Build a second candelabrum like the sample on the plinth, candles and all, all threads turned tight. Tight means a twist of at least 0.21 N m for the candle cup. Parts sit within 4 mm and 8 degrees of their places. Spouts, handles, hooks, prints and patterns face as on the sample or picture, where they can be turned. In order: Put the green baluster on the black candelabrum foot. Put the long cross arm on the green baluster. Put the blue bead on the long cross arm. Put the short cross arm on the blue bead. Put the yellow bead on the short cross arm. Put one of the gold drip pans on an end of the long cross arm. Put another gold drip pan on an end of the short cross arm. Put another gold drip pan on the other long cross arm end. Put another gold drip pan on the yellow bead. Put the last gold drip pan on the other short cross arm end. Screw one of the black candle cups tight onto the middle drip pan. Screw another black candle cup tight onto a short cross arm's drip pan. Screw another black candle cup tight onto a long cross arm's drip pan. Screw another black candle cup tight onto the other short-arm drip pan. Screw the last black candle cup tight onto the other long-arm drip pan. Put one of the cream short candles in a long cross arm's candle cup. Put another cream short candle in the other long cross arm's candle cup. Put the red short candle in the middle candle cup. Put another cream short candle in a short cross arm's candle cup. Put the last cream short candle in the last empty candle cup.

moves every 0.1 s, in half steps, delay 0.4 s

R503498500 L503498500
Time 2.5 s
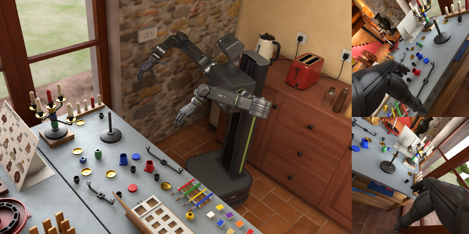C537 R471768709500600500409500458081t513490603i518589604m503590605r489590602l476588586e523733787 L530768603500600500591500543081t513510603i518411604m503410605r489410602l476412586e616719573

hold
Li501500500r500509501l500502501
Lm501500500r500536496l502520506
L501500501i502500500m502500500r502553473l505545497
Lr502542457l506551473
Lr502518463l503530461
Ll501509472
Ll500499487
Lr500500496l501500495
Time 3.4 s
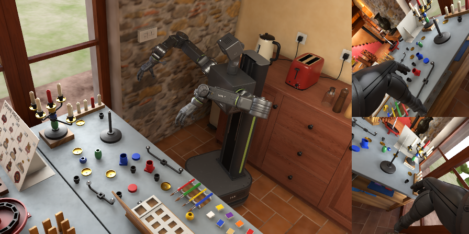C537 R471768708500600500409500458081t513490603i518589604m503590605r489590602l476588586e523733787 L530767603500600500590500543081t513510603i519411604m504410605r489449595l479436591e616719573

R501496501 L503494500
R501486501e499486499 L503486500r500500498e500486500
R501470501e499470499 L503470500e500472500
R503454500e499456499 L503454500e499456499
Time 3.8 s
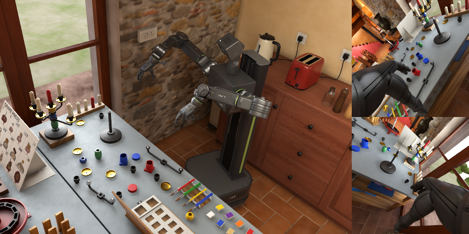C537 R471768708500600500409500458081t513490603i518589604m503590605r489590602l476588586e523733787 L530768604500600500591500543081t513511603i520411604m505410605r491467559l482468553e616719573

R503440500e499446499 L503442500e499446501
R503434500e500442497 L503436500e499442501
R503434500e500440497 L501436501e499442501
R503440500e500442497 L501440501e499444501
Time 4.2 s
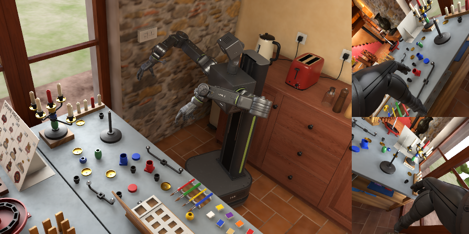C537 R471766709500600500409500458081t513490603i518589604m503590605r489590602l476588586e523731787 L530766603500600500591500543081t513511603i520411604m505410605r492467556l482468550e616717573

R503446500e499446499 L501446501e497448500
R501448501e499448499 L501448499e499448499
R501444501e499446499 L501444499e499446499
R503444500e499444499 L503444500e499444499
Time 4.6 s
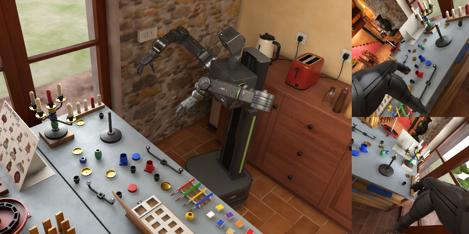C537 R471755709500600500409500458081t513490603i518589604m503590605r489590602l476588586e523722787 L530756603500600500591500542081t513511603i520411604m505410605r492467556l482468550e616708573

R503440500e499442499 L503440500e499442501
R503444500e499444499 L503444500e499444501
R503444500e499444499 L503444500e497446500
R503448500e499444499 L501448501e497446500
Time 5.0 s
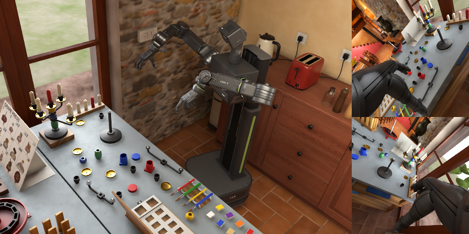C537 R471746709500600500409500458081t513490603i518589604m503590605r489590602l476588586e523713787 L530746603500600500591500542081t513511603i520411604m505410605r492467556l482468550e616699573

R503454500e499446499 L501454501e496448499
R501466501e500456500 L503466500e496456499
R501480501
hold
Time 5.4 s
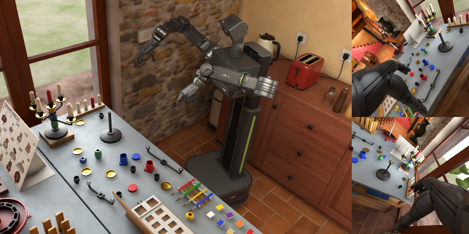C537 R471737709500600500409500458081t513490603i518589604m503590605r489590602l476588586e523704787 L530737603500600500591500543081t513511603i520411604m505410605r492467556l482468550e616689573

hold
hold
B501500500
B506501498
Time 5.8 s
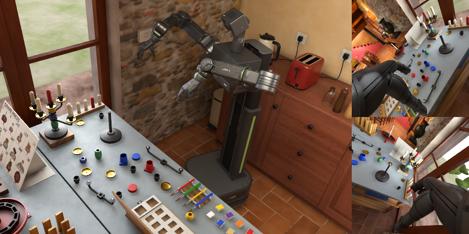C537 R471731709500600500409500458081t513490603i518589604m503590605r489590602l476588586e523696787 L530731603500600500590500543081t513511603i520411604m505410605r492467556l482468550e616682573

L501498501 B515502494
B525503491
B534504488
B543505485
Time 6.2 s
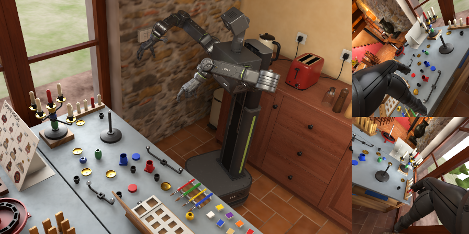C537 R471731709500600500409500458081t513490603i518589604m503590605r489590602l476588586e523696787 L530731603500600500591500543081t513511603i520411604m505410605r492467556l482468550e616682573

B549506482
B554506480
B557506479
B558507479
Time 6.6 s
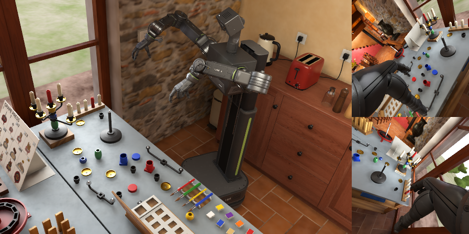C537 R461730707500600500408500460081t513490603i518589604m503590605r489590602l476588586e517696784 L517730600500600500592500540081t513511603i520411604m505410605r492467556l482468550e604682567

B556507479
B554506480
B550505482
B543505485
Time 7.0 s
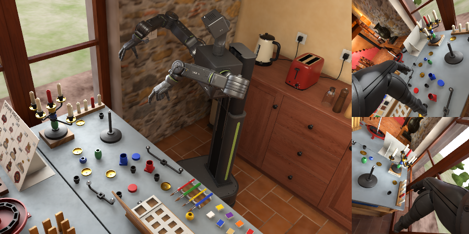C537 R442731703500600500406500466081t513490603i518589604m503590605r489590602l476588586e503696778 L491731593500600500594500534081t513511603i520411604m505410605r492467556l482468550e578682556

B535504487
B527503490
B517502494
B507501498
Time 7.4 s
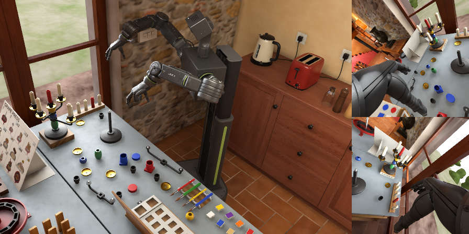C537 R423731701500600500404500471081t513490603i518589604m503590605r489590602l476588586e488696772 L466731589500600500596500529081t513511603i520411604m505410605r492467556l482468550e550682547

hold
hold
hold
hold
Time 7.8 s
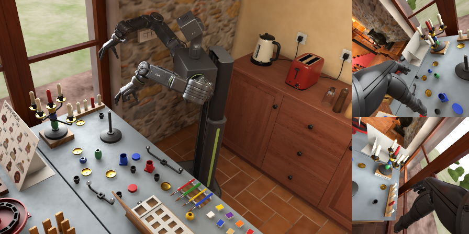C537 R414731701500600500404500474081t513490603i518589604m503590605r489590602l476588586e481696770 L455731587501600500596499526081t513511603i520411604m505410605r492467556l482468550e535682542

hold
hold
hold
hold
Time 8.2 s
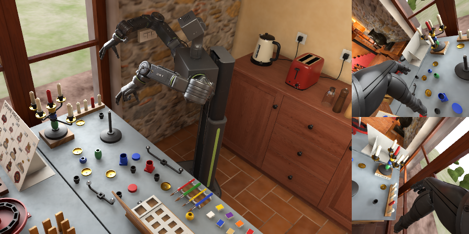C537 R416730701500600500404500474081t513490603i518589604m503590605r489590602l476588586e480696770 L456730587500600500596500526081t513511603i520411604m505410605r492467556l482468550e535682542

L499518499504498501500t500495501i500508501m500506500
L490540496506496503500t500489501i500513501m500511500
L470576491513494504500t500492501i500506500m500512500e471544484
L452606490517492505500t500495500i500504500m500505500e455564480
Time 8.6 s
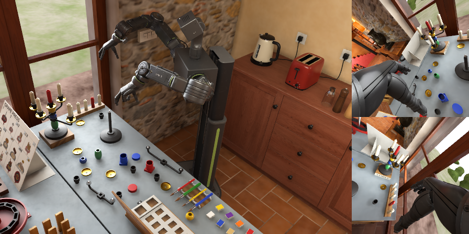C537 R415731701500600500404500474081t513490603i518589604m503590605r489590602l476588586e480696770 L455731587500600500596500526081t513511603i520411604m505410605r492467556l482468550e535682542

L439628489523490508500i500501500e441586481
L433640490523488510500t500488501i500507501m500505500r500499499l500499499
L430644490523488510500t500498500i500501500m500502500r500499500l500499500
L430646490523488510500t500491500i500504500m500505500r500500499
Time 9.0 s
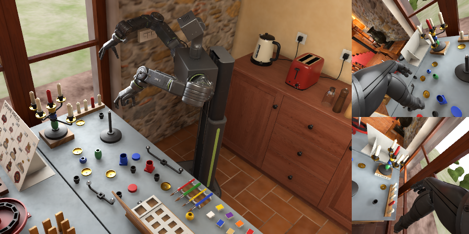C537 R415731701500600500404500474081t513490603i518589604m503590605r489590602l476588586e480696770 L452738587499600504596500529067t513501605i520421605m505422605r492467556l482468550e533684541

L430648490523488510500t500503499i500498499m500499500r500500501l500500501
L429648488524488512500i500498500e440582512
L429648488524488512500
L429646488523488513500t500502500
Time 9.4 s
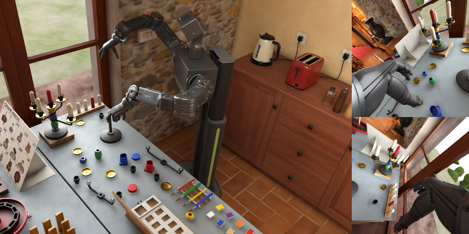C537 R415731701500600500404500474081t513490603i518589604m503590605r489590602l476588586e480696770 L440761585494598517594500535058t513495605i520425606m505425605r492466555l482467550e523697538

L430644490522488512500r500500499
L435636491522488512500e450608536
L447614492517490511500e463592534
L462586494513492509500
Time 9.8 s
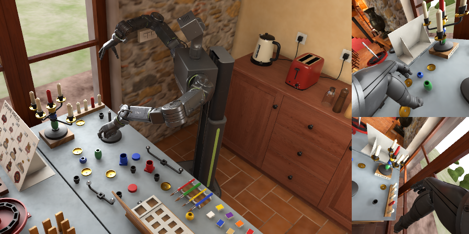C537 R415731701500600500404500474081t513490603i518589604m503590605r489590602l476588586e480696770 L428786584487595530591499541061t513497604i520424606m505424605r492466556l482467550e513711540

L479550497
L490522499
hold
hold
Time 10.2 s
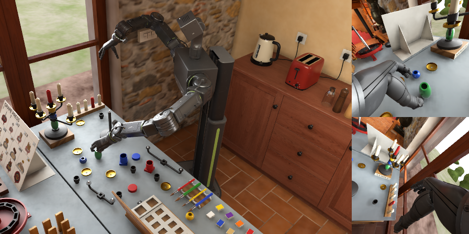C537 R415731701500600500404500474081t513490603i518589604m503590605r489590602l476588586e480696770 L417807583480590540589499546061t513497604i520424606m505424605r492466555l482467550e505727545

hold
hold
hold
hold
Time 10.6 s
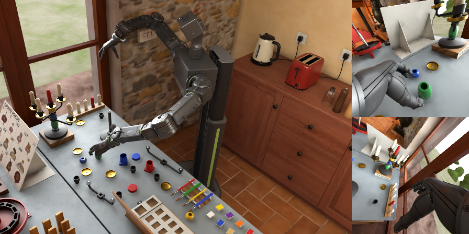C537 R415731701500600500404500474081t513490603i518589604m503590605r489590602l476588586e480696770 L415812583478588541588500547061t513497604i520424606m505424605r492466555l482467550e503733547

hold
L503498500
L503496500
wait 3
L499516510t500497500i500501500m500503500
L496534519t500494500i500504500m500505500
L492550526m500505500
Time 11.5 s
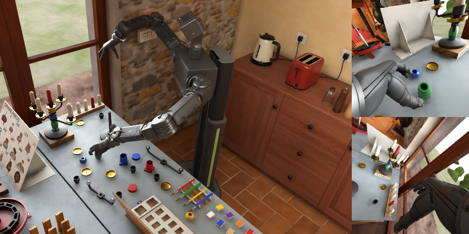C537 R415731701500600500404500474081t513490603i518589604m503590605r489590602l476588586e480696770 L415811583478588541588500547061t513497604i520424606m505424605r492466555l482467550e503733547

L491552524t500495500i500504500m500505500
L492544523t500495500i500504500m500505500
L495534517t500495500i500504500m500505500
L498520511t500496500i500504500m500505500
L500512506t500496500i500504500m500505500
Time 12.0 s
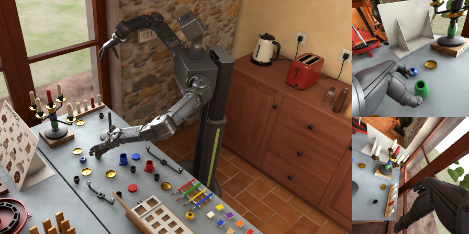C537 R415731701500600500404500474081t513490603i518589604m503590605r489590602l476588586e480696770 L414816585478588541588500547053t513493604i520427606m505428605r492466555l482467550e502737549

L500506503t500501500i500505500m500505500
Lt500502500i500505500m500505500
Li500506500m500501500
Li500506500m500499500
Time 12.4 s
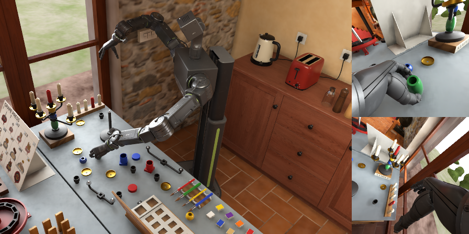C537 R415731701500600500404500474081t513490603i518589604m503590605r489590602l476588586e480696770 L413822588478588541588500547042t513488604i520431606m505435605r492466555l482467550e500743553

Li500506500
Lt500498500i500502500m500501500
Lt500490499i500504499m500505499r500500499l500500499
Lt501483498i499507498m500508498r500500497l500500498
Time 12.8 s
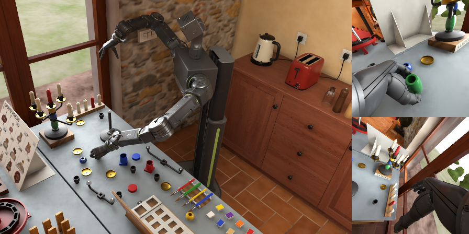C537 R415731701500600500404500474081t513490603i518589604m503590605r489590602l476588586e480696770 L412823588478588541588500547038t513489604i520438606m505439605r492466555l482467550e500744554

L501488501t501481496i499509497m500508497l501500498
L502470504i499510497l501500498
L505444518t502481496i499511497m500509497r500500498l501500498e497460489
L510416539r500500498e494444486
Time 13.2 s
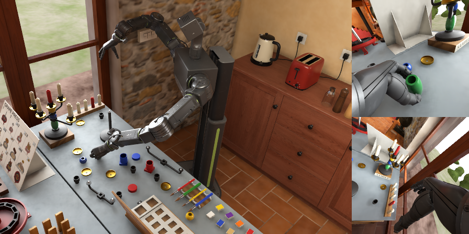C537 R415731701500600500404500474081t513490603i518589604m503590605r489590602l476588586e480696770 L412823589478588541588500547036t513488604i520441606m505440605r492466555l482467550e500744554

L516394562r500500498l500500498e494438486
L521380580e493438490
L523372593r500500498l500500498e483434501
L522368600e480436506
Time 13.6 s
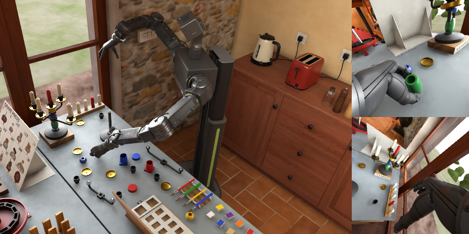C537 R415731701500600500404500474081t513490603i518589604m503590605r489590602l476588586e480696770 L412819589478588541588500547033t512486604i520441605m505441605r492466552l482467548e500741553

L524370604e472438518
L525374605t503481497r500499499l500499498e467438527
Re499500499 L527384612e460440537
L527398618e454448550
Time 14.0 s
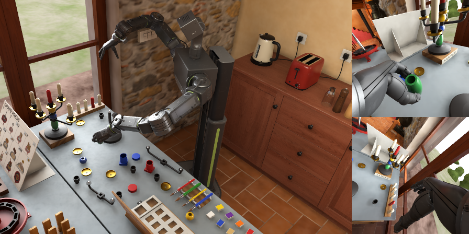C537 R415731701500600500404500474081t513490603i518589604m503590605r489590602l476588586e480696770 L415801601477588541588501548033t512487604i521441605m506441605r492467550l482467545e499731550

L527424612r500499499l500499499e453460557
L523452595
L518478569
L511490538501500501500
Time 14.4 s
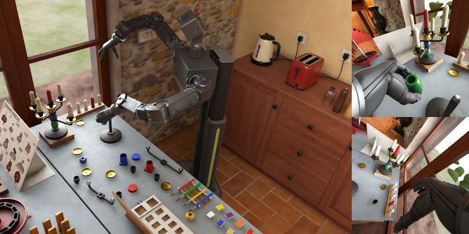C537 R415731701500600500404500474081t513490603i518589604m503590605r489590602l476588586e480695770 L418780618477588541588501548033t513487604i521441605m506441605r492466548l482466543e494721554

Lt503480496r499499499
hold
hold
hold
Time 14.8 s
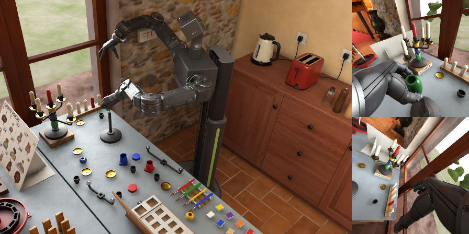C537 R415731701500600500404500474081t513490603i518589604m503590605r489590602l476588586e480696770 L422771635478589541588500548033t513487605i521441605m506441605r492465547l482465542e487715563

hold
hold
hold
hold
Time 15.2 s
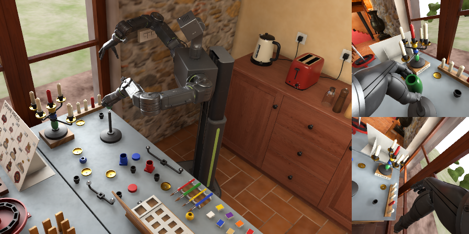C537 R415731701500600500404500474081t513490603i518589604m503590605r489590602l476588586e480696770 L422770637477588541588501548033t514487605i521441605m506441605r491464547l482465542e486716564

hold
hold
L503500497
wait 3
L503502494500500497500
L504506493498500496500
L503510494
L503510497497500497500
L503514497
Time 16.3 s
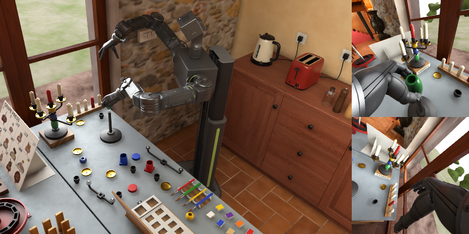C537 R415731701500600500404500474081t513490603i518589604m503590605r489590602l476588586e480696770 L422771637477588541588500548033t514487605i521441605m506441605r491464547l482465542e486716564

L503518497
L503526497
L503534500
L503550500e495530509
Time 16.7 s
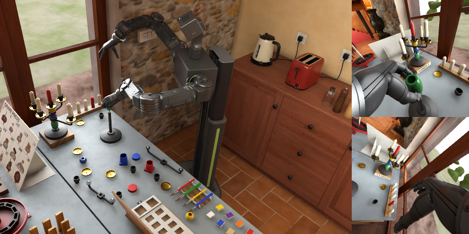C537 R415731701500600500404500474081t513490603i518589604m503590605r489590602l476588586e480696770 L422772636479589540588499548033t514487605i521441605m506441605r491464547l482465542e486716564

L503566500t501480496m499508498e495534509
L503576497e495542512
L504580498e497546509
L504580498e499552510
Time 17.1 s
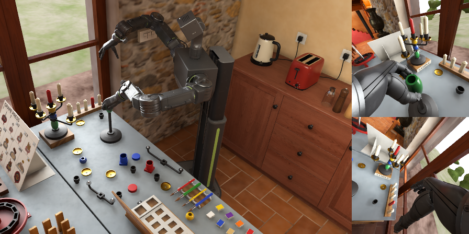C537 R415731701500600500404500474081t513490603i518589604m503590605r489590602l476588586e480696770 L422776636479589540588499548033t514487605i521441605m506441605r491464547l482465542e486719564

L504580498e500554511
L503582497e501554514
L501582499e501552517
L503582500e502552518
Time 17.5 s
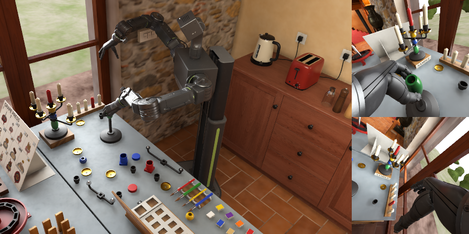C537 R415731701500600500404500474081t513490603i518589604m503590605r489590602l476588586e480696770 L422788636480589540588499548033t513487605i521441605m505442605r491464547l482465542e485725566

L504578498e502548518
L504560498
L504540498
L503520497
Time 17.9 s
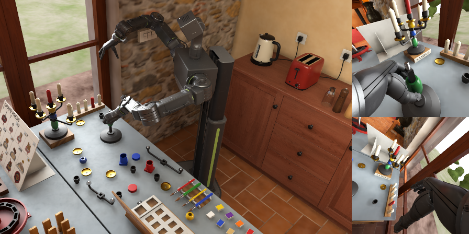C537 R415731701500600500404500474081t513490603i518589604m503590605r489590602l476588586e480696770 L422802636480589540588499548033t513487605i521441605m505442605r491464547l482465542e485734568

hold
hold
hold
Lt500490499i499506499m500504499
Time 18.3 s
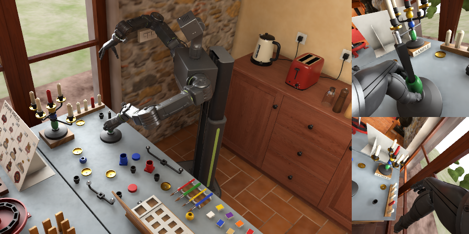C537 R415731701500600500404500474081t513490603i518589604m503590605r489590602l476588586e480696770 L422813636480589540588499548033t513487605i521441605m505442605r491464547l482465542e485741570

L501498499t499500500i500501500m500501500
L501496499t500501500i500499500m500499500
L503492500t500501500i500498500m500498500
L503476500t500501500i500498500m500498500
L503456500t500502500i500497500m500497500
L501438499t500507500i500491500m500490500r500501503l500501503e497462486
L503432500i499490500m500489500e495456487
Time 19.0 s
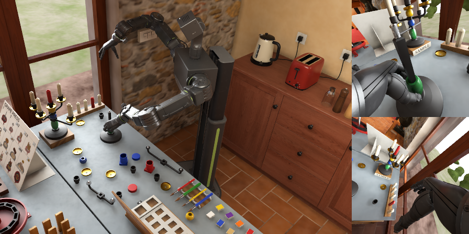C537 R415731701500600500404500474081t513490603i518589604m503590605r489590602l476588586e480696770 L422814636479589540588499548036t513489605i521440605m505441605r491464547l482465542e485742571

L501448499t500503500r500501506l501502505
L503470500l500500503
Ll500500502
Lt500499500i500499500r500500502l500500501
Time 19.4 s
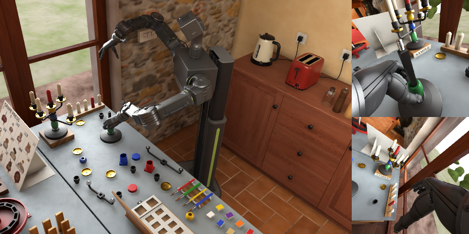C537 R415731701500600500404500474081t513490603i518589604m503590605r489590602l476588586e480696770 L423809636479589540588499548044t513492605i521435606m505436605r491465547l482465543e485739569

Ll500500501
hold
Lr500500501l501500501 B499499504
B495495514
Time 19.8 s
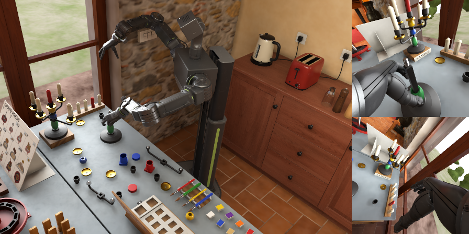C537 R415731701500600500404500474081t513490603i518589604m503590605r489590602l476588586e480696770 L423802636479589540588499548054t513495605i520428605m505428605r491466553l481466548e485734568

B491489529
Lr500501501 B486484544
Ll500501501 B482479556
B479475565
B478473571
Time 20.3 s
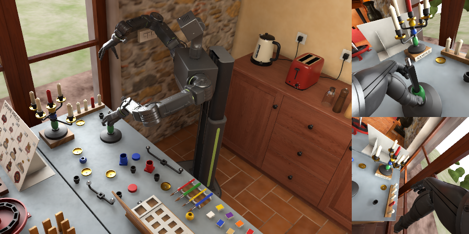C537 R415731699500600500404500472081t513490603i518589604m503590605r489590602l476588586e479696769 L423803635479589540587499549054t513494605i520427605m505428605r491466555l482466549e487734568

B478473573
B479473571
B480475566
B482479558
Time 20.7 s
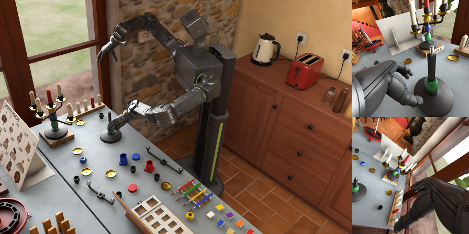C537 R415730688500600500410500457081t513490603i518589604m503590605r489590602l476588586e468696767 L434802625473589536578499562054t513494605i520427605m505428605r491467556l482467550e507734569

B486483547
B490488533
B495494517
hold
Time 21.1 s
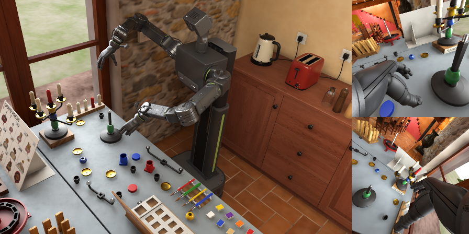C537 R418731673500600500420500439081t513490603i518589604m503590605r489590602l476588586e453696760 L449802615466589529564499577054t513494605i520427605m505428605r491467556l482467550e533734575

hold
hold
hold
hold
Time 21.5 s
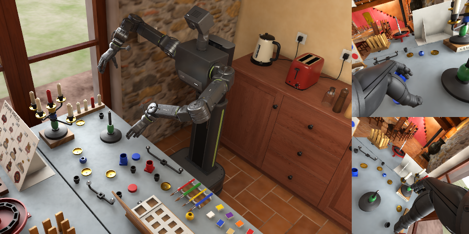C537 R421731665500600500427500431081t513490603i518589604m503590605r489590602l476588586e446695756 L458802611463589525555499583054t513494605i520427605m505428605r491467556l482467550e545734580

hold
hold
hold
L519500491t500498500i500503500m501503500
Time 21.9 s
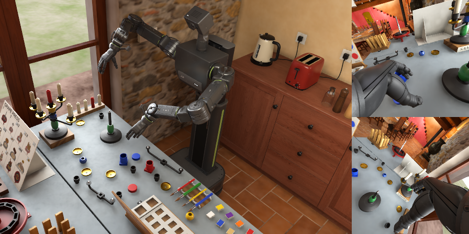C537 R421731665500600500427500431081t513490603i518589604m503590605r489590602l476588586e446696756 L458802611463589526555499583054t513494605i520427605m505428605r491467556l482467550e545734580

L542500481501502501500t500496500i500504500
L574504462501504501500m500503500e574494462
L603508442500508503500t500496500m500502500r500500499e602492455
L622520430500508503500t500499500m500501500e626490453
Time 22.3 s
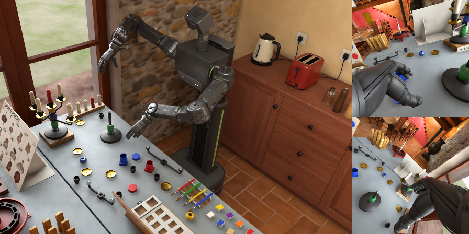C537 R421731665500600500427500432081t513490603i518589604m503590605r489590602l476588586e446696756 L458802611463589526555499583054t513494605i520427605m505428605r491467556l482467550e545734580

L632532423501510501500t500496500i500503500m500503500
L632548426501510501500t499500500i500501500m500500499
L628562427500510500500i500499500m500499500
L621574432500510500500t500502500e619520499
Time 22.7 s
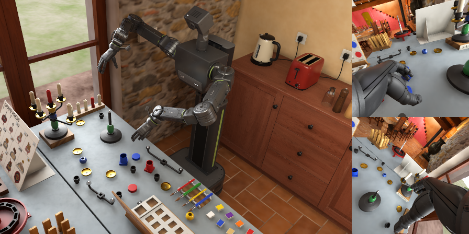C537 R421731665500600500427500431081t513490603i518589604m503590605r489590602l476588586e446696756 L467803606463589527557499582047t513490605i520431605m505431605r491467556l482467550e555734575

L611578437500508500500i500499500e599518505
L592568449501506501500
L568554462500506500500
L540532477
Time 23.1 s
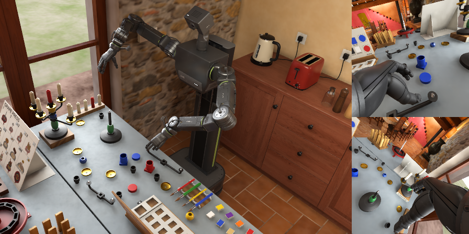C537 R421731665500600500427500431081t513490603i518589604m503590605r489590602l476588586e446696756 L489810594463588529562500579044t513489605i520432606m505432605r491467555l482467550e578735570

hold
L507504498500500500500
hold
hold
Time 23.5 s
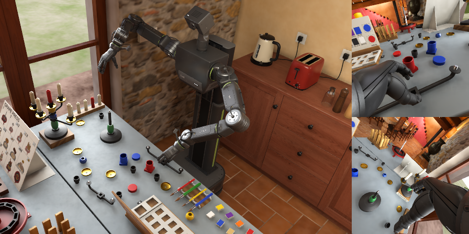C537 R421731665500600500427500432081t513490603i518589604m503590605r489590602l476588586e446696756 L505822584464588531565500576046t513490605i520431606m505431605r491467555l482467550e593738571

hold
hold
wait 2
L499498501
L497498503
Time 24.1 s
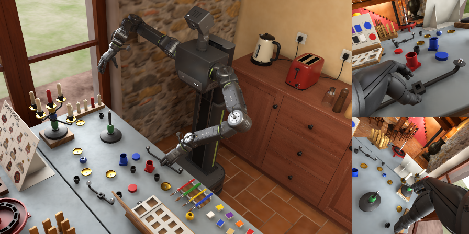C537 R421731665500600500427500432081t513490603i518589604m503590605r489590602l476588586e446696756 L507824583465588531566500576046t513490605i520431606m505431605r491467555l482467550e595739571

hold
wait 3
L496508504t500495500i500505500m500505500
L493518507
L492522509i500505500m500505500
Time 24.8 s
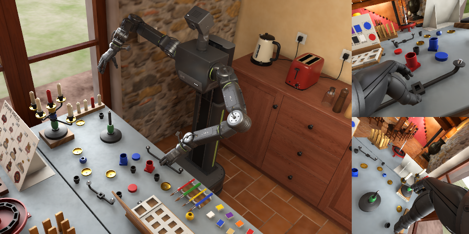C537 R421731665500600500427500432081t513490603i518589604m503590605r489590602l476588586e446696756 L507824583465588531566500576046t513490605i520431606m505431605r491467555l482467550e594739571

L493518507t500496500i500506500m500505500
L495512506t500495500i500506500m500505500
Li500506500m500505500
L500504503t500500499i500506500m500505500
Li500506500m500505500
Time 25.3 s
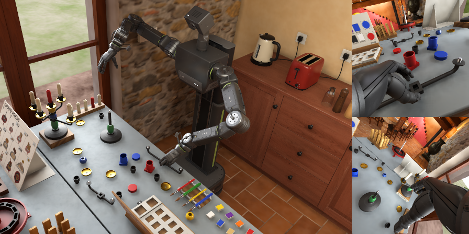C537 R421731665500600500427500432081t513490603i518589604m503590605r489590602l476588586e446696756 L506826584465588531566500576037t513486605i520436606m505436605r491467555l482467550e593741572

Li500501500m500505500
L501500501m500506499
Lt500498500i500503499m500501499
Lt500490499i499507498m500503498l501500499
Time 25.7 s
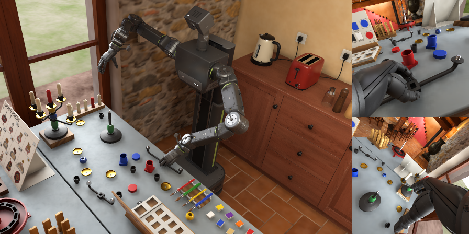C537 R421731665500600500427500432081t513490603i518589604m503590605r489590602l476588586e446696756 L505828585465588531566500576027t513483605i520443606m505442605r491467555l482467550e592742572

Lt501482496i499510497m499506497r500500498l501500498
Lt502478495i498511497m499509497
L501492501r500500497l501500498
L500480503i498512496m500510496l501500498
L488458510t502479494r500500498
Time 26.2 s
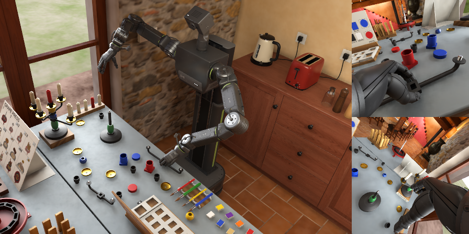C537 R421731665500600500427500432081t513490603i518589604m503590605r489590602l476588586e446696756 L505828585465588531566500576024t513483604i520447605m506446605r491467555l482467549e592742572

L464434524r500500498l500500498e473464488
L436414542500502500500e446456485
L412404557500504500500r500500498l500500498e417450486
L396400567500504500500e401454492
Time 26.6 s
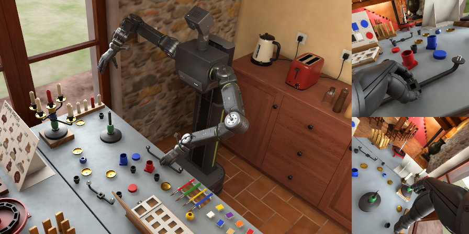C537 R421731665500600500427500432081t513490603i518589604m503590605r489590602l476588586e446696756 L504826585465588531566500576023t513482604i519447605m505447605r492467552l483467547e592742572

L389398572500504500500e388450500
L388400576500504500500r500499498l500499499e383450509
L388400576500506500500e379446519
L388400576e382446527
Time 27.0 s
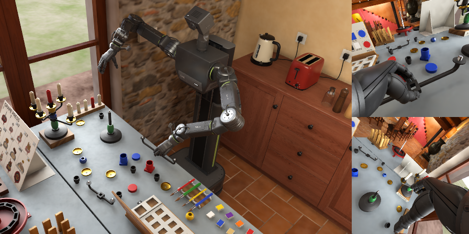C537 R421731665500600500427500432081t513490603i518589604m503590605r489590602l476588586e446696756 L494813591465588531566500575023t512482604i520447605m506447605r492467550l482467545e585736570

L387398575500506503500e385442535
Re500498500 L385400576e387442545
L382404576500506503500e387442556
L380414579
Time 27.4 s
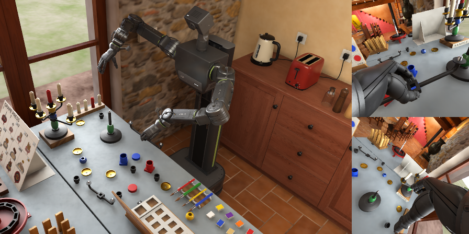C537 R421731665500600500427500432081t513490603i518589604m503590605r489590602l476588586e446696756 L474797604466588532568500573023t512482604i520447605m506447605r492466548l482466544e566727570

L374430582500504500500
L371450585501504501500e389488590
L371474585501504501500e392502602
L385492576500504503500e405522600
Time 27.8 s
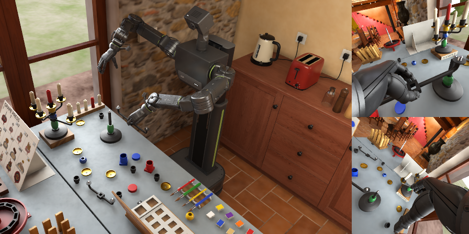C537 R421731665500600500427500432081t513490603i518589604m503590605r489590602l476588586e447696756 L454781616466588533570500571023t512482604i520447605m506447605r492466548l482466544e547718577

L407502561e428542583
L441506540500502503500e455544557
L471504519e476530532
Le492520512
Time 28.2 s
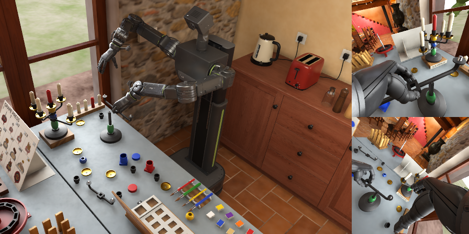C537 R421731665500600500427500432081t513490603i518589604m503590605r489590602l476588586e447696756 L433774630468588534572499569023t512482604i520447605m506447605r492466548l482466544e528714591

hold
hold
hold
hold
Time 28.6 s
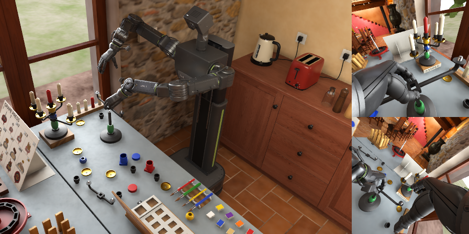C537 R421731665500600500427500432081t513490603i518589604m503590605r489590602l476588586e447695756 L422775637468588535573500569023t512482604i520447605m506447605r492466548l482466544e519719602

hold
hold
hold
hold
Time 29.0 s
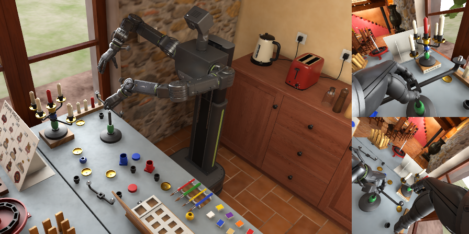C537 R421731665500600500427500432081t513490603i518589604m503590605r489590602l476588586e447695756 L422775637467588535573500569023t512482604i520447605m506447605r492466548l482466544e519720602

hold
L506498500
L507498498
hold
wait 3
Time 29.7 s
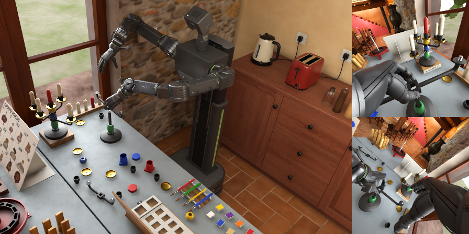C537 R421731665500600500427500432081t513490603i518589604m503590605r489590602l476588586e447695756 L422775637467588535573500569023t512482604i520447605m506447605r492466548l482466544e519720602

L503504497499498499500t503479494m499509496r500499499l500499499
L501510496496494499500
L503516497e495524509
L503520500e497538506
L503526500m500509497r499499500e504546501
L504534498e502554504
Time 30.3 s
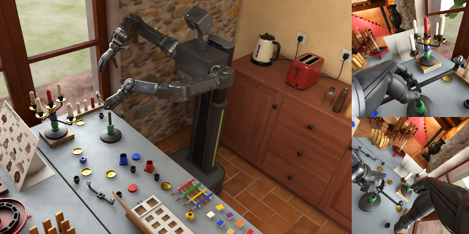C537 R421731665500600500427500432081t513490603i518589604m503590605r489590602l476588586e447695756 L422775637467588534573500569023t512482604i520447605m505447605r492466548l482466543e519721602

L504548498e507570507
L504562498e508582512
L504572498e509590519
L504578498e514588524
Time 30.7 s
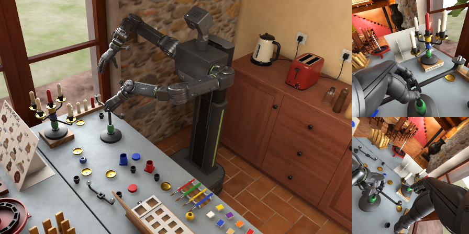C537 R421731665500600500427500432081t513490603i518589604m503590605r489590602l476588586e447695756 L422779636467589532571501570023t513482604i520447605m505447605r492465547l482465543e519725603

L504578498
L504574498
L504558498
L504540498
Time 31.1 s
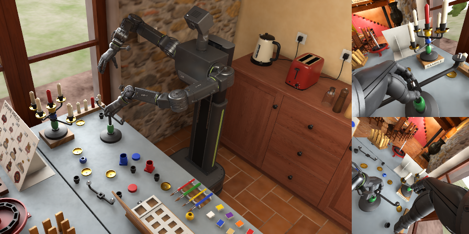C537 R421731665500600500427500432081t513490603i518589604m503590605r489590602l476588586e447695756 L422788636467589532571501570023t513482604i520447605m505447606r491465547l482465543e520738604

hold
hold
L504500498
hold
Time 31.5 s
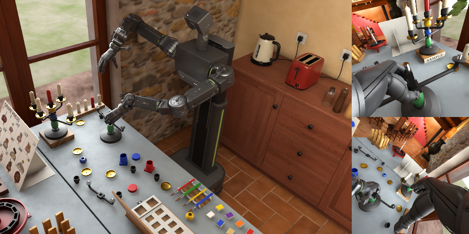C537 R421731665500600500427500432081t513490603i518589604m503590605r489590602l476588586e446695756 L422801636467589532571501570023t513482604i520447605m505447606r491465547l482465543e522748608

hold
Lt500483496i499508497m499506497
L503496500t500494499i500503499m500502499
Lt500501500i500499500m500499500
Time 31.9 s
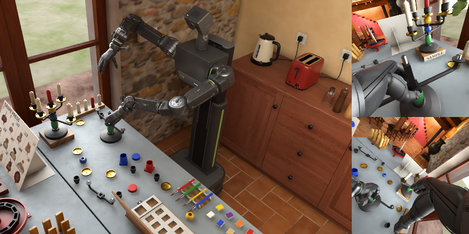C537 R421731665500600500427500432081t513490603i518589604m503590605r489590602l476588586e446695756 L422804636467589532571501570023t514482604i520447605m506447606r491465547l482465543e522750609

L503492497t500501500i500499500m500499500
L503480497t500501500i500498500m500498500
L507466490t500502500i500498500m500498500
L519454465500496500500t500504500i500493500m500493500r500500501l500500501
L532448434500490500500t500509500i500487500m500487500r501502503l501502502e528474441
L545448402501484501500t500512500i500484500m500483500r500501505l500501503e543472425
L554452383501482501500t499511500i500486500m500486500r500501503e554472419
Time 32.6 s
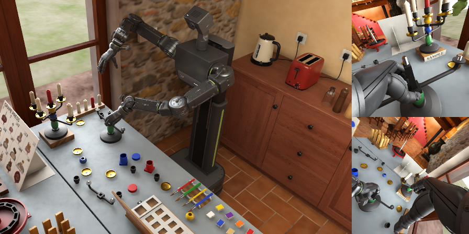C537 R421731665500600500427500431081t513490603i518589604m503590605r489590602l476588586e446695756 L422803636467589532571501571028t513485605i520445605m505445606r491465547l482465543e522749609

L558456373503482500500t499505500r500500502l500500505e564474420
L559462369501482499500t499500500r500500502e565478427
L556468372500482500500e564480437
L555476379500482500500t500499500r500500502e560484447
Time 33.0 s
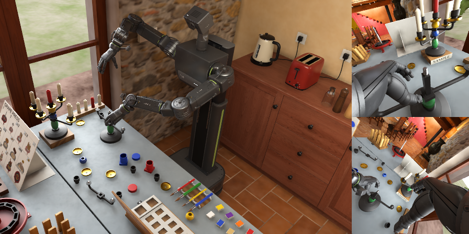C537 R421731665500600500427500431081t513490603i518589604m503590605r489590602l476588586e446695756 L426795627466589530568501574049t513494605i520432606m505432606r492466550l482467545e526745600

L544484399500486500500r500500502e551488460
L534492425500488500500e536492473
L521496457
Lr500500501
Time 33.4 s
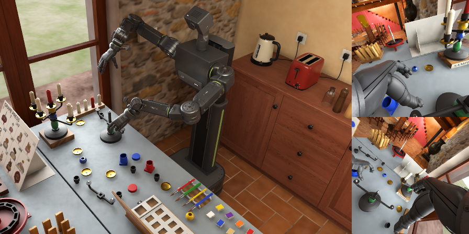C537 R421731665500600500427500431081t513490603i518589604m503590605r489590602l476588586e447696756 L435789606462589527559500580061t512498605i520424606m505424606r492466553l482467549e537742587

hold
hold
hold
B500500499
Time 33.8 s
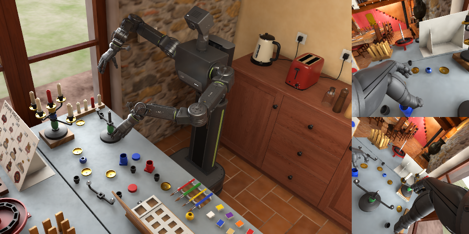C537 R421731665500600500427500431081t513490603i518589604m503590605r489590602l476588586e447696756 L441787591460588525553500585061t512498605i520424606m505424606r492466555l482467550e544740582

B503503492
B507508479
B512514463
B517518449
L503500497 B521522439
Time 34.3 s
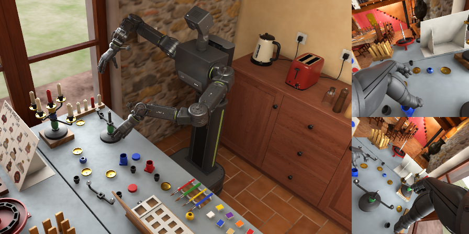C537 R421731665500600500427500432081t513490603i518589604m503590605r489590602l476588586e447696756 L441787591460589524553500585061t512498605i520424606m505424606r492466556l482467550e545740581

B523524432
B524525428
B524525427
B523524431
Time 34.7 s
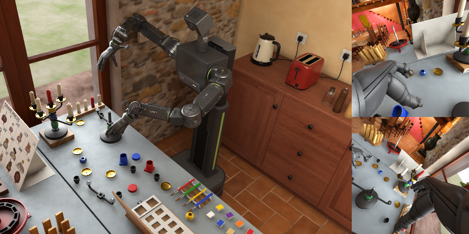C537 R419731672500600500421500439081t513490603i518589604m503590605r489590602l476588586e453695760 L432787596463589528561501579061t512498605i520424606m505424606r492466556l482467550e534740576

B521522439
B517518449
B512513462
B507508477
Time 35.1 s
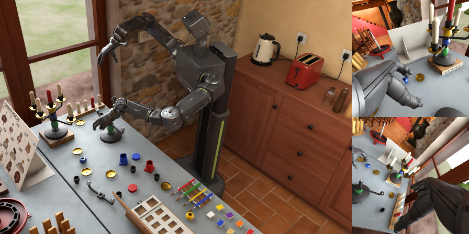C537 R416731687500600500410500457081t513490603i518589604m503590605r489590602l476588586e468696766 L413787610470589535576500565061t512498605i520424606m505424606r492466556l482467550e509740570

hold
hold
hold
hold
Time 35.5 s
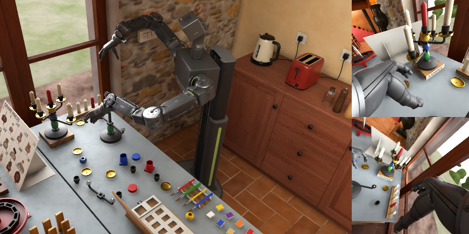C537 R416731698500600500404500471081t513490603i518589604m503590605r489590602l476588586e480696769 L401788623476589540585500552061t512498605i520424606m505424606r492466556l482467550e490740569

hold
L497512483
L493524466500498500500
L492544435500492500500
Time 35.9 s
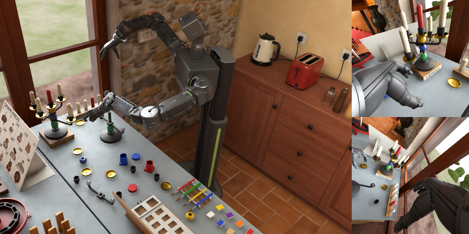C537 R417730700500600500404500473081t513490603i518589604m503590605r489590602l476588586e481696769 L400787625476589540586501551061t512498605i520424606m505424606r492466556l482467550e488740568

L491560410500488500500
L492574389500484500500
L491582377500484500500e526528481
L493584373501482501500e522528485
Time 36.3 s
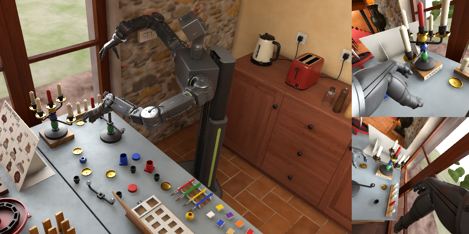C537 R416731700500600500404500473081t513490603i518589604m503590605r489590602l476588586e481696769 L400789623476589540586500551061t512498605i520424606m505424606r492466556l482467550e488740568

L492584370501482501500e518526492
L494584374500482500500
L494578383500484500500
L497564404500486500500
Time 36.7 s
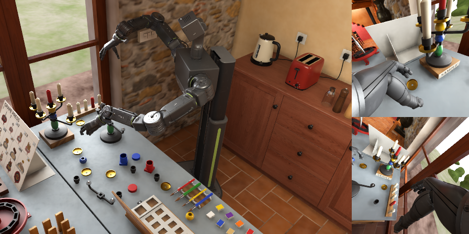C537 R416731700500600500404500473081t513490603i518589604m503590605r489590602l476588586e481696769 L398800606473589538582500557061t512498605i520424606m505424606r492466556l482467550e492745565

L497546429499490501500
L498526458
hold
L501502493500498500500
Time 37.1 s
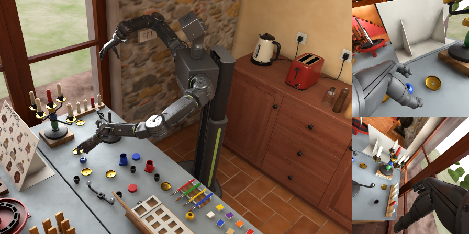C537 R416731700500600500404500473081t513490603i518589604m503590605r489590602l476588586e481696769 L396814585470588536576499565061t512498605i520424606m505424606r492466556l482467550e495750564

hold
L503498500
hold
hold
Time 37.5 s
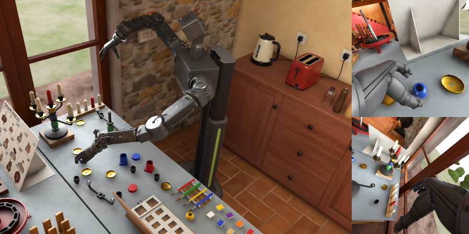C537 R416731700500600500404500473081t513490603i518589604m503590605r489590602l476588586e481696769 L395821576468588534573500568061t512498605i520424606m505424606r492466556l482467550e495752566

hold
hold
L503498503
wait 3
L500508506t500498500i500502500m500503500
L497518509t500496500i500504500m500505500
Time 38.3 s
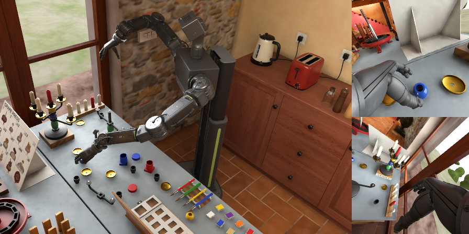C537 R416731700500600500404500473081t513490603i518589604m503590605r489590602l476588586e481696769 L395821576468588534573500569061t512498605i520424606m505424606r492466556l482467550e495752566

L493526513
L492528512t500496500i500504500m500505500
L493522510t500496500i500504500m500505500
L496518507i500504500m500505500
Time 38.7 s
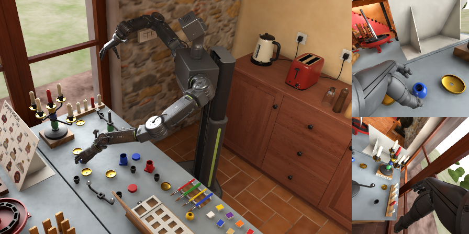C537 R416731700500600500404500473081t513490603i518589604m503590605r489590602l476588586e481696769 L395821577468588534573500569059t512497605i520425606m505426606r492466556l482467550e495753566

L500510506t500496500i500505500m500506500
L502506504t500496500i500505500m500506500
L501502501t500496500i500505500m500506500
L503502500t500496500i500506500m500506500
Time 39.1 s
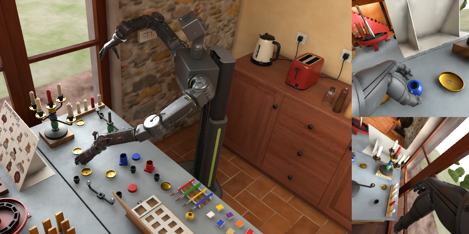C537 R416731700500600500404500473081t513490603i518589604m503590605r489590602l476588586e481696769 L393826579468588535573500569048t513492605i520431606m505432606r492466556l482467550e493755572

L503500500t500501500i500506500m500501500
Li500506500m500500499
Li500506500
Lt500493499i500502499m500504499
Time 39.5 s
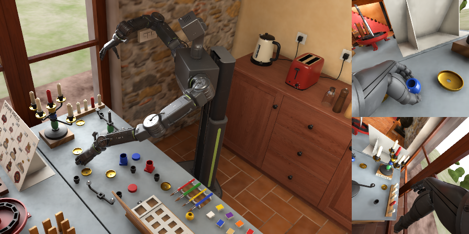C537 R416731700500600500404500473081t513490603i518589604m503590605r489590602l476588586e481696769 L393827579468588534573500569038t513488605i520437606m505439606r492466556l482467550e492756574

Lt501485498i499504498m500507498r500500498l501500499
Lt502479496i499507497m500510497l501500498
L504488501i499509498r500500497
L506470503m499510497l500500498
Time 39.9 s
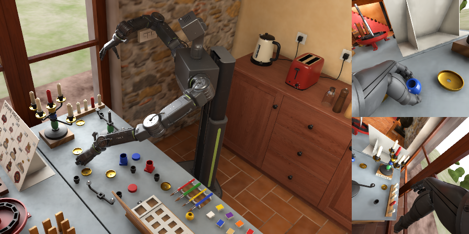C537 R416731700500600500404500473081t513490603i518589604m503590605r489590602l476588586e481696769 L393828579468588534573500569037t513490605i520442606m505439605r492466556l482467550e492756575

L512446517500506500500r500500498l500500498e511472453
L524422539500512500500i498509498r500500498e519462436
L536406564500518500500t501481497r500500498l500500498e524454430
L547394582500524500500e525452435
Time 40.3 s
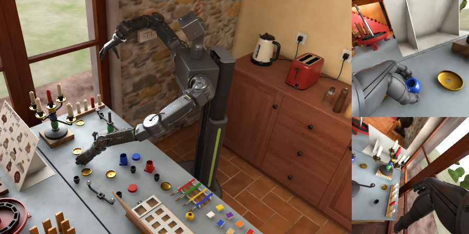C537 R416731700500600500404500473081t513490603i518589604m503590605r489590602l476588586e481696769 L393827579468588534573500569033t513487604i520442605m506441605r492466553l482467548e492756575

L552386594500528500500r500500498l500499498e521450445
L555384600500530500500e513448457
L556386604501530499500e509450467
L558388605501530499500r500499498l500499499e502452477
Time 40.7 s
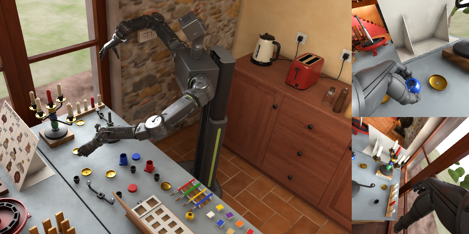C537 R416731700500600500404500473081t513490603i518589604m503590605r489590602l476588586e481696769 L396815586470588536577500564033t513487604i520442605m505441605r492466551l482467545e495751565

L558390608501530499500e495454487
L559396612501532499500e487452496
L562410615501532499500e482458505
L564428619500532500500e478470515
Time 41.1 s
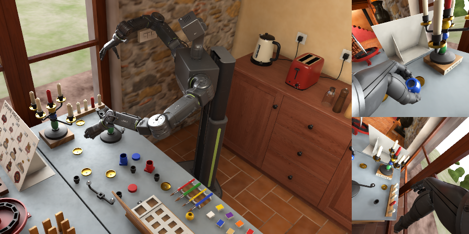C537 R416731700500600500404500473081t513490603i518589604m503590605r489590602l476588586e481696769 L405796603476588540586501551033t513487605i520442605m505441605r492466549l482466544e498743557

L559450612500528500500t501481496r500499499e475484524
L550470593501522499500e478492523
L535486562501516499500e484494518
L521494533
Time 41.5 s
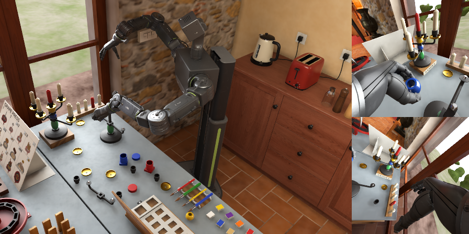C537 R416731700500600500404500473081t513490603i518589604m503590605r489590602l476588586e481696769 L414780621483588543594500535033t513487605i520442605m505441605r492466548l482465543e497735555

hold
hold
hold
hold
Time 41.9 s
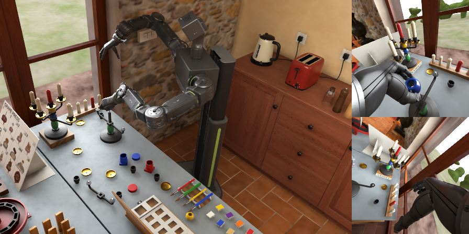C537 R416731700500600500404500473081t513490603i518589604m503590605r489590602l476588586e481696769 L422775636489589545597500524033t512487605i520442605m505441605r492465547l482465543e493733559

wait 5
L500508500500500497500
L500516503497500494500
L500522503
L501524501
L501528499
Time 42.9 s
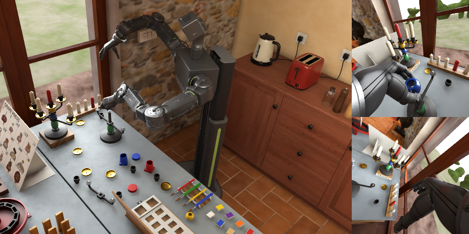C537 R416731700500600500404500473081t513490603i518589604m503590605r489590602l476588586e481696769 L422775637490588546597500523033t512487605i520442605m505441605r492465547l482465543e493733559

L501534499
L501544499
L503552500
L503558500
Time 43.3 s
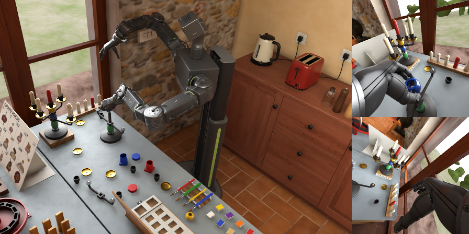C537 R416731700500600500404500473081t513490603i518589604m503590605r489590602l476588586e481696769 L422779638492589544597497523033t512487605i520442605m505441605r492465547l482465543e492734561

L504562498
L504562498e502526510
L503558497e502524510
L501548499
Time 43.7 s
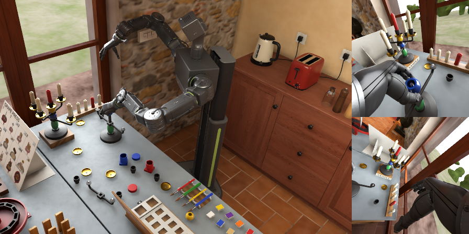C537 R416731700500600500404500473081t513490603i518589604m503590605r489590602l476588586e481696769 L422786638492589544597497523033t512487605i520442605m505441605r492465547l482465543e492738561

L503534500
L503518500
hold
hold
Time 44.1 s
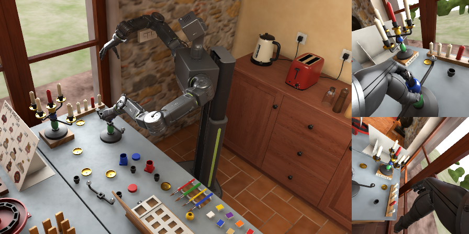C537 R416731700500600500404500473081t513490603i518589604m503590605r489590602l476588586e481696769 L422797638492589544597497523033t512487605i520442605m505441605r492465547l482465543e493743563

Lt501486498i499507499m500508498r500499500
L501498499t500495499i500502499m500503499r500499500
L501496499t500501500i500499500m500499500r500501500
L503492497t500501500r500501500
L503472497t500501500i500498500m500498500
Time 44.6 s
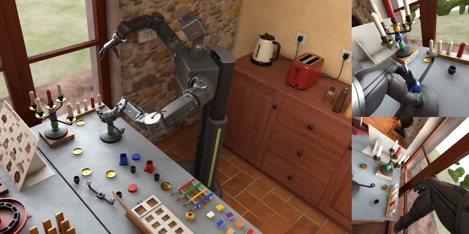C537 R416731700500600500404500473081t513490603i518589604m503590605r489590602l476588586e481696769 L422800638492589544597498523034t512487604i520442605m505441605r492464547l482465543e493745564

L504454487500498500500t500502500i500497500m500498500
L505460450497492500500t500505500i500493500m500493500r500500501l500501501
L508482406494484497500t500508500i500488500m500489500r500502502l500500502e534476449
L511508371491478497500t500504500r500501505l500501504e549482439
L512526355491476497500t501501500r500501503l500501502
L512536350491476497500t501499500r500500502l501502503
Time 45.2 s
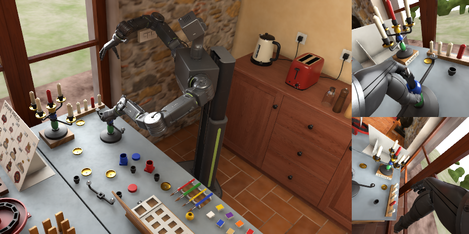C537 R416731700500600500404500473081t513490603i518589604m503590605r489590602l476588586e481696769 L422797637492589544597498523038t512490604i520439605m505439605r492465547l482465543e493744563

L512540350491474497500m501499500r500499503l501501503
L513540348491474497500t500499500e556500457
L513540348490474496500r499499503e551494463
L512540350490474496500l500500501e546494469
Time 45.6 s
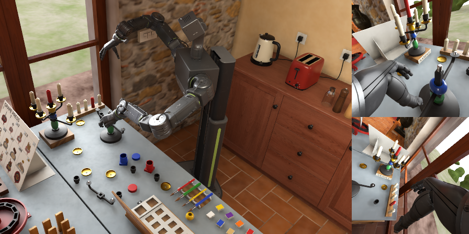C537 R416731700500600500404500473081t513490603i518589604m503590605r489590602l476588586e481696769 L423796619488591540594498533055t512495605i520428605m505428605r492466551l482466546e500741554

L510540348490474496500r500500501e540496474
L512540350490474496500r500501501e536498479
L512540350490474496500e529500483
L512540350491474495500e521502489
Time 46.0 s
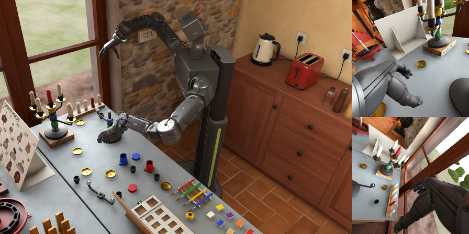C537 R416731700500600500404500473081t513490603i518589604m503590605r489590602l476588586e481696769 L424803594484593533588498547054t513494605i520428605m506427605r492466554l482467549e510741546

L512540350491474495500e514504494
L510540351491474495500e506508500
L510538351491474495500e500506503
L510538354491474495500
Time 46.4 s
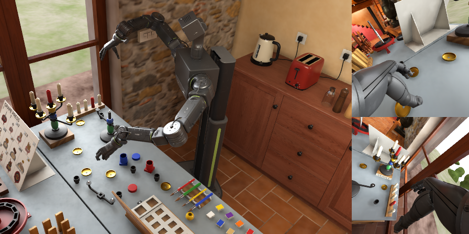C537 R416731700500600500404500473081t513490603i518589604m503590605r489590602l476588586e481696769 L426810568482595526580499559054t513494605i520428605m506427605r491466556l482467550e517740542

L511534362491476495500
L509528388493480496500
L507520416494486497500
L504512452
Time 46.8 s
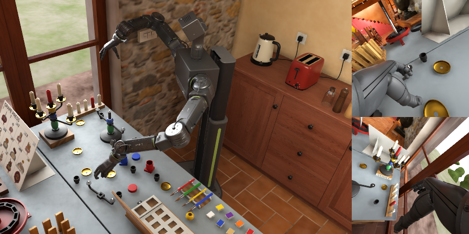C537 R416731700500600500404500473081t513490603i518589604m503590605r489590602l476588586e481696769 L427817543482597519571499571054t513494605i520427605m506427605r491466556l482467550e519741541

hold
L500500494499498499500
hold
L501498501
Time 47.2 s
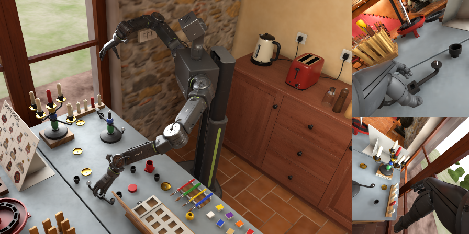C537 R416731700500600500404500473081t513490603i518589604m503590605r489590602l476588586e481696769 L429822523483598514562499578054t513494605i520427605m506427605r491466556l482467550e517743542

hold
hold
hold
L500502503t500495500i500505500m500505500
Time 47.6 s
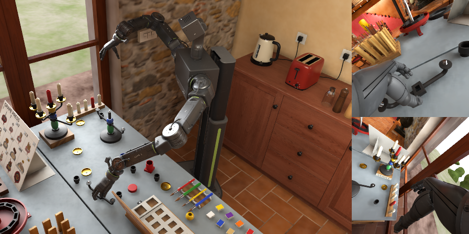C537 R416731700500600500404500473081t513490603i518589604m503590605r489590602l476588586e481696769 L429823519484598513561500580054t513494605i520427605m506427605r491466556l482467550e516744543

L499506504
L500508506t500495500i500505500m500505500
L502508504t500496500i500505500m500505500
L500510503t500496500i500505500m500505500
L500510503t500496500i500505500m500505500
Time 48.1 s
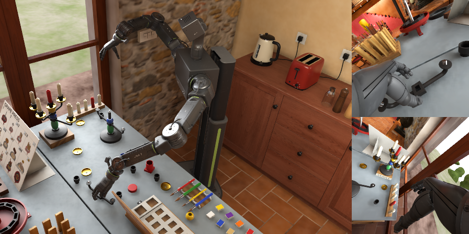C537 R416731700500600500404500473081t513490603i518589604m503590605r489590602l476588586e481696769 L429823520484598513560500580052t513493605i520429605m506428605r491466556l482467550e516744543

L500512503t500496500i500505500m500505500
L499514504t500496500i500505500m500505500
L500510503t500496500i500505500m500505500
L500506503t500495500i500505500m500505500
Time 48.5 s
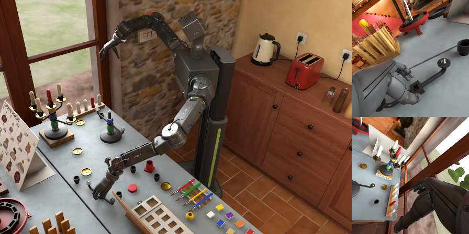C537 R416731700500600500404500473081t513490603i518589604m503590605r489590602l476588586e481696769 L428825520484598513560500580039t513487605i520436605m506435605r491466556l482467550e515745544

L501502501t500501500i500505500m500505500
L501502501m500506500
L501502501t500491498i500503499m500503498r500500499
Lt501481495i499505498m499504497r500500498l500500498
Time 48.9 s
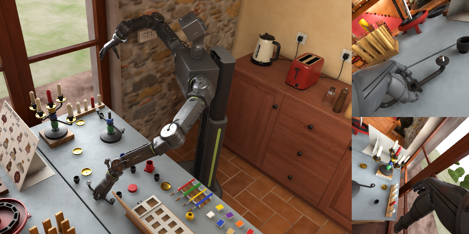C537 R416731700500600500404500473081t513490603i518589604m503590605r489590602l476588586e481696769 L428827521484598513560500580029t513483605i520442605m506442605r491466556l482467550e514746546

Lt502474493i499507498m499506497r500500497l501500498
Lt502478494i499509497m499508497l501500498
Li499510497m500510496r500500498l501500498
Lr500500498
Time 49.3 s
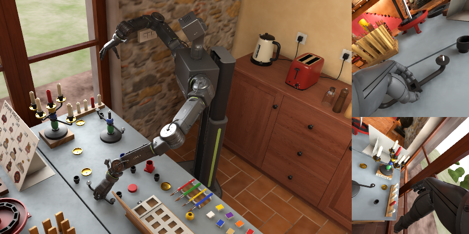C537 R416731700500600500404500473081t513490603i518589604m503590605r489590602l476588586e481696769 L428828521484598513560500580025t513484605i520446605m506446605r491466555l482467550e514747546

L501492501r500500498l500500498
L503478503
L501458520500508503500r500500498l500500498
L499438548501522501500e523460472
L499422584501538501500e527450468
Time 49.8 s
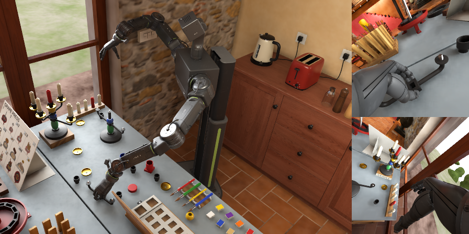C537 R416731700500600500404500473081t513490603i518589604m503590605r489590602l476588586e481696769 L428828521484598513560500580023t513480604i520445605m506445605r492467552l483467547e514747546

L497416615500550500500r500499498l500499499e524446471
L496416636500560500500
L494416647500564500500
L494416650500566500500
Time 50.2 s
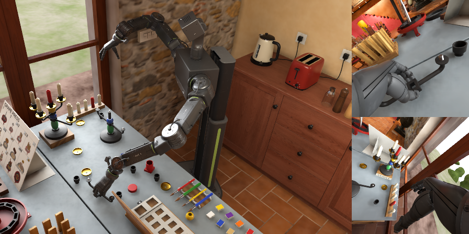C537 R416731700500600500404500473081t513490603i518589604m503590605r489590602l476588586e481696769 L427823523484598513564500577023t513480604i520445605m506445605r492467550l482467545e516744543

L496416652500566500500
L494416653501568499500e476460505
L494416653501568499500e465458511
L494416653501568499500e457460517
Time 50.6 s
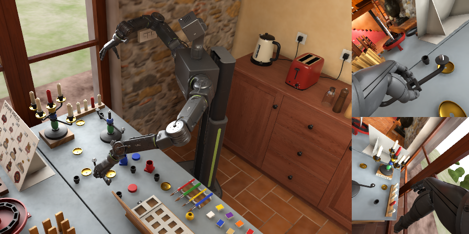C537 R416731700500600500404500473081t513490603i518589604m503590605r489590602l476588586e481696769 L427810544488598517584501554023t513480604i520445605m506445605r492466548l482466544e520736539

L494418653501568501500e451466523
L493420655501568501500e444472530
L493424657503568500500e431474542
L495434662501568499500e424478552
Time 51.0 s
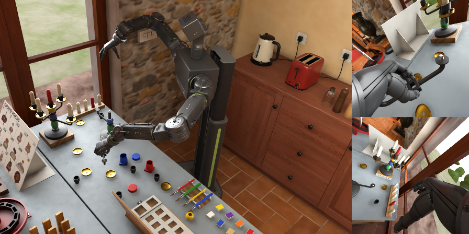C537 R416730700500600500404500473081t513490603i518589604m503590605r489590602l476588586e481695769 L425796569496598520598500519023t513480604i520445605m506445605r492466548l482466544e517729539

L493444666501570499500
L493456666501568501500
L493470666501566501500
L497482647501558501500
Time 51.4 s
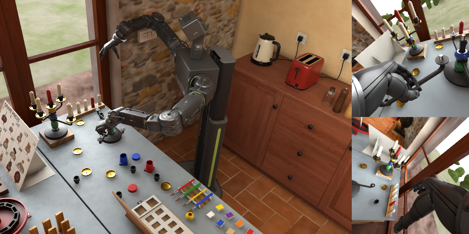C537 R416731700500600500404500473081t513490603i518589604m503590605r489590602l476588586e481696769 L424783594503598520598500481023t513480604i520445605m506445605r492466548l482466544e509724543

L499490619501546501500e440516576
L500494579501532501500e460506555
L502496542e479506532
Lt503479494i498511497m499509497r500499499l500499499e488502516
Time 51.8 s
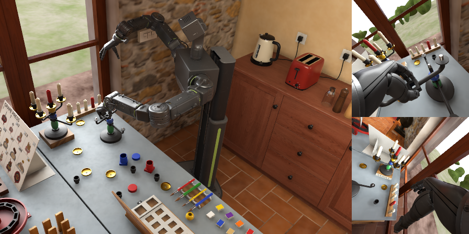C537 R416731700500600500404500473081t513490603i518589604m503590605r489590602l476588586e481696769 L423776621511598517584500445023t513480604i520445605m506445605r492466548l482466544e495723554

hold
hold
hold
Li499511496r499499500
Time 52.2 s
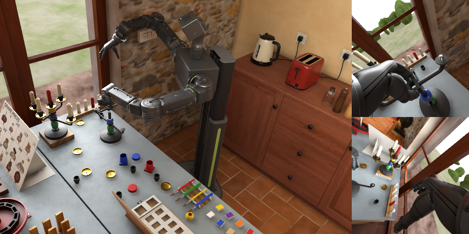C537 R416731700500600500404500473081t513490603i518589604m503590605r489590602l476588586e481696769 L422775637514598514570500428023t513480604i520445605m506445605r492466548l482466544e487725565

hold
hold
hold
hold
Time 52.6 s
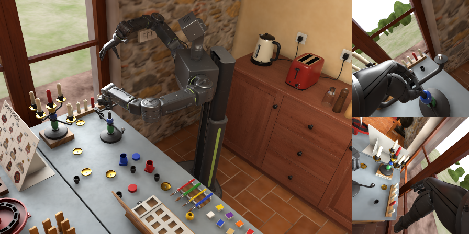C537 R416731700500600500404500473081t513490603i518589604m503590605r489590602l476588586e481696769 L422775637514598514569500428023t513480604i520445606m505445605r492465547l482465543e487725565

hold
L503498497
hold
hold
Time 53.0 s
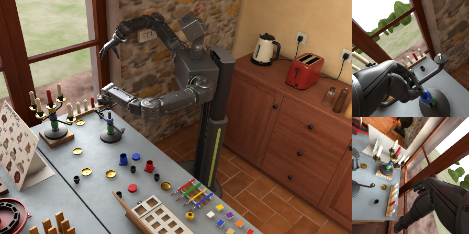C537 R416731700500600500404500473081t513490603i518589604m503590605r489590602l476588586e481696769 L422775637514598514569500428023t513480604i520445605m505445605r491464547l482465543e487725565

L504506498499502501500
L504514501499502504500
L506522503
L504524501
L503528500
L501532499
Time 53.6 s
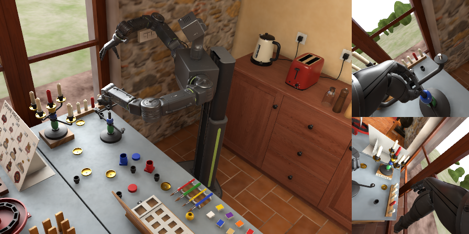C537 R416731700500600500404500473081t513490603i518589604m503590605r489590602l476588586e481696769 L422775637514598514569501428023t513480604i520445605m505445605r491464547l482465543e487725565

L503540500
L504544498
L504548498
L503548497
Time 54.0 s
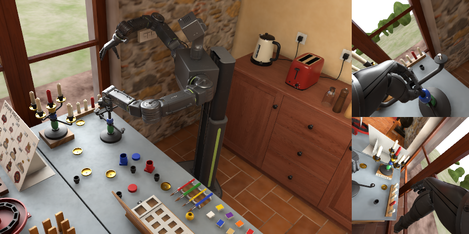C537 R416731700500600500404500473081t513490603i518589604m503590605r489590602l476588586e481696769 L422780638513598514569501427023t513480604i520445605m505445605r491464547l482465543e487727565

L503540497
L503530497
hold
hold
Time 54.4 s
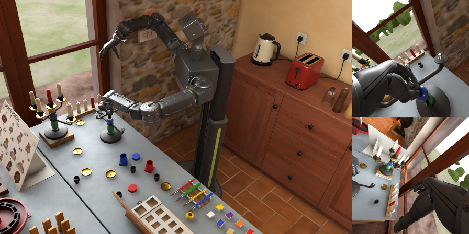C537 R416731700500600500404500473081t513490603i518589604m503590605r489590602l476588586e481696769 L422787638513598514569501427023t514480604i520445605m505445605r491464547l482465543e487731566

hold
L501500499t501479494
hold
hold
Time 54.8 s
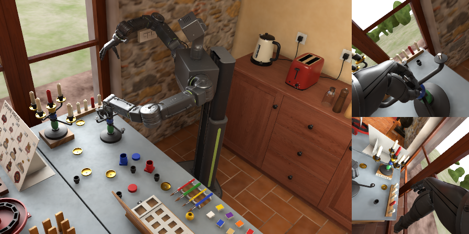C537 R416731700500600500404500473081t513490603i518589604m503590605r489590602l476588586e481696769 L422793638513598514569501427023t514480604i520445605m505445605r491464547l482465543e487735567

hold
Ri501500500r500493501l500499501
Rm501500500r500468497l501483506
Ri502500500m502500500r501447475l505457499
Rr502456458l506448476
Rr501479463l504467460
Rr500498480
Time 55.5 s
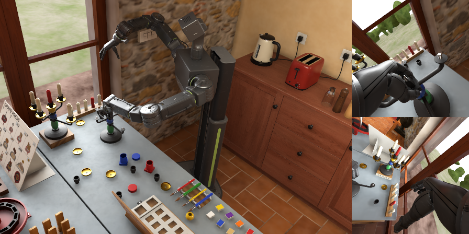C537 R416731700500600500404500473081t513490603i518589604m503590605r489588602l476588586e481696769 L422793638513598514569501427023t514480604i520445605m505445605r491464547l482465543e487735567

Rr500500492l500501485
Rr501500496 Lt500479494
Rr501500498 Lt500489498i499506499m500505499
Rr500500499 Lt501500500i500501500m500501500
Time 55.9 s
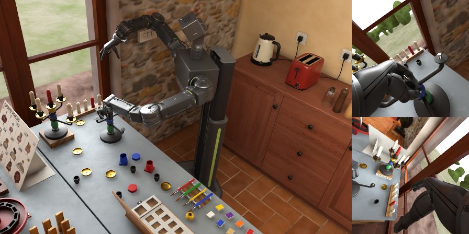C537 R416731700500600500404500473081t513490603i520589604m505590605r491533565l482532565e481696769 L422793638513598514569501427023t514480604i520445605m505445605r491464547l482465543e487735567

Rr500500499 L503498497t500501500i500499500m500499500
Lt500501500i500498500m500498500
L504488498t500501500i500498500m500498500
L503472500t500502500i500498500m500497500e497482500
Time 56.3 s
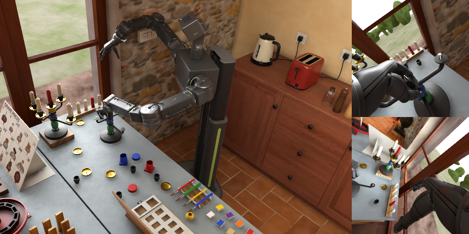C537 R416731700500600500404500473081t513489603i520589604m505590605r492534556l482533550e481696769 L422793638513598514569501427024t514481605i520444605m505444606r491464547l482465543e487735567

L505446494500496500500t499507500i500492500m500491500r500500501l500501503e502464489
L509418484499490501500t499508500i500490500m500490500r500502505e509448476
L515404457497474503500r500501504l501501505e525432452
L524408424493454504500t499502500e544420432
L534430393490434505500r500500502l500500502
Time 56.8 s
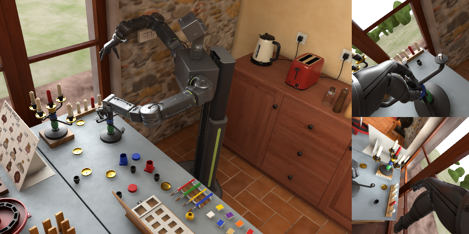C537 R416731700500600500404500473081t513489603i520589604m505590605r492534556l482533550e481696769 L422791637513598514569501427029t514483605i520442605m506442606r491464547l482465543e487734567

L542458373489422506500l500500501
L544482361487416505500r500500502l500500501
L544500355486414503500
L543508357486416501500r500500502
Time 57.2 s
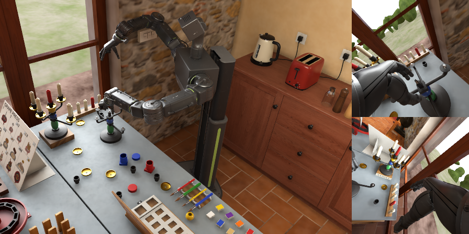C537 R416731700500600500404500473081t513489603i520589604m505590605r492534556l482533550e481695769 L424778632510599513577501437046t513490605i520432605m506432606r491465552l482466548e491723560

L542514361486420501500l501500501e559502460
L535514380487430499500e546500471
L529512404489444498500
L520508437491462497500l500501500
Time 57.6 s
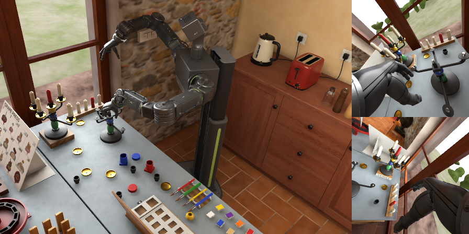C537 R416731700500600500404500473081t513489603i520589604m505590605r492534556l482533550e481696769 L430773610502600509597500477046t512490605i520432605m506432606r491466554l482466549e504716547

L513504466
hold
hold
L501500499
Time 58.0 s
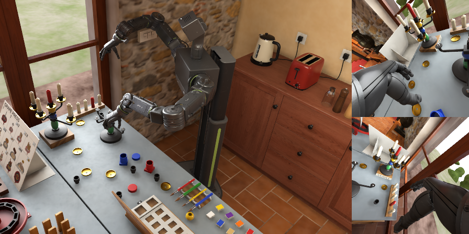C537 R416731700500600500404500473081t513489603i520589604m505590605r492534556l482533550e481696769 L436775589499600503598500519046t512490605i520432605m506432606r491466555l482467550e514717540

hold
B500500501
B499504510
B496510525
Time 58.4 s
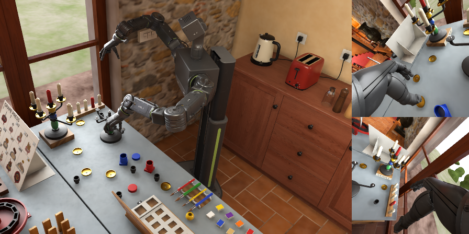C537 R416731700500600500404500473081t513489603i520589604m505590605r492534556l482533550e481696769 L437776585500600500596500527046t512490605i520432605m506432606r491466555l482467550e515717540

B493517543
B491522556
B491526564
B490527565
B491525561
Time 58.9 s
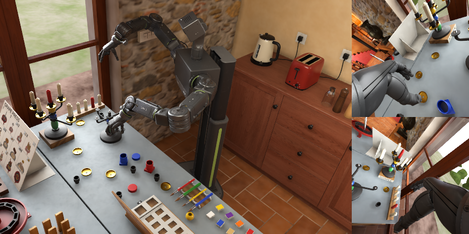C537 R416731692501600499405500468081t513489603i520589604m505590605r492534556l482533550e479696765 L442776578500600500595500532046t512490605i520432605m506432606r491466555l482467550e520717537

B492520551
B495514537
B497507519
B499504511
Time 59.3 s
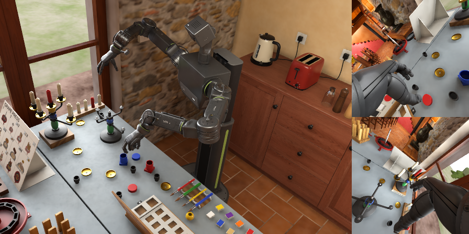C537 R421730655500600500413500451081t513489603i520589604m505590605r492534556l482533550e469696741 L468776548500600500587500549046t512490605i520432605m506432606r491466555l482467550e550717524

B500508519
B500515537
B499522552
B499526562
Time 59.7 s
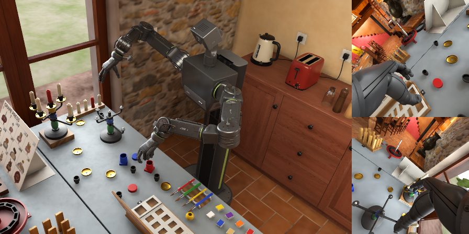C537 R426730638500600500418500443081t513489603i520589604m505590605r492534556l482533550e465696726 L483776536500600500582500557046t512490605i520432605m506432606r491466555l482467550e570717519

B499528566
B499527563
B499523555
B499517541
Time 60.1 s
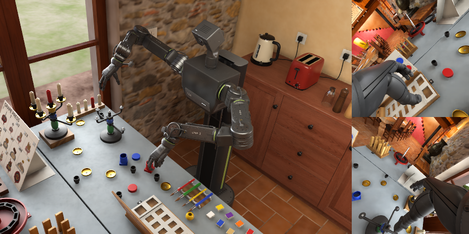C537 R431731617501600500425500434081t513489603i520589604m505590605r492534556l482533550e461695711 L500776522500600500575500566046t512490605i520432605m506432606r491466555l482467550e586717516

B499509524
B500504512
B502506516
B505513531
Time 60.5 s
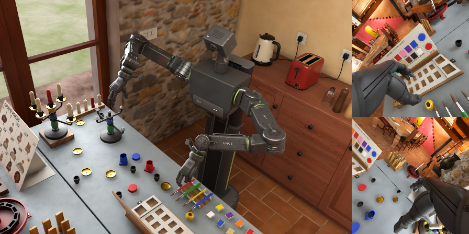C537 R447730584500600500438500422081t513489603i520589604m505590605r492534556l482533550e458696682 L531776503500600500562500578046t512490605i520432605m506432606r491466555l482467550e617717512

B507520548
B507525560
B507528565
B508527564
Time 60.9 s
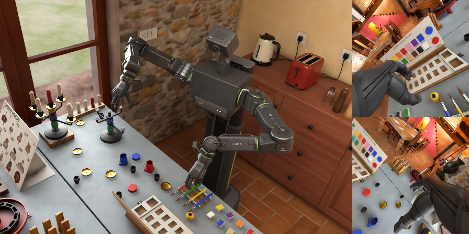C537 R450731577501600500442500418081t513489603i520589604m505590605r492534556l482533550e458696672 L539775500500600500558500581046t512490605i520432605m506432606r491466555l482467550e627717513

B507524558
B505519546
B503512529
B502504512
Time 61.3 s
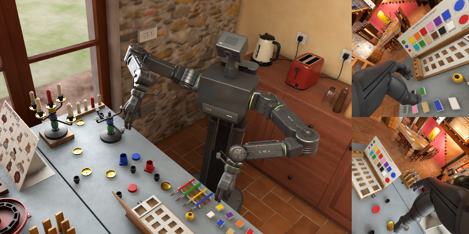C537 R471731544500600500457500409081t513489603i520589604m505590605r492534556l482533550e460695643 L572776485500600500543500590046t512490605i520432605m506432606r491466555l482467550e653717514

hold
hold
hold
hold
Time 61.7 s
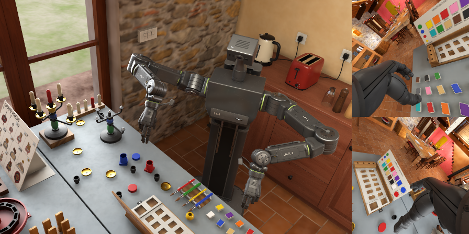C537 R488730527500600500468500405081t513489603i520589604m505590605r492534556l482533550e465696620 L594776479500600500532500595046t512490605i520432605m506432606r491466555l482467550e674717518

hold
hold
hold
hold
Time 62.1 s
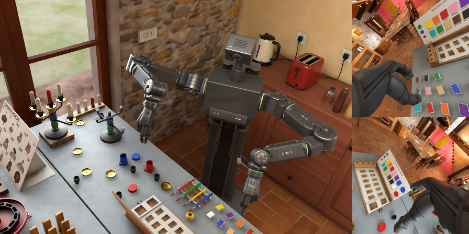C537 R486731527500600500468500405081t513489603i520589604m505590605r492534556l482533550e465696620 L593776480500600500532500595046t512490605i520432605m506432606r491466555l482467550e674717518

R510518498500490500500t500503501i500494501m500497500
R524540492500476500500t500509501i500488501m500491500
R545574479500456500500t500512501i500493500m500488500e491530478
R561600467500438500500t500506500i500496500m500495500e492532462
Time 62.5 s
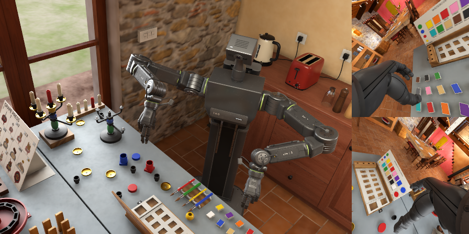C537 R486731527500600500468500405081t513489603i520589604m505590605r492534556l482533550e465696620 L593776479500600500532500595046t512490605i520432605m506432606r491466555l482467550e674717518

R574622459499426499500t500504500i500497500m500495500e495530446
R580632455499420499500t500504500i500496500e502524428
R583638452499416499500t500516500i500491500m500492499r500500498l500500498e508526409
R585638450499416499500t500504500i500498500m500498500r499500500l501500500e513530398
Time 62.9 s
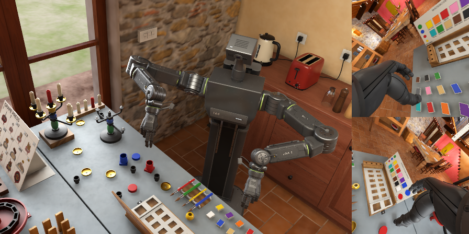C537 R490738525500600500484500401067t513500605i520579605m505580605r492534556l482533550e465698618 L593776480500600500532500595046t512490605i520432605m506432606r491466555l482467550e674717518

R585640450499416499500t500496500i500502500m500501500r500500501
R585640450499416499500r500500501l500500501
R585640450497416497500
R585640450497416497500i500501500
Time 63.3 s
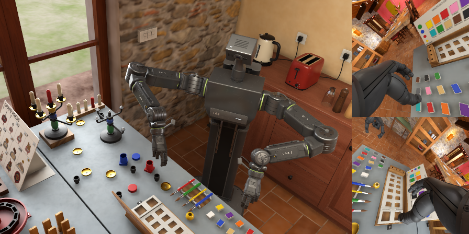C537 R503760517500600501529501404051t513509605i520572605m505574605r492534555l482533549e465702607 L593776479500600500532500595046t512490605i520432605m506432606r491466555l482467550e674717518

R586640452497416497500
R586640452499416499500e584624389
R586636452499418499500e605622393
R582628453499422499500e625616401
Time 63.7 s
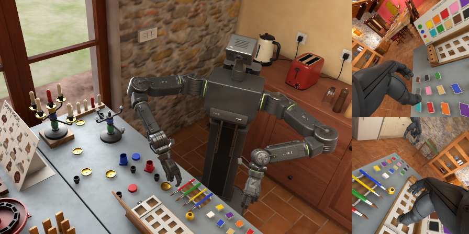C537 R517783508499600501570501429061t513503605i520575605m505576605r492534556l482533550e469711588 L593776479500600500532500595046t512490605i520432605m506432606r491466555l482467550e674717518

R569606464497434497500e623596418
R554580474497450497500
R534548487497470500500
R517522497497486500500
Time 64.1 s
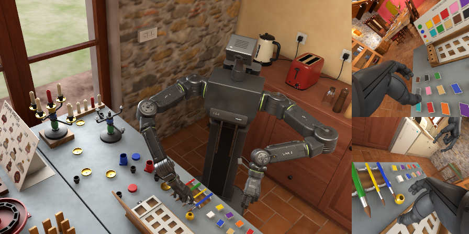C537 R530806500499600501595501469061t513502605i520576605m505576605r492534556l482533550e481731570 L593776479500600500532500595046t512490605i520432605m506432606r491466555l482467550e674717518

hold
hold
hold
hold
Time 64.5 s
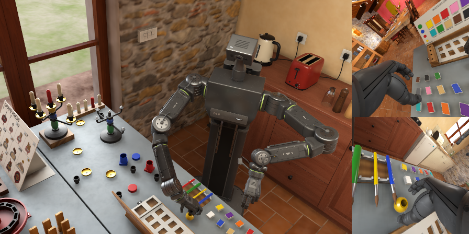C537 R539819495500600501600500496061t513502605i520576605m505576605r492534556l482533550e499744559 L593776479500600500532500595046t512490605i520432605m506432606r491466555l482467550e674717518

hold
hold
hold
R499496504
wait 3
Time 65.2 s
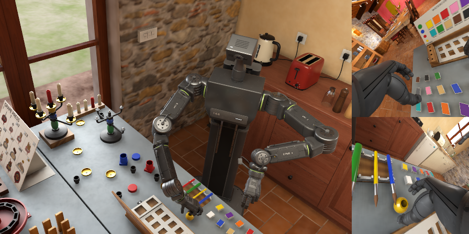C537 R539820495500600500600500497061t513502605i520576605m505576605r492534556l482533550e500745558 L593776479500600500532500595046t512490605i520432605m506432606r491466555l482467550e674717519

R499516504t500501500i500497500m500497500
R499532504t500504500i500495500m500495500
R499540504i500495500m500495500
R499534504t500504500i500495500m500495500
R500522503t500504500i500495500m500495500
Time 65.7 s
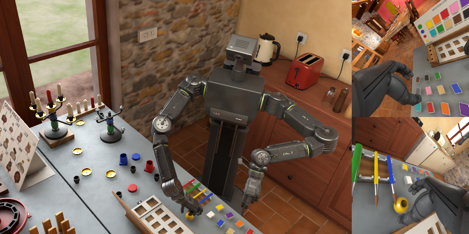C537 R539820495500600500600500497061t513502605i520576605m505576605r492534556l482533550e499745558 L593776479500600500532500595046t512490605i520432605m506432606r491466555l482467550e674717519

R502512504i500495500m500495500
Rt500504500i500495500m500495500
R500502503t500504500i500495500m500495500
Rt500504500i500495500m500495500
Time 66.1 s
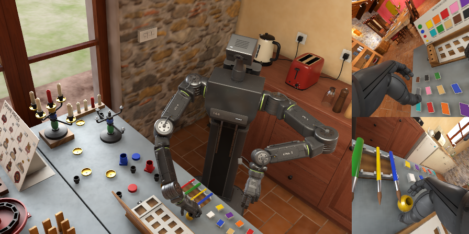C537 R539825495500600500600500497052t513506605i520570605m505570605r492534556l482533550e502749558 L593776479500600500532500595046t512490605i520432605m506432606r491466555l482467550e674717518

Rt500504500i500495500m500495500
Rt500505500i500495500m500495500
Rt500503500i500499500m500499500
Rt501510499i500496499m500497499r500500498l500500498
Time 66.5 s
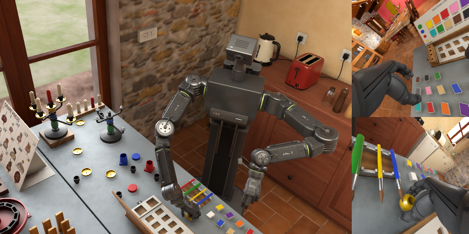C537 R539827495500600500600500497041t513510605i520564605m505564605r492534556l482533550e503750558 L593776479500600500532500595046t512490605i520432605m506432606r491466555l482467550e674717518

Rt501517496i499493498m500493497l501500498
R500496500t501519496i499492498m500492497r500500497l501500498
R503490497t502520496i499489498m500490497l501500498
R504478496t502519496r500500498
R504460498r500500498l500500498
R492438512500502500500r500500498l500500498
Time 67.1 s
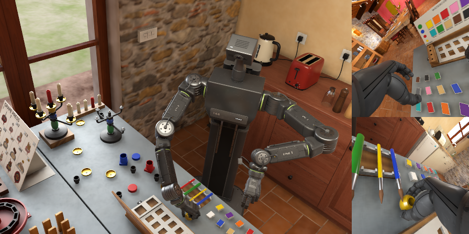C537 R539827495500600500600500497034t513514605i520560605m505561605r492534554l482533549e504750558 L593776479500600500532500595046t512490605i520432605m506432606r491466555l482467550e674717518

R474416533500508500500e419438528
R454402558500512500500r500500498l500501498
R439394577500516500500
R432392587501518499500
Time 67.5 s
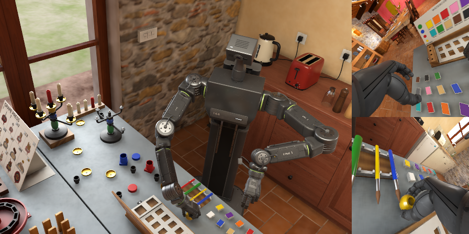C537 R539824494500600500600500497033t513514604i520560606m505560605r492533552l482533547e503748558 L593776479500600500532500595046t512490605i520432605m506432606r491466555l482467550e674717518

R430392587501520499500r500501499l500501499
R431392586501520499500e417432601
R432394585501520499500e429434606
R435396582503520500500r500501499l500501499e440440608
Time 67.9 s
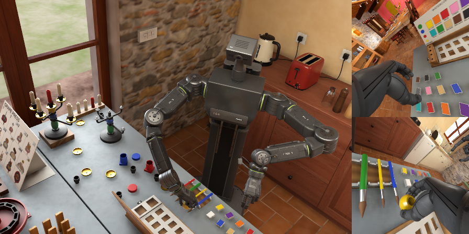C537 R533810501499600499600501491033t513514604i521560606m505560605r492533549l482534544e487737565 L593776479500600500532500595046t512490605i520432605m506432606r491466555l482467550e674717519

R438402579503518500500e451454605
R446412570503516500500e465464596
R457430555501512499500e476478576
R470454538501508499500r499501499e488484549
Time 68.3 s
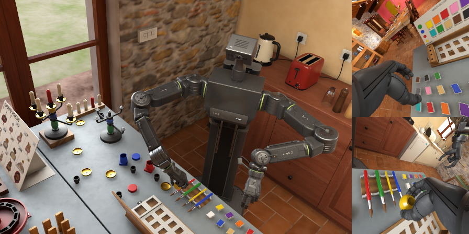C537 R521792515500600499598500480033t513514604i521560606m505560605r492534548l482535544e471725583 L593776479500600500532500595046t512490605i520432605m506432606r491466555l482467550e674717519

Re494492524
R495490509
hold
hold
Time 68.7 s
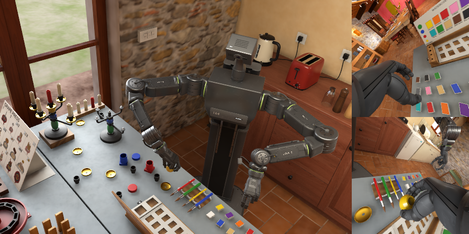C537 R512777527500600499596500471033t513514604i521560606m505560605r492535548l482536543e464718599 L593776480500600500532500595046t512490605i520432605m506432606r491466555l482467550e674717518

hold
B500499499
B496491492
B490478480
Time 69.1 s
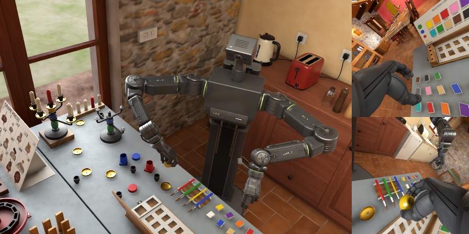C537 R510774529500600500595500469033t513514604i521560606m505560605r491536547l481536543e463717603 L593776479500600500532500595046t512490605i520432605m506432606r491466555l482467550e674717518

B483465467
R488500513499502499500 B479457459
B478455458
B482461464
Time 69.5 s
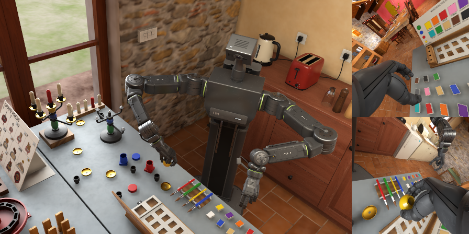C537 R508774531499600500595501467033t513514604i521560606m505560605r491536547l481536543e462717605 L590776480499600501533500594046t512490605i520432605m506432606r491466555l482467550e672717519

B488474476
B495488489
B497489490
B494477479
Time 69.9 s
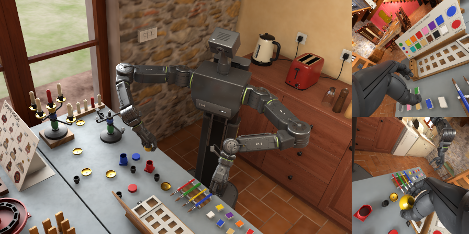C537 R482775558500600500590499456033t513514604i521560606m505560605r491536547l481536543e448717633 L558775498500600500544500590046t512490605i520432605m506432606r491466555l482467550e647717524

Rt503519496i498489497 B489462465
R484500520 B486454458
B486453458
B489461466
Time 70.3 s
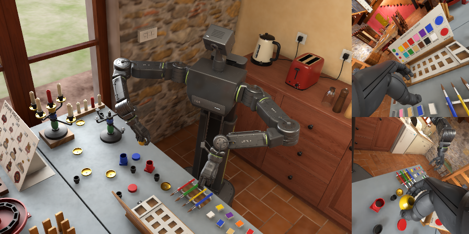C537 R476774565499600501588501452033t513514604i521560606m505560605r491536547l481536543e442717645 L549777502499600501548500588046t512490605i520432605m506432606r491466555l482467550e636717527

B494475478
B498489490
B499488488
B497474476
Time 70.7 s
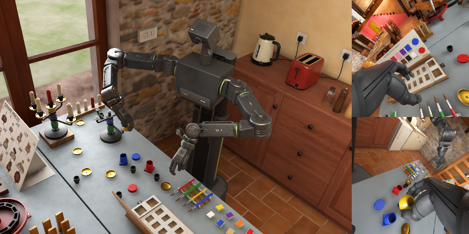C537 R451775595501600499581499442033t514514605i520559605m505559605r491536547l481536543e431717675 L516775523501600499558500581046t512490605i520432605m506432606r491466555l482467550e609717534

Rt500520496 B495459463
B494452457
B494453458
B496462467
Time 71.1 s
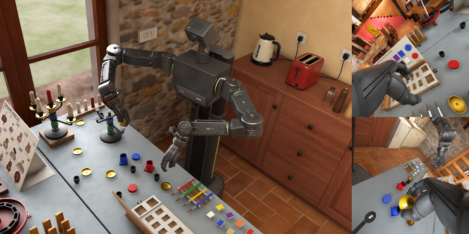C537 R447774602499600501579501438033t515514605i520559605m505559605r491536547l481536543e426717686 L508777527499600501562500579046t512490605i520432605m506432606r491466555l482467550e598717538

B498477480
hold
hold
hold
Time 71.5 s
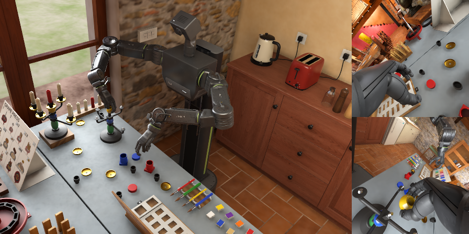C537 R424775633501600499571499429033t514514605i520559605m505559605r491536547l481536543e418717715 L476775552501600499571500571046t512490605i520432605m506432606r491466555l482467550e570717547

hold
hold
hold
hold
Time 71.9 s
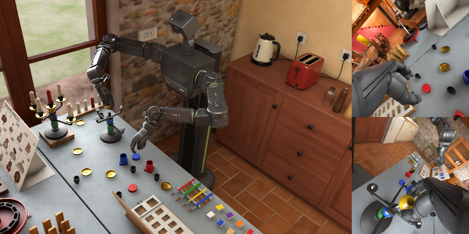C537 R423774636500600500569500428033t514514605i520559605m505559605r491536547l481536543e415717723 L473776553500600500572500569046t512490605i520432605m506432606r491466555l482467550e563717551

hold
hold
hold
hold
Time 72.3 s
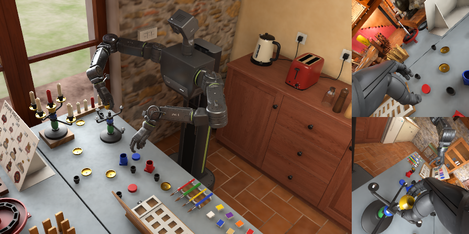C537 R422774637500600500569500428033t514514605i520559605m505559605r491536547l481536543e415717724 L472776554500600500572500569046t512490605i520432605m506432606r491466555l482467550e562717551

R506502503
R511506502
R513510501
R508512500t500520496m500492498
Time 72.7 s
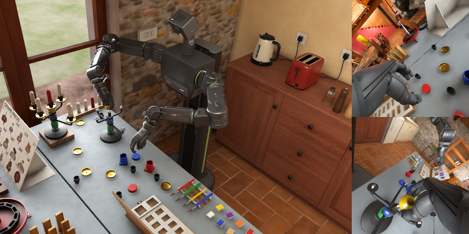C537 R422774636500600500569500428033t514514605i520559605m505559605r491536547l481536543e415717723 L473776554500600500572500569046t512490605i520432605m506432606r491466555l482467550e562717551

R504514501
R501518501
R501526501
R501534501
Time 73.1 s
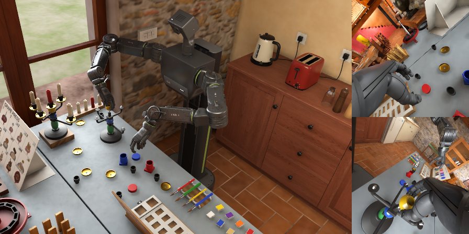C537 R423776637500600500569500428033t513514605i520559605m505559605r491536547l481536543e415718724 L473776554500600500572500569046t512490605i520432605m506432606r491466555l482467550e562717551

R503542500
R503546500
R501540501
R501534501
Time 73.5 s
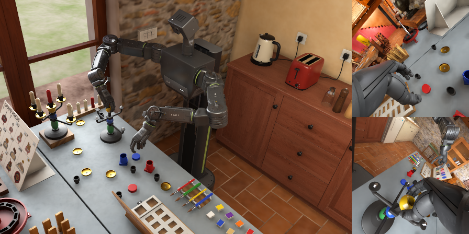C537 R423779637500600500569500428033t512514605i520559605m505560605r491536547l481536543e415719723 L473776554500600500572500569046t512490605i520432605m506432606r491466555l482467550e562717551

R503518500
hold
hold
hold
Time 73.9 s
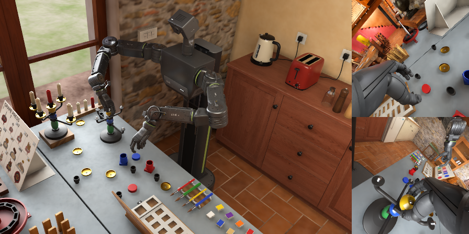C537 R423786637500600500569500428033t512514605i520559605m505559605r491536547l481536543e415722722 L473776554500600500572500569046t512490605i520432605m506432606r491466555l482467550e562717551

Rt502515497i499493498m500494498
Rt501505500i500498500m500498500
R503496500t500499500i500501500m500501500
R503490500i500502500m500502500
R501470501t500499500i500502500m500502500
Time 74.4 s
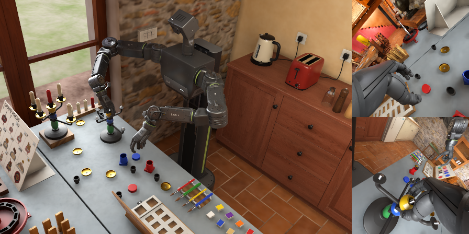C537 R423788637500600500569500428033t512513605i520558605m505559605r491536547l481536543e415722722 L472776554500600500572500569046t512490605i520432605m506432606r491466555l482467550e562717551

R497446503500504500500t500499500i500502500m500503500e500478508
R471420517500522500500t500496500i500507500m500507500r500499501l500499501e510468531
R442410533500546500500t500492500i500512500m500512500r501498503l501498504
R408442551500572500500t500488500i500516500m500516500r500499505l500499503
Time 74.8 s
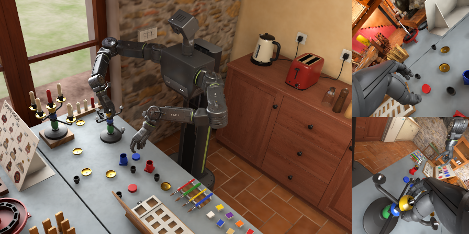C537 R423788637500600500569500428037t513511605i520560605m505560605r491536547l481536543e415722722 L473776554500600500572500569046t512490605i520432605m506432606r491466555l482467550e562717551

R388492562500590500500i500512500l501499504
R383552564500596500500t500496500i500507500r500500502l500500502
R389594561500594500500r500500502
R400618555500590500500l500500501
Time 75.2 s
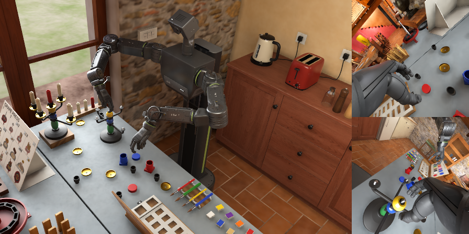C537 R419777638500600500561500421048t512507605i520567605m506568605r491535548l482535544e416718727 L473776554500600500572500569046t512490605i520432605m506432606r491466555l482467550e562717551

R406628552500586503500r500500502e502520504
R408632551500584503500l500500501e494520486
R410632550500582503500r500500502
R413630550500580503500
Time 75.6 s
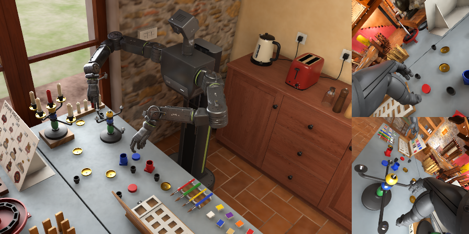C537 R400781648501600500513500401069t512498605i520580605m506579605r492534552l482534548e421720738 L473776554500600500572500569046t512490605i520432605m506432606r491466555l482467550e562717551

R417624545500576503500
R432604538500564503500
R449578529500548503500
R471546517500530503500
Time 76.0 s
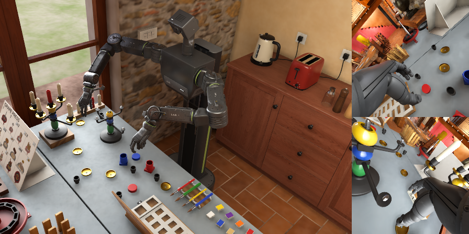C537 R384802657501600500464501407069t512499605i520580605m506579605r492534554l481534549e421723737 L473776554500600500572500569046t512490605i520432605m506432606r491466555l482467550e562717551

R486522509
R497508503
hold
hold
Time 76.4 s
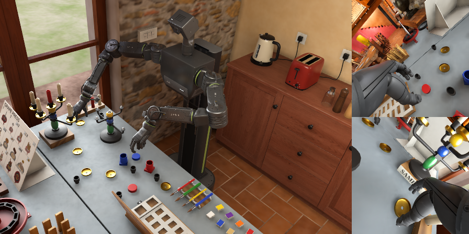C537 R372820663501600500432501427069t512499605i520580605m506579605r492534555l481534549e419731731 L472776554500600500572500569046t512490605i520432605m506432606r491466555l482467550e562717551

hold
hold
hold
hold
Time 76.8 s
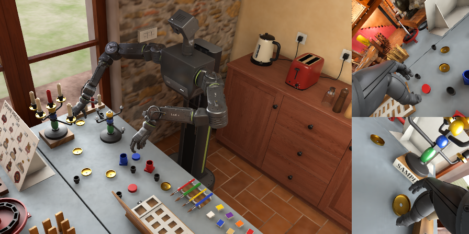C537 R370823664500600500427500431069t512499605i520580605m506579605r492534555l481534549e419733730 L473776554500600500572500569046t512490605i520432605m506432606r491466555l482467550e562717551

hold
hold
R504498498
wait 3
R503504500i500498500m500497500l501499501
R504510501t500503500i500496500m500495500
R504514501i500496500m500495500
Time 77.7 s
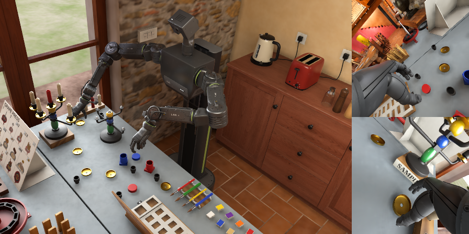C537 R370823664500600500427500431069t512499605i520580605m506579605r492534555l481534549e419733730 L472776554500600500572500569046t512490605i520432605m506432606r491466555l482467550e562717551

R503514500i500496500m500495500
R503514500t500502500i500496500m500495500
R503516500i500496500m500495500
R503512500t500502500i500496500m500495500
Ri500495500m500495500
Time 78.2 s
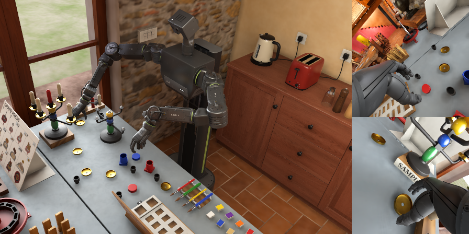C537 R370825664500600500427500431063t513501605i520577605m506575605r492534555l482533550e419734730 L472776554500600500572500569046t512490605i520432605m506432606r491466555l482467550e562717551

R503504500t500502500i500495500m500495500
Ri500495500m500495500
Ri500495500m500495500
Rt500497500i500495500m500500499
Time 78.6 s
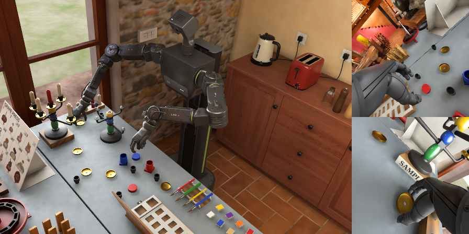C537 R370828664500600500427500431055t513503605i520572605m505569605r492534555l482533550e419736728 L472776554500600500572500569046t512490605i520432605m506432606r491466555l482467550e562717551

Ri500495500m500501500
Ri500499500m500499500
Rt500504500i500498500m500496500
Rt500510500i499496499m500494499r500500498l500500498
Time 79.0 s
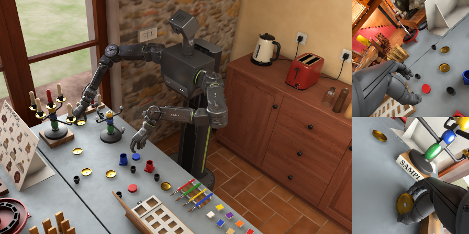C537 R370828664500600500427500431049t513504605i520565606m505564606r492534555l482533550e419736728 L473776554500600500572500569046t512490605i520432605m506432606r491466555l482467550e562717551

Rt501513500i499494499m500494498
Rt501511500r500500497l501500498
Rt500512500i499493499m500494499l501501498
Rr500500498
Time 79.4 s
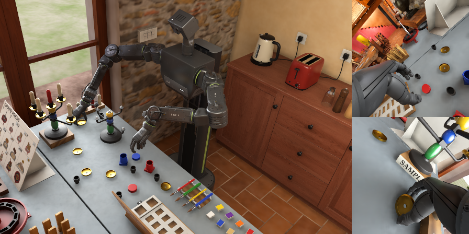C537 R370828664500600500427500431049t512501605i520563606m505563605r492534555l482533550e419736728 L473776554500600500572500569046t512490605i520432605m506432606r491466555l482467550e562717551

Rr500500498l500500498
Ri500494499r500500498l500500498
hold
Rr500500498l500500498
R501496501
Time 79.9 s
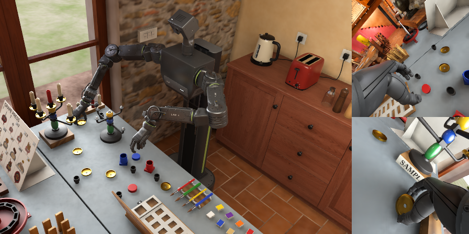C537 R370828664500600500427500431046t512503605i520561605m506562605r492534552l483534546e419736728 L472776554500600500572500569046t512490605i520432605m506432606r491466555l482467550e562717551

R501482501
R503464500m499494498r500501498l500501499
R508436500
R513410498
R525386496
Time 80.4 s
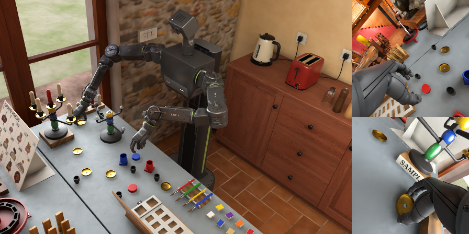C537 R370828664500600500427500431046t512503605i520561605m506562605r492534549l482534544e419736728 L472776554500600500572500569046t512490605i520432605m506432606r491466555l482467550e562717551

R541374491
R563374488r500501500
R581382483
R597398481
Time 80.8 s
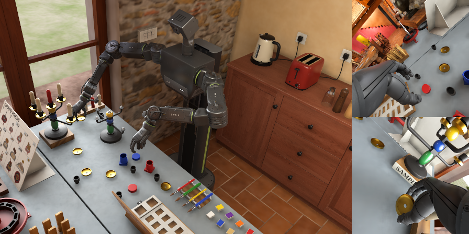C537 R371818664500600500427500432046t512503605i520561605m505561605r492535547l482535543e419732732 L472776554500600500572500569046t512490605i520432605m506432606r491466555l482467550e562717551

R600414481
R587434483
R567452486
R541472491
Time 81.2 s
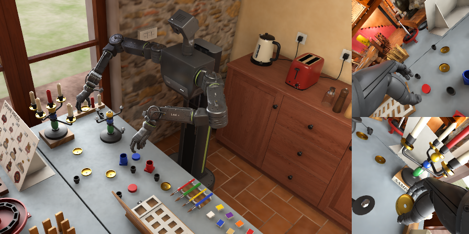C537 R381797662499600500427500432046t512503605i520561605m505561605r492535547l482535543e423725742 L473776554500600500572500569046t512490605i520432605m506432606r491466555l482467550e562717551

hold
hold
hold
hold
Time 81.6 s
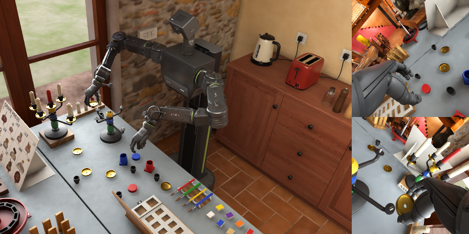C537 R394787659499600500427500432046t512503605i520561605m505561605r492536547l482535543e426723747 L473776554500600500572500569046t512490605i520432605m506432606r491466555l482467550e562717551

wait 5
R514506497
R524516495
R524524495
R517524497e491500489
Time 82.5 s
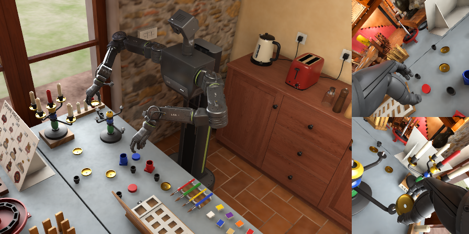C537 R396786659500600500427500431046t512503605i520561605m505561605r492536547l482535543e426723747 L473776554500600500572500569046t512490605i520432605m506432606r491466555l482467550e562717551

R510522498
R506518500
R501516501
R501514501
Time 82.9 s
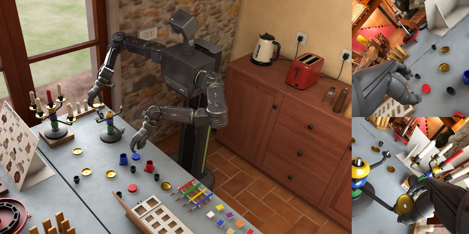C537 R398789658500600500427500431046t512503605i520561605m505561605r492536547l482535543e426723747 L473776554500600500572500569046t512490605i520432605m506432606r491466555l482467550e562717551

R501512501
R504510501
R504506504
R507504507
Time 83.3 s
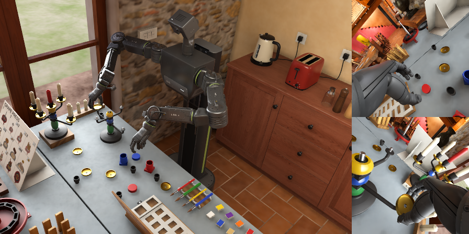C537 R399792658500600500427500431046t512503605i520561605m505561605r492536547l482535543e425723745 L473776554500600500572500569046t512490605i520432605m506432606r491466555l482467550e562717551

hold
hold
hold
hold
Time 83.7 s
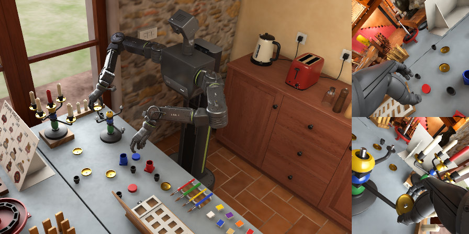C537 R399794658500600500427500431046t512503605i520561605m505561605r492536547l482535543e425724745 L473776554500600500572500569046t512490605i520432605m506432606r491466555l482467550e562717551

Rt500509500i499496499m501496499 L514514497500502500500t500502500i500497500m500497500
R501496501t500503500i500499500m500498500 L529534492500506500500t500508500i500492500m500492500
Rt500499500i500501500m500501500 L553564484500510500500t500511500i500489500m500489500
R504492501t500499500i500501500 L571590476500514500500
R504482501t500498500i500502500m500502500 L587608471500518500500
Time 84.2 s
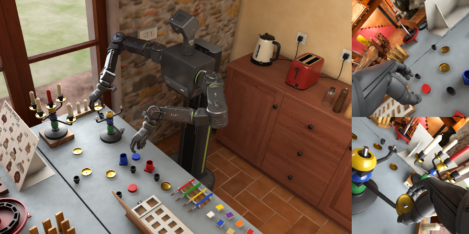C537 R400794659500600500427500431046t512503605i520561605m505561605r492536547l482535543e425724746 L473776554500600500572500569046t512490605i520432605m506432606r491466555l482467550e562717551

R506470505500496500500t500498500i500503500m500503500 L592618468500520500500
R521466528500484500500t500495500i500507500m500507500r500500501l500500501 L597622470500520500500e573534516
R543468554500468500500t500493500i500514500m500514500r500499504l501498502 L597622470500518500500e561528516
R564482584500450500500t500496500i500513500m500512500r500499503l500499504 L595620471500518500500
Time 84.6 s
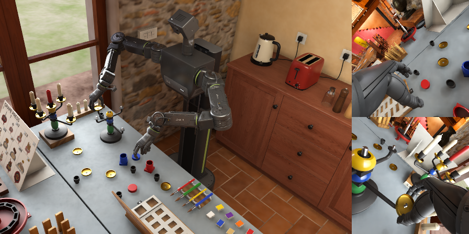C537 R400794659500600500427500431049t513501605i521562605m505563605r492536547l482535543e425724746 L479784552500600500576500565066t512500605i520421606m506421606r491466555l482467550e569721551

R576498601499438499500t500500499r500499505l500499503 L591612473500518500500
R574526599499434499500t500503500e594490582 L576592477500516500500
R564548587499434499500t500503500i499500500r500499504l500500503e570490557 L557568482500512500500
R546558562500446500500t500504500r500500502 L532540489
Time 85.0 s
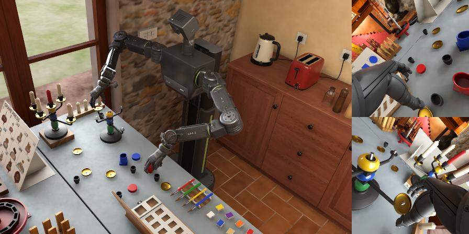C537 R402789662500600500433500426063t512496605i521571606m505571606r492535549l482534544e429723751 L494805546500600500583500556069t512501605i520420606m506420606r491466555l482467550e581727553

R530554541500460500500l500500503
R516536523500478500500
R509518511 L501500501
hold
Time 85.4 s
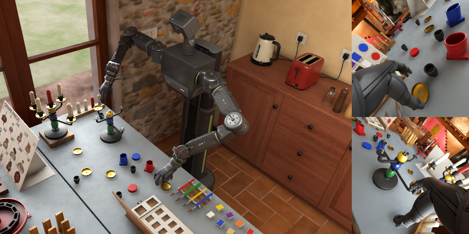C537 R414792678500600500463500407069t512497605i520579606m505578606r492534554l482533547e444721766 L507821542500600500587500548069t512501605i520420606m506420606r491466555l482467550e587732556

hold
hold
hold
hold
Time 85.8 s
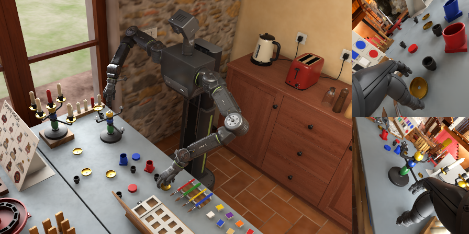C537 R418799683500600500480500402066t513500605i520578606m505578606r492534555l482533550e446720767 L509824541500600500588500547069t512501605i520420606m506420606r491466555l482467550e588732556

hold
hold
L499498501
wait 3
L500512500t500498500i500502500m500502500
L500522500t500496500i500504500m500504500
L501528501i500504500
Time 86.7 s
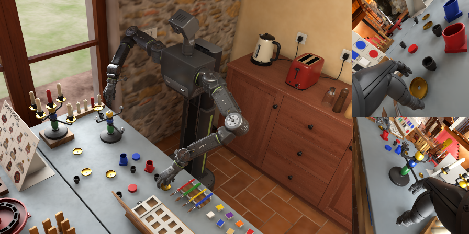C537 R418799683500600500480500402066t513500605i520578606m505578606r492534555l482533550e446720767 L509824541500600500588500548069t512501605i520420606m506420606r491466555l482467550e588732556

L501524501t500496500i500504500m500504500
L501514501t500497500i500504500m500505500
L501508501t500496500i500504500
Li500504500m500505500
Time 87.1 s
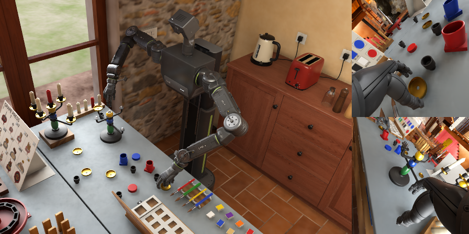C537 R418799684500600500480500402066t513500605i520578606m505578606r492534555l482533550e446720767 L509826541500600500588500547063t512499605i520423605m506423606r491466555l482467550e587733556

L501502501t500497500i500505500m500505500
L501502501t500497500i500505500m500505500
Lt500496500i500505500m500506500
Lt500501500i499500500
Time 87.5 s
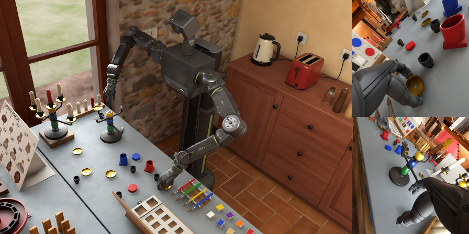C537 R418799683500600500480500402066t513500605i520578606m505578606r492534555l482533550e446720767 L509828541500600500588500548054t512494605i520428605m506428606r491466555l482467550e586735556

Lt500499500i499501500m500501499
Lt501493500i500503500m500502499
Lt501488499i500505499m500504498r500500498l501500498
Lt501487499i500506499m500506499
L501496501t500487499i499507499m500507499r500500498
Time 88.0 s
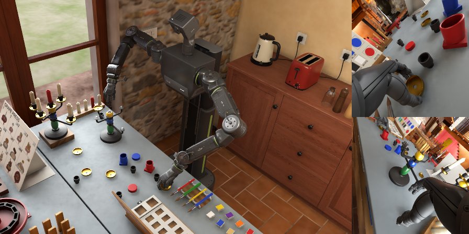C537 R418799684500600500480500402066t513500605i520578606m505578606r492534555l482533550e446720767 L509829542500600500588500548048t512493605i520432606m505433606r491466555l482467550e586736556

L501482501r500500498l501500498
L499462504r500500498
L489434517499504501500r500500498l500500498
L476416538500508500500
L456412568500514500500r500500498l500500498e497468494
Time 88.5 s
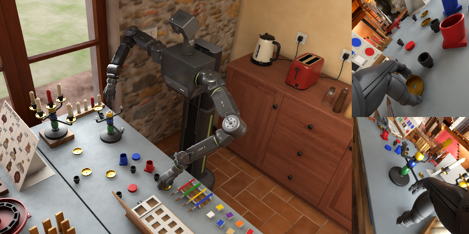C537 R418799683500600500480500402066t513500605i520578606m505578606r492534555l482533550e446720767 L509829542500600500588500548046t513492605i520433605m506433605r491466553l482467548e586736556

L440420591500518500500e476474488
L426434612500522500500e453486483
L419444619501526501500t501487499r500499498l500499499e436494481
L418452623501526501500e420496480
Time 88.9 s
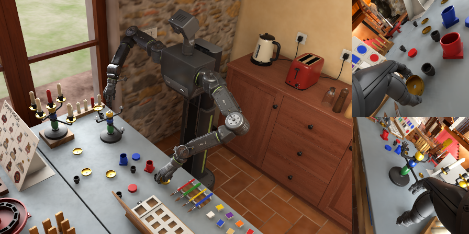C537 R418799683500600500480500402066t513500605i520578606m505578606r492534555l482533550e446720767 L506818545500600500589500545046t512492605i520433605m506433605r491466551l482467546e588732556

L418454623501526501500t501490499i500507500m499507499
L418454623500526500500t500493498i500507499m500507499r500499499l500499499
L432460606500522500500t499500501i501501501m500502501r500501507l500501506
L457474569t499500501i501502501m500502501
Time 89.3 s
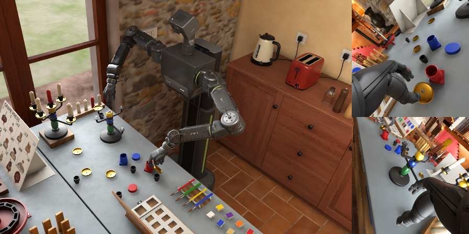C537 R418799684500600500480500402066t513500605i520578606m505578606r492534555l482533550e446720767 L494807563500600500594500534032t513482604i519438605m506438604r492466549l482467544e582728554

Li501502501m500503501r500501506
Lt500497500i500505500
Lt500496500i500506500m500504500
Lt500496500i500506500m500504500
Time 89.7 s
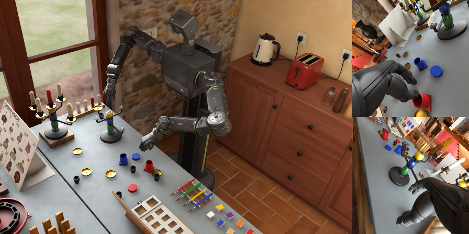C537 R418799684500600500480500402066t513500605i520578606m505578606r492534555l482533550e446720767 L481800582500600499598500520021t513477604i520443605m505444604r492466552l482467547e566728551

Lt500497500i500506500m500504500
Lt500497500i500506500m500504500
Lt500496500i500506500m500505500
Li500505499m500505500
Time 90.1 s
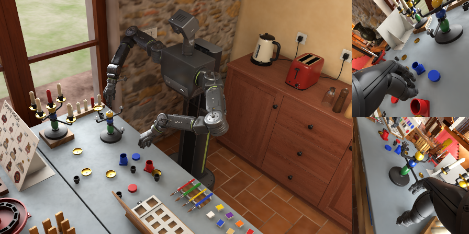C537 R418799684500600500480500402066t513500605i520578606m505578606r492534555l482533550e446720767 L479799584500600500598500519013t513474604i520449606m505448605r492466555l482467550e563729551

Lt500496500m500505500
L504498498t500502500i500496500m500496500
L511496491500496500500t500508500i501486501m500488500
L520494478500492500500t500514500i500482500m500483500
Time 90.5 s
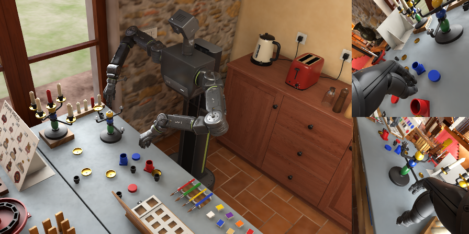C537 R418799684500600500480500402066t513500605i520578606m505578606r492534555l482533550e446720767 L479799584500600500598500519003t513470604i520456606m505454605r492466555l482467550e563729551

L534494461500484500500t500517500i500481500m500482500
L545498446500476500500t500518500i499482500m500483500
L556508434500468500500t500518500i499482500m500483500
L560524430500460500500t500515500i500486500m500486500
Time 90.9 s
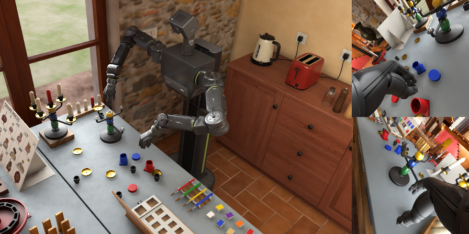C537 R418799684500600500480500402066t513500605i520578606m505578606r492534555l482533550e446720767 L480799583500600500598500520012t513473604i521449606m505448605r492466555l482467550e563728551

L558546431500456500500t500509500m500492500
L552566439500452500500e527526509
L538582456500456500500
L523588475500462500500
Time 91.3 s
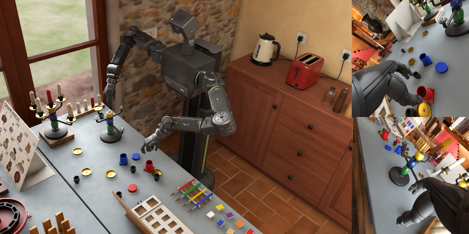C537 R418799684500600500480500402066t513500605i520578606m505578606r492534555l482533550e446720767 L487799574500600500594500534057t513495605i520425606m505426605r492466555l482467550e572728552

L512580490497470500500
L507566496497478500500
L504550498499484501500
L503538500500488500500
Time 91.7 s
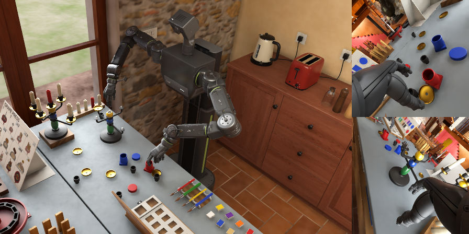C537 R418799684500600500480500402066t513500605i520578606m505578606r492534555l482533550e446720767 L495810565500600501582500557069t513502605i520420606m505420605r492466555l482467550e579732553

L501522501
hold
L501502501
hold
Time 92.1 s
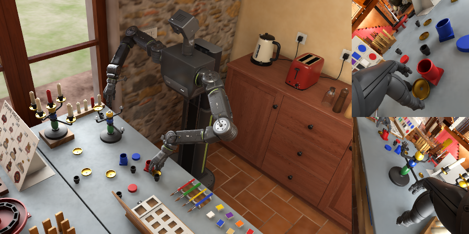C537 R418799684500600500480500402066t513500605i520578606m505578606r492534555l482533550e446720767 L496822564500600500574500567069t513502605i520420606m505420605r492466555l482467550e575740554

hold
hold
hold
hold
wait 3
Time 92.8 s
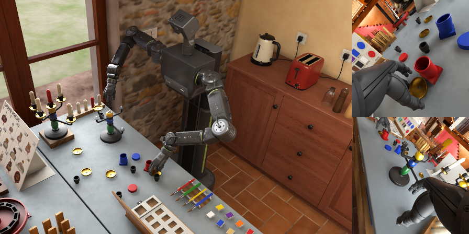C537 R418799684500600500480500402066t513500605i520578606m505578606r492534555l482533550e446720767 L496824564500600500573500569069t513502605i520420606m505420605r492466555l482467550e574742555

L501500499
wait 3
L501510501t500498500i500501500m500503500
L501520501t500495500i500504500m500505500
L501524501m500505500
L501522501t500496500i500503500m500505500
L500514500t500496500i500504500m500505500e489504500
L500508500t500496500m500505500
L501504501t500496500i500504500m500505500
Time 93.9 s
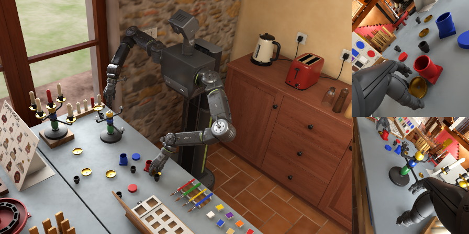C537 R418799684500600500480500402066t513500605i520578606m505578606r492534555l482533550e446720767 L496825564500600500573500569064t513499605i520422606m505423605r492466555l482467550e574742555

L501504501t500496500i500504500m500505500
Lt500496500i500504500m500505500
Lt500501500i500504500m500500499
Li500504500m500499500
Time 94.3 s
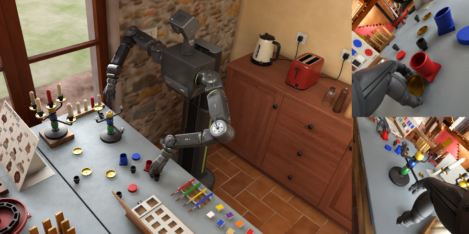C537 R418799684500600500480500402066t513500605i520578606m505578606r492534555l482533550e446720767 L496828564500600500573500569054t513494605i520427606m505429605r492466555l482467550e572744555

Li500505500
Lt500495500i499501500m500503500
Lt500489499i499502499m500505499r500499498l501499499
Lt501485499i499504499m500507499r500500497l501499498
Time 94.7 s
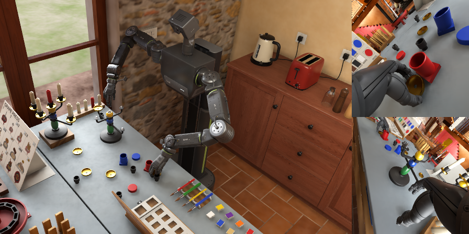C537 R418799684500600500480500402066t513500605i520578606m505578606r492534555l482533550e446720767 L496828564500600500573500569049t513493605i520431606m505432605r492467555l482467550e572744555

Lt501487499m500506499
Lt501487499i500507500m500508499r500500498l500500498
Lr500500498l500500498
Lt500487499r500500498
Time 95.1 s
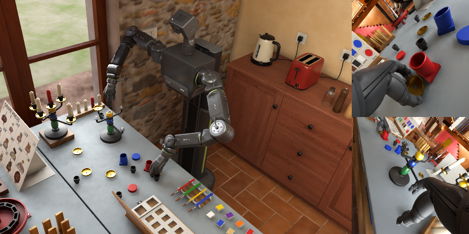C537 R418799684500600500480500402066t513500605i520578606m505578606r492534555l482533550e446720767 L496828564500600500573500569047t513492604i520432606m505433605r492466554l482467549e572744555

hold
Li499506499r500500498l500499498
hold
hold
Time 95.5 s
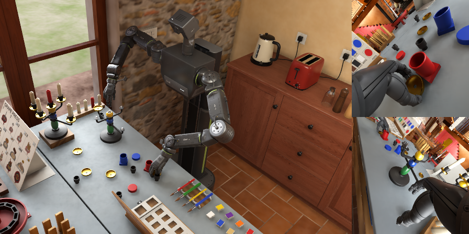C537 R418799684500600500480500402066t513500605i520578606m505578606r492534555l482533550e446720767 L495828564500600500573500569046t513492604i520433606m505434605r492466551l482466547e572744555

L504482501r500499499l500499498
L507460504
L525432515500506500500
L542416537500512500500
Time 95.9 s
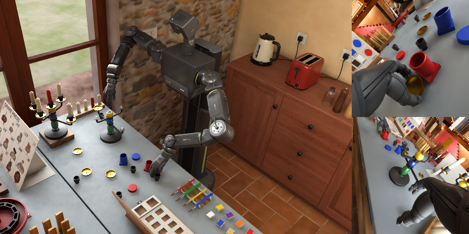C537 R418799684500600500480500402066t513500605i520578606m505578606r492534555l482533550e446720767 L496828564500600500573500569046t513492604i520433605m505434605r492466549l482466545e572744555

L551422572500522500500r499499499e558462502
L542438607500532500500e533480503
L505448630500538500500e483498495
L465448637500540500500e430512490
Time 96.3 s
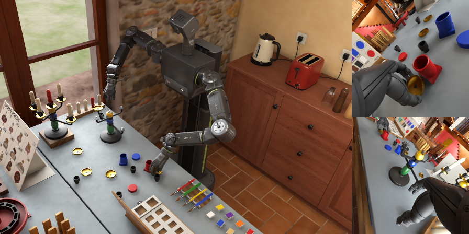C537 R418799683500600500480500402066t513500605i520578606m505578606r492534555l482533550e446720767 L497823564500600500573500568046t513492604i520433605m505434606r492466548l482465543e575741555

L433444637500538500500e388518486
L417440633500536500500e360518492
L413440632501534499500e343512501
L411440631503534500500e335500516
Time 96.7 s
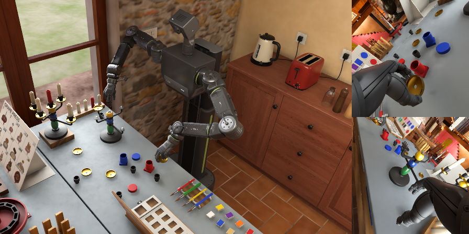C537 R418799684500600500480500402066t513500605i520578606m505578606r492534555l482533550e446720767 L503812579500600499583500556046t513492604i520433605m505434606r491465547l482465543e581737555

L413440629501534501500e321466528
L413440629501534501500e310422542
L413440629500534500500e307384564
L413440629500534500500e326378581
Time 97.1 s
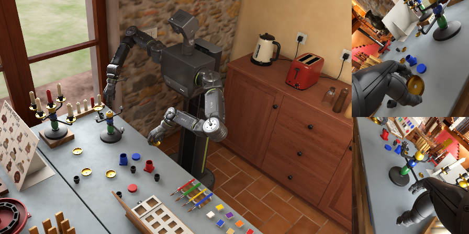C537 R418799683500600500480500402066t513500605i520578606m505578606r492534555l482533550e446720767 L490802601500600499593500537046t513492604i520433605m505434606r491465547l482465543e560740553

L414440628500534500500e360402589
L414438628501534501500e390432589
L408438622501536501500e411454587
L398440613501538501500e427478582
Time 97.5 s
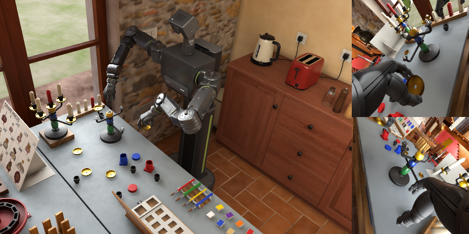C537 R418799684500600500480500402066t513500605i520578606m505578606r492534555l482533550e446720767 L475793623500600500598500519046t513492604i520433605m505434606r491465547l482465543e528730559

L384446581501540501500e450518560
L374456544501540501500e469552539
L388470503503534503500e489566515
L416484476503524503500e499560504
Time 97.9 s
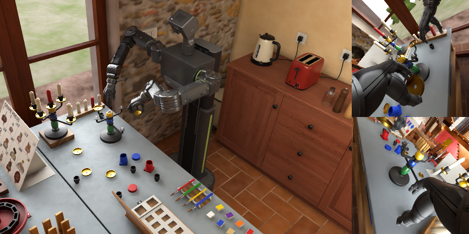C537 R418799684500600500480500402066t513500605i520578606m505578606r492534555l482533550e446720767 L460783644500600499600500499046t513492604i520433605m505434606r491465547l482465543e507716575

L451494473
hold
Lt502486499r500499499
hold
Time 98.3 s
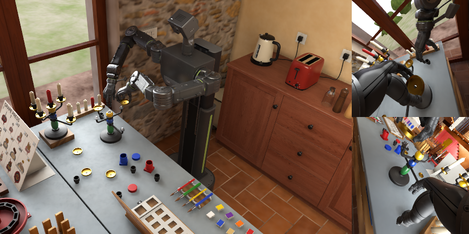C537 R418799684500600500480500402066t513500605i520578606m505578606r492534555l482533550e446720767 L440775654501600499597499477046t513492604i520433605m505434606r491465547l482465543e500721583

L503500497
hold
hold
hold
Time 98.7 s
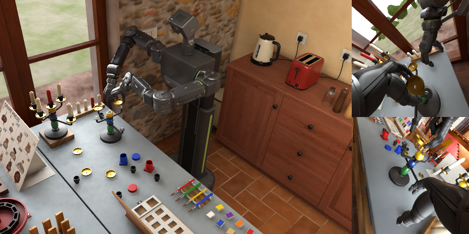C537 R418799684500600500480500402066t513500605i520578606m505578606r492534555l482533550e446720767 L434775651500600500596500472046t513492605i520433605m505434606r491465547l482465543e500725583

Lt499486499m500507498
hold
hold
hold
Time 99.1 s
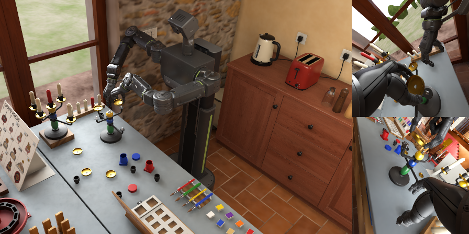C537 R418799684500600500480500402066t513500605i520578606m505578606r492534555l482533550e446720767 L433775651500600500596500472046t514492605i520433605m505434606r491464547l482465543e500725582

hold
hold
L517506505e503524500
L530516506e508542497
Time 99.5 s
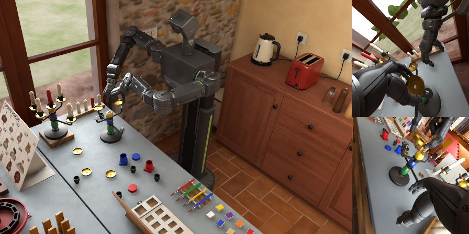C537 R418799684500600500480500402066t513500605i520578606m505578606r492534555l482533550e446720767 L433775651500600500596500472046t513492605i520433605m505434605r491464547l482465543e500725582

L531522507
L523524505
L511522502
L507520501
L503516500
L503514500
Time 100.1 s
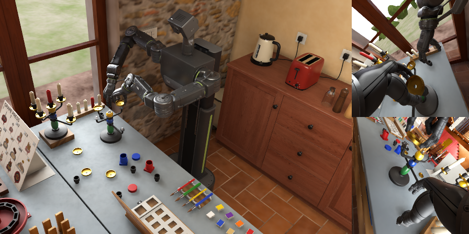C537 R418799684500600500480500402066t513500605i520578606m505578606r492534555l482533550e446720767 L437777651500600500596500472046t513492605i520433605m505434605r491464547l482465543e502730582

L503514500
L503512500
hold
L503502500
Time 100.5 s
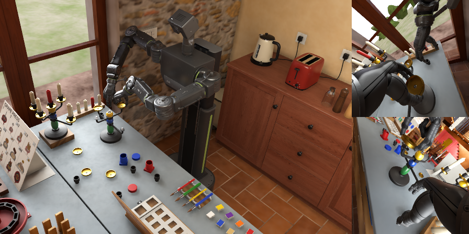C537 R418799684500600500480500402066t513500605i520578606m505578606r492534555l482533550e446720767 L438781652500600500596500472046t513492605i520433605m505434605r491464547l482465543e502733582

hold
hold
hold
Lt501490499i500504500m500505499
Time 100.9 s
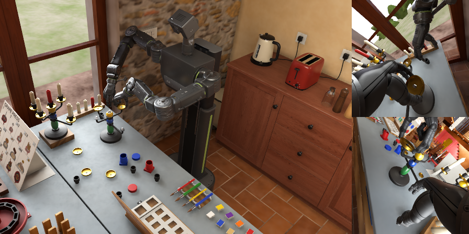C537 R418799684500600500480500402066t513500605i520578606m505578606r492534555l482533550e446720767 L438783652500600500596500472046t513492605i520433605m505434605r491464547l482465543e502734582

L503496500t500497500i500501500m500502500
Lt500501500i500499500m500499500
L503492500t500501500i500499500m500499500
L504482498t500501500i500498500m500498500
L503470491t500502500i500497500m500498500
L501462457500496500500t500505500i500494500m500493500r500501501l500500501
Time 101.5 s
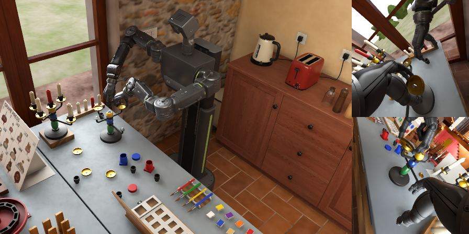C537 R418799684500600500480500402066t513500605i520578606m505578606r492534555l482533550e446720767 L438783652500600500596500472047t513493605i520433605m505433606r491464547l482465543e502734582

L498460417500490500500t500509500i500490500m500489500
L498464376500484500500t500506500r500500504l501502504
L497472350500480500500i499495500r500501503l501502505
L498486337500478500500r500501506e571482432
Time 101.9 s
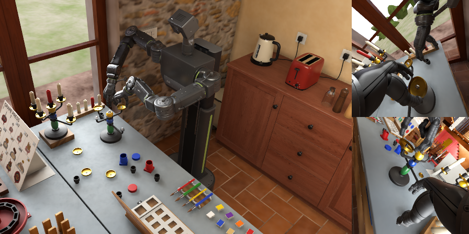C537 R418799684500600500480500402066t513500605i520578606m505578606r492534555l482533550e446720767 L438780651500600500596500472052t513495605i521430605m505431606r491464547l482465543e502733581

L495498335500478500500
L497520339500478500500r500500504l500500501
L497542342500476500500l500500501
L497568353500476500500r500500501l500500501
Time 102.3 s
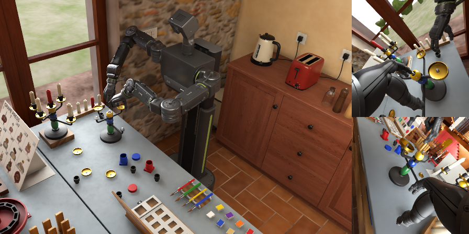C537 R418799684500600500480500402066t513500605i520578606m505578606r492534555l482533550e446720767 L437775631500600500598500481069t513502605i520420606m506421606r491465551l482467547e510730572

L498590361499476501500l500500501
L500608374497478500500e531546493
L499618381497478500500e521548501
L499622387499478501500e512550508
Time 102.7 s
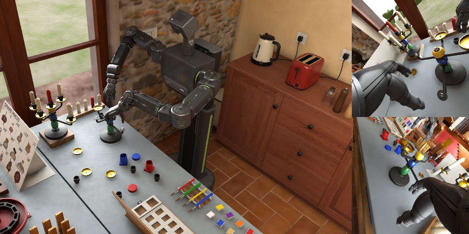C537 R418799684500600500480500402066t513500605i520578606m505578606r492534555l482533550e446720767 L436779604500600501600500494069t513502605i520420606m506420606r491466555l482467549e522730563

L500624388499478501500
L500622391499478501500
L500616397499480501500
L500596415499484501500
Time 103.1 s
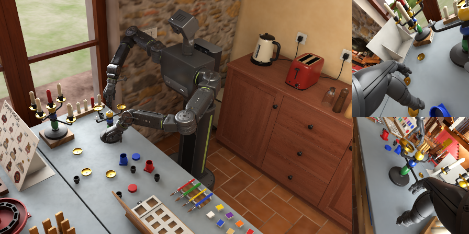C537 R418799684500600500480500402066t513500605i520578606m505578606r492534555l482533550e446720767 L435796583500600500600500506069t513502605i520420606m506420606r491466555l482467549e529737561

L499572436497488500500
L500542465497492500500
hold
hold
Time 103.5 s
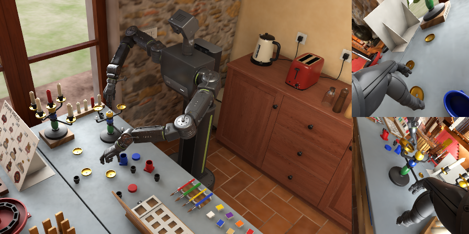C537 R418799684500600500480500402066t513500605i520578606m505578606r492534555l482533550e446720767 L435816565500600501598500518069t513502605i520420606m506420606r491466555l482467549e529746564

hold
hold
hold
hold
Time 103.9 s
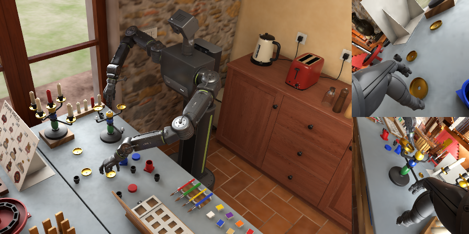C537 R418799684500600500480500402066t513500605i520578606m505578606r492534555l482533550e446720767 L435824558500600500597500523069t513502605i520420606m506420606r491466555l482467549e526750567

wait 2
L503510500501500501500t500495500i500504500m500505500
L503520500
L503526500i500504500m500505500
L503522500t500496500i500504500m500505500
L501516501t500496500i500504500m500505500
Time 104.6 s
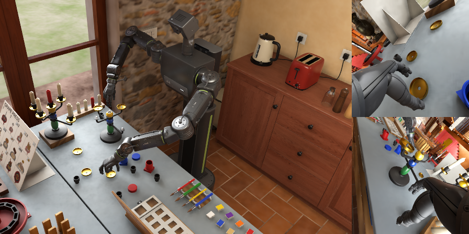C537 R418799684500600500480500402066t513500605i520578606m505578606r492534555l482533550e446720767 L435824558500600500597500523069t513502605i520420606m506421606r491466555l482467549e526751567

Lt500496500i500504500m500505500
L501504501t500496500i500504500m500505500
L503502500t500496500i500504500m500505500
Lt500501500i500504500m500501500
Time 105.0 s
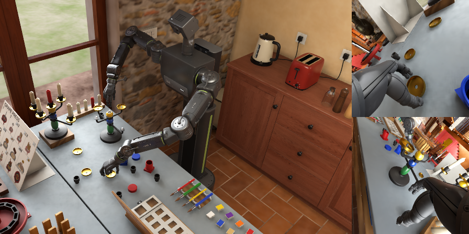C537 R418799684500600500480500402066t513500605i520578606m505578606r492534555l482533550e446720767 L435828558500600500597500523056t513496605i520426606m505428606r491466555l482467549e526753569

Li500504500
Li500505500
Li500502500
Lt500495500m500503499
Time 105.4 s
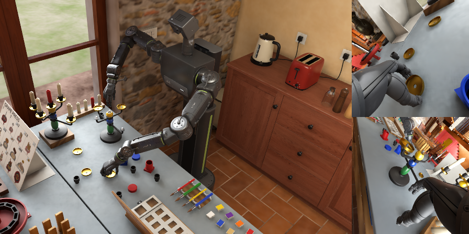C537 R418799684500600500480500402066t513500605i520578606m505578606r492534555l482533550e446720767 L434829558500600500597500523049t513493605i520431606m505432606r491466555l482467549e525753569

Lt500489500i500502500m500505499r500500498l501500499
Lt501486499i500505499m500506499l501500498
L503496500r500500497
L501480501t501487499i499507499m500507499l500500498
L503460506r500500498l500500498
L504430520500502500500r500500498e519462471
L507408539500506500500r500500498l501499498e523450464
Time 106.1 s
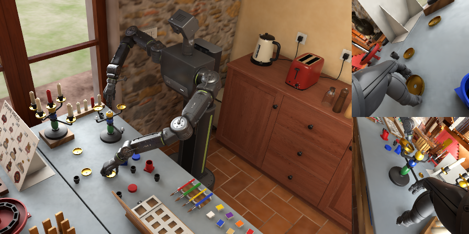C537 R418799684500600500480500402066t513500605i520578606m505578606r492534555l482533550e446720767 L434829558500600500597500523046t513492605i520433605m505433605r492466554l482467548e525753569

L511398570500510500500
L515400601500514500500r500500498l500500498
L517408622500518500500
L516414635500520500500
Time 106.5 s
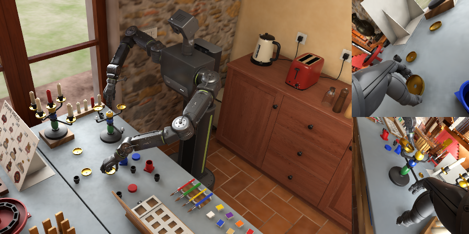C537 R418799684500600500480500402066t513500605i520578606m505578606r492534555l482533550e446720767 L434822560500600500597500522046t513492605i520433605m505434605r492466551l482467546e527751567

L518420639501520499500t500488499r500499498l500499499e487470496
L518424639501520499500
L518426637501520499500
L517430628501518499500
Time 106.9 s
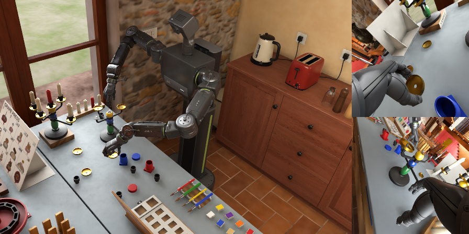C537 R418799684500600500480500402066t513500605i520578606m505578606r492534555l482533550e446720767 L436806576499600500599501515046t513492605i520433605m505434605r492466549l482466544e530743562

L515442607501516499500
L513458580501512499500
L509474549
hold
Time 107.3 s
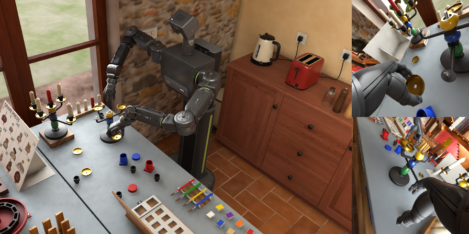C537 R418799684500600500480500402066t513500605i520578606m505578606r492534555l482533550e446720767 L438793599500600499600500504046t513492605i520434605m505434605r492465547l482465543e528739562

hold
hold
hold
hold
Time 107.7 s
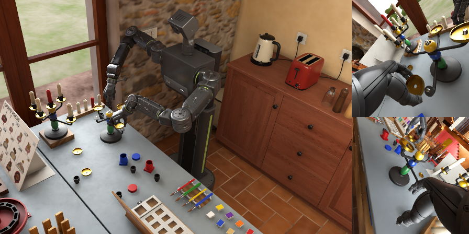C537 R418799684500600500480500402066t513500605i520578606m505578606r492534555l482533550e446720767 L440786611500600500600500497046t513492605i520434605m505434605r492465547l482465543e523737564

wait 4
L514508508
L523516516
L526524516
L517524511e504512501
L509522505e501508501
L504518501
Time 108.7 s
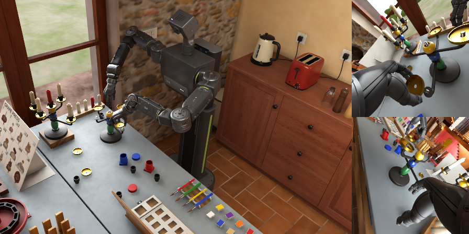C537 R418799684500600500480500402066t513500605i520578606m505578606r492534555l482533550e446720767 L440786612500600500600500497046t513492605i520434605m505434605r492465547l482465543e523737564

L504518501
L503516500
L503514500
L503512500
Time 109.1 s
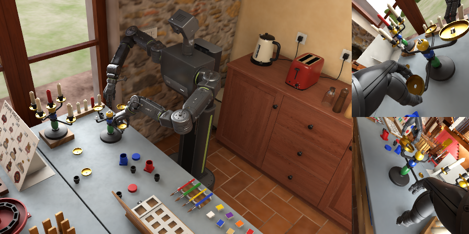C537 R418799684500600500480500402066t513500605i520578606m505578606r492534555l482533550e446720767 L443791614500600500600500497046t513492605i520434605m505434605r492465547l482465543e524739564

hold
hold
hold
hold
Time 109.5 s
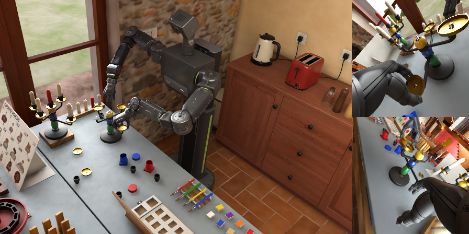C537 R418799684500600500480500402066t513500605i520578606m505578606r492534555l482533550e446720767 L443794614500600500600500497046t513492605i520434605m505434605r492465547l482465543e524741564

Lt500494500i500503500m500503500r500499500
L503496500t501500500i500501500m500501500r500500499
Lt500501500i500499500m500499500r500501500
L503492500t500501500i500498500m500498500r500501500
L503482500t500501500i500497500m500497500
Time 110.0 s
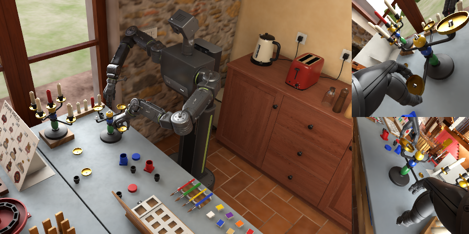C537 R418799684500600500480500402066t513500605i520578606m505578606r492534555l482533550e446720767 L443795614500600500600500497046t513492605i520434605m505434605r492465547l482465543e524741564

L508472494500498500500t500502500i500497500m500497500
L531464469500490500500t500508500i500491500m500490500r500500502l500500502
L559464443500478500500i500490500m500489500r500500504l500501503
L586472413500468500500t499504500l500502505e596482450
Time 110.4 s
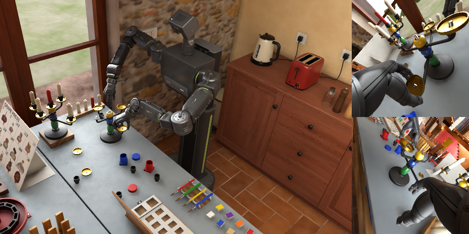C537 R418799684500600500480500402066t513500605i520578606m505578606r492534555l482533550e446720767 L443794614500600500600500497049t513494605i520432605m505432606r492466547l482465543e524741564

L604480397500462500500e614482451
L612488388500460500500r500500502l500500502e629482456
L613490387500458500500l501500501e633482465
L615492385500458500500r500500502l501500501e639482477
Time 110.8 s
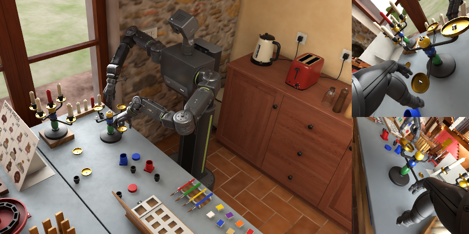C537 R418799684500600500480500402066t513500605i520578606m505578606r492534555l482533550e446720767 L447789610500600500600500502065t513501605i520423606m505423606r492466549l482466545e528739561

L615492385500456500500l500500501e641478486
L616492384500458500500r500500502l500500501
L615494385499458499500l500500501
L612494388500458497500r500500502
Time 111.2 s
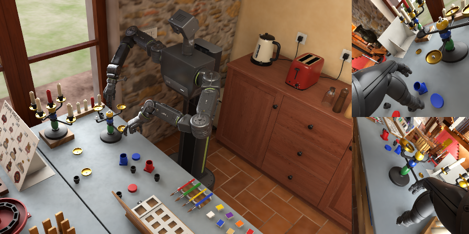C537 R418799684500600500480500402066t513500605i520578606m505578606r492534555l482533550e446720767 L464787593500600500597500524069t512501605i520420605m505420606r492466552l482467548e549736554

L607494394500460497500
L589494413500468500500
L567494434500476500500
L540496463499486499500
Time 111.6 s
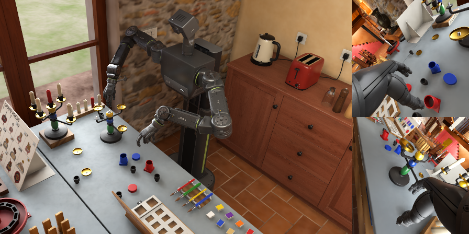C537 R418799684500600500480500402066t513500605i520578606m505578606r492534555l482533550e446720767 L483785574499600500589501546069t512501605i520420605m505420606r492466554l482467550e573732552

L519498482499492499500
hold
hold
hold
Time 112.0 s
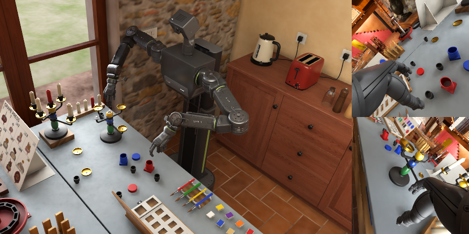C537 R418799684500600500480500402066t513500605i520578606m505578606r492534555l482533550e446720767 L498785559499600501578500563069t512501605i520420605m505420606r492466556l482467550e590729556

hold
B500500493
B500500481
B500500468
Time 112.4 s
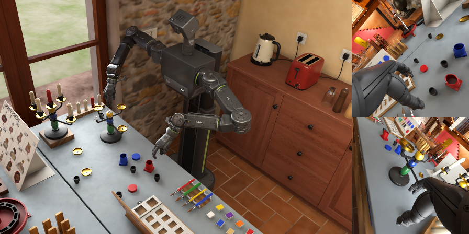C537 R418799683500600500480500402066t513500605i520578606m505578606r492534555l482533550e446720767 L500784556500600500575500566069t512501605i520420605m505420606r492466556l482467550e592728557

B500500456
B500500445
B500500435
B500500429
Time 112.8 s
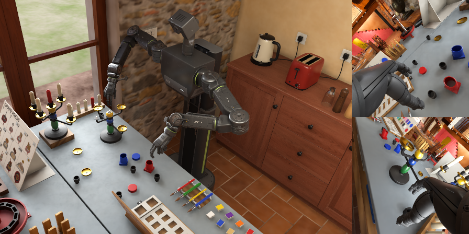C537 R418799688500600500477500403066t513500605i520578606m505578606r492534555l482533550e448720769 L496784557500600500578500563069t512501605i520420605m505420606r492466556l482467550e589728556

B500500425
B500500423
B499500423
B499501427
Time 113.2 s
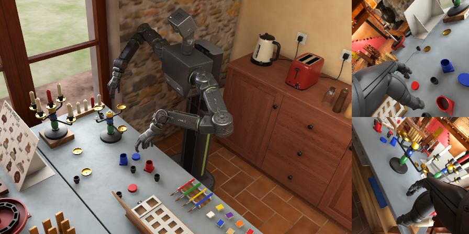C537 R422799708500600500460500408066t513500605i520578606m505578606r492534555l482533550e463720782 L476784567500600500587500549069t512501605i520420605m505420606r492466556l482467550e570728550

B500501433
B500500441
B500500450
B500500462
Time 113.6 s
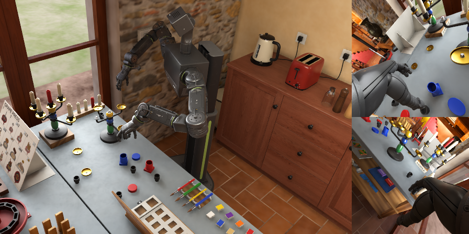C537 R432799734500600500441500419066t513500605i520578606m505578606r492534555l482533550e489720796 L453784584500600500596500528069t512501605i520420605m505420606r492466556l482467550e540728546

B500500475
B500500488
hold
B500500498
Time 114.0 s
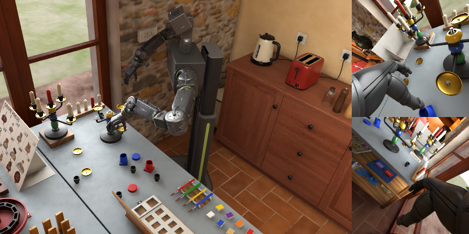C537 R443799751500600500428500430066t513500605i520578606m505578606r492534555l482533550e511720803 L439784599500600500599500511069t512501605i520420605m505420606r492466556l482467550e517728548

B500500497
B500500494
B500500493
B500500491
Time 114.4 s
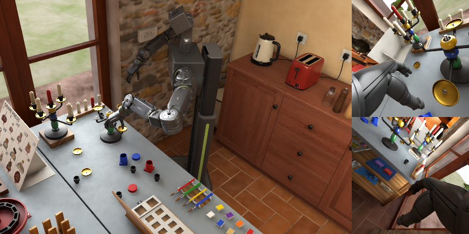C537 R445799754500600500426500433066t513500605i520578606m505578606r492534555l482533550e517720805 L436784602500600500600500508069t512501605i520420605m505420606r492466556l482467550e510728549

B500500490
B500500488
B500500487
B500500486
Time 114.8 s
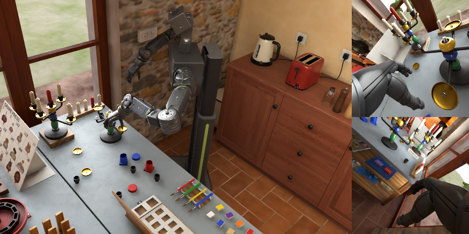C537 R447799755500600500425500434066t513500605i520578606m505578606r492534555l482533550e519720805 L435784604500600500600500506069t512501605i520420605m505420606r492466556l482467550e509728549

B500500485
B500500484
B500500483
B500500483
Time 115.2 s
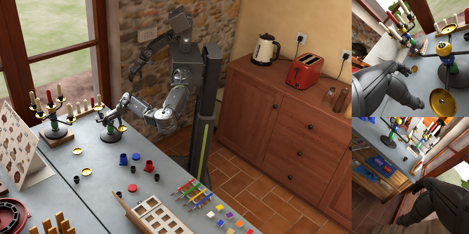C537 R449799759500600500422500437066t513500605i520578606m505578606r492534555l482533550e523720805 L432784608500600500600500503069t512501605i520420605m505420606r492466556l482467550e504728550

B500500482
B500500482
B500500482
B500500483
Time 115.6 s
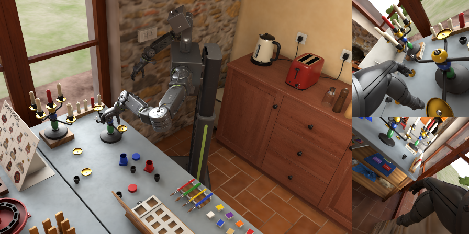C537 R454799763500600500419500441066t513500605i520578606m505578606r492534555l482533550e529720806 L429784613500600500600500498069t512501605i520420605m505420606r492466556l482467550e498728552

B500500483
B500500483
B500500483
B500500484
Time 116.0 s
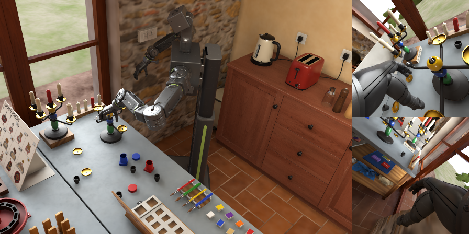C537 R458799767500600500416500445066t513500605i520578606m505578606r492534555l482533550e536720806 L426784619500600500600500493069t512501605i520420605m505420606r492466556l482467550e492728554

B500500485
B500500487
B500500488
B500500489
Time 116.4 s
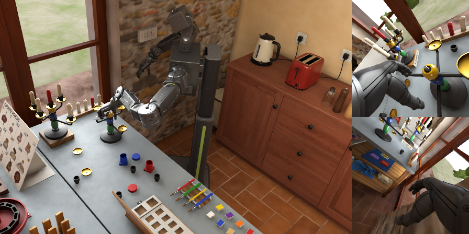C537 R463799771500600500414500449066t513500605i520578606m505578606r492534555l482533550e543720806 L423784625500600500599500488069t512501605i520420605m505420606r492466556l482467550e486728557

B500500490
B500500492
B500500494
B500500496
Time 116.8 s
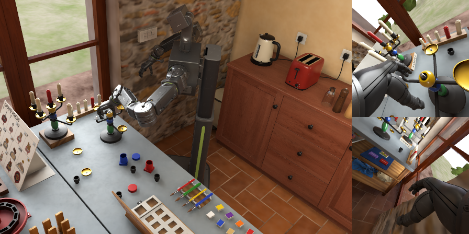C537 R466799774500600500412500453066t513500605i520578606m505578606r492534555l482533550e548720806 L421784630500600500599500484069t512501605i520420605m505420606r492466556l482467550e481728559

B500500497
hold
hold
B500500498
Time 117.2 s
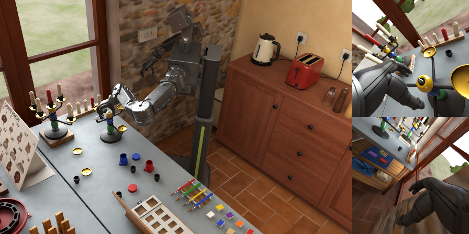C537 R469799776500600500411500455066t513500605i520578606m505578606r492534555l482533550e551720806 L420784632500600500598500482069t512501605i520420605m505420606r492466556l482467550e478728561

B500500497
B500500495
B500500494
B500500493
B500500493
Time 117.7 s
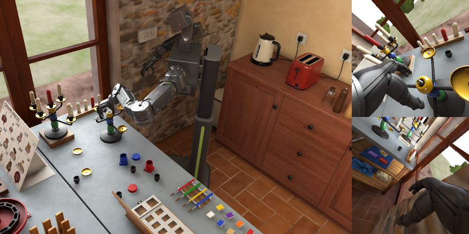C537 R469799776500600500411500455066t513500605i520578606m505578606r492534555l482533550e552720806 L420784633500600500598500481069t512501605i520420605m505420606r492466556l482467550e477728561

B500500492
B500500491
B500500491
B500500492
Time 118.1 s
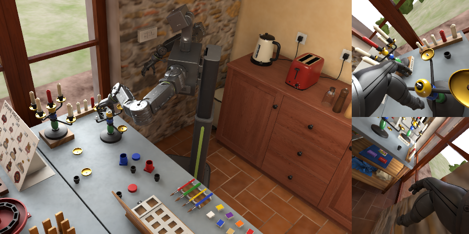C537 R471799777500600500410500457066t513500605i520578606m505578606r492534555l482533550e554720805 L419784635500600500598500479069t512501605i520420605m505420606r492466556l482467550e475728562

B500500493
B500500493
B500500493
Lt501499500 B500500494
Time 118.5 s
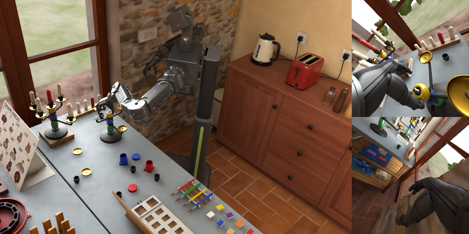C537 R473799779500600500409500459066t513500605i520578606m505578606r492534555l482533550e557720805 L418784638500600500597500477069t512501605i520420605m505420606r492466556l482467550e472728564

B500500496
Lt502497500
hold
Lt501496501
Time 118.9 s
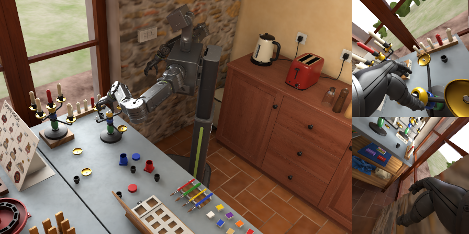C537 R476799780500600500408500461066t513500605i520578606m505578606r492534555l482533550e560720805 L417784640500600500597500475070t512503604i520420605m505420606r492466556l482467550e470728565

hold
hold
Lt500496500
hold
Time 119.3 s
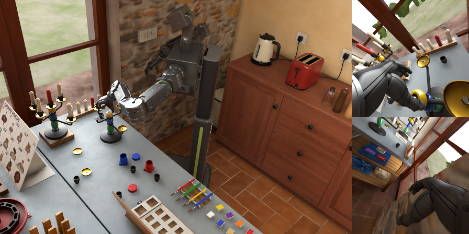C537 R476799781500600500408500462066t513500605i520578606m505578606r492534555l482533550e561720805 L417784641500600500597500474070t513503604i520420605m505420606r492466556l482467550e469728566

hold
hold
L500490473500494500500t499496501
L498478446500488500500
L491468413500480500500
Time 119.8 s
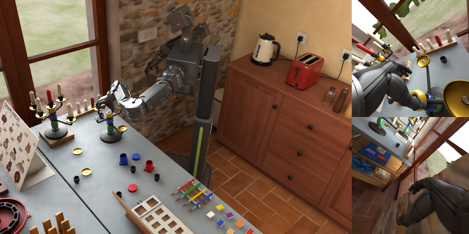C537 R476799781500600500408500462066t513500605i520578606m505578606r492534555l482533550e561720805 L417784641500600500597500474069t514502604i520420605m505420606r492466556l482467550e469728566

L485468387500474500500t498499500
L477482369500468500500t499502500
L475504359500464500500
L474534361500462500500t500502500
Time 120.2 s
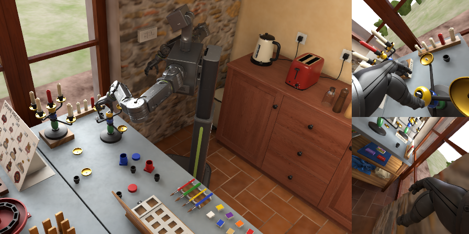C537 R476799781500600500408500462066t513500605i520578606m505578606r492534555l482533550e561720805 L416782637500600500598500478066t513499605i520420605m505420606r492466556l482467550e471727564

L475560365499464501500
L477582372499466501500
L480594378499466501500
L482598382499468501500
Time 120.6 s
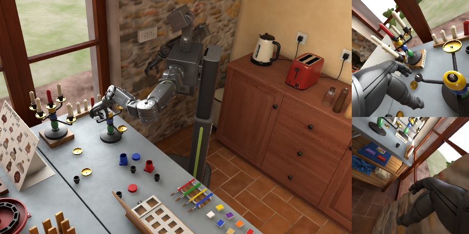C537 R476799781500600500408500462066t513500605i520578606m505578606r492534555l482533550e561720804 L413780615500600501600500496068t512500605i520420605m505420606r492466556l482467550e483723558

L480600383497468500500
L480600383499468499500
L480602386500468500500
L480598389499468501500
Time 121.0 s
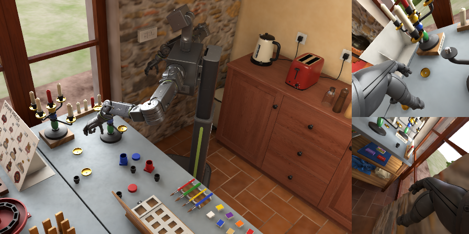C537 R476799781500600500408500462066t513500605i520578606m505578606r492534555l482533550e561720805 L408794594500600501599500516068t512501605i520420605m505420606r492466556l482467550e489722556

L482592396499470501500
L484574414499476501500
L489556438499482501500e468524517
L494532465
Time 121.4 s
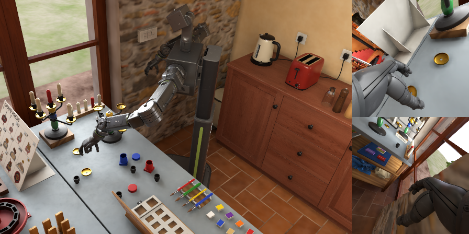C537 R476799781500600500408500462066t513500605i520578606m505578606r492534555l482533550e561720805 L405811575501600501594499534068t512501605i520420605m505420606r492466556l482467550e486725557

L498514485
hold
hold
hold
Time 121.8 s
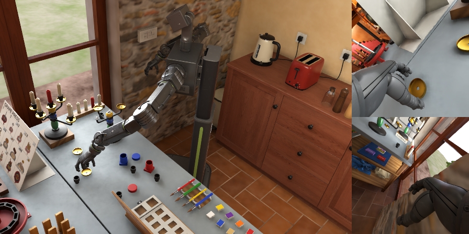C537 R476799781500600500408500462066t513500605i520578606m505578606r492534555l482533550e561720805 L402823561500600501589499546068t512501605i520420605m505420606r492466556l482467550e481730560

hold
hold
hold
hold
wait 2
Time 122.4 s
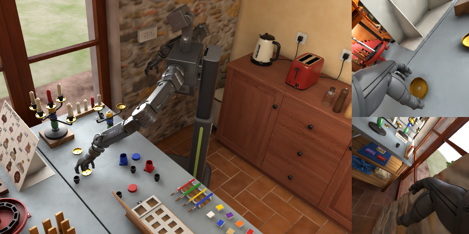C537 R476799781500600500408500462066t513500605i520578606m505578606r492534555l482533550e561720805 L402824560500600500588500547068t512501605i520420605m505420606r492466556l482467550e479731561

L501500501
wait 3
L503504500t500497500i500504500m500504500
L503508500
L501514501i500504500m500504500
L500516500t500498500i500504500m500504500
L500516500t500498500i500504500m500505500
L500516500i500505500m500505500
L503512500t500498500i500505500m500505500
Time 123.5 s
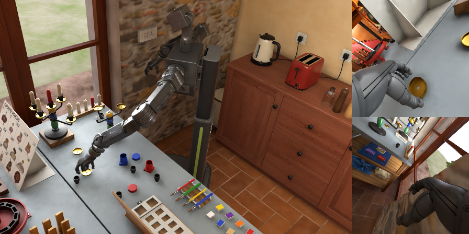C537 R476799781500600500408500462066t513500605i520578606m505578606r492534555l482533550e561720805 L402825560500600500588500547062t512498605i520424605m505423606r492466556l482467550e479731561

Li500505500m500505500
L503504500t500498500i500505500m500505500
Lt500498500i500505500m500506500
Lt500498500i500505500m500506500
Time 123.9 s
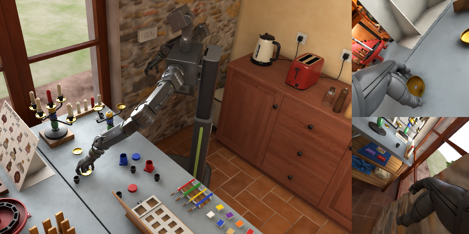C537 R476799781500600500408500462066t513500605i520578606m505578606r492534555l482533550e561720805 L402828560500600500588500547055t512496605i520429605m505429606r492466556l482467550e478733562

Lt500502500i500501500m500501500
Lt500496500i500501500m500502499r500500499
Lt501490500i500503500m500503499r500500497l500500498
Lt501487499i499505499m500505498l501500498
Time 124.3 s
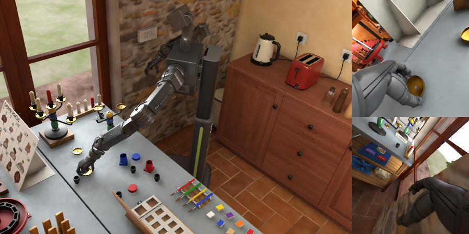C537 R476799781500600500408500462066t513500605i520578606m505578606r492534555l482533550e561720805 L402829560500600500588500547048t512495605i520435606m505434606r492466556l482467550e477734562

Lr500500498l501500498
L501490501t500488499i499508498m500507498r500500498l501500498
L503472506500502500500i500508499m500507499r500500498
L505446521500510500500r500500498l500500498
L512420546500524500500t501487499i499506499r500500498l500500498
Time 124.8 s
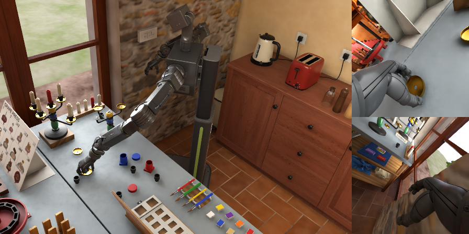C537 R476799781500600500408500462066t513500605i520578606m505578606r492534555l482533550e561720805 L402829560500600500588500547046t513494605i520435606m505435605r492466553l482467548e477734562

L517402576500538500500
L523394598500550500500r500500498l500500498
L524388612500558500500
L526388619500562500500
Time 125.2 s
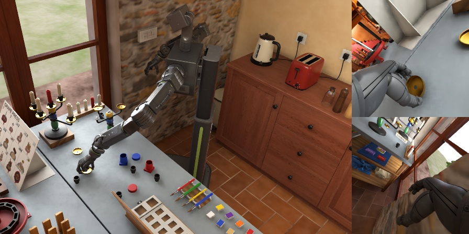C537 R476799781500600500408500462066t513500605i520578606m505578606r492534555l482533550e561720805 L402825561500600500589500546046t512494604i520436605m505436605r492466551l483467546e479732561

L526386622501562499500r499499499l500499499
L529388622501562499500
L529388622501562499500
L527390624501564499500
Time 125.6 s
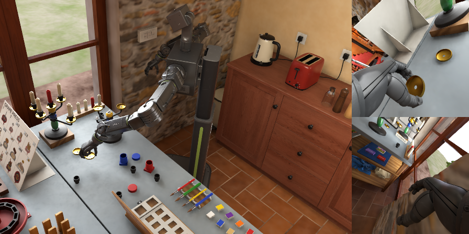C537 R476799781500600500408500462066t513500605i520578606m505578606r492534555l482533550e561720805 L405809575500600500597500523046t512494604i520436605m505436605r492466549l482467544e487724557

L527396629503566500500r500499499l500499500
L529408636503568500500
L532430642503568500500
L534456646501566499500
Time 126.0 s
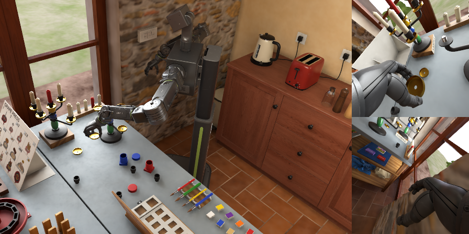C537 R476799781500600500408500462066t513500605i520578606m505578606r492534555l482533550e561720805 L409790595500600499599500488046t513494604i520436605m505436605r491465548l482466543e492720555

L530482635501558499500
L524498610500546500500e433514525
L518506574501530501500
L510504539501516501500
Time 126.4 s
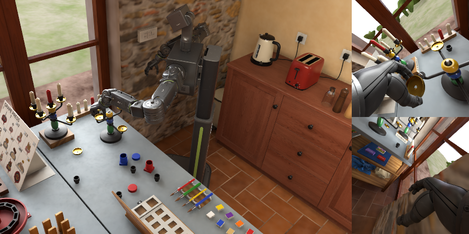C537 R476799781500600500408500462066t513500605i520578606m505578606r492534555l482533550e561720805 L413775617500600500588500452046t513494604i520436605m505436605r491465547l482465543e489720556

hold
L503500503
hold
hold
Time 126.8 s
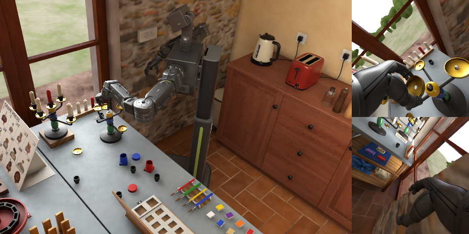C537 R476799781500600500408500462066t513500605i520578606m505578606r492534555l482533550e561720805 L417773636500600499571499429046t513494604i520436605m505436605r491465547l482465543e478723560

hold
hold
hold
hold
hold
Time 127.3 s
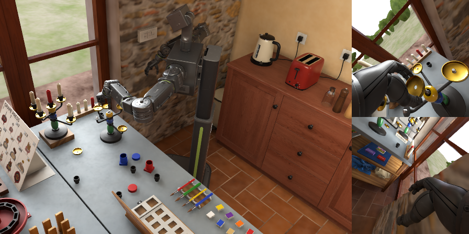C537 R476799781500600500408500462066t513500605i520578606m505578606r492534555l482533550e561720805 L418774638500600500569500428046t513494604i520436605m505436605r491465547l482465543e477723561

L515508498
L525516496
L527524498
L518526498
L510522498
L504518498
L503516500
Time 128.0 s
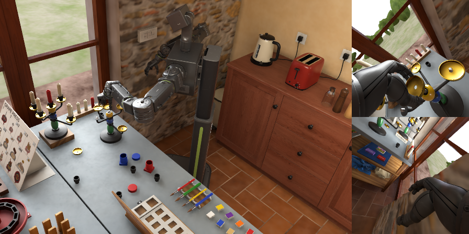C537 R476799781500600500408500462066t513500605i520578606m505578606r492534555l482533550e561720805 L420775638500600500569500428046t513494604i520436605m505436605r491465547l482465543e478723560

L503516500
L503516500
L501514499
hold
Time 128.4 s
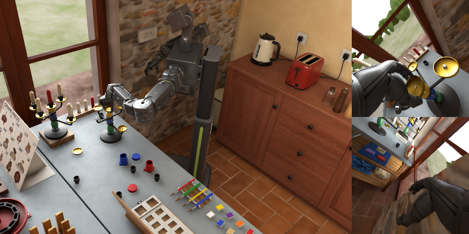C537 R476799781500600500408500462066t513500605i520578606m505578606r492534555l482533550e561720805 L421779638500600500569500428046t513494604i520436605m505436605r491465547l482465543e479724560

hold
hold
hold
Lt500493500i500503500m500503499
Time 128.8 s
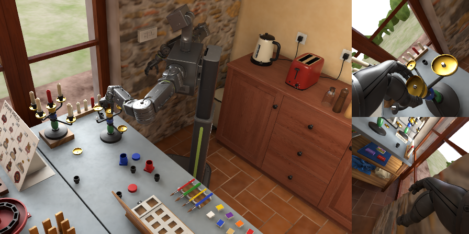C537 R476799781500600500408500462066t513500605i520578606m505578606r492534555l482533550e561720805 L421782638500600500569500428046t513494604i520436605m505436605r491465547l482465543e479724560

L503498500t501500500i500501500m500501500
L503496500t500501500i500499500m500499500
L501492499t500501500i500498500m500498500
L500482497t500501500i500497500m500497500
L497470489500498500500t500502500i500497500m500497500
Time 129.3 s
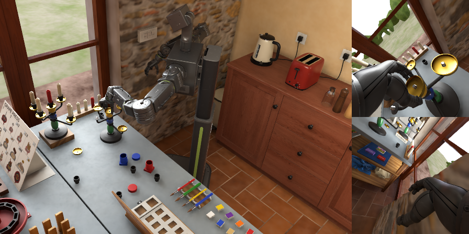C537 R476799781500600500408500462066t513500605i520578606m505578606r492534555l482533550e561720805 L421782638500600500569500428046t513495604i520436605m505436605r491465547l482465543e479725560

L484466458500490500500t500507500i500489500m500488500r500500502l500500501
L469470422500480500500t500508500i500487500m500487500r500501503l500502504
L453480388500472500500t500504500r500502504l500501503
L444490372500468500500t500499500r500501505
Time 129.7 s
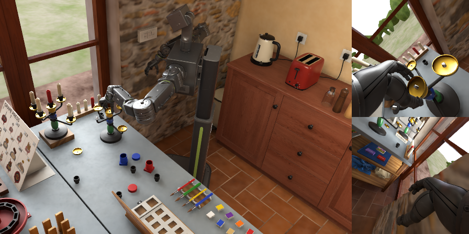C537 R476799781500600500408500462066t513500605i520578606m505578606r492534555l482533550e561720805 L421780638500600500569500428051t513497604i520433605m505433605r491465547l482465543e479724560

L439504366500464500500l501501503
L434520368500462500500r500499503
L428546384500458500500r500500502
L424572402499456501500l500500501
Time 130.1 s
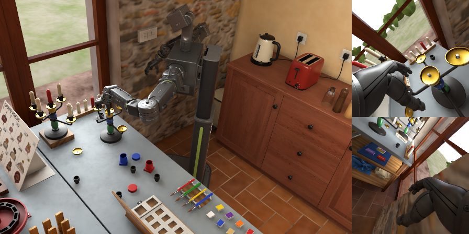C537 R476799781500600500408500462066t513500605i520578606m505578606r492534555l482533550e561720805 L416776625500600500577500436071t513504604i520420605m505421605r492466551l481466546e484722558

L425600433499458501500l500500501
L426620462499460501500
L432632486499462501500
L436636501499462501500e417556548
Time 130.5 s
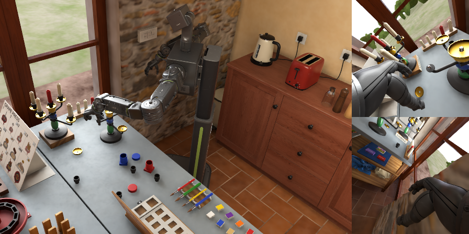C537 R476799781500600500408500462066t513500605i520578606m505578606r492534555l482533550e561720805 L404780604501600501589500454069t513502604i520420605m505420605r492466555l482467549e488721556

L441634508499466501500
L444626511497468503500
L455604510497474503500
L468578508499480501500
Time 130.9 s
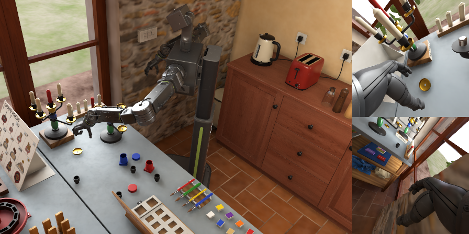C537 R476799781500600500408500462066t513500605i520578606m505578606r492534555l482533550e561720805 L392800597501600501597499476069t513502604i520420605m505420605r492466555l482467550e479727560

L483546506
L492522506
hold
hold
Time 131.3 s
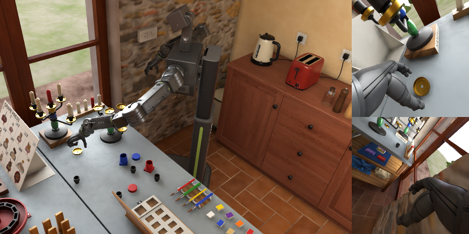C537 R476799781500600500408500462066t513500605i520578606m505578606r492534555l482533550e561720804 L383820598501600500600499493069t513502604i520420605m505420605r492466555l482467550e466737569

hold
hold
hold
hold
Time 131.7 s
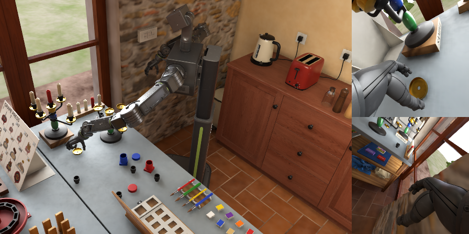C537 R476799781500600500408500462066t513500605i520578606m505578606r492534555l482533550e561720804 L381824599500600500600500497069t513502604i520420605m505420605r492466555l482467550e463741573

hold
L503510500t500494500i500505500m500505500
L504520498
L503524500t500495500i500505500m500505500
L503522500t500495500i500505500m500505500
L500514500t500495500i500505500m500505500
L501508499t500495500i500505500m500505500
L501504499t500495500i500505500m500505500
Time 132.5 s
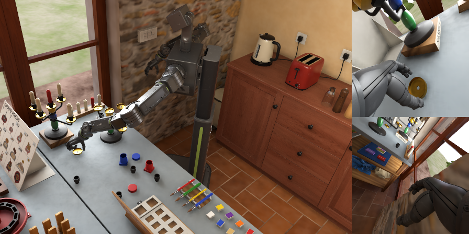C537 R476799781500600500408500462066t513500605i520578606m505578606r492534555l482533550e561720804 L381825599500600500600500497061t513497604i520424605m505424605r492466555l482467550e463742573

Lt500495500i500505500m500505500
Lt500497500i500501500m500501500
Lt500492500i499502500m500502499r500500499l500499499
Lt500487499i499504500m500504499r500500497l501500498
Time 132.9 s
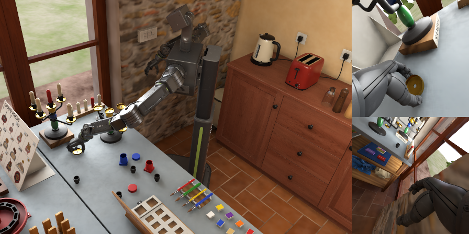C537 R476799781500600500408500462066t513500605i520578606m505578606r492534555l482533550e561720804 L381828599500600500600500497050t513492604i520430605m505429605r492466555l482467550e463743575

Li499505500m500505499l501500498
Lt501487499i500507500m500507499l501500498
Lr500500498l500500498
L503490500r500500498l500500498
L503472500i499507499r500500498l500500498
L501440501
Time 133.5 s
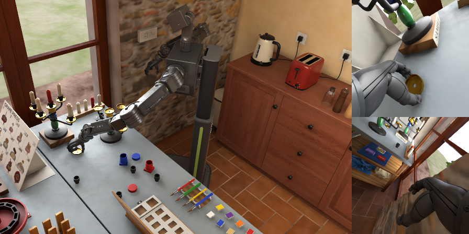C537 R476799781500600500408500462066t513500605i520578606m505578606r492534555l482533550e561720804 L381829599500600500600500497047t513490605i520431606m505431605r492466553l483467547e463743575

L501406501r500500498l500499498
L503376503
L506354503
L509342508500500500500r500499499l500499499e528438466
L516336512e527442471
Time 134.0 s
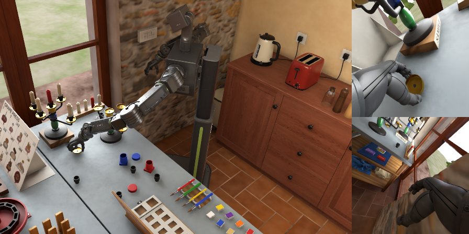C537 R476799781500600500408500462066t513500605i520578606m505578606r492534555l482533550e561720804 L381825599500600500600500497046t513490605i520432605m505432605r492466550l482467545e464742573

L529344527e530448473
L553364546
L576396568m500505499r500499499
L594432587
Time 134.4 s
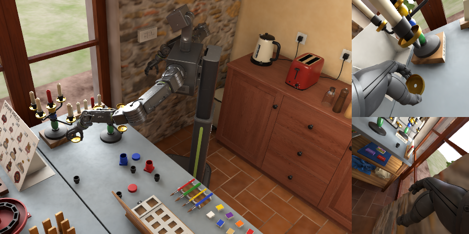C537 R476799781500600500408500462066t513500605i520578606m505578606r492534555l482533550e561720804 L382803599500600500600500497045t513490605i520432605m505432605r492466549l482466543e468732567

L594462587
L581482575
L557494550
L532498527
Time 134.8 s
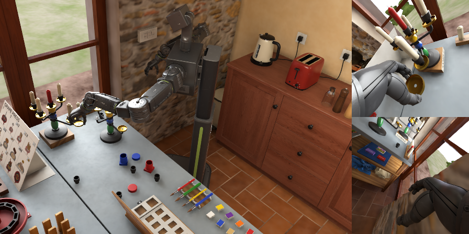C537 R476799781500600500408500462066t513500605i520578606m505578606r492534555l482533550e561720805 L388780606499600500600501497045t513490605i520432605m505432605r492465548l482465543e474725563

hold
hold
hold
hold
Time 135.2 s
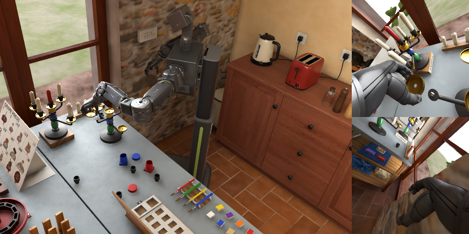C537 R476799781500600500408500462066t513500605i520578606m505578606r492534555l482533550e561720805 L402775619499600500600501497045t513490605i520432605m505432605r492465547l482465543e476724561

hold
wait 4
L514508505
L526518510
L529524510
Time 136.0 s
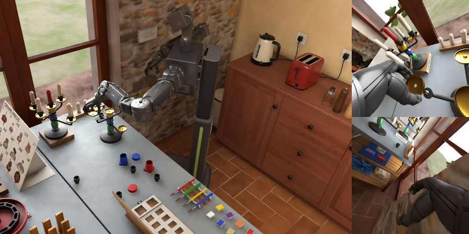C537 R476799781500600500408500462066t513500605i520578606m505578606r492534555l482533550e561720805 L403775620500600500600500497045t513490605i520432605m505432605r492465547l482465543e476724561

L520526508
L510522504
L504520501
L501516499
L501516499
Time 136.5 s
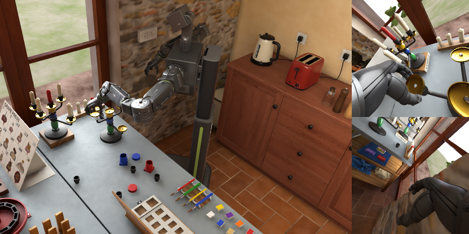C537 R476799781500600500408500462066t513500605i520578606m505578606r492534555l482533550e561720805 L406777621500600500600500497045t513490605i520432605m505432605r492465547l482465543e477724561

L501514499
L501512499
L501508499
hold
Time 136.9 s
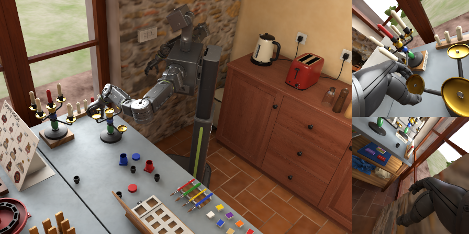C537 R476799781500600500408500462066t513500605i520578606m505578606r492534555l482533550e561720805 L407781622500600500600500497045t513490605i520432605m505432605r492465547l482465543e476725561

hold
hold
hold
hold
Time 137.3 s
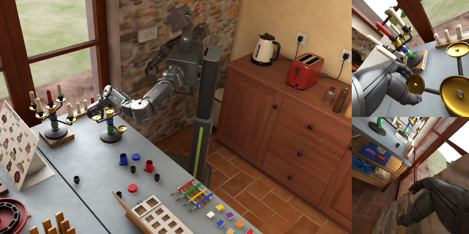C537 R476799781500600500408500462066t513500605i520578606m505578606r492534555l482533550e561720805 L407783622500600500600500497045t513490605i520432605m505432605r492465547l482465543e476726561

hold
hold
L503500497
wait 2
L501498499
hold
Lt500490499i499505500m500503500
Lt500497500i500502500m500501500
L501496499t500501500i500499500m500499500
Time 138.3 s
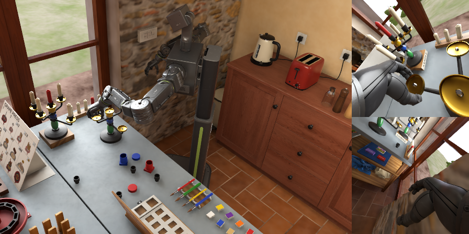C537 R476799781500600500408500462066t513500605i520578606m505578606r492534555l482533550e561720805 L407784622500600500600500497045t513490605i520432605m505433605r492465547l482465543e476726561

Lt500501500i500499500m500499500
L501494499t500501500i500498500m500498500
L500484497t500502500i500497500m500497500
L501476490500498500500t500505500i500495500m500494500r500500501l500500501
L496486461500492500500t500508500i500492500m500491500r500500503l501502502
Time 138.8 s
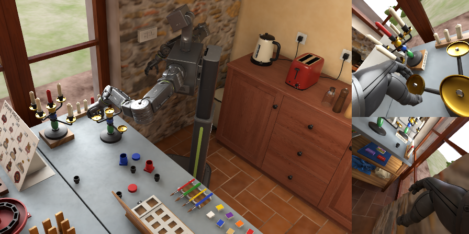C537 R476799781500600500408500462066t513500605i520578606m505578606r492534555l482533550e561720805 L407783622500600500600500497048t513492605i520431605m505431605r492465547l482465543e476726561

L489506427500486500500m500493500r500501503l500501504
L483534394500480500500t499503500r500501505l500501503
L480552375500476500500
L480562366500474500500r500501504l500500501
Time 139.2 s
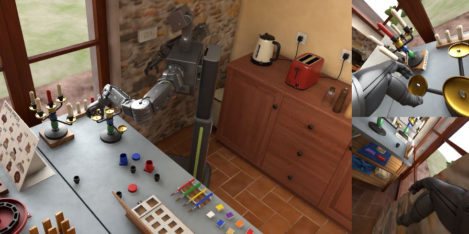C537 R476799781500600500408500462066t513500605i520578606m505578606r492534555l482533550e561720805 L407781621500600500600500498056t513495605i520426605m505427605r492465548l482465543e477725561

L478566365499474501500r500500502l500500501
L480566366499474501500l500500501
L480566366499474501500l501500503
L480566366499474501500r500500501
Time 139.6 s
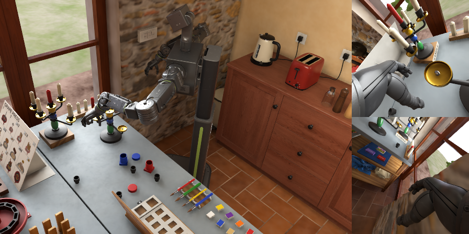C537 R476799781500600500408500462066t513500605i520578606m505578606r492534555l482533550e561720805 L404787604501600500600499509066t513500605i520421605m505421605r492466553l482467547e483724558

L480568366499474501500
L480568366499476501500
L480568366499476501500
L480564372499476501500e462526517
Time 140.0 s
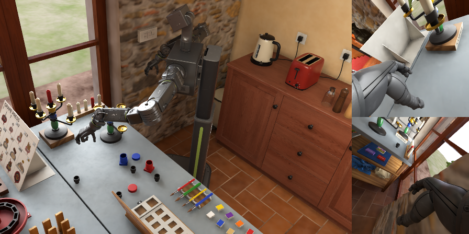C537 R476799781500600500408500462066t513500605i520578606m505578606r492534555l482533550e561720805 L400798582500600500597499524066t512500605i520421605m505421605r492466555l482467549e486724557

L480560380499476501500
L482546402499480501500
L486532427497486500500
L493518458497492500500
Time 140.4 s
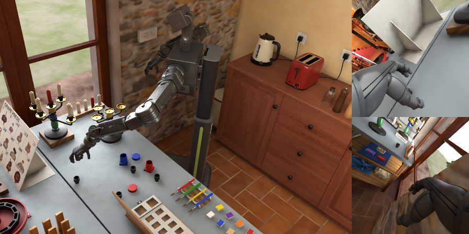C537 R476799781500600500408500462066t513500605i520578606m505578606r492534555l482533550e561720805 L397809559500600501593499537066t512500605i520421605m505421605r492466556l483467550e483727558

hold
L500502494499498501500
hold
hold
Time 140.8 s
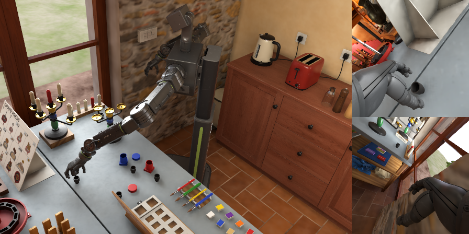C537 R476799781500600500408500462066t513500605i520578606m505578606r492534555l482533550e561720804 L394817543500600500588499547066t512500605i520421605m505421605r492466556l483467550e477731562

hold
hold
hold
hold
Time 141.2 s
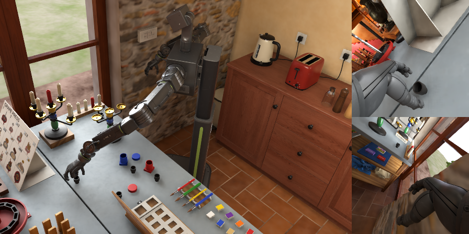C537 R476799781500600500408500462066t513500605i520578606m505578606r492534555l482533550e561720804 L394818542500600500588500548066t512500605i520421605m505421605r492466556l483467550e476732563

hold
hold
L503498503
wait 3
L503502500t500499500i500502500m500503500
L504504501t500497500i500504500m500505500
L503506503i500505500
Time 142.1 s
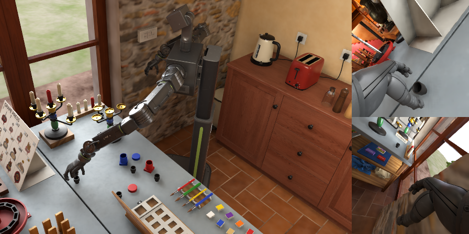C537 R476799781500600500408500462066t513500605i520578606m505578606r492534555l482533550e561720805 L394818542500600500588500548066t512500605i520421605m505421605r492466556l483467550e476732563

L503506503t500497500i500505500m500505500
L501508501t500497500i500505500m500505500
L503508500t500497500i500505500m500505500
L501508499t500497500i500505500m500505500
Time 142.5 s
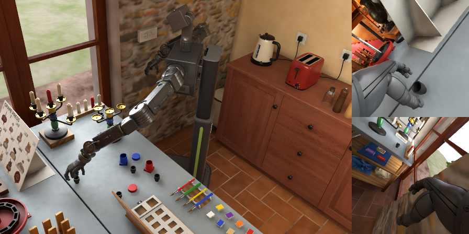C537 R476799781500600500408500462066t513500605i520578606m505578606r492534555l482533550e561720805 L394819542500600500588500548061t513498605i520424605m505425605r492466556l483467550e476732563

L501506499t500497500i500505500m500505500
L501506501t500497500i500505500m500505500
L501508501t500497500i500505500m500505500
L501512501t500496500i500505500m500505500
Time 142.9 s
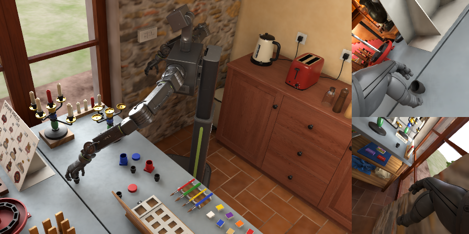C537 R476799781500600500408500462066t513500605i520578606m505578606r492534555l482533550e561720805 L394820542500600500588500548052t513495605i520430605m505431606r492466556l483467550e475733563

L503516500t500496500i500506500m500506500
L503514500t500496500i500506500m500506500
Lt500495500i500506500m500506500
L500504500t500495500m500506500
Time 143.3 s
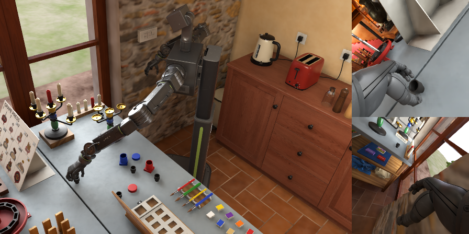C537 R476799781500600500408500462066t513500605i520578606m505578606r492534555l482533550e561720804 L394822542500600500588500548042t513491605i520437605m505437606r492466556l483467550e475734563

Lt500494500i500499500m500506500
Lt500494500m500506500
L503500500t500496499i499503499m500502499
Lt501491498i499507499m500504498r500500498l500500499
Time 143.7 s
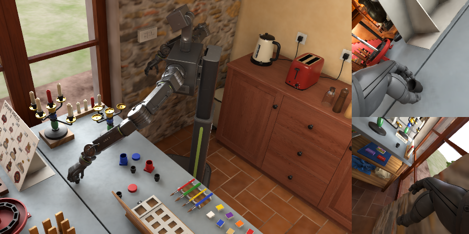C537 R476799781500600500408500462066t513500605i520578606m505578606r492534555l482533550e561720804 L394824542500600500588500548029t513486605i520444606m505444606r492466556l483467550e474735564

Lt501487497i499508498m500506496l500500498
Lt501486497m500507497r500500497
Lt500489498i499505499m500505498l500500498
R503496500 L501496501r500500498l500500498
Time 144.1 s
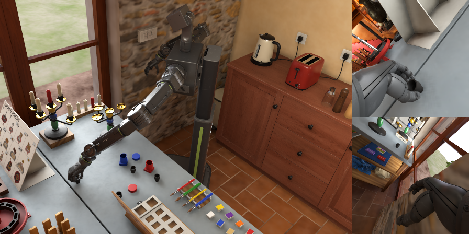C537 R476799781500600500408500462066t513500605i520578606m505578606r492534555l482533550e561720804 L394824542500600500588500548025t513483605i520445605m505447606r492466556l483467550e474736564

R503490500e500490500 L501488501r500500498e499490501
R501478501e499478501 L501478501r499500498l500500498e497478503
R501466501e496464502 L501464499e496464502
R501452501e499454501 L503452500t501489498r500500498l500499498e499454499
R503442500e504450498 L501438501e504446496
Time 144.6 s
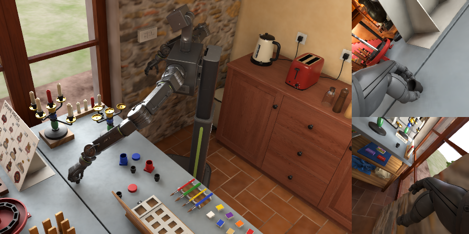C537 R476799781500600500408500462066t513500605i520578606m505578606r492534555l482533550e561720804 L394824542500600500588500548024t513483605i520446605m505447605r492466552l482467547e474736564

R503436500e504446498 L501432501t501487497i500506498m499506497r500499498l500499498e504442496
R500436500e503444500 L503434500t501486497e503440497
R501444501e500446500 L503442500t501485497i499507498m500507497e500446500
R501444501e500446500 L501442501r500499499l500499499e500446500
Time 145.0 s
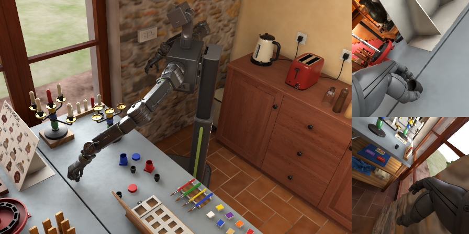C537 R476794781500600500408500462066t513500605i520578606m505578606r492534555l482533550e561715804 L394820542500600500588500548024t513483605i520446605m505447605r492466550l482466545e473731564

R503444500e500444500 L501442501e499444501
R503442500e499442501 L501442501e499442501
R503442500e499442501 L503442500e499442501
R503442500e499442501 L503442500e499444501
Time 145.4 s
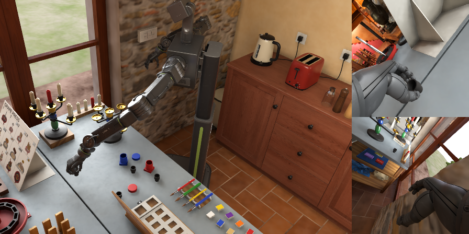C537 R476784781500600500408500462066t513500605i520578606m505578606r492534555l482533550e562706804 L394809542500600500588500548023t513482604i520446605m505447605r492465548l482465543e474721564

R501442501e497442500 L503440500e499442501
R501440501e499440501 L501438501e500442500
R501442501e499442501 L501438501e500442500
R503442500e499442501 L501440501e500442500
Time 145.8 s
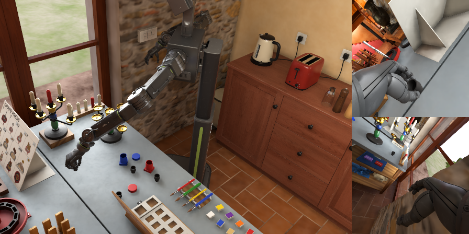C537 R476774781500600500408500462066t513500605i520578606m505578606r492534555l482533550e562697804 L394800542500600500588500548023t513482605i520446605m505447605r492465547l482464543e474711564

R503446500e499446501 L503444500e499446501
R503444500e500444500 L501442501e499444501
R503442500e500442500 L503440500e500442500
R503442500e499442501 L501440501e499444501
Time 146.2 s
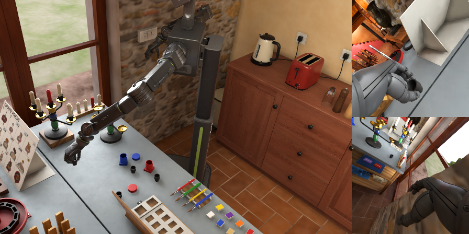C537 R476764781500600500408500462066t513500605i520578606m505578606r492534555l482533550e562687804 L394790542500600500588500548023t513482605i520446605m505447605r492465547l482464543e474702564

R503448500e496444502 L503446500e497446503
R501456501e492446503 L503456500e493452504
R501468501e492458503 L501466501e493464504
hold
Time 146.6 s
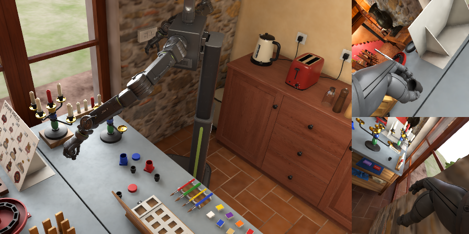C537 R476755781500600500408500462066t513500605i520578606m505578606r492534555l482533550e562678804 L394780542500600500588500548023t513482605i520446605m505447605r492465547l482464543e474692564

hold
R503496500 L503494500
hold
hold
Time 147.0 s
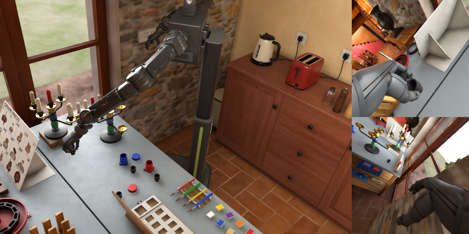C537 R476747781500600500408500462066t513500605i520578606m505578606r492534555l482533550e561669804 L394773542500600500588500548023t513482605i520446605m505447605r492465547l482464543e473684564

hold
hold
B500500508
B500500524
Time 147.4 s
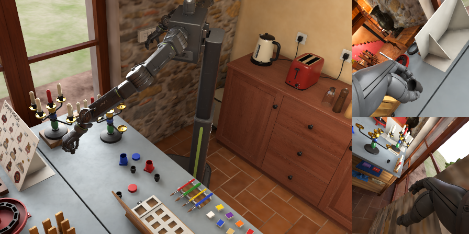C537 R476747781500600500408500462066t513500605i520578606m505578606r492534555l482533550e561667805 L394772542500600500588500548023t513482605i520446605m505447605r492465547l482464543e473683564

L503498500 B500500543
B500501555
B500501559
B500501554
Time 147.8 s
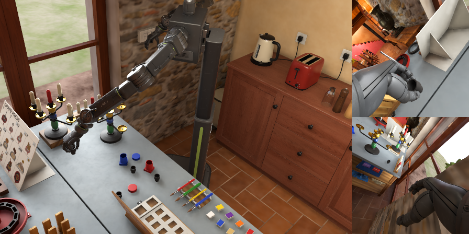C537 R475747780500600500408500460066t513500605i520578606m505578606r492534555l482533550e560667805 L396772540500600500587500549023t513482605i520446605m505447605r492465547l482464543e474683564

B500500543
B500500525
L502496504500500500500
hold
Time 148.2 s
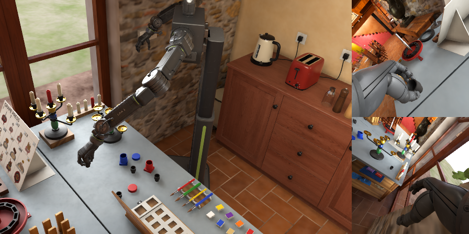C537 R459746768500600500416500446066t513500605i520578606m505578606r492534555l482533550e541667806 L419772519500600500578500562023t513482605i520446605m505447605r492465547l482464543e492683555

hold
hold
L503498500
hold
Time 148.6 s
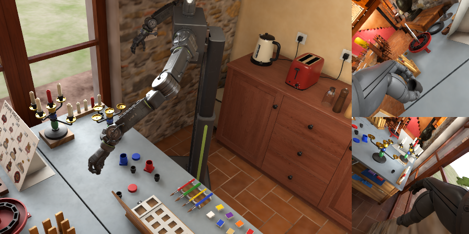C537 R454746762500600500419500441066t513500605i520578606m505578606r492534555l482533550e530667806 L430772512500600500574500567023t513482605i520446605m505447605r492465547l482464543e502683552

hold
hold
L501496523
L500496547
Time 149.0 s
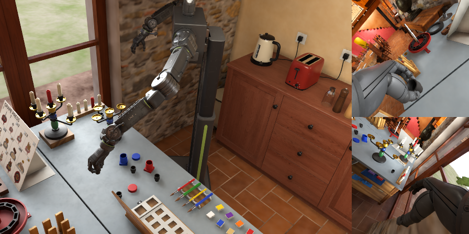C537 R454746763500600500419500441066t513500605i520578606m505578606r492534555l482533550e531667806 L430772512500600500574500567023t513482605i520446605m505447605r492465547l482464543e502683552

L499498584
L497496615
L494496639
L493496652i499508497m499506498r500499499
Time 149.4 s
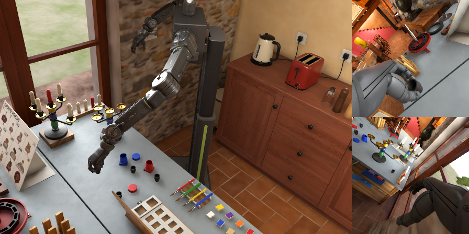C537 R454746763500600500419500441066t513500605i520578606m505578606r492534555l482533550e531667806 L429772513500600500574500567023t513482605i520446605m505447605r492465547l482464543e502683552

L492496656
L493498657
L493498657500498500500e466518513
L493500657
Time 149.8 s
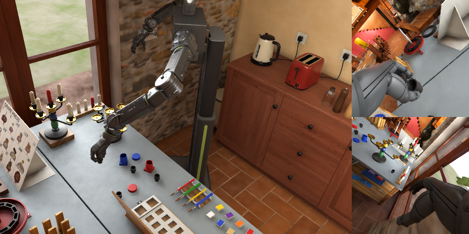C537 R454746763500600500419500441066t513500605i520578606m505578606r492534555l482533550e531667806 L429772532500600500574500567023t513482605i520446605m505447605r492465547l482464543e505681551

L493500657
L493498657
L494498659
L494498659503500500500e432544546
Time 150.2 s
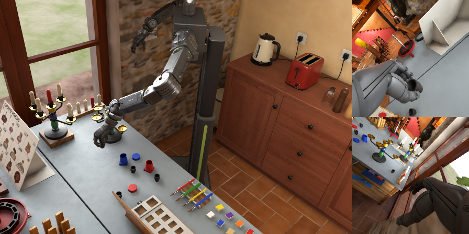C537 R454746763500600500419500441066t513500605i520578606m505578606r492534555l482533550e531667806 L427772558500600499574501568023t513482605i520447605m504447605r492464547l482464543e503683552

L494500656e426546556
L494500656e413534567
L494500653e381490581
L494498647e358452600
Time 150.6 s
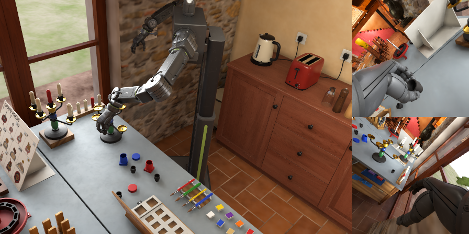C537 R454746763500600500419500441066t513500605i520578606m505578606r492534555l482533550e531668806 L425772584500600499573501568023t513482605i520447605m504447605r492464547l482464543e494689556

L492496638500500500500e354430619
L493496630e372434632
L494494612499498499500e403452625
L498496591e433468604
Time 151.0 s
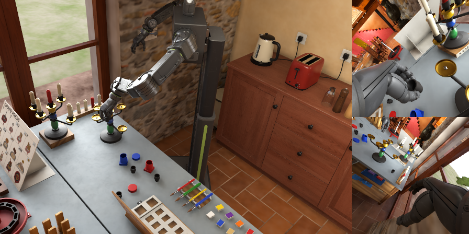C537 R454746763500600500419500441066t513500605i520578606m505578606r492534555l482533550e531667806 L424772611500600501573500568023t513482605i520447605m504447605r492464547l482464543e480695567

L499496557e461480568
L501498528
hold
hold
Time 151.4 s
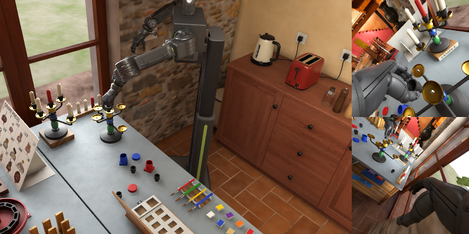C537 R453747763500600500419500441066t513500605i520578606m505578606r492534555l482533550e531667806 L423772632500600500573500568023t513482605i520447605m504447605r492464547l482464543e458685587

hold
hold
hold
L504498498
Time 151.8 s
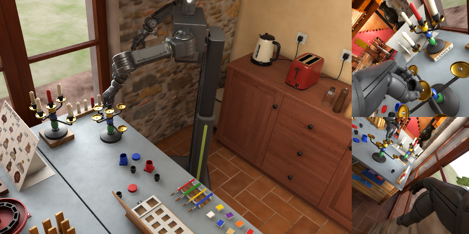C537 R454746763500600500419500441066t513500605i520578606m505578606r492534555l482533550e531667806 L422772638500600500573500569023t513482605i520447605m504447605r492464547l482464543e453682595

hold
hold
hold
hold
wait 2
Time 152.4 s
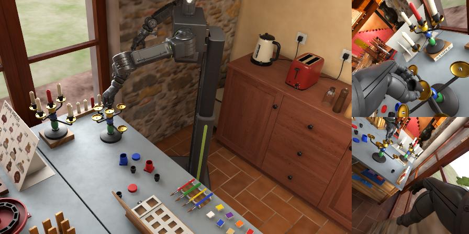C537 R454746763500600500419500441066t513500605i520578606m505578606r492534555l482533550e531667806 L422772638500600500573500568023t513482605i520447605m504447605r492464547l482464543e453682595

hold
L501500496
hold
hold
L503498497
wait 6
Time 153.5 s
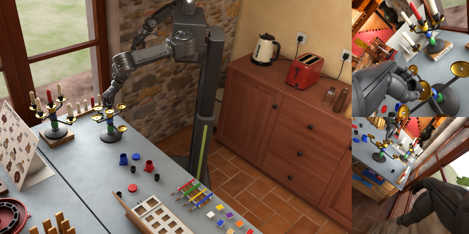C537 R454746763500600500419500441066t513500605i520578606m505578606r492534555l482533550e531667806 L422772637500600500573500568023t513482605i520447605m504447605r492464547l482464543e453682595

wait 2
L501506496
L501514493501500501500
L501518493
L503516494
L503514497
L501512499
L501512499
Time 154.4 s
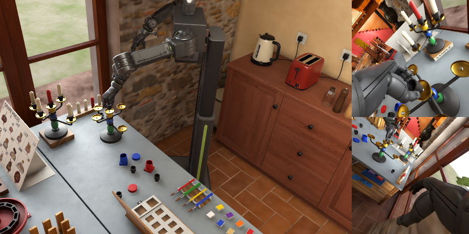C537 R454746763500600500419500441066t513500605i520578606m505578606r492534555l482533550e531667806 L422773637500600500573500569023t513482605i520447605m504447605r492464547l482464543e453683595

L501510499
hold
hold
hold
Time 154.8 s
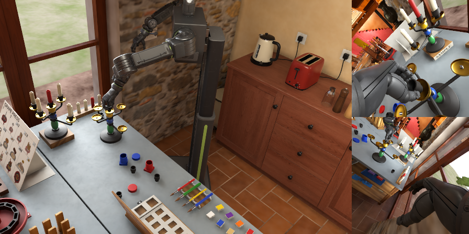C537 R454746763500600500419500441066t513500605i520578606m505578606r492534555l482533550e531667806 L422776637500600500573500569023t513482605i520447605m504447605r492464547l482464543e454685595

L501502499499546501500e501482487
L501502499500590500500e514474456
L503502500500626500500e538486418
L503500500500638500500e560502397
L503500500499644501500t500485496i498508498m501505498
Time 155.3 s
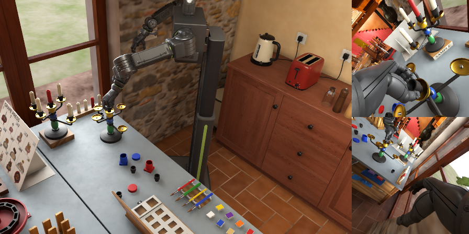C537 R454746763500600500419500441066t513500605i520578606m505578606r492534555l482533550e531667806 L422777637500600500573500568023t513482605i520447605m504447605r492464547l482464543e454686595

L503500500500644503500
L503500500500646503500
L503500500501644501500
L503500500500644500500
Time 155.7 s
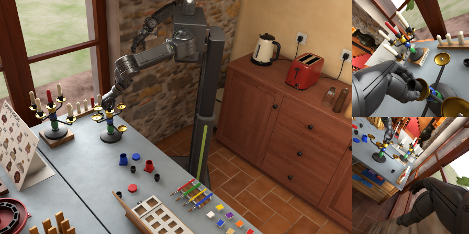C537 R454747763500600500419500441066t513500605i520578606m505578606r492534555l482533550e531667806 L422777637501600500599499517023t513482605i520447605m504447605r492464547l482464543e458683585

L504500498500644500500
L504498498500644500500e469500545
L504498498500644500500e477530542
L506500497497644500500t498484497i499507498m500504499e484560540
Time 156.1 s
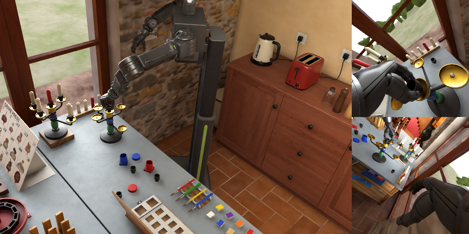C537 R454746763500600500419500441066t513500605i520578606m505578606r492534555l482533550e531667806 L422777638499600500579500439023t513482604i520447605m505447605r492464547l482464543e462678578

L505500494496644499500e484572553
L505500494496644499500
L504500493496642499500
L503500494497642500500
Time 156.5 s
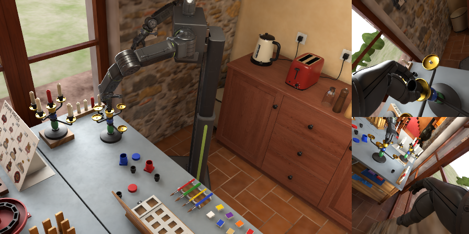C537 R454746763500600500419500441066t513500605i520578606m505578606r492534555l482533550e531667806 L422777639499600501509502400023t514483604i519447605m505448605r492464547l482464543e458676584

L504500496497644500500t499486497i499509497m500507498
L504500496497644500500e473504609
L503500494499644499500e476484608
L501500496499644499500
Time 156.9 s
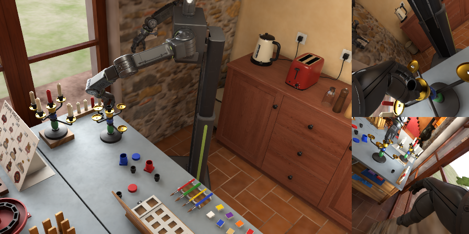C537 R454746763500600500419500441066t513500605i520578606m505578606r492534555l482533550e531668806 L423777638499600500433500426023t513482604i520446605m505447606r492464547l482464543e454685595

L500500494497644500500
L500500494497644500500
L500500494497644500500
L500500494499644499500e495466512
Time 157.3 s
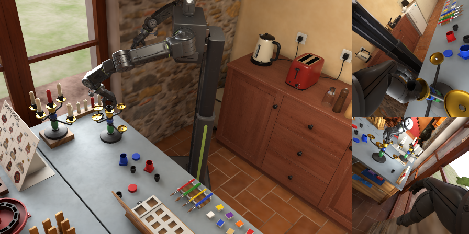C537 R454746763500600500419500441066t513500605i520578606m505578606r492534555l482533550e531667806 L423777638499600501400499498023t512482605i520447605m506447606r492464547l482464543e449686611

L498500496500644500500t501485496e496472493
L500500497500642500500e498480476
L500500497500642500500e501486457
L500500500500642500500e507500433
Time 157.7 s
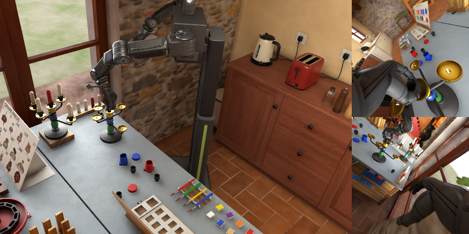C537 R454747763500600500419500441066t513500605i520578606m505578606r492534555l482533550e531667806 L423777637499600500430499572023t512482605i520447605m506447606r492464547l482464543e447680621

L499498499499642501500e510498427
L500500500501642501500e517498412
L501500501501642501500e529508393
L501500501501642501500e545524372
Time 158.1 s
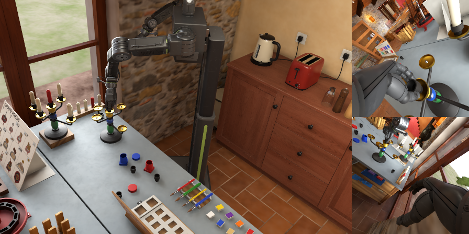C537 R454747763500600500419500441066t513500605i520578606m505578606r492534555l482533550e531667806 L423777636500600500506500600023t512483604i520447605m506448606r492464547l482464543e446676618

L501498501501636501500e557528368
L504498498500598503500t502485497m500506497
hold
hold
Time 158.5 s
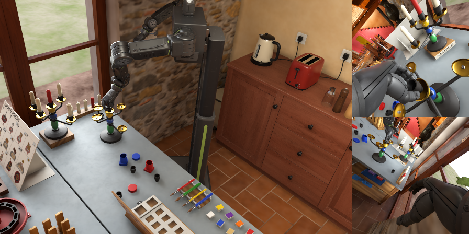C537 R454747763500600500419500441066t513500605i520578606m505578606r492534555l482533550e531667806 L422777637501600500577500564023t513483604i520447605m506448606r492464547l482464543e449676604

hold
hold
hold
L503500497500496500500t500493499i499505499m500504499e505512494
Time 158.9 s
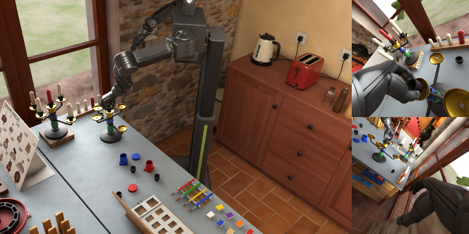C537 R454746763500600500419500441066t513500605i520578606m505578606r492534555l482533550e531667806 L422777637500600500600500508023t514482604i521446605m506447606r492464547l482464543e456679588

L501500499500488500500t500501500i500501500m500501500e510520490
L501500499500450500500i500499500m500499500
L501500499503408500500t500501500i500498500m500498500
L501500499503378500500t500501500i500498500m500498500
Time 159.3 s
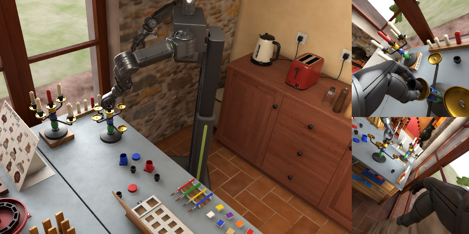C537 R454746763500600500419500441066t513500605i520578606m505578606r492534555l482533550e531667806 L422777637499600500600501506023t514482604i521446605m506447606r492464547l482464543e456679587

L503500497501364499500t501502500i500497500m500497500e465520588
L504500498499360499500t500506500i500491500m500490500r500501503l501502502e450482615
L501498499497360500500t500505500i499492500m500491499l500501502e448460629
L501496499497358500500t499502500r500502506l500501503e462464617
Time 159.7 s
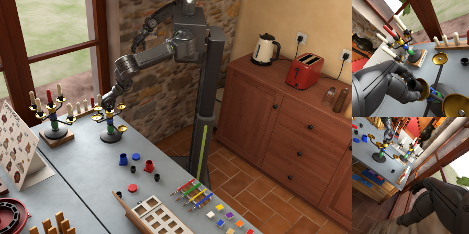C537 R454746763500600500419500441066t513500605i520578606m505578606r492534555l482533550e531667806 L422777637500600500596500528027t513484605i521444605m506445606r492464547l482464543e457684588

L501494499499358501500t499498500r500500504l500501502e475476597
L501494499500358500500m499499500r500500503l501502503e485490581
L500494500500358500500r500500502l501501503e492500564
L500496500500358500500e498508550
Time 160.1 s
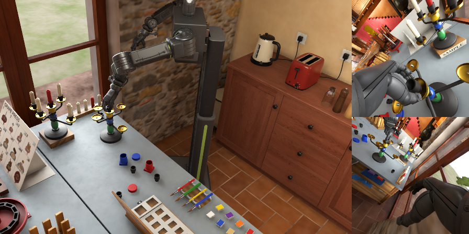C537 R454746763500600500419500441066t513500605i520578606m505578606r492534555l482533550e531667806 L422778637500600501549499587040t514489605i521437605m506436606r492465549l482466544e451684603

L500498500500358500500r500500501e501514534
L500498500500360500500r500500501l500500501e503520514
L500498500501360501500l500500501e504520490
L500498500501360501500r500501501l500500501
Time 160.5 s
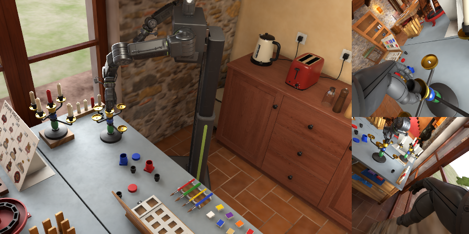C537 R454746763500600500419500441066t513500605i520578606m505578606r492534555l482533550e531667806 L422777637500600500471500596040t513487605i520435605m505434605r492465553l482468548e447681617

L501498499503360500500
L501498496503362500500
L503498494503362500500e523506396
L503498497501360499500e535506380
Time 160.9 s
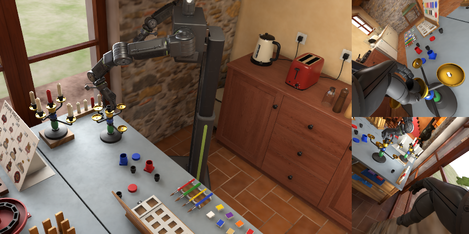C537 R454747763500600500419500441066t513500605i520578606m505578606r492534555l482533550e531667806 L422777637499600500410500544040t513487605i520435605m505434605r492466555l482467549e448684620

L503498497503360500500e548504369
L503496497503360500500
L500494497503360503500
L501496499504360501500
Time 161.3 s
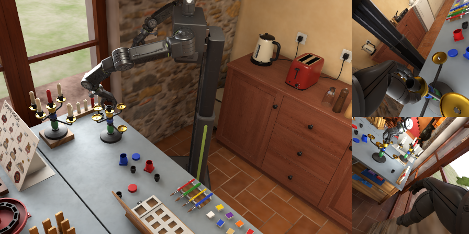C537 R454746763500600500419500441066t513500605i520578606m505578606r492534555l482533550e531667806 L422777637499600499406499466040t513487605i520435605m505434605r492466555l482467550e450685608

L501496499504360501500
L503496500504360501500
L503494503504360501500
L503494503504360501500e478446521
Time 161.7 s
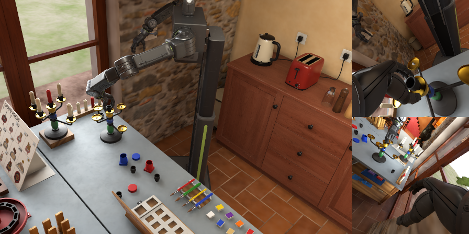C537 R454746763500600500419500441066t513500605i520578606m505578606r492534555l482533550e531667806 L422778637500600499459499409040t513487605i520435605m505434605r492466555l482467550e457685588

L503496497503360503500e488478513
L504500493499360501500e507528496
L508502491496362499500e525574482
L510502493497362497500e532602486
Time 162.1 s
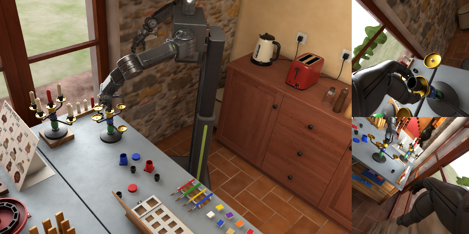C537 R454746763500600500419500441066t513500605i520578606m505578606r492534555l482533550e531667806 L422777637500600500538500408040t513487605i520435605m505434605r492466555l482467550e461677580

L510500493498362496500t501498500
L508500494500362497500t501499500e495580547
L506500500499362499500e463538581
L506500503500362500500e429478620
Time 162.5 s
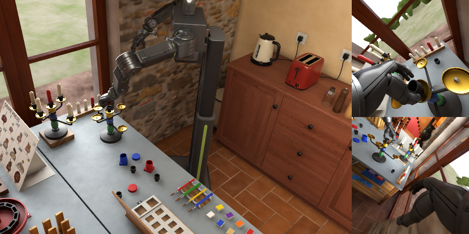C537 R454747763500600500419500441066t513500605i520578606m505578606r492534555l482533550e531667806 L421777638498600502593502464041t512488605i520435605m505434605r492466555l482467550e460678581

L502496504499362501500e420444642
L499492499497360503500e430438645
L497492500496366502500e455454622
L499492501499404501500e475474583
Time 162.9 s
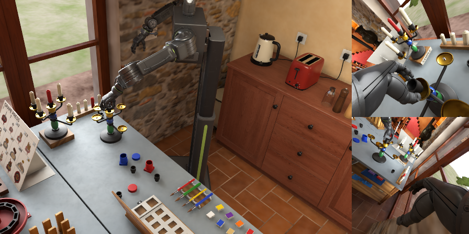C537 R454746763500600500419500441066t513500605i520578606m505578606r492534555l482533550e531667806 L422777636501600501591499542040t513487605i520435605m505434605r492466555l482467550e461691585

L500494503500448500500
hold
hold
hold
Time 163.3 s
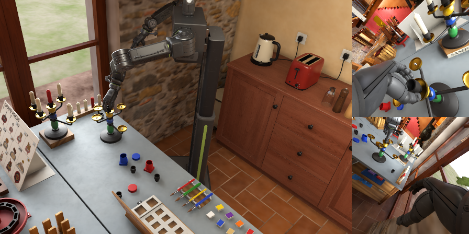C537 R454747763500600500419500441066t513500605i520578606m505578606r492534555l482533550e531667806 L422778637500600500534500594040t513487605i520435605m505434605r492466555l482467550e449683607

hold
hold
L504500498t500495500i500505500m500505500
L507502498
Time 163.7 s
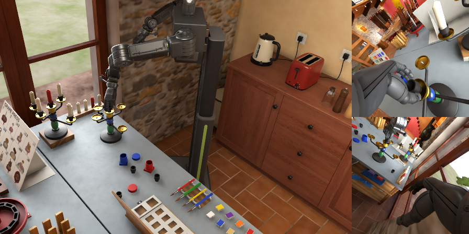C537 R454746763500600500419500441066t513500605i520578606m505578606r492534555l482533550e531667806 L422777637500600500512500599040t513487605i520435605m505434605r492466555l482467550e448681612

Lt500495500i500505500m500505500
L506500497t500495500i500505500m500505500
Lt500495500i500505500m500505500
Lt499501500i500505500m500505500
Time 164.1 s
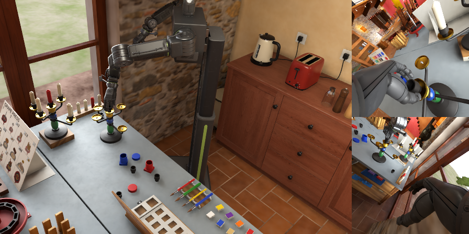C537 R454747763500600500419500441066t513500605i520578606m505578606r492534555l482533550e531667806 L422777637500600500512500599037t513486605i520436605m505435605r492466555l482467550e448681612

Lm500505500
Lt500493498m500502499
L501500499500524500500t501485497i499504499m500503498r500500498l500500499
L501500499500566500500t501480495i499507498m500505497l500500498
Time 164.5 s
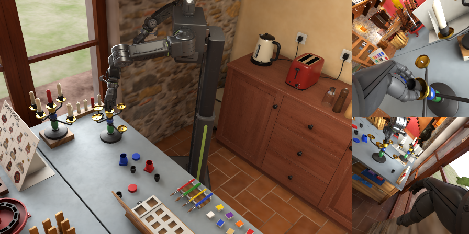C537 R454746763500600500419500441066t513500605i520578606m505578606r492534555l482533550e531667806 L423777637500600500512500599026t513481605i520443606m505442605r492466555l482467550e448681612

L503498497500606500500t501481495i499508497m500507497r500500497l501500498
L503498497500630500500l501500498e511480439
L503500497500638500500r500500498l501500498e528504403
L503498497500640500500r500500498l500500498e546520374
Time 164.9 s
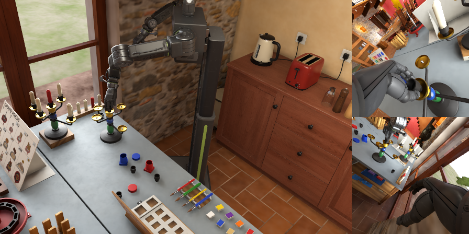C537 R454746763500600500419500441066t513500605i520578606m505578606r492534555l482533550e531667806 L423777637500600500515500599024t513481605i520444606m505444605r492466555l482467550e448681612

L503498497501640501500r500500498l500500498e564528360
L503498497501642501500e576530366
L503498497500642503500t499483495r499500498l500499498e571512386
L503498497502642504500
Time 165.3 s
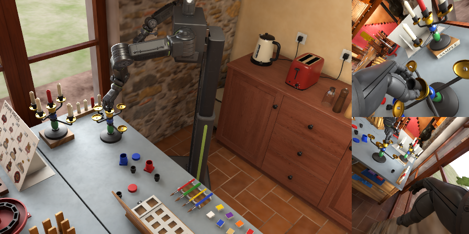C537 R454747763500600500419500441066t513500605i520578606m505578606r492534555l482533550e531667806 L422777637501600500572500569023t514480605i520445605m505444605r492466552l483467547e449678603

L503498497502642504500
L501498496501642501500r500499499l500499499
L501496496501642501500
L501496496500642500500
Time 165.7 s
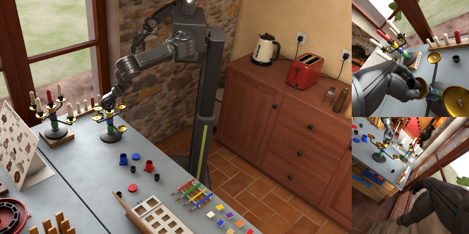C537 R454746763500600500419500441066t513500605i520578606m505578606r492534555l482533550e531667806 L423777637501600500600499496023t514479604i520444605m505444605r492467550l482467545e460682582

L501496496500640500500e470494544
L501496496500640500500r500499499e479526540
L501496496499642499500e484558540
L503498494497642500500e486564550
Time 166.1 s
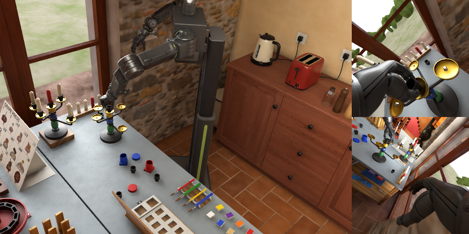C537 R454746763500600500419500441066t513500605i520578606m505578606r492534555l482533550e531668806 L423778638500600500566500425023t514479604i520444605m505444605r492466548l482466543e461676579

L501498493497640500500
L500498494497640500500
L501498496497640500500
L500496497497640500500
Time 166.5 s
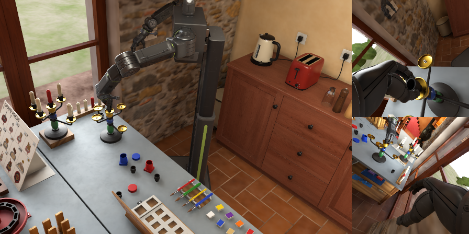C537 R454746763500600500419500441066t513500605i520578606m505578606r492534555l482533550e531667806 L423777638499600501491501400023t514480604i520444605m505444605r492465548l482466543e457678585

L501498499499640499500e473510611
L501498499499640499500e476488611
L501496499497640500500
L503496497497640500500
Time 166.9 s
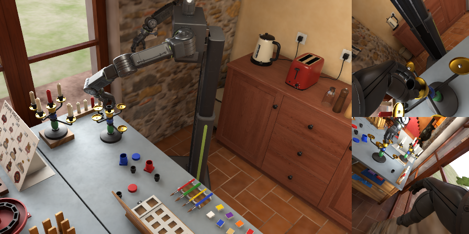C537 R454747763500600500419500441066t513500605i520578606m505578606r492534555l482533550e531667806 L423778637499600500422500438023t513479604i520444605m505443605r492465547l482466543e453686598

L503496497497640500500
L503496497500640500500
L503496497500640500500e492466514
L503496497500638500500t502483496r500499499l500499500e494470497
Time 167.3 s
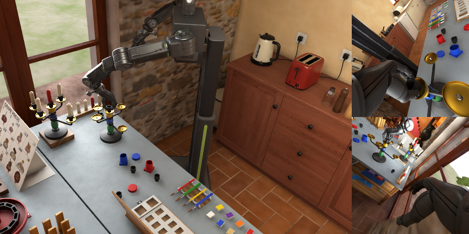C537 R454746763500600500419500441066t513500605i520578606m505578606r492534555l482533550e531667806 L423778637500600501401499514023t512479604i520444605m505443605r492465547l482466543e448686615

L503496497499638501500e498476476
L503498497500638500500e500484462
L503498497500640500500e505494439
L503498500500640500500e509498429
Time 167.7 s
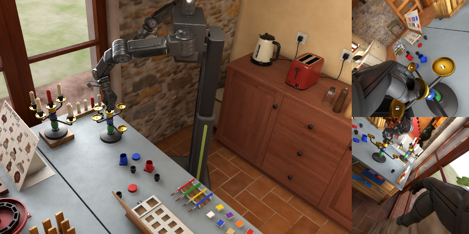C537 R454747763500600500419500441066t513500605i520578606m505578606r492534555l482533550e531667806 L423778637500600500442500581023t512480604i520445605m505444605r492465547l482466543e447679622

L503496500501640501500e513494419
L504498498501638501500e522502403
L504498498501638501500e537512378
L504498498501638501500e553524364
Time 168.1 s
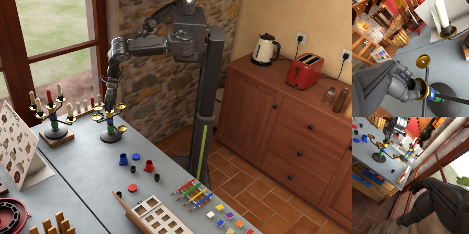C537 R454747763500600500419500441066t513500605i520578606m505578606r492534555l482533550e531667806 L422778637501600500518500598023t514481605i520445605m505445605r492464547l482465543e447676617

L504496496501616501500e556524378
L504496496503572503500
hold
L503496497501510501500t498484495i498510497
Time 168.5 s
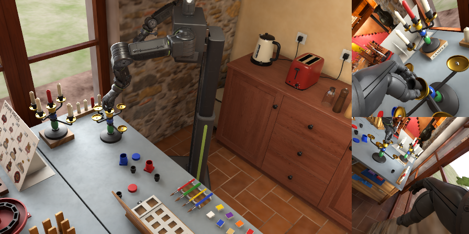C537 R454746763500600500419500441066t513500605i520578606m505578606r492534555l482533550e531667806 L422778637501600500584500555023t515480605i520445605m505444605r492464547l482465543e450676602

hold
hold
hold
L501498496501496501500t498488497i499507498m500506498
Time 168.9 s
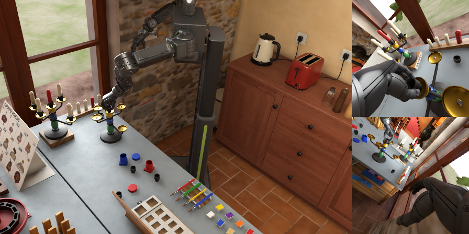C537 R454746763500600500419500441066t513500605i520578606m505578606r492534555l482533550e531667806 L423777637500600500600500506023t515479605i520443605m505444605r492464547l482465543e457680587

L501498496501486501500t499496499i500502499m500502499e508516491
L501496496500448500500t500501500i500499500m500499500
L501498496500406500500t500501500m500499500
L503498497501376499500t500501500i500498500m500498500e471530572
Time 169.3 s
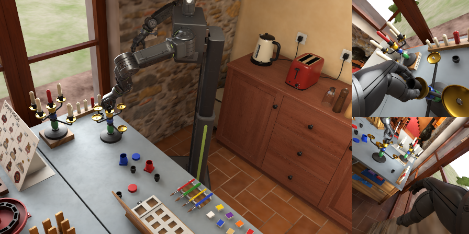C537 R454747763500600500419500441066t513500605i520578606m505578606r492534555l482533550e531667806 L423777637500600500600500505023t515479605i520443605m505443605r492464547l482465543e457680586

L504500498501362499500t500501500i500497500m500497500e457504599
L501498501500358500500t500504500i500494500m500494500r500501501l500501501e451482618
L501498501497356500500t500506499i500494500m500494500l500500502e458476619
L503496500497356500500t499504499r500501505l500501503e467478612
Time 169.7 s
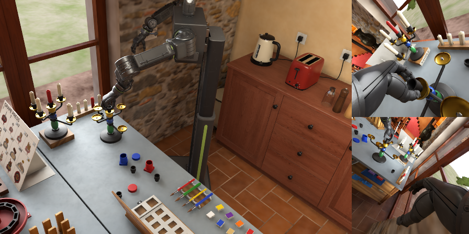C537 R454746763500600500419500441066t513500605i520578606m505578606r492534555l482533550e531667806 L422777637500600500593500537027t514482605i520442605m505442605r492464547l482465543e457684587

L503496500497356500500t499502500r500501504l501503503e481484591
L503496500500356500500t499500500m500499500l501502504e487494575
L501496501500356500500r500500502e495502558
L500496500500356500500r500500502l500500502e499510543
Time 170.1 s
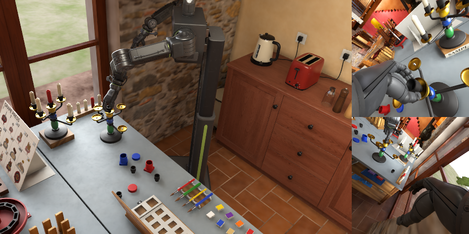C537 R453747763500600500419500441066t513500605i520578606m505578606r492534555l482533550e531668806 L422778637500600501538499593038t514487604i520436605m505436605r492465548l481465544e450683604

L500498500500358500500e502514527
L500498500501358501500r500500502l500500501e502516510
L500498500501360501500l500500501
L500498500501358501500r500500502
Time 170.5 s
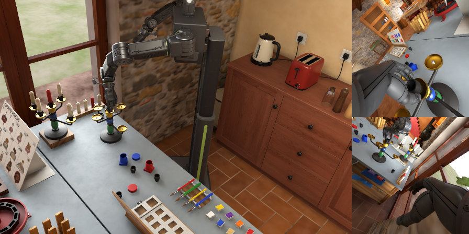C537 R454746763500600500419500441066t513500605i520578606m505578606r492534555l482533550e531667806 L423777637500600500458500591040t513487604i520435605m505435605r492466552l482467548e447682617

L501498499503358500500
L503498497503358500500
L504498496501358499500e524506394
L504500496501358499500
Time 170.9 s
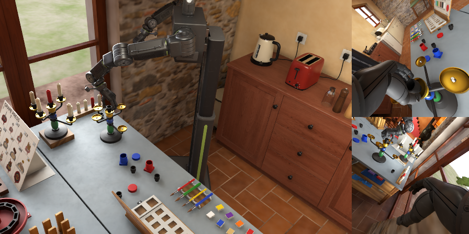C537 R454747763500600500419500441066t513500605i520578606m505578606r492534555l482533550e531667806 L423777637499600500405499531040t513487604i520435605m505435605r492466555l482467550e448684619

L503498497503358500500e545494375
L503498497503358500500
L501496499504358501500
L501496499503358503500
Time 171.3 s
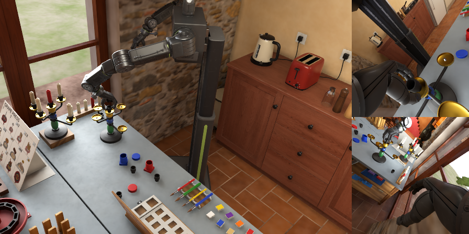C537 R454746763500600500419500441066t513500605i520578606m505578606r492534555l482533550e531667806 L423777637500600499412499452040t513487604i520435605m505435605r492466556l482467550e450685606

L503496500503358503500
L503496503504358501500
L503494503504358501500
L503494500504358501500e486460512
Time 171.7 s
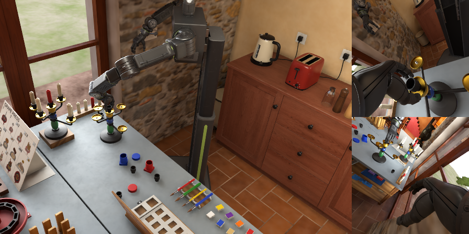C537 R454746763500600500419500441066t513500605i520578606m505578606r492534555l482533550e531667806 L422778637500600499475499403040t513487604i520435605m505435605r492466556l482467550e457684587

L503496494501358501500e499500501
L505500491499358499500e518554487
L508502491497360497500e530590482
L511502491497360497500
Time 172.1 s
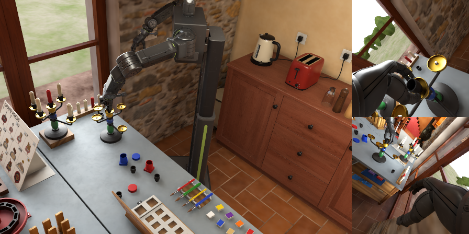C537 R454746763500600500419500441066t513500605i520578606m505578606r492534555l482533550e531667806 L422777638500600501554501416040t513487604i520435605m505435605r492466556l482467550e460676581

L510500493497360497500e500584535
L508500497499358499500e477560566
L506498503499366499500e452518592
L504498504499404501500e453492582
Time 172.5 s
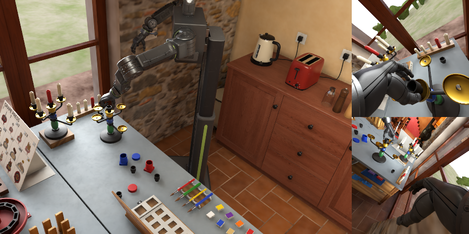C537 R454746763500600500419500441066t513500605i520578606m505578606r492534555l482533550e531667806 L422777638500600502598501482040t513487604i520435605m505435605r492466556l482467550e461680580

L501496501497448503500
hold
hold
hold
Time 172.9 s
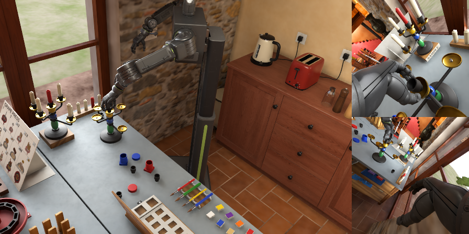C537 R454746763500600500419500441066t513500605i520578606m505578606r492534555l482533550e531668806 L423778637501600501582498557040t513487604i520435605m505435605r492466556l482467550e459691588

hold
hold
hold
hold
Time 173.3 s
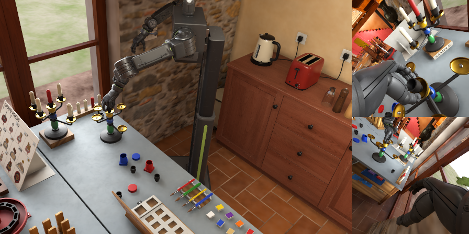C537 R454746763500600500419500441066t513500605i520578606m505578606r492534555l482533550e531667806 L423777637500600500573500569040t513487604i520435605m505435605r492466556l482467550e455689594

Lt500495500i500505500m500505500
L501500499
Li500505500m500505500
Lt500496500i500505500m500505500
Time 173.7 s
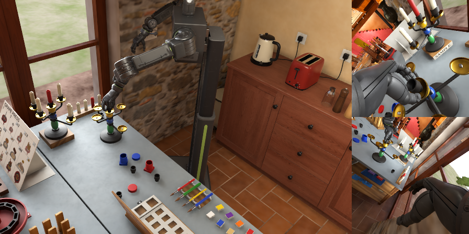C537 R454747763500600500419500441066t513500605i520578606m505578606r492534555l482533550e531667806 L423777637500600500573500569040t513487604i520435605m505435605r492466556l482467550e455689594

Li500505500m500505500
Lt500496500i500505500m500505500
Lt500501500i500505500m500505500
Lt501493499i499503499m500503499
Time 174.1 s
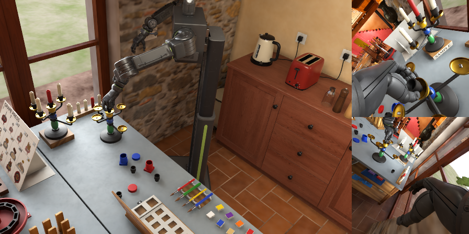C537 R454746763500600500419500441066t513500605i520578606m505578606r492534555l482533550e531667806 L422777637500600500573500568030t513483604i520440605m505440605r492466556l482467550e455689594

L503500500500524500500t502480494i499508497m500508496r500500498l500499498
L503500500500566500500t503468488i498514495m500513494l501500498e506474470
L504500498500606500500t503467486i498515494m499514493r500500497l501500498e522470438
L504498498501630499500t503467486i497516494m499516493l501500498e546486412
L503498497500640500500r500500498e566504400
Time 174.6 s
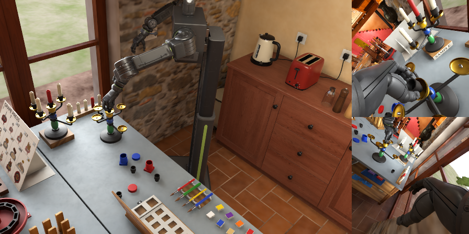C537 R454746763500600500419500441066t513500605i520578606m505578606r492534555l482533550e531667806 L422777637500600500573500569025t512482605i520445606m505445606r492466556l482467550e455689594

L503498497500642500500t504468487i498517494r500500498l500500498
L503498497500642503500r500500498l500500498e525460452
L503498497500642503500
L503498497501642501500t503468486r500500498l500499498
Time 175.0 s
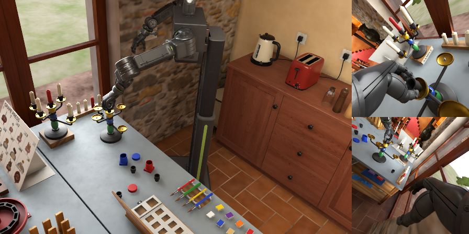C537 R454747763500600500419500441066t513500605i520578606m505578606r492534555l482533550e531667806 L422778638500600500596500527021t513479604i520445605m504445605r492466553l483467547e458686586

L503498497500642500500
L503498497500642500500e455468557
L501496499500642500500r499499498l500499499e462498558
L503498497499642499500e475530550
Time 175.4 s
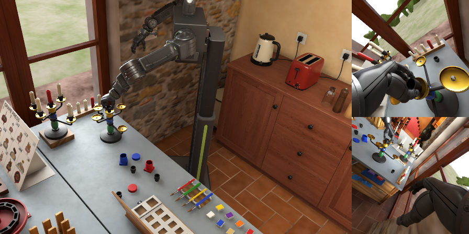C537 R454746763500600500419500441066t513500605i520578606m505578606r492534555l482533550e531667806 L422778638500600500586500449021t513479604i521445605m504445605r492466550l482467545e464681576

L503498497499642499500e481560550
L501498496497640500500e484574556
L503498494497640500500
L503498494497640500500
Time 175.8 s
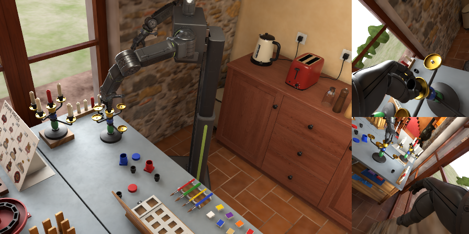C537 R454746763500600500419500441066t513500605i520578606m505578606r492534555l482533550e531667806 L422778638499600501522501402021t513479604i521446605m504446605r492466548l482466543e458675584

L501498496497640500500t502468487r500499499
L500498497497640500500
L501498499499640501500e472498613
L501498499499640501500e476476608
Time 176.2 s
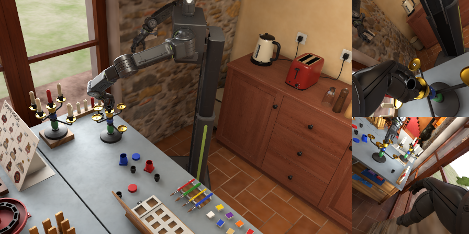C537 R454746763500600500419500441066t513500605i520578606m505578606r492534555l482533550e531668806 L423778638499600501444501417021t513479604i521445605m504445605r491465547l482465543e455684592

L500498497499640501500
L500498497497640500500e488472563
L500498497497640500500
L500498497499632499500e495470520
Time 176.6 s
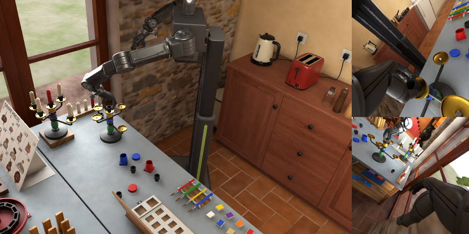C537 R454747763500600500419500441066t513500605i520578606m505578606r492534555l482533550e531668806 L423778637500600501401500484021t512479604i521445605m504445605r491464547l482465543e450688610

L500498497500616500500
L501498499500602500500e497474497
L501498499500594500500e498480487
L501498499500584500500e499486480
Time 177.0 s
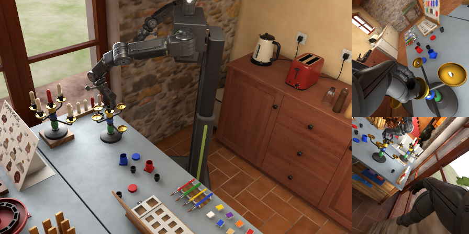C537 R454747763500600500419500441066t513500605i520578606m505578606r492534555l482533550e531668806 L423778637500600500420500560021t512479604i521445605m504445605r491464547l482465543e447682621

L501498499500570500500e501494476
L501498499501558501500
L501498499501550501500e501492482
L501498499501548501500t501468486i496518493r500499500e502494477
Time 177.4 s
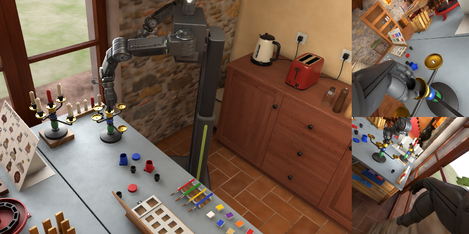C537 R454746763500600500419500441066t513500605i520578606m505578606r492534555l482533550e531667806 L423778637500600500472500596021t513479604i521445605m504445605r491464547l482465543e447678622

L501498499500548500500e502498477
L500498500500544500500
L500498500500534500500e501498487
L501498499500524500500t498468486
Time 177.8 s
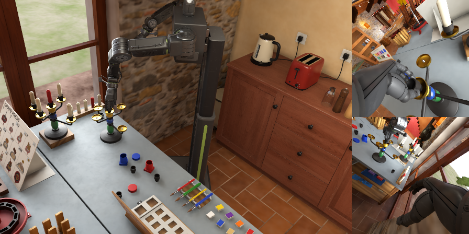C537 R454746763500600500419500441066t513500605i520578606m505578606r492534555l482533550e531668806 L423778637500600500509500600021t515479604i521445605m504446605r491464547l482465543e447677618

L500498500501518501500e502502486
L500498500500516500500t496468486
L500498500500516500500e504506481
L501498499500516500500t495468486
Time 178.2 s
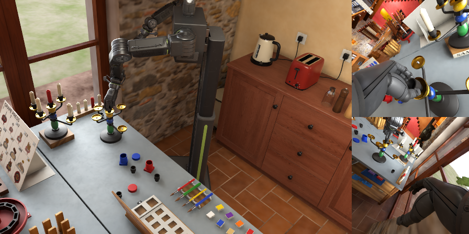C537 R454746763500600500419500441066t513500605i520578606m505578606r492534555l482533550e531667806 L423778637500600500534500594021t517479604i519444605m503447605r492464547l482465543e447676615

L501498499501518501500
L501498499501518501500t494468486e502502486
L501498499500518500500
L501498499500516500500e504504484
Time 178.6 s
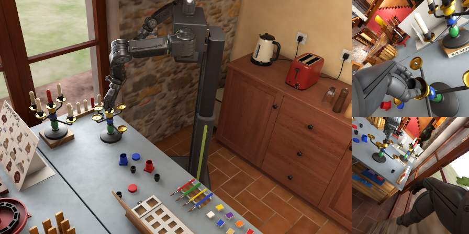C537 R454746763500600500419500441066t513500605i520578606m505578606r492534555l482533550e531667806 L423778637500600500543500590021t517479604i518444605m503447605r492464547l482465543e447676613

L501500499500500500500t493468486i499518493e500500500
hold
hold
hold
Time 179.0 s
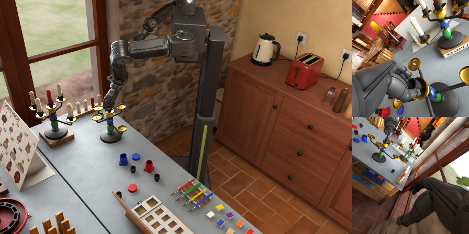C537 R454746763500600500419500441066t513500605i520578606m505578606r492534555l482533550e531667806 L423778637500600500551500586021t516479604i518444605m503446605r492464547l482465543e448677611

hold
L503498497500514500500t493468486
L503498497500526500500
L503498497500526500500
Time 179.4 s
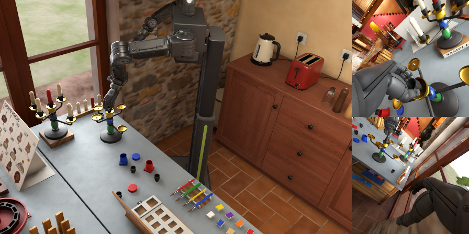C537 R454747763500600500419500441066t513500605i520578606m505578606r492534555l482533550e531668806 L423778637500600500551500586021t515479604i519445605m503446605r492464547l482465543e447677611

hold
hold
hold
hold
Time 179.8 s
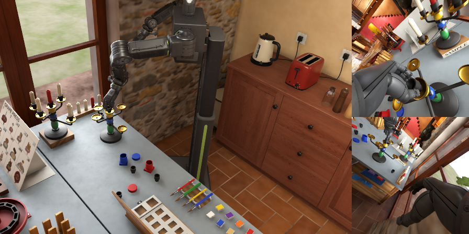C537 R454747763500600500419500441066t513500605i520578606m505578606r492534555l482533550e531668806 L423778637500600500555500583021t513479604i520445605m503446605r492464547l482465543e447676611

L503498497500498500500t495483495i499509498m501508497
L503498497501496501500t501500500i500501500m500501500
L503498497501494501500t500501500i500499500m500499500
L501500499500494500500t499501500i500499500m500498500
Lt498501500i500498500m500498500
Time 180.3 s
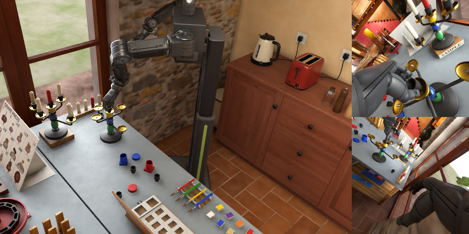C537 R454747763500600500419500441066t513500605i520578606m505578606r492534555l482533550e531668806 L423778637500600500560500580021t514479604i520445605m503446605r492464547l482465543e447676610

L503500500500498500500t499502500i500497500m500497500
Lt499507500i500492500m500491500r500502502l500500502
Li500492500m501491500r500501503l500501503
Lt499504500r500502505l500502505
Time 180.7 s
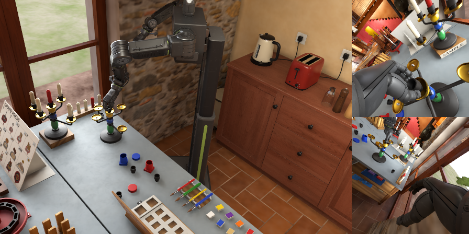C537 R454746763500600500419500441066t513500605i520578606m505578606r492534555l482533550e531668806 L423778637500600500557500582026t515482605i520443606m503444605r492464547l482465543e448676610

Lm501497500r500500504
L501496499m501499500r500500502l500500502
L501482499500498500500t500501500i500498500m501497500r500500502l501500501
L503464494500494500500m501498500l501500501
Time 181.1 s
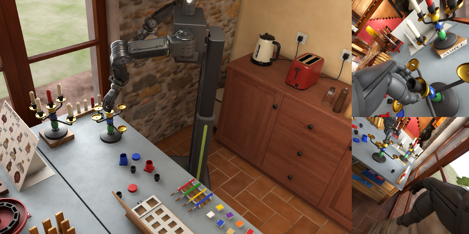C537 R454747763500600500419500441066t513500605i520578606m505578606r492534555l482533550e531668806 L423778637500600500557500582041t513488605i520435606m504435605r492465549l482466545e448676610

L503456476500468500500r500500502
L510460454500436500500l500500501e502476480
L510472433500404500500r500500501l500500501e504484481
L514484423501388499500e501484490
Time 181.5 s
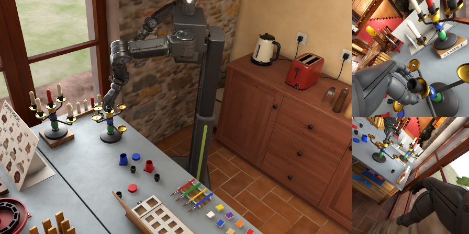C537 R454747763500600500419500441066t513500605i520578606m505578606r492534555l482533550e531668806 L423776637500600500557500582044t513489605i520433606m505432605r492466553l482467548e447676610

L514494417501378499500r500501501e505494480
L515502416500374500500
L514506417500372500500
L515512416499374499500
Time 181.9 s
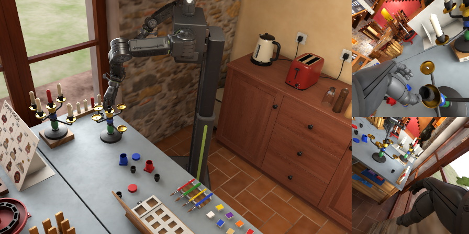C537 R454746763500600500419500441066t513500605i520578606m505578606r492534555l482533550e531668806 L424770630500600500523500597045t513489605i520432606m506432605r492466555l482467550e448672607

L515518416501374499500
L515520416500376500500e525540447
L514522417500374500500e528536449
L514524420500376500500
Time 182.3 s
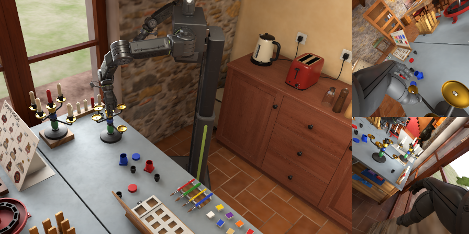C537 R454747763500600500419500441066t513500605i520578606m505578606r492534555l482533550e531667806 L426771616500600500453500588045t513489605i520432606m506432605r492467556l482467550e449672601

L514528420500376500500
L514530420500376500500
L514530420500376500500
L514530420500376500500
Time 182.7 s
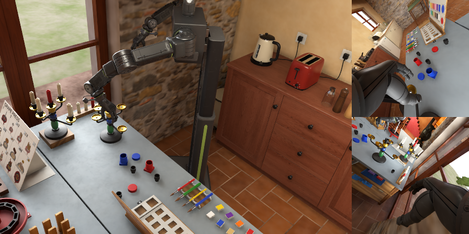C537 R454746763500600500419500441066t513500605i520578606m505578606r492534555l482533550e531667806 L428774603500600500406500534045t513489605i520432606m506432605r492467556l482467550e454679592

L514530420500376500500
L514532420501374501500
L514532420501374501500
L516532422500376500500
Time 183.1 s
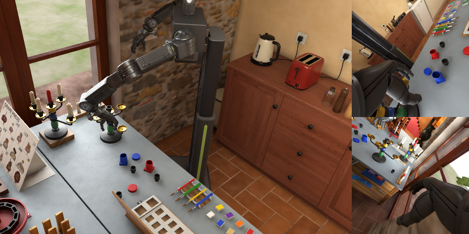C537 R454746763500600500419500441066t513500605i520578606m505578606r492534555l482533550e531667806 L430779590500600500407500463045t513489605i520432606m506432605r492467556l482467550e461686583

L516530422500376500500
L514530423499376501500
L514530423499374501500
L514532423499374501500
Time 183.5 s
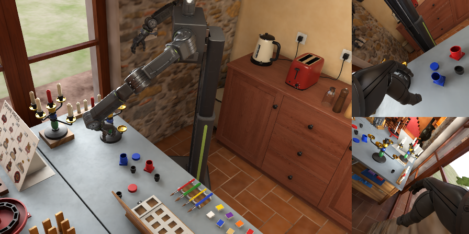C537 R454746763500600500419500441066t513500605i520578606m505578606r492534555l482533550e531667806 L432785577501600501455501411045t513489605i520432606m506432605r492467556l482467550e470693574

L514532423499374501500
L513532425500376503500
L513530425500376503500
L514530426499376501500
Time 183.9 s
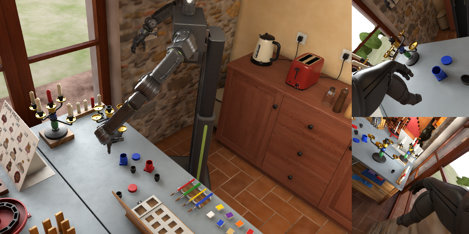C537 R454746763500600500419500441066t513500605i520578606m505578606r492534555l482533550e531667806 L434790564501600500526500403045t513489605i520432606m506432605r492467556l482467550e483695565

L516530427500378500500
L514530432500384500500
L512526446500404500500
L511520459499426499500
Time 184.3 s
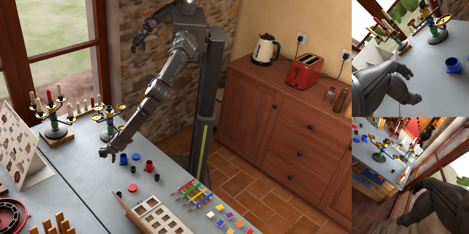C537 R454746763500600500419500441066t513500605i520578606m505578606r492534555l482533550e531667806 L436795551500600501583500445045t513489605i520432606m506432605r492467556l482467550e494696559

L506512479499456499500
hold
L501502499
L501500501
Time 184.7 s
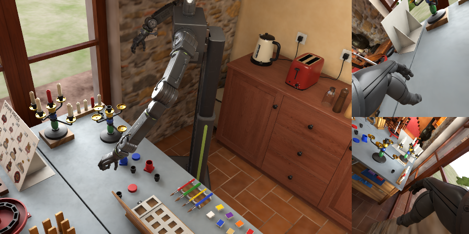C537 R454746763500600500419500441066t513500605i520578606m505578606r492534555l482533550e531667806 L438800539500600501600500505045t513489605i520432606m506432605r492467556l482467550e502697557

hold
hold
hold
hold
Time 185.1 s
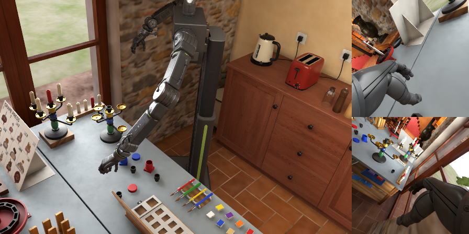C537 R454746763500600500419500441066t513500605i520578606m505578606r492534555l482533550e531667806 L438801537500600501598500519045t513489605i520432606m506432605r492467556l482467550e503699557

L500498503
hold
L500498503
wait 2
B498502499
B492507494
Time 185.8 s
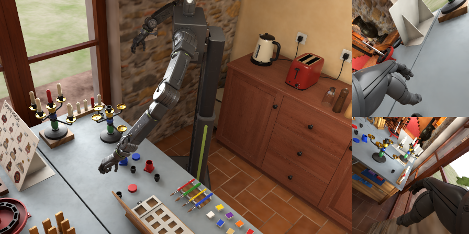C537 R454746763500600500419500441066t513500605i520578606m505578606r492534555l482533550e531667806 L438801537500600500598500519045t513489605i520432606m506432605r492467556l482467550e503699557

B482516487
B472525480
L511500494 B464533474
B459539470
B455543467
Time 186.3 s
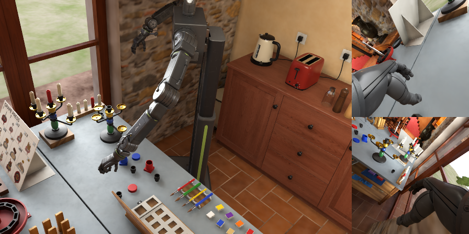C537 R455747763500600500419500442066t513500605i520578606m505578606r492534555l482533550e533667805 L438801538501600500598499518045t513489605i520432606m506432605r492467556l482467550e504699556

B454544466
L497502503500498500500 B455543466
L499500501 B458540469
B463534473
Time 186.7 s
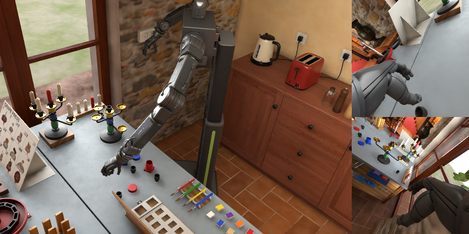C537 R477746755500600500415500448066t513500605i520578606m505578606r492534555l482533550e557667792 L443801532500600500599500511045t513489605i520432606m506432605r492467556l482467550e510699546

B471527478
L499498504 B480519484
B489510492
hold
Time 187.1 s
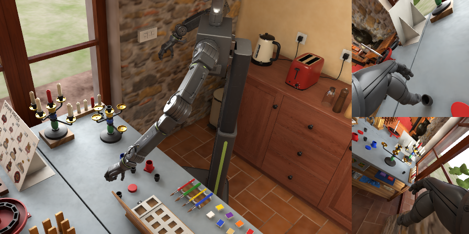C537 R504746742500600500410500456066t513500605i520578606m505578606r492534555l482533550e586667772 L448801524500600500600500502045t513489605i520432606m506432605r492467556l482467550e516699531

hold
hold
hold
hold
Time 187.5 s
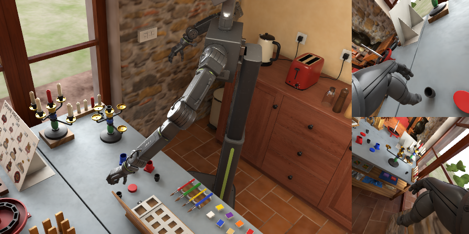C537 R517746735500600501408500461066t513500605i520578606m505578606r492534555l482533550e601667761 L451801519500600501600500497045t513489605i520432606m506432605r492467556l482467550e519699524

hold
R503504497 L501504499
R499520501e497518500 L501518501e499520501
R500538503e497536500 L500536503e499538501
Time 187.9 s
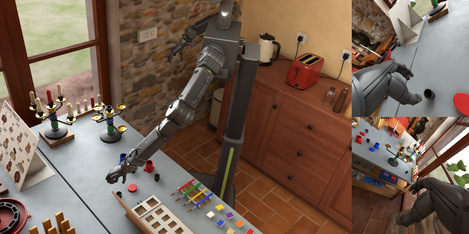C537 R516747737500600500408500461066t513500605i520578606m505578606r492534555l482533550e601667761 L450801521500600500600500497045t513489605i520432606m506432605r492467556l482467550e519699524

R501554501e499550501 L501554501e500556503
R503560500e496554502 L501562499e497562506
R504560498e496556502 L501560499e499562504
R503558500e497556500 L503558500e499558501
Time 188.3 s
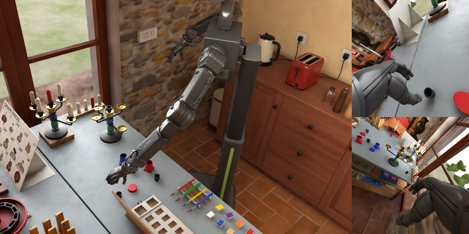C537 R516747736500600500408500461066t513500605i520578606m505578606r492534555l482533550e600668761 L451802520500600501600500497045t513489605i520432606m506432605r492467556l482467550e519700525

R503550500e503556500 L503548500e501550496
R503534500e507548498 L503534500e503536491
hold
hold
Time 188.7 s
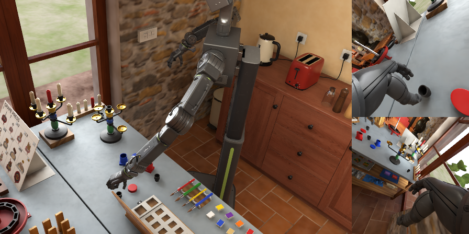C537 R516757736500600500408500461066t513500605i520578606m505578606r492534555l482533550e600677761 L450812520500600500600500497045t513489605i520432606m506432605r492467556l482467550e518710525

hold
hold
hold
hold
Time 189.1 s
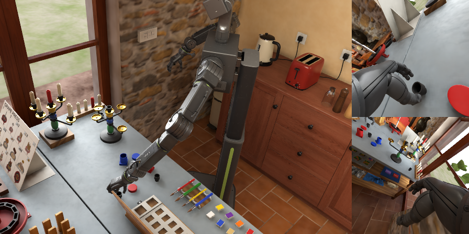C537 R516764736500600500408500461066t513500605i520578606m505578606r492534555l482533550e601685761 L451819520500600500600500497045t513489605i520432606m506432605r492467556l482467550e519717524

hold
hold
L503512500t500495500i500505500m500505500
L506524500
L504528501t500495500i500505500m500505500
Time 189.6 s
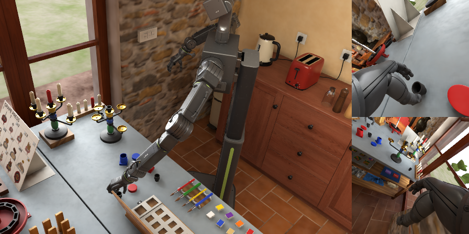C537 R516764736500600500408500461066t513500605i520578606m505578606r492534555l482533550e601685761 L451819520500600500600500497045t513489605i520432606m506432605r492467556l482467550e519717524

R500500500 L504526501t500495500i500506500m500505500
L503516500t500496500i500506500m500505500
L503510500499500501500t500495500i500506500m500505500
Lt500495500i500506500m500505500
L501504499t499500500i500507500m500505500
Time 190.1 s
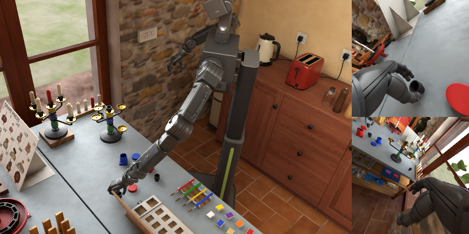C537 R516764736500600500408500461066t513500605i520578606m505578606r492534555l482533550e601685761 L451822520500600500600500497036t513485605i520437606m505437605r492467556l482467550e518719526

Lt500496499i500503499m500502499
Lt501489497i499504498m500503498r500499498l500500499
Lt502482496i499505498m500505498r500500497l500500498
L501500501t501482495i499507498l501500498
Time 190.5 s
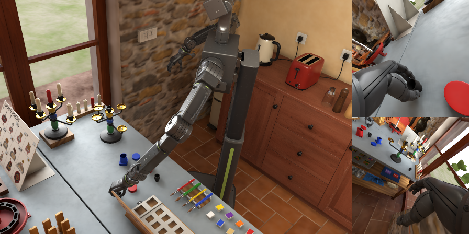C537 R516764736500600500408500461066t513500605i520578606m505578606r492534555l482533550e601685761 L451824520500600500600500497026t513481605i520443606m505443606r492467556l482467550e518722527

Li499508498m499507498r500500498l501500498
Lt501484496r500500498l501500498
Lt502485496r500500498l500500498
L503492500r500500498l500500498
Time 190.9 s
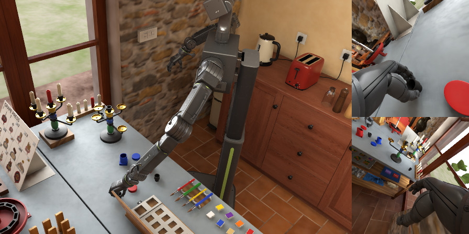C537 R516764736500600500408500461066t513500605i520578606m505578606r492534555l482533550e600685761 L451824520500600500600500497023t513480605i520444605m506444605r492466554l482467549e518722528

L503480500
L509462511501484499500i498509497r500500498l500499498
L518440530501460499500e554464454
L527422553500434500500e565460451
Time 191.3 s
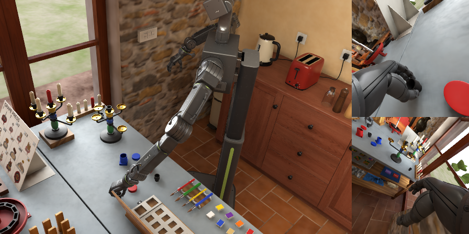C537 R516764736500600500408500461066t513500605i520578606m505578606r492534555l482533550e600685761 L451824520500600500600500497023t512479604i521444605m505444605r492466551l483467546e518722528

L534408567499414501500i499509498r500499499l500499499
L535406577499400504500
L538410582500394503500
L538426574500406500500
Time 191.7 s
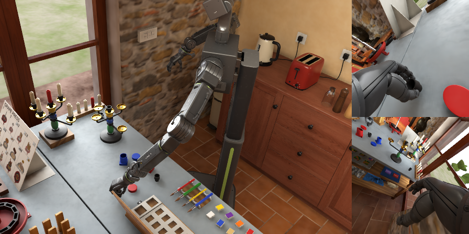C537 R516764736500600500408500461066t513500605i520578606m505578606r492534555l482533550e601685761 L452820522501600500600499506023t513479604i520444605m505444605r492467549l482466544e522718523

L530448553500432500500r499499499
L521468533500456500500
L515480522501470499500
L513484518501476499500
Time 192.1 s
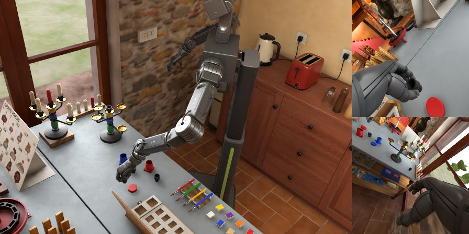C537 R516764736500600500408500461066t513500605i520578606m505578606r492534555l482533550e600685761 L458805534500600500583500555023t513479604i520444606m505444605r492466548l482465543e529714518

L511484518501478499500
L511482518500478500500e486502506
L507482525500478500500e462484508
L509484525500478500500e439454506
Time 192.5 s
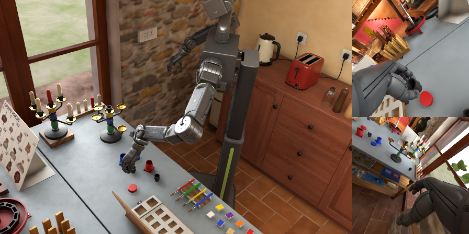C537 R516764736500600500408500461066t513500605i520578606m505578606r492534555l482533550e600685761 L461798541499600500561501579023t513479604i521444606m505444605r491465547l482465543e528716519

L509484525501478499500e420432510
L513480515501474499500e414418516
L515478511501472499500e417416521
L514478505499474499500e430430525
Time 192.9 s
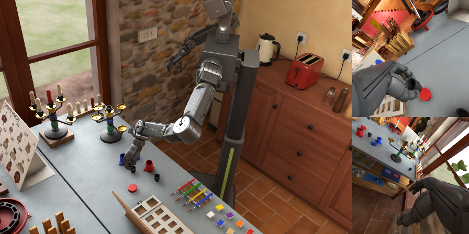C537 R516764736500600500408500461066t513500605i520578606m505578606r492534555l482533550e600685761 L463795544500600500550500587023t513479604i521444606m505444605r491465547l482465543e526716521

L510484501e457454517
L506490497e476476511
L503496497499496499500
L501498499
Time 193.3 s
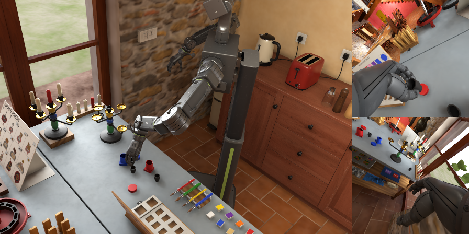C537 R516764736500600500408500461066t513500605i520578606m505578606r492534555l482533550e600685761 L464793549500600501538499593023t513479604i521444606m505444605r491465547l482465543e513705523

hold
hold
R503492500e500494500 L503492500e501494499
R503478500e500480500 L503478500e501480499
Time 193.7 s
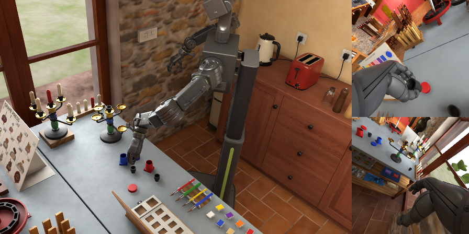C537 R516764736500600500408500461066t513500605i520578606m505578606r492534555l482533550e601685761 L465791549500600500531500595023t513479604i521444606m505444605r491465547l482465543e507699525

R503460500e501464499 L503460500e503464497
R503444500e504454498 L501442499e504450496
R503444500e501452499 L501442499e503448497
R501446499e500452500 L501444499e501448499
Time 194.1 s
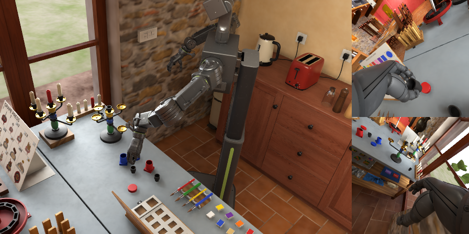C537 R516763736500600500408500461066t513500605i520578606m505578606r492534555l482533550e601685761 L465790549500600500530500595023t513479604i521444606m505444605r491465547l482465543e507699525

R501452499e499452501 L501450501t501485496i498510497m501507497r500499499e500452500
R501450499e499452501 L501450501e500452500
R503456500e496452502 L501458501e497454503
R503470500e493460502 L501472499e495462506
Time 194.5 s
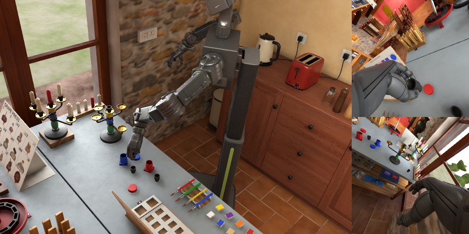C537 R516755736500600500408500461066t513500605i520578606m505578606r492534555l482533550e602678760 L466782549500600500530500595023t513479604i521444606m505444605r491465547l482465543e508692524

hold
hold
hold
hold
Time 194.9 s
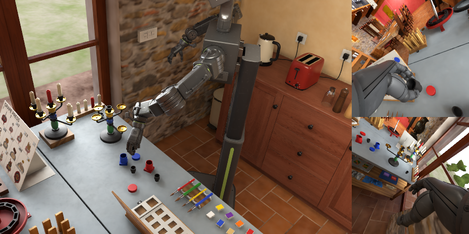C537 R516747736500600500408500461066t513500605i520578606m505578606r492534555l482533550e602670760 L465774549500600500530500595023t513479604i520445606m506444605r491464547l482465543e508684524

B501500500
B506496496
B517488488
B531479478
B540473472
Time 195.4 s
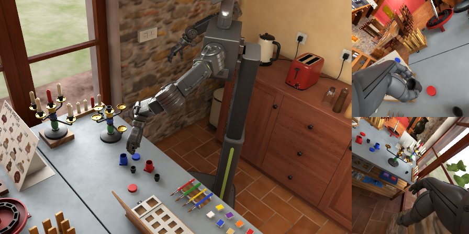C537 R516746736500600500408500461066t513500605i520578606m505578606r492534555l482533550e601667761 L465773549500600500530500595023t513479604i520445606m506444605r491464547l482465543e507681525

B544471469
B541473471
B532479477
B519487487
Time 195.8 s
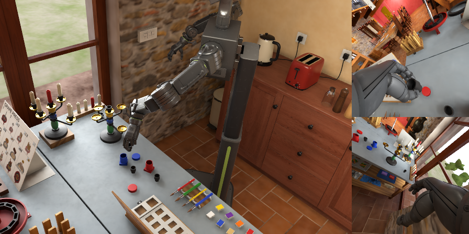C537 R516745742499600501407500464066t513500605i520578606m505578606r492534555l482533550e599667766 L458773557499600501533500594023t513479604i520445606m506444605r491464547l482465543e498681534

B509495494
B511495492
B524489484
B537482475
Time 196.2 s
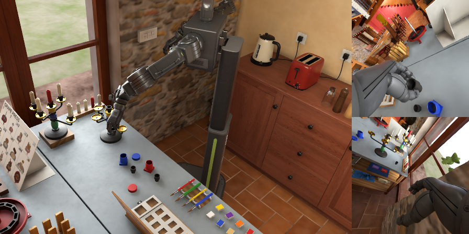C537 R508747766501600499404500472066t513500605i520578606m505578606r492534555l482533550e596667778 L435773585501600499541500591023t513479604i520445606m506444605r491464547l482465543e476681555

B545478471
L487500520 B545478470
B540481474
B529486481
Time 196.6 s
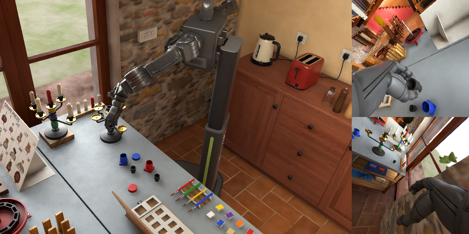C537 R510745768499600501403499475066t513500605i520578606m505578606r492534555l482533550e595667782 L432773590499600501544500590023t513479604i520445606m506444605r491464547l482465543e468681563

B515493490
hold
Lt502485496m500506498
hold
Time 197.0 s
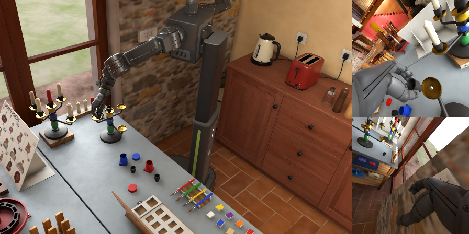C537 R501747791501600499401501483066t513500605i520578606m505578606r492534555l482533550e591667794 L409774620501600499551500586023t513479604i520445606m506444605r491464547l482465543e446681586

hold
hold
hold
hold
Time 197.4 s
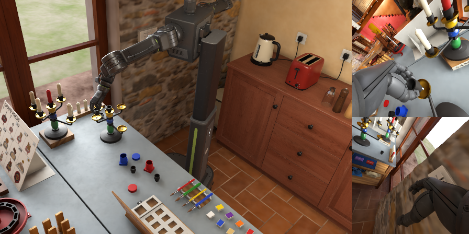C537 R504746792500600500401500485066t513500605i520578606m505578606r492534555l482533550e591667795 L408773623500600500553500585023t513479604i520445606m506444605r491464547l482465543e442681590

hold
hold
hold
hold
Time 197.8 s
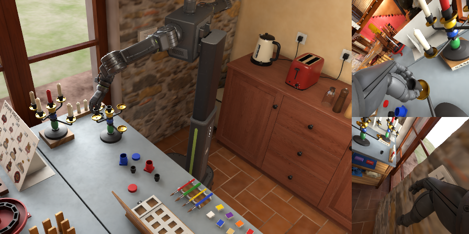C537 R502746793500600500401500485066t513500605i520578606m505578606r492534555l482533550e590667796 L406773624500600500553500585023t513480604i520445606m506444605r491464547l482465543e441681591

hold
hold
hold
hold
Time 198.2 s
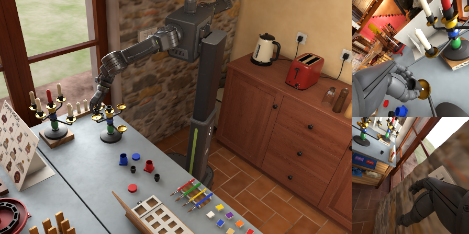C537 R503746792500600500401500485066t513500605i520578606m505578606r492534555l482533550e591667796 L407773623500600500553500585023t513480604i520445606m506444605r491464547l482465543e442681591

hold
hold
L501498499
hold
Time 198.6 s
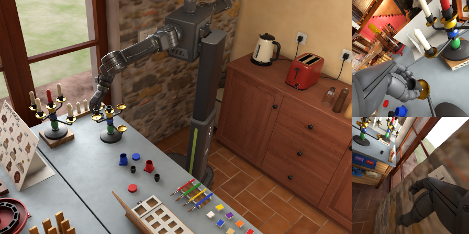C537 R502746793500600500401500485066t513500605i520578606m505578606r492534555l482533550e591667796 L407773624500600500553500585023t513480604i520445606m506444605r491464547l482465543e442681591

L503498497
hold
hold
hold
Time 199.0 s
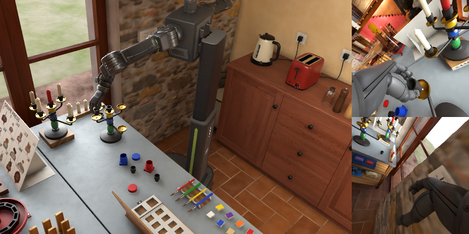C537 R502746793500600500401500485066t513500605i520578606m505578606r492534555l482533550e590667796 L407773624500600500553500585023t513480604i520445606m506444605r491464547l482465543e442681591

hold
hold
hold
hold
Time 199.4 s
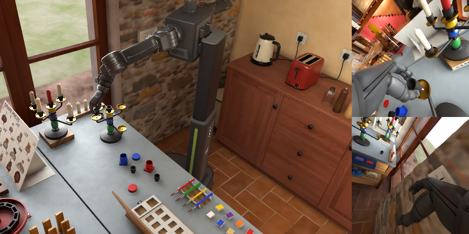C537 R502746793500600500401500485066t513500605i520578606m505578606r492534555l482533550e591667796 L407773623500600500553500585023t513480604i520445606m506444605r491464547l482465543e442681590

L501508496
L500514494
L500518494
L501516496
L501514499
L501512499
L501510499
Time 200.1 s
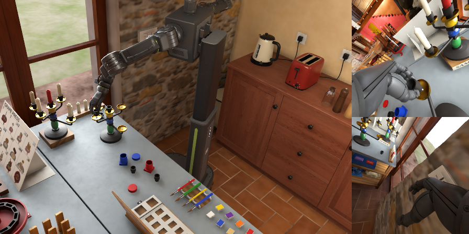C537 R502746793500600500401500485066t513500605i520578606m505578606r492534555l482533550e590667796 L407775623500600500552500585023t513480604i520445606m506444605r491464547l482465543e442681591

L503510500
hold
Lt503484496
hold
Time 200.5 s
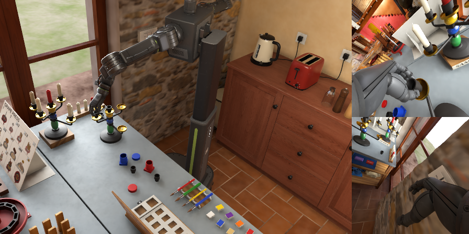C537 R502746793500600500401500485066t513500605i520578606m505578606r492534555l482533550e590667796 L407777623500600500553500585023t513480604i520445606m506444605r491464547l482465543e441683592

hold
L501502499500544500500
L501502499500588500500
L501502499500624500500
L501500499500636500500
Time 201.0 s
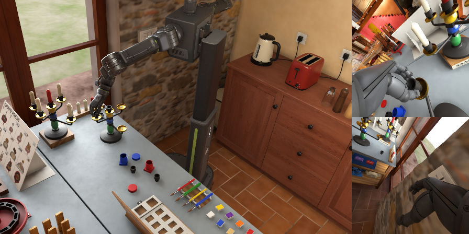C537 R503746793500600500401500485066t513500605i520578606m505578606r492534555l482533550e590667796 L407778623500600500553500585023t514480605i520445606m506444605r491464547l482465543e441683592

L503500500500640500500
L503500500500642500500
L504502498500642500500
L504500498500642500500t500484496
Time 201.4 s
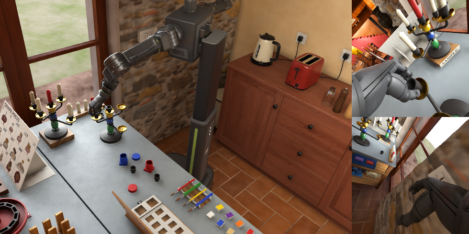C537 R503746793500600500401500485066t513500605i520578606m505578606r492534555l482533550e590667796 L407778623500600500585500552023t515480605i520445605m506444605r491464547l482465543e445681587

L506500497501642501500
L506500497501640501500
L504500496500640500500
L504500496500640500500
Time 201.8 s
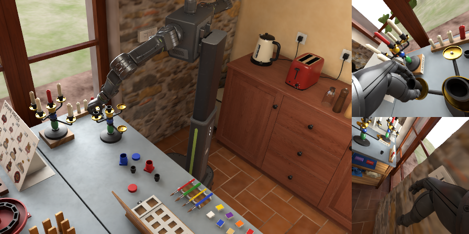C537 R503746793500600500401500485066t513500605i520578606m505578606r492534555l482533550e590667796 L407778623500600499597500475023t515480605i520445605m506444605r491464547l482465543e454677577

L504500496499642499500
L504500496499642499500
L503500494499640499500
L503500494499640499500
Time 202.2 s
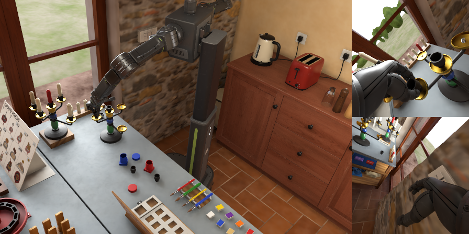C537 R503746793500600500401500485066t513500605i520578606m505578606r492534555l482533550e590667796 L407778623499600500549500413023t514480605i520445605m506444605r491464547l482465543e455676577

L503500494499640499500
L501500496499640499500
L501500496499640499500
L500500497499640499500
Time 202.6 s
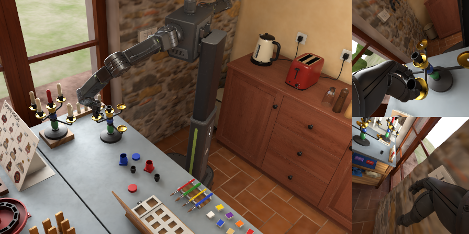C537 R502746793500600500401500485066t513500605i520578606m505578606r492534555l482533550e590667796 L407778623499600500471500404023t514479605i520444606m506444605r491464547l482465543e446679585

L500500497499640499500
L500500497497640500500e468490561
L500500497499640501500
L500500497499640501500
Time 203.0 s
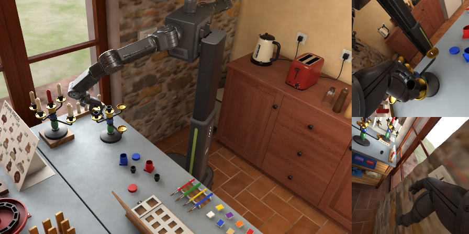C537 R502746793500600500401500485066t513500605i520578606m505578606r492534555l482533550e591667796 L407778623500600501411500454023t513479604i520444606m506443605r491464547l482465543e437683598

L499500499500638500500
L499500499499638499500e487468520
L499500499499638499500t500485496
L499500499500638500500
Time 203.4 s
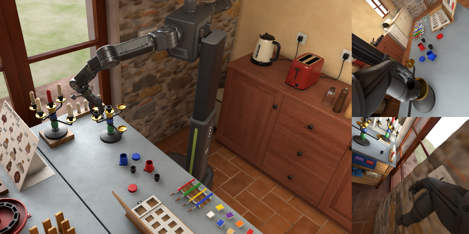C537 R503746793500600500401500485066t513500605i520578606m505578606r492534555l482533550e591667796 L407778623500600500405499532023t513479605i520445605m506444605r491464547l482465543e431682608

L501500499500638500500e510482468
L501500499500638500500e526500440
L503500500500638500500e540516422
L503500500501638501500e556520405
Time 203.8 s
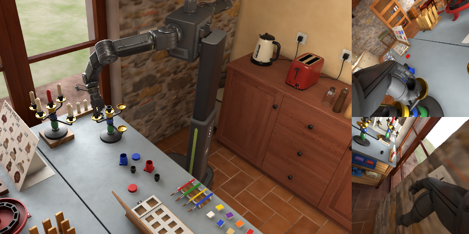C537 R503746793500600500401500485066t513500605i520578606m505578606r492534555l482533550e590667796 L407778623500600500458500591023t513480605i520445605m506444605r491464547l482465543e429677611

L503500500503638503500e573520393
L503500500502630504500e580520397
L501498499500594503500
hold
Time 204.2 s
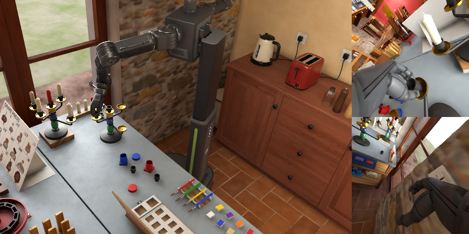C537 R502746793500600500401500485066t513500605i520578606m505578606r492534555l482533550e591667796 L407778623501600500536500593023t513480604i520445605m506444605r491464547l482465543e432676603

hold
hold
hold
hold
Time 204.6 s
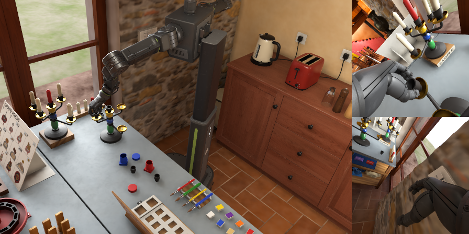C537 R503746792500600500401500485066t513500605i520578606m505578606r492534555l482533550e590667796 L407778623500600500586500551023t513479604i520444606m506443605r491464547l482465543e444679588

L503500497500498500500t501492499i499505499m500503499
L501500499500488500500t500499500i500501500m500501500
L501500499500450500500t500501500i500499500m500499500
L501500499500408500500t500501500i500498500m500498500
L501500499500376500500t500502500i500498500m500497500
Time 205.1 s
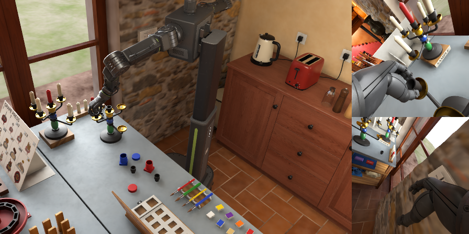C537 R502746793500600500401500485066t513500605i520578606m505578606r492534555l482533550e590667796 L407778623500600500588500547023t513479604i520445606m506443605r491464547l482465543e445679586

L503500500500364500500t501502500i500497500m500497500e454522570
L503500500500360500500t501506500i500492500m500494500r500501503l500500501e449506578
L504498501499358499500l500502505e451496580
L503496500499358499500t500502500r500501506l500501503e459492571
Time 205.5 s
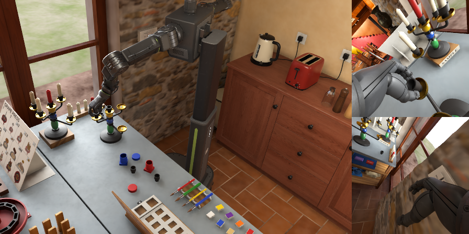C537 R503746793500600500401500485066t513500605i520578606m505578606r492534555l482533550e590667796 L407778623500600500575500566027t512482605i520443606m506442605r491464547l482465543e443680589

L501496501499358499500r500501504e470496559
L499496501500358500500m499499500r500500503l500500501
L499496501500358500500r500500502e491512524
L500498500500358500500l500500501e498516511
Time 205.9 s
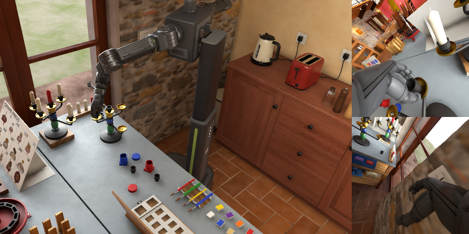C537 R502746793500600500401500485066t513500605i520578606m505578606r492534555l482533550e590667796 L407779622500600501506499600039t513487605i520436606m506436605r491465549l482466545e435682600

L501498499500360500500r500500501l501500501
L500498500500360500500r500500501l501500501
L500498500501360501500l500500501
L501498499501360501500l500500501
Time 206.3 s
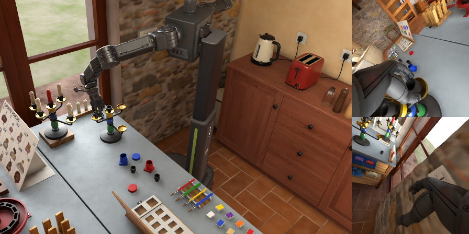C537 R502746793500600500401500485066t513500605i520578606m505578606r492534555l482533550e591667796 L407778623500600500431500573040t513487605i520434606m505435605r491466554l481467547e432683607

L503498497503360500500l500500501
L501498496503360500500e541490429
L501498496503358500500
L501498499501358501500
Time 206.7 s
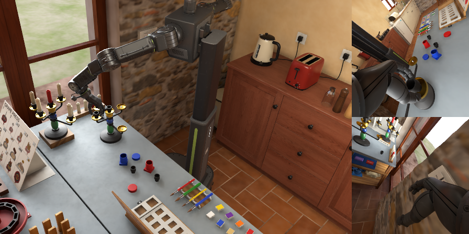C537 R502746793500600500401500485066t513500605i520578606m505578606r492534555l482533550e591667796 L407778623500600499400500500040t513487605i520434606m505434605r491466555l482467548e433685605

L501498499501358501500
L503498497501360501500
L503498497501360501500
L504496498501360501500
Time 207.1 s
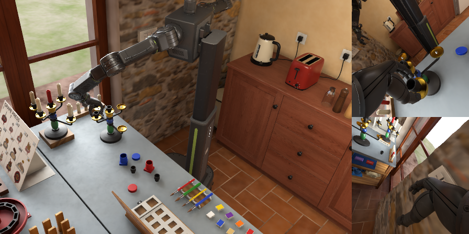C537 R502746793500600500401500485066t513500605i520578606m505578606r492534555l482533550e591667796 L407778623500600500431500428040t513487605i520434606m505434605r491466555l482467549e440684594

L504496498501360501500
L501496501503362503500
L503496503503362503500e514484488
L503496500501362501500
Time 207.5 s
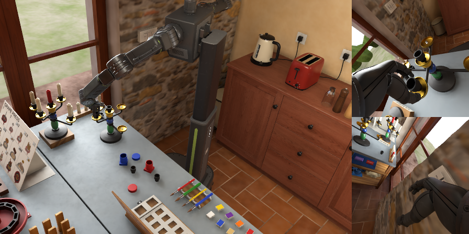C537 R502746793500600500401500485066t513500605i520578606m505578606r492534555l482533550e590667796 L407779623500600499505499400040t513487605i520434606m505434605r491466555l482467549e450680581

L508500494499362499500
L510500495499362499500
L507498498497360500500
L507498501497360500500e447532554
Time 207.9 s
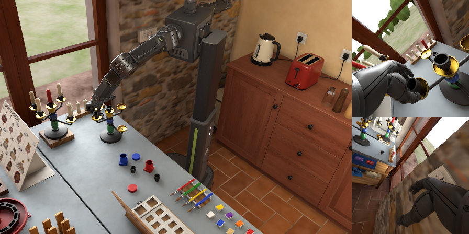C537 R502746793500600500401500485066t513500605i520578606m505578606r492534555l482533550e590667796 L406778623500600501575501434040t513487605i520434606m505434605r491466555l482467549e455675576

L506498503497360500500
L504498501497360500500e439528572
L504498501497360500500
L504498501499360499500e438506582
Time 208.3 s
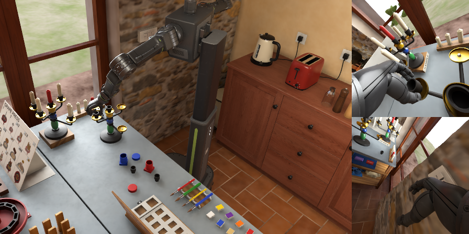C537 R503746793500600500401500485066t513500605i520578606m505578606r492534555l482533550e590667796 L406778622500600501600500509040t513487605i520434606m505434605r491466555l482467549e452678579

L504498504499366499500e438492587
L503496503497402500500
L500494503497444500500
hold
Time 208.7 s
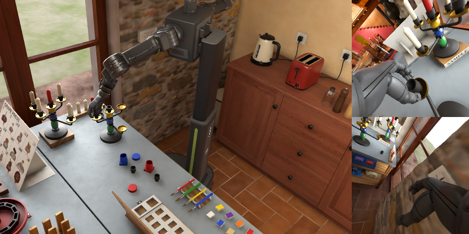C537 R502746793500600500401500485066t513500605i520578606m505578606r492534555l482533550e590667796 L407779622500600501562499578040t513487605i520434606m505434605r491466555l482467549e443683590

hold
hold
hold
hold
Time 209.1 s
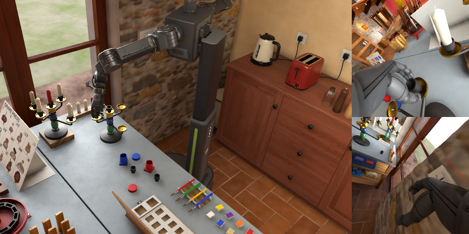C537 R502746793500600500401500485066t513500605i520578606m505578606r492534555l482533550e590667796 L407779623500600500506500600040t513487605i520434606m505434605r491466555l482467549e435683600

L501500499t500497500i500504500m500502500l501501501
L503500497t500494500i500506500m500505500
Li500507500m500505500e496496504
L503500497t500495500i499507500m500505500
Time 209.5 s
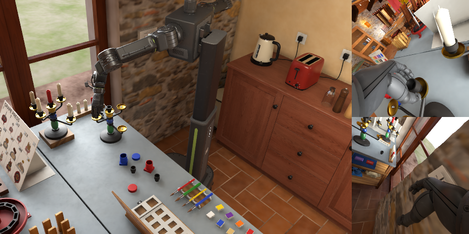C537 R503746793500600500401500485066t513500605i520578606m505578606r492534555l482533550e590667796 L407778623500600500503500600040t513487605i520434606m505434605r491466555l482467549e435683601

Lt500495500i499507500m500505500
Lt500500499i500507500m500505500
Li500502499m500505500
Lm500505500
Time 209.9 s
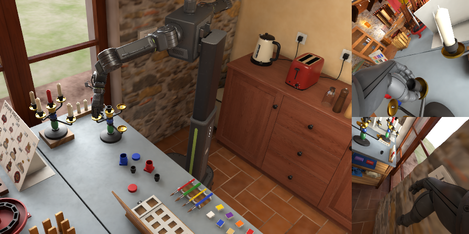C537 R502746793500600500401500485066t513500605i520578606m505578606r492534555l482533550e590667796 L407778623500600500503500600031t513482605i520440606m505439605r491466555l482467550e435682601

L501500499501524501500t500496500i499506499m500501500
L501500499501568501500t500490498i499509498m500502498r500500499l500500499
L503498500500608500500t501486497i499510498m500504497r500500497l500500498
L503500500500630500500i499508498e543492433
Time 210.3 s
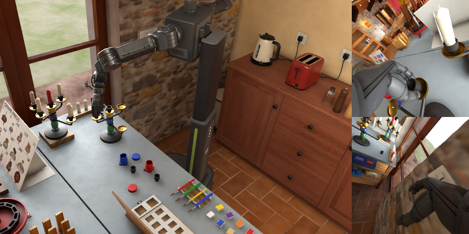C537 R502746793500600500401500485066t513500605i520578606m505578606r492534555l482533550e591667796 L407778622500600500503500600026t513482604i520444606m505444606r491466555l482467550e435682601

L503500500500638500500t501485497i499509498m500505499l501500498e562496416
L504498498501640501500t501484496i498510497m500506498r500500498l501499498
L504498498500642503500t501483496i498512496m500507498r500500498e573486418
L504498498500642503500r500500498l500500498
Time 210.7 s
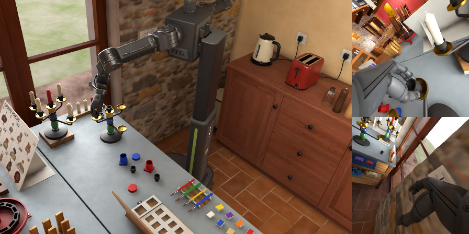C537 R502746793500600500401500485066t513500605i520578606m505578606r492534555l482533550e591667796 L407779622500600500532500595023t513482604i520446606m505445605r492466554l482467549e436681598

L504498498499644501500r500500498l500500498
L504498498499644501500r500500498
L504498496500642500500
L504498496500642500500r500499498l500499499
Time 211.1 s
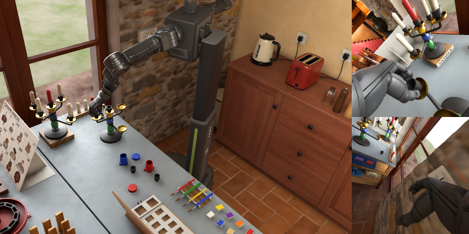C537 R503746793500600500401500485066t513500605i520578606m505578606r492534555l482533550e591667796 L407779623500600501590499543022t513480604i521446606m505445605r492466551l483467547e447680585

L504498496500642500500
L504498496500642500500e484514515
L504498493500642500500
L504498493499642499500r500499499l500499499
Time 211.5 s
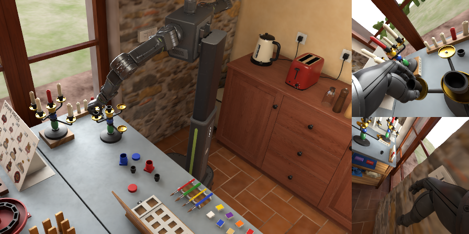C537 R502746793500600500401500485066t513500605i520578606m505578606r492534555l482533550e590667796 L407779623500600500593500464022t513481604i521446606m505445605r492466549l482467545e455676577

L503498494499640499500
L503498494499640499500
L501498496499640499500
L501498496499642499500
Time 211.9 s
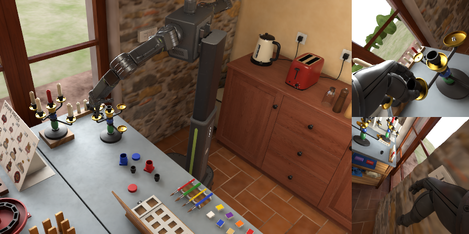C537 R502746793500600500401500485066t513500605i520578606m505578606r492534555l482533550e590667796 L407779623499600500537500407022t513480604i521446606m505445605r492465548l482466544e453677578

L501498496499642499500e437520591
L500498494499640499500
L498498496499640499500
L500498497497640500500t502486497i497511497
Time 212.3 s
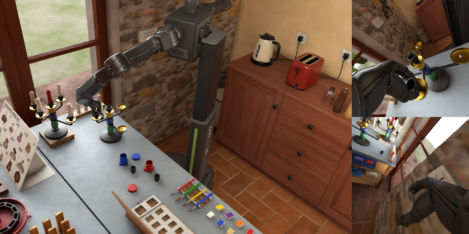C537 R502746793500600500401500485066t513500605i520578606m505578606r492534555l482533550e591667796 L407779623499600500458500409022t513480604i521445606m505445605r492464547l482465543e444682588

L500498497497640500500t503485496i497512497m500508497
L499498499499640501500t503484496e475480542
L499498499500640500500
L499498499500642500500
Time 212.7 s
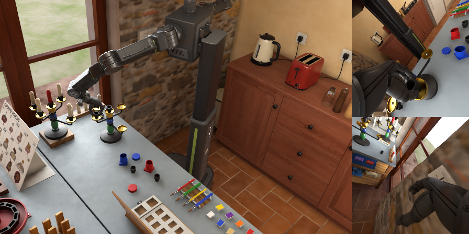C537 R502746793500600500401500485066t513500605i520578606m505578606r492534555l482533550e591667796 L407779623500600501405500468022t512480604i521446606m505444605r492464547l482465543e435685601

L499498499500642500500
L500498500499640501500
L500498500499640501500
L501498499499640501500
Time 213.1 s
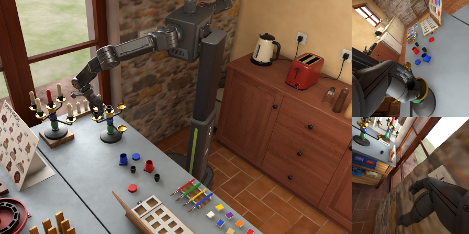C537 R503746793500600500401500485066t513500605i520578606m505578606r492534555l482533550e591667796 L407779622500600500412499547022t513480605i520446606m505445605r492464547l482465543e431682608

L503498500500640500500e525492447
L501498501500640500500e542506422
L501498501500640500500e564520399
L501498501501640501500t499483495m500506497e580522391
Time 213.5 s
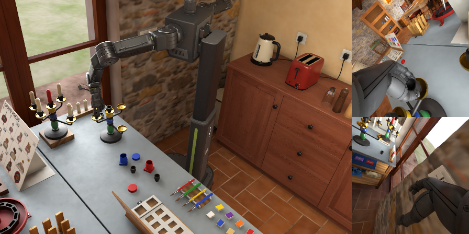C537 R502746793500600500401500485066t513500605i520578606m505578606r492534555l482533550e591667796 L407779622500600500474500597022t513481605i520446606m505445605r492464547l482465543e430678608

L503496500500616503500
L504496498500574503500
hold
hold
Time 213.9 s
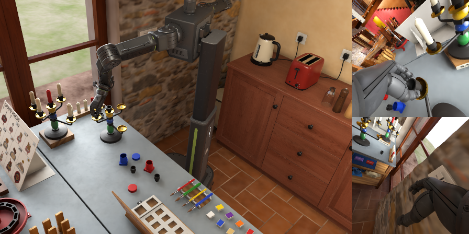C537 R502746793500600500401500485066t513500605i520578606m505578606r492534555l482533550e590667796 L407779622501600500552500585022t514480605i520446607m505446605r492464547l482465543e436677597

hold
hold
L503498497501494501500t500489497i499510497m500506498
L503498497500484500500t500496499i500503499m500502499
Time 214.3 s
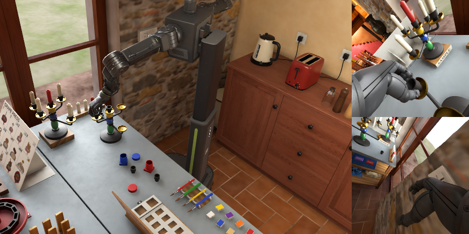C537 R502746792500600500401500485066t513500605i520578606m505578606r492534555l482533550e591667796 L407779623500600500588500548022t513480604i520445607m504445605r492464547l482465543e445679586

L503498497500446500500t500501500i500499500m500499500
L501498499500404500500t500501500i499499500m500499500
L501498499500374500500t500501500i499498500m500498500
L503500500501360499500t501502500i499498500m500497500e452516573
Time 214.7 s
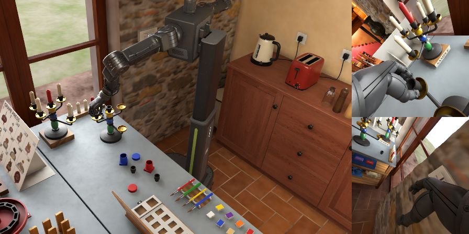C537 R502746793500600500401500485066t513500605i520578606m505578606r492534555l482533550e591667796 L407779623500600500588500547023t513480604i520445607m504445605r492464547l482465543e445679586

L503500500501356499500t501505500i500494499m500494500r500501501l500501501e450504577
L500498500500354500500t500507500i500490499m500493500r500502503l500500502e453498577
L500496500499354499500t500504500i500493499m501495500r500501505l500502504e463498566
L500496500499354499500t500501500r500501504l500501502e474502552
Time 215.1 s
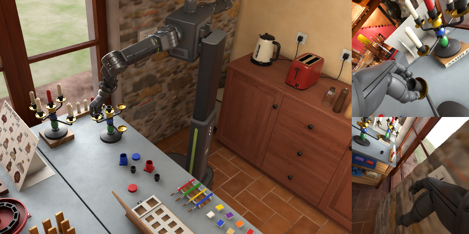C537 R503746793500600500401500485066t513500605i520578606m505578606r492534555l482533550e590667796 L407778622499600500561500579027t512482604i520443607m504443605r492464547l482465543e441681592

L501496501500354500500t500499500i500500499l501502503e482504540
L500498500500352500500i500501500r500500502
L500498500500354500500r500500502l501501502e500516508
L500500500501354499500
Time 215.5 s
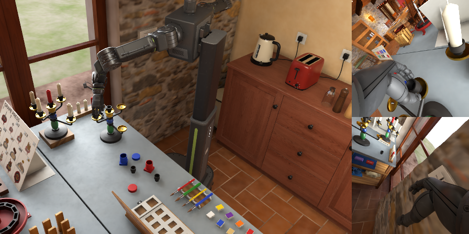C537 R502746793500600500401500485066t513500605i520578606m505578606r492534555l482533550e590667796 L407779622500600501484499599041t513488604i520434606m505436605r492466550l482466545e434682603

L500498500501356501500r500500502l500500501
L501498499501356501500
L500498497501356501500l500500501
L501498496501354499500
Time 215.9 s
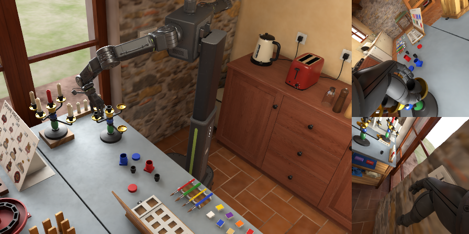C537 R502746793500600500401500485066t513500605i520578606m505578606r492534555l482533550e591667796 L407779622500600500415500553040t513487604i520434605m505435605r492466553l482468548e432683608

L501498496501354499500l500499501
L501498496503354500500e555476417
L501498496501356501500
L500498497501356501500
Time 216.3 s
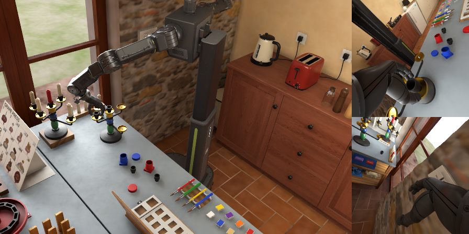C537 R502746793500600500401500485066t513500605i520578606m505578606r492534555l482533550e591667796 L407779623499600500403499474040t513487604i520435606m505435605r492466555l482468549e435686601

L503498497503354500500
L503496497503354500500
L503496497501354501500
L501496499501356501500
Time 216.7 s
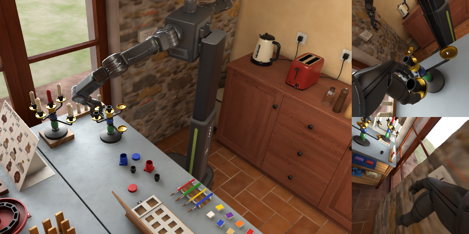C537 R502746793500600500401500485066t513500605i520578606m505578606r492534555l482533550e591667796 L407779623500600500454499411040t513487604i520435606m505435605r492466555l482467550e444683589

L501496501503356503500e519480482
L503496500501354501500
L507498496500354500500
L508498494499356499500
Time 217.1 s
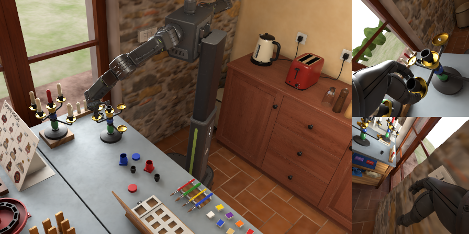C537 R502746793500600500401500485066t513500605i520578606m505578606r492534555l482533550e590667796 L407779622501600500535499406040t513487604i520435606m505435605r492466555l482467550e454678578

L507498496497356500500
L504498498497356500500
L506500500499356499500e441534563
L504500501499356499500
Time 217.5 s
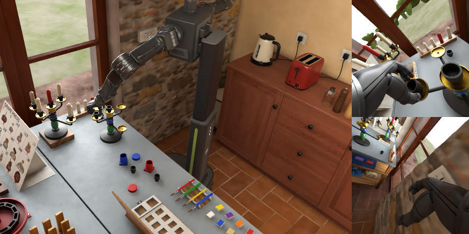C537 R502746793500600500401500485066t513500605i520578606m505578606r492534555l482533550e590667796 L406779623500600501593500463040t513487604i520435606m505435605r492466555l482467550e455676576

L504498501497356500500e440528576
L506498503497356500500e437510583
L504498501497356500500e433494593
L501496501497364500500e441484587
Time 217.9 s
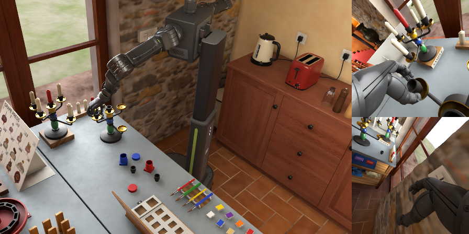C537 R502746793500600500401500485066t513500605i520578606m505578606r492534555l482533550e590667796 L407779622500600501590499544040t513487604i520435606m505435605r492466555l482467550e448681583

L499494501497402500500
L499494501499446499500
hold
L501498499
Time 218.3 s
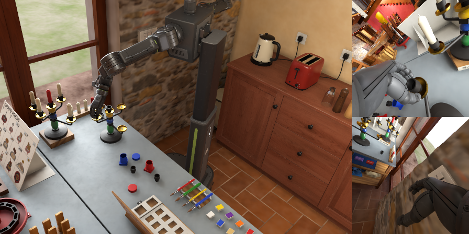C537 R502746793500600500401500485066t513500605i520578606m505578606r492534555l482533550e590667796 L407779622500600501528499596040t513487604i520435606m505435605r492466555l482467550e438684596

hold
hold
hold
L501500499t500497500i500503500m500503500
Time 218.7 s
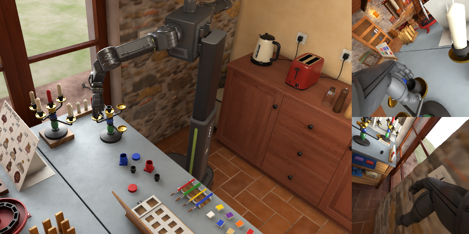C537 R502746793500600500401500485066t513500605i520578606m505578606r492534555l482533550e590667796 L407779623500600500485500599040t513487604i520435606m505435605r492466555l482467550e434682603

L504502498t500495500i500506500m500505500
Lt500495500m500505500
Lt500495500i500506500m500505500
Lt500496500i500506500m500505500
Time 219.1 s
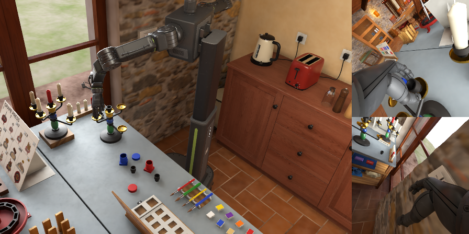C537 R503746793500600500401500485066t513500605i520578606m505578606r492534555l482533550e590667796 L407779623500600500485500599040t513487604i520435606m505435605r492466555l482467550e434682603

Lt500496500i500506500m500505500
Lt500501500i500501500m500505500
Lt500494499i499505499m500503499
L501500499500524500500t501480494i498511496m499508496r500500498l500500498
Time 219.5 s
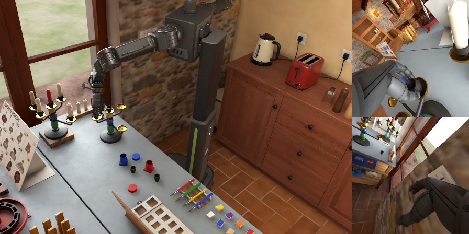C537 R502746793500600500401500485066t513500605i520578606m505578606r492534555l482533550e590667796 L407779622500600500485500599029t513482605i520441606m505441605r492466555l482467550e434682603

L501500499500564500500t503469489i498516495m499513494e505484483
L501498499500604500500t503470489i498516495r500500497l501500498
L504498498500626500500t503469488i498517494m500513494l501500498
L503498500501632501500t503466485i497518493m500514493r500500498e548500427
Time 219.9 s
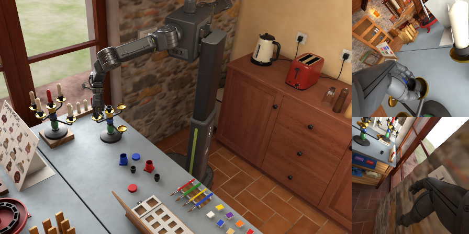C537 R502746793500600500401500485066t513500605i520578606m505578606r492534555l482533550e590667796 L407779622500600500486500599024t513481605i520444606m505445605r492466555l482467550e434682603

L503500500501634501500r500500498l500500498e566506411
L503498500501634501500t503467486r500500498l500500498
L504498498499636501500t503468486m500515493r500500498e576492415
L504498498499636501500
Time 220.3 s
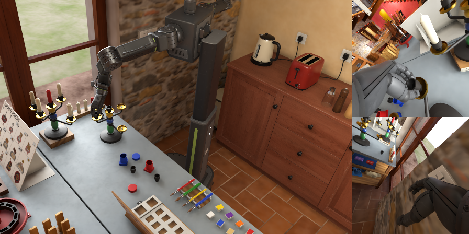C537 R503746793500600500401500485066t513500605i520578606m505578606r492534555l482533550e591667796 L407779622500600500541500591022t513479604i520445606m505446605r492466552l483467547e436680599

L503498497499636501500i498520493r500499498l500499498
L503498497499636501500
L504498498500636500500
L504498498500636500500
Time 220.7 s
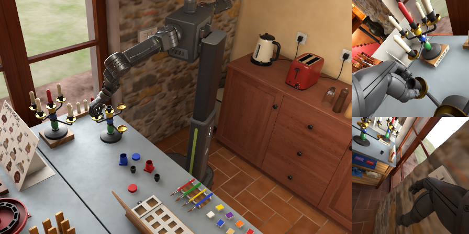C537 R502746792500600500401500485066t513500605i520578606m505578606r492534555l482533550e591667796 L407779623500600500593500536022t513478604i519444606m504445605r492466550l482467545e446680585

L504498498501636501500t503468486i497519493r499499499l500499499
L503498497500636500500
L506498497500636500500e478520521
L504498496499636499500
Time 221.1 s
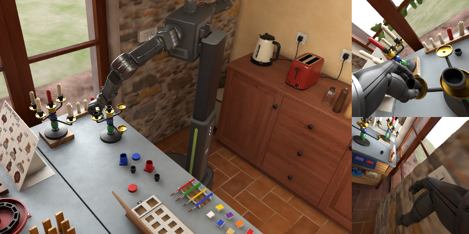C537 R502746793500600500401500485066t513500605i520578606m505578606r492534555l482533550e590667796 L407779623500600500592500460021t513479604i520444606m504445605r492465548l482466544e455677577

L504498496499634499500
L504498496499634499500
L504498498500634500500
L503498497500634500500
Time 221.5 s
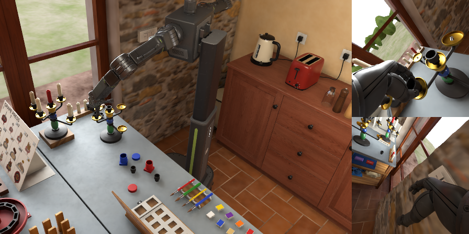C537 R502746793500600500401500485066t513500605i520578606m505578606r492534555l482533550e590667796 L407779623499600500536500407021t513479604i520444606m504445605r491465547l482465543e454677577

L503498497500634500500e439520583
L503498497499634499500
L501496499497634500500
L501496499497626500500
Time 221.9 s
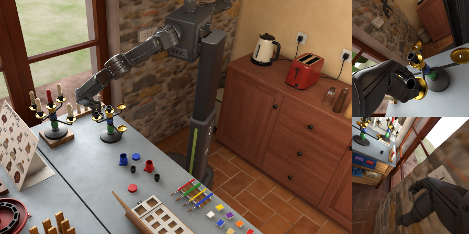C537 R502746793500600500401500485066t513500605i520578606m505578606r492534555l482533550e591667796 L407779623499600500460500409021t512478604i520444606m504445605r491465547l482465543e447683586

L501496499499612501500
L501498499500600500500
L501498499500594500500
L501498499499584501500
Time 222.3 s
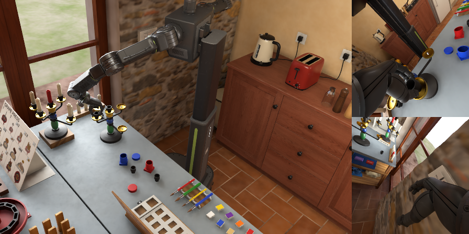C537 R502746793500600500401500485066t513500605i520578606m505578606r492534555l482533550e591667796 L407779623500600501407500463021t512478604i520444606m504445605r491465547l482465543e437686598

L501496499499570501500e486486517
L501496499499558501500
L501496499500550500500
L501498499500548500500
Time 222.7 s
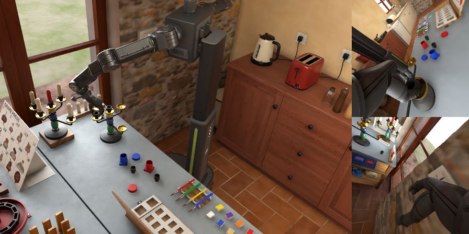C537 R503746793500600500401500485066t513500605i520578606m505578606r492534555l482533550e591667796 L407779622500600501402500521021t512478604i520444606m504445605r491465547l482465543e433685605

L501498499500548500500
L501498499500548500500
L500496497500548500500t500468486r500499499
L500496497500548500500
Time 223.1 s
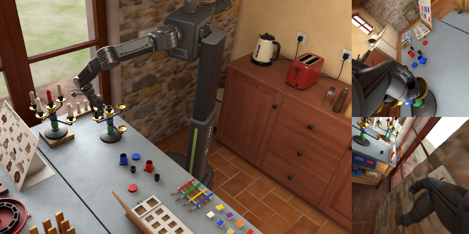C537 R502746793500600500401500485066t513500605i520578606m505578606r492534555l482533550e591667796 L408779623500600500415500553021t514479604i519444606m504445605r491465547l482465543e432683608

L500496497500548500500
L500498497500548500500t497468486
L500498497501548501500
L500496497501540501500
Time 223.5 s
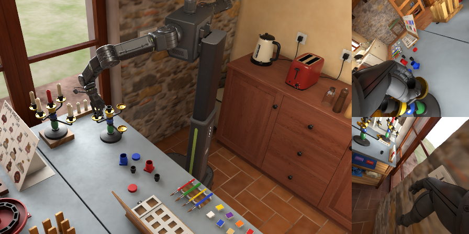C537 R503746793500600500401500485066t513500605i520578606m505578606r492534555l482533550e591667796 L408779623500600500433500574021t516479604i519444606m504446605r491464547l482465543e431682608

L500496497500526503500t495468486m501513494
hold
L500500497500496500500t492468486
hold
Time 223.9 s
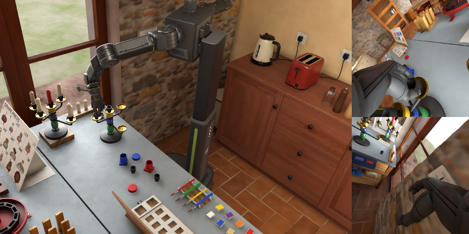C537 R503746793500600500401500485066t513500605i520578606m505578606r492534555l482533550e591667796 L408779623500600500456500590021t517479604i519444606m504447605r492464547l482465543e431681608

hold
Lt491467485
hold
L501500499500500500500t490467485
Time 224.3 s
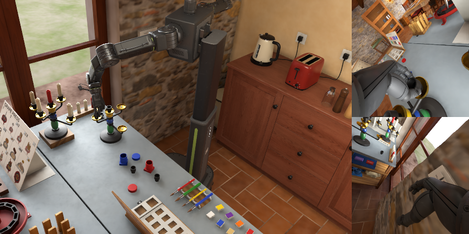C537 R503746793500600500401500485066t513500605i520578606m505578606r492534555l482533550e591667796 L408779623500600500461500592021t518479604i519444606m504447605r492464547l482465543e431680607

hold
hold
hold
L501500499500500500500t490468486
hold
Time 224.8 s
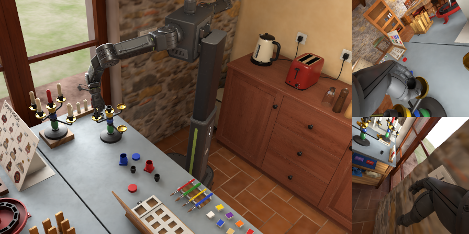C537 R503746793500600500401500485066t513500605i520578606m505578606r492534555l482533550e591667796 L408779623501600500459500591021t516479604i519444606m504447605r492464547l482465543e431680608

hold
hold
L503500497501500501500t496471489i499517494m501511495
L503500497501498501500t495488497i500507498m501505498
L503500497501494501500t499500500i499500500m500499500
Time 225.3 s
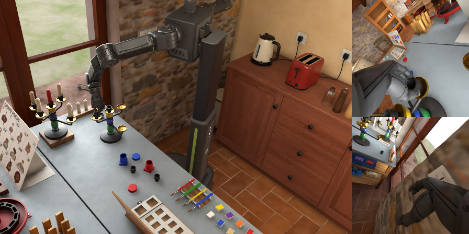C537 R503746793500600500401500485066t513500605i520578606m505578606r492534555l482533550e591667796 L408779623501600500459501591021t515479604i519444606m504447605r492464547l482465543e431680608

L503500497501494501500t499501500i499499500
Lt499501500i499498500m499498500
Lt499501500i500498500m500497500
Lt499503499i500496500m500495500
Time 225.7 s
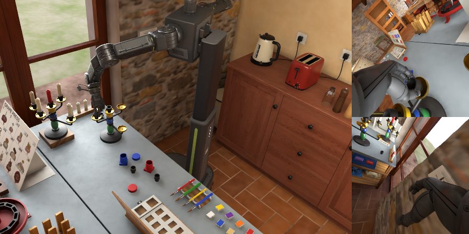C537 R503746793500600500401500485066t513500605i520578606m505578606r492534555l482533550e591667796 L408779623501600500457500590023t516480605i520444606m504447605r492464547l482465543e431680608

L501498499t498508499i500491499m501490500r500500501l500501501
Li501493499m501491500r500502505l500502505
Lt499503500r500501504l500501504
L501498499t499500500r500501505l501502503
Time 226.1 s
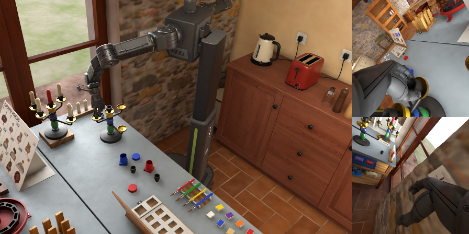C537 R502746793500600500401500485066t513500605i520578606m505578606r492534555l482533550e591667796 L408779623500600501455500589028t515483605i519441606m504444605r492464547l482465543e431680607

L501482499500498500500t499500500i500498500m500497500r500501504l501501502
L500464503500494500500r500501504l501501502
L498456526500466500500r500500502e489474515
L495460553500434500500r500500501l500500501e479474543
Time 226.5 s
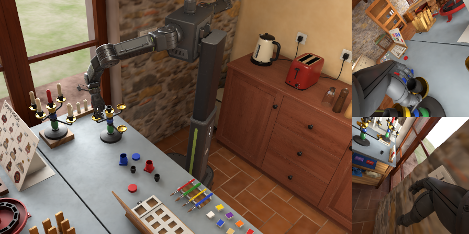C537 R503746793500600500401500485066t513500605i520578606m505578606r492534555l482533550e591667796 L408779623500600501455500589043t513489604i520434605m505434605r492465551l482466546e431680607

L492472580500404500500e474490563
L488482595500386500500l500500501e478506564
L487490602501376499500e486522553
L488496604501374499500l500499501e494528538
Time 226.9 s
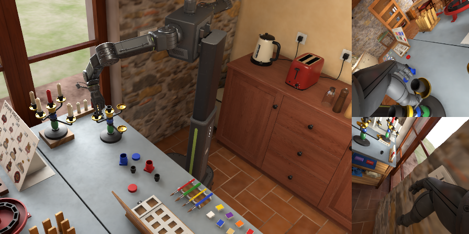C537 R503746793500600500401500485066t513500605i520578606m505578606r492534555l482533550e591667796 L408774625500600501447499585045t513489604i520432605m505431605r492466555l482468549e431678606

L488498604501372499500e500524527
L490498602503372500500e500520511
L490500602503372500500e504516496
L489502599503372500500
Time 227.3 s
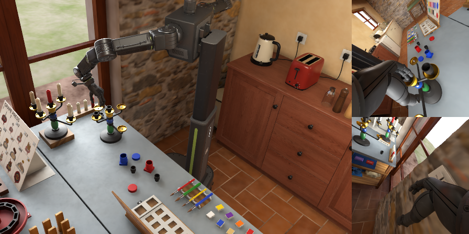C537 R502746793500600500401500485066t513500605i520578606m505578606r492534555l482533550e591667796 L405771640500600500407500536045t513489604i520432605m505431605r492466555l482468550e427677616

L489508594501372499500
L490514587501370499500
L491524577503370500500
L493534567503370500500
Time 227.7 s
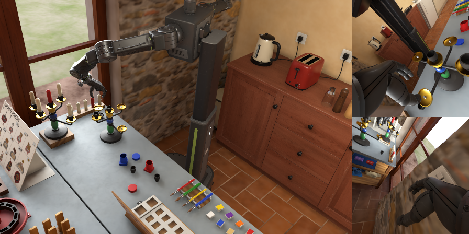C537 R503746793500600500401500485066t513500605i520578606m505578606r492534555l482533550e591667796 L403771658499600500407499464045t513489604i520432605m505431605r492466555l482467550e427681619

L495544555504372501500
L497554547501372501500
L499564537503372503500
L500574527503372503500
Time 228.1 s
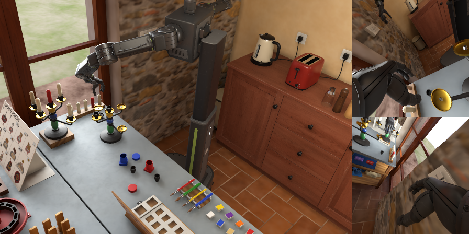C537 R502746793500600500401500485066t513500605i520578606m505578606r492534555l482533550e591667796 L401774672500600499455499411045t513489604i520432605m505431605r492466555l482467550e429682615

L498584517503372503500e498546558
L499592507501372501500e516586542
L503602497499372501500e535618530
L505606491497372500500
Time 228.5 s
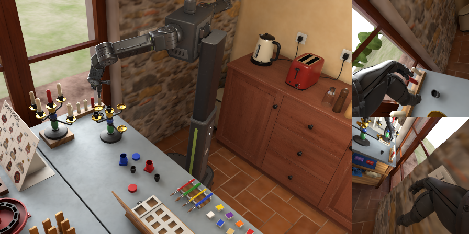C537 R503746793500600500401500485066t513500605i520578606m505578606r492534555l482533550e591667796 L400784680501600500527499404045t513489604i520432605m505431605r492466555l482467550e428682616

L507606490497374500500
L507600493497380500500
L508584494499398501500e556588587
L508564497499422501500
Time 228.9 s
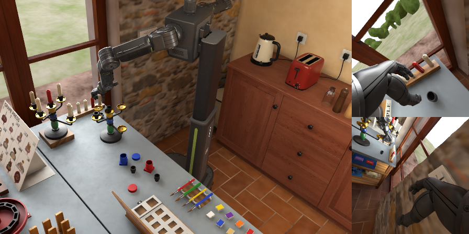C537 R503746793500600500401500485066t513500605i520578606m505578606r492534555l482533550e591667796 L399799683500600501584501446045t513489604i520432605m505431605r492466555l482467550e429693624

L507538496499452501500
hold
hold
hold
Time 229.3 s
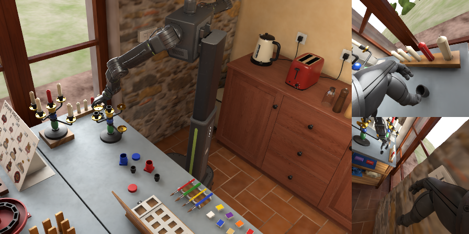C537 R502746793500600500401500485066t513500605i520578606m505578606r492534555l482533550e591667796 L399814682500600501600500508045t513489604i520432605m505431605r492466555l482467550e438712636

hold
hold
hold
hold
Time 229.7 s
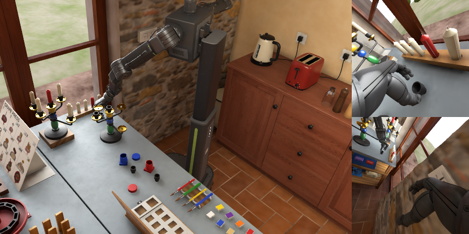C537 R503746793500600500401500485066t513500605i520578606m505578606r492534555l482533550e591667796 L400818682500600500597500523045t513489604i520432605m505431605r492466555l482467550e442716642

hold
L500514497t500495500i500505500m501505500
L501526496
L501532496t500495500i500505500m500505500
L503528497t500496500i500504500m500505500
L500518497i500504500m500505500
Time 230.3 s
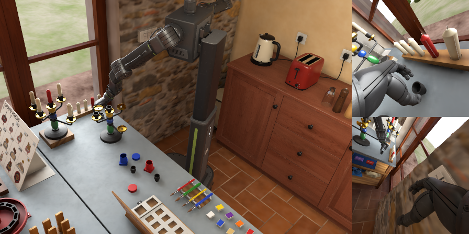C537 R503746793500600500401500485066t513500605i520578606m505578606r492534555l482533550e591667796 L400818682500600500597500523045t513489604i520432605m505432605r492466555l482467550e442716642

L501512499t500497500i500504500m500505500
Lt500497500i500504500m500505500
Lt500496500i500504500m500505500
Lt500502500i500504500m500505500
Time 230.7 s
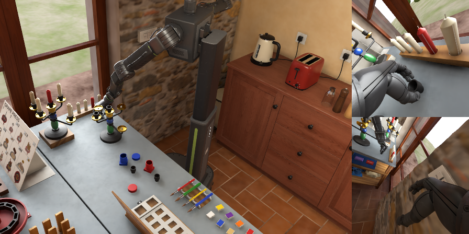C537 R503746793500600500401500485066t513500605i520578606m505578606r492534555l482533550e591667796 L400823682500600500597500523032t513483604i520439605m505439605r492466555l482467550e445720645

Lt500502500i500504500m500499500
L501502499t500495499i500501500m500502499
Lt501487498i500501499m500503498r500500498l500500498
Lt501484497i499503499m499506498
Lt501487497r500500497l501500498
L501490496i499506499m500507498l501499498
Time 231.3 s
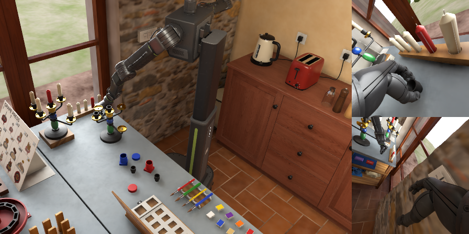C537 R503746793500600500401500485066t513500605i520578606m505578606r492534555l482533550e591667796 L400824682500600500597500523027t513484604i520445605m506444605r492466555l482467550e447721647

L501474496t501488497r500500498
L500448497i500507498m500508497r500500498l500500498
L500420497500498500500e447444448
L501392493500494500500t500486497r500500498l500500498e441428437
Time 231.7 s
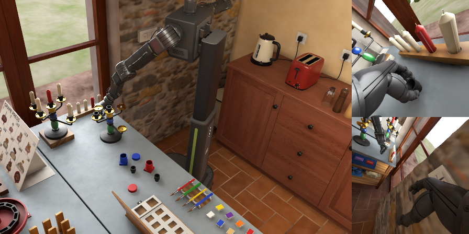C537 R503746793500600500401500485066t513500605i520578606m505578606r492534555l482533550e591667796 L400824682500600500597500523024t513480604i519443605m505444605r492466553l482467548e447721647

L502372489501490499500m500508497r500500498e441418431
L503360479501478499500r500499498l500499498e452418425
L504360463501462499500e464426431
L506380438500446500500e472432439
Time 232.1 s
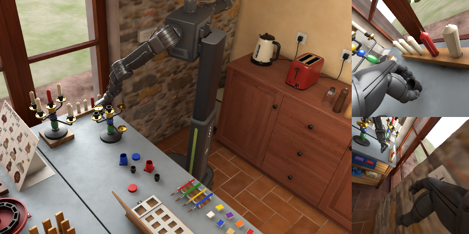C537 R502746793500600500401500485066t513500605i520578606m505578606r492534555l482533550e591667796 L400818682500600500597500523024t513480604i520444605m505444605r492466551l482466546e442716641

L508414409500436500500e478434447
L511448401499440499500t502485496r500499499l500499499e481438458
L509474411499450499500e488452469
L506490435499466499500e491468483
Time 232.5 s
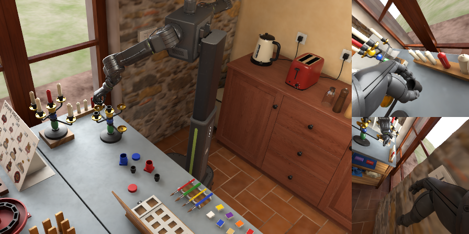C537 R503746793500600500401500485066t513500605i520578606m505578606r492534555l482533550e591667796 L400796679500600501594500534024t512480604i520445605m506444605r492466548l482466544e433703629

Le496484493
L502498483
hold
hold
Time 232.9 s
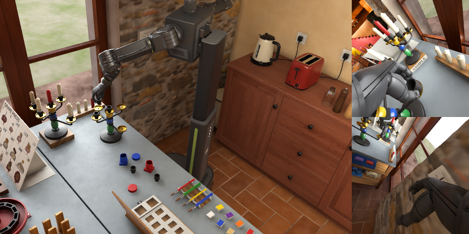C537 R503746793500600500401500485066t513500605i520578606m505578606r492534555l482533550e591667796 L402785665499600501578500562023t513480604i520445605m506444605r492465547l482465543e430693621

hold
hold
hold
hold
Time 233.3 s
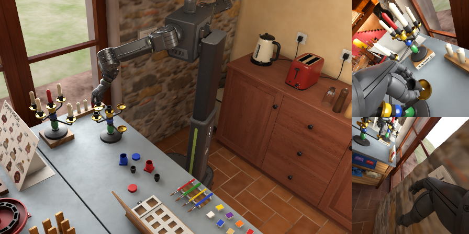C537 R502746793500600500401500485066t513500605i520578606m505578606r492534555l482533550e591667796 L402784660500600500573500568023t513480604i520445605m506444605r492465547l482464543e430691620

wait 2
L499508499
L499516499
L499518499
L501516499
L501514499
L501512499
L501510499
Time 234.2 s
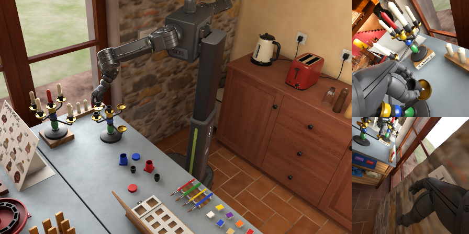C537 R503746793500600500401500485066t513500605i520578606m505578606r492534555l482533550e591667796 L402785660500600500573500569023t513480604i520445605m506444605r492465547l482464543e430692621

L500510497
hold
hold
hold
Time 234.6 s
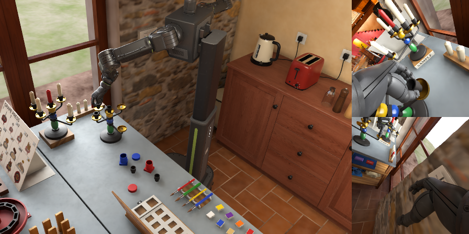C537 R502746793500600500401500485066t513500605i520578606m505578606r492534555l482533550e591667796 L402788660500600500573500568023t513480604i520445605m506444605r492465547l482464543e430694622

hold
L501502499501544499500e499486483
L500502497501588499500
L503502497500624500500e513476427
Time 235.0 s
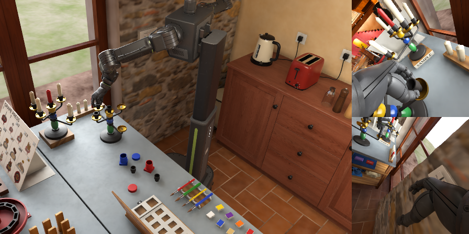C537 R503746793500600500401500485066t513500605i520578606m505578606r492534555l482533550e591667796 L401789660500600500573500569023t513480604i520445605m506444605r492465547l482464543e430695622

L503502497500636500500e525482409
L503502497501640501500
L501502496501642501500e530484421
L503500497501642501500
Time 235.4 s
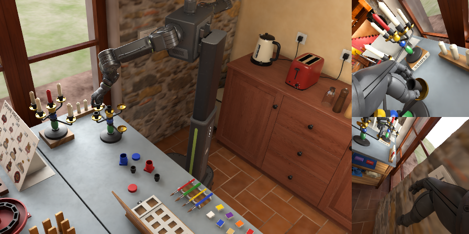C537 R503746793500600500401500485066t513500605i520578606m505578606r492534555l482533550e591667796 L401789660500600500585500553023t513480604i520445605m506444605r492465547l482464543e430693620

L503500497501642501500
L501500499501642501500
L500500497501642501500
L501500496499640501500e495518517
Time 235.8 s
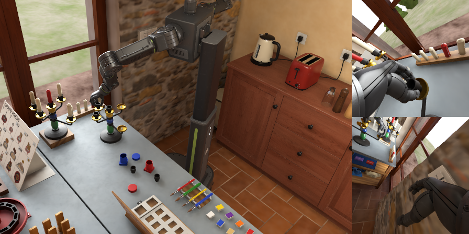C537 R503746793500600500401500485066t513500605i520578606m505578606r492534555l482533550e591667796 L401789661500600500598500478023t514481604i520445605m506445605r492465547l482464543e434689606

L501500496499640501500
L503502494497640500500t498485496m499505498r499499499
L503500494499640499500
L504500496500640500500
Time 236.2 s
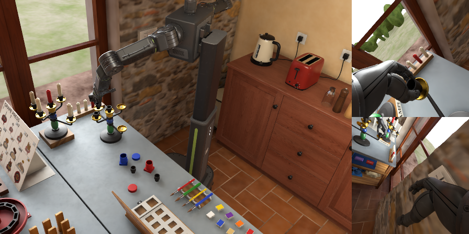C537 R503746793500600500401500485066t513500605i520578606m505578606r492534555l482533550e590667796 L401789661500600501552501415023t514481604i520445605m506445605r492465547l482464543e436687602

L503500497500640500500
L503500497500642500500i498508498m500507498
L501500496499638499500
L503500497499622499500e502528630
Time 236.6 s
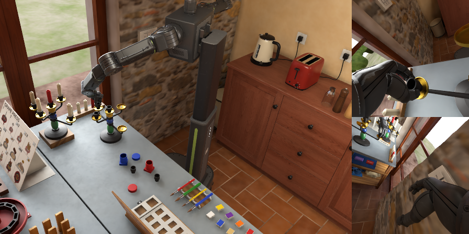C537 R503746793500600500401500485066t513500605i520578606m505578606r492534555l482533550e591667796 L401790661499600500475500403023t514480604i520444605m505445605r491464547l482464543e433692610

L504500498499602499500e500510620
L501498499499590501500e498494602
L499496499499570501500
L499496499499544501500
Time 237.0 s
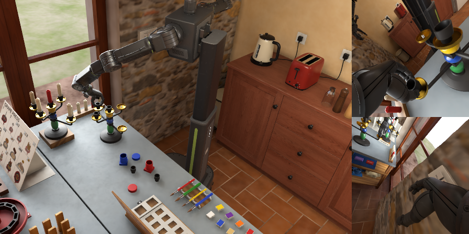C537 R503746793500600500401500485066t513500605i520578606m505578606r492534555l482533550e591667796 L401790661499600501413500451023t513480604i519443605m505444605r491464547l482464543e431698629

L500498497
hold
hold
hold
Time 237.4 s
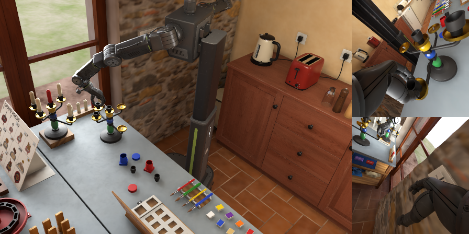C537 R502746793500600500401500485066t513500605i520578606m505578606r492534555l482533550e591667796 L402790661500600501400500503023t513480604i519444605m505445605r491464547l482464543e431698645

L501500499501498501500t499489498i500505499m500505499
L500500497501488501500t500496500i500502500m500502500
L500502497500452500500t500501500i500499500m500499500
L500502497500412500500t500501500e495500435
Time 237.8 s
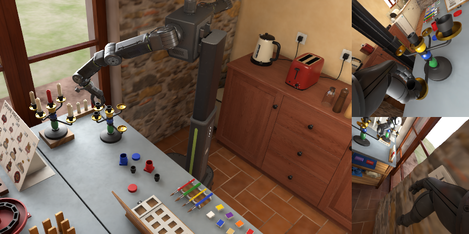C537 R503746793500600500401500485066t513500605i520578606m505578606r492534555l482533550e591667796 L402789661500600500401500511023t513480604i519444605m505445605r491464547l482464543e431698648

L501502496500382500500t500502500i499498500m500499500e490490393
L500498497500370500500t500502500i500498500m500498500
L499496499503366500500t500506500i500494500m500493500r500501501l500501501
L500494500503366500500t500505500i500494500m500492499r500503503l501502504
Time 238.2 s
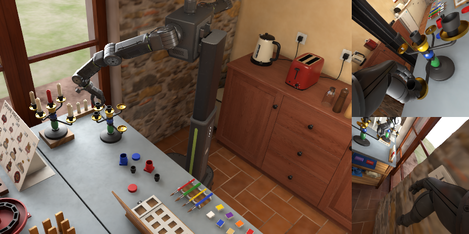C537 R503746793500600500401500485066t513500605i520578606m505578606r492534555l482533550e591667796 L402790661500600500400500497026t513482604i520442605m505443606r491464547l482464543e431698646

L501494499503364500500t500502500i500495500r500500504l500501503
L503494500503364500500r500501503l501501504
L503496500503364500500i501499500r500500505l500501503
L501496499503364500500m500500501l501501503
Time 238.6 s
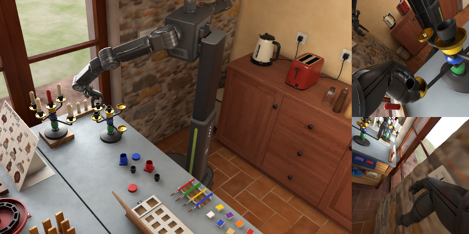C537 R502746793500600500401500485066t513500605i520578606m505578606r492534555l482533550e591667796 L401790660500600499427499431035t513486604i519438605m505438605r491465547l481465543e430695628

L503496497503364500500r500500503
L503496497503364500500r500500502
L504498496500366500500l500500501
L504498496500366500500
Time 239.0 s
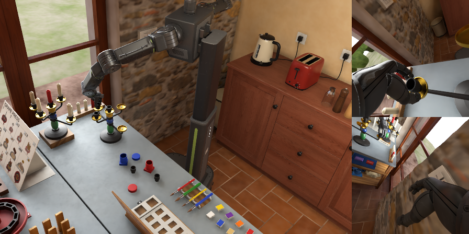C537 R503746793500600500401500485066t513500605i520578606m505578606r492534555l482533550e591667796 L401790661500600500496500400040t513486604i520435605m505434605r491466553l482467548e432689610

L504500496499366499500
L506500497500366500500
L504500498500366500500e497548541
L506500497500364500500
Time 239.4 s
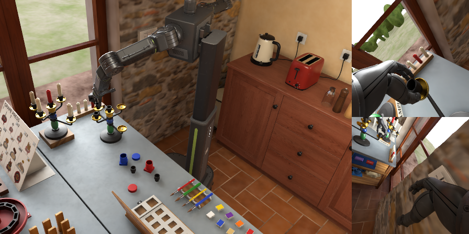C537 R503746793500600500401500485066t513500605i520578606m505578606r492534555l482533550e591667796 L401790661500600501567500426039t513486604i520435605m505434606r491466555l482467550e436687601

L506500500499364499500e484542576
L507500498497364500500e482536584
L507500501497366500500e470512603
L507500501497366500500e458482619
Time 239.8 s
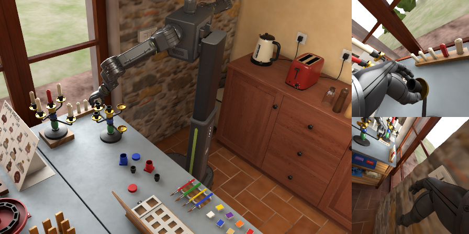C537 R503746793500600500401500485066t513500605i520578606m505578606r492534555l482533550e591667796 L401790660500600501600500494039t513486604i520435605m505434606r491466555l482467550e438694603

L503496500497366500500e456464626
L499494499497366500500e466464622
L497492500497364500500e481474605
L499494501499372499500e492486588
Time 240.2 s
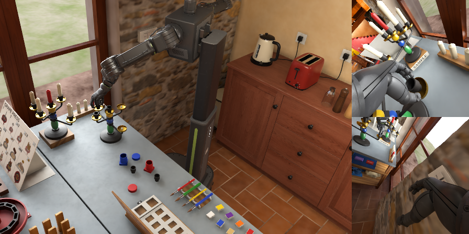C537 R502746793500600500401500485066t513500605i520578606m505578606r492534555l482533550e591667796 L402790660500600502575499566039t513486604i520435605m505434606r491466555l482467550e435700615

L500494503500408500500
L500494503500450500500
hold
hold
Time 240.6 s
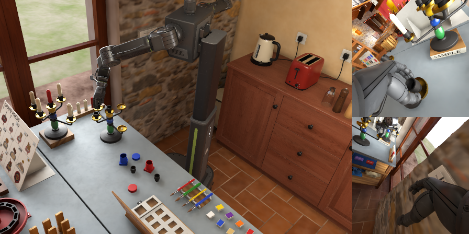C537 R502746793500600500401500485066t513500605i520578606m505578606r492534555l482533550e591667796 L402790660500600501508499600039t513486604i520435605m505434606r491466555l482467550e429695634

hold
hold
hold
L501500493t500495500i500505500m500506500e499496504
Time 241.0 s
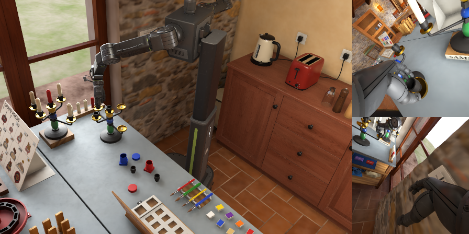C537 R503746793500600500401500485066t513500605i520578606m505578606r492534555l482533550e591667795 L401790661500600500477500597039t513486604i520435605m505434606r491466555l482467550e429694641

L503500491e497494506
Li500505500m501506500
Lt500496500i500505500m501506500
Lt500501500i500505500m500506500
Li500505500m500506500
Li500505500m500501499
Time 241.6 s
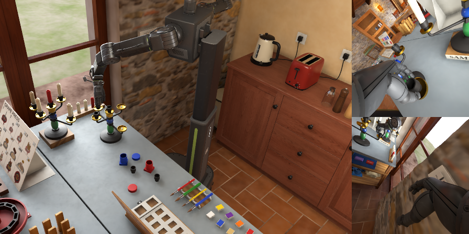C537 R503746793500600500401500485066t513500605i520578606m505578606r492534555l482533550e591667796 L402790660500600500477500597032t513483604i520438605m505439606r491466555l482467550e428694641

Lt500498500i500501500m500502499
Lt500491499i499503499m500505498r500500499l500500499
Lt501487498i499505498m499507498r500500497l501500498
Li499506498
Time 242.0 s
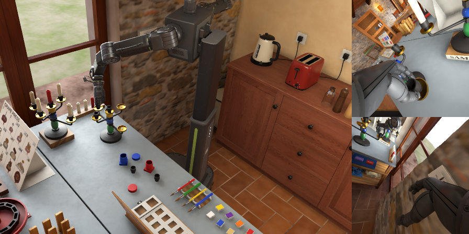C537 R503746793500600500401500485066t513500605i520578606m505578606r492534555l482533550e591667796 L402790660500600500477500597026t513483604i520444606m505445606r491466555l482467550e428693641

Lt501488497i499507498m500508497r500500498l501500498
Lr500500498l501500498
Lr500500498
L500498497r500500498l500500498
hold
Lr500500498l500500498
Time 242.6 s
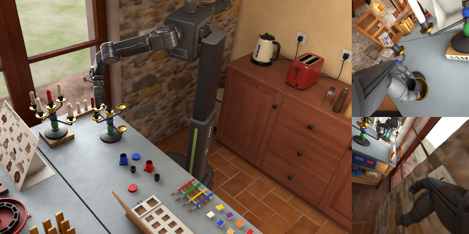C537 R503746793500600500401500485066t513500605i520578606m505578606r492534555l482533550e591667796 L402790660500600500477500597023t513481604i520445605m505446606r492466552l483467547e428693641

hold
L500498497500522500500
L500498497500566500500t500488498r500499498l500499499
L500498497500606500500e487464485
L501500499500628500500t501487497l500499499e489466468
L503500497500636500500t501485496m499508497r500499499l500499499e496484439
L504500498500638500500t501483496i499507498m499509497e509504402
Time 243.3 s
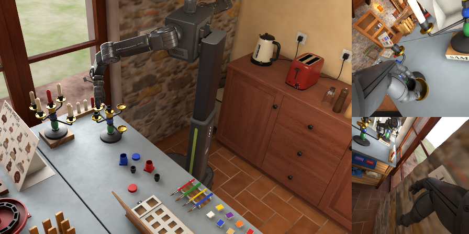C537 R503746793500600500401500485066t513500605i520578606m505578606r492534555l482533550e591667796 L402790660500600500480500598023t513481604i520446605m506446605r492467549l482467544e428693641

L504500498500638500500i499508498r500499499e521518380
L504498498501638501500r499499500e532522371
L503498497501640501500t499484496m500509496e539514373
L503498497501640501500
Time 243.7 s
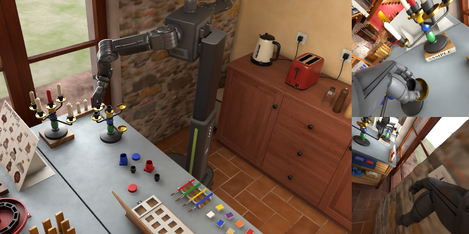C537 R503746793500600500401500485066t513500605i520578606m505578606r492534555l482533550e591667796 L401790660500600500544500590023t513482604i520446605m505446605r492465548l482466543e427688636

L503498497501640501500e536488402
L504498496501640501500
L504498496501640501500
L504498496501640501500
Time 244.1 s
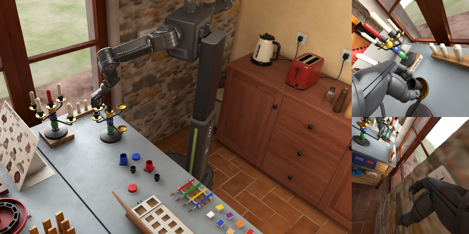C537 R502746793500600500401500485066t513500605i520578606m505578606r492534555l482533550e591667796 L401790660501600500595499532022t514480604i520445606m505446606r491464547l482465543e431691616

L503498494501638501500
L503498494500638500500
L504500493499638499500e495520523
L503500491499640499500e490530543
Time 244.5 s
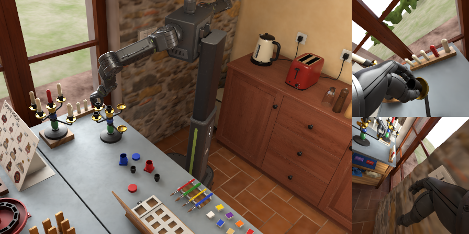C537 R502746793500600500401500485066t513500605i520578606m505578606r492534555l482533550e591667796 L401790661500600500588500453022t513480604i521445606m505446606r491464547l482465543e435688603

L503500491499638499500
L503500491500638500500
L501498493500638500500t500486496i498510497m500512495
L501498493500638500500
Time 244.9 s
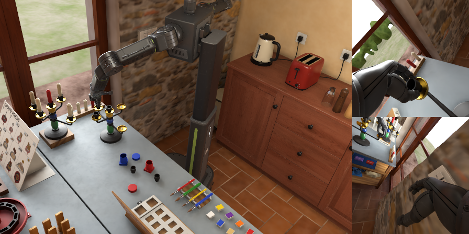C537 R502746793500600500401500485066t513500605i520578606m505578606r492534555l482533550e591667796 L401790661499600501528501404022t513480604i520445606m505446606r491464547l482465543e435688603

L501498493497638500500
L500500494497638500500e497532642
L501500496497628500500e499518639
L500498497499614499500e505502624
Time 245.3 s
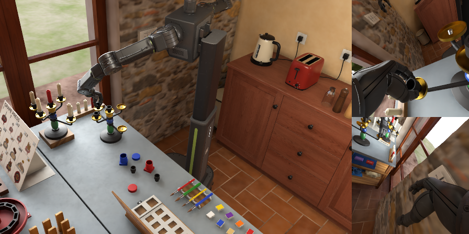C537 R503746793500600500401500485066t513500605i520578606m505578606r492534555l482533550e591667796 L402790661500600501450500414022t512480604i520445606m505445606r491464547l482465543e432694615

L497496497499598501500t505483496i499507498
L497496497499596501500i499506499m500509497
L498496496500608500500t504484497i499505499
L500498494500624500500t502486497i499506498m500509497e494474521
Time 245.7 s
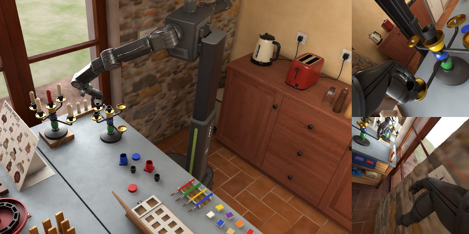C537 R503746793500600500401500485066t513500605i520578606m505578606r492534555l482533550e591667796 L402790660500600500403500475022t509481604i520447605m505446605r491464547l482465543e431699636

L498498496500634500500t502485496i499507497
L499498499500638500500t502482496m500509496e486462492
L499498499501638501500e484460482
L500498497501638501500e483464471
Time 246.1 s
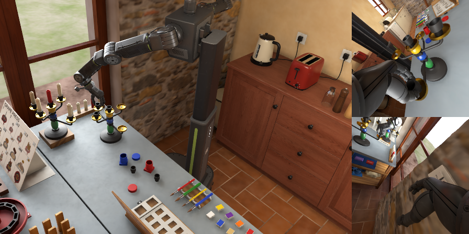C537 R503746793500600500401500485066t513500605i520578606m505578606r492534555l482533550e591667795 L402790660500600500406500533023t512481604i520446606m505446606r491464547l482465543e430697649

L500498500501638501500t501482495e486472462
L501498499501640501500e488480448
L503498500500640500500e494492427
L503498500501638501500e501502408
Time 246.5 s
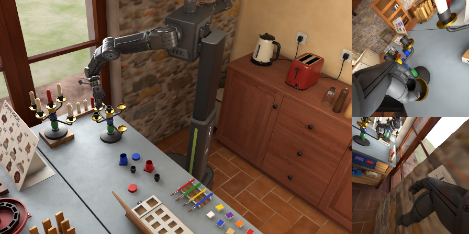C537 R503746793500600500401500485066t513500605i520578606m505578606r492534555l482533550e591667796 L402790659501600500456500590023t513482605i520447605m505447605r491464547l482465543e428690648

L503498500501638501500e509510394
L503498500501638501500t498483496i499508498e520516379
L503498500501638501500e532518366
L504496498501622501500
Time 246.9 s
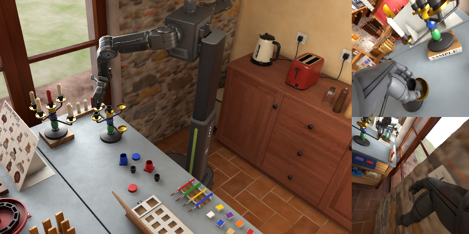C537 R502746793500600500401500485066t513500605i520578606m505578606r492534555l482533550e591667795 L401790659501600500535500594023t514481604i520446605m506447605r491464547l482465543e426686640

L504496496501582501500t499485496i498510497m499512495
hold
hold
hold
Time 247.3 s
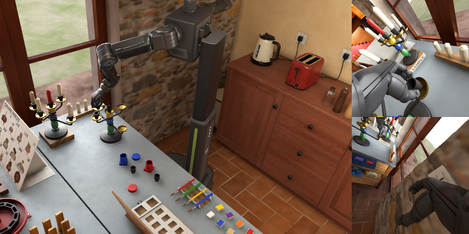C537 R502746793500600500401500485066t513500605i520578606m505578606r492534555l482533550e591667796 L401790660501600500591499541023t514480604i521444605m506445606r491464547l482465543e428688622

L504498496
L504498498500500500500
hold
hold
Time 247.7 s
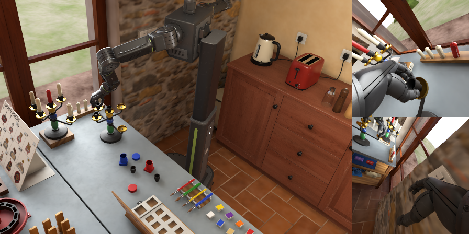C537 R502746793500600500401500485066t513500605i520578606m505578606r492534555l482533550e591667796 L401790660500600500600500505022t514480604i521444605m505445606r491464547l482465543e431688613

L503498497
Lt498486496m500511495
L503498497500496500500t499493499i499505499m500505498
L503498494501492501500t501500500i500499500m500500501e504508496
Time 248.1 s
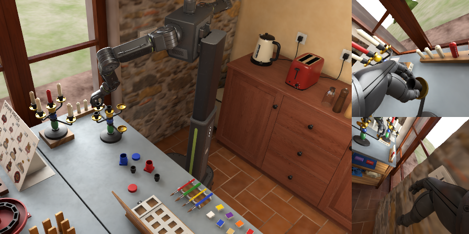C537 R502746793500600500401500485066t513500605i520578606m505578606r492534555l482533550e591667795 L401790660500600500600500504022t514480604i521444605m505445606r491464547l482465543e431688613

L503498494501464501500t500501500m500499500e506522503
L503498494500422500500t500501500i500499500m500499500
L501500496501386499500t500502500i500498500m500498499e495536555
L501500499500368497500t500503500i500497500m500497500e486524583
L501502499499362499500t500508500i500492500m500491500r500501503l501502502e481506603
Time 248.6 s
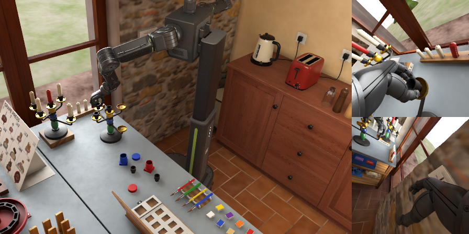C537 R502746793500600500401500485066t513500605i520578606m505578606r492534555l482533550e591667796 L401790660500600500600500505024t513480605i521443606m505444606r491464547l482465543e431688613

L501500499499360499500t500506500i499494500l500502505e479490614
L501498499497358500500t500502500m500495499r501502504l500501504e485488607
L501496499499358501500r500501505e492494597
L501494499499358501500l501500501e501508575
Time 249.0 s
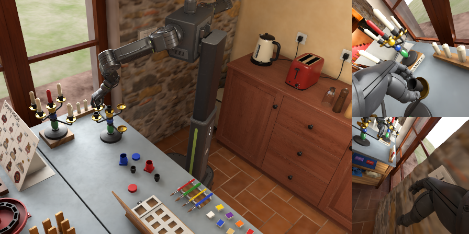C537 R503746793500600500401500485066t513500605i520578606m505578606r492534555l482533550e591667796 L402790660500600501584499555030t513483605i521441606m505442606r491464547l482465543e431693619

L500496500500358500500l501500501e508518562
L500498500500358500500r500500502l500500501e513524553
L501498499500360500500l500500501e512524549
L501498499500362500500l500500501e513522545
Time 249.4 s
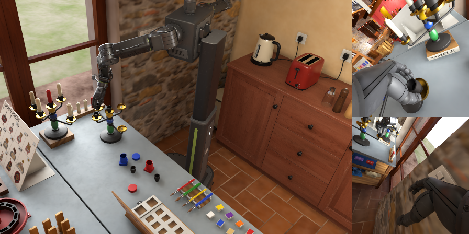C537 R502746793500600500401500485066t513500605i520578606m505578606r492534555l482533550e591667796 L402790659500600500519499598041t513488605i520435606m505434605r492466552l482467547e428692636

L501496501500362500500l501500501e514520532
L499496504501362501500
L497496503501362501500l500500501
L500500497503362500500l500500501
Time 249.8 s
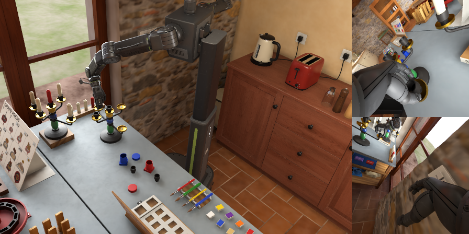C537 R503746793500600500401500485066t513500605i520578606m505578606r492534555l482533550e591667796 L402790659500600500442500581040t513487605i520435606m505434605r491466555l482467548e429695645

L501500496503362500500e493490393
L503500494503360500500
L500496497503360500500
L500494497503360500500
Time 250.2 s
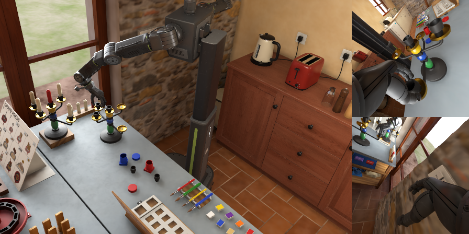C537 R503746793500600500401500485066t513500605i520578606m505578606r492534555l482533550e591667795 L402790660500600499401500515040t513487605i520435606m505434605r491466556l482467549e431698647

L503494500503360500500
L503494500503360500500
L503494500503360500500
L503494500503360500500
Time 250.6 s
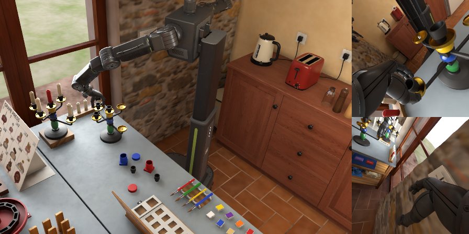C537 R502746793500600500401500485066t513500605i520578606m505578606r492534555l482533550e591667796 L401790660500600499420499440040t513487605i520435606m505434605r491466556l482467550e430695628

L504496498503362500500
L506496497501390501500
L506496497501432501500
hold
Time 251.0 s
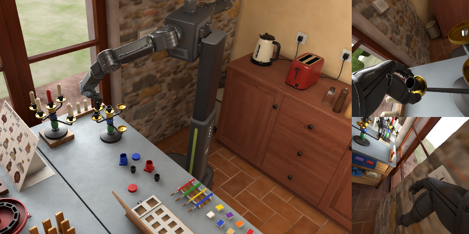C537 R503746793500600500401500485066t513500605i520578606m505578606r492534555l482533550e591667796 L401790660500600499488499401040t513487605i520435606m505434605r491466556l482467550e432689609

hold
hold
hold
hold
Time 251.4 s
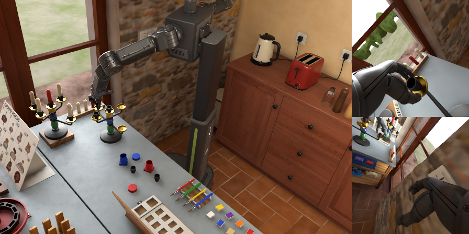C537 R503746793500600500401500485066t513500605i520578606m505578606r492534555l482533550e591667796 L401790660501600500552500414040t513487605i520435606m505434605r491466556l482467550e436687601

hold
Lt499499500i500501500
L501500501t499495500i500506500m500505500
L499502504t500495500
Lt500495500i500506500m500505500
Lt500495500i500507500m500505500
Lt500495500i500506500m500505500
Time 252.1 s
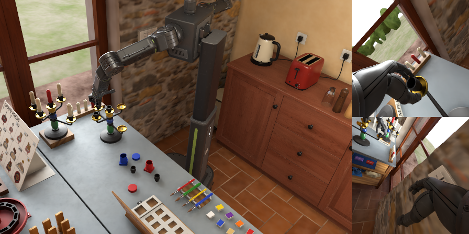C537 R502746793500600500401500485066t513500605i520578606m505578606r492534555l482533550e591667796 L402790660500600500555500416040t513487605i520435606m505434605r491466556l482467550e436687601

Lt500500499i500502500m500505500
Lm500505500
Lm501503500
L501500499499524501500t500492499i499507498m500502499r500500499l500500499
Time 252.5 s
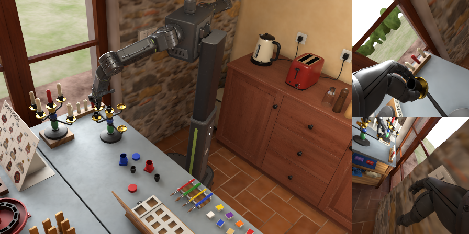C537 R502746793500600500401500485066t513500605i520578606m505578606r492534555l482533550e591667796 L401790660500600500555500416028t513481605i520442606m505441605r491466556l482467550e436687601

L501500499499566501500t501486498i499509498m500504498r500500497l500500498
L501500499499606501500t501486498i499509498l501500498
L501498499500630500500t501486497m500505498r500500497l501499498
L503498497499638499500t501485496i498510497l501499498
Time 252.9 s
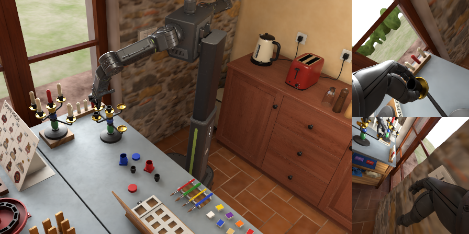C537 R502746793500600500401500485066t513500605i520578606m505578606r492534555l482533550e591667796 L401790661500600500555500416026t513482604i520443606m505445606r491466556l482467550e436687601

L501498496499640499500t501484496i498511497m500506498r500500498
L501498496499640499500t501483495m500507497r500500498l500500498
L501498496499640499500r500500498
L501498496500640500500i498512496r500500498l500500498
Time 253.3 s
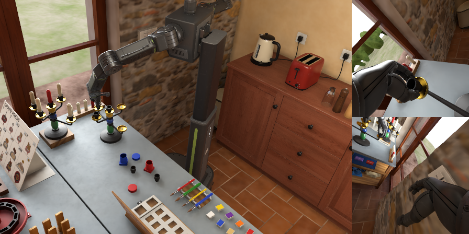C537 R503746793500600500401500485066t513500605i520578606m505578606r492534555l482533550e591667796 L401790661499600500510500400023t513480605i521444606m505445605r491466553l482467548e434688606

L500500497500640500500
L503500497499628499500t501485496r500499498l500499498e513532633
L501496499497606500500e510508610
L499492499499574501500
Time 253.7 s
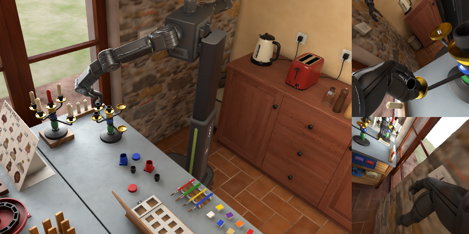C537 R502746793500600500401500485066t513500605i520578606m505578606r492534555l482533550e591667796 L401790661500600500435500424022t513479604i521444606m505444605r492466550l482466545e430694622

L499494499500542503500t502486497i499509498m500506498r500499499
L500494497t502488498
Lt501487497i498511497m500507497r500499499
Lt501485496i498512497m500508497r500499499
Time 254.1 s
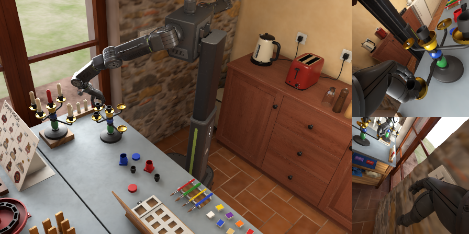C537 R503746793500600500401500485066t513500605i520578606m505578606r492534555l482533550e591667796 L402790661500600500401500488023t512480604i520444606m505445605r492466548l482465543e431699643

Lt502484496
hold
hold
L503498497500500500500
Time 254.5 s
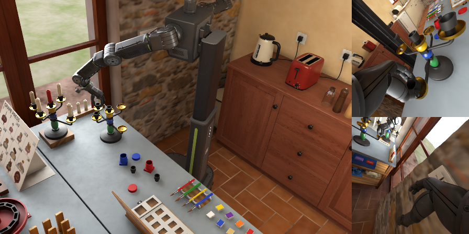C537 R503746793500600500401500485066t513500605i520578606m505578606r492534555l482533550e591667795 L402790661500600500400500507023t513479605i521444606m505444605r492465547l482465543e431698647

hold
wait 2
L501496499500496500500t501490498i499507498m500505498
L500496497500486500500t500498500i500501500m500501500
L500496497500450500500t500501500i500499500m500499500e497500462
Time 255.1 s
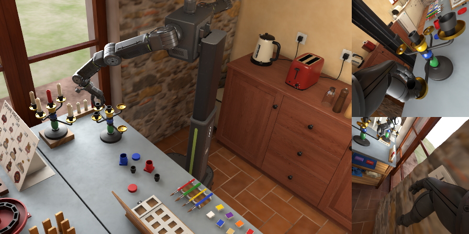C537 R502746793500600500401500485066t513500605i520578606m505578606r492534555l482533550e591667795 L402790661500600500400500507022t513479605i521444606m505445605r492464547l482465543e431698647

L500498497500408500500t500501500i500499500m500499500e496492419
L501498496501378501500t500502500i499498500m500498500
L500498497503364500500t500502500i499498500m500498500e499474366
L500496497503360500500t501506499i499492499m500493499r500501502l500500501
L500494500503358500500i500492499m500492500r500501503l500501503
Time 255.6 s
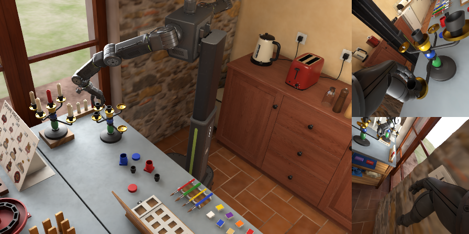C537 R503746793500600500401500485066t513500605i520578606m505578606r492534555l482533550e591667795 L401790661500600500400500491026t512481605i521442607m505443606r492464547l482465543e431698645

L500494500503358500500t500503500i500495499m500495500r500503504l501502503
L503494500503358500500r500501505l501501504
L503496500503358500500l500500503
L504496498504358501500r500499503l500500503
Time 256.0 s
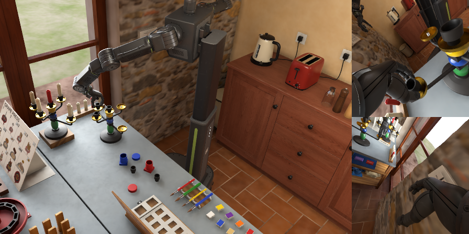C537 R502746793500600500401500485066t513500605i520578606m505578606r492534555l482533550e591667796 L401790660499600499434499425035t513485604i520437606m505438605r492465548l482465544e430694625

L504498498504358501500r500500502
L504498496503360500500e519506468
L504500496501360499500r500500501l500500501
L505500494499360499500e510536504
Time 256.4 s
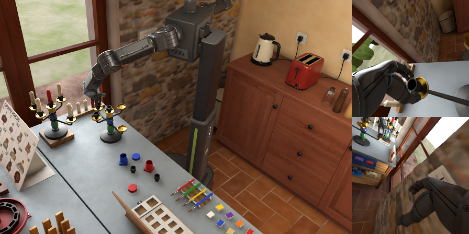C537 R503746793500600500401500485066t513500605i520578606m505578606r492534555l482533550e591667796 L401790661500600499509499400040t513487605i520434605m505435605r492466553l482467548e433688607

L507502496499358499500e502540524
L507500496500358500500e495544544
L506500497500358500500e488546563
L507500498499368499500e484542573
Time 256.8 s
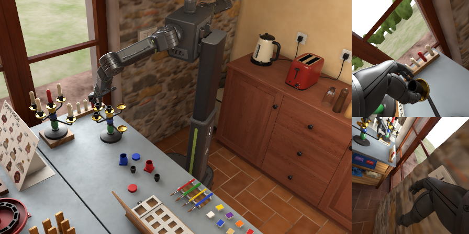C537 R502746793500600500401500485066t513500605i520578606m505578606r492534555l482533550e591667796 L400789661500600501578501438040t513487605i520434605m505435605r492466555l482467550e437688601

L508500500497406500500
L508500500497448500500
L507502498
hold
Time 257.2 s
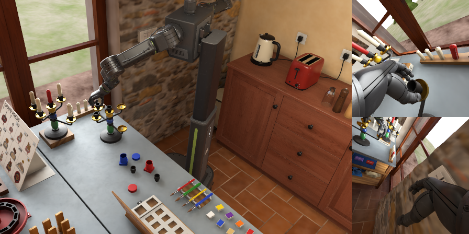C537 R502746793500600500401500485066t513500605i520578606m505578606r492534555l482533550e590667796 L400789660500600502599500514040t513487605i520434605m505435605r492466555l482467550e436695606

L503500497
hold
hold
L500500497t500497500i499503500m500503500
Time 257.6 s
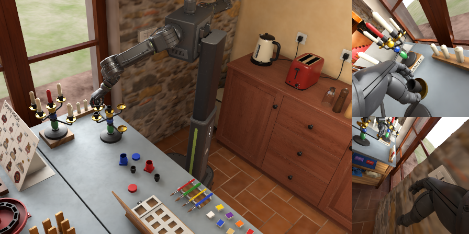C537 R502746793500600500401500485066t513500605i520578606m505578606r492534555l482533550e591667796 L401789661499600500590500544040t513487605i520434605m505435605r492466555l482467550e435698613

L500502494499500499500t500494500i499505500m500505500
Li500505500m500505500
Lt500495500i500505500m500505500
L500500497t500495500i500505500m500505500
Lt500500499i500505500m500505500
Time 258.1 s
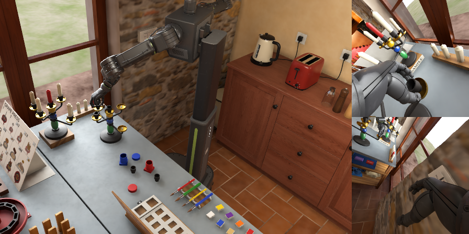C537 R502746793500600500401500485066t513500605i520578606m505578606r492534555l482533550e591667796 L401790660500600500590500544037t513486605i520436605m505436605r492466555l482467550e435698613

Li500505500m500505500
Lt500497500i500501500m500501500
Lt501490498i500502499m500502498l500500499
L503498500500508500500t501483496i499504498m500505497r500500497l500500498
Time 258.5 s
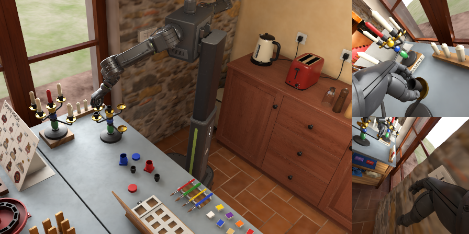C537 R503746793500600500401500485066t513500605i520578606m505578606r492534555l482533550e591667796 L401790660500600500590500544026t513481605i520442605m505443606r492466555l482467550e435698613

L501498499500542500500t501480495i499507498m500507497l501500498
L500498497501584501500t501482495l501499498e504470457
L500498497501616501500i499508498r500500498l501499498
L500498497500630500500i499507498r500500498l500500498
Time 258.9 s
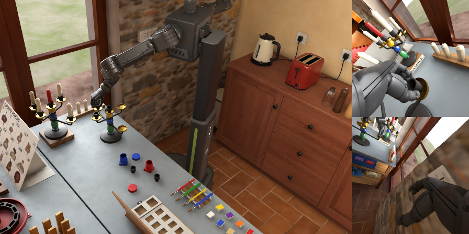C537 R502746793500600500401500485066t513500605i520578606m505578606r492534555l482533550e591667796 L401790660500600500590500544024t513481604i520444605m505444605r492466555l482467550e435698613

L500498497500634500500r500500498l500500498e508454450
L500498497500636500500
L503498497500636500500r500500498l500500498
L503498497500636500500
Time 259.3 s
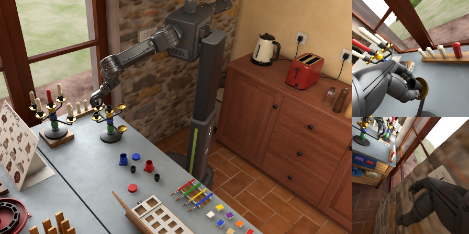C537 R503746793500600500401500485066t513500605i520578606m505578606r492534555l482533550e591667796 L401790660500600500600500500023t513480604i520444605m505445605r492466552l483466547e436695607

L503498497500636500500
L501498496500636500500r499499499l500499499
L501498496499636499500
L501498496499636499500
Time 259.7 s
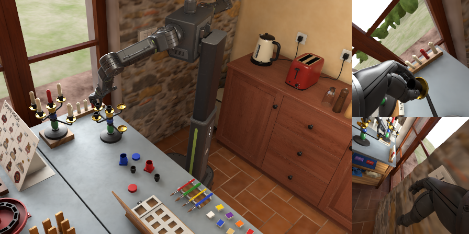C537 R502746793500600500401500485066t513500605i520578606m505578606r492534555l482533550e591667796 L401790660500600500571500430023t513480604i520444605m505445605r492466549l482466545e436689601

L501498496499636499500t499484496i499508498r500499499l500499499
L501498496499636499500
L501498496499634499500
L501498496499632499500
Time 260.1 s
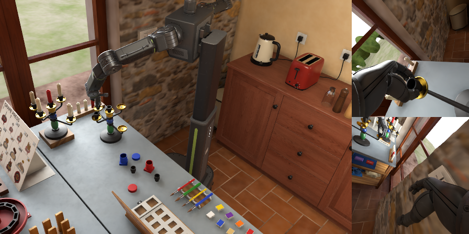C537 R502746793500600500401500485066t513500605i520578606m505578606r492534555l482533550e591667796 L401790660499600500502500400023t514479604i520443605m505444605r491465548l482465543e434688605

L501498496499616499500
L503498497499596499500m500510497
L503498497499582499500
L503498497500566500500e507514572
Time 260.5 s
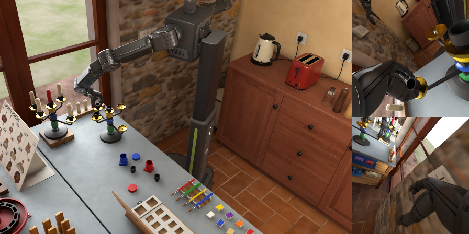C537 R503746793500600500401500485066t513500605i520578606m505578606r492534555l482533550e591667796 L401790660499600500431500427023t513478604i520443605m505443605r492464547l482465543e430693621

L501498496500542500500
L500498497499520501500t503484496
hold
hold
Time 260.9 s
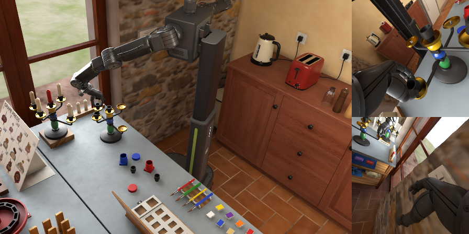C537 R503746793500600500401500485066t513500605i520578606m505578606r492534555l482533550e591667795 L401790660500600500403500476023t512479604i520443605m505443605r492464547l482465543e431699637

L501498496
hold
hold
hold
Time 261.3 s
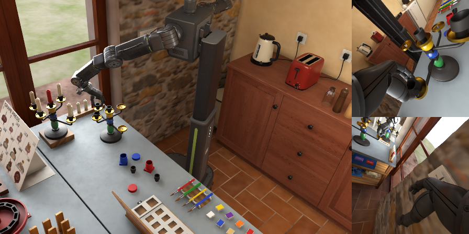C537 R503746793500600500401500485066t513500605i520578606m505578606r492534555l482533550e591667796 L401790660500600500401500489023t512479604i520443605m505444605r492464547l482465543e431700643

L501498496500496500500t502487496i499507498m499508497
L501498496500486500500t501494499i499503499m500503499
L501498496500450500500t500501500i500499500m501500500
L503500497500412500500t500501500i500499500m501499500e491478418
L503498497501382501500t501502500i500498500m500498500
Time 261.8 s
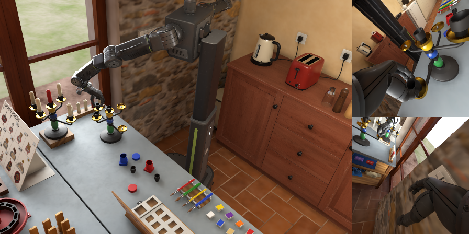C537 R503746793500600500401500485066t513500605i520578606m505578606r492534555l482533550e591667796 L401790660500600500401500489023t512479604i520443605m505444605r492464547l482465543e431700643

L500498497501368501500t501502500i500498500m500498500
L500494500503364500500t501504500i500496500m500495500
L500494500503362500500t500506500i500494500m499493499r500501504l500501501
L501494501503362500500t500504500r500501503l501502504
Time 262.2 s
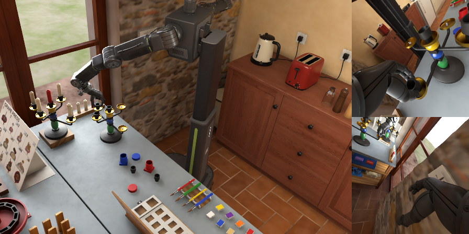C537 R503746793500600500401500485066t513500605i520578606m505578606r492534555l482533550e591667796 L401790660500600499405500468026t512481605i520442605m506442606r492464547l482465543e430698638

L503494500503360500500m500498500r500501506l501503504
L503494500504362501500l500501504
L501496499504362501500r500500504l500500503
L501496499501362501500
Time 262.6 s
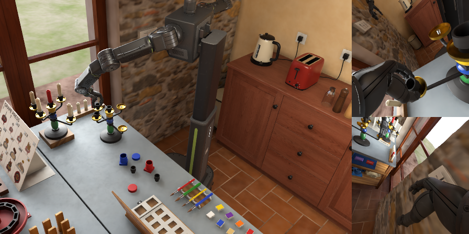C537 R502746793500600500401500485066t513500605i520578606m505578606r492534555l482533550e591667795 L401790660500600499452499412035t513485605i520438605m506437606r492465548l482465543e431692617

L503496497501362501500r500500501
L503496497500362500500l500500501
L503498497500362500500e507534510
L503498497500362500500
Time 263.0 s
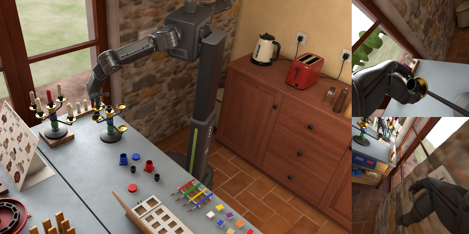C537 R503746793500600500401500485066t513500605i520578606m505578606r492534555l482533550e591667796 L401790660500600500528500404040t512487605i520435605m506434605r492466554l482467548e435687604

L504498498501370501500
L506498497500406503500e493530537
L506498497499448501500
hold
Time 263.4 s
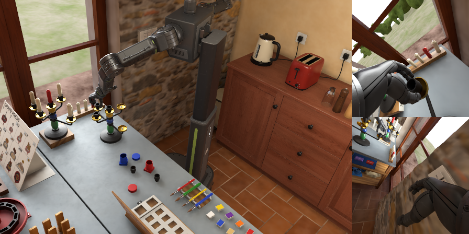C537 R502746793500600500401500485066t513500605i520578606m505578606r492534555l482533550e591667796 L401790660500600500588499452040t513487605i520435605m506434606r492466555l482467549e437690601

L501498499500494500500
L501498499
hold
hold
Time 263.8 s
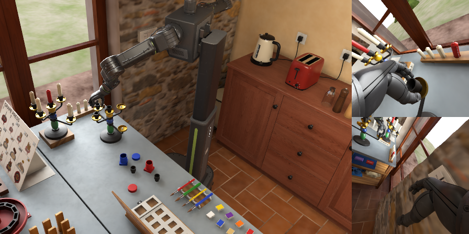C537 R502746793500600500401500485066t513500605i520578606m505578606r492534555l482533550e591667796 L401790660500600500600500508040t513487605i520435605m506435606r492466555l482467550e436695607

L500500500t500497500i500503500m500503500
Lt500495500i500505500m500506500
L499500499t500495500i500505500
Lt500495500i500505500m500506500
Lt500496500i500505500m500506500
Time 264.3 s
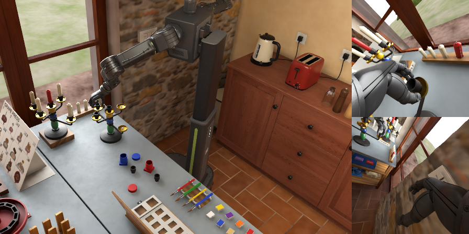C537 R502746793500600500401500485066t513500605i520578606m505578606r492534555l482533550e591667796 L401790660500600500599500511039t513487605i520435605m506435606r492466555l482467550e436695607

Lt500501500i500505500m500506500
Lt500501500i500505500m500501500
Lt500497499i499501500m500502499
L503500500500524500500t501482496i499505498m499508497r500500499l501500499
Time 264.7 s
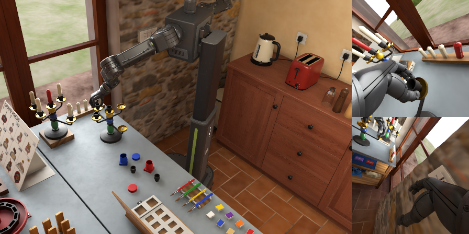C537 R503746793500600500401500485066t513500605i520578606m505578606r492534555l482533550e591667796 L401790660500600500599500511027t513482605i520441605m506442606r492466555l482467550e436695607

L503500500500568500500t502473492i498510497m499512495r500500497l501500498
L501498499500608500500t502474492i498511497m499512495e507466460
L501498499500630500500t502473490i498512496m500513494l500500498
L500498497500638500500t503470489i498513496m500514494r500500498l500500498
L500498497500642500500t503468487i498515495m500516493r500500498
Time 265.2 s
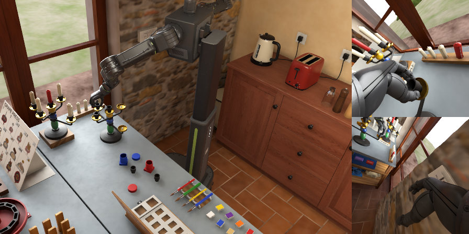C537 R502746793500600500401500485066t513500605i520578606m505578606r492534555l482533550e591667796 L401790660500600500600500508024t513481604i520444605m505444606r492466555l482467549e436695607

L500498497500634500500t503466485i498516494r500500498l501499498
L501498496500618500500r500500498
L501498496500604500500r500500498l500500498e485504527
L500498497500596500500
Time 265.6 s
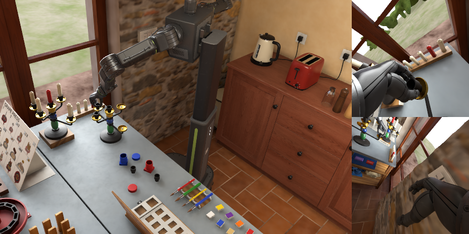C537 R503746793500600500401500485066t513500605i520578606m505578606r492534555l482533550e591667796 L401790660500600499584500446022t513480605i520445605m505445605r492466552l482467547e437690601

L500498497500584500500t501467486r500499498l500499499
L501498499500570500500
L501498499500558500500
L501498499500552500500
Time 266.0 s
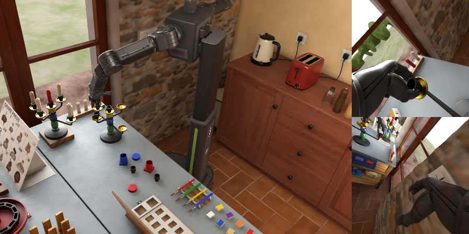C537 R502746793500600500401500485066t513500605i520578606m505578606r492534555l482533550e591667796 L401790660499600500528500404021t514479605i520445605m505445605r492466550l483466544e434687604

L501498499499550499500
L500498497499550499500t499468486r499499499l500500499
L501498499500550500500
L501498499500548500500
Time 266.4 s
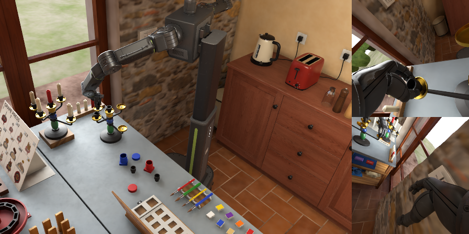C537 R502746793500600500401500485066t513500605i520578606m505578606r492534555l482533550e591668795 L401790660500600500485500401022t515479604i520444605m505445606r492465548l482465543e433690609

L503498497500542500500
L501498496500534500500t496468486
L501498499500524500500
L500498497500520500500
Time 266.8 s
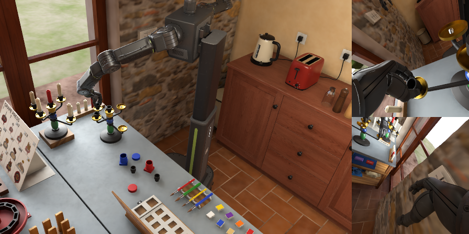C537 R502746793500600500401500485066t513500605i520578606m505578606r492534555l482533550e591668795 L401790660500600500458500409021t516479604i520444605m505445605r491464547l482465543e431692615

L501498499499518501500t494468486
L501498499499518501500
L500498497500518500500t493468486
L500498497500518500500
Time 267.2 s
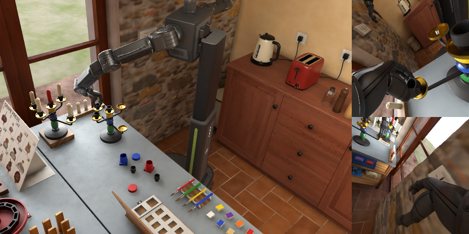C537 R502746793500600500401500485066t513500605i520578606m505578606r492534555l482533550e591668795 L401790660500600500440500420021t517478604i519444605m505445605r491464547l482465542e431694620

L503498497500518500500t492468486
L501498499500496500500
Lt491468486
hold
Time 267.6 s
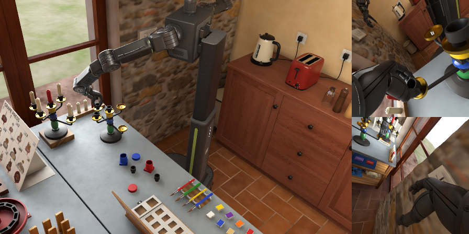C537 R503746793500600500401500485066t513500605i520578606m505578606r492534555l482533550e591668795 L401790660500600500433500426021t517478604i519444605m505445605r491464547l482465542e430695623

hold
Lt491468486
Lt496481494i500511497m500510496
L501498499500498500500t499496499i500502499m500502499
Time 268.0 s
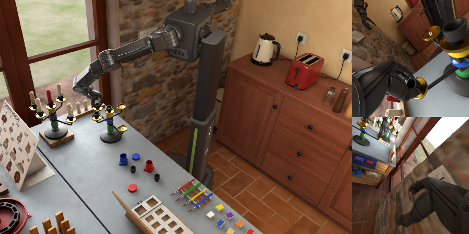C537 R502746793500600500401500485066t513500605i520578606m505578606r492534555l482533550e591668795 L401790660500600500432500427022t516478604i519444605m505445605r491464547l482465542e430695623

L501498499500496500500t500501500i500499500m500499500
L501500499500492500500t499501500i499498500m500498500
Lt499502500i499498500m500498500
Lt499502500i500498500m500498500
L501498499500498500500t498506500i500494500m500493500r500500501l500501501
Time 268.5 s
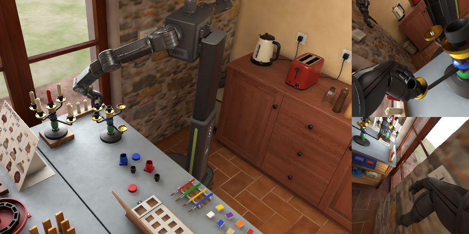C537 R502746793500600500401500485066t513500605i520578606m505578606r492534555l482533550e591668795 L401790660500600500433500425024t517480605i520443605m504444606r491464547l482465542e430695623

Lt497508500i500492500m500491500r500501503l500501504
Lt497505500i500495500r501503504
Li501498500m501497500r500501505l501501505
hold
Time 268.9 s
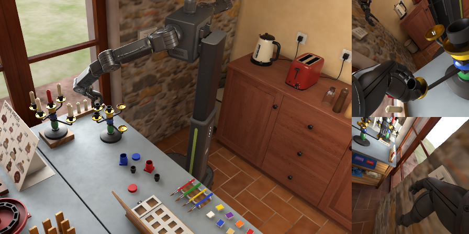C537 R502746793500600500401500485066t513500605i520578606m505578606r492534555l482533550e591668795 L401790660500600500436500423029t516482605i519440605m504441606r491464547l482465543e430695622

R490500488499504507500 L503484497t499502500i500498500m501498500r500499503l500501503
R474504475499510516500 L501468496501498501500i500498500r500500502
R463508469499514521500 L497462489501490501500r500500502l500500501
R462512465498514523500 L494470478500478500500
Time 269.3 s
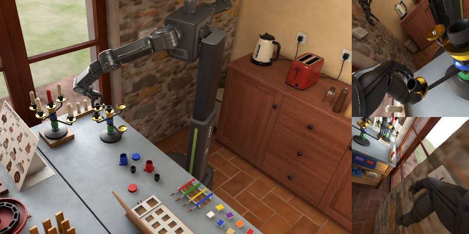C537 R502746793500600500401500485066t513500605i520578606m505578606r492534555l482533550e591668795 L401790660500600500436500423042t513488605i520434606m505433606r492466552l482467548e430695622

R463514463497514524500 L489478471500470500500
R462516465497514524500 L489484465500464500500
R463518466499514524500e475532512 L487484466500464500500
R465520467501514523500e451514526 L487486464500462500500
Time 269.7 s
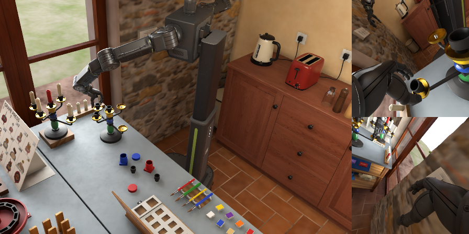C537 R498747790492600500401492490066t513500605i520578606m505578606r492534555l482533550e590668796 L400786659500600500438500421046t513490605i520432606m506432606r492466555l482467550e430691619

R465524467502514524500 L486490462500458500500
R462524465501514525500 L484496458501456499500
R458522463501514528500 L483498457500454500500
R455522461500514530500e387512537 L484498455500454500500
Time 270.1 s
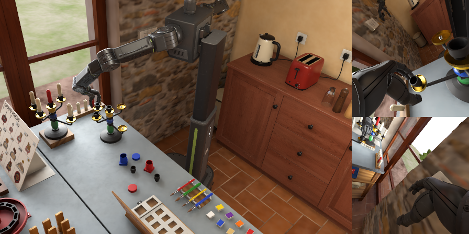C537 R491750784479598500402479498066t513500605i520578606m505578606r492534555l482533550e586673798 L398783654500600500455500411046t513490605i520432606m506431606r492466555l482467550e431688611

R453528456500516533500e382538527 L483498451501448501500
R439544446503522541500e363584512 L480498430501426501500
R428558433506526546500e355628488 L477498407501404501500
R431558433507526545500e379638469 L479498390500386500500
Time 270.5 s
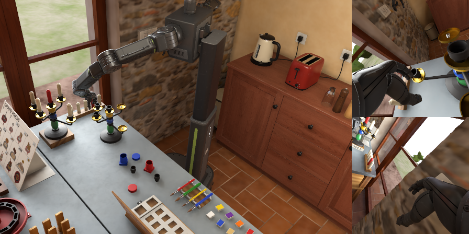C537 R484755779467594504406467506066t513500605i520578606m505578606r492534555l482533550e572672805 L395782647500600500479500402046t513490605i520432606m506431606r492466555l482467550e434686604

R448546444506522535500e419620460 L486498383500380500500
R470526467504516523500 L497498380500378500500
L507498381501378501500
L514498382500378500500
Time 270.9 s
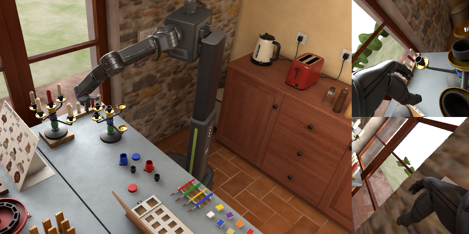C537 R473762771447584511417446515066t513500605i520578606m505578606r492534555l482533550e551683808 L391782636500600500523500403046t513490605i520432606m506431606r492466555l482467550e439684595

L520502385500378500500
L526510396499376501500
R501500501 L531522408499376501500
L537532425499378501500
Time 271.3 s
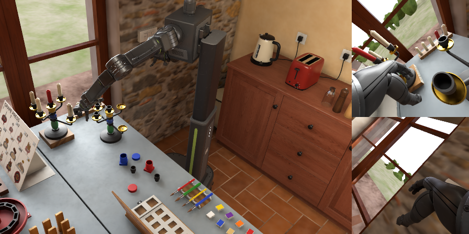C537 R467766765438577517426436521066t513500605i520578606m505578606r492534555l482533550e540699803 L390782616500600501581501441046t513490605i520432606m506431606r492466555l482467550e449681582

L545544440500378500500
L554556457499378499500
L560566471499378499500e466556545
L563576488499382499500e465568555
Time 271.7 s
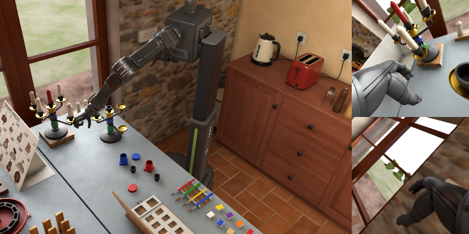C537 R467767765438577518426436521066t513500605i520578606m505578606r492534555l482533550e540699802 L394785598500600501600500509046t513490605i520432606m506431606r492466555l482467550e456680577

L561576499497390500500e468572561
L553568505497410500500
L541552508499434499500
L526532508500462500500
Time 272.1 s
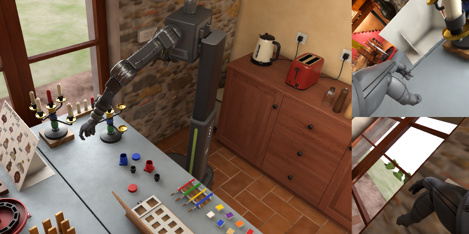C537 R467767765438577518426436521066t513500605i520578606m505578606r492534555l482533550e540699802 L403794591500600501570499571046t513490605i520432606m506431606r492466555l482467550e454687580

L512514505500482500500
hold
L501500501
hold
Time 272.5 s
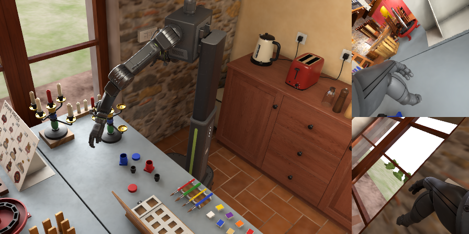C537 R467767765438577518426436521066t513500605i520578606m505578606r492534555l482533550e540699802 L411805591500600500527500596046t513490605i520432606m506431606r492466555l482467550e450697588

hold
hold
hold
R503500503 L501498501
hold
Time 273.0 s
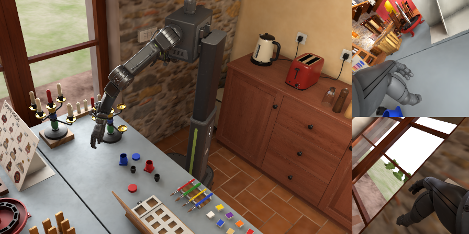C537 R467767765438577518426436521066t513500605i520578606m505578606r492534555l482533550e540699802 L411806591500600500522500597046t513490605i520432606m506431606r492466555l482467550e449699590

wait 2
Re508502500
Re530514495
Re553526490
R504500498e572532485
Re573536478
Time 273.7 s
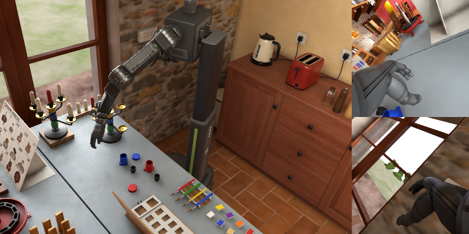C537 R467767766438577518426436521066t513500605i520578606m505578606r492534555l482533550e540699803 L411806592500600500523500597046t513490605i520432606m506431606r492466555l482467550e449699590

R504498501e570534475
Re567534472
Re565534468
Re565536462
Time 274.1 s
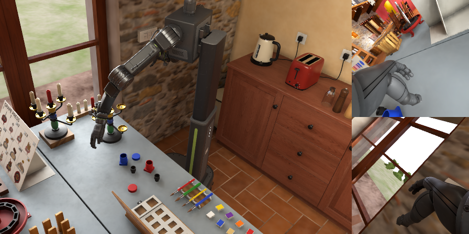C537 R467767765439577518426436521066t513500605i520578606m505578606r492534555l482533550e547702801 L411806592500600500523500597046t513490605i520432606m506431606r492466555l482467550e449699590

Re562538457
Re562540451
Re562542443
R501498501e561544434
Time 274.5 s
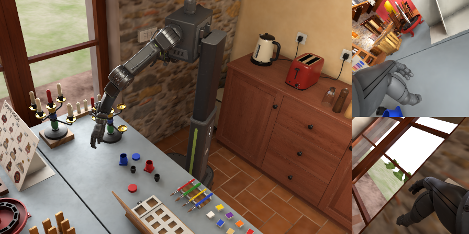C537 R467767765439577517426436521066t513500605i520578606m505578606r492534555l482533550e559708797 L411806592500600500523500597046t513490605i520432606m506431606r492466555l482467550e449699590

Re561546423
Re558548412
Re554550400
R504500504e541540415
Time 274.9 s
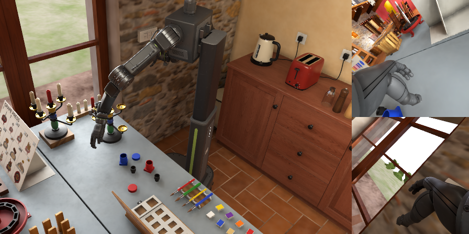C537 R467767765439577517426436521066t513500605i520578606m505578606r492534555l482533550e569714789 L411806592500600500523500597046t513490605i520432606m506431606r492466555l482467550e449699590

Re525524444
hold
hold
hold
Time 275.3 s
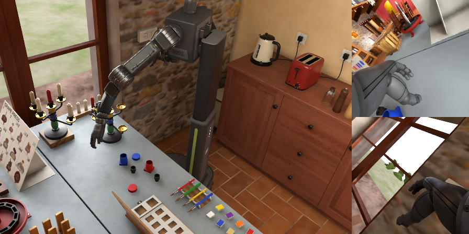C537 R467767765439577517426436521066t513500605i520578606m505578606r492534555l482533550e579722776 L411806592500600500523500597046t513490605i520432606m506431606r492466555l482467550e449699590

hold
hold
B500499503
L503498500 B501497511
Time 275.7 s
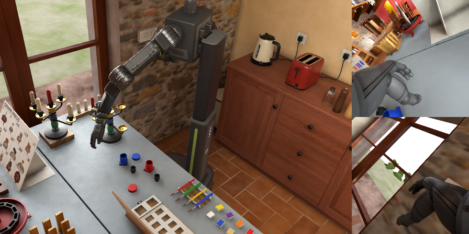C537 R468767766438577518426436521066t513500605i520578606m505578606r492534555l482533550e582725769 L411806591500600500523500597046t513490605i520432606m506431606r492466555l482467550e449699590

B501495523
B502492535
B503489547
B504487557
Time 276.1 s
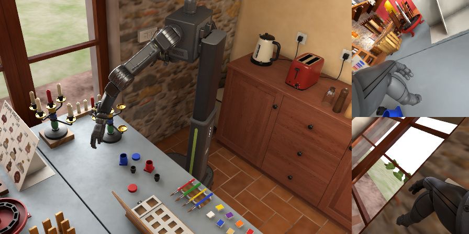C537 R467767765438577517426436521066t513500605i520578606m505578606r492534555l482533550e582725769 L412806591500600500522500598046t513490605i520432606m506431606r492466555l482467550e450699590

B505485565
B505484571
B506483575
B506482578
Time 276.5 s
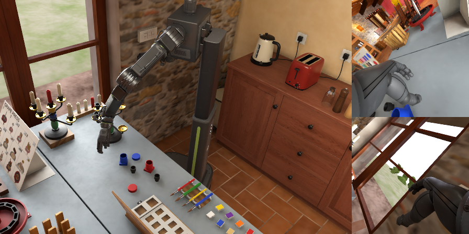C537 R458767760437577510424436512066t513500605i520578606m505578606r492534555l482533550e573725776 L423806581500600500511500599046t513490605i520432606m506431606r492466555l482467550e459699585

B506482579
B505482578
B505483574
B505484568
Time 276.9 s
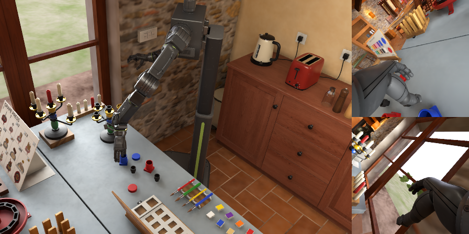C537 R443767749436577496423436496066t513500605i520578606m505578606r492534555l482533550e553725787 L447806566500600500489500599046t513490605i520432606m506431606r492466555l482467550e480699578

B505486561
B504488552
B503491542
B502493530
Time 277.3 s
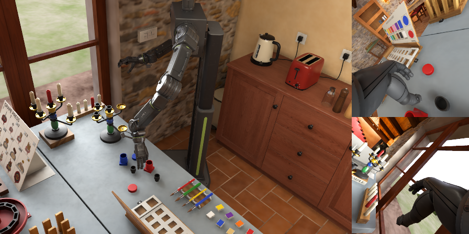C537 R430767733438577482426436479066t513500605i520578606m505578606r492534555l482533550e528725796 L476806556500600500467500595046t513490605i520432606m506431606r492466555l482467550e506699575

B501496518
hold
hold
hold
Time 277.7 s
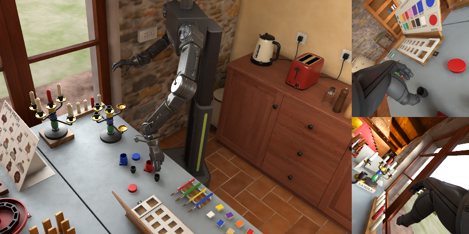C537 R424767722442577473430436468066t513500605i520578606m505578606r492534555l482533550e510725798 L494806553500600500454500589046t513490605i520432606m506431606r492466555l482467550e523699576

hold
hold
hold
L500522503
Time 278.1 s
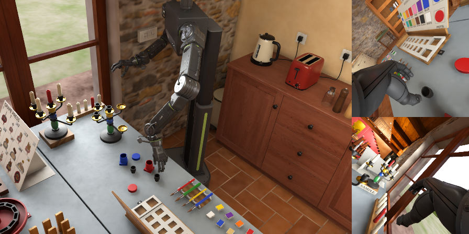C537 R423767720442577472431436467066t513500605i520578606m505578606r492534555l482533550e507725798 L497806553500600500452500588046t513490605i520432606m506431606r492466555l482467550e526699577

L497546503
L496566504
L497566503
L500548503
hold
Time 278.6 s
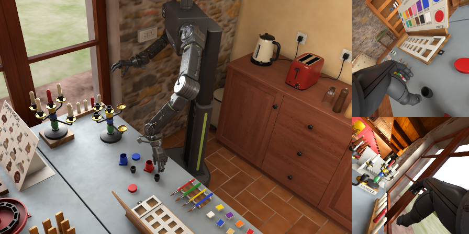C537 R423767720442577472431436467066t513500605i520578606m505578606r492534555l482533550e507725798 L497806552500600500452500588046t513490605i520432606m506431606r492466555l482467550e526699577

L503506503
hold
hold
hold
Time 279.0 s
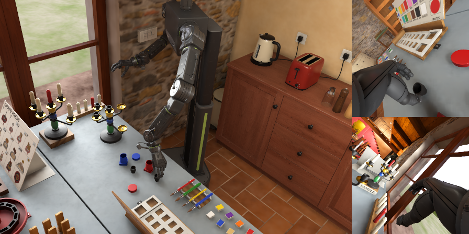C537 R423767720442577472431436467066t513500605i520578606m505578606r492534555l482533550e507725798 L496817553500600500452500588046t513490605i520432606m506431606r492466555l482467550e521708582

hold
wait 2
L504512501t500495500i500505500m500506500
L506526500
L504532501t500495500i500505500m500506500
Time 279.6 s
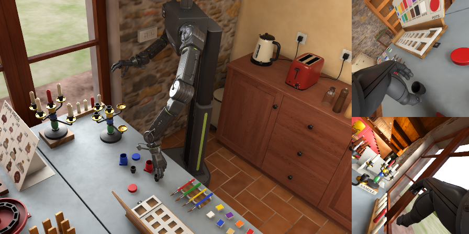C537 R423767720442577472431436467066t513500605i520578606m505578606r492534555l482533550e507725798 L496818553500600500452500588046t513490605i520432606m506431606r492466555l482467550e521709583

L504528501t500496500i500506500m500506500
L504518501t500496500i500506500m500506500
L501510501500502500500t500495500i500506500m500506500
L503504500t500495500i500506500m500506500
L501502501t500495500i500506500m500502500
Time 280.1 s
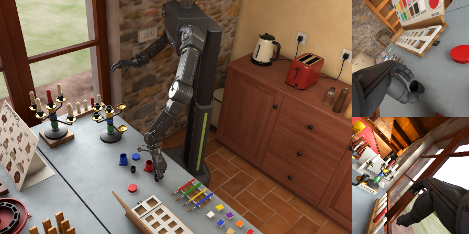C537 R423767720442577472431436467066t513500605i520578606m505578606r492534555l482533550e507725798 L497821553500600500452500588036t513486605i520437606m506437606r492466555l482467550e520712585

L501502501t500496499i500502499m500503498
Lt501490497i499504498m499505497r500500499l500500499
Lt501484496i499507498m499508497r500500497l501500498
Lt501488497i499505498m500506498
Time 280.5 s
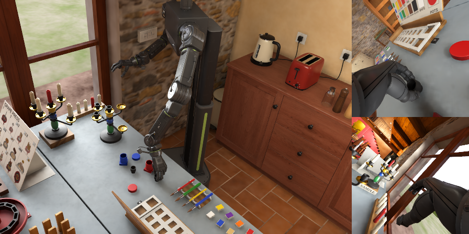C537 R423767720442577472431436467066t513500605i520578606m505578606r492534555l482533550e507725798 L497824553500600500453500588026t513482605i520444606m506444606r492466555l482467550e519714587

Li499505499r500500498l501499498
L501500501t501487497i499506498m500506498r500500498l501500498
L501490501t501489498i499505499m500505499r500500498l500500498
L500474503r500500498l500500498
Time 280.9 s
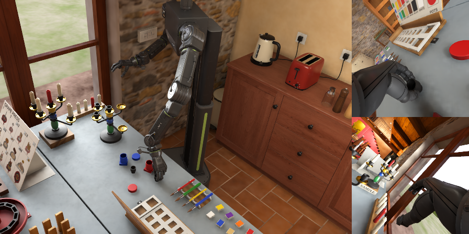C537 R423767720442577472431436467066t513500605i520578606m505578606r492534555l482533550e507725798 L497824553500600500453500588023t513480604i520445605m505445605r492466554l482467549e519714587

L496446510500502500500r500500498l500500498
L490418523500508500500t500489498m500506498r500500498e524428448
L476398543500518500500
L463392569500528500500t501487497i499507498m500507497r500499498l500499499
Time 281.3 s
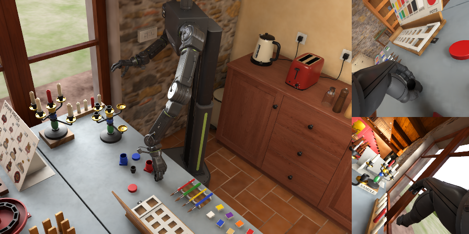C537 R423767720442577472431436467066t513500605i520578606m505578606r492534555l482533550e507725798 L497824553500600500453500588024t513480604i520444605m505444606r492466551l482467546e519714587

L448394591500536500500t501485496m499508497
L439402607500542500500i499508498l500499499
L433408613500544500500r500499499l500499499
L433410616500546500500m500508497e486476492
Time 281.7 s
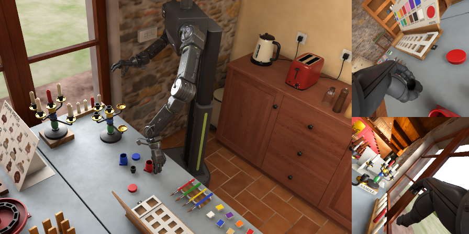C537 R423767720442577472431436467066t513500605i520578606m505578606r492534555l482533550e507725798 L494811557500600500458500591024t513480605i520444605m506444606r492466549l482467545e523705580

L433416616501546501500e452464493
L438424611501544501500e409444498
L439430607501542501500e374426509
L437434608500544500500e352420527
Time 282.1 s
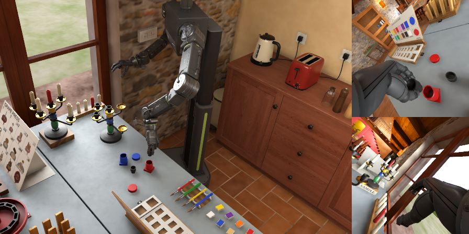C537 R423767720442577472431436467066t513500605i520578606m505578606r492534555l482533550e507725798 L484795574500600500481500598023t513480604i520445605m505445606r492465547l482465543e525696576

L433438613499546499500e343422548
L429448620497548497500e347438568
L425458627499548499500e360452580
L424472632499548499500e376476592
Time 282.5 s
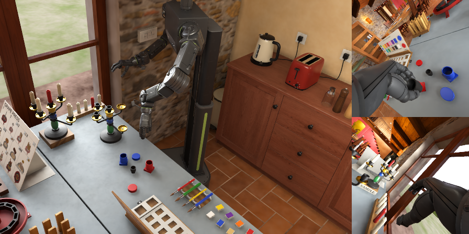C537 R423767720442577472431436467066t513500605i520578606m505578606r492534555l482533550e507725798 L474782593499600501506499600023t513480604i520445605m505445606r492465547l482465543e514689575

L423484636500548500500e393488594
L423492636500546500500e410500594
L423496636501546499500e423506595
L426498633501544499500e435510593
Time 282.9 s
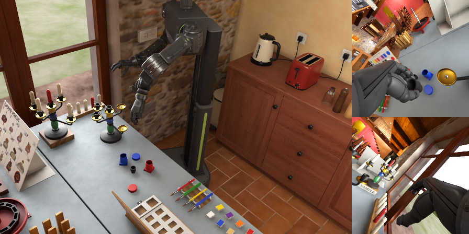C537 R423767720442577472431436467066t513500605i520578606m505578606r492534555l482533550e507725798 L461774613500600500533500594023t513480604i520445605m505445606r492465547l482465543e489678584

L432498623501542501500e447508587
L446498600501536501500
L460498572501526501500
L477498542
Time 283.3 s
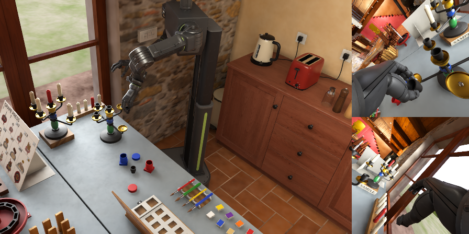C537 R423767720442577472431436467066t513500605i520578606m505578606r492534555l482533550e507725798 L448773635500600499557500582023t513480604i520445605m505445606r492465547l482465543e472677600

hold
hold
hold
hold
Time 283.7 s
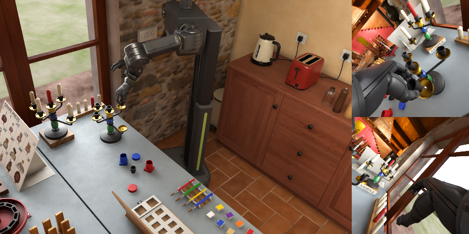C537 R423767720442577472431436467066t513500605i520578606m505578606r492534555l482533550e507725798 L439773651500600499571500570023t513480604i520445605m505445606r492465547l482465543e465679613

hold
L503498500500502500500
hold
hold
hold
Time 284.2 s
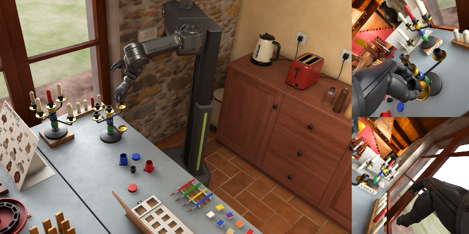C537 R423767720442577472431436467066t513500605i520578606m505578606r492534555l482533550e507725798 L438773653500600500572500569023t513480604i520445605m505445606r492465547l482465543e464679614

hold
L503500497
hold
L504500496
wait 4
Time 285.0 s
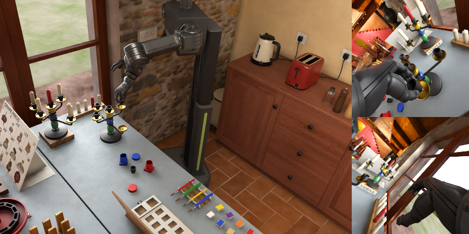C537 R423767720442577472431436467066t513500605i520578606m505578606r492534555l482533550e507725798 L438773653500600500573500568023t513480604i520445605m505445606r492465547l482465543e464679614

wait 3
L501504499
L501510496
L501516496
L500514497
L501512499
L501512499
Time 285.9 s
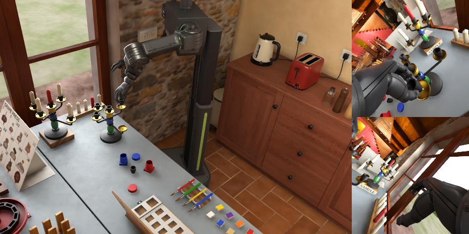C537 R423767720442577472431436467066t513500605i520578606m505578606r492534555l482533550e507725798 L438773652500600500573500568023t513480604i520445605m505445606r492465547l482465543e464679614

L503512500
L503510500
hold
hold
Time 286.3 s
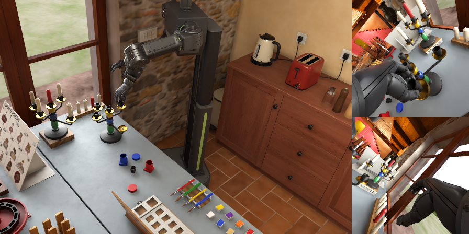C537 R423767720442577472431436467066t513500605i520578606m505578606r492534555l482533550e507725798 L438776652500600500573500568023t513480604i520445605m505445606r492465547l482465543e464681614

hold
L501502499500544500500
L503502500500588500500e532496439
L503502500500622500500e559504402
L504502498501636501500e581518387
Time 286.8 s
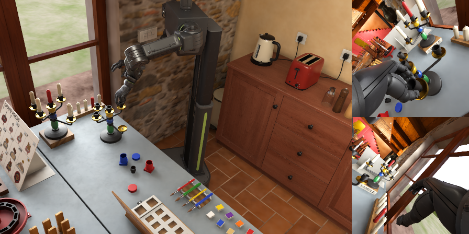C537 R423767720442577472431436467066t513500605i520578606m505578606r492534555l482533550e507725798 L438778652500600500573500568023t513480604i520445605m505445605r492465547l482465543e464682614

L504500498501640501500e573498401
L504500498500642503500
L503500500500642503500i498508498m501506498r499499500
L503500500501642501500
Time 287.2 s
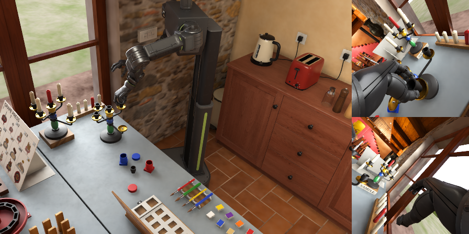C537 R423767720442577472431436467066t513500605i520578606m505578606r492534555l482533550e507725798 L437778652501600500593499537023t512480604i520445605m505445605r492465547l482465543e468682607

L504500498500640500500
L504500498500640500500
L504500498500640500500e472504534
L504500498500642500500e476532535
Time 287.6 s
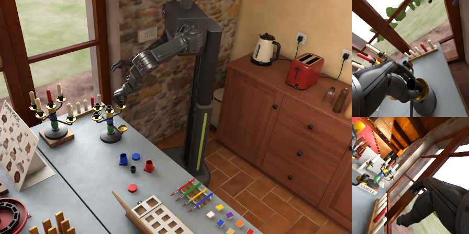C537 R423767720442577472431436467066t513500605i520578606m505578606r492534555l482533550e507725798 L437778652500600500591500459023t513480604i520445605m505445605r492464547l482465543e477679595

L504500498499642499500e484554535
L504500496497640500500e479564546
L503502494496638499500
L503502494497638500500t499484496
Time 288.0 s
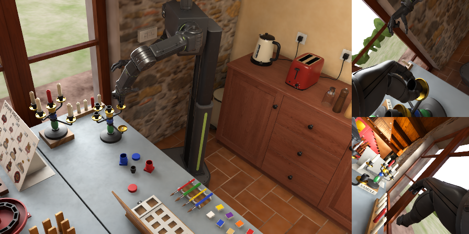C537 R423767720442577472431436467066t513500605i520578606m505578606r492534555l482533550e507725798 L437778653499600501535501406023t513481604i519445605m506445605r491464547l482465543e474675597

L503500494497640500500
L501500496499640499500
L501500496499640499500
L500500497497640500500
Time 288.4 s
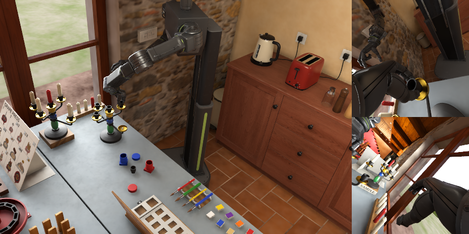C537 R423767720442577472431436467066t513500605i520578606m505578606r492534555l482533550e507725798 L438778653499600501456500410023t513480604i519445606m506445605r491464547l482465543e470683604

L501500499497640500500
L501500499497640500500
L500500497497640500500
L500500497499640499500e490478532
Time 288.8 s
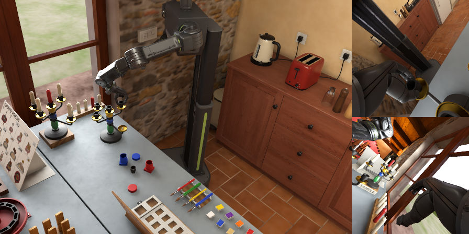C537 R423767720442577472431436467066t513500605i520578606m505578606r492534555l482533550e507725798 L438778652500600501405500469023t512480604i519445606m506444605r491464547l482465543e463687620

L500500497500642500500e493480513
L501500499500642500500e496480502
L501500499499640501500
L501500499499638501500t502485496e498474487
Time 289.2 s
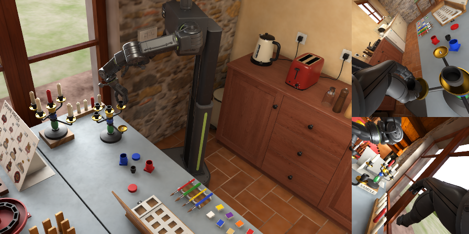C537 R423767720442577472431436467066t513500605i520578606m505578606r492534555l482533550e507725798 L438778652500600500411500546023t512480604i519445606m506444605r491464547l482465543e459684631

L501500499500638500500
L503500500500638500500e508484453
L503500500500638500500e520500426
L503500500500638500500e537522395
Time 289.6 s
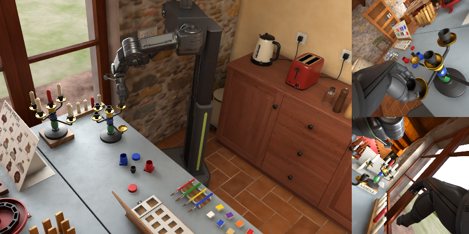C537 R423767720442577472431436467066t513500605i520578606m505578606r492534555l482533550e507725798 L438778652500600500472500596023t511480604i519445606m506444605r491464547l482465543e458680632

L503500500501638501500e549522382
L503500500501630501500e558518382
L504498498500594503500e548514413
L504498498500552503500
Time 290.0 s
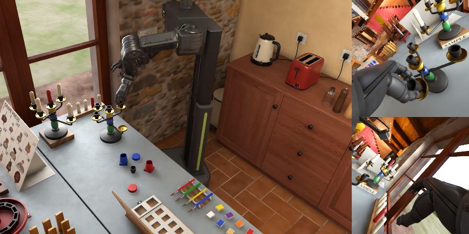C537 R423767720442577472431436467066t513500605i520578606m505578606r492534555l482533550e507725798 L438778652500600500550500587023t512480604i519445605m506445605r491464547l482465543e459677626

hold
hold
hold
hold
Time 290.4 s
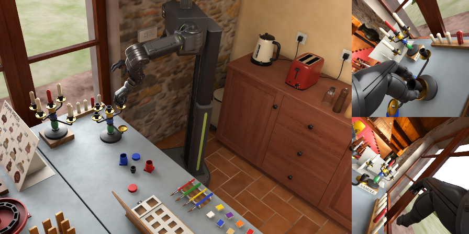C537 R423767720442577472431436467066t513500605i520578606m505578606r492534555l482533550e507725798 L438778652500600500595500531023t513480604i519445606m506444605r491464547l482465543e467679608

L503500500500496500500t500493499i500505499m500504499
L503500500500486500500t500501500i500501500m500501500e506516497
L501500499500450500500i500499500m500499500
L501500499500408500500t500501500i499498500m500498500e494548530
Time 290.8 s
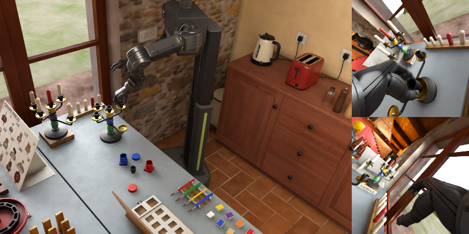C537 R423767720442577472431436467066t513500605i520578606m505578606r492534555l482533550e507725798 L438778652500600500597500523023t513480604i519444606m506444606r491464547l482465543e469680606

L503500500500376500500t500501500i499498500m500498500e470528568
L504500501500364500500t501502500i500497500m500497500e449496602
L501498501500360500500t501507500i500492500m500492500r500502502l500500501e443474617
L501498501497358500500t500505500m500493499r500501503l500502505e454470608
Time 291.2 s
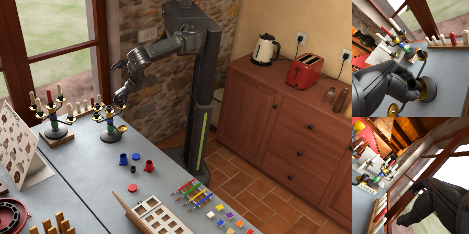C537 R423767720442577472431436467066t513500605i520578606m505578606r492534555l482533550e507725798 L438778652500600500595500531026t513482604i520443606m506443606r491464547l482465543e469682606

L500496500497358500500t499502500i500496499r500501506l500501503e469480589
L503496500500358500500m499499500e480492569
L503496500500358500500i501500500r500501504l501500501e489500547
L500496500500358500500e495508531
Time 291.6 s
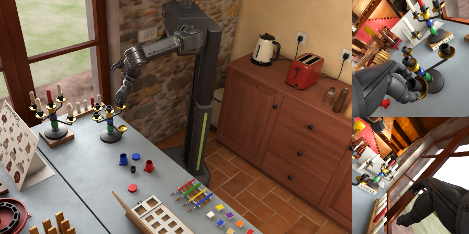C537 R423767720442577472431436467066t513500605i520578606m505578606r492534555l482533550e507725798 L438779652500600501550499586034t513485604i519439606m506439606r491464548l482465543e463684619

L500496500500358500500l500500501e499514516
L500496500500358500500l500500501
L500498500500358500500r500500501l500500501e512522476
L501498499501360501500l500500501
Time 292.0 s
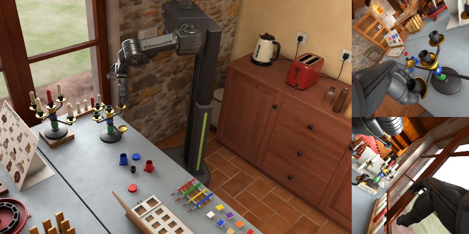C537 R423767720442577472431436467066t513500605i520578606m505578606r492534555l482533550e507725798 L438778652500600500472500596040t512487604i520435605m505435606r491466554l482466547e459681631

L503500497501360501500l500500501
L503500497501360501500
L503500497501360499500l501500501
L501498496503360500500
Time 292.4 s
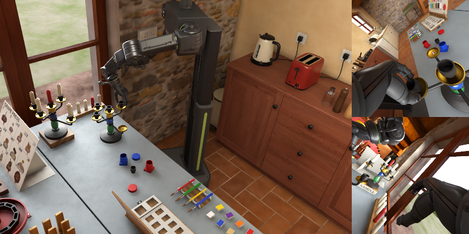C537 R423767720442577472431436467066t513500605i520578606m505578606r492534555l482533550e507725798 L438778652500600500411500545040t512487604i520435606m505435606r491466555l482467548e459684631

L501498496503360500500
L503498497501358501500e550482399
L503498497501358501500
L503496497501358501500
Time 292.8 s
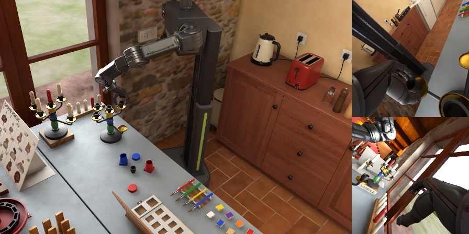C537 R423767720442577472431436467066t513500605i520578606m505578606r492534555l482533550e507725798 L438778652500600499406499466040t512487604i520435606m505435606r491466556l482467549e463687620

L503496500501358501500
L503496500501360501500
L503496503504360501500
L503496503503360503500e486460509
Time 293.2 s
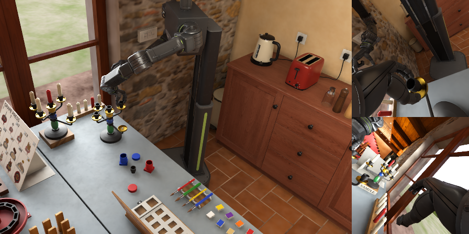C537 R423767720442577472431436467066t513500605i520578606m505578606r492534555l482533550e507725798 L437779652500600499460499408040t512487604i520435606m505435606r491466556l482467549e471684604

L503496500503360503500e495492506
L505500494499360501500e518536487
L508502494497360500500e542588476
L510502493497360497500e548616484
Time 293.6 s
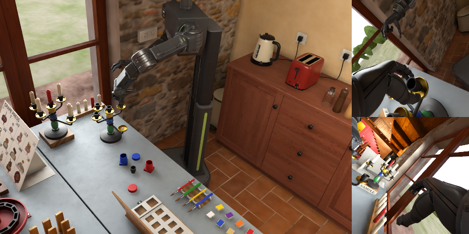C537 R423767720442577472431436467066t513500605i520578606m505578606r492534555l482533550e507725798 L437778652501600499539499408040t512487604i520435606m505435606r491466556l482467549e475677596

L510500493497360497500e530612512
L508500494499360499500e506596541
L507500504500360497500e438520587
L506500505499360499500e387448636
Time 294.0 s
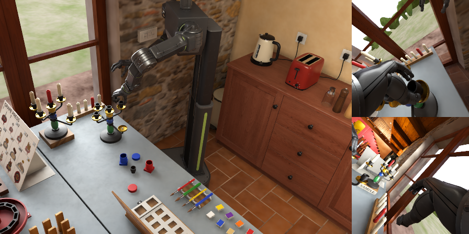C537 R423767720442577472431436467066t513500605i520578606m505578606r492534555l482533550e507725798 L437778653499600502594502465040t512487604i520435606m505435606r491466556l482467549e477680595

L501496501496360502500e378412654
L496492496493366502500e408422643
L497490497494404503500e450456595
L500492500497446503500e476478552
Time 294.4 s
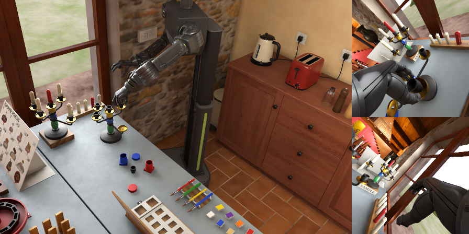C537 R423767720442577472431436467066t513500605i520578606m505578606r492534555l482533550e507725798 L438779652501600502590498544040t512487604i520435606m505435606r491466556l482467549e478695600

hold
L503498497500496500500
hold
hold
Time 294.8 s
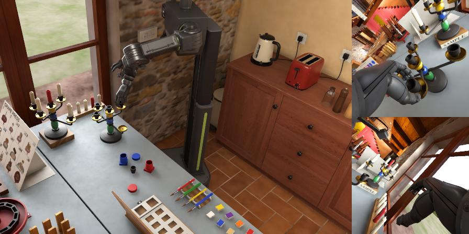C537 R423767721442577472431436467066t513500605i520578606m505578606r492534555l482533550e508725798 L438779652500600500536500593040t512487604i520435606m505435606r491466556l482467549e462683622

hold
hold
L503500500t500497500i500504500m500503500
L504502498t500495500i500506500m500506500
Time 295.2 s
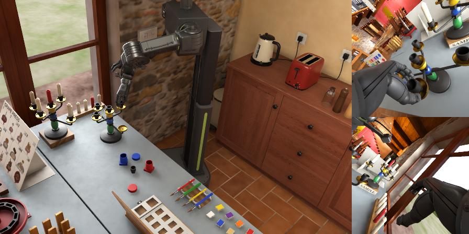C537 R423767720442577472431436467066t513500605i520578606m505578606r492534555l482533550e508725798 L438778652499600500528500596040t512487604i520435606m505435606r491466556l482467549e461682624

Lt500495500i500506500
Lt500495500i500506500m500506500
L501500499t500496500i500506500m500506500
Lt500496500i500506500m500506500
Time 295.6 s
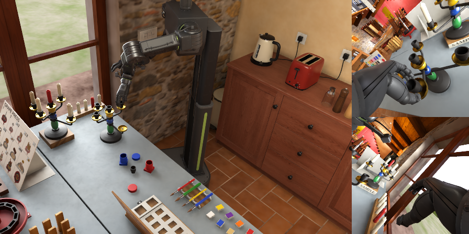C537 R423767720442577472431436467066t513500605i520578606m505578606r492534555l482533550e508725798 L438778652500600500529500596039t512487604i520436606m505436606r491466556l482467549e461682624

Lt500499499i499502499m500501499
Lt501492498i499504498m500503498r500500499
L503500500500524500500t501486497i499507498m500506497r500500497l500500498
L503498500500566500500t502483496i499509498m500508497e507488471
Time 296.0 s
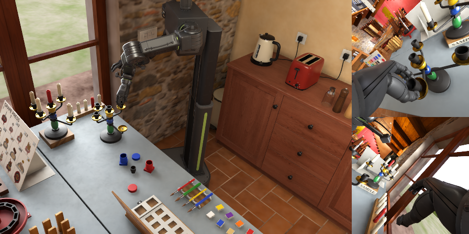C537 R423767720442577472431436467066t513500605i520578606m505578606r492534555l482533550e508725798 L438778652500600500529500596026t512482605i520443606m505443606r491466556l482467549e461682624

L503498500501606499500e524498433
L503500500500630500500i499509497r500500498l501500498e539506408
L504500498500638500500r500500498e557514389
L504498498501642501500t501483496r500500498l501500498e573516380
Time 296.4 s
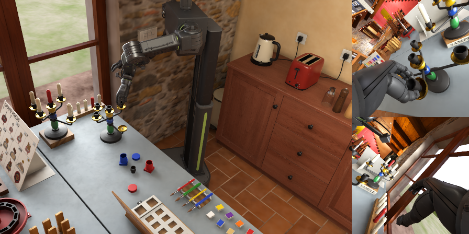C537 R423767720442577472431436467066t513500605i520578606m505578606r492534555l482533550e508725798 L438779652500600500535500594023t513480604i520445605m505444605r491466554l482467548e461682624

L504498498501642501500e585514379
L504498498500642503500r500500498l500500498e577502400
L503498500500642503500
L503498500500642503500
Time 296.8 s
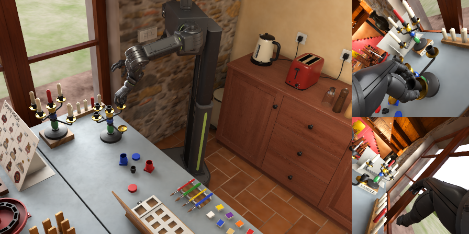C537 R423767720442577472431436467066t513500605i520578606m505578606r492534555l482533550e508725798 L438779652501600500588499547023t513480604i521445605m505445605r491467552l482467546e466682612

L503498500501642501500r500499498l500499499
L503498497503642500500
L503498497501642499500
L503496497500642500500e469496537
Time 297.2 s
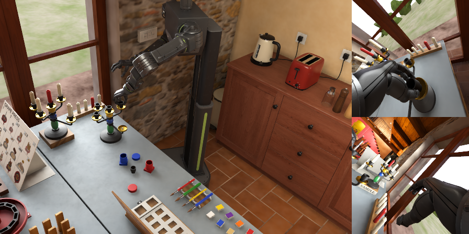C537 R423767720442577472431436467066t513500605i520578606m505578606r492534555l482533550e508725798 L438779652500600499595500468023t513480604i521445605m505444605r492467550l482467544e477682595

L503496500500642500500e472528539
L501498499499642499500e483552539
Re493498502 L503498497499642499500e478562550
L501498496497640500500e471560566
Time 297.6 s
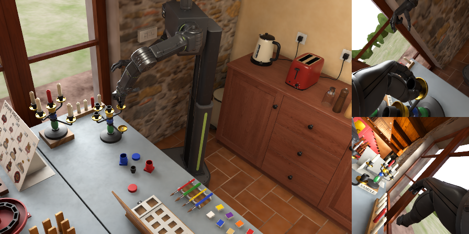C537 R423767720442577472431436467066t513500605i520578606m505578606r492534555l482533550e508725798 L438779652499600500542501409023t513480604i521445605m505444605r492466548l482466543e475676596

L501498496497640500500
L503498497497638500500
L501498499499640499500
L501498499499640499500
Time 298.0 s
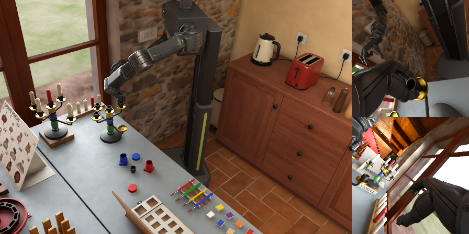C537 R423767720442577472431436467066t513500605i520578606m505578606r492534555l482533550e508725798 L438779652499600501461501408023t513479605i521445605m505444605r492466548l482466543e472682602

L501498499499640499500
L501498499497640500500e472480580
L501498499499640501500
L501498499499640501500
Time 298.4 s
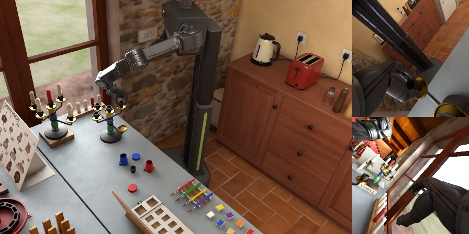C537 R423767720442577472431436467066t513500605i520578606m505578606r492534555l482533550e507725798 L438779652500600501407500464022t512479604i521444605m505444605r492466548l482466543e465688616

L503498497499640499500e490476526
L501498499499640499500e495480509
L501498499500640500500e497478494
L501498499500642500500e498474487
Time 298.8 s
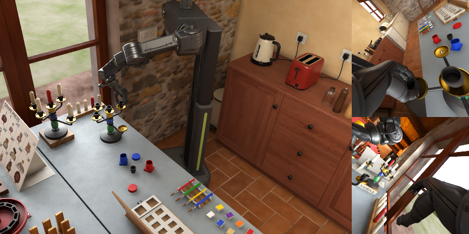C537 R423767720442577472431436467066t513500605i520578606m505578606r492534555l482533550e507725798 L438779652500600500410499543022t512479604i521445605m505444605r492466548l482466543e460685630

L501498499500642503500
L501498499500640500500e502472472
L503498500500640500500e515492437
L503498500500640500500e532514401
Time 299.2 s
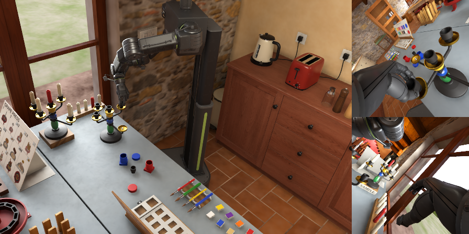C537 R423767720442577472431436467066t513500605i520578606m505578606r492534555l482533550e507725798 L438779652500600500469500595022t512479605i521445605m505444605r492466548l482466543e458681633

L503498500501640501500e543516387
L503496500503640503500e550512388
L503496500500616503500e547506405
L504496498500572503500
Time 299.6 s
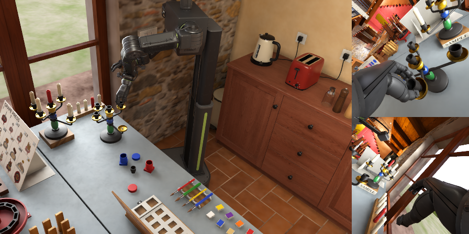C537 R423767720442577472431436467066t513500605i520578606m505578606r492534555l482533550e507725798 L438779652501600500549500587022t512480605i521445605m505444605r492466548l482466543e459677628

hold
L503498500501510501500
hold
hold
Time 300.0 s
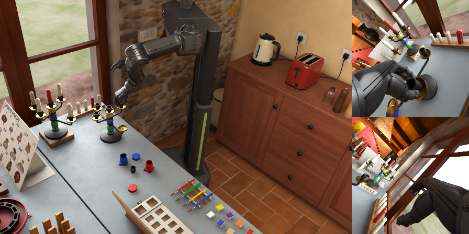C537 R423767720442577472431436467066t513500605i520578606m505578606r492534555l482533550e507725798 L438779652501600500595500531023t513479605i521445605m505444605r492466548l482466543e466679610

L503498500500496500500t501488497i498508498m500506498r500499499
L501496499500486500500t500496499i499503499m500502499r500499500e505512494
L501496499500448500500t500501500i500499500m500499500r500501500
L501498499500406500500t500501500i500499500m500499500r500501500e495548528
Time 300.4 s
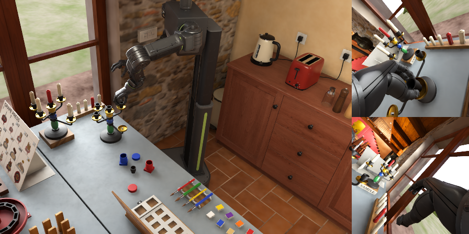C537 R423767720442577472431436467066t513500605i520578606m505578606r492534555l482533550e507725798 L438779652500600500597500523023t513479605i521444605m505444605r492466548l482466543e468679607

L503498500500374500500t501501500i500498500m500498500e474532563
L504500501500360500500t501501500i500498500m500497500e453502601
L501500501500356500500t501504500i500494500m500494500r500500501l500500501e447478612
L501498501497354500500t500506500i500493500m500493500r500500503l500500502e457474605
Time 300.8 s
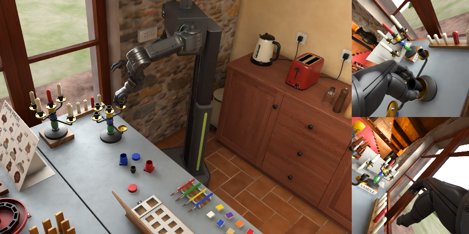C537 R423767720442577472431436467066t513500605i520578606m505578606r492534555l482533550e507725798 L438779652500600500593500538026t512481605i521443605m505443605r492466548l482466543e469681607

L501496501497354500500t500504500i499494500r500501503l500501502e471486587
L503496500497354500500i499497500r500500505l500501505e483494566
L503496500500356500500e489502547
L501496499500356500500e495508528
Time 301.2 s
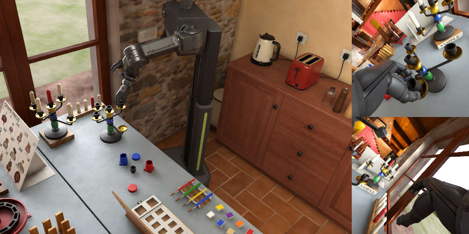C537 R423767720442577472431436467066t513500605i520578606m505578606r492534555l482533550e507725798 L438779652500600501539499592033t513484605i521439605m505438605r492466548l482466544e463684619

L501496501500356500500r500500502e500514511
L500498500500356500500l501501501
L500498500500356500500e513522471
L501500499500356500500
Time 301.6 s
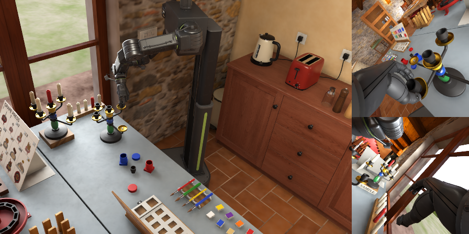C537 R423767720442577472431436467066t513500605i520578606m505578606r492534555l482533550e507725798 L438779652500600500458500591040t513487605i520435605m505435605r492466554l482467549e459682631

L501498499501356501500
L503500497501356501500
L503498497501356501500
L503498497503356500500
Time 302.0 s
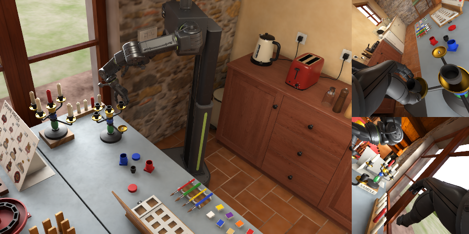C537 R423767720442577472431436467066t513500605i520578606m505578606r492534555l482533550e507725798 L438779652500600500405500530040t513487605i520435605m505434605r492467555l482468550e460685631

L503498497503356500500
L503498497503354500500
L503498497501354501500
L501498499501356501500
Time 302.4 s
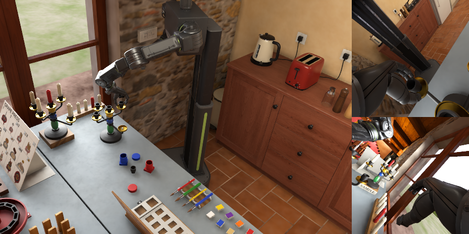C537 R423767720442577472431436467066t513500605i520578606m505578606r492534555l482533550e507725798 L438779652500600499413499450040t513487605i520435605m505434605r492467555l482468550e464687618

L503498500501356501500
L503496503503356500500
L503494503504362501500e485442505
L503496500503368503500e485464510
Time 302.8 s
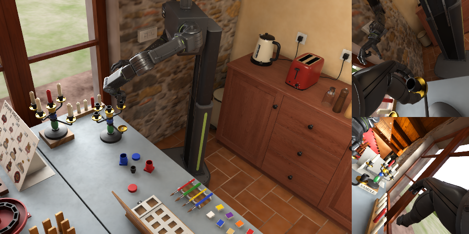C537 R423767720442577472431436467066t513500605i520578606m505578606r492534555l482533550e507725798 L438779652500600499479499402040t513487605i520435605m505434605r492467555l482468550e473685601

L503500494499368501500e503506497
L507502493497364500500e526558483
L508502494497360497500e547600476
L510502493497358497500t500499500e542614493
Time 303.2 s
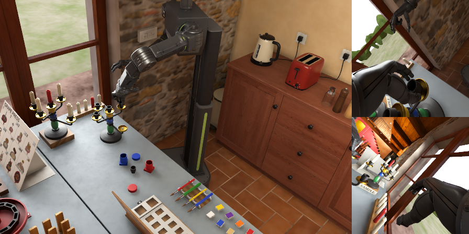C537 R423767720442577472431436467066t513500605i520578606m505578606r492534555l482533550e507725798 L437778653500600502557501418040t513487605i520435605m505434605r492467555l482468550e475676596

L510500493497356497500e518606525
L508500497499356499500e477568560
L506500505500358497500e412488612
L503500506497358500500e382432647
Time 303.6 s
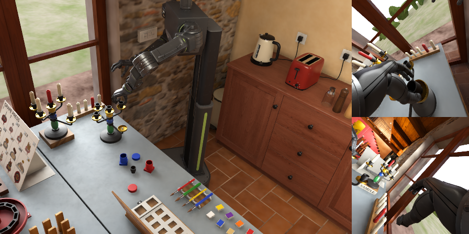C537 R423767720442577472431436467066t513500605i520578606m505578606r492534555l482533550e507725798 L437778653499600501598501482040t513487605i520435605m505434605r492467555l482468550e477682595

L497496500496356502500e390416657
L497492497494356503500e424438637
L499490499494386503500e459464591
Le479482555
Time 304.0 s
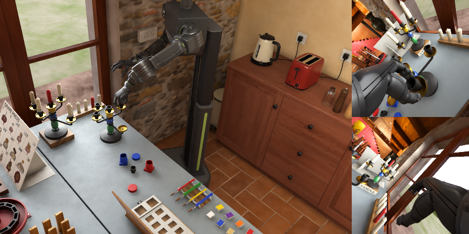C537 R423767720442577472431436467066t513500605i520578606m505578606r492534555l482533550e507725798 L438779652502600502580497560040t513487605i520435605m505434605r492467555l482468550e475693602

L501496501500472500500
hold
hold
hold
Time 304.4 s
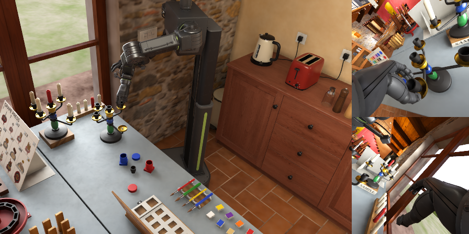C537 R423767721442577472431436467066t513500605i520578606m505578606r492534555l482533550e507725798 L438779652500600500518500598040t513487605i520435605m505434605r492467555l482468550e461682624

hold
hold
hold
L504500498t500496500i500504500m500504500
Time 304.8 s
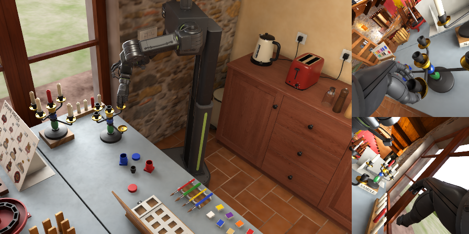C537 R423767720442577472431436467066t513500605i520578606m505578606r492534555l482533550e507725798 L438778652500600500511500599040t513487605i520435605m505434605r492467555l482468550e460681627

L504502498t500494500i500505500m500505500
Li500505500m500505500
Lt500495500i500505500m500505500
Lt500495500i500505500m500505500
Lt500495500i500506500m500505500
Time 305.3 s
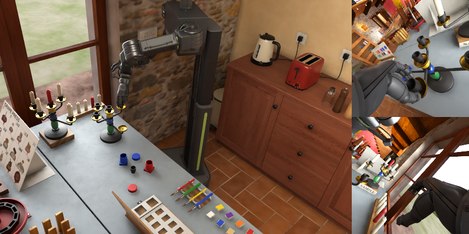C537 R423767720442577472431436467066t513500605i520578606m505578606r492534555l482533550e507725798 L438778652500600500511500599036t513485605i520437605m505437605r492467555l482468550e460682627

Lt500498500i500501500m500501500
Lt501486496i499507498m500506497r500500499l500499499
L503500497500524500500t502473490i498513496m500512495r500500498l500500498
L503500497500564500500t504466485i498517494m499516493r500500497
L503498497500604500500l501500498e512494454
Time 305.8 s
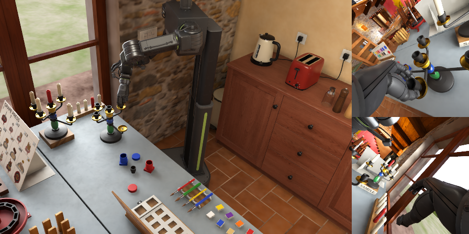C537 R423767720442577472431436467066t513500605i520578606m505578606r492534555l482533550e507725798 L438779652500600500511500599025t513480605i520442606m505443606r492467555l482468550e460682627

L503500497500626500500t504467485i497518494m500516493r500500498l501500498e531510417
L503498497500634500500t503467485r500500498e546520395
L503498497501636501500r500500498l500500498e559518383
L503498500501636501500e573520380
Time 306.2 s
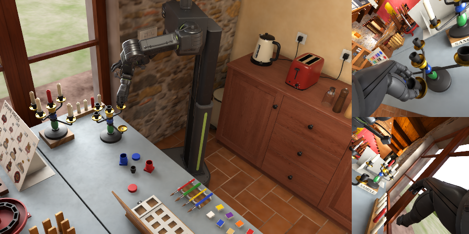C537 R423767720442577472431436467066t513500605i520578606m505578606r492534555l482533550e507725798 L438779652500600500531500595021t513478605i521444605m504444605r492467553l482467548e460681627

L503498500500636503500r500500498l500500498e585522382
L503498500500638503500e588518393
L501498499500638503500
L501498499500638503500t502467485r500499499l500499499
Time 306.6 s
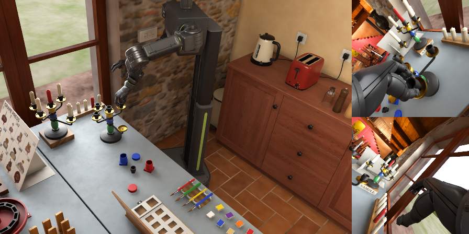C537 R423767720442577472431436467066t513500605i520578606m505578606r492534555l482533550e507725798 L438779652501600500588499548021t514478605i520444605m505444605r492467551l483467546e466682612

L503498500501638501500
L503498500501638501500
L503498500500638500500r499499499l500499499
L503498500500636500500
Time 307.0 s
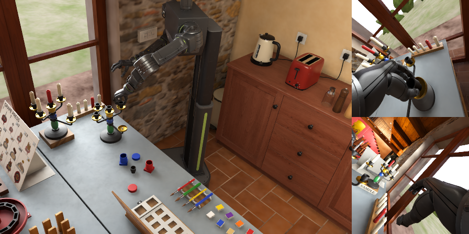C537 R423767720442577472431436467066t513500605i520578606m505578606r492534555l482533550e507725798 L438779652501600500596499473021t514478605i520444605m505444605r492467549l482467544e478684595

L503496500500636500500e463504545
L503496500500636500500e475536539
L503498500499638499500e487560537
L504498498497638500500r500499499l500499500e481566550
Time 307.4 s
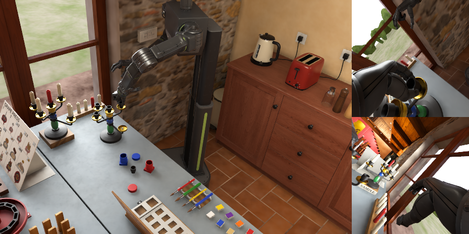C537 R423767720442577472431436467066t513500605i520578606m505578606r492534555l482533550e507725798 L438779652500600500549500413021t513478605i520444605m505444605r492466548l482466543e476677595

L504498498497636500500e474560566
L504498498497636500500
L504498498497636500500
L504498498499636499500
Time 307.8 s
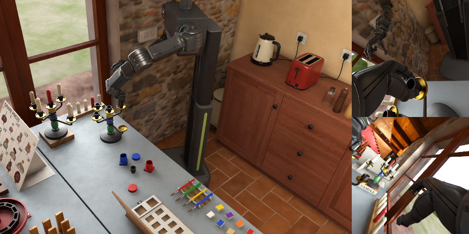C537 R423767720442577472431436467066t513500605i520578606m505578606r492534555l482533550e507725798 L438779652500600501473501404021t513478605i520444605m505444605r491465548l482465543e471680602

L504498498499636499500
L504498498500628500500
L503498500500616500500e476482570
L504498498500604500500
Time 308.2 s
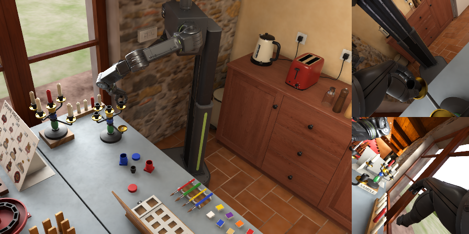C537 R423767720442577472431436467066t513500605i520578606m505578606r492534555l482533550e507725798 L438779652500600500413500451021t512478605i520444605m505444605r491464547l482465543e466687614

L503496500499596501500
L503498500497586500500
L503496500499572499500e495490517
L503496497500558500500
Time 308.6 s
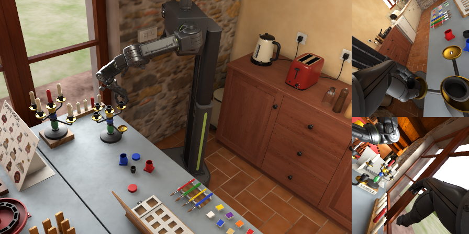C537 R423767720442577472431436467066t513500605i520578606m505578606r492534555l482533550e507725798 L438779652500600501402500520021t513478605i520444605m505444605r491464547l482465543e461687626

L503498497500552500500
L503498497500548500500e499494501
L501498499500548500500
L501498499500548500500e500496497
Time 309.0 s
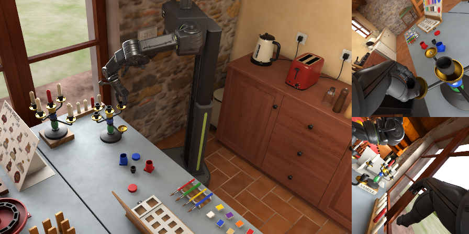C537 R423767720442577472431436467066t513500605i520578606m505578606r492534555l482533550e507725798 L438779652500600500422500562021t514478605i520444605m505444605r491464547l482465543e459684633

L501498499500550500500
L501496499500544500500t499466484r500499500e501496493
L501496499500534500500
L500498497501524501500
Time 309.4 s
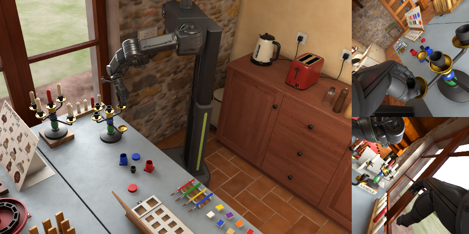C537 R423767720442577472431436467066t513500605i520578606m505578606r492534555l482533550e507725798 L438779652500600500442500582021t515478605i520444606m504445605r491464547l482465543e459683633

L500498497500518503500t497467485i498519493
L500498497500516503500
L500498497500518500500t495467485
L501500499500500500500
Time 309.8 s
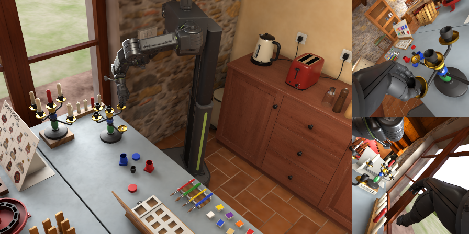C537 R423767720442577472431436467066t513500605i520578606m505578606r492534555l482533550e507725798 L438779652501600500463500593021t517477605i520443606m504445605r492464547l482465543e459682632

hold
hold
hold
hold
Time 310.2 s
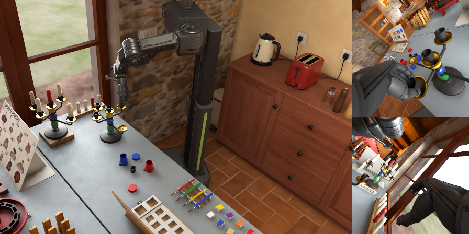C537 R423767720442577472431436467066t513500605i520578606m505578606r492534555l482533550e507725798 L438779652500600500472500596021t517477605i521443606m504445605r492464547l482464543e459681632

L501500499501510501500t494467485
L501500499501522501500
L501498499501532501500
L501498499500534500500
L501500499500526500500
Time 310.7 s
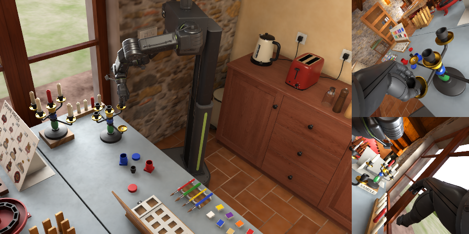C537 R423767720442577472431436467066t513500605i520578606m505578606r492534555l482533550e507725798 L438779652500600500468500595021t516477605i521444606m504445605r492464547l482464543e459682632

hold
L501500499500498500500t492467485m501514494
hold
hold
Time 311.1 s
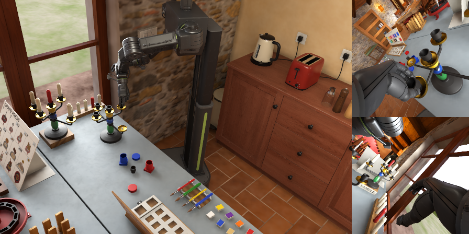C537 R423767720442577472431436467066t513500605i520578606m505578606r492534555l482533550e507725798 L439779652500600500481500598021t516477605i521443606m504445605r492464547l482464543e458680632

hold
hold
L501500499501498501500t497475490i497514495m501511495
L501500499501496501500t497491498i499505499m500504499
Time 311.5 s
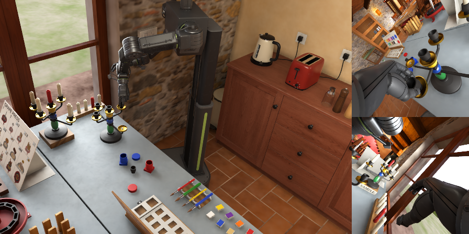C537 R423767720442577472431436467066t513500605i520578606m505578606r492534555l482533550e507725798 L439779652501600500484500599021t516477605i521443606m504445605r492464547l482464543e458680633

L501500499501494501500t500501500i500499500m500499500
L501500499500494500500t500501500
Lt500501500i500498500m500498500
Lt499502500i500498500m500498500
Lt499506500i500495500m500494500r500501501l500501501
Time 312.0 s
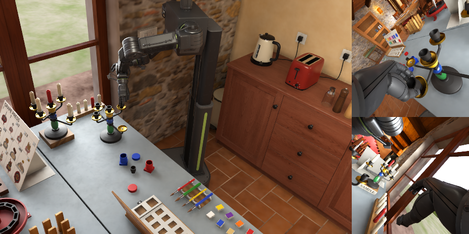C537 R423767720442577472431436467066t513500605i520578606m505578606r492534555l482533550e507725798 L439779652501600500482500598022t516478605i521443606m504445605r492464547l482464543e458680632

Lt498509500i500492500m501488500r500500503l500500502
Lt498507500i499494500m501492500r500501504l500501503
Lt498503500m501497500l501502505
Lr500502504
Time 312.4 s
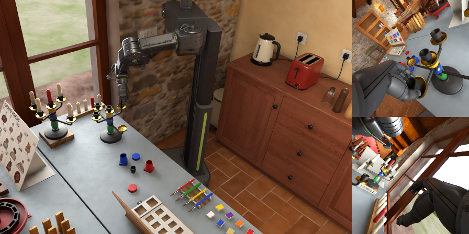C537 R423767720442577472431436467066t513500605i520578606m505578606r492534555l482533550e507725798 L438779652501600500479500598027t516481605i521440606m504442605r492464547l482464543e458681632

Lr500501504l500500502
Lr500501503l500500502
hold
Lr500500501
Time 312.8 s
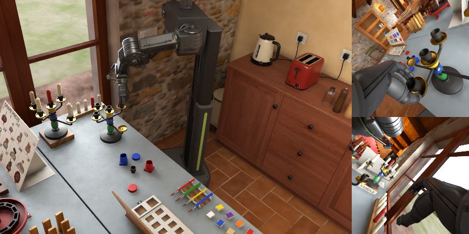C537 R423767720442577472431436467066t513500605i520578606m505578606r492534555l482533550e507725798 L438779652501600500479500598043t514488605i520433606m505433605r492465551l482466546e458681632

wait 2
L504480498500498500500t500501500i500499500m500498500
L504462493500492500500
L510454471501466501500
L516460447501434501500e509474446
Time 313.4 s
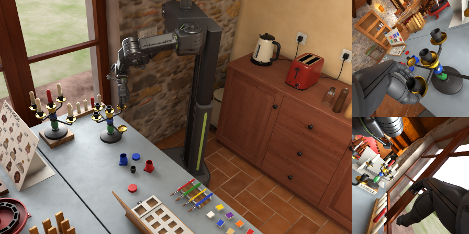C537 R423767720442577472431436467066t513500605i520578606m505578606r492534555l482533550e507725798 L438779652501600500479500598043t513488605i520433606m505433605r492466555l482467550e458681632

L523474423500404500500e517488431
L526484410500386500500e527496418
L530492403501378499500e531496417
L530498403501376499500e538494415
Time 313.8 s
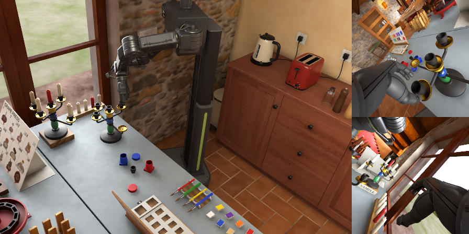C537 R423767720442577472431436467066t513500605i520578606m505578606r492534555l482533550e507725798 L439774650500600500469500595045t513489605i520432606m505431605r492466555l482467550e458677630

L530502403500376500500
L531506405500376500500
L529510407500376500500
L529516410501376499500
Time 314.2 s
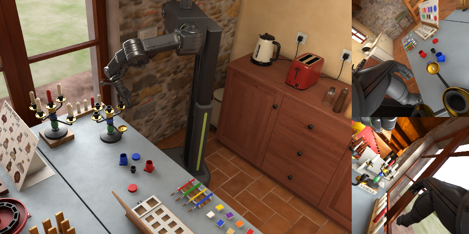C537 R423767720442577472431436467066t513500605i520578606m505578606r492534555l482533550e507725798 L443771635500600501418500558045t513489605i520432606m505431605r492466555l482467550e462675617

L527524413501378499500
L527530416501378499500
L527538418500378500500
L524544421500376500500
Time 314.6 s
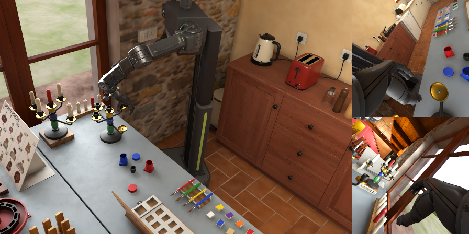C537 R423767720442577472431436467066t513500605i520578606m505578606r492534555l482533550e508725798 L448773620499600501401499489045t513489605i520432606m505431605r492466555l482467550e471676602

L524552424500376500500
L524556427500376500500
L523562428500376500500
L523566431499376501500
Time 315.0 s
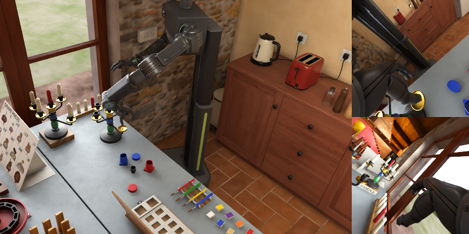C537 R423767720442577472431436467066t513500605i520578606m505578606r492534555l482533550e508725798 L452778606500600501432501427045t513489605i520432606m505431605r492466555l482467550e484682589

L522570433499376501500
L522572436499378501500
L520572434499378501500
L522572436499376501500
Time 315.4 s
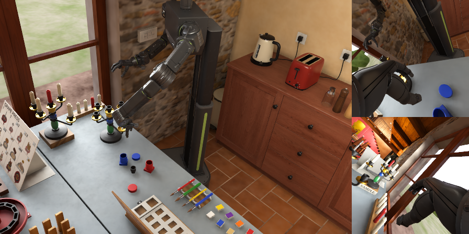C537 R423767720442577472431436467066t513500605i520578606m505578606r492534555l482533550e508725798 L455788594500600501498501400045t513489605i520432606m505431605r492466555l482467550e498688581

L522572436499376501500
L522572436499376501500
L520570440500380500500
L521566443500388500500
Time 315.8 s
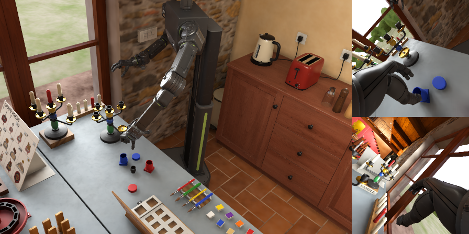C537 R423767720442577472431436467066t513500605i520578606m505578606r492534555l482533550e507725798 L459800582500600501564501423045t513489605i520432606m505431605r492466555l482467550e510696579

L520556455500408500500
L516542468500430500500
L509526484497458500500
L504512496497480500500
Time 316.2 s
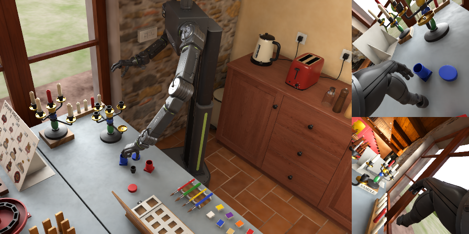C537 R423767720442577472431436467066t513500605i520578606m505578606r492534555l482533550e507725798 L462811571500600501599500483045t513489605i520432606m505431605r492466555l482467550e520705581

hold
hold
hold
hold
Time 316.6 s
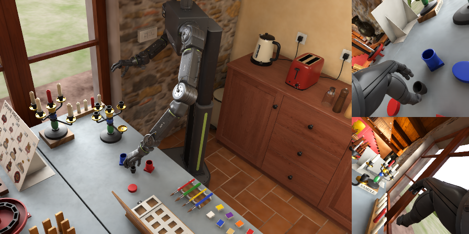C537 R423767720442577472431436467066t513500605i520578606m505578606r492534555l482533550e507725798 L464818565500600501598500522045t513489605i520432606m505431605r492466555l482467550e526713586

hold
hold
hold
hold
hold
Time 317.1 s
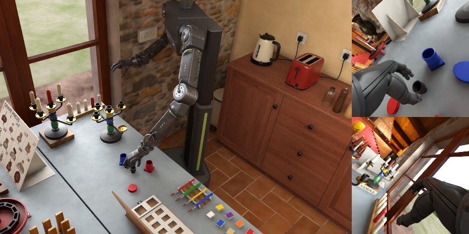C537 R423767720442577472431436467066t513500605i520578606m505578606r492534555l482533550e507725797 L464818565500600500597500523045t513489605i520432606m505431605r492466555l482467550e526715587

L499498504
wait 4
L502512504t500495500i500506500m500505500
L502526504
L502532504t500495500i500506500m500505500
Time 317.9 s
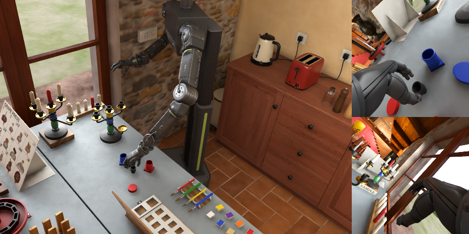C537 R423767720442577472431436467066t513500605i520578606m505578606r492534555l482533550e507725798 L464818565500600500597500523045t513489605i520432606m505431605r492466555l482467550e526715587

L500528503t500495500i500507500m500505500
L501518501t500495500i500507500m500505500
Lt500495500i500507500m500505500
L503504500t500500499i500507500m500505500
L501502501i500502499m500505499
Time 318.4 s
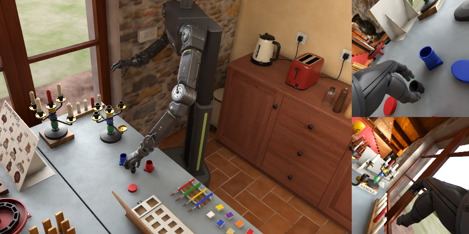C537 R423767720442577472431436467066t513500605i520578606m505578606r492534555l482533550e507725797 L464822566500600500597500523035t513485605i520438606m505436605r492466555l482467550e524717589

Lm500503500
Lt500491499i499505499
Lt501485498i499508499m500503499r500500498l500500498
Ll501500498
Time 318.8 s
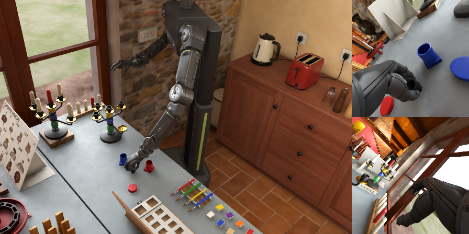C537 R423767720442577472431436467066t513500605i520578606m505578606r492534555l482533550e507725798 L464824566500600500597500523026t513482605i520445606m505442606r492466555l482467550e522719592

L501500501i499507498m500504498r500500497
Ll501500498
L500492503r500500498
L502474504t502486497i498508498m500505498r500500498l500500498
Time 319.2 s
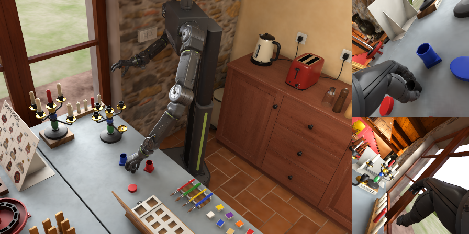C537 R423767720442577472431436467066t513500605i520578606m505578606r492534555l482533550e507725798 L464824566500600500597500523024t512481605i520447606m505444606r492466555l482467549e522720592

L496448516500506500500t502488497r500500498l500500498
L490420532500512500500r500500498
L479396555501520501500t502487497i499509497r500500498l500500498
L473382573501528501500t502485496m500506498r500499498
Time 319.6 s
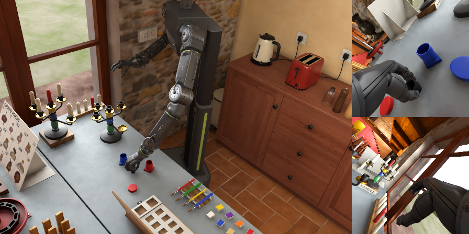C537 R423767720442577472431436467066t513500605i520578606m505578606r492534555l482533550e507725797 L464824566500600500597500523023t512481605i521447606m505444605r492466552l483467547e522719592

L468378587501532501500t502483496i498510497l500499499
L465382599500536500500l500499499
L462394612501536499500r499499499
L458410622501538499500l500499499
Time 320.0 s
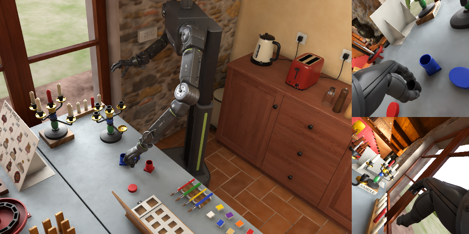C537 R423767720442577472431436467066t513500605i520578606m505578606r492534555l482533550e507725798 L462814570500600500598500518023t513481605i520447606m505444605r492466549l482467545e529711584

L454430629503538500500
L452452633503536500500
L455472622501532501500
L463484599500524500500
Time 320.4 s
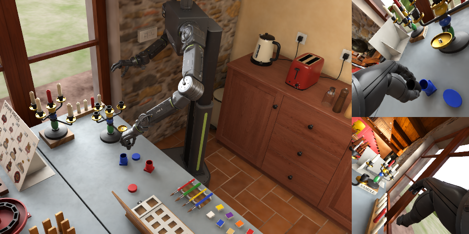C537 R423767720442577472431436467066t513500605i520578606m505578606r492534555l482533550e507725797 L455794585499600499600501499023t513480605i520446606m506444605r492465548l482466543e531698576

L476492567500516500500
L487496537
hold
hold
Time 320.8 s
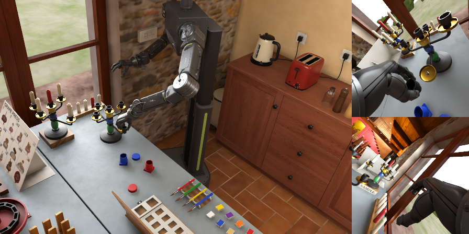C537 R423767720442577472431436467066t513500605i520578606m505578606r492534555l482533550e507725797 L447785606500600500598500479023t513480605i520446606m506444605r491465547l482465543e524696576

hold
hold
hold
hold
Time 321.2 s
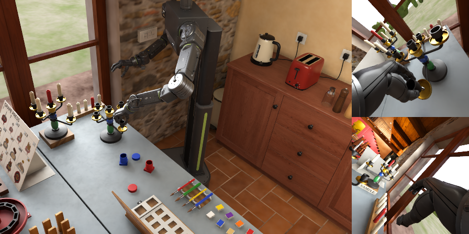C537 R423767720442577472431436467066t513500605i520578606m505578606r492534555l482533550e507725798 L444784614500600500596500472023t513480605i520446606m506444605r491465547l482465543e520698577

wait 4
L503502506t503484496r500499499
L502506510
L502510510
L500512506
L500512503
L501512501
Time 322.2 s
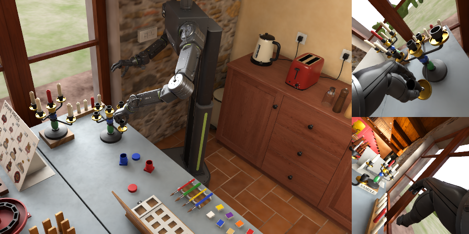C537 R423767720442577472431436467066t513500605i520578606m505578606r492534555l482533550e507725798 L444785614500600500596500472023t513480605i520446606m506444605r491465547l482465543e520698577

L501510501
L503510500
L501510501
L501508501
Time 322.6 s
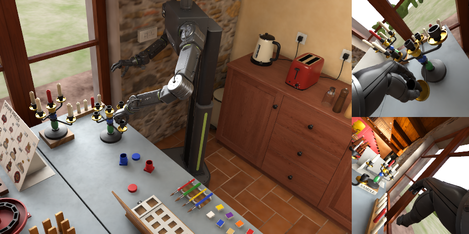C537 R423767720442577472431436467066t513500605i520578606m505578606r492534555l482533550e507725798 L444787615500600500596500472023t513480605i520446606m506444605r491464547l482465543e519700578

L501506501
hold
hold
hold
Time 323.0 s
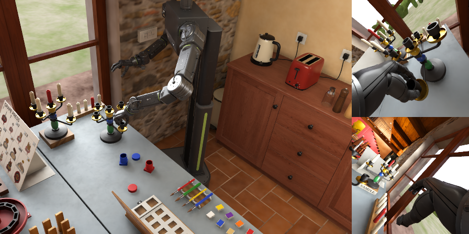C537 R423767720442577472431436467066t513500605i520578606m505578606r492534555l482533550e507725798 L444789615500600500596500472023t513480605i520446606m506444605r491464547l482465543e519701579

L503502503500518500500
L504502504500534500500
L504502504500546500500
L504502507501550499500
L503502506500550500500
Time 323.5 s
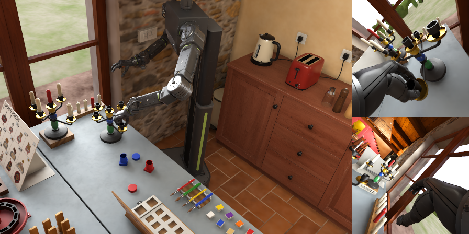C537 R423767720442577472431436467066t513500605i520578606m505578606r492534555l482533550e507725798 L444789615500600500596500472023t513480605i520446606m506444605r491464547l482465543e519701579

L498498496499548501500i499506498m499507498e369406529
L495494485496548502500t500484496i500503499m499509497e392428534
L497492486497552500500t497485496e425454531
L500494489499554499500t494486496i500504499e453478524
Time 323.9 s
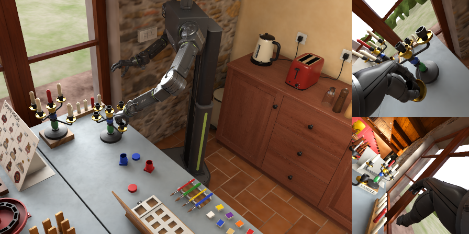C537 R423767720442577472431436467066t513500605i520578606m505578606r492534555l482533550e507725797 L445790617500600501585501448020t513480605i520451605m505444605r491464547l482465543e510694578

L501496493499556499500t493487496e467492521
L503496494499562499500t492488496i499502499
L501496496499588499500e463512531
L498496496499614499500t491489496e460528540
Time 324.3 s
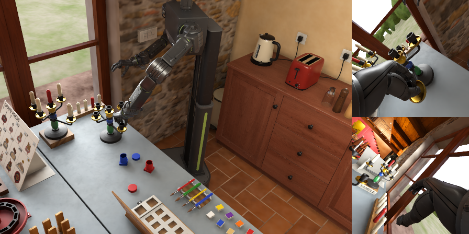C537 R423767720442577472431436467066t513500605i520578606m505578606r492534555l482533550e507725798 L444790616499600501568501426013t519475604i520453604m505446605r491464547l482465543e493682582

L497496494497632500500e463544545
L497496494496638499500t496487496i500504499e461556554
L496496496496640499500m500503499e463560561
L494498497496640499500
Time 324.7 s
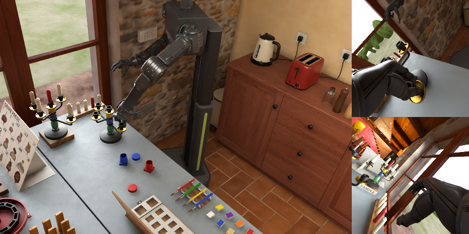C537 R423767720442577472431436467066t513500605i520578606m505578606r492534555l482533550e507725798 L445790615499600501533502406012t518475604i519454604m505447605r491464547l482465543e488682586

L494498500497640500500t494492498i499503500m500502500
L492498506497640500500
L490498507499642499500t492494499i499505499m500502500
L489500509499614499500i499507498m500502500
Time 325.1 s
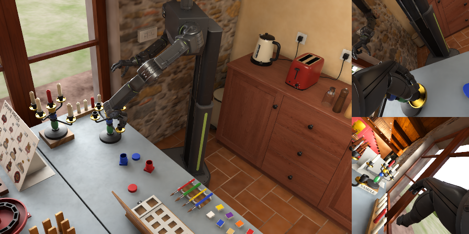C537 R423767719442577472431436467066t513500605i520578606m505578606r492534555l482533550e507725798 L445790614499600501457501410000t521468602i519458603m505453602r491464547l482465543e482690593

L489500512499570499500t489498500m500503500
Lt488500501i498509497m500503500
Lt488500501i498510497
Li498511496m500502499
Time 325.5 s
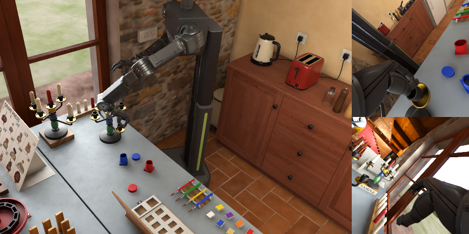C537 R424767720442577472431436467066t513500605i520578606m505578606r492534555l482533550e507725798 L445790613499600501406499467000t526459600i519456605m505455602r491464547l482465543e474694605

L499498504500500500500t488501501m500502499
hold
hold
Lm500501500
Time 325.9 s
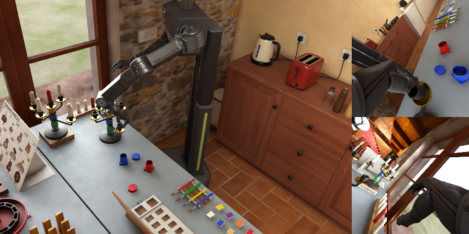C537 R424767720442577472431436467066t513500605i520578606m505578606r492534555l482533550e507725798 L445790613500600500401500487000t527455599i519456606m505458603r491464547l482465543e471693608

hold
Lt487501501i499508497
L500498503t487503502i499507498m500499501
L506498500t487505503i499506498m500498501
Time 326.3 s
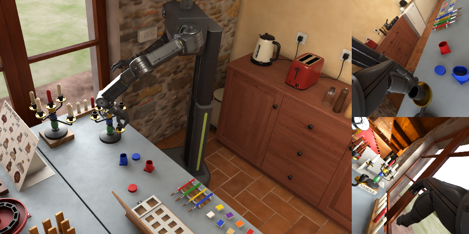C537 R423767720442577472431436467066t513500605i520578606m505578606r492534555l482533550e507725798 L445789613500600500401500487000t527456599i519457605m505459602r491464547l482465543e472693608

L506492500t487505503i499504499r500500501
L503484500t487505502m500498501l500500501
L500470500t487504502i500501499r500501502l501501502
L500460500r500501502
L501464501r500501502l501501502
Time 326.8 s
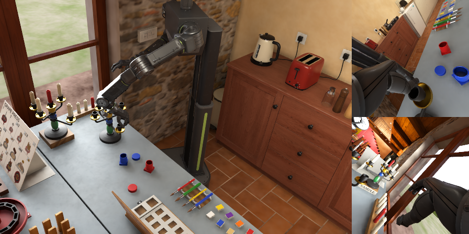C537 R423767720442577472431436467066t513500605i520578606m505578606r492534555l482533550e507725798 L446789612500600500401500487000t526460601i519459605m505458603r491464547l482465543e472692607

Lt489501501r500500502
Lt489501501l500500502
Lt489502500i500499500r500500501
Lt490502500m501499501l500500501
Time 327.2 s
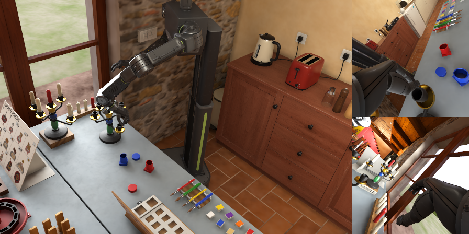C537 R423767720442577472431436467066t513500605i520578606m505578606r492534555l482533550e507725798 L445785612499600500401499487000t524464603i519460605m505457604r491465549l482466544e472689604

Lr500500501
Lt491502500i500498500
hold
L503500497
hold
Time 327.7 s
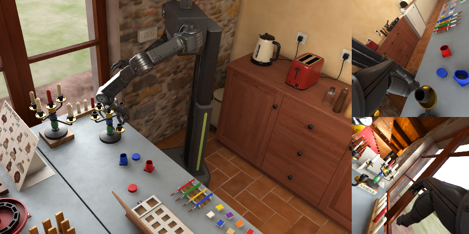C537 R423767720442577472431436467066t513500605i520578606m505578606r492534555l482533550e508725798 L446783612500600500401500487000t523466603i519460605m505456604r492465551l482466547e472686603

hold
Lt499501501i501497501m500503501r500501504l500501503
Lt499500501
hold
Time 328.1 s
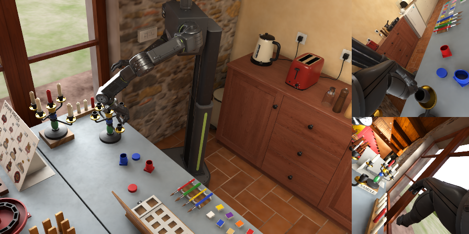C537 R423767720442577472431436467066t513500605i520578606m505578606r492534555l482533550e508725798 L446783612500600500401500487000t515469603i518460605m506456605r492465552l482466547e472686603

Lt499497500
L501498501t500502500i500490500m500492499
L497494506t500509500i500486500m500486499
L495494506t500514500i501482500m500482500
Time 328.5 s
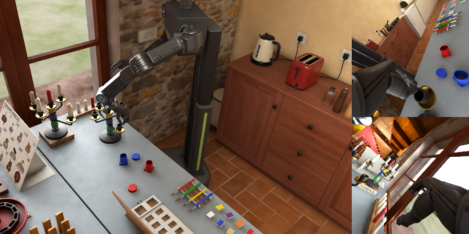C537 R423767720442577472431436467066t513500605i520578606m505578606r492534555l482533550e508725798 L446783612500600500401500487000t514470604i519459605m506458606r492466555l482467549e472687603

Lt499516500i501483500m500482500
Lt499511500
hold
hold
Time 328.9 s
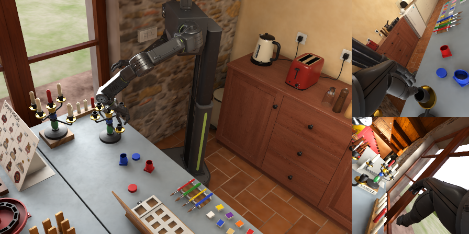C537 R423767720442577472431436467066t513500605i520578606m505578606r492534555l482533550e508725798 L445783612500600500401500487013t513474604i519448605m506448605r492466556l482467550e472686603

hold
hold
hold
L487506499
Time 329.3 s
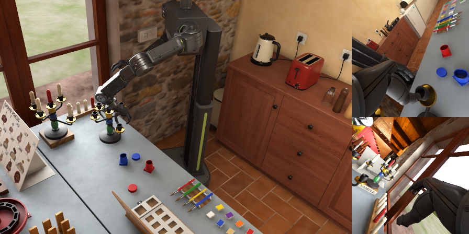C537 R423767720442577472431436467066t513500605i520578606m505578606r492534555l482533550e508725798 L445783613500600500401500487041t512488604i520434606m506434605r492466556l482467550e472686604

L476516497
L476528497
L487534499
L497532500
L503524500
hold
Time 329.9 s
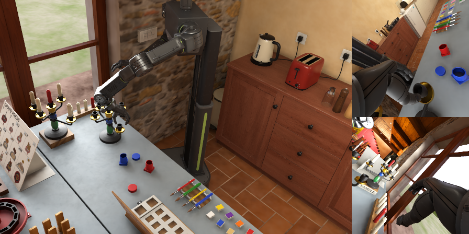C537 R423767720442577472431436467066t513500605i520578606m505578606r492534555l482533550e508725798 L442784612500600500401500487042t512488604i520434606m506433605r492466556l482467550e471688606

L503506500
hold
hold
hold
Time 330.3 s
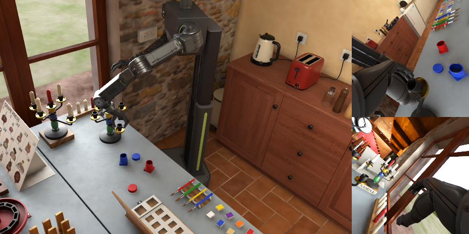C537 R423767720442577472431436467066t513500605i520578606m505578606r492534555l482533550e508725798 L441789612500600500401500487042t512488604i520434606m506433605r492466556l482467550e471695610

hold
hold
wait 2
L503498500499496499500t500499500m500501500
L503498500499486499500
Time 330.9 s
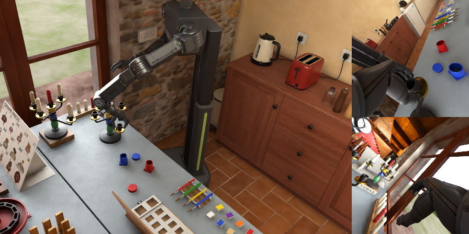C537 R423767720442577472431436467066t513500605i520578606m505578606r492534555l482533550e508725798 L441790612500600500401500487042t512488604i520434606m506433605r492466556l482467550e471696611

L503498500500450500500
L503498500500410500500
L504500498501380501500
L504500498501366501500
L503498497501362501500
L501498499501360501500e569474411
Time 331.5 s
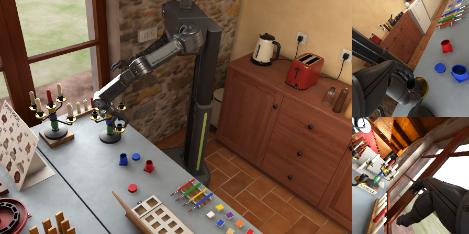C537 R423767720442577472431436467066t513500605i520578606m505578606r492534555l482533550e508725798 L441790612500600500404500472040t512487604i520434606m506434605r492466556l482467550e471696611

L503496500501360501500
L503496500503360500500
L503496500503360500500
L501496501501360501500
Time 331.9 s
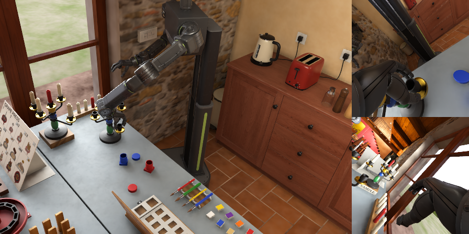C537 R423767720442577472431436467066t513500605i520578606m505578606r492534555l482533550e508725798 L441790612500600499449499414040t512487604i520434606m506434605r492466556l482467550e479696600

L501496501501360501500
L503496503501360501500
L503496503500360503500
L504496501500360503500e521498489
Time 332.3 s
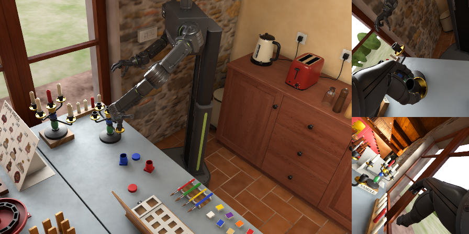C537 R423767720442577472431436467066t513500605i520578606m505578606r492534555l482533550e508725798 L441790612501600499526499404040t512487604i520434606m506434605r492466556l482467550e491691586

L504498498500360503500
L508500497500360500500
L510500498499360499500
L507500501499360499500
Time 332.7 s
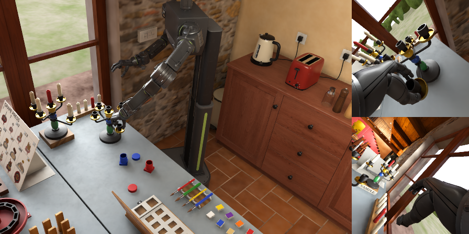C537 R423767720442577472431436467066t513500605i520578606m505578606r492534555l482533550e507725798 L440790612500600500588500452040t512487604i520434606m506434605r492466556l482467550e499686580

L506500503499360499500e463554542
L504500504499360499500e448548553
L504500504499362499500e433536560
L504500507499362499500e402498573
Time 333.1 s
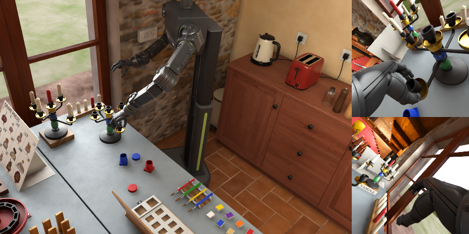C537 R423767720442577472431436467066t513500605i520578606m505578606r492534555l482533550e508725798 L441790612500600501595500530040t512487604i520434606m506434605r492466556l482467550e502691581

L504498504499362499500e383468582
L501494501496360499500e387458586
L500492500496360499500e408464581
L500492500496368499500e436478569
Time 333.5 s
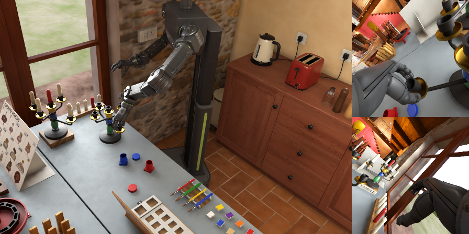C537 R423767720442577472431436467066t513500605i520578606m505578606r492534555l482533550e507725798 L441790612500600501545499589040t512487604i520434606m506434605r492466556l482467550e495699588

L500494503497404500500e457488550
hold
L501498501500480500500
hold
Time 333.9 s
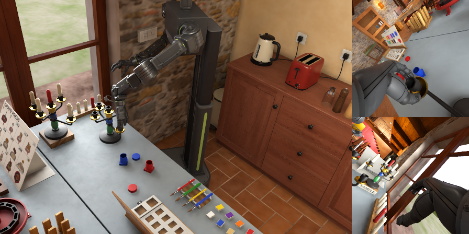C537 R423767720442577472431436467066t513500605i520578606m505578606r492534555l482533550e508725798 L441790612500600500467500594040t512487604i520434606m506434605r492466556l482467550e478695601

hold
hold
hold
L501498496t500495500i500505500m500504500
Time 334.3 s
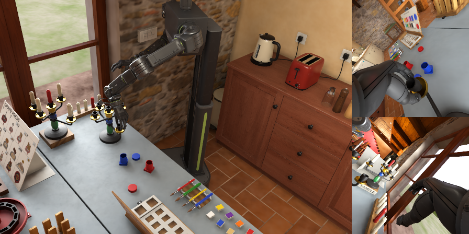C537 R423767720442577472431436467066t513500605i520578606m505578606r492534555l482533550e508725798 L441790612500600500439500579040t512487604i520434606m506434605r492466556l482467550e472693606

Le496494504
L500496494i500505500m500504500
Lt500496500i500506500m500504500
L501498499t500496500i500506500m500504500
Lt500496500i500506500m500504500
Lt500501500i500501500m500504501
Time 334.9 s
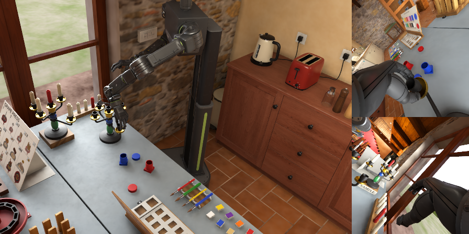C537 R423767720442577472431436467066t513500605i520578606m505578606r492534555l482533550e508725798 L441790612500600500439500579034t513484604i520438606m506437605r492466556l482467550e472693606

Lm500504500
L503500500500524500500t500496500i500504499m500501500
L501500499500568500500t501489498i499507498m499502498r500500499l501500499
L501498499500610500500t501485497i499508498m499504498r500500497l501500498e499466480
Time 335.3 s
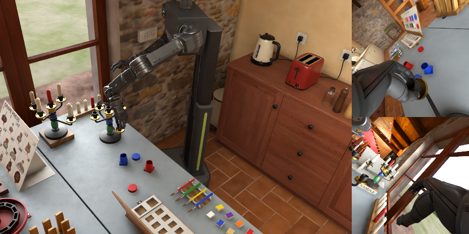C537 R423767720442577472431436467066t513500605i520578606m505578606r492534555l482533550e508725798 L441789611500600500439500579026t512481605i520443606m506442605r492466556l482467550e472692607

L503498500501634499500t501487497e518472460
L504498501501640499500t501486496i499507498m500505498r500500498l501500498e544492438
L504500501501642499500t500484496i499508498r500500498l501500498e575510417
L504500501501642501500t500483496i499509498m500506498r500500498e596518409
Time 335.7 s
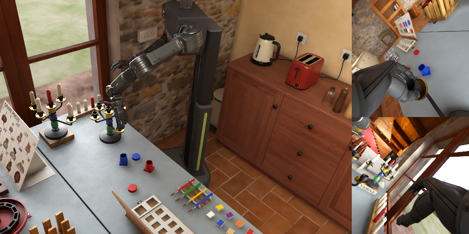C537 R423767720442577472431436467066t513500605i520578606m505578606r492534555l482533550e508725798 L441790611500600500457500590024t513481605i520445605m505444605r492466555l482467549e472691606

L506498500500644503500t499484496r500500498l500500498e613520408
L504498498500644503500r500500498l500500498e614514418
L503498497500644503500i498510497r500500498
L503498497500644503500
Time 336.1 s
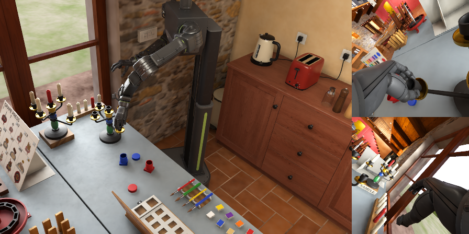C537 R423767720442577472431436467066t513500605i520578606m505578606r492534555l482533550e508725798 L441790611501600500535499594023t514480604i521445605m505444605r492466552l483467547e478688597

L503498497500644503500t499484495r500499498l500499499
L503498497500644503500
L503498497500644500500
L504498496500644500500
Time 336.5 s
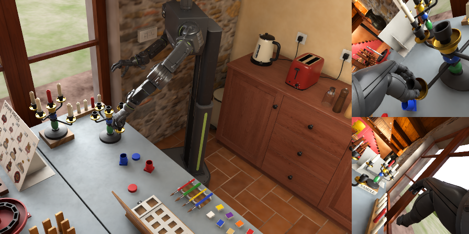C537 R423767720442577472431436467066t513500605i520578606m505578606r492534555l482533550e508725798 L441790612501600500592499538022t514479605i521445606m505444605r492466550l482467544e495690584

L504498496499644499500e484520515
L504498496500644500500m501506498r500499499l500499499
L504498496499644499500
L503498497499642499500
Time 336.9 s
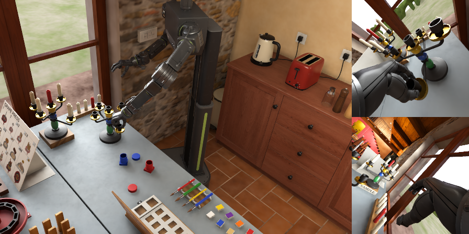C537 R423767720442577472431436467066t513500605i520578606m505578606r492534555l482533550e507725798 L441790612500600500591500458022t513480604i521446606m505444605r492466548l482466544e500686580

L500498497499642499500
L500498497501642499500
L501496499501644499500
L501496499500644497500
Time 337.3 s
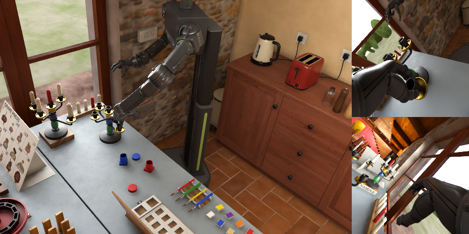C537 R423767720442577472431436467066t513500605i520578606m505578606r492534555l482533550e508725798 L441790612500600500530500405022t512479604i521445606m505443605r492465547l482465543e496690583

L500496500499642499500
L500496500499642499500e437498586
L501496501499642499500
L501496501499644499500
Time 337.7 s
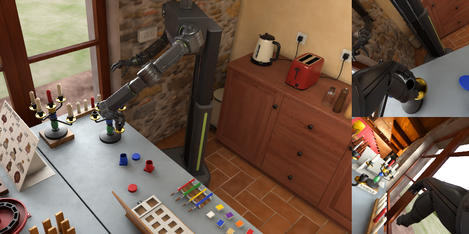C537 R423767720442577472431436467066t513500605i520578606m505578606r492534555l482533550e508725798 L441790611499600500450500413022t511479604i521445606m506443605r492465547l482465543e483696596

L501496501500644500500
L501496501500644500500
L501496501500644500500
L503496500500644500500e490456493
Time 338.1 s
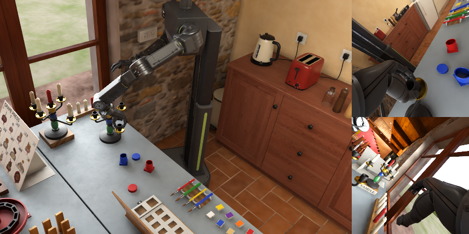C537 R423767720442577472431436467066t513500605i520578606m505578606r492534555l482533550e508725798 L441790611500600500403500477023t511480604i521446605m506443605r492465547l482465543e472697609

L504498501500644500500e505470474
L504498501500642500500e520482455
L503498503501642501500e533492441
L504498501501642501500e548502427
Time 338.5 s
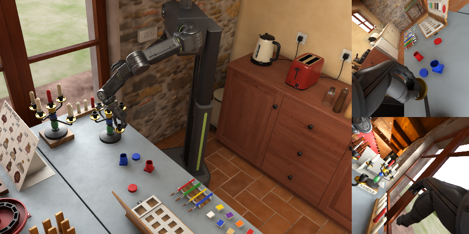C537 R423767720442577472431436467066t513500605i520578606m505578606r492534555l482533550e508725798 L441790611500600500418500557023t512480604i521446605m506444605r492465547l482465543e467690613

L504498501501642501500e568508413
L504498501501642501500e586516405
L504496501501644501500e603518401
L504496501501618501500
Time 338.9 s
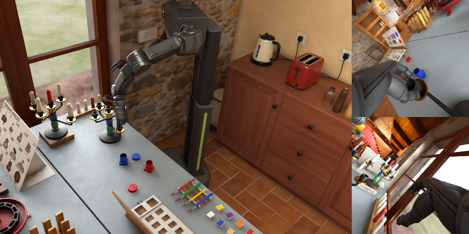C537 R423767720442577472431436467066t513500605i520578606m505578606r492534555l482533550e508725798 L441790611501600500486501599023t513481604i521446605m506445605r492465547l482465543e469685607

L506496500500576503500
hold
hold
hold
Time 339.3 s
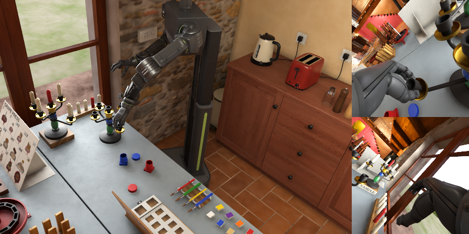C537 R423767720442577472431436467066t513500605i520578606m505578606r492534555l482533550e508725798 L441790611501600500563499578023t513480604i521446606m506444605r492465547l482465543e481687593

hold
L504496498501496501500t500488497i498507498m500505498
L504496498501486501500t500496499i499502499m500502499e507510498
L503496497500448500500t500501500i500499500m500499500
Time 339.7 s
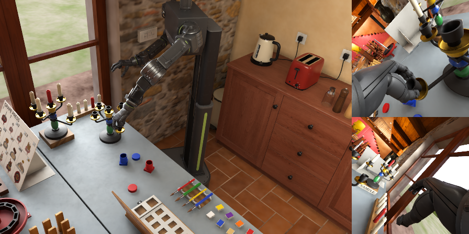C537 R423767720442577472431436467066t513500605i520578606m505578606r492534555l482533550e508725798 L441790612500600499579500561023t513480604i521445606m506444605r492465547l482465543e487687588

L503498497501408499500t500501500i500499500m500499500
L503498500501378499500t500501500i500499500m500498500e466538545
L503500503501368499500t501501500i500498500m500497500e443520562
L503500503500364500500t501504500i500493500m500494500r500500501l500500501e426498573
L501500501499362499500t500507500i500492500m500494500l501502502e424486579
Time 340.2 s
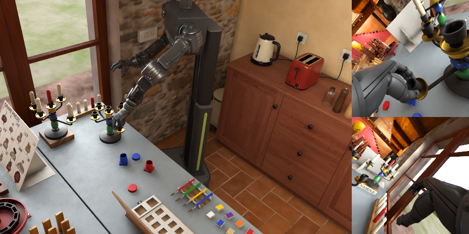C537 R423767720442577472431436467066t513500605i520578606m505578606r492534555l482533550e508725798 L441790611500600500574501567025t513481604i521444606m506443605r492465547l482465543e488689588

L501496501497360500500t500504500i499494500r500501505l500501504e436488574
L501496501499360499500t500501500r500501504l500501503e449496567
L500496503500360500500t500499500
L500496503500362500500r500500502l500500503e480518542
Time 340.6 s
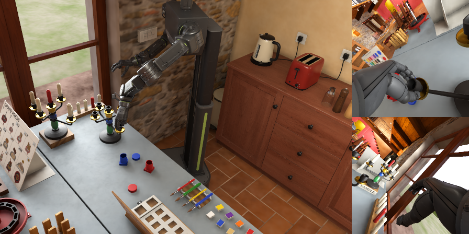C537 R423767720442577472431436467066t513500605i520578606m505578606r492534555l482533550e507725798 L441790611500600501513499599031t513484604i521440606m506439605r492465548l482465543e480693596

L500498503500362500500e490522534
L501498501500364500500r500500502e491518530
L500498500499364501500l500500501e499520518
L500498500499364501500r499500502
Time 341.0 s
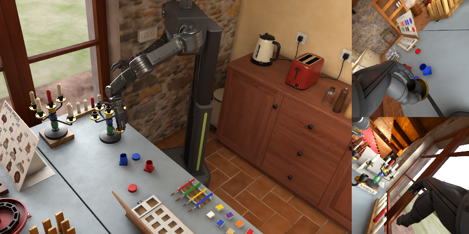C537 R423767720442577472431436467066t513500605i520578606m505578606r492534555l482533550e508725798 L441790611500600500438500579040t513487604i520435606m506435605r492466552l482467547e472691607

L501498501501364501500
L503498500501364501500
L504498498501364501500e541498435
L503498497501364501500
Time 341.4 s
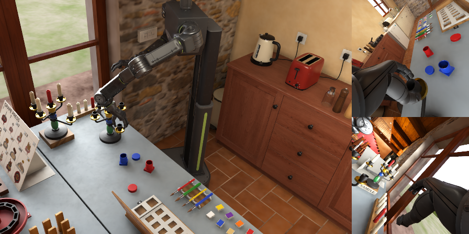C537 R423767720442577472431436467066t513500605i520578606m505578606r492534555l482533550e508725798 L441790611500600500401501511040t513487604i520435606m506435605r492466554l482467549e470695611

L503498500501364501500
L503498500501362501500
L503496500501362501500
L501496501501362501500
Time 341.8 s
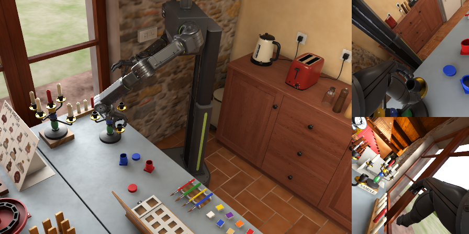C537 R423767720442577472431436467066t513500605i520578606m505578606r492534555l482533550e508725798 L441790611500600499422500437040t513487604i520435606m506435605r491466555l482467549e475697605

L501494501503364503500
L503496503503364503500
L503496503500364503500
L503496503500364503500
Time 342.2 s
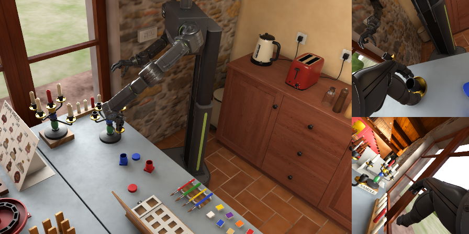C537 R423767720442577472431436467066t513500605i520578606m505578606r492534555l482533550e508725798 L441790611501600499490499401040t513487604i520435606m506435605r491466555l482467549e486693591

L503494503500364503500e516482485
L503496503500364503500e525512491
L507498501500364500500
L511500500499370499500
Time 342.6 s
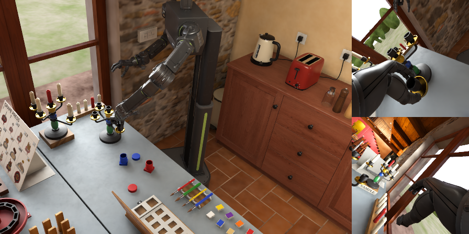C537 R423767720442577472431436467066t513500605i520578606m505578606r492534555l482533550e508725798 L441790611501600500563499422040t513487604i520435606m506435605r491466555l482467549e498688581

L510498501499408499500
L506498503497450500500
hold
L503498503
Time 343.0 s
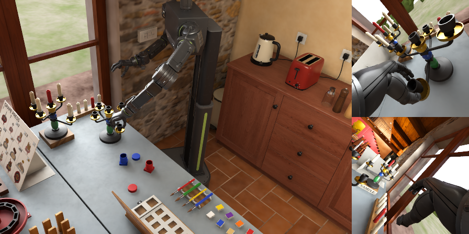C537 R423767720442577472431436467066t513500605i520578606m505578606r492534555l482533550e507725798 L440790611500600501600500490040t513487604i520435606m506435605r491466555l482467549e501688579

hold
hold
L501498501
hold
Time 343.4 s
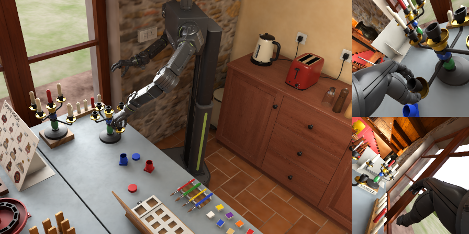C537 R423767720442577472431436467066t513500605i520578606m505578606r492534555l482533550e507725798 L441790611500600500595500531040t513487604i520435606m506435605r491466555l482467549e502693581

hold
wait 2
L500498503
hold
hold
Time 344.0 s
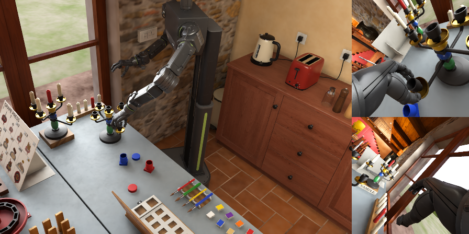C537 R423767720442577472431436467066t513500605i520578606m505578606r492534555l482533550e507725798 L441790611500600500595500531040t513487604i520435606m506435605r491466555l482467549e502693581

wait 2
L500500500501500501500t500495500i500506499m499505500
L499502501
Lt500495500i500506500m500505500
Lt500496500i500504500m500505500
Lt500501500i500504500m500505500
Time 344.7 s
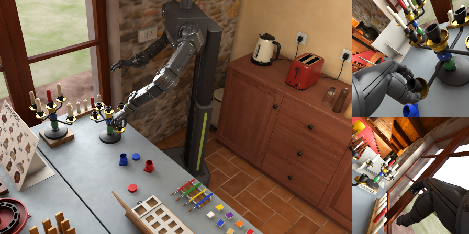C537 R423767720442577472431436467066t513500605i520578606m505578606r492534555l482533550e507725798 L441789612500600500595500531040t513487604i520435606m506435605r491466555l482467549e502693581

Li500505500m500505500
Li500505500m500505500
Lt500498500i499500500m500501500
Lt500491499i499502499m500503499r500500499
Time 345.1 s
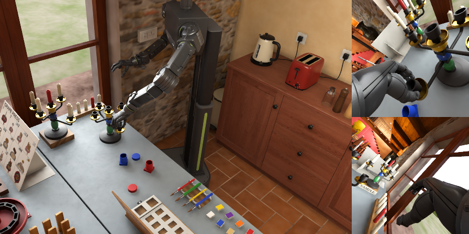C537 R423767720442577472431436467066t513500605i520578606m505578606r492534555l482533550e507725798 L440790612500600500595500530028t513482605i520442605m505441605r491466555l482467549e502693581

Lt501484497i499505498m500505497r500500497l501500498
Lt501482496i499507498m500507497
Lt501484496i499508498m500508497
Lt501486497r500500498l501500498
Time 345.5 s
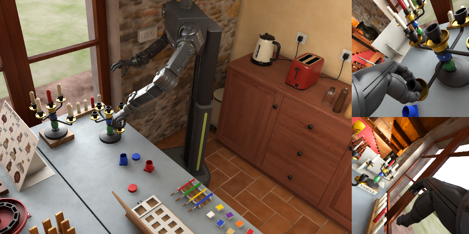C537 R423767720442577472431436467066t513500605i520578606m505578606r492534555l482533550e507725798 L440790612500600500595500530027t513484605i520445606m505445606r491466555l482467549e502693581

Lt502489498i500507499m499507498r500500498
Lr500500498l500500498
Lt502488497i499506498r500500498l500500498
L503498500500506500500r500500498
L501498501500544500500
L501498501500586500500r500499498l500499499e504468487
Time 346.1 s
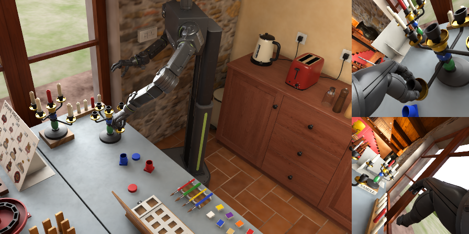C537 R423767720442577472431436467066t513500605i520578606m505578606r492534555l482533550e507725798 L440790612500600500595500530024t512482605i520445605m505445605r491466551l482467546e502693581

L501498501500618500500
L503498500500632500500t499485497l500499499
L503498500500636500500t499483496i499507498r500499499l500499499
L503498500500638500500t499482496i499508498m500507497
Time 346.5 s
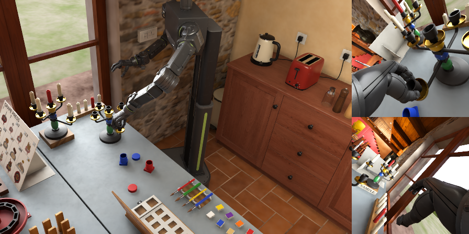C537 R423767720442577472431436467066t513500605i520578606m505578606r492534555l482533550e507725798 L440790612500600500598500519024t514482604i520445605m505446605r492466549l482467544e502693581

L503498500500638500500r500499499
L501498499500638500500t498483496e442520542
L501498499500638500500e441536552
L501498499499638499500
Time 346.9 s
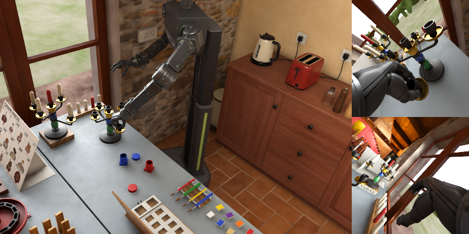C537 R423767720442577472431436467066t513500605i520578606m505578606r492534555l482533550e508725798 L440790612500600500585500447023t514481604i520445605m505447605r492465548l482465543e500687580

L501498499499636499500
L500498497499636499500
L500498500500636500500t497485496i499510497
L500498500499638501500
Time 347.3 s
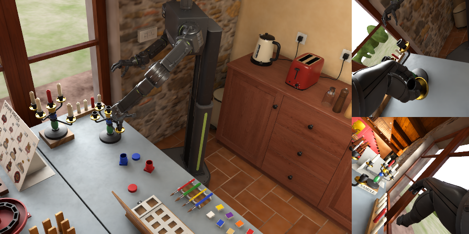C537 R423767720442577472431436467066t513500605i520578606m505578606r492534555l482533550e508725798 L441790612499600501521501402023t514481605i520445605m504446605r492464547l482465543e492689585

L500498500499638501500
L499498501497638500500
L499498501497638500500m501510496
L499498501497638500500e459476547
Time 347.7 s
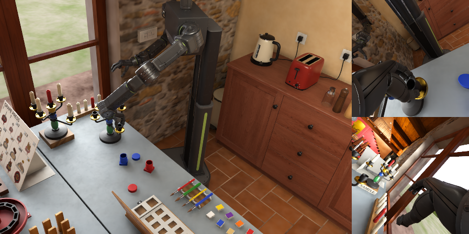C537 R423767720442577472431436467066t513500605i520578606m505578606r492534555l482533550e508725798 L441790612500600501446501416023t513480604i520444606m504445606r492464547l482465543e480695598

L499498501500638500500
L499498501500638500500
L499498501500638500500e483458503
L500498503500638500500e495462487
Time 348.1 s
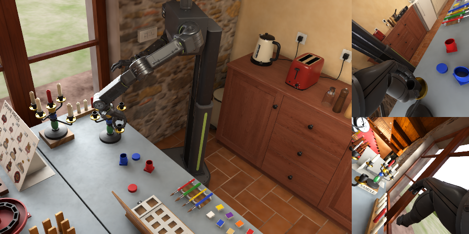C537 R423767720442577472431436467066t513500605i520578606m505578606r492534555l482533550e508725798 L441790612500600500402500479023t512480604i521445605m505445606r492464547l482465543e472697610

L500498503500638500500e507470471
L500498503501638501500e517480458
L502498504501638501500e526488448
L502498504501638501500e541500435
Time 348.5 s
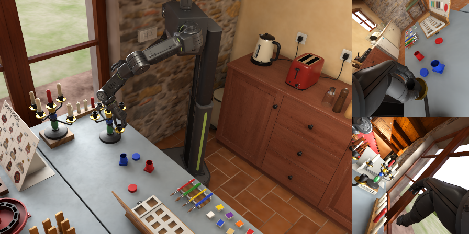C537 R423767720442577472431436467066t513500605i520578606m505578606r492534555l482533550e508725798 L441790611501600500416500555023t511480604i521445605m506445606r492464547l482465543e467690614

L502498504501638501500t501484496i498508498e554504424
L502498504501636501500e571510415
L503498506503636503500e590518409
L503498503501630501500e592512416
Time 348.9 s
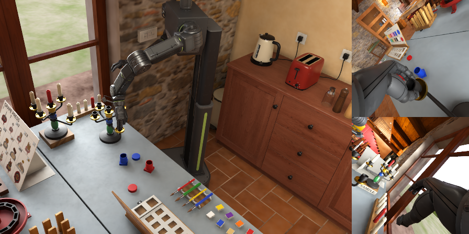C537 R423767720442577472431436467066t513500605i520578606m505578606r492534555l482533550e508725798 L441790611501600500481500598023t511481604i521446605m506445605r492464547l482465543e469686608

L504498504500594503500
L504498504500552503500
hold
L503498503
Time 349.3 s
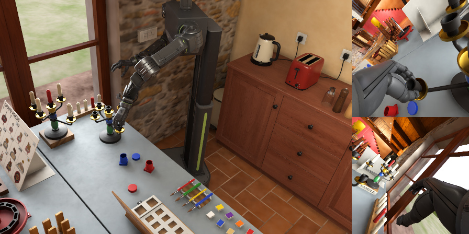C537 R423767720442577472431436467066t513500605i520578606m505578606r492534555l482533550e508725798 L440790611501600500556499583023t512480605i520445605m506445605r492464547l482465543e480687595

hold
Lt502484496m499510496
Lt501492498i499504498m499505498
L501498501500494500500t499500500i500501500m501500500e504506498
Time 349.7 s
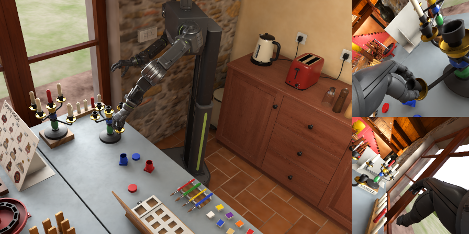C537 R423767720442577472431436467066t513500605i520578606m505578606r492534555l482533550e508725798 L440790612500600500579500561023t512480605i520445606m506445605r492464547l482465543e488688588

L501498501500468500500t500501500i500499500m501499500e504522504
L503498500500426500500t500501500i500499500m501499500
L503500500501386499500t500501500i500498500m500498500e469538542
L504500501501366499500t500502500i500497500m500498500e443522562
L503500503501358499500t501507500i500491500m500491500r500500502l500501502e424502576
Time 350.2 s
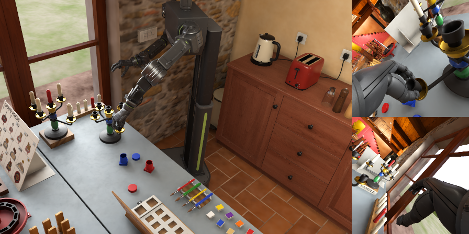C537 R423767720442577472431436467066t513500605i520578606m505578606r492534555l482533550e508725798 L440790612500600500578500562025t512482605i520444606m506444606r492464547l482465543e488688587

L503498503499356499500t501506500m499493500r500501503e417486584
L503498503499354499500t501502500r500502506l501502505e427486582
L500496503499354499500l500501502e443494573
L500494503499352499500r500500503l500500501e463506561
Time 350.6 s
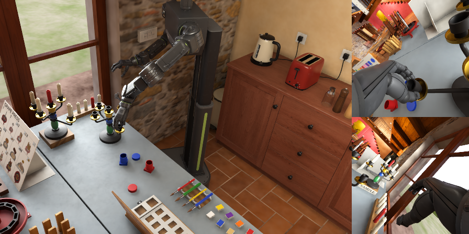C537 R423767720442577472431436467066t513500605i520578606m505578606r492534555l482533550e508725798 L440790611500600501528499596030t511484605i520441606m506441606r492464547l482465543e485693592

L500496503499354499500t500499500r500500502l500500501e480520547
L501498501500354500500r500500502e486524539
L501498501500356500500e494524530
L500498500500356500500l500500501e501520520
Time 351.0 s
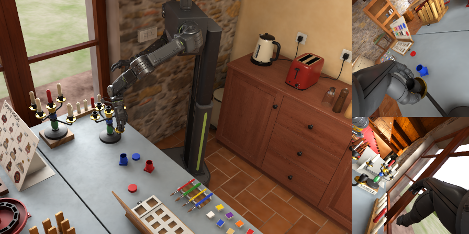C537 R423767720442577472431436467066t513500605i520578606m505578606r492534555l482533550e508725798 L441790611500600500448500586041t513488605i520434606m505435606r492466553l482467547e473691605

L499498501501356501500l500500501
L500498500501356501500l501500502
L501498499501356501500
L503498497503356500500
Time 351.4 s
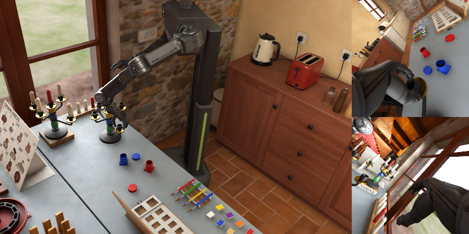C537 R423767720442577472431436467066t513500605i520578606m505578606r492534555l482533550e508725798 L441790612500600500402500518040t513487605i520434606m505435606r492466555l482467548e470694611

L503498497501356499500e561480414
L504498498503356500500
L503496500500356500500
L504496501501380501500
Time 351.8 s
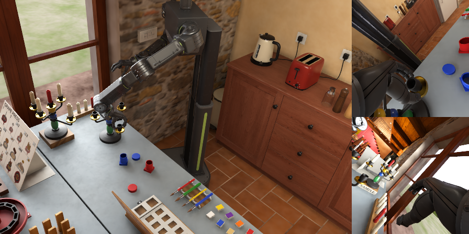C537 R423767720442577472431436467066t513500605i520578606m505578606r492534555l482533550e508725798 L440790612500600500420500440040t513487605i520434606m505435606r492466555l482467550e473697608

L504494501501424501500
hold
hold
hold
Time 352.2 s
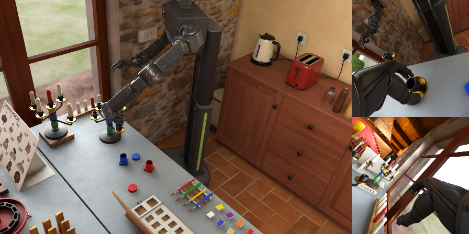C537 R423767720442577472431436467066t513500605i520578606m505578606r492534555l482533550e508725798 L440790612501600499490499400040t513487605i520434606m505435606r492466555l482467550e484694593

hold
hold
hold
hold
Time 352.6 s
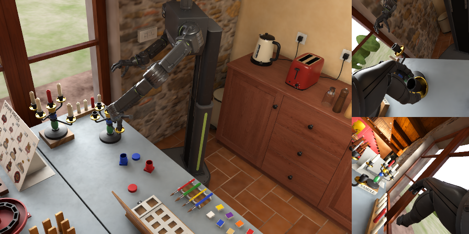C537 R423767720442577472431436467066t513500605i520578606m505578606r492534555l482533550e508725798 L440790612500600500514500401040t513487605i520434606m505435606r492466555l482467550e490691587

hold
hold
hold
L504500501t500495500i500506500m500506500
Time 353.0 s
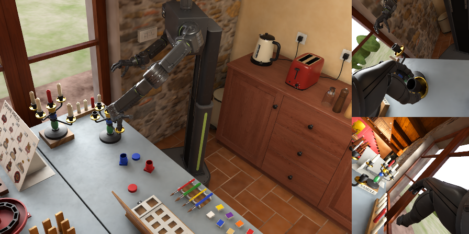C537 R423767720442577472431436467066t513500605i520578606m505578606r492534555l482533550e508725798 L441790612500600500513500401040t513487605i520434606m505435606r492466555l482467550e490691587

L506502503
Lt500495500i500506500m500506500
Lt500495500i500506500m500506500
Lt500495500i500506500m500506500
Lt500500499i499506500
Lt500493498i499504499m500505498
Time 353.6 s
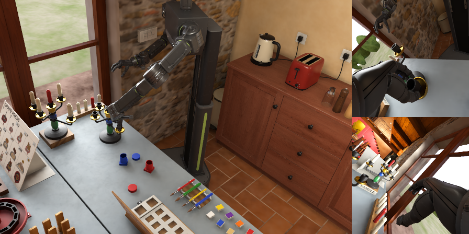C537 R423767720442577472431436467066t513500605i520578606m505578606r492534555l482533550e508725798 L441790612500600500513500401031t513483605i520440606m505440606r492466555l482467550e490692587

Lt502479494i498509497m500510495r500500498l500500498
L501498499500522500500t503473491i498511496m500513494
L500498500500566500500t503474492r500500497l500500498
L501498501500606500500i498512496l500500498
L501498501500628500500r500500498
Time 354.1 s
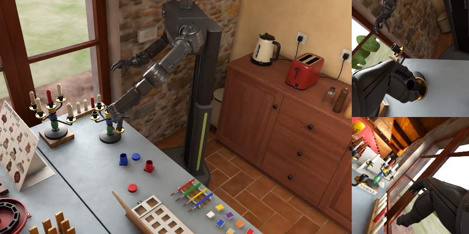C537 R423767720442577472431436467066t513500605i520578606m505578606r492534555l482533550e508725798 L441790612500600500513500401025t512482604i520445606m505444606r492466555l482467550e490692587

L503498503500636500500t502472490i498514495m499514494r500500498l501500498
L503498503499638499500t502469488i498515495m499516493r500500498
L503498503499638499500t502467486i498517494m499517492r500500498l500500498
L501498501499638499500r500500498e452494575
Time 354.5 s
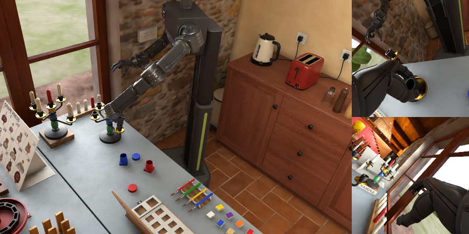C537 R423767720442577472431436467066t513500605i520578606m505578606r492534555l482533550e508725798 L441790612500600500484500401022t513479604i520445605m505444606r492466552l482467547e486694592

L501498501499638499500r500499498l500500498
L501498501499640499500i497516494l500499499
L501498501500640500500
L503498503500640500500
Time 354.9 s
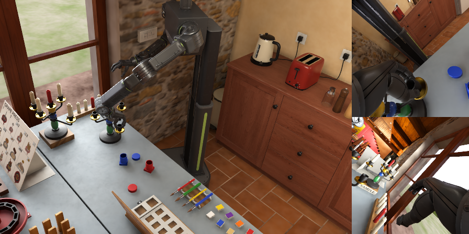C537 R423767720442577472431436467066t513500605i520578606m505578606r492534555l482533550e508725798 L441790612500600501419500441022t514479605i520445605m505445605r492466550l483467545e475698606

L503498503500632500500t500467486r499499499l500499499e486460498
L503498503500616500500e497472486
L503496503500604500500
L503498503501596501500e508482477
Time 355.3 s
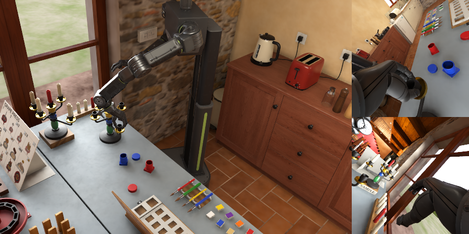C537 R423767720442577472431436467066t513500605i520578606m505578606r492534555l482533550e508725798 L441790612500600500401500516021t515479604i520445605m504445605r492466548l482466544e469693613

L504498504500586500500e510486477
L504498504500570500500e515496473
L504498504500558500500t499467486r500499499e516500474
L504498504501552501500e517502472
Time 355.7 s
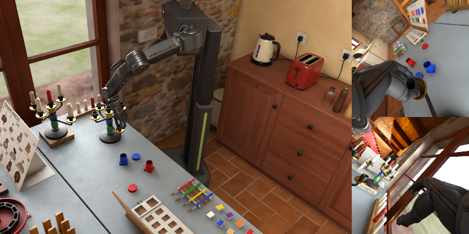C537 R423767720442577472431436467066t513500605i520578606m505578606r492534555l482533550e508725798 L441790611500600500435500576021t514479604i520445605m504445605r491465547l482465543e467688612

L504498504501550501500
L504498504501550501500e515498475
L504498504501548499500e517498472
L504498504501548499500e523506469
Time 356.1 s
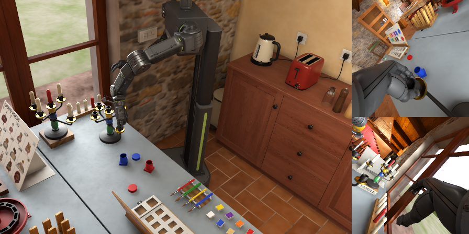C537 R423767720442577472431436467066t513500605i520578606m505578606r492534555l482533550e508725798 L441790611500600499473501596021t514479604i520445605m504445605r491464547l482465543e469686608

L506498503501548501500e526506467
L506498503501548501500e530506465
L506498503501548501500e530506465
L506496503501550501500e534508463
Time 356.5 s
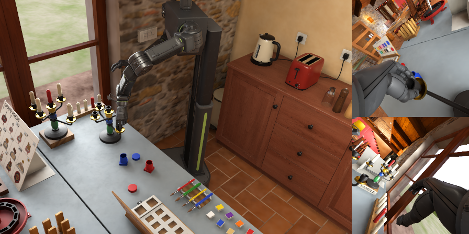C537 R423767720442577472431436467066t513500605i520578606m505578606r492534555l482533550e508725798 L441790612500600500502500600021t513479604i520445605m504445606r491464547l482465543e471686604

L504498501501542501500
hold
hold
hold
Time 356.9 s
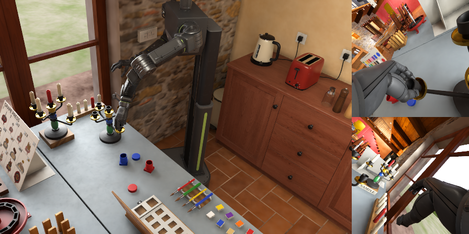C537 R423767720442577472431436467066t513500605i520578606m505578606r492534555l482533550e508725798 L441790612500600500529500596021t512478604i520445605m504445606r491464547l482465543e476687599

hold
L504496501501514499500e516506485
L504496501500526500500e527510476
L504498501500536500500e532508472
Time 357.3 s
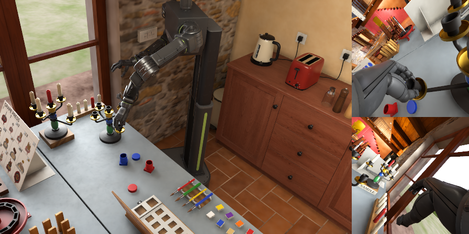C537 R423767720442577472431436467066t513500605i520578606m505578606r492534555l482533550e508725798 L441790612500600500545500589021t512479604i520445605m504445606r491464547l482465543e479687596

L504498501500540500500e536508470
L504496501500540500500e539508470
L504496501500538500500t500468486
L504498501501528501500e528504479
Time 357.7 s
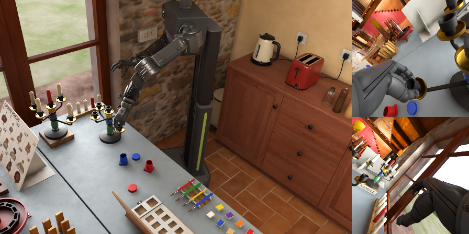C537 R423767720442577472431436467066t513500605i520578606m505578606r492534555l482533550e508725798 L441790612500600500551500586021t512478604i520445605m504444606r491464547l482465543e481688594

hold
hold
L504496498
hold
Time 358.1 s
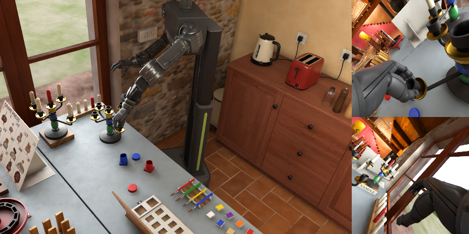C537 R423767720442577472431436467066t513500605i520578606m505578606r492534555l482533550e508725798 L441790612500600500568500573021t512478604i520445605m504444606r491464547l482465543e486690589

hold
L503498500500510500500
L503498503500520500500e480476506
L504496501500524500500e450450524
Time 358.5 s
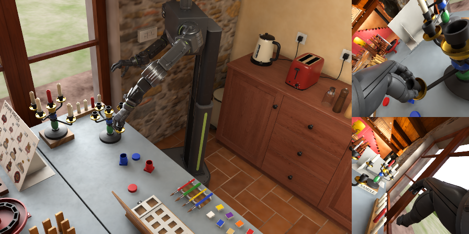C537 R423767720442577472431436467066t513500605i520578606m505578606r492534555l482533550e508725798 L441790612500600500573500568021t511478604i520445605m504444606r491464547l482465543e488690588

Lt503468486e446448529
L504494498500508497500
hold
hold
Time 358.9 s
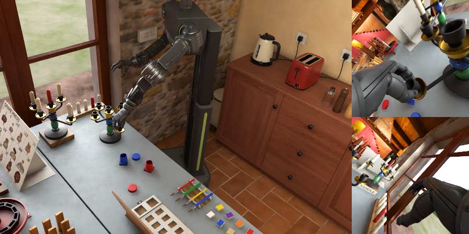C537 R423767720442577472431436467066t513500605i520578606m505578606r492534555l482533550e508725798 L441790612500600500578500563021t510478604i520445605m504444606r491464547l482465543e488689588

L504496498
hold
hold
L503498500t504469487i497517493
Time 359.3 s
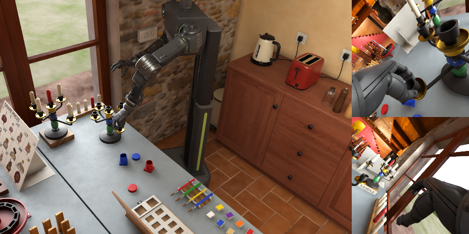C537 R423767720442577472431436467066t513500605i520578606m505578606r492534555l482533550e508725798 L441790612501600500581499559021t510478604i520445605m504444606r491464547l482465543e481683592

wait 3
L504496498500498500500t502480494i499511497m500511496
L504496498500494500500t500496499i500502499m500502499e510506493
L504496498500490500500t500501500i500499500m500499500e515512490
L504496498500488500500t500501500i499499500m500499500e514514491
L504496498500486500500t500501500i499499500m500499500
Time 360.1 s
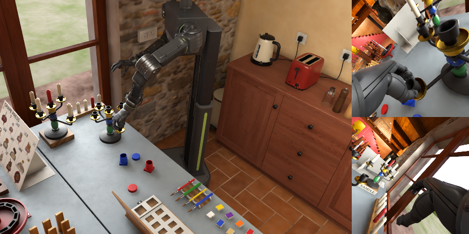C537 R423767720442577472431436467066t513500605i520578606m505578606r492534555l482533550e508725798 L441790612501600500581499559021t510478604i519445605m504444606r491464547l482465543e481683592

L503498500500478500500t500502500i499498500m500498500e511520497
L503498500500452500500t501507500i500493500m500493500r500501502l500501502e513534501
L501498499499424501500i500491500m501493500r500501503l500501503
L503500500499404501500t502504500i501494500m501495499r500502506l501502503
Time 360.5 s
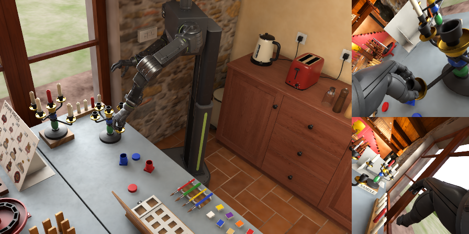C537 R423767720442577472431436467066t513500605i520578606m505578606r492534555l482533550e508725798 L441790612501600500578499562026t510481604i520443605m504442606r491464547l482465543e483684591

L503500503500398500500i501499500r500500504l501501504
L503500503499396499500t501500500r500500502l500500503e461518548
L503500503499400499500r500500502l500500503e448498556
L500498503499428499500
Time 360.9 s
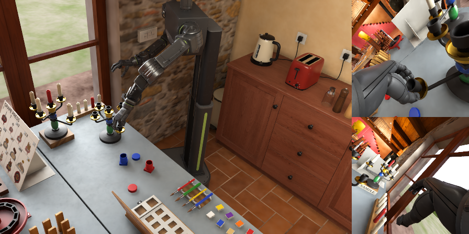C537 R423767720442577472431436467066t513500605i520578606m505578606r492534555l482533550e508725798 L441790612501600500562499579038t511486605i519436606m504436606r491465548l481466544e484689591

L501496501500460500500r500500502
hold
Lr500500501
L501498499
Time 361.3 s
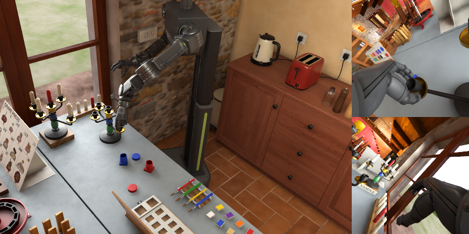C537 R423767720442577472431436467066t513500605i520578606m505578606r492534555l482533550e508725798 L441790612501600500507499600040t512487604i520435606m505434605r491466553l482467548e479693598

hold
hold
hold
hold
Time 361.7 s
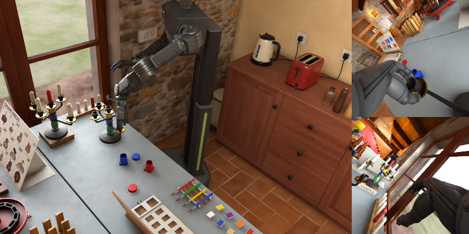C537 R423767720442577472431436467066t513500605i520578606m505578606r492534555l482533550e508725798 L441790612501600501489499599040t512487604i520435606m505434605r492466555l482467549e476692600

hold
L503500497499500501500t500495500i500506500m500505500
L504500496
L504500496499500501500t500495500i500506500m500505500
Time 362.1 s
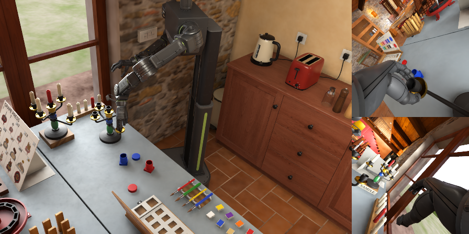C537 R423767720442577472431436467066t513500605i520578606m505578606r492534555l482533550e508725798 L441790612501600501490499599040t512487604i520435606m505434605r492466555l482467549e476692600

Lt500496500i500506500m500505500
Lt500496500i500506500m500505500
Lt500501500i500507500m500505500
Li500501499m500505500
Lm500505500
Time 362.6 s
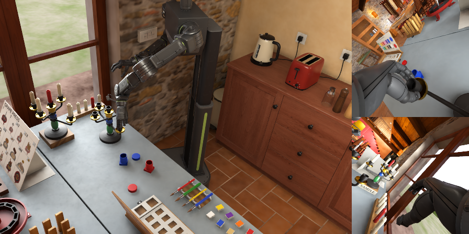C537 R423767720442577472431436467066t513500605i520578606m505578606r492534555l482533550e508725798 L441790612500600500490500599030t512483605i520441606m505439605r492466555l482467549e477692600

Lt500497500i499505499m501500500
Lt501484497i498511498m500505498r500500499
Lt502474492i498515496m500510495r500500498l501500498
Lt503474492i498515495m499511495
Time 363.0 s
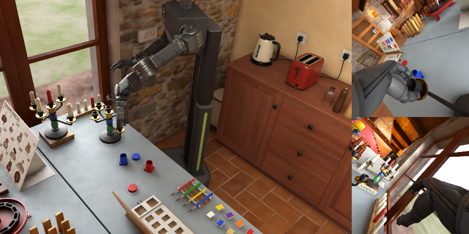C537 R423767720442577472431436467066t513500605i520578606m505578606r492534555l482533550e508725798 L441790611500600500490500599026t512483605i521445606m505445605r492466555l482467549e477692600

Lt503474491i497517494m499512494r500500498
Lt503474491r500500498l501500498
Lt504473491m500512495r500500498
Lt504473490i497517494r500500498l500500498
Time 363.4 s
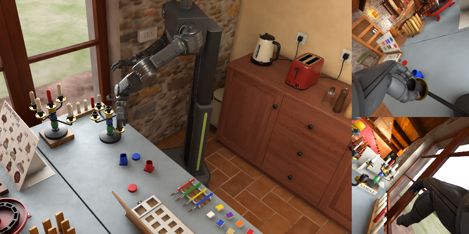C537 R423767720442577472431436467066t513500605i520578606m505578606r492534555l482533550e508725798 L441790611500600500490500599022t512481604i521446606m505446605r492466553l482467548e477692600

L503498500500502500500t504472490i497518494m500513495r500500498l500500498
L503498500500514500500t504471489m500513494r500500498
L503498500500526500500i497519493r500499498l500499498
L501498501500536500500t504470489m500514494r500499498
L501498501500540500500t503469488
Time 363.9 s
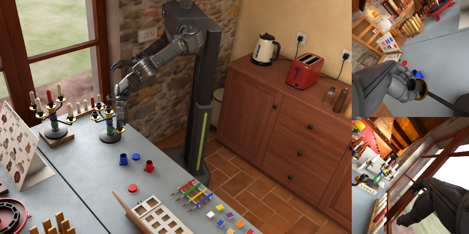C537 R423767720442577472431436467066t513500605i520578606m505578606r492534555l482533550e508725798 L441790611500600500490500599022t512480604i520446606m504446605r492466551l483467546e477692600

L501498501500542500500m500514493r500499499l500499499
L503500500500542500500t504468487m500515493
L503498500500542500500i494519492
L503498500500540500500t505467486m499516492
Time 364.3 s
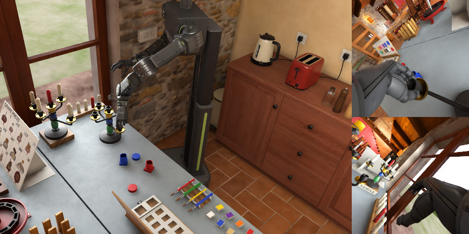C537 R423767720442577472431436467066t513500605i520578606m505578606r492534555l482533550e508725798 L441790611500600500501500600021t513480605i523447606m505447605r492465548l482466544e477691599

L501498501500530500500t505466486i493519492
hold
hold
hold
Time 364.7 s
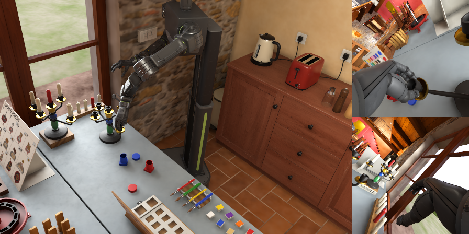C537 R423767720442577472431436467066t513500605i520578606m505578606r492534555l482533550e508725798 L441790611500600500525500597021t512480604i524448606m506446605r492464547l482465543e478689597

hold
L503498500500512500500
L503498500500526500500e519504482
L503498500500536500500e530508473
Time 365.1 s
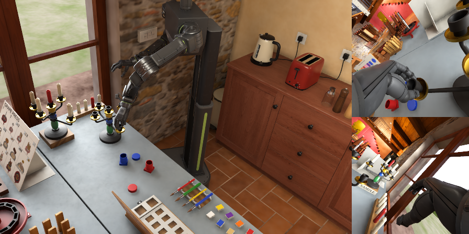C537 R423767720442577472431436467066t513500605i520578606m505578606r492534555l482533550e508725798 L441790611500600499538500593021t512480605i523447606m505446605r492464547l482465543e478688596

L503498500501538501500e537512469
L503500500501540501500e536510470
L503498500500538500500e534508472
L503498500500528500500
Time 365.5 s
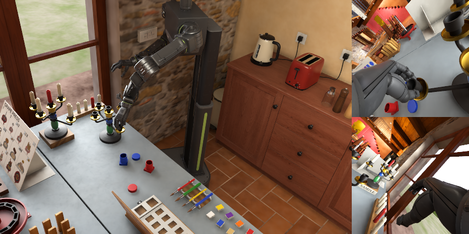C537 R423767720442577472431436467066t513500605i520578606m505578606r492534555l482533550e508725798 L441790611500600499546500589021t513480605i522447606m505446605r492464547l482465543e479688595

hold
hold
hold
hold
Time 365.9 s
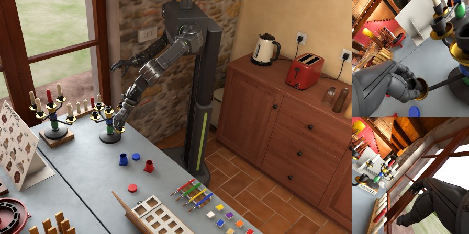C537 R423767720442577472431436467066t513500605i520578606m505578606r492534555l482533550e508725798 L441790611500600500564500577021t513480605i522447606m505447605r492464547l482465543e485689590

L503498500500512500500e512504492
L503498500500522500500
L503500503500530500500e500484494
L502500504500532500500e455454521
L501498501500524500500e446450529
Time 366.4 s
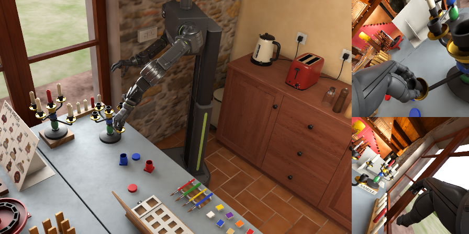C537 R423767720442577472431436467066t513500605i520578606m505578606r492534555l482533550e508725798 L441790611500600500567500574021t514480605i522447606m505447605r492464547l482465543e487690589

L500496500499516499500
Li494521491
hold
L503498500500500500500
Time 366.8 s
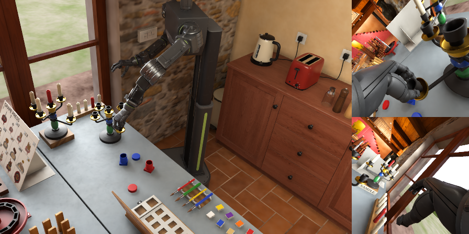C537 R423767720442577472431436467066t513500605i520578606m505578606r492534555l482533550e508725798 L441790612500600500578500562021t514480605i522447606m505447605r492464547l482465543e486687589

hold
Li501521491m500514493
Lt502469488i502520493m500513494r499499499
Lt500475491i501517494m500510495
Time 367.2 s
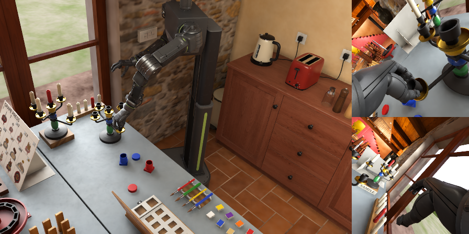C537 R423767720442577472431436467066t513500605i520578606m505578606r492534555l482533550e508725798 L441790612500600499581500559022t514481605i517446606m505447605r492464547l482465543e481683591

Lt500473490
Li496517493m499511495
Lt501470488i496519492m499512494
Lt502467487i497521492m499514494
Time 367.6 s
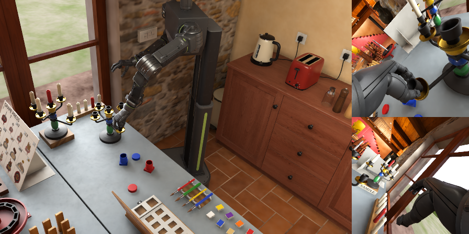C537 R423767720442577472431436467066t513500605i520578606m505578606r492534555l482533550e508725798 L441790611500600499581500559022t514481605i521446606m506447605r491464547l482465543e481683591

Lt502466486m499514493
Li496521492
Li493518492m499515492
L501496501501502499500
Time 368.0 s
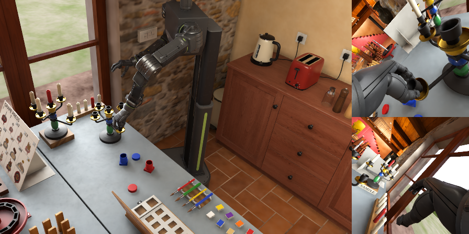C537 R423767720442577472431436467066t513500605i520578606m505578606r492534555l482533550e508725798 L441790611500600499581500559022t513481605i519446606m506447605r491464547l482465543e481683591

L501494501500508497500t505466486
L501494501500510497500
hold
hold
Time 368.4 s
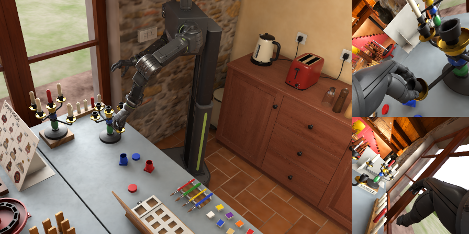C537 R423767720442577472431436467066t513500605i520578606m505578606r492534555l482533550e508725798 L441790612500600499581500559021t511481604i522448606m506446605r491464547l482465543e481683591

Lt506465485
hold
hold
L501498501
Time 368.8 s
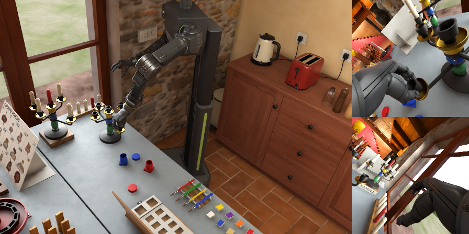C537 R423767720442577472431436467066t513500605i520578606m505578606r492534555l482533550e508725798 L441790612502600499583499555021t512481604i523448606m506446605r491464547l482465543e481682591

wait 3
L501496501500498500500t504478493i496512496m499510496
L503494503500494500500t501496499i499502499m500502499e508506494
L503494503499492499500t500501500i500499500m500499500e508506494
L503494503499488499500t500501500i500499500m500498500e512512492
L501496501500486500500t500501500i500498500m500498500
L501498501500476500500t500502500i500498500m500498500e511520497
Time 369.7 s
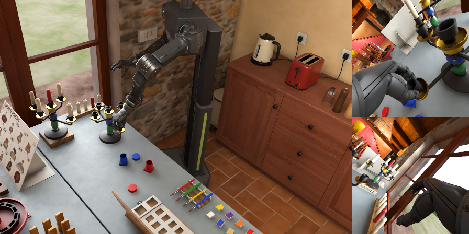C537 R423767720442577472431436467066t513500605i520578606m505578606r492534555l482533550e508725798 L441790612502600499583499555021t512481604i523448606m506446605r491464547l482465543e481682591

L501500499500446500500t501506499i499491499m500494499r500501502l500501502e511536502
L501500499499412501500t501507500i498489500m499491500r500501503l500501503
L503500500497388500500t501503500i498492500m499493500r500502506l501502503
L504500501497378500500t500499500i498497500m499497500r500500504l501501504e465534549
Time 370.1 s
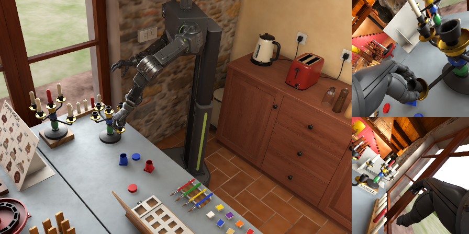C537 R423767720442577472431436467066t513500605i520578606m505578606r492534555l482533550e508725798 L441789612502600499580499560026t512483605i523445606m507443606r491464547l482465543e483684590

L504500504497374500500r500500503l500500503e447514563
L504498504497380500500l500500503e437494567
L502496504497414500500r500500502
L501496501497452500500
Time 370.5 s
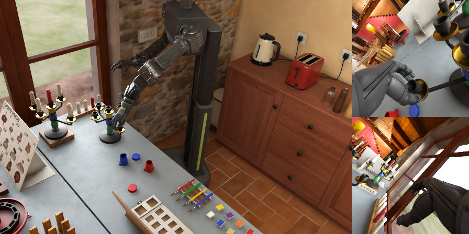C537 R423767720442577472431436467066t513500605i520578606m505578606r492534555l482533550e508725798 L441789611502600500549499587042t512489604i521435606m506435605r491465550l482466545e483690592

hold
Lr500501501
hold
hold
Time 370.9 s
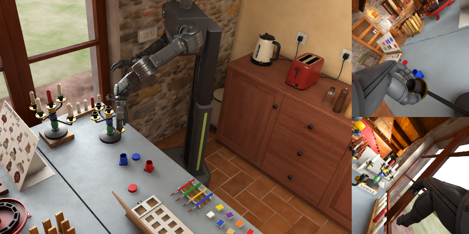C537 R423767720442577472431436467066t513500605i520578606m505578606r492534555l482533550e508726798 L441790612502600500484500599040t512487604i520435606m505435605r491465554l482467549e475691602

hold
hold
hold
L503500500501500501500t500495500i500506500m500505500
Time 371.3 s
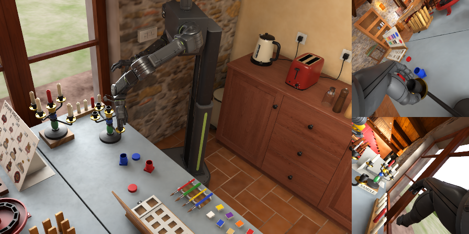C537 R423767720442577472431436467066t513500605i520578606m505578606r492534555l482533550e508726798 L441790612502600499476501597040t512487604i520435606m505435605r491466555l482467550e474691603

L506502500502500504500
Li500506499m500505500
Lt500496500i500506500m500505500
Li500505500m500505500
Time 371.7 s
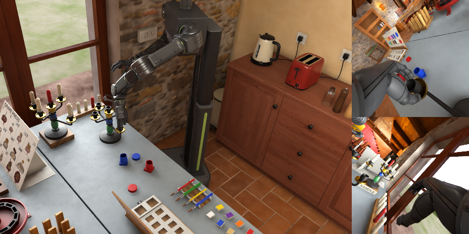C537 R423767720442577472431436467066t513500605i520578606m505578606r492534555l482533550e508726798 L441790612502600499477501597040t512487604i520435606m505435605r491466555l482467550e474691603

Lt500496500i500505500m500505500
Lt500499500i500502500m500501500
Lt501487497i499507498m500505498r500500499
Lt502474492i498513496m499511495r500500497l501500498
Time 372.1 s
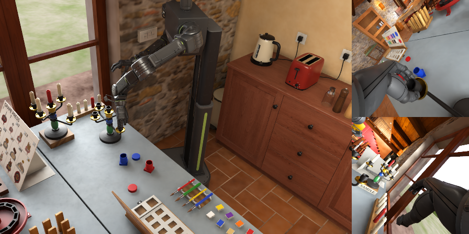C537 R423767720442577472431436467066t513500605i520578606m505578606r492534555l482533550e508726798 L441790612500600500477500597027t513482604i520443606m505442605r491466555l482467550e475691602

Lt504467487i497517494m499515493
Lt503469487i497517493
Lt503468486i497519493m500517493r500500498l501500498
Lr500500498
Lr500500498l500500498
hold
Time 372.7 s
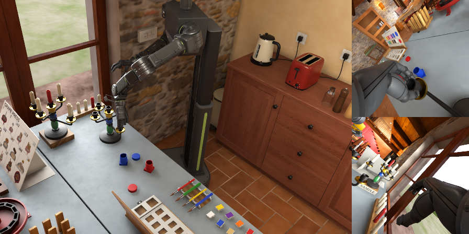C537 R423767720442577472431436467066t513500605i520578606m505578606r492534555l482533550e508726798 L441790612500600500477500597022t513479604i520445605m505444605r491466553l482467548e475691602

Lr500500498l500500498
L503498500500502500500
L503498500500514500500
L503498500500528500500r500499498l500499499
L503498500500538500500e498486496
L501498501500542500500
L500498500500542500500
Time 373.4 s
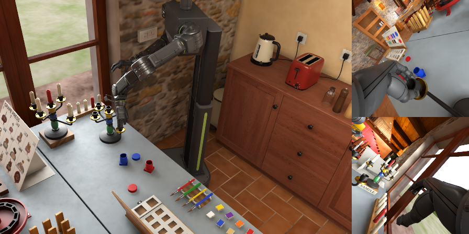C537 R423767720442577472431436467066t513500605i520578606m505578606r492534555l482533550e508726798 L441790612501600500477500597022t513479604i520445605m506444605r492466549l482467544e475691602

L503498500500542500500
L503498500501542501500
L501498501501540501500
L501498501500530500500t499468486r500499499l500499499
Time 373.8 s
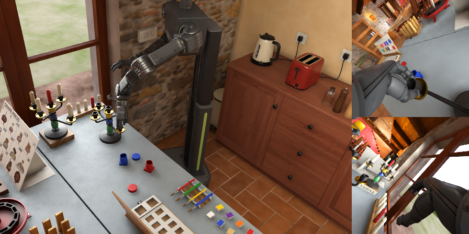C537 R423767720442577472431436467066t513500605i520578606m505578606r492534555l482533550e508725798 L441790612501600500498500600022t514479604i520445606m506444605r492465548l482466543e475689601

hold
hold
hold
hold
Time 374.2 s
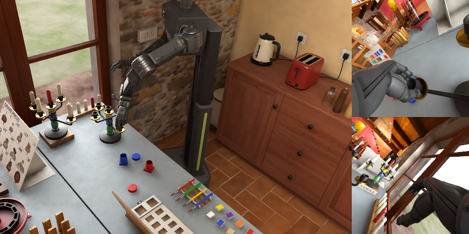C537 R423767720442577472431436467066t513500605i520578606m505578606r492534555l482533550e508725798 L441790612500600500521500598022t516479604i520445606m506445605r492465548l482466543e475687600

L501500501500516500500
L501500501500532500500e518504481
L501498501501544501500t497468486m499515493r500499500e529506469
L501498501501546501500e536510465
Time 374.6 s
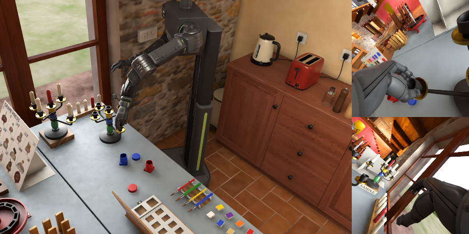C537 R423767720442577472431436467066t513500605i520578606m505578606r492534555l482533550e508725798 L441790612501600500525500597022t515479604i520445606m506445605r492465547l482465542e475687599

L503498500501534501500
L503498500500518500500
hold
hold
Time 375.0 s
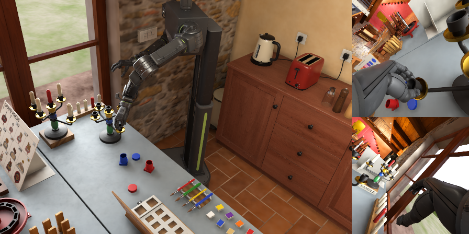C537 R423767720442577472431436467066t513500605i520578606m505578606r492534555l482533550e508725798 L441790612501600500541500591022t516479604i520445606m506445605r492464547l482465542e477687597

hold
hold
L500498503500498500500t499483495i499510497m499508497
L500498503500496500500t501500500i500501500m500501500
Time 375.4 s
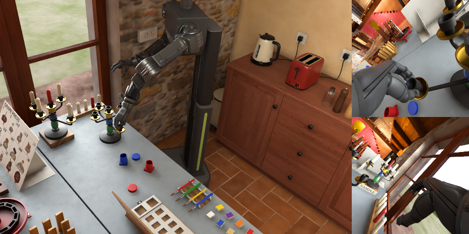C537 R423767720442577472431436467066t513500605i520578606m505578606r492534555l482533550e508725798 L442790612501600500550500586022t513479604i520444606m506445605r492464547l482465542e481688594

L500498503500494500500t500501500i500499500m500499500
L501500501500492500500t500501500i500499500m501498500
L501500501t500501500i500498500m500498500
Lt500502500i500498500m500498500
Lt500507500i500492500m500492500r500501503l501501502
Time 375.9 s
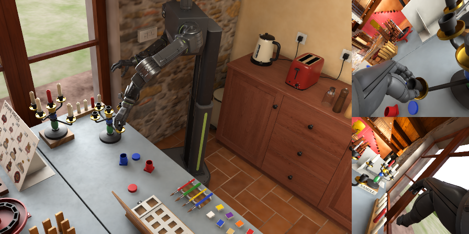C537 R423767720442577472431436467066t513500605i520578606m505578606r492534555l482533550e508725798 L442790612501600500549500587023t513480604i520443606m505445605r492464547l482465542e480688594

Lm500490500l500502504
Li500494499m500493500r500502506l500501503
Li500498499m500498500r500500503l500501505
Lr500500503
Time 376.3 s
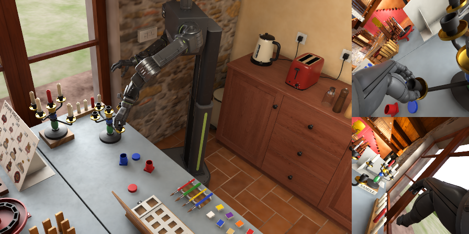C537 R423767720442577472431436467066t513500605i520578606m505578606r492534555l482533550e508725798 L441790612501600500546500589028t513482604i520441606m505442605r492464547l482465542e480688594

hold
Lr500500502
hold
Lt500499500
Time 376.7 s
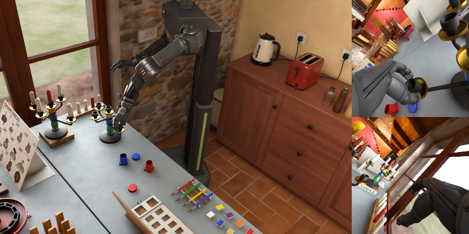C537 R423767720442577472431436467066t513500605i520578606m505578606r492534555l482533550e508725798 L441790612501600500546500589043t513488604i520433605m505433605r492466552l482467547e480688594

Lr500501501
Ll501500501
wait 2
L503498500500498500500t500498500i500501500m500502500
L503498500500492500500t500492499i499504500m500504499r500500499l500500499
L501498501500474500500t500497500i500501500m500502500r499500500l499500500
L501500501500460500500t500501500m500499500
L501500501500464500500r500500501
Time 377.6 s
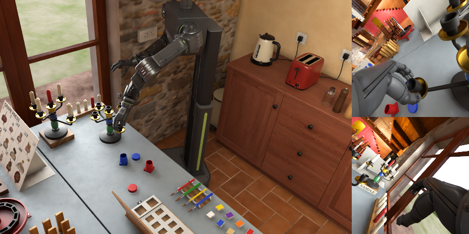C537 R423767720442577472431436467066t513500605i520578606m505578606r492534555l482533550e508725798 L441790612501600500546500589042t513488604i520433605m505434605r492466555l483467550e480688594

Ll501500500
Ll501500500
Lt500501500
hold
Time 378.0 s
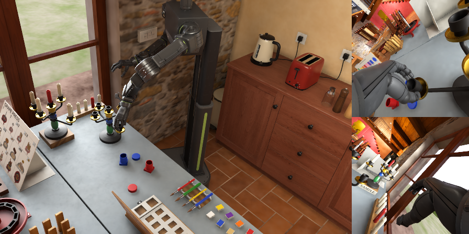C537 R423767720442577472431436467066t513500605i520578606m505578606r492534555l482533550e508725798 L442790612501600500533500594037t513485604i520435605m505435605r491466555l481467550e480689595

hold
hold
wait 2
L500498500
hold
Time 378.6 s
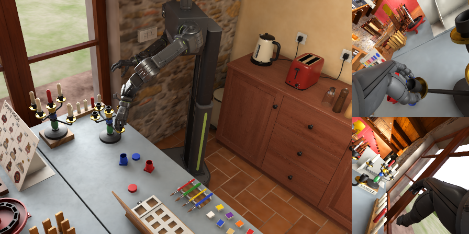C537 R423767720442577472431436467066t513500605i520578606m505578606r492534555l482533550e508725798 L441790612501600500527500596040t513487604i520434605m505434605r492466556l482467550e479690596

hold
L501500499500500503500t500495500i500505500m500505500
L501502499
Li500505500m500505500
Lt500496500i500505500m500505500
Lt500496500i500505500m500505500
Lt500501500i500505500m500505500
Li500505500m500501500
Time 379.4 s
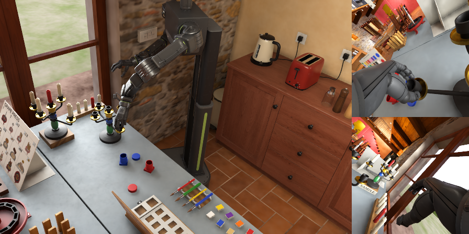C537 R423767720442577472431436467066t513500605i520578606m505578606r492534555l482533550e508725798 L441790612500600500527500596031t513483604i520439605m505439605r492466556l482467550e479690596

Lt500497500i500501500m500502500
L501498499t500490498i499503499m500504498r500500498l500500499
L496498496t501484496i499506498m500507497l500500498
L494498495t501483496i499508498m499508497r500500497l501500498
Lt501483496i499508498m499508497l501500498
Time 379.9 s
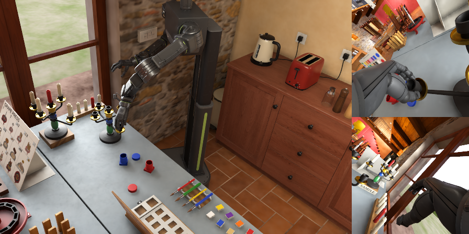C537 R423767720442577472431436467066t513500605i520578606m505578606r492534555l482533550e508725798 L441790612500600500527500596026t513483605i520445606m505443606r492466556l482467550e479690596

Lr500500498l501500498
L498498496t502482495i499506498r500500498l500500498
Lr500500498l500500498
hold
Lr500500498l500499498
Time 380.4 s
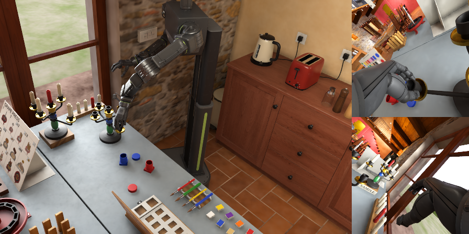C537 R423767720442577472431436467066t513500605i520578606m505578606r492534555l482533550e508725798 L441790611500600500527500596023t512481604i520446605m505445605r492466553l483467548e479690596

hold
hold
Lr500499498l500499499
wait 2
L503498500t503473491i499509497m500511496r499499499
L504498501t504466486i498513495m500514494
L506498503t504466486i498514495r500499499
Lt504465486i498515495m500516493l500499499
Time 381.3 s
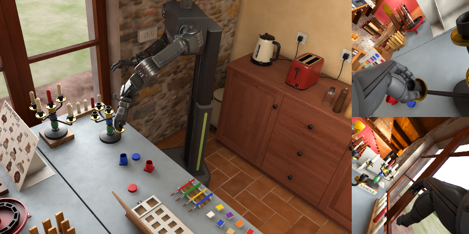C537 R423767720442577472431436467066t513500605i520578606m505578606r492534555l482533550e508725798 L440790611500600500527500596023t512481604i520447605m505445605r492466548l482466544e479690596

Lt504466486i498515494
hold
hold
L501500501500514500500
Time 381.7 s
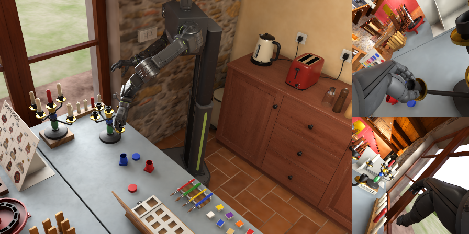C537 R423767720442577472431436467066t513500605i520578606m505578606r492534555l482533550e508725798 L441790612500600500527500596022t513480604i520447605m505445605r492465547l482465543e479690596

L501500501500528500500
L503498500500538500500
L501498501500542500500
L500498500500544500500e515492481
L501500501501544501500e526500475
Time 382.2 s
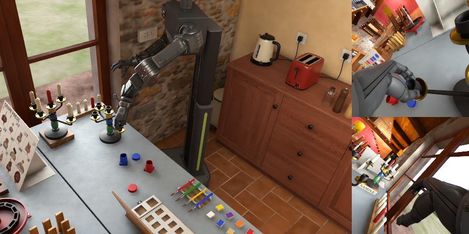C537 R423767720442577472431436467066t513500605i520578606m505578606r492534555l482533550e508725798 L441790612500600500530500595022t514480604i521446605m507445605r492464547l482465542e479690596

L501500501501544501500t497466486i497517494m498515493e533504470
L500498503500542500500e534506472
L501498501500532500500t493467486
hold
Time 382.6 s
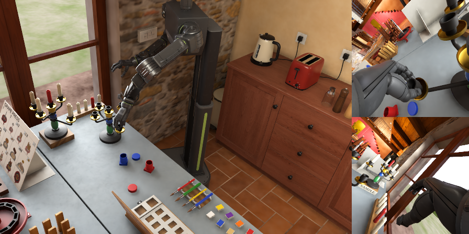C537 R423767720442577472431436467066t513500605i520578606m505578606r492534555l482533550e508725798 L441790611500600500552500586021t519480604i521446605m506446605r492464547l482465542e481688594

hold
Lt490469486m501515493
hold
hold
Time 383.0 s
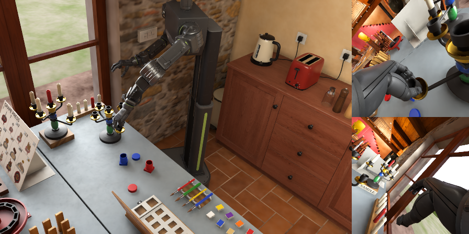C537 R423767720442577472431436467066t513500605i520578606m505578606r492534555l482533550e508725798 L441790611500600500569500573019t521478604i520445605m504446605r492464547l482465542e486689589

L501500501500498500500t496484495i499509497m501508497
L501500501500496500500t500499500i500501500m499500500e507510498
L501500501500494500500t500501500i500499500m500499500e511514497
L501498501500494500500t499501500i500498500m500498500e514518497
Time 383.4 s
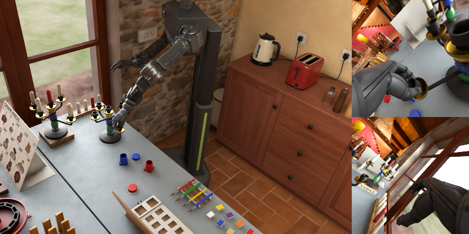C537 R423767720442577472431436467066t513500605i520578606m505578606r492534555l482533550e508725798 L441790611500600500570500572020t521478604i520445605m504446605r492464547l482465542e487689589

Lt499501500i500498500m500498500e508510497
Lt499502500i500497500m500498500
Lt496508500i499492500m500491500r500500502l500501503
Lt494508500i499492500m501490500r500501503
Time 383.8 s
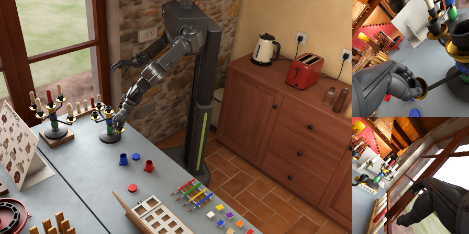C537 R423767720442577472431436467066t513500605i520578606m505578606r492534555l482533550e508725798 L441790612500600500568500574023t521480605i521444606m503445605r492464547l482465542e487690589

Lt494506500r500502506l501502505
Lt496502500m501497500l500501503
R500502500500502500500t500503500i500499500m500498500 L501496499i500499500r500500503l500500502
R487512496504510493500t500508500i500493500m500492500 L501482499500498500500t499500500m501500500r500500503l500500501
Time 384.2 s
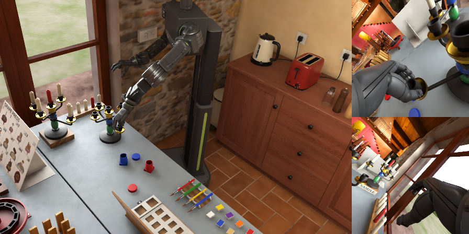C537 R423767720442577472431436467066t513500605i520578606m505578606r492534555l482533550e507726798 L441790612500600500567500575034t519485605i520438606m504438606r492465548l482465544e489692588

R470528491507520484500t500511500i500489500m500489500 L503464500500492500500t499500500r500500502l500500501
R446554485510536468500t500504500i500499500m500499500l501500499 L510456504501466501500l500500501
R424576479512550454500i500501500m500499500l501500500 L519458506501436501500r500500501l501501502e488494508
R407594474513560441500t500502500i500497500m500497500 L526464508500406500500e461488527
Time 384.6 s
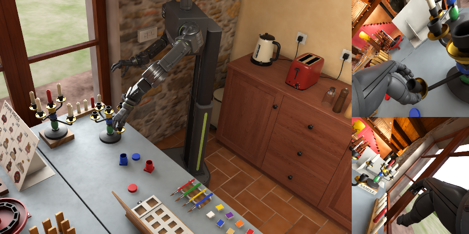C537 R423767720442577473430436467063t513502605i520577606m505577606r492534555l482533550e508726798 L441790611500600500567500575042t514488605i520434606m505433605r492466553l482466548e489691588

R398602471509564435500t500504500i500497500 L530472509500390500500e431466548
R398602471503564432500t500501500i500500499m500498500 L532476510499382499500e420454560
R404596474496562436500i500501500m500499500 L534478510499378499500e424450561
R423578477494552448500t500504500i500498500m500497499l500500499 L534480510500378497500e436450558
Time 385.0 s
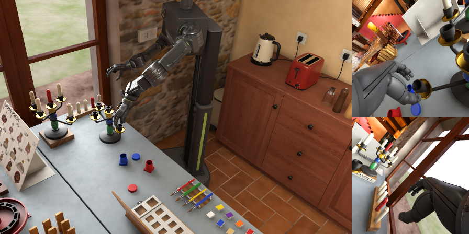C537 R413777718453587488415451481051t513508605i520573606m505571606r492534555l482533550e500732790 L443783612499600501548500588043t513489605i520434606m505433605r492466555l482467550e489689587

R444558484494540462500t500501500m500500499l499500500 L537482510500376497500e451456547
R470532491496524477500t500503500i500499500m500499500 L534482510499376499500e471470528
Rt500499500i500498500m500501500 L533482512499376499500e497490503
Ri500499500l501500500 L533482512500376500500e514506483
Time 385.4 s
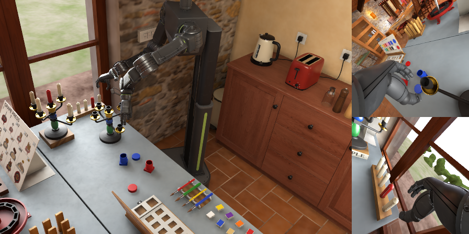C537 R397795714487599501402487515046t513510605i520571605m505567606r492534555l483533550e482739765 L448780613499600501484499599043t513489605i520434606m505433605r492466556l483468550e478683595

L534484510501378499500
L534486510501376499500
L533486509501378499500
L533486509501380499500
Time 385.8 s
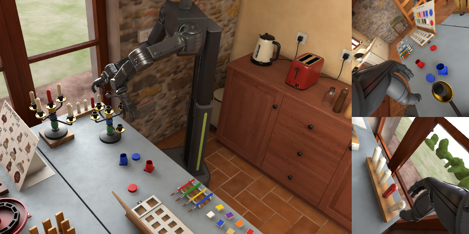C537 R392801712500600500404500528042t513512605i520568605m505566605r492534555l482533550e473737752 L453777615499600500424499565043t513489605i520434606m505433605r492466556l483468550e472678600

L531486507501388499500
R501498501 L526488508503408500500
L520492505501430501500
L511496502500458500500
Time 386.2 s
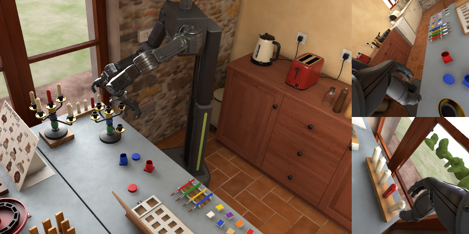C537 R392801712500600500404500528043t513512605i520567605m505567605r492534555l482533550e473738752 L458775616499600500400499500043t513488605i520434606m505433605r492466556l483468550e478679593

L506498503
hold
hold
hold
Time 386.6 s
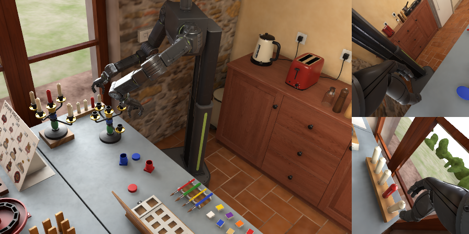C537 R392801712500600500404500528043t513512605i520567605m505567605r492534555l482533550e473738752 L462773617499600500413499451043t513489605i520434606m505433605r492466556l483468550e488679585

hold
hold
hold
L503498503
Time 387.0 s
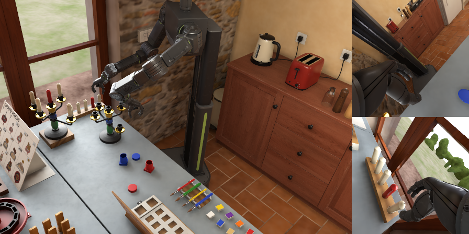C537 R392801712500600500404500528043t513512605i520567605m505567605r492534555l482533550e473738752 L463773617500600500415500447043t513489605i520434606m505433605r492466556l483468550e490679584

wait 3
R499518507
R496538513
R496552513
R497550509
R499534504
hold
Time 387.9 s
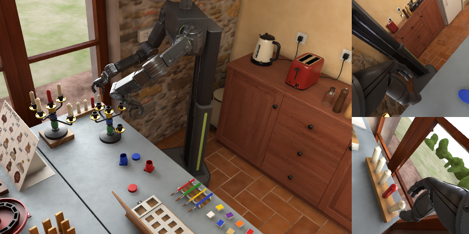C537 R392801712500600500404500528043t513512605i520567605m505567605r492534555l482533550e472738752 L463773618500600500415500447043t513489605i520434606m505433605r492466556l483468550e490679584

hold
hold
hold
Rt500505500i500495500m500495500
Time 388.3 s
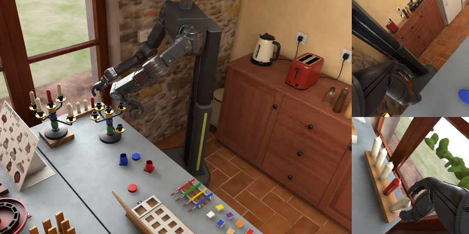C537 R391809714500600500404500528043t513512605i520567605m505567605r492534555l482533550e471737749 L463773618500600500415500447043t513489605i520434606m505433605r492466556l483468550e490679584

hold
Rt500505500i500495500m500495500
Rt500504500i500494500m500496500
Rt500504500i500494500m500496500
Rt500504500i500494500m500496500
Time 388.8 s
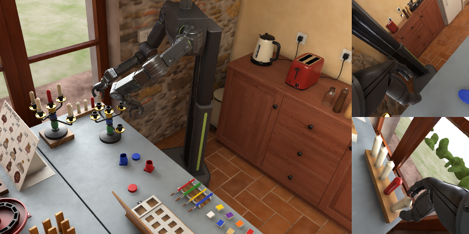C537 R391810714500600500404500528041t513512605i520566606m505566605r492534555l482533550e471737749 L463773618500600500415500447043t513489605i520434606m505433605r492466556l483468550e490679584

Rt500505500i500494500m500496500
Rt500505500i500494500m500496500
Rt500505500i500494500m500496501
Rt500505500i500494500m500496501
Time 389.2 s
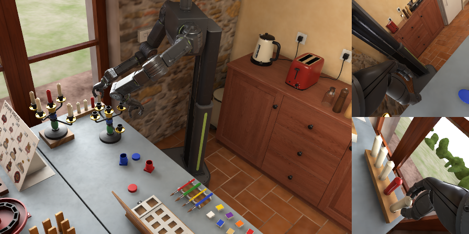C537 R391810714500600500404500528028t513518605i520559606m505559605r492534555l482533550e471737749 L463773618500600500415500447043t513489605i520434606m505433605r492466556l483468550e490679584

Rt500500499i500499500m500495500
Rt500500499i500500499m500494499
Rm500494499
Rm500495500
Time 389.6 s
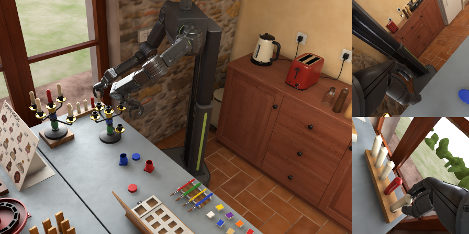C537 R391810714500600500404500528018t513523605i520552606m505554605r492534555l482533550e471737749 L463773618500600500415500447043t513489605i520434606m505433605r492466556l483468550e490679584

Rm500495500
Rm500496500
Rt500507499i499496499m500499499
Rt501511498i499494499m500499498r500500497l500500498
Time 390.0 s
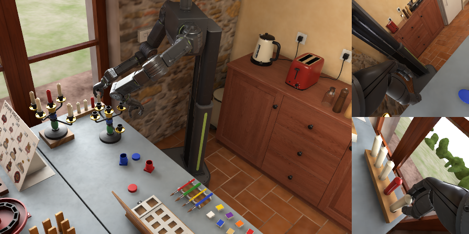C537 R391810714500600500404500528015t513522604i520552606m505548605r492534555l482533550e471737749 L463773618500600500415500447043t513489605i520434606m505433605r492466556l483468550e490679584

Ri499494498m500499498
Ri499492498m500498499l500500498
Rm500498500r500500498l500500498
Rt502509498i499491498m500498500r500500498
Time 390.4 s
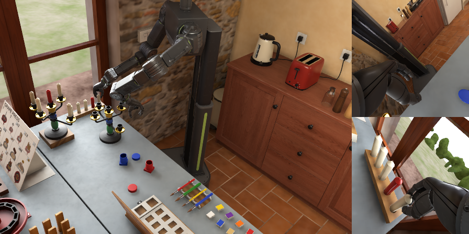C537 R391810714500600500404500528012t512523604i520552605m505543605r492534555l482533550e471737749 L463773618500600500415500447043t513489605i520434606m505433605r492466556l483468550e490679584

Rt502510497i498491497r499500498l501500498
Rt502511497i498490497m500498499r499500498
Rt502508498i499492498l500500499
R503500500t500497501i501503501m500505501r500500502l500500501
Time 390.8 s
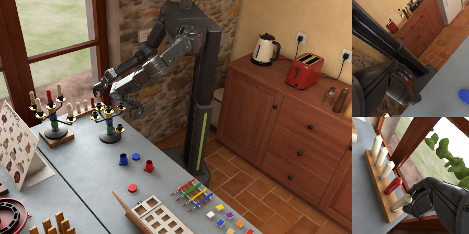C537 R391810714500600500404500528008t512526604i520552606m505541603r492534552l482533547e471737749 L463773618500600500415500447043t513489605i520434606m505433605r492466556l483468550e490679584

Rt499490502i501510502m500511502r500500503l500500503
R504498498t499486502i501514501m500516502r500500503
Rt500485501i500514500m500516501r500501503l500500503
R504496498t500491500i500509500m500511500r500500502
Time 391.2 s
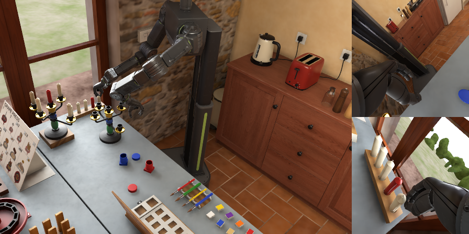C537 R391810714500600500404500528000t513533602i519544604m505540603r491534550l482533545e471737749 L463773618500600500415500447043t513489605i520434606m505433605r492466556l483468550e490679584

R504498498t500497500r500500502
R504498498i500501500
R506498497
R506496497
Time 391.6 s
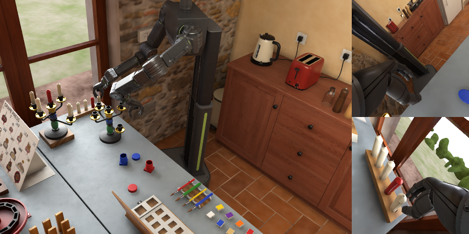C537 R391810714500600500404500528025t513520605i520558605m505556605r492534553l482533549e471737749 L463773618500600500415500447043t513489605i520434606m505433605r492466556l483468550e490679584

R506496497
hold
hold
hold
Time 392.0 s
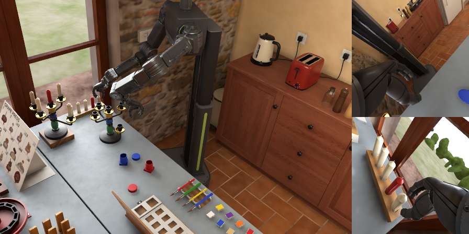C537 R392810713500600500404500528033t513517605i520562605m505561605r492534555l482533550e471737748 L463773618500600500415500447043t513489605i520434606m505433605r492466556l483468550e490679584

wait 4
R504498496
R505500491
R504500484
R501500484
R499500483
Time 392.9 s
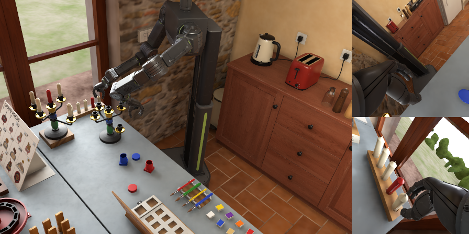C537 R392810712500600500404500528032t513517605i520562605m505561605r492534555l482533550e472737748 L463773618500600500415500447043t513489605i520434606m505433605r492466556l483468550e490679584

R498502487
hold
hold
R501498501
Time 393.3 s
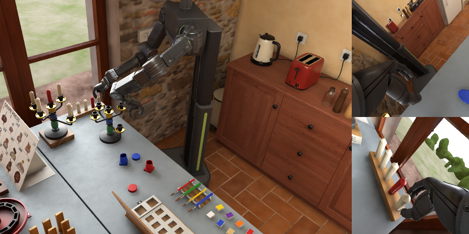C537 R392810710500600500404500528032t513517605i520562605m505561605r492534555l482533550e471737747 L463773618500600500415500447043t513489605i520434606m505433605r492466556l483468550e490679584

hold
hold
hold
R501498501t500506500i500495500m500496500
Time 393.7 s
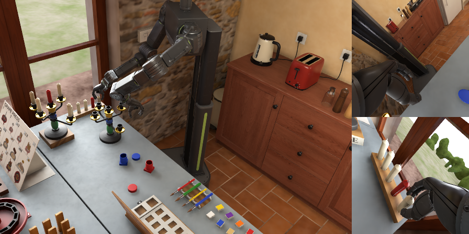C537 R392810708500600500404500528032t513517605i520562605m505561605r492534555l482533550e471737745 L463773618500600500415500447043t513489605i520434606m505433605r492466556l483468550e490679584

R501496501
Rt500505500i500495500m500496500
Rt500505500i500495500m500496500
Rt500504500i500495500m500496500
Rt500504500i500495500m500496500
Rt500499500i499500500m500496500
Rm500498500
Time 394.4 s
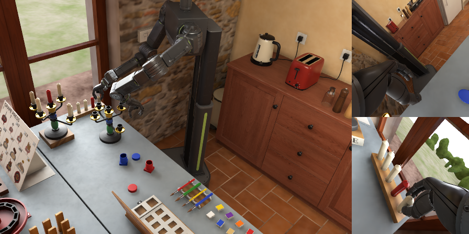C537 R392810708500600500404500528023t513522605i520557605m505557605r492534555l482533550e471737745 L463773618500600500415500447043t513488605i520434606m505433605r492466556l483468550e490679584

R503500506t500507498i499496499
R502500513t501513497i500494499m500498499r500500498l500500498
R502500521t501511498i500495499l501500498
R502500524t501509498r500500498
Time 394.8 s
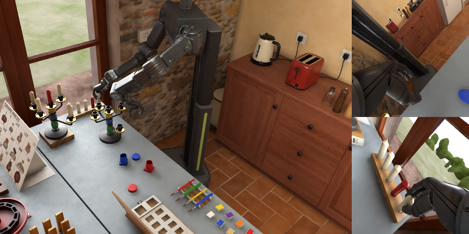C537 R392810708500600500404500528018t513523605i520553606m505553605r492534555l482533550e471737745 L463773618500600500415500447043t513489605i520434606m505433605r492466556l483468550e490679584

R502502521i499494498r500500498l501500498
R503502514m500497498r500500498
hold
Rt501510497m500497498r500500498l500500498
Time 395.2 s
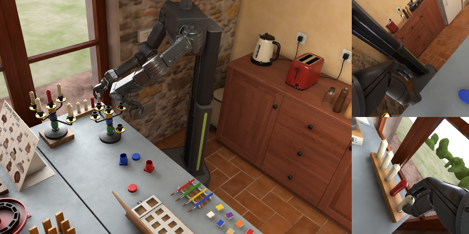C537 R392810710500600500404500528016t513525605i520553606m505553605r492534554l482533548e471737746 L463773618500600500415500447043t513489605i520434606m505433605r492466556l483468550e490679584

Rt501511497i499494498m500496499r500500498
Ri499493498r500500498l500500498
Rr500501498
Rl500501499
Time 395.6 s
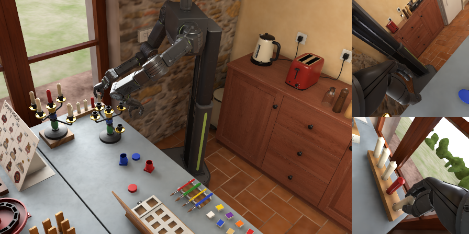C537 R392810712500600500404500528015t513525605i520553605m505553605r492534552l483533547e472737748 L463773618500600500415500447043t513489605i520434606m505433605r492466556l483468550e490679584

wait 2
R501488501t502517494i498490497m500494497r500501499l500501499
R501476501t503521492i498488496m500492496
R501458501e501496517
R503444497501498501500i498487496r499501499
R507424471500482500500
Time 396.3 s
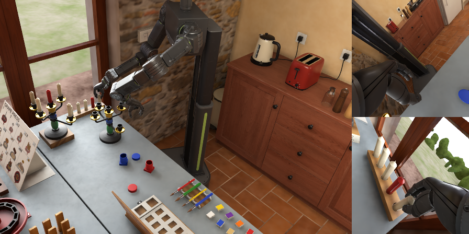C537 R392810712500600500404500528015t513525605i520553605m505553605r492534548l482534544e472737748 L463773618500600500415500447043t513489605i520434606m505433605r492466556l483468550e490679584

R513408441500464500500
R518398416500448500500
R522396400500438500500
R523398393500432500500e466484504
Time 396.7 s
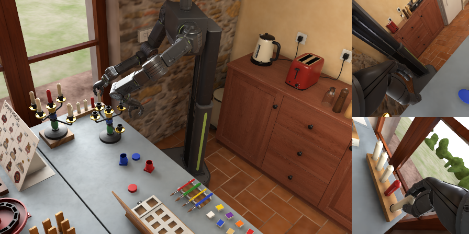C537 R392805712500600500404500528014t513526604i521553606m506553605r492536547l482535543e472737751 L463773618500600500415500447043t513489605i520434606m505433605r492466556l483468550e490679584

R524400389500430500500e457478496
R526404384500428500500
R525410382499428499500
R527424380499428499500
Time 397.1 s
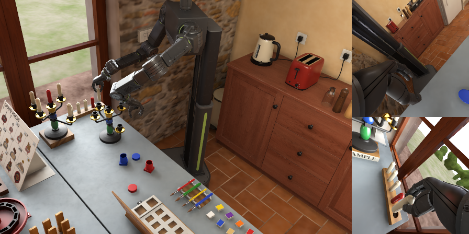C537 R395789700500600500400500504014t513526604i521553606m506553605r491536547l482535543e472737753 L463773618500600500415500447043t513489605i520434606m505433605r492466556l483468550e490679584

R525438382497432500500e442462457
R522460400497446500500e445460462
R517478423500460500500e456466468
R510490454499476499500t503520493i497486495m499491497e472478477
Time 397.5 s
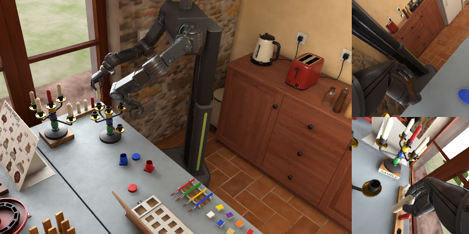C537 R399773681500600501407500464014t513526604i521553606m506553605r491536547l482535543e465733751 L463773618500600500415500447043t513489605i520434606m505433605r492466556l483468550e490679584

hold
hold
hold
hold
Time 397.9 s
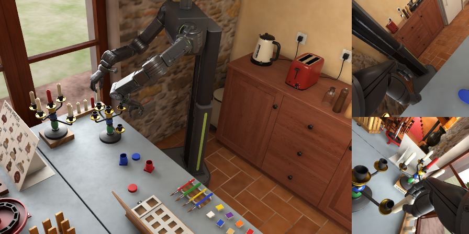C537 R402766664499600501423500436014t513526604i521553606m506553605r491536547l482535543e456727745 L463773617500600500415500447043t513489605i520434606m505433605r492466556l483468550e490679584

hold
hold
hold
hold
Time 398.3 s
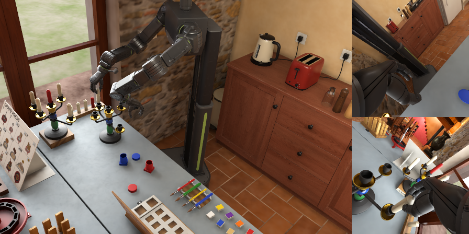C537 R403765661500600500427500432014t513526604i521553606m505552605r491536547l482535543e455726744 L463773618500600500415500447043t513489605i520434606m505433605r492466556l483468550e490679584

R503506506494500500500
R502512507491500497500
R502516507491500497500
R502516504
R503516503
R503520503
R503524503
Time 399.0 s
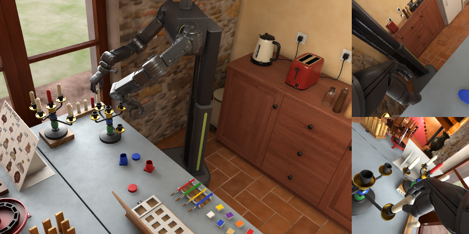C537 R403766661500600498427499432014t513526604i521553606m505552605r491536547l482535543e456727745 L463773617500600500415500447043t513489605i520434606m505433605r492466556l483468550e490679584

R501526501
R502528504
R500530503
Rt504521492i496486494m500493496
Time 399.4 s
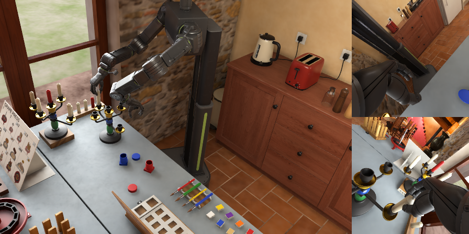C537 R403769661501600496427498432014t513526604i521552606m505552605r491536547l482535543e456727745 L463773618500600500415500447043t513489605i520434606m505433605r492466556l483468550e490679584

hold
hold
hold
R503504503t503516495i499489497m500495498
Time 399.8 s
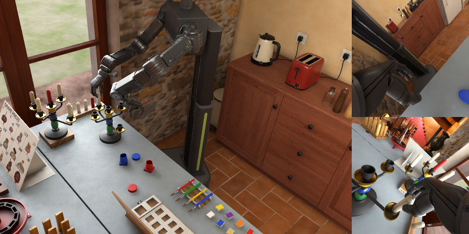C537 R403773661501600495427498432014t513526604i521552606m505551605r491536547l482535543e457728744 L463773618500600500415500447043t513489605i520434606m505433605r492466556l483468550e490679584

R503496503t501505499i500496499m500498500
R503480503t500499500i500501500m500501500
R500460503t500498500
R500438503t500498500i499501500m500501500
R503430503t500498500i499502500m500502500
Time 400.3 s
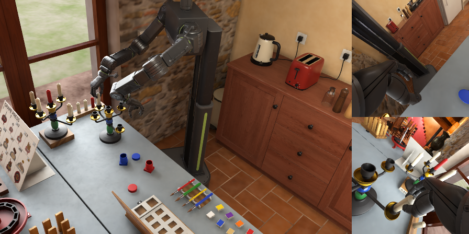C537 R403774661501600496427498432014t513526604i520553605m505552604r491536547l482535543e457728744 L463773618500600500415500447043t513489605i520434606m505433605r492466556l483468550e490679584

R503446503t500495500i500505500m500506500r500499501l500500501
Rt500490500i500511500m500512501l500499503
Rt500490500i501510500m500511501r500499505l500499502
Rr500499504l501499504
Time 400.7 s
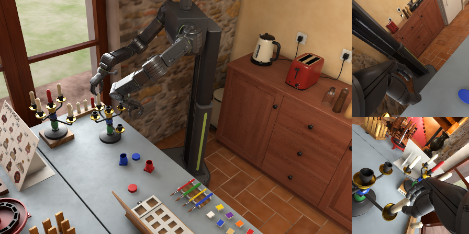C537 R402767661501600496427498432019t513523605i519555606m505553605r491536547l482535543e456728745 L463773617500600500415500447043t513489605i520434606m505433605r492466556l483468550e490679584

hold
Rm501501500r500500502l500500502
Rl500500501 B501500504
Rr500500502l500500501 B503501514
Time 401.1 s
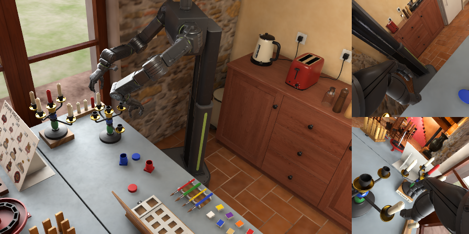C537 R403762661501600496427498432040t513513605i520566606m505565605r491535550l481534545e455726746 L463773618500600500415500447043t513489605i520434606m505433605r492466556l483468550e490679584

B505502529
Rr500500502l500500501 B508502544
B511503557
B512504566
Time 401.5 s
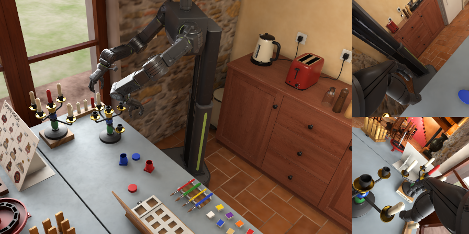C537 R403762660501600496427498431043t513512605i520567606m506567605r491534553l482534548e455726745 L463773617500600500416500446043t513489605i520434606m505433605r492466556l483468550e490679584

B513505571
R504498501 B513505573
B513504571
B512504566
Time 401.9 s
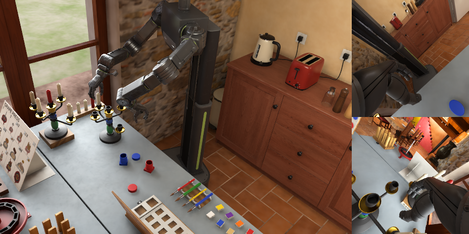C537 R406762640502600496438498422043t513511605i520567606m506567605r491534555l481534549e447726733 L472773606500600500424500435043t513489605i520434606m505433605r492466556l483468550e502679577

B511503557
B508503545
B506502531
B503501515
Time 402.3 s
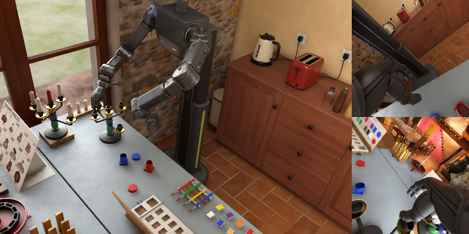C537 R418762610503600497456498410043t513511605i520567606m506567605r491534555l481534549e438726711 L490773591500600500440500420043t513489605i520434606m505433605r492466556l483468550e524679569

hold
hold
hold
hold
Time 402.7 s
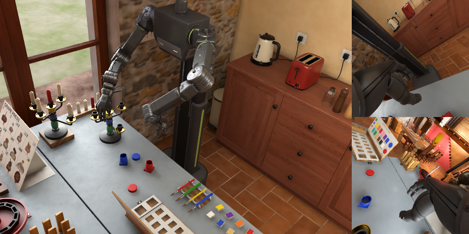C537 R427762595503600497467498406043t513511605i520567606m506567605r491534555l481534549e435726695 L501773584500600500450500414043t513489605i520434606m505433605r492466556l483468550e540679567

hold
R485500516500506500500
R465500538500514500500
R439502569500528500500
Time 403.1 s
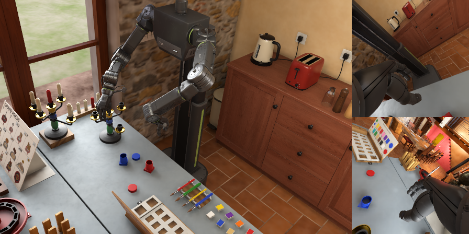C537 R427762596503600497467498406043t513511605i520567606m506567605r491534555l481534549e434726694 L500773584500600500450500414043t513489605i520434606m505433605r492466556l483468550e540679567

R418506594500538500500
R406514610500544500500
R400524617501548501500
R398534618503550500500
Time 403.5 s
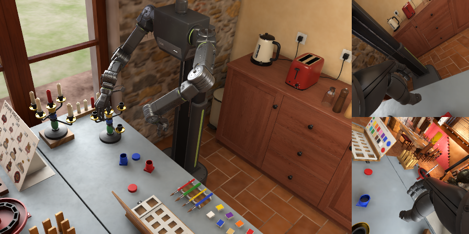C537 R424762598503600497463498407043t513511605i520567606m506567605r491534555l481534549e434727696 L501773584500600500450500414043t513489605i520434606m505433605r492466556l483468550e540679567

R400544617503552500500
R401554615504552501500
R402562614503550503500e504502558
R402566614503550503500e503500549
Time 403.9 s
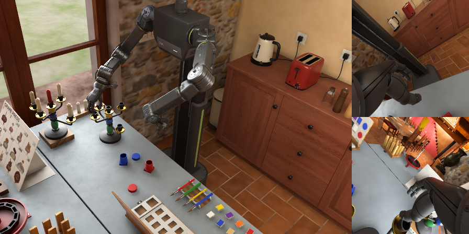C537 R408765616502600496441498420043t513511605i520567606m506567605r491534555l481534549e432729709 L500773584500600500450500414043t513489605i520434606m505433605r492466556l483468550e540679567

R404568612501550501500e503500541
R404568612501550501500e504500528
R405568611503550500500
R406568612504550501500
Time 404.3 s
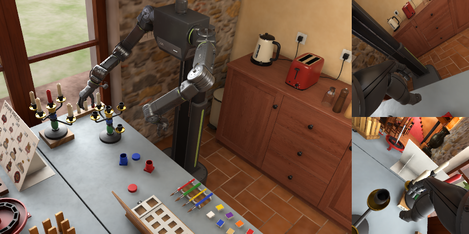C537 R391774634501600497420499440043t513511605i520567606m506567605r491534555l481534549e432730721 L500773584500600500450500414043t513489605i520434606m505433605r492466556l483468550e540679567

R405568611504550501500
R408566608503550503500
R413562602501546501500
R429552585501538501500
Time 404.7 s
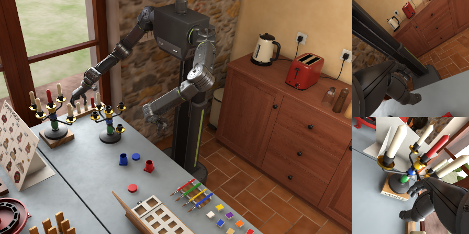C537 R375786653501600498406500465043t513511605i520567606m506567605r491534555l481534549e433730728 L500773584500600500450500414043t513489605i520434606m505433605r492466556l483468550e540679567

R449538564503530500500
R470522538
hold
hold
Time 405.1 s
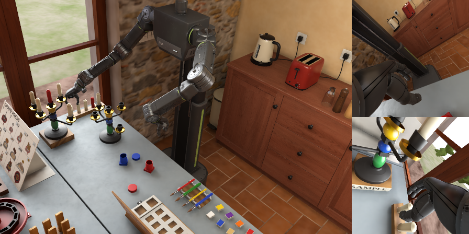C537 R359797670500600499400500492043t513511605i520567606m506567605r491534555l481534549e432729726 L500773584500600500450500414043t513489605i520434606m505433605r492466556l483468550e540679567

hold
hold
hold
hold
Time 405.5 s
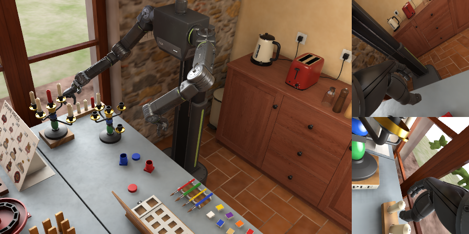C537 R354801677500600500400500503043t513511605i520567606m506567605r491534555l481534549e431728723 L500773584500600500450500414043t513489605i520434606m505433605r492466556l483468550e540679567

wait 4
R503512500t500505500i500495500m500495500l501499501
R503526500
R501536499t500505500i500494500m500495500
R501538501t500505500i500494500m500495500
R503532500t500505500i500494500m500495500
R504526501t500504500i500494500m500494500
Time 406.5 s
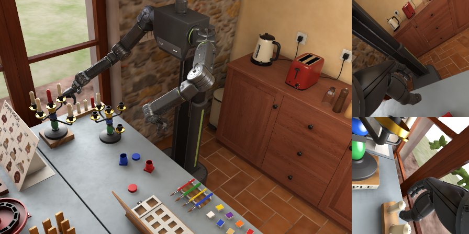C537 R354801677500600500400500503041t513512605i520566606m506566605r491534555l482533550e431728722 L500773584500600500450500414043t513489605i520434606m505433605r492466556l483468550e540679567

R501516501499500501500t500505500i500494500m500494500
R501508501t500505500i500494500m500494500
Rt500505500i500494500m500494500
R503502503t500501499i500498499m500499499
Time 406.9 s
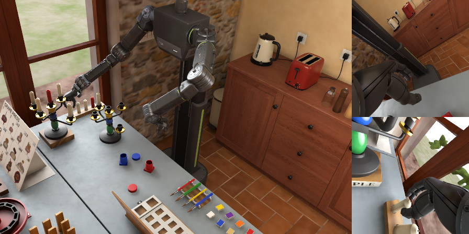C537 R354807676500600500400500503027t513519605i520558606m506559605r491534555l482533550e430728717 L500773584500600500450500414043t513489605i520434606m505433605r492466556l483468550e540679567

Rt500509497i499495498m499497498l500500499
Rt501518494i498493497m499493496r500500497l500500498
Rt502522492i498490496m499490496l501500498
Rt502521493l501500498
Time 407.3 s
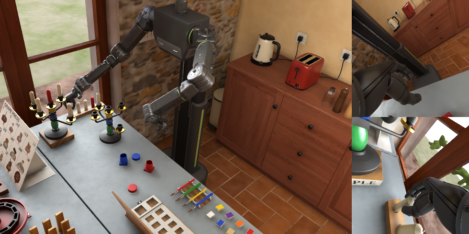C537 R354810676500600500400500503017t513522605i520551606m506552606r491534555l482533550e430728715 L500773584500600500450500414043t513489605i520434606m505433605r492466556l483468550e540679567

Ri498489496r500500498l501501498
Rr500500498
R501492501r500500498l500500498
R501482501
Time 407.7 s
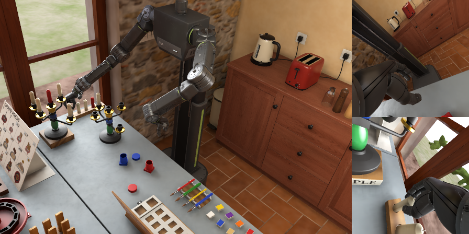C537 R354810676500600500400500503014t513524604i520551605m505551605r491534553l482533548e430728715 L500773584500600500450500414043t513489605i520434606m505433605r492466556l483468550e540679567

R501468501r500500498l500500498
R503452500
R519432488500492500500e502500554
R546410469500478500500r500501498l500501499
R577398446500462500500
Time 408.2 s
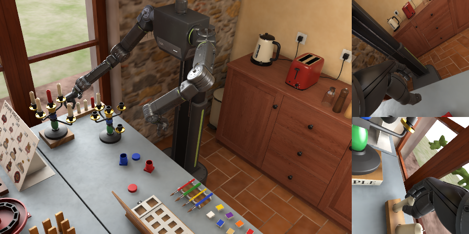C537 R354809676500600500400500503014t512524604i520551605m504551605r492534550l482533546e431728716 L500773584500600500450500414043t513489605i520434606m505433605r492466556l483468550e540679567

R598396430499452499500
R609398421499446499500
R613400417500444497500
R614400418501442499500e488484524
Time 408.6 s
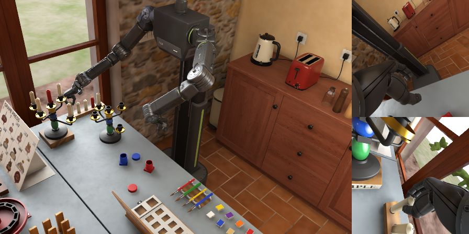C537 R356799674499600500400499499014t512524604i520551605m504551605r492534549l482534544e431729724 L500773584500600500450500414043t513489605i520434606m505433605r492466556l483468550e540679567

R614400418501442499500e482484511
R614402418499442499500e479484499
R613402419499442499500
R613400417499442499500
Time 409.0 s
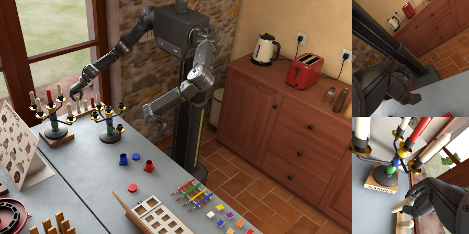C537 R372782662499600500404499471014t512524604i520551605m504551605r492535548l482534544e433728735 L500773584500600500450500414043t513489605i520434606m505433605r492466556l483468550e540679567

R613402417500442497500
R617410412500440497500e456472445
R623428409499436499500e438452437
R625462406500434500500e442454430
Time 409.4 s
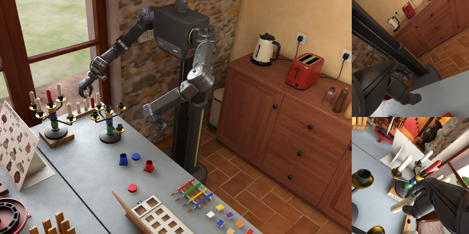C537 R391766648499600500419499441014t512524604i520551605m504551605r492535548l482534544e430726736 L500773584500600500450500414043t513489605i520434606m505433605r492466556l483468550e540679567

R627500408500432500500e472478422
R624538411500434497500e501504419
R614566415500438497500
R596576429499448499500
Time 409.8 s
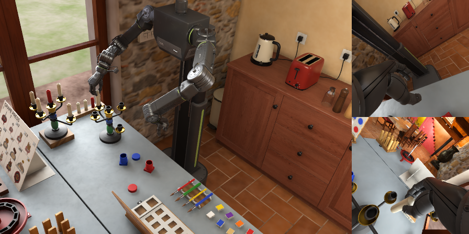C537 R410751634499600500443500418014t512524604i520551605m504551605r492535548l482534544e424722728 L500773584500600500450500414043t513489605i520434606m505433605r492466556l483468550e540679567

R574570446499458499500
R550550464497472500500
R528526482
R511510494
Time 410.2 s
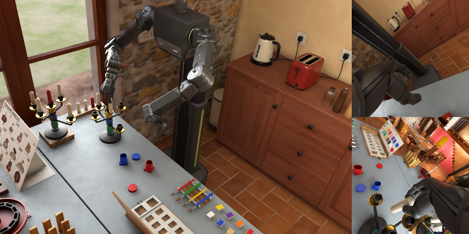C537 R430755619500600501477501403014t512524604i520551605m504551605r492535548l482534544e422721715 L500773584500600500450500414043t513489605i520434606m505433605r492466556l483468550e540679567

hold
hold
hold
hold
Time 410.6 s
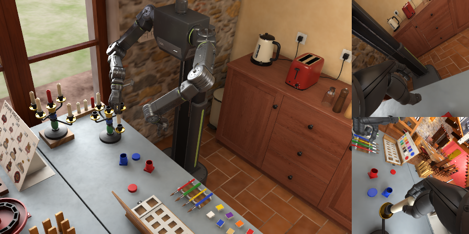C537 R440765612500600500496500400014t512524604i520551605m504551605r492535548l482534544e426724708 L500773584500600500450500414043t513489605i520434606m505433605r492466556l483468550e540679567

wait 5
R500498503
hold
Rt501520493r500501499l500501499
hold
hold
R503508503
R506516503499500501500
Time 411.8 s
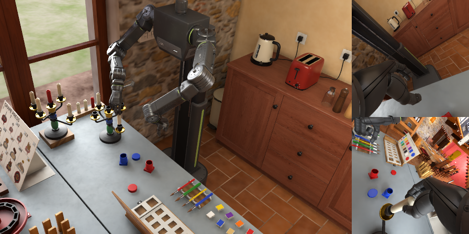C537 R441765611500600500497500400014t512524604i520551605m504551605r492535548l482534544e426724708 L500773584500600500450500414043t513489605i520434606m505433605r492466556l483468550e540679567

R506520503
R504518504
R503516503
R503518503
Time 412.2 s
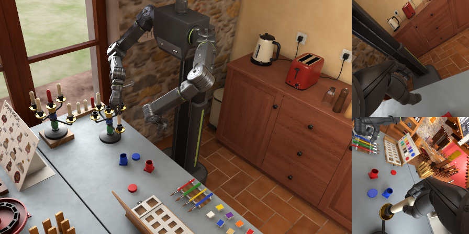C537 R441765611500600500497500400014t512524604i520551605m504551605r492536547l482535543e426724708 L500773584500600500450500414043t513489605i520434606m505433605r492466556l483468550e540679567

R500522503
R500526503
R500530503
R500530503
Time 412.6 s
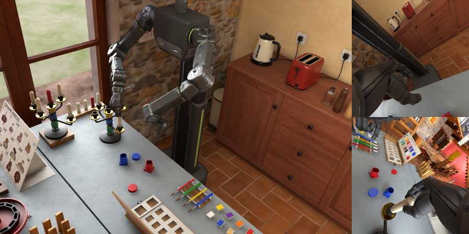C537 R441769611499600499497499400014t512524604i520551605m504551605r492536547l482535543e427725709 L500773584500600500450500414043t513489605i520434606m505433605r492466556l483468550e540679567

hold
R500514503
hold
hold
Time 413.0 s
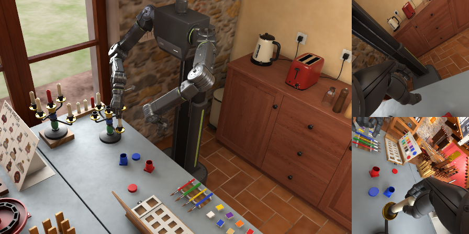C537 R441772611499600499497499400014t512525604i519550605m504551605r492536547l482535543e428726709 L501773584500600500450500414043t513489605i520434606m505433605r492466556l483468550e540679567

R500504503t502515495i499492497m500493497
R500498503t501505499i500497499m500498499
R500492503t500499500i500501500m500501500
R502482504t500499500i500502500m500501500
R502460504t500499500i499502500m500502500
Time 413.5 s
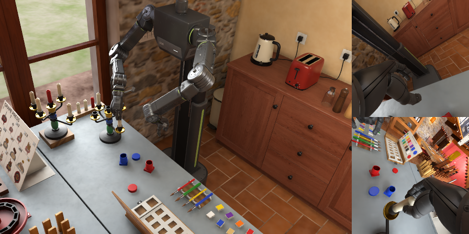C537 R441774611499600499497499400014t512524604i519550605m504551605r492536547l482535543e429726709 L501773584500600500450500414043t513489605i520434606m505433605r492466556l483468550e540679567

R499438510500504500500t500498500i499502500m500502500
R490426540500520500500t500495500i500507500m500506500r500499501l500499501
R482432576500540500500t500490500i500512500m500511500r500498503
R473470611500558500500t501491500i501512500m500511500r500499505l501498504
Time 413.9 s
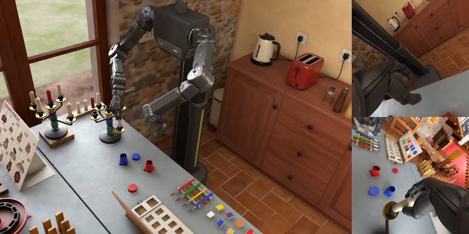C537 R441772611499600499497499400018t512522604i520552605m504553605r492536547l482535543e429726709 L500773584500600500450500414043t513489605i520434606m505433605r492466556l483468550e540679567

R467510636500570500500m501508500
R463540646500576500500r500500502l501499505e531512625
R463554649501580499500i500501500r500500502e537506622
R460558646501580499500l500500502e541498615
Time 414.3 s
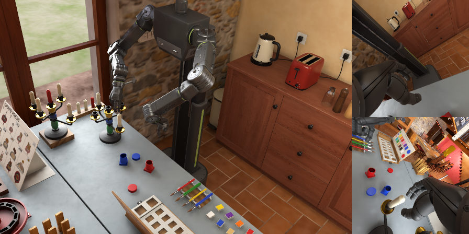C537 R439761618499600499483499401034t512515604i519562605m504562605r492534549l481534544e426725713 L501773584500600500450500414043t513489605i520434606m505433605r492466556l483468550e540679567

R456562645503580500500r500500502l500500501e543494606
R449562641501582501500r500500502l500500501e542488593
R438564637501582501500
R425564630501582501500
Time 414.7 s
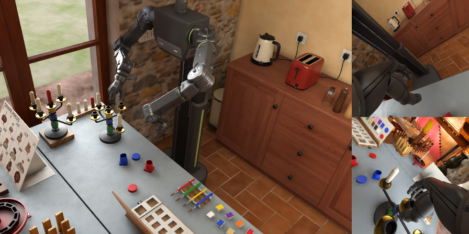C537 R433767642500600499444499417043t513511604i520567605m505567605r492534553l482533549e430727733 L500773584500600500450500414043t513489605i520434606m505433605r492466556l483468550e540679567

R413564623501582501500r500500501
R401562615501582501500
R394562609501582501500e512500514
R391562603501580501500
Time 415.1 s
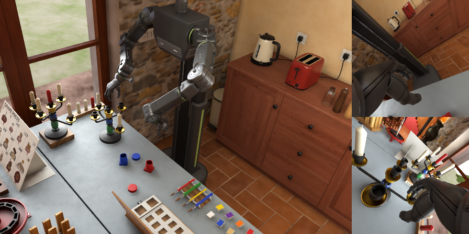C537 R424777664500600500413500451044t513511604i520567605m505567605r492534555l482533550e437725750 L500773584500600500450500414043t513489605i520434606m505433605r492466556l483468550e540679567

R388560600501580501500
R390558597501578501500
R396554592501574501500
R415546577501560501500
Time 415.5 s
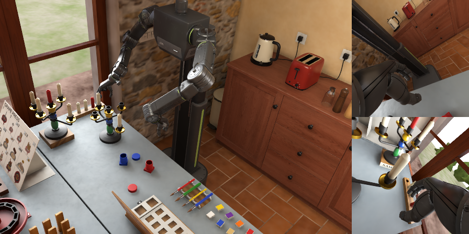C537 R407788682501600500400501496044t513511604i520567605m505567605r492534555l482533550e441724757 L500773584500600500450500414043t513489605i520434606m505433605r492466556l483468550e540679567

R437534559500546500500e492510471
R463520537500528500500
hold
R496504507
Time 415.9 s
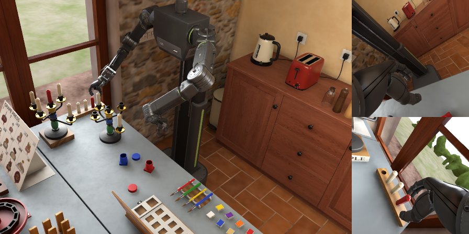C537 R389797698500600500408501538044t513511604i520567605m505567605r492534556l482533550e442726754 L500773584500600500450500414043t513489605i520434606m505433605r492466556l483468550e540679567

hold
hold
hold
hold
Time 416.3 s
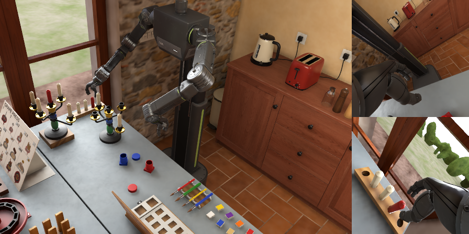C537 R383801703501600500415501552044t513511604i520567605m505567605r492534556l482533550e441727751 L500773584500600500450500414043t513489605i520434606m505433605r492466556l483468550e540679567

hold
R501512501t500503500i500497500m500497500
R501526501501500501500t500505500i500495500m500495500
R501536501t500505500i500495500m500495500
R501538501t500504500i500495500m500495500
R503534500t500504500i500495500m500495500
R501528501t500504500i500495500m500495500
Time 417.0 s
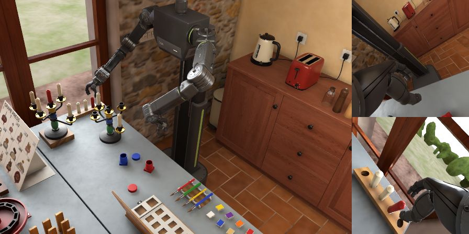C537 R383801703501600500415501553043t513512604i520567605m505567605r492534556l482533550e441727750 L500773584500600500450500414043t513489605i520434606m505433605r492466556l483468550e540679567

R501518501t500504500i500495500m500495500
Rt500504500i500495500m500495500
R501504501t500504500i500495500m500495500
Rt500504500i500495500m500495500
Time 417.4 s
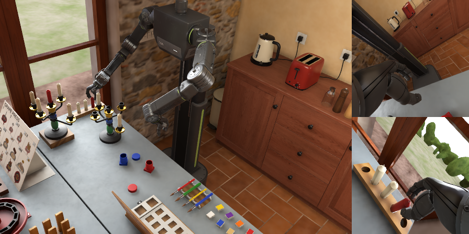C537 R383807704500600500415500553030t513517604i520560605m505560605r492534556l482533550e442729747 L500773584500600500450500414043t513489605i520434606m505433605r492466556l483468550e540679567

Rt500502500i500494500m500495500
Rt500499500i500500499m500495500
Rt500501500i499499500m500499500
Rt501511498i499495499m500498499r500500499l500500499
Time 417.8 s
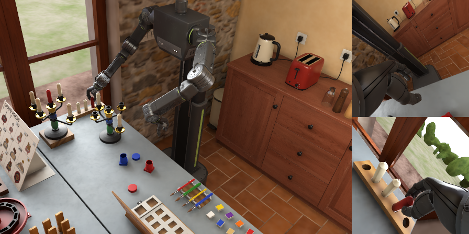C537 R383810704500600500415500552020t513522604i520554605m505554605r492534556l482533550e442730746 L500773584500600500450500414043t513489605i520434606m505433605r492466556l483468550e540679567

Rt501517495i499491497m500496497r500500497l500500498
Rt501517495i499490497m499494497l501500498
Ri498489497m499493497r500500498l501500498
Rt503515496r500500498l501500498
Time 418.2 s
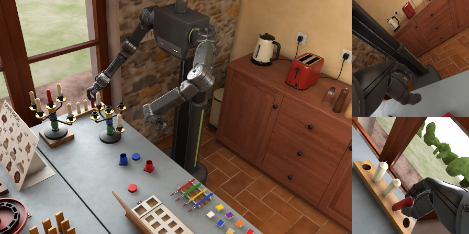C537 R382810704500600500415500552018t513521605i520552605m505549606r492534556l482533550e442730746 L500773584500600500450500414043t513489605i520434606m505433605r492466556l483468550e540679567

R503500500r500500498l500500498
Ri498489496r500500498l500500498
hold
Rm500495498r500500498l500500498
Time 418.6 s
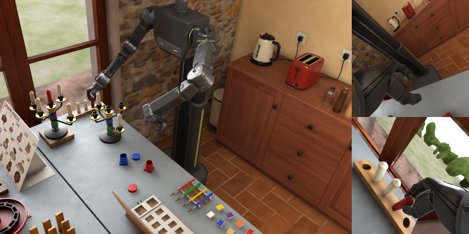C537 R382810704500600500415500553014t512524604i521551606m505549605r492534553l483533548e443730745 L500773584500600500450500414043t513489605i520434606m505433605r492466556l483468550e540679567

hold
Rt503517495r500501498l500501499
hold
R501494501t503518495i497489496l500501499
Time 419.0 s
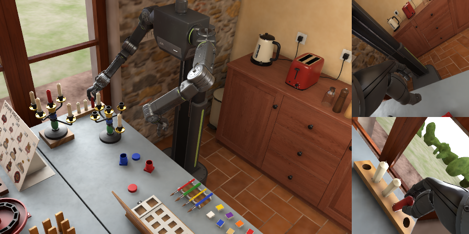C537 R383810703500600500415500553014t512523605i521551606m505548605r492534550l482533545e443730745 L500773584500600500450500414043t513489605i520434606m505433605r492466556l483468550e540679567

R503482500t503518494r499501499
R503466500i497488495m500494497l500501499
R503452500t503519494
R515432487500486500500i497487495r500501499e489476536
R538412465500466500500e486466550
R564400442500444500500t503521493i497486495m500493497e485458557
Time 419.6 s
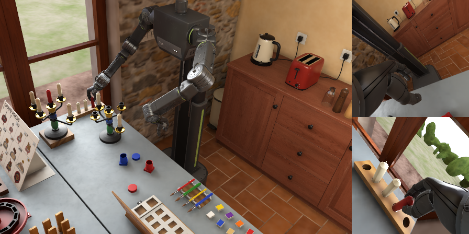C537 R383809703500600500415500553014t512524605i521551606m505548605r492535548l482534543e443730746 L500773584500600500450500414043t513489605i520434606m505433605r492466556l483468550e540679567

R584396425500428500500e482456552
R595396416499420499500
R599398411499416499500t504522492
R599398411499414499500
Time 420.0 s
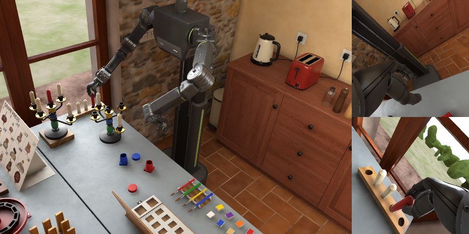C537 R385799701500600500412500547014t512524604i520551606m505548605r492536547l482535543e441727752 L500773584500600500450500414043t513489605i520434606m505433605r492466556l483468550e540679567

R599398411500414500500
R596400409500414500500
R593402403499412499500e458484475
R582408394499408499500e452490455
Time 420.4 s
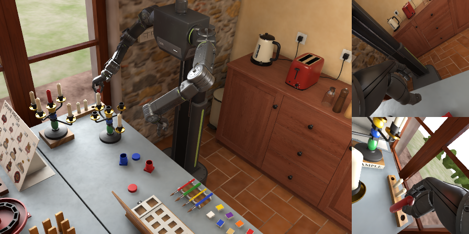C537 R399782688500600500400500506014t512524604i520551606m506549605r492536547l482535543e438720759 L500773584500600500450500414043t513489605i520434606m505433605r492466556l483468550e540679567

R568418377499404499500
R545436364500404500500
R522454356499406499500
R504470364499418499500
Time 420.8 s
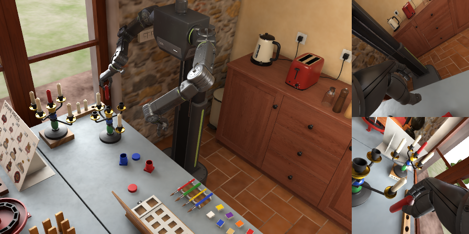C537 R414766673499600500409499458013t513524604i520551606m506549605r492536547l482535543e433716759 L500773584500600500450500414043t513489605i520434606m505433605r492466556l483468550e540679567

R493482390499436499500
R492488424497458500500
R494494459497476500500t503521493i497484494
hold
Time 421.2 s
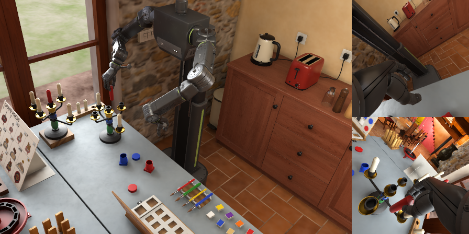C537 R423755652499600501443500418013t513524604i520551606m506549605r492536547l482535543e425717746 L500773584500600500450500414043t513489605i520434606m505433605r492466556l483468550e540679567

Rt502515496i498488495m499495498
R501498501
Rm500496498
Rt503516495
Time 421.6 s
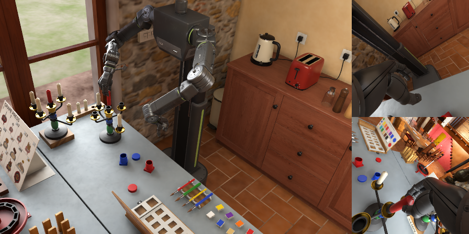C537 R422753637500600501470501405014t513524604i520551606m506549605r492536547l482535543e420717734 L500773584500600500450500414043t513489605i520434606m505433605r492466556l483468550e540679567

hold
hold
hold
hold
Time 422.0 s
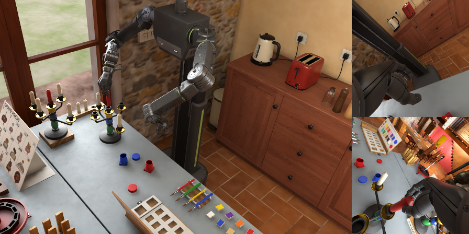C537 R422753636500600500472500404014t512523605i521551605m505548605r492536547l482535543e420717733 L500773584500600500450500414043t513489605i520434606m505433605r492466556l483468550e540679567

hold
R500500503
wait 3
R500508503
R499514501503500500500
R499518501
R499516501
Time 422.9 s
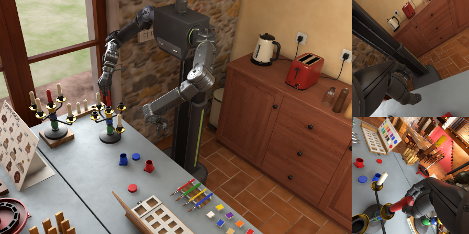C537 R422753636500600500472500404014t513523605i521551606m506548605r492536547l482535543e420717733 L500773584500600500450500414043t513489605i520434606m505433605r492466556l483468550e540679567

R500518500
R501520501
R501524501
R503526503
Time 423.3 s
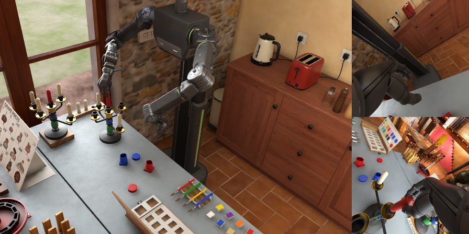C537 R421755636500600501472501404014t513523605i521551605m506548605r492536547l482535543e420717733 L500773584500600500450500414043t513489605i520434606m505433605r492466556l483468550e540679567

R502528504t503518494i497487495
R500528503t504521493i497486495m499495498
R500522503t504523493m499494498
hold
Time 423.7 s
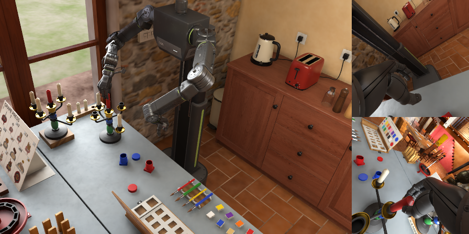C537 R421758636500600501472501404014t513523605i521551605m506548605r492536547l482535543e421718733 L500773584500600500450500414043t513489605i520434606m505433605r492466556l483468550e540679567

Rt504521493i497484494
hold
hold
R501504501t502511497i497492497m500497499
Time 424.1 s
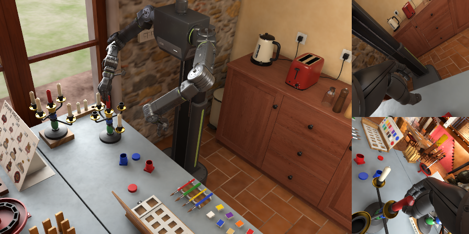C537 R421761636500600501472501404013t513524604i521551606m505548605r492536547l482535543e422719733 L501773584500600500450500414043t513489605i520434606m505433605r492466556l483468550e540679567

R501498501t499500500i499500500m500501500
R503490503t500499500i499501500
R503480503t500499500i500502500m500502500
R500460503t500499500i500502500m500502500
R492446506500506500500t500498500i500502500m500503500
R455470516500522500500t500492500i499508500m500510500r500499503l500500502
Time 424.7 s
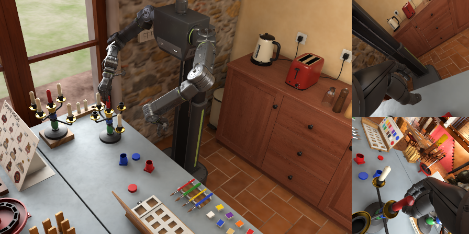C537 R421761636500600501472501404015t512523605i522552606m505549605r492536547l482535543e422719733 L500773584500600500450500414043t513489605i520434606m505433605r492466556l483468550e540679567

R415508527500542500500t500488499i499513499m500515500l500499503
R384546534500554500500t500491500m500513500r500498506l500498505
R374566539499560501500t500496500r500500503
R376578546499560501500i499502500r500500503l500500502
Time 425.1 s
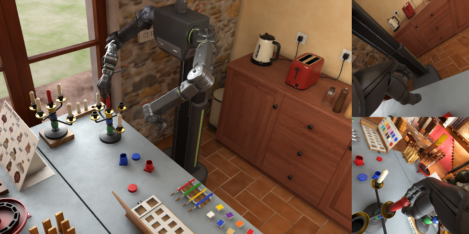C537 R420755637500600501470501405021t512521605i522555606m505552605r492536547l482535543e421718733 L500773584500600500450500414043t513489605i520434606m505433605r492466556l483468550e540679567

R379582551499562501500t500501500l501500501
R389584563499564501500r500500502l501500501e517518502
R397586576500564503500l500500501
R407586591500564503500l500500501
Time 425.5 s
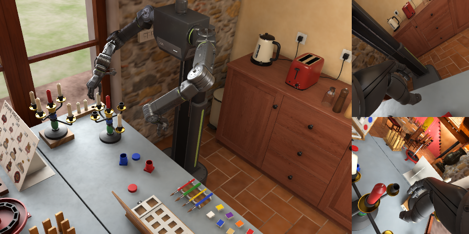C537 R402762642501600501443501418044t512511605i521567605m505567605r492535552l482533548e422718736 L500773584500600500450500414043t513489605i520434606m505433605r492466556l483468550e540679567

R417586601500564503500r500499501l500500501
R429584612500564503500
R438582617500562503500
R445578618500560503500
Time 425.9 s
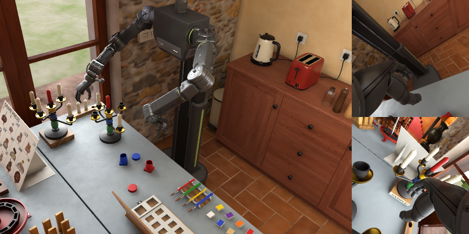C537 R383776652501600500418501443043t512511605i520567605m505567605r492535554l482533549e424721737 L500773584500600500450500414043t513488605i520434606m505433605r492466556l483468550e540679567

R453574612501556501500
R462562593501546501500
R473546570501534501500
R486526542
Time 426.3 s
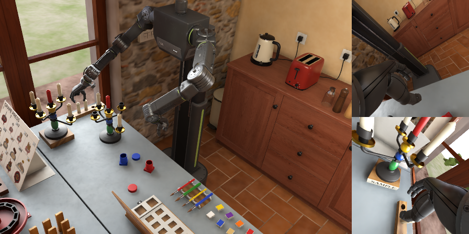C537 R370790670501600500403501475043t512512605i520567605m505567605r492534555l482533550e429724739 L500773584500600500450500414043t513489605i520434606m505433605r492466556l483468550e540679567

R494512521501510501500
hold
hold
hold
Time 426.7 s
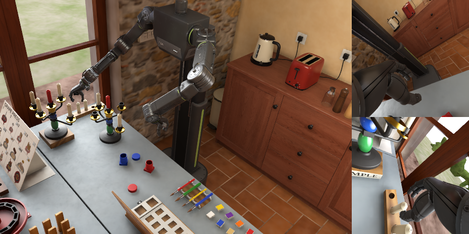C537 R364800684501600500400501500043t512512605i520567605m505567605r492534555l482533550e432727739 L500773584500600500450500414043t513489605i520434606m505433605r492466556l483468550e540679567

hold
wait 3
R501498499
hold
hold
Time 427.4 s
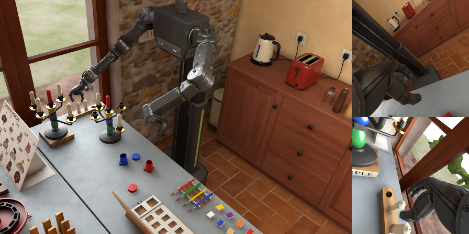C537 R363801686500600500400500503043t512512605i520567605m505567605r492534555l482533550e433727738 L500773584500600500450500414043t513489605i520434606m505433605r492466556l483468550e540679567

hold
R503512500t500503500i500497500m501497500
R503524500t500505500i500495500m501495500e499502483
R503536500t500505500i500495500m500495500
R503538500t500505500i500495500m500495500
R503534500t500504500i500495500m500495500
R503526500t500504500i500495500m500495500
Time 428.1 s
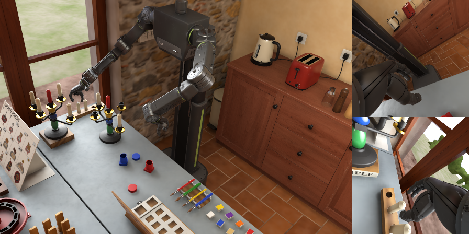C537 R363801685500600500400500503042t512512605i520567605m505566605r492534555l482533550e433727738 L500773584500600500450500414043t513489605i520434606m505433605r492466556l483468550e540679567

R501516501t500504500i500495500m500495500
R501508501t500505500i500495500m500495500
R501504501t500505500i500495500m500495500
Rt500505500i500495500m500495500
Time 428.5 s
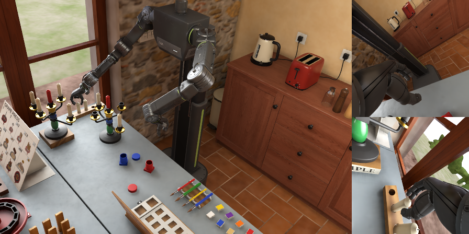C537 R363808685500600500400500503029t512518605i520560605m505560605r492534555l482533550e433728734 L500773584500600500450500414043t513489605i520434606m505433605r492466556l483468550e540679567

Rt500500499i500499500m500495500
Rt501508498i500497499m500497499
Rt502517495i499494498m499495497r500500498l500500498
R501500501i499494498l501500498
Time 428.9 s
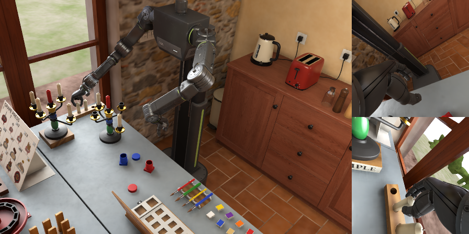C537 R363810685500600500400500503018t512523605i520554605m505554605r492534555l482533550e433729732 L500773584500600500450500414043t513489605i520434606m505433605r492466556l483468550e540679567

Rm500494497r500500497
Ri499492498m500493497l501501498
R501494501t501515495i499491497m500492497r500500498
R501484501t501516495r500500498l500500498
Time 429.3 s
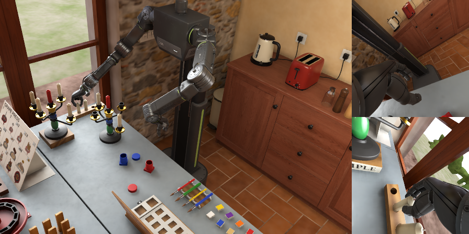C537 R363810685500600500400500503015t513524604i520552605m505552605r492534555l482533549e433729732 L500773584500600500450500414043t513489605i520434606m505433605r492466556l483468550e540679567

R501468501i498491497r500500498l500500498
R503452500r500500498
R512432487499492501500t502517494m500492496r500500498l500500498
R528414461499480501500t502518494r500501498
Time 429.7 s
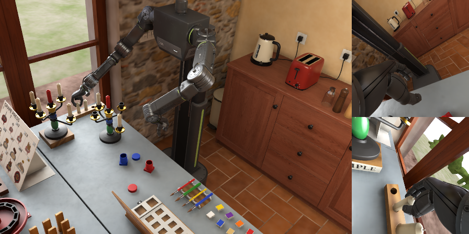C537 R363810685500600500400500503015t513525604i520552605m505552605r492534552l483534547e433729732 L500773584500600500450500414043t513489605i520434606m505433605r492466556l483468550e540679567

R544402438500466500500t502519494i498490497m499491496l500501499e483474539
R556400419499458499500t503520493m499490496l500501499e478472526
R565400410500452497500i498489496r499501499
R567402404499450499500
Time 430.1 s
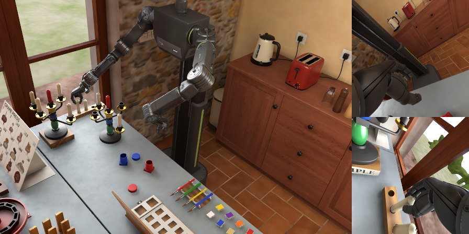C537 R364803685500600500400500502015t512525604i520552605m505552605r492534549l482534544e433727737 L500773584500600500450500414043t513489605i520434606m505433605r492466556l483468550e540679567

R567402404500448500500t502520493r500501499
R567402404500448500500
R569404403500448500500
R569406400499448499500
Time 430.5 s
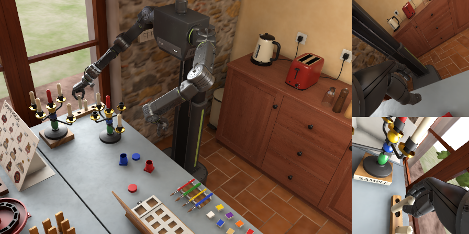C537 R372787673500600500402500481014t513525604i520552605m505551605r492535548l482535543e430723742 L500773584500600500450500414043t513489605i520434606m505433605r492466556l483468550e540679567

R571412397499448499500
R573418393499448499500
R575432390500448500500
R575450390500450500500e480498416
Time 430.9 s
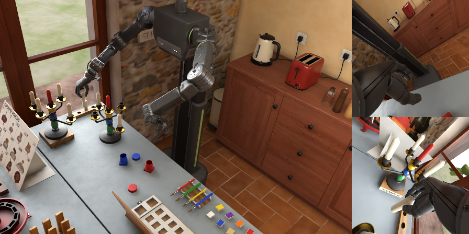C537 R383771657499600500411499454014t513525604i520552605m505551605r492536547l482535543e426721740 L500773584500600500450500414043t513489605i520434606m505433605r492466556l483468550e540679567

R567466401500456500500
R554480422499466499500
R538490448499476499500
R522496474
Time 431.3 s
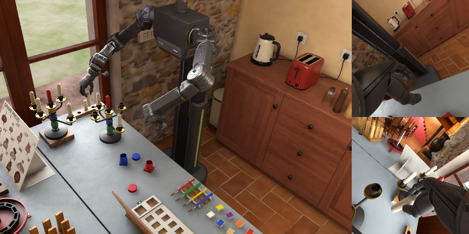C537 R394758639500600500429500430014t513525604i520552605m505551605r492536547l482535543e422720731 L500773584500600500450500414043t513489605i520434606m505433605r492466556l483468550e540679567

hold
R503498500
hold
hold
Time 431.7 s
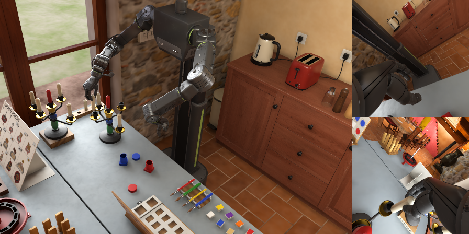C537 R404754625500600500445500416014t513525604i520552605m505551605r492536547l482535543e421720720 L500773584500600500450500414043t513489605i520434606m505433605r492466556l483468550e540679567

hold
hold
hold
hold
Rt501520493
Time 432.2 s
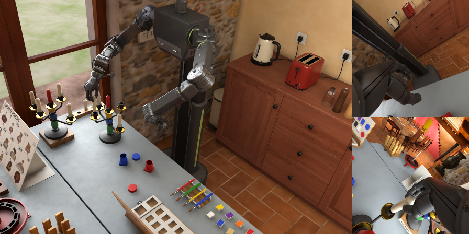C537 R405754623500600500448500415014t513525604i520552605m505551605r492536547l482535543e421720719 L500773584500600500450500414043t513489605i520434606m505433605r492466556l483468550e540679567

hold
hold
R500500503
hold
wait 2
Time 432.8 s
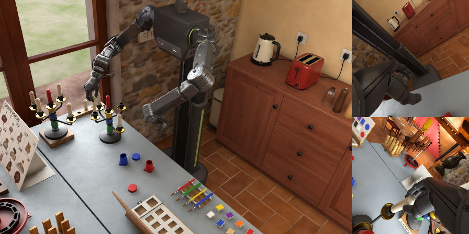C537 R405754623500600500447500415014t512525604i520552605m505551605r492536547l482535543e421720719 L500773584500600500450500414043t513489605i520434606m505433605r492466556l483468550e540679567

R503506503
R504514501499500501500
R504518501
R503518503
R503518503
R501520501
R501522501
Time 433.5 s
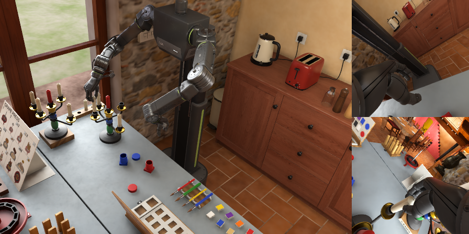C537 R405755623500600500447500415014t512525604i520552605m505551605r492536547l482535543e421720719 L500773584500600500450500414043t513489605i520434606m505433605r492466556l483468550e540679567

R500526503
R502530504
R502530504
R500524503
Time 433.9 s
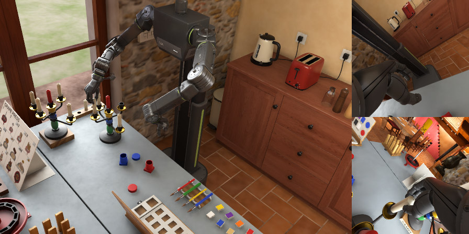C537 R405758623499600499447499415014t512525604i520552605m505551605r492536547l482535543e422721719 L500773584500600500450500414043t513489605i520434606m505433605r492466556l483468550e540679567

R500516503
hold
hold
R502504504t502515495i499492497m500493497
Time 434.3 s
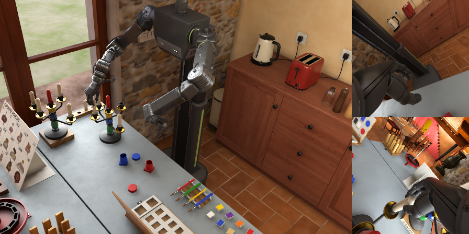C537 R405761623499600499447499415014t512525604i520552605m505551605r492536547l482535543e423722719 L501773584500600500450500414043t513489605i520434606m505433605r492466556l483468550e540679567

R502498504t501505499i500497499m500497499
R502492504t500499500i500501500m500501500
R502482504t500499500m500501500
R502460504t500498500i499502500m500502500
R499438510500502500500t500498500i500502500m500502500
R483428544500510500500t500495500i500505500m500506500r500499501l500500501
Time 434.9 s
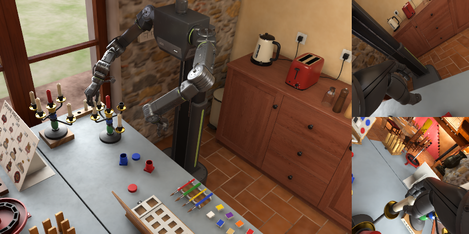C537 R405762623499600499447499415015t512525604i520552605m505552605r492536547l482535543e423723719 L500773584500600500450500414043t513489605i520434606m505433605r492466556l483468550e540679567

R465436585500522500500t501490500i500511500m500511500r500498503l501498502
R449472619500532500500t501490500i500511500m500511500r500499505l500499504
R443512635501538499500l500499503e500472612
R441550634501538499500r500500502
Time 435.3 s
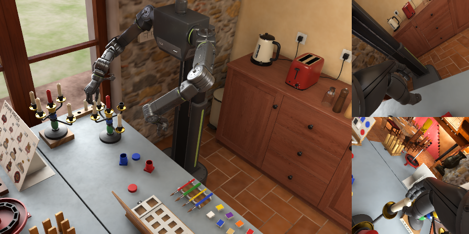C537 R405757624499600499447499415020t512522604i520555605m505554605r492536547l482535543e422721720 L500773584500600500450500414043t513489605i520434606m505433605r492466556l483468550e540679567

R445578627501538499500t500499500r500500502l500500501
R451594618500538500500l500500501
R453604612500538500500m501500500r500500502l500500501
R454608611501536501500r500500502l500500501
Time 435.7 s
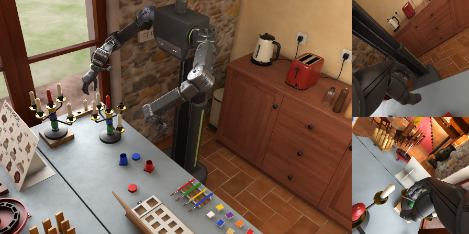C537 R398751640499600499435499424042t512512605i520566605m505566606r492534552l482533546e420717733 L500773584500600500450500414043t513489605i520434606m505433605r492466556l483468550e540679567

R453610609501536501500l501500502
R453608609501536501500
R453608609501538501500
R456606606501536501500l500500501
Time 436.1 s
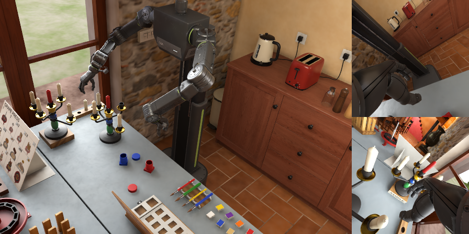C537 R389765660500600499420500440043t512511605i520567605m505567606r492534554l482533548e425715748 L500773584500600500450500414043t513489605i520434606m505433605r492466556l483468550e540679567

R460600602501534501500
R468584585500528500500
R477562563500522500500
R486536536e505510491
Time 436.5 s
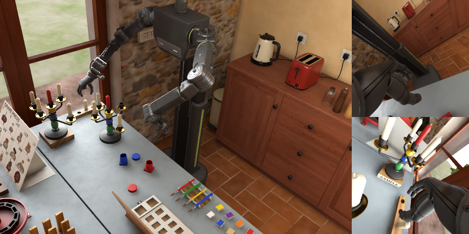C537 R380784678500600499409500458043t512511605i520567605m506567606r492534555l482533549e430717755 L500773584500600500450500414043t513489605i520434606m505433605r492466556l483468550e540679567

R495516517501506501500e498504493
hold
hold
hold
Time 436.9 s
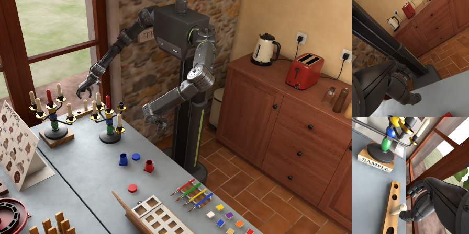C537 R374799693501600499403500474043t512511605i520567605m506567606r492534555l482533550e435720755 L500773584500600500450500414043t513489605i520434606m505433605r492466556l483468550e540679567

hold
hold
hold
hold
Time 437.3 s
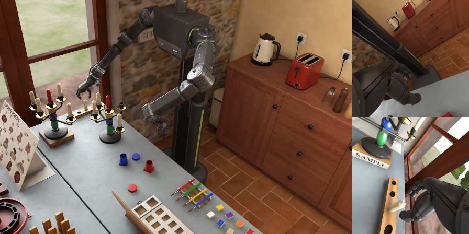C537 R373801695500600500403500477043t512511605i520567605m506567606r492534555l482533550e435721755 L500773584500600500450500414043t513489605i520434606m505433605r492466556l483468550e540679567

R501498499
hold
R501498499
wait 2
R501512499t500505500i500495500m500494500
R501526499
R501538499t500505500i500495500m500494500
R500540500t500504500i500495500m500494500
R503534500t500504500i500495500m500494500
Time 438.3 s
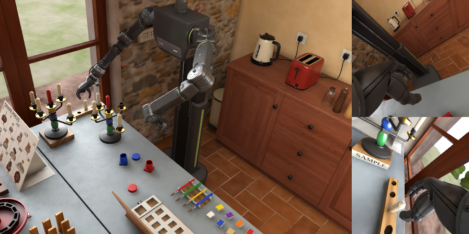C537 R373801694500600500403500477043t512511605i520567605m506567606r492534555l482533550e435721754 L500773584500600500450500414043t513489605i520434606m505433605r492466556l483468550e540679567

R503526500t500504500i500495500m500494500
R503516500t500505500i500495500m500494500
R501508501t500505500i500495500m500494500
R501504501t500505500i500495500m500494500
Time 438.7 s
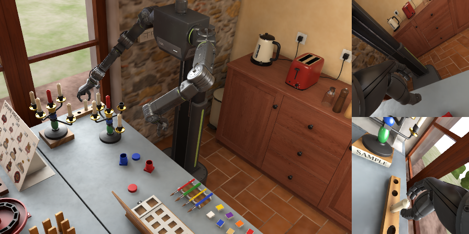C537 R373806694500600500403500477031t512517605i520561605m506559606r492534555l482533550e436723751 L500773584500600500450500414043t513489605i520434606m505433605r492466556l483468550e540679567

Rt500500499i500495500m500499499
R501502501i500495500
Rt500506499i500498500m499496499
Rt501515497i499496498m499492498r500500499l500500498
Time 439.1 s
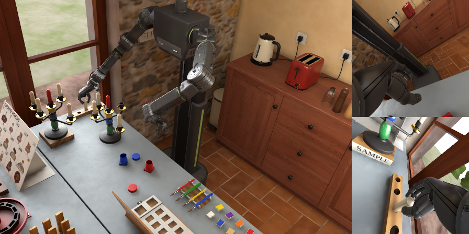C537 R373810694500600500403500477019t513522605i520555605m506552606r492534555l482533550e437725749 L500773584500600500450500414043t513489605i520434606m505433605r492466556l483468550e540679567

Rt502519495i499494497m499491497r500500497
Rt502519495i498492497m500491496l501500498
Rt501516495i498493497r500500498l501500498
Rr500500498
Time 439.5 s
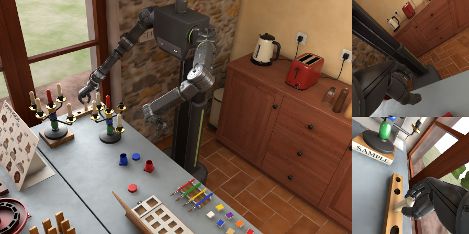C537 R373810694500600500403500477017t512521604i520551606m505550605r492534555l482533550e437725749 L500773584500600500450500414043t513489605i520434606m505433605r492466556l483468550e540679567

R501496501r500500498l500500498
R503480500
R503460500i499493498r500500498l500500498
R503442500
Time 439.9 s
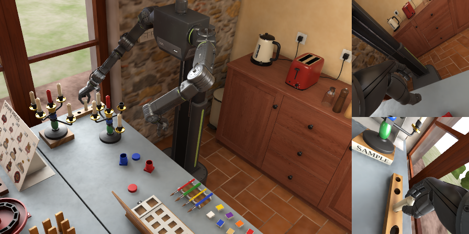C537 R373810694500600500403500477015t513524604i520551605m506550606r492534552l483533547e437725749 L500773584500600500450500414043t513489605i520434606m505433605r492466556l483468550e540679567

R501436501r500500498l500501498
R501450501
Rt501518494i499491497r499501499
Rt502520494i499490497m499489495l500501499
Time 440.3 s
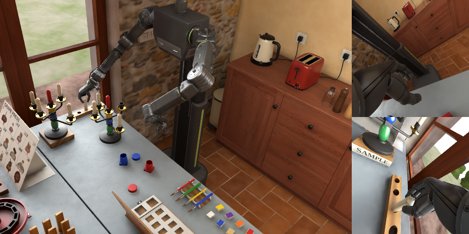C537 R373807694500600500403500477015t513524604i520551605m506550606r492534550l482533545e436724750 L500773584500600500450500414043t513489605i520434606m505433605r492466556l483468550e540679567

Rt502521493r500501499
Rr500501499
Ri498490496r500501499
B497504500
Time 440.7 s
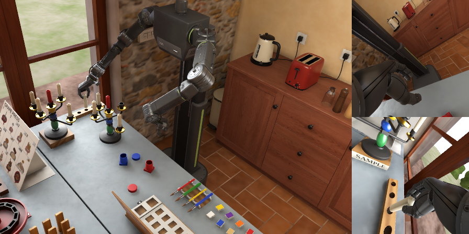C537 R373799694500600500403500477014t513524604i520551605m506550606r492534548l482534544e435721755 L500773584500600500450500414043t513489605i520434606m505433605r492466556l483468550e540679567

B490514500
R506496500 B481527500
B474536500
B473539500
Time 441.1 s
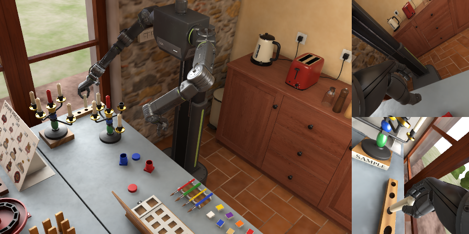C537 R373799694500600500403500477014t513524604i521551605m506550606r492535547l482535543e435720755 L500773584500600500450500414043t513489605i520434606m505433605r492466556l483468550e540679567

Rt501515495i498493497m499492496r500501500 B476533500
B485522500
Ri498493498
hold
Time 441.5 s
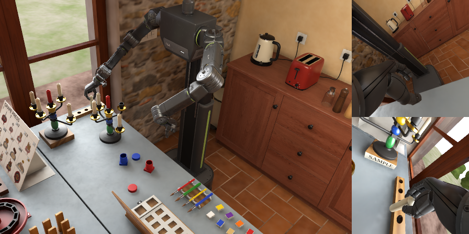C537 R387799691500600500403500477014t513524604i521551605m506550606r492536547l482535543e447720753 L514773582500600500450500414043t513489605i520434606m505433605r492466556l483468550e552679564

hold
hold
hold
hold
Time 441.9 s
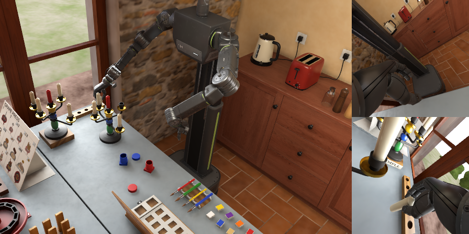C537 R398798689499600500403499477015t513524604i520551605m505550606r492536547l482535543e459721750 L525773579499600500450500414043t513488605i520434606m505433605r492466556l483468550e563679562

hold
hold
hold
hold
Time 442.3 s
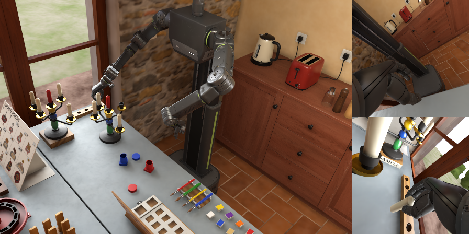C537 R396799690500600500403500477015t513524604i520551605m505550606r492536547l482535543e458720750 L523773580500600500450500414043t513488605i520434606m505433605r492466556l483468550e563679562

hold
hold
hold
R512478490500494500500
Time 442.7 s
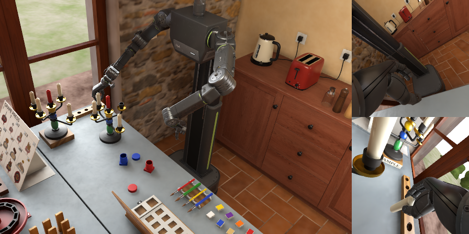C537 R396799689500600500403500477015t513524604i520551605m505550606r492536547l482535543e458721750 L523773579500600500450500414043t513489605i520434606m505433605r492466556l483468550e563679562

R522456479500486500500
R538422465500476500500
R551396454500466500500t501516496i498491497
R562374445500460500500t501518494m500491496
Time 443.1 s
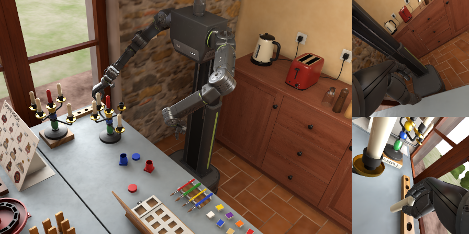C537 R396799689500600500403500477015t513524604i520551605m505550606r492536547l482535543e458720750 L524773580500600500450500414043t513488605i520434606m505433605r492466556l483468550e563679562

R569366441500456500500t501521493i498490496m500490495
R574366435500454500500i499489496
R582374429501452499500
R592390419501450499500
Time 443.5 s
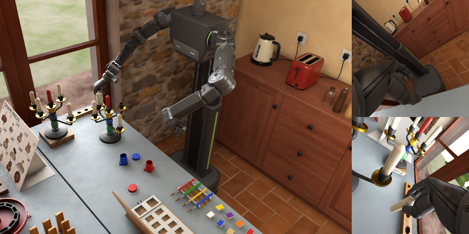C537 R402786683500600500407500463015t513523604i520551605m505550606r492536547l482535543e456715754 L523773580500600500450500414043t513489605i520434606m505433605r492466556l483468550e563679562

R601410409500448497500e472498468
R608436401499448499500
R610458400499452499500
R596478414499462499500
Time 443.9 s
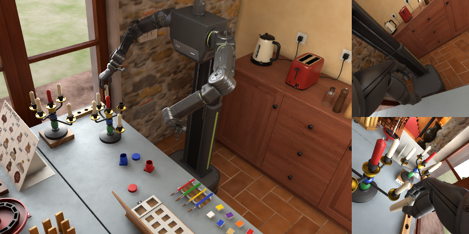C537 R414765672499600500419500441014t512524604i521550605m506550606r492536547l482535543e451705759 L524773580500600500450500414043t513489605i520434606m505433605r492466556l483468550e563679562

R573488434499472499500t503522492
R545494460500482500500
hold
Rt503515496i498493497m499492497
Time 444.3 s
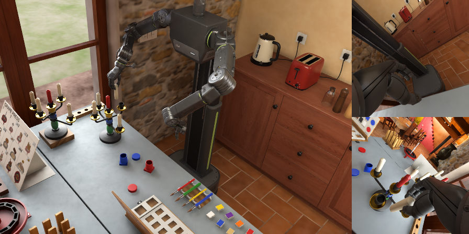C537 R432755656499600500439500421014t512524604i521550605m506550606r492536547l482535543e447708752 L524773580500600500450500414043t513489605i520434606m505433605r492466556l483468550e563679562

R503500500499500499500
R501500501
hold
hold
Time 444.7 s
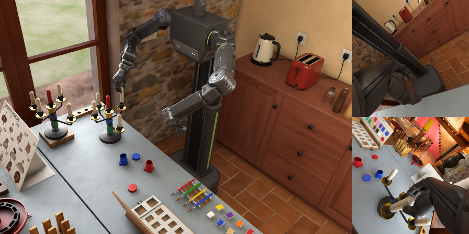C537 R439754649499600501448500415014t512524604i521550605m506550606r492536547l482535543e447714745 L524773579500600500450500414043t513489605i520434606m505433605r492466556l483468550e563679562

hold
hold
hold
hold
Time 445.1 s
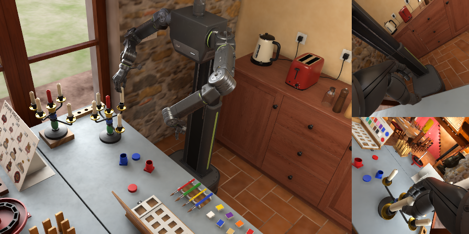C537 R439754649500600500448500415015t513523605i520551605m506550606r492536547l482535543e447714745 L524773579500600500450500414043t513488605i520434606m505433605r492466556l483468550e563679562

R502500504
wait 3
R500502500504500504500
R500506500509500508500
R500510500
R500512500
R501512501
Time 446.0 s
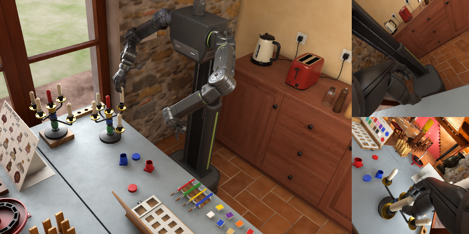C537 R439754650500600500447500415015t513523605i520551605m506550606r492536547l482535543e448714745 L524773579500600500450500414043t513488605i520434606m505433605r492466556l483468550e563679562

R501512501
R500516503
R500520503
R501524501
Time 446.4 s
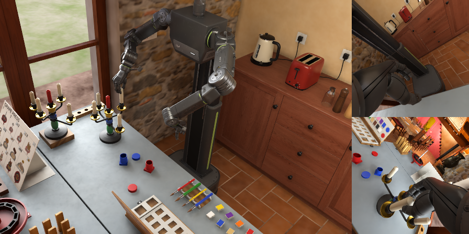C537 R438756649497600504447502415015t513523605i520551605m506550606r492536547l482535543e448715744 L524773579500600500450500414043t513489605i520434606m505433605r492466556l483468550e563679562

R503526503
R503530503t501518494i498492497
R502530504t501520493i498491497m499491496
R500524503t502522493i498490497m499490496
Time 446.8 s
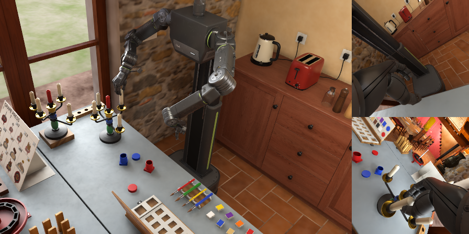C537 R438759649497600504447501415015t513523605i520551605m505549606r492536547l482535543e448716744 L524773579500600500450500414043t513489605i520434606m505433605r492466556l483468550e563679562

hold
Ri498489496
Rm500490495
hold
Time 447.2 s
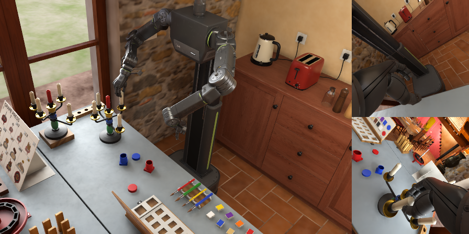C537 R439762649496600504448501415014t512524604i520551605m505549606r492536547l482535543e450717744 L524773579500600500450500414043t513488605i520434606m505433605r492466556l483468550e563679562

hold
R502502504t501511497i499495498m500495498
R502496504t500501500i500500501m500500501
R502486504t500499500i500501500m500501500
R500472503503502500500t500498500i500501500m500501500
R501440501500504500500i500501499m500502499
R503408500500506500500t500498500i500502500e470474488
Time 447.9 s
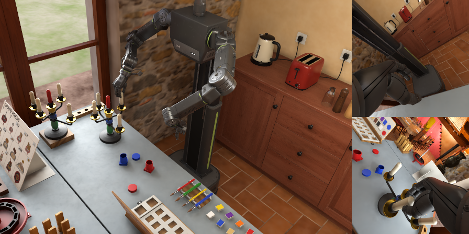C537 R438762649496600504448501415015t512524604i519552605m505550606r492536547l482535543e450717744 L524773579500600500450500414043t513488605i520434606m505433605r492466556l483468550e563679562

R504384501500508500500t500492500i500508500m500511500r500498502l500500502e451452485
R503378503500508500500t500493500i500509500m500511500r500499503l500499503e440434480
R501394501500506500500t500496500i500507500r500498505l500498505e437422482
R501420501500504500500r500500504e446422485
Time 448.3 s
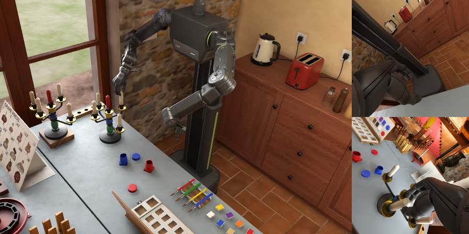C537 R438757649497600504446502416019t512521605i520553605m505552606r492536547l482535543e449716743 L523773579500600500450500414043t513489605i520434606m505433605r492466556l483468550e563679562

R501452501r500500502l500500502e463442490
R502476504501502499500r500500502l500500501
Rl500500501
Rr500500502
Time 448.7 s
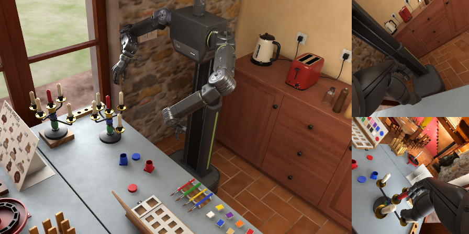C537 R438738649496600504443501418036t512515605i520562605m505563606r492534551l482533547e440707741 L524773579500600500450500414043t513489605i520434606m505433605r492466556l483468550e563679562

Rl501500501
Rr500499501l501500501
hold
hold
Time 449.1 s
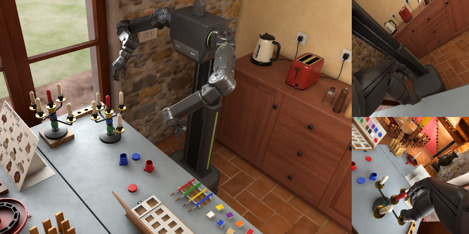C537 R438734650497600505442502418036t512515605i520563605m505563606r492534554l482533549e435700740 L524773580500600500450500414043t513489605i520434606m505433605r492466556l483468550e563679562

hold
hold
hold
hold
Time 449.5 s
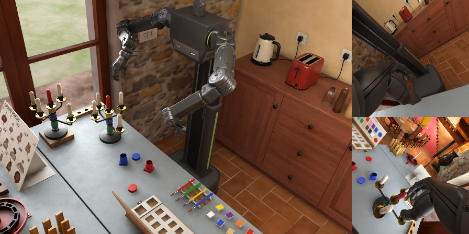C537 R438734650497600505442502419036t512515605i520563605m505563606r492533555l482533550e435699740 L524773579500600500450500414043t513488605i520434606m505433605r492466556l483468550e563679562

hold
hold
hold
hold
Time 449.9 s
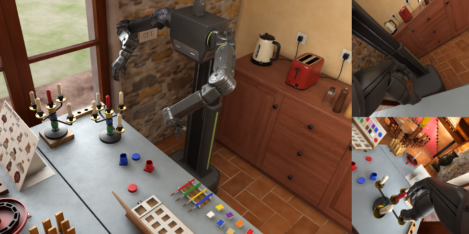C537 R438734650497600505442502418036t512515605i520563605m505563606r492533555l482533550e435699740 L524773579500600500450500414043t513489605i520434606m505433605r492466556l483468550e563679562

done
